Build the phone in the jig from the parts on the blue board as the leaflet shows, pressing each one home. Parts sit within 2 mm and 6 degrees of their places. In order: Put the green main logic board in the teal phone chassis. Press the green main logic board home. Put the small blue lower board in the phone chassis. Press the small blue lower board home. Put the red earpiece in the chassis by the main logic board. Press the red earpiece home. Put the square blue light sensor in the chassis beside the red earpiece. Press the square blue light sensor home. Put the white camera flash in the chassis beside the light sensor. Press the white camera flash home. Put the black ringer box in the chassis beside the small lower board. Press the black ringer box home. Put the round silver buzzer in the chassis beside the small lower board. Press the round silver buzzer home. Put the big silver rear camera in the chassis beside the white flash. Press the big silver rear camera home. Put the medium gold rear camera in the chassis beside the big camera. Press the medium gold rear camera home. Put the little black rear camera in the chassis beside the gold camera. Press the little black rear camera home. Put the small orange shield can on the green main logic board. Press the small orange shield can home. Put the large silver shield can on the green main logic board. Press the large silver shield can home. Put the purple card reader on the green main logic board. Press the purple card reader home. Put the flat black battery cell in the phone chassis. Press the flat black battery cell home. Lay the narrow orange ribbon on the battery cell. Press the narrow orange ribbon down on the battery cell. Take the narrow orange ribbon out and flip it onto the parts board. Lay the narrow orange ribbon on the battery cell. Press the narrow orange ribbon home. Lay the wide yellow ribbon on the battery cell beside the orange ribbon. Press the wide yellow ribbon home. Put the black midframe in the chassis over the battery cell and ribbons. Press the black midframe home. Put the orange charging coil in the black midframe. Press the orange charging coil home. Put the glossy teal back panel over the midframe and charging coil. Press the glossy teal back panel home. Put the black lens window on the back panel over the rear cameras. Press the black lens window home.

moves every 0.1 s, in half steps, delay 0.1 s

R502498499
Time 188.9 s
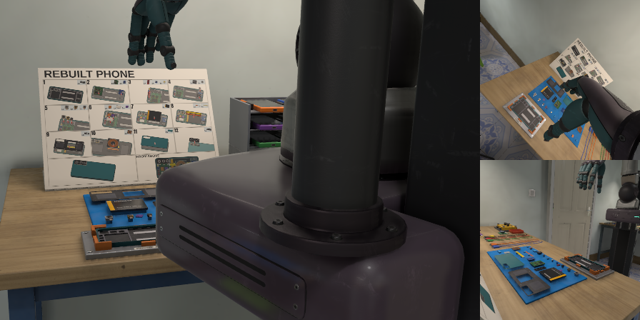C513 R464516485500600500440500580096t515488623i521606624m504606625r487607622l472604602e523420399

Rm500498500
Ri498500500m500481499r500489501l500498501
Ri496500500m500456485r500458494l502476507
Ri495500500m502444462r502436467l506446496
Rm502457456r503448447l507438468
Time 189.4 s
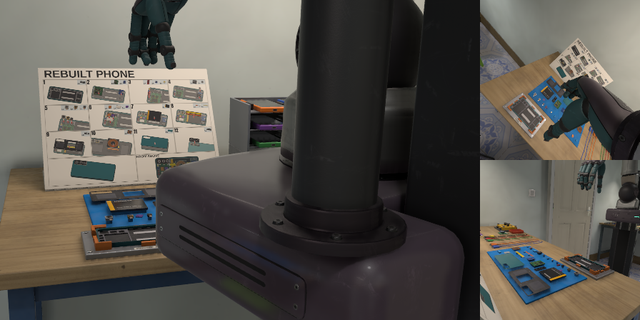C513 R464516485500600500440500580087t515488623i518605624m504574618r487579621l473591608e523421399

Ri498500500m502481468r502476454l504461454
Rm501495486r501496475l502487462
Rm500499493r500500493l500501484
Rm500500495l501500495
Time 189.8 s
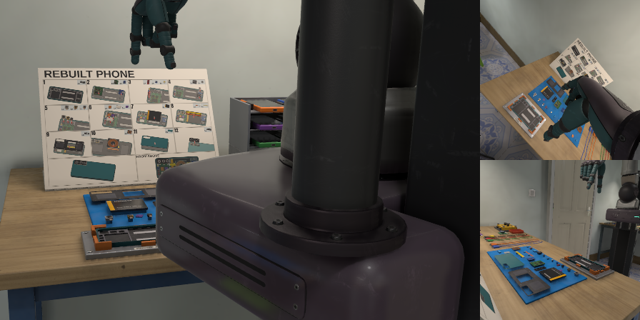C513 R464516485500600500440500580072t515488623i516605624m506544579r490540569l478539563e523420399

Rr500500498 B501496500
Rl500500498 B504486500
B508472499
Rl500500499 B512458499
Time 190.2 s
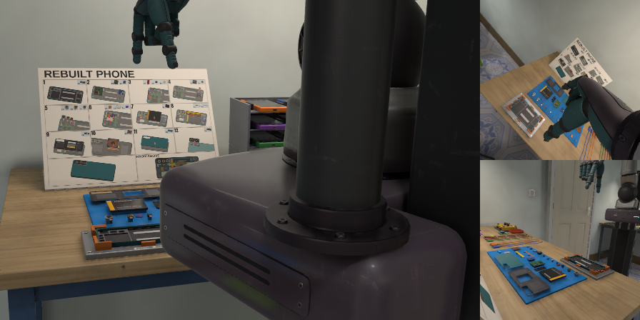C513 R466516487500600500440500580072t515488623i516605624m506544574r490540566l478539560e524420401

B514447499
B516440499
B517438499
B517440499
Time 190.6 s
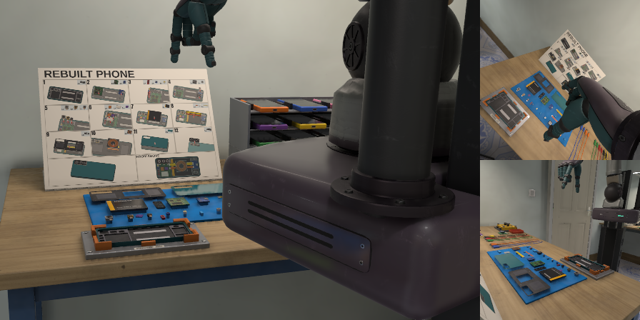C513 R481516506500600500441500580072t515488623i516605624m506544574r490540566l478539560e537421417

B515445499
B513454499
B509465499
B506479500
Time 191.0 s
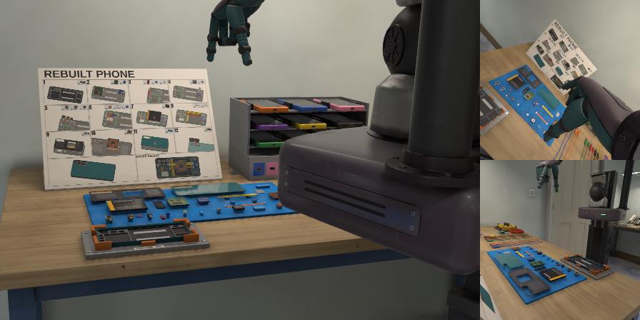C513 R496516525500600500441500580072t515488623i516605624m506544574r490540566l478539560e552420436

hold
hold
hold
hold
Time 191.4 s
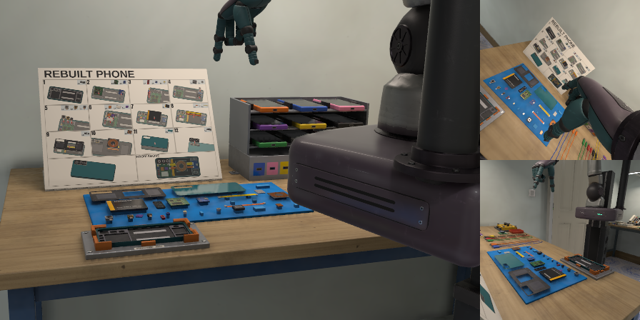C513 R497516526500600500441500580072t515488623i516605624m506544574r490540566l478539560e556420440

hold
hold
hold
hold
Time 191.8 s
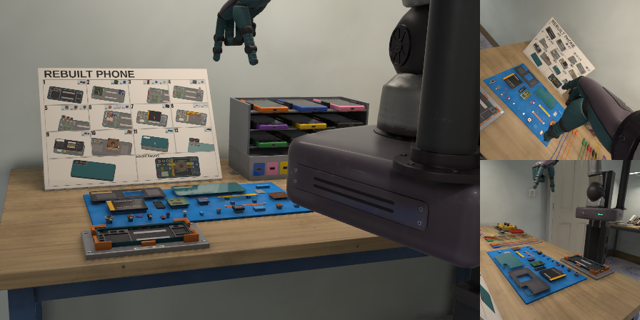C513 R497516527500600500441500580072t515488623i516605624m506544574r490540566l478539560e555421441

R502500499
R502508499e500510500
R502522499e500524500
R503540497e500540500
R503554497e500548503
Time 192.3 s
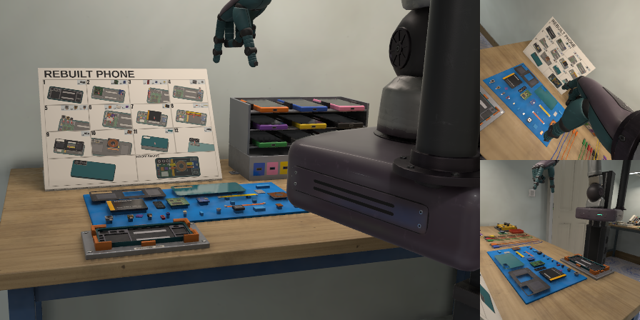C513 R497517527500600500441500580072t515488623i516605624m506544574r490540566l478539560e555422441

R502560499e500552506
R502560499e498552504
R502554499e498552501
R502550499e500552500
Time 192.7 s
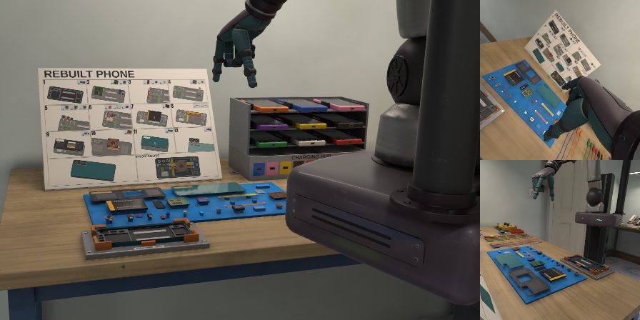C513 R497528527500600500441500580072t515488623i516605624m506544574r490540566l478539560e555431442

R503548500e502552499
R503550500e500552500
R502550499e500552500
R502548499e500552497
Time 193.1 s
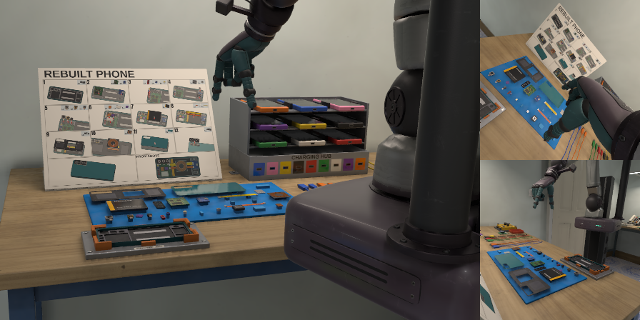C513 R497535527500600500441500580072t515488623i516605624m506544574r490540566l478539560e555440442

R503550497e502552499
R503546497e500552497
R502536499e502550493
R502520499
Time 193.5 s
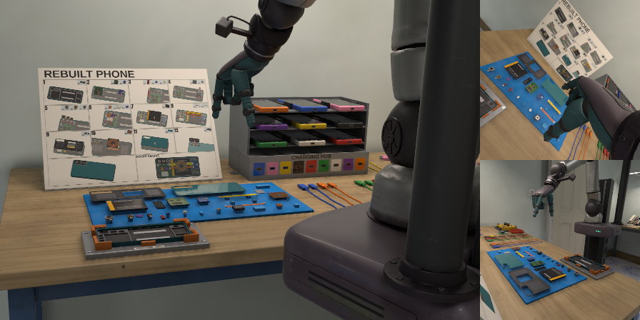C513 R497546527500600500441500580072t515488623i516605624m506544574r490540566l478539560e555449441

hold
hold
hold
hold
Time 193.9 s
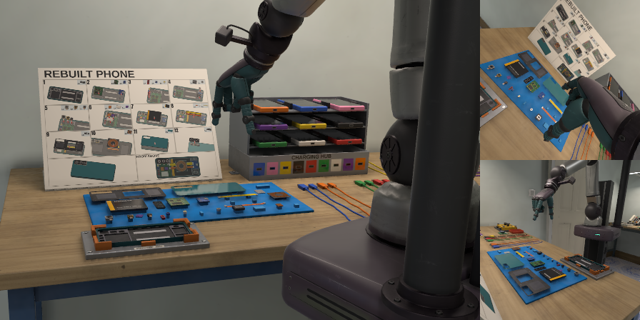C513 R497548527500600500441500580072t515488623i516605624m506544574r490540566l478539560e556453440

hold
R502500499
R497502500499498498500
R489504499497492497500
R477508498496484493500
R466514498494474490500
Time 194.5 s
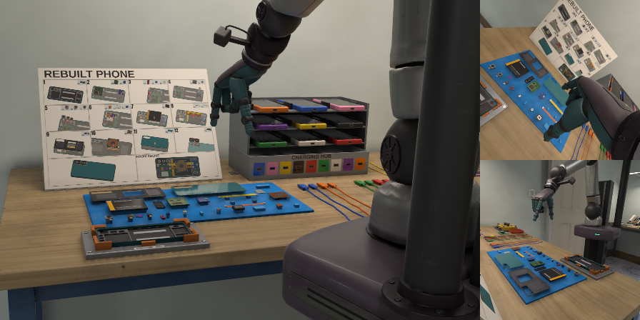C513 R496549527501600499439502579072t515488623i516605624m506544574r490540566l478539560e555453441

R455518497491466487500e493516556
R446520496490458485500e495522571
R441520496488454484500e497528582
R436518497488448484500e494536590
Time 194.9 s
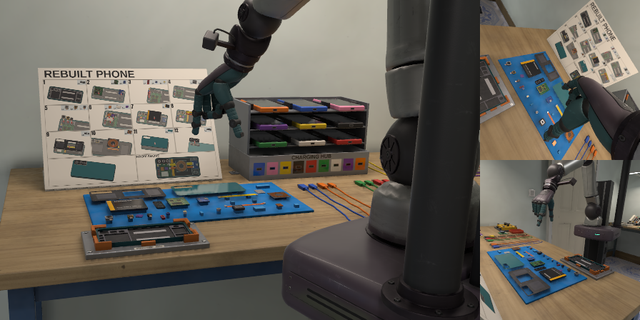C513 R488552526510599495424511564072t515488623i516605624m506544574r490540566l478539560e554455450

R436516500487444485500e496544599
R437512504487442488500e498554605
R444506509486440493500e502564607
R452500518486442496500e505574607
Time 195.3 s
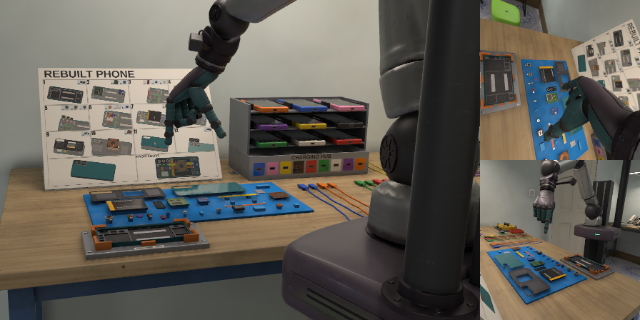C513 R477555526522597493409523534072t515488623i516605624m506544574r490540566l478539560e553462467

R464496529487444501500e509584606
R477494538487448503500e513592603
R492494549488452508500e517600596
R509494556487458509500e519604589
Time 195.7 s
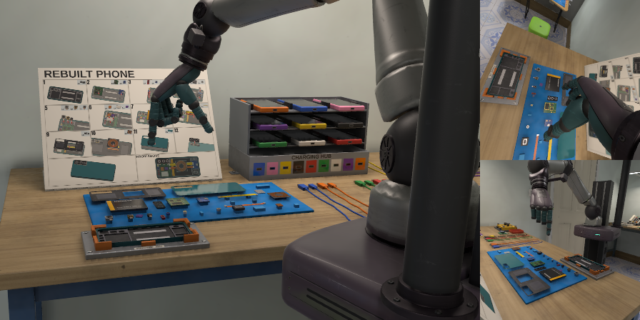C513 R471554531524597493403524500072t515488623i516605624m506544574r490540566l478539560e554476485

R525498563486466512500e523608581
R541504565485472513500e523608570
R553512568485476513500e521606558
R562520563485480513500e521600548
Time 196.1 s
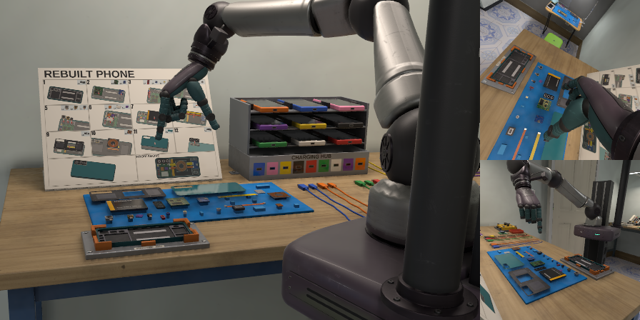C513 R475554542519598490404517478072t515488623i516605624m506544574r490540566l478539560e558494499

R565526557485486513500e518592540
R566530549485490513500e519584531
R564530540486492512500e515574524
R555528529488494510500e511562519
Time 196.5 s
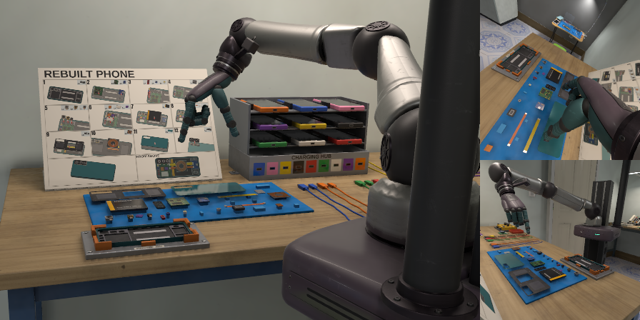C513 R486559552512598482405506469072t515488623i516605624m506544574r490540566l478539560e562510507

R545524522490496506500e506548510
R530516513493498504500e501532507
R518508506
hold
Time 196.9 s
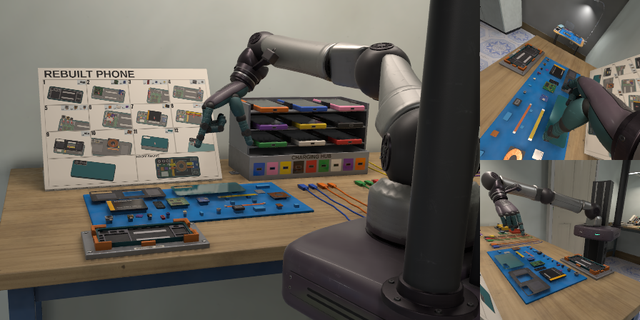C513 R493563556509597477406501467072t515488623i516605624m506544574r490540566l478539560e564519509

hold
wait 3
R499498496
hold
R499496496
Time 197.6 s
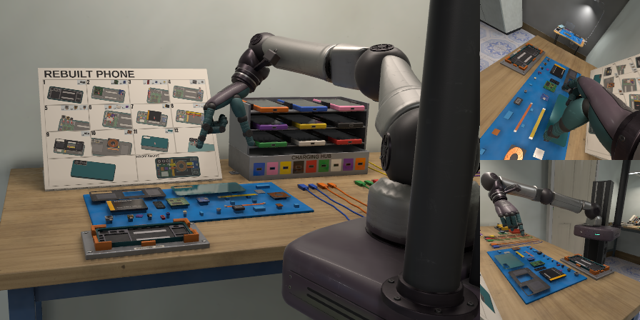C513 R493563556509597476406500466072t515488623i516605624m506544574r490540566l478539560e564520509

hold
R500498497
hold
hold
hold
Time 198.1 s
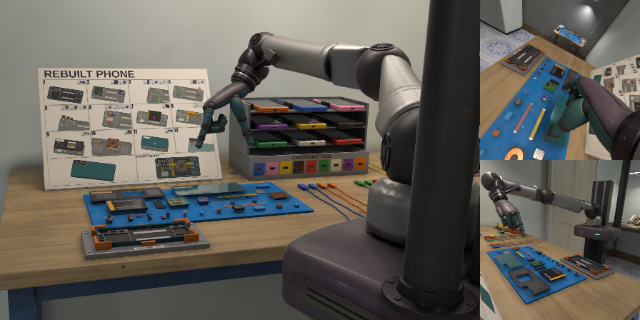C513 R493563556509597476406500466072t515488623i516605624m506544574r490540566l478539560e564520509

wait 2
R495498494t500511501i499489501
R490498488
R483498483t500513501i500487501
R480498480t500512500i500487500
R473498478t500513500i500487500
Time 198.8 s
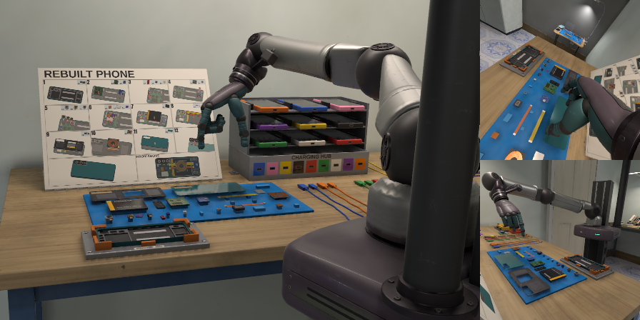C513 R492563555509597476406500466055t515499624i515594625m506544574r490540566l478539560e564520509

R471500475t500512500i500488500
R464504470t500512500i500488500
R461508467t500511500i500488500
R457512466t500509500i500495500
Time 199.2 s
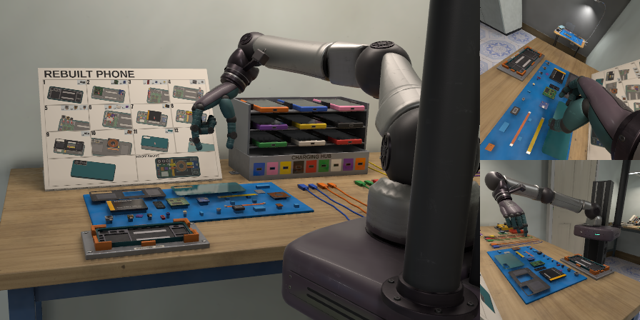C513 R487563551509597476406500466033t515513624i515578625m506544574r490540566l478539560e564519509

R456518464501500502500t500508500i500495500
R456524464t501510498i502486497m500500499r500501499l501500499e494512502
R459530464t500502500i500497500m501500500r500501500l501500500e495520504
R461534467t501514496i502486496m500500499r500500499l500500499e491522505
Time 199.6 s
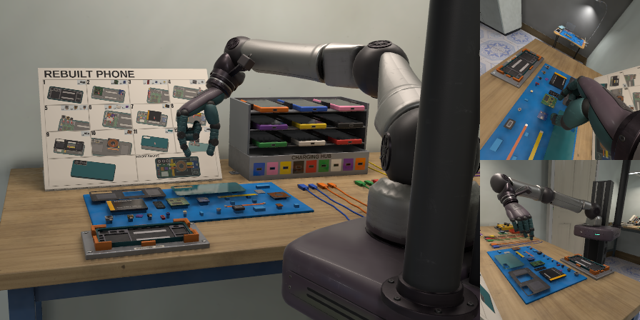C513 R479566545509597477406500466017t515525624i516569625m506544574r490540566l479539560e563519509

R465538472t500498501i499506501m500500501r500500501l500500501
R472540477t500497501i499505501
R479538481
R485534486
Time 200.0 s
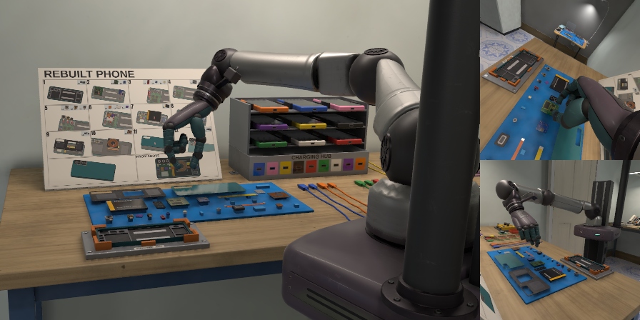C513 R472573540509597477406500466012t516528624i516566625m506543574r490540566l479539560e562522510

R490532488
R493528492
R495524494
R497520497
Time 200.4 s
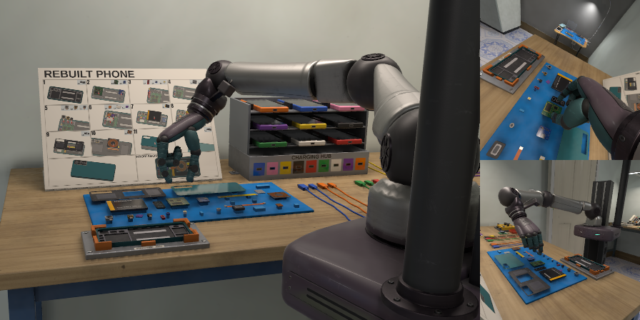C513 R470579538509597477406500466016t515525624i515569625m506544575r490540566l479539560e561525510

R500518497
R502516499
R502512499
hold
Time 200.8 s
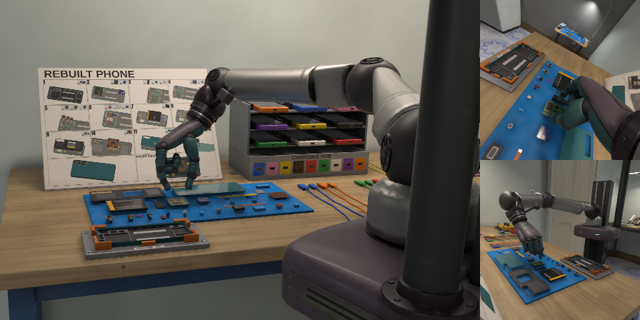C513 R470582538508597477406500466017t515525624i515569625m506544575r490540566l479539560e561526511

R500502497
hold
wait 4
R502506499
R502514499
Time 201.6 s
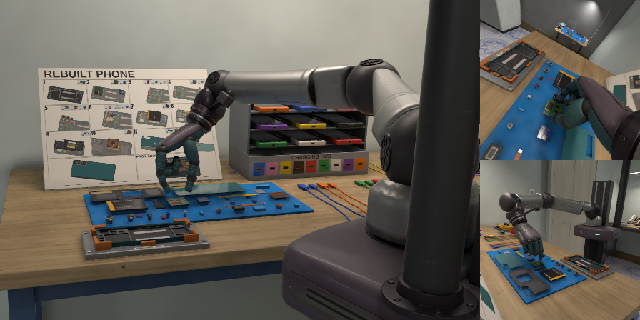C513 R470583538508597477406500466017t515525624i515569625m506544575r490540566l479539560e561527511

R502520499
R502520499
R502516499
R502512499
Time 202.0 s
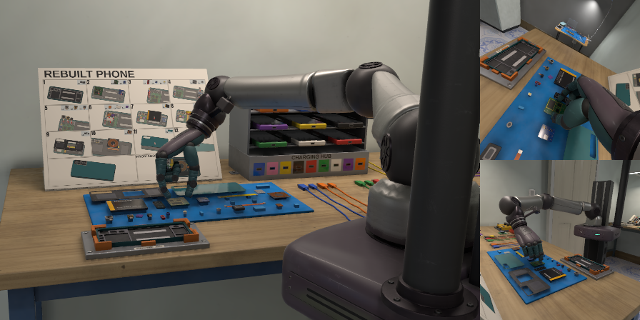C513 R470587538508597477406500466017t515525624i515569625m506544575r490540566l479539560e561528511

hold
hold
R500500497
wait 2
Rt500511500i501489500
Rt500505499i500497499m500500499r500500499l500500499
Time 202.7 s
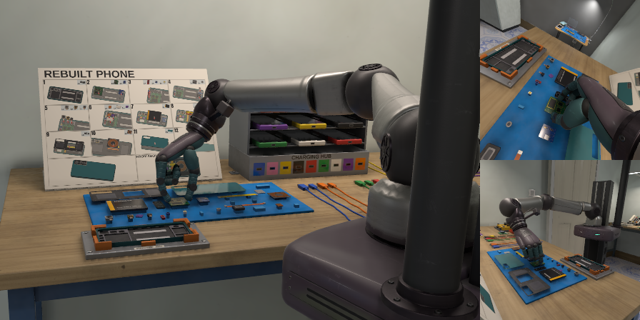C513 R470588538508597477406500466017t515525624i515569625m506544575r490540566l479539560e561529511

Rt500509498i500493498m500500497r500500497l500500497
Rl501500497
Rt500505499i500496499m500500497r500500497
Rm500500497r500500497l501501498
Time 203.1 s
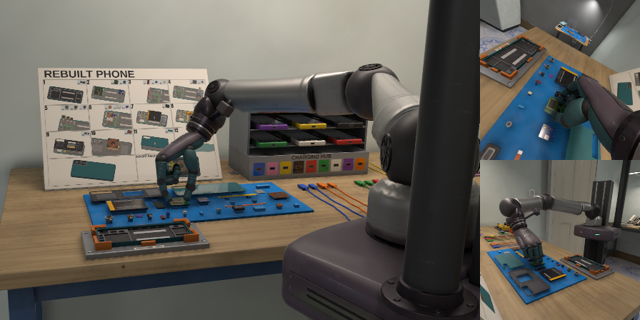C513 R470588538508597477406500466012t515529624i515567625m506544572r490540564l479539558e561529511

Rm500500497
Rm500500497r500501498l500501498
hold
hold
R500490500
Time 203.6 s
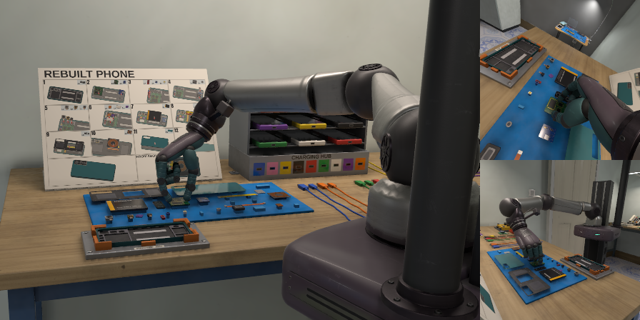C513 R470588538508597477406500466012t515529624i515567625m506544568r490541561l479540555e561529511

R502480499
R500466497
R499458490
R491446471500502500500e506476498
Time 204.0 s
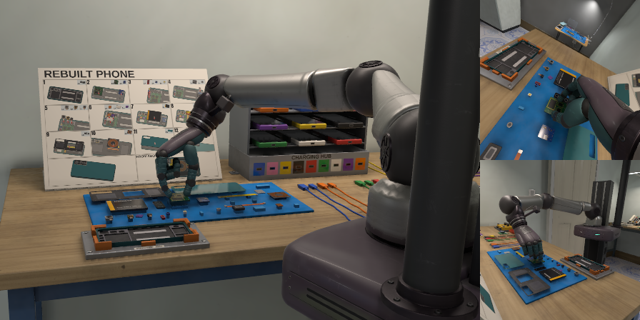C513 R470585538508597477406500466012t515529624i515567625m506544568r490541561l479540555e561527511

R482440449
R472440421
R463444400
R460454384
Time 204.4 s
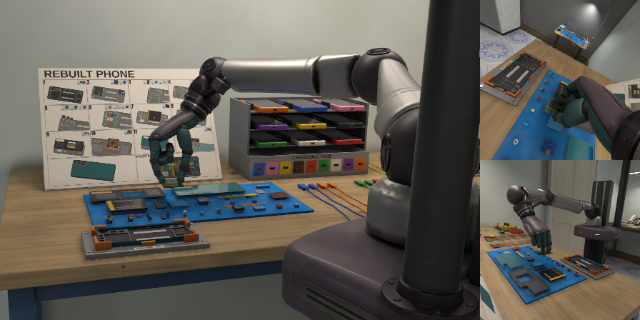C513 R467576531508597477406500467012t515529624i515567625m506544568r490541561l479540555e563522510

R456464376
R457474374e496464490
R455480372e489468491
R457486374e482470492
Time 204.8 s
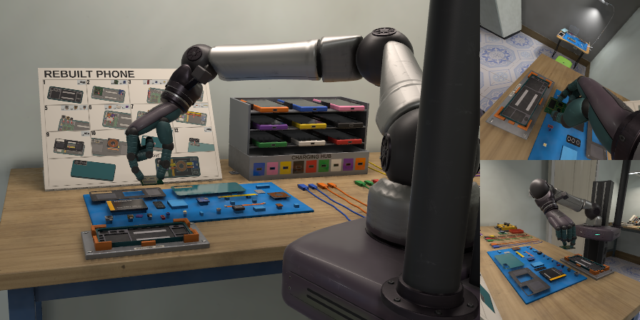C513 R459569508509597477406501467012t515529624i515567625m506544568r490541561l479540555e564513507

R456492376e475468490
R461496391e472470490
R470498410e474476491
R481498445500502503500e485486495
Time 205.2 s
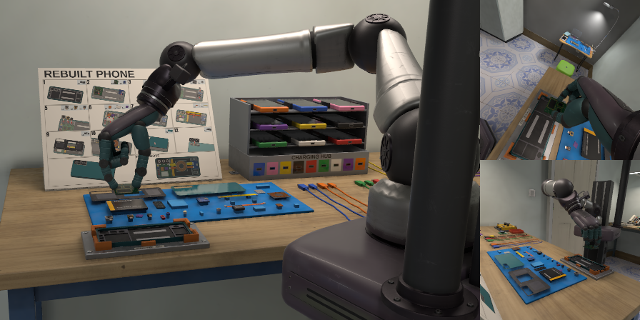C513 R451568487509597477406500467012t515529624i515567625m506544568r490541561l479540555e560507506

R492498472e493494498
hold
hold
hold
hold
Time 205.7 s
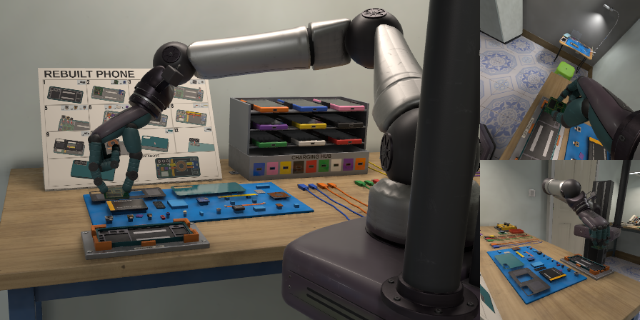C513 R449568482507597477405499468012t515529624i515567625m506544568r490541561l479540555e558505505

hold
R504500502
hold
hold
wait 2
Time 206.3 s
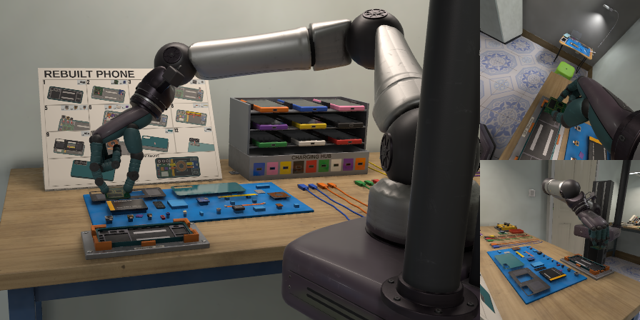C513 R450568482507597477405499468012t515529624i515567625m506544568r490541561l479540555e558506505

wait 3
R502514499
R503530500
R503552500
R503562500
R503562500
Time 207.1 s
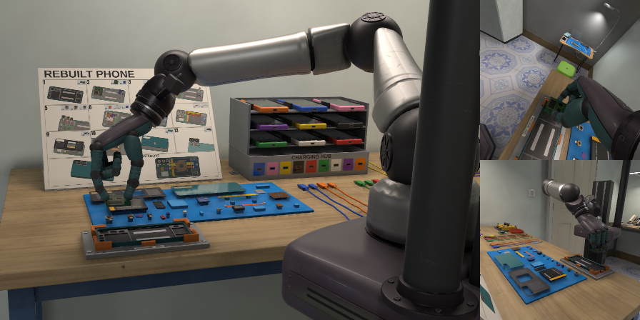C513 R450572483507597477405499468012t515529624i515567625m506544568r490541561l479540555e558507506

R503556500e494534511
R503544500
R502534499
R502518499
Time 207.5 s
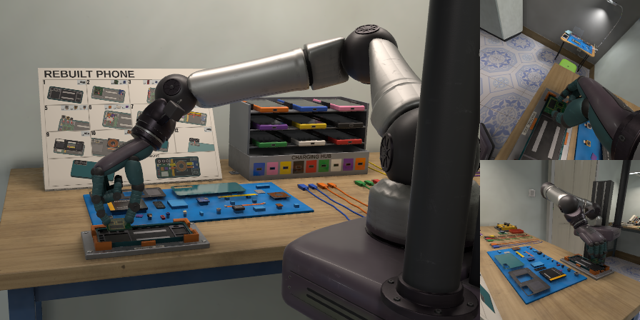C513 R450583483507597477405499468012t515529624i515567625m506544568r490541561l479540555e557513507

hold
hold
hold
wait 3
R500504500495498497500
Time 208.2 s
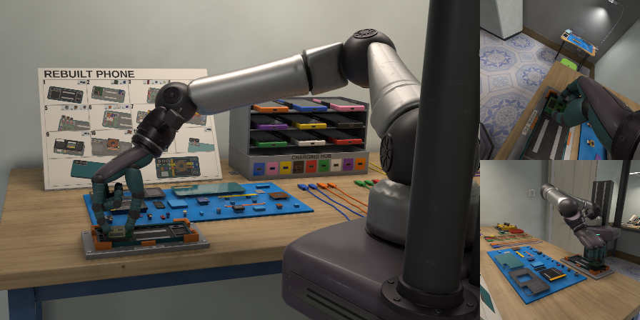C513 R450585483507597477405499468012t515529624i515567625m506544568r490541561l479540555e557514508

R501508502488496495500
R501512502488496495500
R502510499
hold
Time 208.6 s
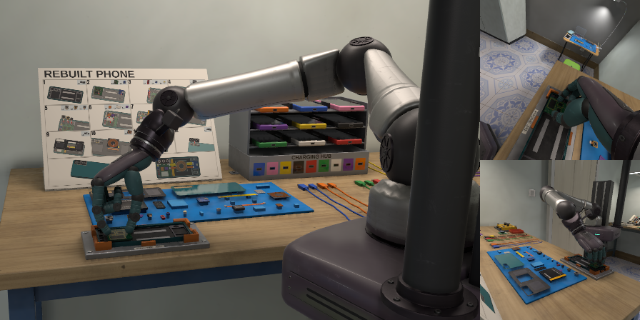C513 R450587483510595471406500466012t515529624i515567625m506544568r490541561l479540555e556517509

hold
hold
hold
Rt500502499i501497499m500500502r500500501l500500501
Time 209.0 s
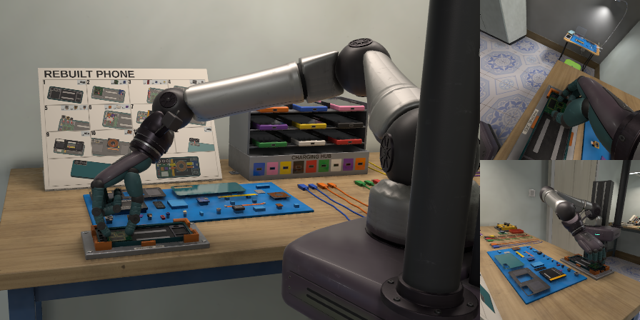C513 R450587483510595471406500466012t515529624i515567625m506544568r490541561l479540555e555518509

Rt500498500i500501500m500499503r500500502l500500502
Rt500495500i500503500m500498504r500501503
Rt500495500i500504500m500499504r500500503l500500502
Rm500500502l500500502
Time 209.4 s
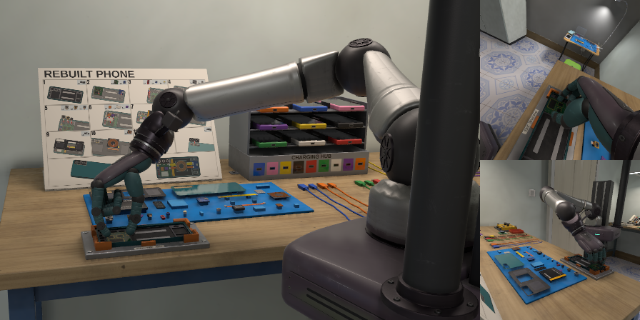C513 R450587483510595471406500466014t515526624i515568625m507542571r490541563l479540557e555518509

Rm500501502
Rr500499501
Rr500499501l500499501
Rm500501501
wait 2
R500492500
R502484499501500502500
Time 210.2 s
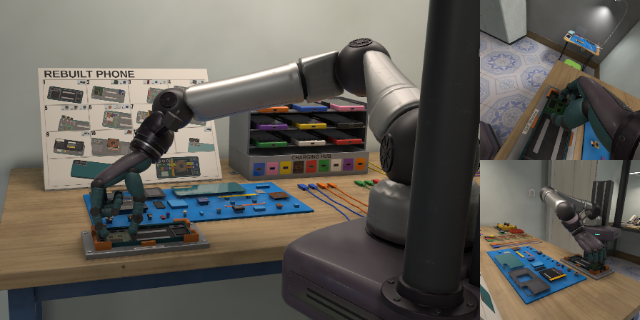C513 R450587483510595471406500466019t515523624i515571625m507544574r490540566l478539559e555518509

R504480499506502513500
R507482499511504525500
R511486501513504536500
R514490501516506539500
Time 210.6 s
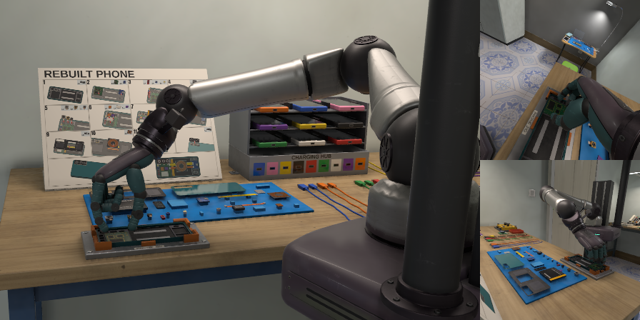C513 R450585483504596474406495467019t515523624i515571625m507544574r490540566l478539559e559517509

R517494501515506542500
R516496500516506539500
R511498501511504528500
hold
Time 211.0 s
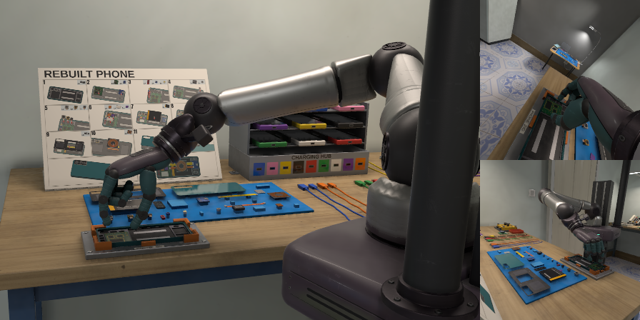C513 R451584484480597483408476468019t515523624i515571625m507544574r490540566l478539559e572520509

R502500499501500504500
hold
R502498499
hold
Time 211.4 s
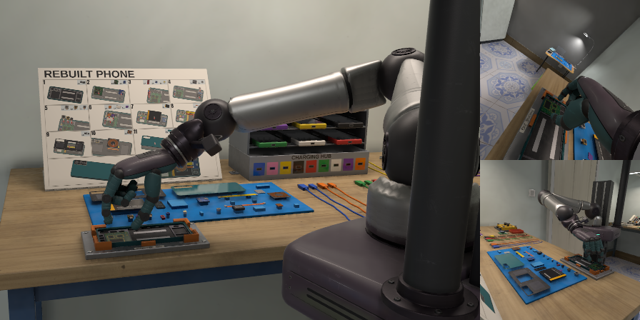C513 R452584484474595485410471468019t515523624i515571625m507544574r490540566l478539559e575522508

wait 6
Rt504502500i500503501m500500501
Rt528515498i500518501m499502517r500499505l501500501
Rt548535485i503548491m497527544r498509534l500500516
Rt548553469i508558480m497579545r493550554l492522541
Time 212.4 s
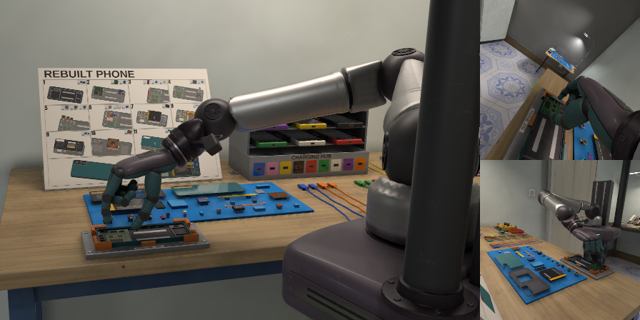C513 R452584484474595485410471468018t522526625i515576626m506543578r490540566l478539559e575522508

Rt522562456i510551473m499600516r493594534l481564537
Rt493551461i509528480m501584483r494596499l480578513
Rt484530477r498560477l487560489
Rt491510493i500499501m500512489l496524487
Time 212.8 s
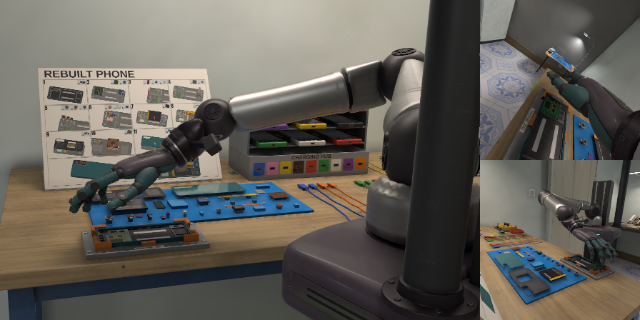C513 R452584484474595485410471468032t569592582i525638602m504639615r483623615l462593604e575522508

Rt498494505i494477519m499481514r500496503l500505496
Rt495479512i490445529m499431520r502452521l503480512
Rt484465513i493419522m501400489r506409502l511443510
Rt472455503i497430508m503416459r507409464l517425480
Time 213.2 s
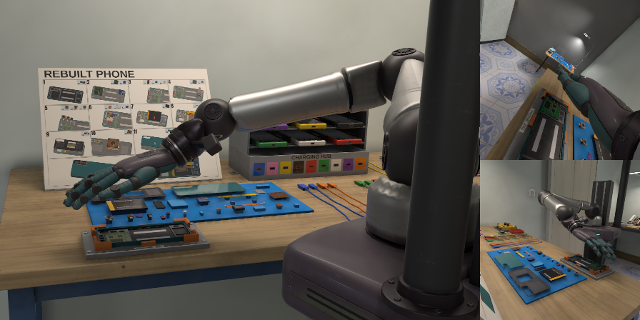C513 R452584484474595485410471468013t556596582i520620618m503627621r483630609l460614593e575522508

Rt472462495m502459455r505445451l514443461
Rt480475493l509478462
Rt490489496i500498499m500498493l504497484
Rt496497498i500498500m500500495r500500494l501500494
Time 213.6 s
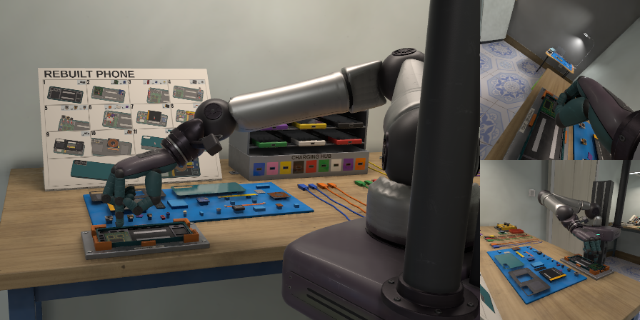C513 R452584484474595485410471468000t527549584i517551626m506544580r490540573l477539567e575522508

R502504499t497498498i500497499r500501495l501500496
R500512497
R500518497
R500520497
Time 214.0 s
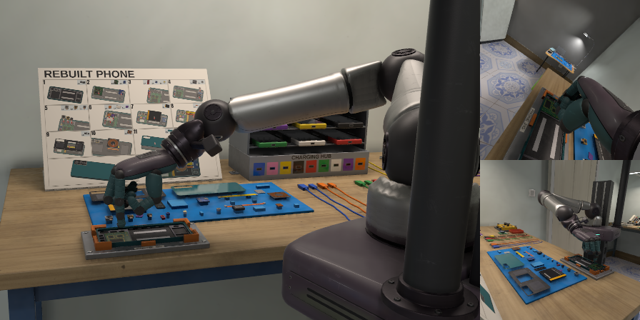C513 R452584484474595485410471468000t522545581i517549625m506544575r490540567l478539561e575522508

R502518499
R502516499
R502514499e500516503
R502516499
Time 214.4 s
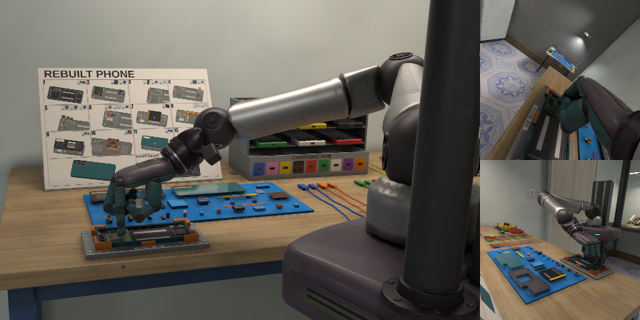C513 R452588484474595485410471468000t521545580i517548624m506544575r490541566l478539560e574524509

R502518499i500498500
R502524499
R502530499i500501500
R502534499
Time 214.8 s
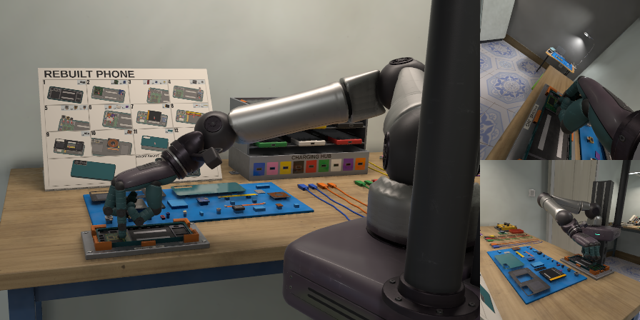C513 R452589484473595485410470469000t521544580i517546624m506544575r490541566l478539560e574526509

R504536499
Ri500501500
R502536499
hold
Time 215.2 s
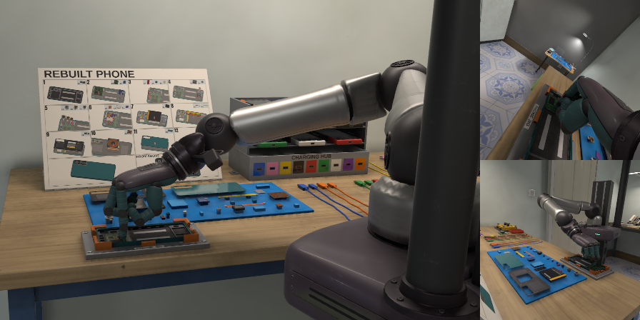C513 R452589484472595485410469469000t521544580i518547624m506544575r490541566l478539560e574527509

hold
hold
R503508497
R503484497503500495500
R500470497506500489500i499501501
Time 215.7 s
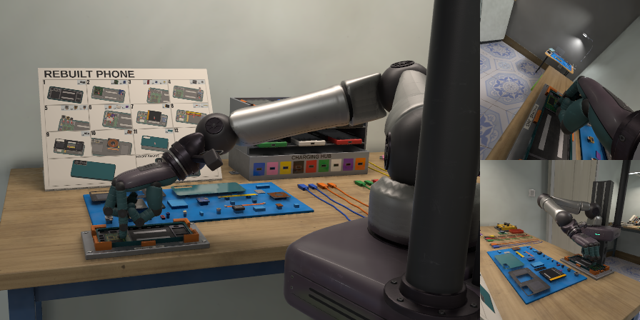C513 R452589484472595485410469469000t521544580i518547624m506544575r490541566l478539560e574527509

R497460497508502485500
R499462496513502481500
R499468496513502481500
R499478496509500486500
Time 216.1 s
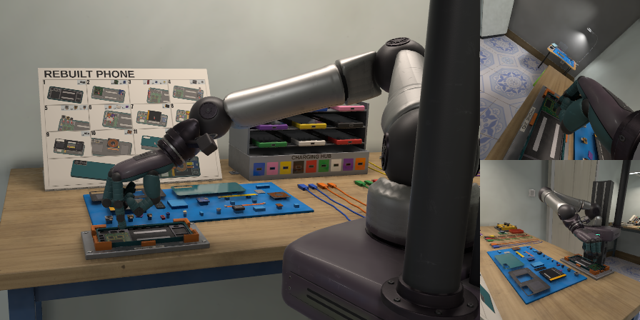C513 R452584484480597489408478468000t521544580i517547624m506544575r490541566l478539560e571515507

hold
R502496499500500497500i500499500
hold
Ri500500501
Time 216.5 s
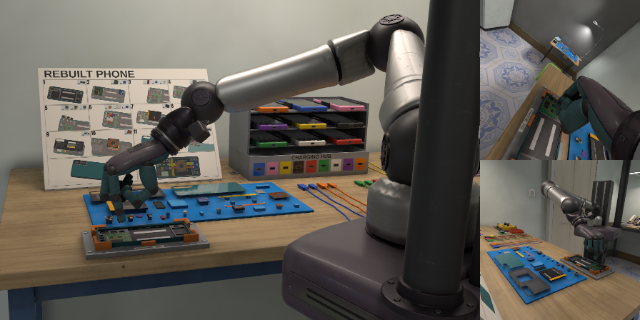C513 R452582484486599493407485468000t521544580i517548624m506544575r490541566l478539560e567507505

hold
Rt500500508i499509502
Rt498492528i497528504
Rt496469543i497547502
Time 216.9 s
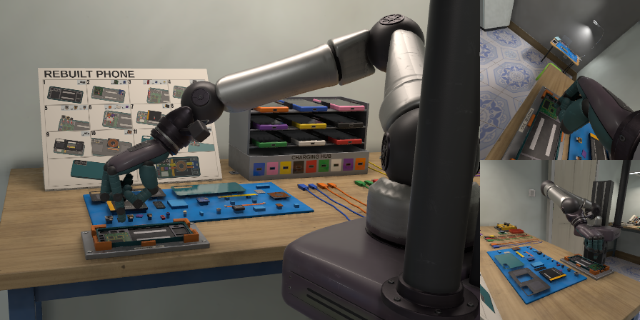C513 R452581484486599493407485468000t521545584i517550625m506544575r490541566l478539560e567507505

Rt495446535i499551498
Rt496455518i500537495l501500500
Rt498471501
Rt499489498
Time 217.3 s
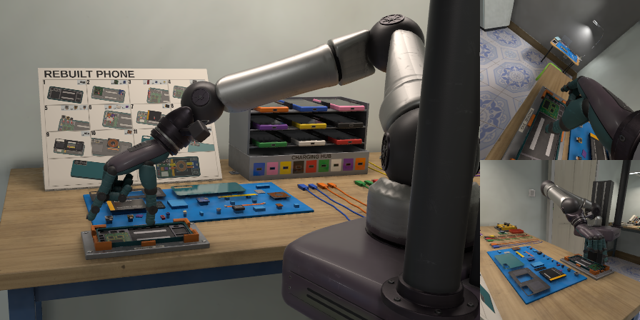C513 R452581484486599493407485468063t516495625i515602625m506544575r490541566l478539560e567507505

hold
Rt500497499
Re503510503
Re506532510
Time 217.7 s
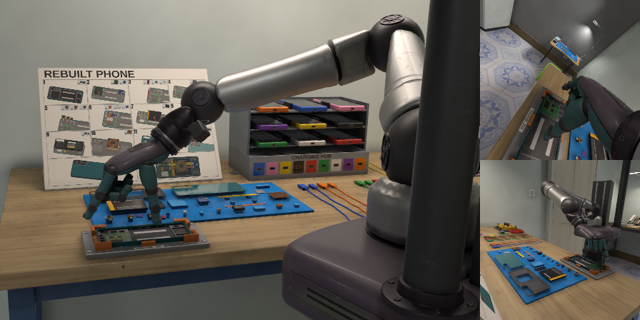C513 R452581484486599493407485468071t515488623i515605624m506544575r490541566l479539560e567508505

R502500499e512554516
Re514570519
Re514582519
Re513590518
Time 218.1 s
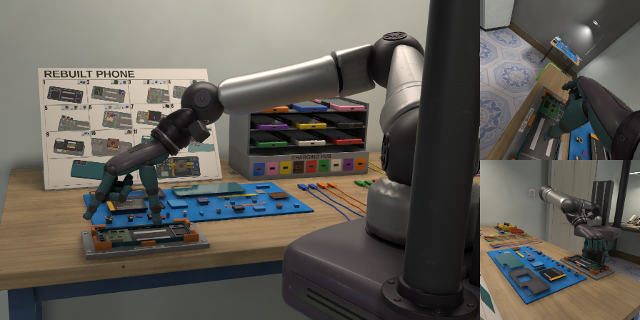C513 R452582484486599493407485468072t515488623i515605624m506544575r490541566l479539560e569515508

Re510594515
Re505570509
hold
hold
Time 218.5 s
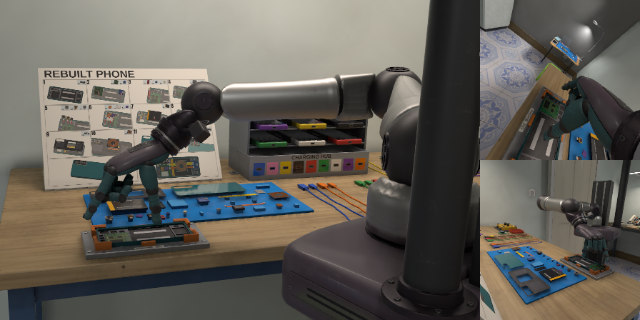C513 R452582484486599493407484468072t515488623i515605624m506544575r490541566l479539560e571530510

hold
hold
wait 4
R509494513500506500500t500506501i500497501
R518488530502516499500t500517501i500488501e524484495
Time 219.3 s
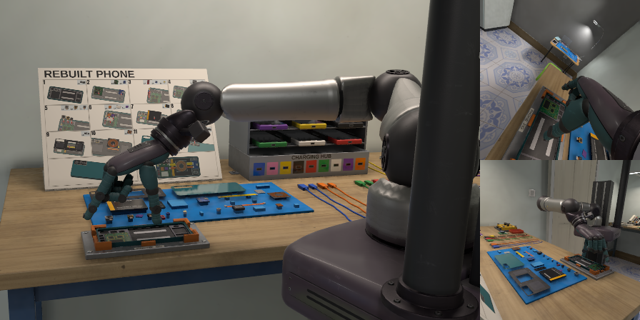C513 R452582484486599493407485468071t515488623i515605624m506544575r490541566l479539560e571531510

R529486552500528497500i500488501e539470490
R534488561500536497500t499513500i500488500e544458486
R537494564499542496500t499513500i500489500e541450483
R534496561499544496500t500515500i500488500e537444481
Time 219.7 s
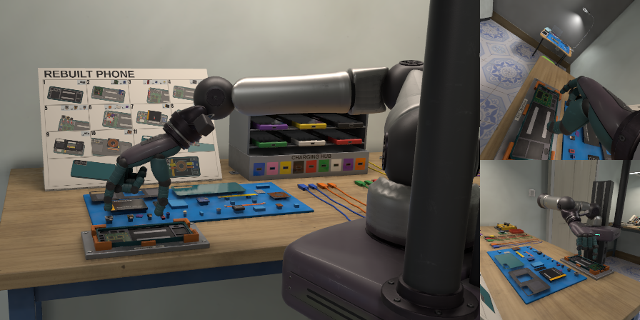C513 R456580493487599495402486484047t515506624i515590625m506544575r490541566l479539560e577527509

R533498556499546496500t500515500i500488500e527440479
R532498555500546494500t500511500i500489500e521438479
R529498552500546494500t500508500i500488500
R528498550499546496500t500508500i500488500
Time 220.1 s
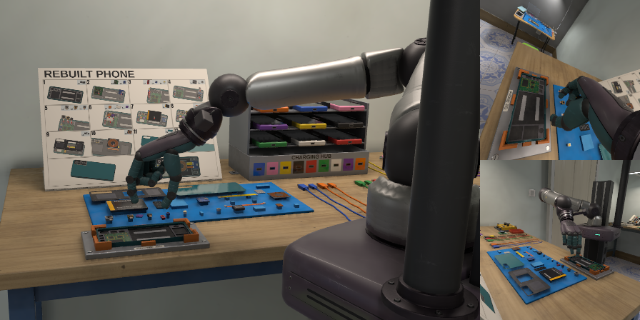C513 R462580503489599498401489511023t515522624i515576626m506544575r490541566l479539560e582517505

R526498549499546496500t500503499i500494499
R529498549497546497500t502522493i503477492m500500497r500500498l500500498
R528498547497546497500t500502499i500495499m500499500r500499500l501500500e497460484
R528498547497546497500t502520494i503479493m500500498r500500498l500500499e497470487
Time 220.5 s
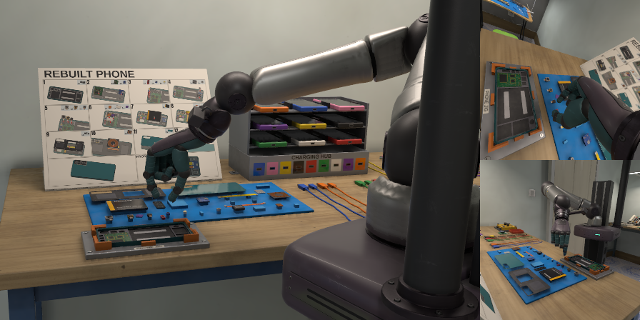C513 R467579512491600499408492538000t516535622i517557622m506544573r490541565l479539559e583506502

R526498549499546496500t499492504i498509504m500500502r500500501l500500501e492476491
R526498549499546496500t501508498i501493498m500500499r500500499l500500499
R526498549497546497500t499490503i498512504m500500501r500500501l500500501
R528500550496546498500
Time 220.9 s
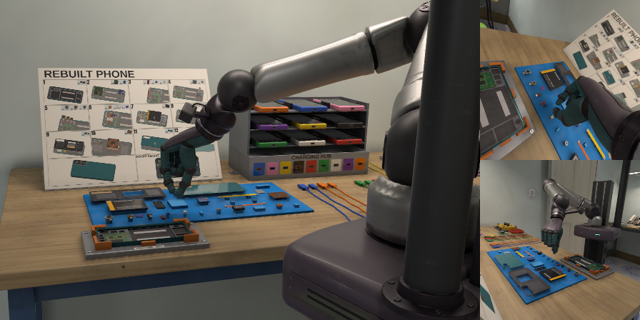C513 R471579520493600500422494562000t516538622i517554623m506543573r490540565l479539559e582501500

R530500553496546498500m500500501
R532502555497546497500
R533502559497544497500e489496502
R535506562496544498500e491504505
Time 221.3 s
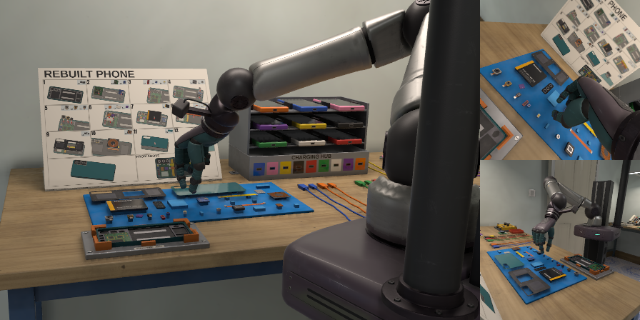C513 R476580530494600499442497581009t515530624i515564625m506544574r490540566l478539560e581498499

R534508561496540498500e492508507
R532512555497534500500e492508507
R523516541499522498500e492510507
R517518525500514500500e495512507
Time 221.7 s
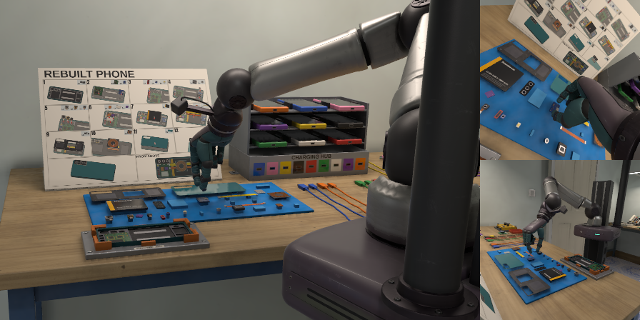C513 R482582540494600498462500593009t515530624i515564626m506544574r490540566l478539560e579499499

R506514510
hold
hold
hold
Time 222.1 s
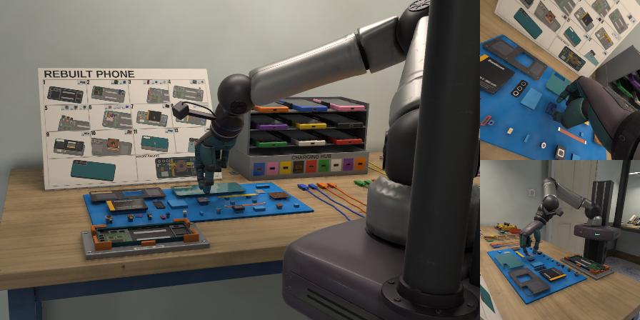C513 R483584543494600498466500594009t515530624i515564626m506544574r490540566l478539560e579501500

hold
R502498499
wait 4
R499504498
R497512497
R497518497
R497518497500498500500
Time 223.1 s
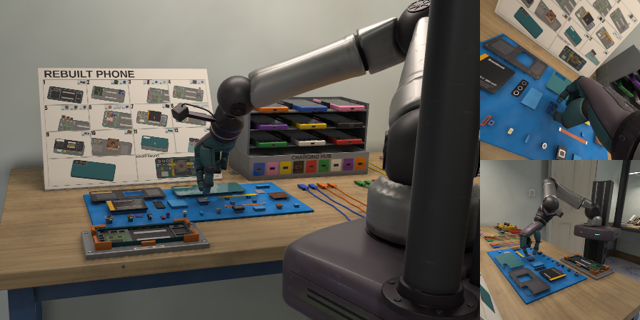C513 R483585543494600498466500594009t515530624i515564626m506544574r490540566l478539560e579501500

R499516498
R502512499
R502508499
hold
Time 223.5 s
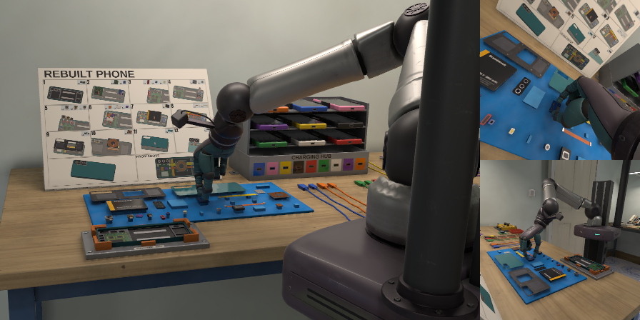C513 R483588543494600498465500594009t515530624i515564626m506544574r490540566l478539560e578503501

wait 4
Rt500504500i500495500
hold
Rt500504500i501494500
Rt500504500i501493499
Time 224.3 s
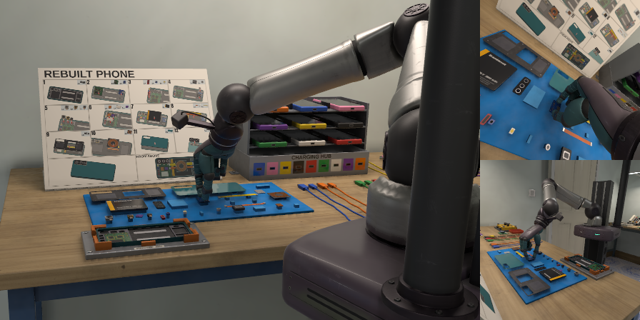C513 R483588543494600498465500594006t515532624i515562626m506543574r490540566l478539560e578503501

R502500499t500499500i501493500
Rt500501499i500497499
Rt500506498i501493497m500500499r500500499l501500499
Rt501509498i501493497m500500497r500500497l501500497
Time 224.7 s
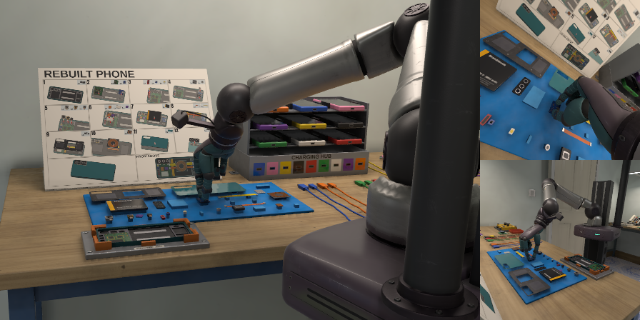C513 R483588543494600498465499594005t515531625i516557627m506543574r490540566l478539560e578503501

hold
Rm500500497r500500497
Rm500500497r500500497l500500498
Rm500500497l500500498
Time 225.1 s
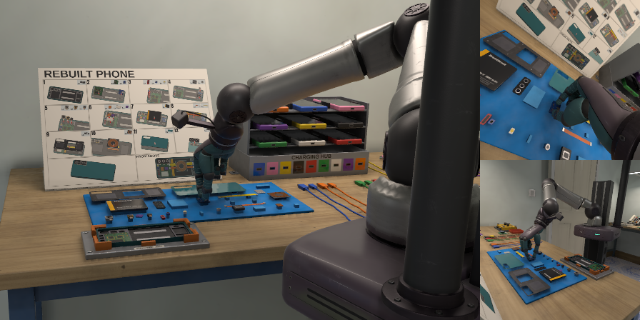C513 R483588543494600498465500594005t515531625i516558626m506544571r490540563l479539557e578503501

hold
Rm500500497r500500497l501501498
R502496499
R502488499
R500478494m500500497r500501499l500501499
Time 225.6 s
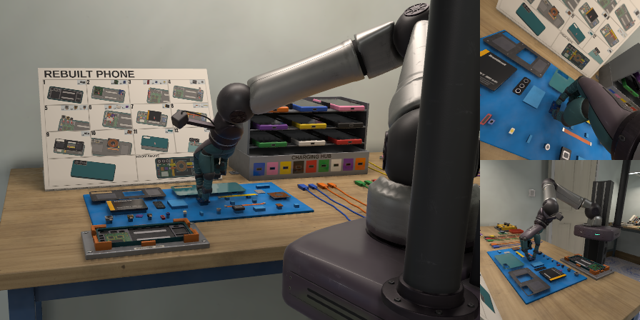C513 R483588543494600498465500594005t515531625i516558626m506544567r490540559l479540554e578503501

R498468489
R496466471e499480490
R492470448r499501499l500500499e498478489
R487476418e492474488
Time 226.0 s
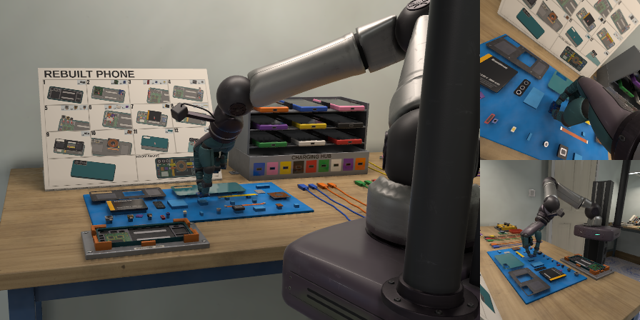C513 R482584541494600498465500594005t515531625i516558626m506544565r491541558l479541553e578500500

R483482395500502500500e483468486
R480486379e475468487
R479494372e467472489
R482500373e459478493
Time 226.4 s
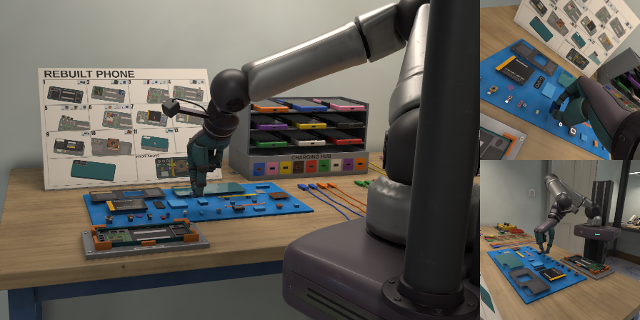C513 R480580525494600499466499594005t515531625i516558626m506544564r490542558l478541552e577494497

R482508378e453484498
R485512394500502500500e452490502
R488516415e453498504
R491518441e461504507
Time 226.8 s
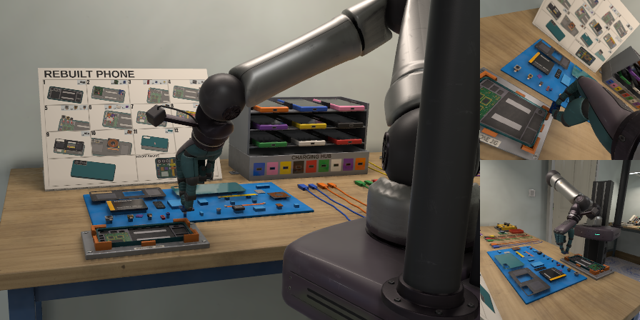C513 R477581504494600499466499594005t515531625i516558626m506544564r490542558l478541552e569491497

R495522464
R499520480
hold
hold
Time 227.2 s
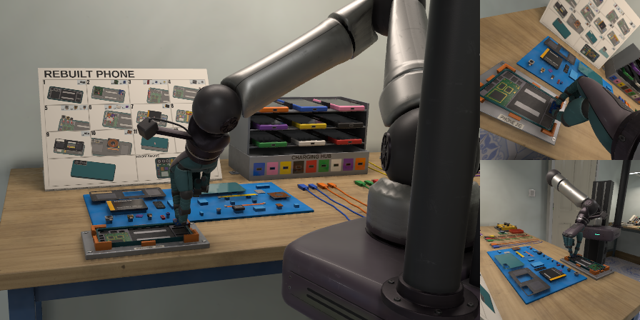C513 R475585496494600499467499594005t515531625i516558626m506544564r490542558l478541552e564492498

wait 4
R499502498
R499506498
R499510498
R500508500
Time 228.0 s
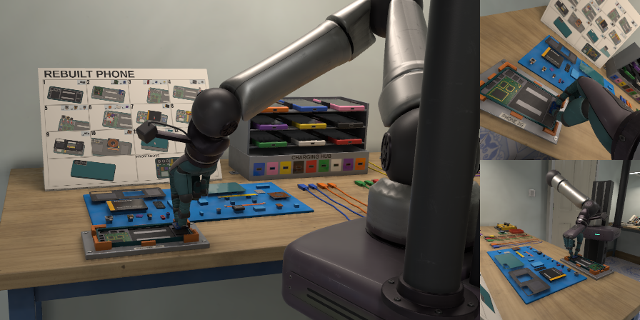C513 R475586496494600499467499594005t515531625i516558626m506544564r490542558l478541552e563493498

R502506499
R502502499
hold
hold
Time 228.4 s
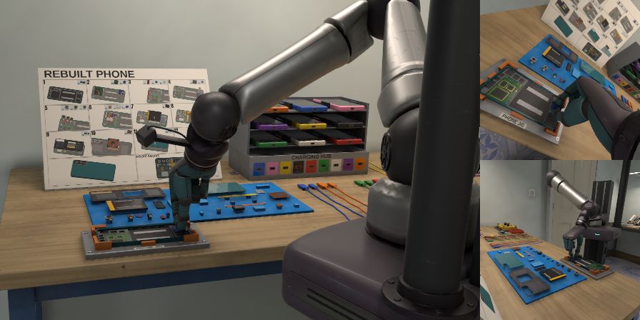C513 R475587496494600499467499594005t515531625i516558626m506544564r490542558l478541552e562493499

Rr500501500
Rt501506498i501495498m500500502r500500501l500500501
Rt500501499i500502499r500500502l500499503
Rt500497500i499506500m500500506r500500505l501498507
Ri499507500r500499504
Rm500500503
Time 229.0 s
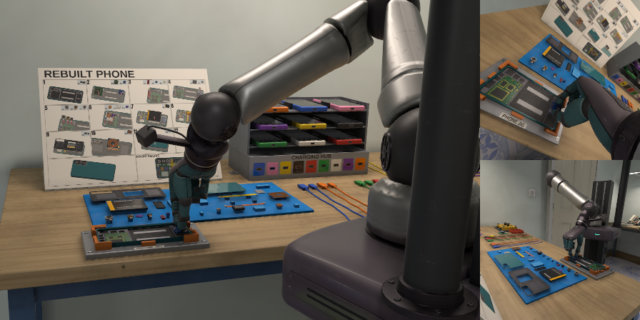C513 R475587496494600499467499594007t515531624i515562625m506544569r490542561l479539557e562493499

Rm500500502r500500502
Ri500501500m500500502r500500502l500500501
Rr500500502
Rm500500502
Rr500499501
Rm500500502r500499501
hold
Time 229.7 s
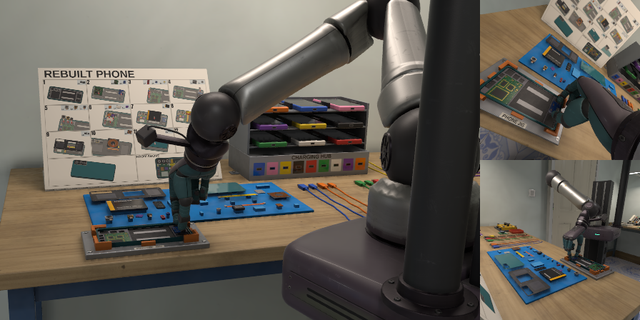C513 R475587496494600499467499594012t515528625i515566626m507544574r490540565l479539560e562493499

Rr500500501
hold
R502494499
R502488499
R502482496507500502500
R503482495517502504500
R505486490527502506500
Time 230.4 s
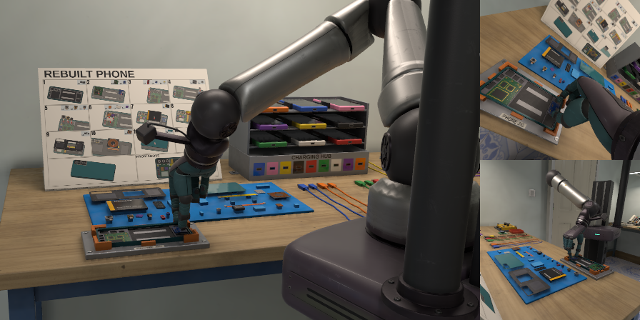C513 R475586496494600499467499594012t515528625i515566626m507544574r490540566l479539560e562492498

R507492486532502509500
R508496482533502511500e455502500
R507498481533502511500
R505498485522502507500
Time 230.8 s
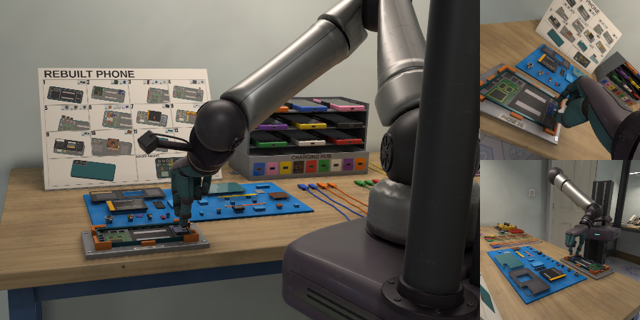C513 R476584494489598516469481593012t515528625i515566626m507544574r490540566l479539560e557490497

hold
R502498499504500502500
hold
hold
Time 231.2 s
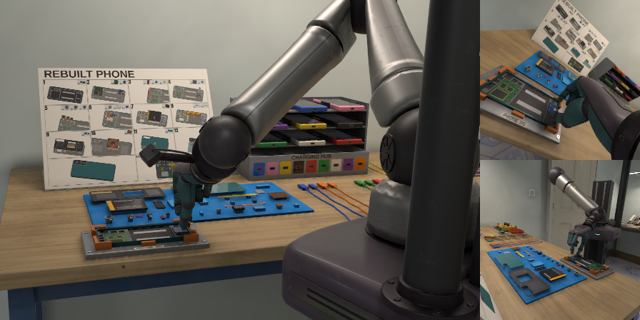C513 R476584493486596526470471591012t515528625i515566626m507544574r490540566l479539560e552491497

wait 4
Rt505502500i500503500m500500501
Rt528514497i499522500m499502517r500499505l500500501
Rt547533484i503551492m497527545r498509534l500500514
Rt546550468i508566477m495578545r494551554l493522540
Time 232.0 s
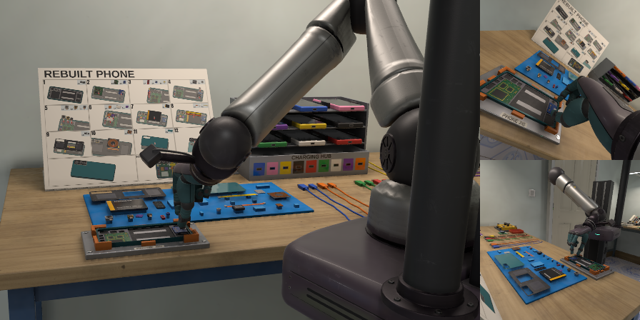C513 R476584493486595526470470591011t523531625i515571626m506543578r490540567l479539560e552491497

Rt522557457i509551475m495606510r492596532l481564537
Rt496548461i509529479m501583484r492596498l479577515
Rt491527477m503538478r498559477l486560490
Rt494508493i502500500m503506494l496524487
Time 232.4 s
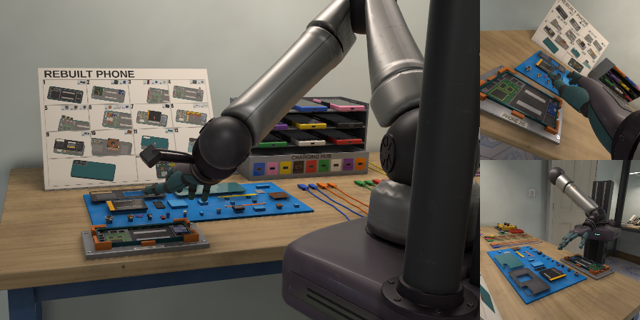C513 R476584493486595526470470591034t568592583i524638603m501643612r482625614l462593604e552491497

Rt499492506i494477518m500480513r502496503l500505496
Rt494478514i491445529m499432519r503451521l502484510
Rt482465513i492420522m501402488r506409502l512441508
Rt469457502i497432509m503418459r507409464l518424479
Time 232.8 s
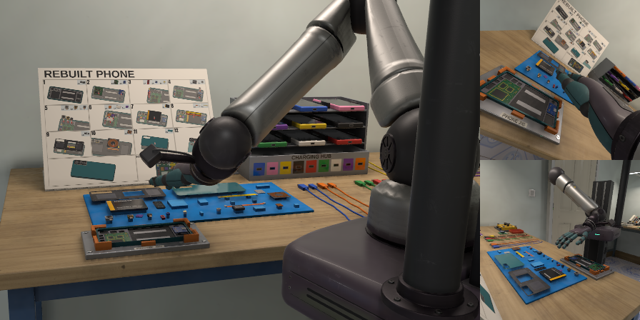C513 R476584493486595526470470591015t559593582i520619617m503626621r483630610l459614593e552491497

Rt470463494i500460498m503458455r506445451l514443459
Rt480478492i501487498m501490476l509478462
Rt489488497i500496499m500498493r501498489l504498486
Rt494497496i500496499m500500495r500499494l501500495
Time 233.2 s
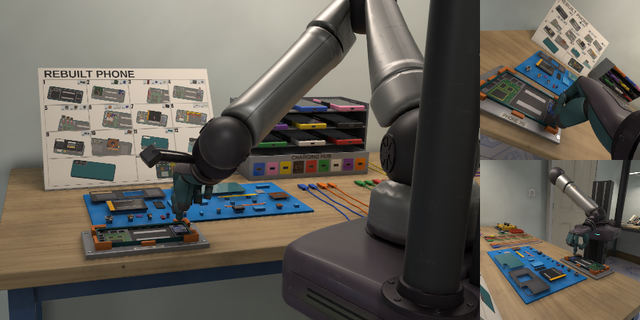C513 R476584493486595526470470591000t528548585i517551626m506544580r490540573l477539565e552491497

R502504499i500498499r500500495
R502512499t498499498i500497499r500501496
R502518499t499499499m500500499
R502520499
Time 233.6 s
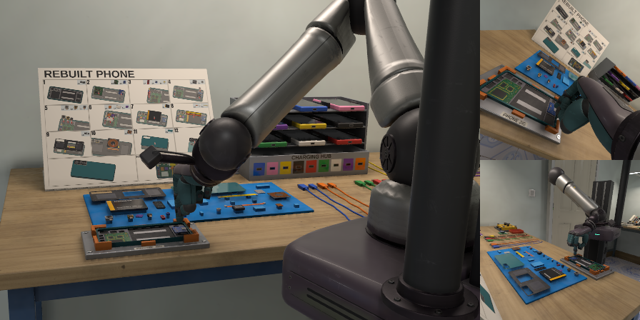C513 R476585493486595526470470591000t522545581i517549625m506544575r490540567l478539560e551492497

R502518499
R502516499
R502514499
R502516499
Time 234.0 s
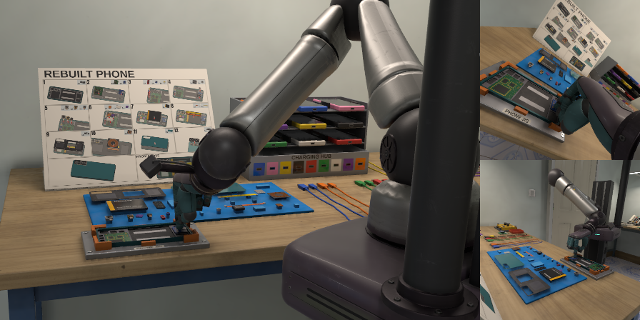C513 R476588493486595526470470591000t521544580i517548624m506544575r491540566l478539560e549494499

R502520499
R502526499
R502532499
R502538499
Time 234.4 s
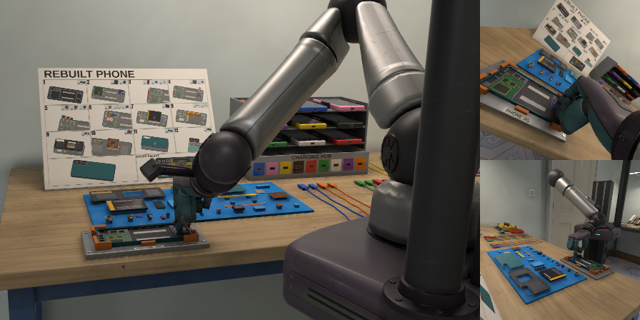C513 R476589493485595528470469590000t521544580i517547624m506544575r491540566l478539560e548495499

R502542499
hold
hold
hold
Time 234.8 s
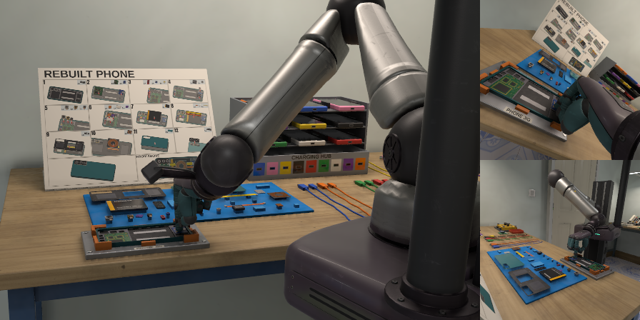C513 R476589493484594529471467590000t521544580i517548625m506544575r491540566l478539560e547496499

R501514502
R500488503492500494500i500499500e522484492
R500474506486500491500
R501466504484502490500
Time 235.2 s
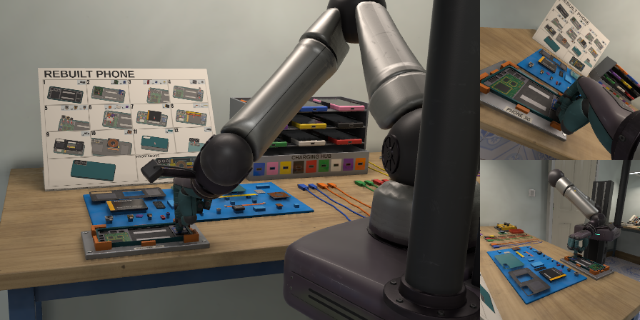C513 R476589493485595527470469590000t521544580i517549625m506544575r491540566l478539560e548495499

R501462502480502489500
R500466500480502489500
R500476500
hold
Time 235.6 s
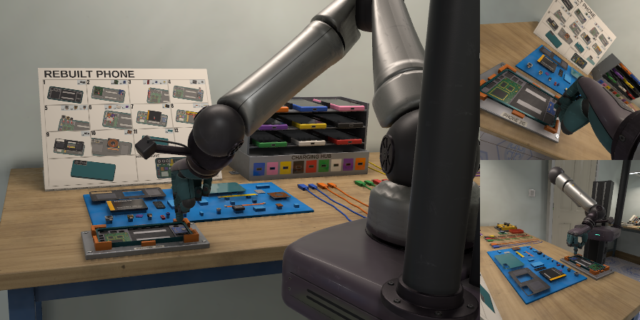C513 R476583493492598517470481593000t521544580i517547624m506544575r491540566l478539560e555489496

hold
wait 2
Rt500500508i499510503
Rt498493528i497529505
Rt496469542i497547502
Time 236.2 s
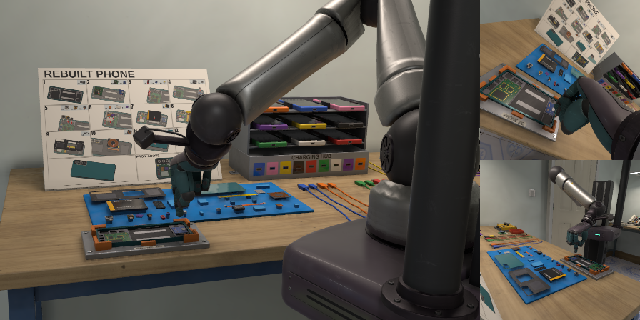C513 R476582493493599514469484594000t521544582i517548625m506544575r491540566l478539560e557488495

Rt495450535i499548497l501500500
Rt497455518i501533495
Rt498470502i501516496
Rt499487497
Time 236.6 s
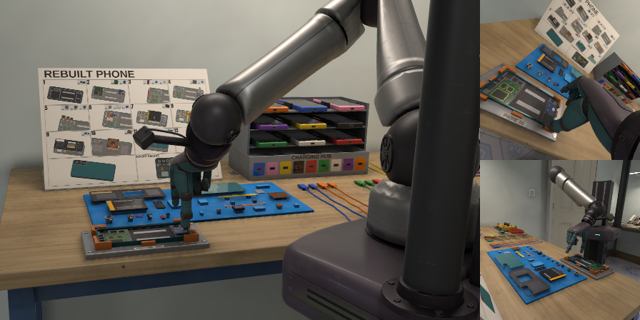C513 R476582493493599514469484594056t516501626i515600626m506544575r491540566l478539560e557488495

hold
Rt500507501i500494502
R500500506t500515501i500489501
R498500510497500500500t500514501i500488501
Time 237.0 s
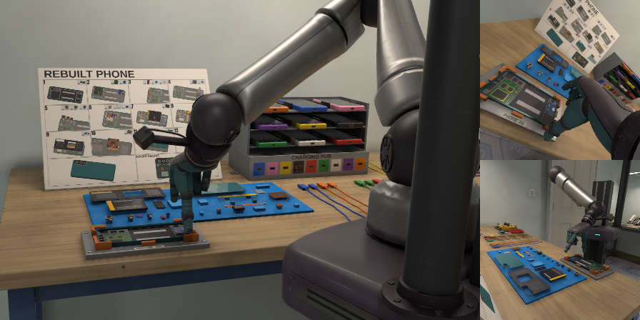C513 R476582493493599514469484594070t515490623i515604624m506544575r491540566l478539560e557488495

R496500514i500489497
R496498517i500489489
R494498518499500498500i501487483
R496498522t500486498i501489485
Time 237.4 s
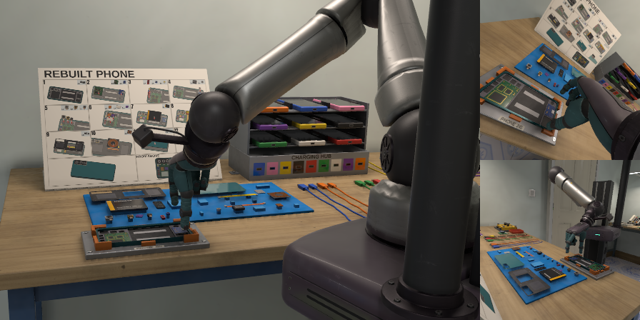C513 R475582495493599513469485594045t515505626i515587622m506544575r491540566l478539560e557488495

R493498525496500498500i501490492
R492498528496500498500i501490498
R491500532493500498500t499500500i501493500e511512509
R490500535495500497500t500518502i501494497m500500498r500500499l501501498e509514511
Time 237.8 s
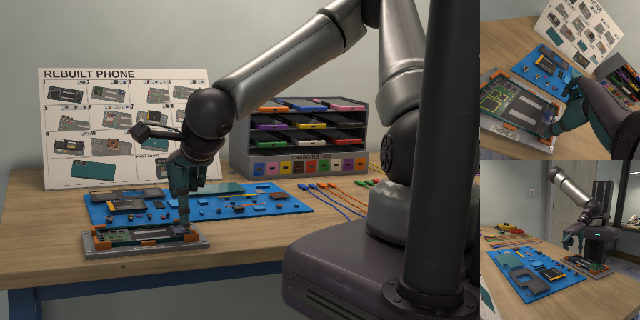C513 R473582500495599511469488594052t515492624i517573608m506544575r491540566l478539560e558489496

R489502539492500497500t500505500i500496500m500500499r499500500l500500499
R487504540492500497500t501508499i500496501
R487506540t500504494m500500501l500500501
R487506537495500497500t500506493
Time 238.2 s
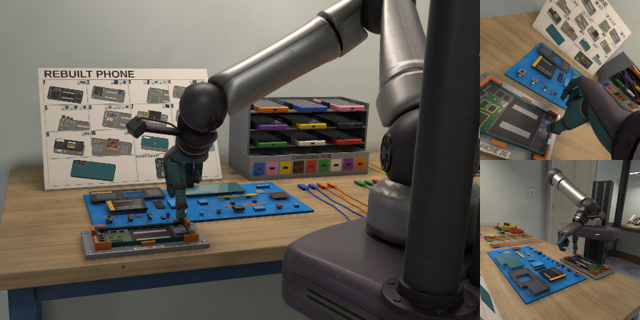C513 R471583506497600507469493595039t515501625i517566607m506544573r490540566l478539559e560491497

R489506533495500497500t500511487
R491508529495500497500t501513485
R494510524496500498500t501511488
R494510521t501509494
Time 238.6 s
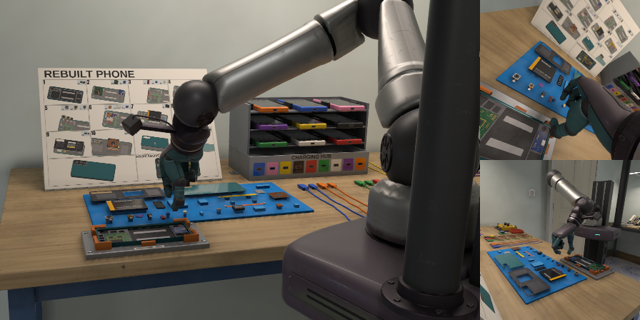C513 R469584512499600503469497595025t516514613i517565608m506544574r490540566l479539560e559493499

R496510517497500500500t501509498
R496510514t500508498i501491496m500500499r500500499l500500499e495518510
R498510510497502500500t502518493i504481489m500500497r500500497l500500497
R498510507499502498500t501503500i500501500m500500501r501500500l501500500
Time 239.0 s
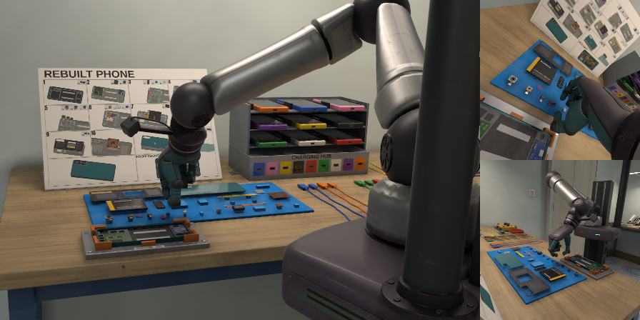C513 R468586516500600501469499595013t517526606i518564608m506544574r490540566l478539560e559495500

R498510504i499507503m500500501r500500501l501500501
R500510503t500495503i498512506m500500502r500500502
R501510502t499498502i499505502
R503508500
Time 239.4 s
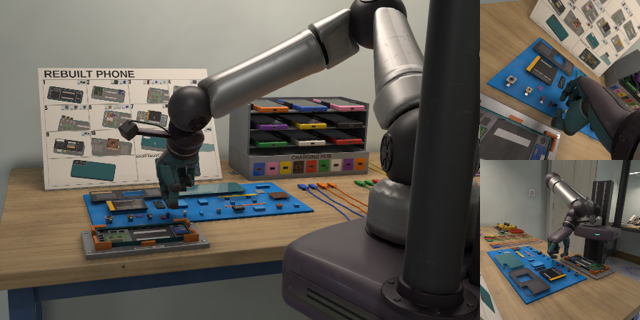C513 R468588517500600500470500595007t518530605i518562607m506543574r490540566l479539559e558497501

R502504499
hold
hold
hold
hold
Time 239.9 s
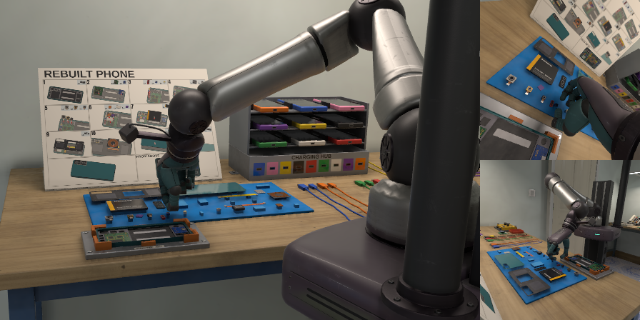C513 R468589517500600501470500595009t517530607i518565608m506543574r490540566l479539560e557498501

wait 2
R493504501
R484510503
R483520504
R489526502
R497526500
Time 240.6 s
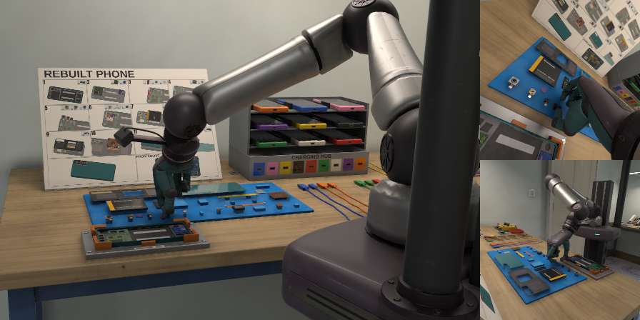C513 R465591517501600501470500595009t517530607i518565608m506543574r490540566l479539560e555499502

R499520498
hold
R502504499
hold
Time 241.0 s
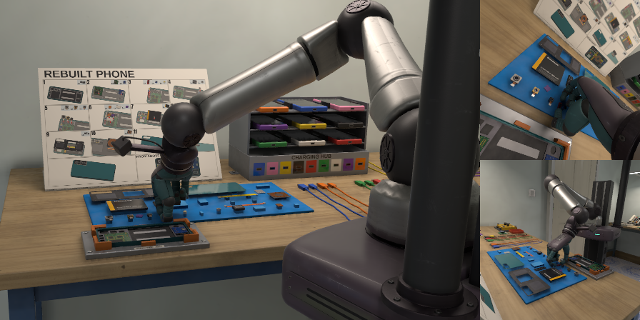C513 R465595517500600501470500595009t517530607i518565608m506543574r490540566l479539560e553502503

hold
Rt500505500i500495500
hold
hold
Ri501495500
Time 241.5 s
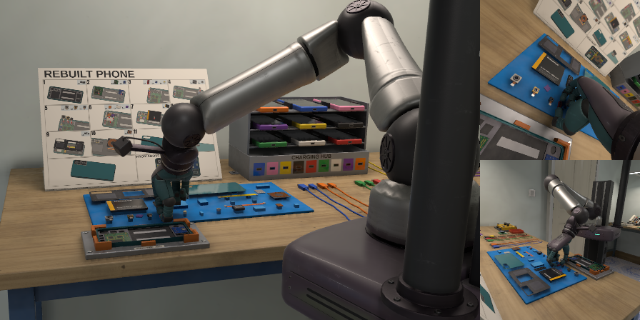C513 R465595517500600501470500595005t517533607i518562608m506543574r490540566l479539560e553502503

Rt500498499i500499499m500500499r500500499l500500499
Rm500500498r500500498l500500498
Rr500500497
Rt500502499i500498500m500500498
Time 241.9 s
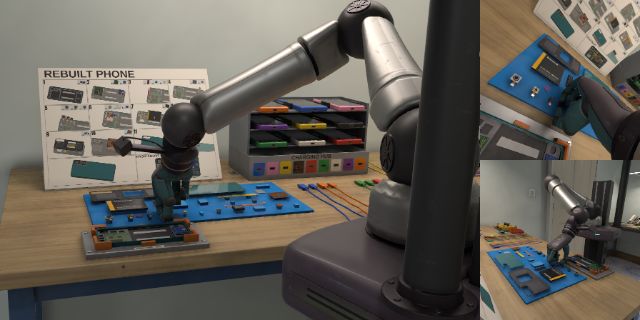C513 R465595517500600501470500595005t517532606i518560608m506543573r490540565l479539559e553502503

Rl500500499
hold
Rt500501500m500500499
hold
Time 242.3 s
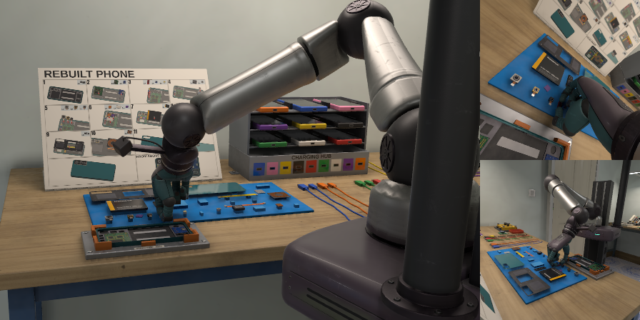C513 R465595517500600501470500595004t517533606i518560608m506543571r490540563l478539557e553502503

R500496500
R500492500e504504502
R499484498
R500476497i500498499
R496466490
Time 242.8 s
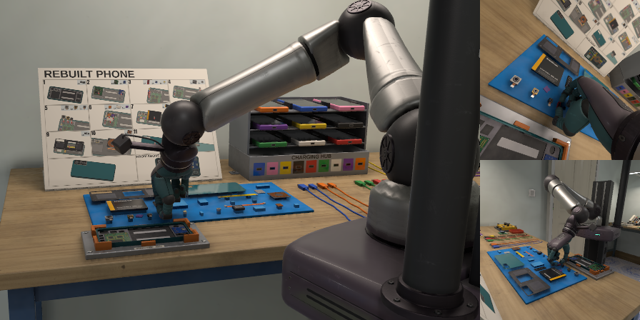C513 R465594517500600500470500595004t517533606i518559608m506543571r490540563l478539557e554502503

R489460478
R476460454
R464464428500502500500e457484487
R452472404e436490487
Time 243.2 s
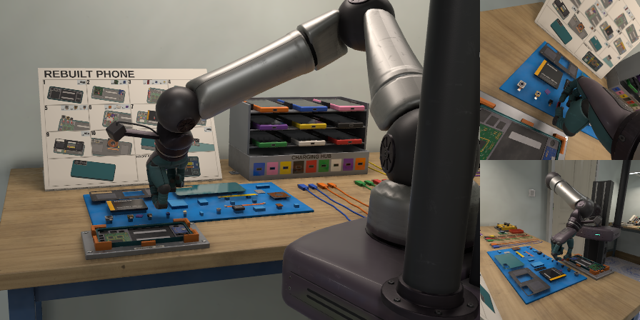C513 R462587513500600501470499595004t517533606i518559608m506543571r490540563l478539557e553498501

R443480388e417496484
R442490384502502499500e406500481
R443500385e402506476
R449508399500502500500e411512477
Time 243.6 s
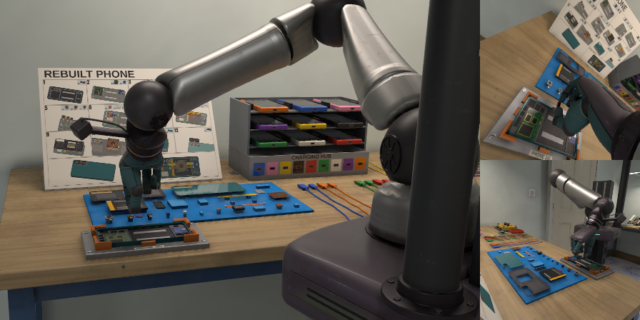C513 R452584494501600501471499596004t517533606i518559608m506543571r490540563l478539557e540496498

R459514419e426514479
R471518443e443518486
R484524466e462520493
R494520484
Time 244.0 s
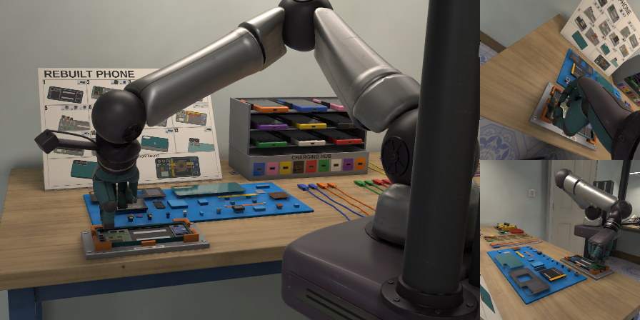C513 R445587480501600501472499596004t517533606i518559608m506543571r490540563l478539557e526499494

R500512494
hold
hold
R502500499
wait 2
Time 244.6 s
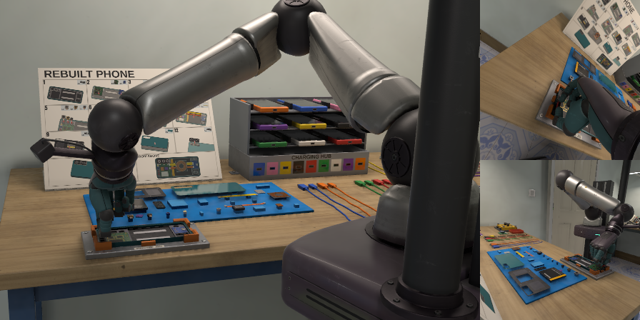C513 R445589479501600501472499596004t517533606i518559608m506543571r490540563l478539557e524500494

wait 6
R504502502
R506506500
R506510500
R504508502
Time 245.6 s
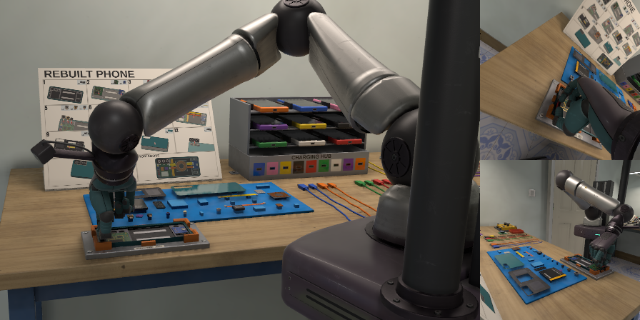C513 R445590479501600501472499596004t517533606i518559608m506543571r490540563l478539557e524501494

R503506500
hold
hold
hold
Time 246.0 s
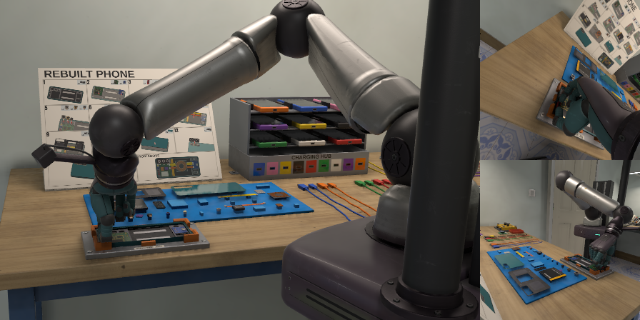C513 R445591479501600501472499596004t517533606i518559608m506543571r490540563l478539557e523501494

hold
Ri500499500
Rt500499500i500501500
Rt500496500i500503500
Ri500504500
Rt500498500i499504500m500500501r500500501l500500501
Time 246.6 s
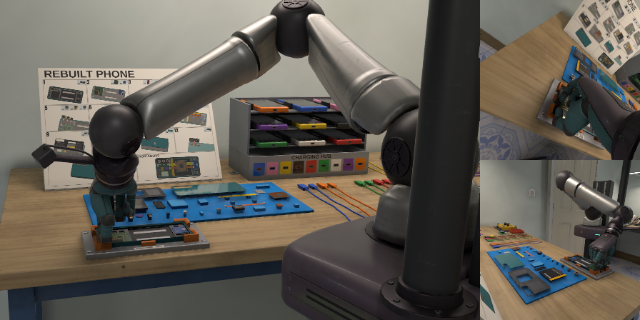C513 R445591479501600501472499596005t517532606i518560608m506543571r490540563l478539557e523501494

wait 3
Rt500499501
hold
hold
R503492500
R503486500503500500500
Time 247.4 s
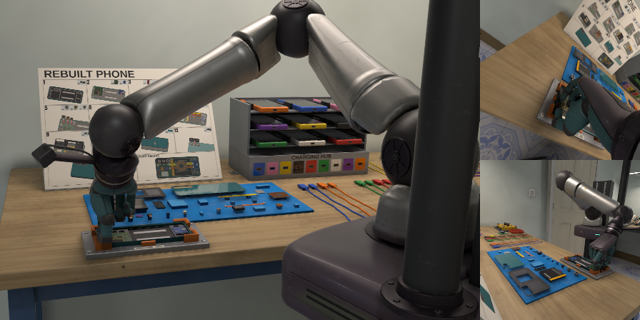C513 R445591479501600501472499596009t517530606i518564608m506543571r490540564l478539558e523501494

R503478497508500503500
R503476495518500508500m500500502r500500501l501500501
R505476493525500513500e486482483
R505476490530500516500m500500502r500500501e479484479
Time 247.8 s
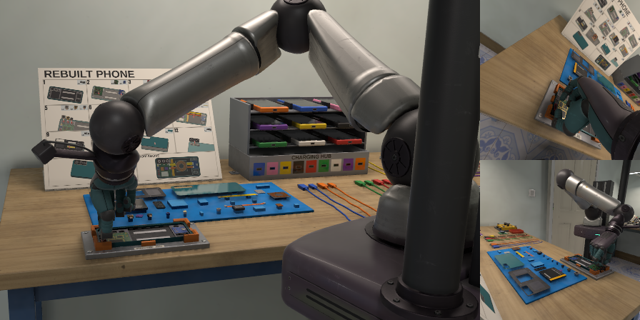C513 R445588479499600505472495596010t517529607i518564608m506543572r490540564l478539558e523499493

R507480486531500518500r500500501l500500501
R507484481530500516500t500500499m500500501
hold
R503494492510500505500
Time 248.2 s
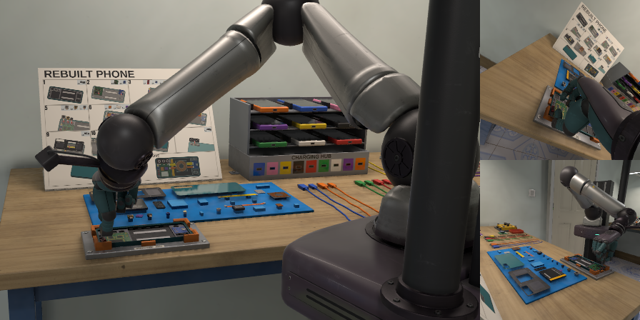C513 R445585478489597523473475593010t517529607i518564608m506543574r490540566l479539559e519496489

hold
hold
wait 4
Rt504502501i500503501m500500501
Rt525514503i498519508m499501514r500499505l500500501
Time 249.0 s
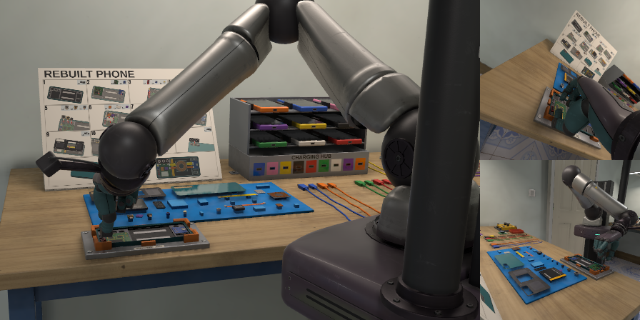C513 R445584477487595527474471592010t517529606i518564608m506543574r490540566l478539560e518496488

Rt542531496i498547508m497530546r498509535l499500516
Rt544548482i503564495m497582545r494551554l493522540
Rt524555470i510557482m499602516r492596532l482565537
Rt499549468i509534481m501579487r493596498l482581510
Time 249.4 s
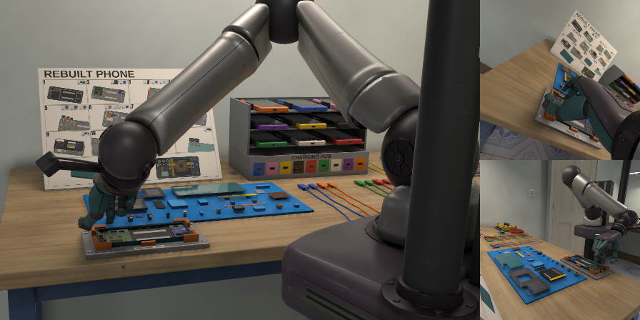C513 R445584477487595527474471592019t558555605i516609617m504570620r488548601l478540578e518496488

Rt488530479i507513490r498559477l484561487
Rt489512492i502500501m500507494
Rt496494506i495477519m499481511r501496503l498504496
Rt495478513i491445529m499433515r503452521l503480513
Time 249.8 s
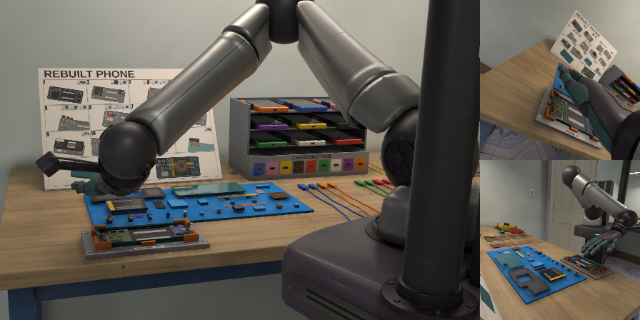C513 R445584477487595527474471592027t558603574i526641599m504648608r482643600l458619589e518496488

Rt486465513i493420522m501404484r506409503l512439511
Rt473456503i497428507m503420458r507409465l518423481
Rt471462497m502461456r505445451l515442460
Rt480475494i501484497r502484465l510478462
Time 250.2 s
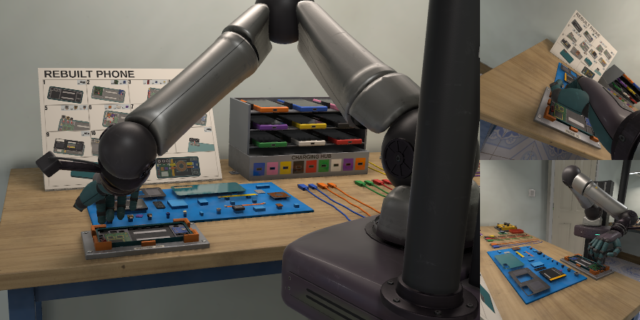C513 R445584477487596527474471592000t543571587i517565628m505552601r488556606l468561599e518496488

Rt489490495i500496499m500498493
Rt497497498m500499495r500499494l501500495
R503502500507502502500t498498499r500500495l500500498
R503506497521504506500t498497499i500498500
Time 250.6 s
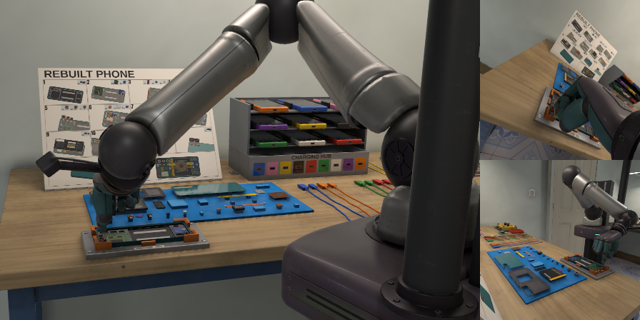C513 R445584477487595527474471592000t523547581i517549625m506543577r490540570l478539561e518496488

R503510495535504510500t498498499i500499500
R503512492542504511500
R503512495539504511500e434534467
R503514495532504509500
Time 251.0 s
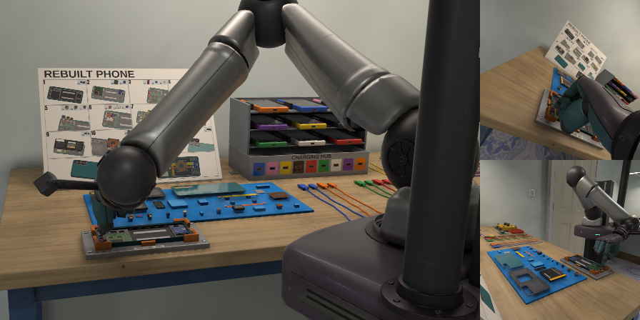C513 R445586477484589542477455586000t521544581i517548624m506543575r490540566l478539560e509498483

R503514497522502507500
R503514497
R503510500
R503506500
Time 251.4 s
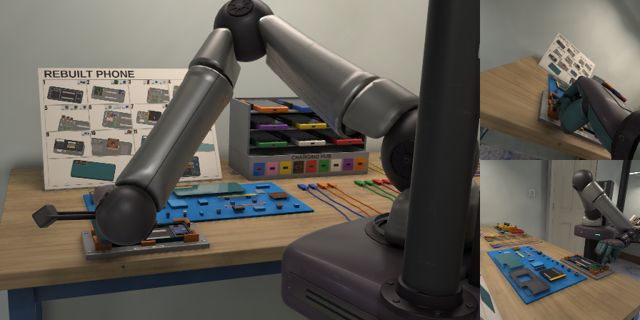C513 R445588477480581555481441579000t521544581i517548625m506543575r490540566l478539560e502503479

hold
R503502503
R502500506
R501500507
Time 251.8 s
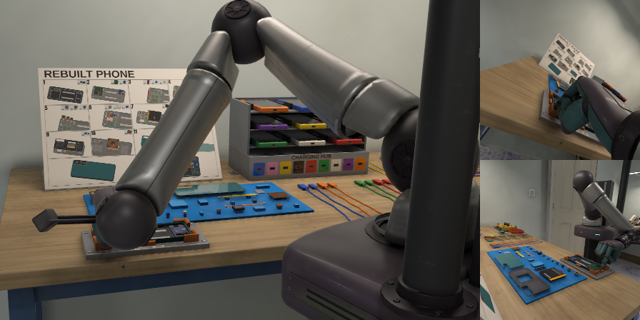C513 R445589477480581556481441578000t521544581i517549625m506543575r490540566l478539560e501504479

R499502508
R499502508
R501502507
R502502506
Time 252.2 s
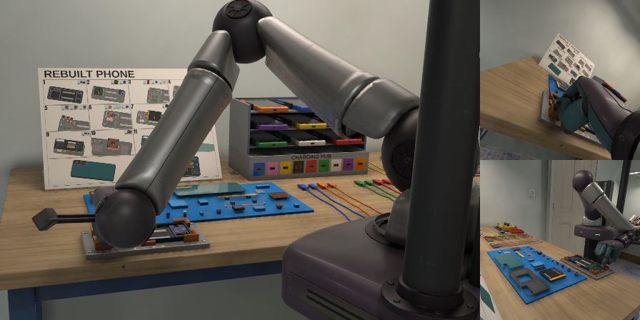C513 R445589478480581556481441578000t521544581i517547624m506543575r490540566l478539560e502504480

hold
hold
hold
R503494503i500502501
R503484503499500498500
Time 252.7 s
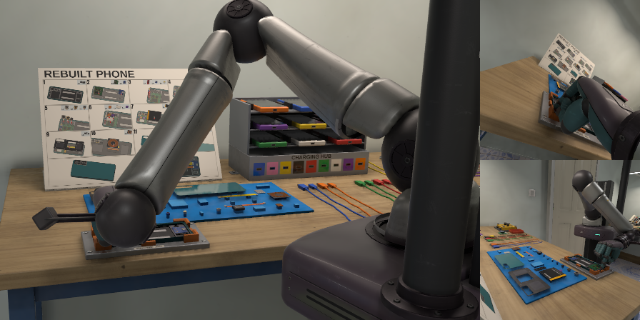C513 R445589478480581556481441578000t521544581i517547624m506543575r490540566l478539560e502504480

R503476503489500496500
R504474502476498494500
R504474502467496492500e562464531
R504478502465496490500e566468533
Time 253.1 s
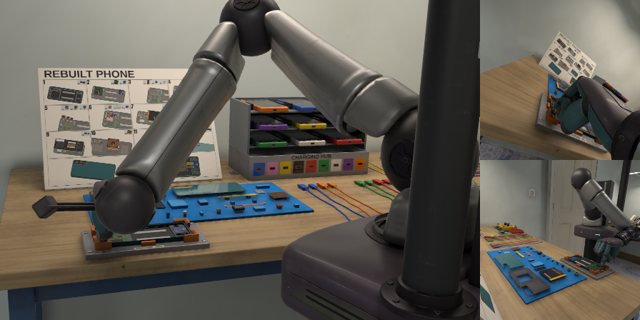C513 R445586479482584551480446582000t521544581i518548624m506543575r490540566l478539560e506500481

R506480500465496490500e563474530
R506482498467496492500e559476525
R506486498476498494500e541486520
Re520494511
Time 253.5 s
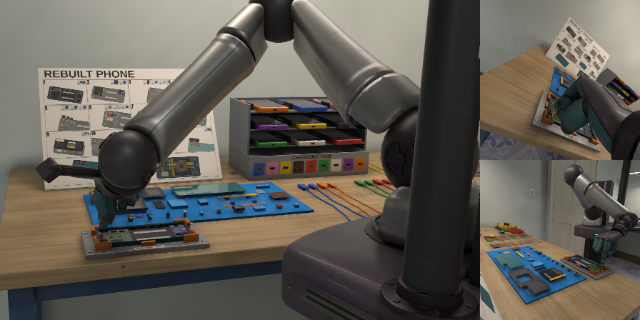C513 R446583478486594532475465590000t521544581i518548624m506543575r490540566l478539560e516495486

hold
hold
hold
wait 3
R500506497
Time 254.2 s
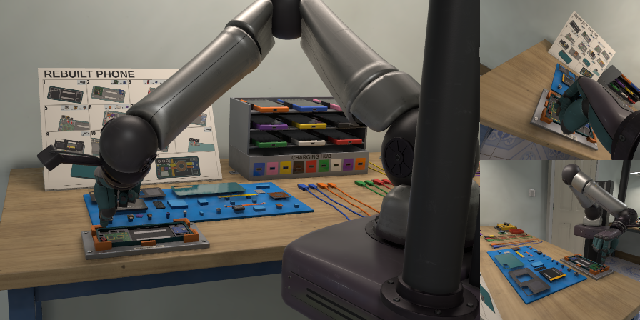C513 R446582478487595527474470592000t521544581i518548624m506543575r490540566l478539560e519494488

R499512496
R499520496
R500522497
R503520497
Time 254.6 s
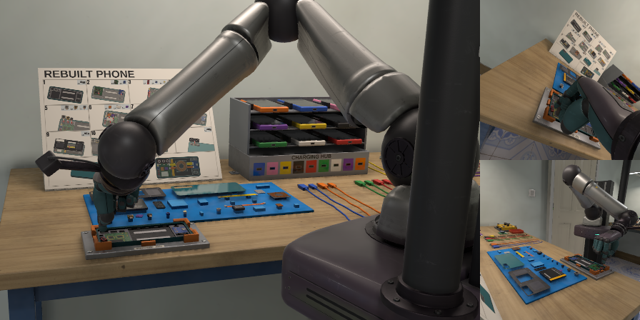C513 R445585477487595527475470592000t521544581i518548624m506543575r490540566l478539560e517495487

R504516499
R503514500
R502512499
R502514499
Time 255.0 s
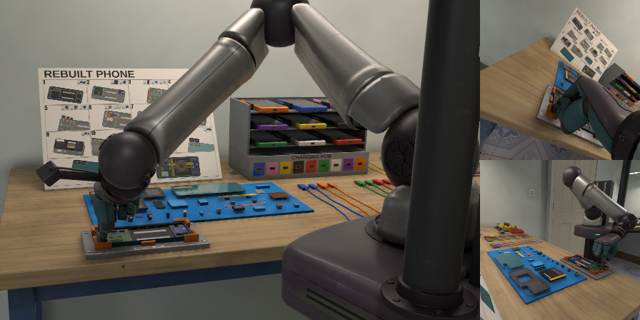C513 R446588477487595527475470592000t521544581i518547624m506543575r490540566l478539560e516497488

R502520499i500501500
R503526500
R503532500i499501500
R503540500i499500500
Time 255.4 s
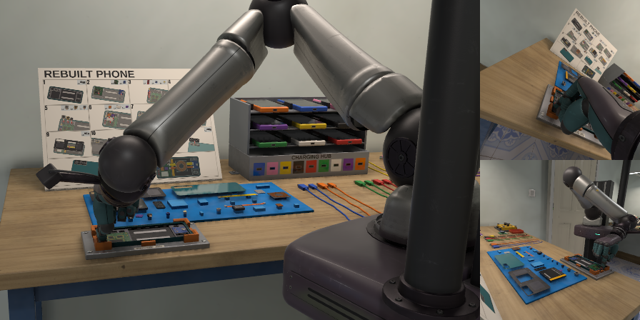C513 R445588477486595529475469592000t521544580i518547624m506543575r490540566l478539560e515498487

R503546500
Ri500501500
hold
Ri500501500
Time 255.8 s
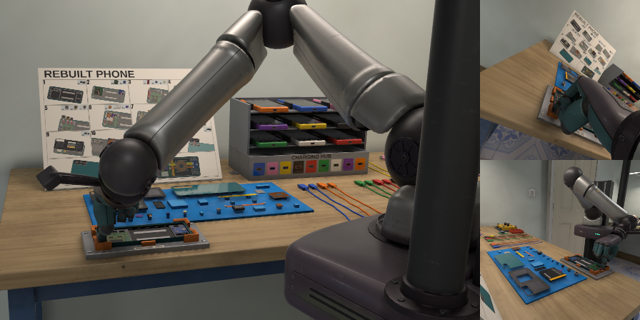C513 R445588477486594530475467591000t521544580i517548624m506543575r490540566l478539560e514498487

R503546503493498495500
hold
hold
R503518500e505510509
R504490502e518490506
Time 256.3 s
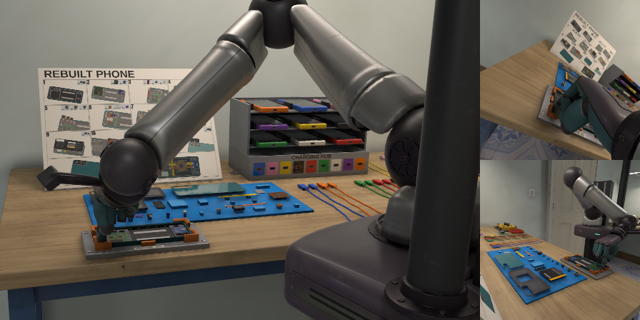C513 R445588477486594530475467591000t521544580i517547624m506543575r490540566l478539560e514498487

R505470506i499502500e527480503
R507456508
R507460505i500501500
hold
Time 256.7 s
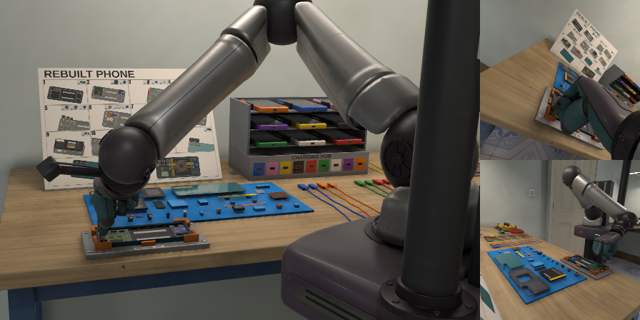C513 R445585478487595527474470592000t521544580i517547624m506543575r490540566l478539560e518496488

hold
Ri500501500
hold
Ri500501500
Ri500501500
hold
Ri500501500
Ri499503501
hold
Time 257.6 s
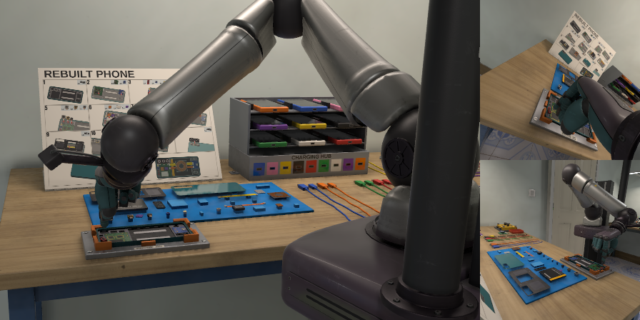C513 R446582478487595527474471592000t521544580i518545623m506543575r490540566l478539560e519494487

Ri500502501
Ri500502501
R502500499
R499506496
R499512493
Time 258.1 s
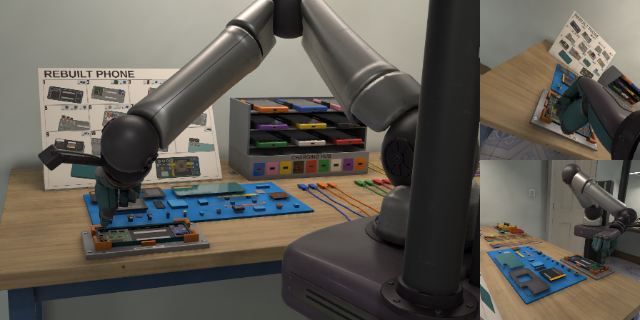C513 R446582478487595527474471592000t521544580i518547624m506543575r490540566l478539560e519494487

R499518493
R499520496
R502520499
R502518499
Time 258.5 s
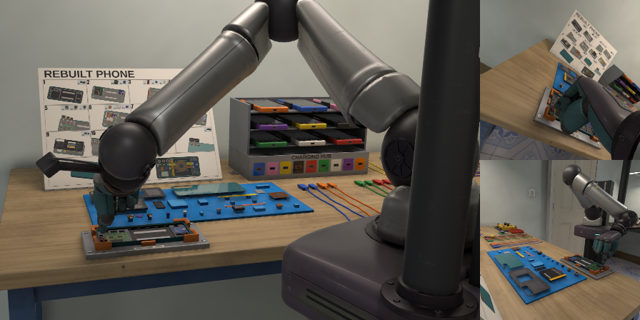C513 R445585477487595527474471592000t521544580i518547624m506543575r490540566l478539560e517495487

R503516500
R502514499
R503516500
R503522500
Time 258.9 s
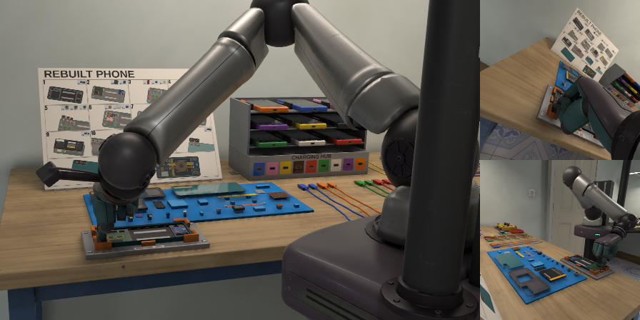C513 R445588477487595527474470592000t521544580i518547624m506543575r490540566l478539560e516497487

R503530500i499501500
R503538500e487528509
R503544500i499502501e487532509
R506550500
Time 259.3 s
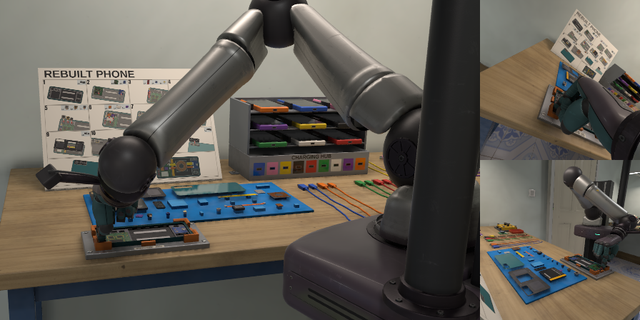C513 R445588477486595529474469591000t521544580i517547624m506543575r490540566l478539560e514498487

Ri499503501
R504550505i500501500
Ri500499500
hold
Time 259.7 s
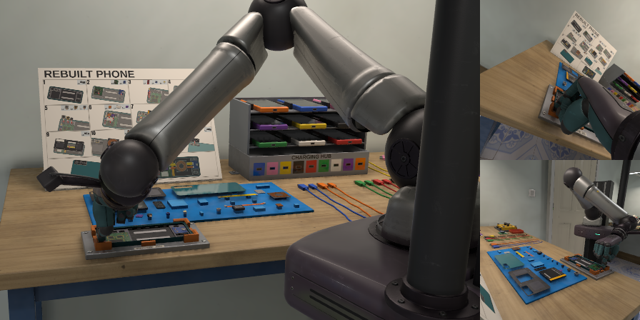C513 R445588476484594530475467591000t521544580i517550625m506543575r490540566l478539560e514499487

hold
Ri500499500
hold
R504538505i500499500
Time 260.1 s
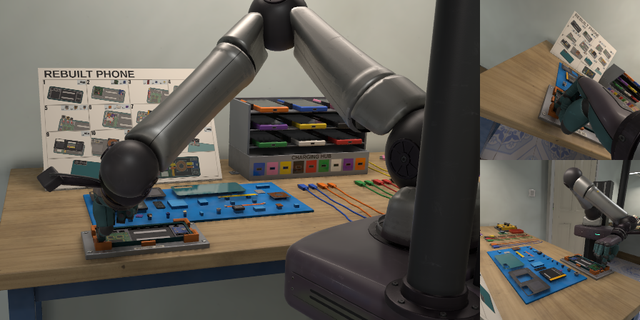C513 R445588477484594530475467591000t521544580i517549625m506543575r490540566l478539560e514499487

R504508505i500501500
R505482506
R508464509i500498499e528472502
R509454508e528472502
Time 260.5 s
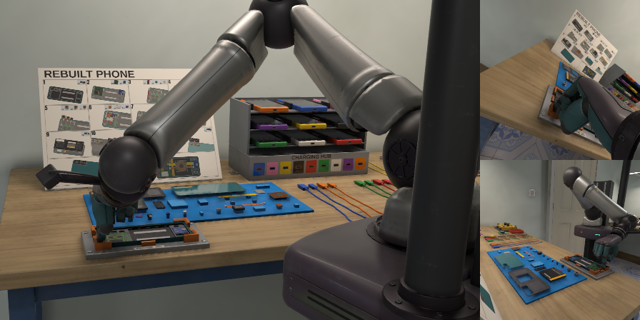C513 R445588477486595528474469592000t521544580i517549625m506543575r490540566l478539560e515498487

R508464503i500497499
hold
hold
hold
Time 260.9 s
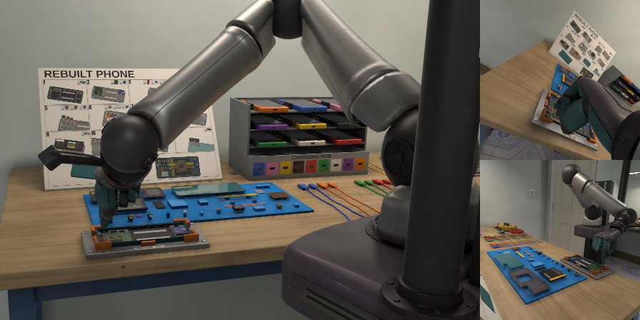C513 R446582478487595527474471592000t521544580i517546624m506543575r490540566l478539560e519494487

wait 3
R502506499514502504500
R497514497526504509500
R496520493539504511500
R498522494542504511500
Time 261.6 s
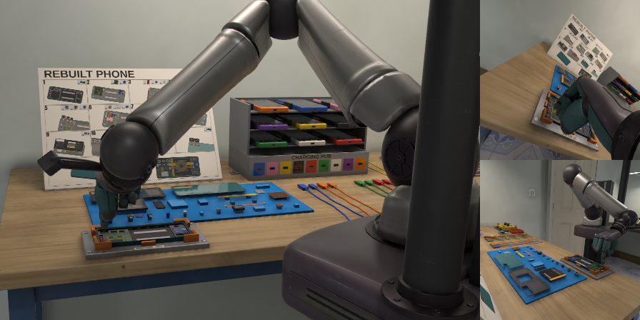C513 R446583478486593533475464590000t521544580i518546624m506543575r490540566l478539560e516495486

R500522494538504510500
R503522497528502508500
R503520497517502507500
R504516499
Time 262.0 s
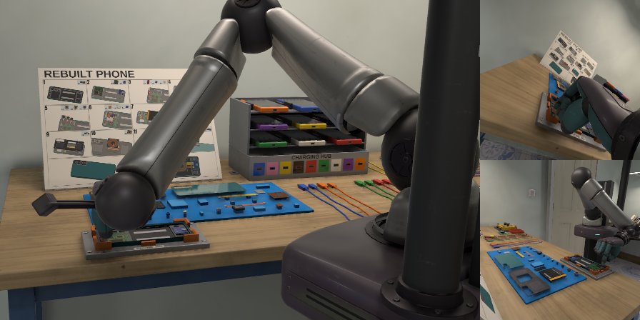C513 R445587478481583553480444580000t521544580i518546624m506543575r490540566l478539560e504500480

hold
R503504500i500501500
hold
R503502503i500501501
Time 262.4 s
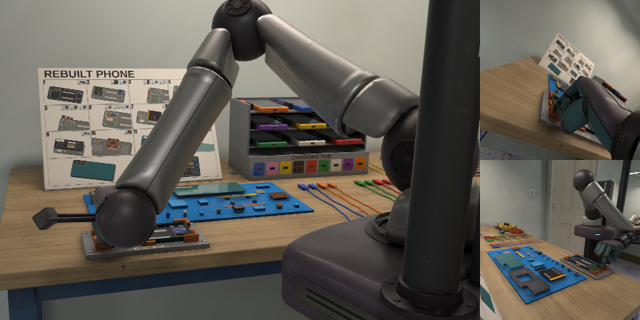C513 R445588478480581556482441579000t521544580i518546624m506543575r490540566l478539560e501503479

R504502505i500502501
R505500506i500501501
Ri500499500
hold
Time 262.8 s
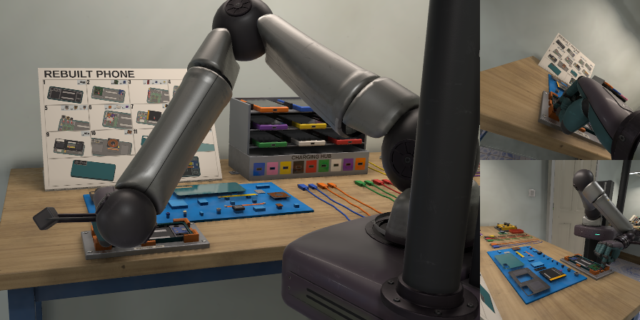C513 R445589478480581556481441579000t521544580i518546624m506543575r490540566l478539560e502503479

Ri499502501
Ri499504501
hold
hold
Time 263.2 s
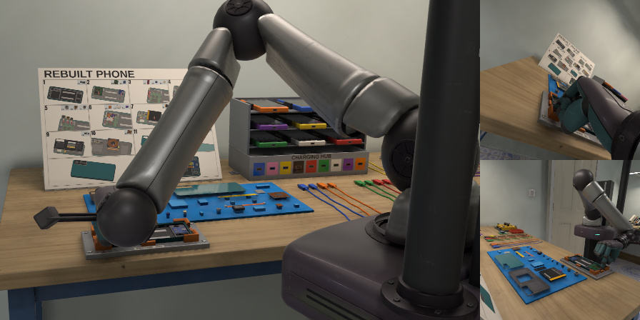C513 R445588479480581556481441579000t521544580i518546624m506543575r490540566l478539560e502502479

R504492502i499504501e505500506
R503484503499500498500
R504478505489500496500i499505501
R503474503478498493500i499503501
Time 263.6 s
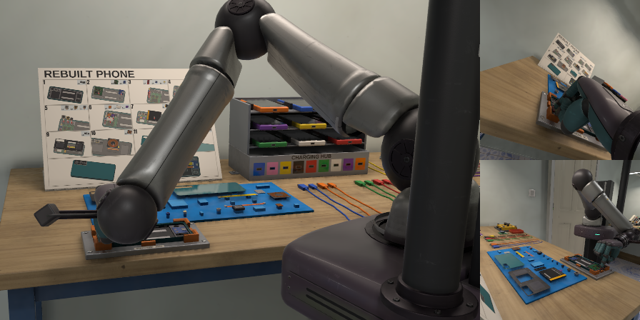C513 R445587479481581555481442579000t521544580i517546624m506543575r490540566l478539560e503502480

R503476503468496491500i500502501
R503478503465496490500
R503480500464496492500
R505482496467496492500e558480527
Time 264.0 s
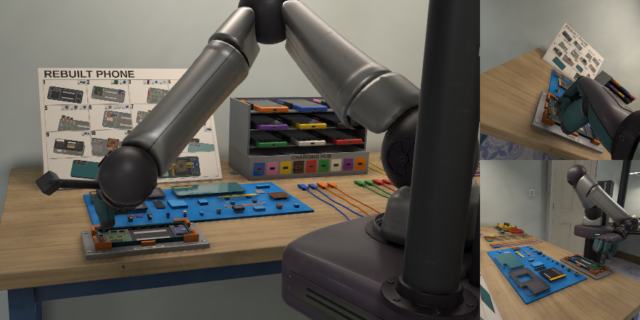C513 R446584479485591539477458588000t521544580i517548625m506543575r490540566l478539560e511496483

R505486496476496494500
Ri500499500
hold
hold
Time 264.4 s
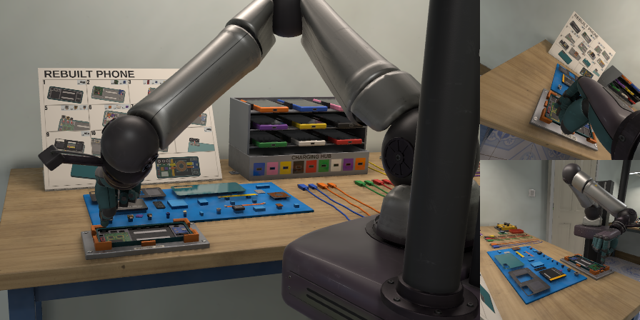C513 R446582478487595527474470592000t521544580i517548625m506543575r490540566l478539560e519493487

hold
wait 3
R500506497
R499512496
R498520494
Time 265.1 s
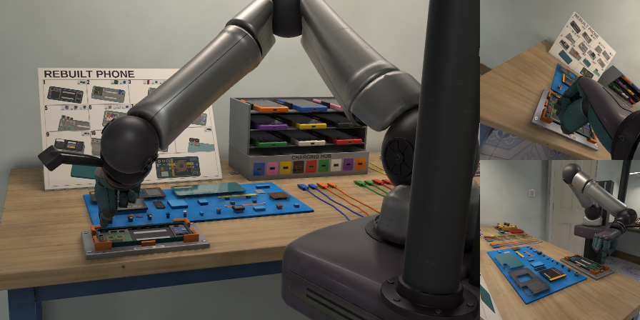C513 R446583478487595527474470592000t521544580i518547624m506543575r490540566l478539560e519493487

R499522496
R502520499
R503516500
R503514500
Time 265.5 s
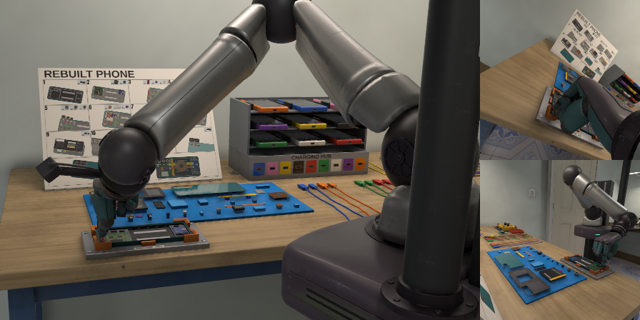C513 R445587477487595527474470592000t521544580i518547624m506543575r490540566l478539560e516496487

R502514499
R502516499
R503518500
R503524500i499502500
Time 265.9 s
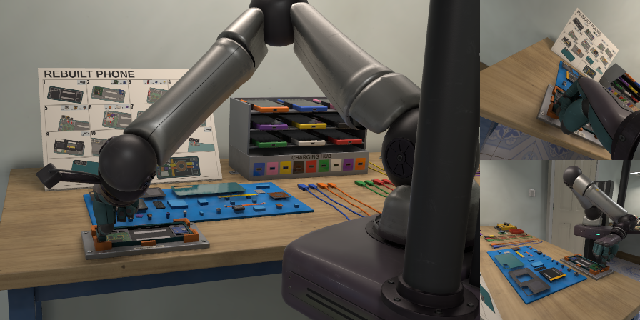C513 R445588477487595528474470592000t521544580i518547624m506543575r490540566l478539560e515497487

R503532500
R503538500
R503544500i500501500e487532509
R503546500
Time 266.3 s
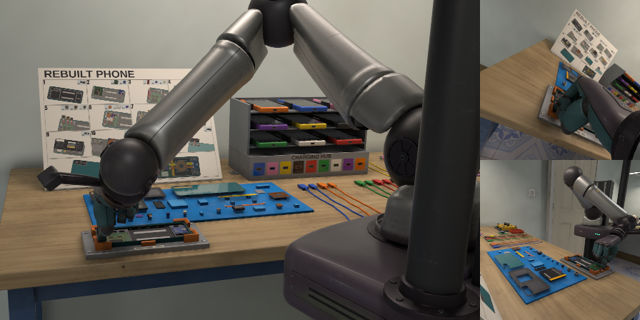C513 R445589477485595529475468591000t521544580i517546624m506543575r490540566l478539560e514498487

hold
hold
R501514502i500502501
R501488502492500494500
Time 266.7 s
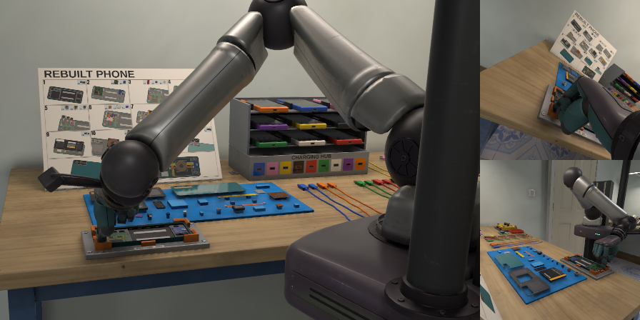C513 R445589477485594529475467591000t521544580i517546624m506543575r490540566l478539560e514499487

R501474504488500492500i499502501
R501466504484502490500i499502501
R503462503481502490500i500501500e536482511
R501468502478502490500i500499500
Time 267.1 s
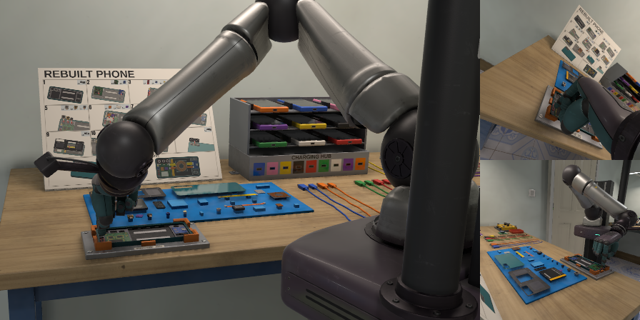C513 R445585478490597522474476593000t521544580i517549625m506543575r490540566l478539560e518495487

R501478502
R503488500492500497500
hold
hold
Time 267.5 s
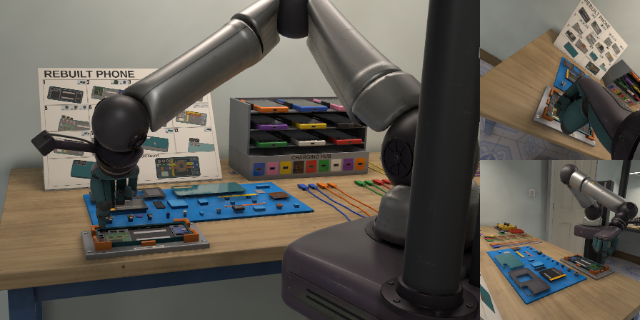C513 R445582477494599514474485595000t521544580i517548625m506543575r490540566l478539560e522494489

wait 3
R503500500
hold
hold
R503500500t500500502i500503501
Rt499498518i498517504
Rt497481538i498538504
Rt495458541i498549499l501500500
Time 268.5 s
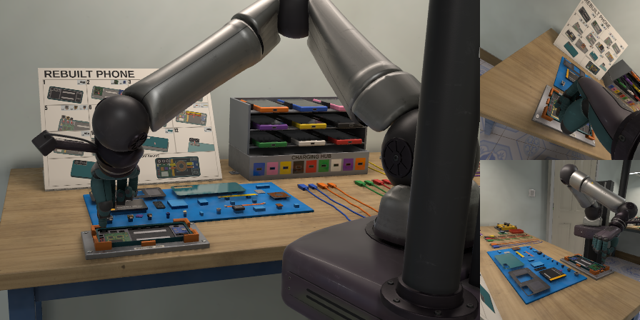C513 R445582477494599514474485595000t521544585i517552626m506543575r490540566l478539560e522493489

Rt495448525i499541495
Rt497461507i500524495
Rt499480498
Rt500492498
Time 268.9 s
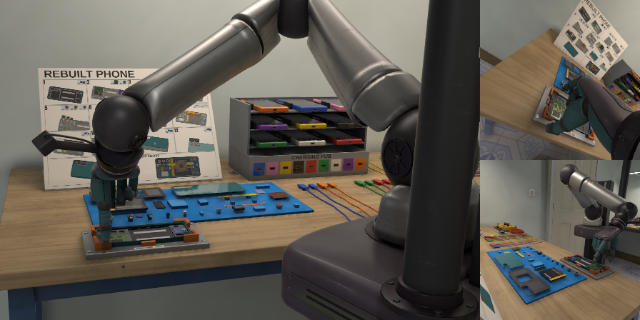C513 R445582477494599514474485595062t515496625i515603624m506543575r490540566l478539560e522494489

hold
hold
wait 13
R503498500t500502501i500499500
R505498506t500516501i500489502
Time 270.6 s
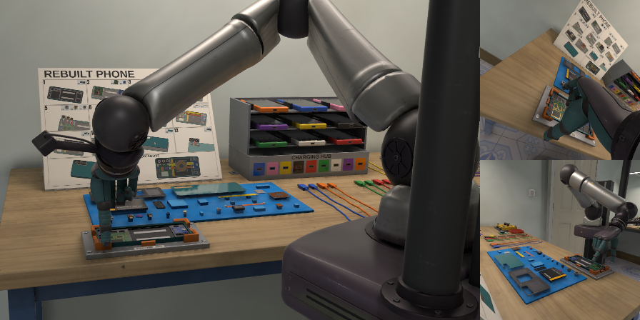C513 R445582477494599514474485595072t515488623i515606624m506543575r490540566l478539560e522494489

R508498512t500517498
R513498518i500485496
R514498519t500509492i500488492
R517498522499500498500t500511486i500487485
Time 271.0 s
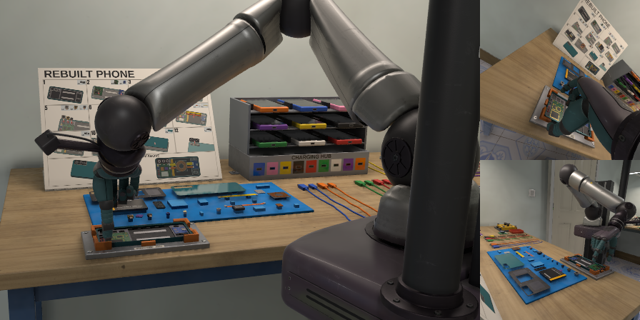C513 R446582479494599514474485595051t516503623i515595626m506543575r490540566l478539560e524493490

R519500525t501512486i501489486
R521500530t501512490i501490490
R523498536497500500500t502514496i502490496e534500515
R524498540t501513498i501490499e538500517
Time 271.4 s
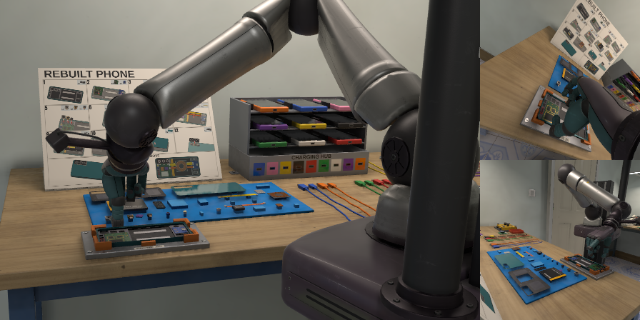C513 R449582484495599514474486595027t516518608i516576608m506543575r490540566l478539560e528492491

R529498546497500500500t501508499i502488500e544498517
R531498548499500498500t500504500i500495500e546496513
R532498549497500497500i501495500
R531500548496500498500i500497499l501500499
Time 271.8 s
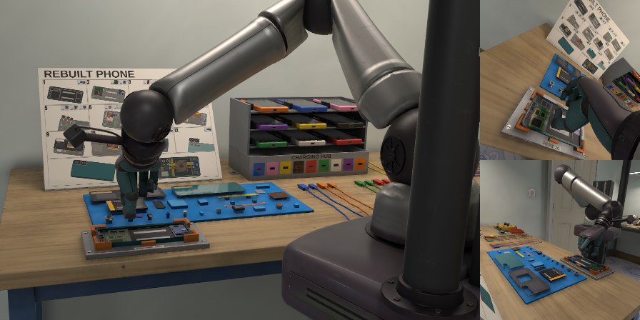C513 R453582491495599512473487596009t518530606i518564608m506543574r490540566l478539560e535492494

R531500548496500498500t500506496i502487494m500500498r500501498l501500498
R531502548t500502500i500498500m500501500r500501500l501500500
R532502549497500497500t501506497i501494498m500501499r500500499l500500499
R530504550t502514494i502489495m500500498r500500498l500501498e542504511
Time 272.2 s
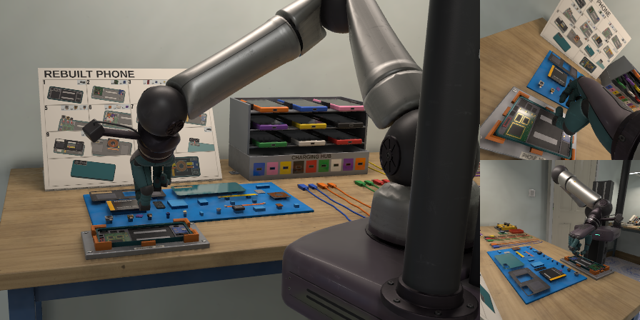C513 R458582499496599510473490596001t518534605i519556605m506543573r490540565l479539559e543491495

R529506549496500498500t500499501i499503502m500500501r500500501l500500501
R528506545r500500501l500500501
R525506542497500500500
R523506536
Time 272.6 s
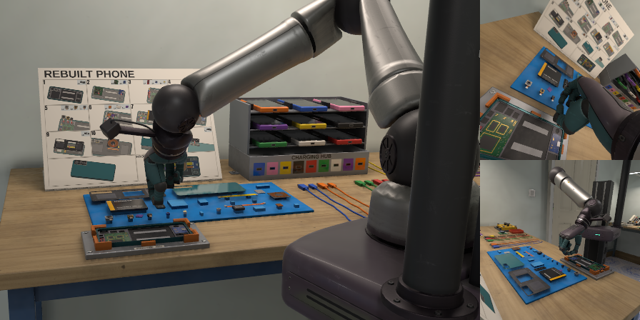C513 R463584508498600508473492596000t518536605i519557607m506543574r490540566l479539559e550491497

R519508531499500498500i500501500
R517510525
R517510522
R514508519
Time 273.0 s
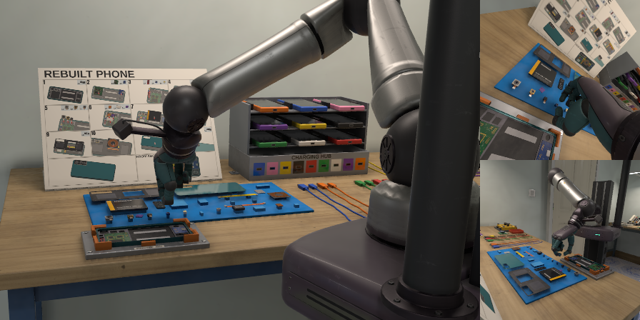C513 R466585514498600507473493596004t518533606i518561608m506544574r490540566l478539559e554492497

R512508514
R508510509
R505512506e504514510
R504512505
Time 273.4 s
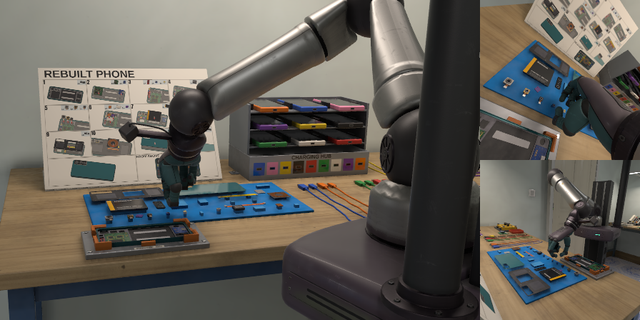C513 R468587517499600507473493596004t518533606i518561608m506544574r490540566l478539559e555492498

R503510503
R503506500
hold
hold
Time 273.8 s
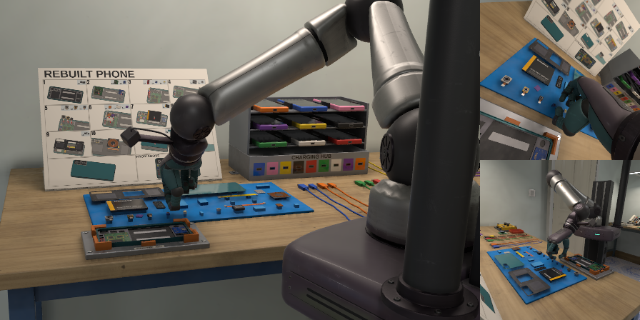C513 R469589518499600507473493596004t518533606i518561608m506544574r490540566l478539559e555494499

hold
hold
hold
R500498497
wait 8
R497502503500510500500
R491506505500518500500
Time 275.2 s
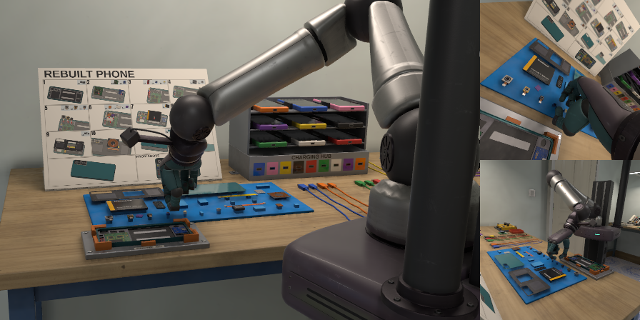C513 R469589517499600507473493596004t518533606i518561608m506544574r490540566l478539559e555494499

R491514505500520500500
R497518503500516500500
R500518500
R502512499
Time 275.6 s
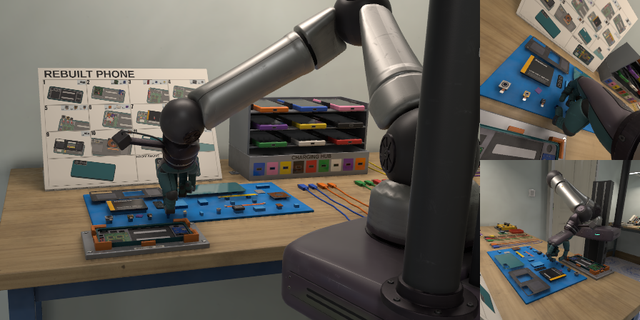C513 R467591518499600507482493598004t518533606i518561608m506544574r490540566l478539559e551496500

R502508499
hold
hold
hold
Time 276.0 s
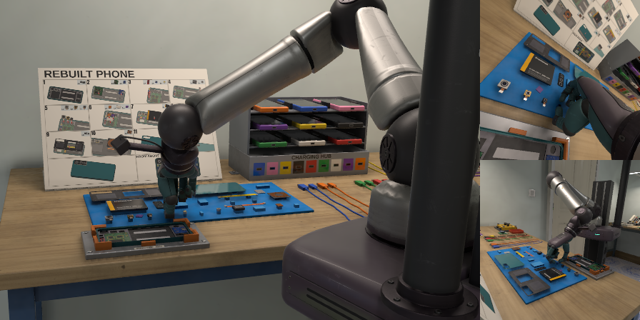C513 R467593518499600507484493599004t518533606i518561608m506544574r490540566l478539559e549497500

Rt500505500i501495500
hold
Ri500495500
Ri500495500
Rt500497500i500499500
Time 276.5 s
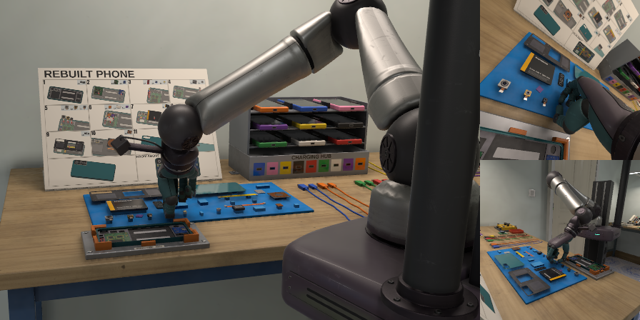C513 R467593518499600507484493598000t518537606i519557608m506544574r490540566l478539559e549497500

Ri500499499m500500498r500500499l501500499
Rt500500499i500498499r500500498l501500498
Rm500500497
Rr500501498
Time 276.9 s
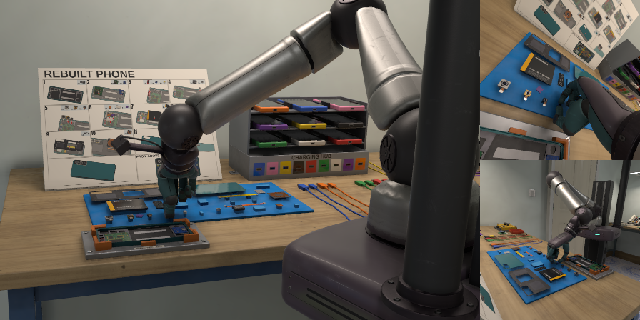C513 R467593518499600507484493598000t518535606i519555608m506543573r490540565l479539559e549497500

hold
hold
R502490499l500500499
R500482497
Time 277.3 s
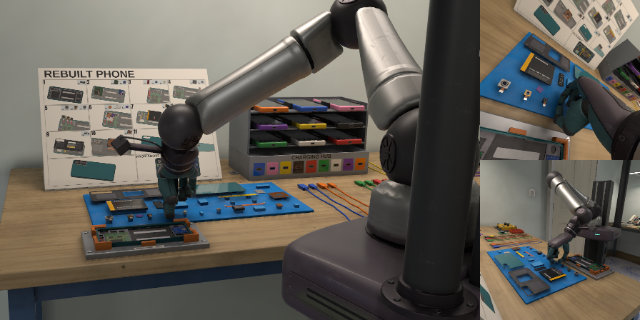C513 R467593518499600507484493598000t517536606i519554608m506543571r490541563l479539558e549497500

R496470493500494500500
R493464485500484500500i500499499
R485464476500470500500e522484492
R478472466500462500500e523490496
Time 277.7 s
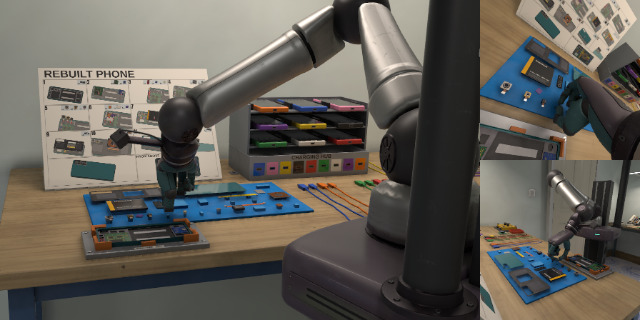C513 R467589517499600507481493598000t517536606i519554608m506543571r490541563l479539557e551495499

R476480463500456500500
R474486461500454500500
R477490464500452500500
R477492464498452501500
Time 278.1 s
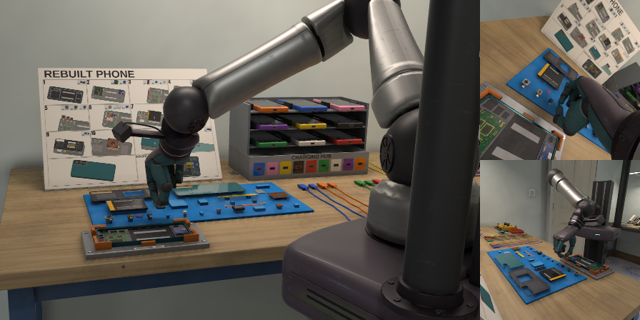C513 R462585512498600506458493590000t517536606i519554607m506543571r490541563l479539557e554493498

R480494467498452501500
R481494469500452500500e522508504
R480494467500452500500
R480496467501452502500
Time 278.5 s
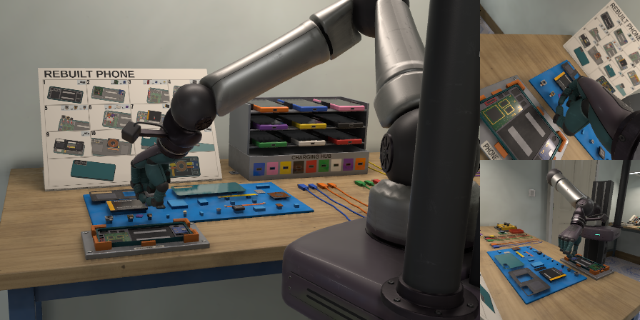C513 R458584506497600505433494574000t517536606i519554607m506543571r490541563l479539557e558492498

R481498469500452503500
R481498469498454501500
R482498470498454501500
R479498470500454500500
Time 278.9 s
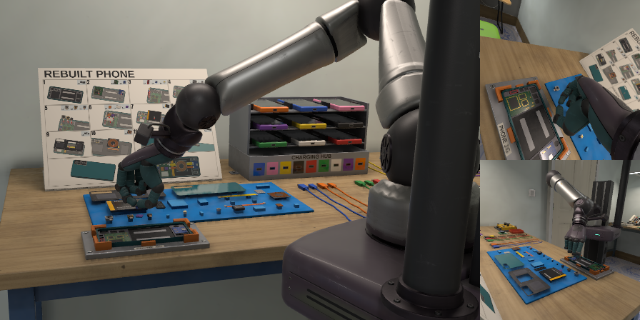C513 R455584500495600504415493552000t517536606i519554607m506543571r490541563l479539557e560494499

R481500469500452500500e501516510
R479500470500452500500
R480502467500452503500
R477504467500452503500
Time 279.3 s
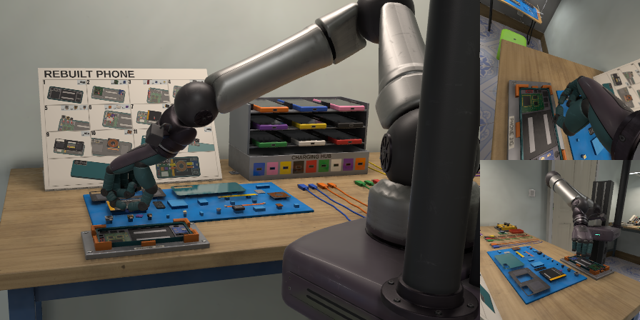C513 R451584495494600503405494529000t517536606i519554607m506543571r490541563l479539557e560495500

R477504464501452502500
R476506463500452500500e493578535
R474510461500454500500e488586535
R473516460500456500500e482588531
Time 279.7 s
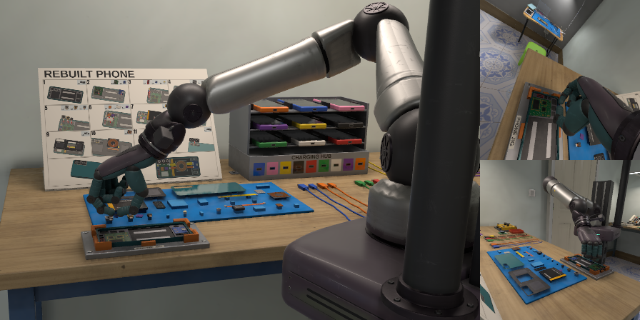C513 R447585489493600501400493498000t517536606i519554607m506543571r490541563l479539557e560504504

R480522467500466500500e479568521
R488522476500476500500
R496516490
hold
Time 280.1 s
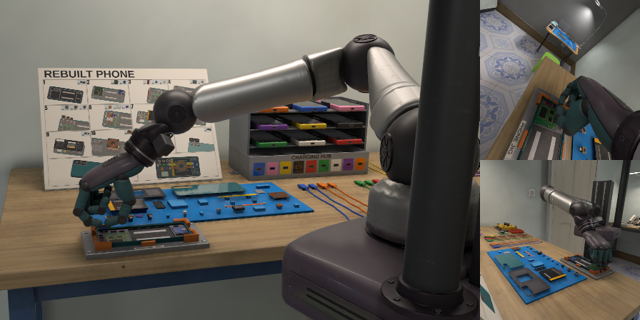C513 R443588483493600499403493476000t517536606i519554607m506543571r490541563l479539557e556517509

R500502497
hold
hold
hold
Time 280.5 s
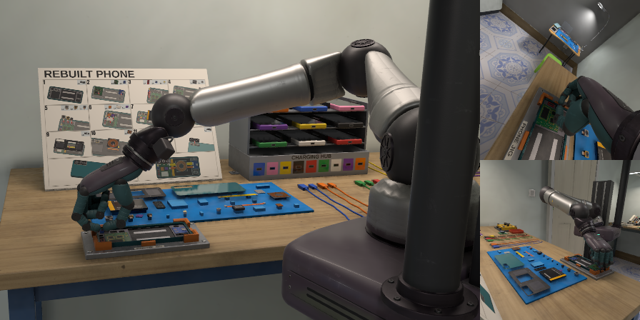C513 R442590483493600499404493474000t517536606i519554607m506543571r490541563l479539557e556518509

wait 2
R501502502
R503508503
R503510503
R501510502
hold
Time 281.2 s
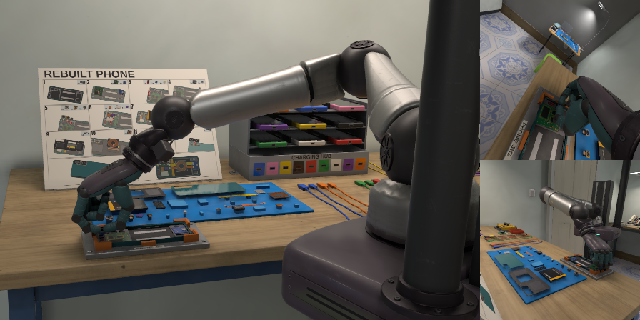C513 R442591483493600499404493474000t517536606i519554607m506543571r490541563l479539557e556519509

hold
R502500499
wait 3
Rt500501500i500499500
Rt500498500i500502500
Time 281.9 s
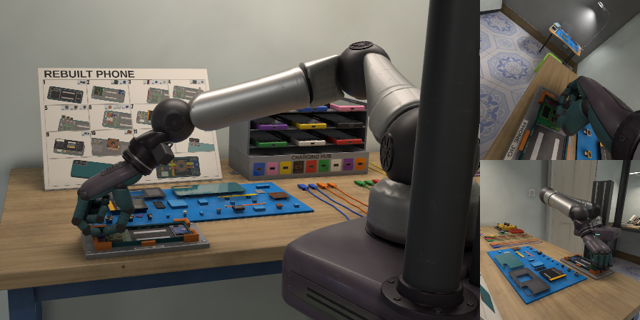C513 R442592483493600499404493474000t517536606i519554607m506543571r490541563l479539557e556519509

Rt500495501i499504500
Rt500496500i499506500
Rt500499500i499505500m500500502r500500502l500500501
Rl500500502
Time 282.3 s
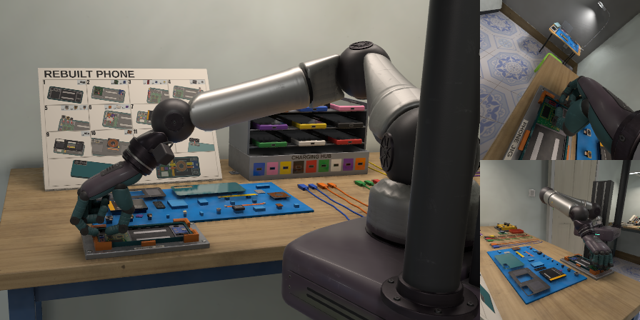C513 R442592483493600499404493474004t517532606i518558608m506543571r490541563l479539557e556519509

Rm500500502
Ri500501500r500499501l500500502
Rm500500501r500499501
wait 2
R502494499
R503488500
R503480500498500507500
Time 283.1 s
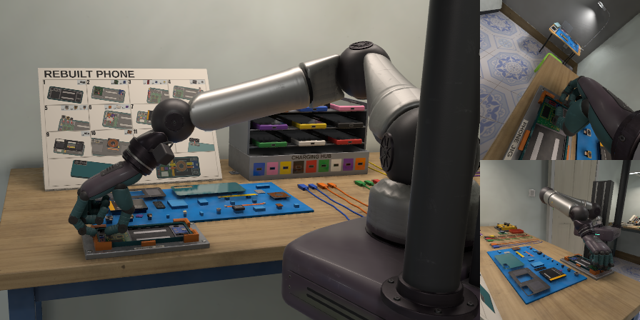C513 R442592483493600499404493474004t517533606i518561608m506543574r490540566l478539560e556519509

R506474500495500512500
R508472501489500520500
R511472501485500526500
R515478503484500527500e565570507
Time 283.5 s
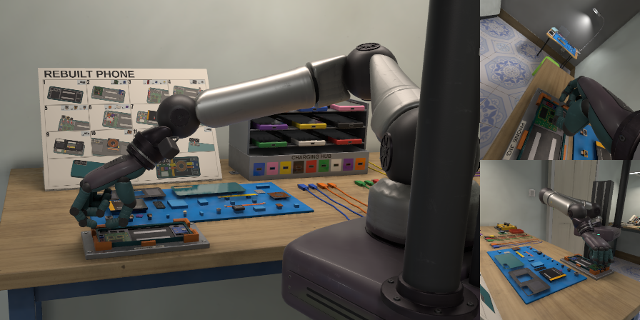C513 R443588483488599496404487475004t517533606i518561608m506543574r490540566l478539560e560521510

R518482503487500525500e558564503
R515490503e541548502
hold
hold
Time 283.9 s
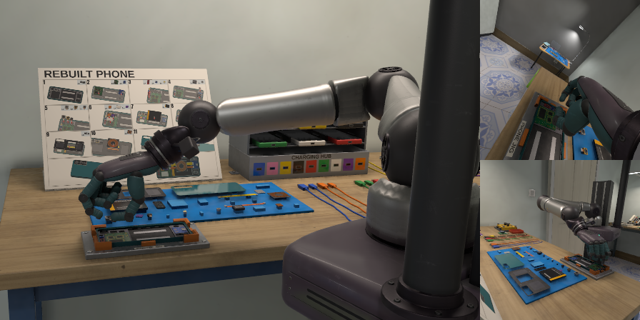C513 R445585484473596488407471476004t517533606i518561608m506543574r490540566l478539560e570531510

hold
hold
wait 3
Rt504501501i499503503m500500501
Rt524513502i498521510m499500514r500499504l501500501
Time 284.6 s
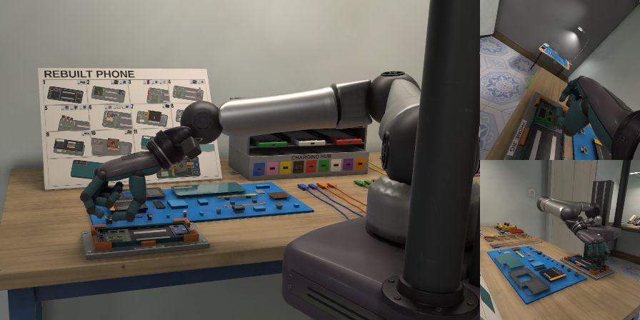C513 R445584484473596488407471476004t517533606i518561608m506543574r490540566l478539560e570532510

Rt541529495i499551508m497529546r498509534l500501516
Rt543545482i507571491m496581545r494550554l492522541
Rt524553470m499602516r493594534l481563537
Rt500547469i509533481m501580487r493596499l480580510
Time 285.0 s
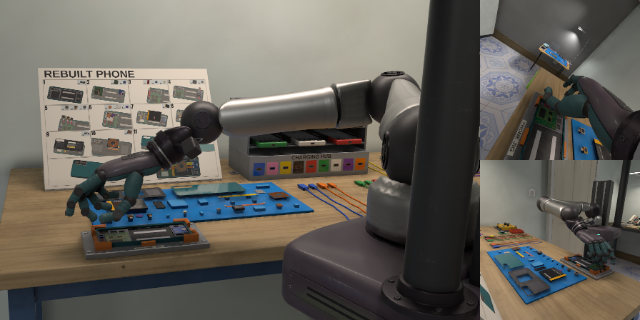C513 R445584484473596488407471476026t563566599i519622613m503591627r486563613l477547590e570532510

Rt491529479i505511491r498561478l488559490
Rt492510492i501501500m501508494l497523488
Rt497493506i494477518m499478513r501496503l501502498
Rt494478514i491445528m499430515r503450521l503478511
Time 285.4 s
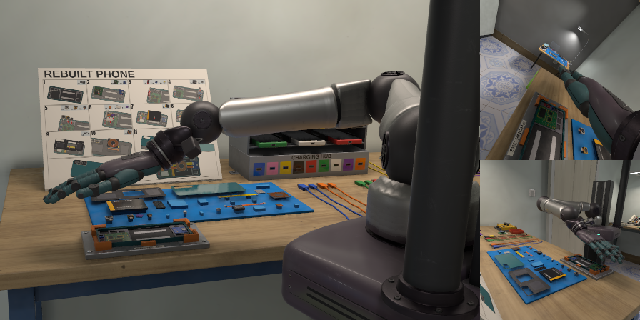C513 R445584484473596488407471476026t559602573i526639602m505647608r482644599l460617591e570532510

Rt484464514i492419521m501403482r506408502l510443508
Rt471456504i498430507m503422455r507410463l516426478
Rt471462495i501455497m503463454r505446451l513445459
Rt479477494i501485497r502484466l509477465
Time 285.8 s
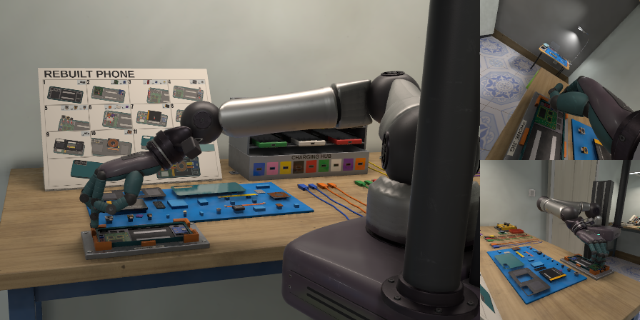C513 R445584484473596488407471476000t538563587i517557627m506546589r489545591l471547589e570532510

Rt490490496i500495499m500499492l504498486
Rt497497498i499500500r500499494l502500495
R500502500t498498499i500499500r500501495l501501496
R500508500t498498499i500498499
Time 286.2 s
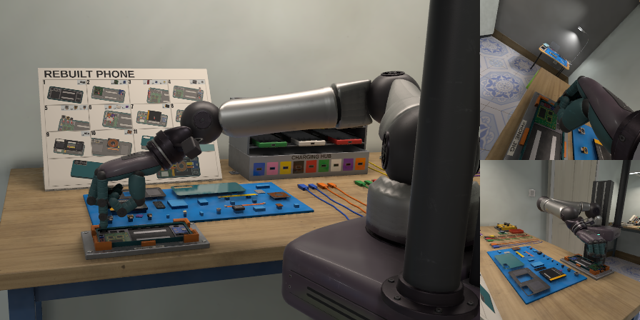C513 R445584484473596488407471476000t524546582i517550625m506544575r490539569l478538562e570532510

R500514500l500500498
R500516500t499499499
R500514500i500499500
R502514499i500500501
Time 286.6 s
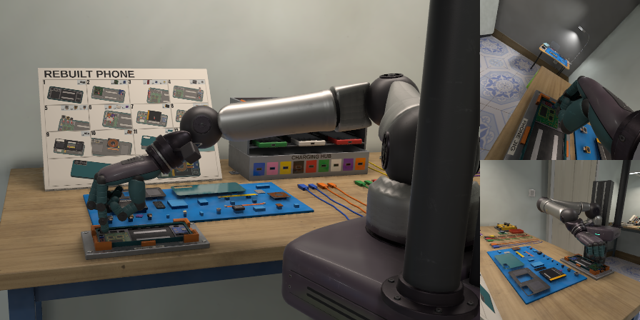C513 R445587484473596488407471476000t522544581i517548624m506544574r490540566l478539560e570533511

R502514499
R502516499
R502520499
R502526499
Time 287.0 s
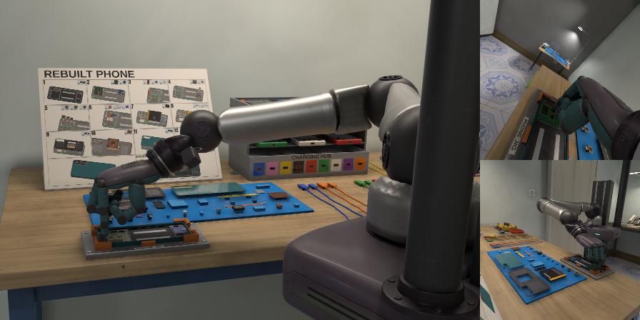C513 R444588484472595488408470476000t521544580i517547624m506544574r490540566l478538559e570534511

R502532499i500501500
R502538499i500502501
R502540499500500497500
Ri500501500
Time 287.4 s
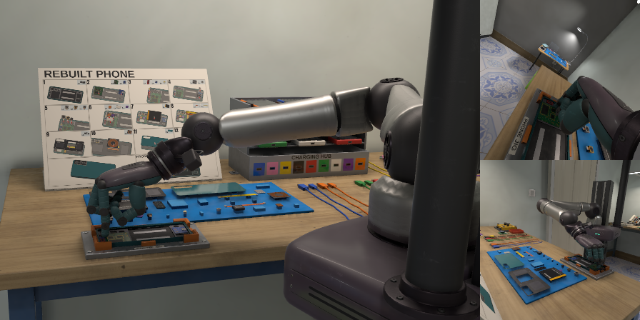C513 R444589484471595488408469477000t521544580i518547624m506544574r490540566l478538559e570535511

Ri499503501
hold
hold
Ri499503501
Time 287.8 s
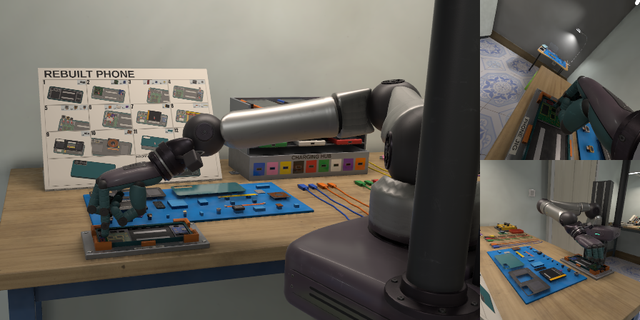C513 R444589484470595487408468477000t521544580i517547624m506544574r490540566l478538559e570536511

hold
R500522497
R500496497e494484500
R497480497504500489500e489462499
R496470495505502485500e477446498
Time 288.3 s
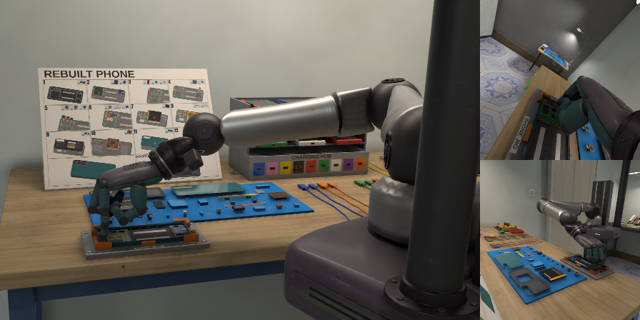C513 R445588484471595487408469477000t521544580i517549625m506544574r490540566l478538559e570535511

R497462497510502481500i500499500e469424495
R500466497511502480500
R499476498508500482500
Ri500499500
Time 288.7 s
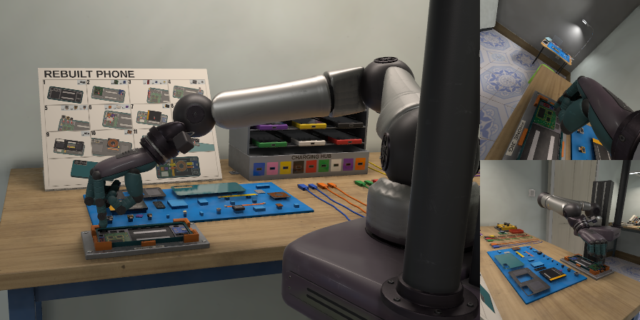C513 R444584484481598492405480476000t521544580i517549625m506544574r490540566l478538559e566524510

R502494499502500496500
R503498497
hold
hold
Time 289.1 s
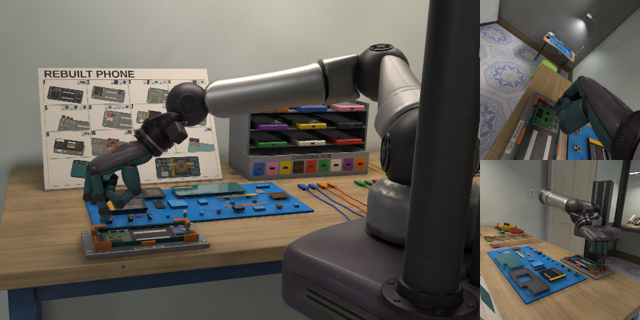C513 R444582484486599494404485476000t521544580i517547624m506544574r490540566l478538559e564520509

Rt499500503i499505502
Rt499498518i498520504
Rt496480539i497540504
Rt495452540i499550499
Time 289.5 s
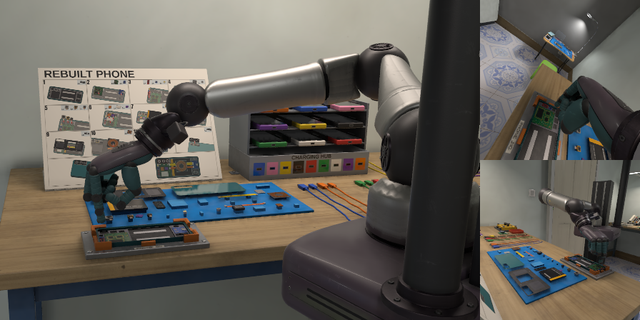C513 R444582484486599494404485476000t521544591i516558627m506544574r490540566l478538559e564520509

Rt495447525i500540496l501501500
Rt498464506
Rt499483498
hold
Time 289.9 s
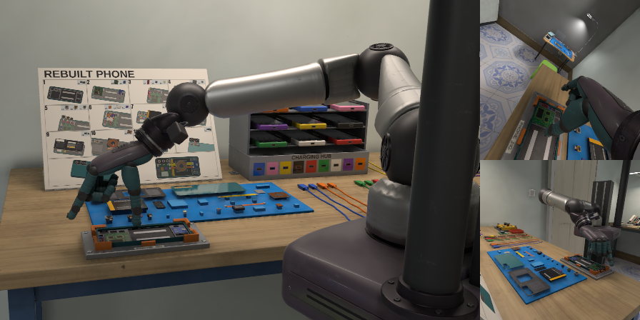C513 R444582484486599494404485476066t516492624i515603625m506544574r490540566l479539559e564520509

hold
Ri500499500
R504500505t500512501i500488501
R509500511t500516500
R514500517t500514499i500491500
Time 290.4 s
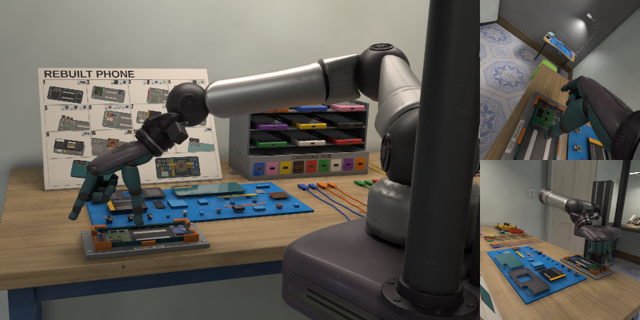C513 R445582484486599494404485476060t515494624i515596626m506544574r490540566l479539559e564520509

R519498518t500510493i500492490
R520498520502500499500t501512486i500490486
R522498523t501511485i501489483
R525500529t501511488i501490489
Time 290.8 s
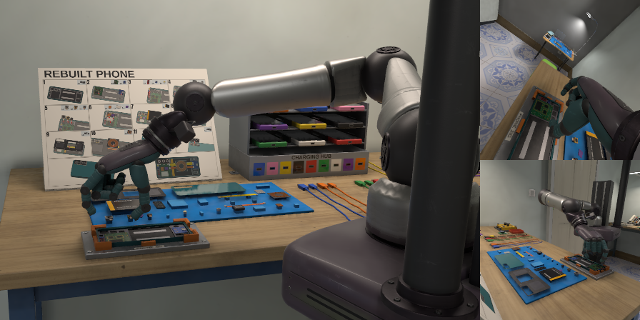C513 R447582488486599494404485476036t516512615i515582615m506544574r490540566l479539559e567521509

R529500533500500497500t500511494i501490495e530522501
R534498539t501515498i501490499
R535498541502498496500t501511499i502488500
R538498544t501506500i501490500
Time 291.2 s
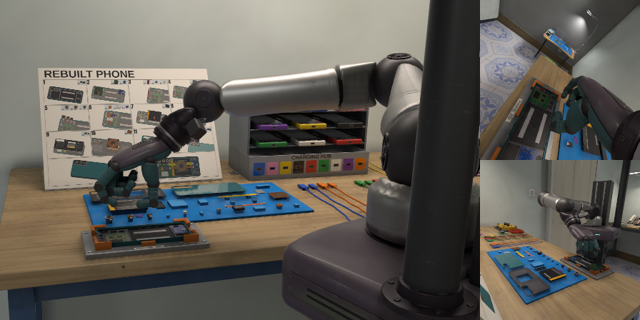C513 R452582494487599495404486476015t517526606i517569608m506544574r490540566l479539559e572524509

R538500544503498497500i500495500
R538500544503498497500t500502500i500499500
R538500544502498496500t500501498i502492497m500500499r500500499l500500499
R538502544502498496500t500499500i500498500m500501500r500499500l500499500e526518496
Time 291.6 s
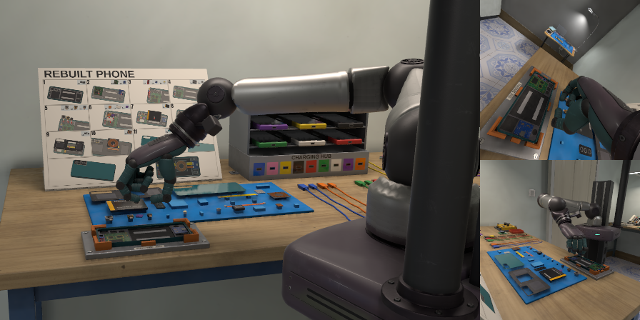C513 R458582501489599496404488475008t518531607i518563608m506543574r490540566l479539559e577526509

R538502544502498496500t501504498i501494498m500500499r500500499l500500499e526518496
R538504544t502515494i502489494m500500497r500500497l501500498e523518496
R538504544503500497500t500503499i500499499m500499500r500501500l501500500e524512495
R537508542502500496500t499497502i498506502m500500502r500500501e520514496
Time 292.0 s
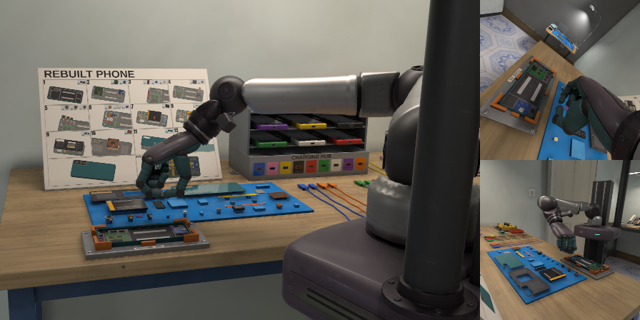C513 R465583510491600497404490473000t519539603i520552604m506544572r490540564l479539558e582529508

R534508539i498509505l500500502
R529508533
R526508530502500499500t500499501i500501501
R524508524
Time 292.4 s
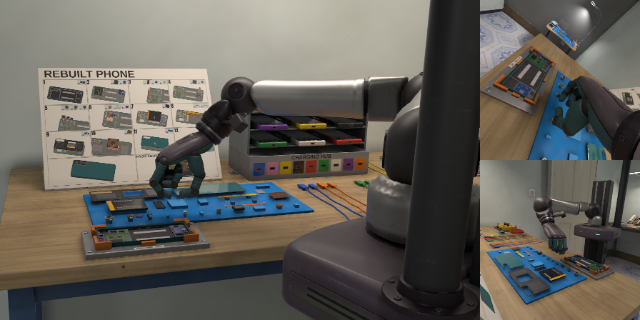C513 R471584517493600497404492473004t517533606i518561608m506544575r490540566l479539560e586531507

R520510520503498497500
R517510517
R513510515
R509510511
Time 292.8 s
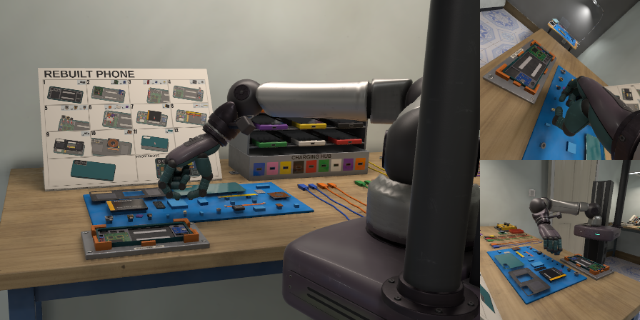C513 R475586521494600498404493472004t518533606i518561608m506544575r490540566l479539560e587532506

R507512508
R504512502
R503510500
hold
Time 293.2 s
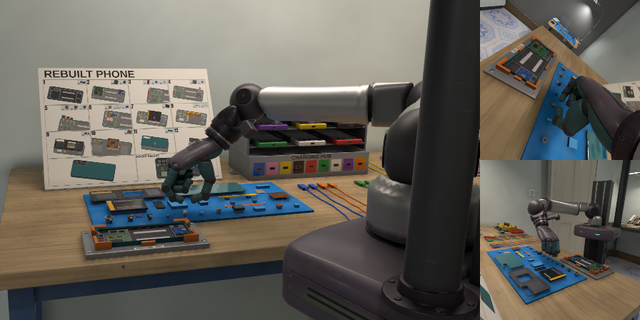C513 R476588522494600498404494472004t518533606i518561608m506544575r490540566l479539560e588533506

hold
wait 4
R495504494500504500500
R491508489500508500500
R491516489500510500500
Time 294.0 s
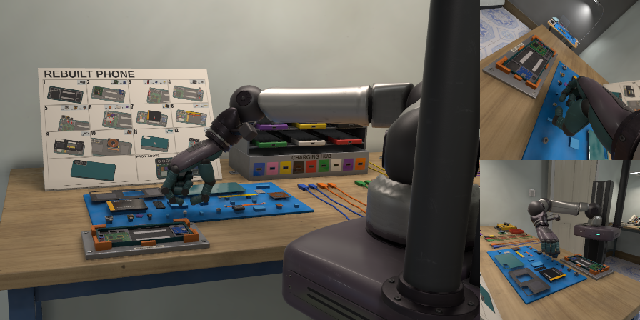C513 R475589522494600499404494474004t518533606i518561608m506544575r490540566l479539560e588534506

R493518492500508500500e500504500
R499518496e498514501
R500514497
R502508499
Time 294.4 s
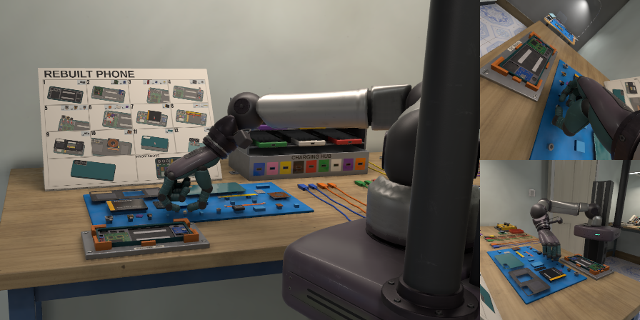C513 R474592521494600499403494478004t518533606i518561608m506544575r490540566l479539560e588534507

hold
hold
hold
Rt500505500i500495500
hold
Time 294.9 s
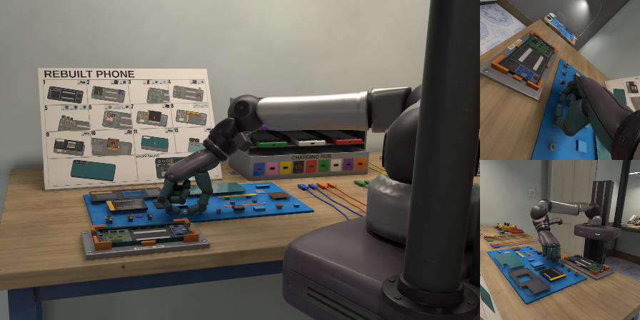C513 R474593521494600499403494478004t518533606i518560608m506544575r490540566l479539560e588535507

Ri501495500
Ri501495500
Rt500496500i501495500
Rt500498499i500499499m500500499r500500499l500500499
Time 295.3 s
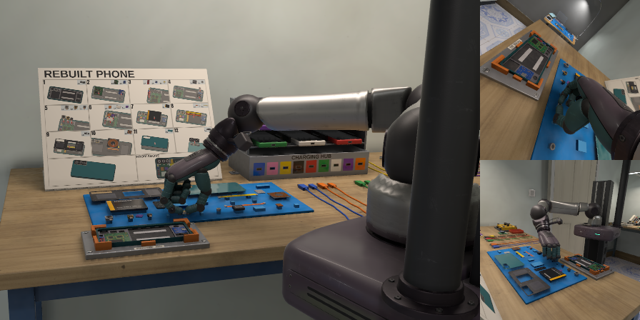C513 R474593521494600499403494478000t518537607i519555609m506544575r490540566l479539560e588535507

Rm500500497r500500498l500500498
Rt501503499i500499499
Rt500502499r500500498
Rt500502500m500500499l501500499
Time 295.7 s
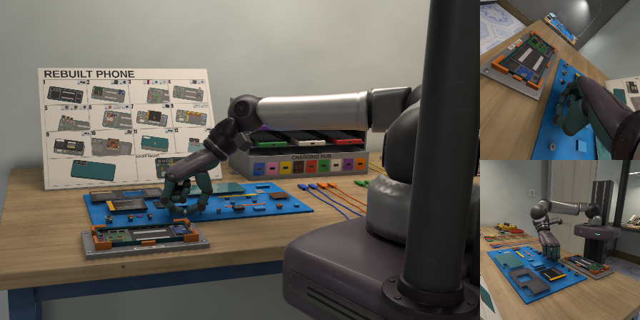C513 R474593521494600499403494478000t518535606i519554608m506544572r490540564l478539558e588535507

Rm500500499
hold
hold
R500492497
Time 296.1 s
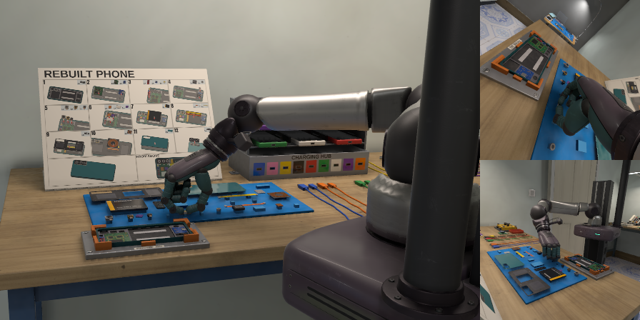C513 R474593521494600499403494478000t518536606i519553608m506544571r490540563l479539557e588535507

R500482497
R496470493
R490464488
R474464470
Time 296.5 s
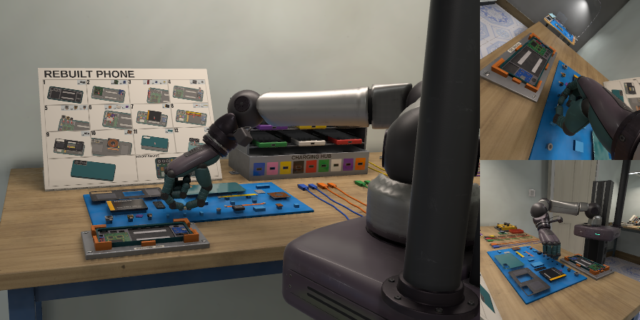C513 R474590520494600499403494478000t518536606i519553608m506544571r490540563l479539557e588533506

R455466451
R436474429500498500500e451466511
R420480413500496500500e432468514
R412488404e420474514
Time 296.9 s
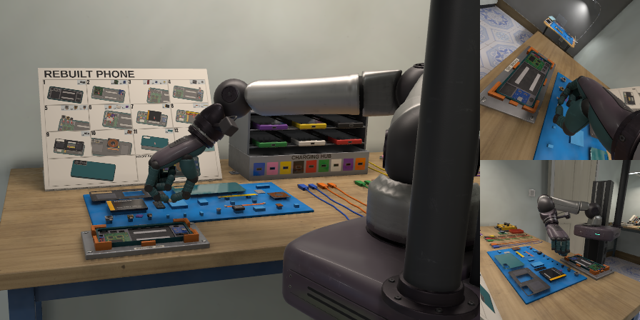C513 R466585512494600499403494477000t518536606i519553608m506544571r490540563l479539557e583528507

R411494403501496502500
R416502406
R421508412501496502500
R434514427e425486502
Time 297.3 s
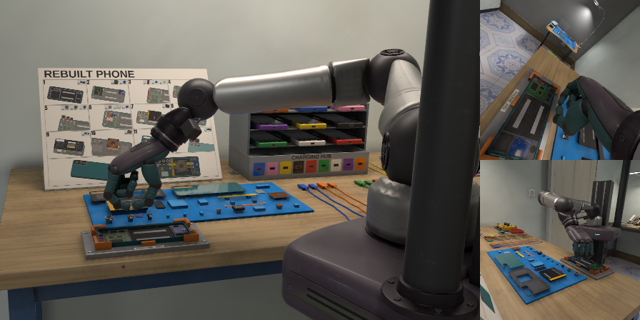C513 R450584495494600499403494475000t518536606i519553608m506544571r490540563l479539557e569522509

R452518444
R470522465
R484522479
R494516490
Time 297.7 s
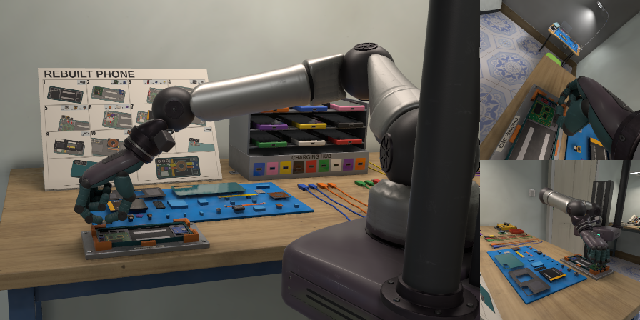C513 R442588486494600499404494474000t518536606i519553608m506544571r490540563l479539557e557520509

R499508496
hold
hold
hold
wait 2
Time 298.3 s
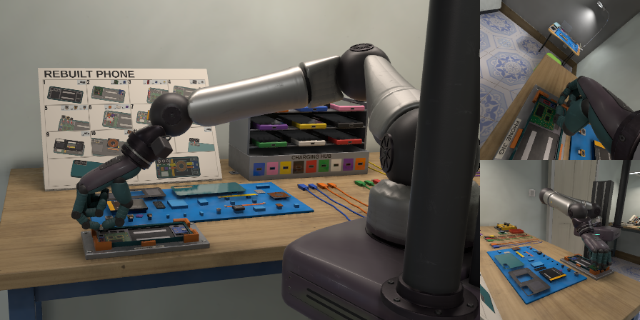C513 R441590485493600499404493474000t518536606i519553608m506544571r490540563l479539557e556520509

hold
R501502502
R501508502
R501510502
R502510499
R502506499
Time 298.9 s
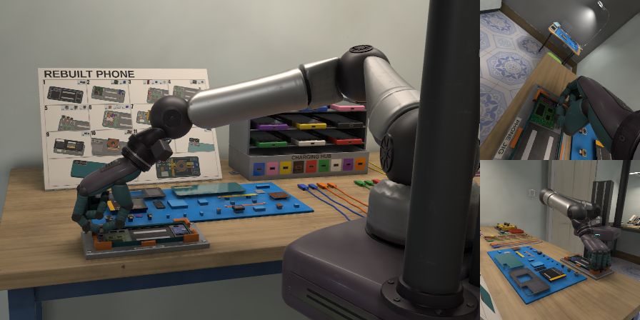C513 R441591486494600499404493474000t518536606i519553608m506544571r490540563l479539557e556521510

hold
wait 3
Rt500500499i500499500
Rt500498500i500502500
Rt500495501i500505500
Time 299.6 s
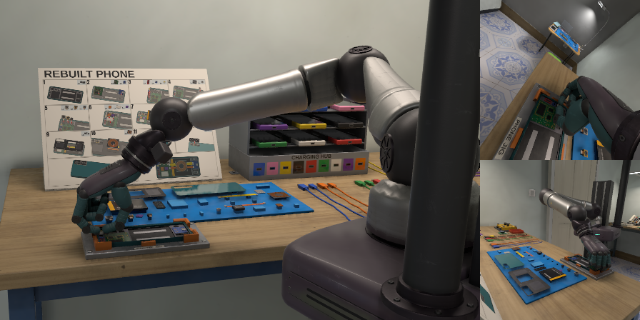C513 R441592486493600499404493474000t518536606i519553608m506544571r490540563l479539557e555521510

hold
Rt500498500
Rt500501499
Ri499503500m500500501
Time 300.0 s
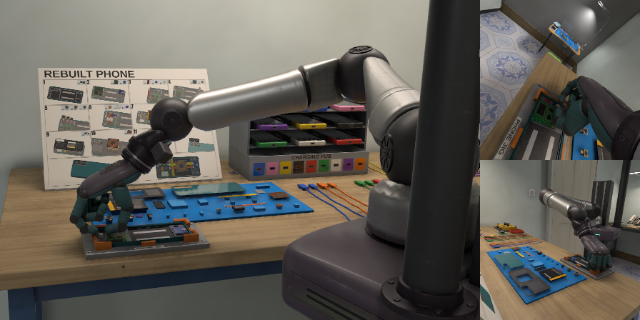C513 R441592486493600499404493474004t517532607i519558608m506544571r490540563l479539557e555521510

Rt500501500m500500502r500500501l500500501
Rr500500502l500500502
Rm500500502
hold
Rr500500501l500500501
Rm500500501
R502496499
R502490499
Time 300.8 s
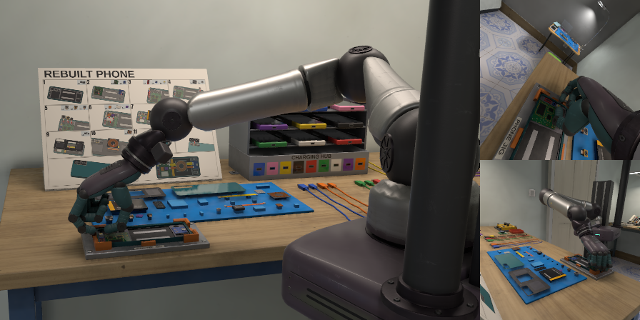C513 R441592486493600499404493474004t517533607i518561608m506543574r490540566l479539559e555521510

R502482499498500504500
R503476500497500508500
R506474500492500518500
R510472502487500525500e555552508
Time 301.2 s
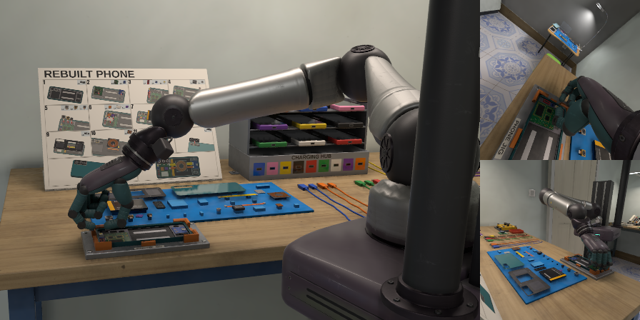C513 R441589486492600498404491474004t517533607i518561608m506543574r490540566l478539560e557521510

R515474503484500527500e565566507
R520480504485500526500e562566504
R518488503490500519500e548552501
R513494502e528530499
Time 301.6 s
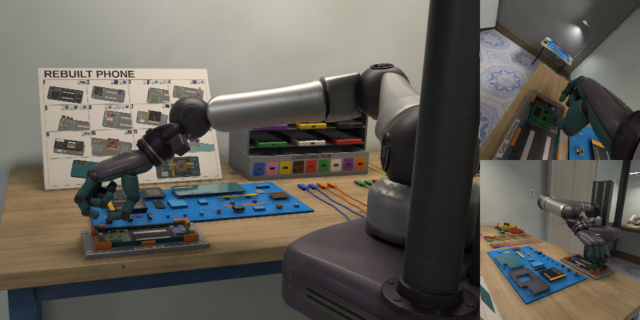C513 R443585486477597490406475475004t517533607i518561608m506543574r490540566l478539560e566530511

Re510514499
hold
hold
hold
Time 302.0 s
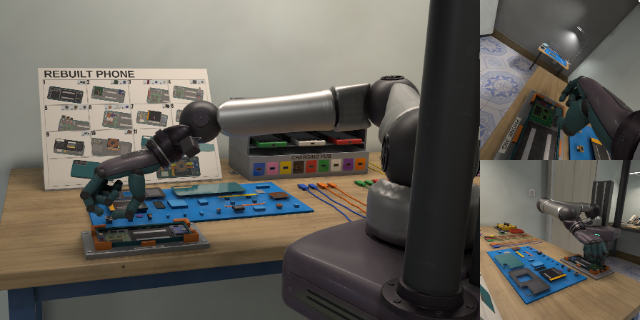C513 R444584486473595488407471476004t517533607i518561608m506543574r490540566l478539560e570534511

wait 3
Rt504502501i499503501m500500501
Rt524513502i498520509m499501515r500499505l500500501
Rt541530495i499551508m497530546r498509535l500500514
Rt543545482i507571492m495583544r493551554l493522540
Rt524553470i508556485m499602515r492596532l483565537
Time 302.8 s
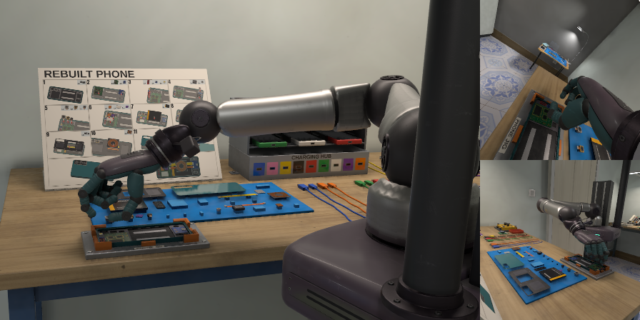C513 R444584486473596488407471476004t531539609i517572614m506543583r490539569l478539560e570534511

Rt500546470i508529485m501578486r494596498l481578514
Rt489529480i505510492m502533482r499559477l486562488
Rt490511492i501500500m501507494l496526485
Rt497495505i495479516m500479513r500497501
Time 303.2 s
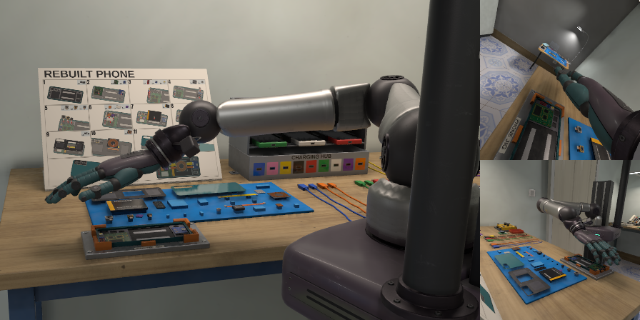C513 R444584486473596488407471476027t562600576i525638602m504646609r482640603l460613594e570534511

Rt495479512i491445527m500432515r502452519l502481512
Rt486465513i492421521m501404483r505411499l511439510
Rt473456504i497431507m502421455r507408462l517422482
Rt471462495i501458497m502462453r506447445l514441462
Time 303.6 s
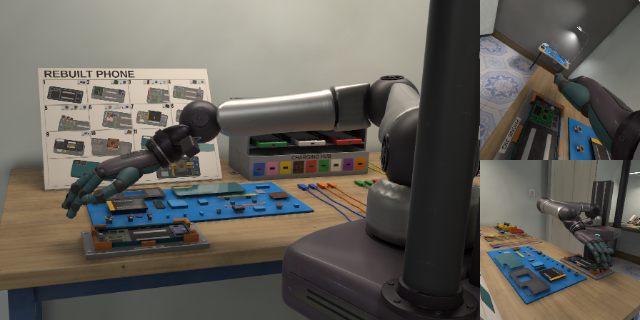C513 R444584486473596488407471476000t552585586i517591628m504581622r485594622l463597602e570534511

Ri501487497m501492476l509477464
Ri500497499m500499492l504497484
Rt492493496i500502501r500500496l502500494
R500502497t493498497i500501500l500500496
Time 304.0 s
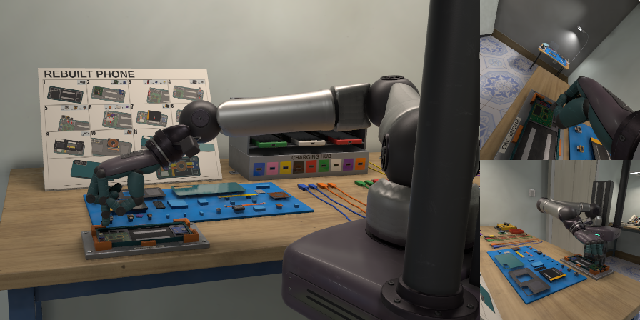C513 R444584486473596488407471476000t528547585i517548624m506544576r490541567l477538564e570534511

R499508498t497499498i500499500l500501496
R499514498t498500498
R499516498
R502514499
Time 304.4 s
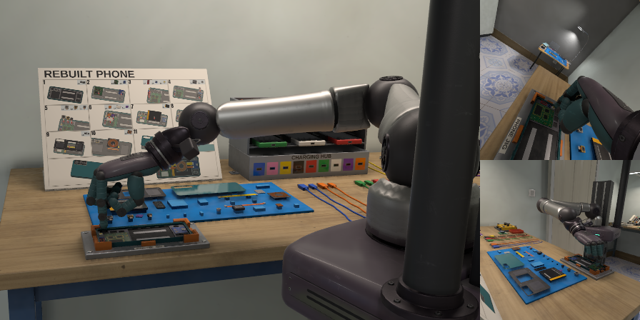C513 R444586486473596488407471476000t521544581i517548625m506543574r490541566l478539560e570534511

R502512499
R502514499
R502516499
R502522499
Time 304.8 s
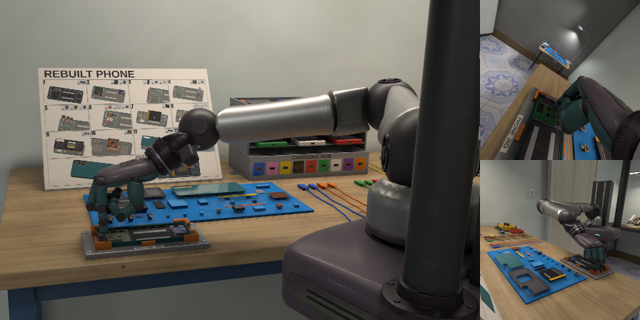C513 R443588486473595488407471476000t521545580i517547624m506543574r490541566l478539559e569535511

R502526499
R502532499
R502540499500500497500
R502542499
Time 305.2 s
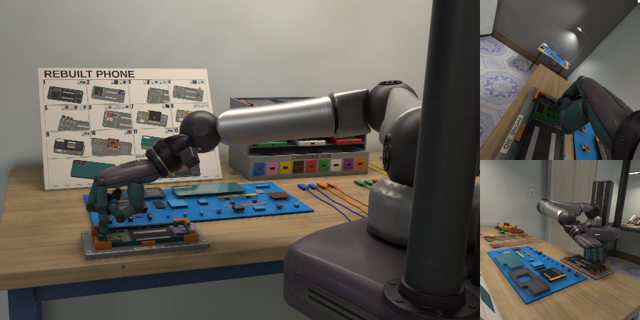C513 R443588486471595488408469476000t521545580i517547624m506543574r490541566l478539559e569536511

Ri500502501
R502544499
Re494516502
Ri499503501
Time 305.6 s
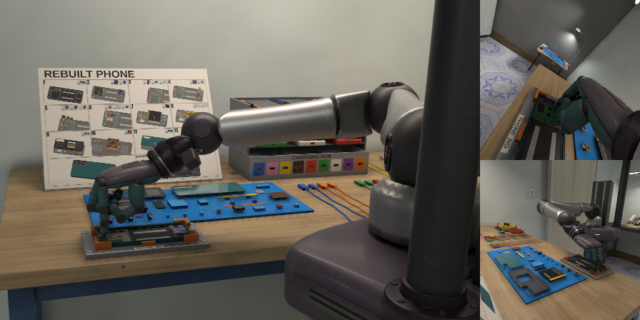C513 R444589486470595488408468477000t521545580i518547624m506543574r490541566l478539559e570537511

R500542497
hold
hold
R499514498
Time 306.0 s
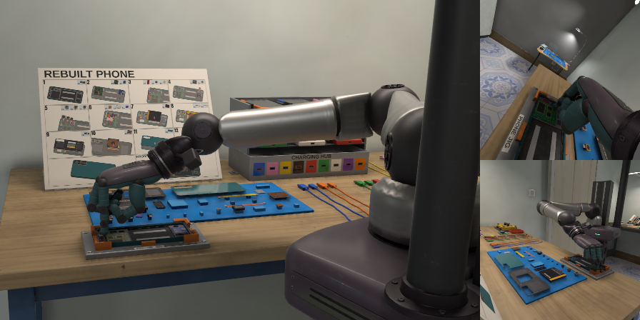C513 R444589486470595487408468477000t521544580i517548624m506543574r490541566l478539559e570538511

R499488498
R496476498505500488500
R495466497507502483500e472434498
R499464496510502478500i500499500e465428496
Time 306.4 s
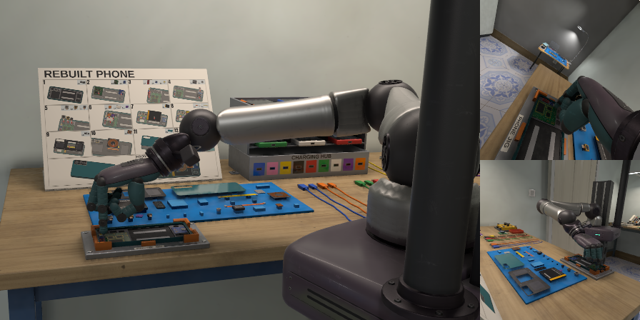C513 R443587486473596488407471476000t521544580i517550625m506543574r490541566l478539559e569534511

R499470496510502478500i500498499e466436495
R500480497e473452494
Re486474496
R502496499502500499500i500499500
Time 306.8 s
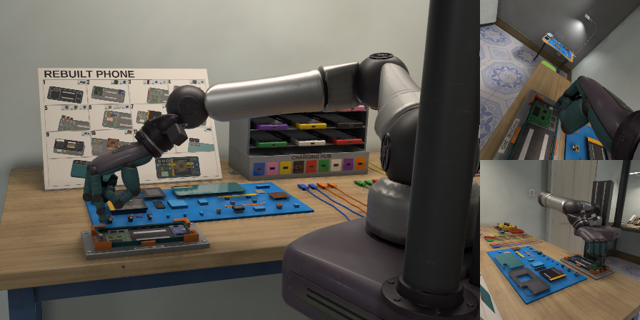C513 R443582486485599494404484476000t521544580i517548624m506543574r490541566l478539559e564523510

Ri500498500
Ri500499500
Ri500501500
hold
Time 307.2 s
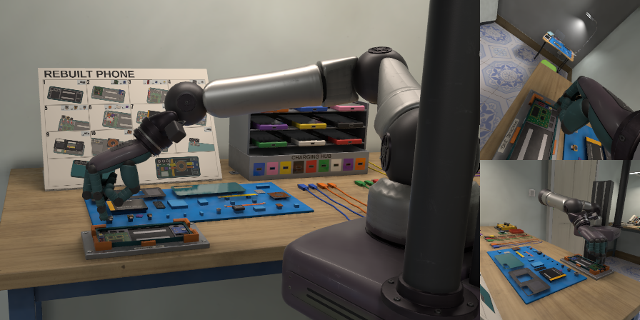C513 R443582486485599494404485476000t521544580i517547624m506543574r490541566l478539559e563521510

hold
R502502499
Ri500502501
hold
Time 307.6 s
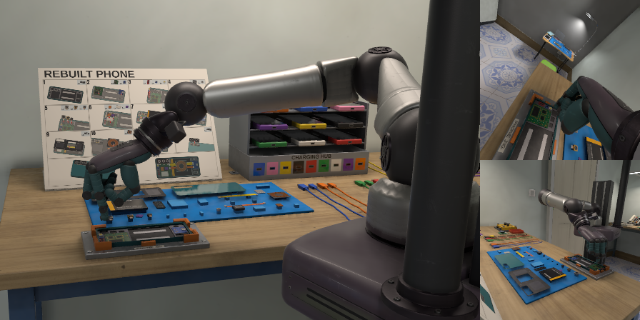C513 R443582486485599494404484476000t521544580i518546624m506543574r490541566l478539559e563521510

hold
hold
Rt500500508i498509502
Rt498492529i497527504
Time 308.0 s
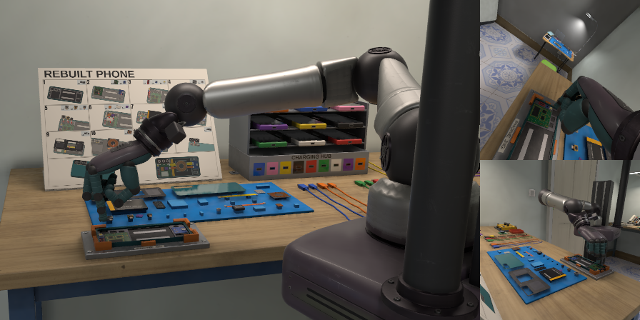C513 R443582486485599494404484476000t521544580i518548625m506543574r490541566l478539559e563521510

Rt496468543i497546502
Rt495450535i499550498l501500500
Rt497455517i500537495
Rt498471501
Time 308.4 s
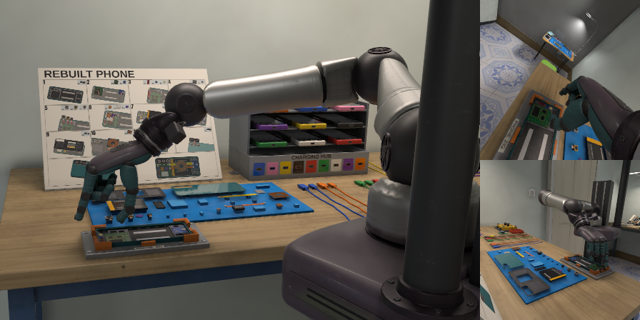C513 R443582486485599494404484476046t516509625i515595627m506543574r490541566l478539559e563521510

Rt499486497
hold
Rt500497499
hold
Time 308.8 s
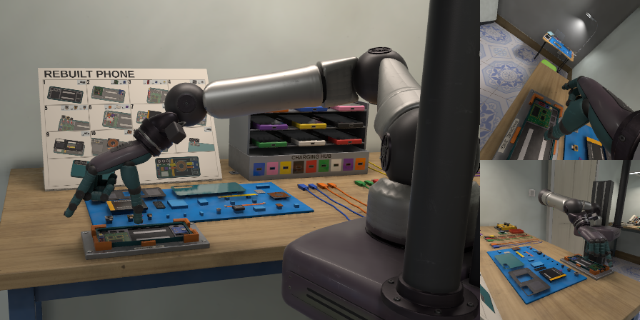C513 R443582486485599494404484476072t515488623i515606624m506543574r490540566l479539559e563521510

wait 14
R518498508500506500500t500515502i500491502
R534498521500514497500t500518499i500488502e532484494
R554498535500524497500t500516496i500488501
R564498543500534497500t500512489i500489494
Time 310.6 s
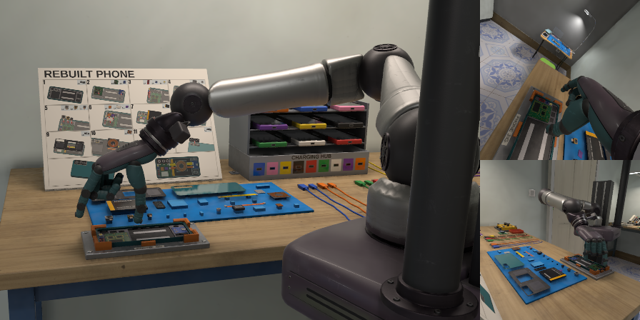C513 R447582488486599495403485481052t515503624i515596626m506543574r490540566l479539559e566520509

R569498546502540496500t501511484i500489489
R568498545502544496500t501511487i501487483e543410460
R562500541502544496500t501513492i501489487
R558500540500544494500t501510498i501490493
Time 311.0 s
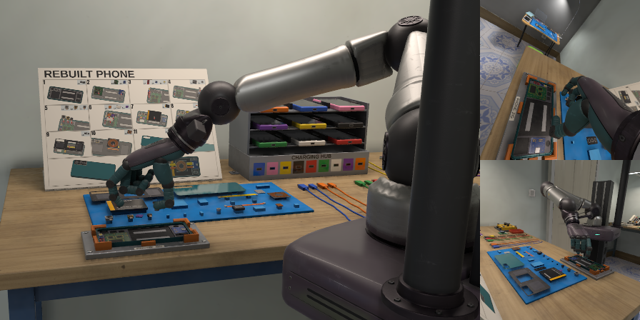C513 R458582497487599499401487504030t516517608i516579612m506543574r490540566l479539559e575508504

R557498538500546494500t500505499i501490498
R554498538499546496500t500501500i501495500e506426455
R553498536499546496500i501495500e508446464
R551500535499546496500e513468475
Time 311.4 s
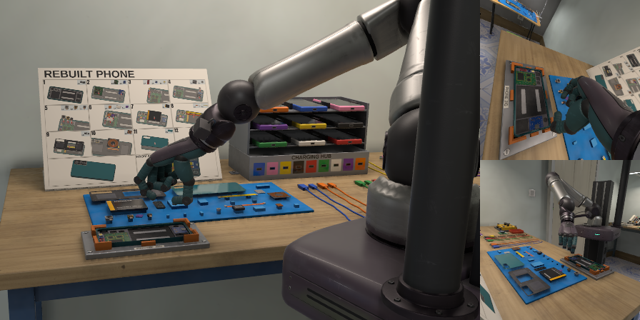C513 R468582504490600502405490531018t516524607i517570608m506543574r490540566l479539559e577492496

R551498535499546496500t501503500
R553498536499546496500t500501499i500498499
R551498535499546496500t501507498i501492497m500500498r500500498l500500499
R553500536499546496500t500502499i500497499m501500500r499500500l501500500
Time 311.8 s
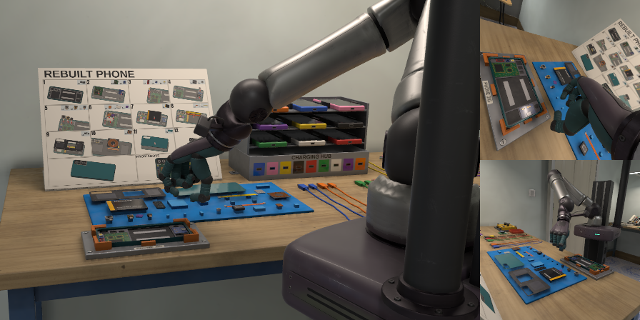C513 R477582510493600503417493555015t517525606i518567607m506543574r490540566l479539559e580488492

R553500536499546496500t501507498i501494498m500500498r500500498l500501498
R554502538496546495500t500499501i499504502m500500501r500500501l500500501
R555502539496544495500t500498501r500500501l500500501
R559504541496544495500e508496491
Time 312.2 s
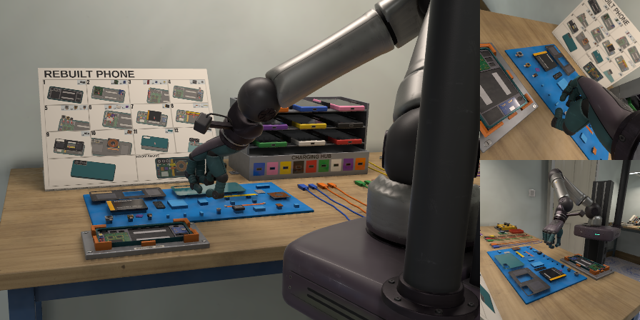C513 R486583517497600503435496576009t517530605i518563607m506543573r490540565l478539559e583485489

R563508546499544496500e512498492
R566512546497544497500i500501500e513502497
R562516544497538497500e511504498
R553518536497530497500e510508502
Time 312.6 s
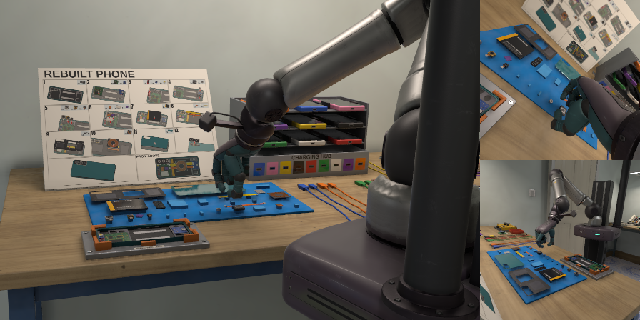C513 R497584525499600501458498591013t517527606i517567608m506543574r490540566l479539560e585485488

R538522525499520498500
R522524513499512498500
R510518505500506500500
hold
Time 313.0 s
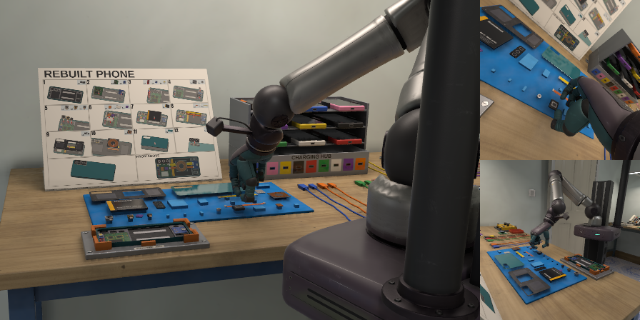C513 R503588530500600500469500595013t517527606i517567608m506543574r490540566l479539560e586487489

hold
R500498497
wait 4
R499496498
hold
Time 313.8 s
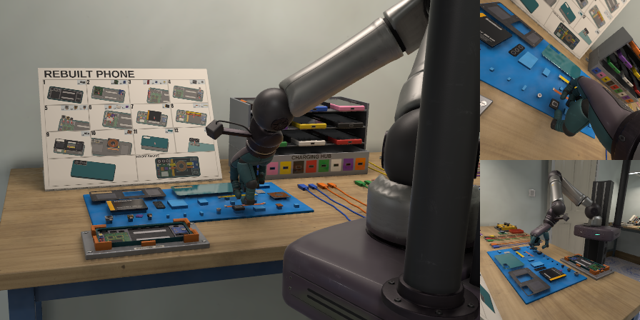C513 R503589530500600500469500595013t517527606i517567608m506543574r490540566l479539560e586487489

hold
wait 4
R497504503
R493510504
R493516504500498500500
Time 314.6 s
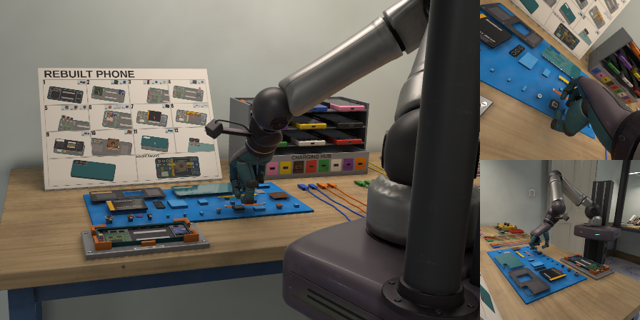C513 R503589530500600500469500595013t517527606i517567608m506543574r490540566l479539560e586487489

R494518502
R500518500
R500514500
R502508499
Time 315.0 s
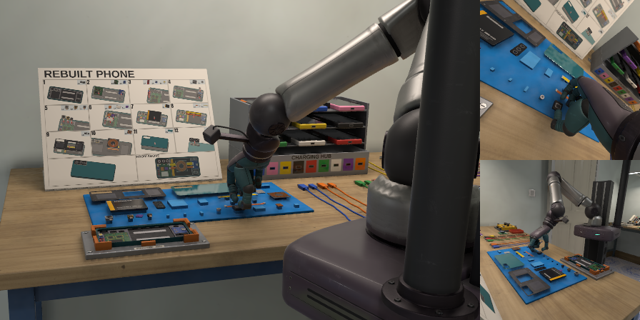C513 R502592531500600500469500595013t517527606i517567608m506543574r490540566l479539560e585490492

hold
hold
hold
Rt500505500i500495500
hold
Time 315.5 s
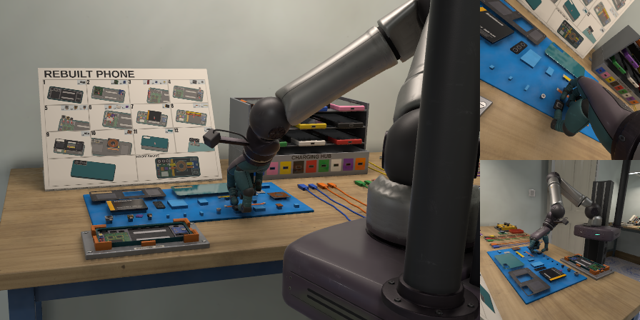C513 R502593531500600500469500595013t517527606i517567608m506543574r490540566l479539560e585490492

Ri500495500
Ri501494500
Rt500498500i500498499l500500499
Rm500500498r500500498l500500498
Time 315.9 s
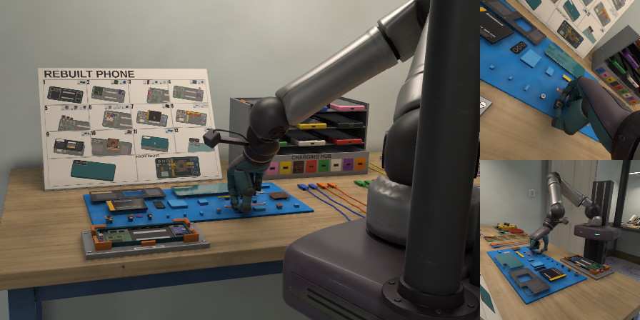C513 R502593531500600500469500595008t517530607i518562609m506543574r490540566l479539560e585490492

Rt500500499r500500497
Rt500503499i500498499m500500497l501501498
hold
hold
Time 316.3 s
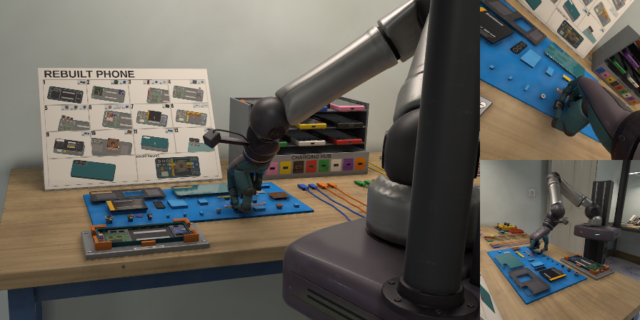C513 R502593531500600500469500595008t517530606i518562608m506543571r490540563l479540557e585490492

Rm500500499r500500499l500500499
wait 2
R500492500
R500482497
R496472493
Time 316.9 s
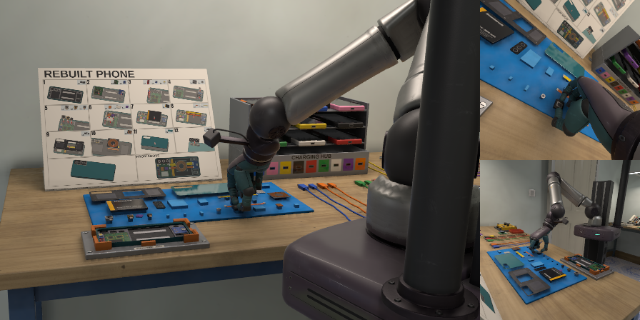C513 R502592531500600500469500595007t517531606i518563608m506543570r490540562l478540556e585490492

R493464482
R480466465
R469468442e478476490
R452476417500502500500e461480497
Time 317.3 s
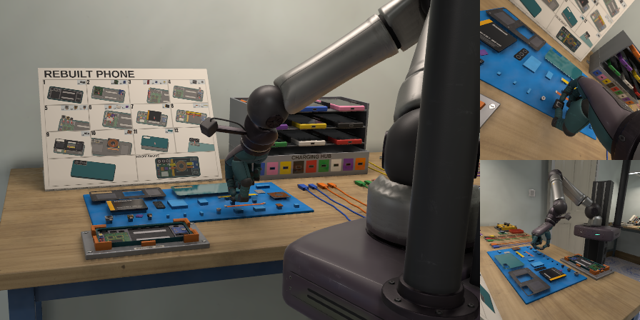C513 R500587527500600500469500595007t517531606i518563608m506543570r490540562l478540556e584486489

R442480399e446482502
R436488386e430486508
R434494385500502500500e420492511
R438502389e414498514
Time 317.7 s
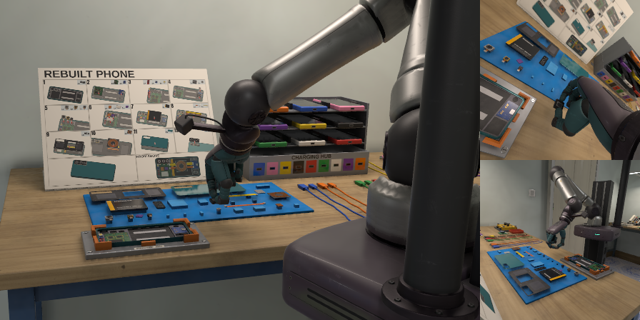C513 R490584510500600500470500595007t517531606i518563608m506543570r490540562l478540556e576483489

R442508397500502500500e410506515
R454512413e418510513
R464516434e431514512
R476520457e450516512
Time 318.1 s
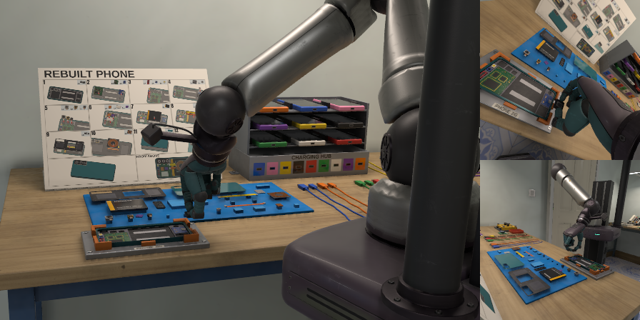C513 R480585493500600501471499596007t517531606i518563608m506543570r490540562l478540556e561483491

R486520475
R495516488
hold
hold
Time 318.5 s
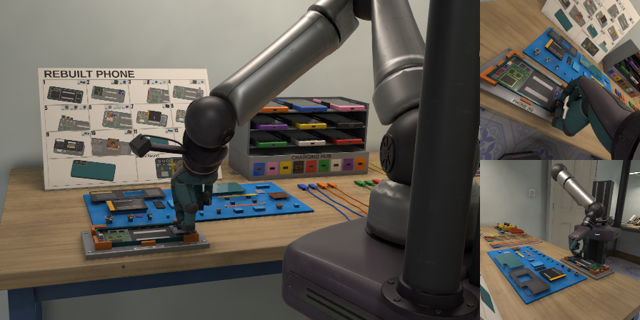C513 R477589489500600501471500596007t517531606i518563608m506543570r490540562l478540556e553485493

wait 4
R502502499500502500500
R504508499500504500500
R504510499
R503510500
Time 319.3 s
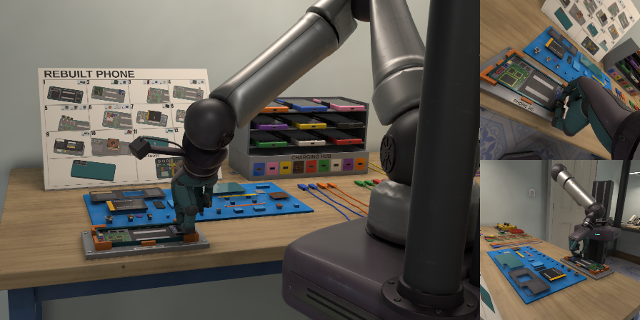C513 R478590488500600500472500596007t517531606i518563608m506543570r490540562l478540556e553486494

R502506499
hold
hold
hold
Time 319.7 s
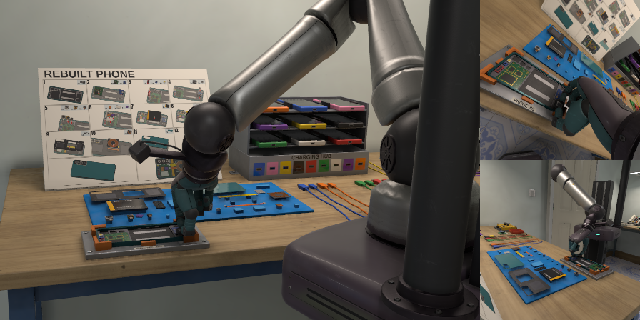C513 R478591488500600500472500596007t517531606i518563608m506543570r490540562l478540556e552487494

hold
hold
R503500500
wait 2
Rt500501500i500498500
Rt499500500i500499500
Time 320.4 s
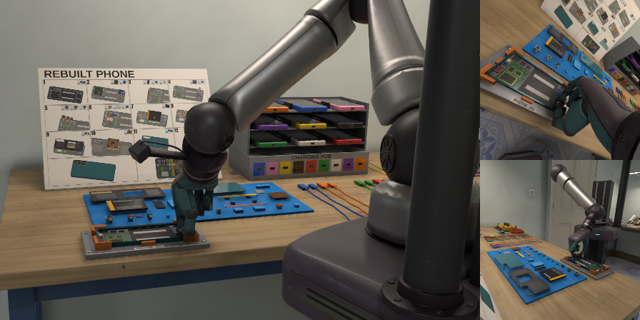C513 R478591488500600500472500596007t517531606i518563608m506543570r490540562l478540556e552487494

Rt500498500i500502500
Rt500496500i500504499
Rt500496500
hold
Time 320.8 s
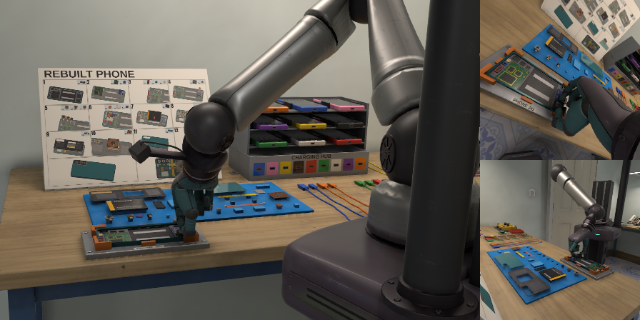C513 R478591489500600500472500596009t517530606i518564608m506543570r490540562l478540556e552487494

hold
Rt500498501
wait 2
R502494499t499499501
R502488499503500500500
R503480497510500505500
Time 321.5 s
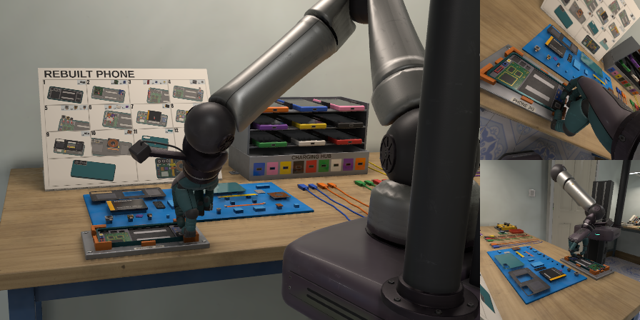C513 R478591489500600500472500596014t517526606i518567608m506543570r490540562l478540556e552487494

R503476495518500508500t500501500m500500502r500500502l500500501
R505476493526500512500t501501500m500500503l500500502
R505478490532502515500m500500503r500500502
R507484486532502515500m500500502r500500502e459500493
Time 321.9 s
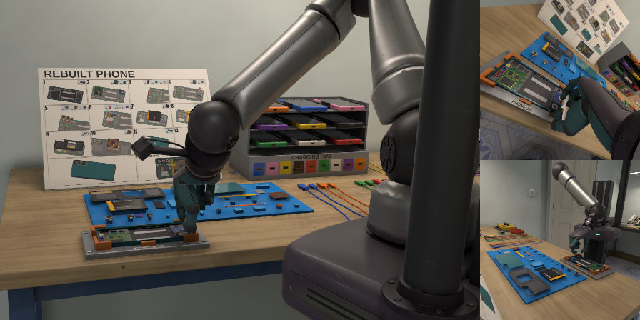C513 R478587488496600509473491596013t517527607i518567608m506543572r490540564l478540557e551484492

R506486482529500515500r500500502l501500501e456506495
R504492486519500510500
Rm500501501
Rl500499501
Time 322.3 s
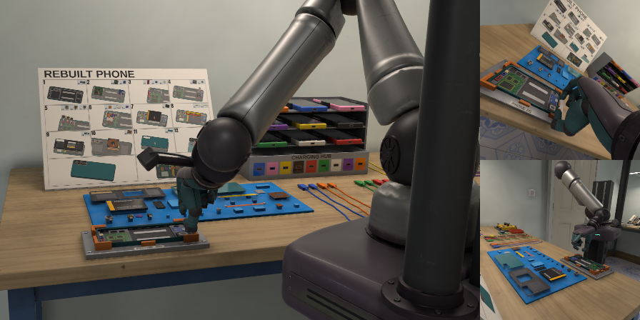C513 R478585487488596526475472593013t517527607i518567608m506543573r490540566l479540559e544484490

hold
hold
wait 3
Rt504502501i499503501m500500501
Rt525514502i498519508m499502517r500499505l500500501
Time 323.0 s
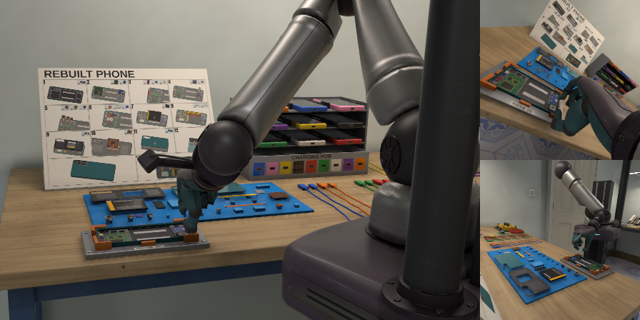C513 R478585486488596527475471592013t517527607i518567608m506544574r490540566l479539560e543484490

Rt543533495i501546508m498527545r498509535l500500514
Rt544549482i504565493m497579545r494551554l493523540
Rt523557470i507554483m499600516r493595532l483565537
Rt497550468i509531482m500584483r493596498l479578514
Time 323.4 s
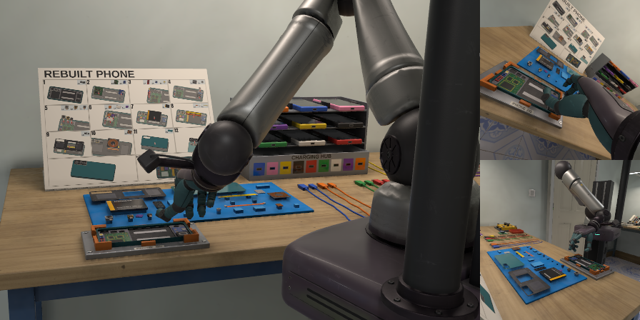C513 R478585486488596527475471592028t565564600i518623612m504591627r486564614l477546589e543484490

Rt489531478r498559477l486560490
Rt491512491i503500501m501512489l496524486
Rt498495504i495477519m500480513r501497501l500505496
Rt495478513i491445529m499428519r502452519l503481511
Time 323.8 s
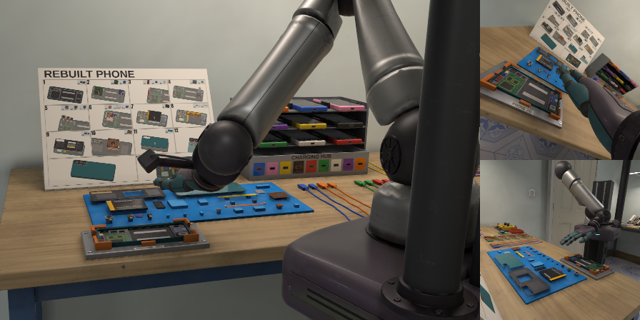C513 R478585486488596527475471592028t559603573i526640601m504652604r482641602l459618591e543484490

Rt484464514i492419522m501399486r506411499l511440508
Rt471455504i497429508m502417456r507408462l517424479
Rt471462496m503461453r505446445l514443459
Rl509479462
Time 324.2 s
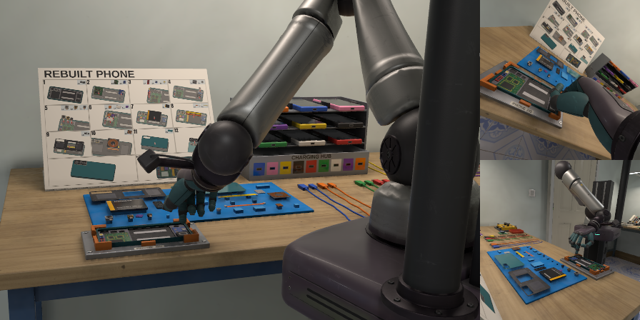C513 R478585486488596527475471592000t538563587i517558627m505546589r489545591l471547588e543484490

Rt489489495m500499492l504498486
Rt496497497i500497499l501500495
R503502500t497498498m500500499l500500497
R503508500
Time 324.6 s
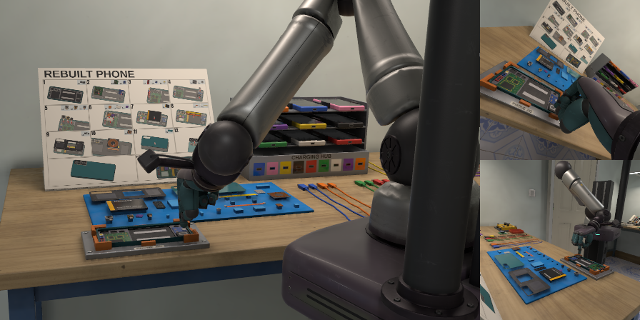C513 R478585486488596527475471592000t522546581i517549625m506544574r490540567l478538562e543484490

R503514500
R501516502
R500514500
R502512499
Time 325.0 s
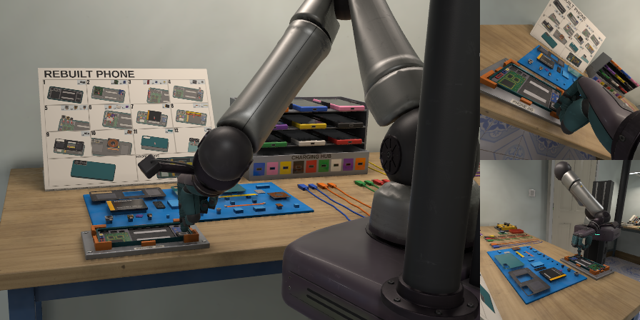C513 R478587487488596527475471592000t521545581i517548624m506544574r490540567l478539559e542486491

R502514499
R502518499i500501500
R502526499500500500500
R502532499i500501501
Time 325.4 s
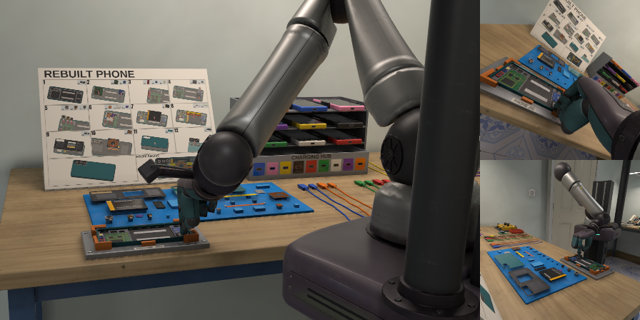C513 R478588487487595527475470592000t521545581i517548624m506544574r490540567l478539559e541487492

R502536499i499503501
hold
R503536500i500501501
Ri500501501
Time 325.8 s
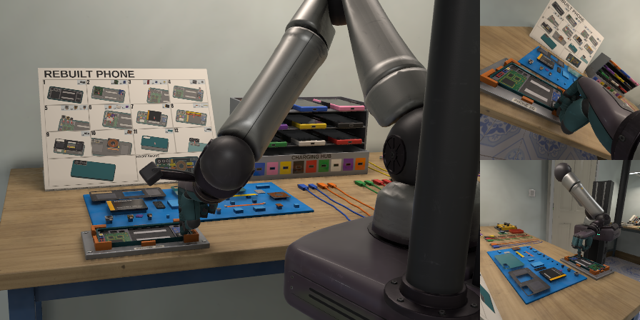C513 R478588486486595529476468592000t521545581i517549625m506544574r490540567l478539559e539488493

Ri500499500
Ri500498499
R501522502
R501498502
R500484503492500494500i500499499
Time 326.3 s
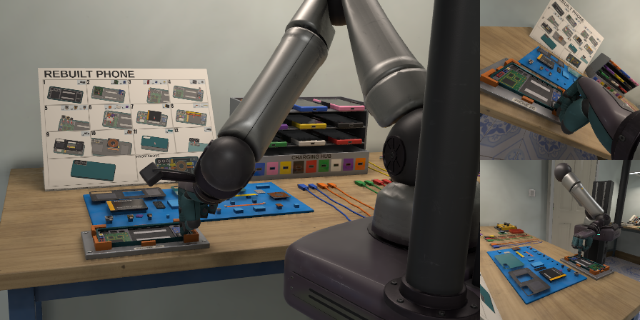C513 R478588486486595529476468592000t521545581i517549625m506544574r490540567l478539559e539488492

R501474504485500492500i501500500e545470488
R501466504481502490500i500499500e553468488
R503466503478502490500e555470487
R500474500482502492500i500499500
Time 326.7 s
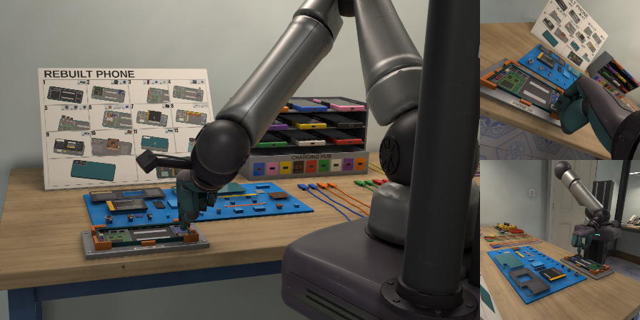C513 R478585487490597522475476594000t521545581i518549625m506544574r490540567l478539559e545484490

hold
hold
R503498500
hold
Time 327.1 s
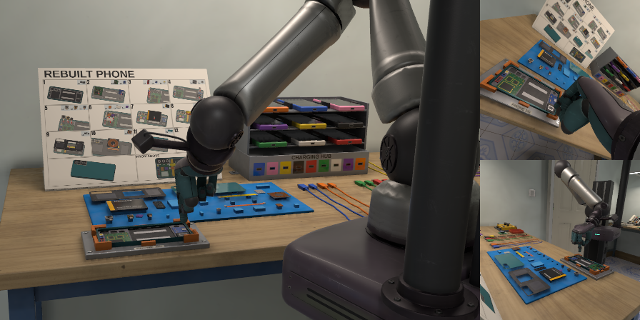C513 R478582487494599514475485596000t521544581i517548625m506544574r490540567l478539559e550481489

hold
Rt500500502i499503501
Rt500498518i498517504
Rt497481538i497538504
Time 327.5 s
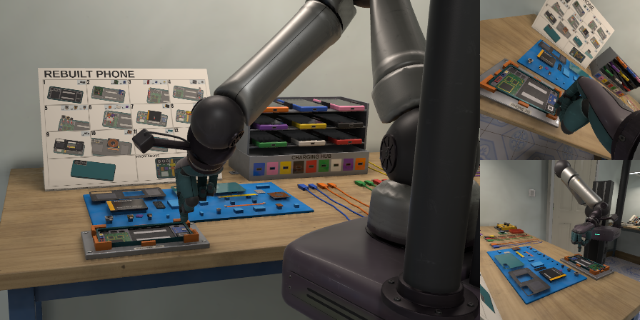C513 R478582487494599515475484596000t521544582i517549625m506544574r490540567l478539559e550481489

Rt495458540i498549499l501500500
Rt495447525i500542495
hold
hold
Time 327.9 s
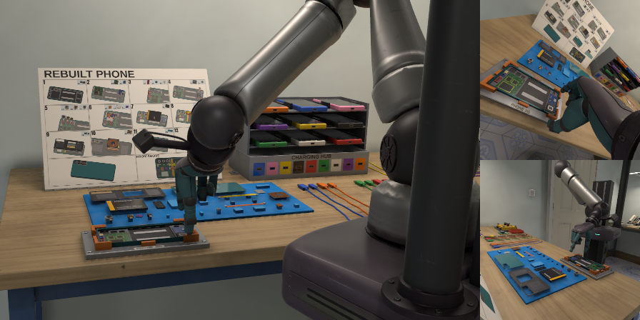C513 R478582487494599515475484596057t516500625i515600625m506544574r490540567l478539559e550481489

Rt500493498
hold
hold
hold
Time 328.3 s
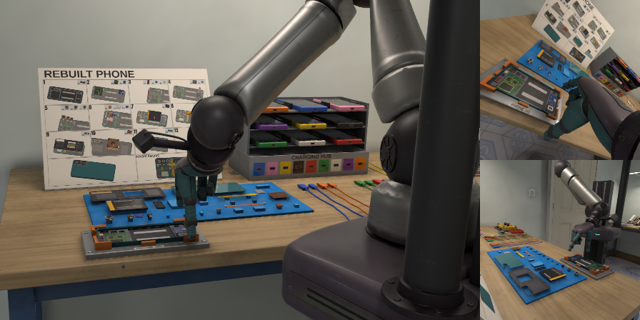C513 R478582487494599515475484596072t515488623i515606623m506544574r490540567l478539559e550481489

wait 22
R504500505500498500500t500508502i500492502
R506500510t500516501i500481497
R510498518499498498500t500516498
R511498522497498500500t500512495i500485489
R512498526497496500500t500510489i501488485
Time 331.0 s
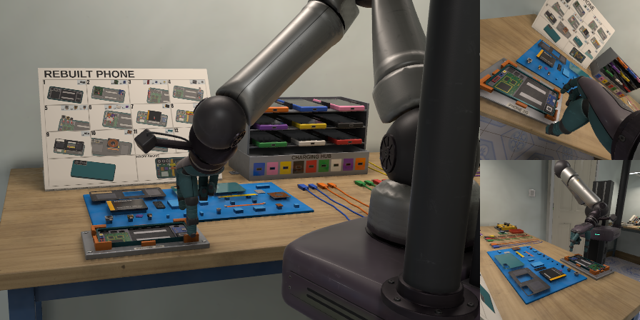C513 R479582488494599514474485595050t515502624i515588622m506544574r490540567l478539559e552480489

R512498529500494500500t501511485i501489488
R515498535500494500500t501512487i501490493
R516500539499492498500t501512492i501491499
R520500544496492498500t500510497i501488500
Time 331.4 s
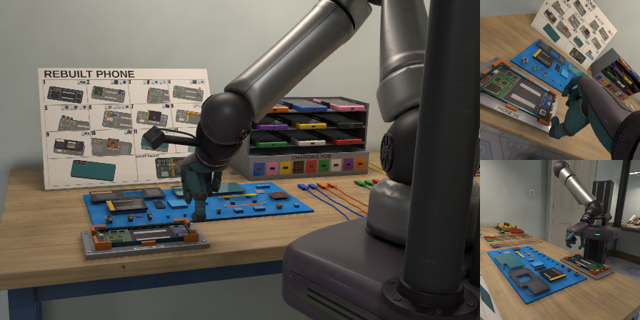C513 R481582494494599513471485595029t516515609i516575608m506544574r490540567l478539559e558480489

R521500548496490498500t501511499i501490500e554504498
R522498553497488500500i501495500
R522500553497486500500i500497500
R523500554497486497500t500501500i500499500
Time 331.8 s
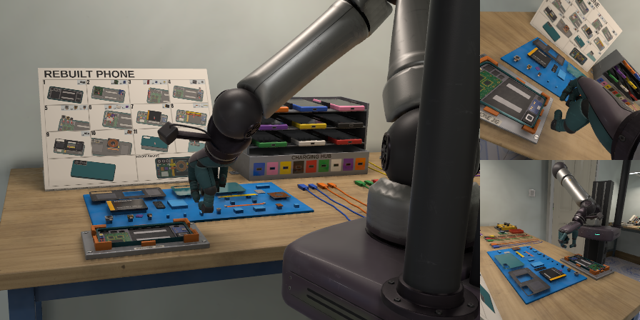C513 R484582502495599511466488593010t517528606i518563608m506544574r490540567l478539559e566480488

R523502554497488497500t500502498i502491496m500500498r500501498l501501499
R522504553497488497500t500499500i500499500m500500501r500500499l501500500
R522506553496488498500t501505498i501495498m500500499r500500499
R521506548497488497500t502514495i502491495m500500498r500500497l500500498
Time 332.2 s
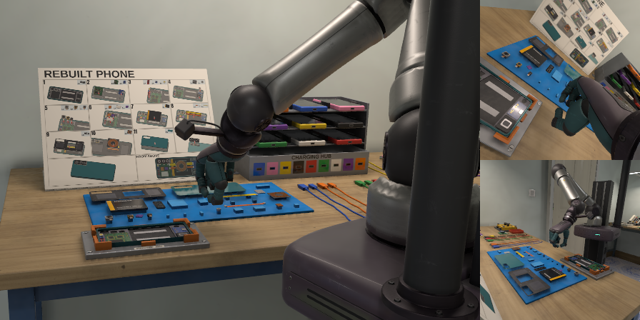C513 R488583511496600509458490590005t517531605i519558606m506544573r490540566l479539559e574480487

R519506547499490498500t500502501i499503501m500500501r500500501l500500501
R517506541499492498500m500500501r500500501l500500501
R515508535499494498500
R512508529499494498500
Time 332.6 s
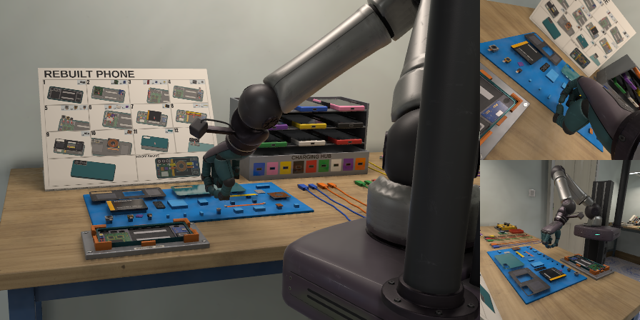C513 R491584520497600507452493588000t518536605i519559607m506543574r490540566l479539559e579481487

R511510525
R510510521500496500500
R507510518
R505510512500498500500
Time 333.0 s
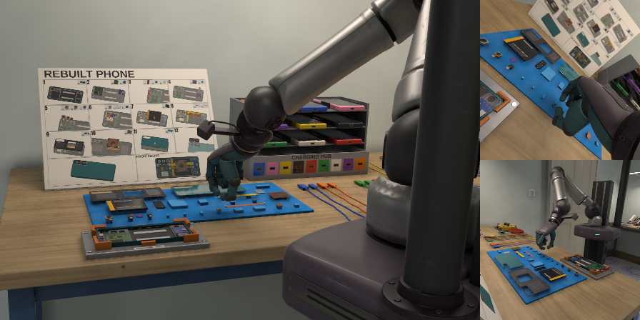C513 R493586525497600506450494586005t517533606i518562608m506543574r490540566l479539560e580483488

R504510507
R503510503
R501510502
hold
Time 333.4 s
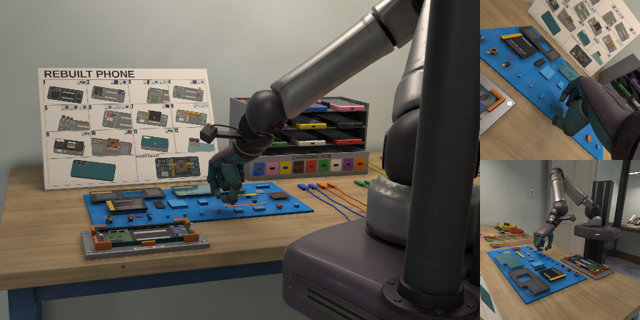C513 R493588527497600506449494586005t517533606i518562608m506543574r490540566l479539560e581484489

hold
hold
hold
hold
R500498497
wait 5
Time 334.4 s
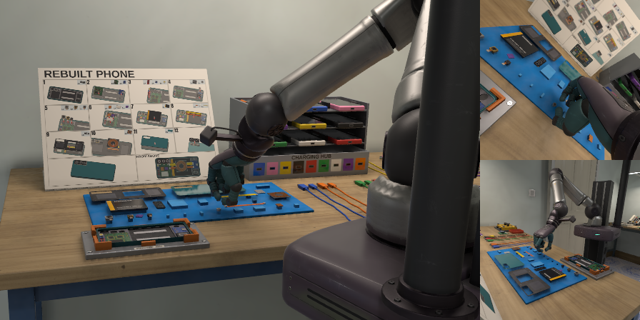C513 R493589527497600506449494586005t517533606i518562608m506543574r490540566l479539560e581485490

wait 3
R493502501
R489508502
R489514502
R494518502
R500518500
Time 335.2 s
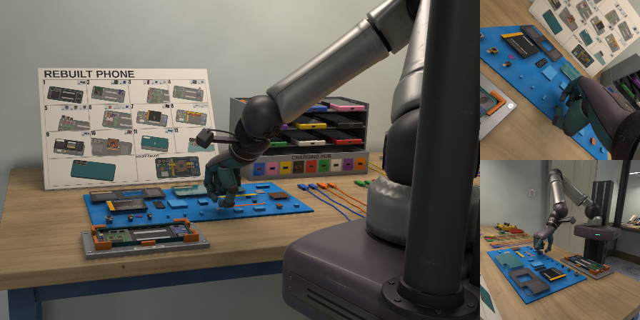C513 R492591527497600506449494586005t517533606i518562608m506543574r490540566l479539560e579486491

R502516499
hold
hold
hold
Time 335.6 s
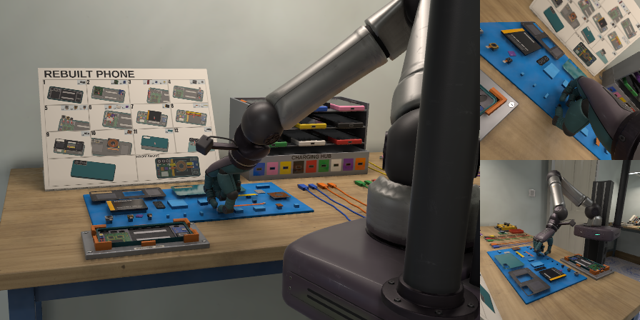C513 R492593527497600506449494586005t517533606i518562608m506543574r490540566l479539560e579489493

hold
Rt500505500i501495500
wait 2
Ri500495500
Rt500498499i500499499l500500499
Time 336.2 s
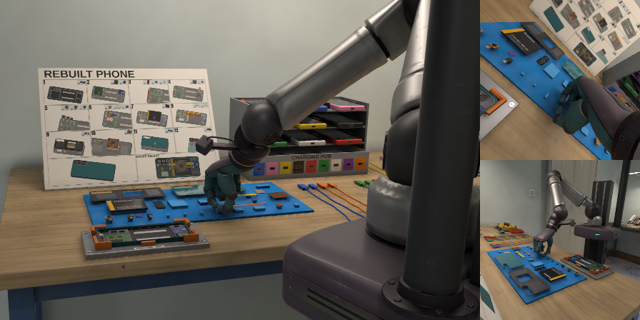C513 R492593527497600506449494586000t517537607i519558608m506543574r490540566l479539560e579489493

Rm500500498r500500498
Rl500501498
Rt500501500i500498500m500500498r500501498
Rm500500498r500501498
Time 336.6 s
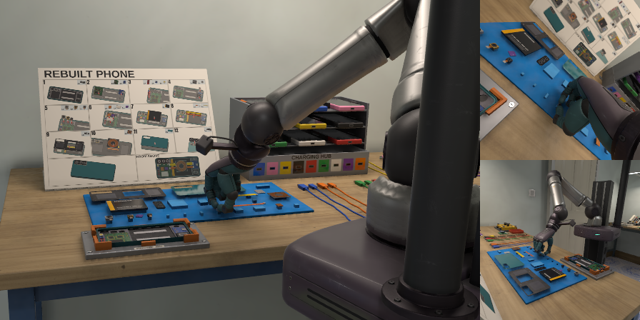C513 R492593527497600506449494586000t517535606i519557607m506544573r490540565l479539559e579489493

Rt500504501i500497501m500500502r500500502l500499502
Rt500501500i500500499m500500502r500500502l500499501
Ri500500499m500500501r500500501
R500496500m500500498r500500498l501501498
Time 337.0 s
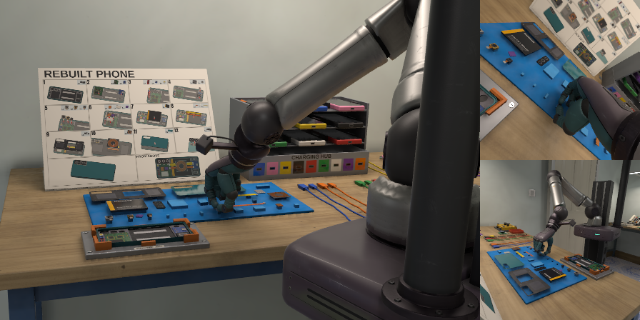C513 R492593527497600506449494586000t517536607i519556608m506543573r490540565l478539559e579489493

R500488500i500499500e506498498
R499478498500498500500e505488490
R498470494500496500500
R490466482500488500500t500501500i500499500
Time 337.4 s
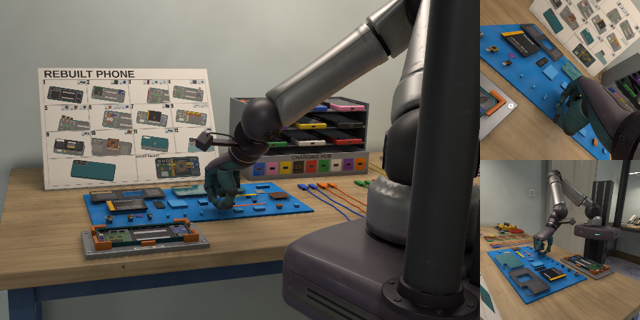C513 R491591527497600506448494585000t517536606i519556607m506543571r490540563l479540557e580488492

R480466467500476500500
R472472455500466500500m500500499r500500499
R468478451500460500500t500504500i500496500m500500503r500500503l500499503
R467486449500458500500t500504500
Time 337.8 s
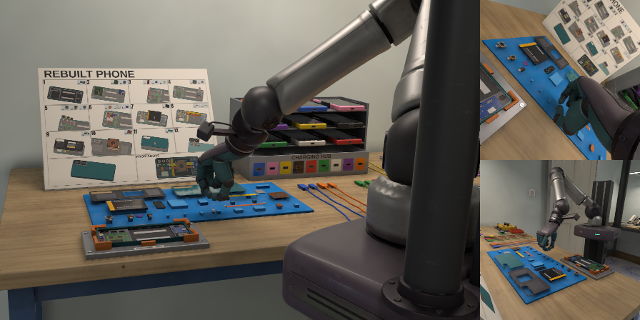C513 R488586522497600505437494577000t517537606i519555607m506543571r490540563l479540557e579483489

R467490449501458502500t500504500
R468496451501458502500t500504500i500498500
R469498452500458500500t500501499r500500499l500500499
R480498467500470500500i500498499m500500498r500500498l500501498
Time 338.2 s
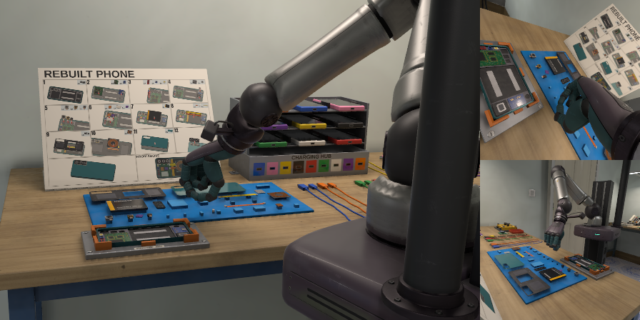C513 R482584513495600505419493559000t517541607i519553608m507543574r490540566l479539560e578481487

Rr500500497
R499500496t501501499m500500498l500501498
R502500499m500500499
Ri500498499m500500499
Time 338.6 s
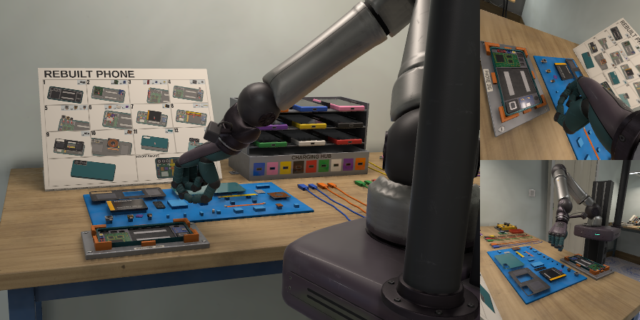C513 R480584510495600504414493550000t517540606i519552608m507543572r490540564l479540558e576479486

Re505506503
Re523526517
Re542552533
Re552572542
Re555582542
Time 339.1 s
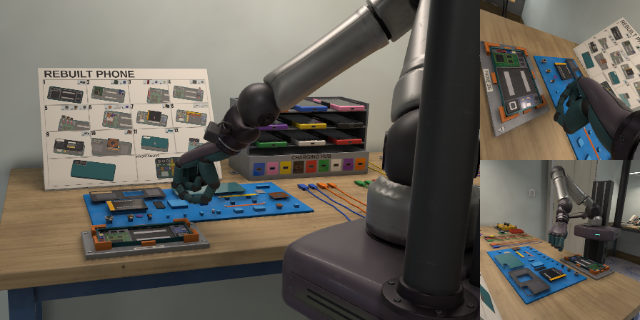C513 R480584510495600504414493550000t518540606i519551608m507543571r490540563l478540557e579483488

Re551590540
Re547596539
Re543602537
Re539606533
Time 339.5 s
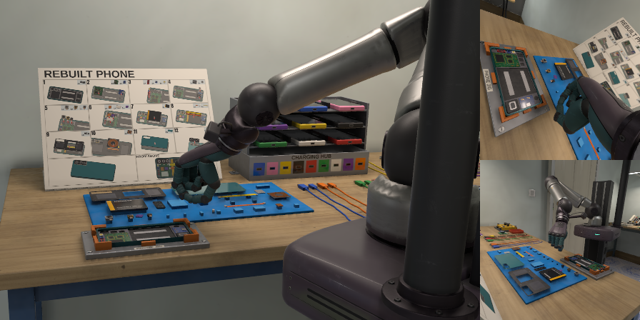C513 R480584510495600504414493550000t518540606i519551608m507543571r490540563l478540557e588498496

Re531612529
Re524612524
Re520612520
Re509588513
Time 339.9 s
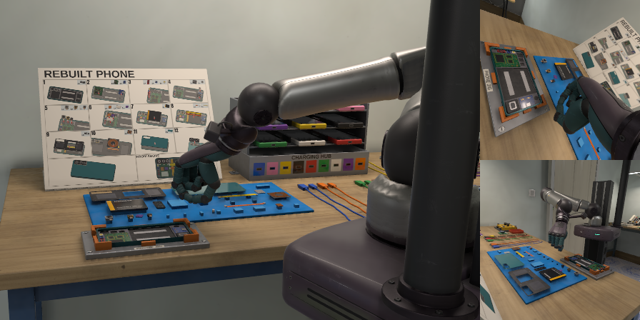C513 R480584510495600504414493550000t518540606i519551608m507543571r490540563l478540557e595517501

hold
hold
R500498497
hold
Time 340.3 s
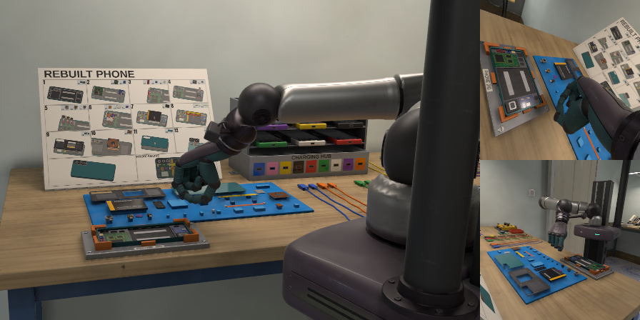C513 R480584511495600504414493550000t518540606i519551608m507543571r490540563l478540557e596528503

hold
R506494510505500496500i500499499
R512492524509500492500t500498500i500503500m500500501l500499501
R521492543518500484500t500495500i499508500m500500502r500500502l500500501
R527496553527500479500t500493501i499510500l500500502
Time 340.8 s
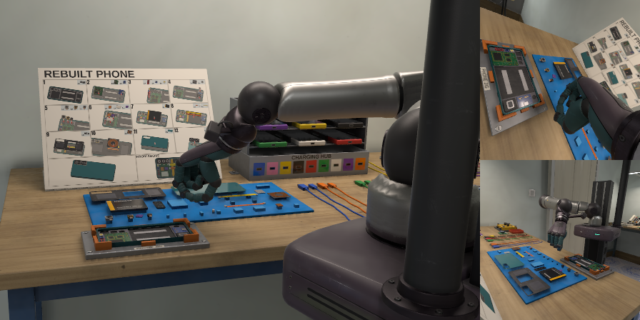C513 R481584512497600506414494550000t518539606i519552608m507543571r490540563l478540557e596526502

R530498559533502474500t500494500m499500502e482460500
R530502559535502473500r500500501
R527504556533502474500l501499501
R526504551529500478500
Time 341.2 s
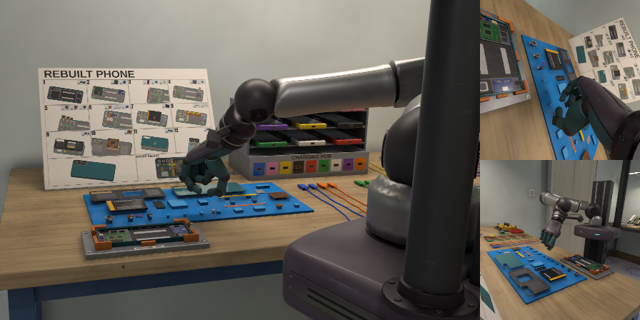C513 R485583521508597521413497550004t518533606i518561608m506543573r490540565l478540559e593520502

R520508538519500486500
R515512527511500491500
hold
hold
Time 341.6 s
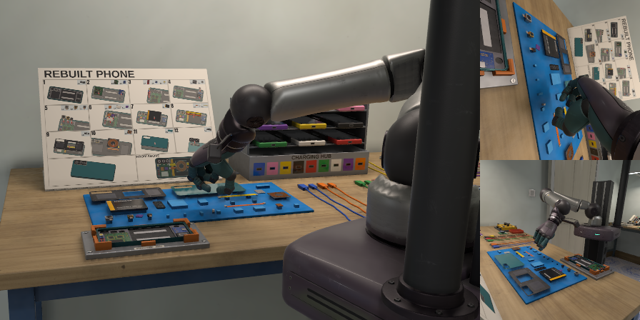C513 R490585531520591536413500550005t518532606i518562608m506543574r491540566l479539560e591516502

hold
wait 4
R503496497502512499500
R505492496502524499500e478500508
R503492495502536499500
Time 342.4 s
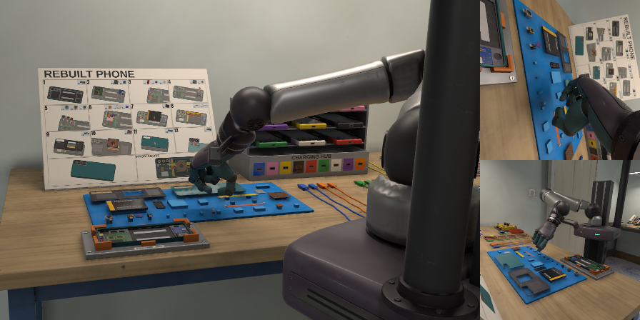C513 R490585532521591536413500550005t518532606i518562608m506543574r491540566l479539560e590516502

R503494495501542502500
R503498495500544500500
R505498496500546500500
R502498496500546500500e447500515
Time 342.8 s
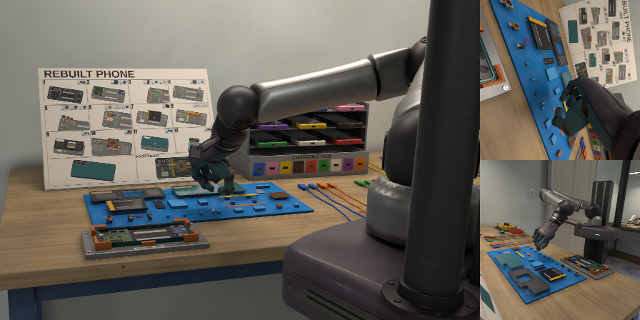C513 R491584531529591530428500570005t518532606i518562608m506543574r491540566l479539560e584515505

R502498496502546499500
R503498497502546499500
R505498496500546500500e448504510
R506498498500546500500
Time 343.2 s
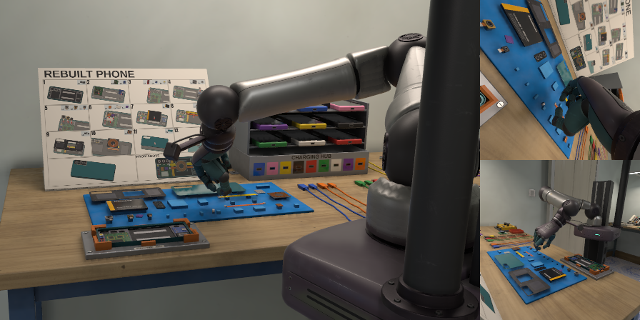C513 R492584530537591521450500587005t518532606i518562608m506543574r491540566l479539560e575515507

R506500495500544500500
R505504496502538499500e460512508
R505506496500530500500
R503506497500520500500
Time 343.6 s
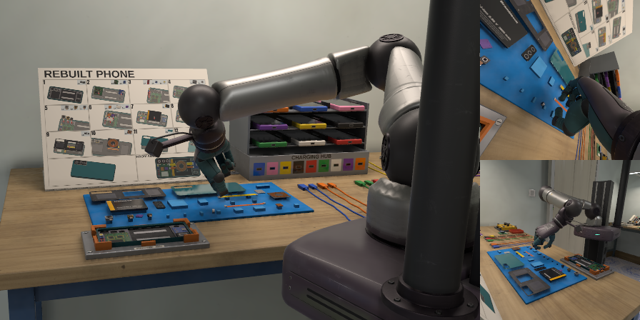C513 R493585529541591511475500597005t518532606i518562608m506543574r491540566l479539560e567516508

hold
hold
hold
hold
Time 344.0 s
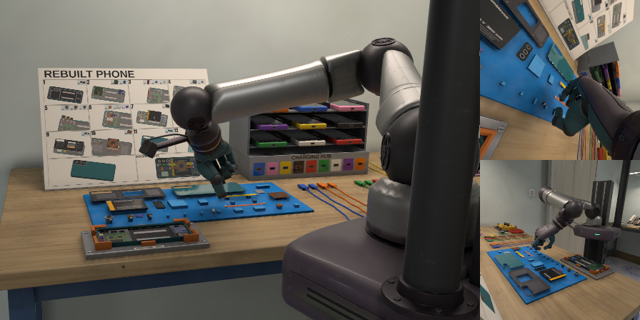C513 R493585529541591507483500599005t518532606i518562608m506543574r491540566l479539560e565517509

R502498499
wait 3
R495492497500500494500
R489488494501502489500e464476495
R481496490501506480500e431464491
R479510491505508475500e412464487
R483522493503508476500e419476489
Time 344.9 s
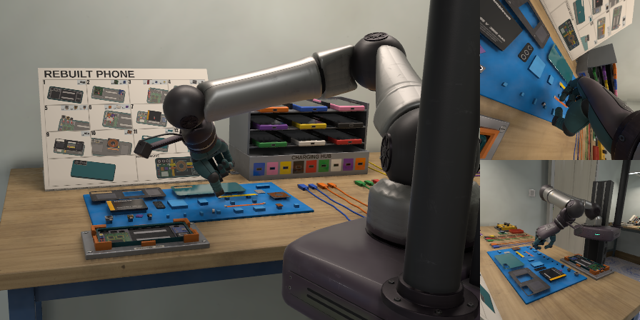C513 R492584528545589507484500599005t518532606i518562608m506543574r491540566l479539560e559514508

R492524497504504483500e441486490
R499516498
hold
hold
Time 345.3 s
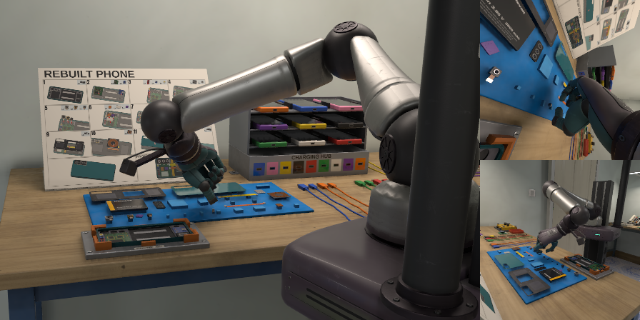C513 R490588527557582507488500599005t518532606i518562608m506543574r491540566l479539560e548511506

R502498499500500500500
hold
R502500499
R502504499
R502510499e490490495
R502512499e486488493
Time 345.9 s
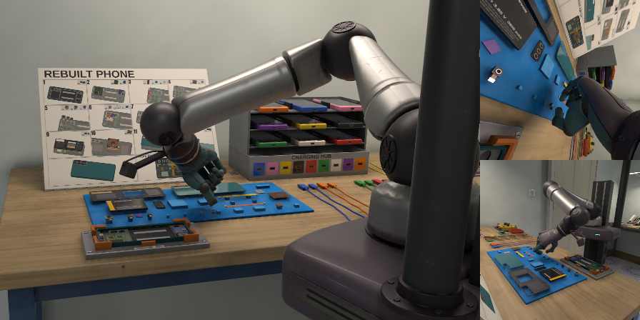C513 R490589527557582507488500599005t518532606i518562608m506543574r491540566l479539560e548511506

R502514499e483488493
R502514499e489496496
R502514499
R502514499
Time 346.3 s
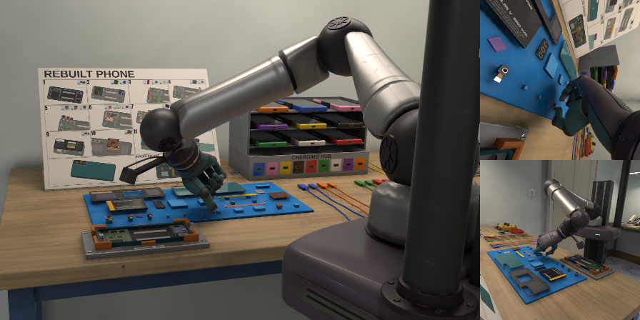C513 R490591527557582507488500599005t518532606i518562608m506543574r491540566l479539560e546509505

R502512499
R503508500
hold
hold
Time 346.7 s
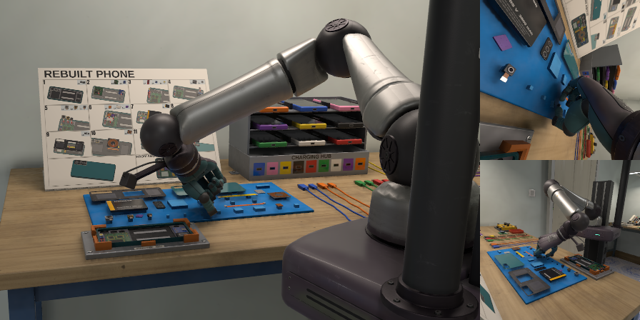C513 R490593527557582507488500599005t518532606i518562608m506543574r491540566l479539560e545510505

R502500499
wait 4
R503498500
hold
hold
Rt500505500i500495500
hold
hold
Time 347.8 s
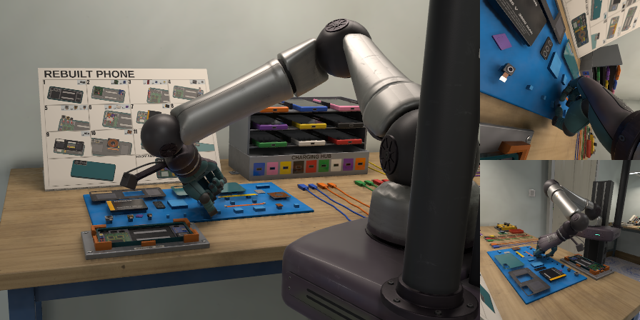C513 R490594527557582507488500599005t518533606i518561608m506543574r491540566l479539560e545510505

Ri501495500
Ri501495500
Rt500497500i500499500
R502500499t500499499i500499498m500501499r499500499l500500498
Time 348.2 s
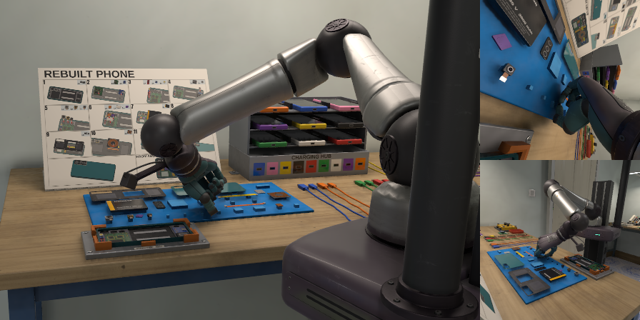C513 R490594528557582507488500599000t518536606i519556609m506543574r491540566l479539560e545510505

Rm500500498r499500498
Rt500502499i500497499m500500497r500500497l500500498
Rm500500497l500501498
Rr500501498
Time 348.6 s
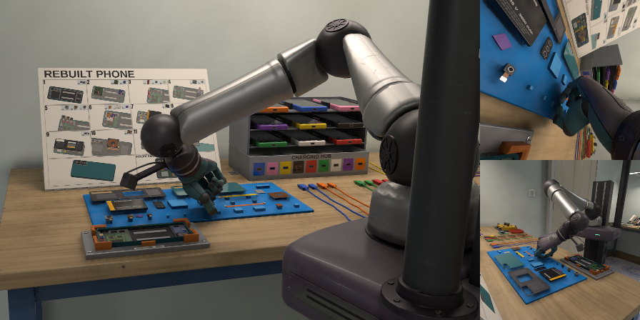C513 R490594527557582507488500599000t517535606i519556607m506543572r490540564l479539558e545510505

Rl500501498
hold
Rm500500499
R502496499
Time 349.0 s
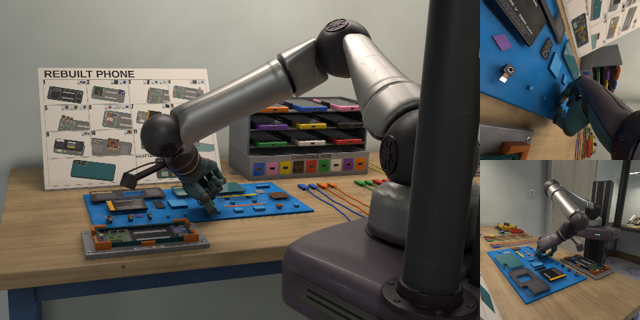C513 R490594528557582507488500599000t517535606i519555608m506544570r490541562l478540556e545510505

R502492499
R502486499
R502484499
R502482499
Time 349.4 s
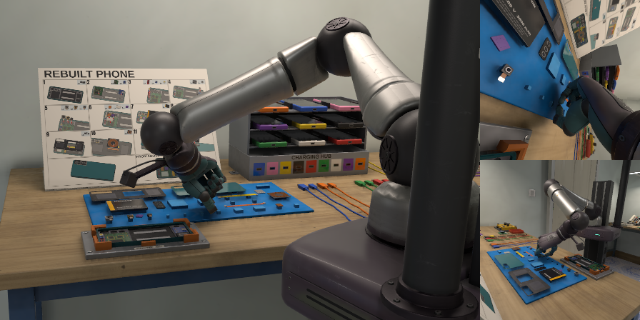C513 R490592527557582507488500599000t517535606i519555608m506544569r490541562l478540556e545509505

R502482499
R503482500
R503484500
R502486499
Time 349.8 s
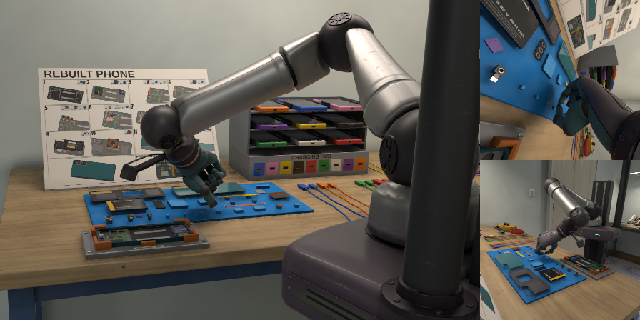C513 R490589527557582507488500599000t517535606i519555608m506544569r490541562l478540556e546507504

hold
hold
R502498499
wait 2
R498496501498494513500e529504506
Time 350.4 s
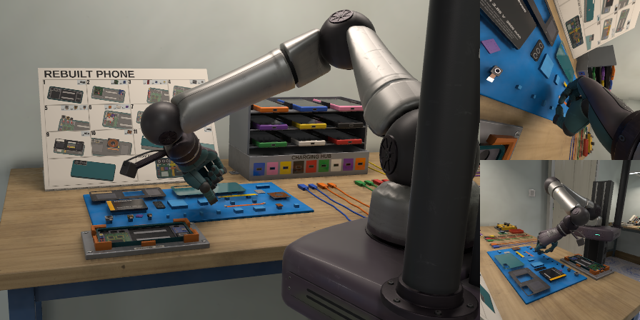C513 R490588527557582507488500599000t517535606i519555608m506544569r490541562l478540556e546506504

R498496504495488525500
R498494504495484536500
R498494504493484541500
R498494504493482541500
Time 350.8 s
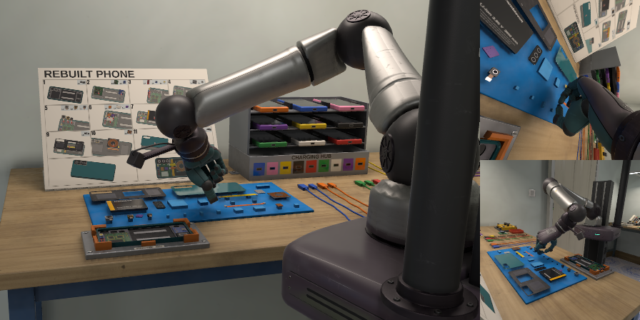C513 R489588528544589508481500598000t517535606i519555608m506544569r490541562l478540556e554506505

R501496504490482540500e594510498
R501498504489482539500
R500498503489482539500
R500498503487482537500
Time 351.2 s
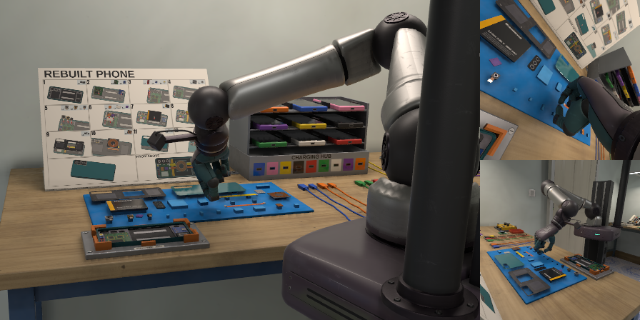C513 R488588529521598506471500596000t517535606i519555608m506544569r490541562l478540556e569507505

R500498503486482539500e593538491
R501498504485482537500
R500498506485482537500
R501500507485482537500
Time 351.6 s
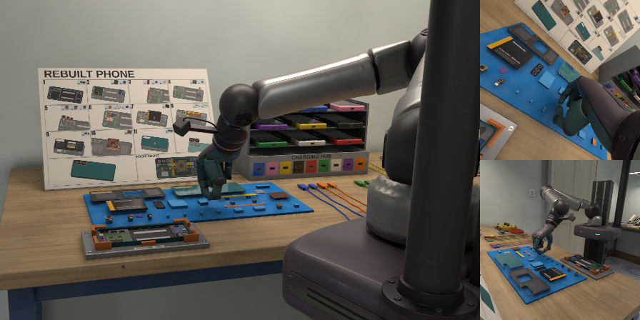C513 R487588529498600499460501592000t517535606i519555608m506544569r490541562l478540556e585512503

R500500506482482537500e575560483
R500500506482482537500
R498500507480482535500
R497500508480482535500
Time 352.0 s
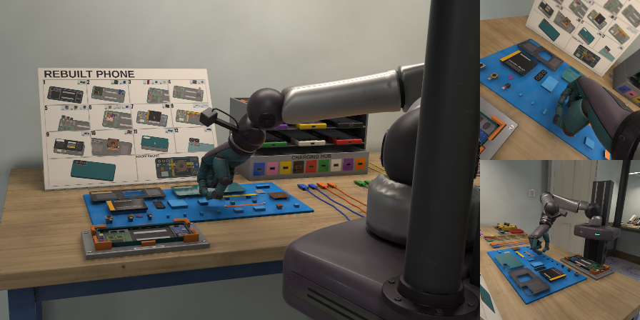C513 R485588530478597487450500587000t517535606i519555608m506544569r490541562l478540556e598521500

R497502508479484534500e541574486
R497504508481486530500
R495506507486490523500
R497506503491492514500
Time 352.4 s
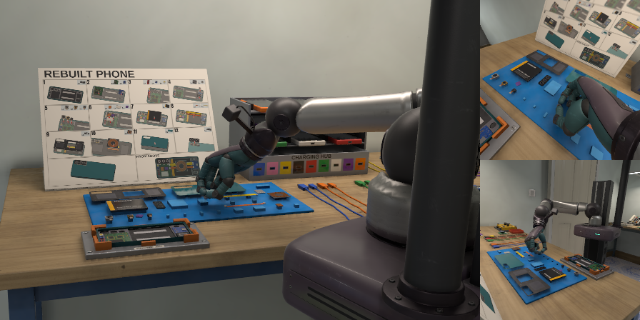C513 R484588531462588472442500581000t517535606i519555608m506544569r490541562l478540556e606533498

hold
hold
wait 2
R499504498
R499510498
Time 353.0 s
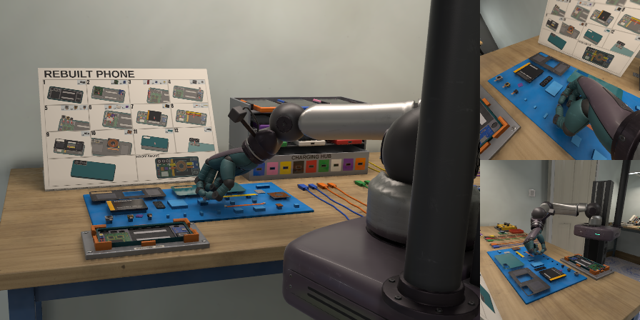C513 R484589532459586469440500580000t517535606i519555608m506544569r490541562l478540556e607538497

R499514498
R500514497
R499514496
R499514496
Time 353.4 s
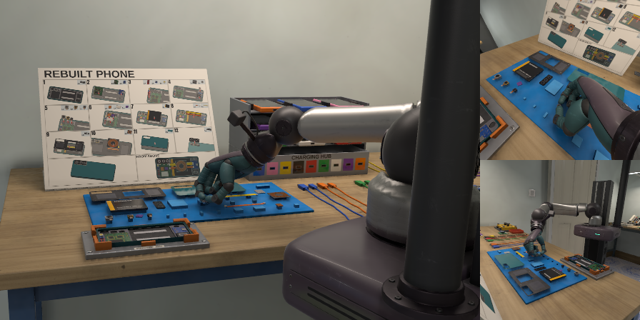C513 R484591532459586469440500580000t517535606i519555608m506544569r490541562l478540556e606539498

R497514497
R499514498
hold
hold
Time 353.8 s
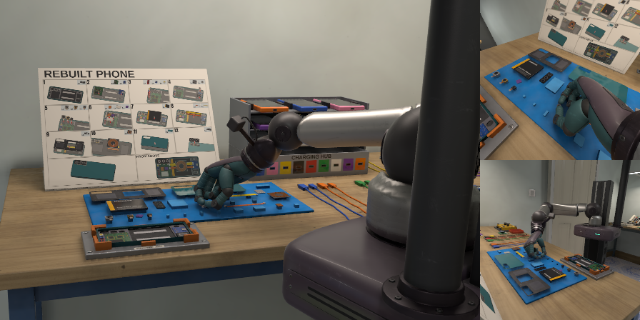C513 R483594532459586469440500580000t517535606i519555608m506544569r490541562l478540556e606540498

R500500497
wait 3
Rt500501500
Ri500499500
Rt500499500i500501500
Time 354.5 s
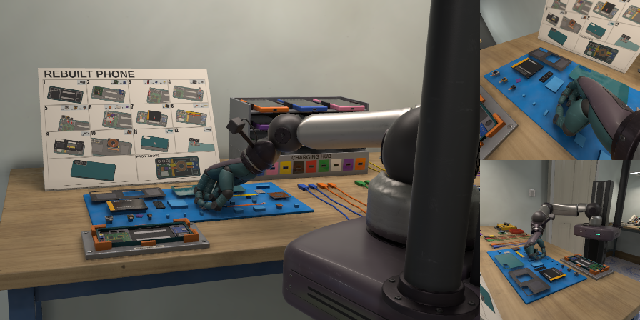C513 R483594531459586469440500580000t517535606i519555608m506544569r490541562l478540556e606540498

Rt500496500i500504500
Rt500494501i499506500
hold
Rt499496500
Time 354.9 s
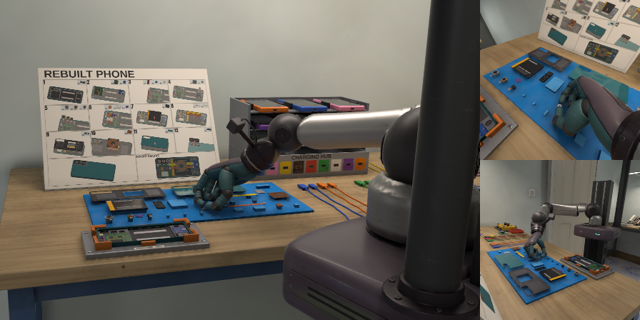C513 R483594531459586469440500580004t518532606i519558608m506544569r490541562l478540556e606540498

hold
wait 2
R502492499
R502484499e502502499
R500476497
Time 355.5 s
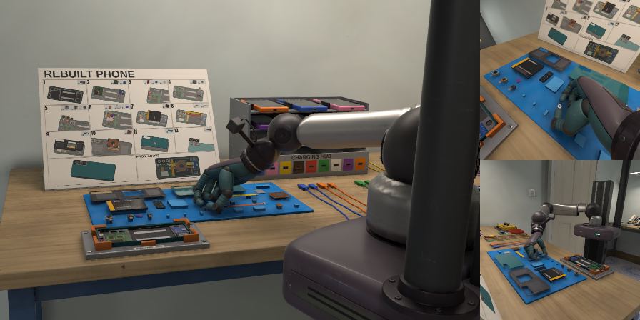C513 R483594531459586469440501580008t518529606i518561608m506544569r490541562l478540556e606540498

R499474498t500502500i500502499m500500502r500500501l500500501
R499474498r500500502l500500502
R500476500i500501500m500500502l501499503
R500482497t500501500m500500502r500500502
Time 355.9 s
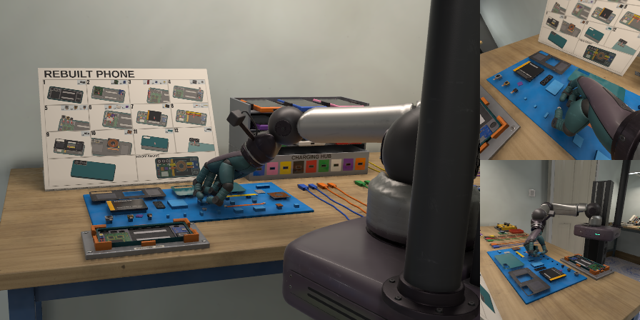C513 R483590531459586469440500580008t517530606i518562607m506543570r490541563l478540557e606539498

Rm500500502r500500502l500500501
R500496497m500500502l500500501
Rm500500502
hold
hold
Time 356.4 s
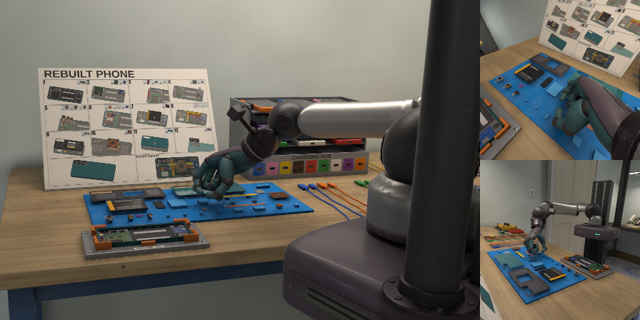C513 R483588531459586469440500580007t517531606i518563608m506543574r490541565l479539559e606538498

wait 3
R502486499505502496500t500501500i500498499
R504476499509504492500t501504499i501495498m500500499r500500499l500500499
R509476498517506483500t500501500i500498499m500501500r500499500l501500500e487444503
R511486498525508473500i500501501m500500501
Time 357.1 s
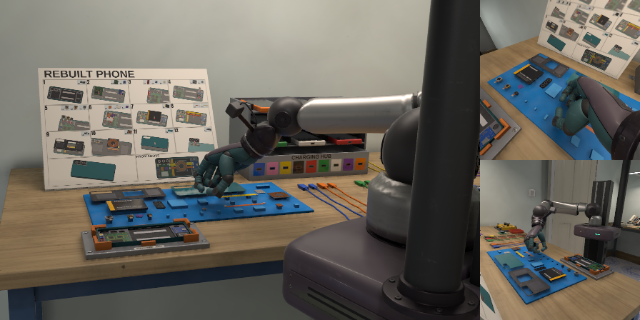C513 R484586532461588472441499581003t518533606i518560607m506543573r490541565l478539559e606535498

R510498496528508468500t500499501r500500501l500500501
R507504496530510464500i500501501m500500501
R505508496530510464500e447438515
R500510494530510464500e441448517
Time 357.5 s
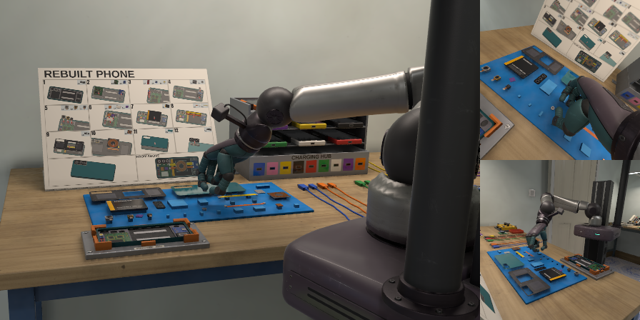C513 R486586532478597489445497583005t518533606i518562608m506543574r490540566l478539560e602522499

R499514496526508469500
R499516496520506475500
R500512497512504484500
R500506497
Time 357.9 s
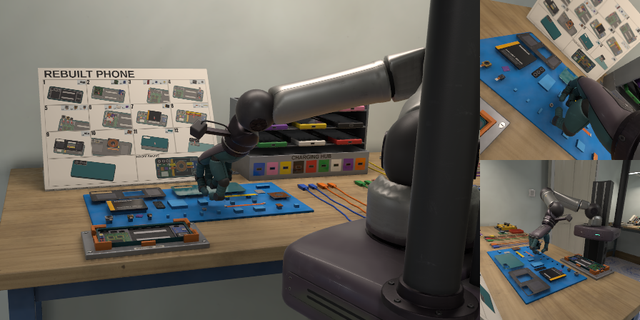C513 R487589532495600504448494585005t518533606i518562608m506543574r490540566l478539560e592515501

hold
hold
hold
hold
hold
R500500497
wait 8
R492504499500496500500
R484510500500490500500
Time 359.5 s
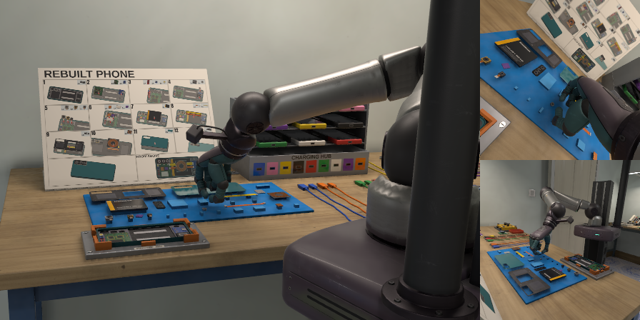C513 R487589532497600505449494586005t518533606i518562608m506543574r490540566l478539560e590514502

R482518500500488500500
R489524499500490500500
R496524498500494500500
R499520498
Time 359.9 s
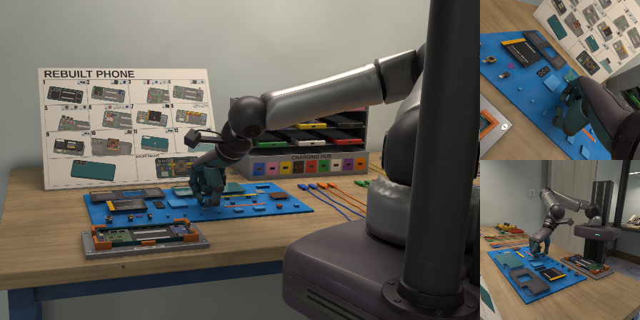C513 R484592532497600505444494583005t518533606i518562608m506543574r490540566l478539560e588516503

hold
R502504499
hold
hold
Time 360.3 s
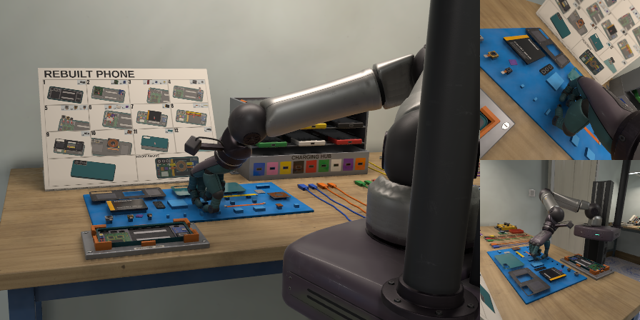C513 R484595532497600505443494582005t518533606i518562608m506543574r490540566l478539560e588517504

hold
Rt500505500i500495500
hold
Ri501494500
Ri501494500
Rt500498499i500498498m500500499l501500499
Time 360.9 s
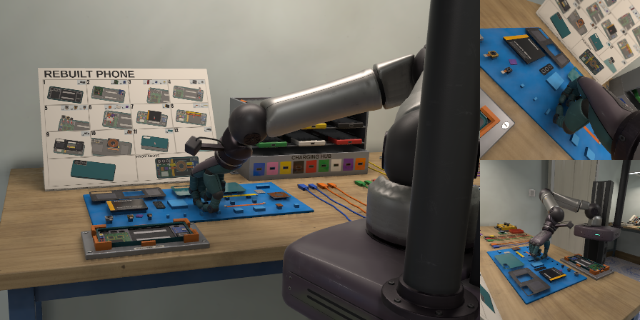C513 R484595532497600505443494582000t518537607i518558609m506543574r490540566l478539560e588517504

Ri500499498m500500498r500500498l501500498
R500502497m500500497
Rt500501500i500499500r500500498l500500498
Ri500498500r500500498
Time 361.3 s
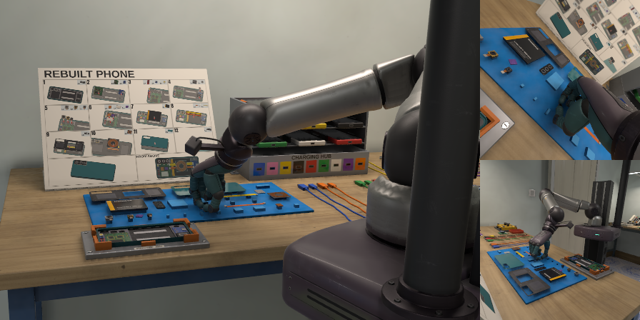C513 R484595532497600505443494582000t518535606i519556607m506543573r490540565l479539558e588518504

Rm500500499
hold
hold
R502490499
R500482497
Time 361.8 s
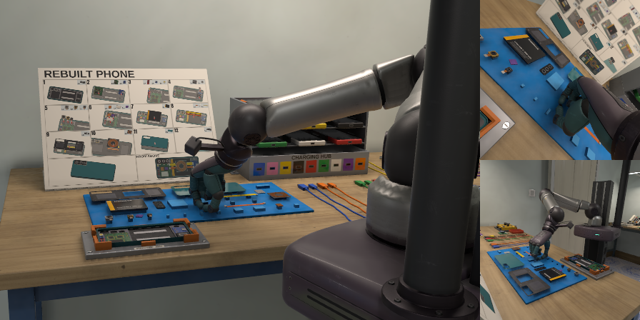C513 R484595532497600505443494582000t517535606i519556608m506544571r490540563l479539557e588518504

R499468496501496502500e506488495
R497460487501490502500e509484492
R490458467500480500500e512478490
R483460446500468500500e511476488
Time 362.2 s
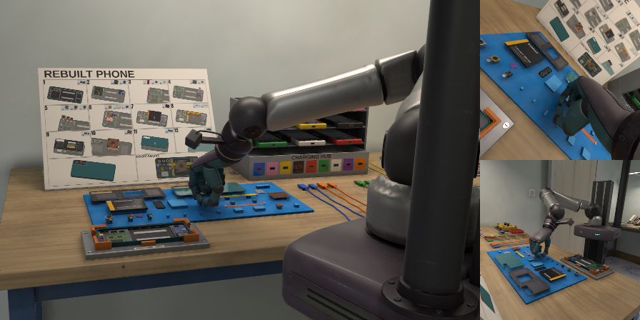C513 R484591532496600505441494581000t517535606i519555608m506543571r490540563l479539557e589515503

R476468433500460500500e508482491
R477478430500456500500e508488493
R475486432500454500500e503498497
R475492432500452500500
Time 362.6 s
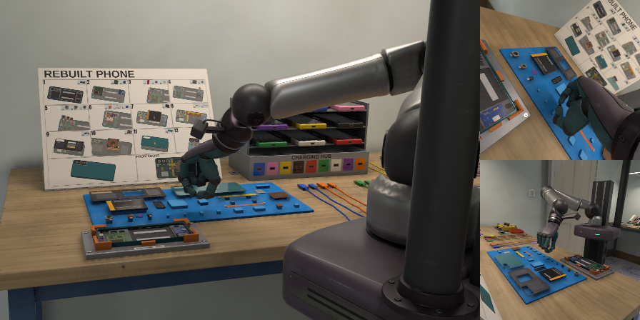C513 R480585522496600504425494566000t517535606i519555608m506543571r490540563l479539557e591512501

R475498429498452501500
R477504427498454501500
R477510430498460501500
R479516439500466500500
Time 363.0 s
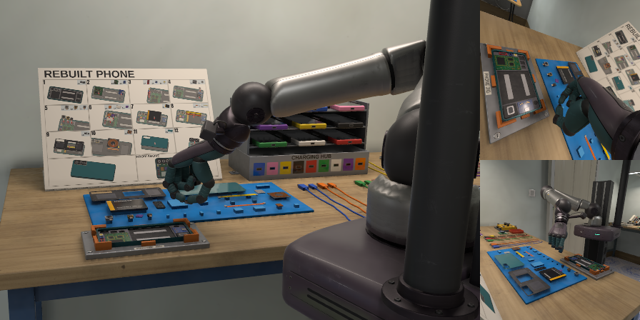C513 R476585509495600503410494542000t517535606i519555608m506543571r490540563l479539557e590512501

R485522455500476500500
R491524471500486500500e491522511
R497518487
R500510494
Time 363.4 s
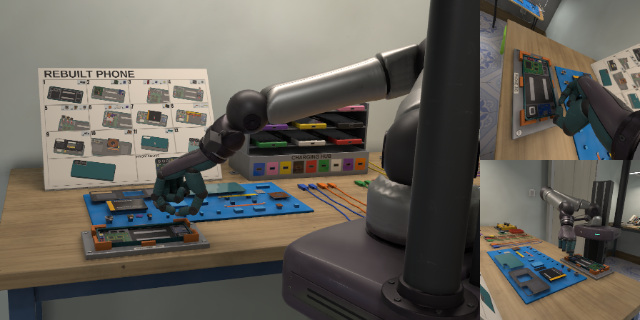C513 R473588501494600502404494527000t517535606i519555608m506543571r490540563l479539557e588514503

hold
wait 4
R500498500
hold
hold
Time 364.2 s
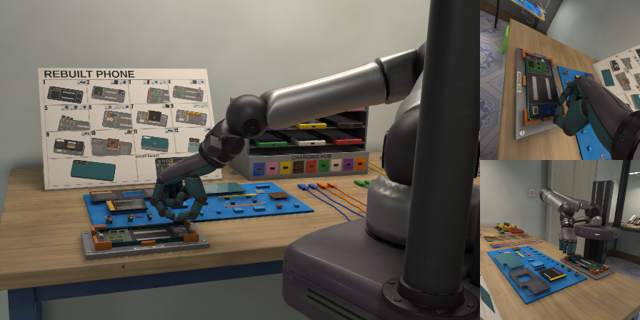C513 R473589500494600502404494527000t517535606i519555608m506543571r490540563l479539557e588516503

R502498499
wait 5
R499504498
R499508498
R499512498
R500510497
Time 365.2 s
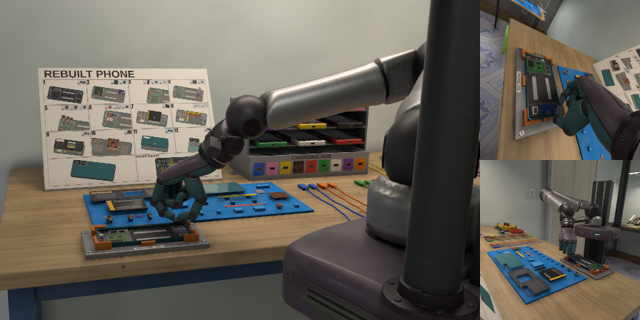C513 R472590501494600502404494527000t517535606i519555608m506543571r490540563l479539557e588516503

hold
hold
R502500499
hold
hold
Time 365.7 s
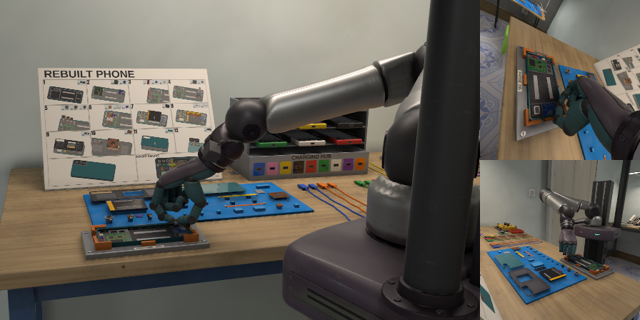C513 R472591500494600502404494527000t517535606i519555608m506543571r490540563l479539557e587517504

Ri500499500
Rt500499500i500499500
Rt500498500i500502500
Rt500496500i500504500
Rt500496501
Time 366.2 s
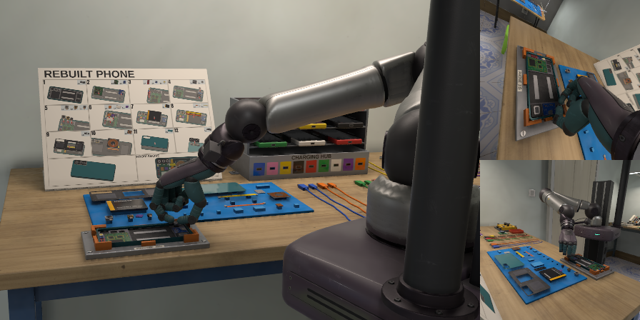C513 R472591501494600502404494527000t518535606i519555608m506543571r490540563l479539557e587517504

Rt500497501
Rt500498501
Rt499498500
hold
hold
Rt499498501
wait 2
R502494499
R502488499
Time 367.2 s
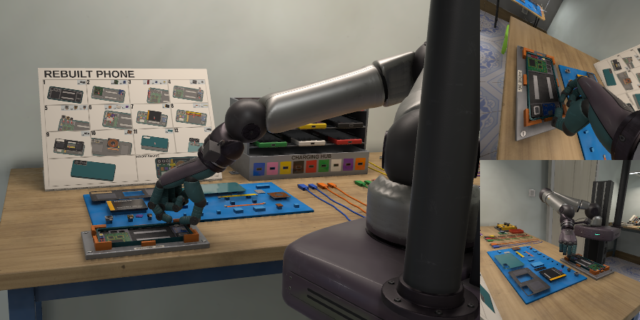C513 R472591500494600502404494527006t518531606i519559608m506543571r490540563l479539557e587517504

R503480500501500507500
R504476499500500516500t500502500i499502500m500500501r500500501l500500501
R507474499501500526500t500503500m500500502r500500502l500500502
R511474498501500531500
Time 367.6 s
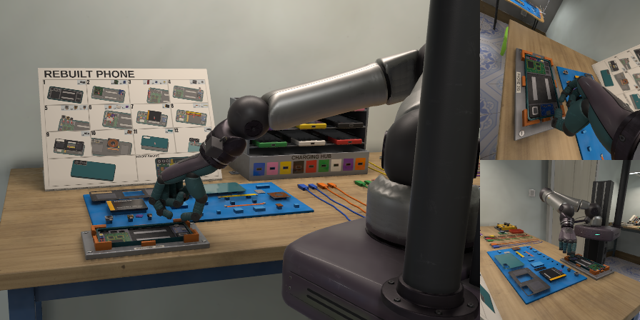C513 R473589501491600502404491527007t517530607i519559608m506543571r490540563l479539557e589516503

R516478497502500530500m500500502r500500502
R520484496502500527500m500500502
R515490495502500517500
hold
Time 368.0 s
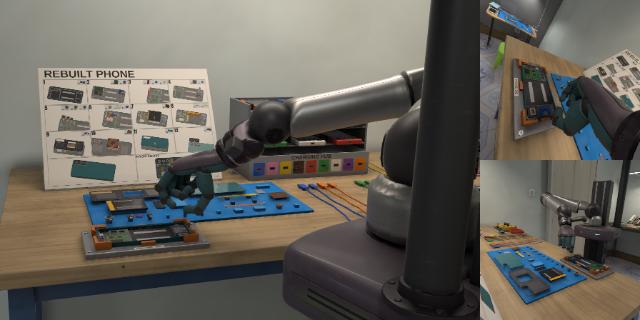C513 R474585501474597503407474527005t517532607i518561608m506543573r490540565l478539559e600523500

hold
hold
Rl500500501
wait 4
R502498499t504502501i500503502m500500501
Rt524513502i498520509m499501514r500499505l501500501
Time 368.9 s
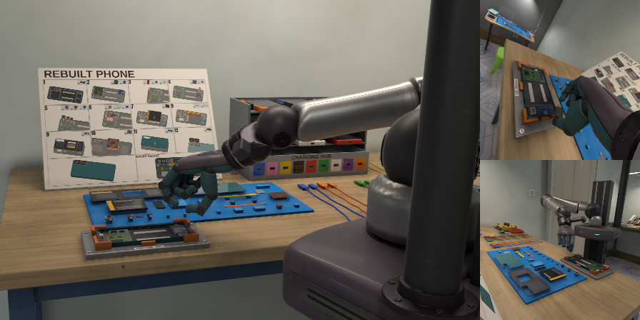C513 R475584500471596503408471526005t517532607i518561608m506543574r490540566l478539560e603525499

Rt542530495i501553507m497529546r498509535l500498513
Rt543545482i506567495m497582544r493551554l493520539
Rt524553470i509559481m499602516r493595533l483564537
Rt499547468i509532481m501579487r494596498l482579514
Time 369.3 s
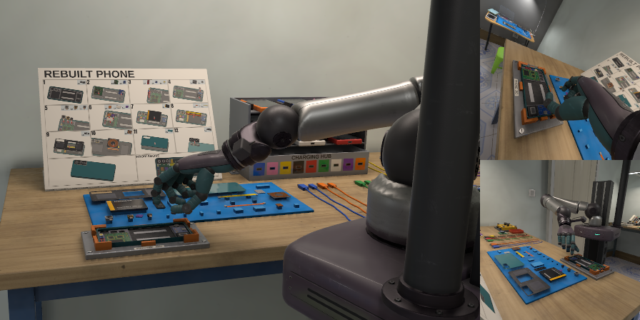C513 R475584500471596503408471527017t557557605i518610618m504569620r488548601l479538576e603525499

Rt492529479r498560477l486564488
Rt496510490i501500501m500508494l496524488
Rt498493506i494477519m499479513r500496503l499505496
Rt493477514i490445529m499431515r503450521l502480512
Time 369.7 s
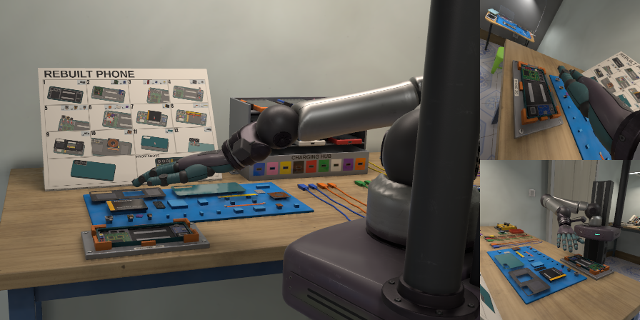C513 R475584500471596503408471526027t560602573i526641599m504648608r482644599l460619590e603525499

Rt481464514i492420522m501403482r506408502l510444510
Rt469456503i496433508m503421455r507409463l516425482
Rt470463497m502463454r505446451l514442459
Rt480479494l509476462
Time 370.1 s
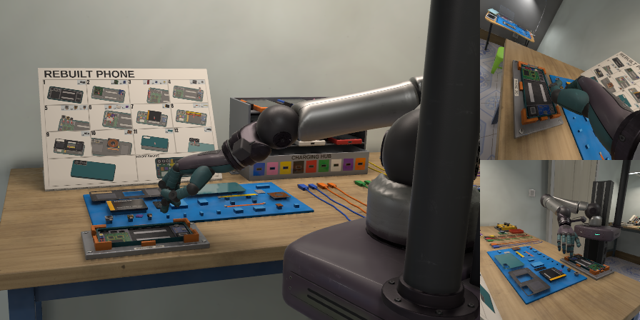C513 R475584500471596503408471526000t543569588i516566628m505551599r488555604l468563600e603525499

Rt489489495i500495499m500499492r501498490l504497484
Rt496496498i501496499r500499494l501500495
R500502497t497497499i501496499r500500495l501500497
R500510497t499498499i501496499
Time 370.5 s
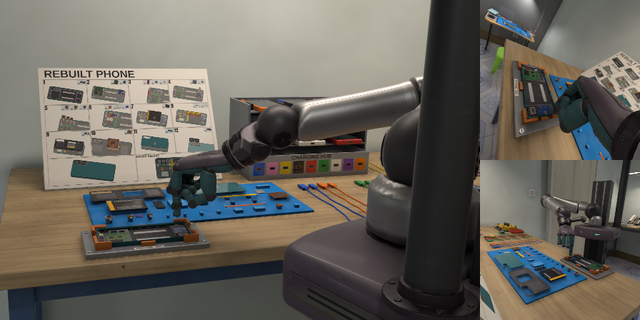C513 R475584500471596503408471526000t522546581i517552626m506544575r490540570l477539563e603525499

R500516497
R500516497t500499499l500500499
R500514497
R500514497
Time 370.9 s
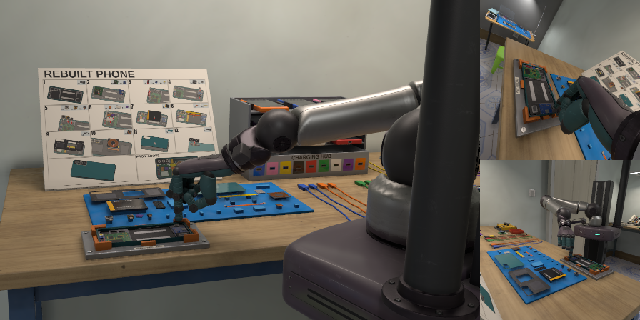C513 R475587500471596503408471526000t521544580i518548625m506543575r490540567l478539560e603527499

R502514499
R500514500
R502514499
hold
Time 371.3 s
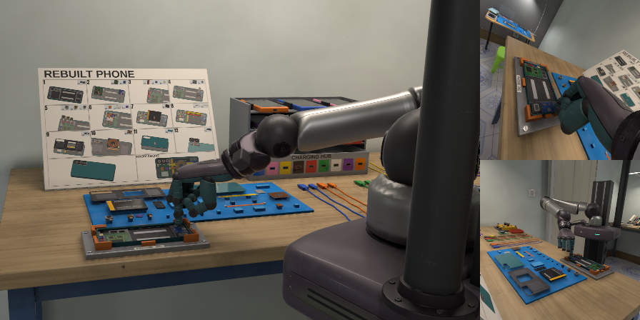C513 R475588500470595503408470526000t521544580i518548625m506543575r490540566l478539560e603530499

hold
Ri499500500
hold
hold
R500500500
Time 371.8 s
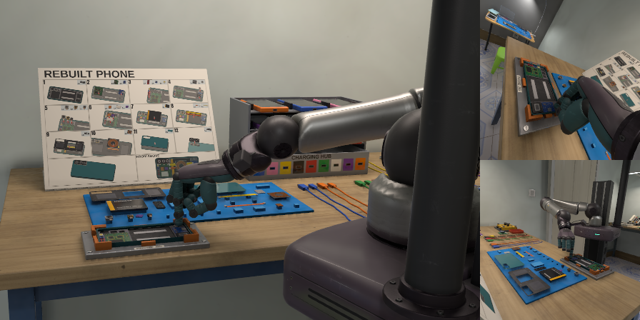C513 R475588500470595503408470526000t521544580i517548625m506543575r490540566l478539560e603530499

R500486500
R498476501499502490500
R497468500498502483500e470436505
R497468500499502477500e461420504
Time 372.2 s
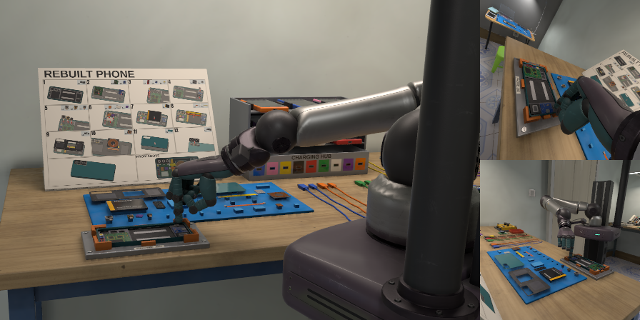C513 R475586500473596503408473527000t521544580i517548625m506543575r490540566l478539560e602527499

R496472498499502477500
R497480497
R500490497499500493500
hold
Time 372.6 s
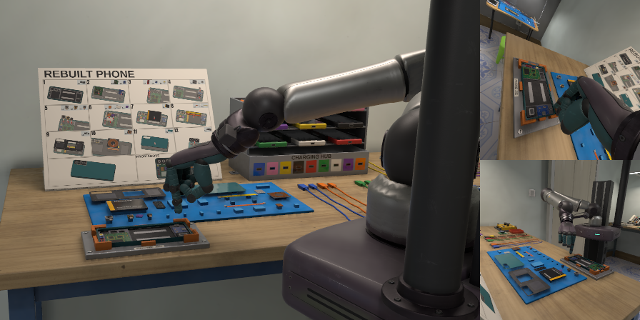C513 R475582500484599502405484528000t521544580i517548625m506543575r490540566l478539560e596515500

hold
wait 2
Rt500500508i499509502
Rt498492529i498527504
Rt496468543i497546502
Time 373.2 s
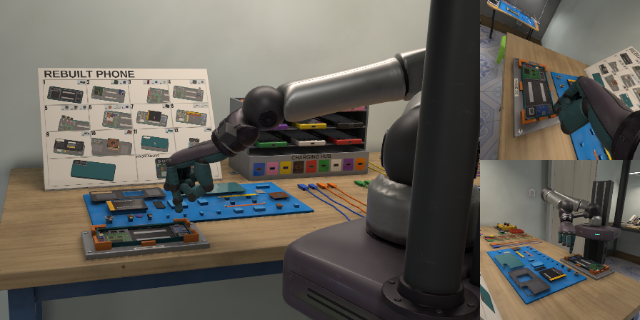C513 R475582500484599502405484528000t521544581i517549625m506543575r490540566l478539560e596514500

Rt495449535i499550498l501500500
Rt496452516i500537495
hold
Rt499488497
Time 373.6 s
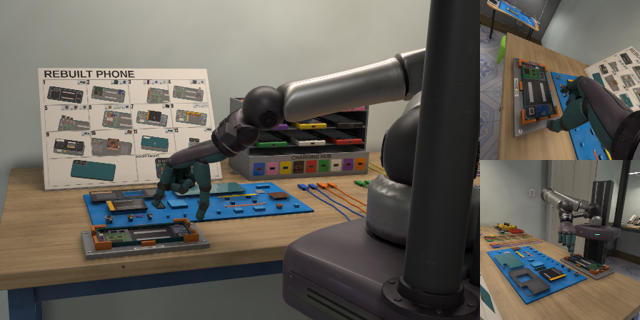C513 R475582500484599502405484528057t516500626i515600626m506543575r490540566l478539560e596514500

hold
R499498498t500508501i500494502
R494498500500498500500t500515500i500488502
R486498502500496497500t500516498
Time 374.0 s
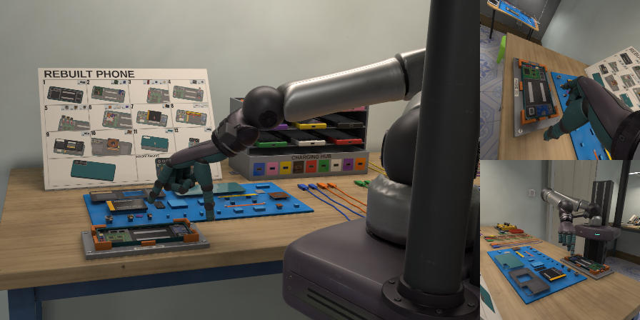C513 R475582500484599502405484528070t515490623i515605624m506543575r490540566l479539560e596514500

R480498504500494497500t500512493i500489497
R476498505500492497500t500512486i500490492
R472500508500490497500t500510485i500488485
R468500506500486497500t501511489i501489485
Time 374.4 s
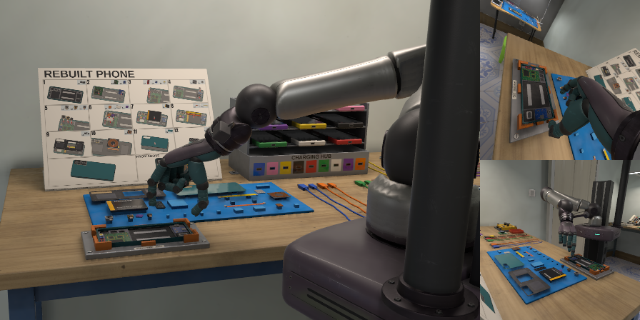C513 R472582501486599501404486525041t516509618i515588623m506543575r490540566l479539560e592514501

R465500509500484497500t501512495i501490490
R463498509499482496500t501511498i501490496
R461498510500482494500t501511499i501491499
R463498509500480494500t500504499i500497498
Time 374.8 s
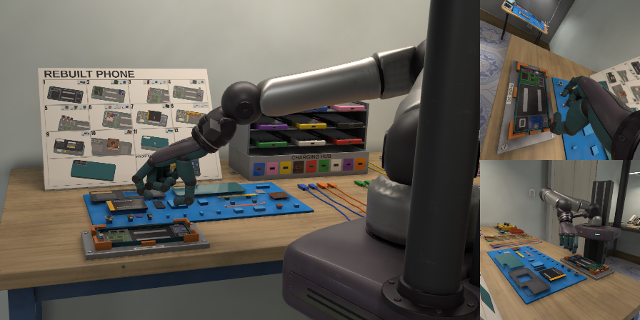C513 R466582503488599500402488516020t517523607i516574608m506543575r490540566l479539560e586516504

R464500510502480496500t501507497i502489495m500500497r500500498l500501498
R465500509502480496500t501500500i501495500m501500500r500500499l500501500
R465500509500480494500t500498501i500497502
R465500509500480494500t500498502i500500503m500500502r500500501l501500501
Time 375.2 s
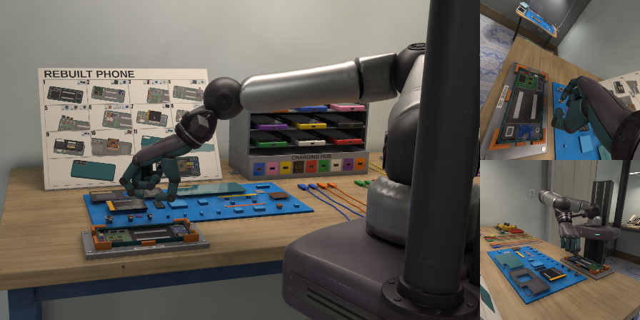C513 R459582505491600499400491504007t518531605i518564605m506543573r490540565l478539558e579520507

R465502509500480494500t500504498i501494498m499500500r500501500e455538515
R467504508502480496500t502516492i503483491m500500497r500501498l500500498e458534513
R466504506502480496500t500501500i499500500m500501500r500500501l500499500e454530511
R464504507502480496500m500500501r500500501e450526509
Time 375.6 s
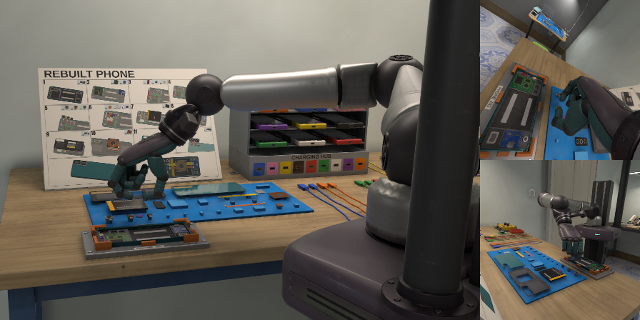C513 R453583506495600498400495492002t518534604i519558605m506543573r490541565l479540559e571525510

R463506509502482496500i498510505l500500501
R464508510502482496500
R467508508502484496500
R471508506503486497500t500499500
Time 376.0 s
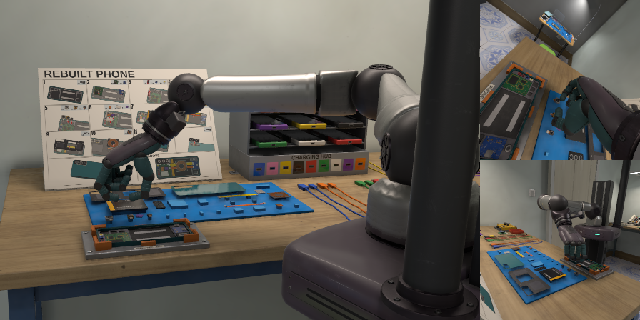C513 R447584508498600499402497481007t517531606i518563608m506543574r490540566l478539559e563529511

R477508504502490499500
R483510504502492499500
R487512503
R491512502502496499500
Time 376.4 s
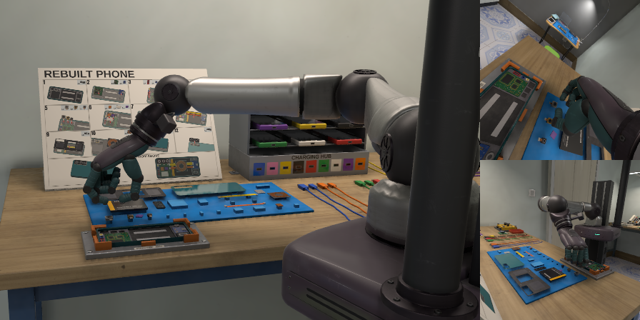C513 R442586509499600499404499474008t517530606i518564608m506543574r490541566l478539559e556532511

R496512501
R500510500
hold
R502502499
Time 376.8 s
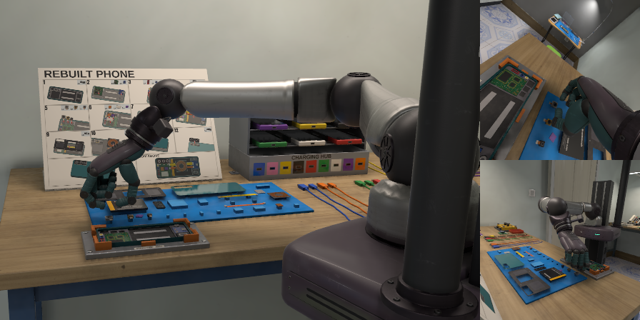C513 R441588510500600500404500472008t517530606i518564608m506543574r490541566l478539559e554533511

hold
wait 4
R498502494
R494508490
R492514488
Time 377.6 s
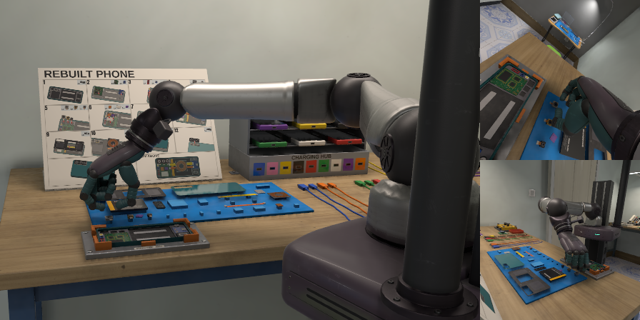C513 R441589509500600500404500472008t517530606i518564608m506543574r490541566l478539559e554533511

R496518493
R499518496
R502514499
R502508499
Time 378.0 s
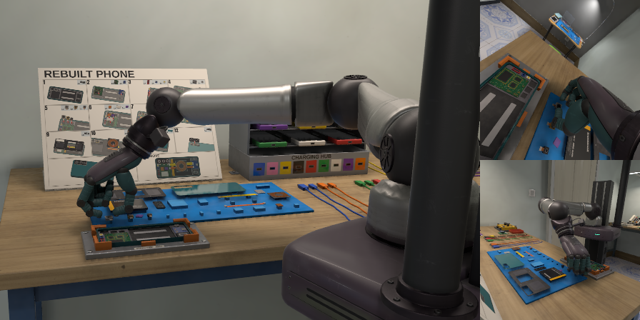C513 R440592508500600500404500472008t517530606i518564608m506543574r490541566l478539559e553534511

hold
R502500499
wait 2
Rt500505500i501495500
hold
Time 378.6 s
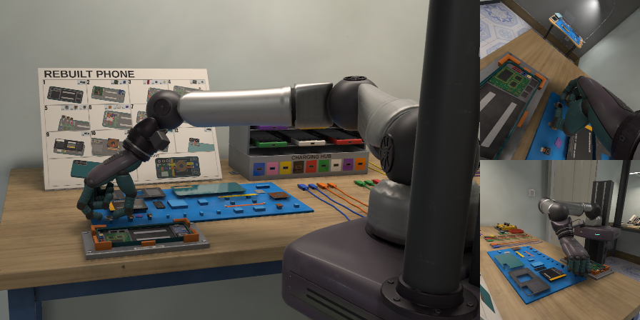C513 R440593508500600500404500472008t517530606i518564608m506543574r490541566l478539559e553534511

Ri500495500
R502500499i500495500
Rt500498499i500498499m500500499r500500499
Rm500500498r500500498l501500498
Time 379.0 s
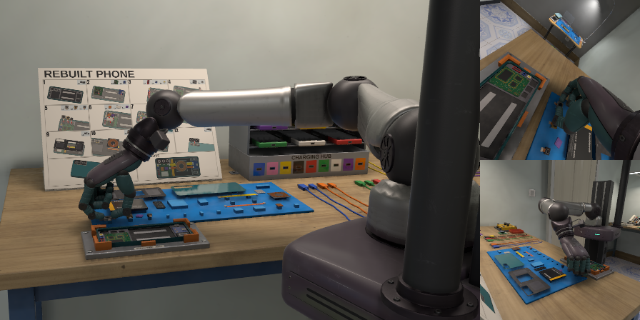C513 R440593508500600500404500472002t517534606i518560608m506543574r490541566l478539559e553534511

Rt500499499m500500497r500500497
Rt500502500i500498500r500500497l500500498
Rm500500498
Rl500500499
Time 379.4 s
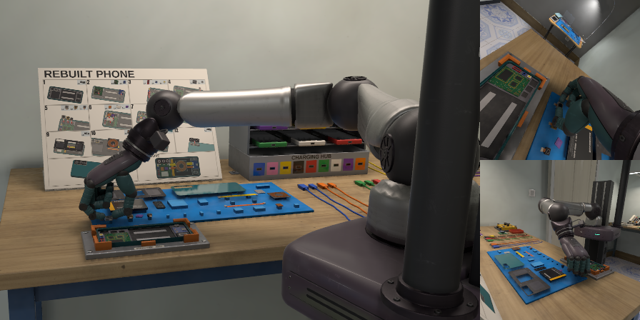C513 R440593508500600500404500472003t517532606i518558608m506543571r490541563l479539557e553534511

Ri500499499
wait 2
R502490499e500504500
R500482497
R502474487
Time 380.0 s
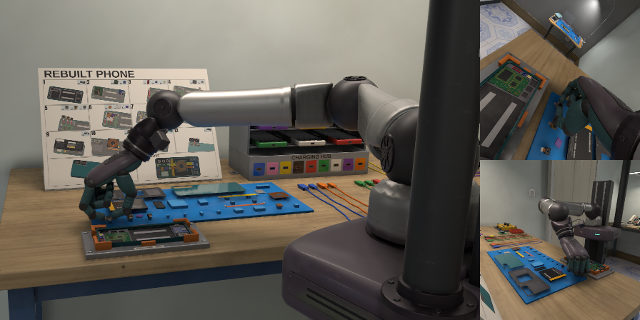C513 R440593508500600500404500472003t517534606i518559608m506543570r490540563l479539557e553535511

R505472475i500498499
R508476451
R511484430500502500500e511472498
R511492421500504500500e509472498
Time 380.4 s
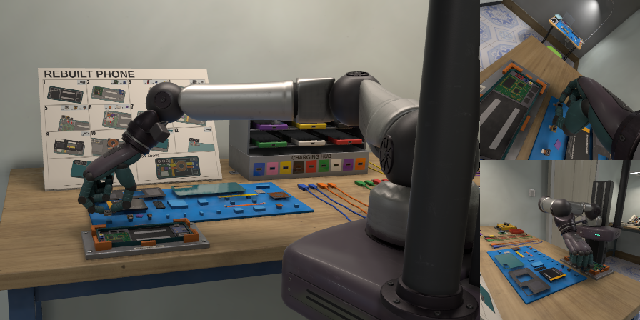C513 R440588504500600500404500472002t517533606i518558608m506543570r490540562l479539557e554532511

R511498427e506476498
R508502445e502486499
R507506462
R504504480
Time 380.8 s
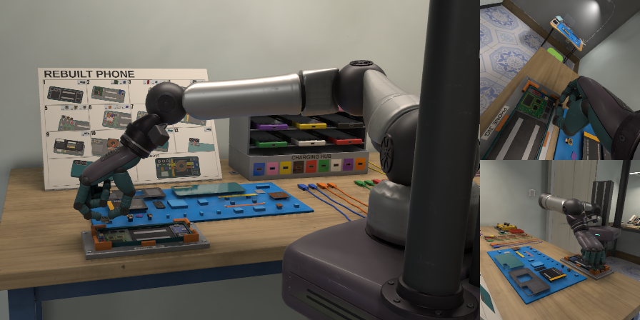C513 R442588492500600500404500474002t517533606i518558608m506543570r490540562l479539557e555527511

R502502490
hold
hold
hold
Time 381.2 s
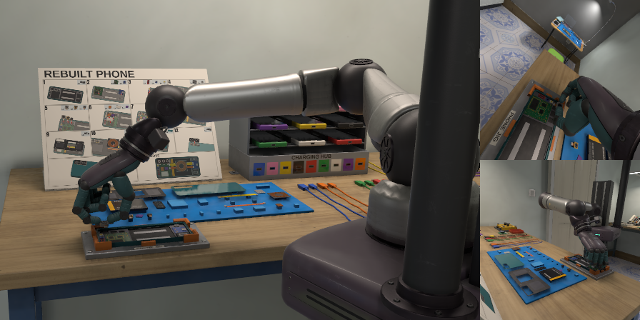C513 R442589489500600500404500474002t517533606i518558608m506543570r490540562l479539557e555527511

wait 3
R502504499
R500508500500498500500
R500512500
R500510500
R502506499
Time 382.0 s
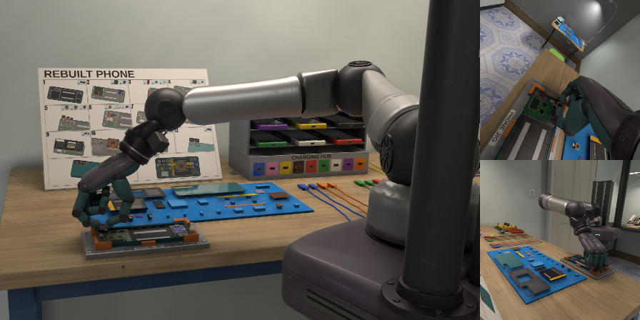C513 R442590490500600500404500473002t517533606i518558608m506543570r490540562l479539557e555528511

hold
hold
hold
Ri500499500
Rt500500499i500499500
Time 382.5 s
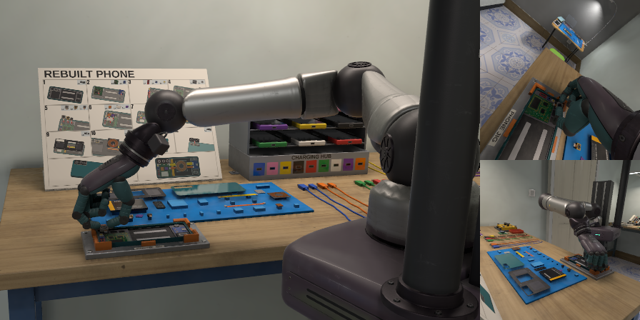C513 R442591490500600500404500473002t517533606i518558608m506543570r490540562l479539557e555528511

Rt500498500i500502500
Rt500496501i500504500
Rt500497501
Rt500499500
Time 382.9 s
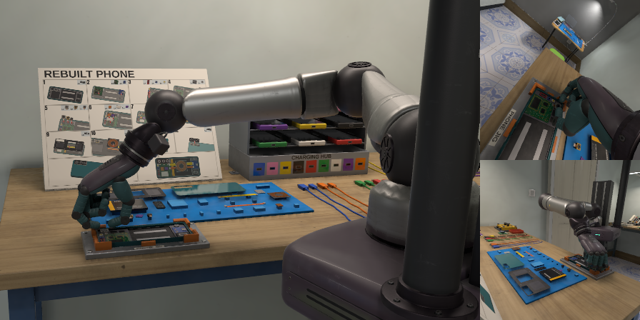C513 R442591490500600500404500473006t517531607i519559607m506543570r490540562l479539557e555528511

Ri499503501
hold
Ri499502501
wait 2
R503494500
R503488500
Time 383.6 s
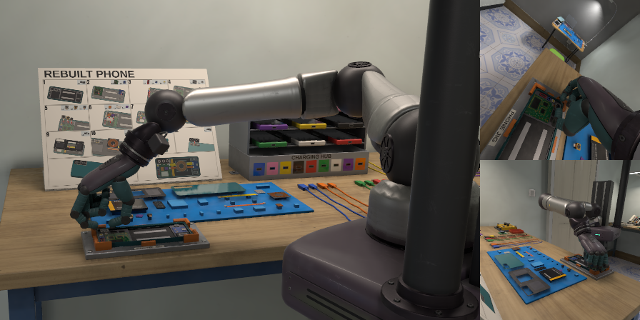C513 R442591490500600500404500473007t517530606i518562607m506543570r490540562l479539557e555528511

R503480500497500508500
R506474500492500518500m500500502r500500502l500500501
R510474502487500527500l500500502
R511476504485500532500m500500502e564566503
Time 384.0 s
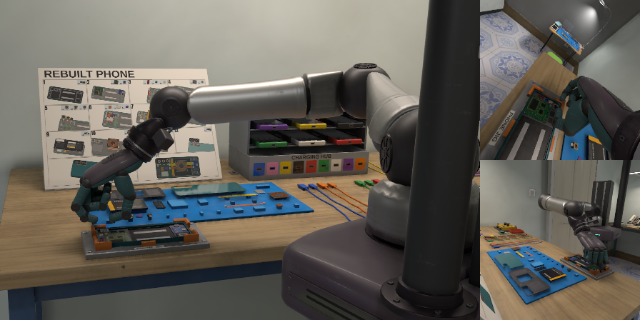C513 R442588490494600497404493473008t517530606i518563608m506543571r490540563l479539557e557529511

R514482504483500533500m500500502r500500502l500500502
R518486506485500529500
R514490504491500521500m500501502
hold
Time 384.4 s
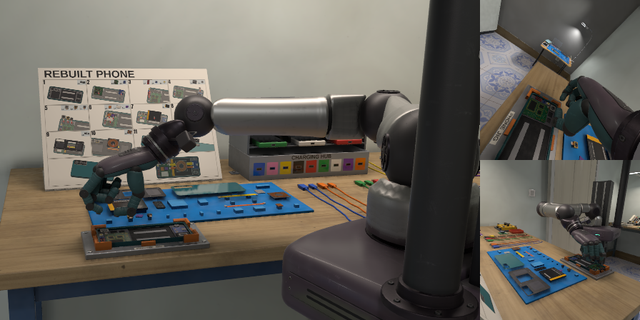C513 R444584490476596488407474474008t517530606i518564608m506543573r490540566l478539559e568540511

R502498499498500504500
hold
hold
hold
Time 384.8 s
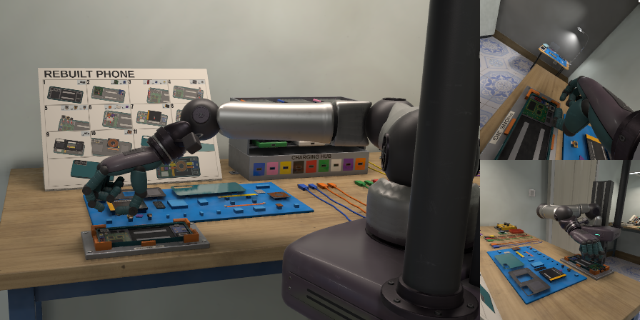C513 R444584491473595487408470475008t517530606i518564608m506544574r490540566l478539559e571543511

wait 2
Rt504502501i500503501m500500501
Rt524514502i498521508m499502517r500499507l501500501
Rt542531495i501551507m497527544r498507532l500500516
Rt544547482i503569492m497579545r494547553l493522541
Rt524554470i507556482m499600516r491592534l483564537
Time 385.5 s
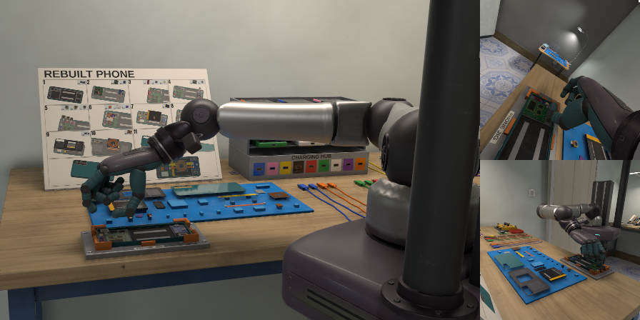C513 R444584491473595487408470475009t540542609i516585617m505546594r491539576l479538563e571543511

Rt500546470i509527484m501584483r491592505l479580511
Rt486530480i507509492r499558483l486562487
Rt489513492i503499501m501512489l496526484
Rt496497503i495477518m499480514r503495503l500505495
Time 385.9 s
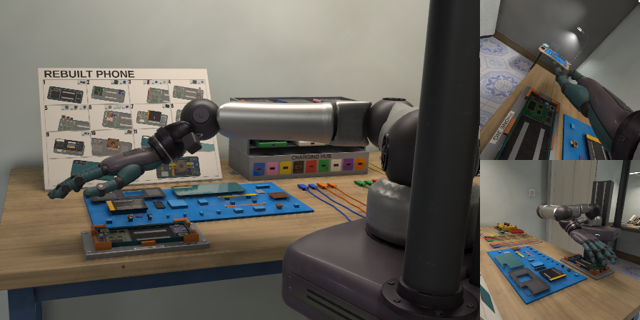C513 R444584491473595487408470475030t562599576i525639601m504649606r481635607l459614594e571543511

Rt496479511i491444528m499431520r503451516l502484510
Rt486464512i492420522m501400489r506411494l510442512
Rt473454504i497433508m502417459r506416462l517422484
Rt472460497i500462498m503459455r505451447l515439461
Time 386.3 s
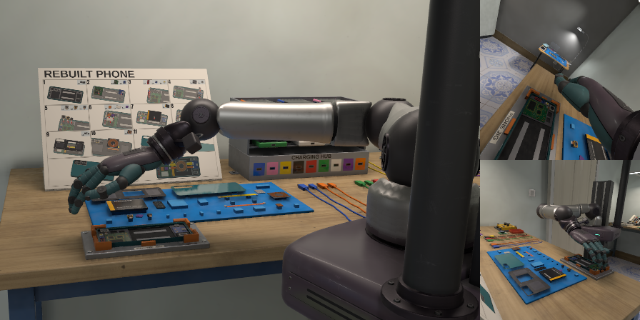C513 R444584491473595487408470475000t551585586i517590628m503585623r485589620l462599600e571543511

Rt479474494r502487464l511474463
Rt490490496i500497499m500498493
Rt496496498i500495499m501500495l501500494
R502502499t498498499r500500499
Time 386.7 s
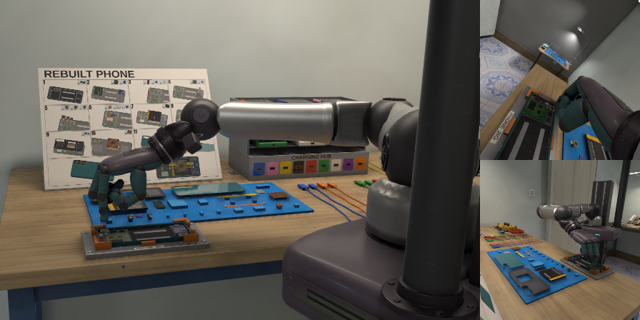C513 R444584491473595487408470475000t523546582i517552626m506544578r490540567l478538564e571543511

R502508499m500500497
R502514499t499499499
R502516499
R502514499
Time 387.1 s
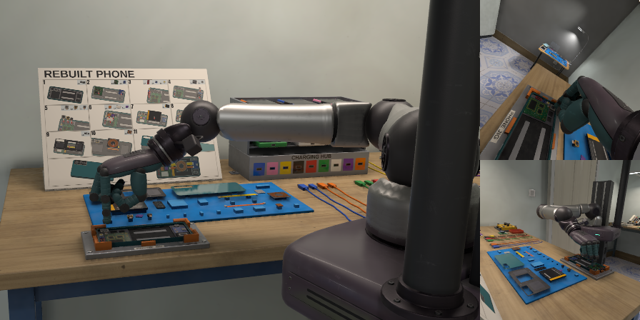C513 R444585491473595487408471475000t521545581i517548625m506544574r490540566l478538560e571544511

R502512499
R502514499
R502516499
R502522499
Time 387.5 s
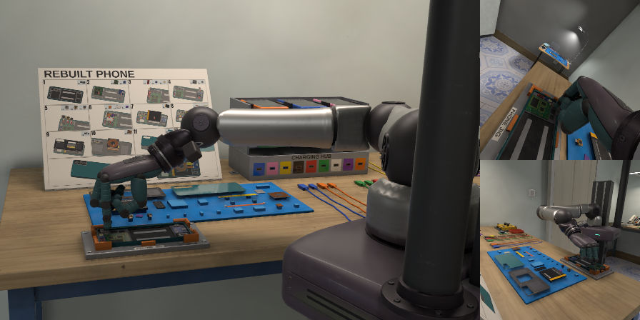C513 R444588491473595487408470475000t521544580i517548624m506544574r490540566l478538560e571545510

R502528499
R502532499500500497500e499520498
R502540499i500501500
R502542499
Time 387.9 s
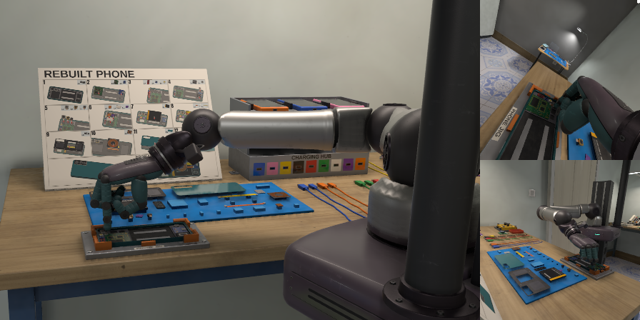C513 R444588491471595487408469475000t521544580i517547624m506544574r490540566l478538560e571546510

R502544499
Ri500499500
hold
Ri500497499
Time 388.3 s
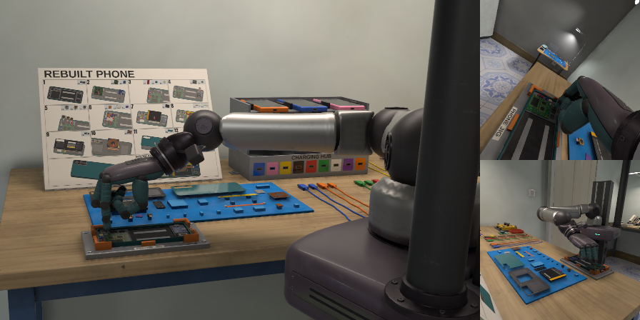C513 R444588491470595486409468476000t521544580i517549625m506544574r490540566l478538560e572548510

Ri500499500
R499528498
R499500498
R497480497505500490500i500501500
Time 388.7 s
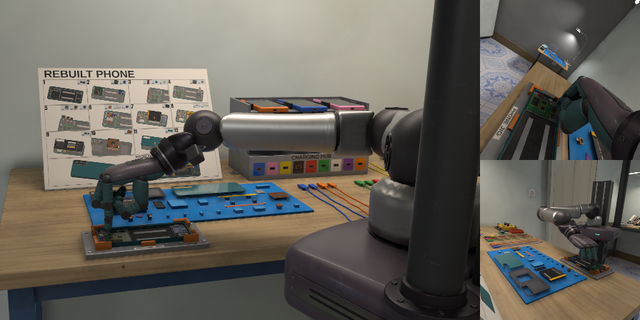C513 R445588491471595486408468476000t521544580i517548625m506544574r490540566l478538560e572548510

R497472497508500485500i499500500
R498466494510502481500i500501500e470432505
R499468496510502478500e463432503
R499476496508502482500
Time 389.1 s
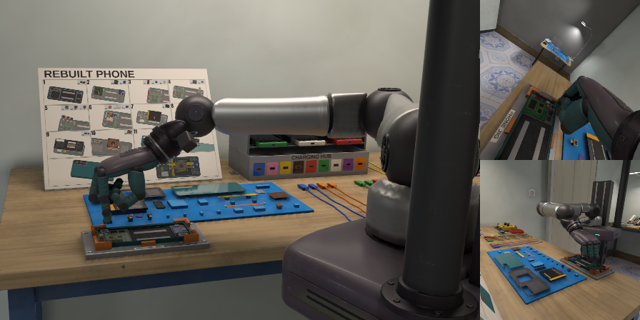C513 R444584490480597490406478475000t521544580i517547624m506544574r490540566l478538560e569539511

R499484498i500499500
Ri500500501
R502498499502500499500
hold
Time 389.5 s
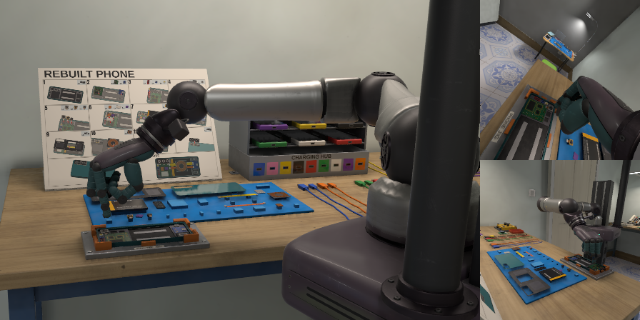C513 R444582491486599493404485475000t521544580i517548625m506544574r490540566l478538560e565532511

hold
Rt500500502i499504501
Rt499499516i498518504
Rt497482538i497539504
Rt495454541i497551500
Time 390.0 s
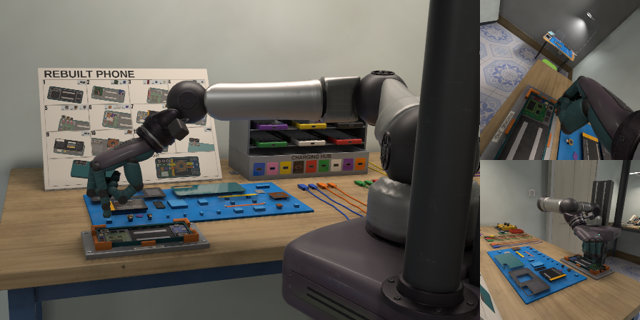C513 R444582490486599494404485475000t521544584i517550625m506544574r490540566l478538560e565532511

Rt495449527i499543496l501501500
Rt497461508
Rt499481498i501510497
Rt500492498
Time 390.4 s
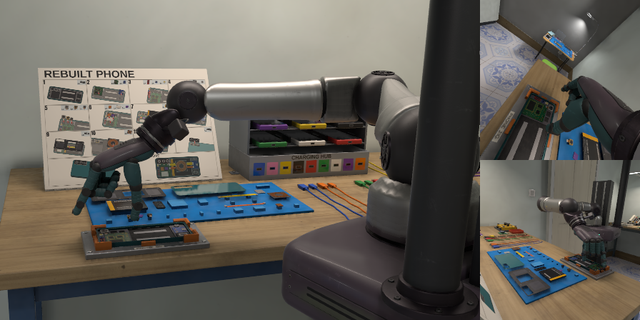C513 R444582490486599494404485475063t515496625i514602625m506544574r490540566l479539560e565532511

hold
hold
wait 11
R503498503t500504501i500498500
R505498509t500516501i500488501
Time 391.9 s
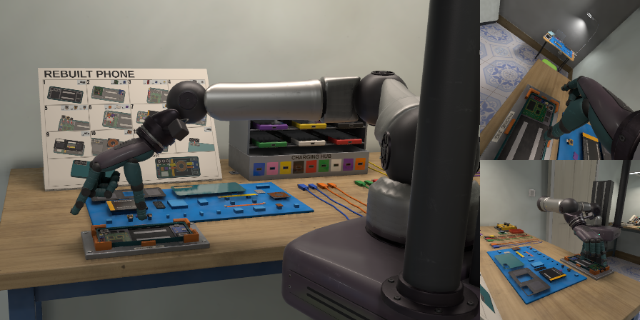C513 R444582490486599494404485475070t515488623i515602625m506544574r490540566l479539560e565532511

R506498513t500516499
R506500516502500499500t500514496
R506500516t500510491i500493491
R504498517502500496500t501511485i500491486
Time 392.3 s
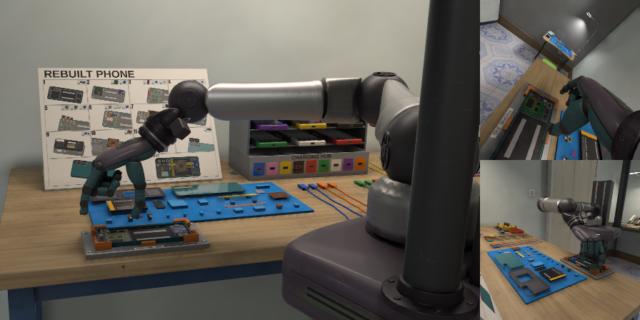C513 R445582492486599494404485475048t515504623i515590626m506544574r490540566l479539560e566532511

R506498519t501510487i501489483
R507498523502498496500t501511491i501491489
R508500525502498496500t500511496i501490495
R509500526503498495500t501514499i501490499
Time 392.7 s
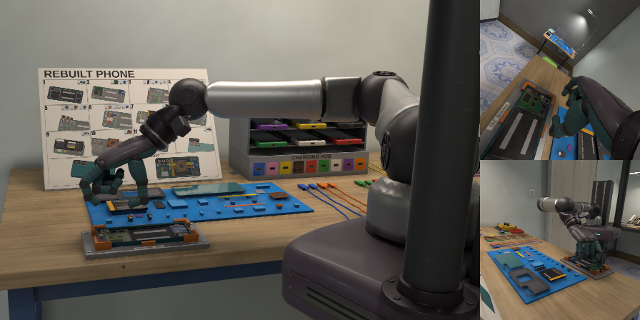C513 R446582496488599494404487474028t517517608i516577609m506544574r490540566l479539560e566532511

R509500529503500495500t501509500i502488500
R510500533505500493500t501505500i501495500
R510502536503500492500i500494500
R510504533503498492500i500497498l500500499e490504501
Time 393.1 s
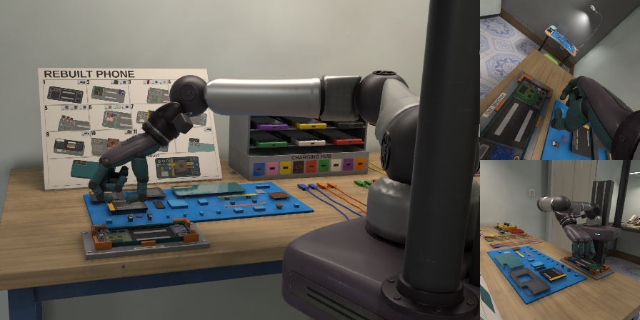C513 R447582501492600496404491474010t518530607i518565608m506543574r490540566l479539560e565531511

R509506529502498493500t500506496i502486494m500500498r500500498l500500498e493508501
R508506525503500495500t500502500i500499500m500500501r500500499l500500499e493508501
R507506523503500495500t500507496i501492497m500500499r500500499e497500500
R507508520t500498502i499506503m500500501r500500501l500500501e493502501
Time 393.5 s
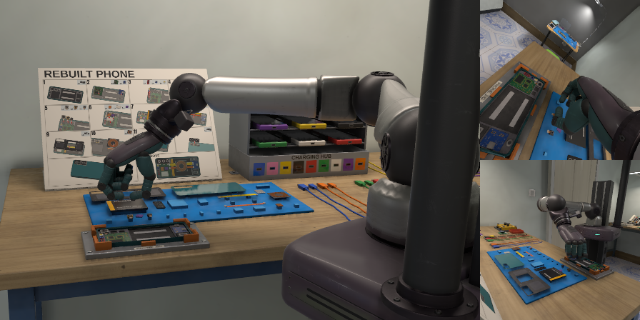C513 R449583507496600498404496473002t518533605i519556605m506543573r490540565l479539559e564532511

R506508519e493504501
R506508516502500499500e496506501
R506508513503500497500
R505508512
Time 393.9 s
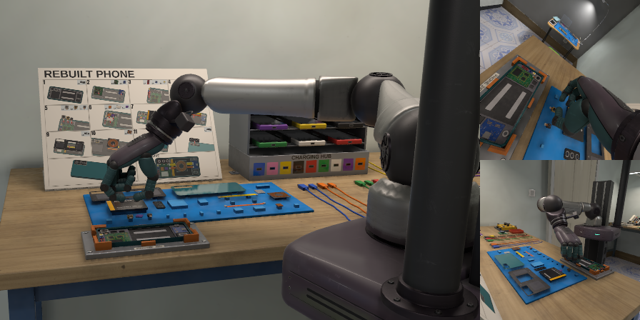C513 R450585511498600499404498473005t518532606i518562608m506543574r490540566l478539560e564533511

R502510509
R502510506
R503510503
R503508500
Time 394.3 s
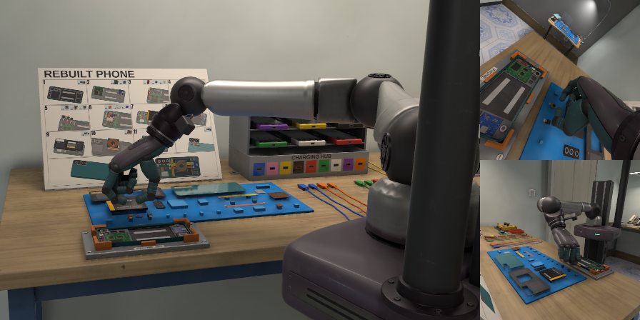C513 R450587513499600500404499473006t518532607i518562608m506543574r490540566l478539560e564533511

R502508499500500497500
R502506499
hold
hold
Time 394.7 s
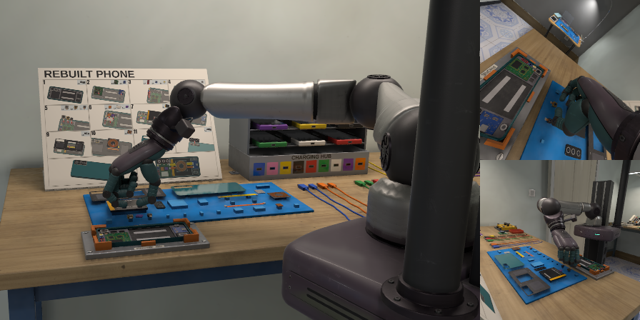C513 R450588513500600500404500473006t518532607i518562608m506543574r490540566l478539560e563533511

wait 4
R496504493
R494510490501502502500
R492516488
R496518493
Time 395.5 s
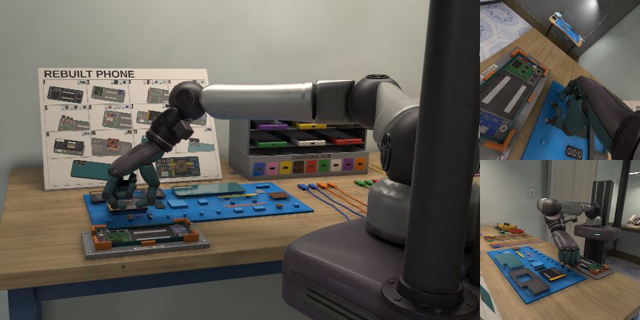C513 R450589512500600500404500473006t518532607i518562608m506543574r490540566l478539560e563533511

R499518496
R502516499
hold
hold
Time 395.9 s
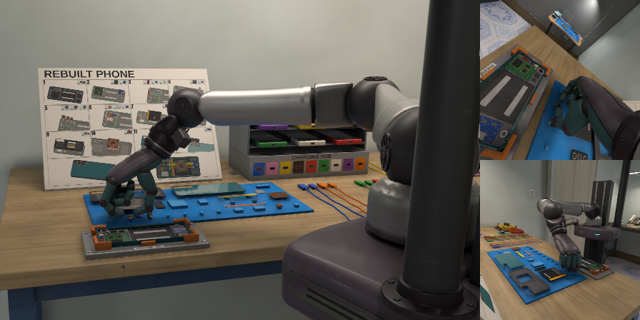C513 R449593511500600500404500473006t518532607i518562608m506543574r490540566l478539560e562534511

hold
Rt500505500i501495500
hold
Ri500495500
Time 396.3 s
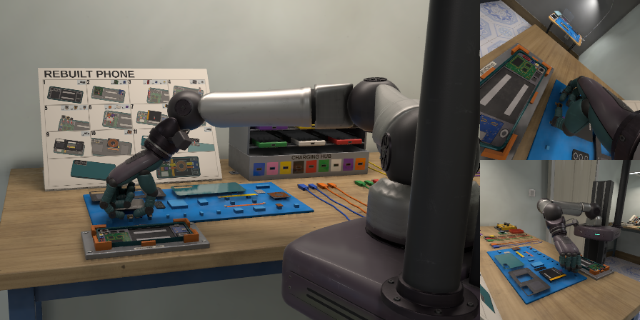C513 R449593512500600500404500473005t518532607i518562608m506543574r490540566l478539560e562535511

Ri500495500
Rt500499499i500498499r500500499l501500499
Rm500500498r500500498l501500498
Rr500500497
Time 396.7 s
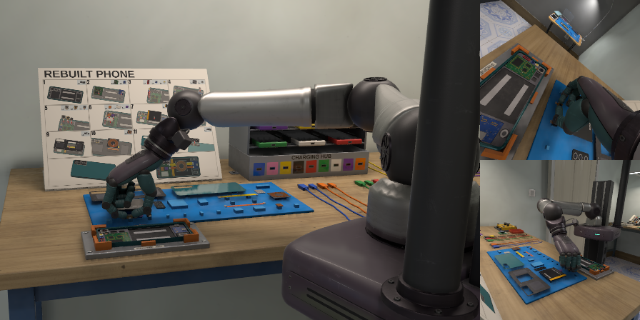C513 R449593512500600500404500473000t518535607i518557609m506543574r490540566l478539560e562535511

Rt500502499i500498499m500500497l500500498
hold
Rr500501499l500500499
Rm500500499
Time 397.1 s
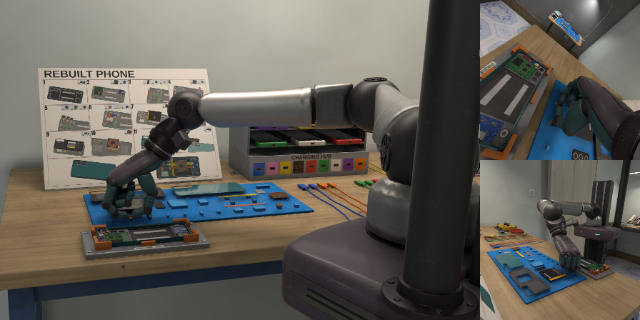C513 R449593512500600500404500473001t518534606i518557608m506543571r490540563l479539557e562535511

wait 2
R499492498
R500484497
R500474494e497494500
R499468487
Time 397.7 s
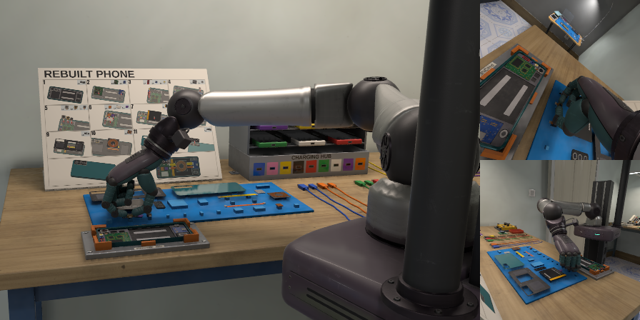C513 R449592512500600500404500473001t518534606i518557608m506543570r490541563l479539557e562534511

R497470469
R492474448
R491484426
R489492417500502500500e487474498
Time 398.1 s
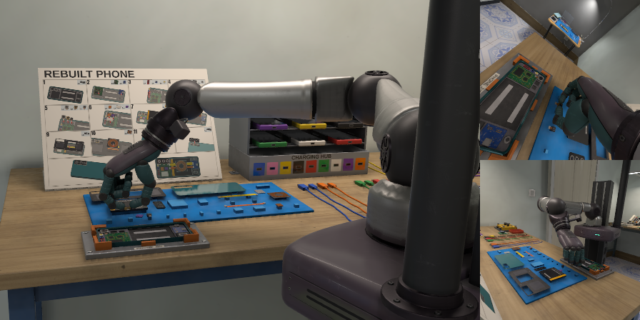C513 R448587507500600500404500473001t518534606i518557608m506543570r490541563l479539557e562531511

R490500421e486484499
R492506436e486490499
R495512457
R498516473
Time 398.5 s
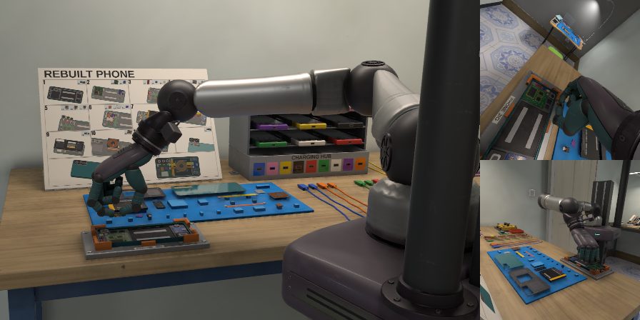C513 R446587494500600500403500474001t518534606i518557608m506543570r490541563l479539557e560527511

hold
hold
hold
R502500499
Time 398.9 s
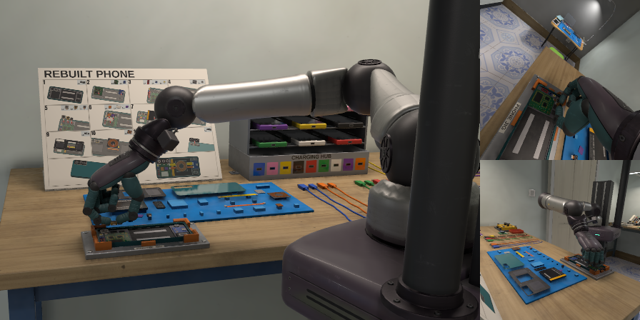C513 R446589491500600500403500474001t518534606i518557608m506543570r490541563l479539557e559527511

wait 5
R502504499500496500500
R502508499500494500500
R502512499500494500500
R502510499
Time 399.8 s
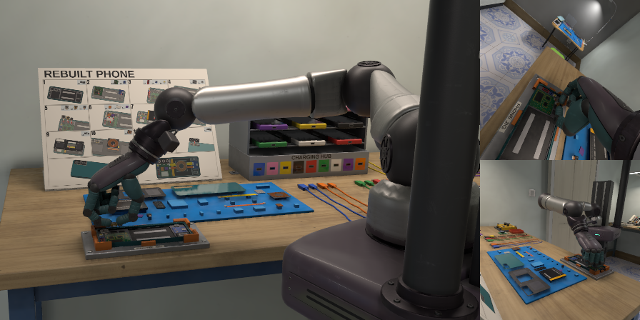C513 R446590491500600500404500473001t518534606i518557608m506543570r490541562l479539557e559528511

hold
hold
hold
Rt500501500
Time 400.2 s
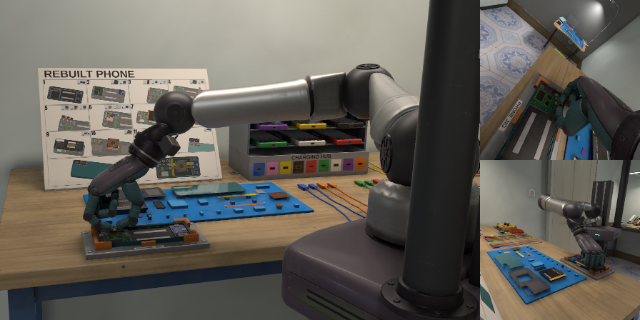C513 R446592491500600500404500471001t518534606i518557608m506543570r490541563l479539557e559529511

Ri500499500
Rt500499500i500501500
Rt500497500i500504500
Ri499505500
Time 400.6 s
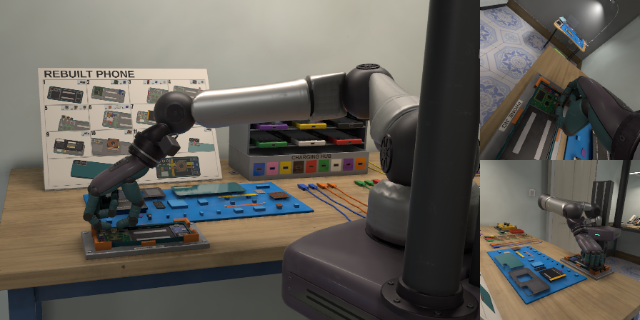C513 R446592491500600500404500471001t518534606i519557608m506543570r490541562l479539557e559529511

Rt500499500m500500502r500500502l500500502
hold
Ri500501500m500500502
Rm500500502r500500502l500500501
Rm500500502r500499501
Rr500499501
hold
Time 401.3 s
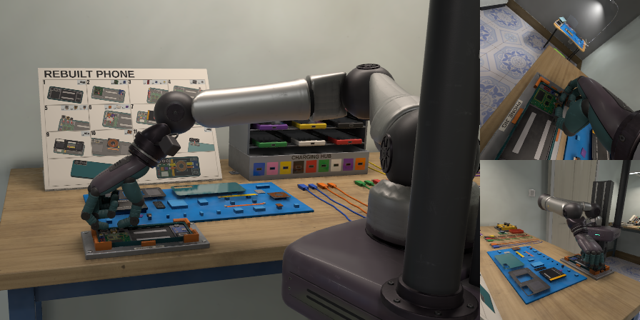C513 R446591491500600500404500471005t518532606i518562608m506543573r490540566l478539559e559529511

hold
R502492499
R502486499498500501500
R503478500497500508500
R504474502492500518500
R508474503487500527500
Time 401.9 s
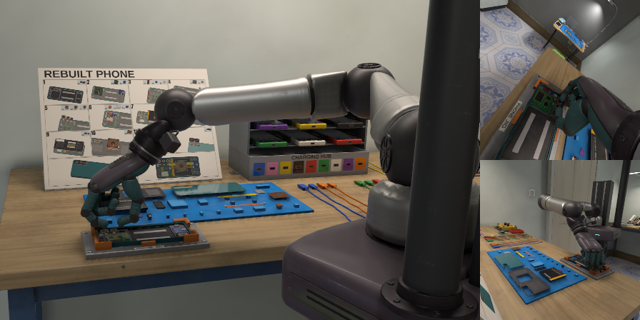C513 R446590490499600499404499471005t518532606i518562608m506543574r490540566l478539559e560529511

R511474504483500533500e561570500
R515478505483500533500e563576496
R517482507485502529500e562576492
R514490504490502519500e536552493
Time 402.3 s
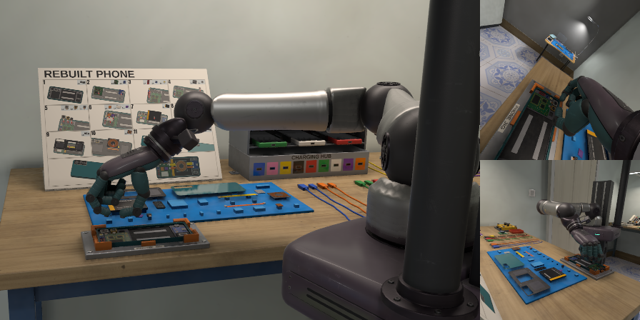C513 R447585491482598491406480472005t518532606i518562608m506543574r490540566l478539559e569538511

Re517528496
R503500500
hold
hold
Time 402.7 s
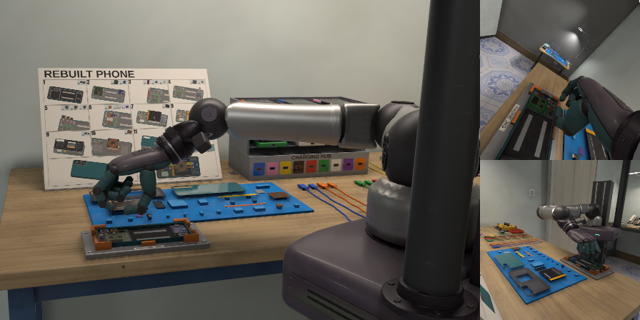C513 R448584491473595487408471474005t518532606i518562608m506543574r490540566l478539559e574545510

hold
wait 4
Rt512506502i499506503m500500506r500500502
Rt534521500i496537510m498511532r499500516l501498505
Rt545538489i502563502m497553551r496526548l497506529
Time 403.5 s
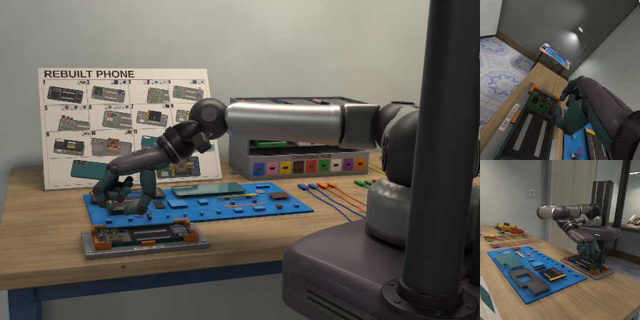C513 R448584492474596487408471474004t524535608i517565610m506543577r490540567l478539559e575545510

Rt536551475i508568488m498597530r493577547l487542545
Rt509553467m500599497r493598518l477575526
Rt494537475i508521485m502562477r496577489l482572501
Rt489520486i503504496m501512492l496546483
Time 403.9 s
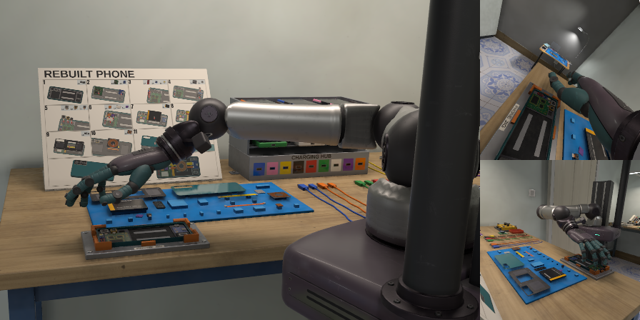C513 R448584492474596487408471474034t567591582i524638603m504642613r483621615l460591604e574545510

Rt494503500i498490510m500493505r500511491l500514490
Rt497486509i492461525m499456520r501481512l502499502
Rt489470514i491429526m500414500r503434515l507461515
Rt477458508i495426515m502408464r506405483l515427497
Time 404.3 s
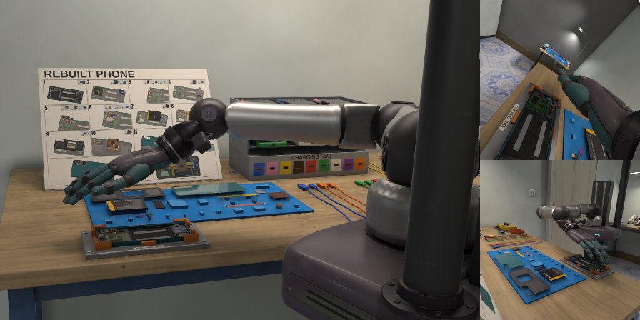C513 R448584492474596487408471474010t556595582i520618618m504622622r483630610l460616592e575545510

Rt469458497i499444501m502440453r506424450l516429468
Rt476469495i502470495m502481467l506458457
Rt487484496i500490498m501497490l505489474
Rt493496495i501496499m500499494r501500493l504500490
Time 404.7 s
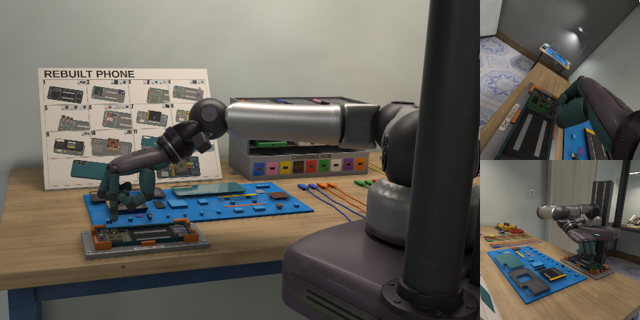C513 R448584492474596487408471474000t526548584i517550625m506544580r490540569l476538566e575545510

Rt497498497i499502501m500500495l501501496
R500506497t498498499i499500500
R502512496t499498499i500498499
R502516496
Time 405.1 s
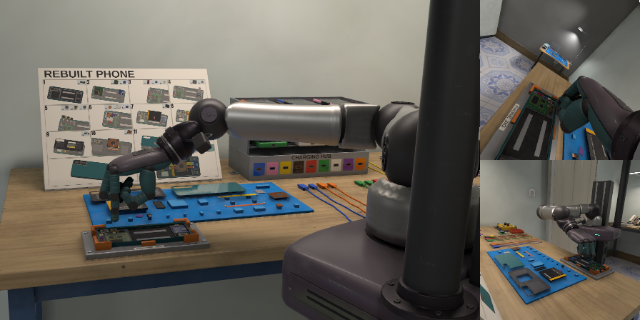C513 R448585492474596487408471474000t522545581i517550625m506544575r490540566l477539560e575545510

R500516497
R502514499
R502514499
R502514499i500502501
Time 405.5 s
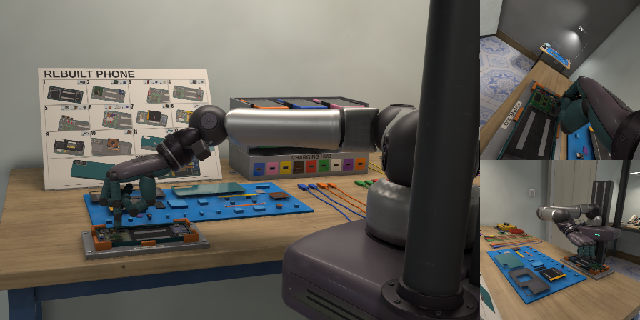C513 R448588491474596487408471474000t521544580i518546624m506544575r490540566l477539560e574546510

R502518499
R502524499
R500530497
R500536497i499502501
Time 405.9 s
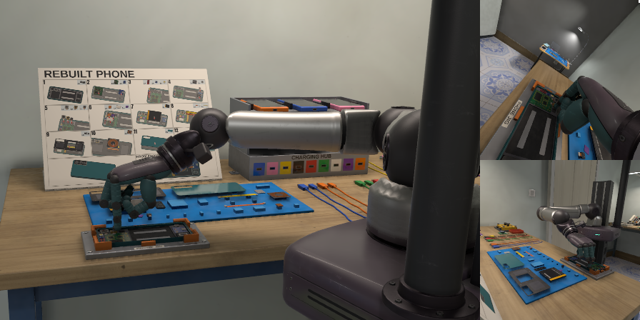C513 R448588492472595487408470475000t521544580i518547624m506544575r490540566l477539560e575547510

R500542497
R500544497i499503501
hold
hold
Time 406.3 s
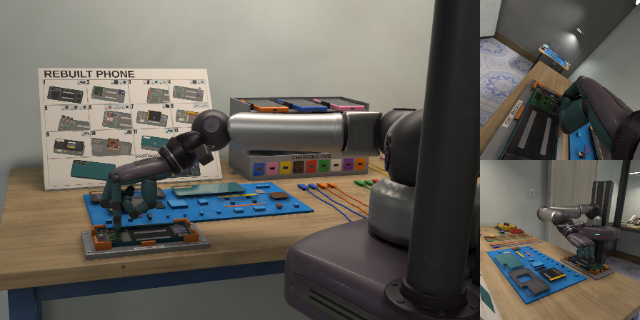C513 R448588491471595486409468475000t521544580i517547624m506544575r490540566l477539560e575548510

hold
R497514497
R497488497502498493500e490480504
R495476497505498488500e487458506
R495468497508500485500e474440509
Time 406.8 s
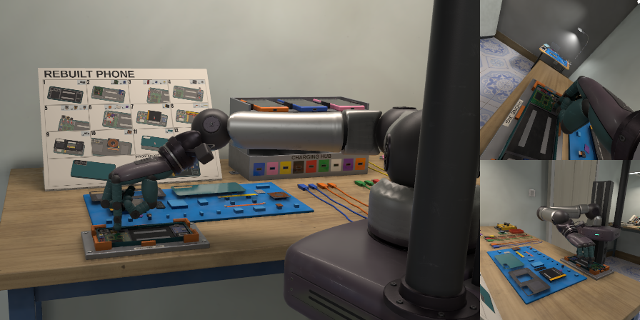C513 R448588491473595486408470474000t521544580i517548625m506544575r490540566l477539560e575547510

R497466497511502480500i500499500e471424506
R499470496511502480500
R500480497508502485500
hold
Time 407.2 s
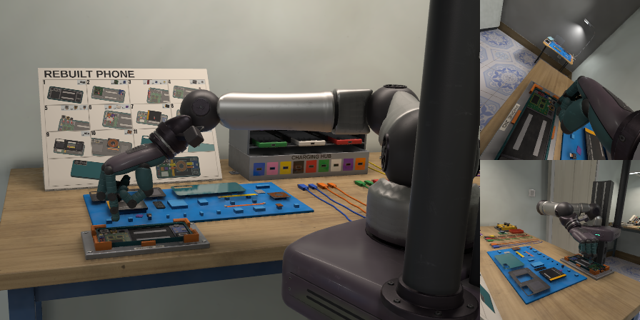C513 R448583491483598492406481473000t521544580i517548625m506544575r490540566l477539560e570536511

R502496499
R502498499
hold
hold
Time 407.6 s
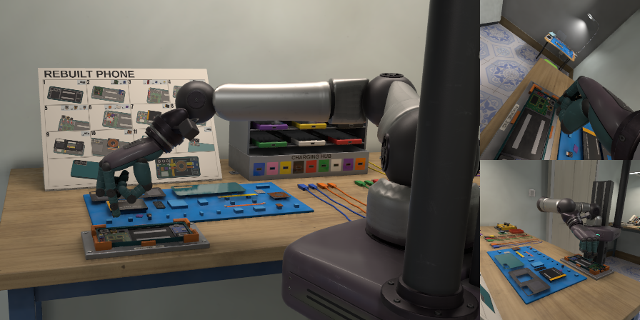C513 R448582491486599493405485474000t521544580i517548625m506544575r490540566l477539560e569533511

Rt500500508i499508502
Rt498491529i498527504
Rt496468543i498546502l501500500
Rt495450535i499548497
Rt496456517i500533495l501500500
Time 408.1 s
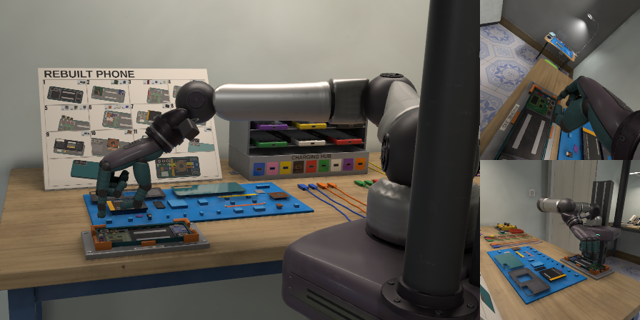C513 R448582491486599493405485473019t518529616i515582629m506544575r490540566l478539560e569533511

Rt498471501
Rt499486498
hold
hold
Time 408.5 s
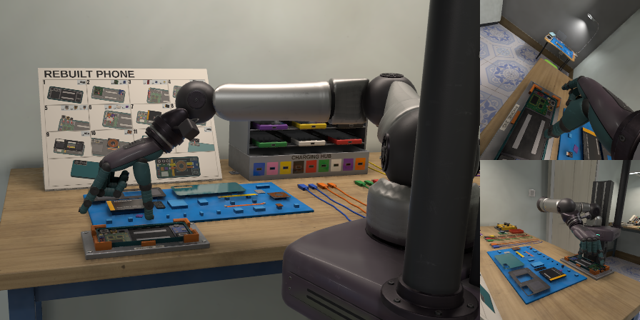C513 R448582491486599493405485473070t515489623i515605624m506544575r490540566l478539560e569533511

R503500503t500506501i500495501
R505500509t500515502i500488502
R508500512t500515501i500488501
R509498513502500499500i500493499
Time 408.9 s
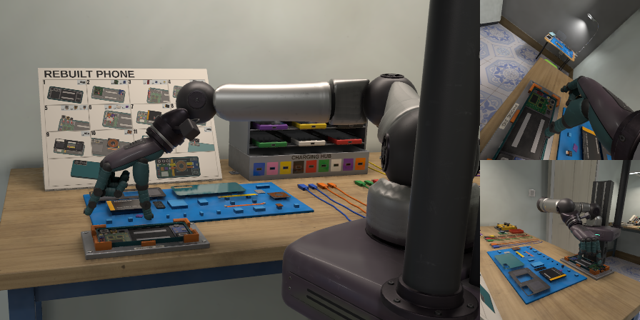C513 R448582492486599493405485473058t515496624i515594627m506544575r490540566l478539560e569533511

R509498516
R510498518i500493489
R511498522502500499500t500500497i501489483
R512498524500500497500t501506493i501489484
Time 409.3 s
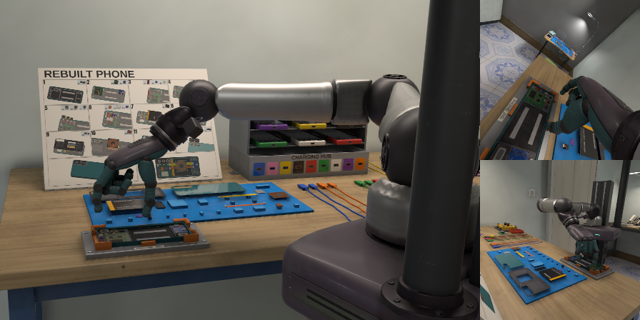C513 R450582495487599494405486473045t515504624i515585621m506544575r490540566l478539560e570533511

R514500528502500496500t501511484i501491490
R515500529t500510484i501490497e503510500
R516500534503500497500t500509488i501489499
R519502537503500497500t500509495i501488500
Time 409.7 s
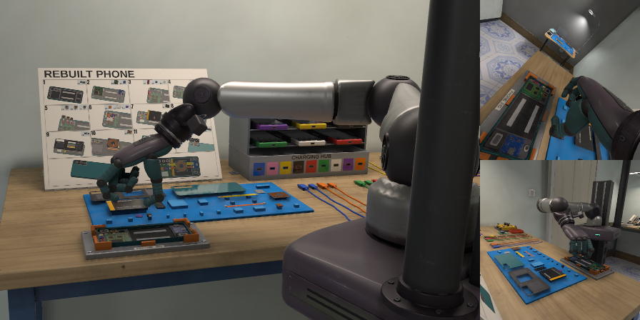C513 R452582500489599495404488473027t516516609i517572607m506544575r490540566l478539560e571534510

R517504538503500495500t501510498i501495500
R517504538t501510499i500495500
R516504534502500496500t501508500i500497500
R516506531503500497500t500506500i500499500
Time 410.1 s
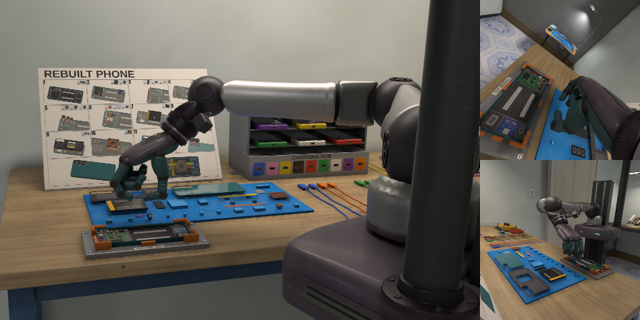C513 R455583507491600496404490473012t517527606i518563608m506543574r490540566l478539560e573534510

R515508527503500497500t500503498i501492496m500500499r500500499l500500499
R512508524503500497500t500499500i500499500m500501500r499500500l501500500e500508500
R510508521t500501501m500500501e500510500
R509508519502500499500t501507498i501494498m500500499r500500499l500500499e500510500
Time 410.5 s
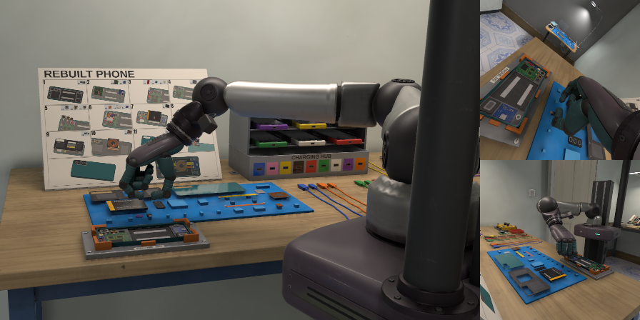C513 R457584512493600497404492473006t517531605i518559606m506544574r490540565l479539559e574535510

R507508515502500499500t500502501i500501501m500499500r500500501l500500501e500506500
R508508512l500500501e503508500
R505510509m500500501r500500501l500500501
R504510507t500499500
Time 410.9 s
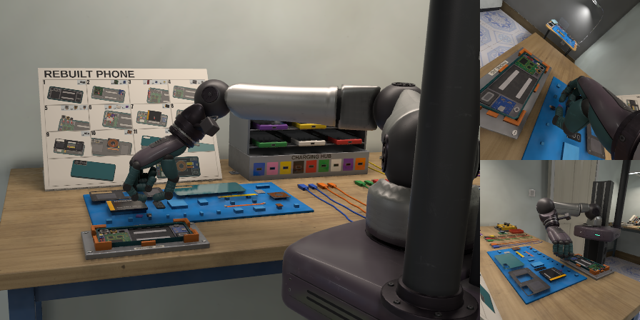C513 R458586515493600498404493473003t517533606i518560608m506543574r490540566l479539560e574537510

R504512505502500499500
R503510500
R503508500
R502508499
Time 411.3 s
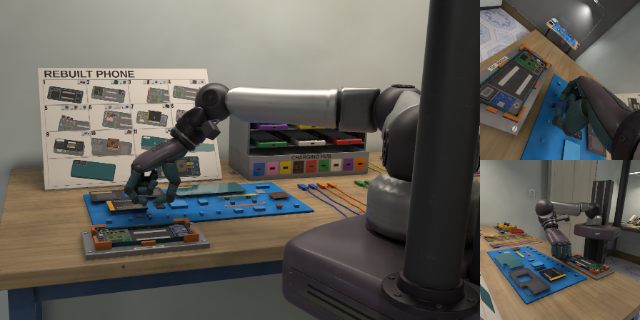C513 R459588516494600498404494473004t517533606i518561608m506543574r490540566l478539560e574537510

hold
hold
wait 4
R496502493
R492506488
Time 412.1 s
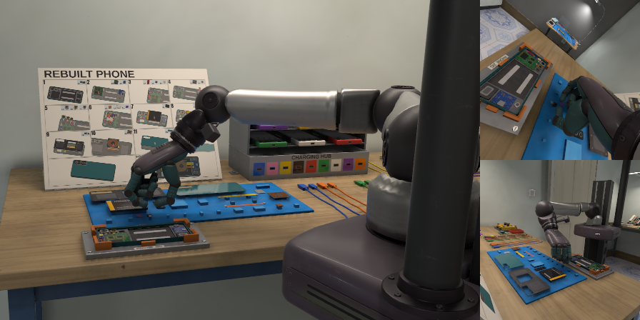C513 R459589516494600499404494473004t517533606i518561608m506543574r490540566l478539560e574538510

R491514487
R495518491
R499518496
R500516497
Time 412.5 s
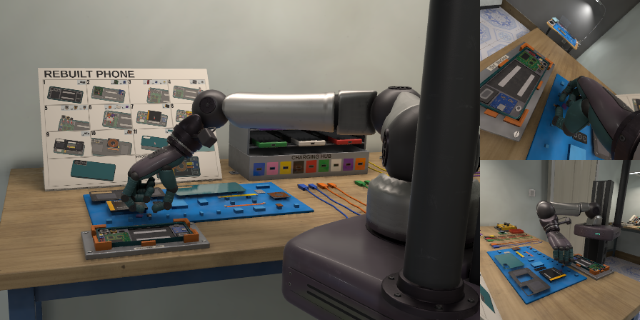C513 R458592514494600498404494473004t517533606i518561608m506543574r490540566l478539560e573538510

hold
hold
hold
hold
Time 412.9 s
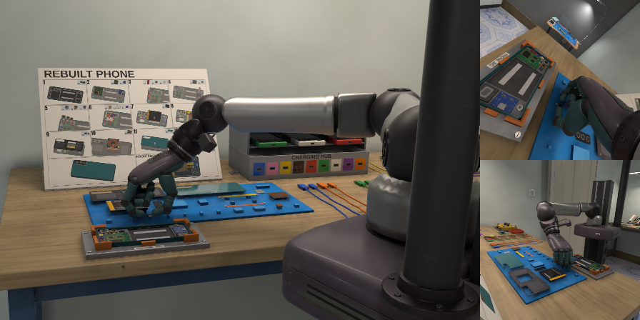C513 R458593514494600499404494473004t517533606i518561608m506543574r490540566l478539560e573539510

Rt500505500i500495500
hold
Ri500495500
Rt500500501
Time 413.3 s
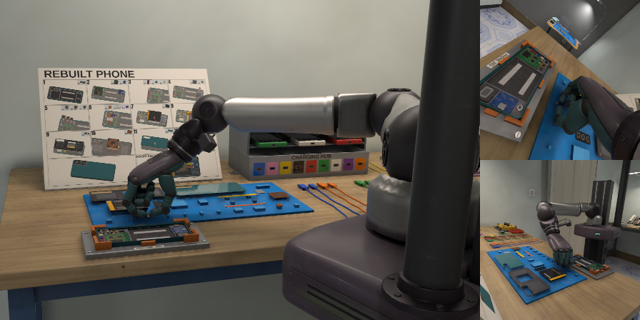C513 R458593514494600499404494473000t517536606i518558609m506543574r490540566l478539560e573539510

Rt500498499i500498498m500500499r500500499l501500499
Rm500500498r500500498l501501498
Rt500500499i500498499m500500497r500500497
Rl500500498
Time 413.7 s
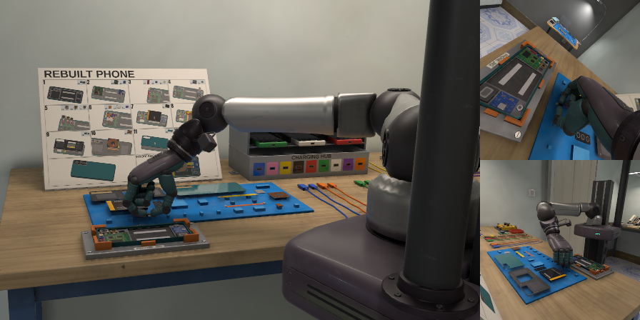C513 R458593514494600499404494473000t517535606i519556607m506543573r490540565l479539559e573539510

Rt501502500
Rl500500499
Rm500500499
hold
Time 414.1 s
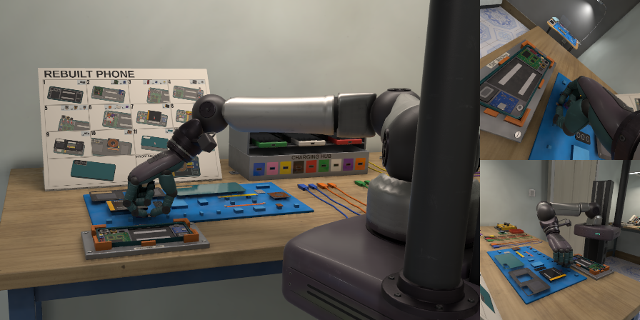C513 R458593514494600499404494473000t518535606i519556608m506543571r490540563l479539557e573539510

R502494499
R502486499
R500476497
R498466491
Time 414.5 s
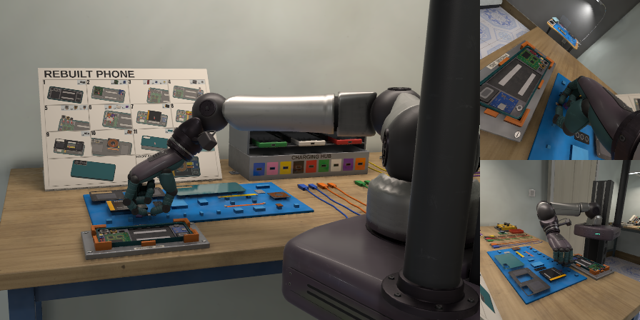C513 R458592514494600498404494473000t518535606i519556608m506543571r490540563l479540557e573539510

R492464475e493480501
R484464451i500498500e493476501
R475474426500502500500e483472502
R467484407500504500500t499504500i500496500m500500504r500500503l500499503e470466502
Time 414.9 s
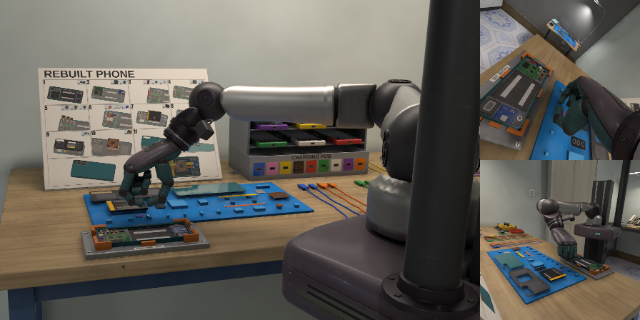C513 R456586509494600498404494473000t518536606i519554608m506543570r490540563l479540557e573535510

R468500406
R472510419l500500502
R481518442t500504501
R490522467t500501500
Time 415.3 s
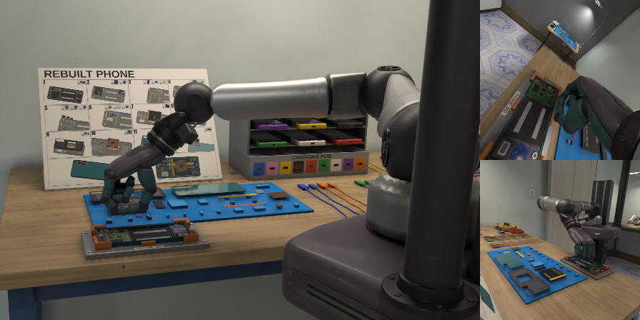C513 R450586494494600499403494475000t517539606i519552608m507543574r490540566l478539560e568529511

R497516484i501498499m500500499r500500499l501500499
Rt501501499i501497499m500500498r500500498l501500498
hold
Ri500498499m500500498r500501498
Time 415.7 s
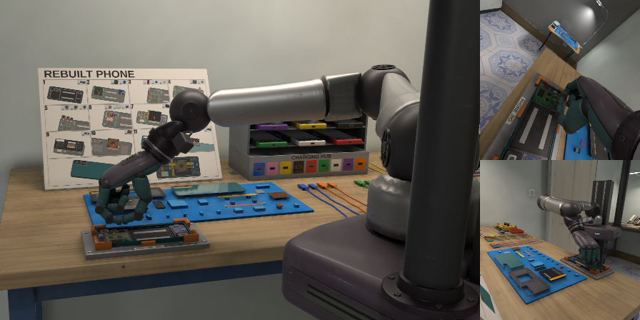C513 R449589491494600499403494475000t517540607i520551608m507543572r490540564l479539558e566529511

R503494503503496500500t500501499i500499499
R504484510506488500500t500498499i499503499m500501500r500500501
R504476520508478501500t500494500i499508499m500500502l500500501
R506478529511468504500t500493500i498510500r500500502l500500502
R506484532514462504500m500500502r500500502
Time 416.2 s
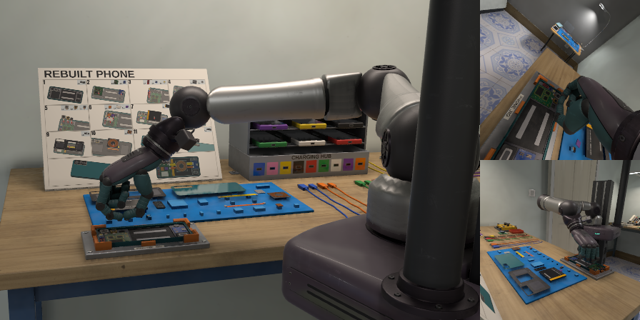C513 R450587493494600501405495469000t517538606i519554607m507544572r490540564l479539558e566529511

R508490533515460505500
R506492532515460505500i500501500e491536502
R508494530514458507500
R506498529514458507500
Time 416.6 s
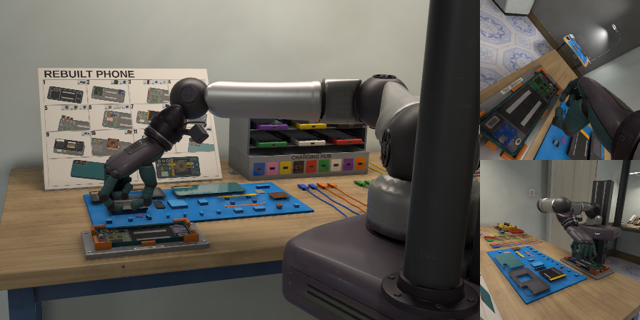C513 R450585499490599508415496447005t517532606i518562608m507544574r490540566l479539560e566534511

R506498529515458508500
R506498529514460509500
R508498528512460511500
R508498530512460511500e489530499
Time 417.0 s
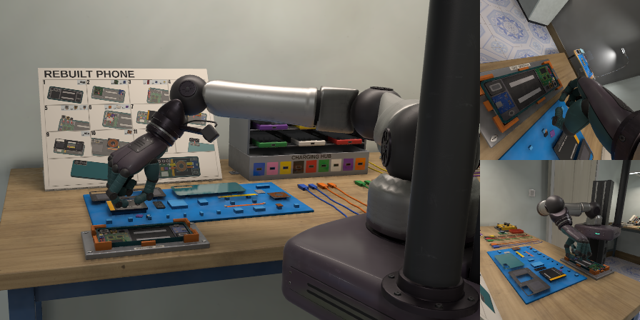C513 R451584504484598512429497430005t517532606i518562608m507544574r490540566l479539560e564539511

R509498532513458512500
R509500535510458512500
R509500537510460512500
R507502536508464512500
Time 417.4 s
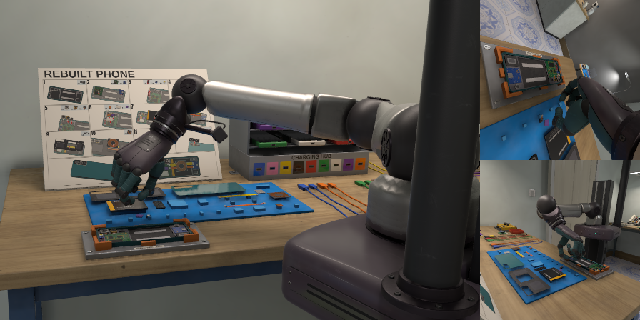C513 R452584511473595514451499413005t517532606i518562608m507544574r490540566l479539560e562544511

R506504532505474509500
R506506522502484506500
R504504510503492503500
R503502503
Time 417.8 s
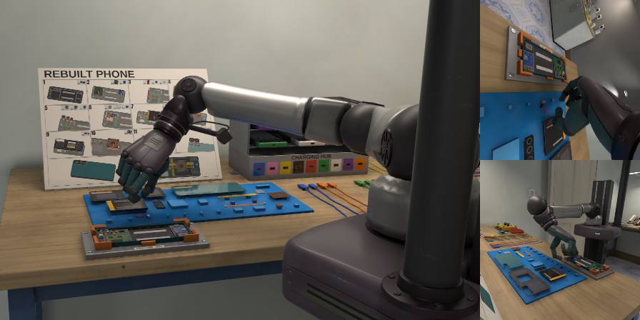C513 R453585516465593511467499405005t517532606i518562608m507544574r490540566l479539560e560546511

hold
hold
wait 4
R503494500496510493500
R504490502493518485500
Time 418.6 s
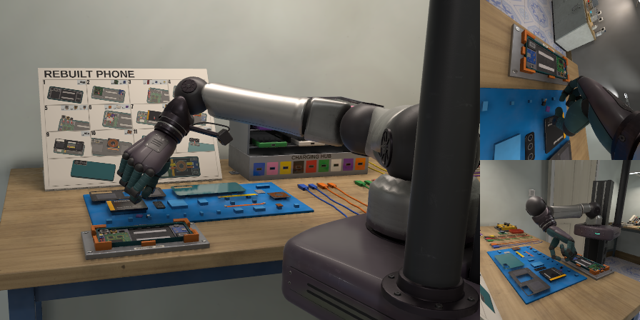C513 R453586517464593512469500405005t517532606i518562608m507544574r490540566l479539560e560546511

R505490503490526479500e493482501
R507494505488530476500
R505496506485534476500
R505498506482536476500
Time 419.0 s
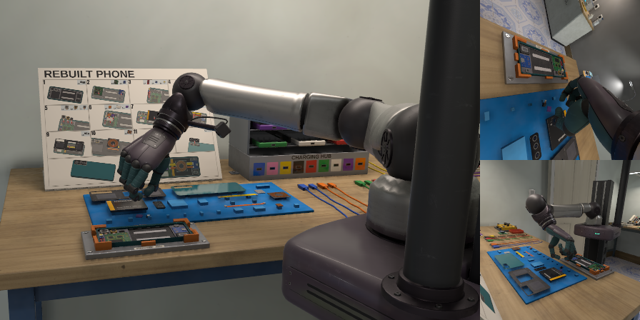C513 R454585518475596510457499410005t517532606i518562608m507544574r490540566l479539560e559543511

R504500505482536476500
R504502505482534479500
R502502506480534480500
R504504507479534481500e492502499
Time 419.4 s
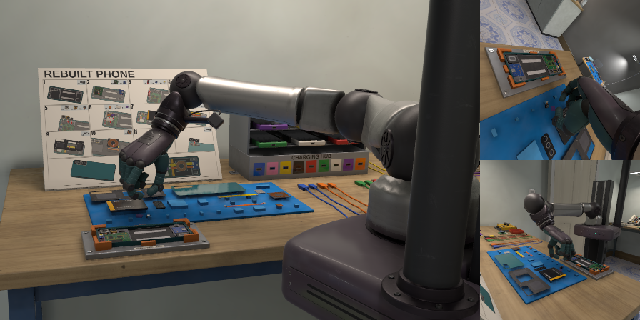C513 R455585518491600503438497421005t517532606i518562608m507544574r490540566l479539560e557540511

R504504505477534483500
R504506505477534483500
R504506505476536484500
R502506506474536485500
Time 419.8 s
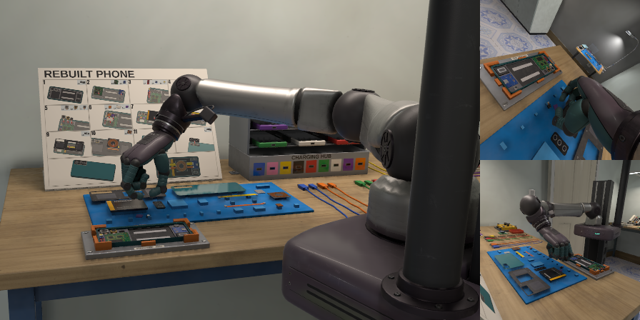C513 R456586519502600490423495436005t517532606i518562608m507544574r490540566l479539560e556540511

R504508507473534487500
R504510505474534488500
R504514505477530491500
R504516502482524494500
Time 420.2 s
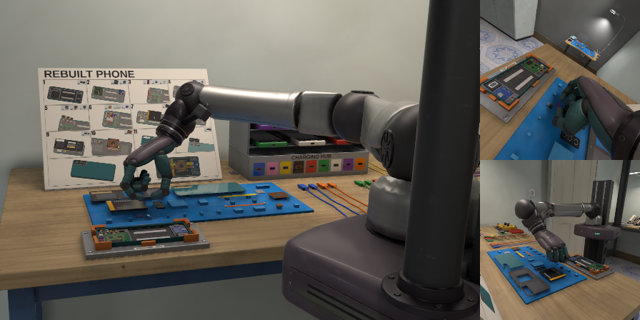C513 R457587520507596474411494455005t517532606i518562608m507544574r490540566l479539560e556541511

R501512502489514496500e506518498
R502506499
hold
hold
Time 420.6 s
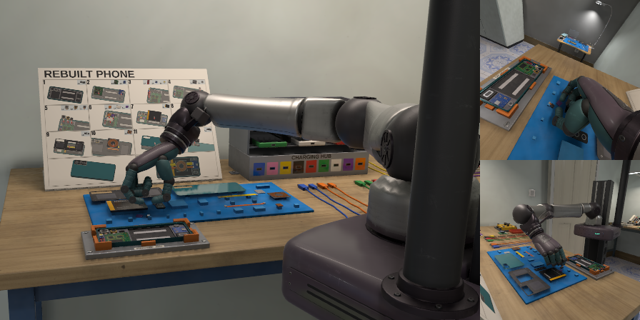C513 R457589520506593465406493466005t517532606i518562608m507544574r490540566l479539560e557543511

hold
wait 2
R501502489500502500500
R501508480498504501500
R503518479
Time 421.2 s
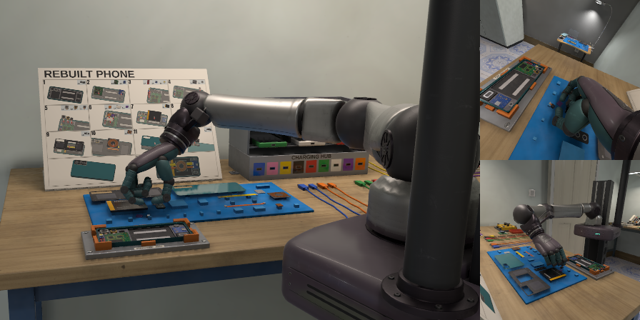C513 R457590519506593465406493466005t517532606i518562608m507544574r490540566l479539560e558544511

R503524485498504501500
R501524492
R502520496
R502512499
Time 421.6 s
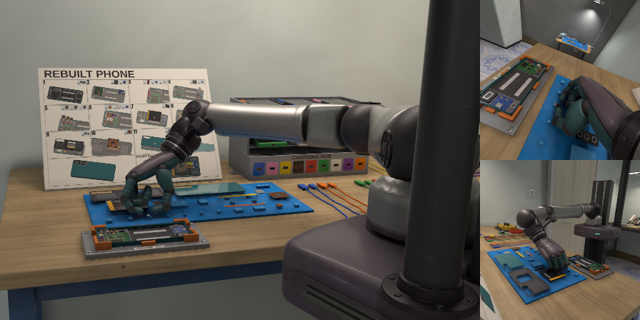C513 R457594517505593464405493468005t517532606i518562608m507544574r490540566l479539560e560546511

hold
hold
Rt500505500i500495500
R502504499
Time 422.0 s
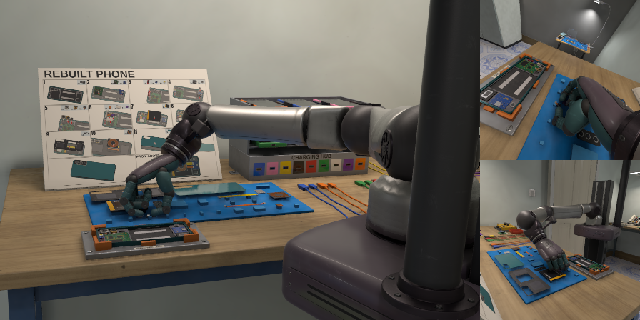C513 R457595517504593464406492468005t517532606i518562608m507544574r490540566l479539560e560546511

Ri501495500
Ri501495500
Rt500497499i500499499
Ri500499499m500500499r500500498l500500499
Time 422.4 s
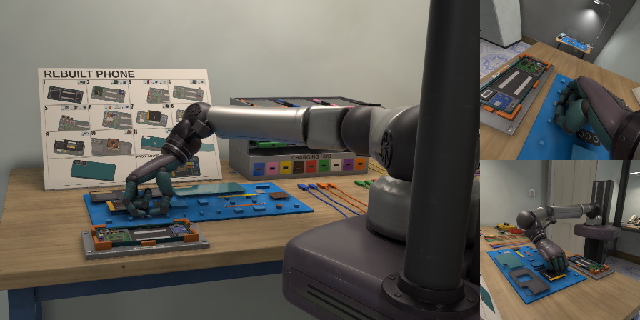C513 R457595517504593464406492468000t517537607i519557609m507544574r490540566l479539560e560546511

Rm500500498l500500498
Rt500501500i500498500m500500497r500500497
Rr500500498l500500498
hold
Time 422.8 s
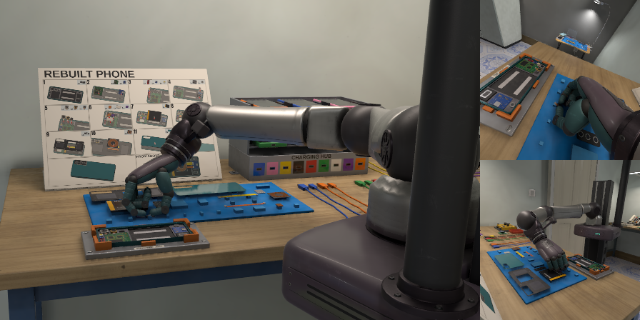C513 R457595517504593464406492468000t517534606i519555608m507544572r490540564l479539558e560546511

hold
R501504502i500499499r500500499
R501502502
hold
R501500502
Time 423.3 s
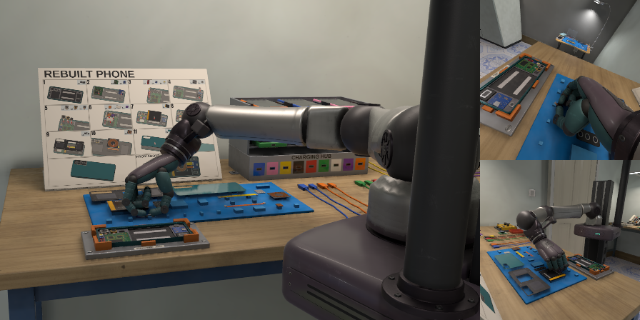C513 R457595517504593464406492468000t517535606i519555608m507544571r490540563l478539557e560546511

R501496502
R501492502
R502486499t500501500
R502480499i500499500
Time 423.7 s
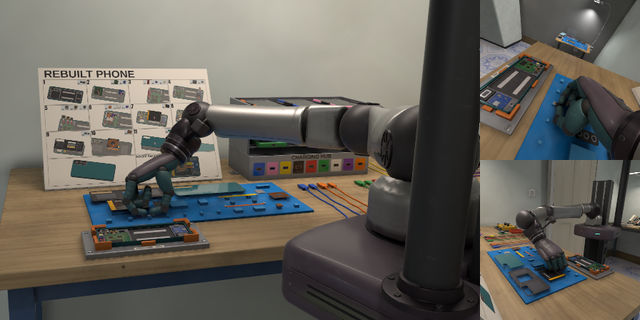C513 R457594517505593464405492468000t517535606i519555607m507544571r490540563l478539557e560546511

hold
R502490499
Rt500502499
hold
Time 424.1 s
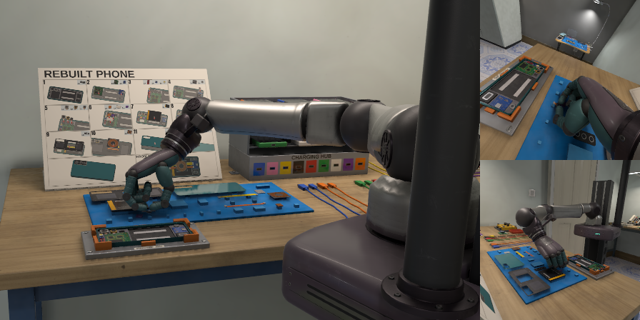C513 R457592517505593464405493468000t517535606i519555608m507544571r490540563l478539557e560545511

hold
R500486494503500500500i500498499e500502500
R498476489506500500500e501490502
R492464472513500502500e511478501
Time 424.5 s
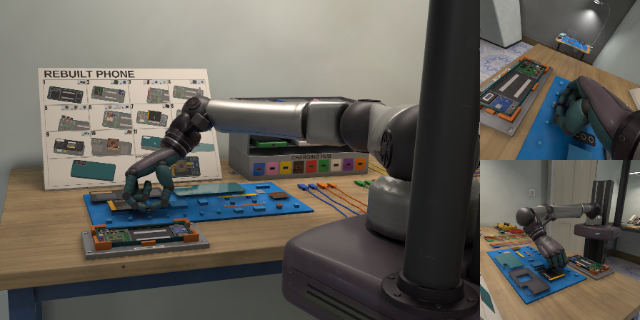C513 R457591517505593465406493468000t517535606i519555608m507544571r490540563l478539557e560544511

R488464455518500503500
R482468434528500505500
R479478421535500507500
R474488412541500507500
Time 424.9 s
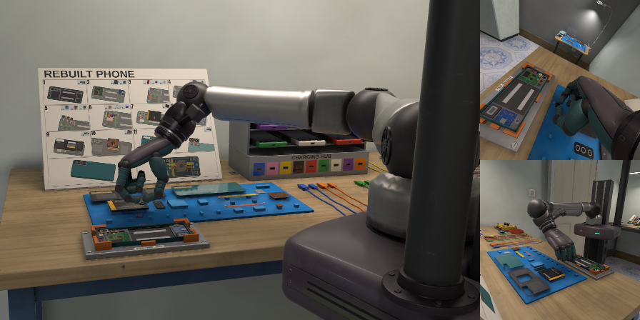C513 R454586509503597476406495467000t517535606i519555608m507544571r490540563l478539557e562539511

R475498413539500508500e500444497
R479510423532500507500
R483518438524500506500
R490522461514500504500
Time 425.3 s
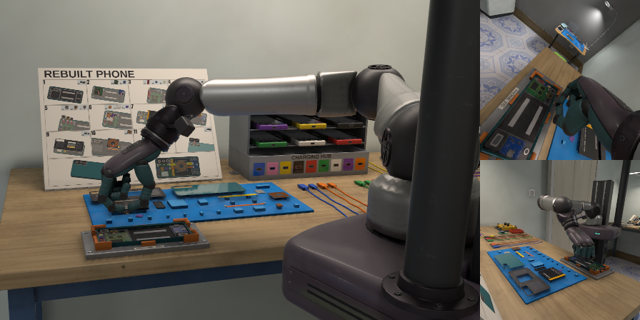C513 R450586496499600498406498467000t517535606i519555608m507544571r490540563l478539557e563529511

R496524477507500502500
hold
R500508497
hold
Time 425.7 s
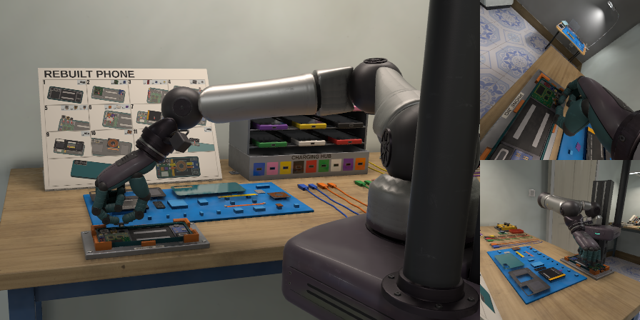C513 R449589493498600503406499467000t517535606i519555608m507544571r490540563l478539557e562526511

hold
R502498499
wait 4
R502504499500502500500
R502508499500504500500
R502512499500506500500
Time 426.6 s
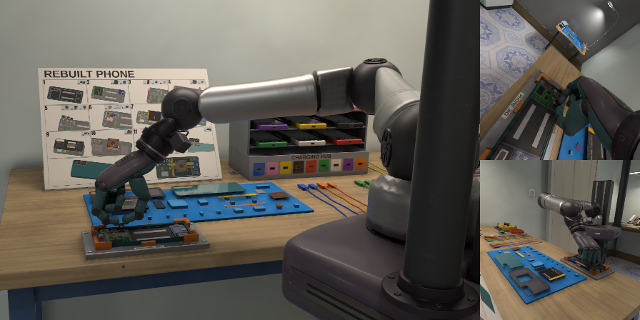C513 R448590493498600503406499467000t517535606i519555608m507544571r490540563l478539557e562526511

R502510499
hold
R502502499
hold
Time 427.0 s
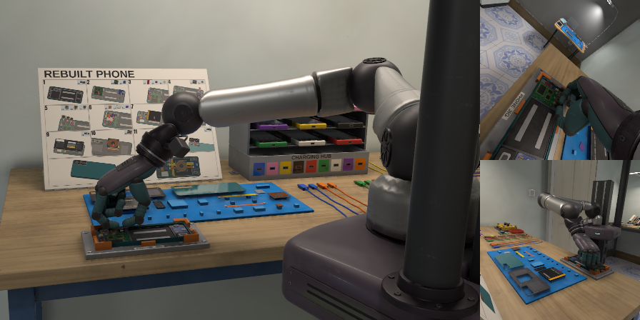C513 R449592493498600503405499469000t517535606i519555608m507544571r490540563l478539557e562526511

hold
Rt500501500i500499500
Rt500501500i500499500
Rt500498500i500502500
Rt500496500i499504500
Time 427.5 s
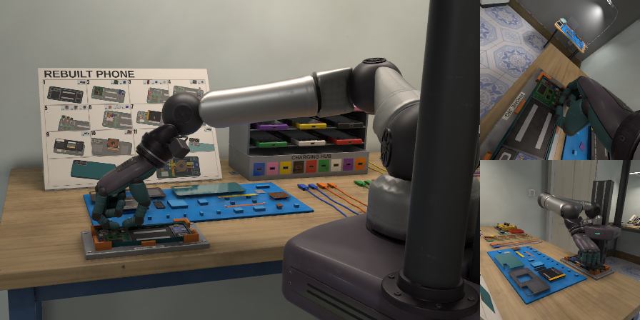C513 R449592492498600503405499469000t517535606i519555608m507544571r490540563l478539557e562526511

Ri499505500
Rt500499500i499505500m500500502r500500502l500500501
Rl500500502
hold
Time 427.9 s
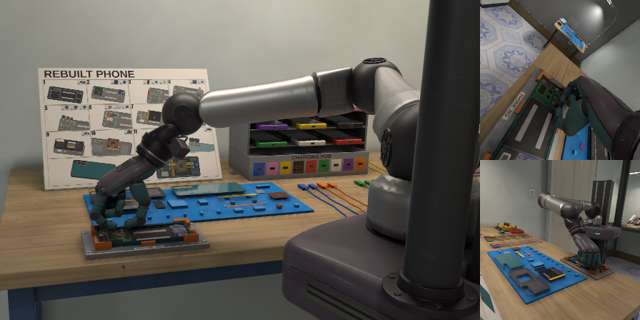C513 R449592492498600503405499469005t517532606i518559608m507544571r490540563l478539557e562526511

Rm500500501r500500501
Rr500500501l501500501
Rm499500501
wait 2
R502492499
R502486499500500503500
R503476500495500510500
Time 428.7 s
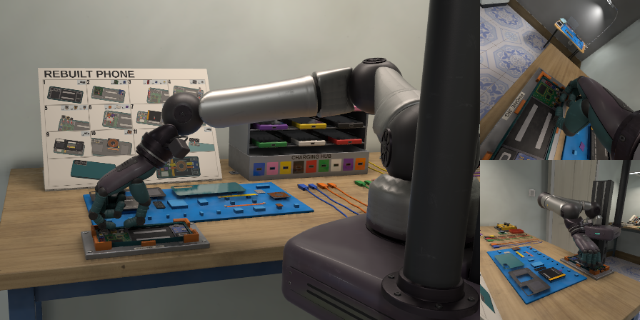C513 R449592492498600503405499469004t517533606i518561608m506543574r490540566l479539559e562526511

R506472500490500516500e535534501
R510472502483500523500
R514474501480500528500
R520478501478500530500
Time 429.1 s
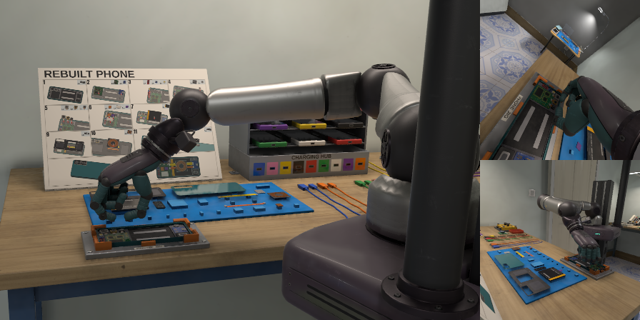C513 R449587492490599498405490470004t517533606i518561608m506543574r490540566l479539559e567530511

R521484500481500527500
R516490500489500518500
hold
hold
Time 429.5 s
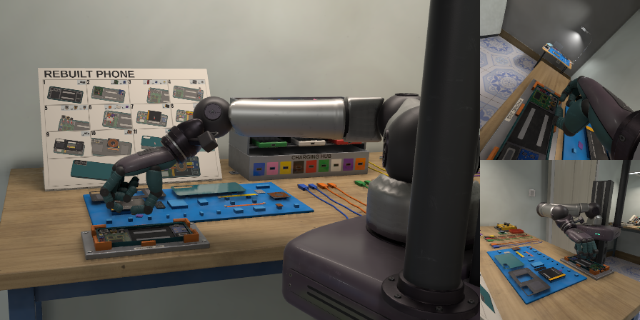C513 R451584492475596487408472472004t517533606i518561608m506543574r490540566l479539559e577542510

hold
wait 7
Rt504502501i500503501m500500502
Rt524513502i498519509m500500514r500499507l500500501
Rt541529495i501553507m498529546r498507532l500499513
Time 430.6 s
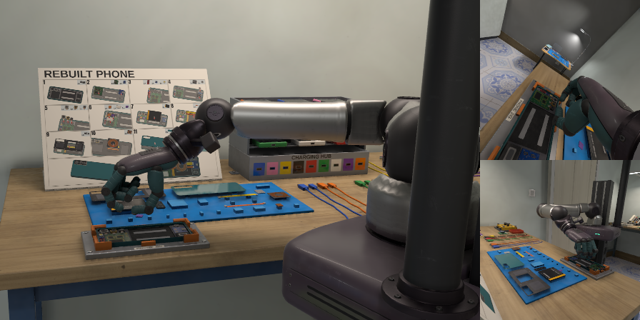C513 R451584492474596486409471472004t518533606i518562608m506543574r490540566l479539559e577543509

Rt543545482i505567496m497581544r494547553l493521540
Rt524553470i507559482m499602516r491592534l483563538
Rt500547469i509533481m501579487r490594502l479577516
Rt491529479m501536481r499562479l483563488
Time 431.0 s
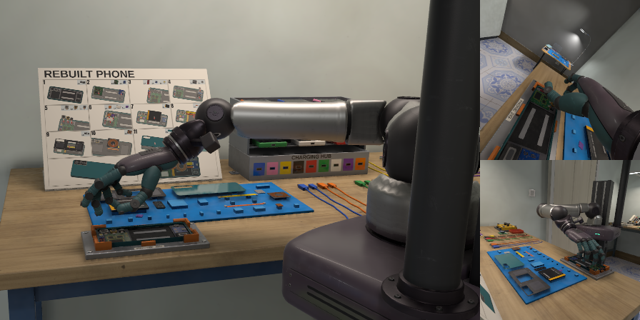C513 R451584492474596486409471472031t568575594i521629609m503613625r483581620l474557599e577542509

Rt495510491i502500500m500508494
Rt497493506i494477519m499480512r503497502l498507494
Rt494478514i491445529m499432516r503452520l503480512
Rt482464514i492420522m501403483r506409500l512442513
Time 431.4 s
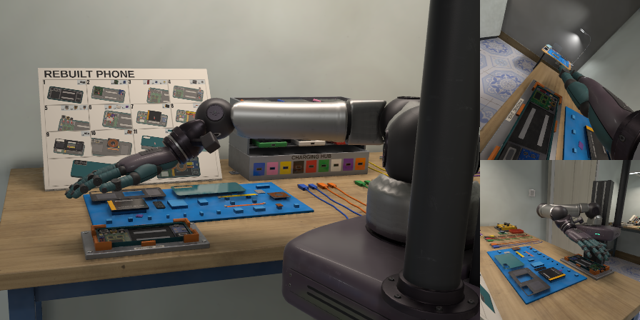C513 R451584492474596486409471472024t561601574i525636604m504644611r482641601l457620588e577542509

Rt470456504i497430508m503421456r507411463l519423483
Rt470462497i500460499m502461453r506446451l516442460
Rt479477494m501492476l511476460
R500500497t491490496m500499492
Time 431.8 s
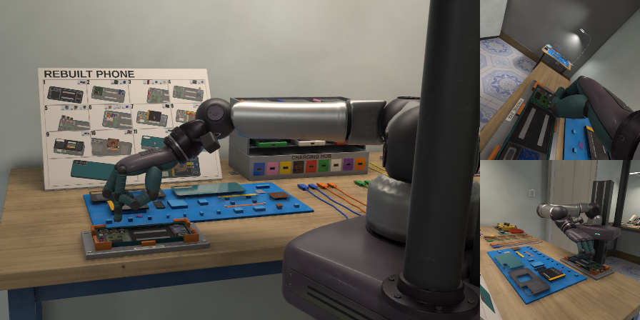C513 R451584492474596486409471472000t533557586i517555627m506545582r490542581l474541580e577543509

Rt497497497i500496499r500500494l501500494
R500504497t498498497i500496499r500500495
R502508499t497498498
R502514499t499499498r500500498
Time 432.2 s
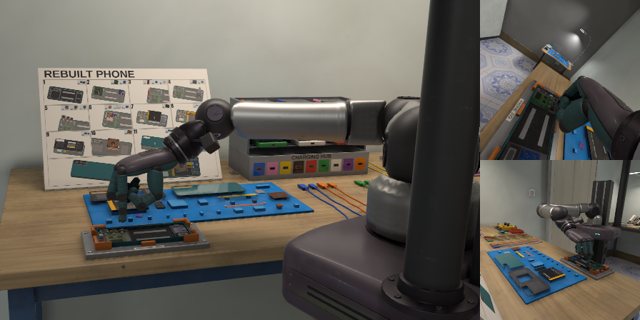C513 R451585492474596486409471472000t523545582i517550625m506544575r490540568l478539560e577543509

R503514500t499500499
R502514499
R502514499t499500500
R502516499
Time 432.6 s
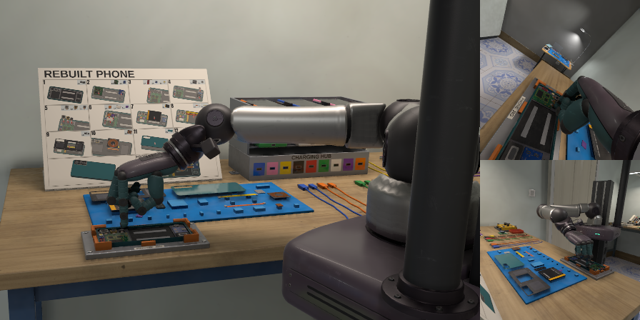C513 R451587492474596486409471472000t521544580i517548625m506544574r490540566l478539560e577544509

R502516499e499518498
R502520499500500500500
R502528499i500499500
R502532499
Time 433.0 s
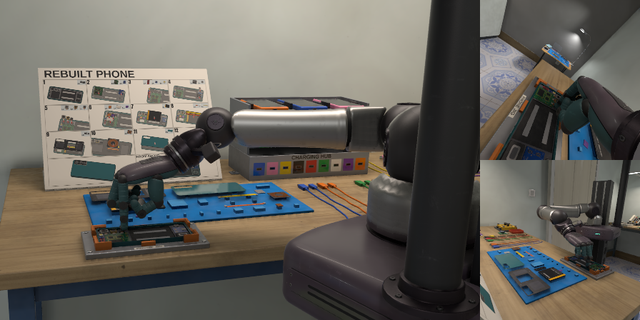C513 R451588492473595486409470472000t521544580i517548625m506544574r490540566l478539560e578546509

R502540499
R502546499
R502552499i500501500
R499554498
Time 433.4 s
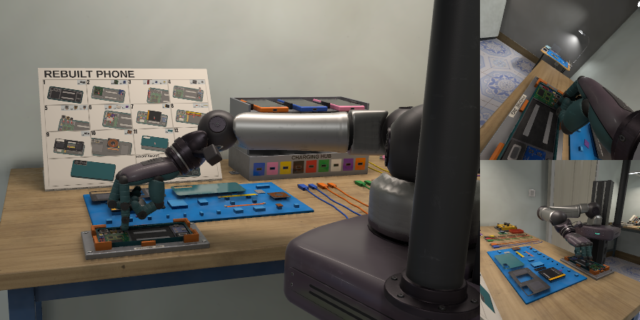C513 R451589492471595486409468472000t521544580i517548625m506544574r490540566l478539560e578547509

R499554498
hold
R496504501500500500500i500502501
hold
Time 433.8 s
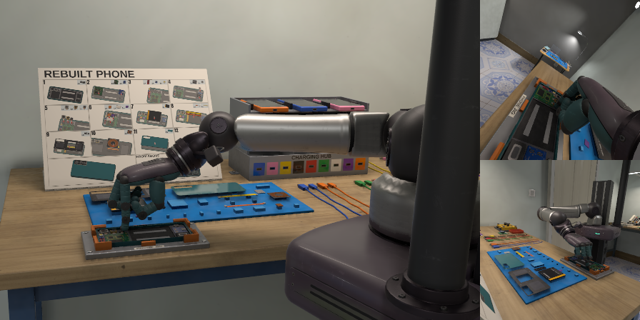C513 R451589492470594485410467473000t521544580i517548624m506544574r490540566l478539560e578548509

hold
Ri499500500
Ri499501500
R500504500
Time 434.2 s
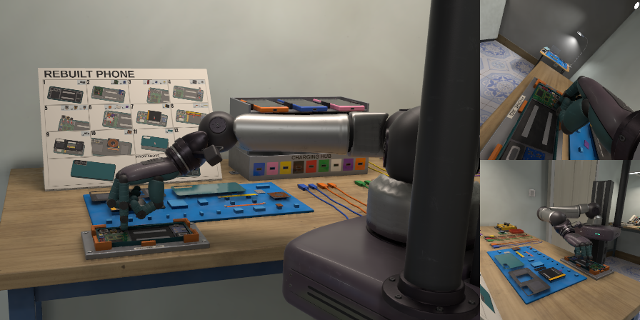C513 R451588492470594485410467473000t521544580i518547624m506544574r490540566l478539560e579548509

R500502500
R502500499
R502498499i499503501
R502492499
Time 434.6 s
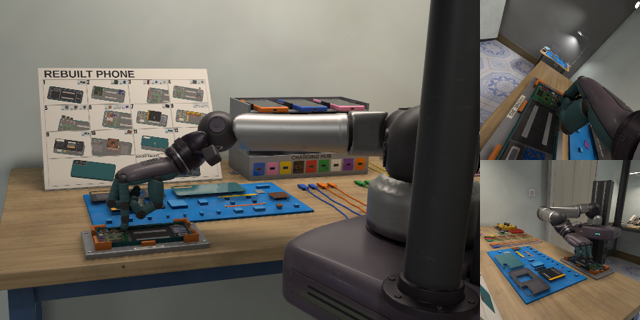C513 R451588492470594485410467473000t521544580i518546624m506544574r490540566l478539560e578547509

R502484499502500496500i499503501
R500476497505500488500
R499472496510502481500i500501500
R496472495513502475500i500499500e457412508
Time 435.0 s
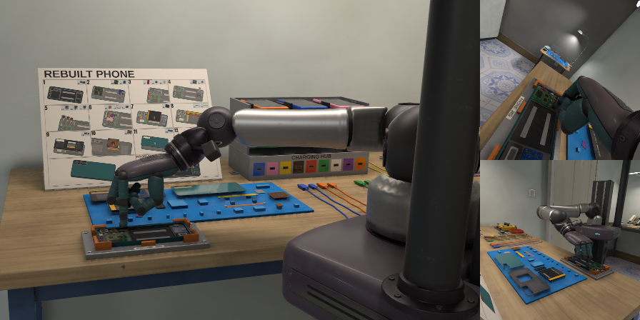C513 R451586493472595486409470473000t521544580i517549625m506544574r490540566l478539560e578544509

R496474495513502475500e461420504
R497482497508502482500e470450502
Re484478500
hold
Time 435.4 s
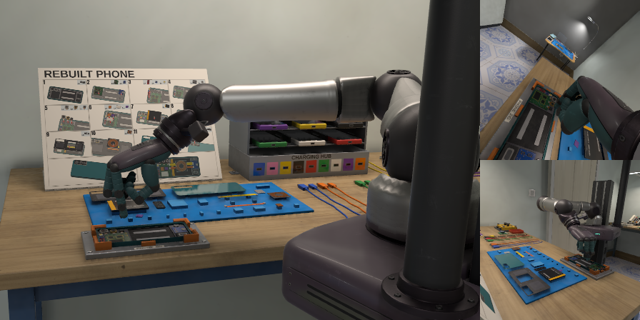C513 R451582492486599493405484472000t521544580i517548624m506544574r490540566l478539560e571530510

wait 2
Ri500501501
Rt500500511i499512503
Rt498488533i498531504
Rt496462543i498548501
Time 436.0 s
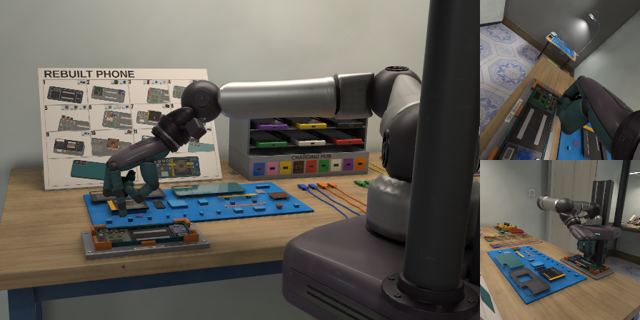C513 R451582492487599494405486472000t521544581i517549625m506544574r490540566l478539560e571529510

Rt495449532i499548497l501500500
Rt497455512
Rt498475499
Rt499490497
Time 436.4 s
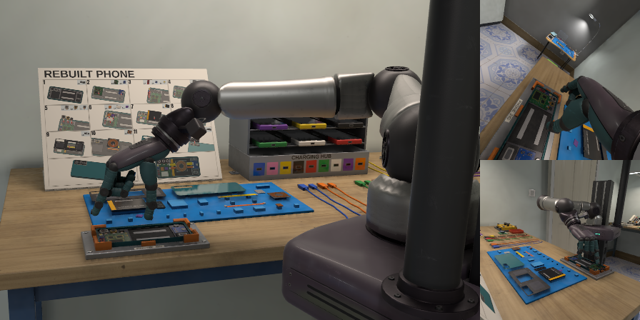C513 R451582492487599494405486472059t516498625i515600625m506544574r490540566l478539560e571530510

Rt499496499
hold
Rt500499500
hold
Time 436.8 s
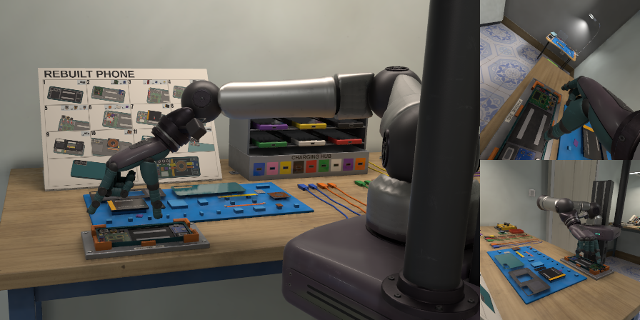C513 R451582492487599494405486472071t515488623i515604624m506544574r490540566l479539560e571530510

Rt501501500i500499500
R511498504500502500500t500512502i500488501
R527498513500508500500i500488501
R550498528502518499500t500514500i500491500
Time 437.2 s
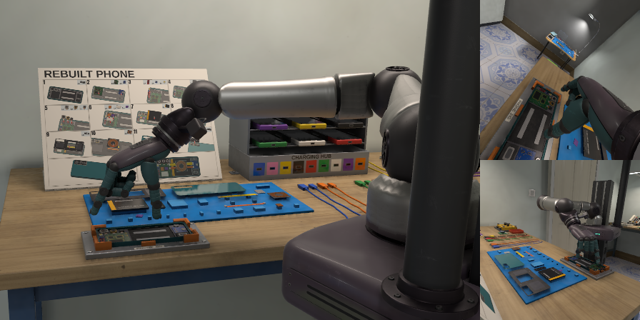C513 R452582493487599494405486473061t515494624i515596626m506544574r490540566l479539560e571529510

R571500539502530496500t500511494i500492490
R582500548502540496500t500510490i500490485e581450472
R584500549502544496500t500511483i500489483e579444466
R580498547502546496500t501510487i501490490
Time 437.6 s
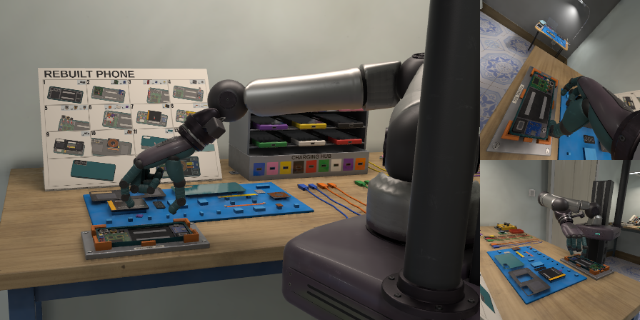C513 R463582500488599497401488491039t515509618i516582615m506544574r490540566l479539560e582523507

R575498544500548494500t501512491i501489496
R571498542500548494500t501511497i501490499e544422456
R568500539499548496500t501512499i501494500
R567500537499548496500i501495500
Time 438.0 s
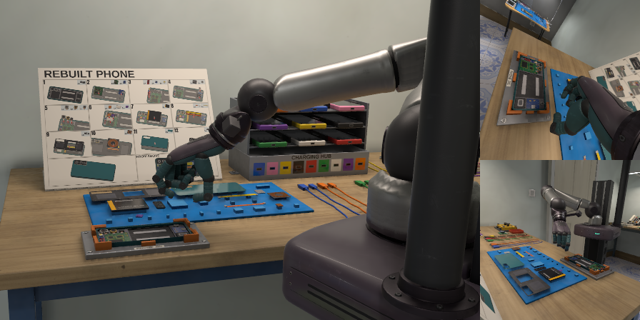C513 R476582508490600500402490519019t517523607i517569608m506544574r490540566l479539560e593511500

R566498536499548496500t500501499i501496498e523436459
R564498537500548494500t500507496i502485493m501500497r500501498l500501498e518448463
R562498538499548496500t500499500i500498500m501500500r500501500l500501500
R563500536499548496500t501501501m500500501r500500501
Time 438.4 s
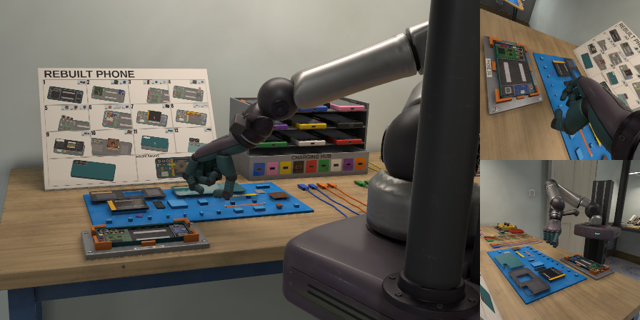C513 R488582515493600502412493546006t517530605i519560604m506544573r490540565l478539559e598500493

R564500537499548496500t501505499i500498500m500500501r500499500l501500500
R564500537499548496500t500500501i499502501m500500501r500500501l501500500e517482477
R567500540498548494500i500502501e520488480
R571500542496548495500
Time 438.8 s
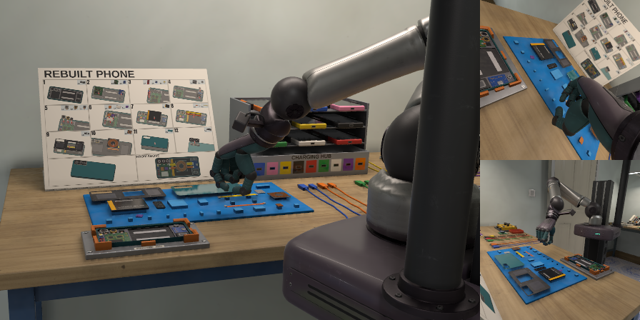C513 R499582522496600503428495570005t518532606i518561607m507543574r490540566l479539559e601495488

R574502542496548495500
R576506545497548497500
R582512548497546497500
R579516548497542497500e519504489
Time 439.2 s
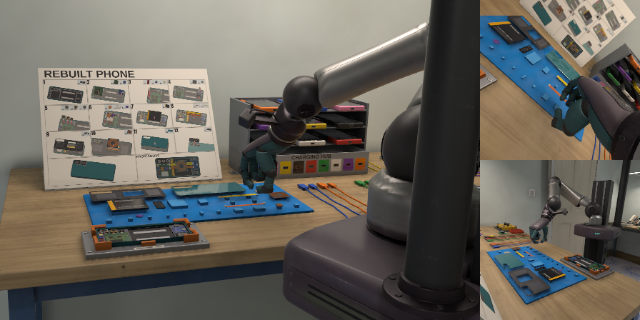C513 R512583530499600501451499587009t517530607i518564608m507543575r490541566l479539559e604493484

R569520540497534497500e518510493
R550524528499524498500e513516499
R533526517500514497500e507516505
R517522507
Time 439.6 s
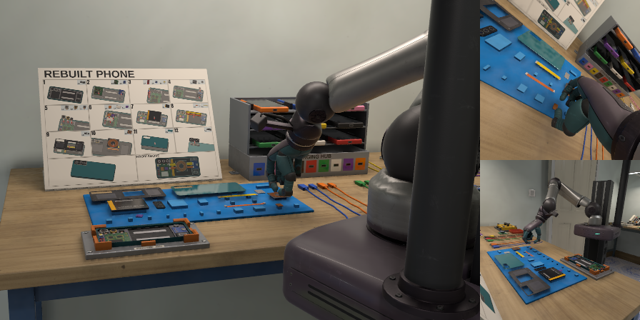C513 R523587537500600499469501595009t517530607i518564608m507543575r490541566l479539559e608494483

hold
R500504500500502500500
hold
hold
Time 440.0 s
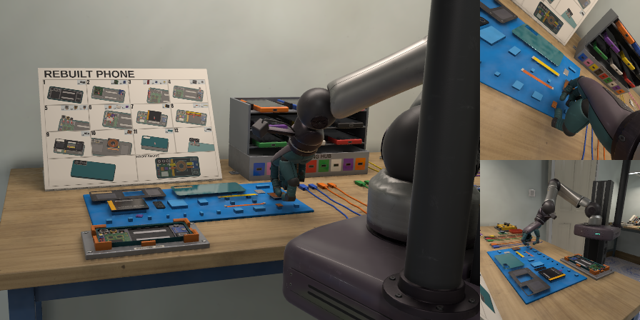C513 R525589538501600499471501596009t517530607i518564608m507543575r490541566l479539559e608496483

R500498497
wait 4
R496504501
R490508504
R490516504
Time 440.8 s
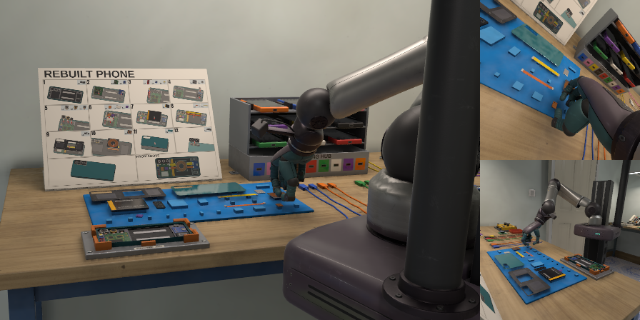C513 R524589538501600499472501596009t517530607i518564608m507543575r490541566l479539559e608496484

R493518501
R499518498
R500514497
R502508499
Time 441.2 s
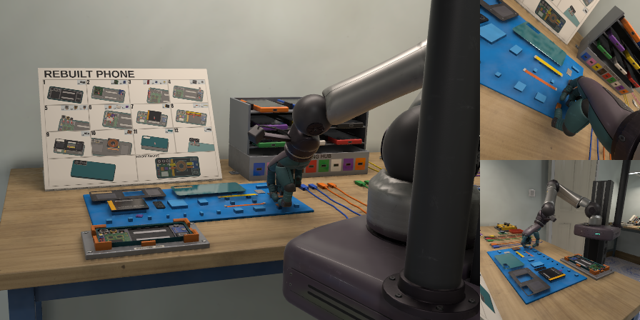C513 R523593538501600499472501596009t517530607i518564608m507543575r490541566l479539559e607499486

hold
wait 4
R499496498
hold
hold
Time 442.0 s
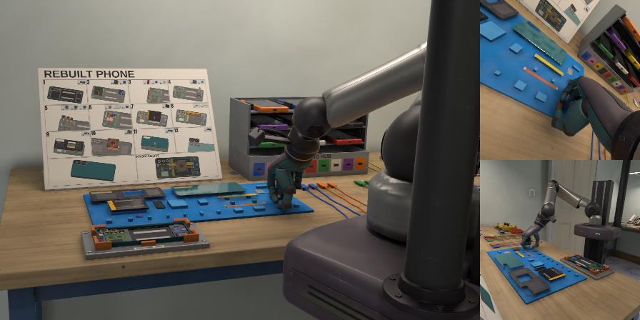C513 R523593538500600499472501596009t517530607i518564608m507543575r490541566l479539559e607499487

hold
Rt500505500i500495500
R502500499
Ri500495500
Ri501495500
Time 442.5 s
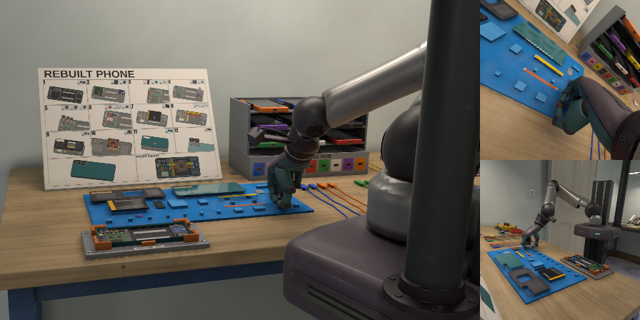C513 R523593538501600499472501596003t517534607i518560608m507543575r490541566l479539559e606499487

R500500497t500498499i500499499m500500499
Ri500498499m500500498r500500498l500500499
Rt500500499i500497499m500500497r500500497l500500498
Rm500500497
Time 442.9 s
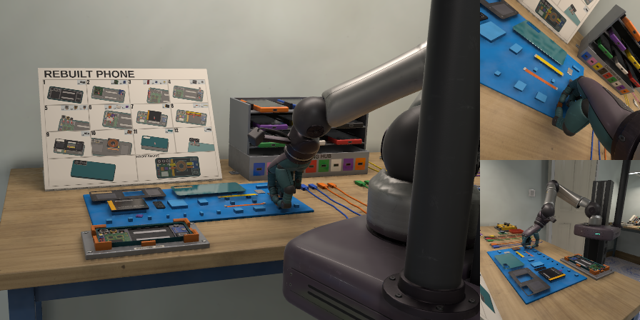C513 R523594538501600499472501596004t517532606i518559608m507544573r490541565l479539559e606499487

Rt500502500r500500498l500500498
Ri500498499m500500498r500500498
hold
hold
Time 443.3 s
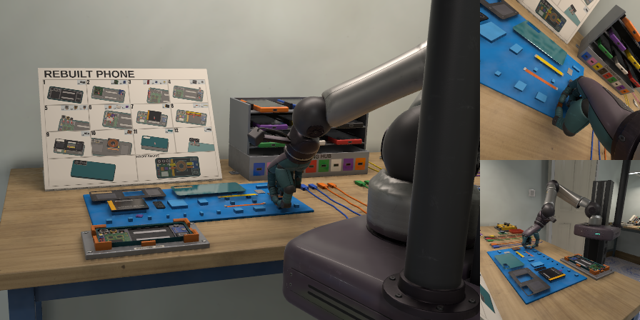C513 R523593538500600499472501596003t517533607i518559608m507544570r490540562l479540556e606499487

R502492499
R500484497
R496470495
R488464489
R469460477
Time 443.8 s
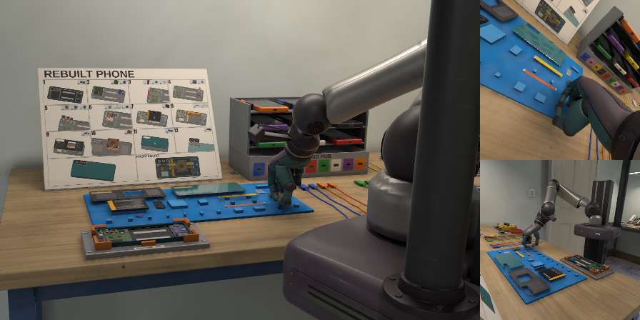C513 R523591538500600499472501596003t517533607i518558608m507544570r490540562l479540556e606497486

R447464461e470478508
R423468445e453482522
R407474432e435486532
R396480426e419488538
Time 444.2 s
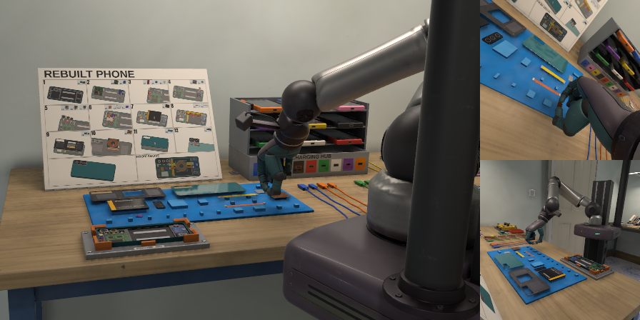C513 R515585533500600499472501596003t517533607i518558608m507544570r490540562l479540556e602493486

R392486421e406490542
R392492421500502500500e399496542
R392494421e392500541
R392498421e385506536
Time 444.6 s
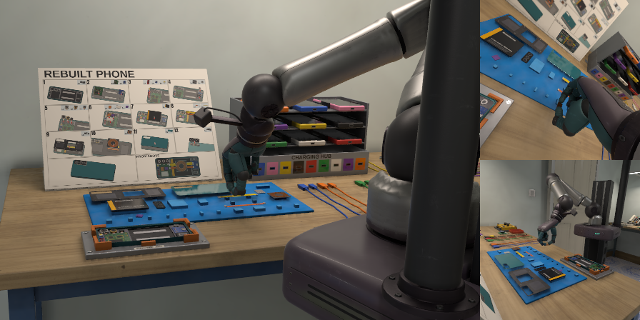C513 R497582520501600499472501596003t517533607i518558608m507544570r490540562l479540556e587491493

R392498421e380508530
R392500421e376510522
R393500423499502498500e375514518
R393502423e372518511
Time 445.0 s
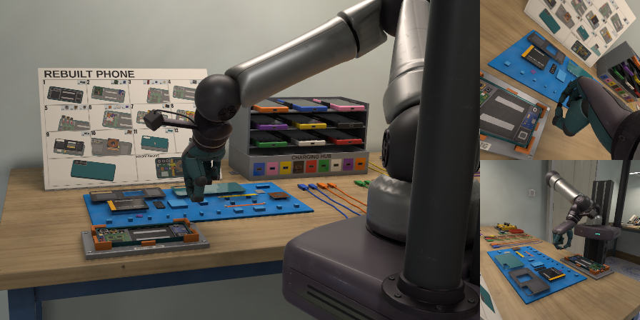C513 R478582506501600499472501596003t517533607i518558608m507544570r490540562l479540556e566492499

R396506423e372522502
R399510426e377524495
R407516430e386528490
R423518442e404528488
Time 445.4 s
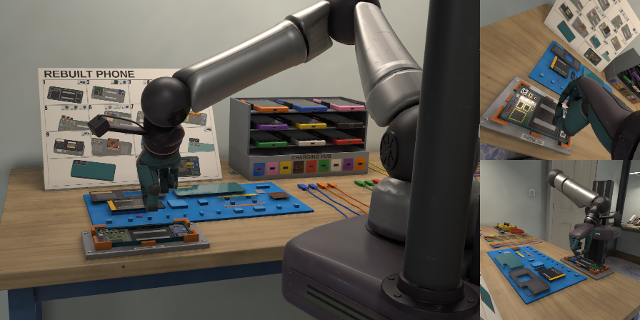C513 R459583493501600499474502596003t517533607i518558608m507544570r490540562l479540556e544496499

R444522456
R464524473
R483524486
R495518494
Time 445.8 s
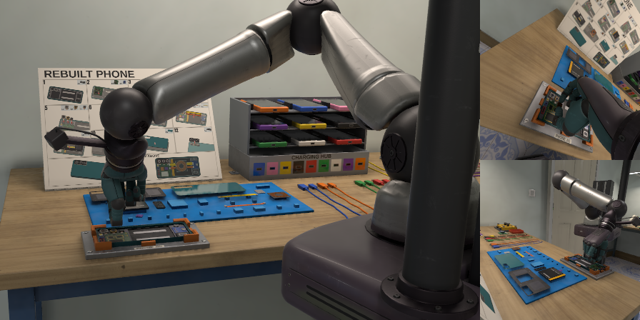C513 R448587485502600499474502596003t517533607i518558608m507544570r490540562l479540556e529500497

R500508497
hold
hold
hold
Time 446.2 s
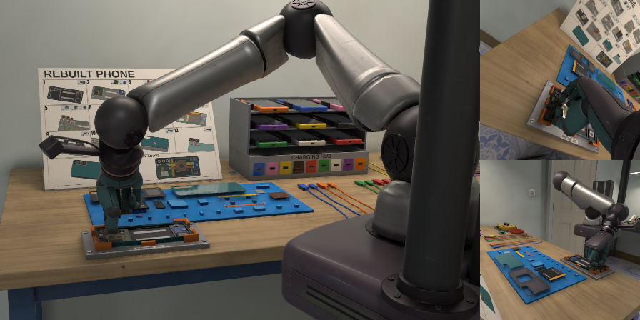C513 R447590484501600499473501596003t517533607i518558608m507544570r490540562l479540556e527502497

hold
R503498500
R504498502
hold
hold
R503498500
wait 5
R502502499500498500500
R500508497499496498500
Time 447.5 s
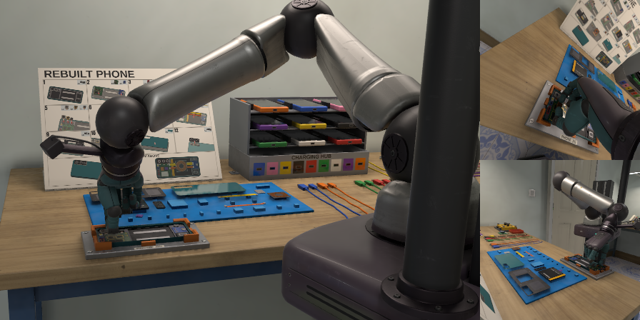C513 R447590484501600499473501596003t517533607i518558608m507544570r490540562l479540556e528502497

R500512497
R502510499
R502506499
hold
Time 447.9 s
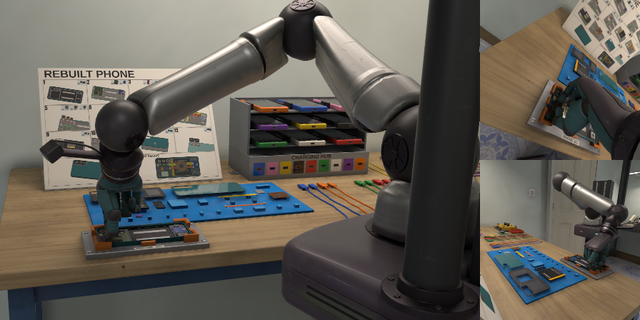C513 R447591484502600498472502596003t517533607i518558608m507544570r490540562l479540556e527502497

hold
hold
Rt500501499
Ri500499500
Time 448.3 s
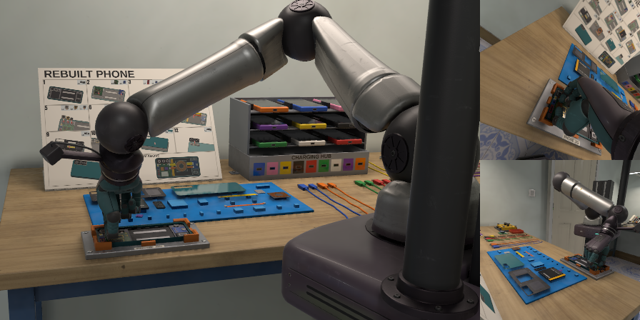C513 R447592484502600498472502596003t517533607i518558608m507544570r490540562l479540556e527503497

Rt500499500i500501500
Rt500496500i500503500
Rt500495501i500504500
Rt500498500i499505500m500500502r500500502l500500501
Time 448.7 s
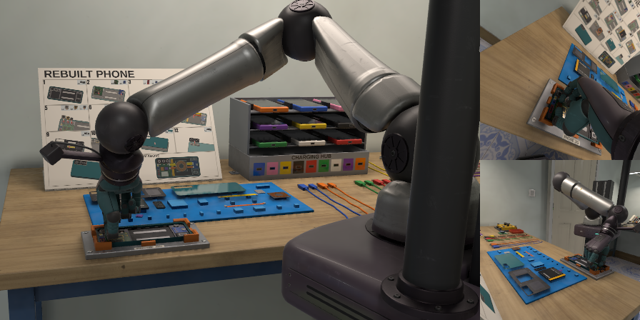C513 R447592484502600498472502596005t517532607i518559608m507544570r490540562l479540556e527503497

Rm500500503l500500502
hold
Ri500501500r500500502
hold
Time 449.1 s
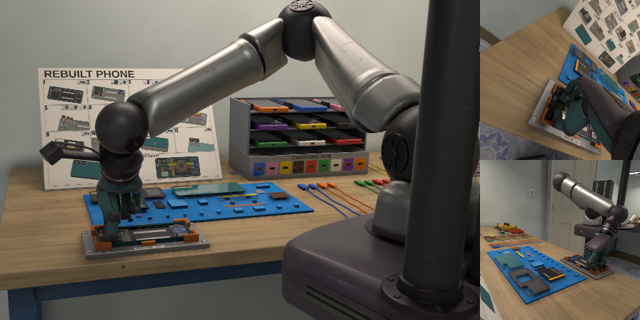C513 R447592484502600498472502596009t517530607i518563608m507543573r490540565l479540558e527503497

hold
R503492500i500501500
R503484500501500502500
R503476497510500505500e502488496
R505472496519500510500m500500501l500500501e496482490
R506472492529500515500e487480485
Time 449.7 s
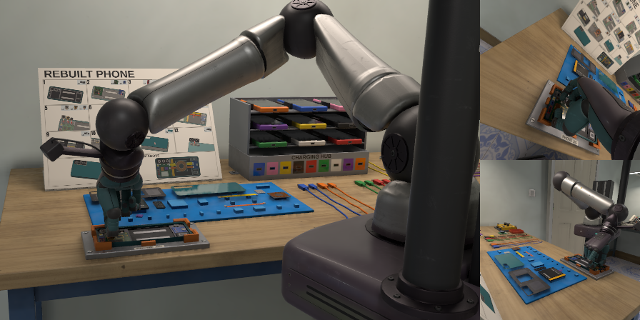C513 R447590484501600500472501596009t517530607i518564608m507544573r490540565l479540558e527501497

R508474491534500518500
R509478486533500519500
R510482484530500516500
R509488489
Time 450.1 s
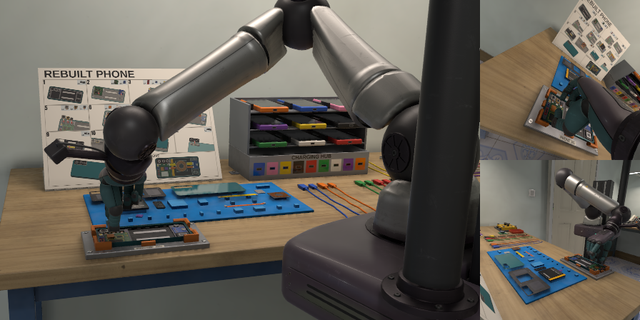C513 R447585483492598518473481594009t517530607i518564608m507543574r490540565l478540559e525498494

R506494492510502505500
R504498499
hold
hold
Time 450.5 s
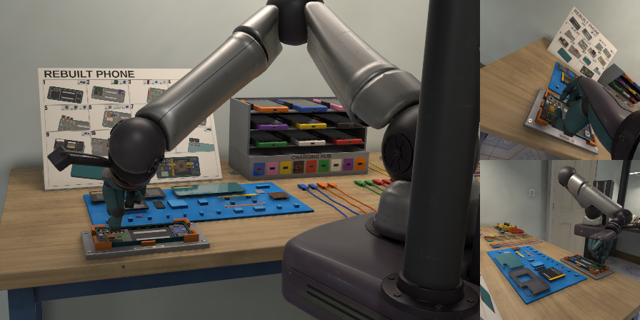C513 R448584482487596526474471592009t517530607i518564608m507544574r490540565l478540559e522496492

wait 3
Rt504502501i499503502m499500502
Rt525514502i499517509m499499515r500498505l500500501
Rt542531495i498548507m497528545r498508534l500500517
Rt544548482i505566493m497581545r494550554l492522541
Rt523555470i507559481m499602516r492595534l483565537
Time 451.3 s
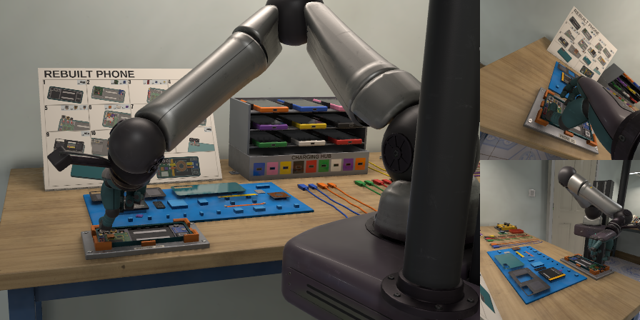C513 R448584482487596526475472592008t540541609i516583617m505544593r490538575l479539563e522496492

Rt500547470i509533481m501580488r494597499l482577513
Rt490529479i507511491l488558490
Rt494511490i503498502m500508494l497523487
Rt496494505i495477519m499480511r500495503l499504496
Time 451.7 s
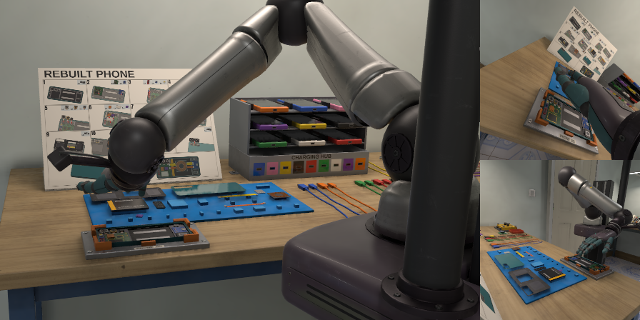C513 R448584482487596526475472592029t563600576i525641599m504646609r482640603l461612595e522496492

Rt493478513i491444529m499433515r502451521l501484509
Rt482464514i492420522m501404483r506409501l510442508
Rt470456503i497431508m503421458r507410463l516425480
Rt471463495i500461498m502461456r505445451l514442462
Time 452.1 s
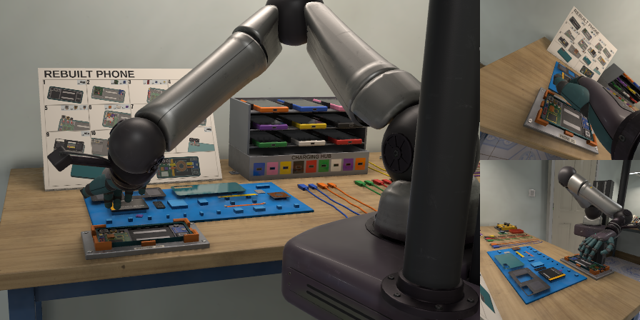C513 R448584482487596526475472592000t552583587i517592628m504582622r485594620l463596602e522496492

Rt480476495r502484466
Rt490488498i500497499m500498493l504497484
Rt496496498i500496499m500500495r500500494l501500494
R502502499t497498498r500501495l500500496
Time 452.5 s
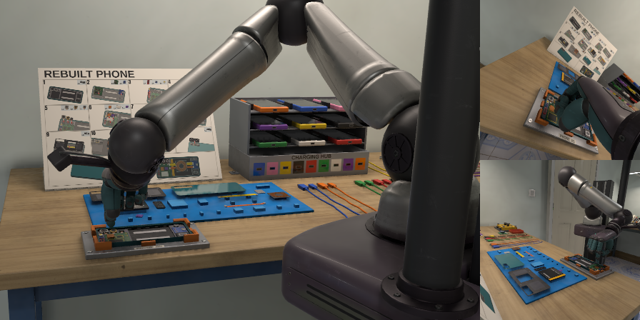C513 R448584482487596526475472592000t524546583i517552626m506543578r490539571l477538564e522496492

R502508499i500496499l500501497
R503514497
R502516499
R502514499
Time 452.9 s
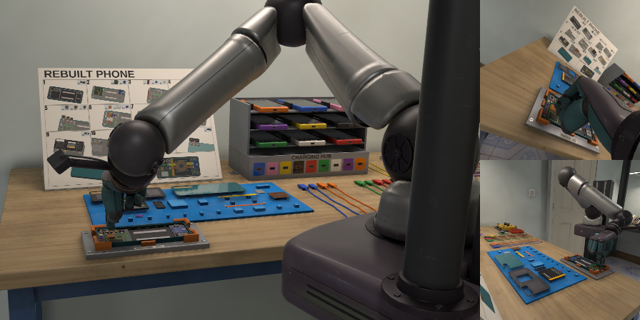C513 R448585482487596526475472592000t521545581i517548625m506544575r490540566l478539560e521497492

R503512500
R503514500
R503516500
R502520499
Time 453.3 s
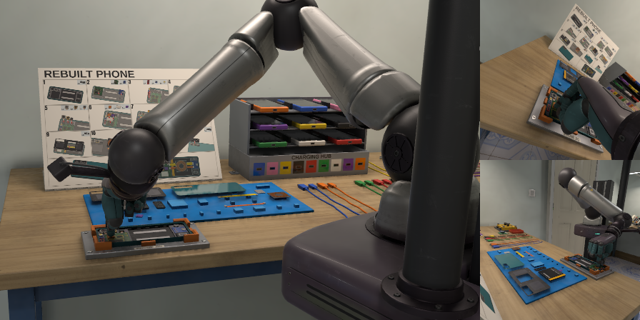C513 R448588482487596526475471592000t521544581i517548625m506544575r490540566l478539560e520499492

R503526500
R503532500
R503538500e488530508
R503542500
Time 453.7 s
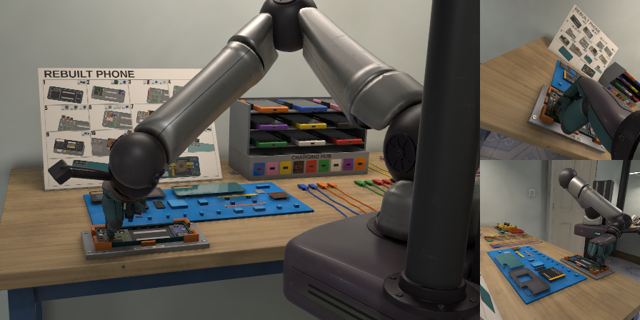C513 R448588482486595527475470592000t521544581i517547624m506544575r490540566l478539560e519499492

hold
Ri500501500
hold
Ri500500501
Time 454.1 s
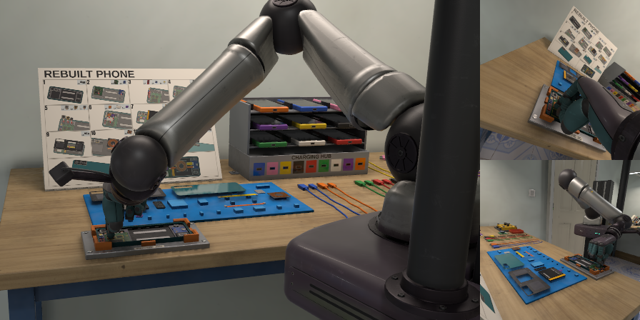C513 R448589481485595528475469592000t521544581i517548624m506544575r490540566l478539560e519500492

hold
R501524502
R501498502i500499500
R501480502491500492500
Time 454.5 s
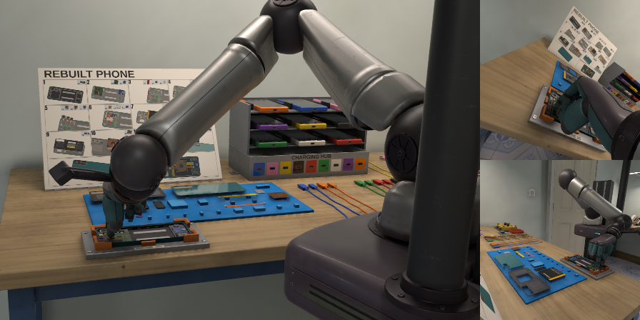C513 R448588481485595528475469592000t521544581i517549625m506544575r490540566l478539560e519500492

R501470504486500491500i500498499
R503464503481500490500i500499500
R503466503478502490500
R501474502482502492500i500499500e528494510
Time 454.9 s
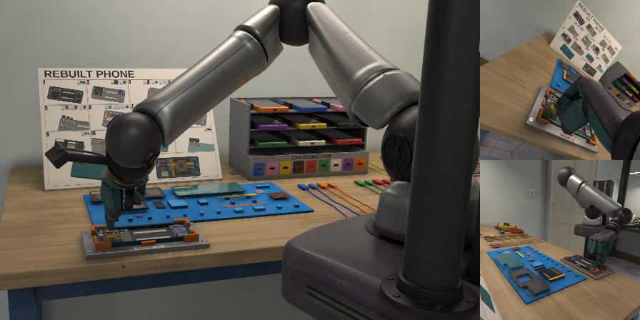C513 R448584482491598519474479594000t521544581i517548624m506544575r490540566l478539560e523496492

Ri500499500
R503494500496500498500i500501500
Ri500501500
hold
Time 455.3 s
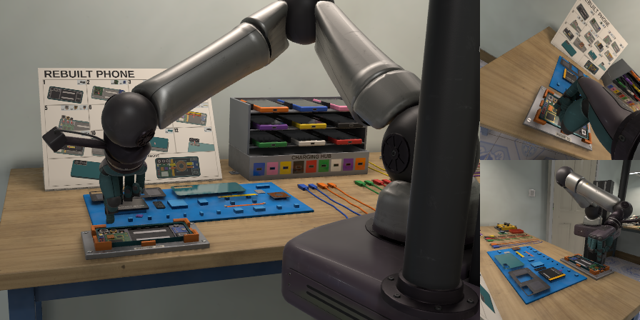C513 R448582482494599513474486595000t521544581i517547624m506544575r490540566l478539560e526496493

hold
Ri500502501
hold
Rt500500508i498510503
Rt498492529i497528505
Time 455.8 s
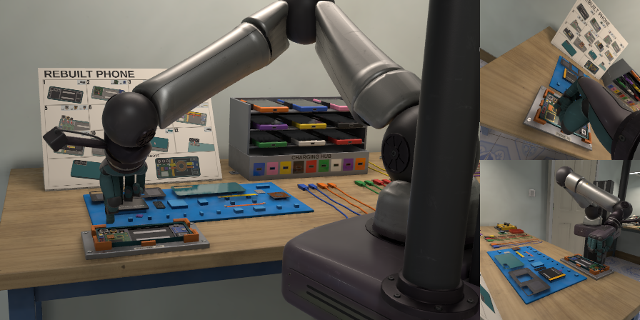C513 R448582482494599513474486595000t521544581i518548625m506544575r490540566l478539560e527496493

Rt496467542i497546502l501500500
Rt495449534i499548497
Rt497453516i501534495
Rt499471501i501517496
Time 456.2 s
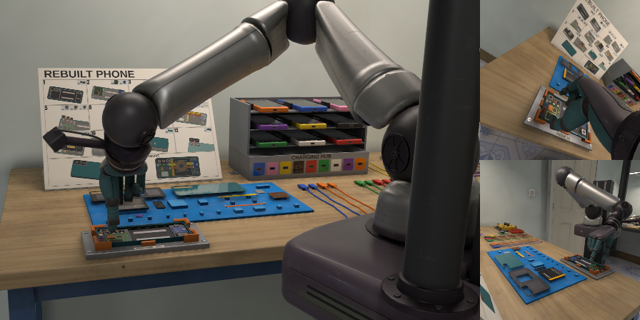C513 R448582482494599513474486595047t516507625i515594627m506544575r490540566l478539560e527496493

Rt499488498i500507498
hold
hold
Rt500499500
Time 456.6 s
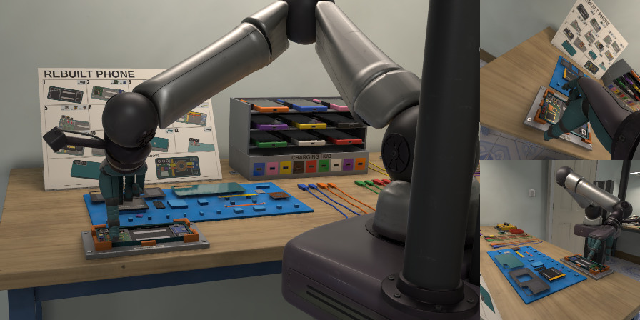C513 R448582482494599513474486595071t515488623i515605624m506544575r490540566l478539560e527496493

hold
hold
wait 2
R502498499500502500500
hold
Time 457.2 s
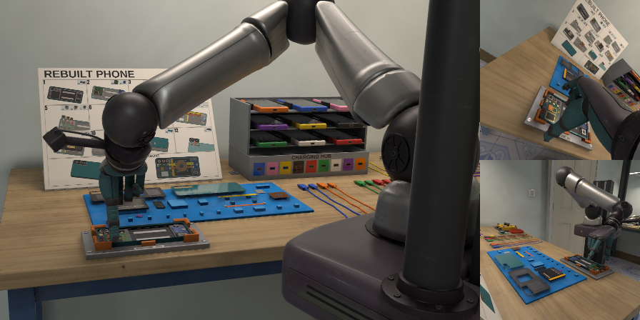C513 R448582482494599513474486595072t515488623i515605624m506544575r490540566l478539560e527496493

hold
R503500500
hold
hold
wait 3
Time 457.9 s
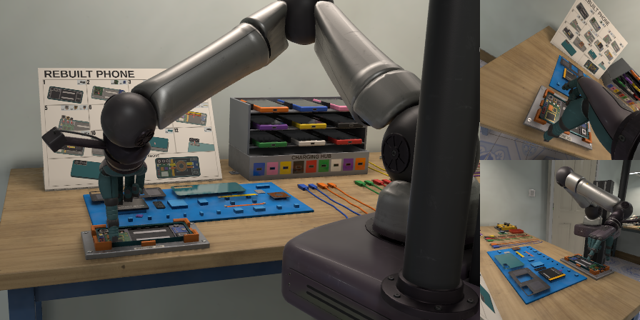C513 R448582482494599513475486596072t515488623i515605624m506544575r490540566l478539560e526496493

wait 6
R511490509t500514502i500489502
R518484521
R533480538t500514501i500487501
R542482551497498500500i500489500
R553486568i500490500e585486519
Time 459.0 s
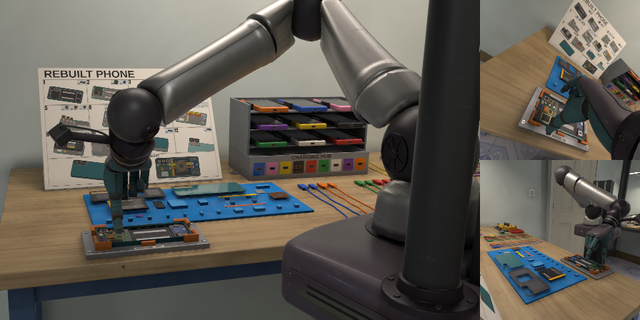C513 R450580485494599513475486596053t515501626i515594626m506544575r490540566l478539560e530494494

R564488580496498501500t500502498i500490500e599488520
R570494587496498501500t500508499i500490499e605492517
R573496590496498501500t500511500i500490500e607490510
R573498590497498500500t500511500i500488500e605494505
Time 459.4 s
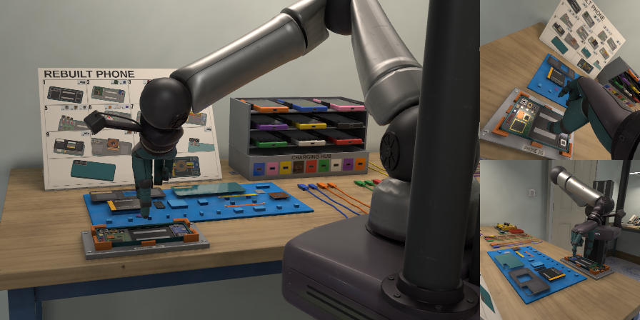C513 R460578498494599511474488596041t515506624i515580626m506544575r490540566l478539560e546491497

R573498590496498498500t500511500i500488500e601496500
R572498589494496500500t500509500i500488500e598500497
R572498589t500509500i500494500e594502493
R572498589496496501500t500510500i500495500e590506491
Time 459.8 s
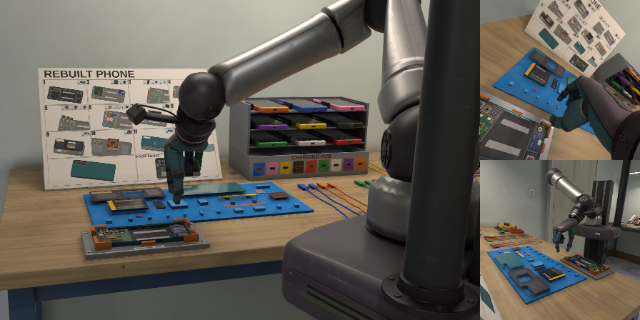C513 R472578513494600508472491596021t515520624i515567626m506544575r490540566l478539560e564490497

R572498589494498500500t500502500e580508489
R573498590494498500500t501513497i502484495m500500498r500500498l501500498e576508487
R573498590494498500500t500504500i500499500m500500499r500500499l501500500e569512488
R572500589494498500500t501512497i502490497m500500499l500500499e563514487
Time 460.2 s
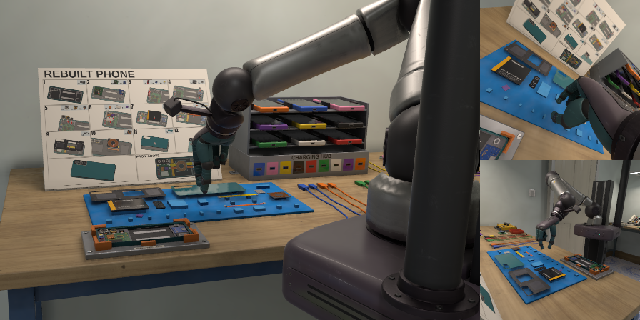C513 R484578529494600504470494595009t515528624i516559625m506544574r490540566l478539560e579491496

R570498590494496500500t502522492i503483492m500500497r500500497l500500498e557518490
R570500590t499498501i499506501m500500501r500500501l500500501e550520491
R570500590497498500500i498512504l500500501e546524495
R570504587497498500500i496512503r500500502e541530499
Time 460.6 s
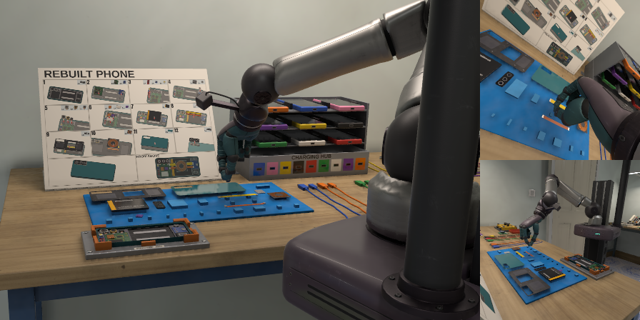C513 R497578545495600501468498595000t516540622i520551622m506544572r490540564l479539558e589494494

R569506586496498501500t500496501i498505501e537534503
R564510580e531536505
R556514568497498500500i499500500e524534506
R544516554e515532508
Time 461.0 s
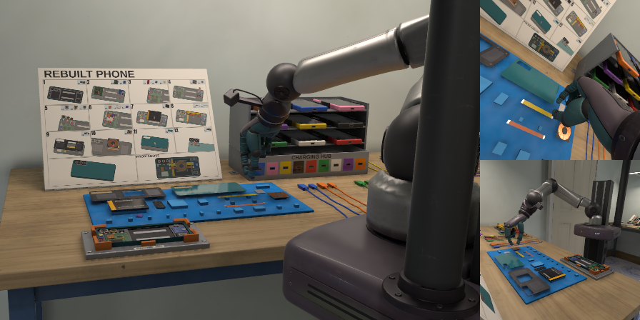C513 R508579560494600498467500594006t515532624i516562626m506544574r490540566l478539560e596500494

R534518539
R521520524
R510520512
R503514503
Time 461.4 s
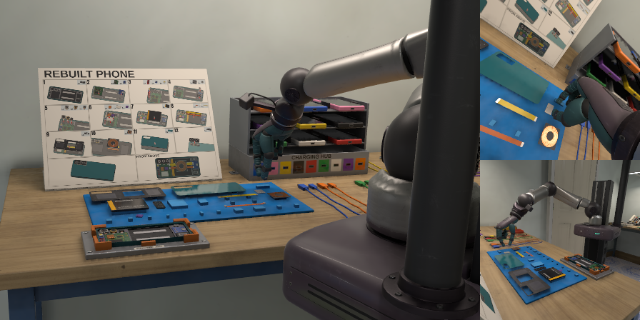C513 R515583569495600497467501594006t515532624i516562626m506544574r490540566l478539560e598505495

hold
hold
hold
hold
hold
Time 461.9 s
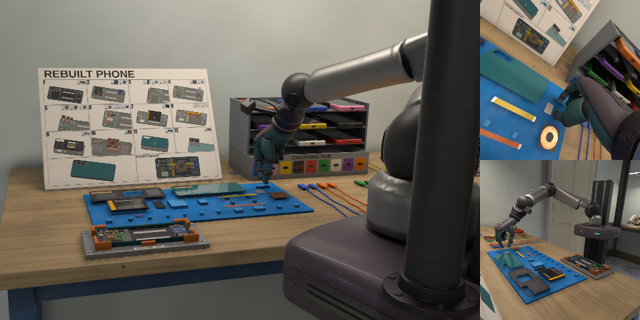C513 R515585569495600497467501594006t515532624i516562626m506544574r490540566l478539560e598505495

hold
R499498496
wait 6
R495504497
R489512494
R489520494
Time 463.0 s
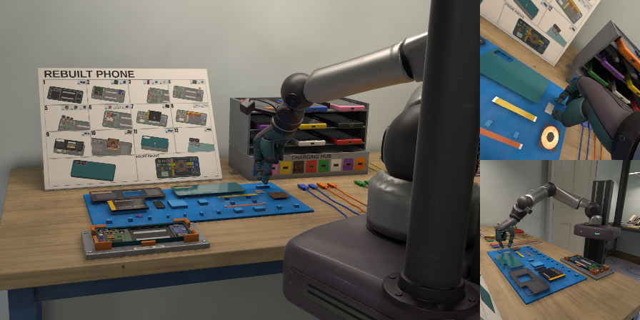C513 R515585569495600497467501594006t515532624i516562626m506544574r490540566l478539560e598505495

R493524495
R499522498
R500518497
hold
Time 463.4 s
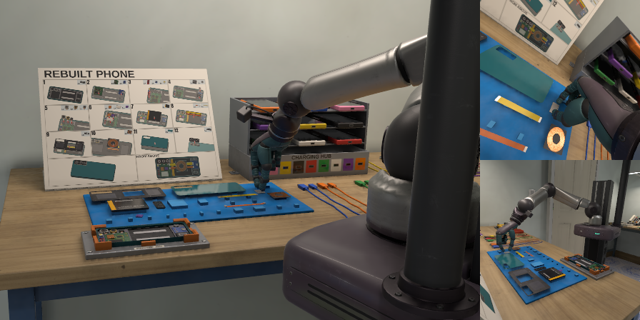C513 R514589569495600497467501594006t515532624i516562626m506544574r490540566l478539560e597507497

R500504497
Re503510503
hold
hold
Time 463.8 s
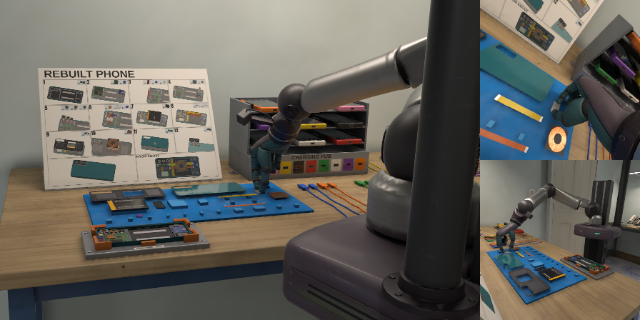C513 R514590568495600497467501594006t515532624i515562626m506544574r490540566l478539560e597507497

hold
Rt500505500i501495500
hold
Ri501494500
Rt500501500i500494500
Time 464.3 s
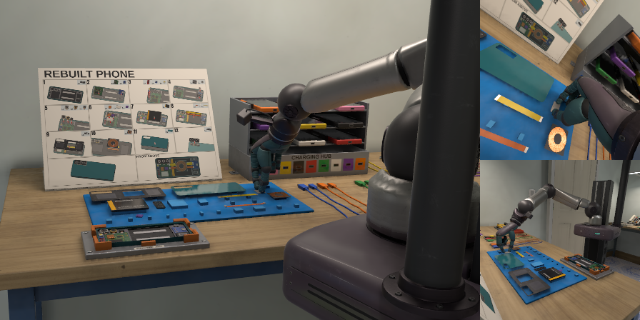C513 R514590568495600497467501594003t515534625i516559626m506544574r490540566l478539560e597508497

Rt500501499i500498499
Rt500506498i500495498m500500499r500500499l501500499
Rt501509498i501493497m500500497r500500497l501500497
Rt501509498
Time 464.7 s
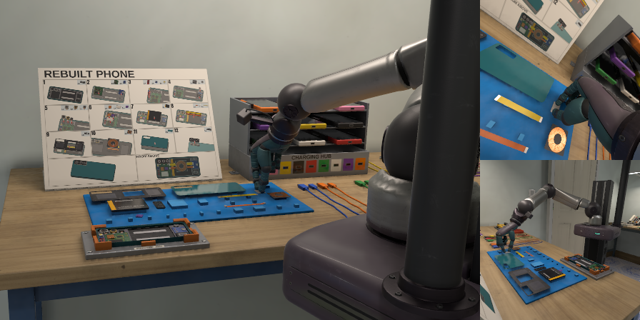C513 R514590569495600498467501594002t515534624i516557626m506544574r490540566l478539560e597508497

Rm500500497r500500497
Rm500500497r500500497l501500497
Rm500500497
Rm500500497r500500497
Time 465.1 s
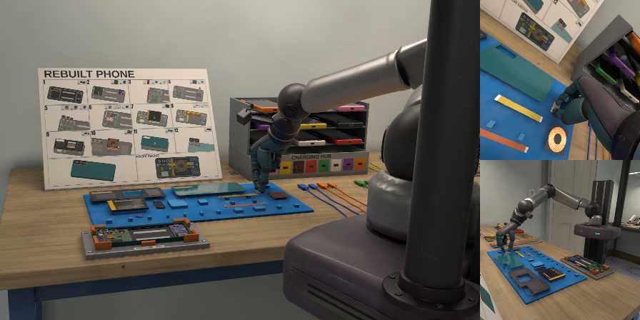C513 R514590568495600497467501594001t515534625i516557626m506544571r490540562l479539556e597508497

Rm500500497l500501498
R502496499
R502492499m500500497r500501498
R502484499
R499478498m500500498l500501499
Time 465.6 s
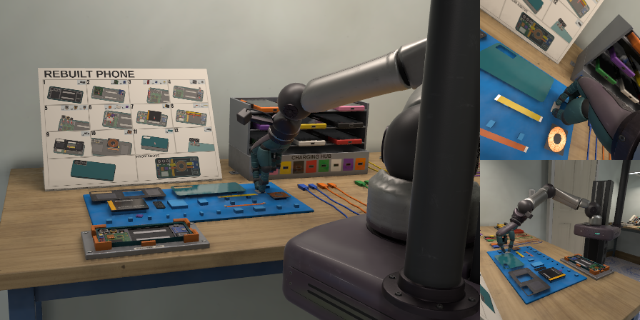C513 R514590568495600497467501594002t515534625i516557626m506544567r490540559l479540553e597508497

R499474498
R499474498r499501499
R500480497
R500488497
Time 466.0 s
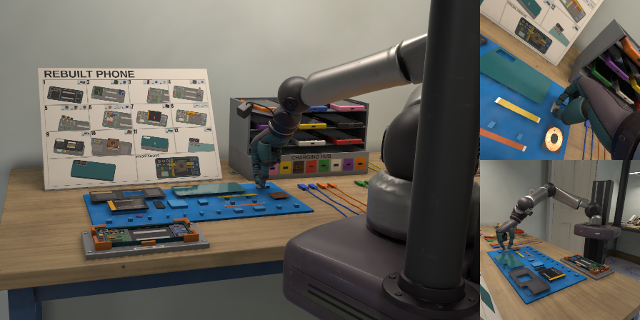C513 R514586569495600497467501594002t515534625i516557626m506544565r490541558l479541552e597506496

hold
hold
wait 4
R490486485500494500500
R478474469500488500500
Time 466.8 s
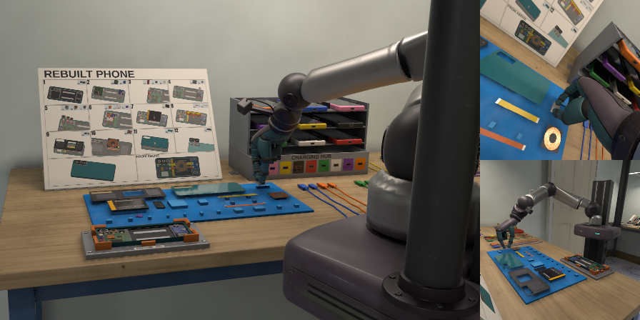C513 R514585568495600497467501594002t515534625i516557626m506544565r490542557l479541552e597505496

R459466440500478500500e504484489
R445468421500470500500e502486490
R434476406500464500500e500492494
R430482404500458500500e499496498
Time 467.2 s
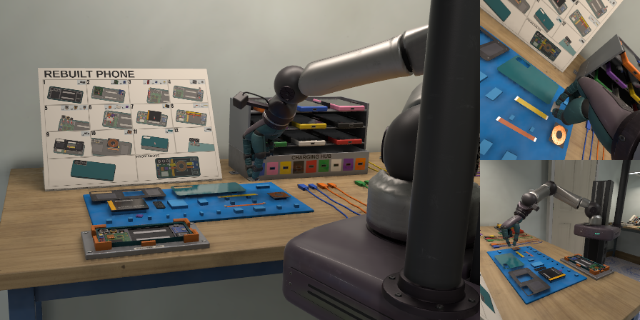C513 R508580560495600497457501590002t515534625i516557626m506544565r490542557l478541552e598503494

R432490406500456500500e497504505
R435494410500454500500e494508508
R438498413498454501500e496516511
R442500418498454501500e492522515
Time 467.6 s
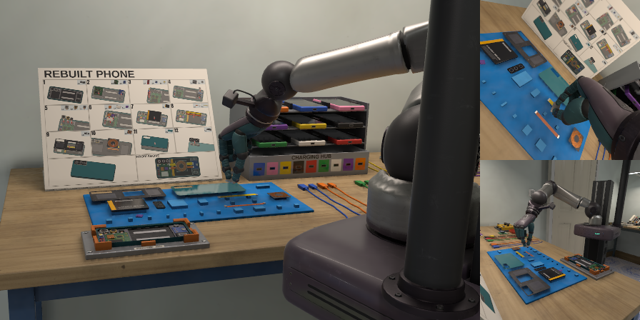C513 R496578544496600496435501576002t515534625i516557626m506544565r490542557l478541552e597502495

R445498421498456501500e489526518
R446498422500456500500e487528519
R446498422500456500500e481530521
R446500422500454500500e476532524
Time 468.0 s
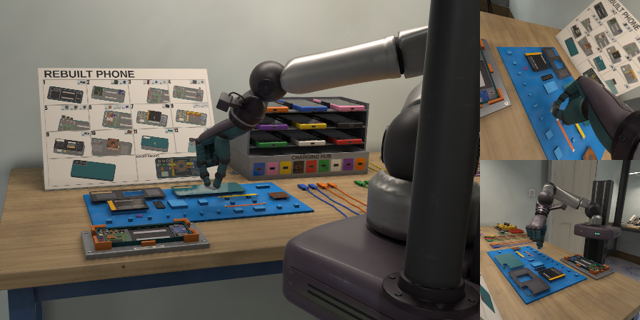C513 R487578532497600495419501559002t515534625i516557626m506544565r490542557l478541552e595506497

R446498422500454500500e471532525
R446498422500454500500e464532526
R446498422500454500500e461532526
R445500421500456500500e454532527
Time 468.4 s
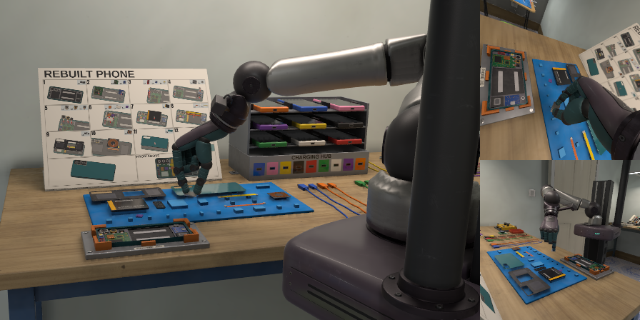C513 R477578517499600495405501531002t515534625i516557626m506544565r490542557l478541552e591511501

R442500418500456500500e447532527
R441500416500456500500
R437502412497454500500
R434504409500454500500e420530524
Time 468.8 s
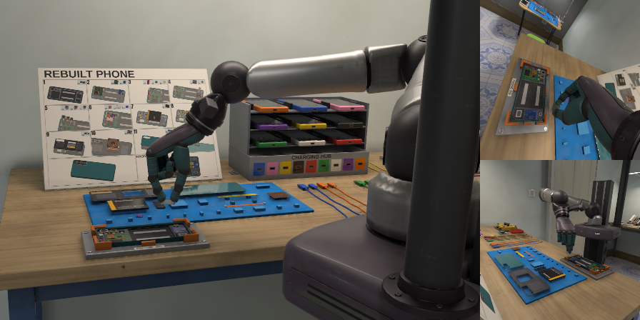C513 R467578503501600495400501504002t515534625i516557626m506544565r490542557l478541552e582516506

R433510404500458500500e415528521
R436514408500464500500e414526517
R446518422498472501500
R459520440498480501500
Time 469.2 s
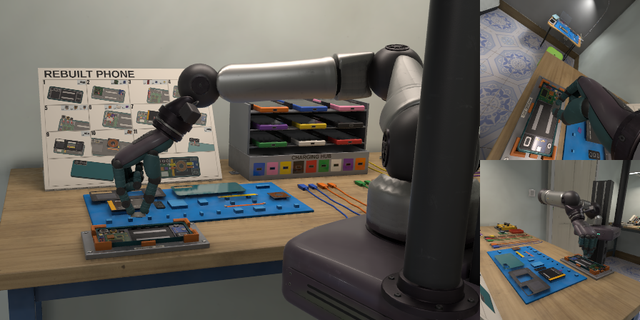C513 R455580487503600495402502479002t515534625i516557626m506544565r490542557l478541552e568520509

R476524463500486500500
R486524478
hold
R499508496
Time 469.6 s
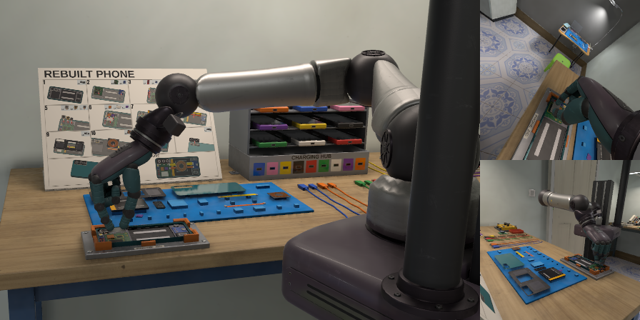C513 R450584479503600495405502469002t515534625i516557626m506544565r490542557l478541552e559523510

hold
hold
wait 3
R503498500
R504498502
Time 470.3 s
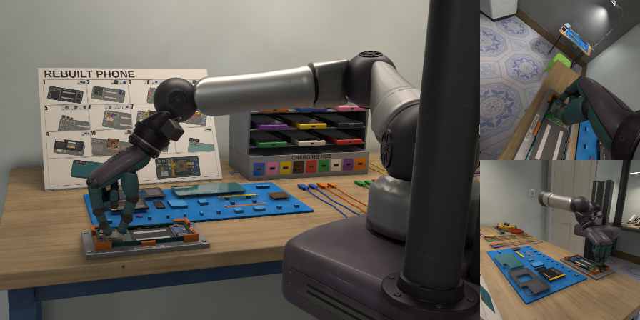C513 R449585479503600495405502469002t515534625i516557626m506544565r490542557l478541552e559523510

hold
hold
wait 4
R500504497
R500508497
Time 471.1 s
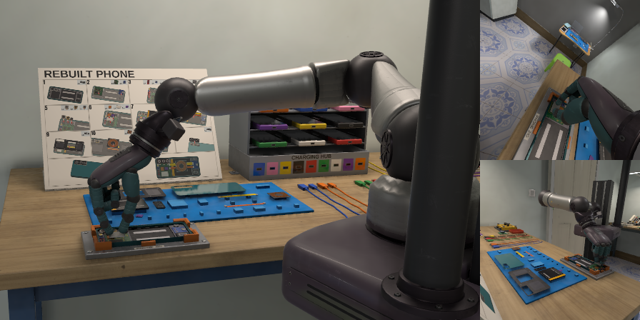C513 R450585479503600495405502469002t515534625i516557626m506544565r490542557l478541552e559523510

R500512497500498500500
R502510499
hold
hold
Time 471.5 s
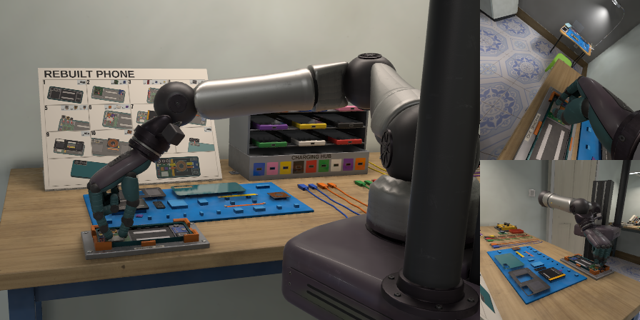C513 R449587479503600495405502468002t515534625i516557626m506544565r490542557l478541552e559524510

hold
Rr500501500
Rt501505498i501495498m500500502r500500501l500500501
Rt500500499i500501499m500498504r500499504l500500503
Rt500496500i499505500m500499508r500498508l501497505
Rt500496500i499506500l501498506
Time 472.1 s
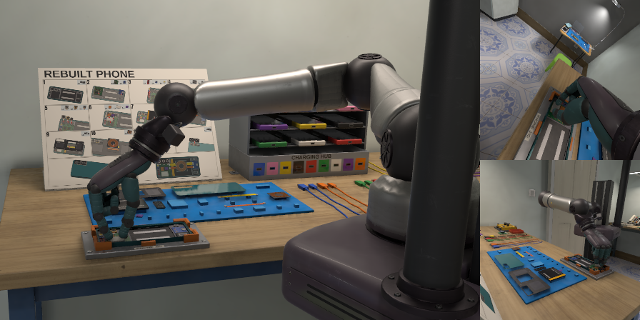C513 R449587479503600495405502468002t515534624i516558625m506544567r490541559l478541553e559524510

hold
Rm500500502
Rr500500501
Rm500500501
hold
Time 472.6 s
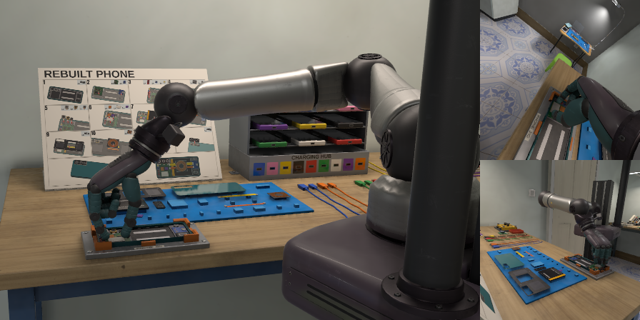C513 R449587479503600495405502468008t515530624i515563625m506543574r490540566l479539559e559524510

hold
R502494499
R502488499500500503500
R503482500498502510500e520514501
R507480502494502518500
R511484504491502526500
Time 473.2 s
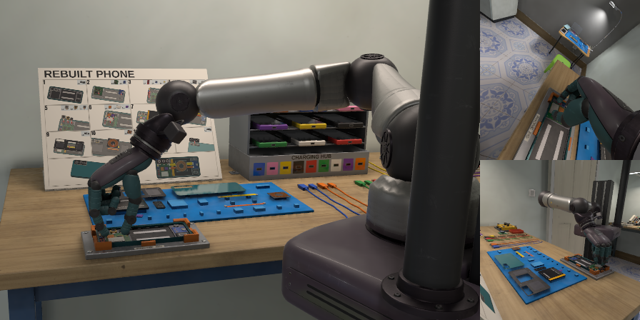C513 R449585479500600495405499468008t515530624i515563625m506543574r490540566l479539559e560524510

R515490505491502532500
R515494508490502535500
R518496508489502533500
R514498507491500523500
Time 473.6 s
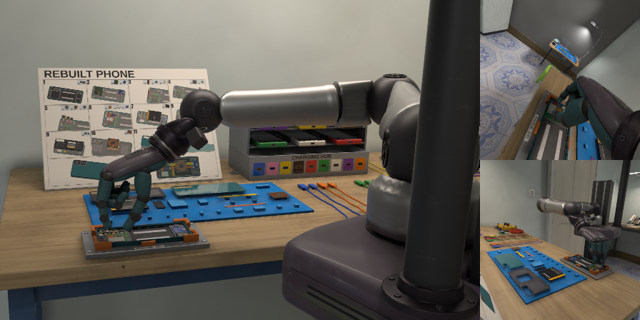C513 R451583480482598489407479470008t515530624i515563625m506543574r490540566l479539559e570533511

hold
hold
hold
hold
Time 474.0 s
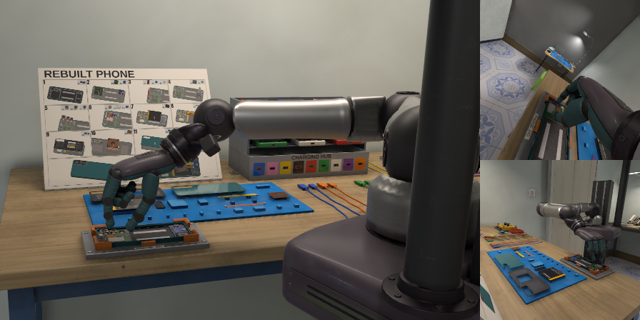C513 R452583481474596486409471471008t515530624i515563625m506543574r490540566l479539559e577540510

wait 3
Rt504502500i500503501m500500501
Rt527513497i499522501m499502517r500500505l500500502
Rt546531485i501551492m497526544r498510535l500499513
Rt546548469i506568477m496578545r494552554l492521540
Rt523556457i509552477m496606510r493596531l483563538
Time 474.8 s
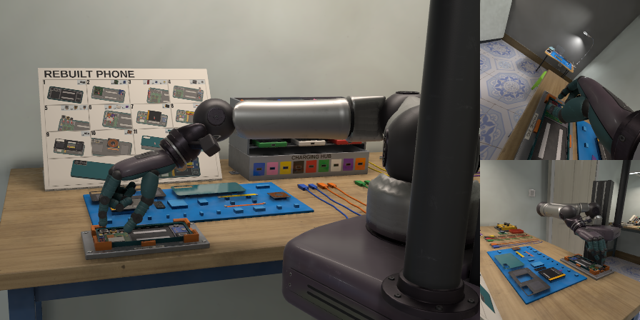C513 R452583481475596486409471471010t540541622i515585626m505546594r490539576l479538563e577540510

Rt498547461i509531479m501584485r494595497l478581512
Rt492527476i507512489l485562489
Rt494509492i503502499m502508493l495525486
Rt498492506i495478517m500481513r500496503
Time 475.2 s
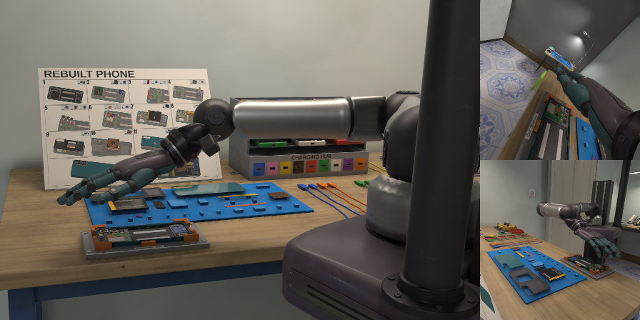C513 R452583481475596486409471471030t562600576i525640601m504650606r482639603l458613594e577540510

Rt493478514i491445529m499427518r502456521l502483510
Rt481464513i492420522m501399485r506411505l512441509
Rt469457502i497430508m503417457r507410466l518424480
Rt469463493i500460498m502462453r505442450l516441461
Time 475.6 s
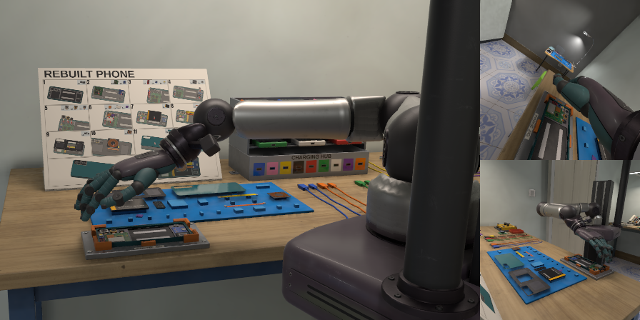C513 R452583481475596486409471471000t553582588i517592628m504582622r485598620l462597601e577540510

Rt480476495i500488498m501492477l509477464
Rt490491495i500496499m500499492l504497485
Rt496496498i500496499r500500494l501500494
R500504497t498498498i501495498
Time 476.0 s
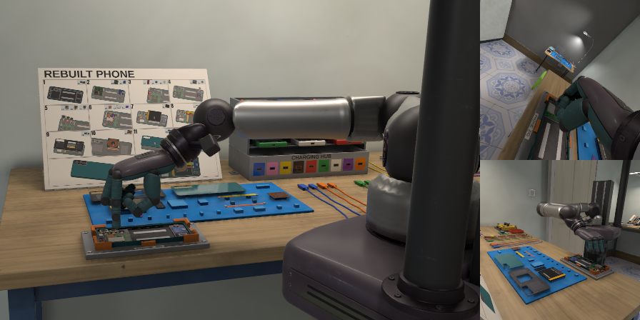C513 R452583481475596486409471471000t523546583i516553626m506543576r490540570l477538564e577540510

R499512496i500497499
R499518496i500499500
R500518497i500499500e497512500
R500516500i500499500e497512500
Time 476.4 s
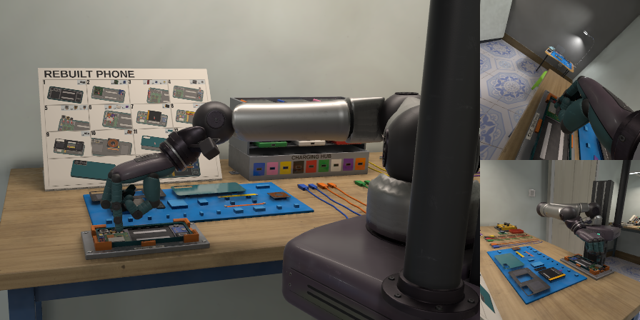C513 R452585480475596486409472471000t521544581i517549625m506543574r490541567l478538560e576541510

R500514500e500512500
R502516499e502514499
R500516497e500510500
R502520499e499514498
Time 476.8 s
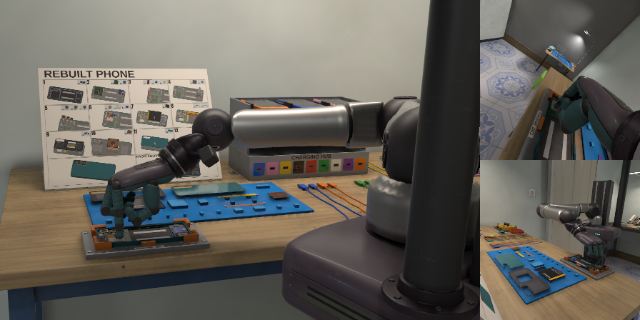C513 R451588480474596486409471471000t521544581i517547624m506543574r490541567l478538560e576543510

R502526499
R502532499
R502536499i500502501
R502540499
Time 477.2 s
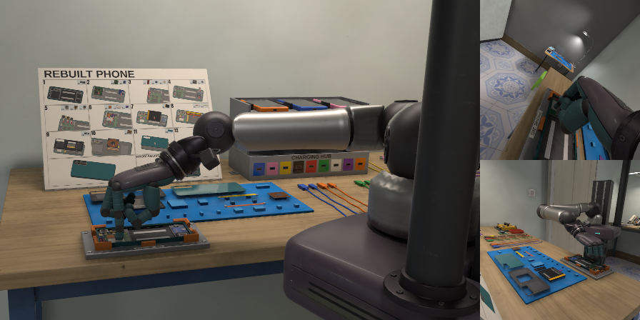C513 R451588480473595486409470471000t521544581i517547624m506543574r490541567l478538560e576544509

hold
hold
R500512497
R500488497502500493500e493474504
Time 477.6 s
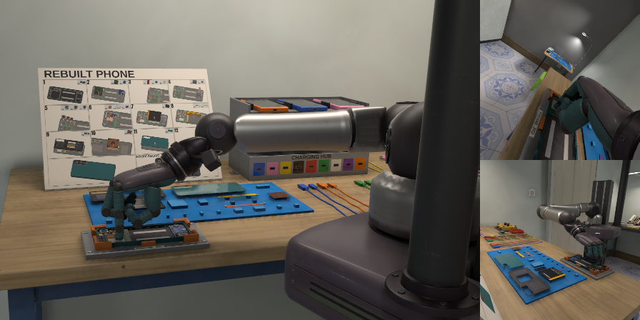C513 R451588480472595485409469471000t521544581i517548625m506543574r490541567l478538560e577545509

R497474497505500488500i499501500e481452509
R496466495510502484500e471434506
R498464494513502481500i500499500
R499470496513502481500
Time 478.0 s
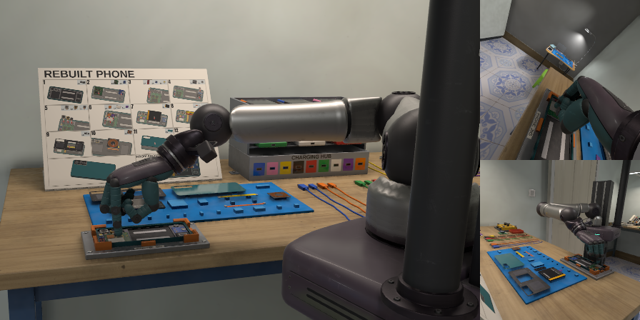C513 R451586480478597488408475471000t521544581i517549625m506543574r490541567l478538560e575539510

R500480497508500485500
hold
hold
hold
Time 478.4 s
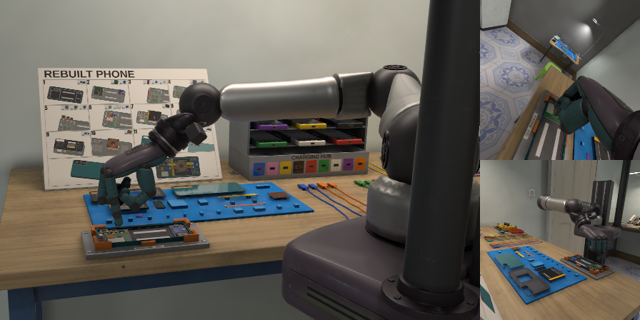C513 R451582480487599493406486470000t521544581i517548625m506543574r490541567l478538560e570529510

hold
hold
hold
R502502499
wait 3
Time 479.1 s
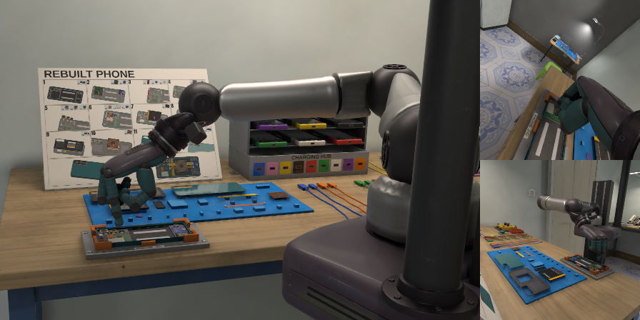C513 R451582480487599493406486470000t521544581i517548625m506543574r490541567l478538560e570529510

hold
Rt499500507i499509502
Rt498492529i498527504
Rt495467543i497546502
Rt495449535i499548498l501501500
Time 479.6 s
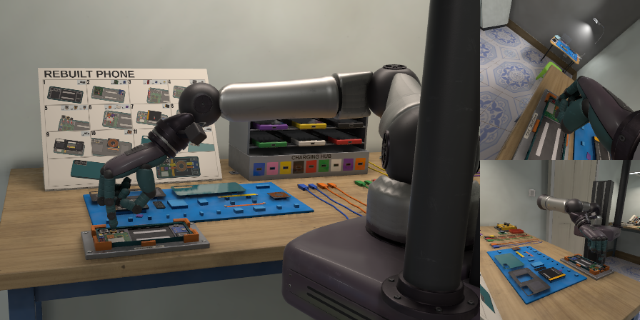C513 R451582480487599493406486470000t520542598i516564628m506543574r490541567l478538560e570529510

Rt496453516i500533495
Rt498470500
hold
hold
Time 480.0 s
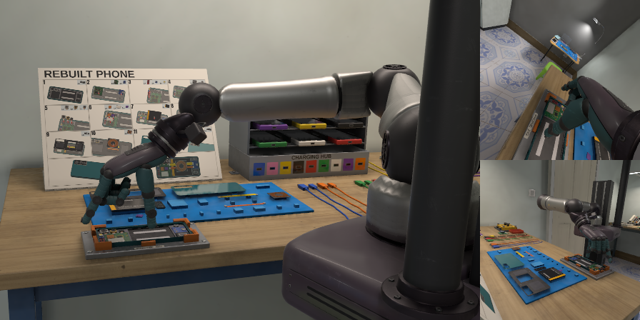C513 R451582480487599493406486470068t515491624i515603625m506543574r490541567l478539560e570529510

hold
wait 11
R500498506t500506501i500497501
R501498513500502500500t500516501i500488501
R501498520t500515500i500488501
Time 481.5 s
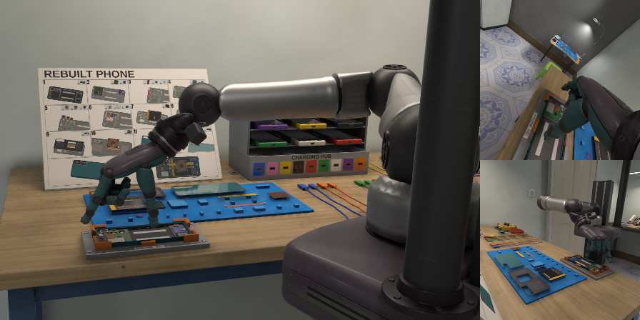C513 R451582481487599493406486470067t515491624i515602625m506543574r490541567l478539560e570529510

R503498524502502499500t500513495i500489497
R504498529502502499500t500510489i500490489
R503500534503504497500t501511484i501488482
R504500541502504496500t501510487i501490485
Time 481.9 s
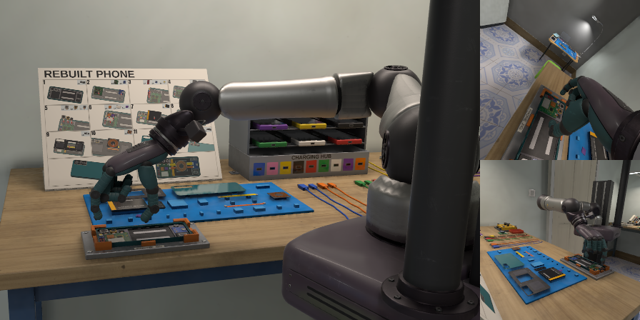C513 R451582485488599494405487471039t515510617i515584619m506543574r490541567l478539560e570529510

R504500547503504495500t501513492i501490492e498506501
R503498553503506495500t501510497i501490498
R503500556503506495500t501512499i501488500
R503500558503508495500t500506498i501494498m500500499r500500498l500500499
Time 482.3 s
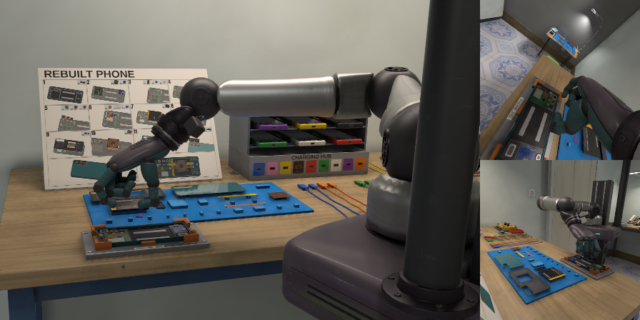C513 R452582494491599496404490474019t517523607i517571608m506543574r490541567l478539560e571530510

R504502560502508493500t500498500i501496500m501500500r500500499
R504502560503508492500t500502500i500498500
R504506560503508492500t501507497i503486495m500500498r500500499l501500498e493502501
R504506557505508493500t500501500i500498500m499500500r500500501l501500500
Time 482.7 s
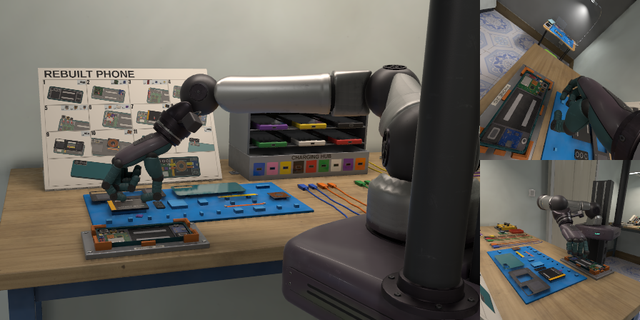C513 R453583505495600497403494478012t517527607i518565607m507543574r490541565l478539559e570529510

R503508556503506495500t500504499i500496499r501500500
R504508550503506495500t500499502i498506503m500500501r500500501
R503510543
R503510537502504496500
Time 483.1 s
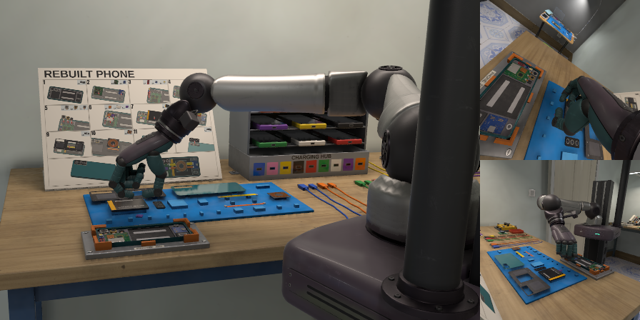C513 R453584514498600499402498482006t517531606i518561607m506543574r490541566l479539559e568529511

R502510530t500499500
R503510524
R501512520502502499500
R502512514
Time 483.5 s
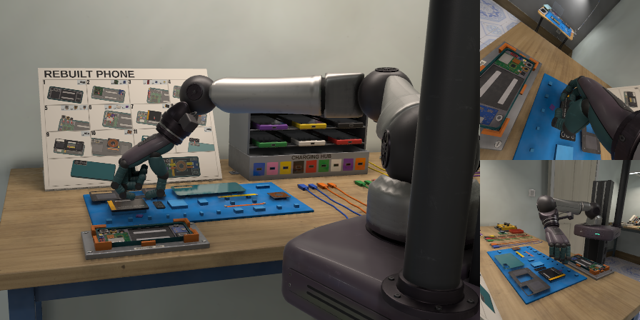C513 R453586520500600500401500483008t517530606i518563608m506543574r490540566l479539559e567530511

R501514510502502499500
R501514504e498516501
R501512502
hold
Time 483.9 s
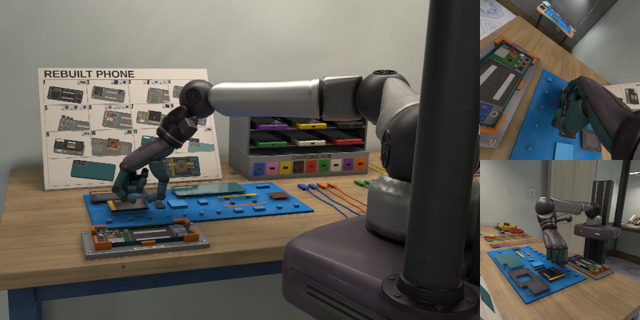C513 R453589522501600500401501484008t517530606i518563608m506543574r490540566l479539559e566531511

R502502499
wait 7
R502496499
hold
hold
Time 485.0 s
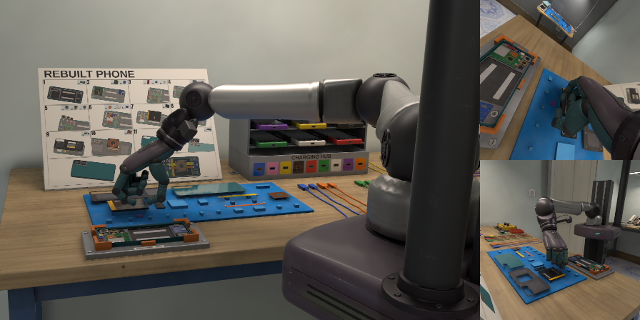C513 R453590522501600500401501484008t517530606i518563608m506543574r490540566l479539559e566533511

hold
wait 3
R496504490500498500500
R493510482
R491520481500496500500
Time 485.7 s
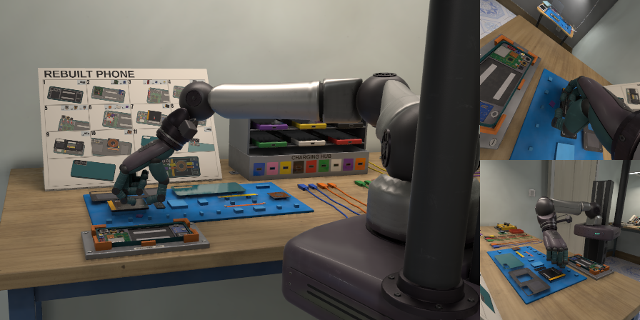C513 R453590521501600500401501484008t517530606i518563608m506543574r490540566l479539559e566532511

R497526487500496500500
R499526493
R500520497
hold
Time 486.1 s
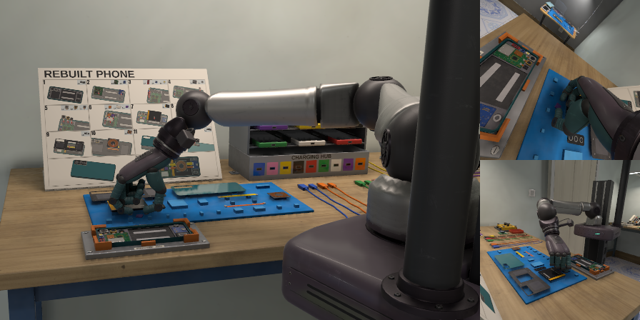C513 R452594519501600500402501482008t517530606i518563608m506543574r490540566l479539559e565534511

R502504499
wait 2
R502500499
Rt500505500i500496501
hold
R502502499i500495500
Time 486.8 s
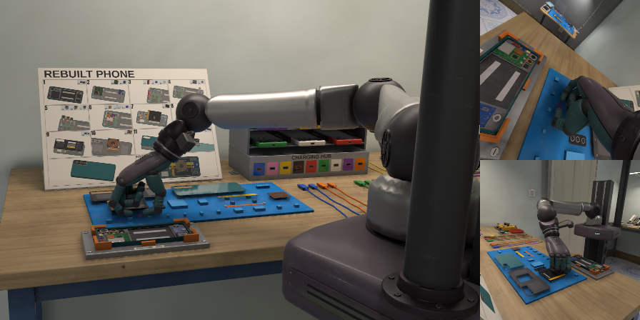C513 R452595519501600500402501482008t517531606i518563607m506543574r490540566l479539559e565535511

Ri501495500
Rt500501500i501495500
Rt500501500i501495500
Rt500498499i500499499
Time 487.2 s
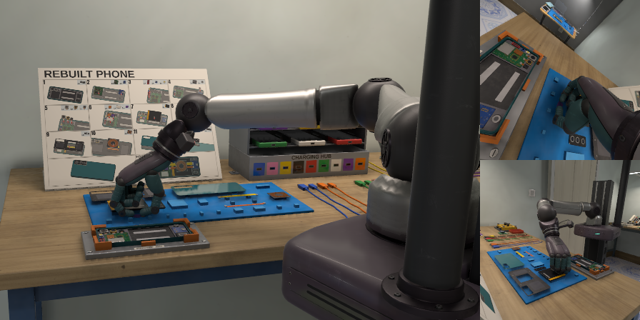C513 R452595519500600500402500482001t517535606i518559608m506543574r490540566l479539559e565535511

Rt500499499i500499499m500500498r500500498l500500499
Rt501501499i500498499r500500497l500500498
Rm500500497
Rt500501500r500500498l500500498
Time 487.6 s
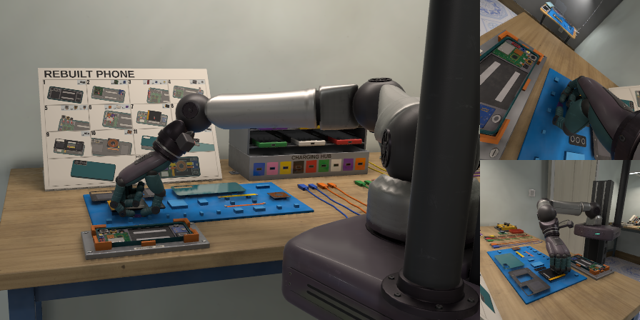C513 R452595519500600500402500482002t517534606i518559607m506543572r490540564l479539558e565535511

hold
Rm500500499
hold
hold
R503494500
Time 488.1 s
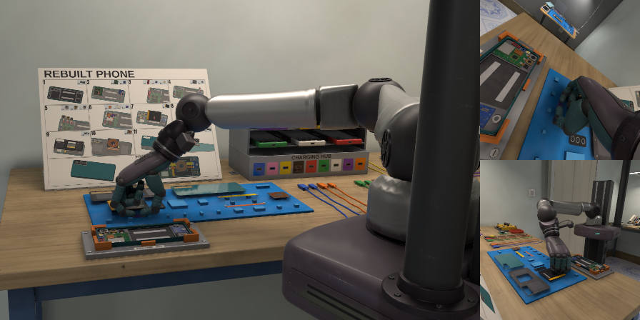C513 R452595519500600500402500482002t518534606i518558608m506543570r490540563l478539556e565535511

R503484500
R502470496500508500500
R501460489500516500500t500502499i500498499e506468498
R500460479500528500500e509450495
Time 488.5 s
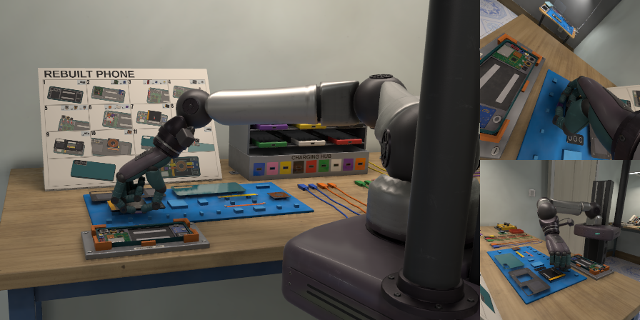C513 R452592519501600500401501484002t517534606i518558608m506543570r490540563l478539556e565533511

R499464469502536499500e506436492
R500472463502544499500
R499480459500546500500
R498486462500546500500
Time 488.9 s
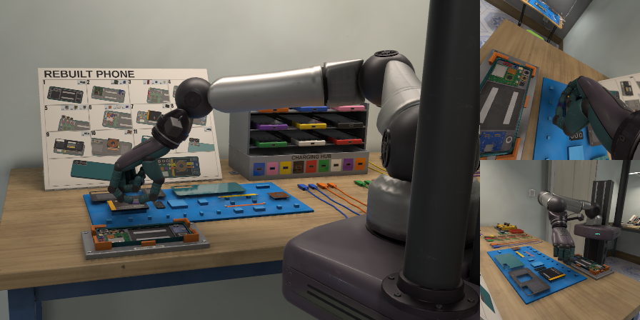C513 R452587515501600500400501503002t517534606i518558608m506543570r490540563l478539556e566523510

R498488462500546500500e480424480
R498490464500546500500
R500492463498546501500
R500494466500546500500
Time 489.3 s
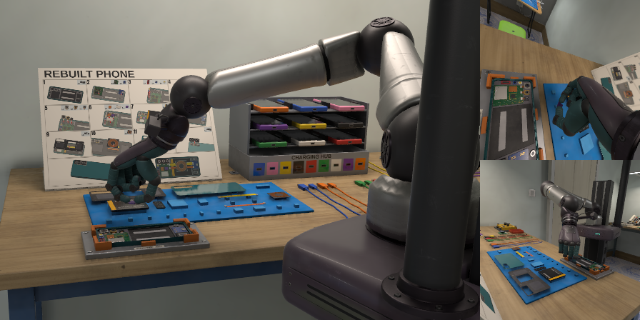C513 R452585507501600500406501533002t517534606i518558608m506543570r490540563l478539556e564509506

R500496466500546500500
R498496464501546502500e458468486
R498496464501546502500e458478489
R500498466500548500500
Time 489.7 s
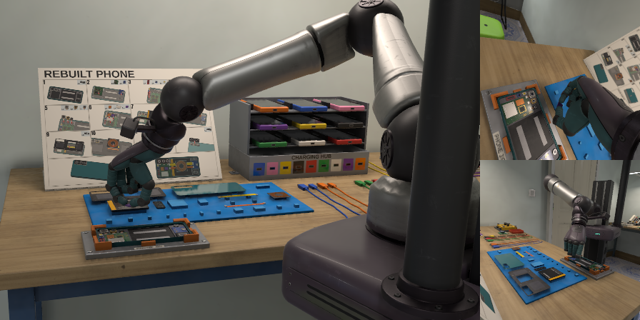C513 R451584501501600500418501557002t517534606i518558608m506543570r490540563l478539556e557500503

R500498466500546500500
R498500464500546500500
R500500463501546502500
R500504460500546500500e439498487
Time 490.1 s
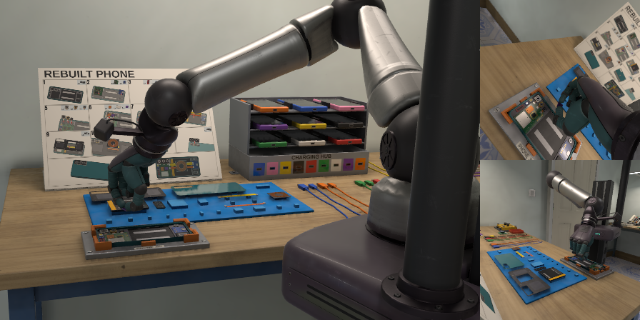C513 R451584496501600500437501578002t517534606i518558608m506543570r490540563l478539556e549497501

R500508460500546500500e437504488
R499512459500546500500e431510488
R499516459500542500500
R500522466500534500500
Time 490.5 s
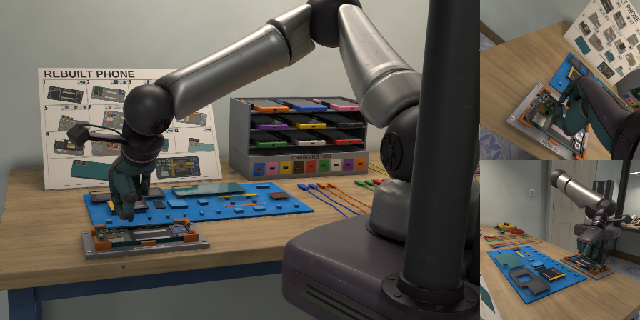C513 R451585490500600500458500591002t517534606i518558608m506543570r490540563l478539556e539497498

R502524477500522500500
R502518490500512500500
R502508496
hold
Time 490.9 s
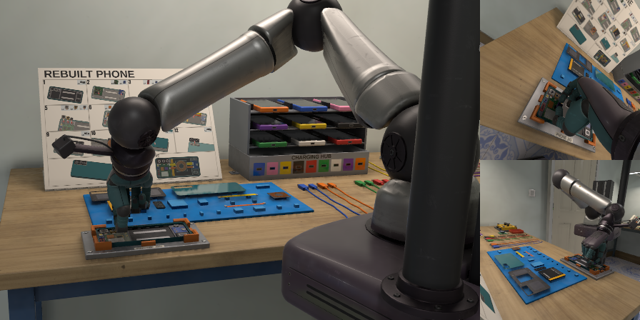C513 R450590485500600500474500596002t517534606i518558608m506543570r490540563l478539556e531499497

hold
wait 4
R502504499499490498500
R502508499499480498500
R502510499
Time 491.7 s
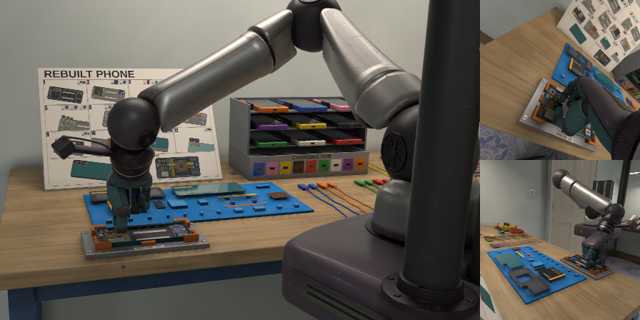C513 R450590485500600499473501596002t517534606i518558608m506543570r490540563l478539556e530499497

R503510500500490500500
hold
hold
hold
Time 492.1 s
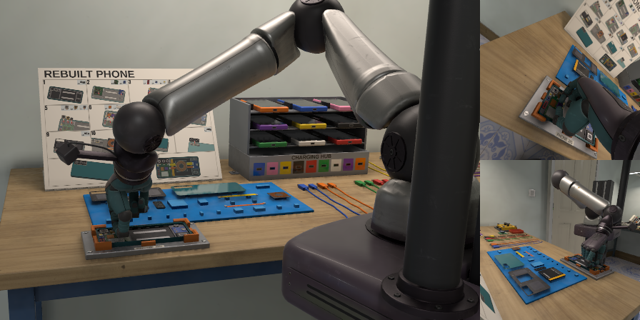C513 R450592485501600499465501594002t517534606i518558608m506543570r490540563l478539556e531499498

hold
hold
Rt500501499
Rt500501500i500499500
Rt500499500i500501500
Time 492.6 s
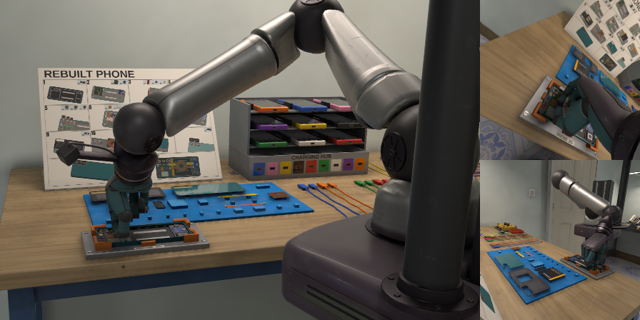C513 R450592485501600499465501594002t517534606i518558608m506543570r490540563l478539556e531499498

Rt500496500i500503500
Ri500504500
Rt500498500i499504500m500500502r500500501l500500501
Rm500500503r500500502l500500502
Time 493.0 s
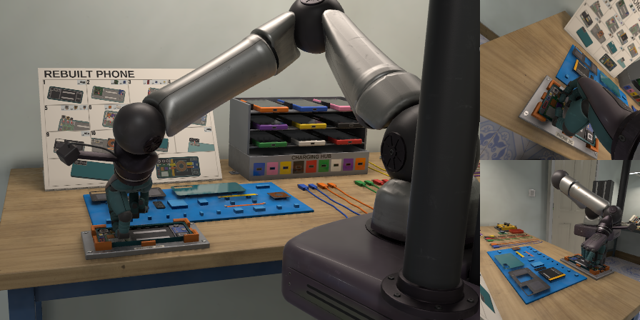C513 R450592485501600499465501594006t517531606i518560608m506543570r490540563l478539556e532499498

Rm500500503
Rm500500502r500500502l501500502
Rr500500502
Rm500500501
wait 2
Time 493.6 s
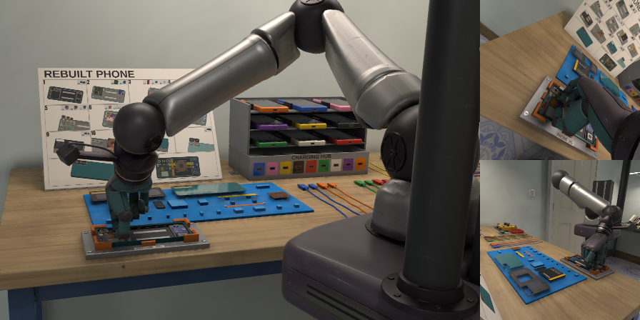C513 R450592485501600499465501594007t517531606i518563608m506543574r490540566l479539559e532499498

R502492499
R503486497501500502500
R503476497508500506500e505490496
R505472496518500511500e501484492
R506472495527500516500e490480485
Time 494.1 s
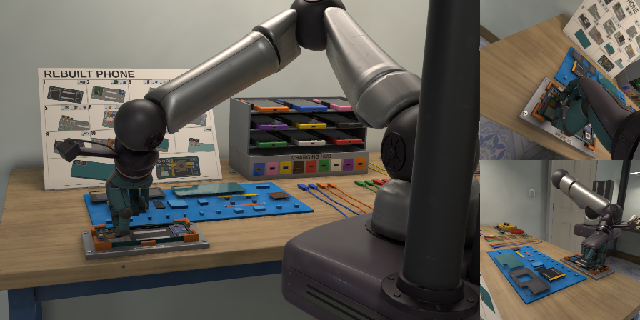C513 R450590485499600501465498594007t517531606i518563608m506543574r490540566l479539559e532498497

R506474489531500518500e480478480
R509478486531500518500e475482480
R510480484527500516500e475486480
R508486488519500513500e481494487
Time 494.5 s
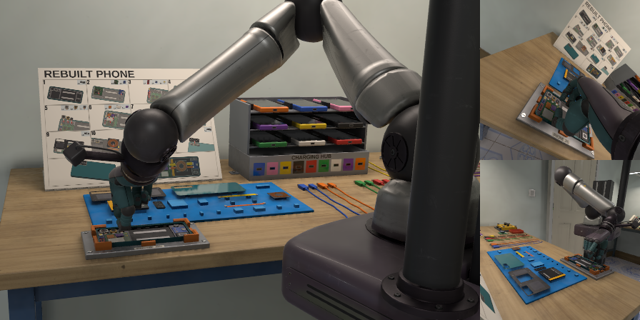C513 R451585484489598519466478592007t517531606i518563608m506543574r490540566l479539559e530495494

hold
R503498497
hold
hold
hold
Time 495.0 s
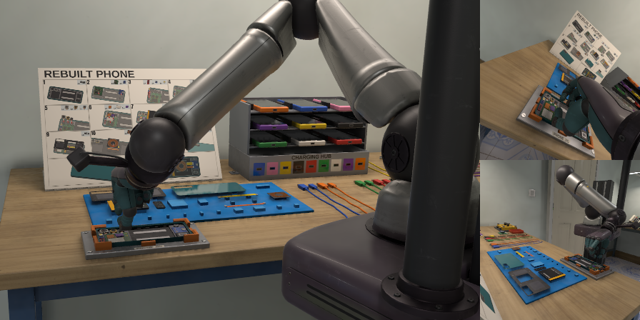C513 R451584483485596525467471590007t517531606i518563608m506543574r490540566l479539559e527494493

hold
R504500502
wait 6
Rt504502501i500503501m500501502
Rt524514502i498519509m499501515r500499505l500500501
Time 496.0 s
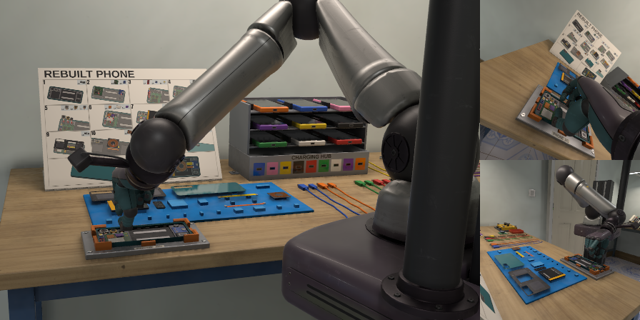C513 R451584483485596525467471590007t517531606i518563608m506543574r490540566l479539559e528494493

Rt542531495i501552507m497530546r498509534l500499513
Rt543547482i506565496m497581544r494551554l492521540
Rt524554470i507559480m499602516r493595533l483563538
Rt500546470i509532481m501579487r492595498l478580513
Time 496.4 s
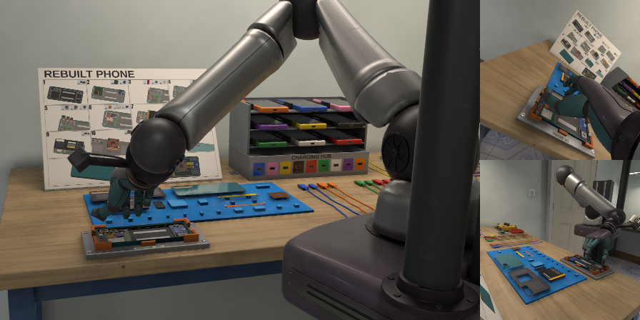C513 R451584483485596525467471590026t564566599i520621614m503592627r486563614l477545588e528494493

Rt486530480r498559477l486564488
Rt489512492i502499502m500507494l496528484
Rt495496503i494477519m499481511r501497503l501506495
Rt496479511i491445529m499433516r503455521l503481512
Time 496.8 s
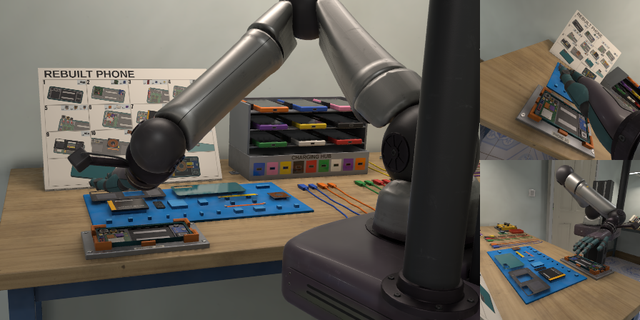C513 R451584483485596525467471590026t556603574i526641601m504647608r482643599l459620588e528494493

Rt486464513i492420522m501403484r506411504l511438511
Rt474455504i497428507m503420458r507410466l517422483
Rt472461498i501455497m502461455r505443447l515441462
Rt480476496r503483460l510477461
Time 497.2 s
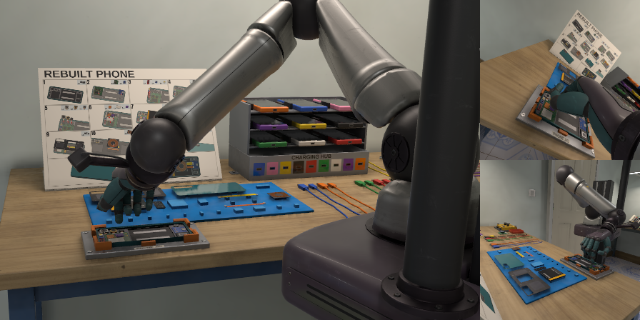C513 R451584483485596525467471590000t543571587i516566628m505552601r488558606l468561600e528494493

Rt490489497i500496499m500498493
Ri500497499m500500495l501500493
R503502497t498498498i500499500
R503508497i500498500
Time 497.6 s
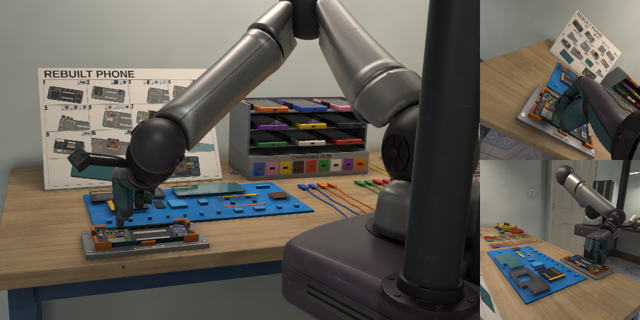C513 R451584483485596525467471590000t523546583i517548625m506544576r490541566l478538560e528494493

R503514497t498498499
R502516499t499499498
R502512499i500501500
R502510499i500501500
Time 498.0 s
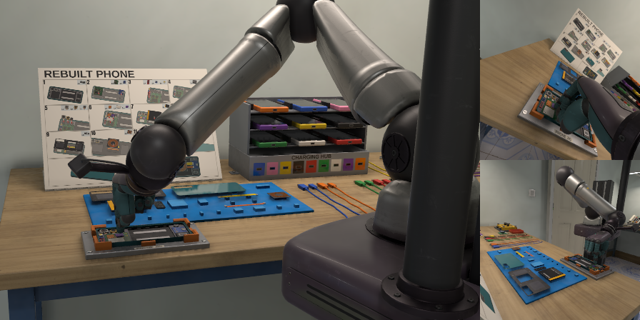C513 R452587483485596525467472590000t521544581i517547624m506544574r490541566l478539560e526495493

Ri500499500
Ri500498500
R501500502500504500500i500499500
R501500502500512500500i500501500
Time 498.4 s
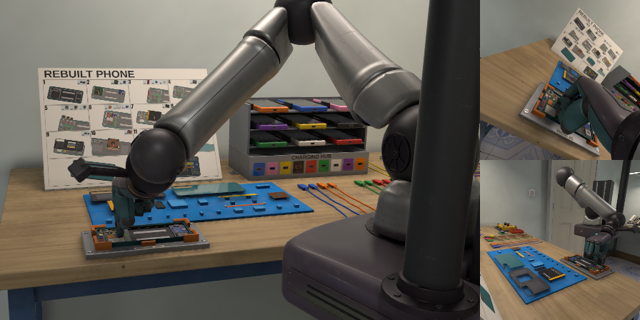C513 R451588483485596525467471590000t521544580i517546624m506544574r490541566l478539560e526496493

R500500500500518500500i500502501
R500500497500520500500
R500500497500520500500
R500500497500520500500i499503501
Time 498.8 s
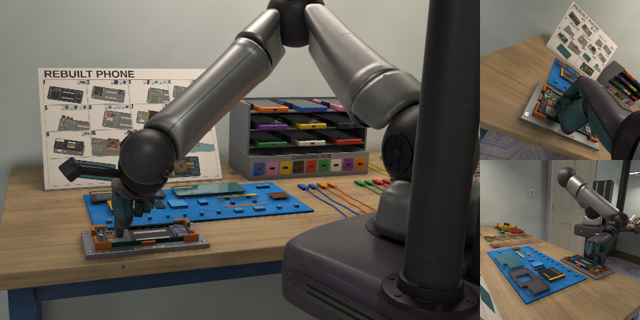C513 R451588483487596526476471593000t521544580i518547624m506544574r490541566l478539560e523497492

R502500499500516500500
hold
hold
R503500500
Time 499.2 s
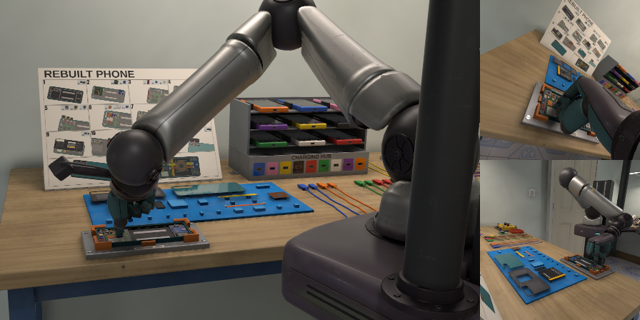C513 R451588482490596527484471595000t521544580i517547624m506544574r490541566l478539560e519498491

hold
Ri499503501
R503496500
R503488500
R503480500500496500500e514492504
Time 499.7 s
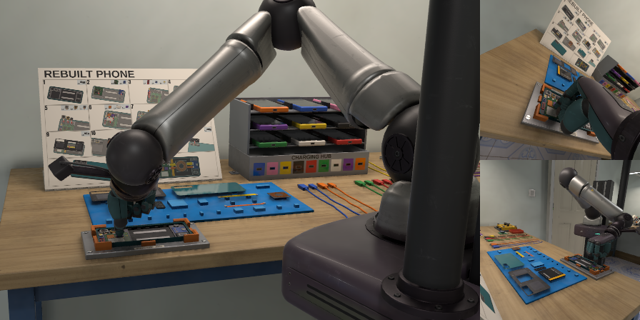C513 R451588482490596527484471595000t521544580i517548625m506544574r490541566l478539560e519498491

R503472500500486500500i500499500
R505472503500476500500i500498499
R509474508500470500500
R509482508500474500500i500499500
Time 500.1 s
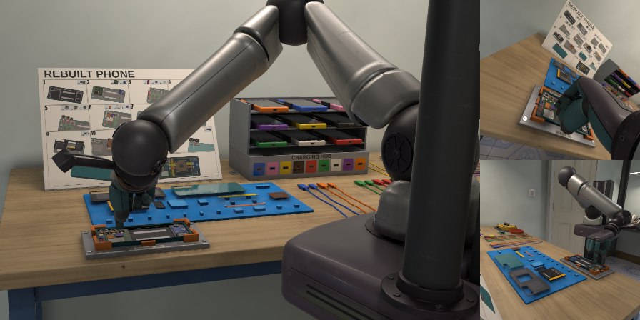C513 R451584483488596526478472593000t521544580i517549625m506544574r490541566l478539560e523496492

Ri500499500
R504496502
Ri500499500
hold
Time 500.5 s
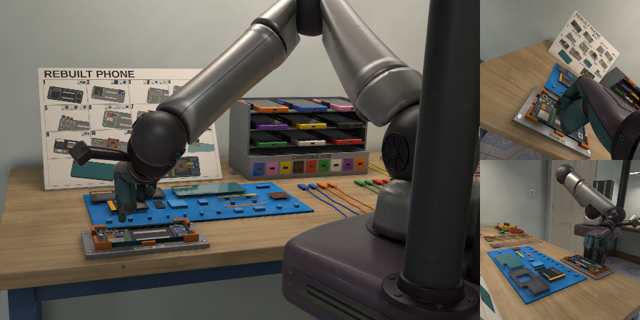C513 R452582484486596525468472590000t521544580i517547624m506544574r490541566l478539560e529492493

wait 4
R500504497
R496512495
R495518494
R497522497
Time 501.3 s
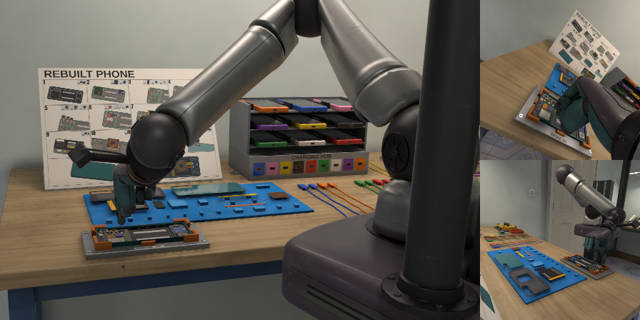C513 R452583483486596525468472590000t521544580i517547624m506544574r490541566l478539560e528493493

R500520497
R502518499
R502514499
R503512500
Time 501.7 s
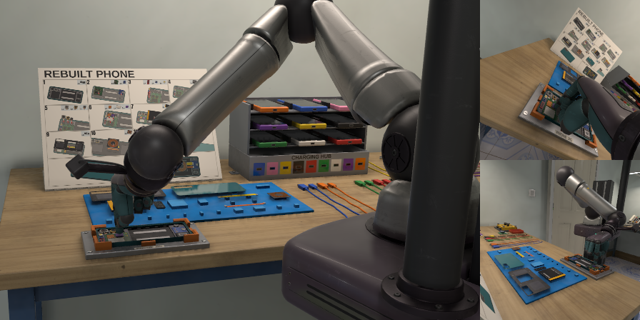C513 R451587483486596525468472590000t521544580i517547624m506544574r490541566l478539560e526495493

R503514500
R503518500e495518507
R504522499i500502501e494522508
R504528499
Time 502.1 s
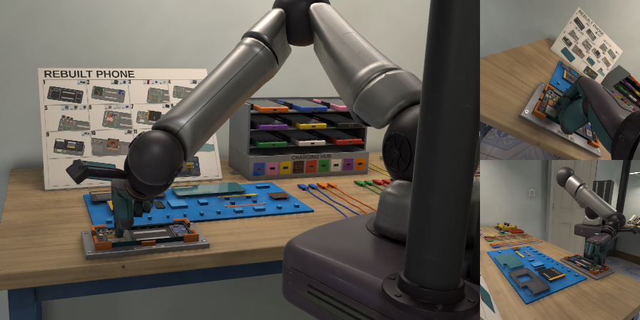C513 R451588483485595526468471590000t521544580i518546624m506544574r490541566l478539560e525497493

R503536500
R503542500i499503501
hold
hold
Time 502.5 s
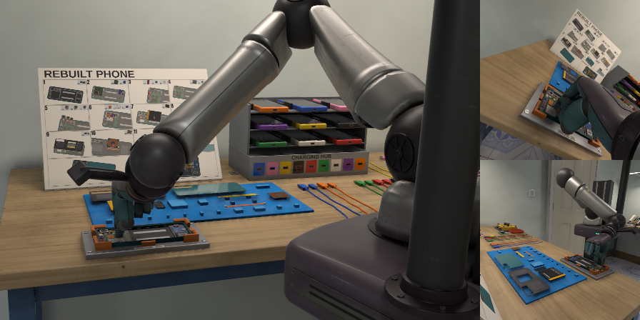C513 R451588483484595527468469590000t521544580i517547624m506544574r490541566l478539560e524498494

R503542503
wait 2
R503512503i499503501
R503488503
R501474504489500491500
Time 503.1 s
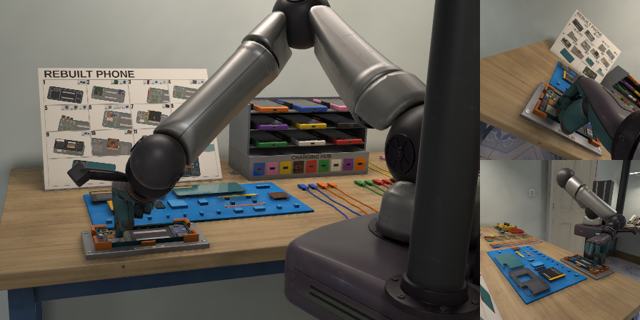C513 R451588482484595527468469590000t521544580i517548625m506544574r490541566l478539560e524498493

R501466504484500490500
R500464503480502489500i500499500e536480505
R501470502480502489500i500498499e532488509
R501480502
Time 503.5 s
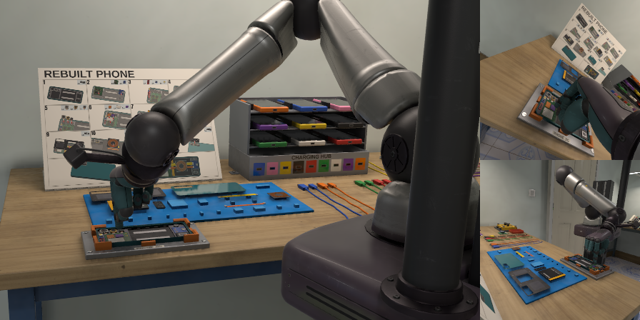C513 R451584483489598519467479592000t521544580i517550625m506544574r490541566l478539560e529494493

hold
R502496499497500500500i500499500
Ri500498500
Ri500499500
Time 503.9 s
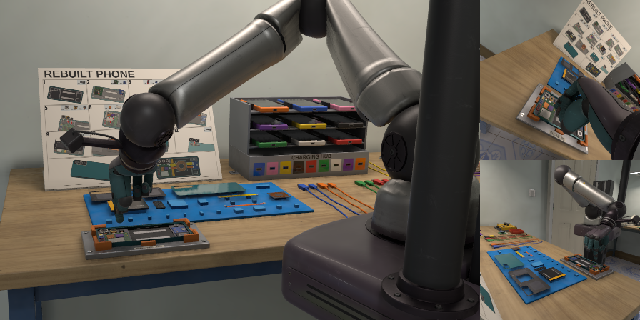C513 R451582483493599513467485593000t521544580i517548624m506544574r490541566l478539560e532493494

Ri500501500
Rt500500508i499510503
Rt498492529i498528504
Rt495468543i497547502
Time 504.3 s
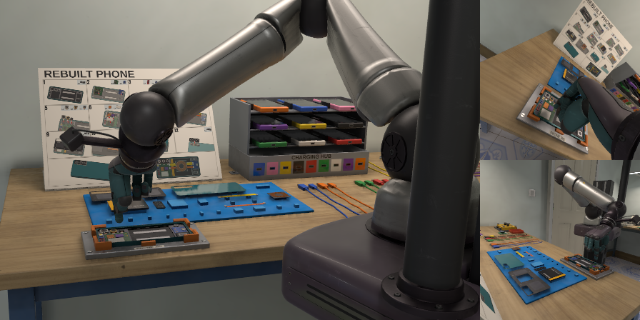C513 R451582483493599512467486593000t521544581i517548625m506544574r490541566l478539560e532493494

Rt495449535i499549497
Rt496452516i500536495l501501500
hold
Rt499488497
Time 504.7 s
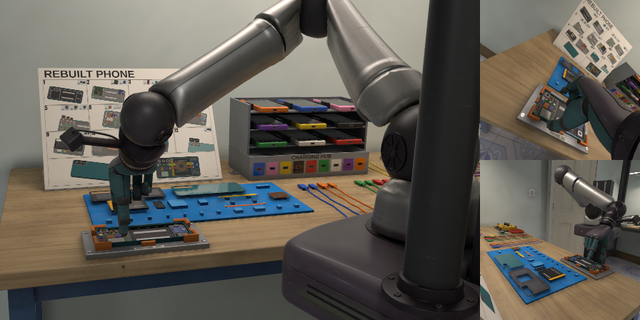C513 R451582483493599512467486593056t516500626i515597626m506544574r490541566l478539560e532493494

hold
hold
hold
hold
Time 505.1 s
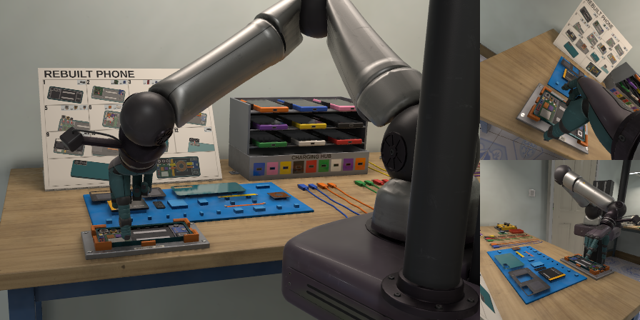C513 R451582483493599512467486593072t515488623i515605624m506544574r491541566l479539560e532493494

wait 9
R502494517498490501500t500516501i500489501
R500492534497478503500t500517501i500488501
R498490549495466504500t500516501i500488501
R498492552495460504500t500506500
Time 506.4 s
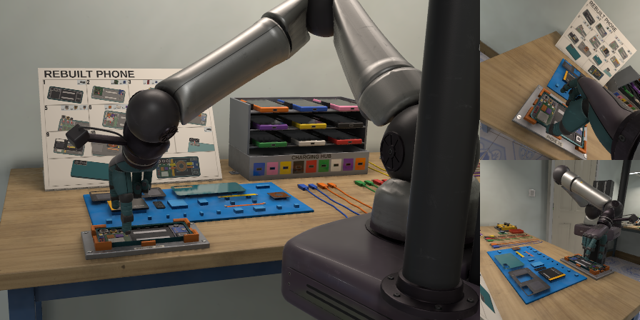C513 R451581486492599511460487591052t515502624i515594625m506544574r491541566l479539560e535493495

R496494551493456504500t500504500i500495500
R497496548493456504500e579514521
R497496545493456504500i500496500e575520520
R497496542493456504500t500505500i500497500l500500499
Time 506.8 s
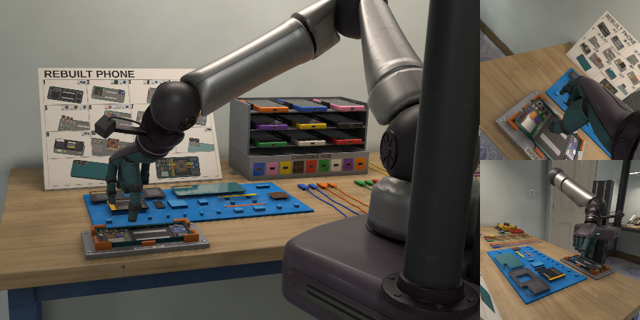C513 R450581495488599504438489578044t515507624i516588625m506544574r491541566l479539560e549493498

R498496541491456502500t500501500i500498500
R499498538491454502500
R497498539493454501500t500498500
R497498539493456501500l500500501
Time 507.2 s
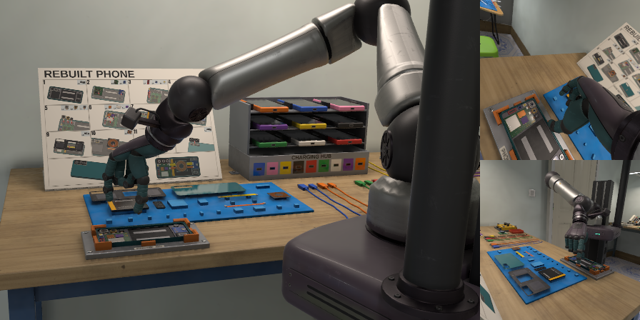C513 R449580502487599496420492559041t515509624i516586625m506544574r491540566l479539559e559496501

R496498541493456501500
R496498538493456501500
R496498538494456500500
R495498536494454500500
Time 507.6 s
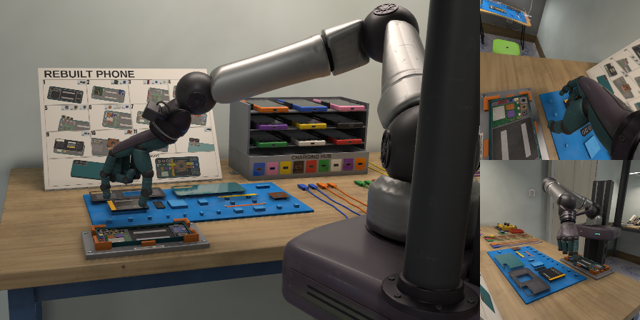C513 R448580509489599488407494537042t515508624i516586625m506544574r491540566l479539560e564503504

R495500536493454498500
R494500539493454498500
R494500539495454497500e470590518
R493502541495454497500
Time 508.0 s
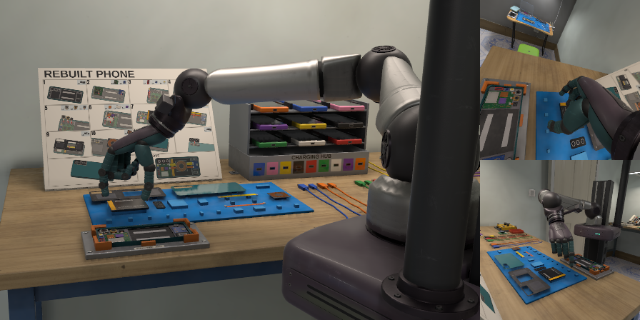C513 R447580515495598482401497511042t515508624i516586625m506544574r491540566l479539560e565521510

R494504542493454495500
R494504545493456495500
R494504548496458495500
R492506546496460495500
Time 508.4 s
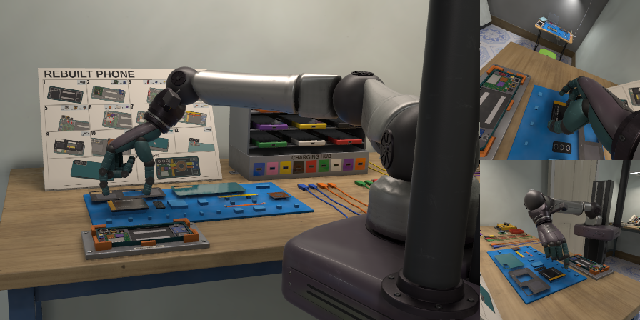C513 R446581523503597477401499484042t515508624i516586625m506544574r491540566l479539560e556532511

R493512538497470497500
R495514525499480498500
R499510514500490500500
hold
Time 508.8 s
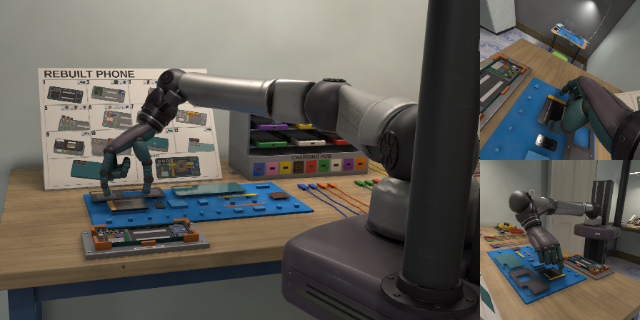C513 R445583529508597476405500468042t515508624i516586625m506544574r491540566l479539560e543535510

hold
R502500499
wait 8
R500498497
hold
hold
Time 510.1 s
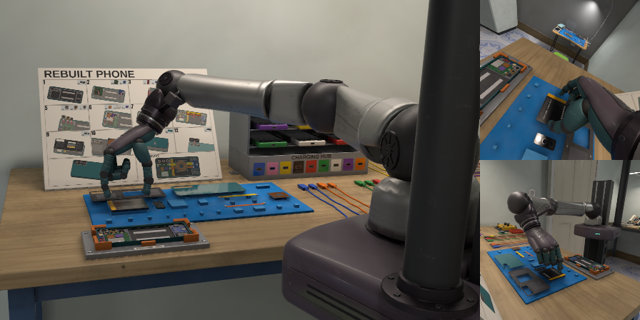C513 R445584530509597477406500466042t515508624i516586625m506544574r491540566l479539560e541536510

R502504499
R500512500500498500500
R500518500
R500518500
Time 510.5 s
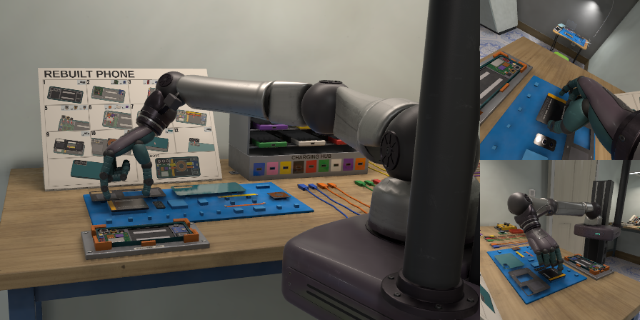C513 R445585530509597477406500466042t515508624i516586625m506544574r491540566l479539560e541536510

R502514499
R502512499
hold
hold
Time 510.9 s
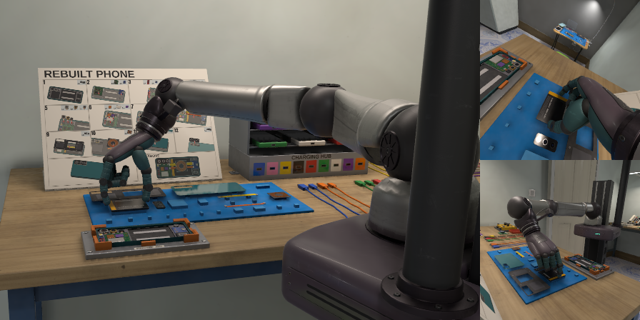C513 R444588530509597477406500465042t515508624i516586625m506544574r491540566l479539560e541538509

hold
Rt500506500i500494500
Rt500502500i500498500
Rt500507500i500494500m500499499r500500498l500500499
Rt500511500i500491500m500500497r500500497l500500497
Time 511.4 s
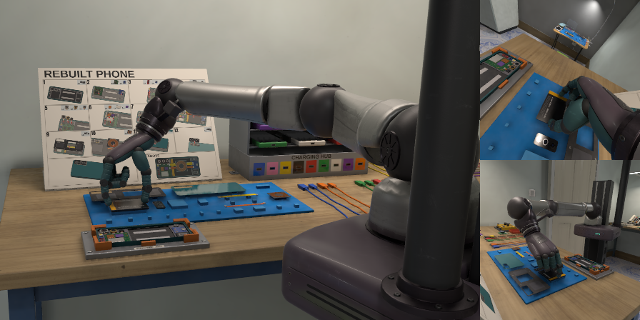C513 R444588530509597477406500465039t515510624i516583625m506544574r491540566l479539560e540538509

Rt500513499i500489499l501500497
Rm500500497r499500497
Rm500500497r499500497l501501498
Rm500500497l501500498
Rm500500497r500500497l500500498
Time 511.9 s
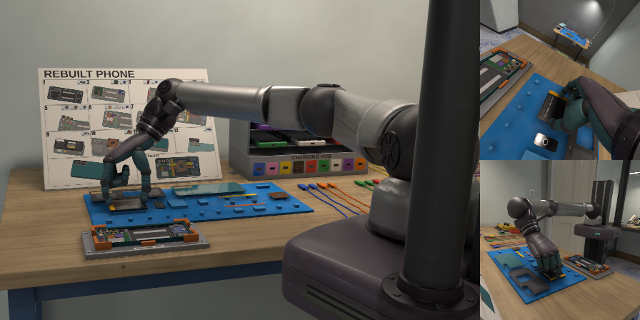C513 R444588530509597477406500465036t515512624i515581625m506544570r490540562l479540557e540538509

Rm500500497l500500498
R502498499
R502492499m500500497r500501497l500501498
R503484497
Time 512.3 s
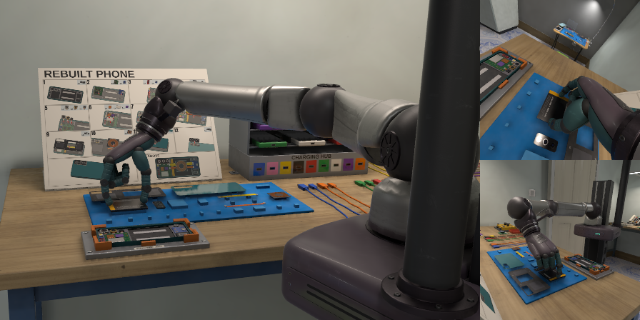C513 R444588530509597477406500465036t515512624i515582625m506544566r490540559l479540554e540538509

R505474493m500500497l500501498
R507468486
R515468468m500501498r500501499l500501498e529494506
R525472446
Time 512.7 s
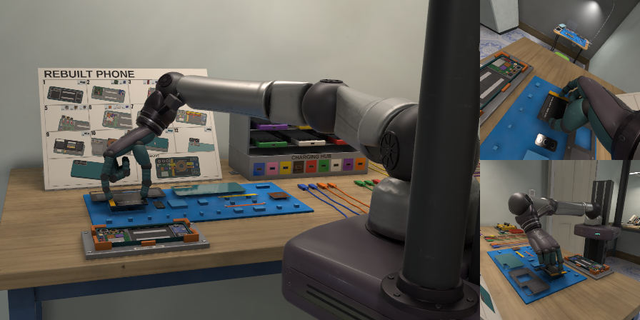C513 R445584528509597477406500465036t515512624i515582625m506544563r490541557l478541552e542536510

R537478420500502500500
R547484404r500501499
R552490392e588486503
R553496388500502500500e587488499
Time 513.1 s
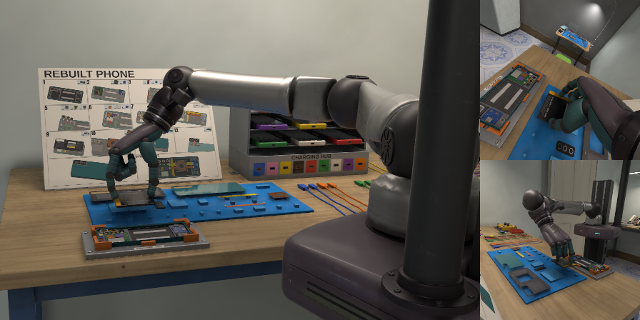C513 R451580515509597477406501466036t515512624i515582625m506545562r490542556l478542551e553534511

R552502392e574492497
R547506401499502498500e564490495
R538510419499502498500e546492495
R529512438e536496495
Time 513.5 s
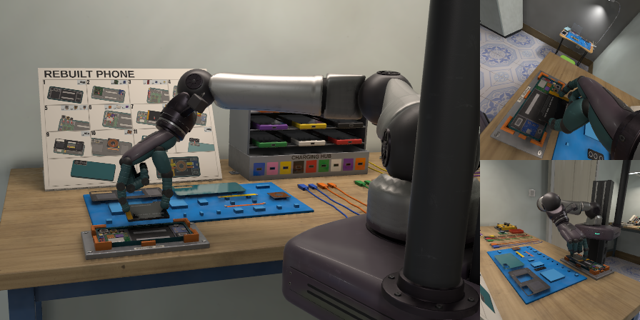C513 R460581497509597477406501467036t515512624i515582625m506545562r490543556l478542551e567532511

R520516459
R512518474
R505514488
hold
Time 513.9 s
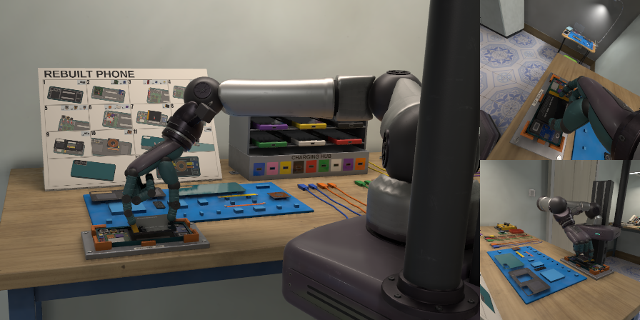C513 R463584490509597477405501468036t515512624i515582625m506545562r490543556l478542551e572531510

hold
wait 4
R500504500494500500500
R500508503489500496500
R498512504485500495500
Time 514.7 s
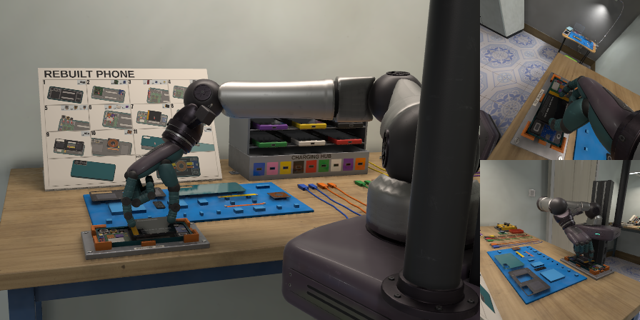C513 R463585490509597476405501468036t515512624i515582625m506545562r490543556l478542551e572532510

R498512504486500496500
R500512500
R500508500
R502504499
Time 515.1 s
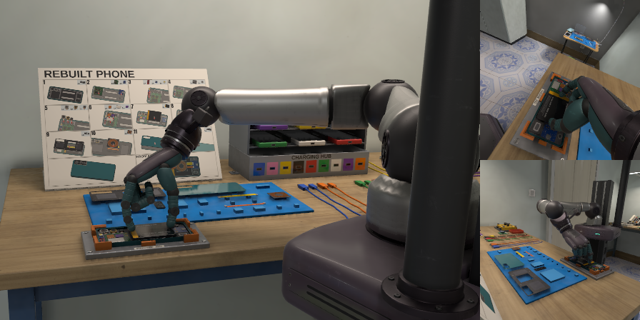C513 R463587490511594468405501468036t515512624i515582625m506545562r490543556l478542551e570536511

hold
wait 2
Rt501509499i501491499m500500501r499500501l500500501
Rt500503500i500497500m500499505r500500503l500500503
Rt500496500i500503500m500499506r500498508l501498506
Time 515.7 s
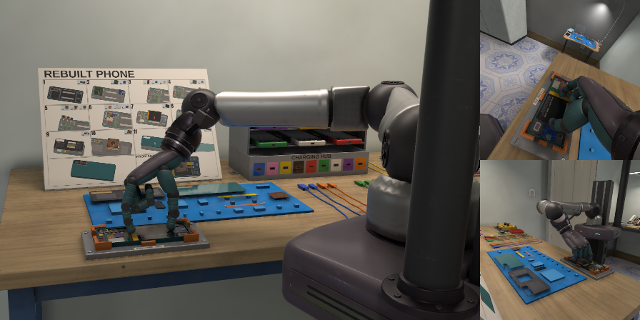C513 R463588490511594468405501468036t515512624i515582625m506545563r490543556l478542551e570536511

Rt500494500i500505500m500498508r500499506l501498505
Rt500493500i500506500m500499507
Rt500496500m500500506r500500502l500500502
Ri500501500r500500502l500500502
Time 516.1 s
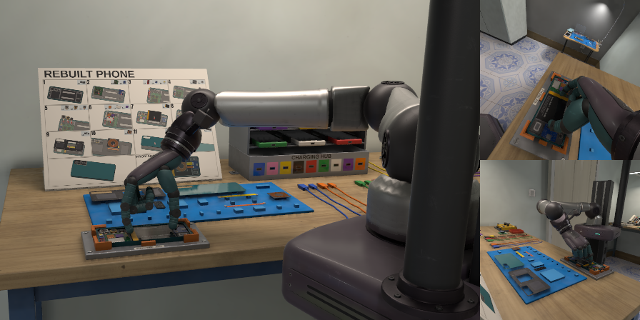C513 R463588490511594468405501468042t515508624i515586625m506543571r490541563l479540556e570536511

Rr500500502
Rr500500502
Rr500499501l500500501
Rr500499501
hold
Rl501499501
hold
R502494499
R502488499
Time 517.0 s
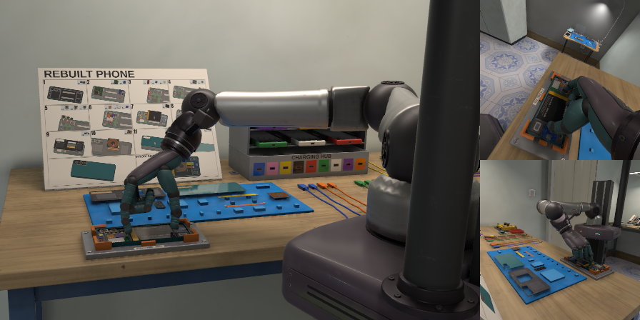C513 R463588490511594468405501468045t515506624i515587625m506543574r490540566l479539560e570536511

R503482497502500506500
R506482498509502519500
R509482498516504531500e560518490
R513484497521506540500
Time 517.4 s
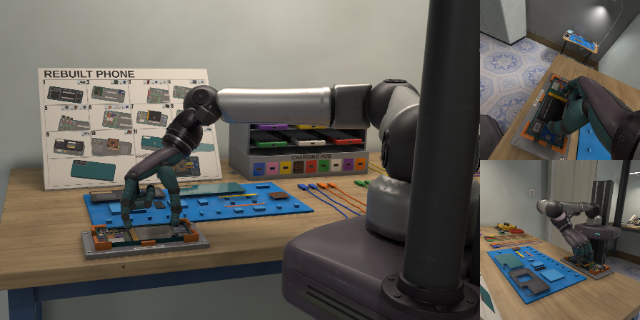C513 R463586490508595470405498468045t515506624i515587625m506543574r490540566l479539560e572535511

R516488497521508543500
R517494498521508543500
R516496500516506534500
R510498499510502521500
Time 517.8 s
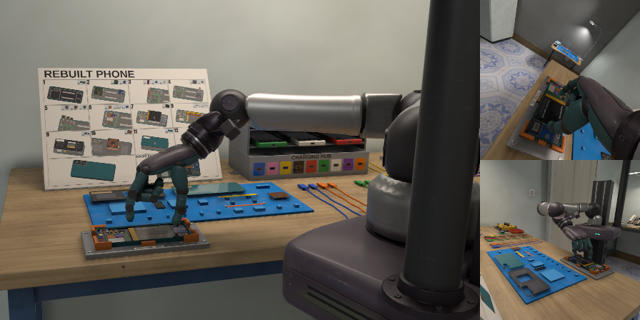C513 R464584491487597480407481470045t515506624i515587625m506543574r490540566l479539560e586540507

hold
hold
hold
hold
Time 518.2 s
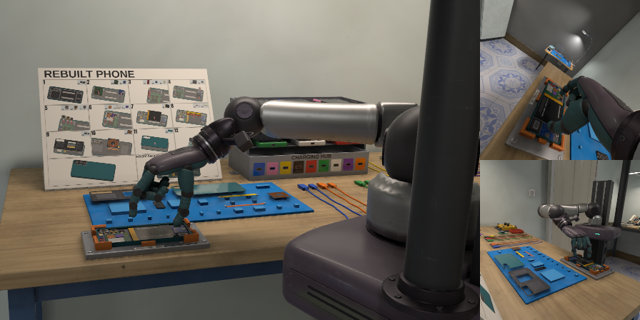C513 R465583491475596486409472470045t515506624i515587625m506543574r490540566l479539560e590543506

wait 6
R500500497
R500502497
hold
R502500499
hold
hold
hold
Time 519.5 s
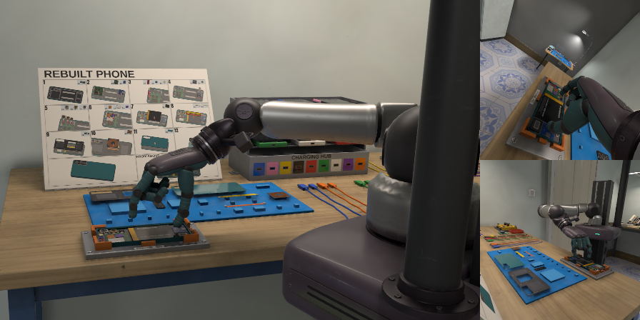C513 R465584491475596486409472470045t515506624i515587625m506543574r490540566l479539560e590543506

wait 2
Rt505503501i500503500m500500501
Rt527517500i502515498m500499515r500499505l500500501
Rt550541489i506536488m498529545r498509535l500500514
Rt552563470i508547477m497582544r494551554l492522540
Rt525574455i509539475m499603515r492596532l481562538
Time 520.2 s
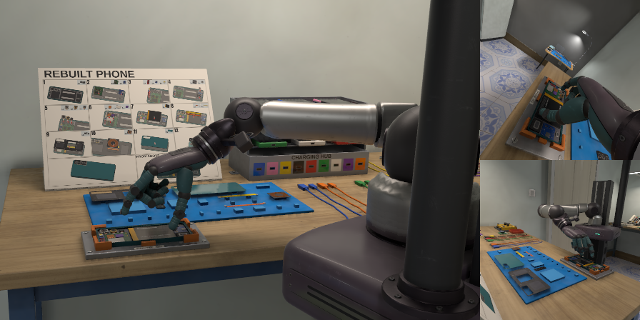C513 R465584491475596486409472470038t553530621i518612620m505553607r490540587l479538568e590543506

Rt494562459i507521483m501579487r493596498l480580512
Rt483538474i504509491r498559477l487560490
Rt488514490i500500501m500507494l496524487
Rt495495505i494478519m499479513r501497501l500504497
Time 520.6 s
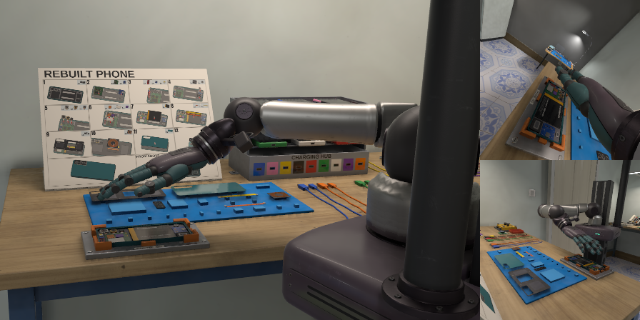C513 R465584491475596486409472470029t561601575i526642598m505647608r482642601l460616592e590543506

Rt493478513i490445530m499431515r503452519l502483510
Rt482464513i492419524m501403482r506411499l511441508
Rt470455502i497429509m503422455r507408462l517425480
Rt472464495i500459499m502463454r505446445l514442462
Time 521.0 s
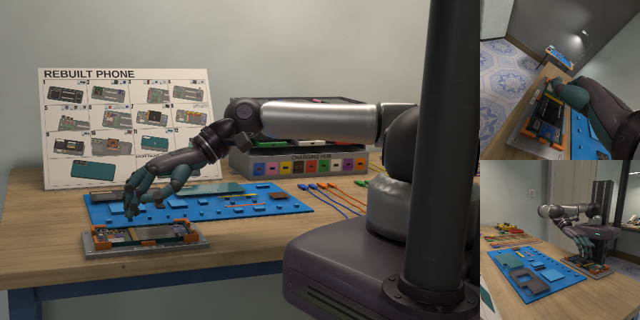C513 R465584491475596486409472470000t547577588i516579629m504562612r487572616l466579604e590543506

Rt480476493i501486498l510478462
Rt490489496i500498499m500499492
Rt496497497i500497499r500500496l501500493
R502504499498502507500t498498499i500495499l500500497
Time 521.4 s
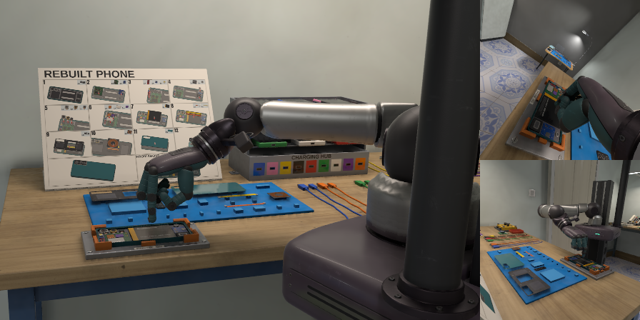C513 R465584491475596486409472470000t523546581i517552626m506544575r490540567l478539562e590543506

R502514499495504515500i500497500e519552486
R504522499493504519500i501496499e527572479
R502522499494504518500e524568479
R502520499i500499500
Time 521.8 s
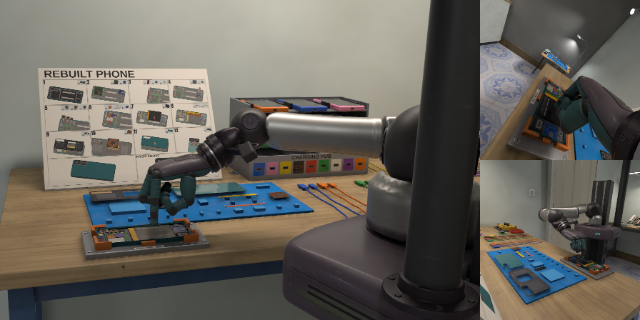C513 R465586491467593484411463473000t522545581i517549625m506544574r490540566l478538560e593550504

R502514499
R504510499
R510506499
R511502498
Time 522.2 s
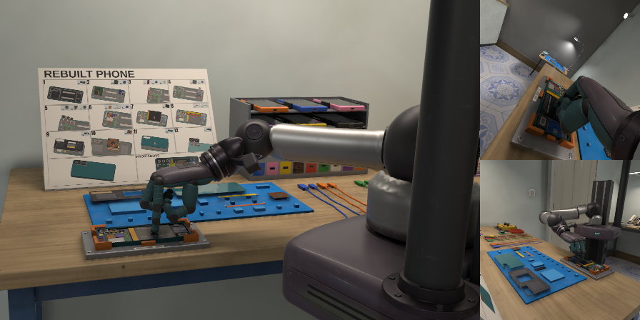C513 R465589491464592484412460474000t521544581i517548624m506544574r490540566l478539560e595555502

hold
R504500499
R498500504
R494500508
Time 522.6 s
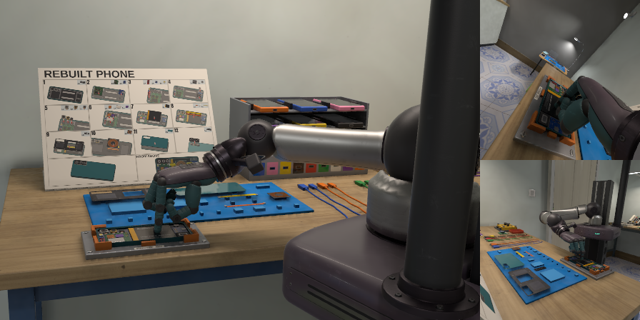C513 R466589491464592484412460474000t521544581i517549625m506544574r490540566l478539560e596556501

R490500506
R487502501
R486502493
R492502488
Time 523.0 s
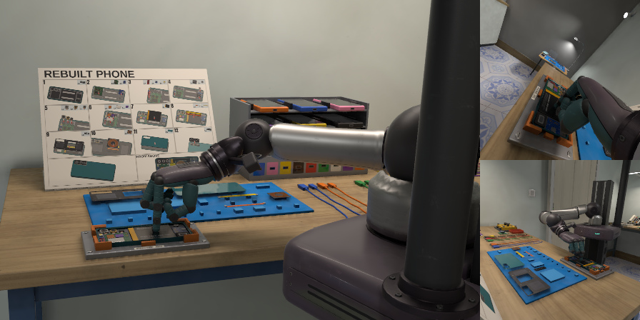C513 R465589492464592483412460474000t521544581i517546624m506544574r490540566l478539560e595556502

R497502484
R505502485i500502501
R511502488i500502501
R515502495
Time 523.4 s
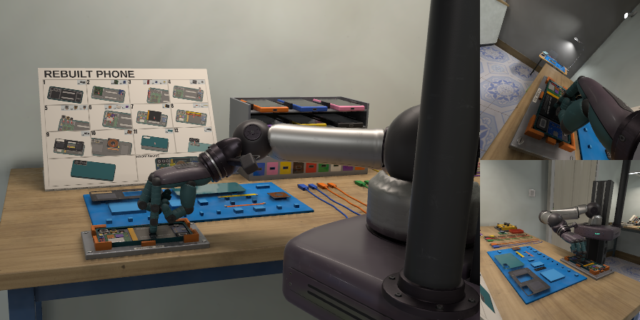C513 R464589490464592483412460474000t521544581i517548625m506544574r490540566l478539560e594555502

R514500501
R507502505
R498506504
R491508502i500498499
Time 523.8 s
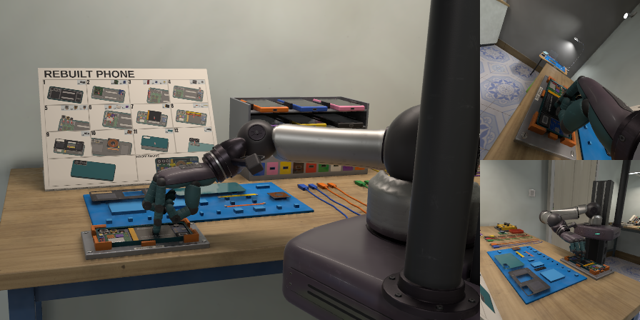C513 R466589491464592483412460474000t521544581i517549625m506544574r490540566l478539560e596555501

R493508501500500500500
Ri499500500
hold
hold
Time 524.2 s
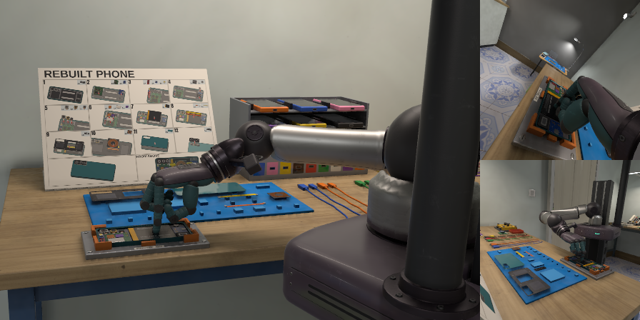C513 R465589490463591483412460474000t521544580i517546624m506544574r490540566l478539560e595555502

hold
R498498501e497506500
R498486501503500497500i499501500e495490504
R497476500507500486500
R496468495512500474500
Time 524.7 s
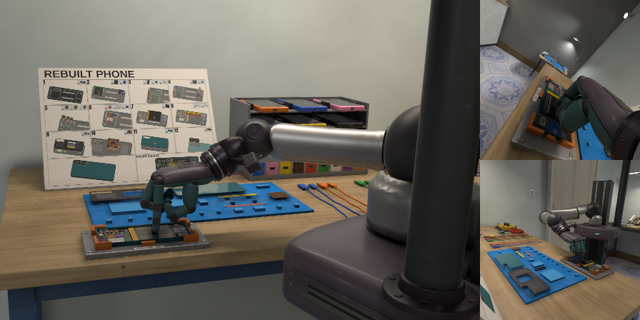C513 R465588491464592483412461474000t521544580i517547624m506544574r490540566l478539560e595556502

R495466494515502463500i500502501
R493468495517502462500i500502501
R496478498513502473500
R499488498
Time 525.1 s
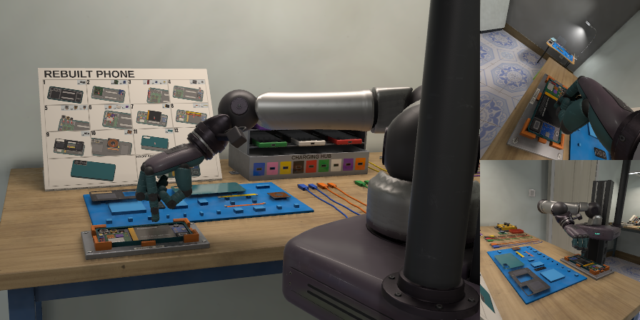C513 R465583491484598492406482472000t521544580i517548625m506544574r490540566l478539560e588536507

hold
hold
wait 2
Rt499500508i498508502
Rt497491529i497527504
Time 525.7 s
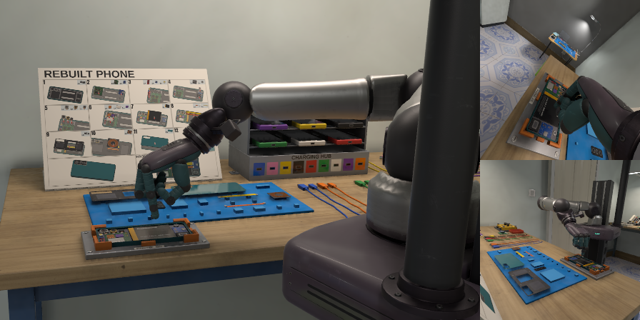C513 R465582491487599494405486472000t521544580i517548625m506544574r490540566l478539560e585530507

Rt495467543i497546502
Rt495449534i498548497l501500500
Rt497454516i501533495
Rt498471500
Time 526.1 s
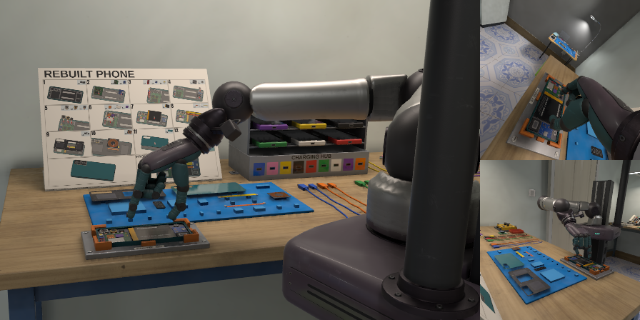C513 R465582491487599494405486472034t517518623i514590628m506544574r490540566l478539560e585530507

Rt499488498
Ri500503499
hold
hold
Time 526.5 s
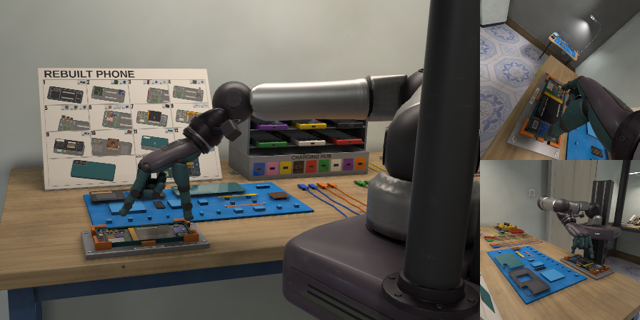C513 R465582491487599494405486472071t515488623i515604624m506544574r490540566l479538560e585530507

R510494512499500498500t500510501i499494501
R522488529496500498500t500506502i500494502l500501500e517520496
R540486552493498495500t501528504i501471504m500500498r500501498l500501498e530528492
R554488572488498492500t500507501i500492502m501500500r500501500l501500500e532534491
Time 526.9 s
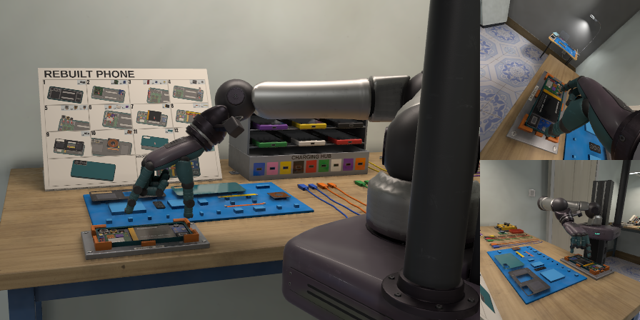C513 R467581494488599493405486472062t515495625i515600625m506544574r490540566l478539559e586530507

R567492590484496488500t501528500i501472501m500500498r500501498l501500499
R574494600481494484500t502543491i503459491m500500497r500500497l501500497
R579498606480494483500t500493499i500507499m500500501r500500501l500500501e503516497
R579498609479494481500t499488499i499513498m500500502e491514505
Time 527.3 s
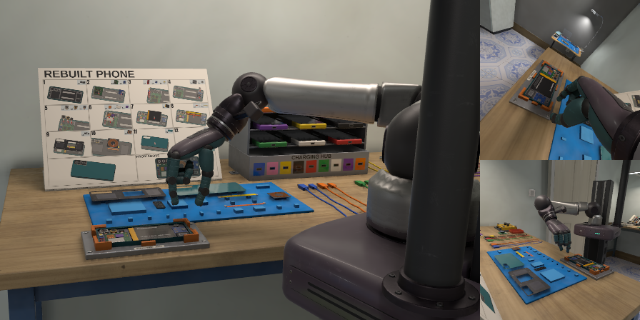C513 R479580509495598483405490471003t516533624i517559625m506544571r490541563l479539557e591535505

R579500609477494483500t499466500i499535500r500500502l500500502e477512510
R577502608479494481500t500481498i500517498r500500501l500500501e465502515
R576508603480494483500t500488499e458500515
R573512596483494483500e453500517
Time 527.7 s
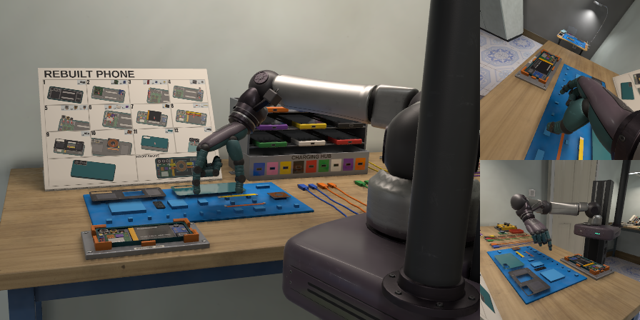C513 R493580528506595470405496468052t515501625i515593626m506544574r490540566l479539560e589538506

R561514579487496488500
R545516561492498491500
R528518539
R517522522499498496500
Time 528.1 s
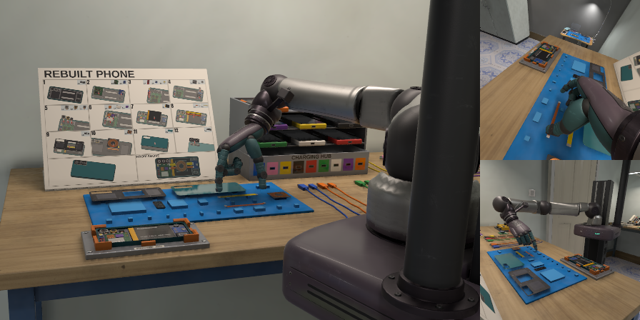C513 R503582542513592462406499467056t515499624i515595626m506544574r490540566l479539560e582538508

hold
R501508502
hold
hold
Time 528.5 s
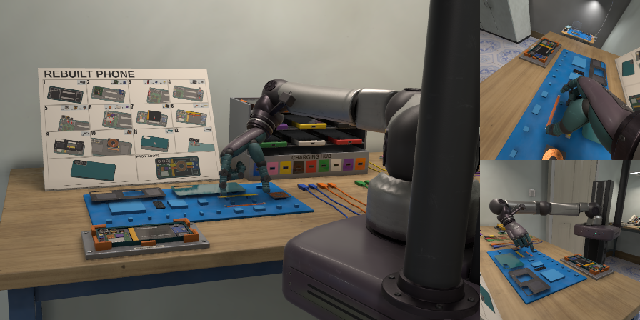C513 R505585544514591462406501466056t515499624i515595626m506544574r490540566l479539560e579539509

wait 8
R499504493
R499512490
R501518489
R501522492500502500500
R500520497
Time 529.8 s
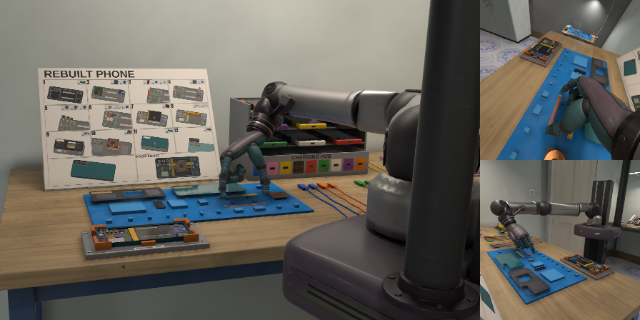C513 R504587543514591462406501466056t515499624i515595626m506544574r490540566l479539560e580539509

R500516497
hold
R500502497
hold
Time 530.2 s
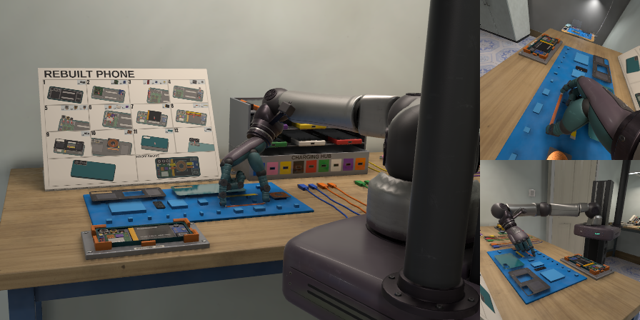C513 R504590542514591462406501467056t515499624i515595626m506544574r490540566l479539560e581541509

hold
Rt500511500i500489500
hold
hold
Rt500501500i500501500l500500499
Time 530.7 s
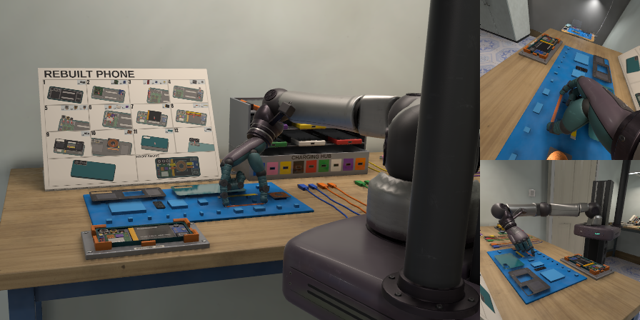C513 R505590542514591462406501467048t515504624i515589626m506544574r490540566l479539560e581541509

Rt500505501i500497501m500500497r500500497l501500497
hold
Rm500500497r500500497
Rm500500497r500500497l500500497
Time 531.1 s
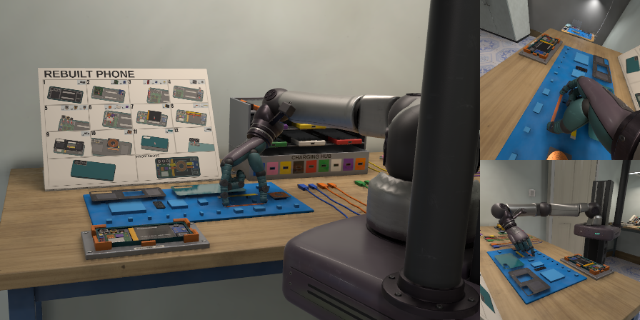C513 R505590542514591462406501467047t515505625i515589626m506544571r490540563l479539557e581541509

Rm500500497
Rm500500497r500500497
Rm500500497r500500497l500501498
Rm500500497
R499496498m500500497r499501498
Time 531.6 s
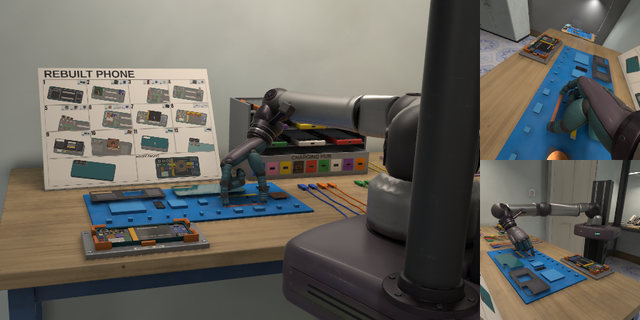C513 R505590542514591462406501467047t515505625i515589626m506544568r491540560l479539554e581541509

R499488498m500501498l500501499
R499478496
R496468493r500501499l500501499
R487464479r500502499e503488500
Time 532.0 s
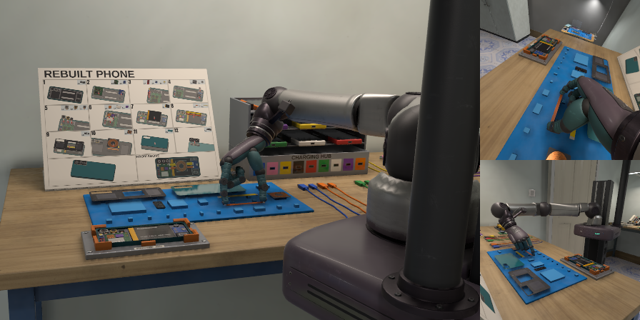C513 R504589542514591462406501467047t515505625i515590626m506545565r490541558l478541553e581540509

R473464463e506490500
R456468440e507492499
R440472422e504488499
R429478408e500490500
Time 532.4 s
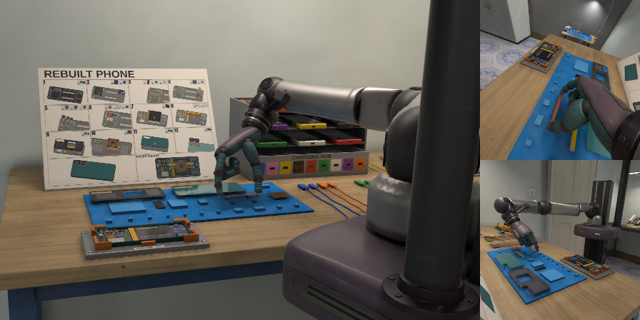C513 R500583537514591462406501466047t515505625i515590626m506545565r490543557l478541552e582538508

R425484401e496496501
R422490398500502500500e491496502
R422494398e484492503
R422498398e474496507
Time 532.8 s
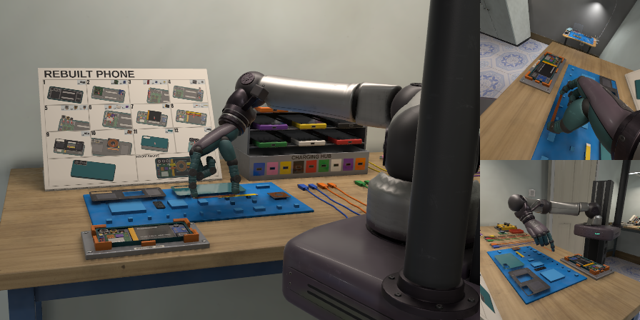C513 R488580521514592462406501467047t515505625i515590626m506545565r490543557l478541552e581536509

R422500398e467498508
R425500401e464494507
R429508406500502500500e457498508
R438510419
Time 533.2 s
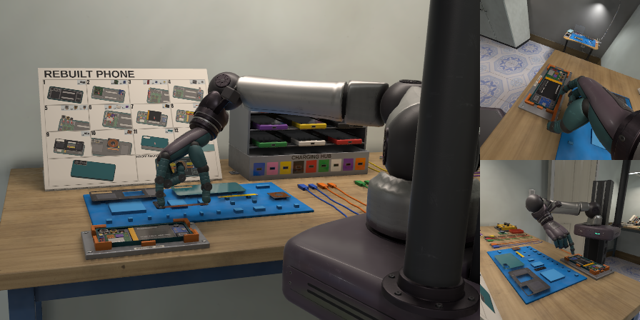C513 R474580503514591462406501467047t515505625i515590626m506545565r490543557l478541552e576535510

R451512434
R466516455
R481520472
R490516485
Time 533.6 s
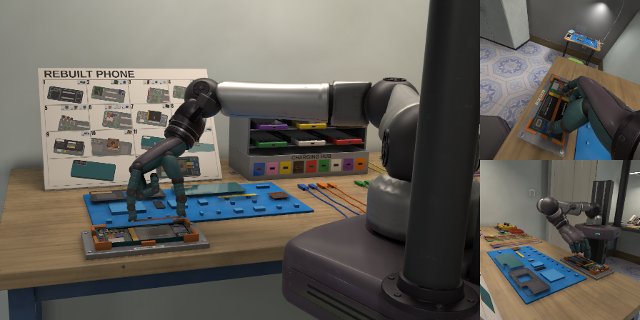C513 R465582491515591462405502468047t515505625i515590626m506545565r490543557l478541552e570534511

R496510493
hold
hold
hold
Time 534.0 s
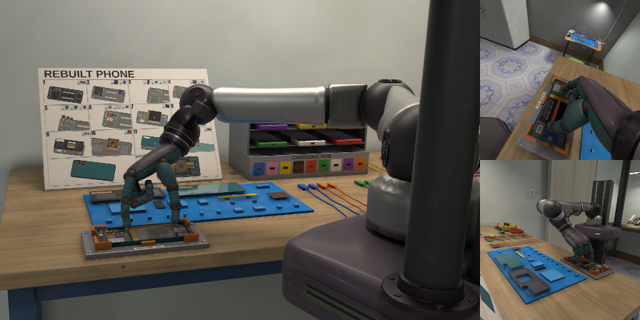C513 R463584489514591462405501468047t515505625i515590626m506545565r490543557l478541552e569535511

hold
hold
R503500500
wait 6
R502504499
R500510500
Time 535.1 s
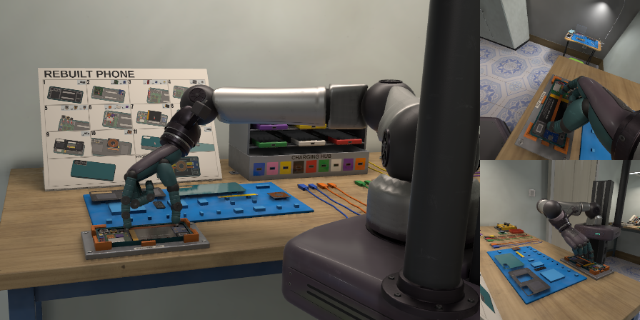C513 R463585490514591462405501468047t515505625i515590626m506545565r490543557l478541552e569535511

R500512500
R500512500
hold
hold
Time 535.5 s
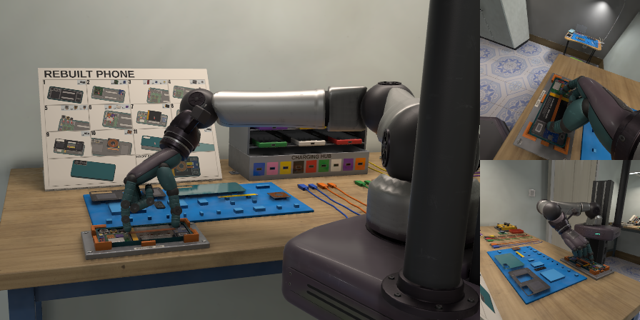C513 R463587490514591462405501468047t515505625i515590626m506545565r490543557l478541552e569536511

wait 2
Rt500503500i500497500m500500501r500499501l500500501
Rt500498500i500501500m500499504r500500502l501498502
Rt500494499i500505499m500498508r500498506l501498504
Rt500492499i500507499m500499508r500499504l501499506
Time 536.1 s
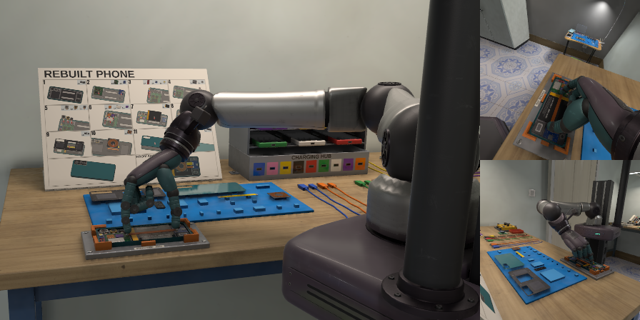C513 R463587490514591462405501468048t515504625i515590626m506544567r490542559l478540553e569536511

Rm500500506l500500505
Rt500497500r500500502
Rr500500502
Rr500500502
Rr500500502
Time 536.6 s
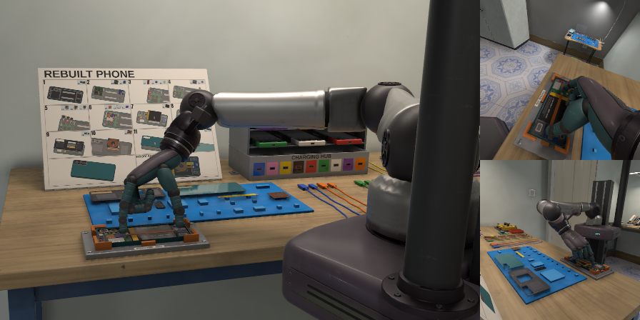C513 R463587490514591462405501468058t515497624i515596625m506544574r490541564l478540559e569536511

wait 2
R500492497r500499501
R502486499501500502500
R503482497506500510500
R506484498511502519500
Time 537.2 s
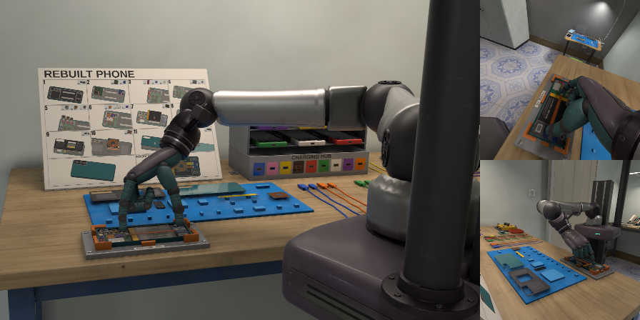C513 R463586490514592462405501468058t515497624i515596625m506544574r490540566l478540559e569536511

R509486498518504527500e554514493
R510490496520506533500e562518489
R511492498522506534500
R513494497522506534500
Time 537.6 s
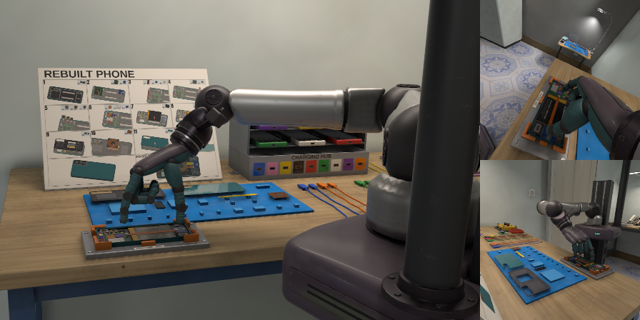C513 R464584490498596472405489470058t515497625i515596625m506544574r490540566l478540559e576537510

R514496498522506534500
R514498498520506533500e558534479
R510500499514504522500
R504498499508502512500
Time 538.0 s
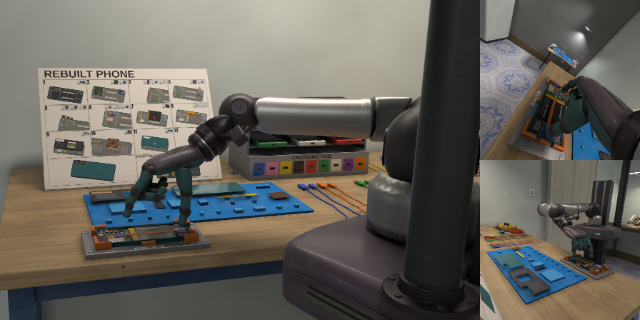C513 R465583490478596485408474471058t515497625i515596625m506544574r490540566l478540559e588541507

hold
R502500499
hold
hold
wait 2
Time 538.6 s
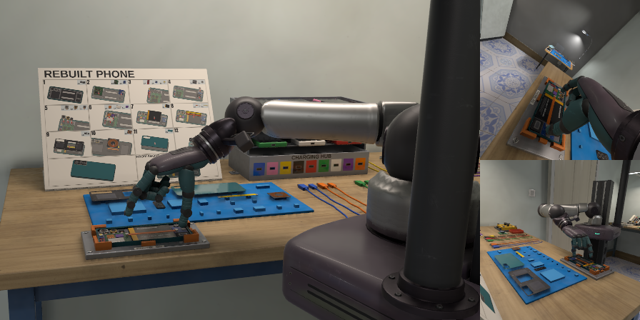C513 R465583491475596487409472471058t515497625i515596625m506544574r490540566l478540559e591543505

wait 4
Rt505502501i500503499m500500501
Rt533521500i502514496m499499515r500500505l500500501
Rt555549487i507533485m498529545r498509535l500500517
Rt552574468i509539477m497581544r494552554l493521541
Rt518582453i509529479m499602515r492596532l481564537
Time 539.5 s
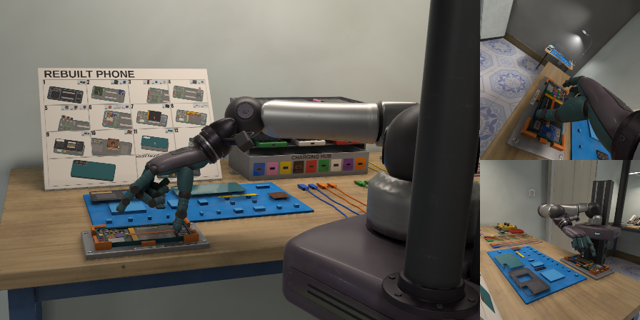C513 R465583491475596487409472471045t559526621i519619617m505553607r490541587l479538569e591543505

Rt487564460m500579487r493595497l479577513
Ri503507493m501536481r498559476l486560489
Rt493511490i500500501m501509494l496524487
Rt497495504i494478518m500484510r501496503l500505496
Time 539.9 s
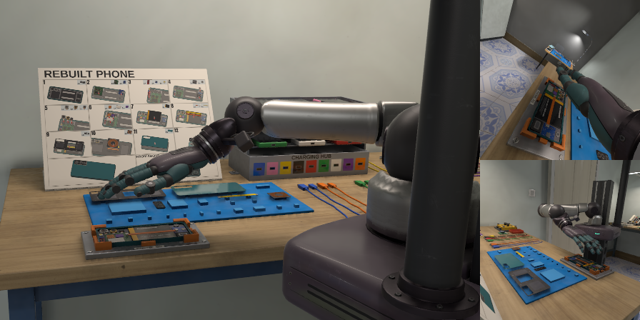C513 R465583491475596487409472470029t559601576i526642599m504648607r482642600l459616592e591543505

Rt495479512i491445530m499429515r503455522l503480512
Rt482466513i492419523m501401482r506410505l511443510
Rt471456503i497428508m502421459r507410466l517425480
Rt471462494i500456498m503463453r505442449l514443461
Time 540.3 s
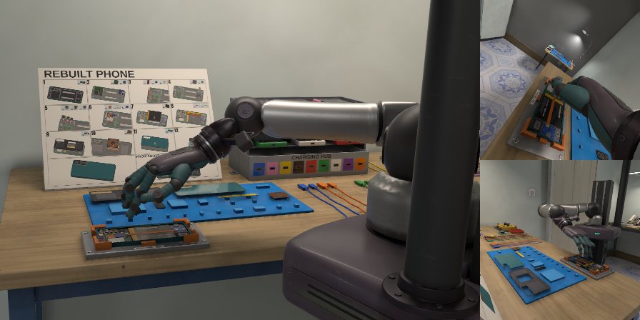C513 R465583491475596487409472470000t548578588i516578629m504562611r486575617l466579605e591543505

Rt479474493l509478462
Rt491489497i500497499r501497488l504497481
Rt496497499r500500494l501500493
R500504497t497498499i500498500
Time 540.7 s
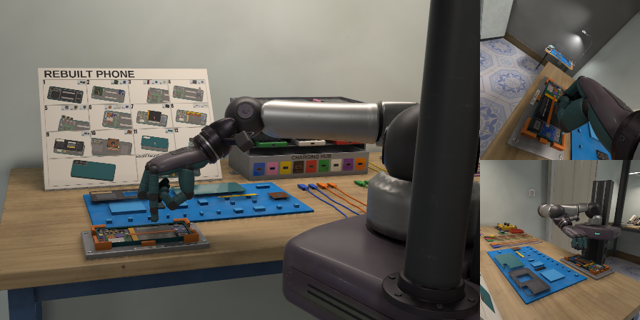C513 R465583491475596487409472471000t523546582i517549625m506544575r490540570l477539562e591543505

R499512496
R499518496t499499499
R497518497t500500499
R499516498
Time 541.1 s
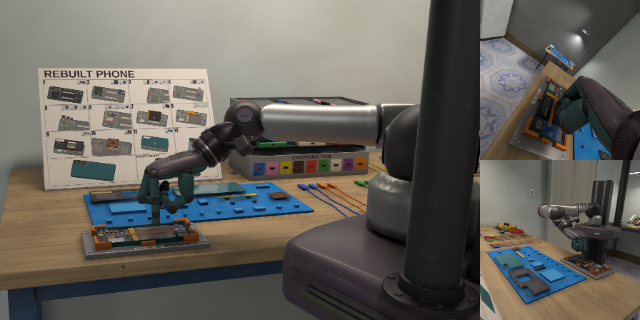C513 R465586490475596487409472470000t521544581i517547624m506544575r490540566l477539560e590543505

R502516499
R502516499
R502516499
R502516499
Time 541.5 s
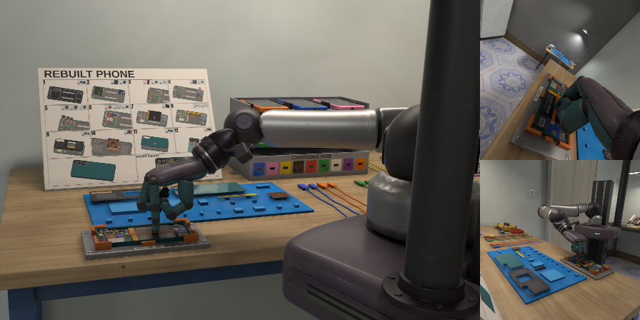C513 R465588490474596486409472471000t521544580i517546624m506544575r490540566l477539560e590545505

R502522499i500502501
R502528499
R500536497
R500538497i499502501
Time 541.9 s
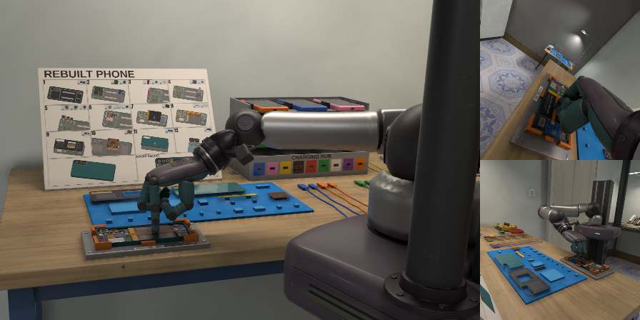C513 R465588490473595486409470471000t521544580i518547624m506544575r490540566l477539560e591546505

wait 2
Ri499503501
Ri499502501
hold
R497524497i499502501
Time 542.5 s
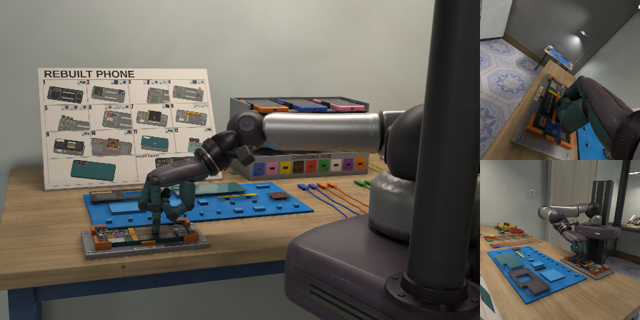C513 R465588490472595486409469471000t521544580i517548625m506544575r490540566l477539560e591546505

R497498497e497494503
R496480498503500492500
R495470497507500486500
R496464495511502482500i500501500
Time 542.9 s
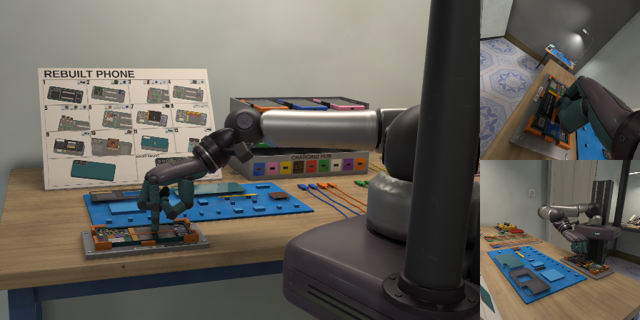C513 R465587490475596487408472471000t521544580i517548625m506544575r490540566l477539560e590545505

R499468496511502480500i500501500
R499476496510502484500i500501500
R499486498506500489500
Ri500502501
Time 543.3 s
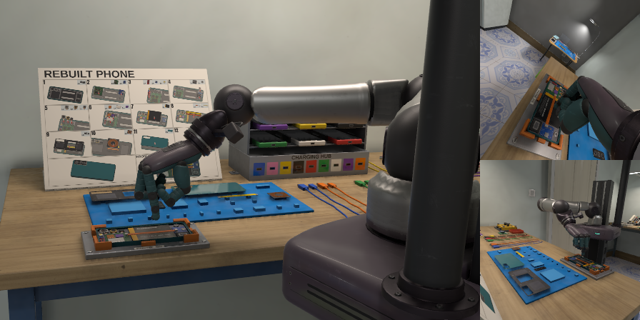C513 R465582490486599493406484470000t521544580i518546624m506544575r490540566l477539560e586532507

R502498499i500502501
hold
hold
hold
hold
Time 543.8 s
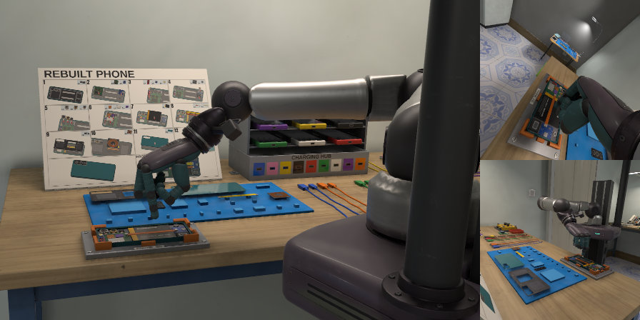C513 R465582490487599494406486470000t521544580i518548625m506544575r490540566l477539560e585530507

Rt499500508i498508502
Rt498491529i497527504
Rt495467543i497546502l501500499
Rt495450535i499549497
Rt496456517i500535495l501500500
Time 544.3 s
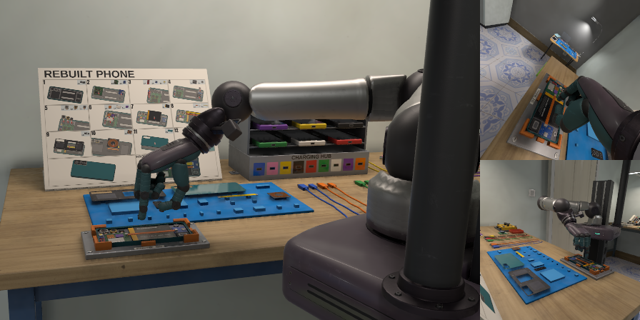C513 R465582490487599494406486470018t518528617i515579629m506544575r490540566l478539560e585530507

Rt499471501
Rt499487498
hold
hold
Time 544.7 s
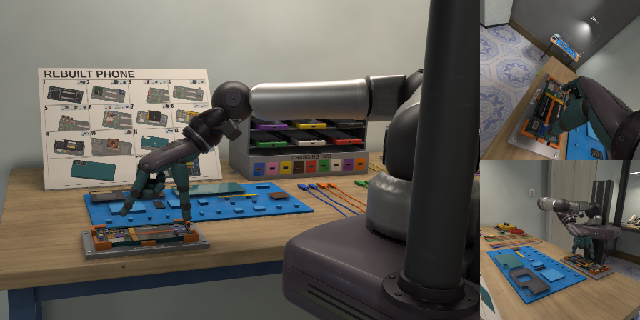C513 R465582490487599494406486470069t515490624i515603625m506544575r490540566l478539560e585530507

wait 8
Ri500503499
Rt510506502i501506498m500500503
Rt543532499i504519491m499506524r500498510l501500503
Rt560563484i508527484m497543550r498518544l498504524
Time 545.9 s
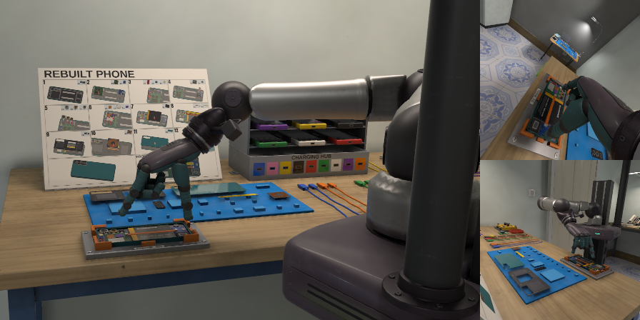C513 R465582490487599494406486470071t516489623i515605624m506544575r490540566l478539560e585530507

Rt547586463i509530479m498589538r492567552l490536544
Rt503588452i507524480m504597507r493601523l484572530
Rt481560464i505515485m499570479r495584493l484580500
Rt484526484i502505495m499520489l488545489
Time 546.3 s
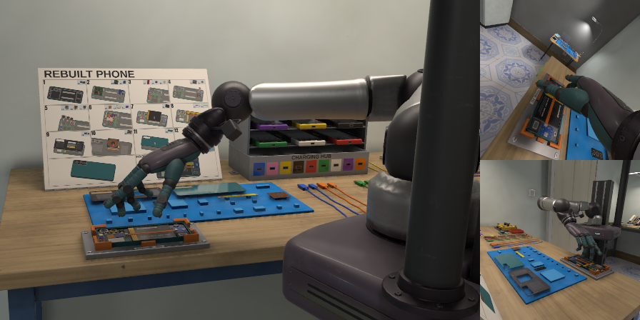C513 R465582490487599494406486470044t579559602i523631609m505604628r486576620l478554596e585530507

Rt491505499i499498502r500511491l497513492
Rt497489509i492470520m498465517r500489507l499497502
Rt489476512i490437525m500419504r503443517l502474512
Rt479463509i493426517m502407470r506407491l511435501
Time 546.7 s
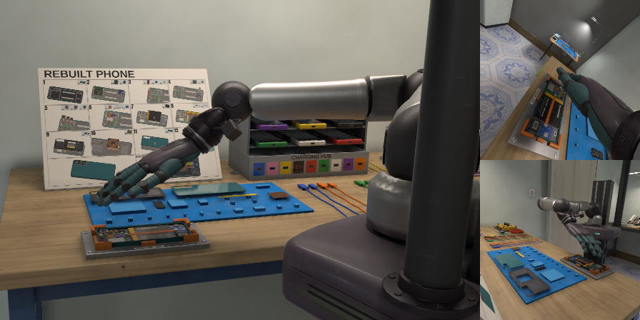C513 R465582490487599494406486470021t559599580i523631610m504637616r483638604l462615592e585530507

Rt468455497i498444503m502434451r507418459l515428472
Rt474466493i501474497m502476459r503456447l511451460
Rt484480494i500494499r501490471l506485467
Rt492492496i500497499m500500495r501499492l504499489
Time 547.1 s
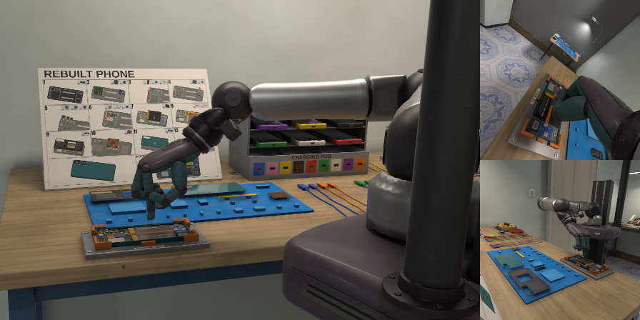C513 R465582490487599494406486470000t530553585i517552626m506544580r489541578l474539574e585530507

Rt496499498r500500496l501500495
R502506499497500505500t498498498i501496499m500500499l501500497
R503514500494500511500
R504520499489500518500
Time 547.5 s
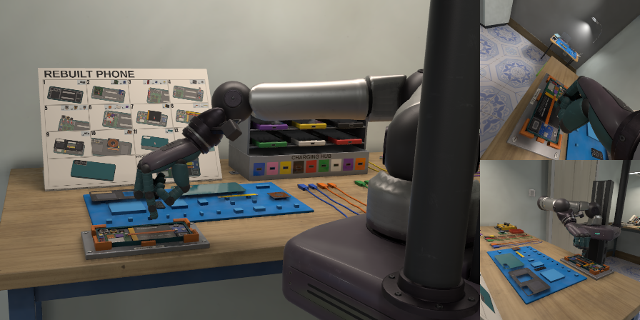C513 R465582490486599493406485470000t522545581i517549625m506544575r490540567l478539561e585530507

R503520500489498520500
R503520500492498515500
R503516500495498510500
R502514499498500504500
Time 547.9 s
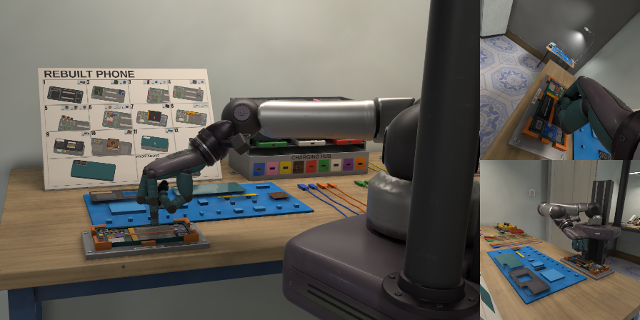C513 R465586490476596487408473470000t522544580i517548625m506544574r490540566l478539560e590542506

R502514499
R500516497e502516499
R500518497
R502522499
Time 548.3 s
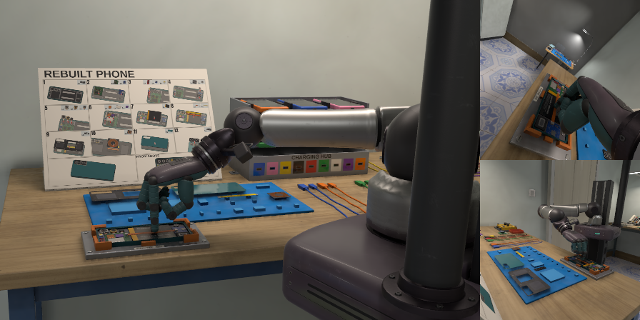C513 R465588490474596486409471471000t522544580i517548625m506544574r490540566l478539560e590545505

R502530499
R502536499
R500544497
R500546497i499500500
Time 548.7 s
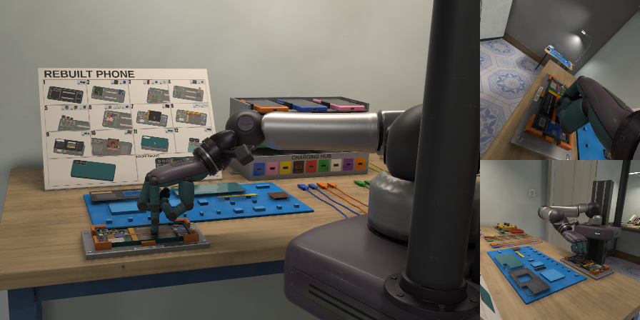C513 R465588490473595486409470471000t522544580i517548625m506544574r490540566l478539560e591546505

hold
hold
hold
R496514498
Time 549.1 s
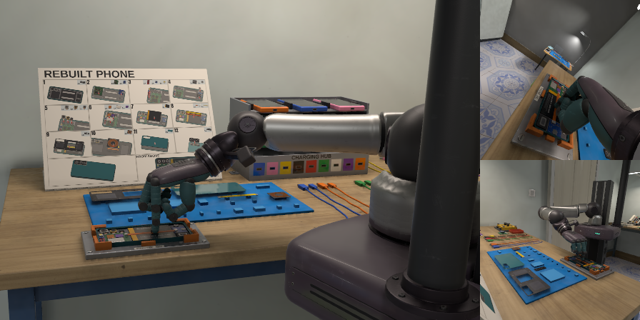C513 R465589490472595486409469471000t522544580i517549625m506544574r490540566l478539560e591547505

R496486498e490474506
R495474497505500488500e482454510
R495466497510500484500i500498499
R499464496511502480500i500499500
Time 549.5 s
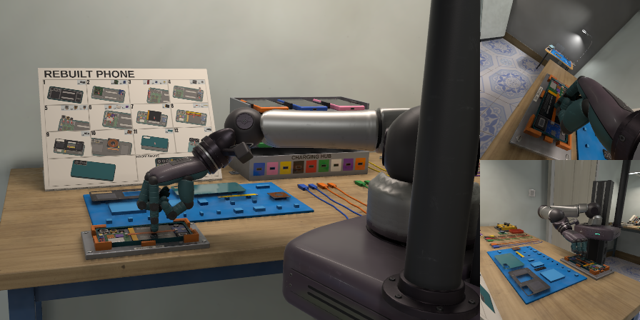C513 R465587490475596486409472471000t522544580i517549625m506544574r490540566l478539560e590544506

R499470496511502480500
R500480497508502485500
hold
hold
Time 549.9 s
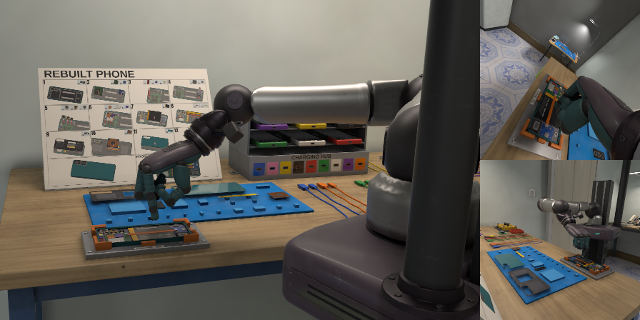C513 R465582490486599493406484470000t522544580i517548624m506544574r490540566l478539560e585531507

hold
Ri500501500
Rt499500508i499509502
Rt497492529i497528504
Rt495468543i497546502
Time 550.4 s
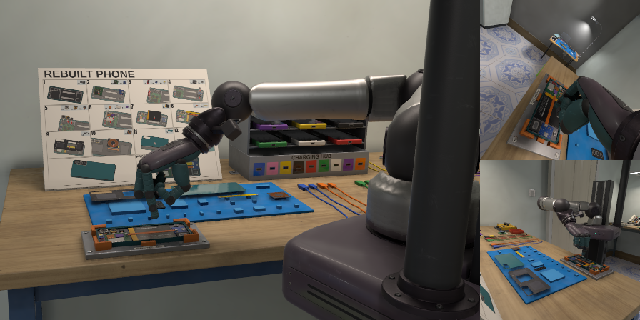C513 R465582490487599493406486470000t521544581i517549625m506544574r490540566l478539560e585530507

Rt495449535i499547498
Rt497452516i501532495l501500500
Ri501515496
Rt499488497
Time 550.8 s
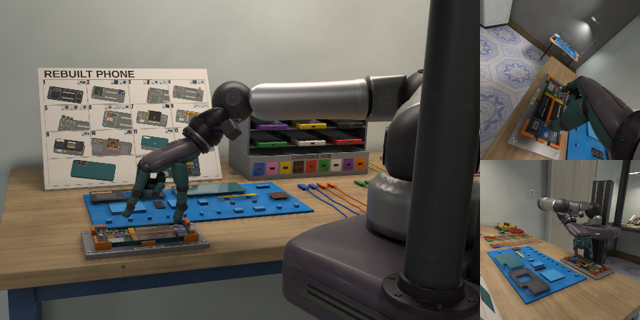C513 R465582490487599493406486470057t516500626i515599626m506544574r490540566l478539560e585530507

hold
hold
hold
hold
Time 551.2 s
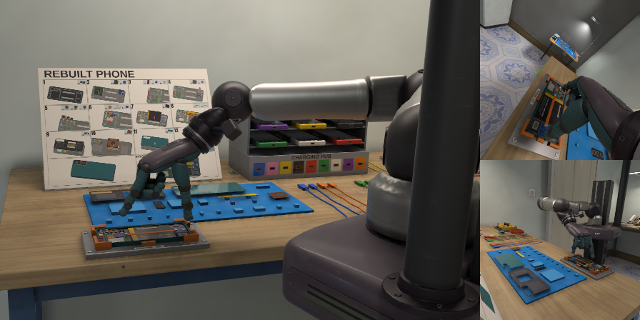C513 R465582490487599493406486470071t515488623i515603624m506544574r490540566l479539560e585530507

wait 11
Rt509503502i501506498m500500502
Rt538528501i503518492m499503521r500497508l500500502
Rt558559487i507526486m498538549r498515541l499503521
Rt550585466i509530479m498592538r493562553l490529542
Rt510590452i508524480m499601509r493598528l480572531
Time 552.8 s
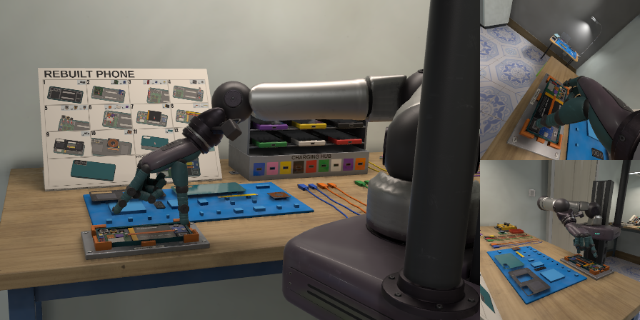C513 R465582490487599493406486470058t551511624i518620618m505547598r490537578l478538565e585530507

Rt483565462i505517483r494592492l483577507
Rt482531481i502507492m501525484l487551488
Rt489508497i499496504m500502498l499517489
Rt495492507i493471522m499475513r501489508l500501499
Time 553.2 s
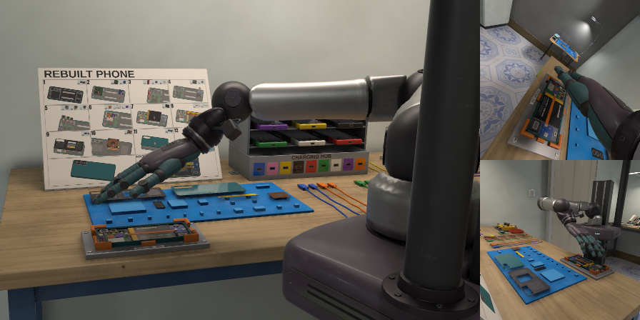C513 R465582490487599493406486470030t562600575i526643598m504647609r482641602l460614593e585530507

Rt491478512i491440528m500423510r503440521l503478511
Rt482464511i493421518m502403474r507404494l512437505
Rt470456500i498437504m503427453r507414461l516426475
Rt471463494m502470460r509455451l513447458
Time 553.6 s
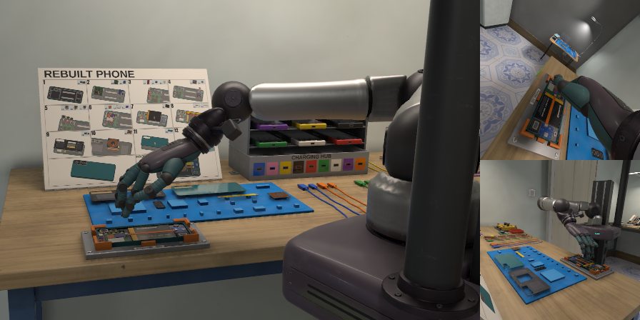C513 R465582490487599493406486470000t551582587i517585629m504574619r481585619l465591603e585530507

Rt482478495m501495485r504490470l507481467
Rt490490496i500495499m500499494r499499488l503498488
Ri500496499r499500494l501500495
R500498497501512502500t498498498i500498499
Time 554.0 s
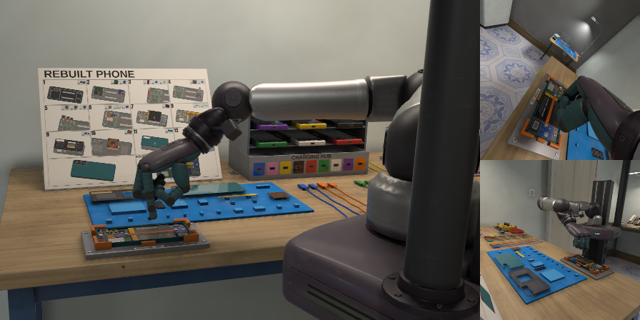C513 R465582490487599493406486470000t524547583i517551626m506544579r491540571l477538564e585530507

R502498496500526503500t499499499i500499500
R502498496498540504500e514432485
R503500497498546504500
R503500497498548504500e496400477
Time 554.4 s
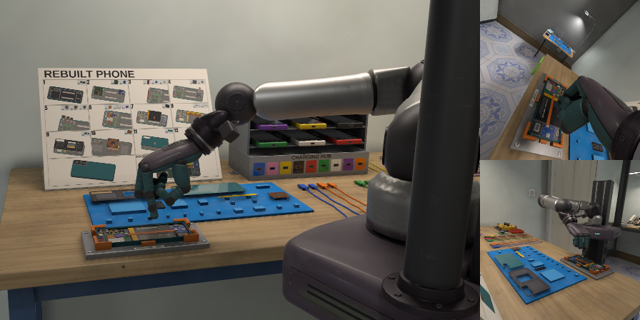C513 R465582490486599494403485479000t522545581i517548625m506544575r490540566l478538560e586524506

R505500496500548506500e486402475
R503498492500548506500e487442485
R503498492500548506500e494494500
R500498494500548506500
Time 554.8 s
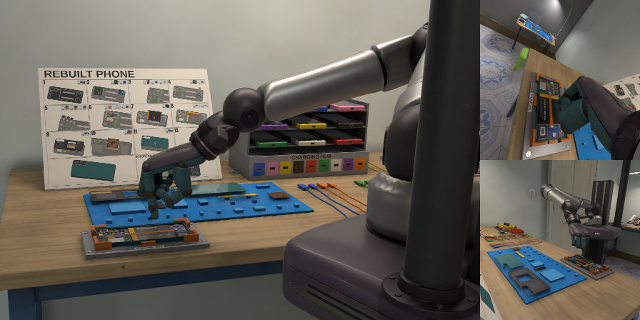C513 R465582490482598499402482510000t521545581i517548625m506544575r490540566l478538560e585508502

R500498497500550506500
R500498497502550506500
R500496497502550506500
R500496497502550506500
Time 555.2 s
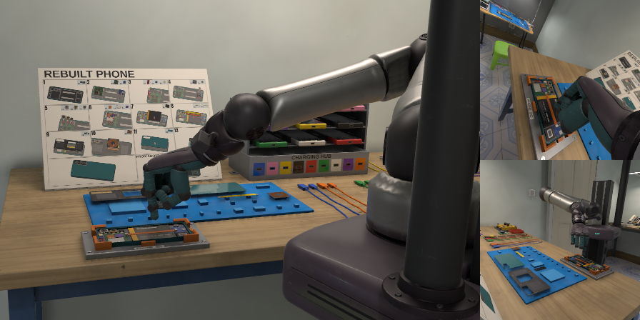C513 R465582489479598504410479538000t521545581i517548625m506544575r490540566l478538560e584516505

R500498497502548506500
R500498494504548505500
R500500494503548503500
R500500494503548503500
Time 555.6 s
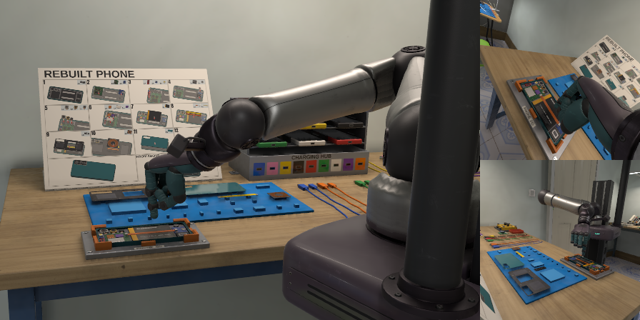C513 R465582489478597512426476562000t521545581i517548625m506544575r490540566l478538560e576521508

R502500496503548503500
R502500496505548503500
R500498494505548503500e408510503
R500498494504538502500
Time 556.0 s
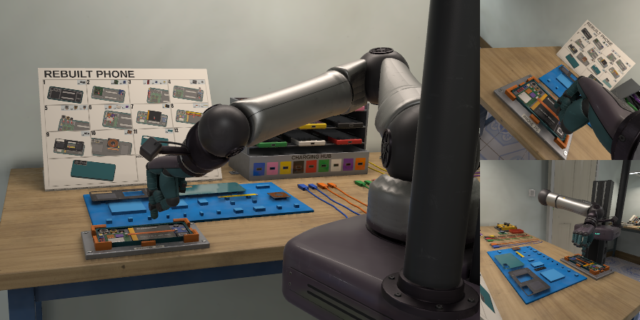C513 R465582489481596519447473580000t521545581i517548625m506544575r490540566l478538560e562522510

hold
hold
R503500500
hold
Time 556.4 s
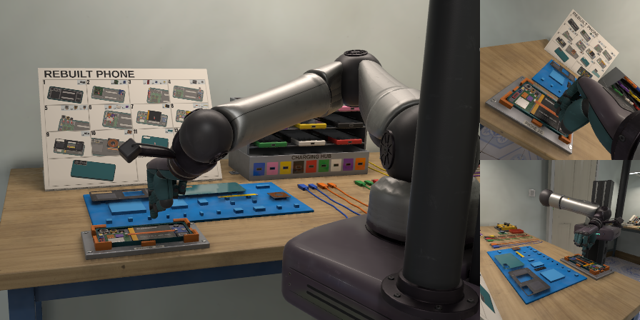C513 R465582489483596524461471588000t521545581i517548625m506544575r490540566l478538560e552523510

hold
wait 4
R497506497512502505500e475482495
R495514497525504510500e443468486
R495522494537504515500e414452477
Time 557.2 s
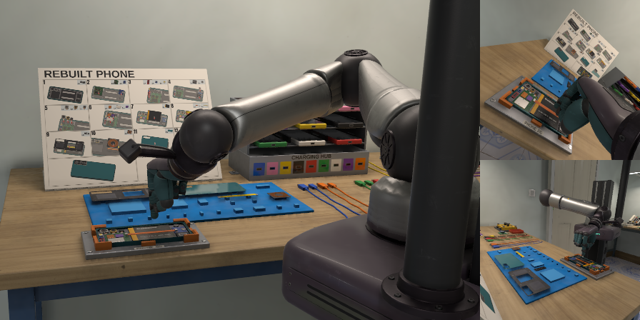C513 R465582489483595525462470587000t521545581i517548625m506544575r490540566l478538560e552522510

R496522493540504518500e403452470
R500524494534504515500e407468469
R500524494526502512500e422488475
R500520497517502507500e443494480
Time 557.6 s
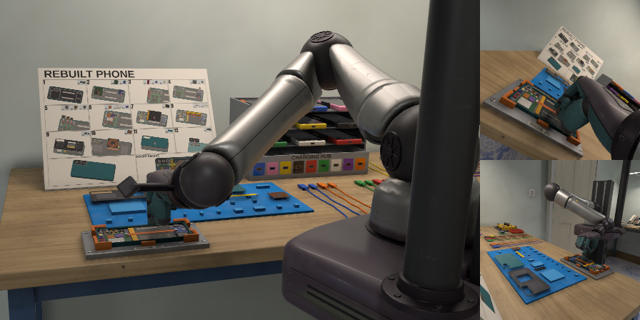C513 R464586489475585546468448579000t521545581i517548625m506544575r490540566l478538560e537515505

R502516499e465494488
Re482494492
Ri500499500
R506500498e496490495
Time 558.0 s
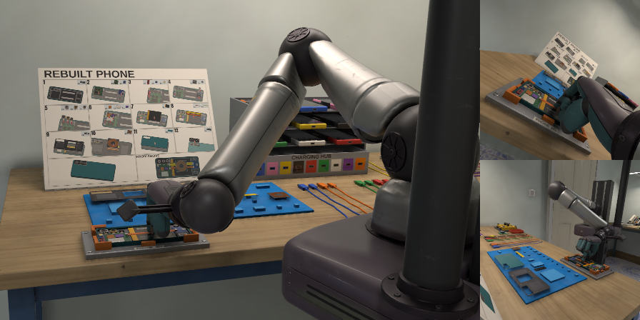C513 R464589489473581552470442575000t521545581i517548625m506544575r490540566l478538560e529514503

R507500496e493486492
Re493486492
hold
hold
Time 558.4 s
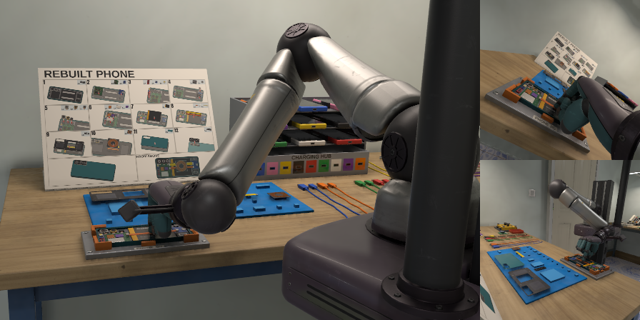C513 R464589488473581552470442576000t521544581i517548624m506544575r490540566l478538560e528512502

hold
hold
R502492499e499488496
R500484500497500500500e502470490
R501476502489498496500e522444486
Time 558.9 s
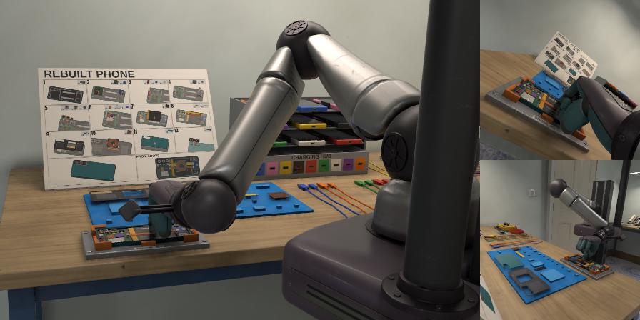C513 R464588488473581552470442576000t521544581i517547624m506544575r490540566l478538560e528511501

R501472504478498490500e547436491
R504474505470496487500e570438495
R503476503467496486500e575454501
R504480505467496486500
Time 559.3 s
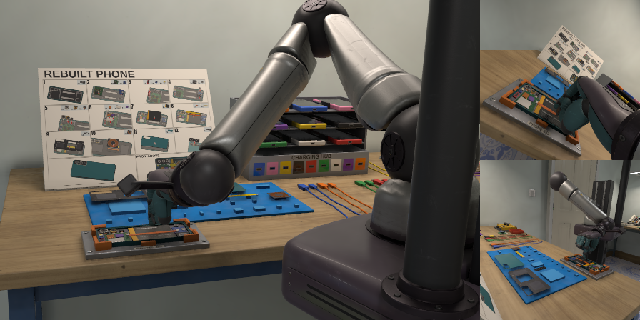C513 R465584489477589540466454582000t521544581i517547624m506544575r490540566l478538560e534501500

R505480506470496487500
R505484503478498490500
R504490502488498495500
hold
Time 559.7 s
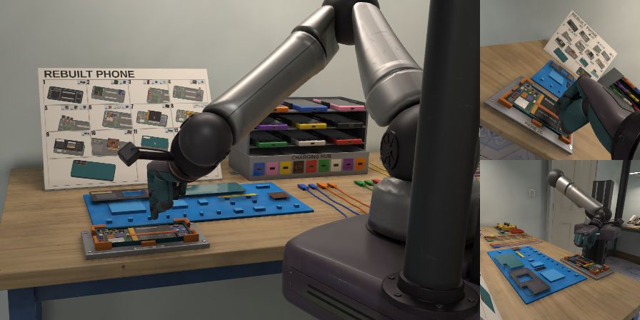C513 R465582489484595525462471588000t521544581i517547624m506544575r490540566l478538560e546496500

hold
hold
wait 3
R502508496514502507500
R499516493526504512500
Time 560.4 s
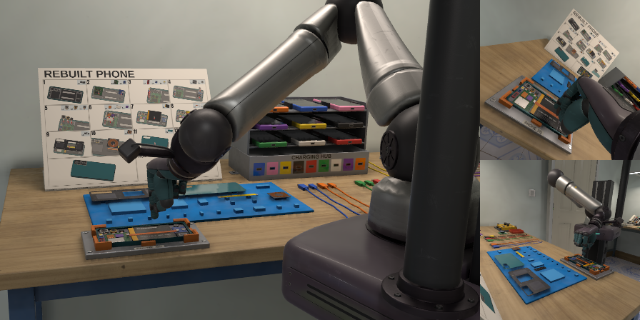C513 R465582489484596524461471588000t521544581i517547624m506544575r490540566l478538560e547495500

R499522490536504517500
R499524490538504517500
R502524493534504515500
R502524493527502513500e423536487
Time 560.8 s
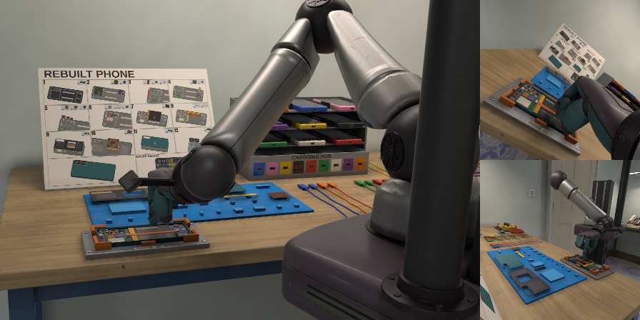C513 R465585488476587543467451581000t521544581i517547624m506544575r490540566l478538560e535500499

R502520496518502508500e443518486
R503516497e462502483
Re481496490
Ri500501500
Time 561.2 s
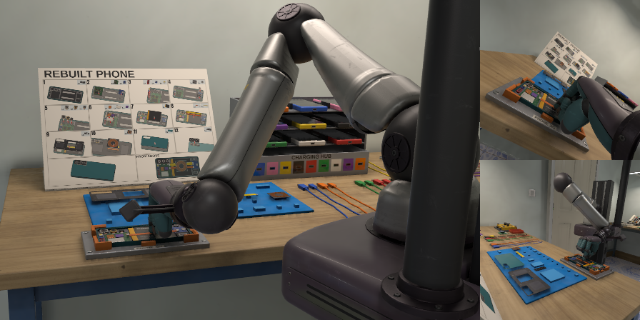C513 R465589488473581552470441575000t521544581i517547624m506544575r490540566l478538560e524504497

hold
hold
Ri500502501
Ri500501501
Ri499503501
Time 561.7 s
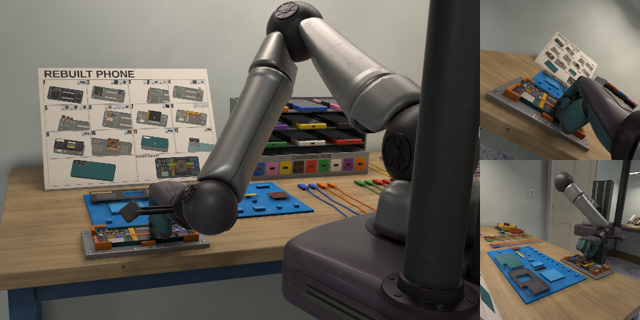C513 R465589488473581552470441575000t521544581i518547624m506544575r490540566l478538560e523503496

Ri499501500
hold
hold
Ri500499500
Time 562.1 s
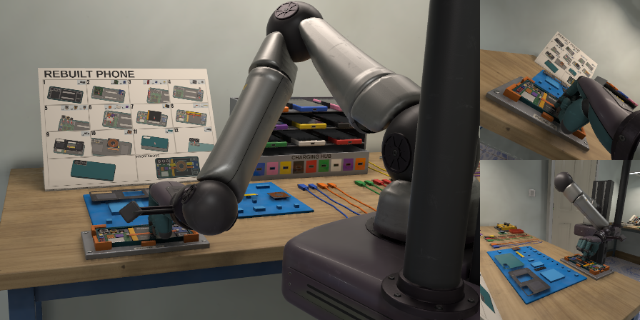C513 R465589488473581552470442575000t521544581i517549625m506544575r490540566l478538560e523503496

Ri500498499
Ri500499500
Ri500499500
Ri500501501
Ri500499500
hold
R501500502
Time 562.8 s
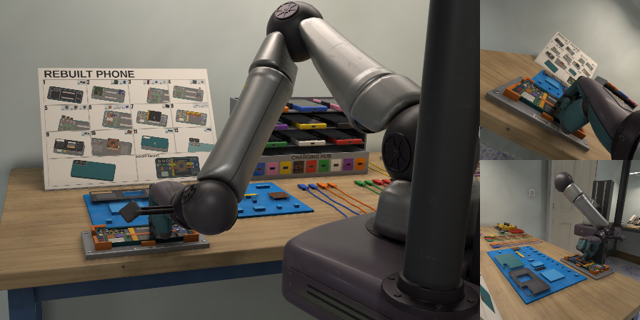C513 R465589488473581552470442576000t521544581i517549625m506544575r490540566l478538560e523503496

R498500501
Ri500498499
hold
Ri500498499
Ri500501500
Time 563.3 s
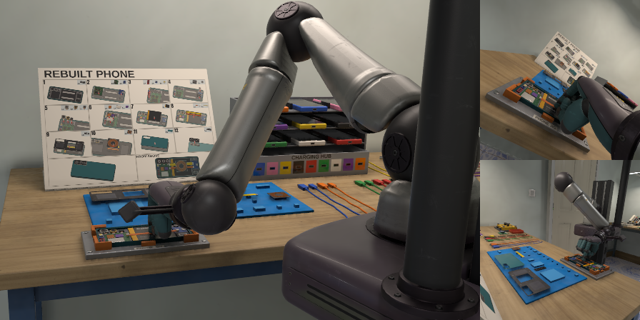C513 R464589488473581552470442575000t521544581i517548624m506544575r490540566l478538560e523503496

hold
Ri499502501
Ri499503501
Ri500497499
hold
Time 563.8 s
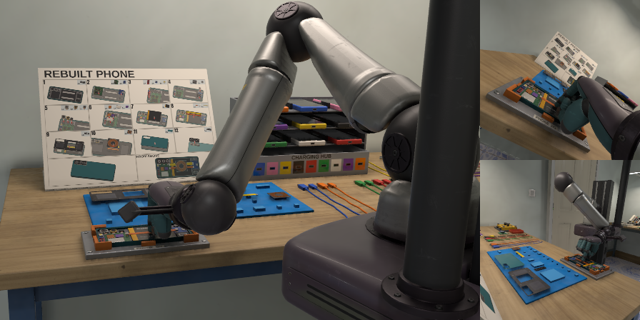C513 R464589488473581552470442576000t521544581i517551625m506544575r490540566l478538560e523503496

hold
Ri500498499
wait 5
R503498500
R503494500
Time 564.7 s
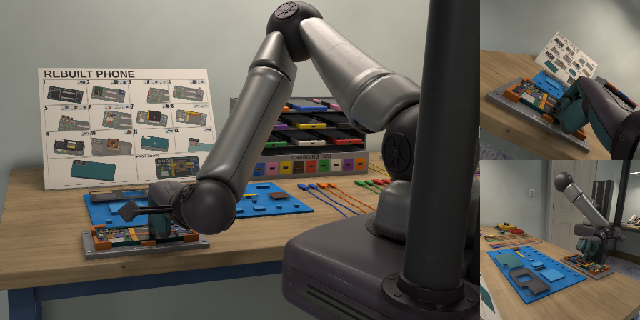C513 R464589488473581552470442575000t521544581i517546624m506544575r490540566l478538560e523503496

R503488500
R502484499497500500500
R501478502488498495500i499502501
R500476503478498490500i499503501
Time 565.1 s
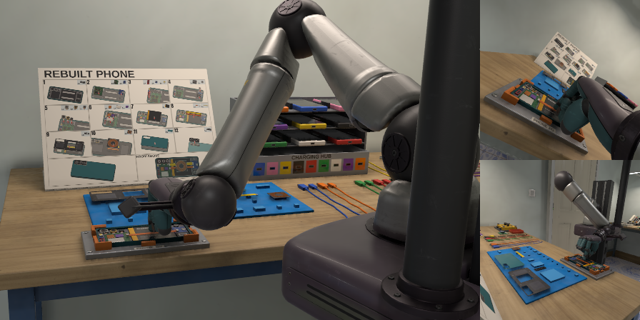C513 R464587488473582551470442576000t521544580i518545623m506544575r490540566l478538560e524502496

R502476506470496487500i500502501
R503478503467496486500i500502501
R504480505467496486500
R507480505470496487500
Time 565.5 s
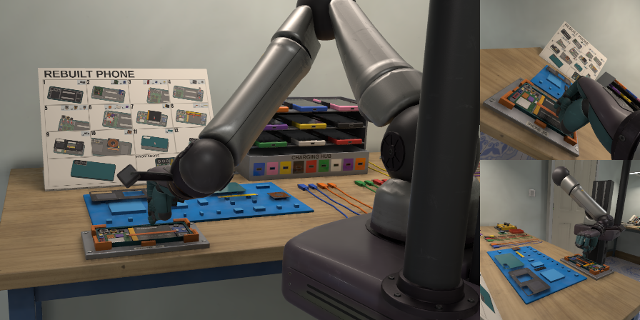C513 R465584489479591536464459584000t521544581i518547624m506544575r490540566l478538560e535494496

R507486505478498490500
hold
hold
R502498499
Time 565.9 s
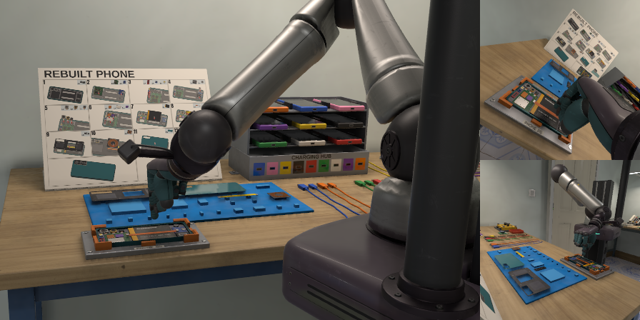C513 R465582489484596524462471588000t521544581i518547624m506544575r490540566l478538560e545489495

hold
R502498499
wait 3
R500508497512500505500
R499514493526502512500
R499522490536504517500e416546504
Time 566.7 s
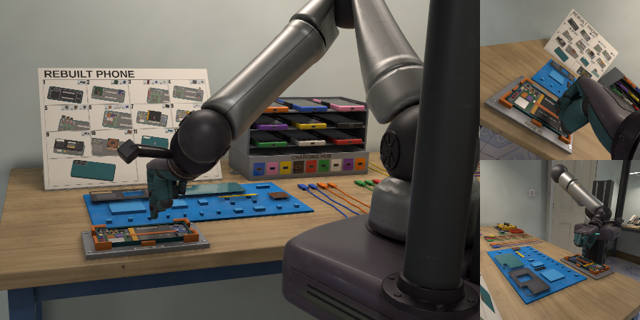C513 R465582489484595526462470587000t521544581i518547624m506544575r490540566l478538560e544489495

R499522490540504518500e408556503
R502524493534504515500
R502524493527502513500
R502520496
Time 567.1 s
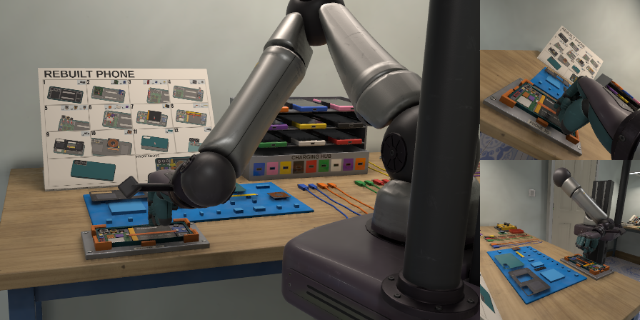C513 R465586488475586545467448579000t521544581i518547624m506544575r490540566l478538560e529498496

R503516497
hold
R503504500
hold
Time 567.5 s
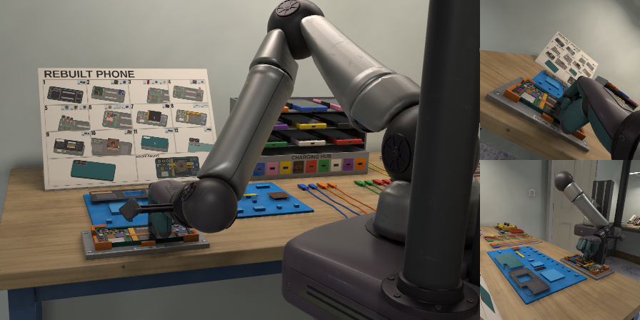C513 R464588488473581551470442576000t521544581i518547624m506544575r490540566l478538560e524502496

R500502503
Ri499501500
R498500504
hold
hold
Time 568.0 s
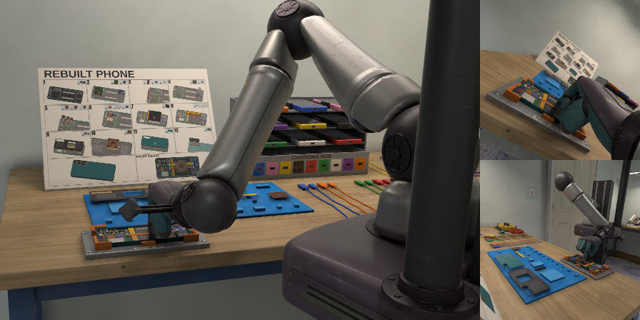C513 R464589488473581551470442576000t521544581i517547624m506544575r490540566l478538560e523502496

Ri499503501
hold
Ri499503501
R503500500
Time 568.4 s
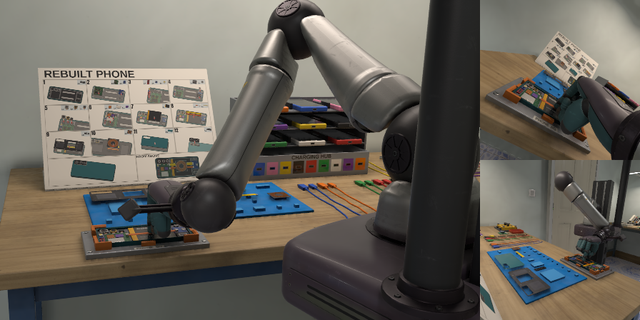C513 R464589489473581551470442576000t521544581i517547624m506544575r490540566l478538560e524502496

R503496500
R503492500
R503488500i500499500
R503484500
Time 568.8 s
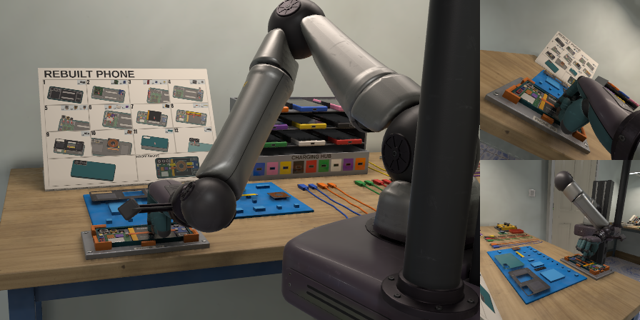C513 R464588489473582551470442576000t521544581i517550625m506544575r490540566l478538560e524502496

R501480502490500495500i500499500
R500476503478498490500i500499500
R501474504470498487500
R504476505467496486500
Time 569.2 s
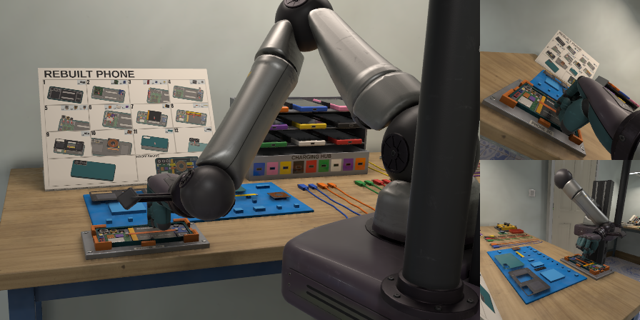C513 R464586489475585547468447579000t521544581i517549625m506544575r490540566l478538560e528498495

R507480502467496486500
R507482502468496488500
R507486502478496490500
hold
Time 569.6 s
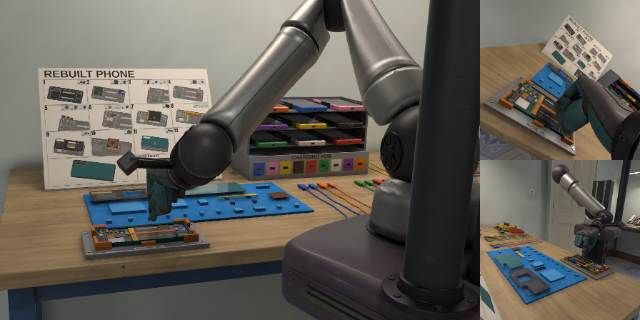C513 R465583489482594529463466586000t521544581i517548625m506544575r490540566l478538560e541490495

hold
hold
hold
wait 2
R502498499492502497500
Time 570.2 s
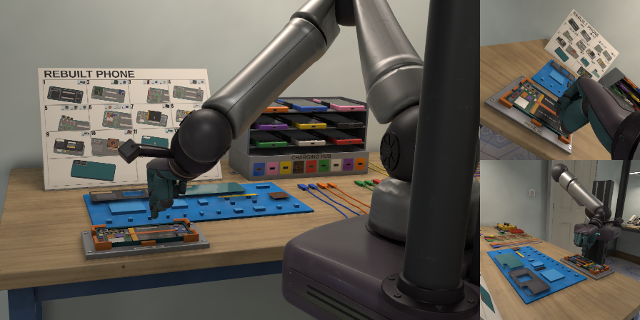C513 R465582489484596524461471588000t521544581i517548625m506544575r490540566l478538560e545488495

R500498500485502492500
R500498503481502487500e520498504
R500498503481500487500
hold
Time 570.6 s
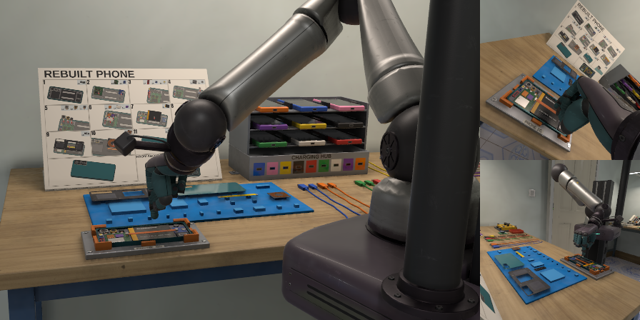C513 R465582489489598516461481590000t521544581i517548625m506544575r490540566l478538560e547487494

R500498500493500495500
hold
hold
hold
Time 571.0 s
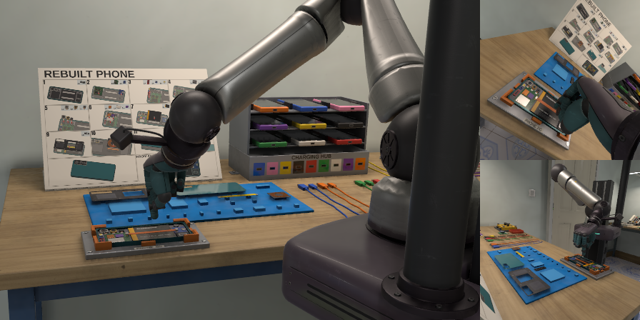C513 R465582489492599512460486591000t521544581i517548625m506544575r490540566l478538560e548487495

hold
Rt500500508i499509503
Rt498491529i498528504
Rt495467542i497546502
Rt495449534i499548497l501501500
Rt496454516
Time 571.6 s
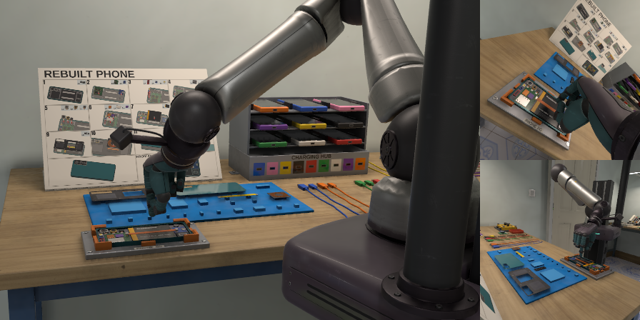C513 R465582489492599512460486591007t519537608i515573629m506544575r490540566l478538560e548487495

Rt498470501i501515496
hold
hold
hold
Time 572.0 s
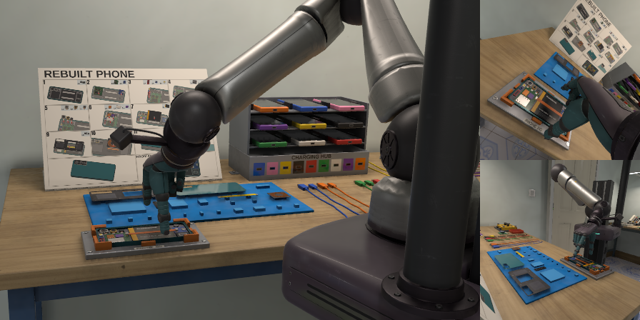C513 R465582489492599512460486591070t515489623i515603625m506544575r490540566l478539560e548487495

R506498500500502503500t500505501i500494500
R510496502498502504500t500515501i499488501
R514496504495502507500t500515500i500488500
R517496507492502509500t500513496i500488492
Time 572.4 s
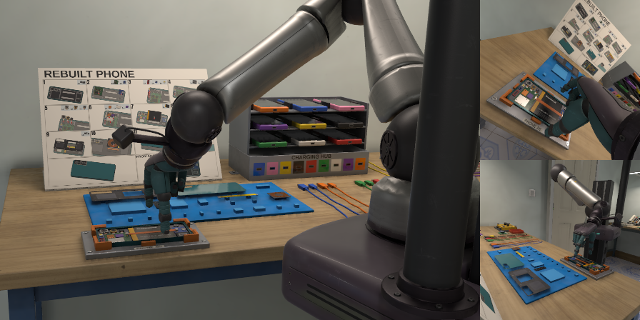C513 R466581489491599512461486591057t515497625i515594626m506544575r490540566l478539560e549487495

R517498507491502511500t500510491i500489486
R517498507491502514500t501512484i501489484
R515498505491502514500i501491489
R515500505491502514500t501511491i502490495
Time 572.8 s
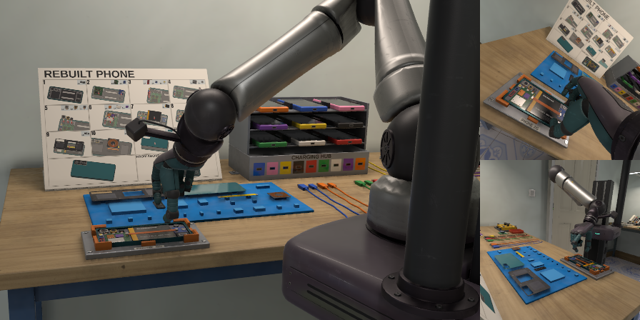C513 R468581490485599506463488592033t516513613i516578611m506544575r490540566l478539560e555488496

R515500505491502514500t501511496i501491498
R515500505492502512500i502488500
R514500504492502512500t501509499i501490500
R512500505492502512500i500495500
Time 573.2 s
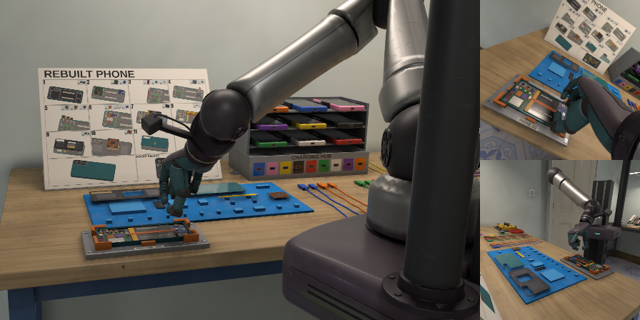C513 R470581491477597501465490593015t517525606i518566608m506544575r490540566l478539560e563489497

R511500504491502514500t500505500i500497500
R512502505491504514500t500501500i501497499
R514502504491502514500t500507496i502486494m500500497r500501498l501500498
R514504504492502512500t500502500i500499500m500500499r501500500l501500500
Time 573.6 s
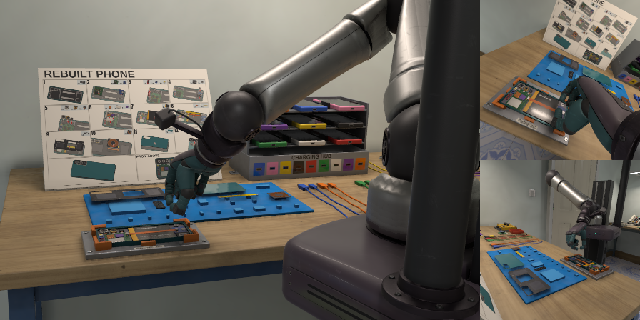C513 R472582492470595497467493594007t517530606i518561607m506544574r490540566l478539560e569491498

R512502505492502512500t500504499i500497499r500500499
R511504504492502512500t500499502i499507503m500500502r500500501l500500501
R511504504491502514500
R513506502491502514500
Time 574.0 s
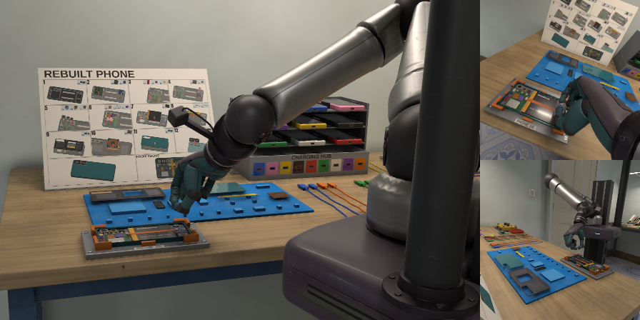C513 R473582493463592492468495595002t518534606i518558607m506544574r490540566l479539559e576494498

R511506504492502515500
R511506504493504514500
R511508504492504512500
R512510505492502512500
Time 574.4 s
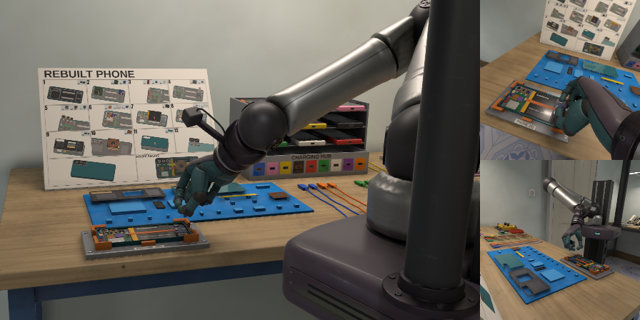C513 R475583493455588488470498595004t518533606i518561608m506544574r490540566l479539560e583500499

R510512502492502512500
R510512502494502511500
R506510500495502510500
R503510500
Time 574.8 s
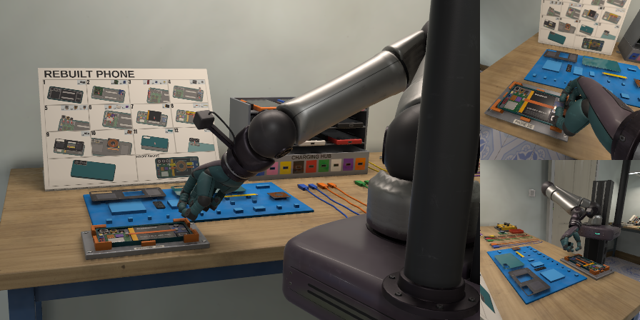C513 R476585494449585485472500596004t518533606i518561608m506544574r490540566l479539560e588506500

R502510499498500504500
R502508499
hold
R502502499
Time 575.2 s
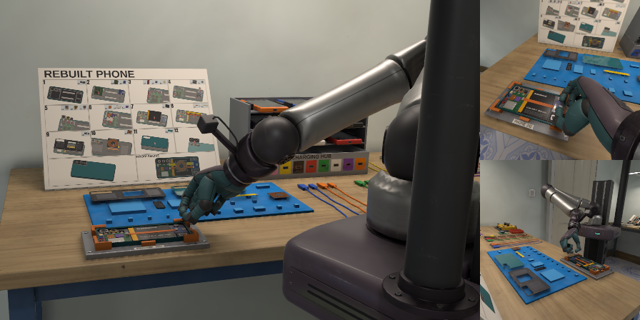C513 R476587494447583484472501596004t518533606i518561608m506544574r490540566l479539560e590510501

hold
hold
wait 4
R493500498504500489500
R485500497507500478500
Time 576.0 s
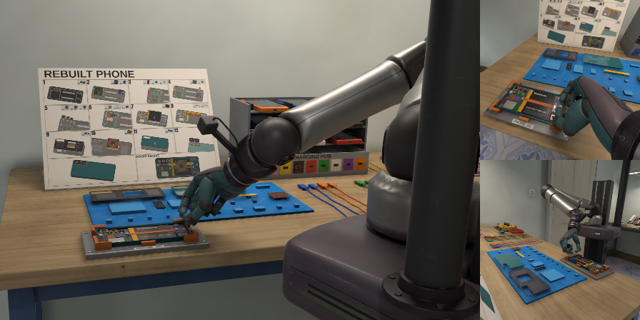C513 R476587494447583484472501596004t518533606i518561608m506544574r490540566l479539560e590510501

R479506497509500468500
R482510497510500465500
R489516496508500472500
R495516497506500482500
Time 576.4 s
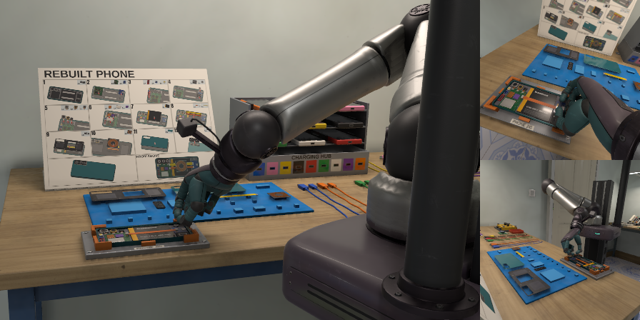C513 R474589494461591488472501596004t518533606i518561608m506544574r490540566l479539560e578502502

R500516497
R502512499
hold
hold
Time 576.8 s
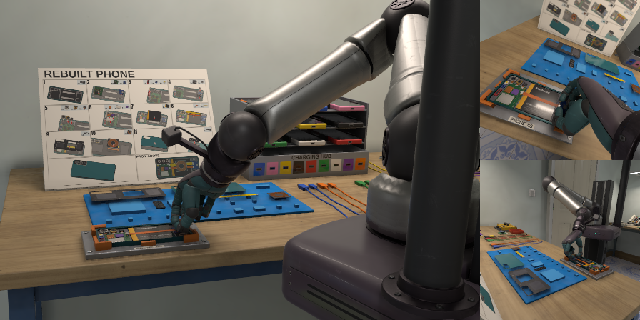C513 R473592494468594490472501596004t518533606i518561608m506544574r490540566l479539560e571500502

hold
Rt500505500i500495500
hold
Ri500495500
Ri501495500
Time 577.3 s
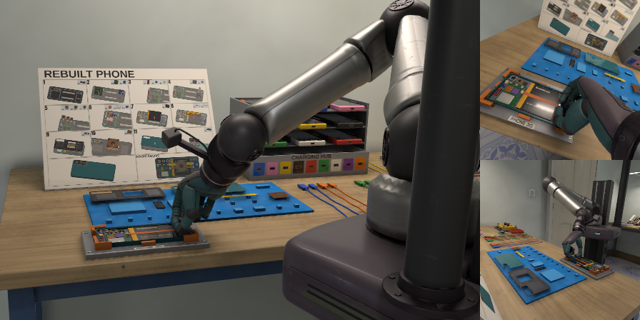C513 R473592494468594490472501596000t518536606i518558608m506544574r490540566l479539560e571501502

Ri501495500
Rt500497500i500499500
Rt500499498i500499498m500500498r500500498l500500499
Rm500500497r500500497l500500498
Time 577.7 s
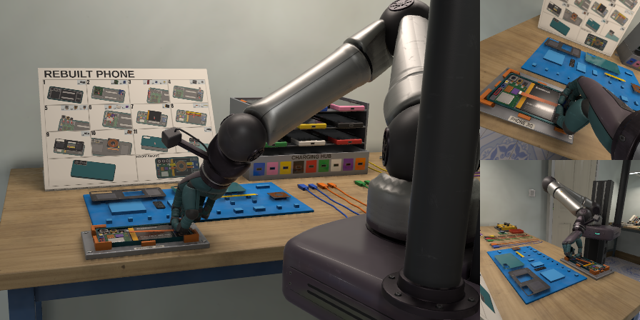C513 R473592494468594490472501596000t518536607i519554609m506544574r490540566l479539560e571501502

Rt500503499i500497499m500500497l500500497
Rm500500497r500500497
Rr500501498l501501498
hold
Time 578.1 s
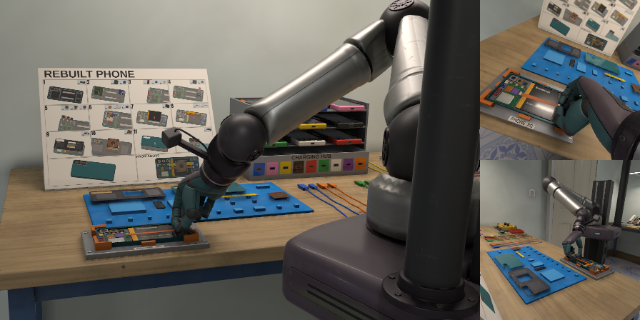C513 R473592494468594490472501596000t517536606i519554608m506544571r490540563l478539557e571501502

Rm500500499
hold
hold
R502496499
R502494499
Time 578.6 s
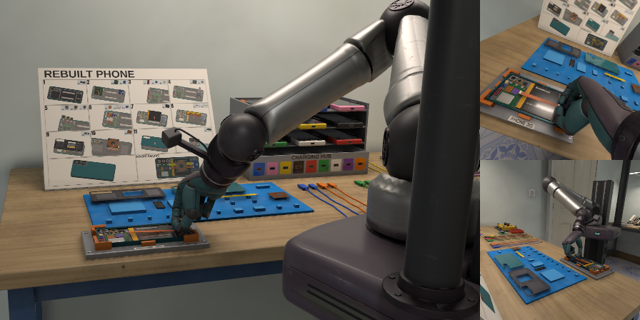C513 R473592494468594490472501596000t517536606i519554608m506544569r490541562l479540556e571501502

R502488499
R502484499
R502478499
R502476499
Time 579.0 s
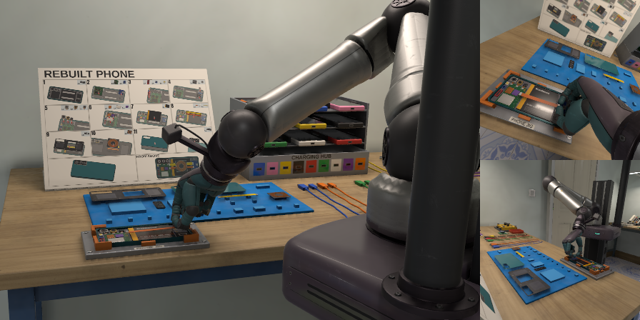C513 R473590494468594490472501596000t517536606i519554608m506544569r490541562l479540556e572499502

R502474499
R500474500
R502480499
hold
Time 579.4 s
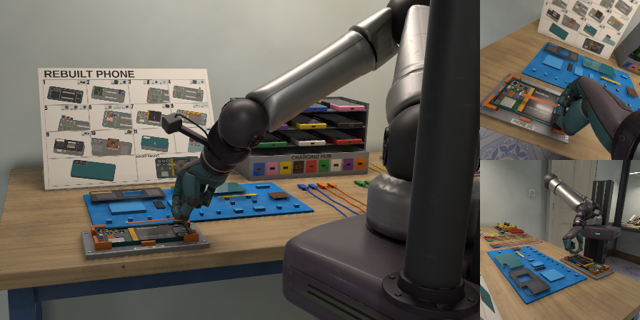C513 R473586494468594490472501596000t517536606i519554608m506544569r490541562l479540556e573496500

hold
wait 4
R508492509503500495500
R516482518507500486500
R525472532510500475500
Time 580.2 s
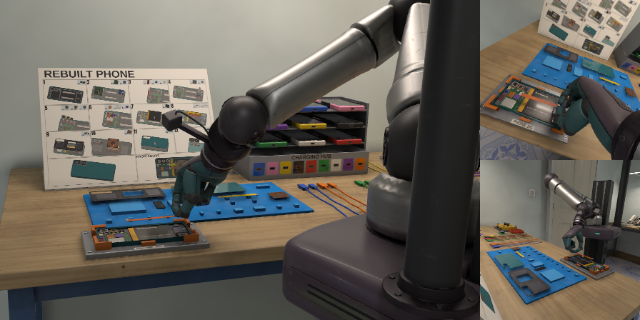C513 R474585494468594490472501596000t517536606i519554608m506544569r490541562l479540556e573495499

R533466538512500468500
R534462542514500464500e489446462
R535462544515500463500e485454465
R534462545517500462500e479460470
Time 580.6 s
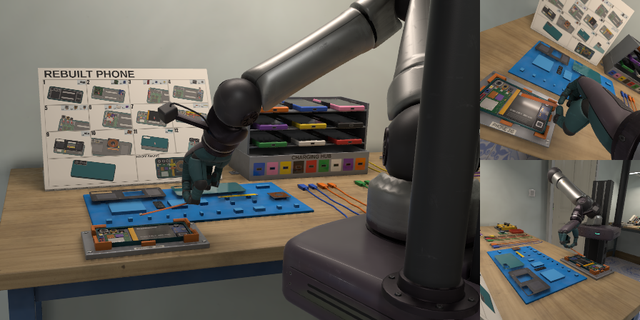C513 R479580501485599497472499596000t517536606i519554608m506544569r490541562l479540556e572485493

R534464545517500462500
R531466545517500462500
R530470543517500462500
R527470543517500462500
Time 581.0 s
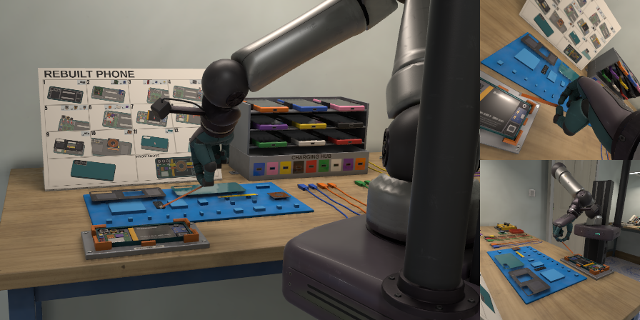C513 R486574509507599507471496596000t517536606i519554608m506544569r490541562l479540556e568479488

R525472542518500460500
R524476540517500462500e459494496
R523480541517500462500e459500501
R523484541517500462500e457506505
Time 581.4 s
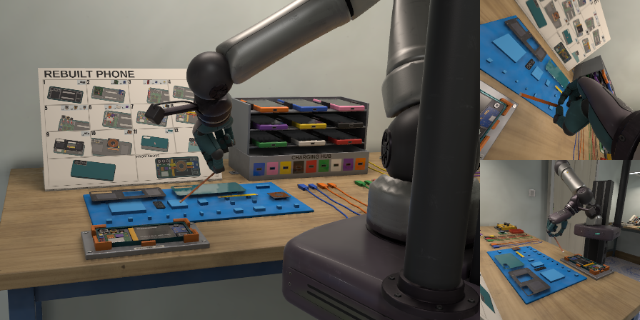C513 R491569517530594517470493595000t517536606i519554608m506544569r490541562l479540556e562475485

R520488541517500462500
R518492540517498462500
R517496538516498460500
R517500538516498460500
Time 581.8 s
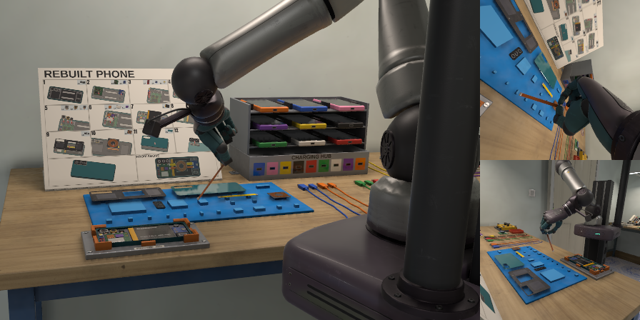C513 R495567525551582525468491594000t517536606i519554608m506544569r490541562l479540556e554476486

R516504539516500460500
R516508539516500460500e450532519
R514510538515500463500
R515514535514498464500
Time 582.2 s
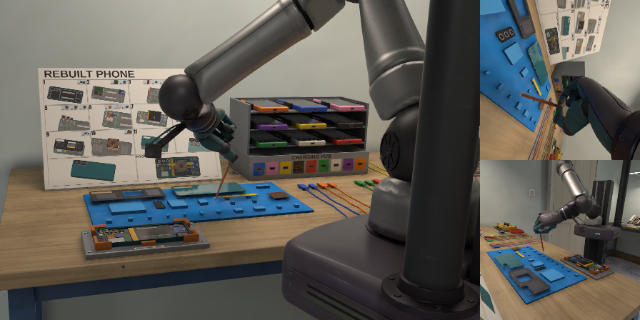C513 R498566532569565533465490593000t517536606i519554608m506544569r490541562l479540556e545480488

R512514529511498470500
R509508519509500479500
hold
hold
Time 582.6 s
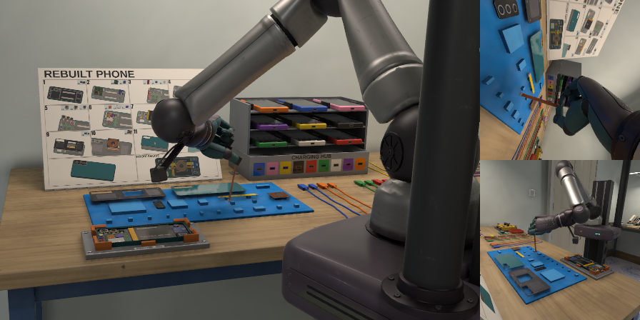C513 R500568538579549537463491592000t517536606i519554608m506544569r490541562l479540556e538485491

R502500499
hold
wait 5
R502504499
R502508499
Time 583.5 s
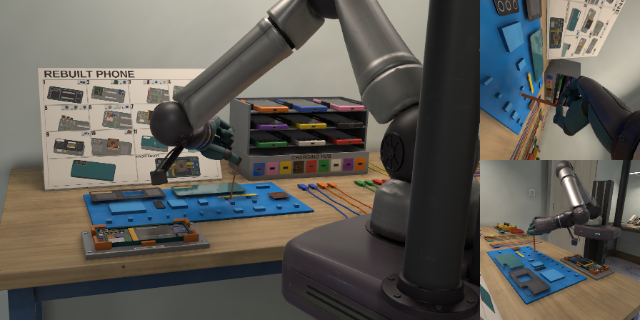C513 R501568538580547537463490592000t517536606i519554608m506544569r490541562l479540556e538485491

R502512499
R502512499
R502512499
R499512498
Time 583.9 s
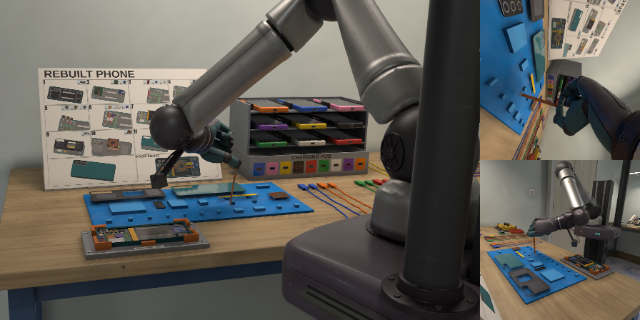C513 R501570538580547537463490592000t517536606i519554608m506544569r490541562l479540556e537486491

R489508494
R478504490e484514506
R471500488
R468502488
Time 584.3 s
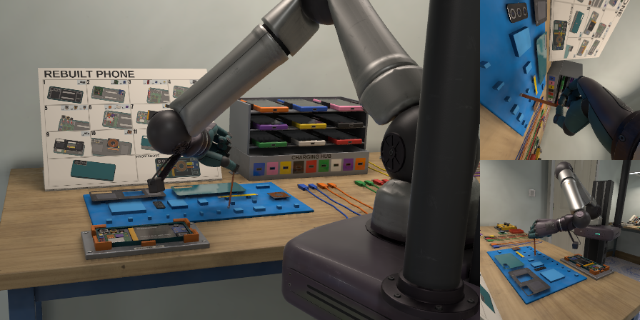C513 R499572537580547537463490592000t517536606i519554608m506544569r490541562l479540556e535488492

R467504486
R467506486
R468508488
R471508488
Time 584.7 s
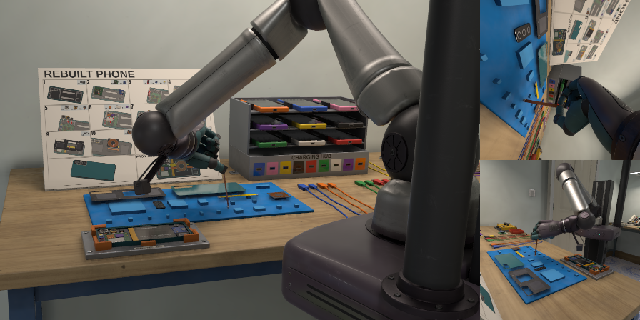C513 R493572535580547537463490592000t517536606i519554608m506544569r490541562l479540556e531490492

R481506490
hold
hold
hold
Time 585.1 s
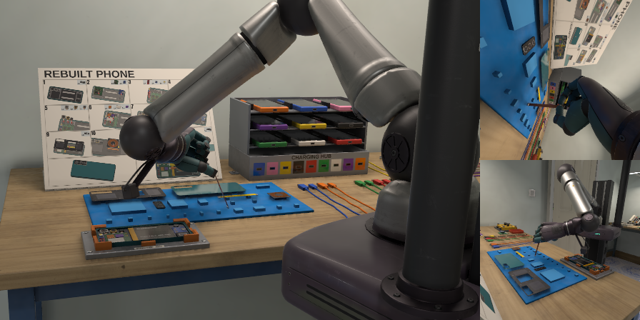C513 R489574534580547537463490592000t517536606i519554608m506544569r490541562l479540556e527492492

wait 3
R492504497498500504500
R482510494497500508500e498514507
R474518491495500512500
R474520491495500512500
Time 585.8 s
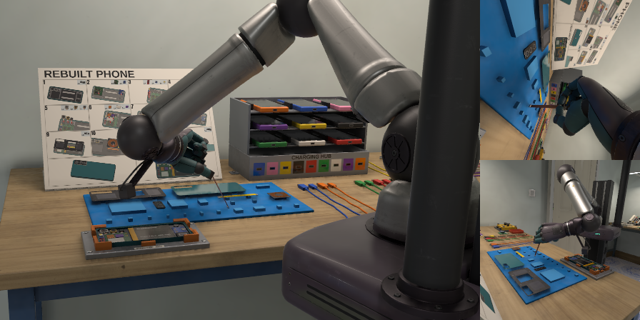C513 R486575533579550537463490592000t517536606i519554608m506544569r490541562l479540556e527493492

R477522491496500514500
R477522491496498514500
R479524491496498514500
R482524492495500512500
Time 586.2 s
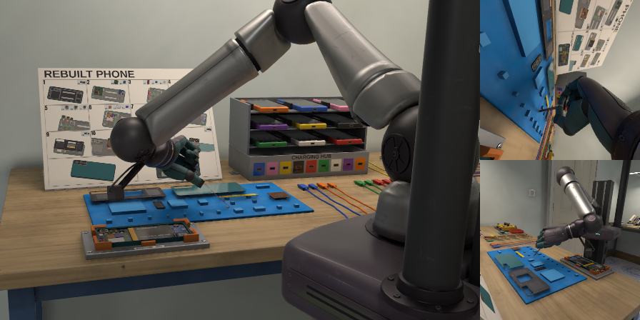C513 R482579532574557535464490593000t517536606i519554608m506544569r490541562l479540556e525496493

R485528492495500512500
R486530493495500512500
R488530495496500514500e501520513
R490530495496500514500e503520513
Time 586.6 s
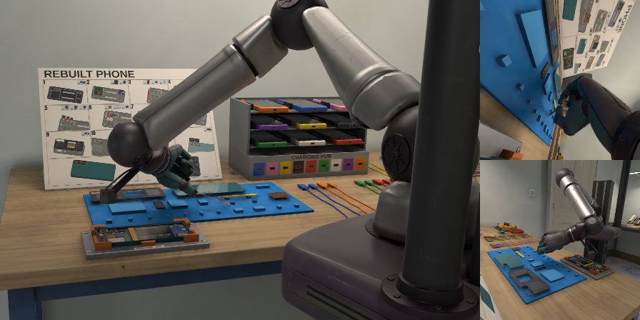C513 R478585530570563534464490593000t517536606i519554608m506544569r490541562l479540556e525498494

R495528497e502520511
R499522498
R499512498
hold
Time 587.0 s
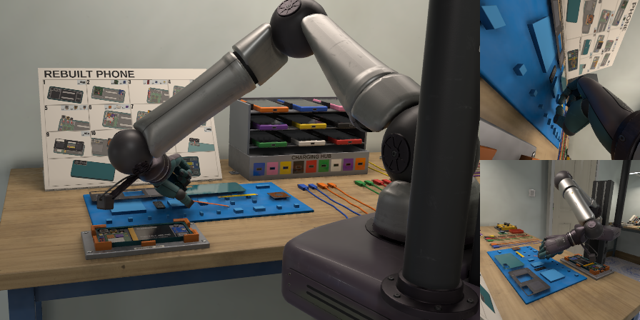C513 R477590530567567533465490593000t517536606i519554608m506544569r490541562l479540556e525502496

hold
hold
Rt501502499
Rt500501500i500499500
Rt500499500i500501500
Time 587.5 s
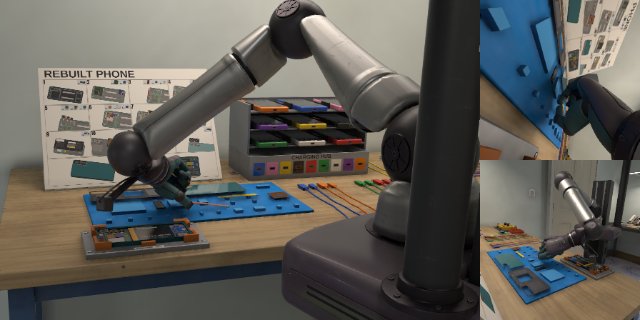C513 R477590530567567533465490593000t517536606i519554608m506544569r490541562l479540556e524502496

Rt500497500i500504500
Rt500494500i499506500
Rt500496500i499508500m500500502r500500502l500500502
Rt500498500l500499502
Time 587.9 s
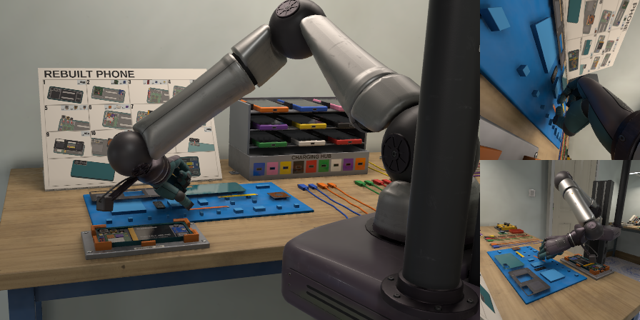C513 R477590530567567533465490593002t517533606i519557608m506544569r490541562l479540556e524502496

Rm500500502r500499503l500499503
Rm500500502r500500502
Rm500500502r500500502
Rm500500502r500500501l500500501
Rm500500502
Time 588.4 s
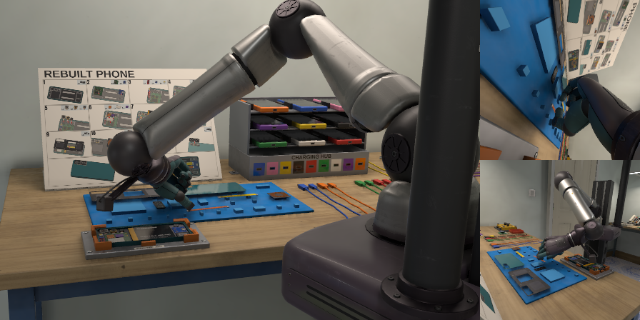C513 R477590530567567533465490593007t517531606i518563608m506544573r490541566l479539559e524502496

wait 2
R503494500
R503486500498500501500
R503478500497500508500
R503474500490500516500
R506474500485498526500
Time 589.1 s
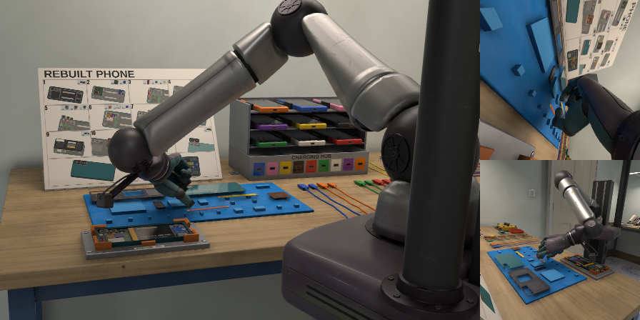C513 R477588530566568532465490593007t517531606i518563608m506544574r490541566l478539560e525501496

R507474502481498530500
R507476502479498534500e579474511
R507478502478498535500e581480511
R507480502478498535500e583484510
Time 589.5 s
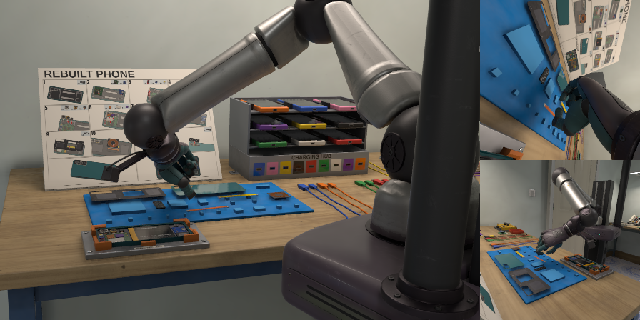C513 R477585530553581525465494594007t517531606i518563608m506544574r490541566l478539560e536495497

R507480502478498535500e580484507
R507478502479498534500e581488504
R508476503481498533500
R507484502487498525500
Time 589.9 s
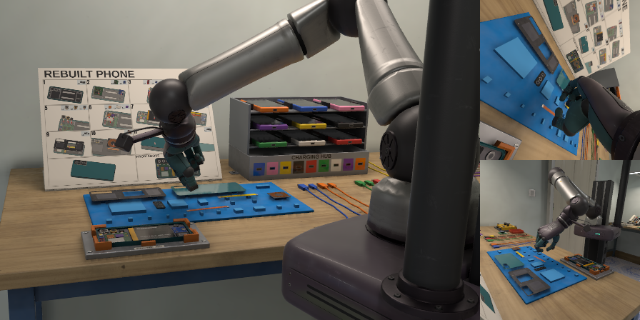C513 R477582530535593514465499594007t517531606i518563608m506544574r490541566l478539560e550492498

R503490500
hold
hold
hold
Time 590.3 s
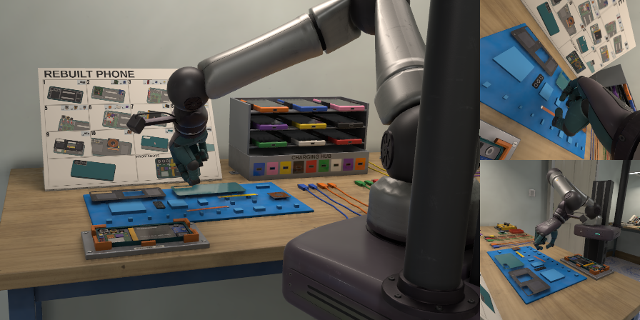C513 R477580530525597509464500593007t517531606i518563608m506544574r490541566l478539560e557491498

hold
Rt501497504i499504505
Rt501486514i497517515
Rt500470518i497533516
Rt501464513i499534510
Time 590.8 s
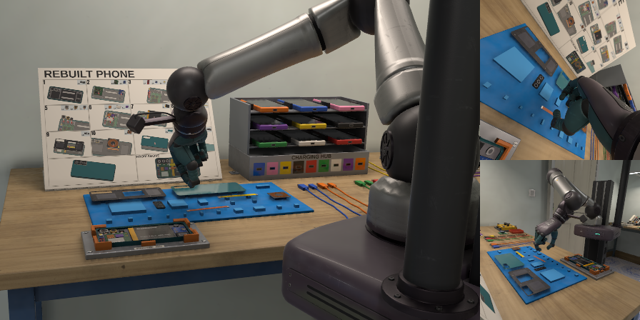C513 R477580530525597509464500593020t518524616i516573620m506544574r490541566l478539560e557491498

Rt499470503i501525500
Rt497483498i501511498
Rt497493498
hold
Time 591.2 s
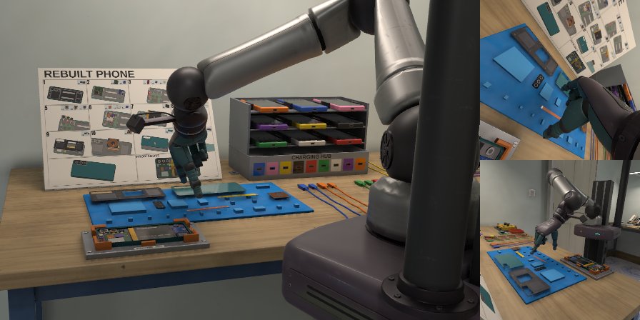C513 R477580530525596509464500593069t516489623i516602625m506544574r490541566l478539560e557491498

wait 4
R507498502497486505500t500504501i500498501
R514498504494472511500t500510502i500495501
R518498506492460515500
R518498506490458516500t499507500i499495500e585514500
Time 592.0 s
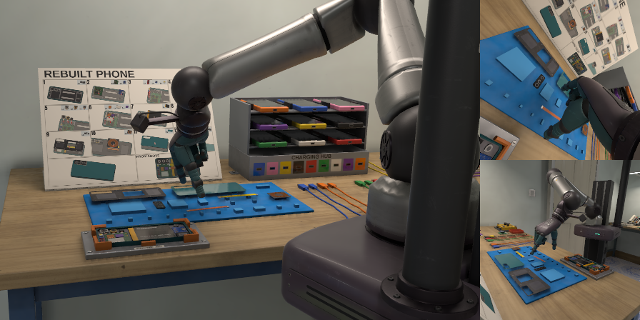C513 R478580530522597509458501591066t516491624i516601625m506544574r490541566l478539560e561491498

R512498505490458516500t500506501i500495501e584522502
R512498505489458515500t500521501i500478502m500500497r500500498l500500498e579528503
R512498505489456515500t500507501i500493501m500500499r500499500l501500500e574534502
R512498505488456513500t501517500i501483500m500500497r500500498l501500498e569540504
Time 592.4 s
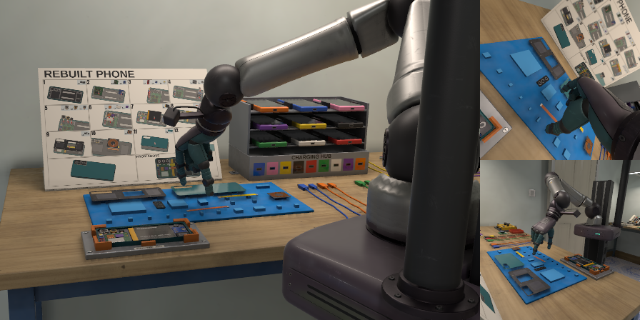C513 R480580531511599507436501577050t515503625i515591627m506544574r490541565l478539559e575494498

R511500506488458513500t500488499i500512498m500500502r500500501l500500501e565552507
R510500505486458512500l500500501e559564510
R510500505485458510500e553578515
R510500505485456510500
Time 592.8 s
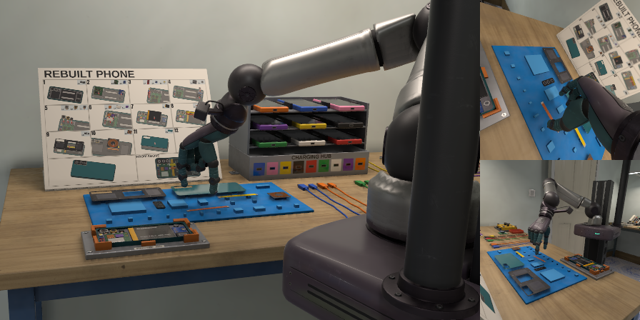C513 R481580532502600501419501558048t515504626i515590626m506544574r490540565l479539559e587502499

R508500506484456509500t500498499
R508502506484456509500
R507502505482456507500
R507502505483456504500e493588519
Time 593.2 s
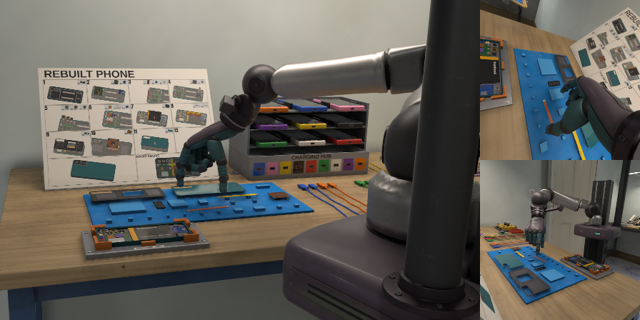C513 R482580533498600491406501535056t515499624i515595626m506544574r490540566l479539560e593517502

R507504505483456504500
R507504505483456502500
R507504505483458502500
R504504505483458499500
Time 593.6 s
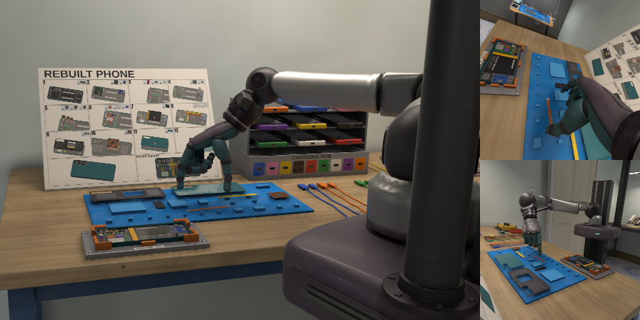C513 R483581534499598480400500510056t515498624i515595626m506544574r490540566l479539560e591531505

R504506505483458499500
R503508503482456497500
R503508503482456497500
R503510503483458496500e418524518
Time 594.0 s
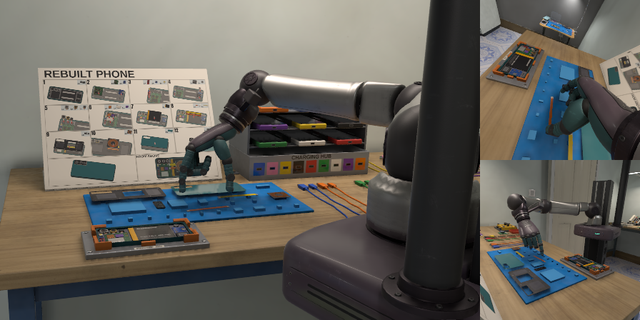C513 R484582535505595470401501484056t515498624i515595626m506544574r490540566l479539560e582536509

R501514502486464496500
R500516500490472495500
R499512498493482495500
hold
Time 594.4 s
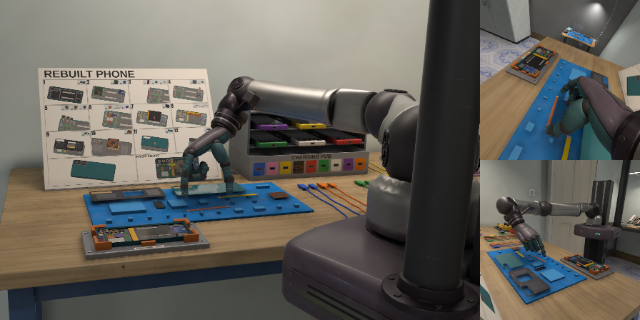C513 R485584535514592464407500464056t515498624i515595626m506544574r490540566l479539560e570540511

R502500499
hold
hold
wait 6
R502506493
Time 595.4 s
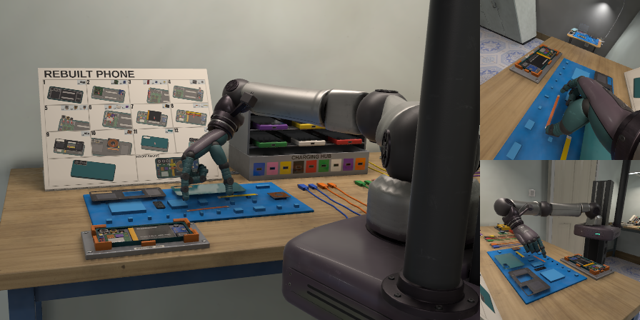C513 R485585535518591463409501458056t515498624i515595626m506544574r490540566l479539560e567540511

R501512489
R501520489
R502522493
R502522496
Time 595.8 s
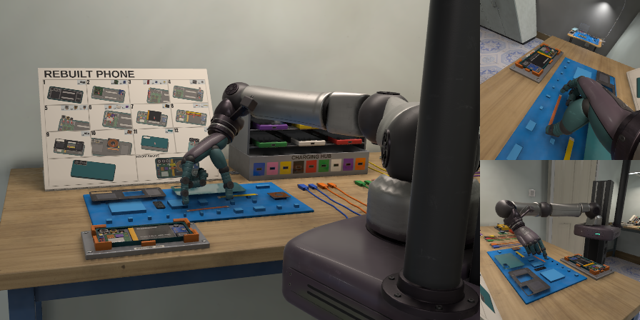C513 R485587534518591463409501458056t515498624i515595626m506544574r490540566l479539560e568541511

R502518499
hold
hold
hold
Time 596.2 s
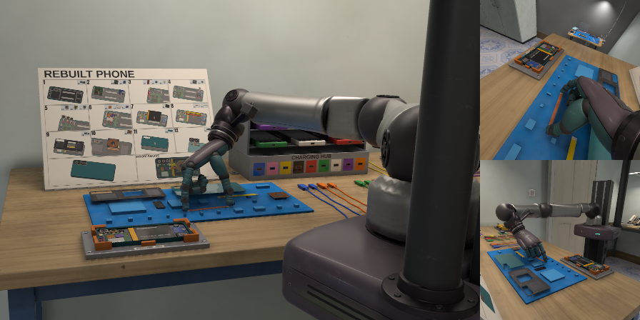C513 R485590534518591463409501458056t515498624i515595626m506544574r490540566l479539560e568542511

Rt500507500i500495500
Rt500503500i500499500
Rt500507501i500494501m500500498r500500499l500500499
Rt500508501i500492501m500500497r500500497l500500497
Rl501500497
R500500497i500494500m500500497r500500497
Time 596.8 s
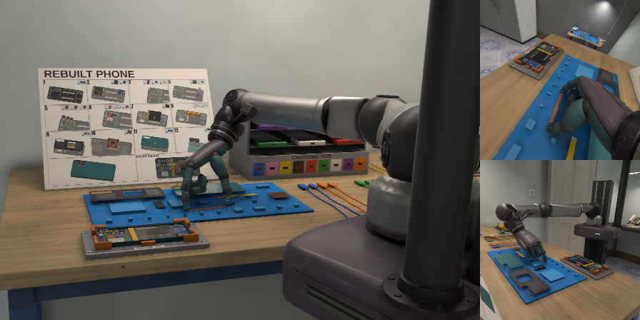C513 R485590534518591463409501458049t515503625i515591626m506544573r490540565l479539559e568542511

Rm500500497r500500497l501501498
Rm500500497l500500498
Rm500500497r500500497l500500498
Rm500500497r500500497l500500498
hold
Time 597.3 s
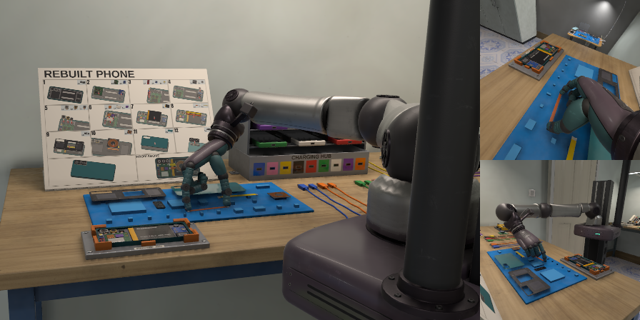C513 R485590534518591463409501458047t515505625i516589626m507544568r490540561l479539555e568542511

R502492499m500500497r499501498l500501498
R500482497
R499470493
R494464484500502500500m500501499r500502499l500501499
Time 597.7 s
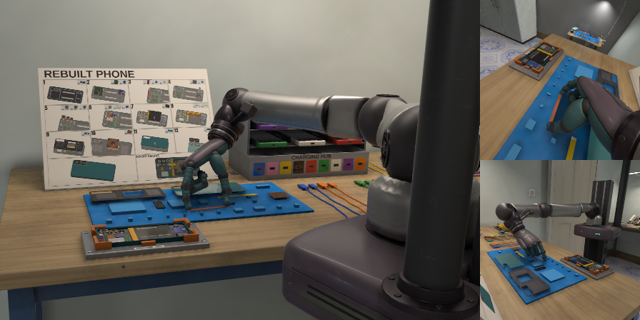C513 R485589534518591463409501458047t515505625i515589626m507544565r490541558l479540553e568542511

R484462463
R472464440500504500500e514492498
R457470413500504500500
R448476394500506500500
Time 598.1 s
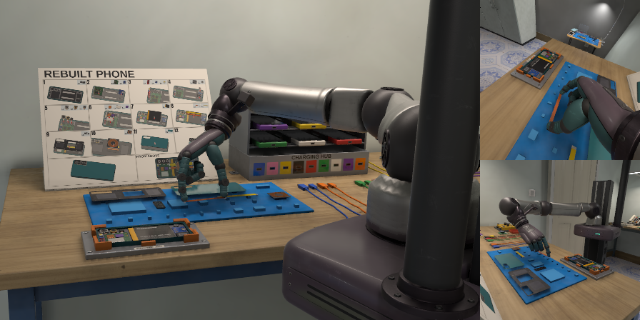C513 R483583529517591463409501459048t515505625i515589626m507545564r490542557l478541552e570539511

R442484384500508500500
R442492381500508500500e503494500
R443500385500508500500e493498501
R447506393500508500500e489502502
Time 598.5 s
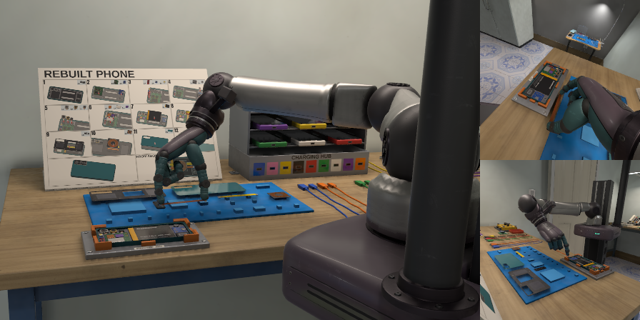C513 R473580510516591463407502463048t515505625i515589626m507545564r490543557l478541552e572537511

R455508409
R467512428
R478516453
R489518472
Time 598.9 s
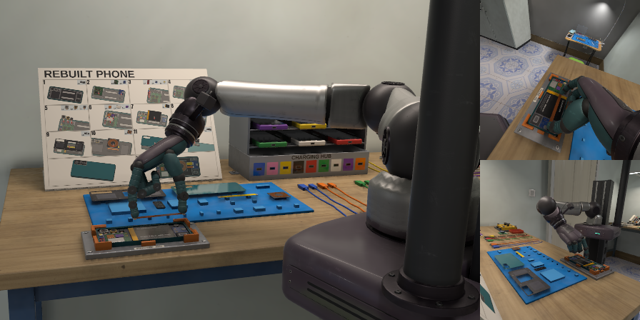C513 R465582493515591462406502466048t515505625i515589626m507545564r490543557l478541552e569536511

R495514488
R500508494500502500500
hold
hold
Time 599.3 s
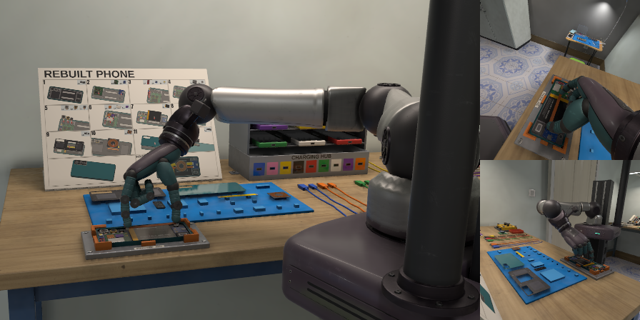C513 R463584490515591462406502467048t515505625i515589626m507545564r490543557l478541552e568537511

hold
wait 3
R498504501
R497510503
R497514500
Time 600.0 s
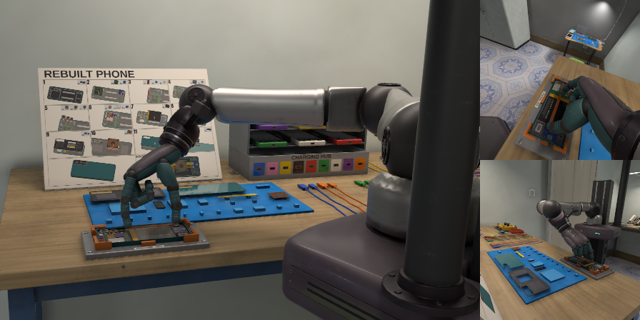C513 R463585490515591462406502467048t515505625i515589626m507545564r490543557l478541552e568537511

R499512498
hold
hold
R502500499
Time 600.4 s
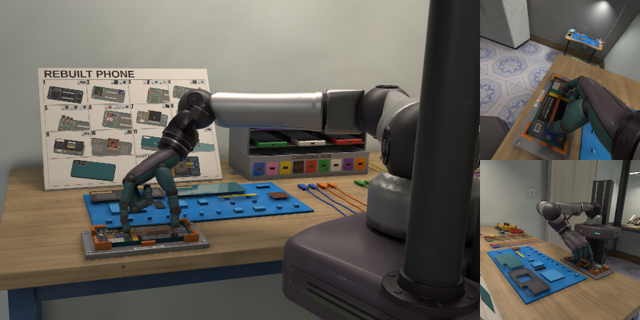C513 R463587490515591462406502467048t515505625i515589626m507545564r490543557l478541552e568538511

hold
hold
Rt500505500i500496500m500500501r500500501l500500501
Rt499500500i500501500m500499505r500499504
Rt500495500i500505500m500500506l501498505
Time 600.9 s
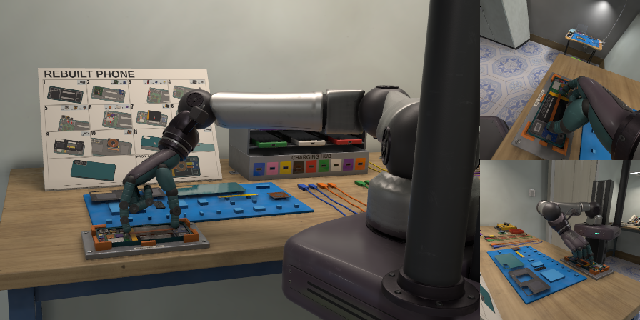C513 R463587490515591462406502467048t515505625i515589626m507545564r490543557l478541552e568538511

Rt500493500i500507500m500500506r500498507l501498507
Rt500493499m500500506
Rr500499505
Rr500500502
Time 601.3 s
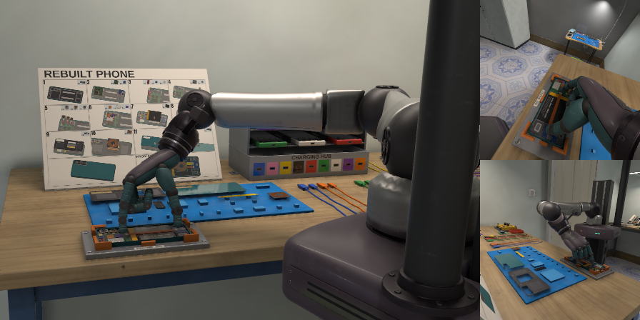C513 R463587490515591462406502467057t515498625i515596626m507544571r490540564l479539558e568538511

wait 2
R502492499
R502486499501502502500
R503482497506502510500e520500499
R506482498513504521500e539508496
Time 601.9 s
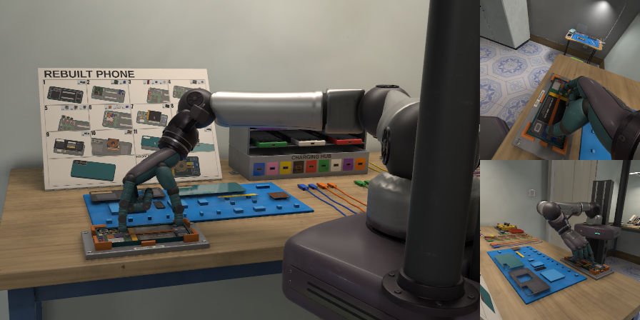C513 R463586490515591462406502467058t515497624i515597626m507544574r490540566l479539559e568537511

R509486498518504530500
R511488498520506533500
R513492497522506534500
R513494497522506534500
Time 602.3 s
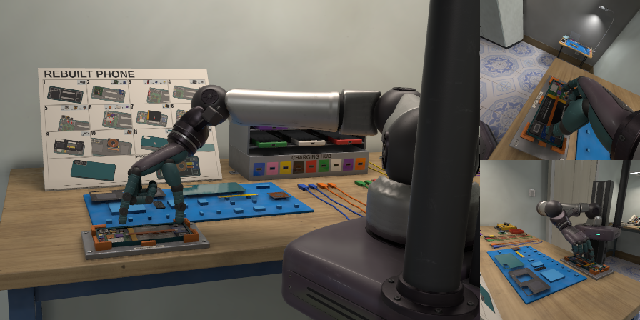C513 R463584490500596470405491469059t515497624i515597626m507544574r490540566l479539559e576539510

R516496497522506534500e564534479
R516498497520506533500e560538477
R511498498514504522500e548530482
R506500498508502512500e526514491
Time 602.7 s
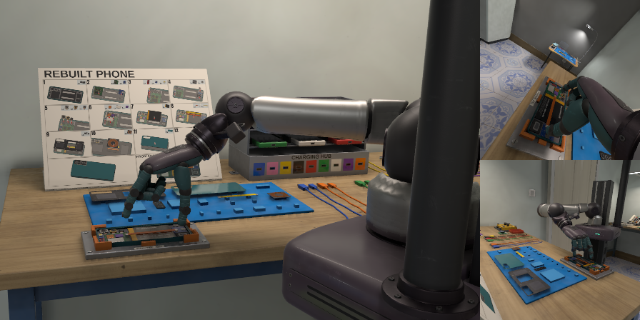C513 R465583491480596483408476471059t515497624i515597626m507544574r490540566l479539559e588543506

hold
hold
hold
hold
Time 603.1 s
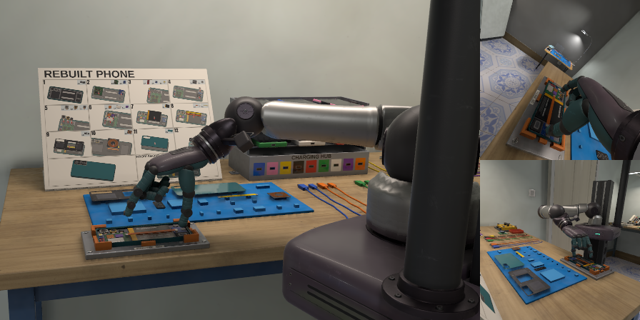C513 R465583491474596487409472471059t515497624i515597626m507544574r490540566l479539559e591545505

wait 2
Rt505503501i500503499m500500501
Rt533522500i502511497m499499515r500499505l500500501
Rt555549488i506531486m497528546r498509535l499500516
Rt552574468i509539477m497581545r494551554l492521540
Rt518582454i509534475m499602516r493595532l483564537
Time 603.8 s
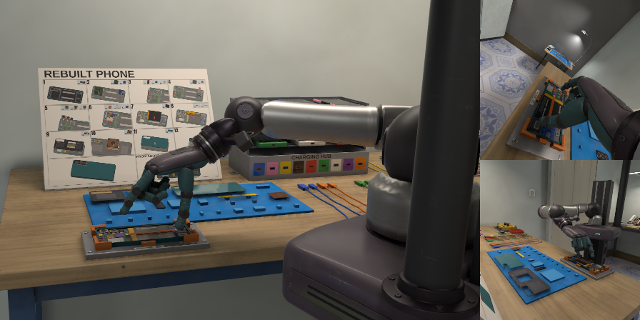C513 R465583491475596487409472471047t546515624i517609622m505544593r490539575l479538563e591545505

Rt488565460m501580487r494596498l481578513
Rm501535481r498559477l486563487
Rt491510493i500499502m500508494l496523487
Rt496495505i494477520m499480511r500497501l499507494
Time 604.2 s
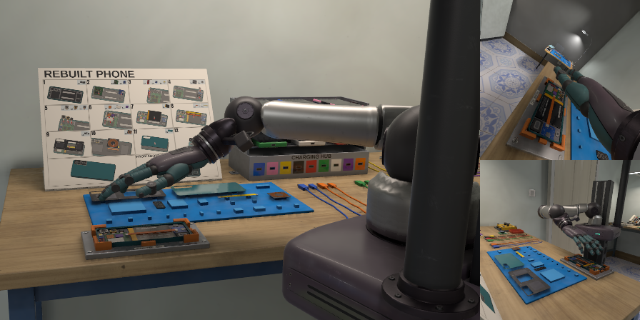C513 R465583491475596487409472471030t562600576i526643598m504647609r482640603l460613594e591545505

Rt494480512i491445531m499433515r502452519l502482511
Rt483467512i492418524m501403483r505411499l511441509
Rt472457503i497428508m503421458r507408462l517422481
Rt471462495m502461456r506446445l514441460
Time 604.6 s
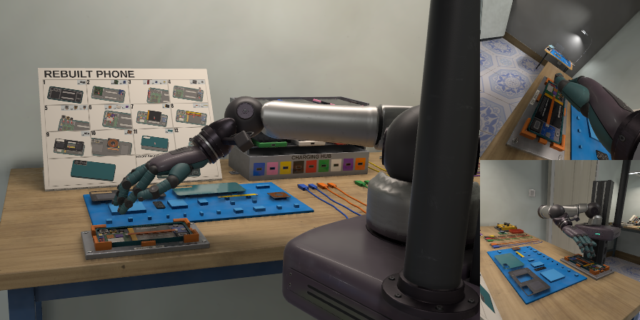C513 R465583491475596487409472471000t552585587i517593628m504582622r484594622l463597602e591545505

Rt479473496i501485497l509477461
Rt489489495i500496499m500498493
Rt495495498i500497499m500500495
R500504497t498498498i500498500l501500498
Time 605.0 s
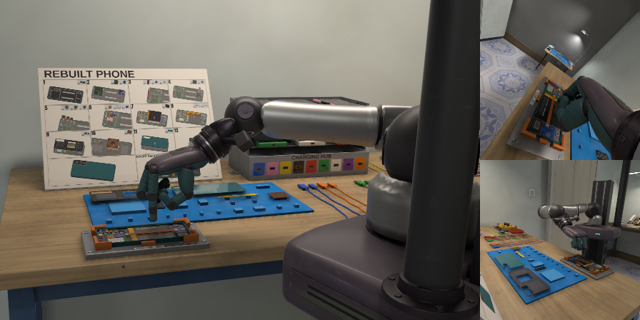C513 R465583491475596487409472471000t523547583i517551626m506543578r490540567l477538561e591545505

R499512496i500498500
R499518496t499499499
R499520496
R500518497
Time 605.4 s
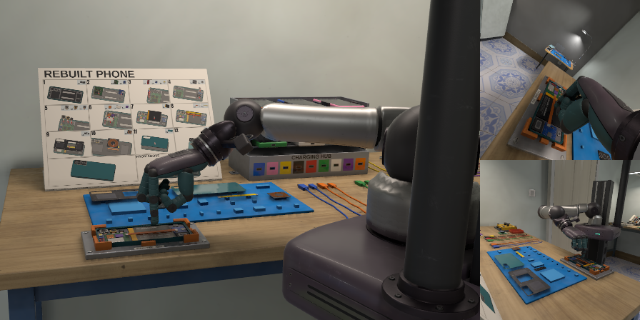C513 R465585490475596487409472471000t521545581i517548624m506544575r490540567l478538559e590546505

R502516499
R502514499
R502516499
R502520499i500498500
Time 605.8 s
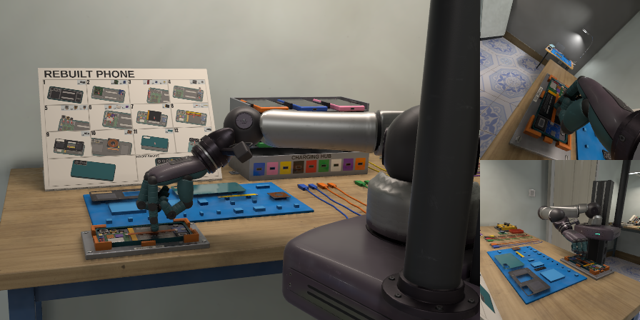C513 R465588490475596486409472471000t521544580i517547624m506544575r490540567l478538559e590547505

R502526499
R502530499i500499500
R502536499i500502501
R502538499
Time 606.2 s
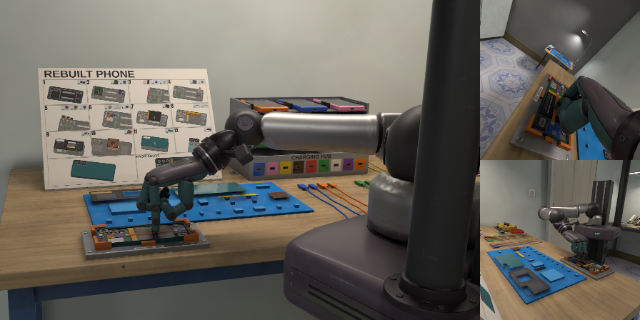C513 R465588490473595486409470471000t521544580i517546624m506544575r490540567l478538559e591548505

hold
Ri499502501
hold
hold
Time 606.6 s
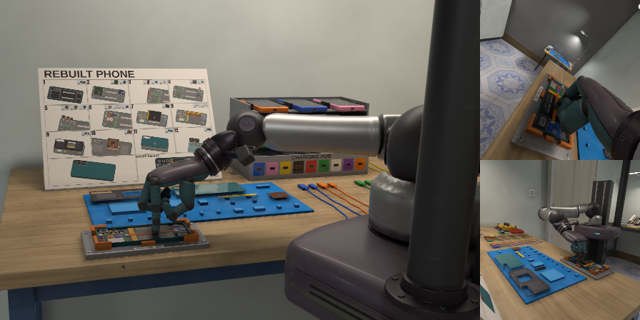C513 R465588490472595486409469471000t521544580i517548624m506544575r490540567l478538559e591548505

R499512498e494498502
R497488497e488484505
R495476497505500488500
R495466497508500485500i500499500
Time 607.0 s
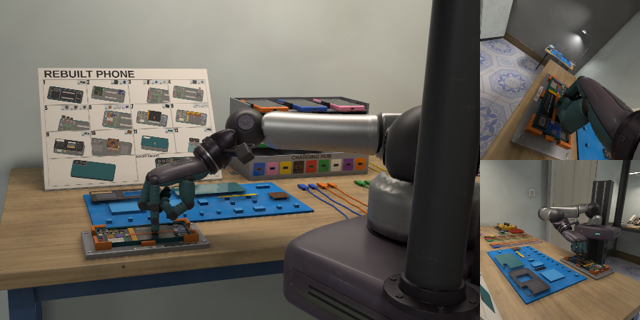C513 R465588490474596486409471471000t521544580i517549625m506544575r490540567l478538559e591548505

R497466497511502480500
R499470496513502481500
R499480496508502485500
hold
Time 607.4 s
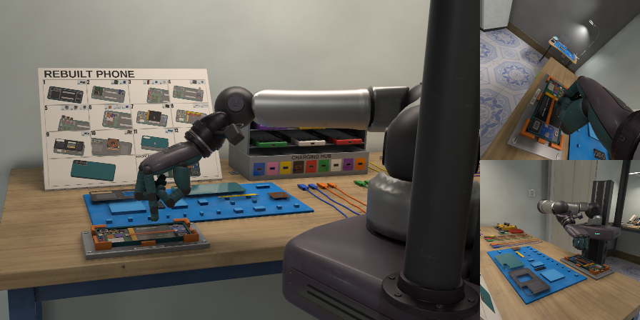C513 R465582490485599492406484470000t521544580i517547624m506544575r490540567l478538559e586536507

hold
hold
hold
Rt500500508i499509503
Rt498492528i497528505
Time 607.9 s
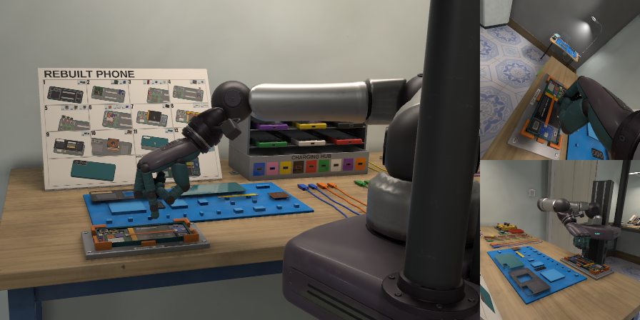C513 R465582490487599493406486470000t521544580i517547624m506544575r490540567l478538559e585532507

Rt496469542i497547502
Rt495447534i499549497
Rt497455518i501535495l501501500
Rt498471502i501517496
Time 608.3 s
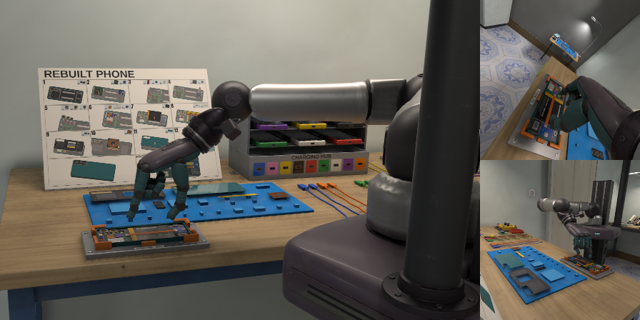C513 R465582490487599493406486470046t516508624i515594627m506544575r490540567l478538559e585532507

Rt499488498
hold
R504498499t500506500i500494501
R520494501500510500500t500506501i500493501
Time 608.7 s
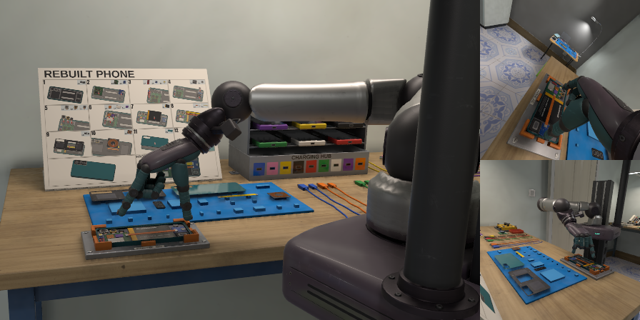C513 R465582490487599493406486470071t515489623i515605624m506544575r490540567l479539559e585532507

R536490505499520498500t500519504i500482504m500500498r500501498l500500499e544476483
R555488508497534497500t500504500i500495500m501500500r500501499l500499500e561462473
R563490509495540497500t500518501i500482501m500500499r500501498l500500499e568454465
R564492510495546497500t502534497i502466497m500500497r500500497l500500498
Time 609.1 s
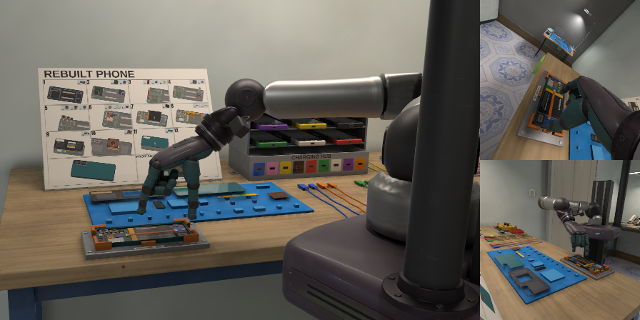C513 R470581491487599494403486480050t515502626i515591627m506544573r490540566l479539559e591529505

R560494511493546498500t500495499i500505499m500500501r500500501l500500501
R556496510493546498500
R552498511494546500500m500500502e544432454
R550498512494546500500i499509499e536434453
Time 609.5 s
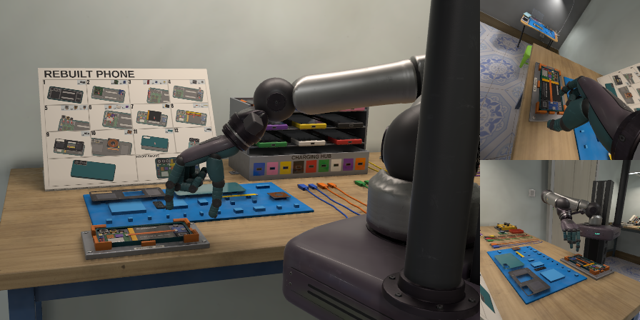C513 R482579494487599493401488511048t515504626i516590626m506544574r490540566l479539560e602517498

R547498512494548500500e531442457
R547498512493548498500e528452459
R545498512494548500500e525466465
R544498514494546500500
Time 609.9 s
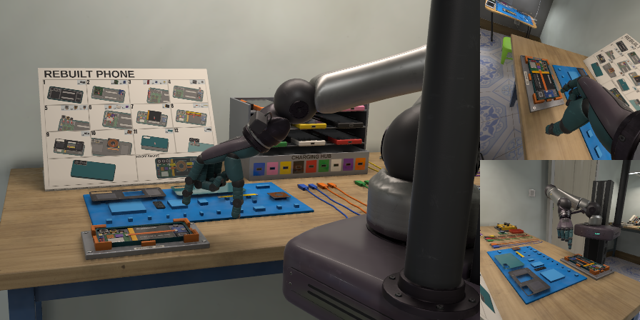C513 R490579496485599494409489539056t515499625i515595626m506544574r490540566l479539560e608507490

R542498514493546501500
R541500517493546501500
R538500517494548502500
R535498520494548502500
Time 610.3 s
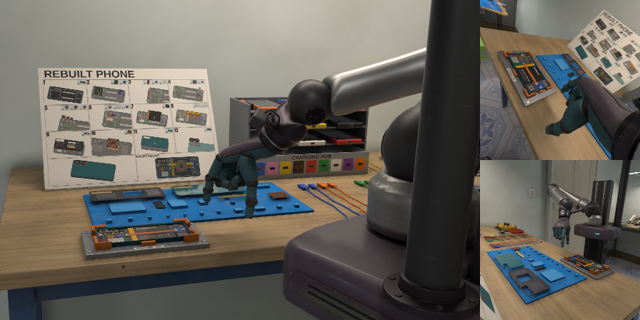C513 R497579499483598494423491563056t515498625i515595626m506544574r490540566l479539560e613504485

R534498521494548502500
R534500524494546502500e512514495
R532500525495546504500
R529500528495546504500
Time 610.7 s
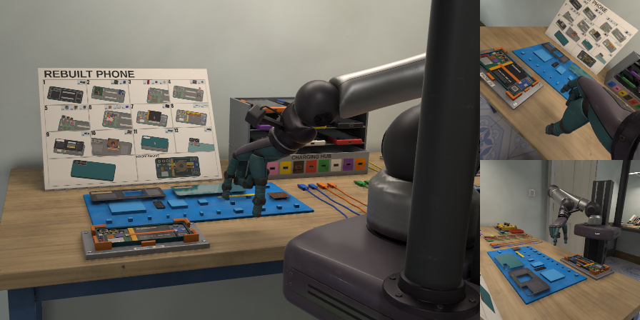C513 R503579503480598496444492583056t515498625i515595626m506544574r490540566l479539560e616506483

R526500527495546504500
R523500530495546504500
R520500533497548503500
R517498535498548504500
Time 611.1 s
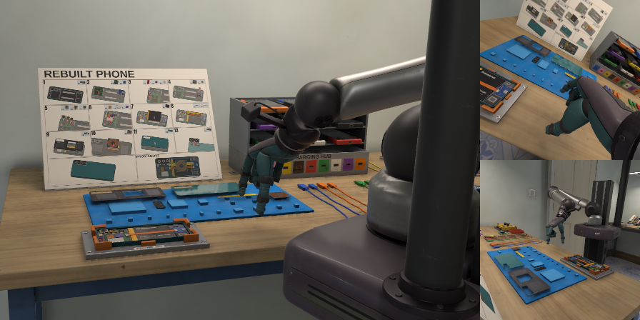C513 R507579508476597499469493595056t515498625i515595626m506544574r490540566l479539560e616508483

R515498535498546504500
R510500536497546505500
R507500536497546505500e468508530
R506500537498548504500
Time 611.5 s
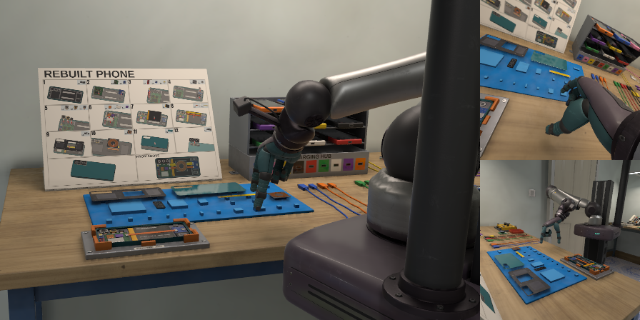C513 R510579515474596504498495600056t515498625i515595626m506544574r490540566l479539560e612508487

R503500537500546506500
R502500538500546506500
R499500538500546506500
R497500539500548506500
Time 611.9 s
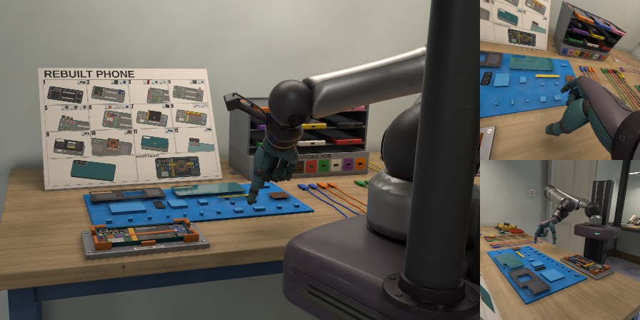C513 R510579522473596511526496597056t515498625i515595626m506544574r490540566l479539560e606509492

R494500539501548504500e449512536
R493500541502546506500
R491502542502546506500
R490502543502546506500
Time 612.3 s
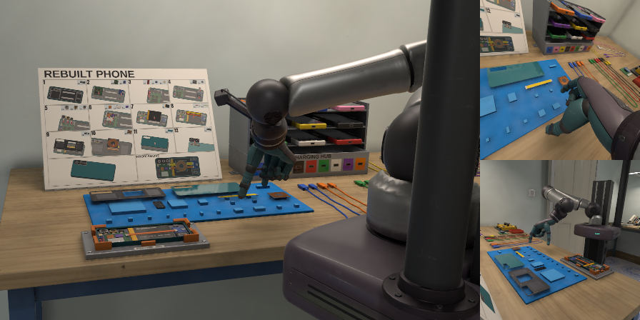C513 R509580530474595519552497585056t515498625i515595626m506544574r490540566l479539560e597510498

R487502543502548506500
R486502544502548506500e438520530
R484504548502546506500
R482504553504546505500
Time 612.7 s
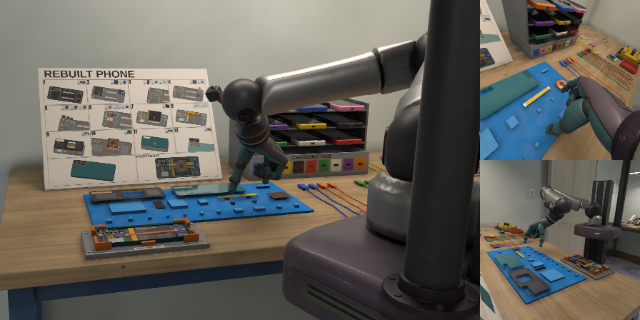C513 R507580538477593527574499567056t515498625i515595626m506544574r490540566l479539560e587512503

R481506554504546505500
R481508554504544505500e432528522
R481512551505540503500
R484516540504530502500
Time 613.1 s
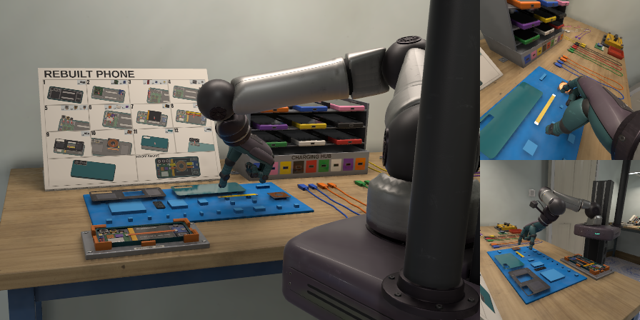C513 R504582548482592534589500545056t515498625i515595626m506544574r490540566l479539560e576516507

R490518528504518502500
R496512514501508502500
R498506504
hold
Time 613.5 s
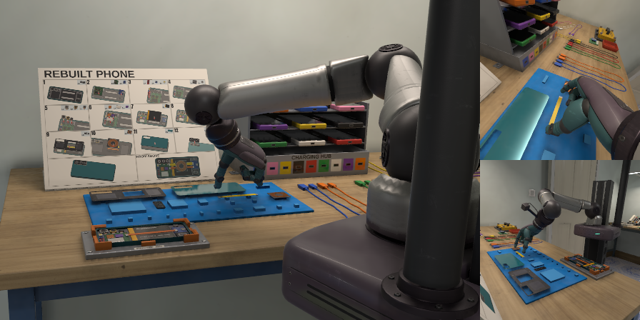C513 R502584553486592538594501534056t515498625i515595626m506544574r490540566l479539560e569520509

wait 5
R503506497
R502512496
R502518496
R500518497
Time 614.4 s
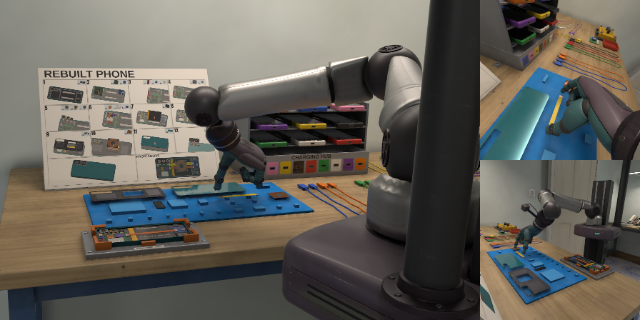C513 R502586553485592538594501534056t515498625i515595626m506544574r490540566l479539560e569521509

R502516499
R502512499
R502508499
hold
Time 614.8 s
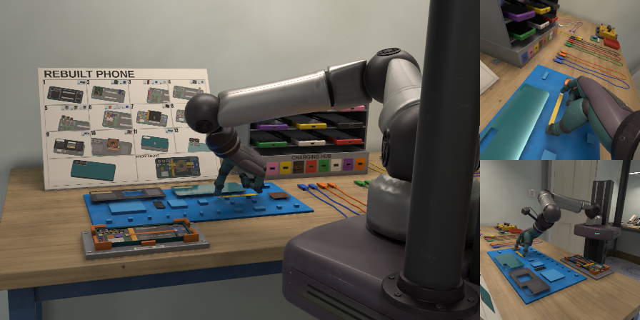C513 R502589553486592538594501534056t515498625i515595626m506544574r490540566l479539560e569522510

Rt500501500i501499500
R500500497500502500500t500507501i501493501m500500499r500500498l500500498
Rm500500497r500500497
Rl501500497
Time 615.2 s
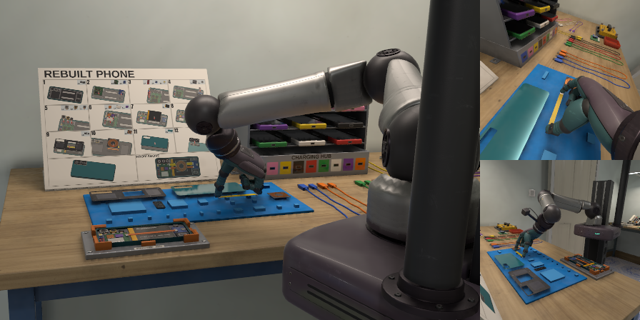C513 R502589553486592538594501534053t516500625i516593626m506544574r490540565l478539559e568522510

Rt499505500i499496500m500500497r500500497l501501498
Rt499506500i499494500m500500497r500500497l501501498
Rt500507500i500493500m500500497l500500498
Rt500507500i500493500m500500497r500500497l500500498
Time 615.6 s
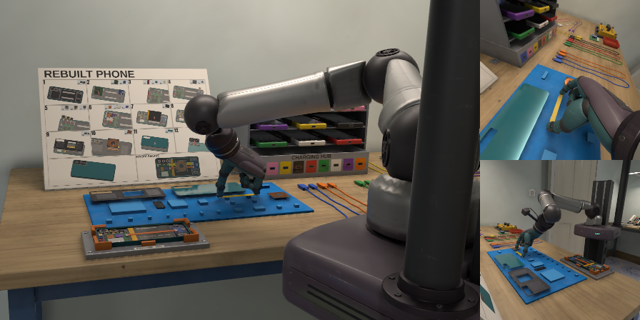C513 R502589553486591538594501534047t516504625i515589626m506544570r490541562l479540556e568522510

Ri500494500m500500497l500500498
Rt499506500i500495500m500500497r500500497l501501498
Rt499505500m500500497l500501498
Rm500500497r499501498l500501498
R502498499i500496500m500501498
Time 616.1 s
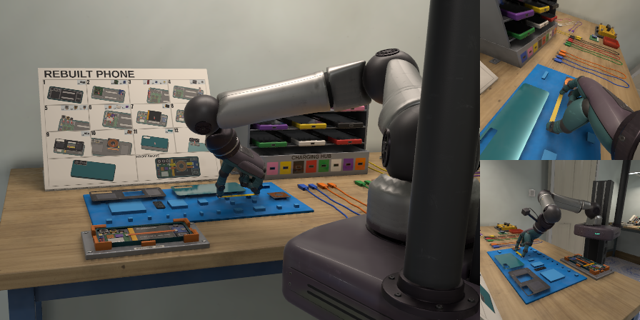C513 R502589553486591538594501534047t516504625i515589626m506544565r491540559l479540553e568522510

R502492499t499504500l500501499e503504500
R502482499500498500500r500502499
R498470494500492500500
R493464485500482500500
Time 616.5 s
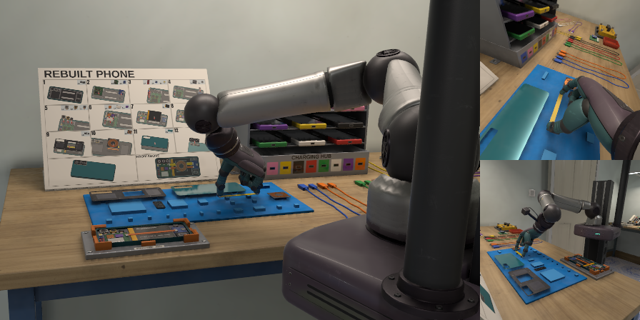C513 R502588553486592538594501534048t515504625i515589626m506545563r490542557l478541552e568522510

R485466473500470500500
R480474465500460500500e529476491
R476480460500454500500e532484491
R479486460500452500500e535488491
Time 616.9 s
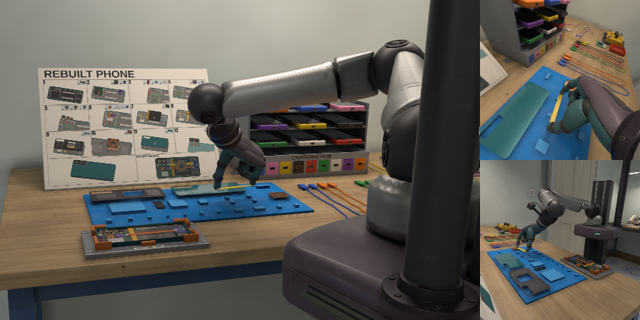C513 R499583549480592535588501548048t515504625i515589626m506545563r490543557l478542552e572518508

R479490463500452500500e536488490
R480492465501454502500e538486489
R481494466501454502500m500500501e538490489
R481494469500452500500e538496489
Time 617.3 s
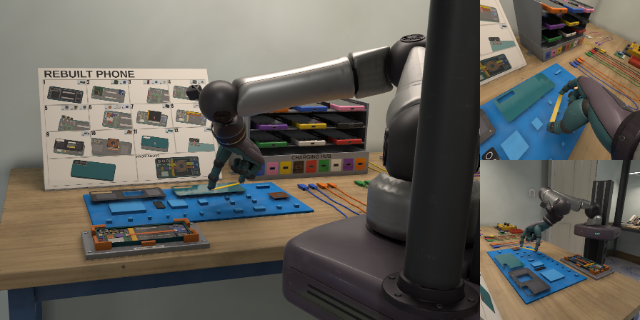C513 R495581543471592528571500571048t515504625i515589626m506545563r490543557l478542552e578515506

R482494470500452500500
R484494472498452501500
R484494472498454501500
R484496472500454500500
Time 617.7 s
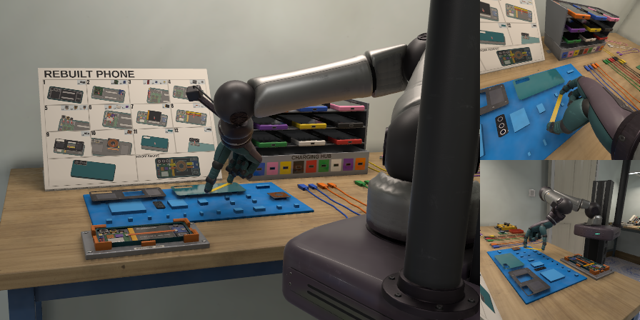C513 R491580537464592519548501588048t515504625i515589626m506545564r490543557l478542552e585514504

R482498473500452500500
R482498473500452500500e539508487
R483496475498452501500e541512486
R483496475500452503500
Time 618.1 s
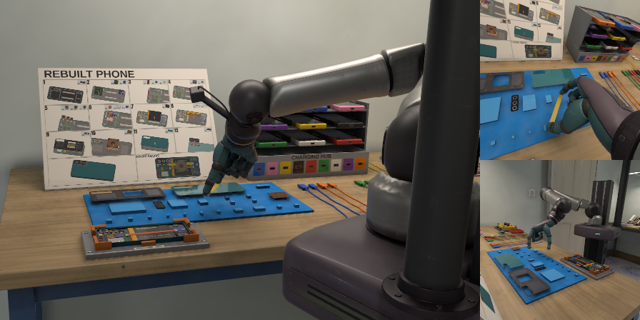C513 R488580532461592508521501598048t515504625i515589626m506545564r490543557l478542552e591514502

R483498475501452502500
R483498475500454500500
R483500475500454500500
R483498475500454500500
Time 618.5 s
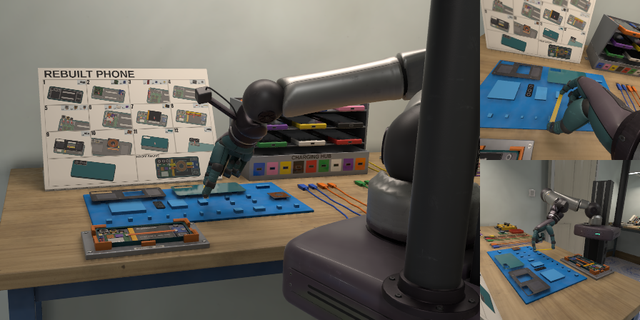C513 R486579528460592498496501600048t515504625i515589626m506545564r490543557l478542552e597515500

R483498475500452500500e520510493
R483498475500452500500
R482498476498452501500
R482500476500452503500
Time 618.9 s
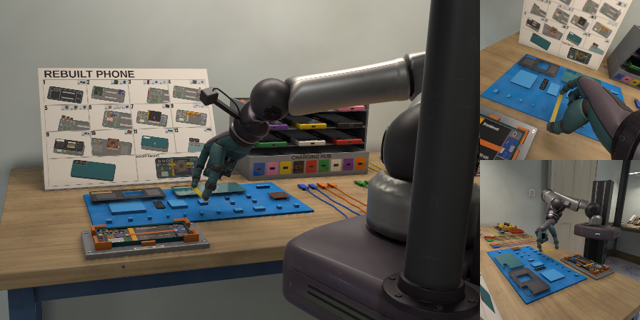C513 R482579523463592485465501594048t515504625i515589626m506545564r490543557l478542552e600516498

R481498475500452503500
R482498473500454500500e498524507
R482498473500454500500
R481500475500452500500
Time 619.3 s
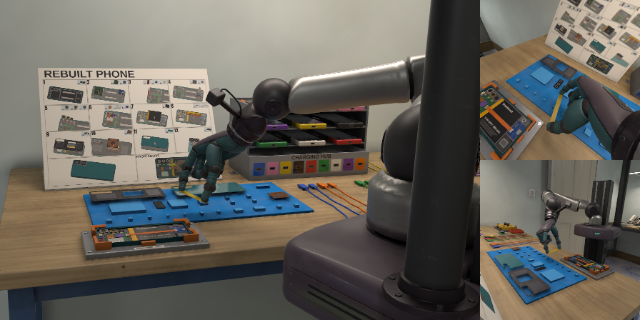C513 R479579518468591475440501580048t515504625i515589626m506545564r490543557l478542552e601518498

R479498473500452500500
R479498473500452500500e480558520
R481500472500452500500
R479500470501452502500
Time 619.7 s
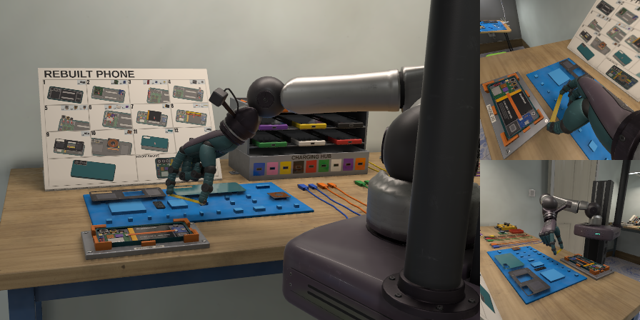C513 R476579514477591467420502560048t515504625i515589626m506545564r490543557l478542552e599526501

R478500469501452502500
R478500469500452500500
R478500469500452500500e452542521
R477502467500452500500e449538520
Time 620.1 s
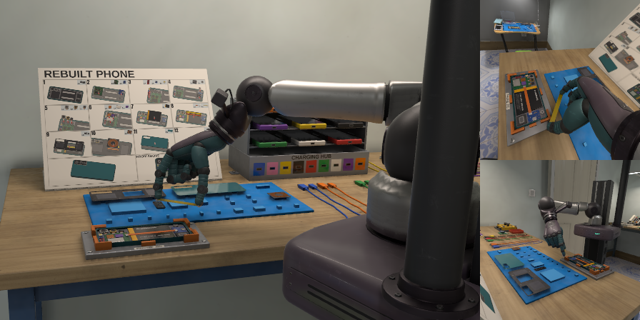C513 R473580509487591462406501534048t515504625i515589626m506545564r490543557l478542552e593534505

R476502466500452500500e445538519
R474502464500452500500
R473502463500452500500
R473508460500454500500
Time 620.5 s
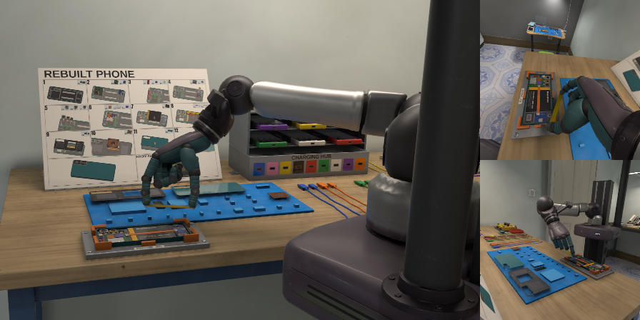C513 R469580503499591459400501506048t515504625i515589626m506545564r490543557l478542552e584541508

R470510457500454500500
R470512457500458500500e428518512
R477516464500466500500e443522507
R485520476500476500500
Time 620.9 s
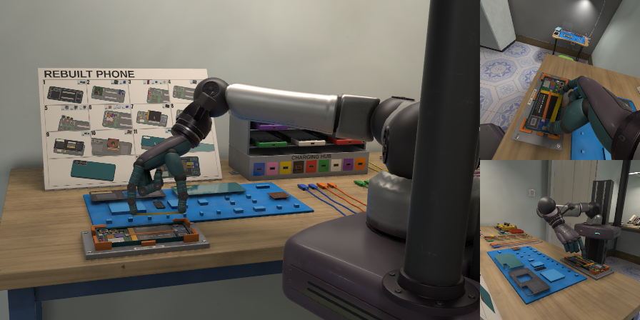C513 R465581497509591460402501481048t515504625i515589626m506545564r490543557l478542552e572543510

R494514487
hold
hold
hold
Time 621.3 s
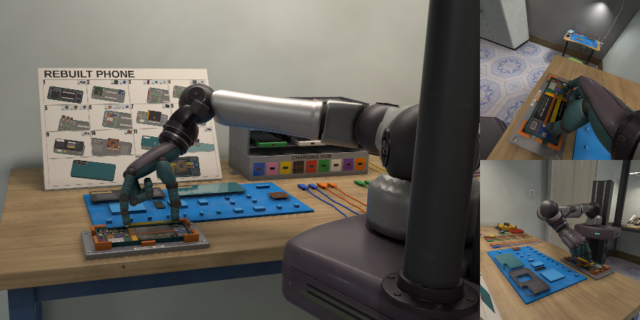C513 R462584493514591462405501468048t515504625i515589626m506545564r490543557l478542552e567546511

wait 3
R500504497
R499510498501502502500
R499514498
R500514497
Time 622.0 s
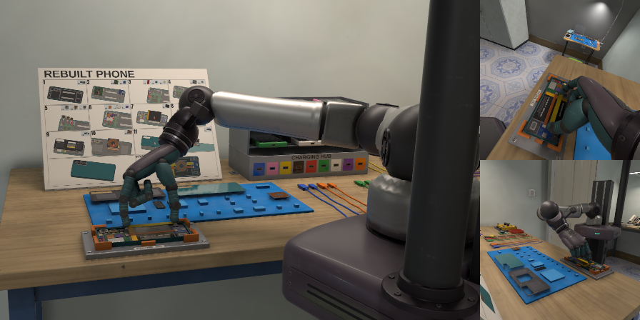C513 R462586493513592462405501468048t515504625i515589626m506545564r490543557l478542552e567546511

R500508497500502500500
hold
hold
hold
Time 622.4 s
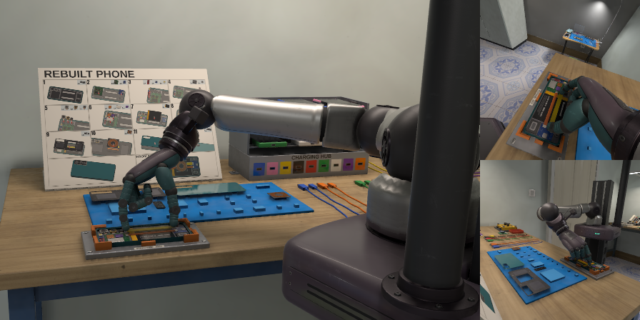C513 R462587493513591462405501469048t515504625i515589626m506545564r490543557l478542552e567547511

Rt500503500i500497500m500499501r500499501l500500501
Rt500499500i500501500m500499504r500498503l500500502
Rt500495500i500506500m500500506r500497505l500499504
Rt500493500i500507500m500500506r500499507l501498506
Rm500500506
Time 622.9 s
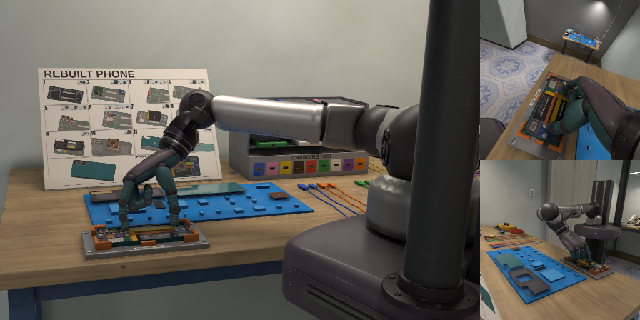C513 R462587493513592462405501470050t515503625i515591626m506544568r490541560l478541554e568547511

Rr500500504
Rl500500502
Rm500500501
hold
hold
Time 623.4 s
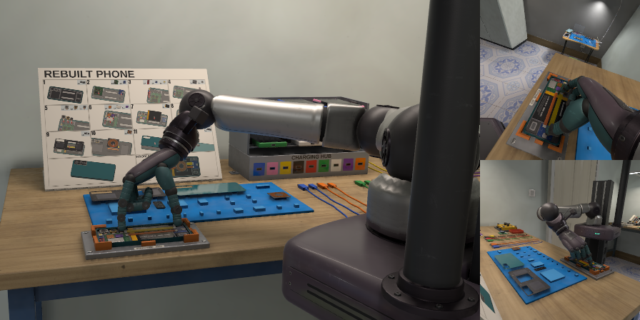C513 R462587493513592462405501469058t515497625i515596626m506544574r490540566l479540560e568547511

R502494499
R502488499501500502500
R504482499508502509500l500499500
R506482498513502518500
R509484498518504527500e553514491
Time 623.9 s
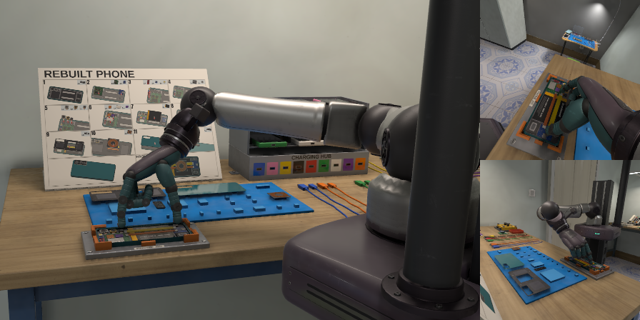C513 R462585493510593464405499470058t515497625i515596626m506544574r490540566l478539560e568546511

R510488496519506531500e558524487
R511492498522506534500e562532483
R513494499522506534500
R513496499522506534500
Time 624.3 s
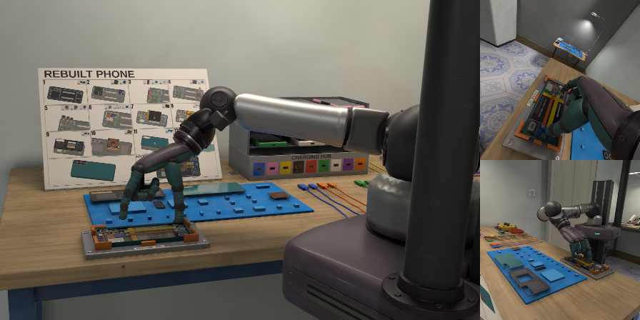C513 R463584493492597475405485472058t515497625i515596626m506544574r490540566l478539560e578549509

R516498500522506531500
R511498498514504522500
R507498499508502512500
hold
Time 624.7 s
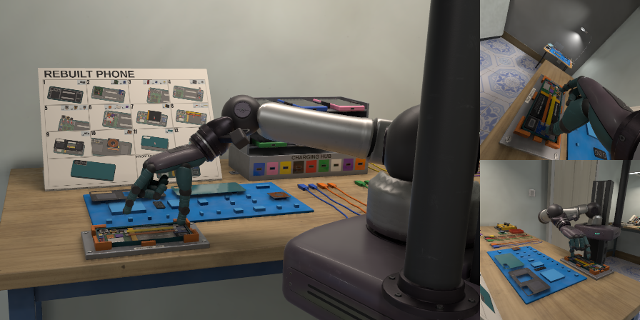C513 R464583494475596486408472473058t515497625i515596626m506544574r490540566l478539560e588554505

hold
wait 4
Rt505503500i500503499m500500501
Rt532522500i502516495m499499515r500499504l501500501
Rt554549487i506529488m498529546r498509534l500500514
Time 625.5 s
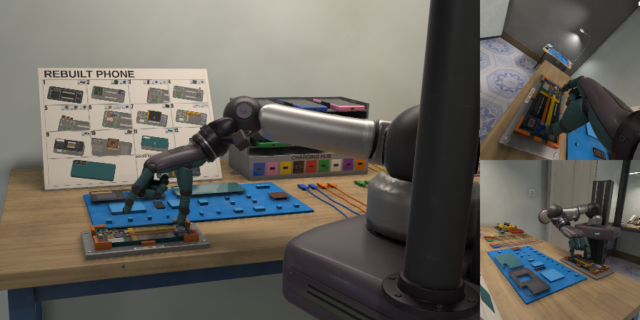C513 R464583494474596487408471472057t518499625i515598625m506544575r490540566l478539560e589555504

Rt552573468i508536480m497581544r493550554l493523541
Rt519582453i509531478m499602516r492594534l482564537
Rt489565458i506519484m500579487r493596499l478582510
Rr499561478l486562488
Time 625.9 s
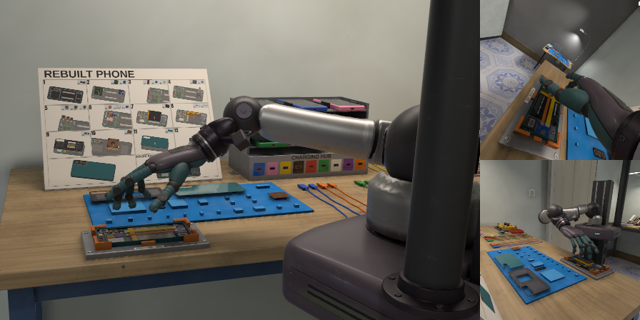C513 R464583494474596487408471472042t577567598i523634607m503613625r484583621l473559600e589555505

Rt487513492i500498501m501508493r501517489l496525485
Rt496495505i494477519m500479513r501496503l501504496
Rt495478513i491445529m499431515r502451520l502481512
Rt485464513i492420522m501403482r505411499l511439510
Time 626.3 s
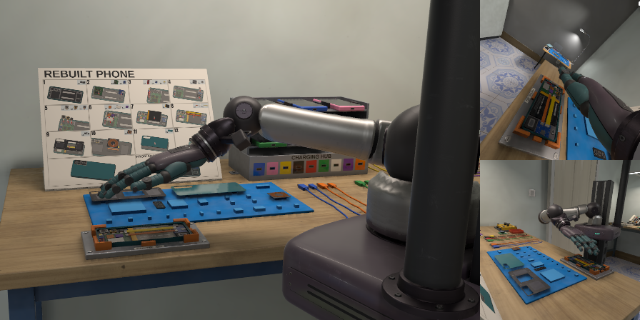C513 R464583494474596487408471472018t557600578i523630610m504636616r483637606l459619589e589555505

Rt472455504i497431509m502422455r507411462l517422481
Rt470461497i499461498m503463454r506446451l514442460
Rt480476494i500487498l509478464
Rt488487497i500496499m500499492l504498483
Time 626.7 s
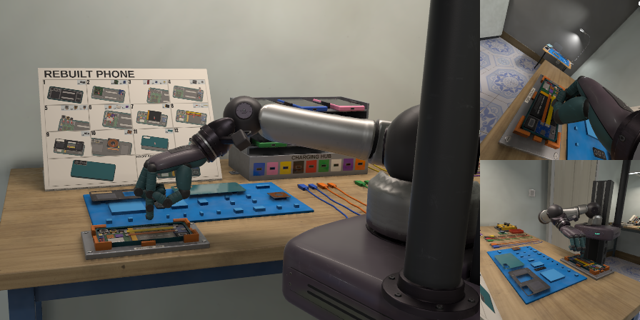C513 R464583494474596487408471472000t529552585i517554626m506544579r490541575l476539570e589555504

Rt496497496r500499494l501500494
R500504497t498498498i500496499r500500495
R499512496t499499498i500496499l500500498
R500518494
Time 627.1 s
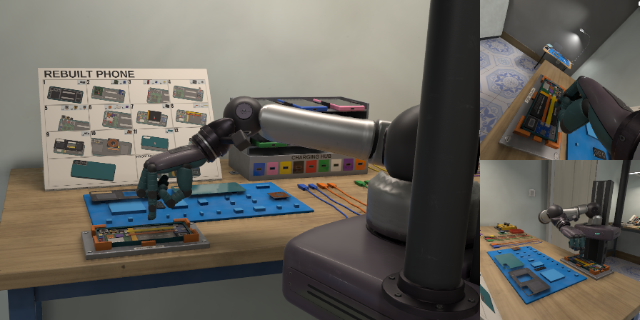C513 R464584494474596487408471472000t522545581i517550625m506544574r490540567l477539560e589555504

R499520496e500514497
R500518497e497516497
R500514500e497516497
R502514499
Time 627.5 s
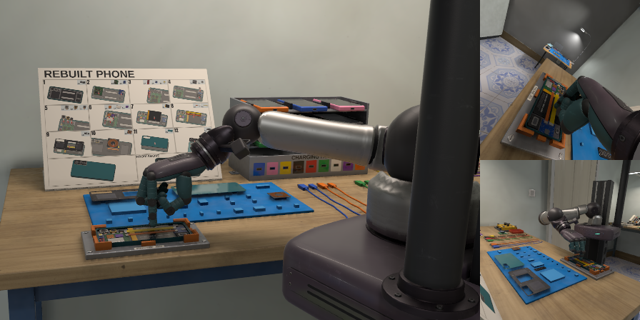C513 R464587493474596487408471472000t521544580i517548625m506544574r490540566l478539560e589557504

R502516499
R502520499
R502526499
R500532497
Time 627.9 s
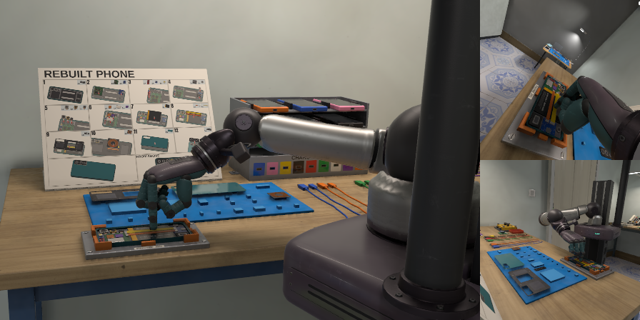C513 R464588493473595486409470473000t521544580i517548624m506544574r490540566l478539560e589558504

R500538497
R500546497
R500552497
R500556497
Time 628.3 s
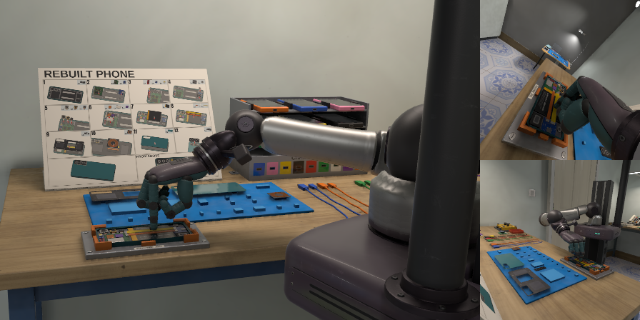C513 R464588493471595486409469473000t521544580i517548625m506544574r490540566l478539560e589559503

hold
hold
R496502501500500500500
hold
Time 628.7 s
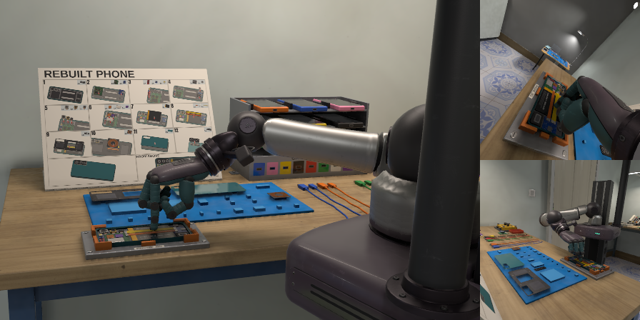C513 R465588493470594486409468473000t521544580i517549625m506544574r490540566l478539560e590560503

Ri501497499
hold
hold
Ri500498499
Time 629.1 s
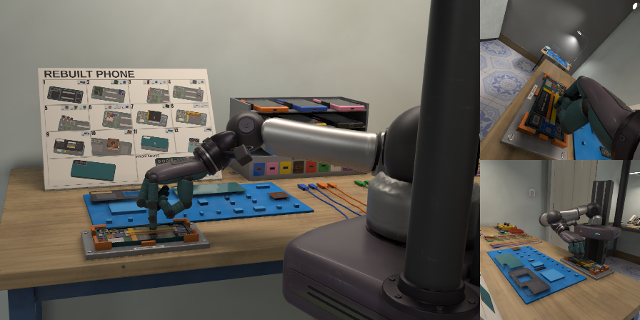C513 R464588494470594485409467473000t521544580i518548624m506544574r490540566l478539560e590560503

R500498500
R500490500502500496500i500497499
R499482498505500490500i500498499
R499474496508502482500i500500501e476438521
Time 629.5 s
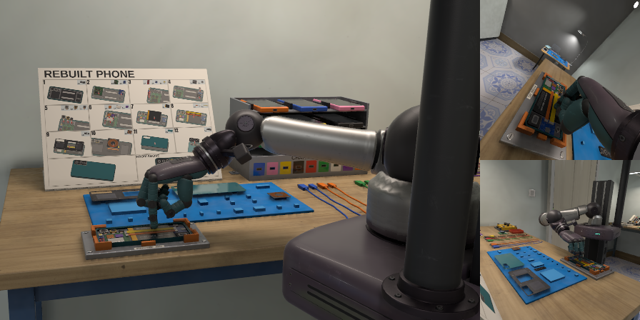C513 R464587494471595486409469473000t521544580i518546624m506544574r490540566l478539560e590559503

R498472494513502475500i500502501e468422525
R497474497513502473500
R497482497i500501500
R499490498
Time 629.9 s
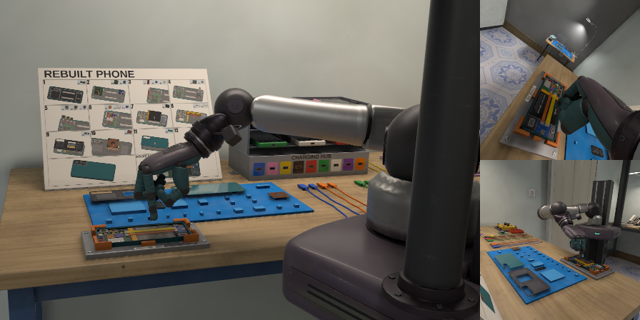C513 R464583494485599493405483473000t521544580i518547624m506544574r490540566l478539560e586547507

hold
hold
Ri499502501
hold
Rt500501508i499510503
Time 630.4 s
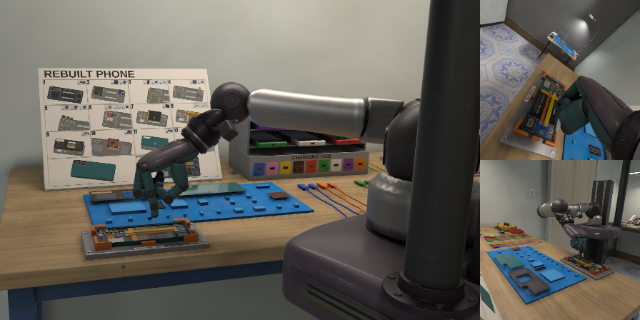C513 R464583494487599493405485473000t521544580i518546624m506544574r490540566l478539560e584543508

Rt498493528i497528505
R502500499502500499500t496469542i498546502
Rt495446534i499548497l501500500
Rt496455518i500534495
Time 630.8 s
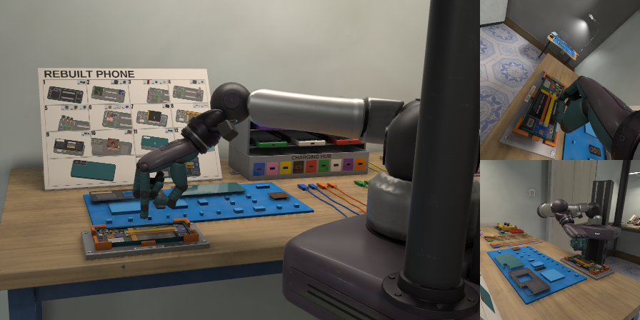C513 R464583494487599494405485473005t519538607i515571629m506544574r490540566l478539560e584543508

Rt498471502
Rt499489498i500507498
hold
R498498501500502500500t500507500i500494501
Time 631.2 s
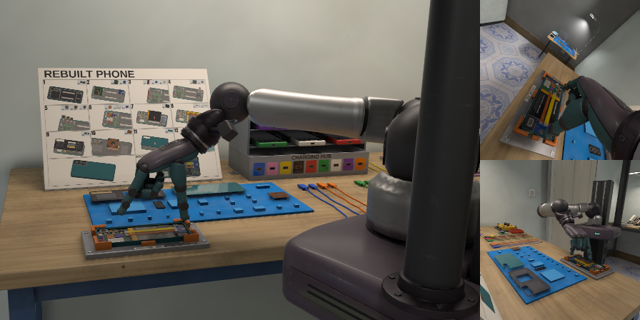C513 R464583494487599494405486473069t515491624i515605624m506544574r490540566l478539560e584543508

R495492515499508498500t500512501i500488502
R486488533497518497500t500514501i500487501
R479488552495530497500t500512500i500488500
R476490563495538497500t500505500i500495500e481470506
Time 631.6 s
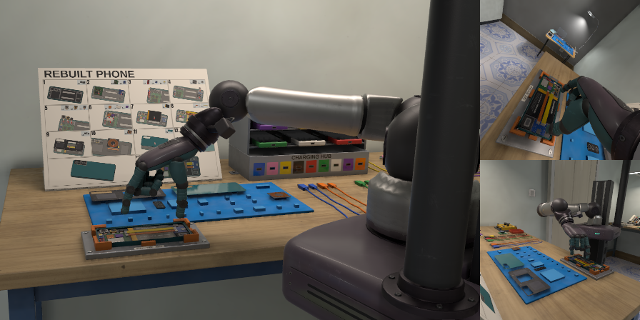C513 R463582496488599494404487477054t515500625i515594626m506544574r490540566l478539560e583541508

R475494566495544497500t501525498i501476499m500500498r500500498l501501498e483468504
R476496563493546495500t500507500i500493500m501500500r500500499l501500500e483468504
R477496559493548495500t501527496i502474496m500500498r500501498l500500498e480464504
R478496557493548495500t499490500i499510500m500500501r500500501l500500501e477462504
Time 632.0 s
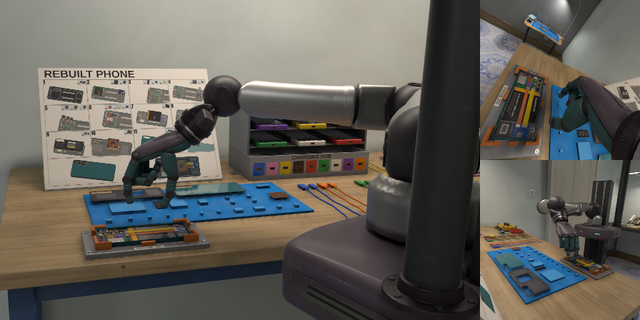C513 R458581507489599493401489501026t516519624i516575625m506544573r490540565l479539558e580536509

R481498554495548497500e479462503
R481500551493548498500i499516501e473466502
R481498551493548498500e470468502
R482498550492548499500
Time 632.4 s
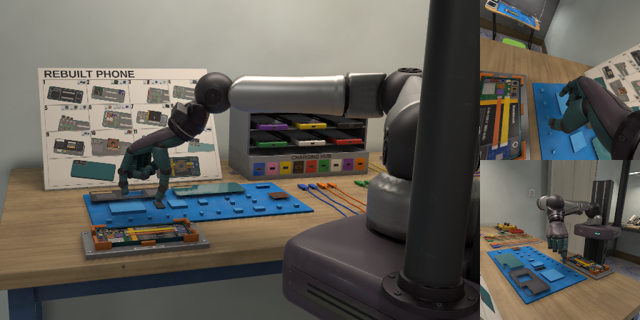C513 R454581517489599492405492530038t515511624i515584626m506544574r490540566l479539559e576529509

R482498550492546499500
R484500551493546501500
R481500551493546501500e460484503
R482500553493548501500e460490503
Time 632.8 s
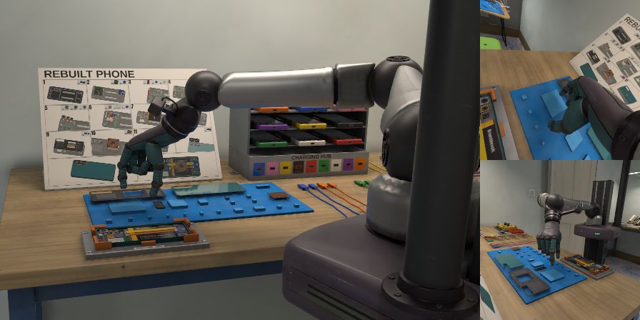C513 R451580526487599489417495556041t515509624i515585625m506544574r490540566l479539559e570524510

R481500554493548501500e457492503
R480500557493548501500e452494502
R479502561494548502500
R477504562493546504500
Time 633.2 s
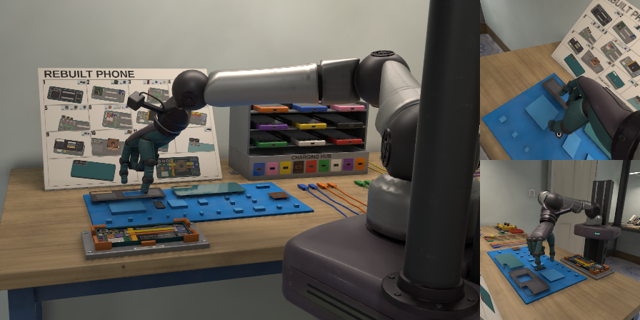C513 R447581536483598489437498577041t515509624i515585625m506544574r490540566l479539559e564523510

R477508562493542504500
R480512560495538504500
R486518544497528503500e459518501
R492520528498518501500
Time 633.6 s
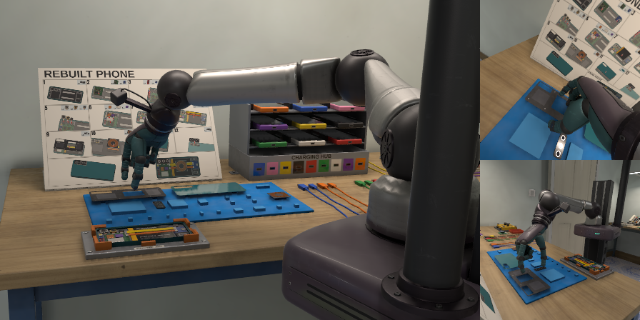C513 R443582547478597489459501591041t515509624i515585625m506544574r490540566l479539559e555523510

R496516511
hold
hold
hold
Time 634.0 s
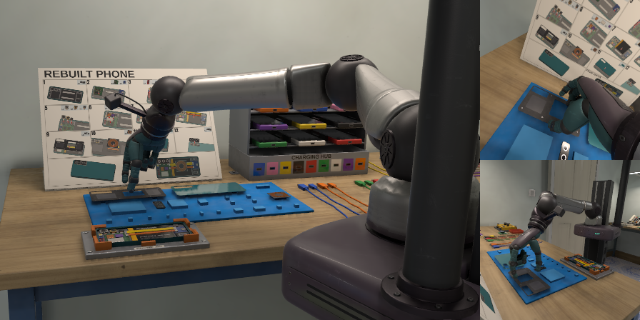C513 R442585551477597490466501594041t515509624i515585625m506544574r490540566l479539559e551525510

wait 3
R500508500
R500516500
R500520500
R502516499
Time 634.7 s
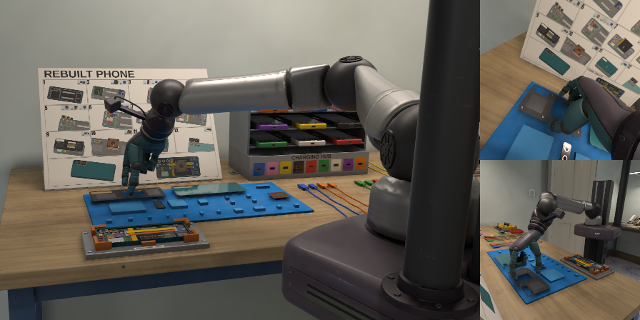C513 R441587551477597490466501594041t515509624i515585625m506544574r490540566l479539559e551526510

R502510499
hold
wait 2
Rt500511500i500489500
Rt500505500i500496500
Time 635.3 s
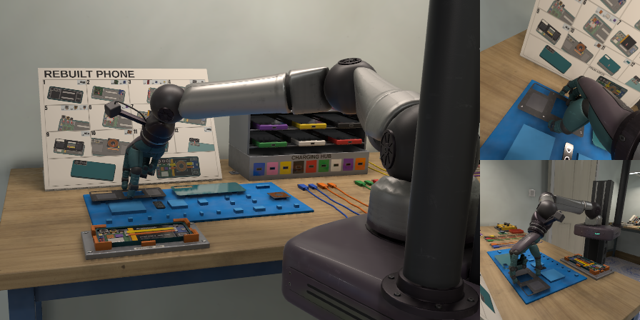C513 R441589551477597491466501594041t515509624i515585625m506544574r490540566l479539559e551527510

Rt501509500i501492500m500500498r500501498l500500498
Rt501512499i501489499m500500497r500500497
Rm500500497l501500497
Rm500500497r500500497
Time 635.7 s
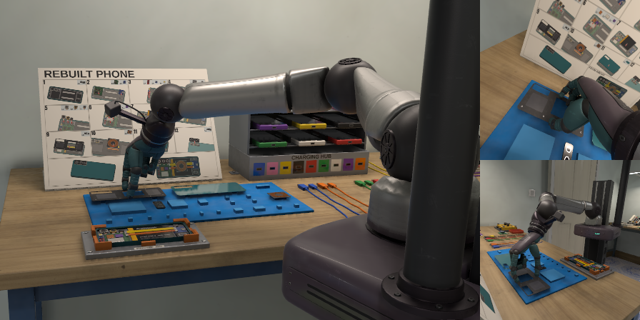C513 R441589551477597491466501594034t515513624i516580625m506544572r490540565l478539558e551527510

Rm500500497r500500497l501501498
Rm500500497r500500497l501500498
Rm500500497r500500497l500500498
hold
R502496499m500500497r500501497l500500498
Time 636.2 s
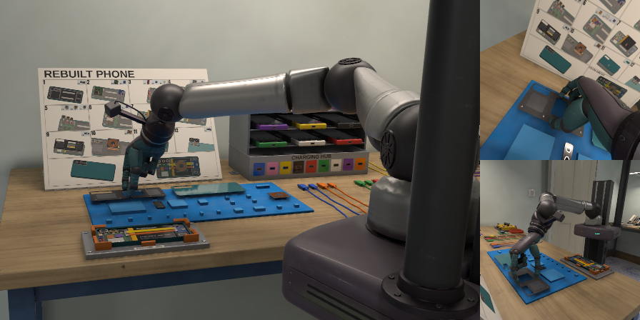C513 R441589551477597491466501594034t515513625i515580625m506544567r490540560l479540554e551527510

R502488499
R503478495m500500497r500501498l500501498
R505466488
R511464467m500501498r499501499e517482498
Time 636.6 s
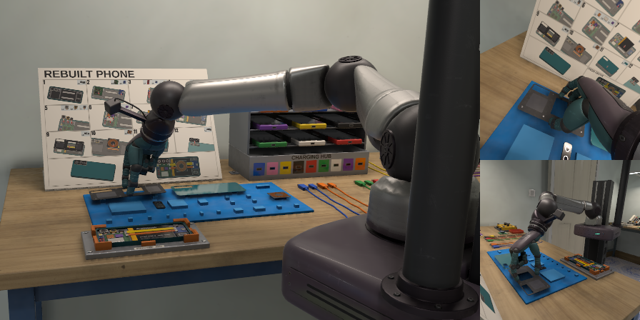C513 R442587550477597491466501594034t515513625i515580625m506544564r490541558l479540552e551526510

R518468442e527478498
R527474413r499501499l500501499e534472497
R535480390e537464494
R537486375e534468494
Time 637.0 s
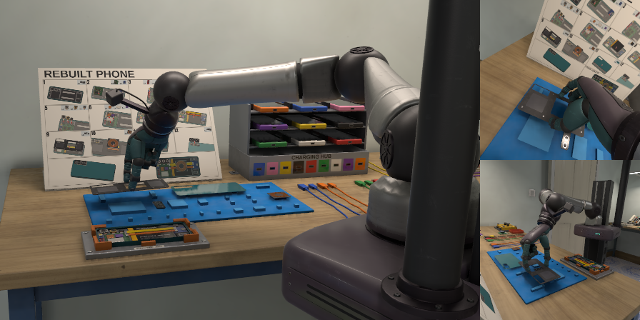C513 R445582540477597491466501594034t515513625i515580625m506545563r490542557l478541551e555521510

R539492368499502498500e529472494
R541496367
R542498368
R540500370e508476493
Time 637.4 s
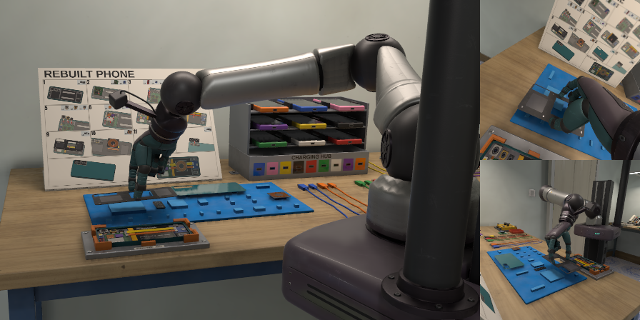C513 R452580518477597491467501594034t515513625i515580625m506545563r490542556l478542551e561516509

R537502375e499486496
R533504389497500500500
R528504410
R520506432
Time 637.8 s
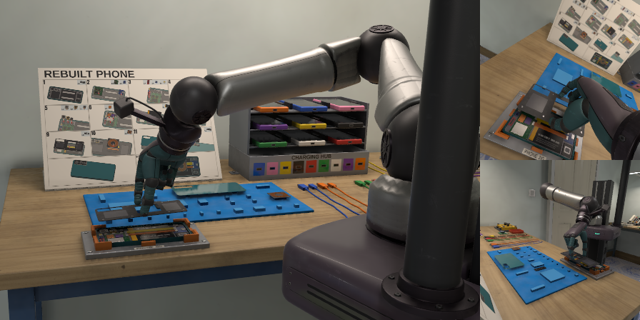C513 R458581497477597491467501595034t515513625i515580625m506545563r490542556l478542551e562512508

R513512454
R509512474
hold
hold
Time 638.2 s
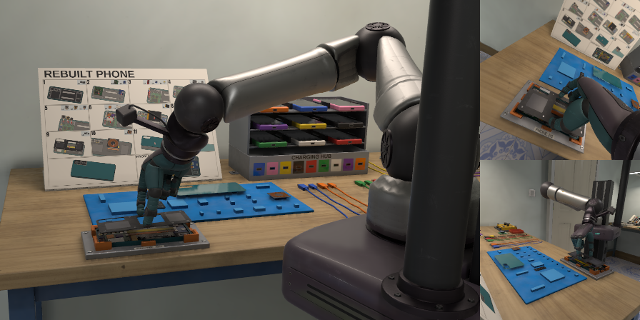C513 R460583489477597490467502594034t515513625i515580625m506545563r490542556l478542551e560511507

R502500499
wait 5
R502504499
R502510499500502503500
R502514499498502504500
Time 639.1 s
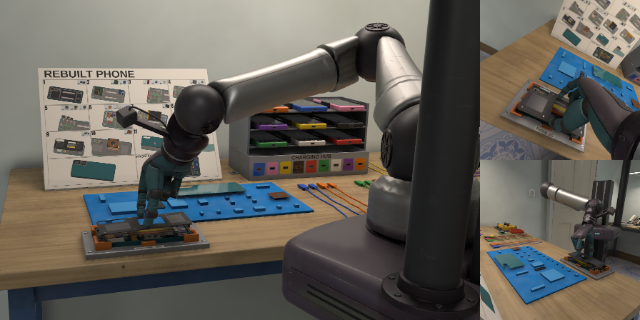C513 R460583489477597490467502594034t515513625i515580625m506545563r490542556l478542551e560511507

R503514497500500506500
R503512497
R502510499
hold
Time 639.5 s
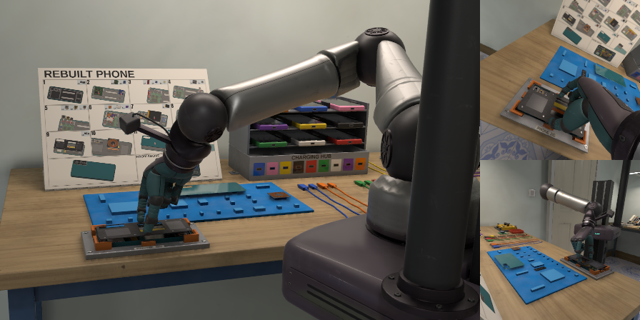C513 R460586489475596490468502595034t515513625i515580625m506545563r490542556l478542551e561513508

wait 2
Rt501511499i501490499r500501499
Rt500507499i500494499m500499502r500500501l500499501
Rt500499500i500501500m500500506r500499504l500499503
Rt500494500i500506500m500497509r500499506l501497506
Rt500493500i500506500m500499508r500499505l501498507
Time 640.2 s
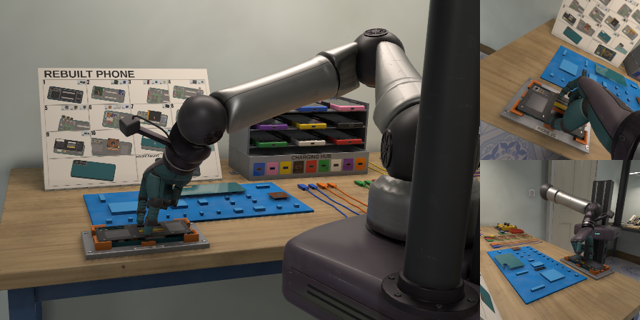C513 R460587489475596490467502595034t515514624i515580625m506544565r490542557l478541552e560514508

Rm500500506l501499505
Rr500500502
Rr500500502
Rr500500502l500500501
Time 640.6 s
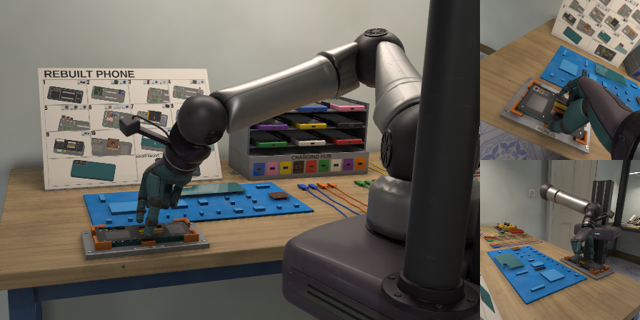C513 R460587489475596490467502595043t515507624i515586625m506544574r490541563l479539559e561514508

Rt500501500r500500502
Rt500501500
hold
Rr500499501
hold
R502498499
R502492499
R502486499502500499500
R500484494512502495500e479486497
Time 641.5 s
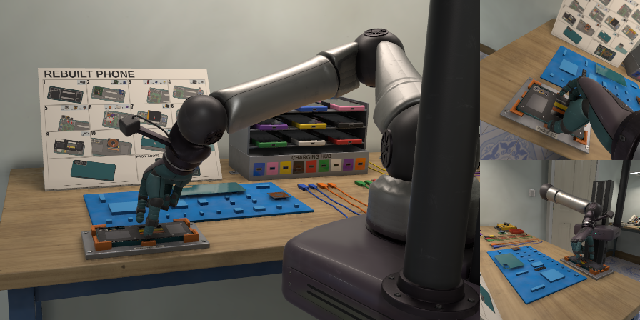C513 R460586489475596490467502595043t515507624i515586625m506544574r490540566l478539560e561513508

R496486490525504492500
R494490484535506488500
R490494482539506487500
R491498481541506486500
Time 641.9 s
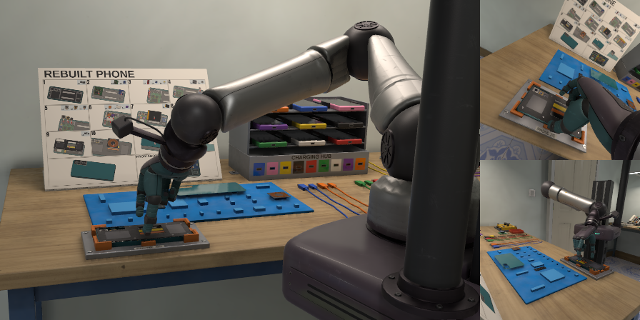C513 R460584488479598501469492595043t515507624i515586625m506544574r490540566l478539560e554510507

R493498482539504487500
R494498487528504492500
hold
hold
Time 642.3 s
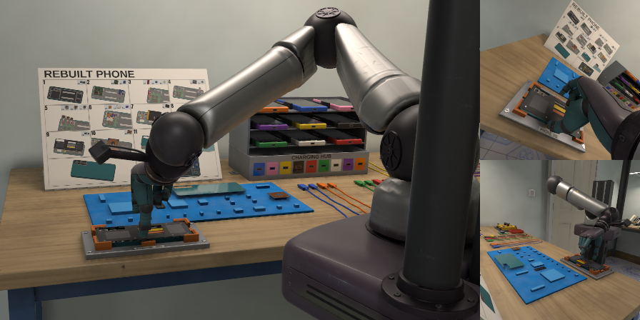C513 R458584486486596523470473592043t515507624i515586625m506544574r490540566l478539560e537505502

hold
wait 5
Rt505502501i500503500m500500501
Rt527517500i501516498m500499515r500500505l501500501
Rt550540488i506539487m498529546r499510535l500500514
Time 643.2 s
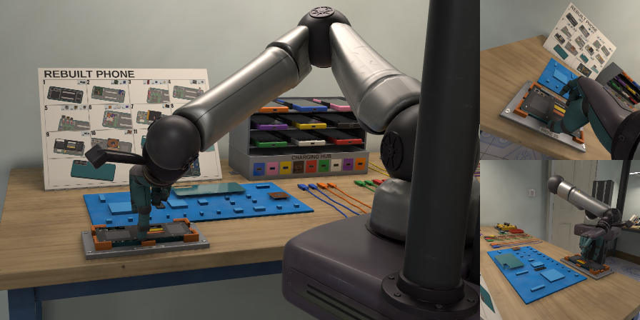C513 R458584486486596525471472592043t516508625i515587625m506544574r490540566l478539560e536505502

Rt551563470i508545479m497581544r494552554l492523541
Rt525573455i509535479m499602515r493596532l483564538
Rt495562458i507519485m501579487r494595497l481578514
Rt484537475i504509492l487559490
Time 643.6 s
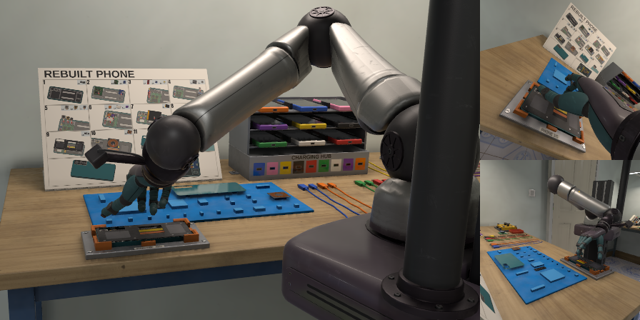C513 R458584486486596525471472592042t575566600i523632607m503613625r486586622l473559600e536505502

Rt488514492i500501500m500508494r499519484l497519491
Rt494494507i494478517m499479513r500496503l500504496
Rt492478513i490445528m499431515r502456521l502480510
Rt482464513i493420522m501403482r506411505l510442504
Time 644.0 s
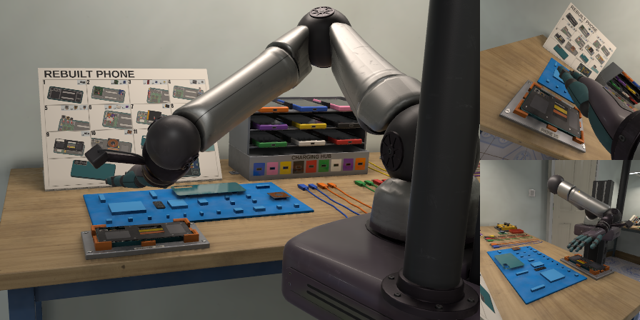C513 R458584486486596525471472592024t560601576i524636605m504643611r482642600l461614594e536505502

Rt470456502i497429507m503422455r507410466l516427478
Rt472463494i500457497m502463454r505442450l513445460
Rt481478494i501485497l509480463
Rt490488498i500498499m500499492l503498483
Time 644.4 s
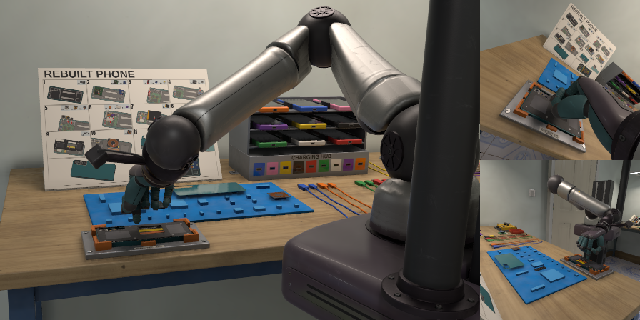C513 R458584486486596525471472592000t532556586i517551625m506545582r489542582l474541578e536505502

Rt494496496i500502501r500500494l501501494
R503502500t497499497i500498499
R504512499t497499497r500500497
R504518499t498498499i500499500e493518504
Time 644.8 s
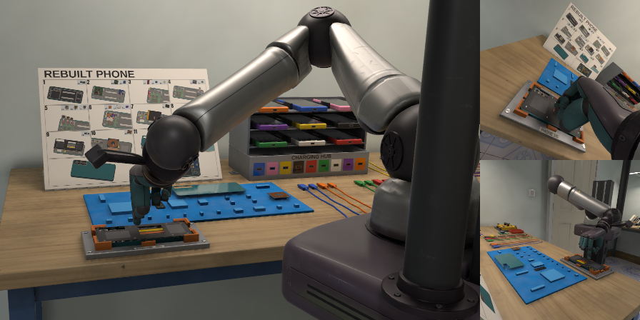C513 R458584486486596525471472592000t524546582i517548625m506544574r490540567l477539560e536505502

R504520499t498499498
R503516500
R501514502
R502514499
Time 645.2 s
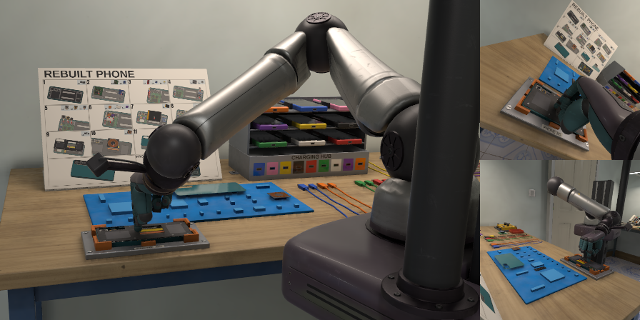C513 R459587486486596525471472592000t521544580i517547624m506544574r490540566l478539560e535508503

R502520499i500501500
R502528499
R502534499
R502540499i499503501
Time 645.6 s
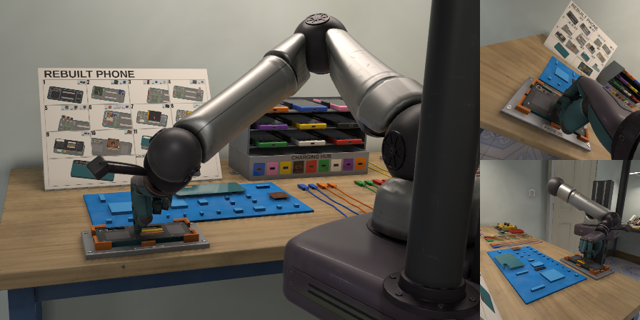C513 R458588486485595526472471591000t521544580i517547624m506544574r490540566l478539560e534508503

R502548499i499504502
R502554499
R503562500i500502501
R500564503
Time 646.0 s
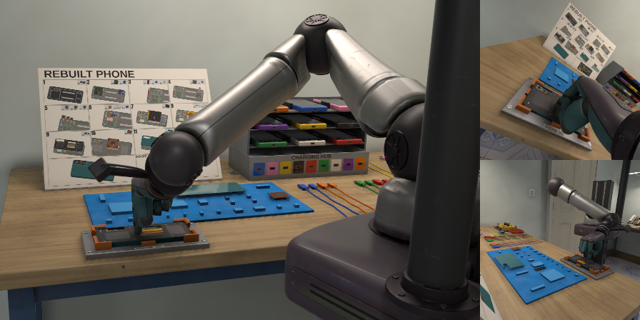C513 R459588486484595527472469591000t521544580i517548624m506544574r490540566l478539560e533509503

R497504503500500500500i499503501e500500500
hold
R495504504i500501500
Ri500501500
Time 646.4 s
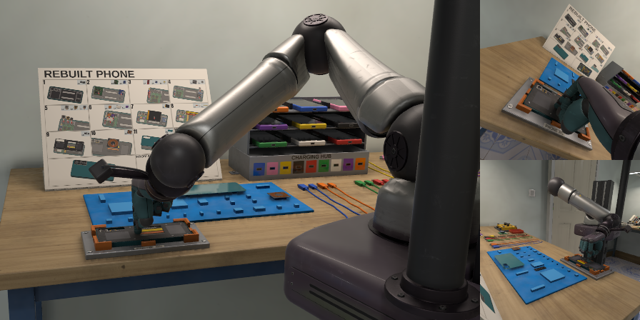C513 R458588486483594528472468591000t521544580i517548625m506544574r490540566l478539560e533509502

hold
R502502499i499503501
Ri500502501
R502500499i499504501
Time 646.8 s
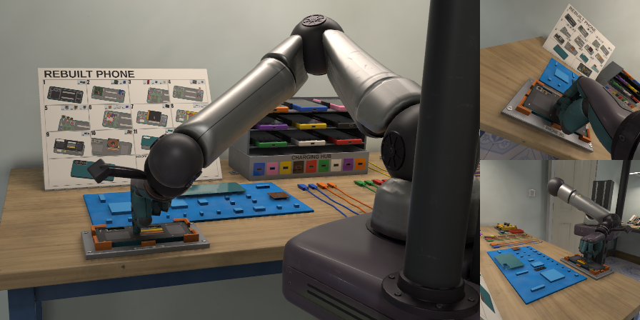C513 R458588486483595528472468591000t521544580i517547624m506544574r490540566l478539560e533509502

R502498499
R502492499
R503484500497500497500i499504501
R501478502489502494500i499503501
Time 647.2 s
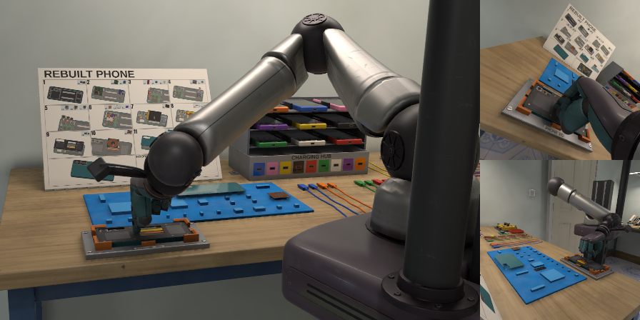C513 R458587486483595528472469591000t521544580i517547624m506544574r490540566l478539560e533508502

R500474503482502489500i500502501
R500474503477502486500i500501500
R500476503477502486500i500499500
R501484502
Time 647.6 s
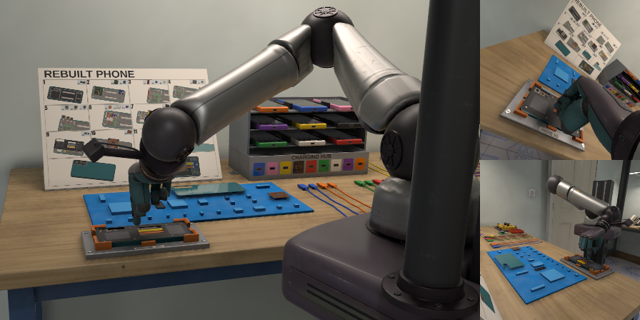C513 R458583486490598518471480594000t521544580i517548625m506544574r490540566l478539560e537505502

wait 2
R502498499
hold
Rt500500501i500501500
Rt500499512i499512503
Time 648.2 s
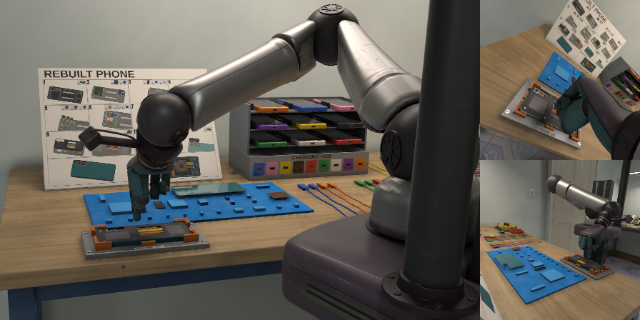C513 R458582486493599513471485595000t521544580i517548625m506544574r490540566l478539560e539504502

Rt497488533i497532504
Rt495462543i498548501l501500500
Rt494446530i499545496
Rt497457513
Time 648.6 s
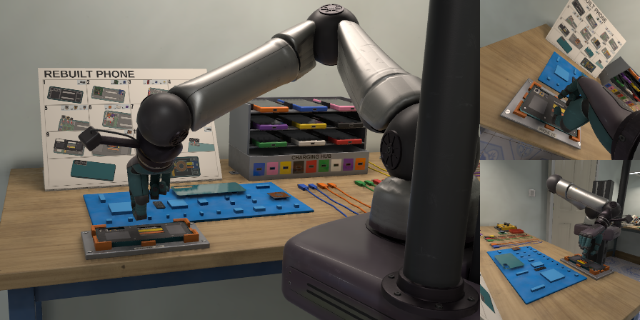C513 R458582486493599513471485595026t517524620i515586628m506544574r490540566l478539560e539504502

Rt499476500
Rt500491498
hold
hold
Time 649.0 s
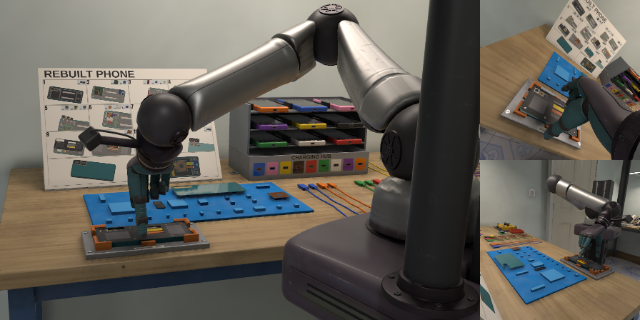C513 R458582486493599513471485595068t515489624i515601625m506544574r490540566l478539560e539504502

hold
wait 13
R512492511t500515501i500492500e522500507
R527484525498500501500t500517501i500489500e545496509
R545482546497498503500t500516501e577492510
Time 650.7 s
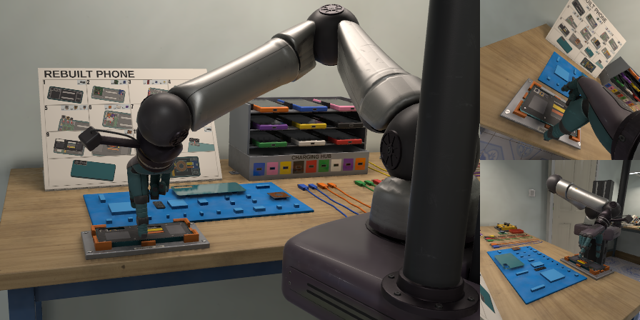C513 R458582486493599513471485595067t515491623i515600625m506544574r490540566l478539560e540504503

R561484561495498504500t500513500i500490499e606490509
R575490578494498505500t500515500i500488500e631494505
R584492588494498505500t500514500i500487500e650498499
R593494594492498507500t500511500i500487500e655504487
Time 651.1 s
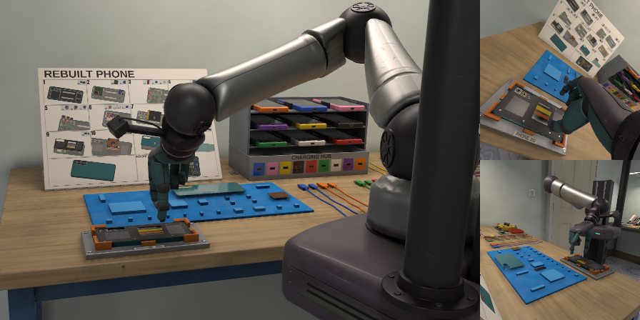C513 R467579496491599511471487595038t515511624i515584625m506544574r490540566l478539560e556503504

R594496596491498508500t500502500i500495500e655510477
R591498596491498508500t501520495i502478495m500500498r500500498l501500498e651514470
R591500596491496508500t500501500i500496500m501500500r500500499l501500500e638518460
R591500596491496508500t500501501m500500501r500500501e627520454
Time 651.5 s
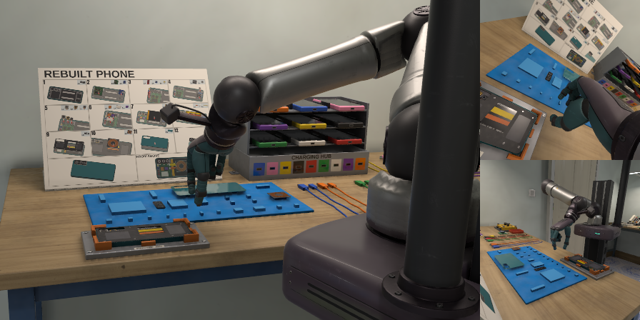C513 R483579513487599506470491595020t515523624i515571625m506544574r490540566l479539560e583504501

R592498597491496508500t501511497i502489497m500500499r500500499l500500499e616520450
R592498597491498508500t500498501i500503501m500500501r500500501l499500500e600520450
R591498596491498508500i499504501l499500500e584522454
R593502594491498508500r500500501l500500501e571524457
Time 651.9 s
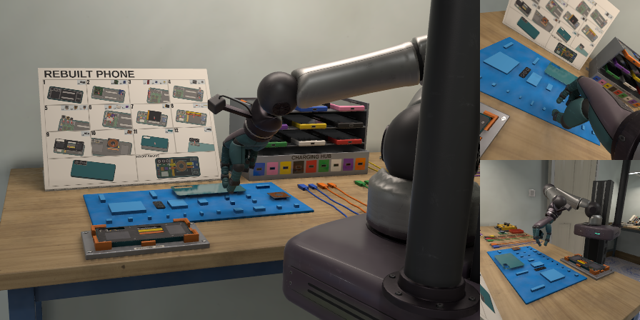C513 R498579530483599499468495595004t516533622i517560623m506544573r490540565l479539559e603507493

R590502594491498508500e559528465
R586506590492498507500e549536474
R579510582494498505500
R566516567
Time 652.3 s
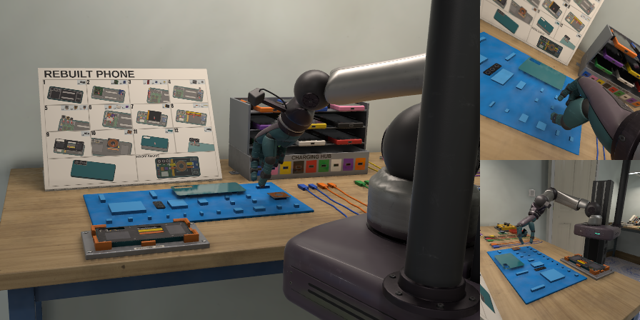C513 R514579546479597493467499594018t515524625i515570626m507544575r490540566l478539560e615512487

R552518550497498503500
R532520533
R519520518
R508514506
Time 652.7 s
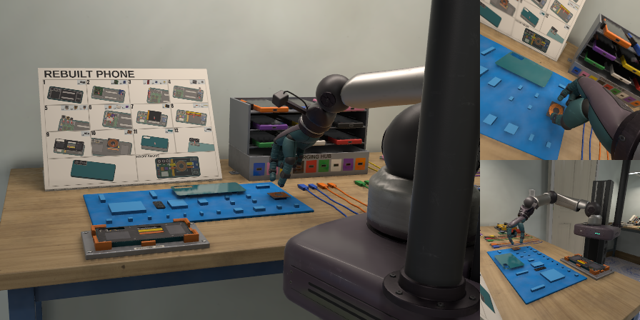C513 R523583557477597491466501594018t515524625i515570626m507544575r490540566l478539560e618518485

hold
hold
hold
hold
hold
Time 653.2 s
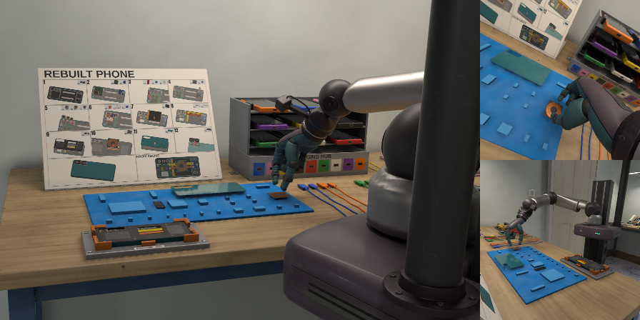C513 R524585558477597491466501594018t515524625i515570626m507544575r490540566l478539560e618519486

hold
R499498496
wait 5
R499498498
hold
hold
R500506497e503510500
R500514497e501512502
R500518497e503518503
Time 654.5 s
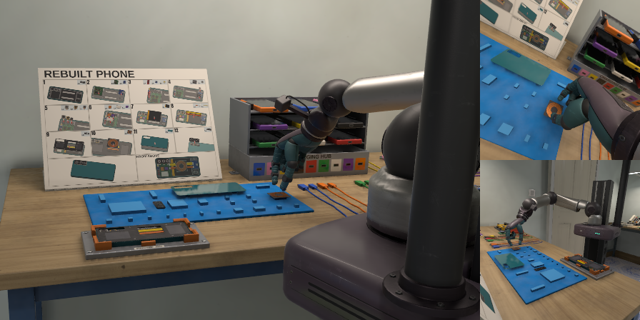C513 R524585558477597491466501594018t515524625i515570626m507544575r490540566l478539560e618519486

R500518497e500510503
R500514497e501508502
R500512497
R500506497
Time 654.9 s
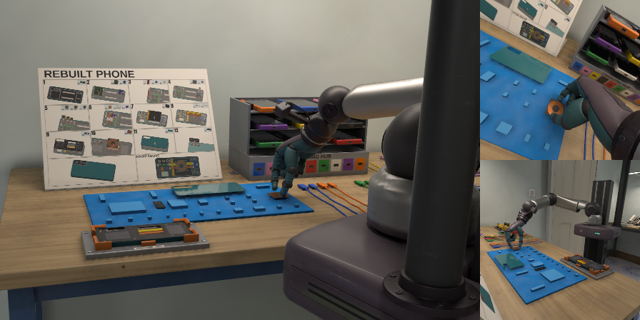C513 R524588558477597491466501594018t515524625i515570626m507544575r490540566l478539560e619521486

hold
hold
Rt500507500i500494500
Ri501489500
Ri500491500
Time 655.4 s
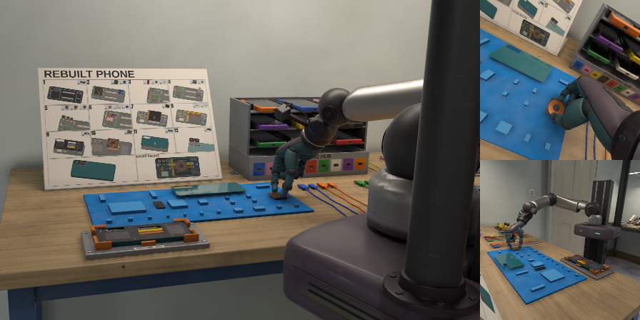C513 R524589558477597491466501594017t515524625i515569626m507544575r490540566l478539560e619521486

Rt499501500i500493500
Rt500505498i501495498m500500499
Rt500510497i501491497m500500497r500500497l501500497
hold
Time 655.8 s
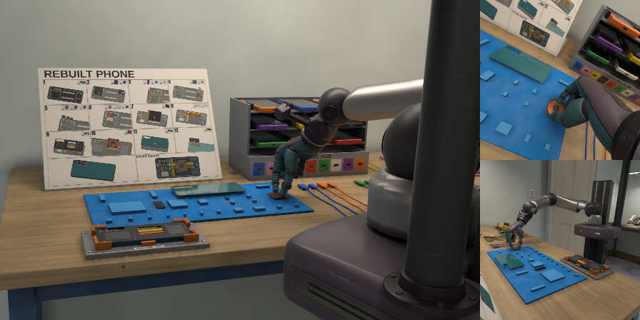C513 R524589558477597491466500594012t515527625i515564626m507544574r490540566l478539560e619521486

Rm500500497r500500497
Rm500500497r500500497l501500497
hold
Rm500500497r500500497
Rm500500497r500500497l500501498
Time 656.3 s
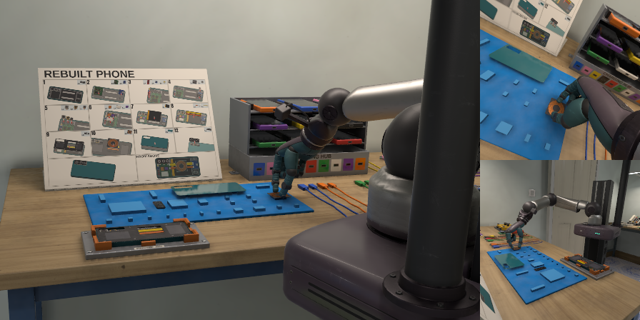C513 R524589558477597491466500594012t515527625i515564626m507544570r490540561l479539555e619521486

R500500497
R500492497m500500497r500501498
R499484496m500500497l500501499
R495470491t500509498i501493498r500501499
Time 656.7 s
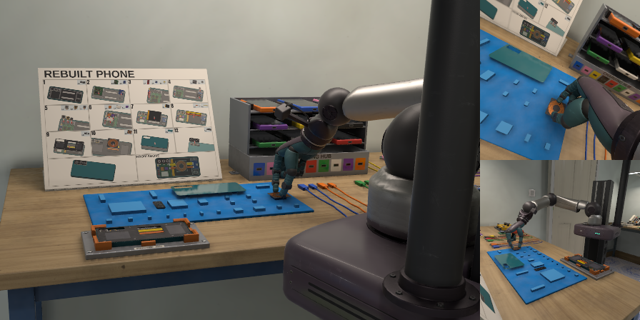C513 R524588558477597491466501594012t515527625i515564626m507544566r490540559l479540553e619521486

R486462483t501507499i501494499m499500500r499502500
R467460462m500500502l500500501e493472498
R446466441r500501501e484466503
R426472418i501494498m500500502r500500502l500499502e478464508
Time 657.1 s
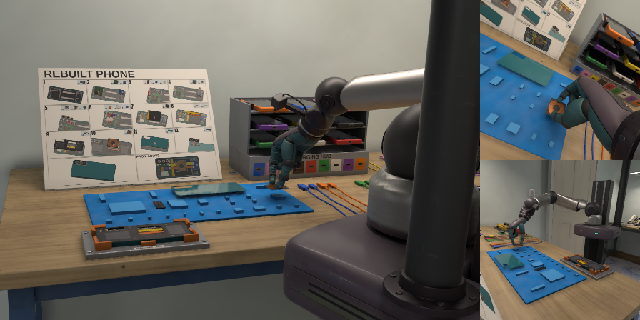C513 R521583554477597491466501594012t515527625i515565626m507544566r490542559l478541553e618517486

R413478406e465462517
R407486398e456468525
R404492395e448474532
R404496395e438480538
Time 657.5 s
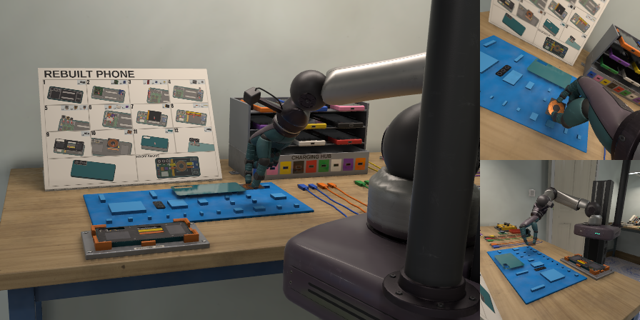C513 R506579538477597491466501594012t515527625i515565626m506544567r490542560l478540555e613511488

R404496395500502500500e429484543
R404498395e416486546
R405500394e409490547
R405500394m500500501e397490547
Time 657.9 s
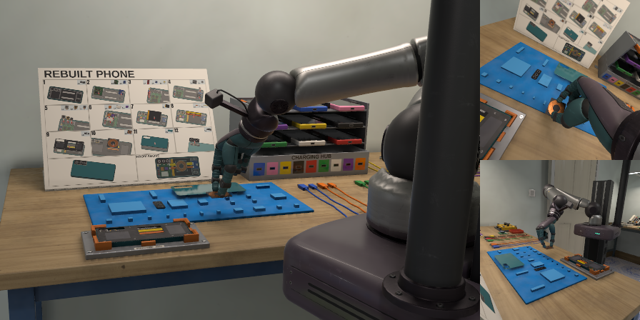C513 R489579520477597491467501594012t515527625i515565626m506544567r490542560l478540555e601508495

R407500396e386492543
R408504400e378496540
R413510403e377502532
R426514418
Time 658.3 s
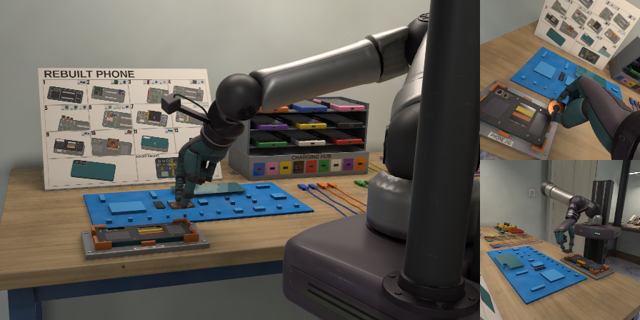C513 R473579502477597491467501594012t515527625i515565626m506544568r490542560l478540555e582506503

R444518435
R465520459498502501500
R481522475
R492516488
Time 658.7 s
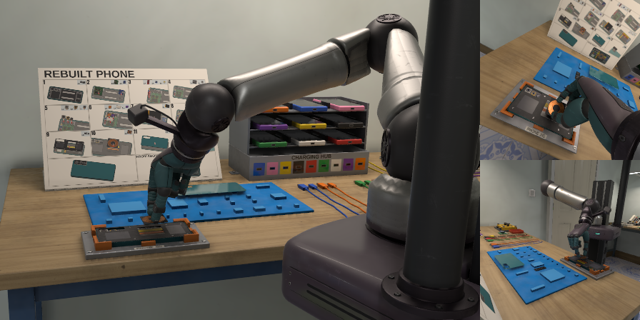C513 R463583492477597491467501595012t515527625i515565626m506544568r490542560l478540555e565507506

hold
hold
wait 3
R501500502
R503500503
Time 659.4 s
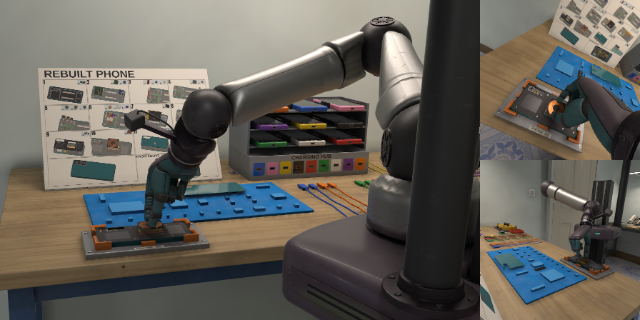C513 R463584491476597491468501595012t515527625i515565626m506544568r490542560l478540555e563509507

hold
hold
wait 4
R503504497502498499500
R502508496
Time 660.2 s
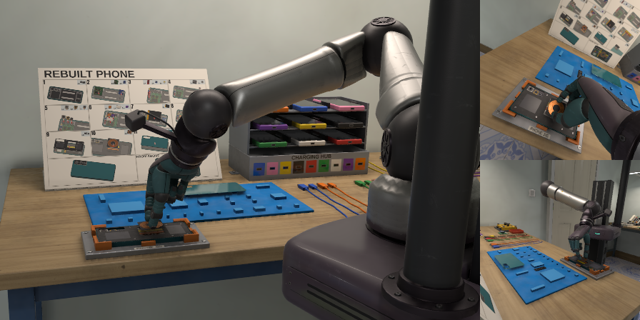C513 R463585491476597491468501595012t515527625i515565626m506544568r490542560l478540555e563509507

R502510496
R500508497
R502504499
R502502499
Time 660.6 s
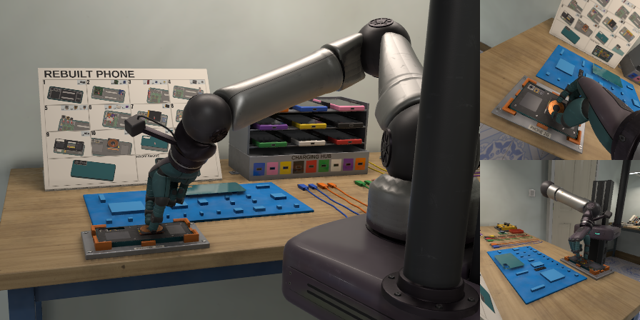C513 R463586491477597491467501594012t515527625i515565626m506544568r490542560l478540555e562509507

hold
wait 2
Rt500505499i500495499r500499501
Rt501501499i500500499m500500502r500500502l501500502
Rt501497500i500505500m500501503r500500503l500500503
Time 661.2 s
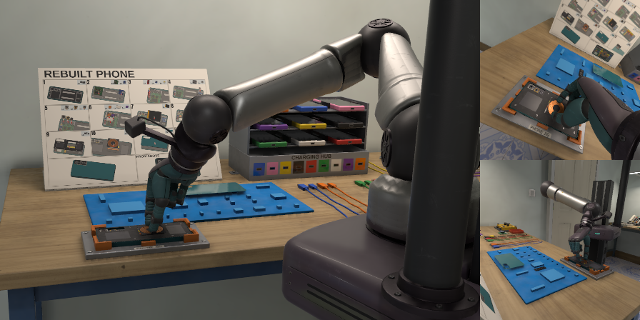C513 R463587491477597491467501594012t515527625i515565626m506544568r490541561l478540555e562509507

Rt501495500i500506500m500501504r500501503
Rt500494500i500507500m500500502r500500502
Rt500497500i500503500m500500502r500500502l500500501
hold
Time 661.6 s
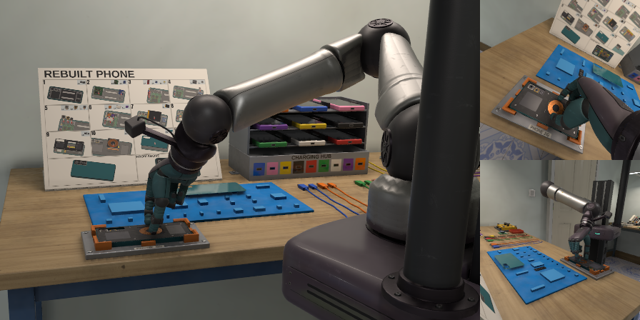C513 R463587491477597491467501594021t515522625i515571625m507544572r490542564l478540558e562509507

Rm500500502r500499501l501500501
Rr500499501
Rm500499501
Rl500499501
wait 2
R502492499
R502486499
R502482496511500498500
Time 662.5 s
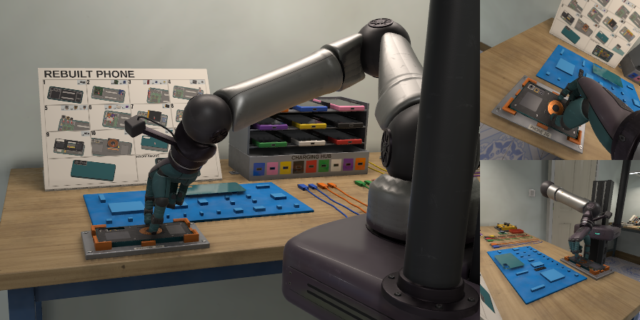C513 R463586491477597491467501594020t515522625i515571626m507543574r490540566l478539560e562509507

R502482493523502493500e464478495
R502486487535504491500
R504490486539506490500
R505496485539506490500
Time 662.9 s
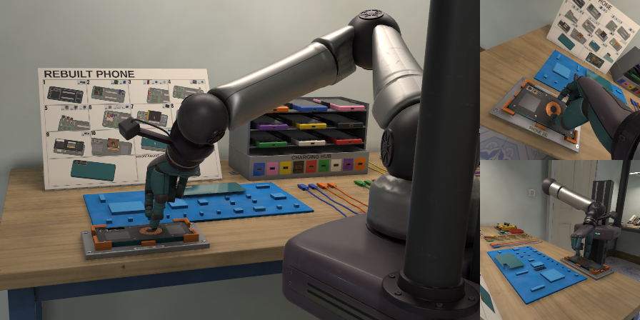C513 R463584490481598505468489594020t515522625i515571626m507543574r490540566l478539560e557506506

R505498485537504491500
R505498488526502493500
hold
hold
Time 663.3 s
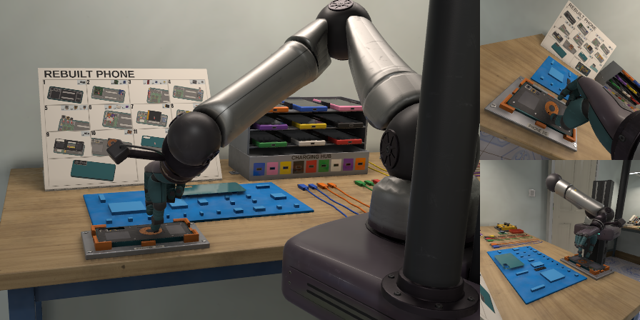C513 R464583489485596524469472591020t515522625i515571626m507543574r490540566l478539560e544502503

hold
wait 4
Rt504502500i499503500m500500501
Rt527514498i500521499m499500514r500499507l501500501
Rt547535486i501548490m497529546r499507532l500501516
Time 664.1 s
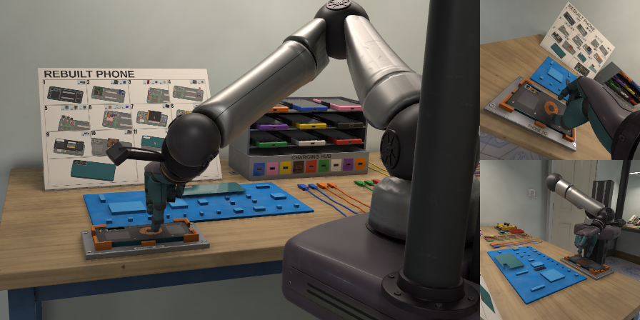C513 R464583489486596525469472591020t518523625i515573626m507543575r490540566l478539560e543502502

Rt548554469i507559479m496582545r494547553l492523541
Rt523563456i510547477m499602516r494592534l481563537
Rt495553460i509527480m501579487r494593504l480580511
Rt485531476i506511489r496558482l487558490
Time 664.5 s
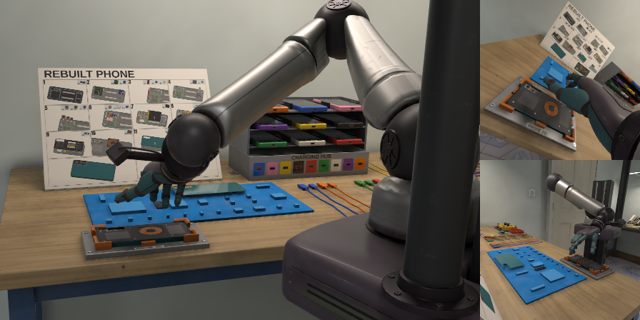C513 R464583489486596525469472591035t572583589i523635605m503630620r485604621l467577605e543502502

Rt490510493i501501499m500508494l496522487
Rt497494506i495478518m499480512r500495503l500503497
Rt495479513i491445530m499432515r502456517l502484509
Rt484465513i492419523m501403483r505413498l511442508
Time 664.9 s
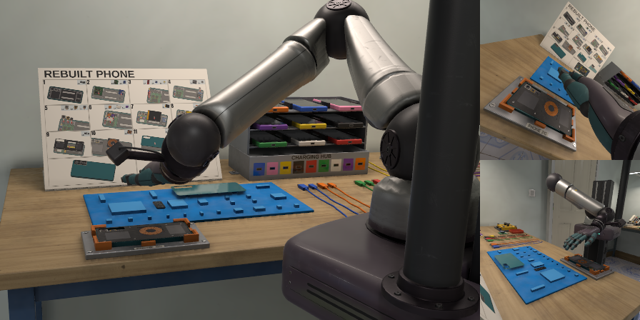C513 R464583489486596525469472591019t558599578i523630610m504636616r483635607l459616591e543502502

Rt472456503i497428508m503421456r506413461l517425480
Rt471462494i500456497m502462454r505447447l515442462
Ri501484497m501492476l510477461
Rt490489497i500496499m500499492l504497482
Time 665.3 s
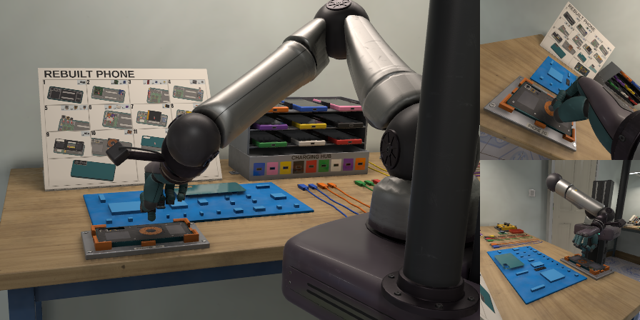C513 R464583489486596525469472591000t530553584i517549625m506544579r490541573l476539572e543502502

Rt493497497i500499500m500500497r500500496l501500493
R502504499507502502500t497498498
R500514497515504505500
R499522496521504506500t499499499
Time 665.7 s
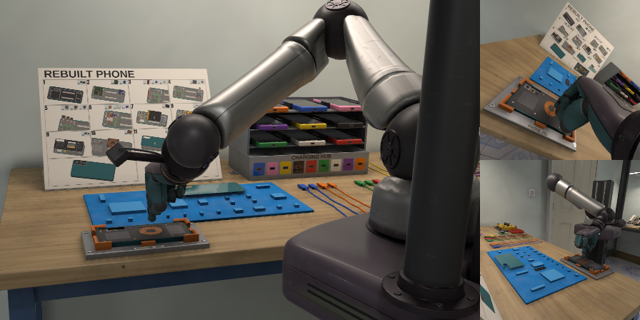C513 R464583489485595527470470590000t522545582i517549625m506544575r490540566l478538560e542502502

R500524494518504506500t499499499
R502518496512502505500
R503514497
R506510500
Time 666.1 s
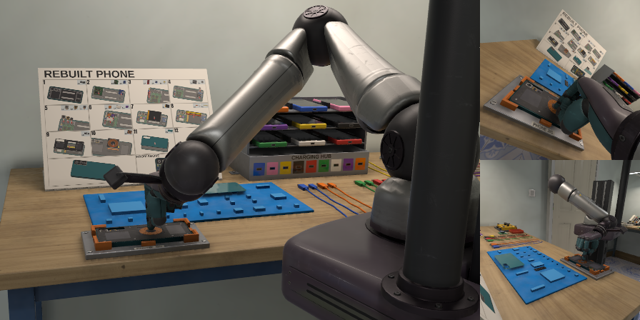C513 R464587489483592536473460588000t521544581i517548625m506544575r490540566l478538560e534505501

R510506502
R513502502
hold
R504502505i500499500
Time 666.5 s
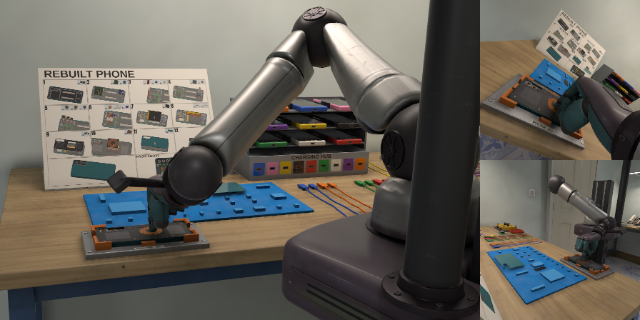C513 R465588489482591537473460587000t521544580i517548625m506544575r490540566l478538560e534505502

R497502505
R492500507
R489500502
R489502496e490510501
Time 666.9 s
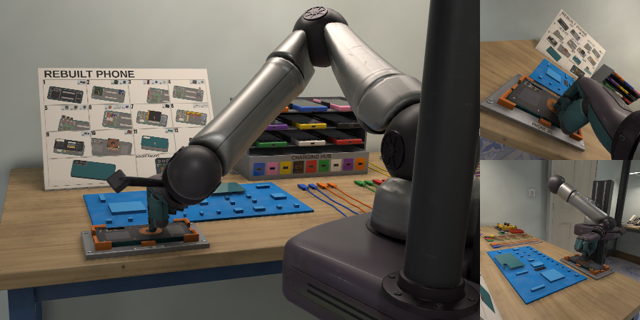C513 R464588490482591537473460587000t521544580i517546624m506544575r490540566l478538560e534505502

R491502489e487512501
R498500486i500502501
R505500485
R512500490
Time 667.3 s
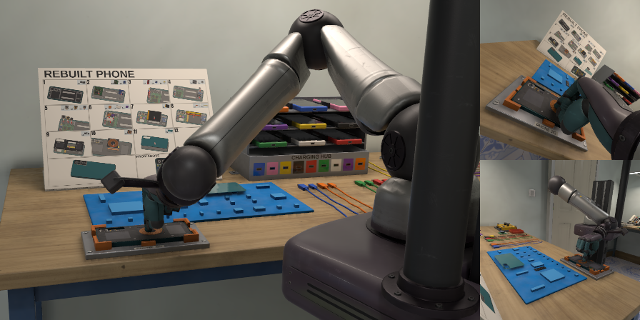C513 R463588488483591537473460587000t521544580i517549625m506544575r490540566l478538560e533506502

R516500497i500499500
R515500505i500498499
R512500511i500497499
R504502510
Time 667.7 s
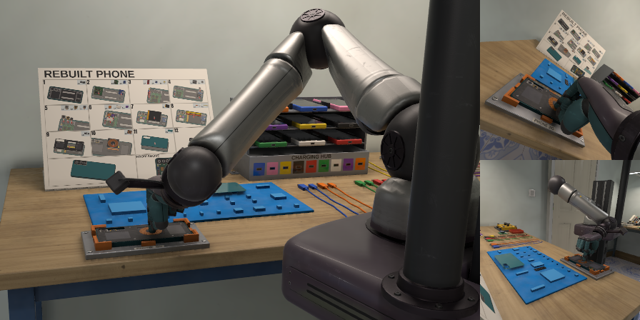C513 R465588488482591537473460587000t521544580i517547624m506544575r490540566l478538560e533506502

R495506504
R493508501i499502501
hold
R499508498
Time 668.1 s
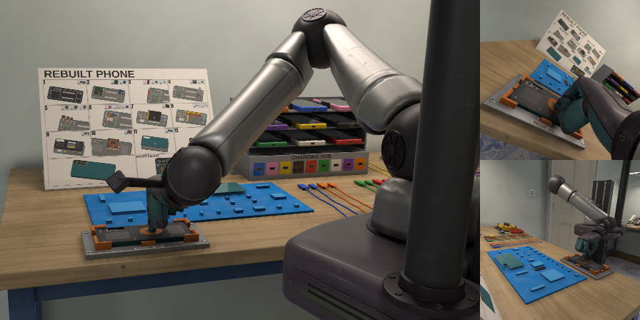C513 R464588489482591537473459587000t521544580i517547624m506544575r490540566l478538560e534506502

hold
hold
R500498500
R500486500497500497500
R500476503485502492500i500499500
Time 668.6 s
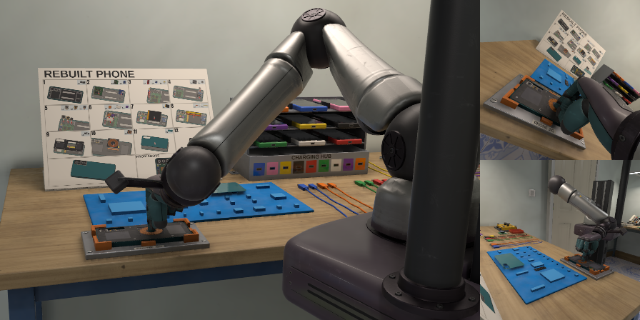C513 R464588489482591537473460587000t521544580i517548625m506544575r490540566l478538560e533506502

R498470504474502488500e551480506
R500470506463502485500
R500472506461502486500
R500480503472500490500
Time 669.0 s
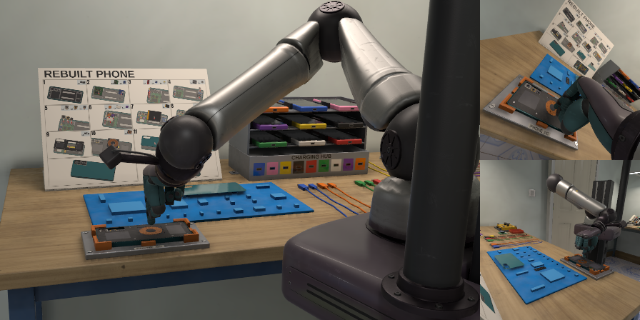C513 R464584489490597522472476593000t521544580i517547624m506544575r490540566l478538560e540503502

R500488500
hold
hold
hold
Rt500501502i499504501
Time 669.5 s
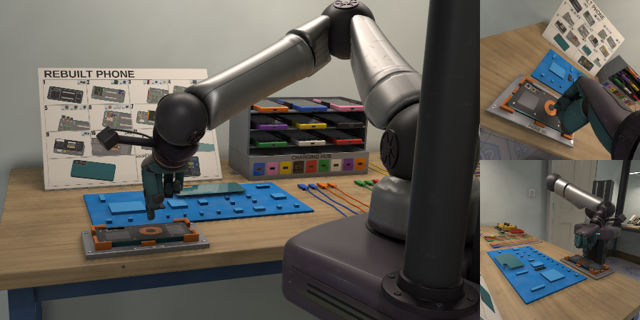C513 R464582489493599513471485595000t521544580i517547624m506544575r490540566l478538560e545501503

Rt499499516i498518504
Rt497483537i497539504
Rt495454541i497552500
Rt495449527i499545496l501501500
Rt497461508
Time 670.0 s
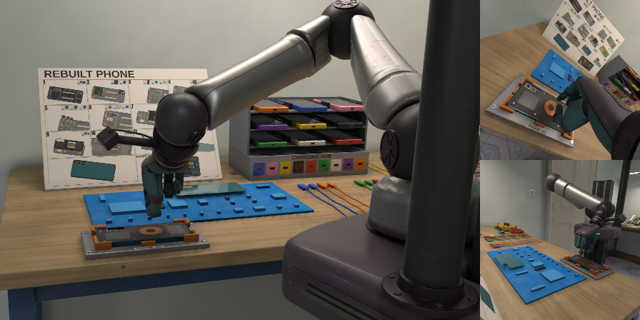C513 R464582489493599513471485594017t518530616i515579629m506544575r490540566l478538560e545502503

Rt499481498i501511497
Rt500492498
Rt500496499
hold
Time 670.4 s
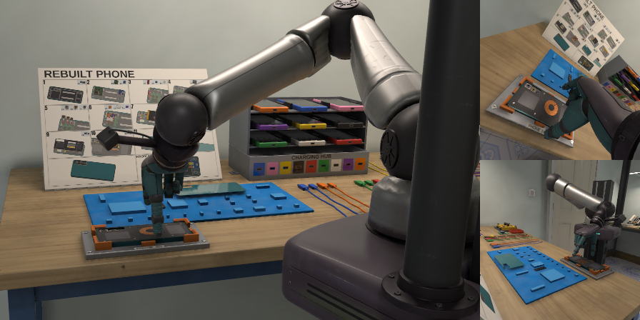C513 R464582489493599513471485594070t515490623i515606624m506544575r490540566l479539560e545502503

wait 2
R507492518498500501500t500506501i500497501
R513486536t500517502i500489502
R521482567495500504500i500489501
R528484587494498505500t500512500i500486500e590502506
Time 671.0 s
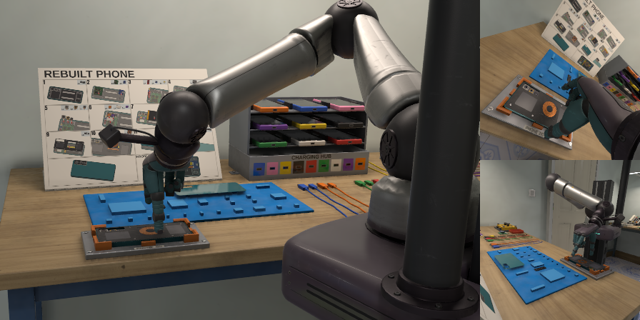C513 R464581491493599513471486595064t515494624i515602625m506544575r490540566l479539560e548501503

R535490610492498507500t500504500i500495500e610512508
R539494625491496508500t500502500i500494500e612520504
R540498632489496509500t500501500e608524499
R540498635488496510500e600528496
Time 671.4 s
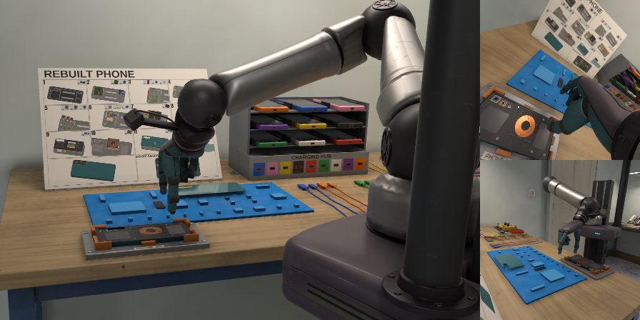C513 R469580509490599508470489595047t515505625i515590625m506544575r490540566l479539560e565502504

R540498635488496510500e585532495
R540498635488498510500e573534495
R540498632489498512500e558536497
R539500630489498512500e545540500
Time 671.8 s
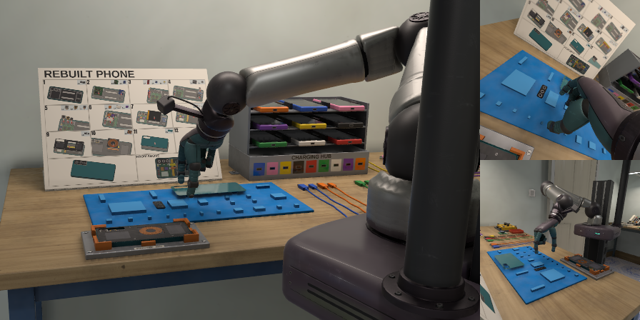C513 R476579532484599500468495595044t515506624i515587625m506544575r490540566l479539560e581507503

R538504626491496511500e532544504
R535508620491496508500e519546507
R530512601494498505500e508544509
R523514578
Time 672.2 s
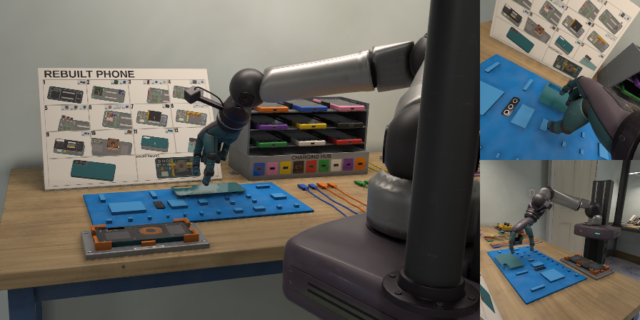C513 R482580554479597493467499594044t515506624i515587625m506544575r490540566l479539560e587514504

R514518549498500501500
R508522528
R505516512
hold
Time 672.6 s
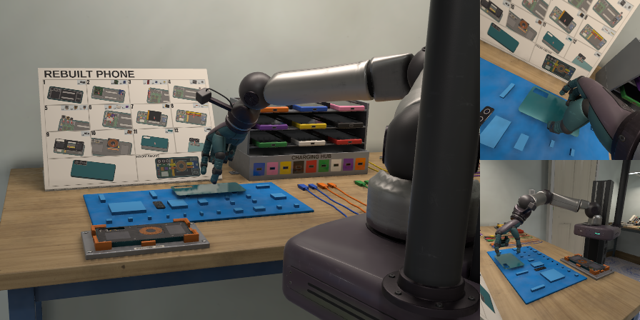C513 R485583565477597491466501594044t515506624i515587625m506544575r490540566l479539560e587520505

hold
hold
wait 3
R499498496
hold
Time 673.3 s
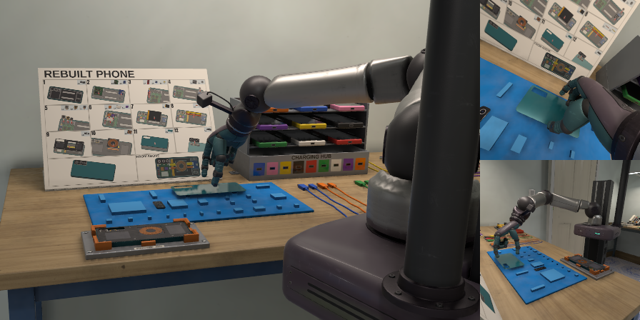C513 R485585566477597491466501594044t515506624i515587625m506544575r490540566l479539560e587520505

hold
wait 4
R499504498
R499512498
R499518498
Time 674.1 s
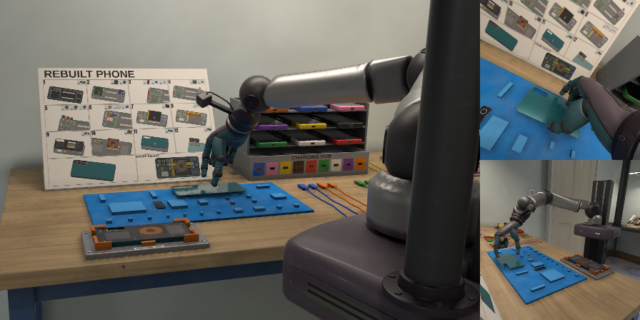C513 R485585566477597491466501594044t515506624i515587625m506544575r490540566l479539560e587520505

R499518498
R499514498
R499512498
hold
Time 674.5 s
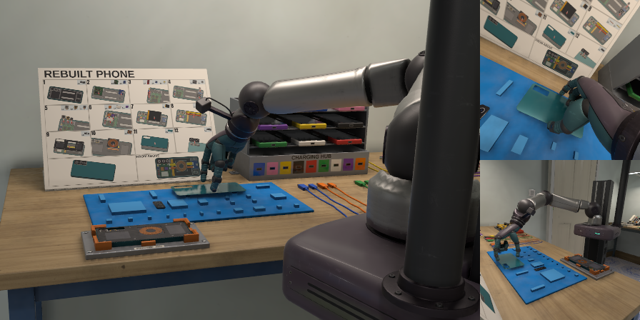C513 R485588566477597491466501594044t515506624i515587625m506544575r490540566l479539560e586521506

hold
hold
Rt500505500i500493500
Rt500511500i500489500
hold
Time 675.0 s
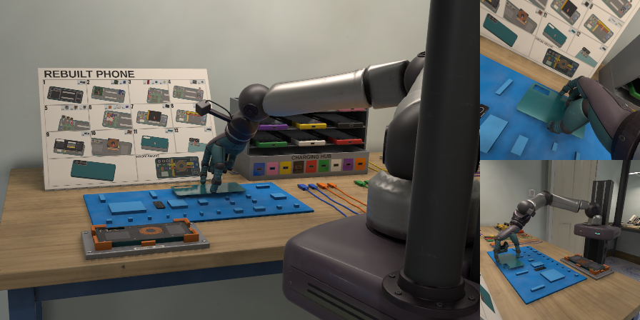C513 R484589566477597491466501594043t515507624i515586625m506544575r490540566l479539560e586522506

Rt500504500i500495500
Rt500501500i500497500
Rt500506500i500492500m500500498r500500498l500500498
Rt500510499i501488499m500500497r500500497l501500497
Rt500511499i501488499m500500497
Rm500500497r500500497l501501497
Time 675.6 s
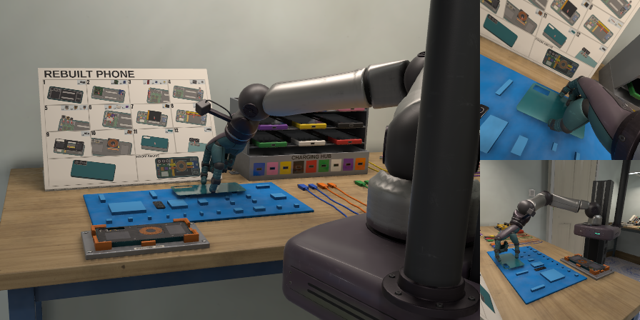C513 R484589566477597491466501594037t515511625i515581626m506544572r490540564l479539558e586522506

Rm500500497r500500497
Rm500500497l500500498
Rm500500497r500501497l500500498
hold
Rm500500497r500501497l500501498
hold
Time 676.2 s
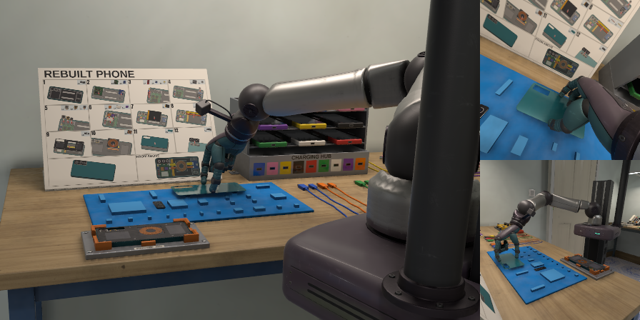C513 R484589566477597491466501594037t515511625i515581626m506544567r490541559l478540554e586522506

R502492499m500500497r500501498l500501498
R502484496e504502499
R499472493m500501498r500501498l500501498
R497466484
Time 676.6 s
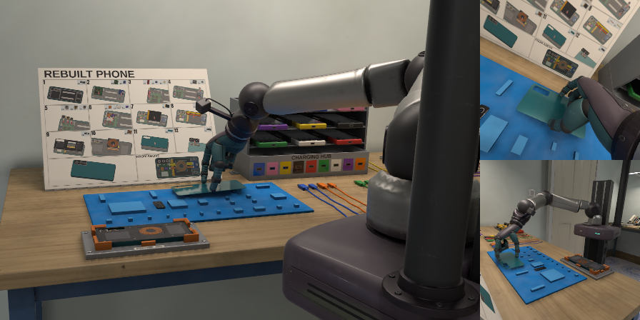C513 R485587566477597491466501594037t515511625i515581626m506544564r490542557l478541552e586521506

R488464465
R483468441
R472472410e502464490
R467478391e498466491
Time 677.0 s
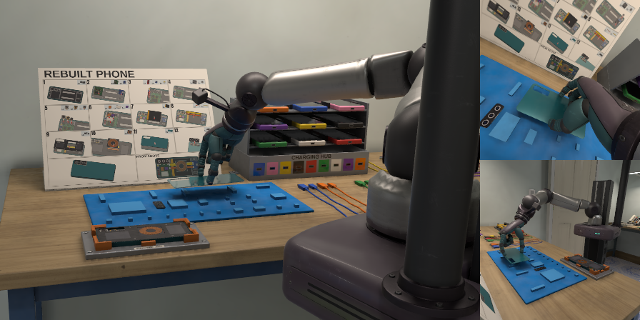C513 R482582559477597491466501594037t515511625i515581626m506545563r490542556l478542551e587518505

R462484380e492468494
R460490378e482470497
R461494375e476472500
R461496375e467476502
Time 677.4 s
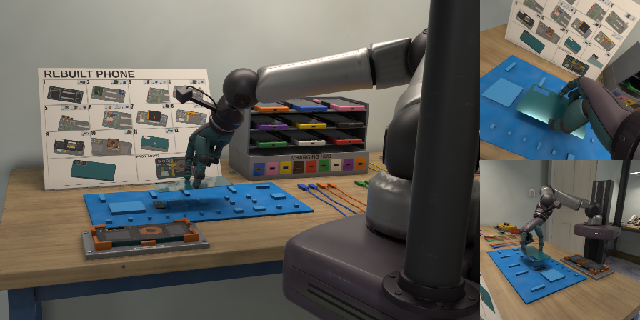C513 R476579539477597491466500594037t515511625i515581626m506545563r490542556l478542551e586512503

R461498375499502498500e457480505
R461498375
R461500375
R461500375
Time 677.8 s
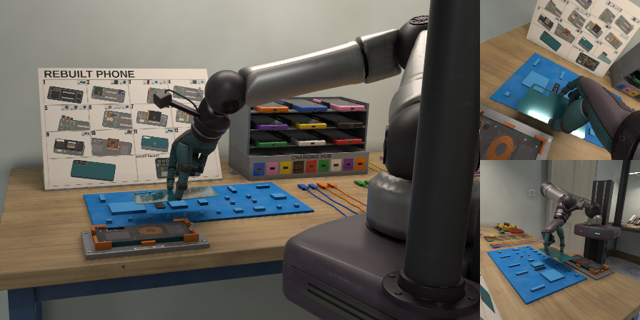C513 R469579517477597491467501595037t515511625i515581626m506545563r490542556l478542551e579508504

R463500381e433490508
R465502390e430496508
R472502410e439498506
R479506430e447500503
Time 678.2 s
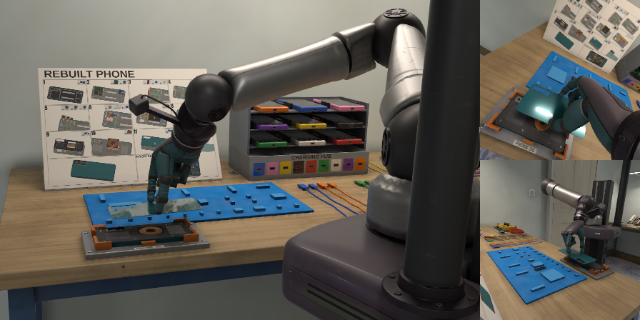C513 R463580497477597491467501595037t515511625i515581626m506545563r490542556l478542551e567505505

R488510452
R492514470
R497510484
hold
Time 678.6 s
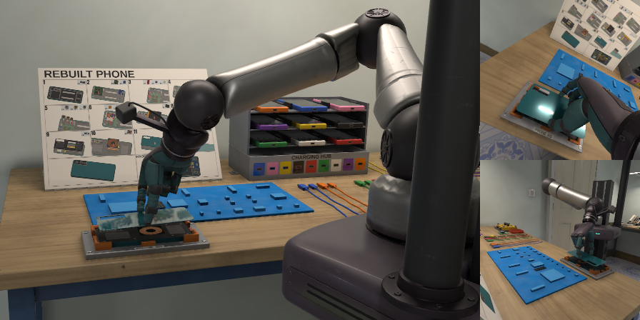C513 R460582489478597491467501595037t515511625i515581626m506545563r490542556l478542551e560505505

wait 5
R503500500
hold
hold
R502498499
hold
hold
hold
hold
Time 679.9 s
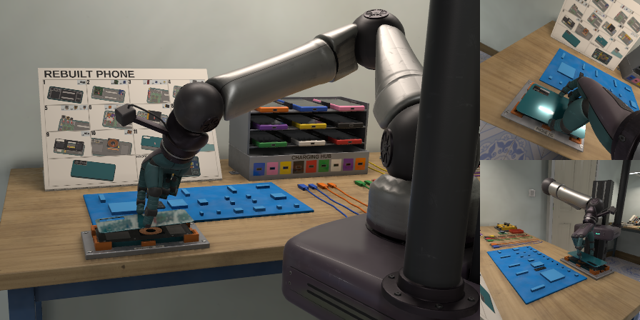C513 R460582489478597491467501594037t515511625i515581626m506545563r490542556l478542551e559506506

hold
R502506499498502504500
R503512500498500507500
R503518500498500507500
R503518500498500507500
R502516499
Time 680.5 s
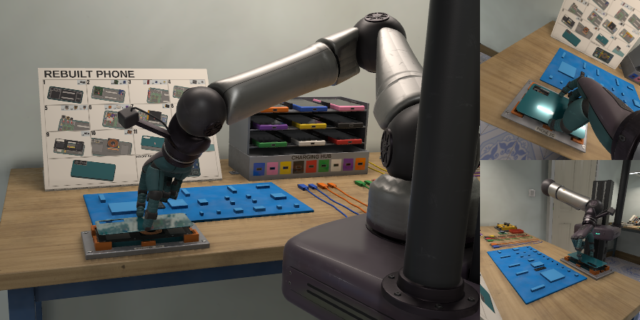C513 R460584489475596490467501595037t515511625i515581626m506545563r490542556l478542551e560507506

R503512500
hold
hold
R502500499
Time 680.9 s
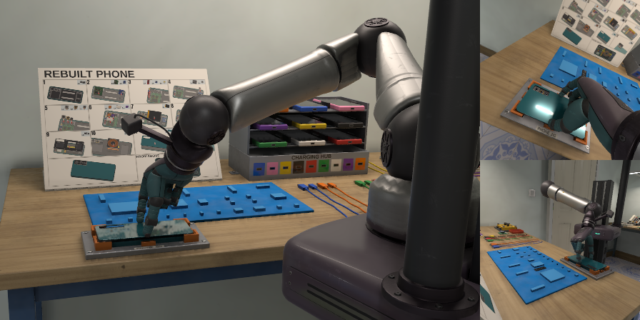C513 R460586489473596490468501595037t515511625i515581626m506545563r490542556l478542551e560509507

hold
hold
Rt500509499i500490499r500500501l500500501
Rt500504500i500497500m500499504r500499502l501498504
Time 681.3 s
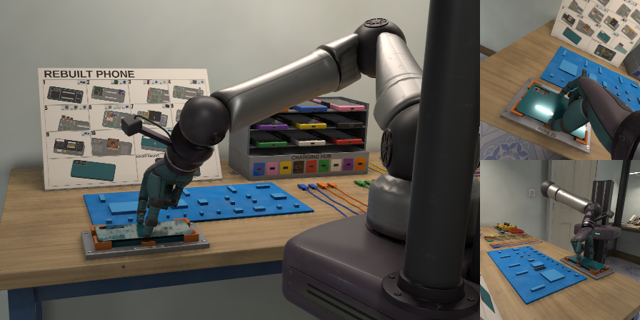C513 R460586489473596490468501595037t515511625i515581626m506545563r490542556l478542551e560509507

Rt500497500i500504500m500500506r500498506l501498506
Rt500495500i500507500m500498508r500498509l501498507
Rt500494500i500508500m500499508
Ri500505500l501499503
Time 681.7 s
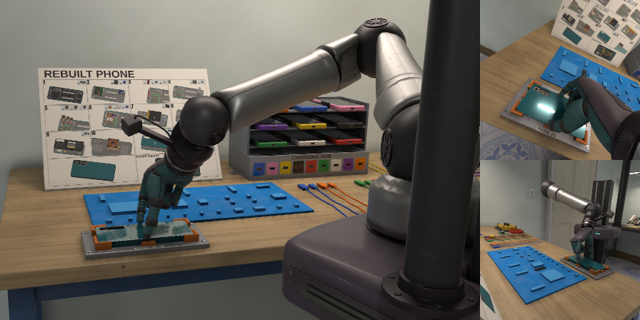C513 R460586489473596490468501595042t515508625i515586626m506543570r490540563l479539557e560509507

Ri500501500r500500502l500500501
Rl500500501
hold
Rt500501500
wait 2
R502492499
R502486499503500500500
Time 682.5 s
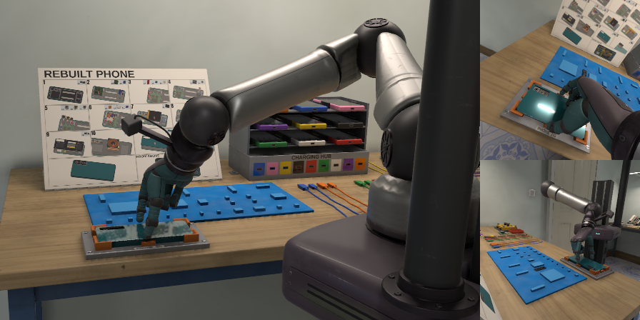C513 R460586489473596490468501595046t515505625i515588626m506543574r490540566l479539560e560509507

R502482496512502495500
R502482493525504492500
R502486487534504487500
R503490485539504484500e415470481
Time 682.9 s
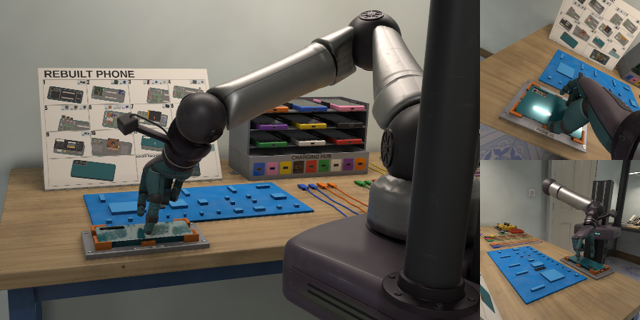C513 R460584489476597498469494595046t515505625i515588626m506543575r490540566l479539560e557506506

R504494483541506483500
R504496483541506486500
R502498487529504491500
R502498493
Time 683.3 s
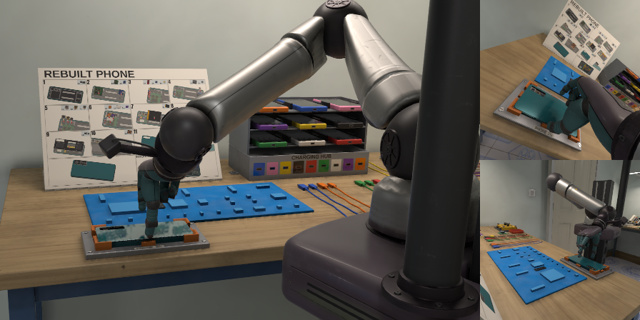C513 R461583487485596522470474592045t515505625i515588626m506543575r490540566l479539560e542501502

hold
hold
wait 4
Rt504502501i500503499m500500501
Rt531519499i502517496m500499515r500500505l500500501
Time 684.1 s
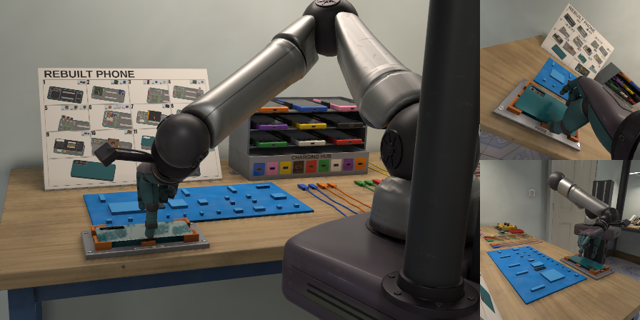C513 R461583487486596526470471591045t515505625i515588626m506543575r490540566l479539560e538500501

Rt552544487i506533490m498529545r498509535l499500516
Rt551567468i509545478m497581544r494552554l493522540
Rt520576454i509534480m499603515r492596531l482565536
Rt491561460i506519485m501580488r494596497l482581510
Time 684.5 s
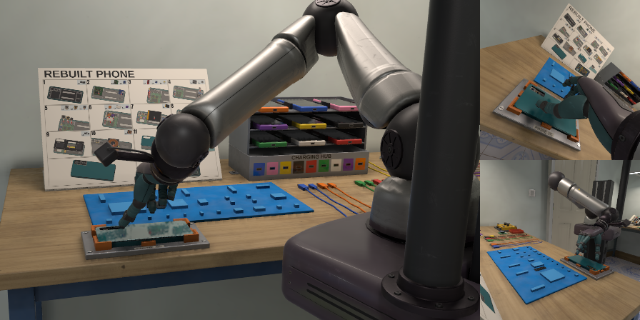C513 R461583487486596526470471591037t566543614i520620616m504569620r488548602l478540578e538500501

Rt482535476i503508492m501536481l484561487
Rt492510493i500500501m500507494
Rt496495505i494478517m499478512r500496503l498504496
Rt494479513i491444528m499428514r502456521l502484511
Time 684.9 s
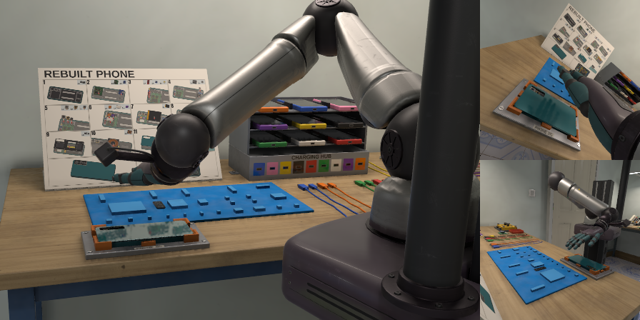C513 R461583487486596526470471591027t560602574i526640601m504648608r482643600l458619588e538500501

Rt482466513i492421521m501406485r506411505l512440512
Rt471456503i498430506m503423458r507409467l518422482
Rt471461494i500458497m502463457r505441450l515439464
Rt479476494i501483496m501491478l510476464
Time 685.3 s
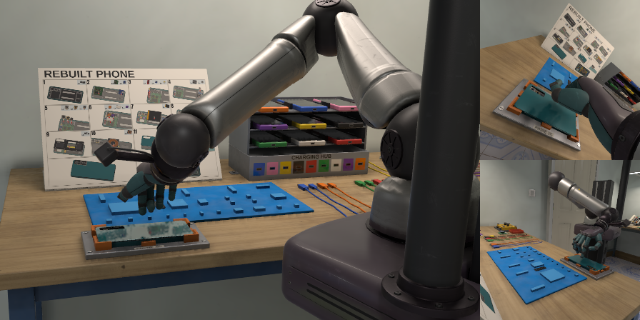C513 R461583487486596526470471591000t544571588i516565628m505553601r488558607l468563600e538500501

Rt490489498m500498493
Rt497497499m500500494r500500494l502500494
R502504499t498498499i500502501r500501496l500500495
R503512500t497497498
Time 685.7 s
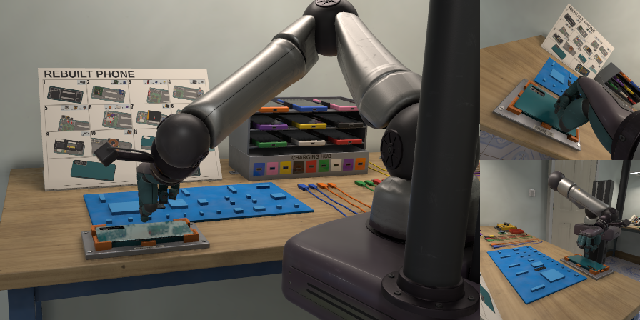C513 R461583487486596526470471591000t524547583i517548624m506544578r490540570l478538564e538500501

R503518500i500499500
R501518502t499499499r500500499
R500516500
R502514499
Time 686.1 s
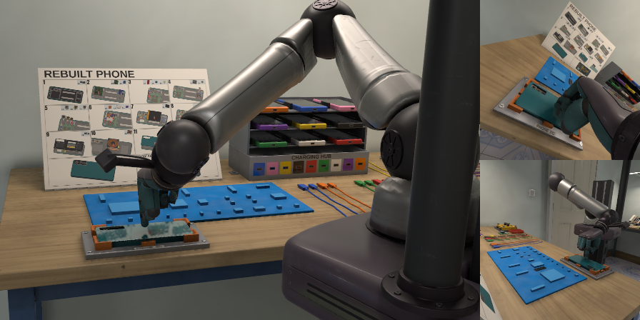C513 R461585487486596526470471591000t521544581i517549625m506544574r490541567l477538560e537502501

R502514499
R502516499
R502522499
R502528499
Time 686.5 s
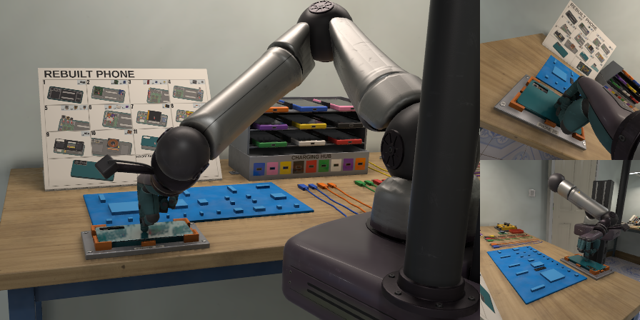C513 R461587487486595526471471591000t521544581i517548625m506544574r490540566l477538560e536503501

R503536500
R503542500e488532508
R503548500
R501556502i500501500
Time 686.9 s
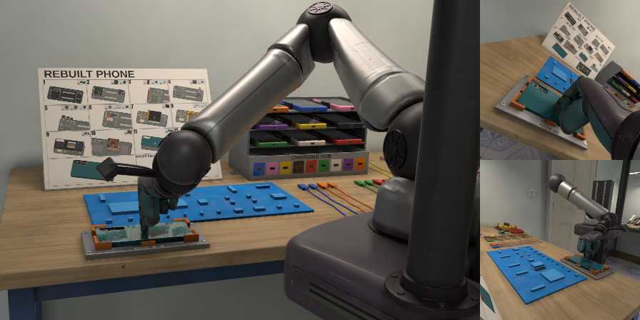C513 R461588487484595528471469591000t521544580i517548624m506544574r490540566l477538560e535504501

R501558502
R497502503500500500500i500502501
Ri500502501
R495504504
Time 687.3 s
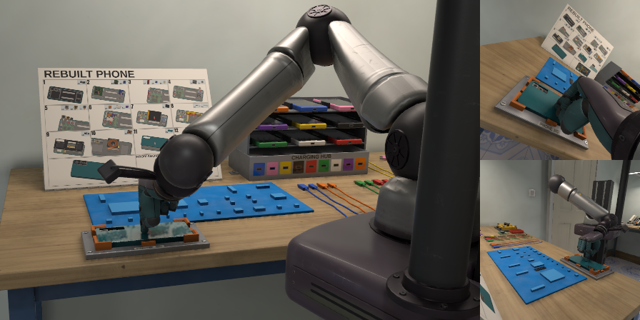C513 R461588486483594528471468590000t521544580i517549625m506544574r490540566l477538560e534505501

Ri500501500
Ri500501500
R502504499
R502504499i500499500
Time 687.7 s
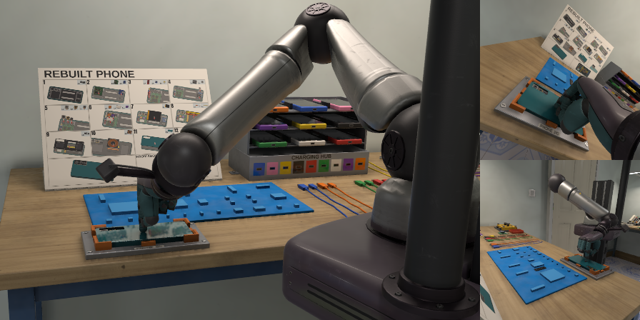C513 R461588487483594529472467590000t521544580i517548624m506544574r490540566l477538560e535504501

R502502499
R503500500i500499500
R503498500i500501500e504504505
R504494499i500501500
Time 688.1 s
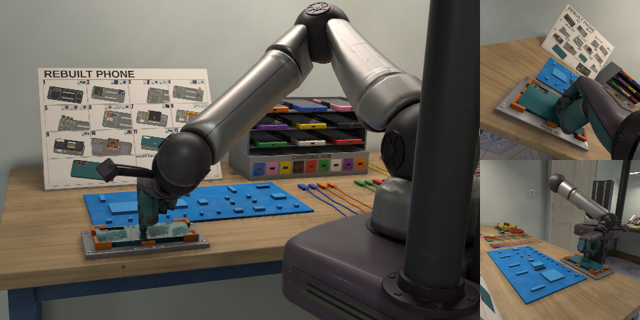C513 R461588487483594528471468590000t521544580i517547624m506544574r490540566l477538560e535504501

R503486497
R503480500495500497500
R501478502486502491500i500502501
R500476503478502487500
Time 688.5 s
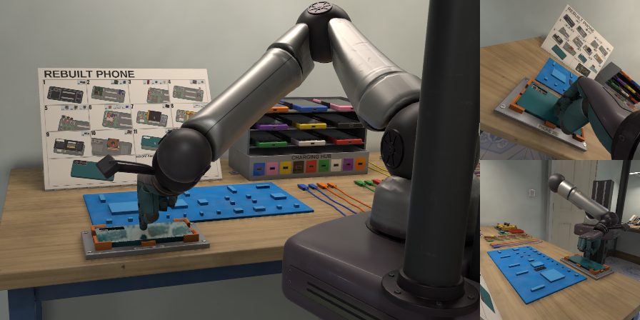C513 R461586487484595528471469590000t521544580i518546624m506544574r490540566l477538560e536503501

R498476504476502484500
R500480503480502489500
hold
hold
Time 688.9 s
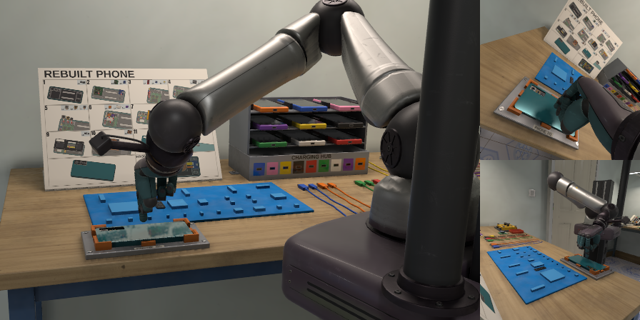C513 R461582487492598515470483594000t521544580i518548625m506544574r490540566l477538560e541500501

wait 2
Rt500500504i499505501
Rt498496522i497521504
Rt496476540i497541503l501500500
Rt495452539i498551499
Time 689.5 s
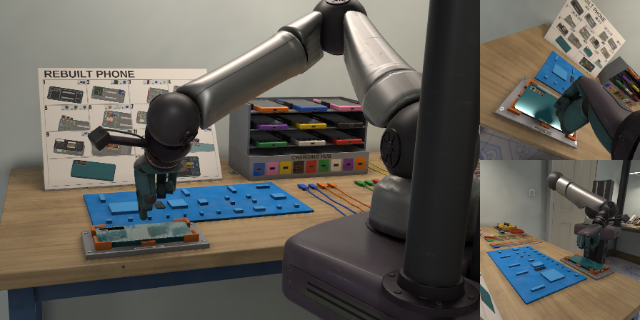C513 R461582487493599513471485594000t521544586i517552626m506544574r490540566l477538560e542500501

Rt496448522i500540496
Rt498465504
Rt499484497i500509497
Rl501501500
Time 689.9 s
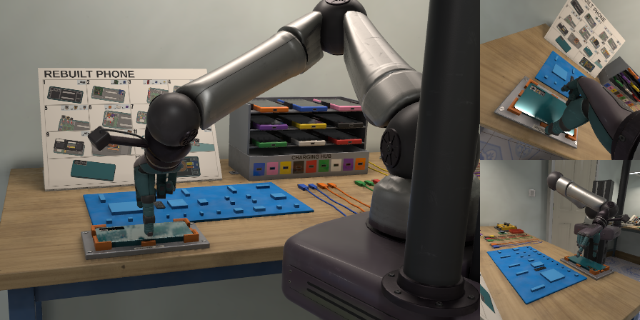C513 R461582487493599514471485594064t516493624i515602625m506544574r490540566l478538560e542500501

Ri500503499
hold
hold
hold
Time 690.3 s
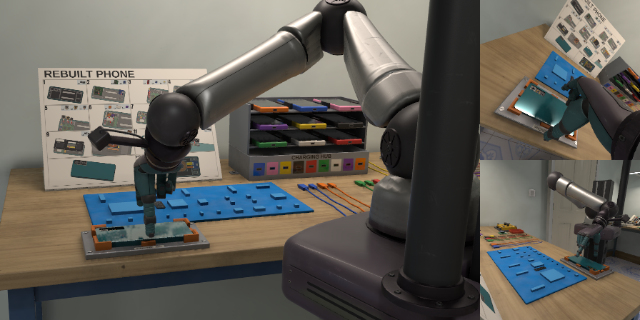C513 R461582487493599514471485594071t515488623i515603624m506544574r490540566l479539560e542500501

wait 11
R502494509t500506502i500497501
R503492521498500501500t500518502i500488502e521504506
R503490534497500503500t500517501i500488501e533504508
R504492544495498504500i500489500e543506510
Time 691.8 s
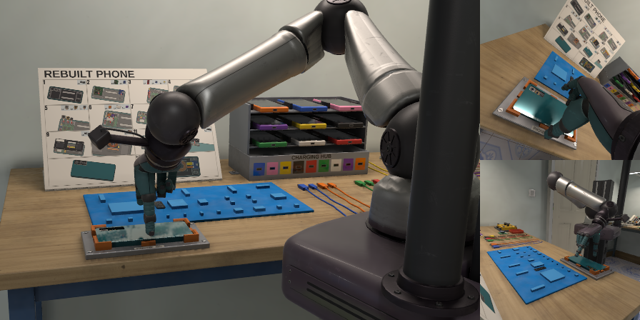C513 R461581488493599513471485594064t515494624i515601625m506544574r490540566l479539560e543500501

R503492558494498505500t500509499e552506511
R503494571492498507500t500514500i500492499e560510511
R505496583491498508500t500515500i500489500e569516512
R507498587489496509500i500488500e570520511
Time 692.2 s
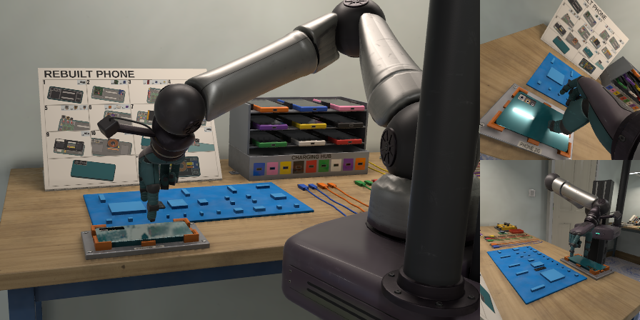C513 R461580498490599510470488595041t515511624i515589625m506544574r490540566l479539560e551501503

R506498590488496510500t500502500i500488500e570524511
R505498591486496512500t500501500i500495500e563526509
R505500591486496512500t500497500e558528508
R506502590488496510500t501511498i501489498m500500499r500500499l500500499e549530508
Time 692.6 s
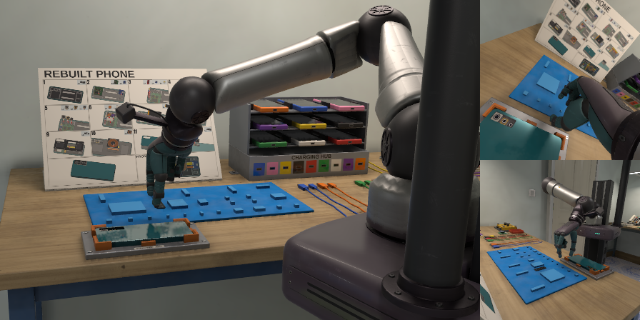C513 R461580513485599502468493595025t515519624i515575625m506544574r490540566l479539560e563505505

R505502585489496509500t500501500i500498500m501500500r500499500l500499500e538530507
R503504577491496508500t501512498i501487498m500500499r500500499l500500499e529528506
R504506565492498507500t499496501i499504501m500500501r500500501l500500501e517530507
R503508553494498505500
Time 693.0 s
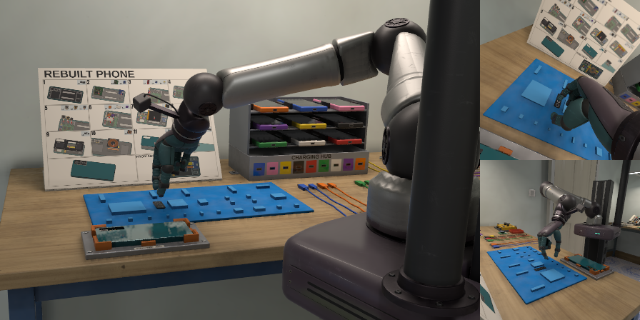C513 R461581528480598494466498594017t516524624i516569625m506544574r490540566l478539559e570510506

R503510540
R502510530l501500500
R501512520t500499500
R501514510498500501500
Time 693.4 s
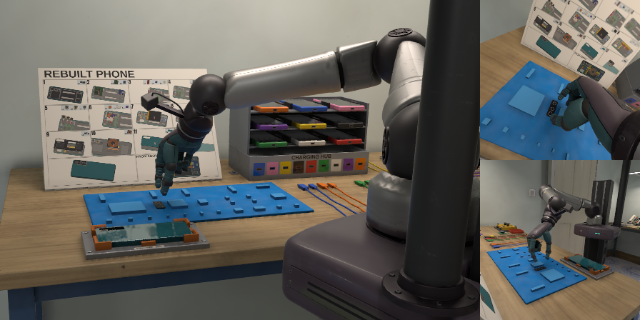C513 R462583536477597491465500594022t515521624i515572626m506544574r490540566l478539560e572513507

hold
hold
R502500499
hold
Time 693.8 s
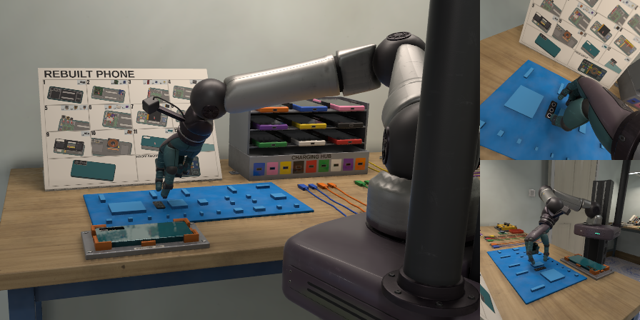C513 R462585538477597491465501594022t515521624i515572626m506544574r490540566l479539560e572515508

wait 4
R496506495
R493512495
R492520494
R496522498
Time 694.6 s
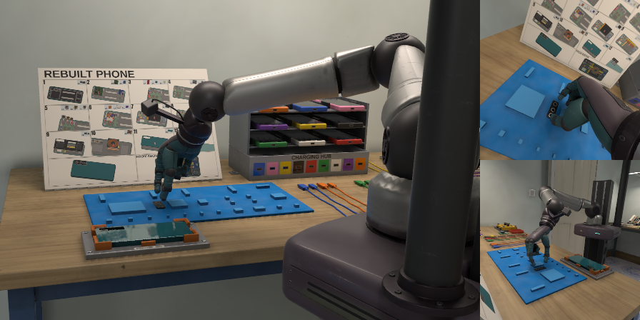C513 R461586537477597491465501594022t515521624i515572626m506544574r490540566l479539560e571515508

R499522498
R502518499
hold
hold
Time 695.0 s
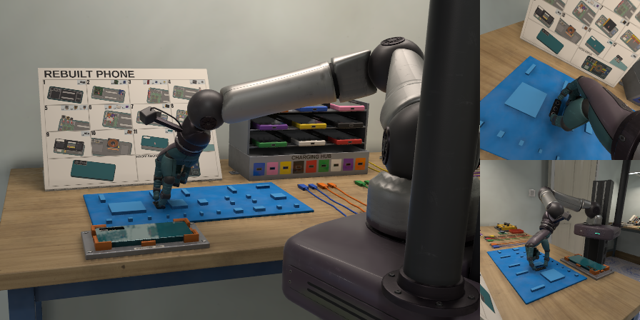C513 R460590537477597491465501594022t515521624i515572626m506544574r490540566l479539560e570517508

hold
Rt500506500i500493500
Rt500502500i500497500
Rt500505499i500494499m500500498r500500498l500500498
Rt500506499i500493498m500500497r500500497l500500497
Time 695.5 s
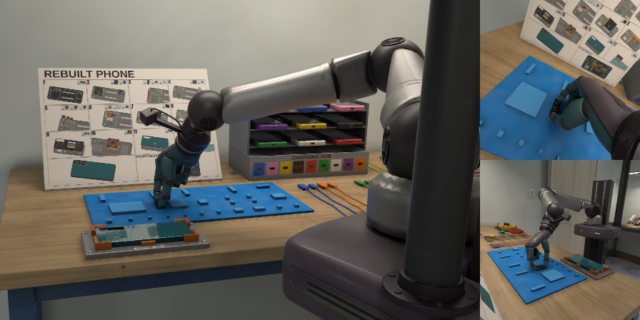C513 R461590537477597491465501594018t515524624i515570626m506544574r490540566l479539560e570517509

Rm500500497
Rt501507499i501494499m500500497r500500497l501500497
Rt501508499m500500497r500500497
Ri501493499m500500497l501501498
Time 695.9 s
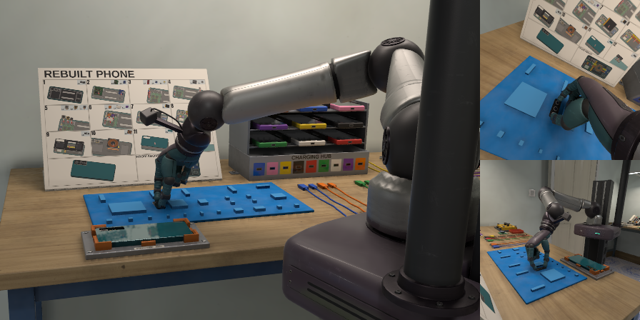C513 R461590537477597491465501594017t515524624i515568625m506544571r490540563l479539556e570517509

Rm500500497r500500497l500501498
Rt500508498m500500497
R499500498
R499494498m500500497r500501498l500501498
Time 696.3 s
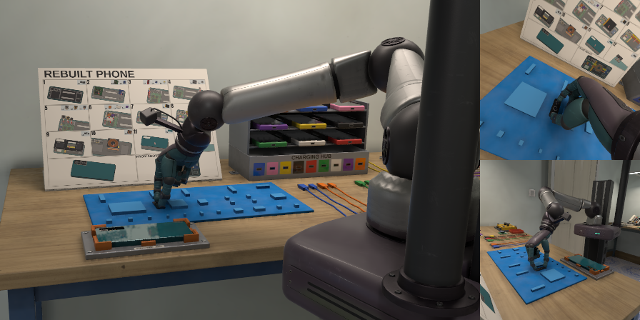C513 R461590537477597491465501594017t515524625i515568625m506544567r490540560l479540554e570517509

R500484497
R499472493500496500500e506492498
R497464487501488502500t500505499i500496499m500500501r500501500l500500501
R492464472501476502500m500500502r500501501
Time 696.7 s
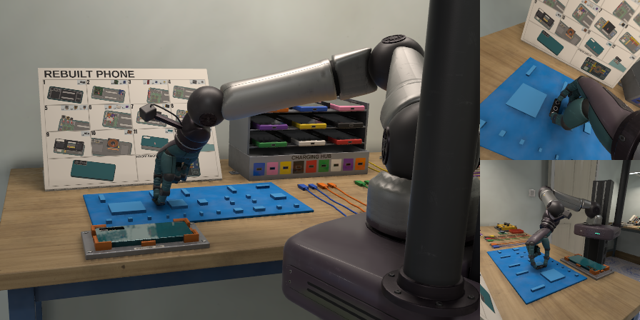C513 R460587537477597490464501593017t515524624i515569626m506544564r490541558l478541552e570516508

R487470458500466500500m500500503r500500502
R484476451500458500500l501499501
R484482451500456500500e508510501
R485488452500456500500
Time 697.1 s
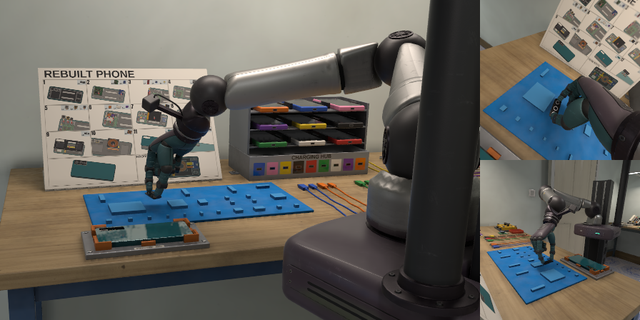C513 R458582530479597486446500584017t515525624i515569626m506544567r490541560l479540554e572514507

R485492455500456500500
R486492456500454500500
R486494459500454500500
R486494459498454501500e497536508
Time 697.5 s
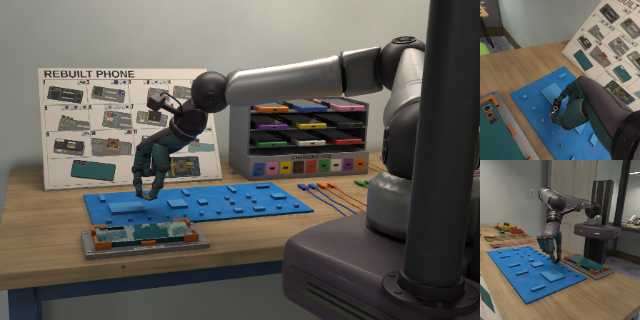C513 R455581522484597482426501567017t515525624i515569626m506544567r490541560l479540554e573517508

R486494459498456501500e495544510
R487496461500454500500
R489496459500454500500
R486498459500454500500
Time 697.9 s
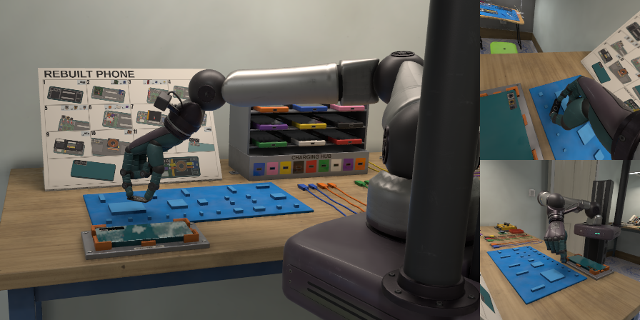C513 R453580515490597478410501544017t515525624i515569626m506544567r490541560l479540554e573523509

R486498459500456500500
R486498459500456500500e470542508
R487500458500454500500
R485500455500454500500
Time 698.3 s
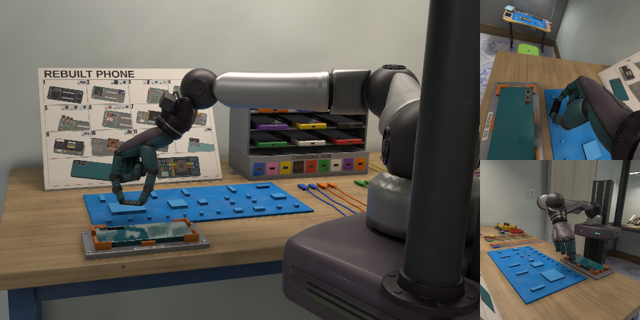C513 R451580508496597476402501519017t515525624i515569626m506544567r490541560l479540554e569529510

R485500455500454500500
R484500451500456500500
R485504449500456500500e453528504
R483506446500458500500e453528501
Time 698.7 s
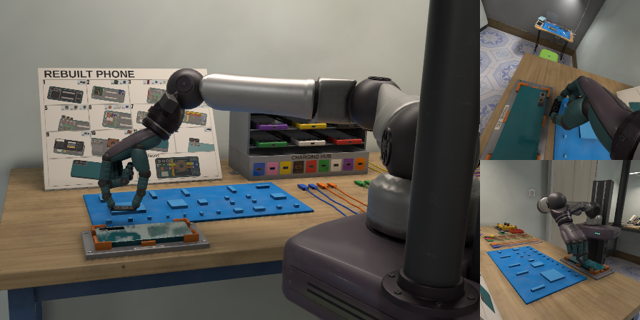C513 R448580500503597476400501491017t515525624i515569626m506544567r490541560l479540554e563534511

R484508448500462500500e455528500
R487514458500472500500e465522499
R492516472500482500500e477518498
R497512484e489510499
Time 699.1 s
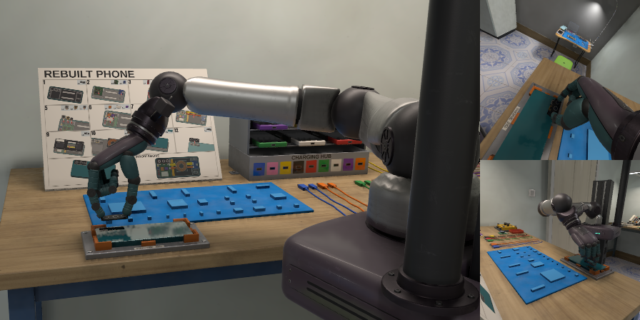C513 R446582492508597477405501470017t515525624i515569626m506544567r490541560l479540554e556539511

Re494504500
hold
R502498499
hold
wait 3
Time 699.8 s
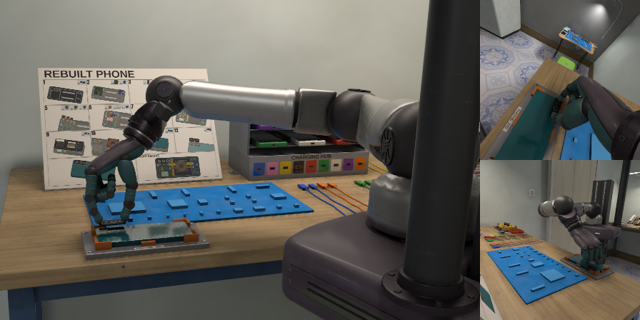C513 R445584491509597477405501468017t515525624i515569626m506544567r490541560l479540554e554540511

hold
R501504502
R501508502500502500500
R501510502
R502510499
R502506499
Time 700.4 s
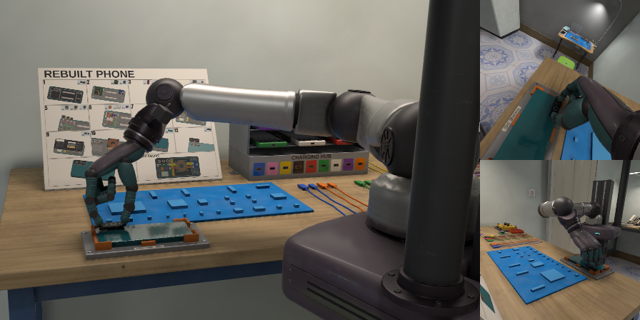C513 R445585491509597477405501469017t515525624i515569626m506544567r490541560l479540554e554540511

hold
hold
hold
Rt501503499m500500501r500500501l500500501
Rt501500500i500499500m500500502r500500502l500500502
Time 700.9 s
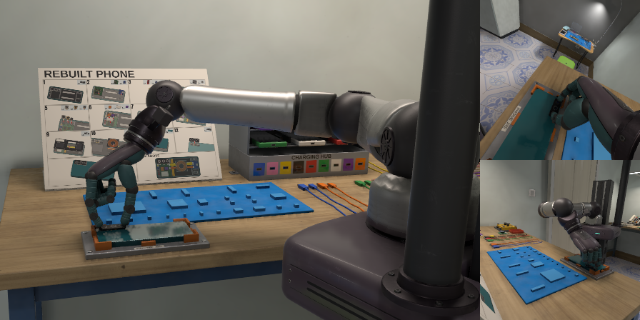C513 R445586491509597477405501469017t515525624i515569626m506544567r490541560l479540554e554541511

Rt500497500i500503500m500501504r500498503l501498503
Rt500495500i500505500m500501504r500498504l501498503
Rr500499503l500499503
Rm500500502
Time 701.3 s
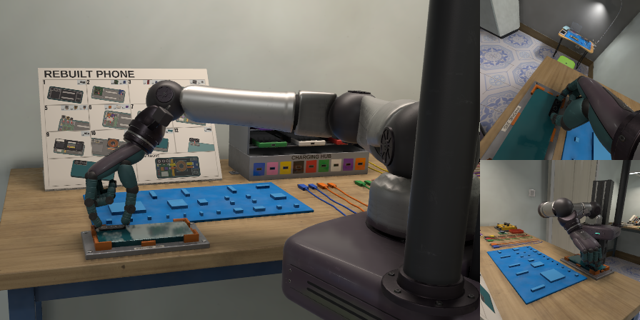C513 R445586491509597477405501469021t515522624i515572626m506544571r490539563l479538557e554541511

Rm500500502r500501501
Rr500501501l500501501
Rm500500501
Rm500499501
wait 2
R502492499
R502486499500502503500
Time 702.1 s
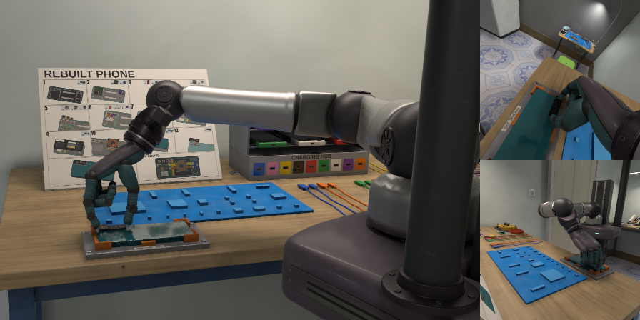C513 R445586491509597477405501469024t515519624i515574626m506543574r490540566l479539560e554541511

R504482499503502513500
R507482499507504523500
R513484499509504532500
R514488498511504538500
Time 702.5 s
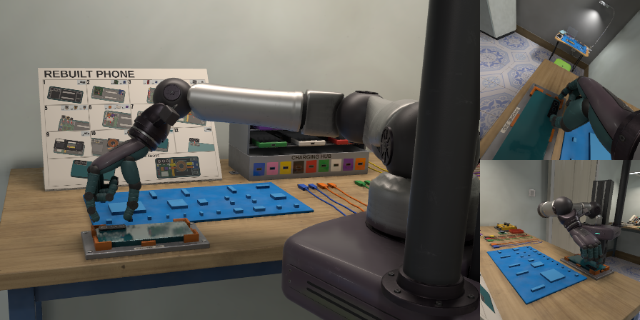C513 R446583491500598479405494470024t515519624i515574626m506543574r490540566l479539560e558541511

R516494500511504541500e572548491
R518496500510506539500e570554487
R514498501507504526500e550546488
R508498501503502513500e523522493
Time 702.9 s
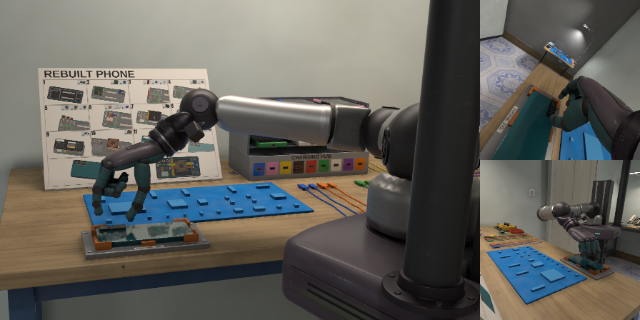C513 R447582492477596486408474472024t515519624i515574626m506543574r490540566l479539560e570548510

R502498499501500504500
hold
hold
R502500499
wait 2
Rt504502501i500503500m500500501
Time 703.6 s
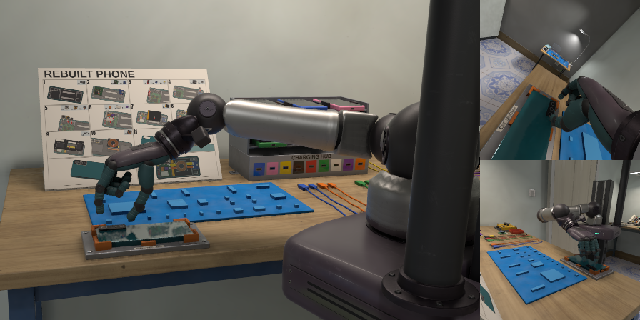C513 R448582492474596486408471472024t515519624i515574626m506543574r490540566l479539560e573550509

Rt528515499i500518499m499500514r500499505l500500501
Rt548536486i502546490m497529546r498509535l499500516
Rt548556469i506555480m497582544r494551554l493522540
Rt523564456i509548474m499602516r492595533l482565536
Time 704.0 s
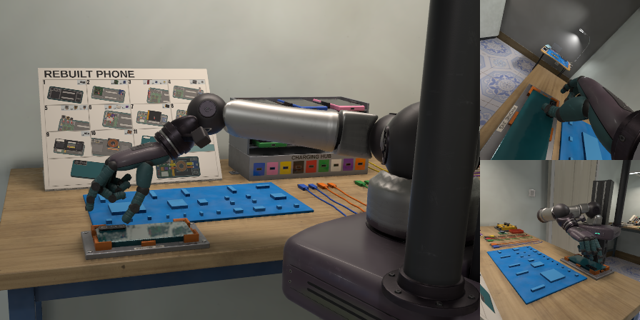C513 R448582492474596486408471472024t552540619i515605622m505553607r490540587l478538568e573550509

Rt496553461i509525482m501579487r494596498l482581510
Rt486532475i507511490m501535481r497559477l484561488
Rt493510491i502499501m500508494l495522489
Rt497495504i495478518m499480512r500496503l498504496
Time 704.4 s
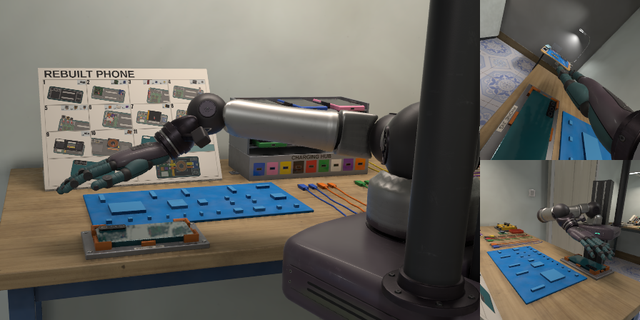C513 R448582492474596486408471472028t561601575i526641600m504647608r482642601l459618590e573550509

Rt494480513i491445529m499432516r502457521l502481512
Rt483466514i492420522m501403483r506411505l512440508
Rt471457504i497429508m503421456r507409467l518423480
Rt469461494m502462453r506442447l515442459
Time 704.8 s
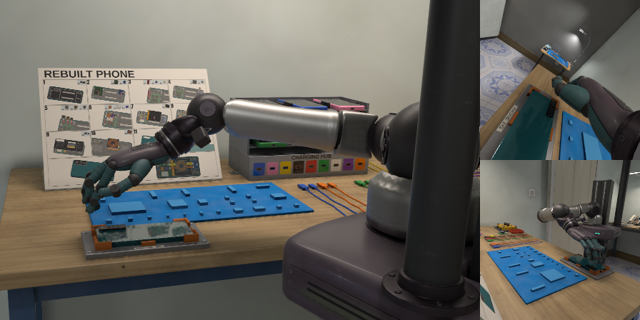C513 R448582492474596486408471472000t549578588i516577629m505563612r486576617l466579604e573550509

Ri501485497m501492476
Rt490488496i500496499m500499492
Rt497497499i500495499r500499496l501500495
R500502497t498498499i500498499
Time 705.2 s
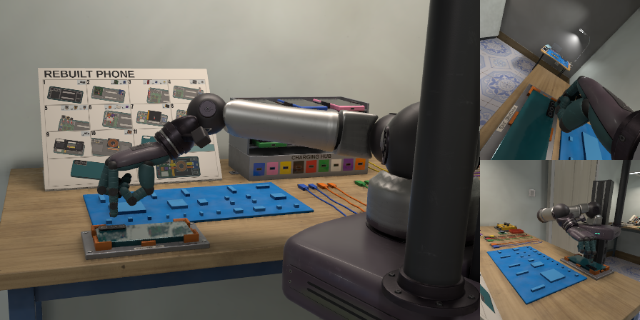C513 R448582492474596486408471472000t523546581i517550625m506544575r490541568l477538562e573550509

R500510497i500499500r500500499
R500518497
R500520497i500499500
R502518499i500499500
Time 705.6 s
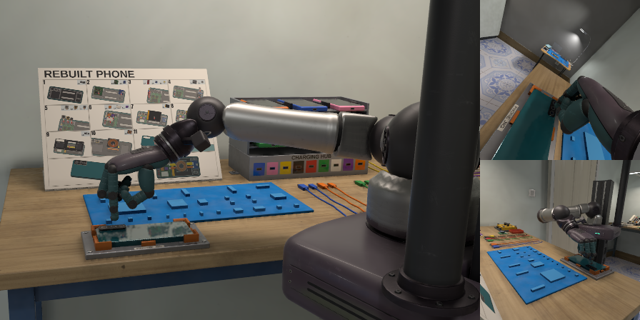C513 R447584492474596486408471472000t521544581i517549625m506544575r490540566l478538560e573551509

R502514499
R502516499
R502516499
R502520499
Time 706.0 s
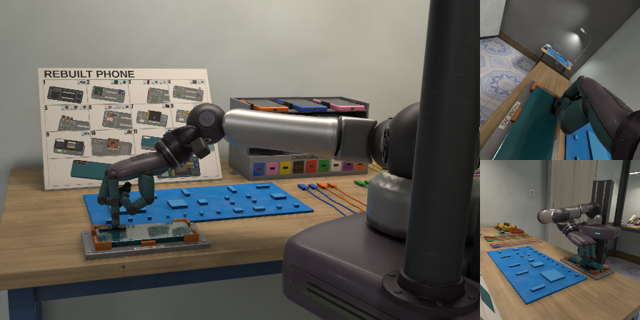C513 R447587491474595486409471472000t521544581i517547624m506544575r490540566l478538560e573552509

R502528499e500516497
R502534499i500501500e499522496
R500540497
R500546497i500502501
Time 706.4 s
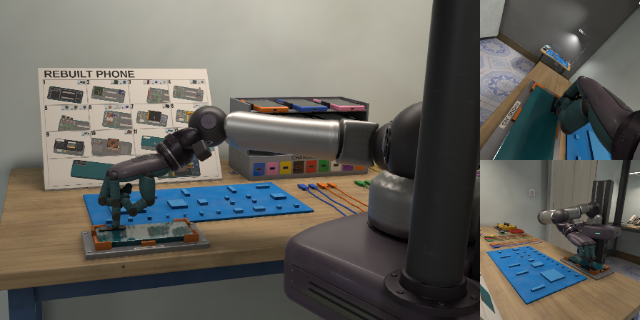C513 R448587492472595486409469473000t521544580i517547624m506544575r490540566l478538560e574554509

R500554497i500501500
R500556497
Ri500501500
hold
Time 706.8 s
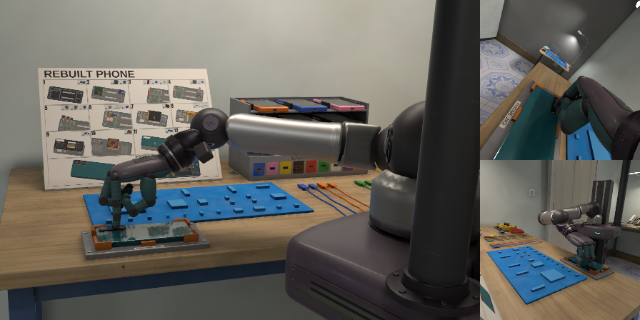C513 R448587492470594486409467473000t521544580i517547624m506544575r490540566l478538560e574555508

hold
R500520497
R500488497e492476507
R497476497507500486500i499502500e484452512
R496470495510500484500e476442512
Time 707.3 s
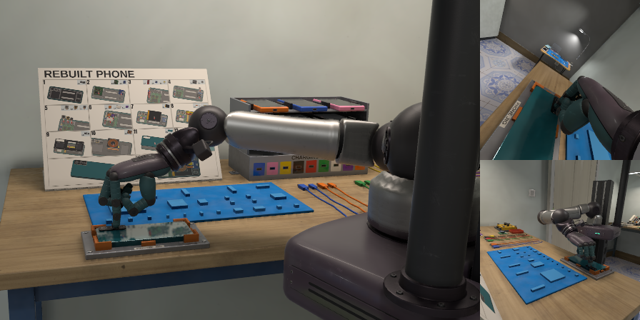C513 R448587492473595486409470473000t521544580i518547624m506544575r490540566l478538560e574554509

R498470494513502478500i500501500e469428513
R498476494511502480500e467432510
R500484497508502485500e474452507
Ri500501500
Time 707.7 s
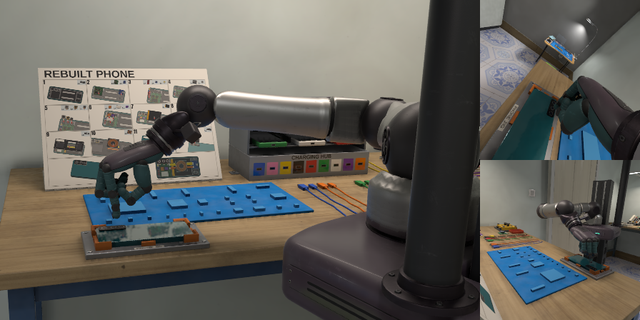C513 R447582491485598492406483472000t521544580i518546624m506544575r490540566l478538560e569543511

hold
Ri500501500
Ri500501500
hold
Ri500501500
hold
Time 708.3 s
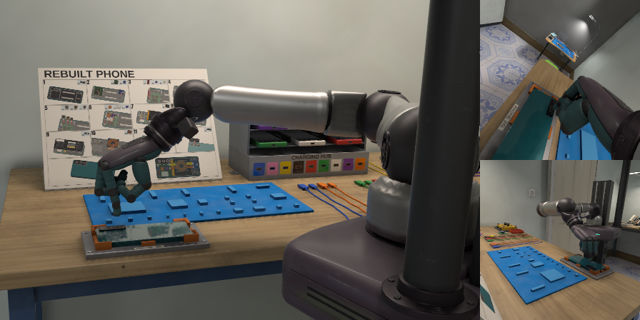C513 R447582491487599493405485472000t521544580i518545623m506544575r490540566l478538560e568540511

R502502499
Ri499500500
hold
Ri500502501
Ri500502501
Ri500502501
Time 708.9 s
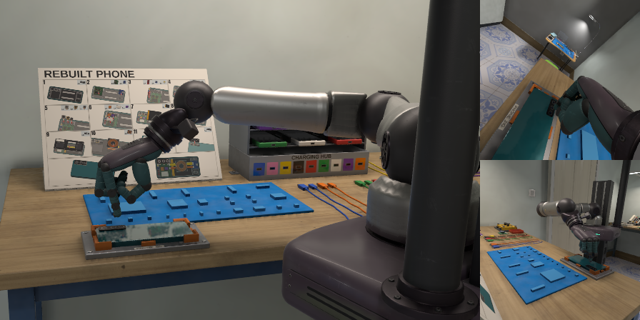C513 R447582491486599493405485472000t521544580i518545624m506544575r490540566l478538560e568540511

Rt500501502i499504501
Rt499498517i498518504m500501511r500499505l500500501
Rt497481538i500539504m499514534r499501525l501498514
Rt495458541i503550500m498536547r497527550l499511538
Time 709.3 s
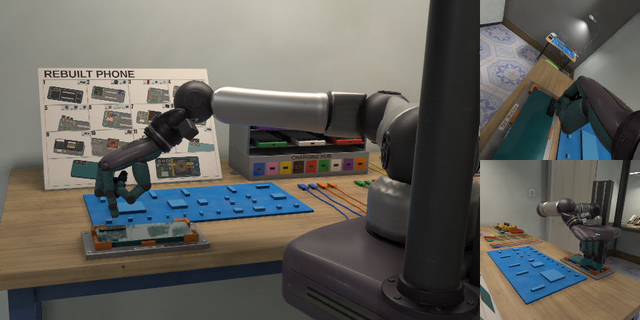C513 R447582491486599493405485472000t521545585i517551625m506544577r490540567l478538560e568540511

Rt495448526i504541496m498557538r496554549l494543546
Ri504524495m499544518r498564529l493565528
Rt499479498m500530503r500538508l496555506
Rm500513499r501517499l499526495
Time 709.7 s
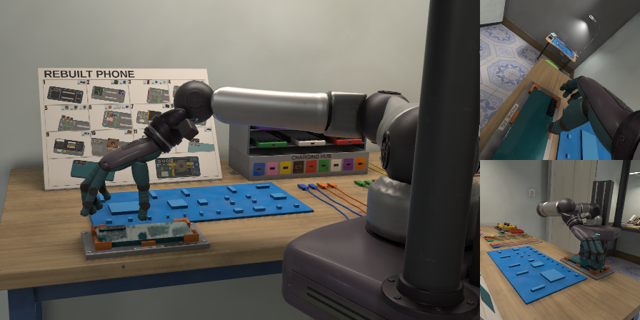C513 R447582491486599493405485472088t515495625i520603625m504594626r487586623l473575609e568540511

Rr500508499l500509496
Rr500506499l500504498
R503484497
R505458496
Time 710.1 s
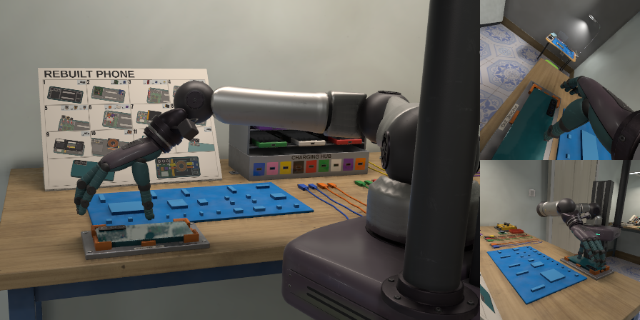C513 R447582491486599493405485472096t515488623i521606624m504606625r487606622l472602603e568540511

R511428491502500499500
R521408484503500500500e513448497
R537402473504500499500e526446493
R554410464e542454490
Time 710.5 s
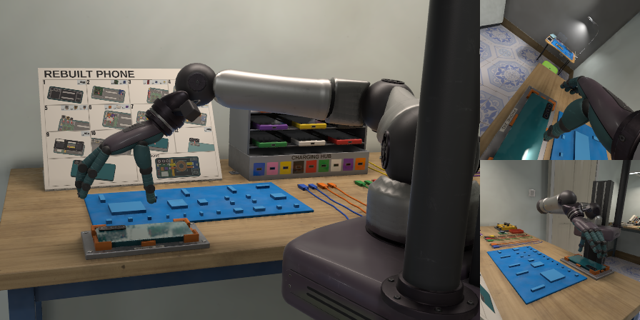C513 R449572490487599494405486472096t515488623i521606624m504606625r487606622l472604602e569534511

R561430458e550462488
R562458459502500499500e555472487
R551482467e543486489
R530494479e524498495
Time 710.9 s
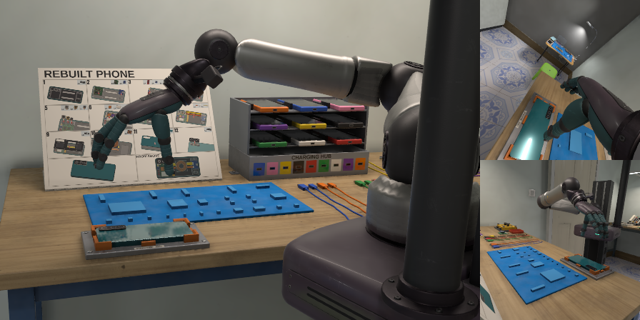C513 R458559484487599496405486472096t515488623i521606624m504606625r487606622l472604602e577527509

R511498491500500500500e509500498
Re500500500
hold
hold
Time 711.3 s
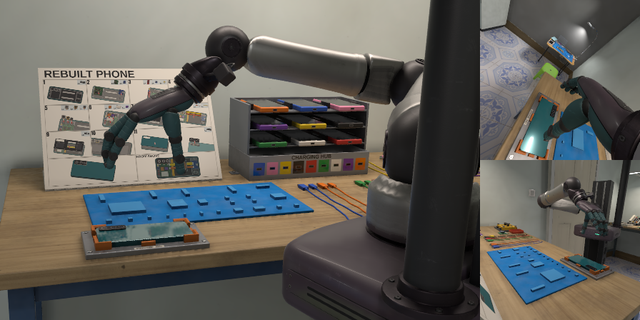C513 R462559482487599496405487472096t515488623i521606624m504606625r487606622l472604602e580526508

hold
hold
R502498499
hold
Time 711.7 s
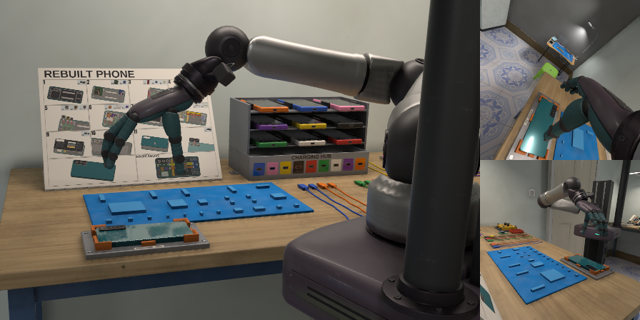C513 R462559482487599496405487472096t515488623i521606624m504606625r487606622l472604602e580526508

hold
hold
hold
hold
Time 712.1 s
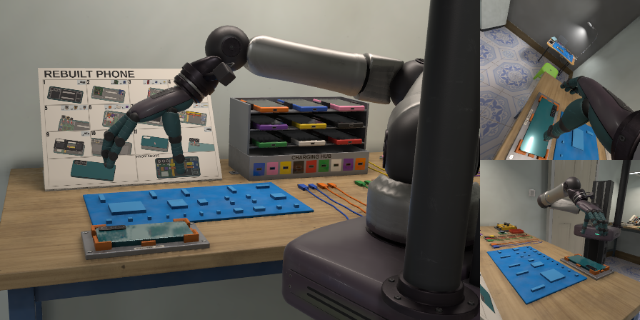C513 R462559482487599496405487472096t515488623i521606624m504606625r487606622l472604602e580526508

done
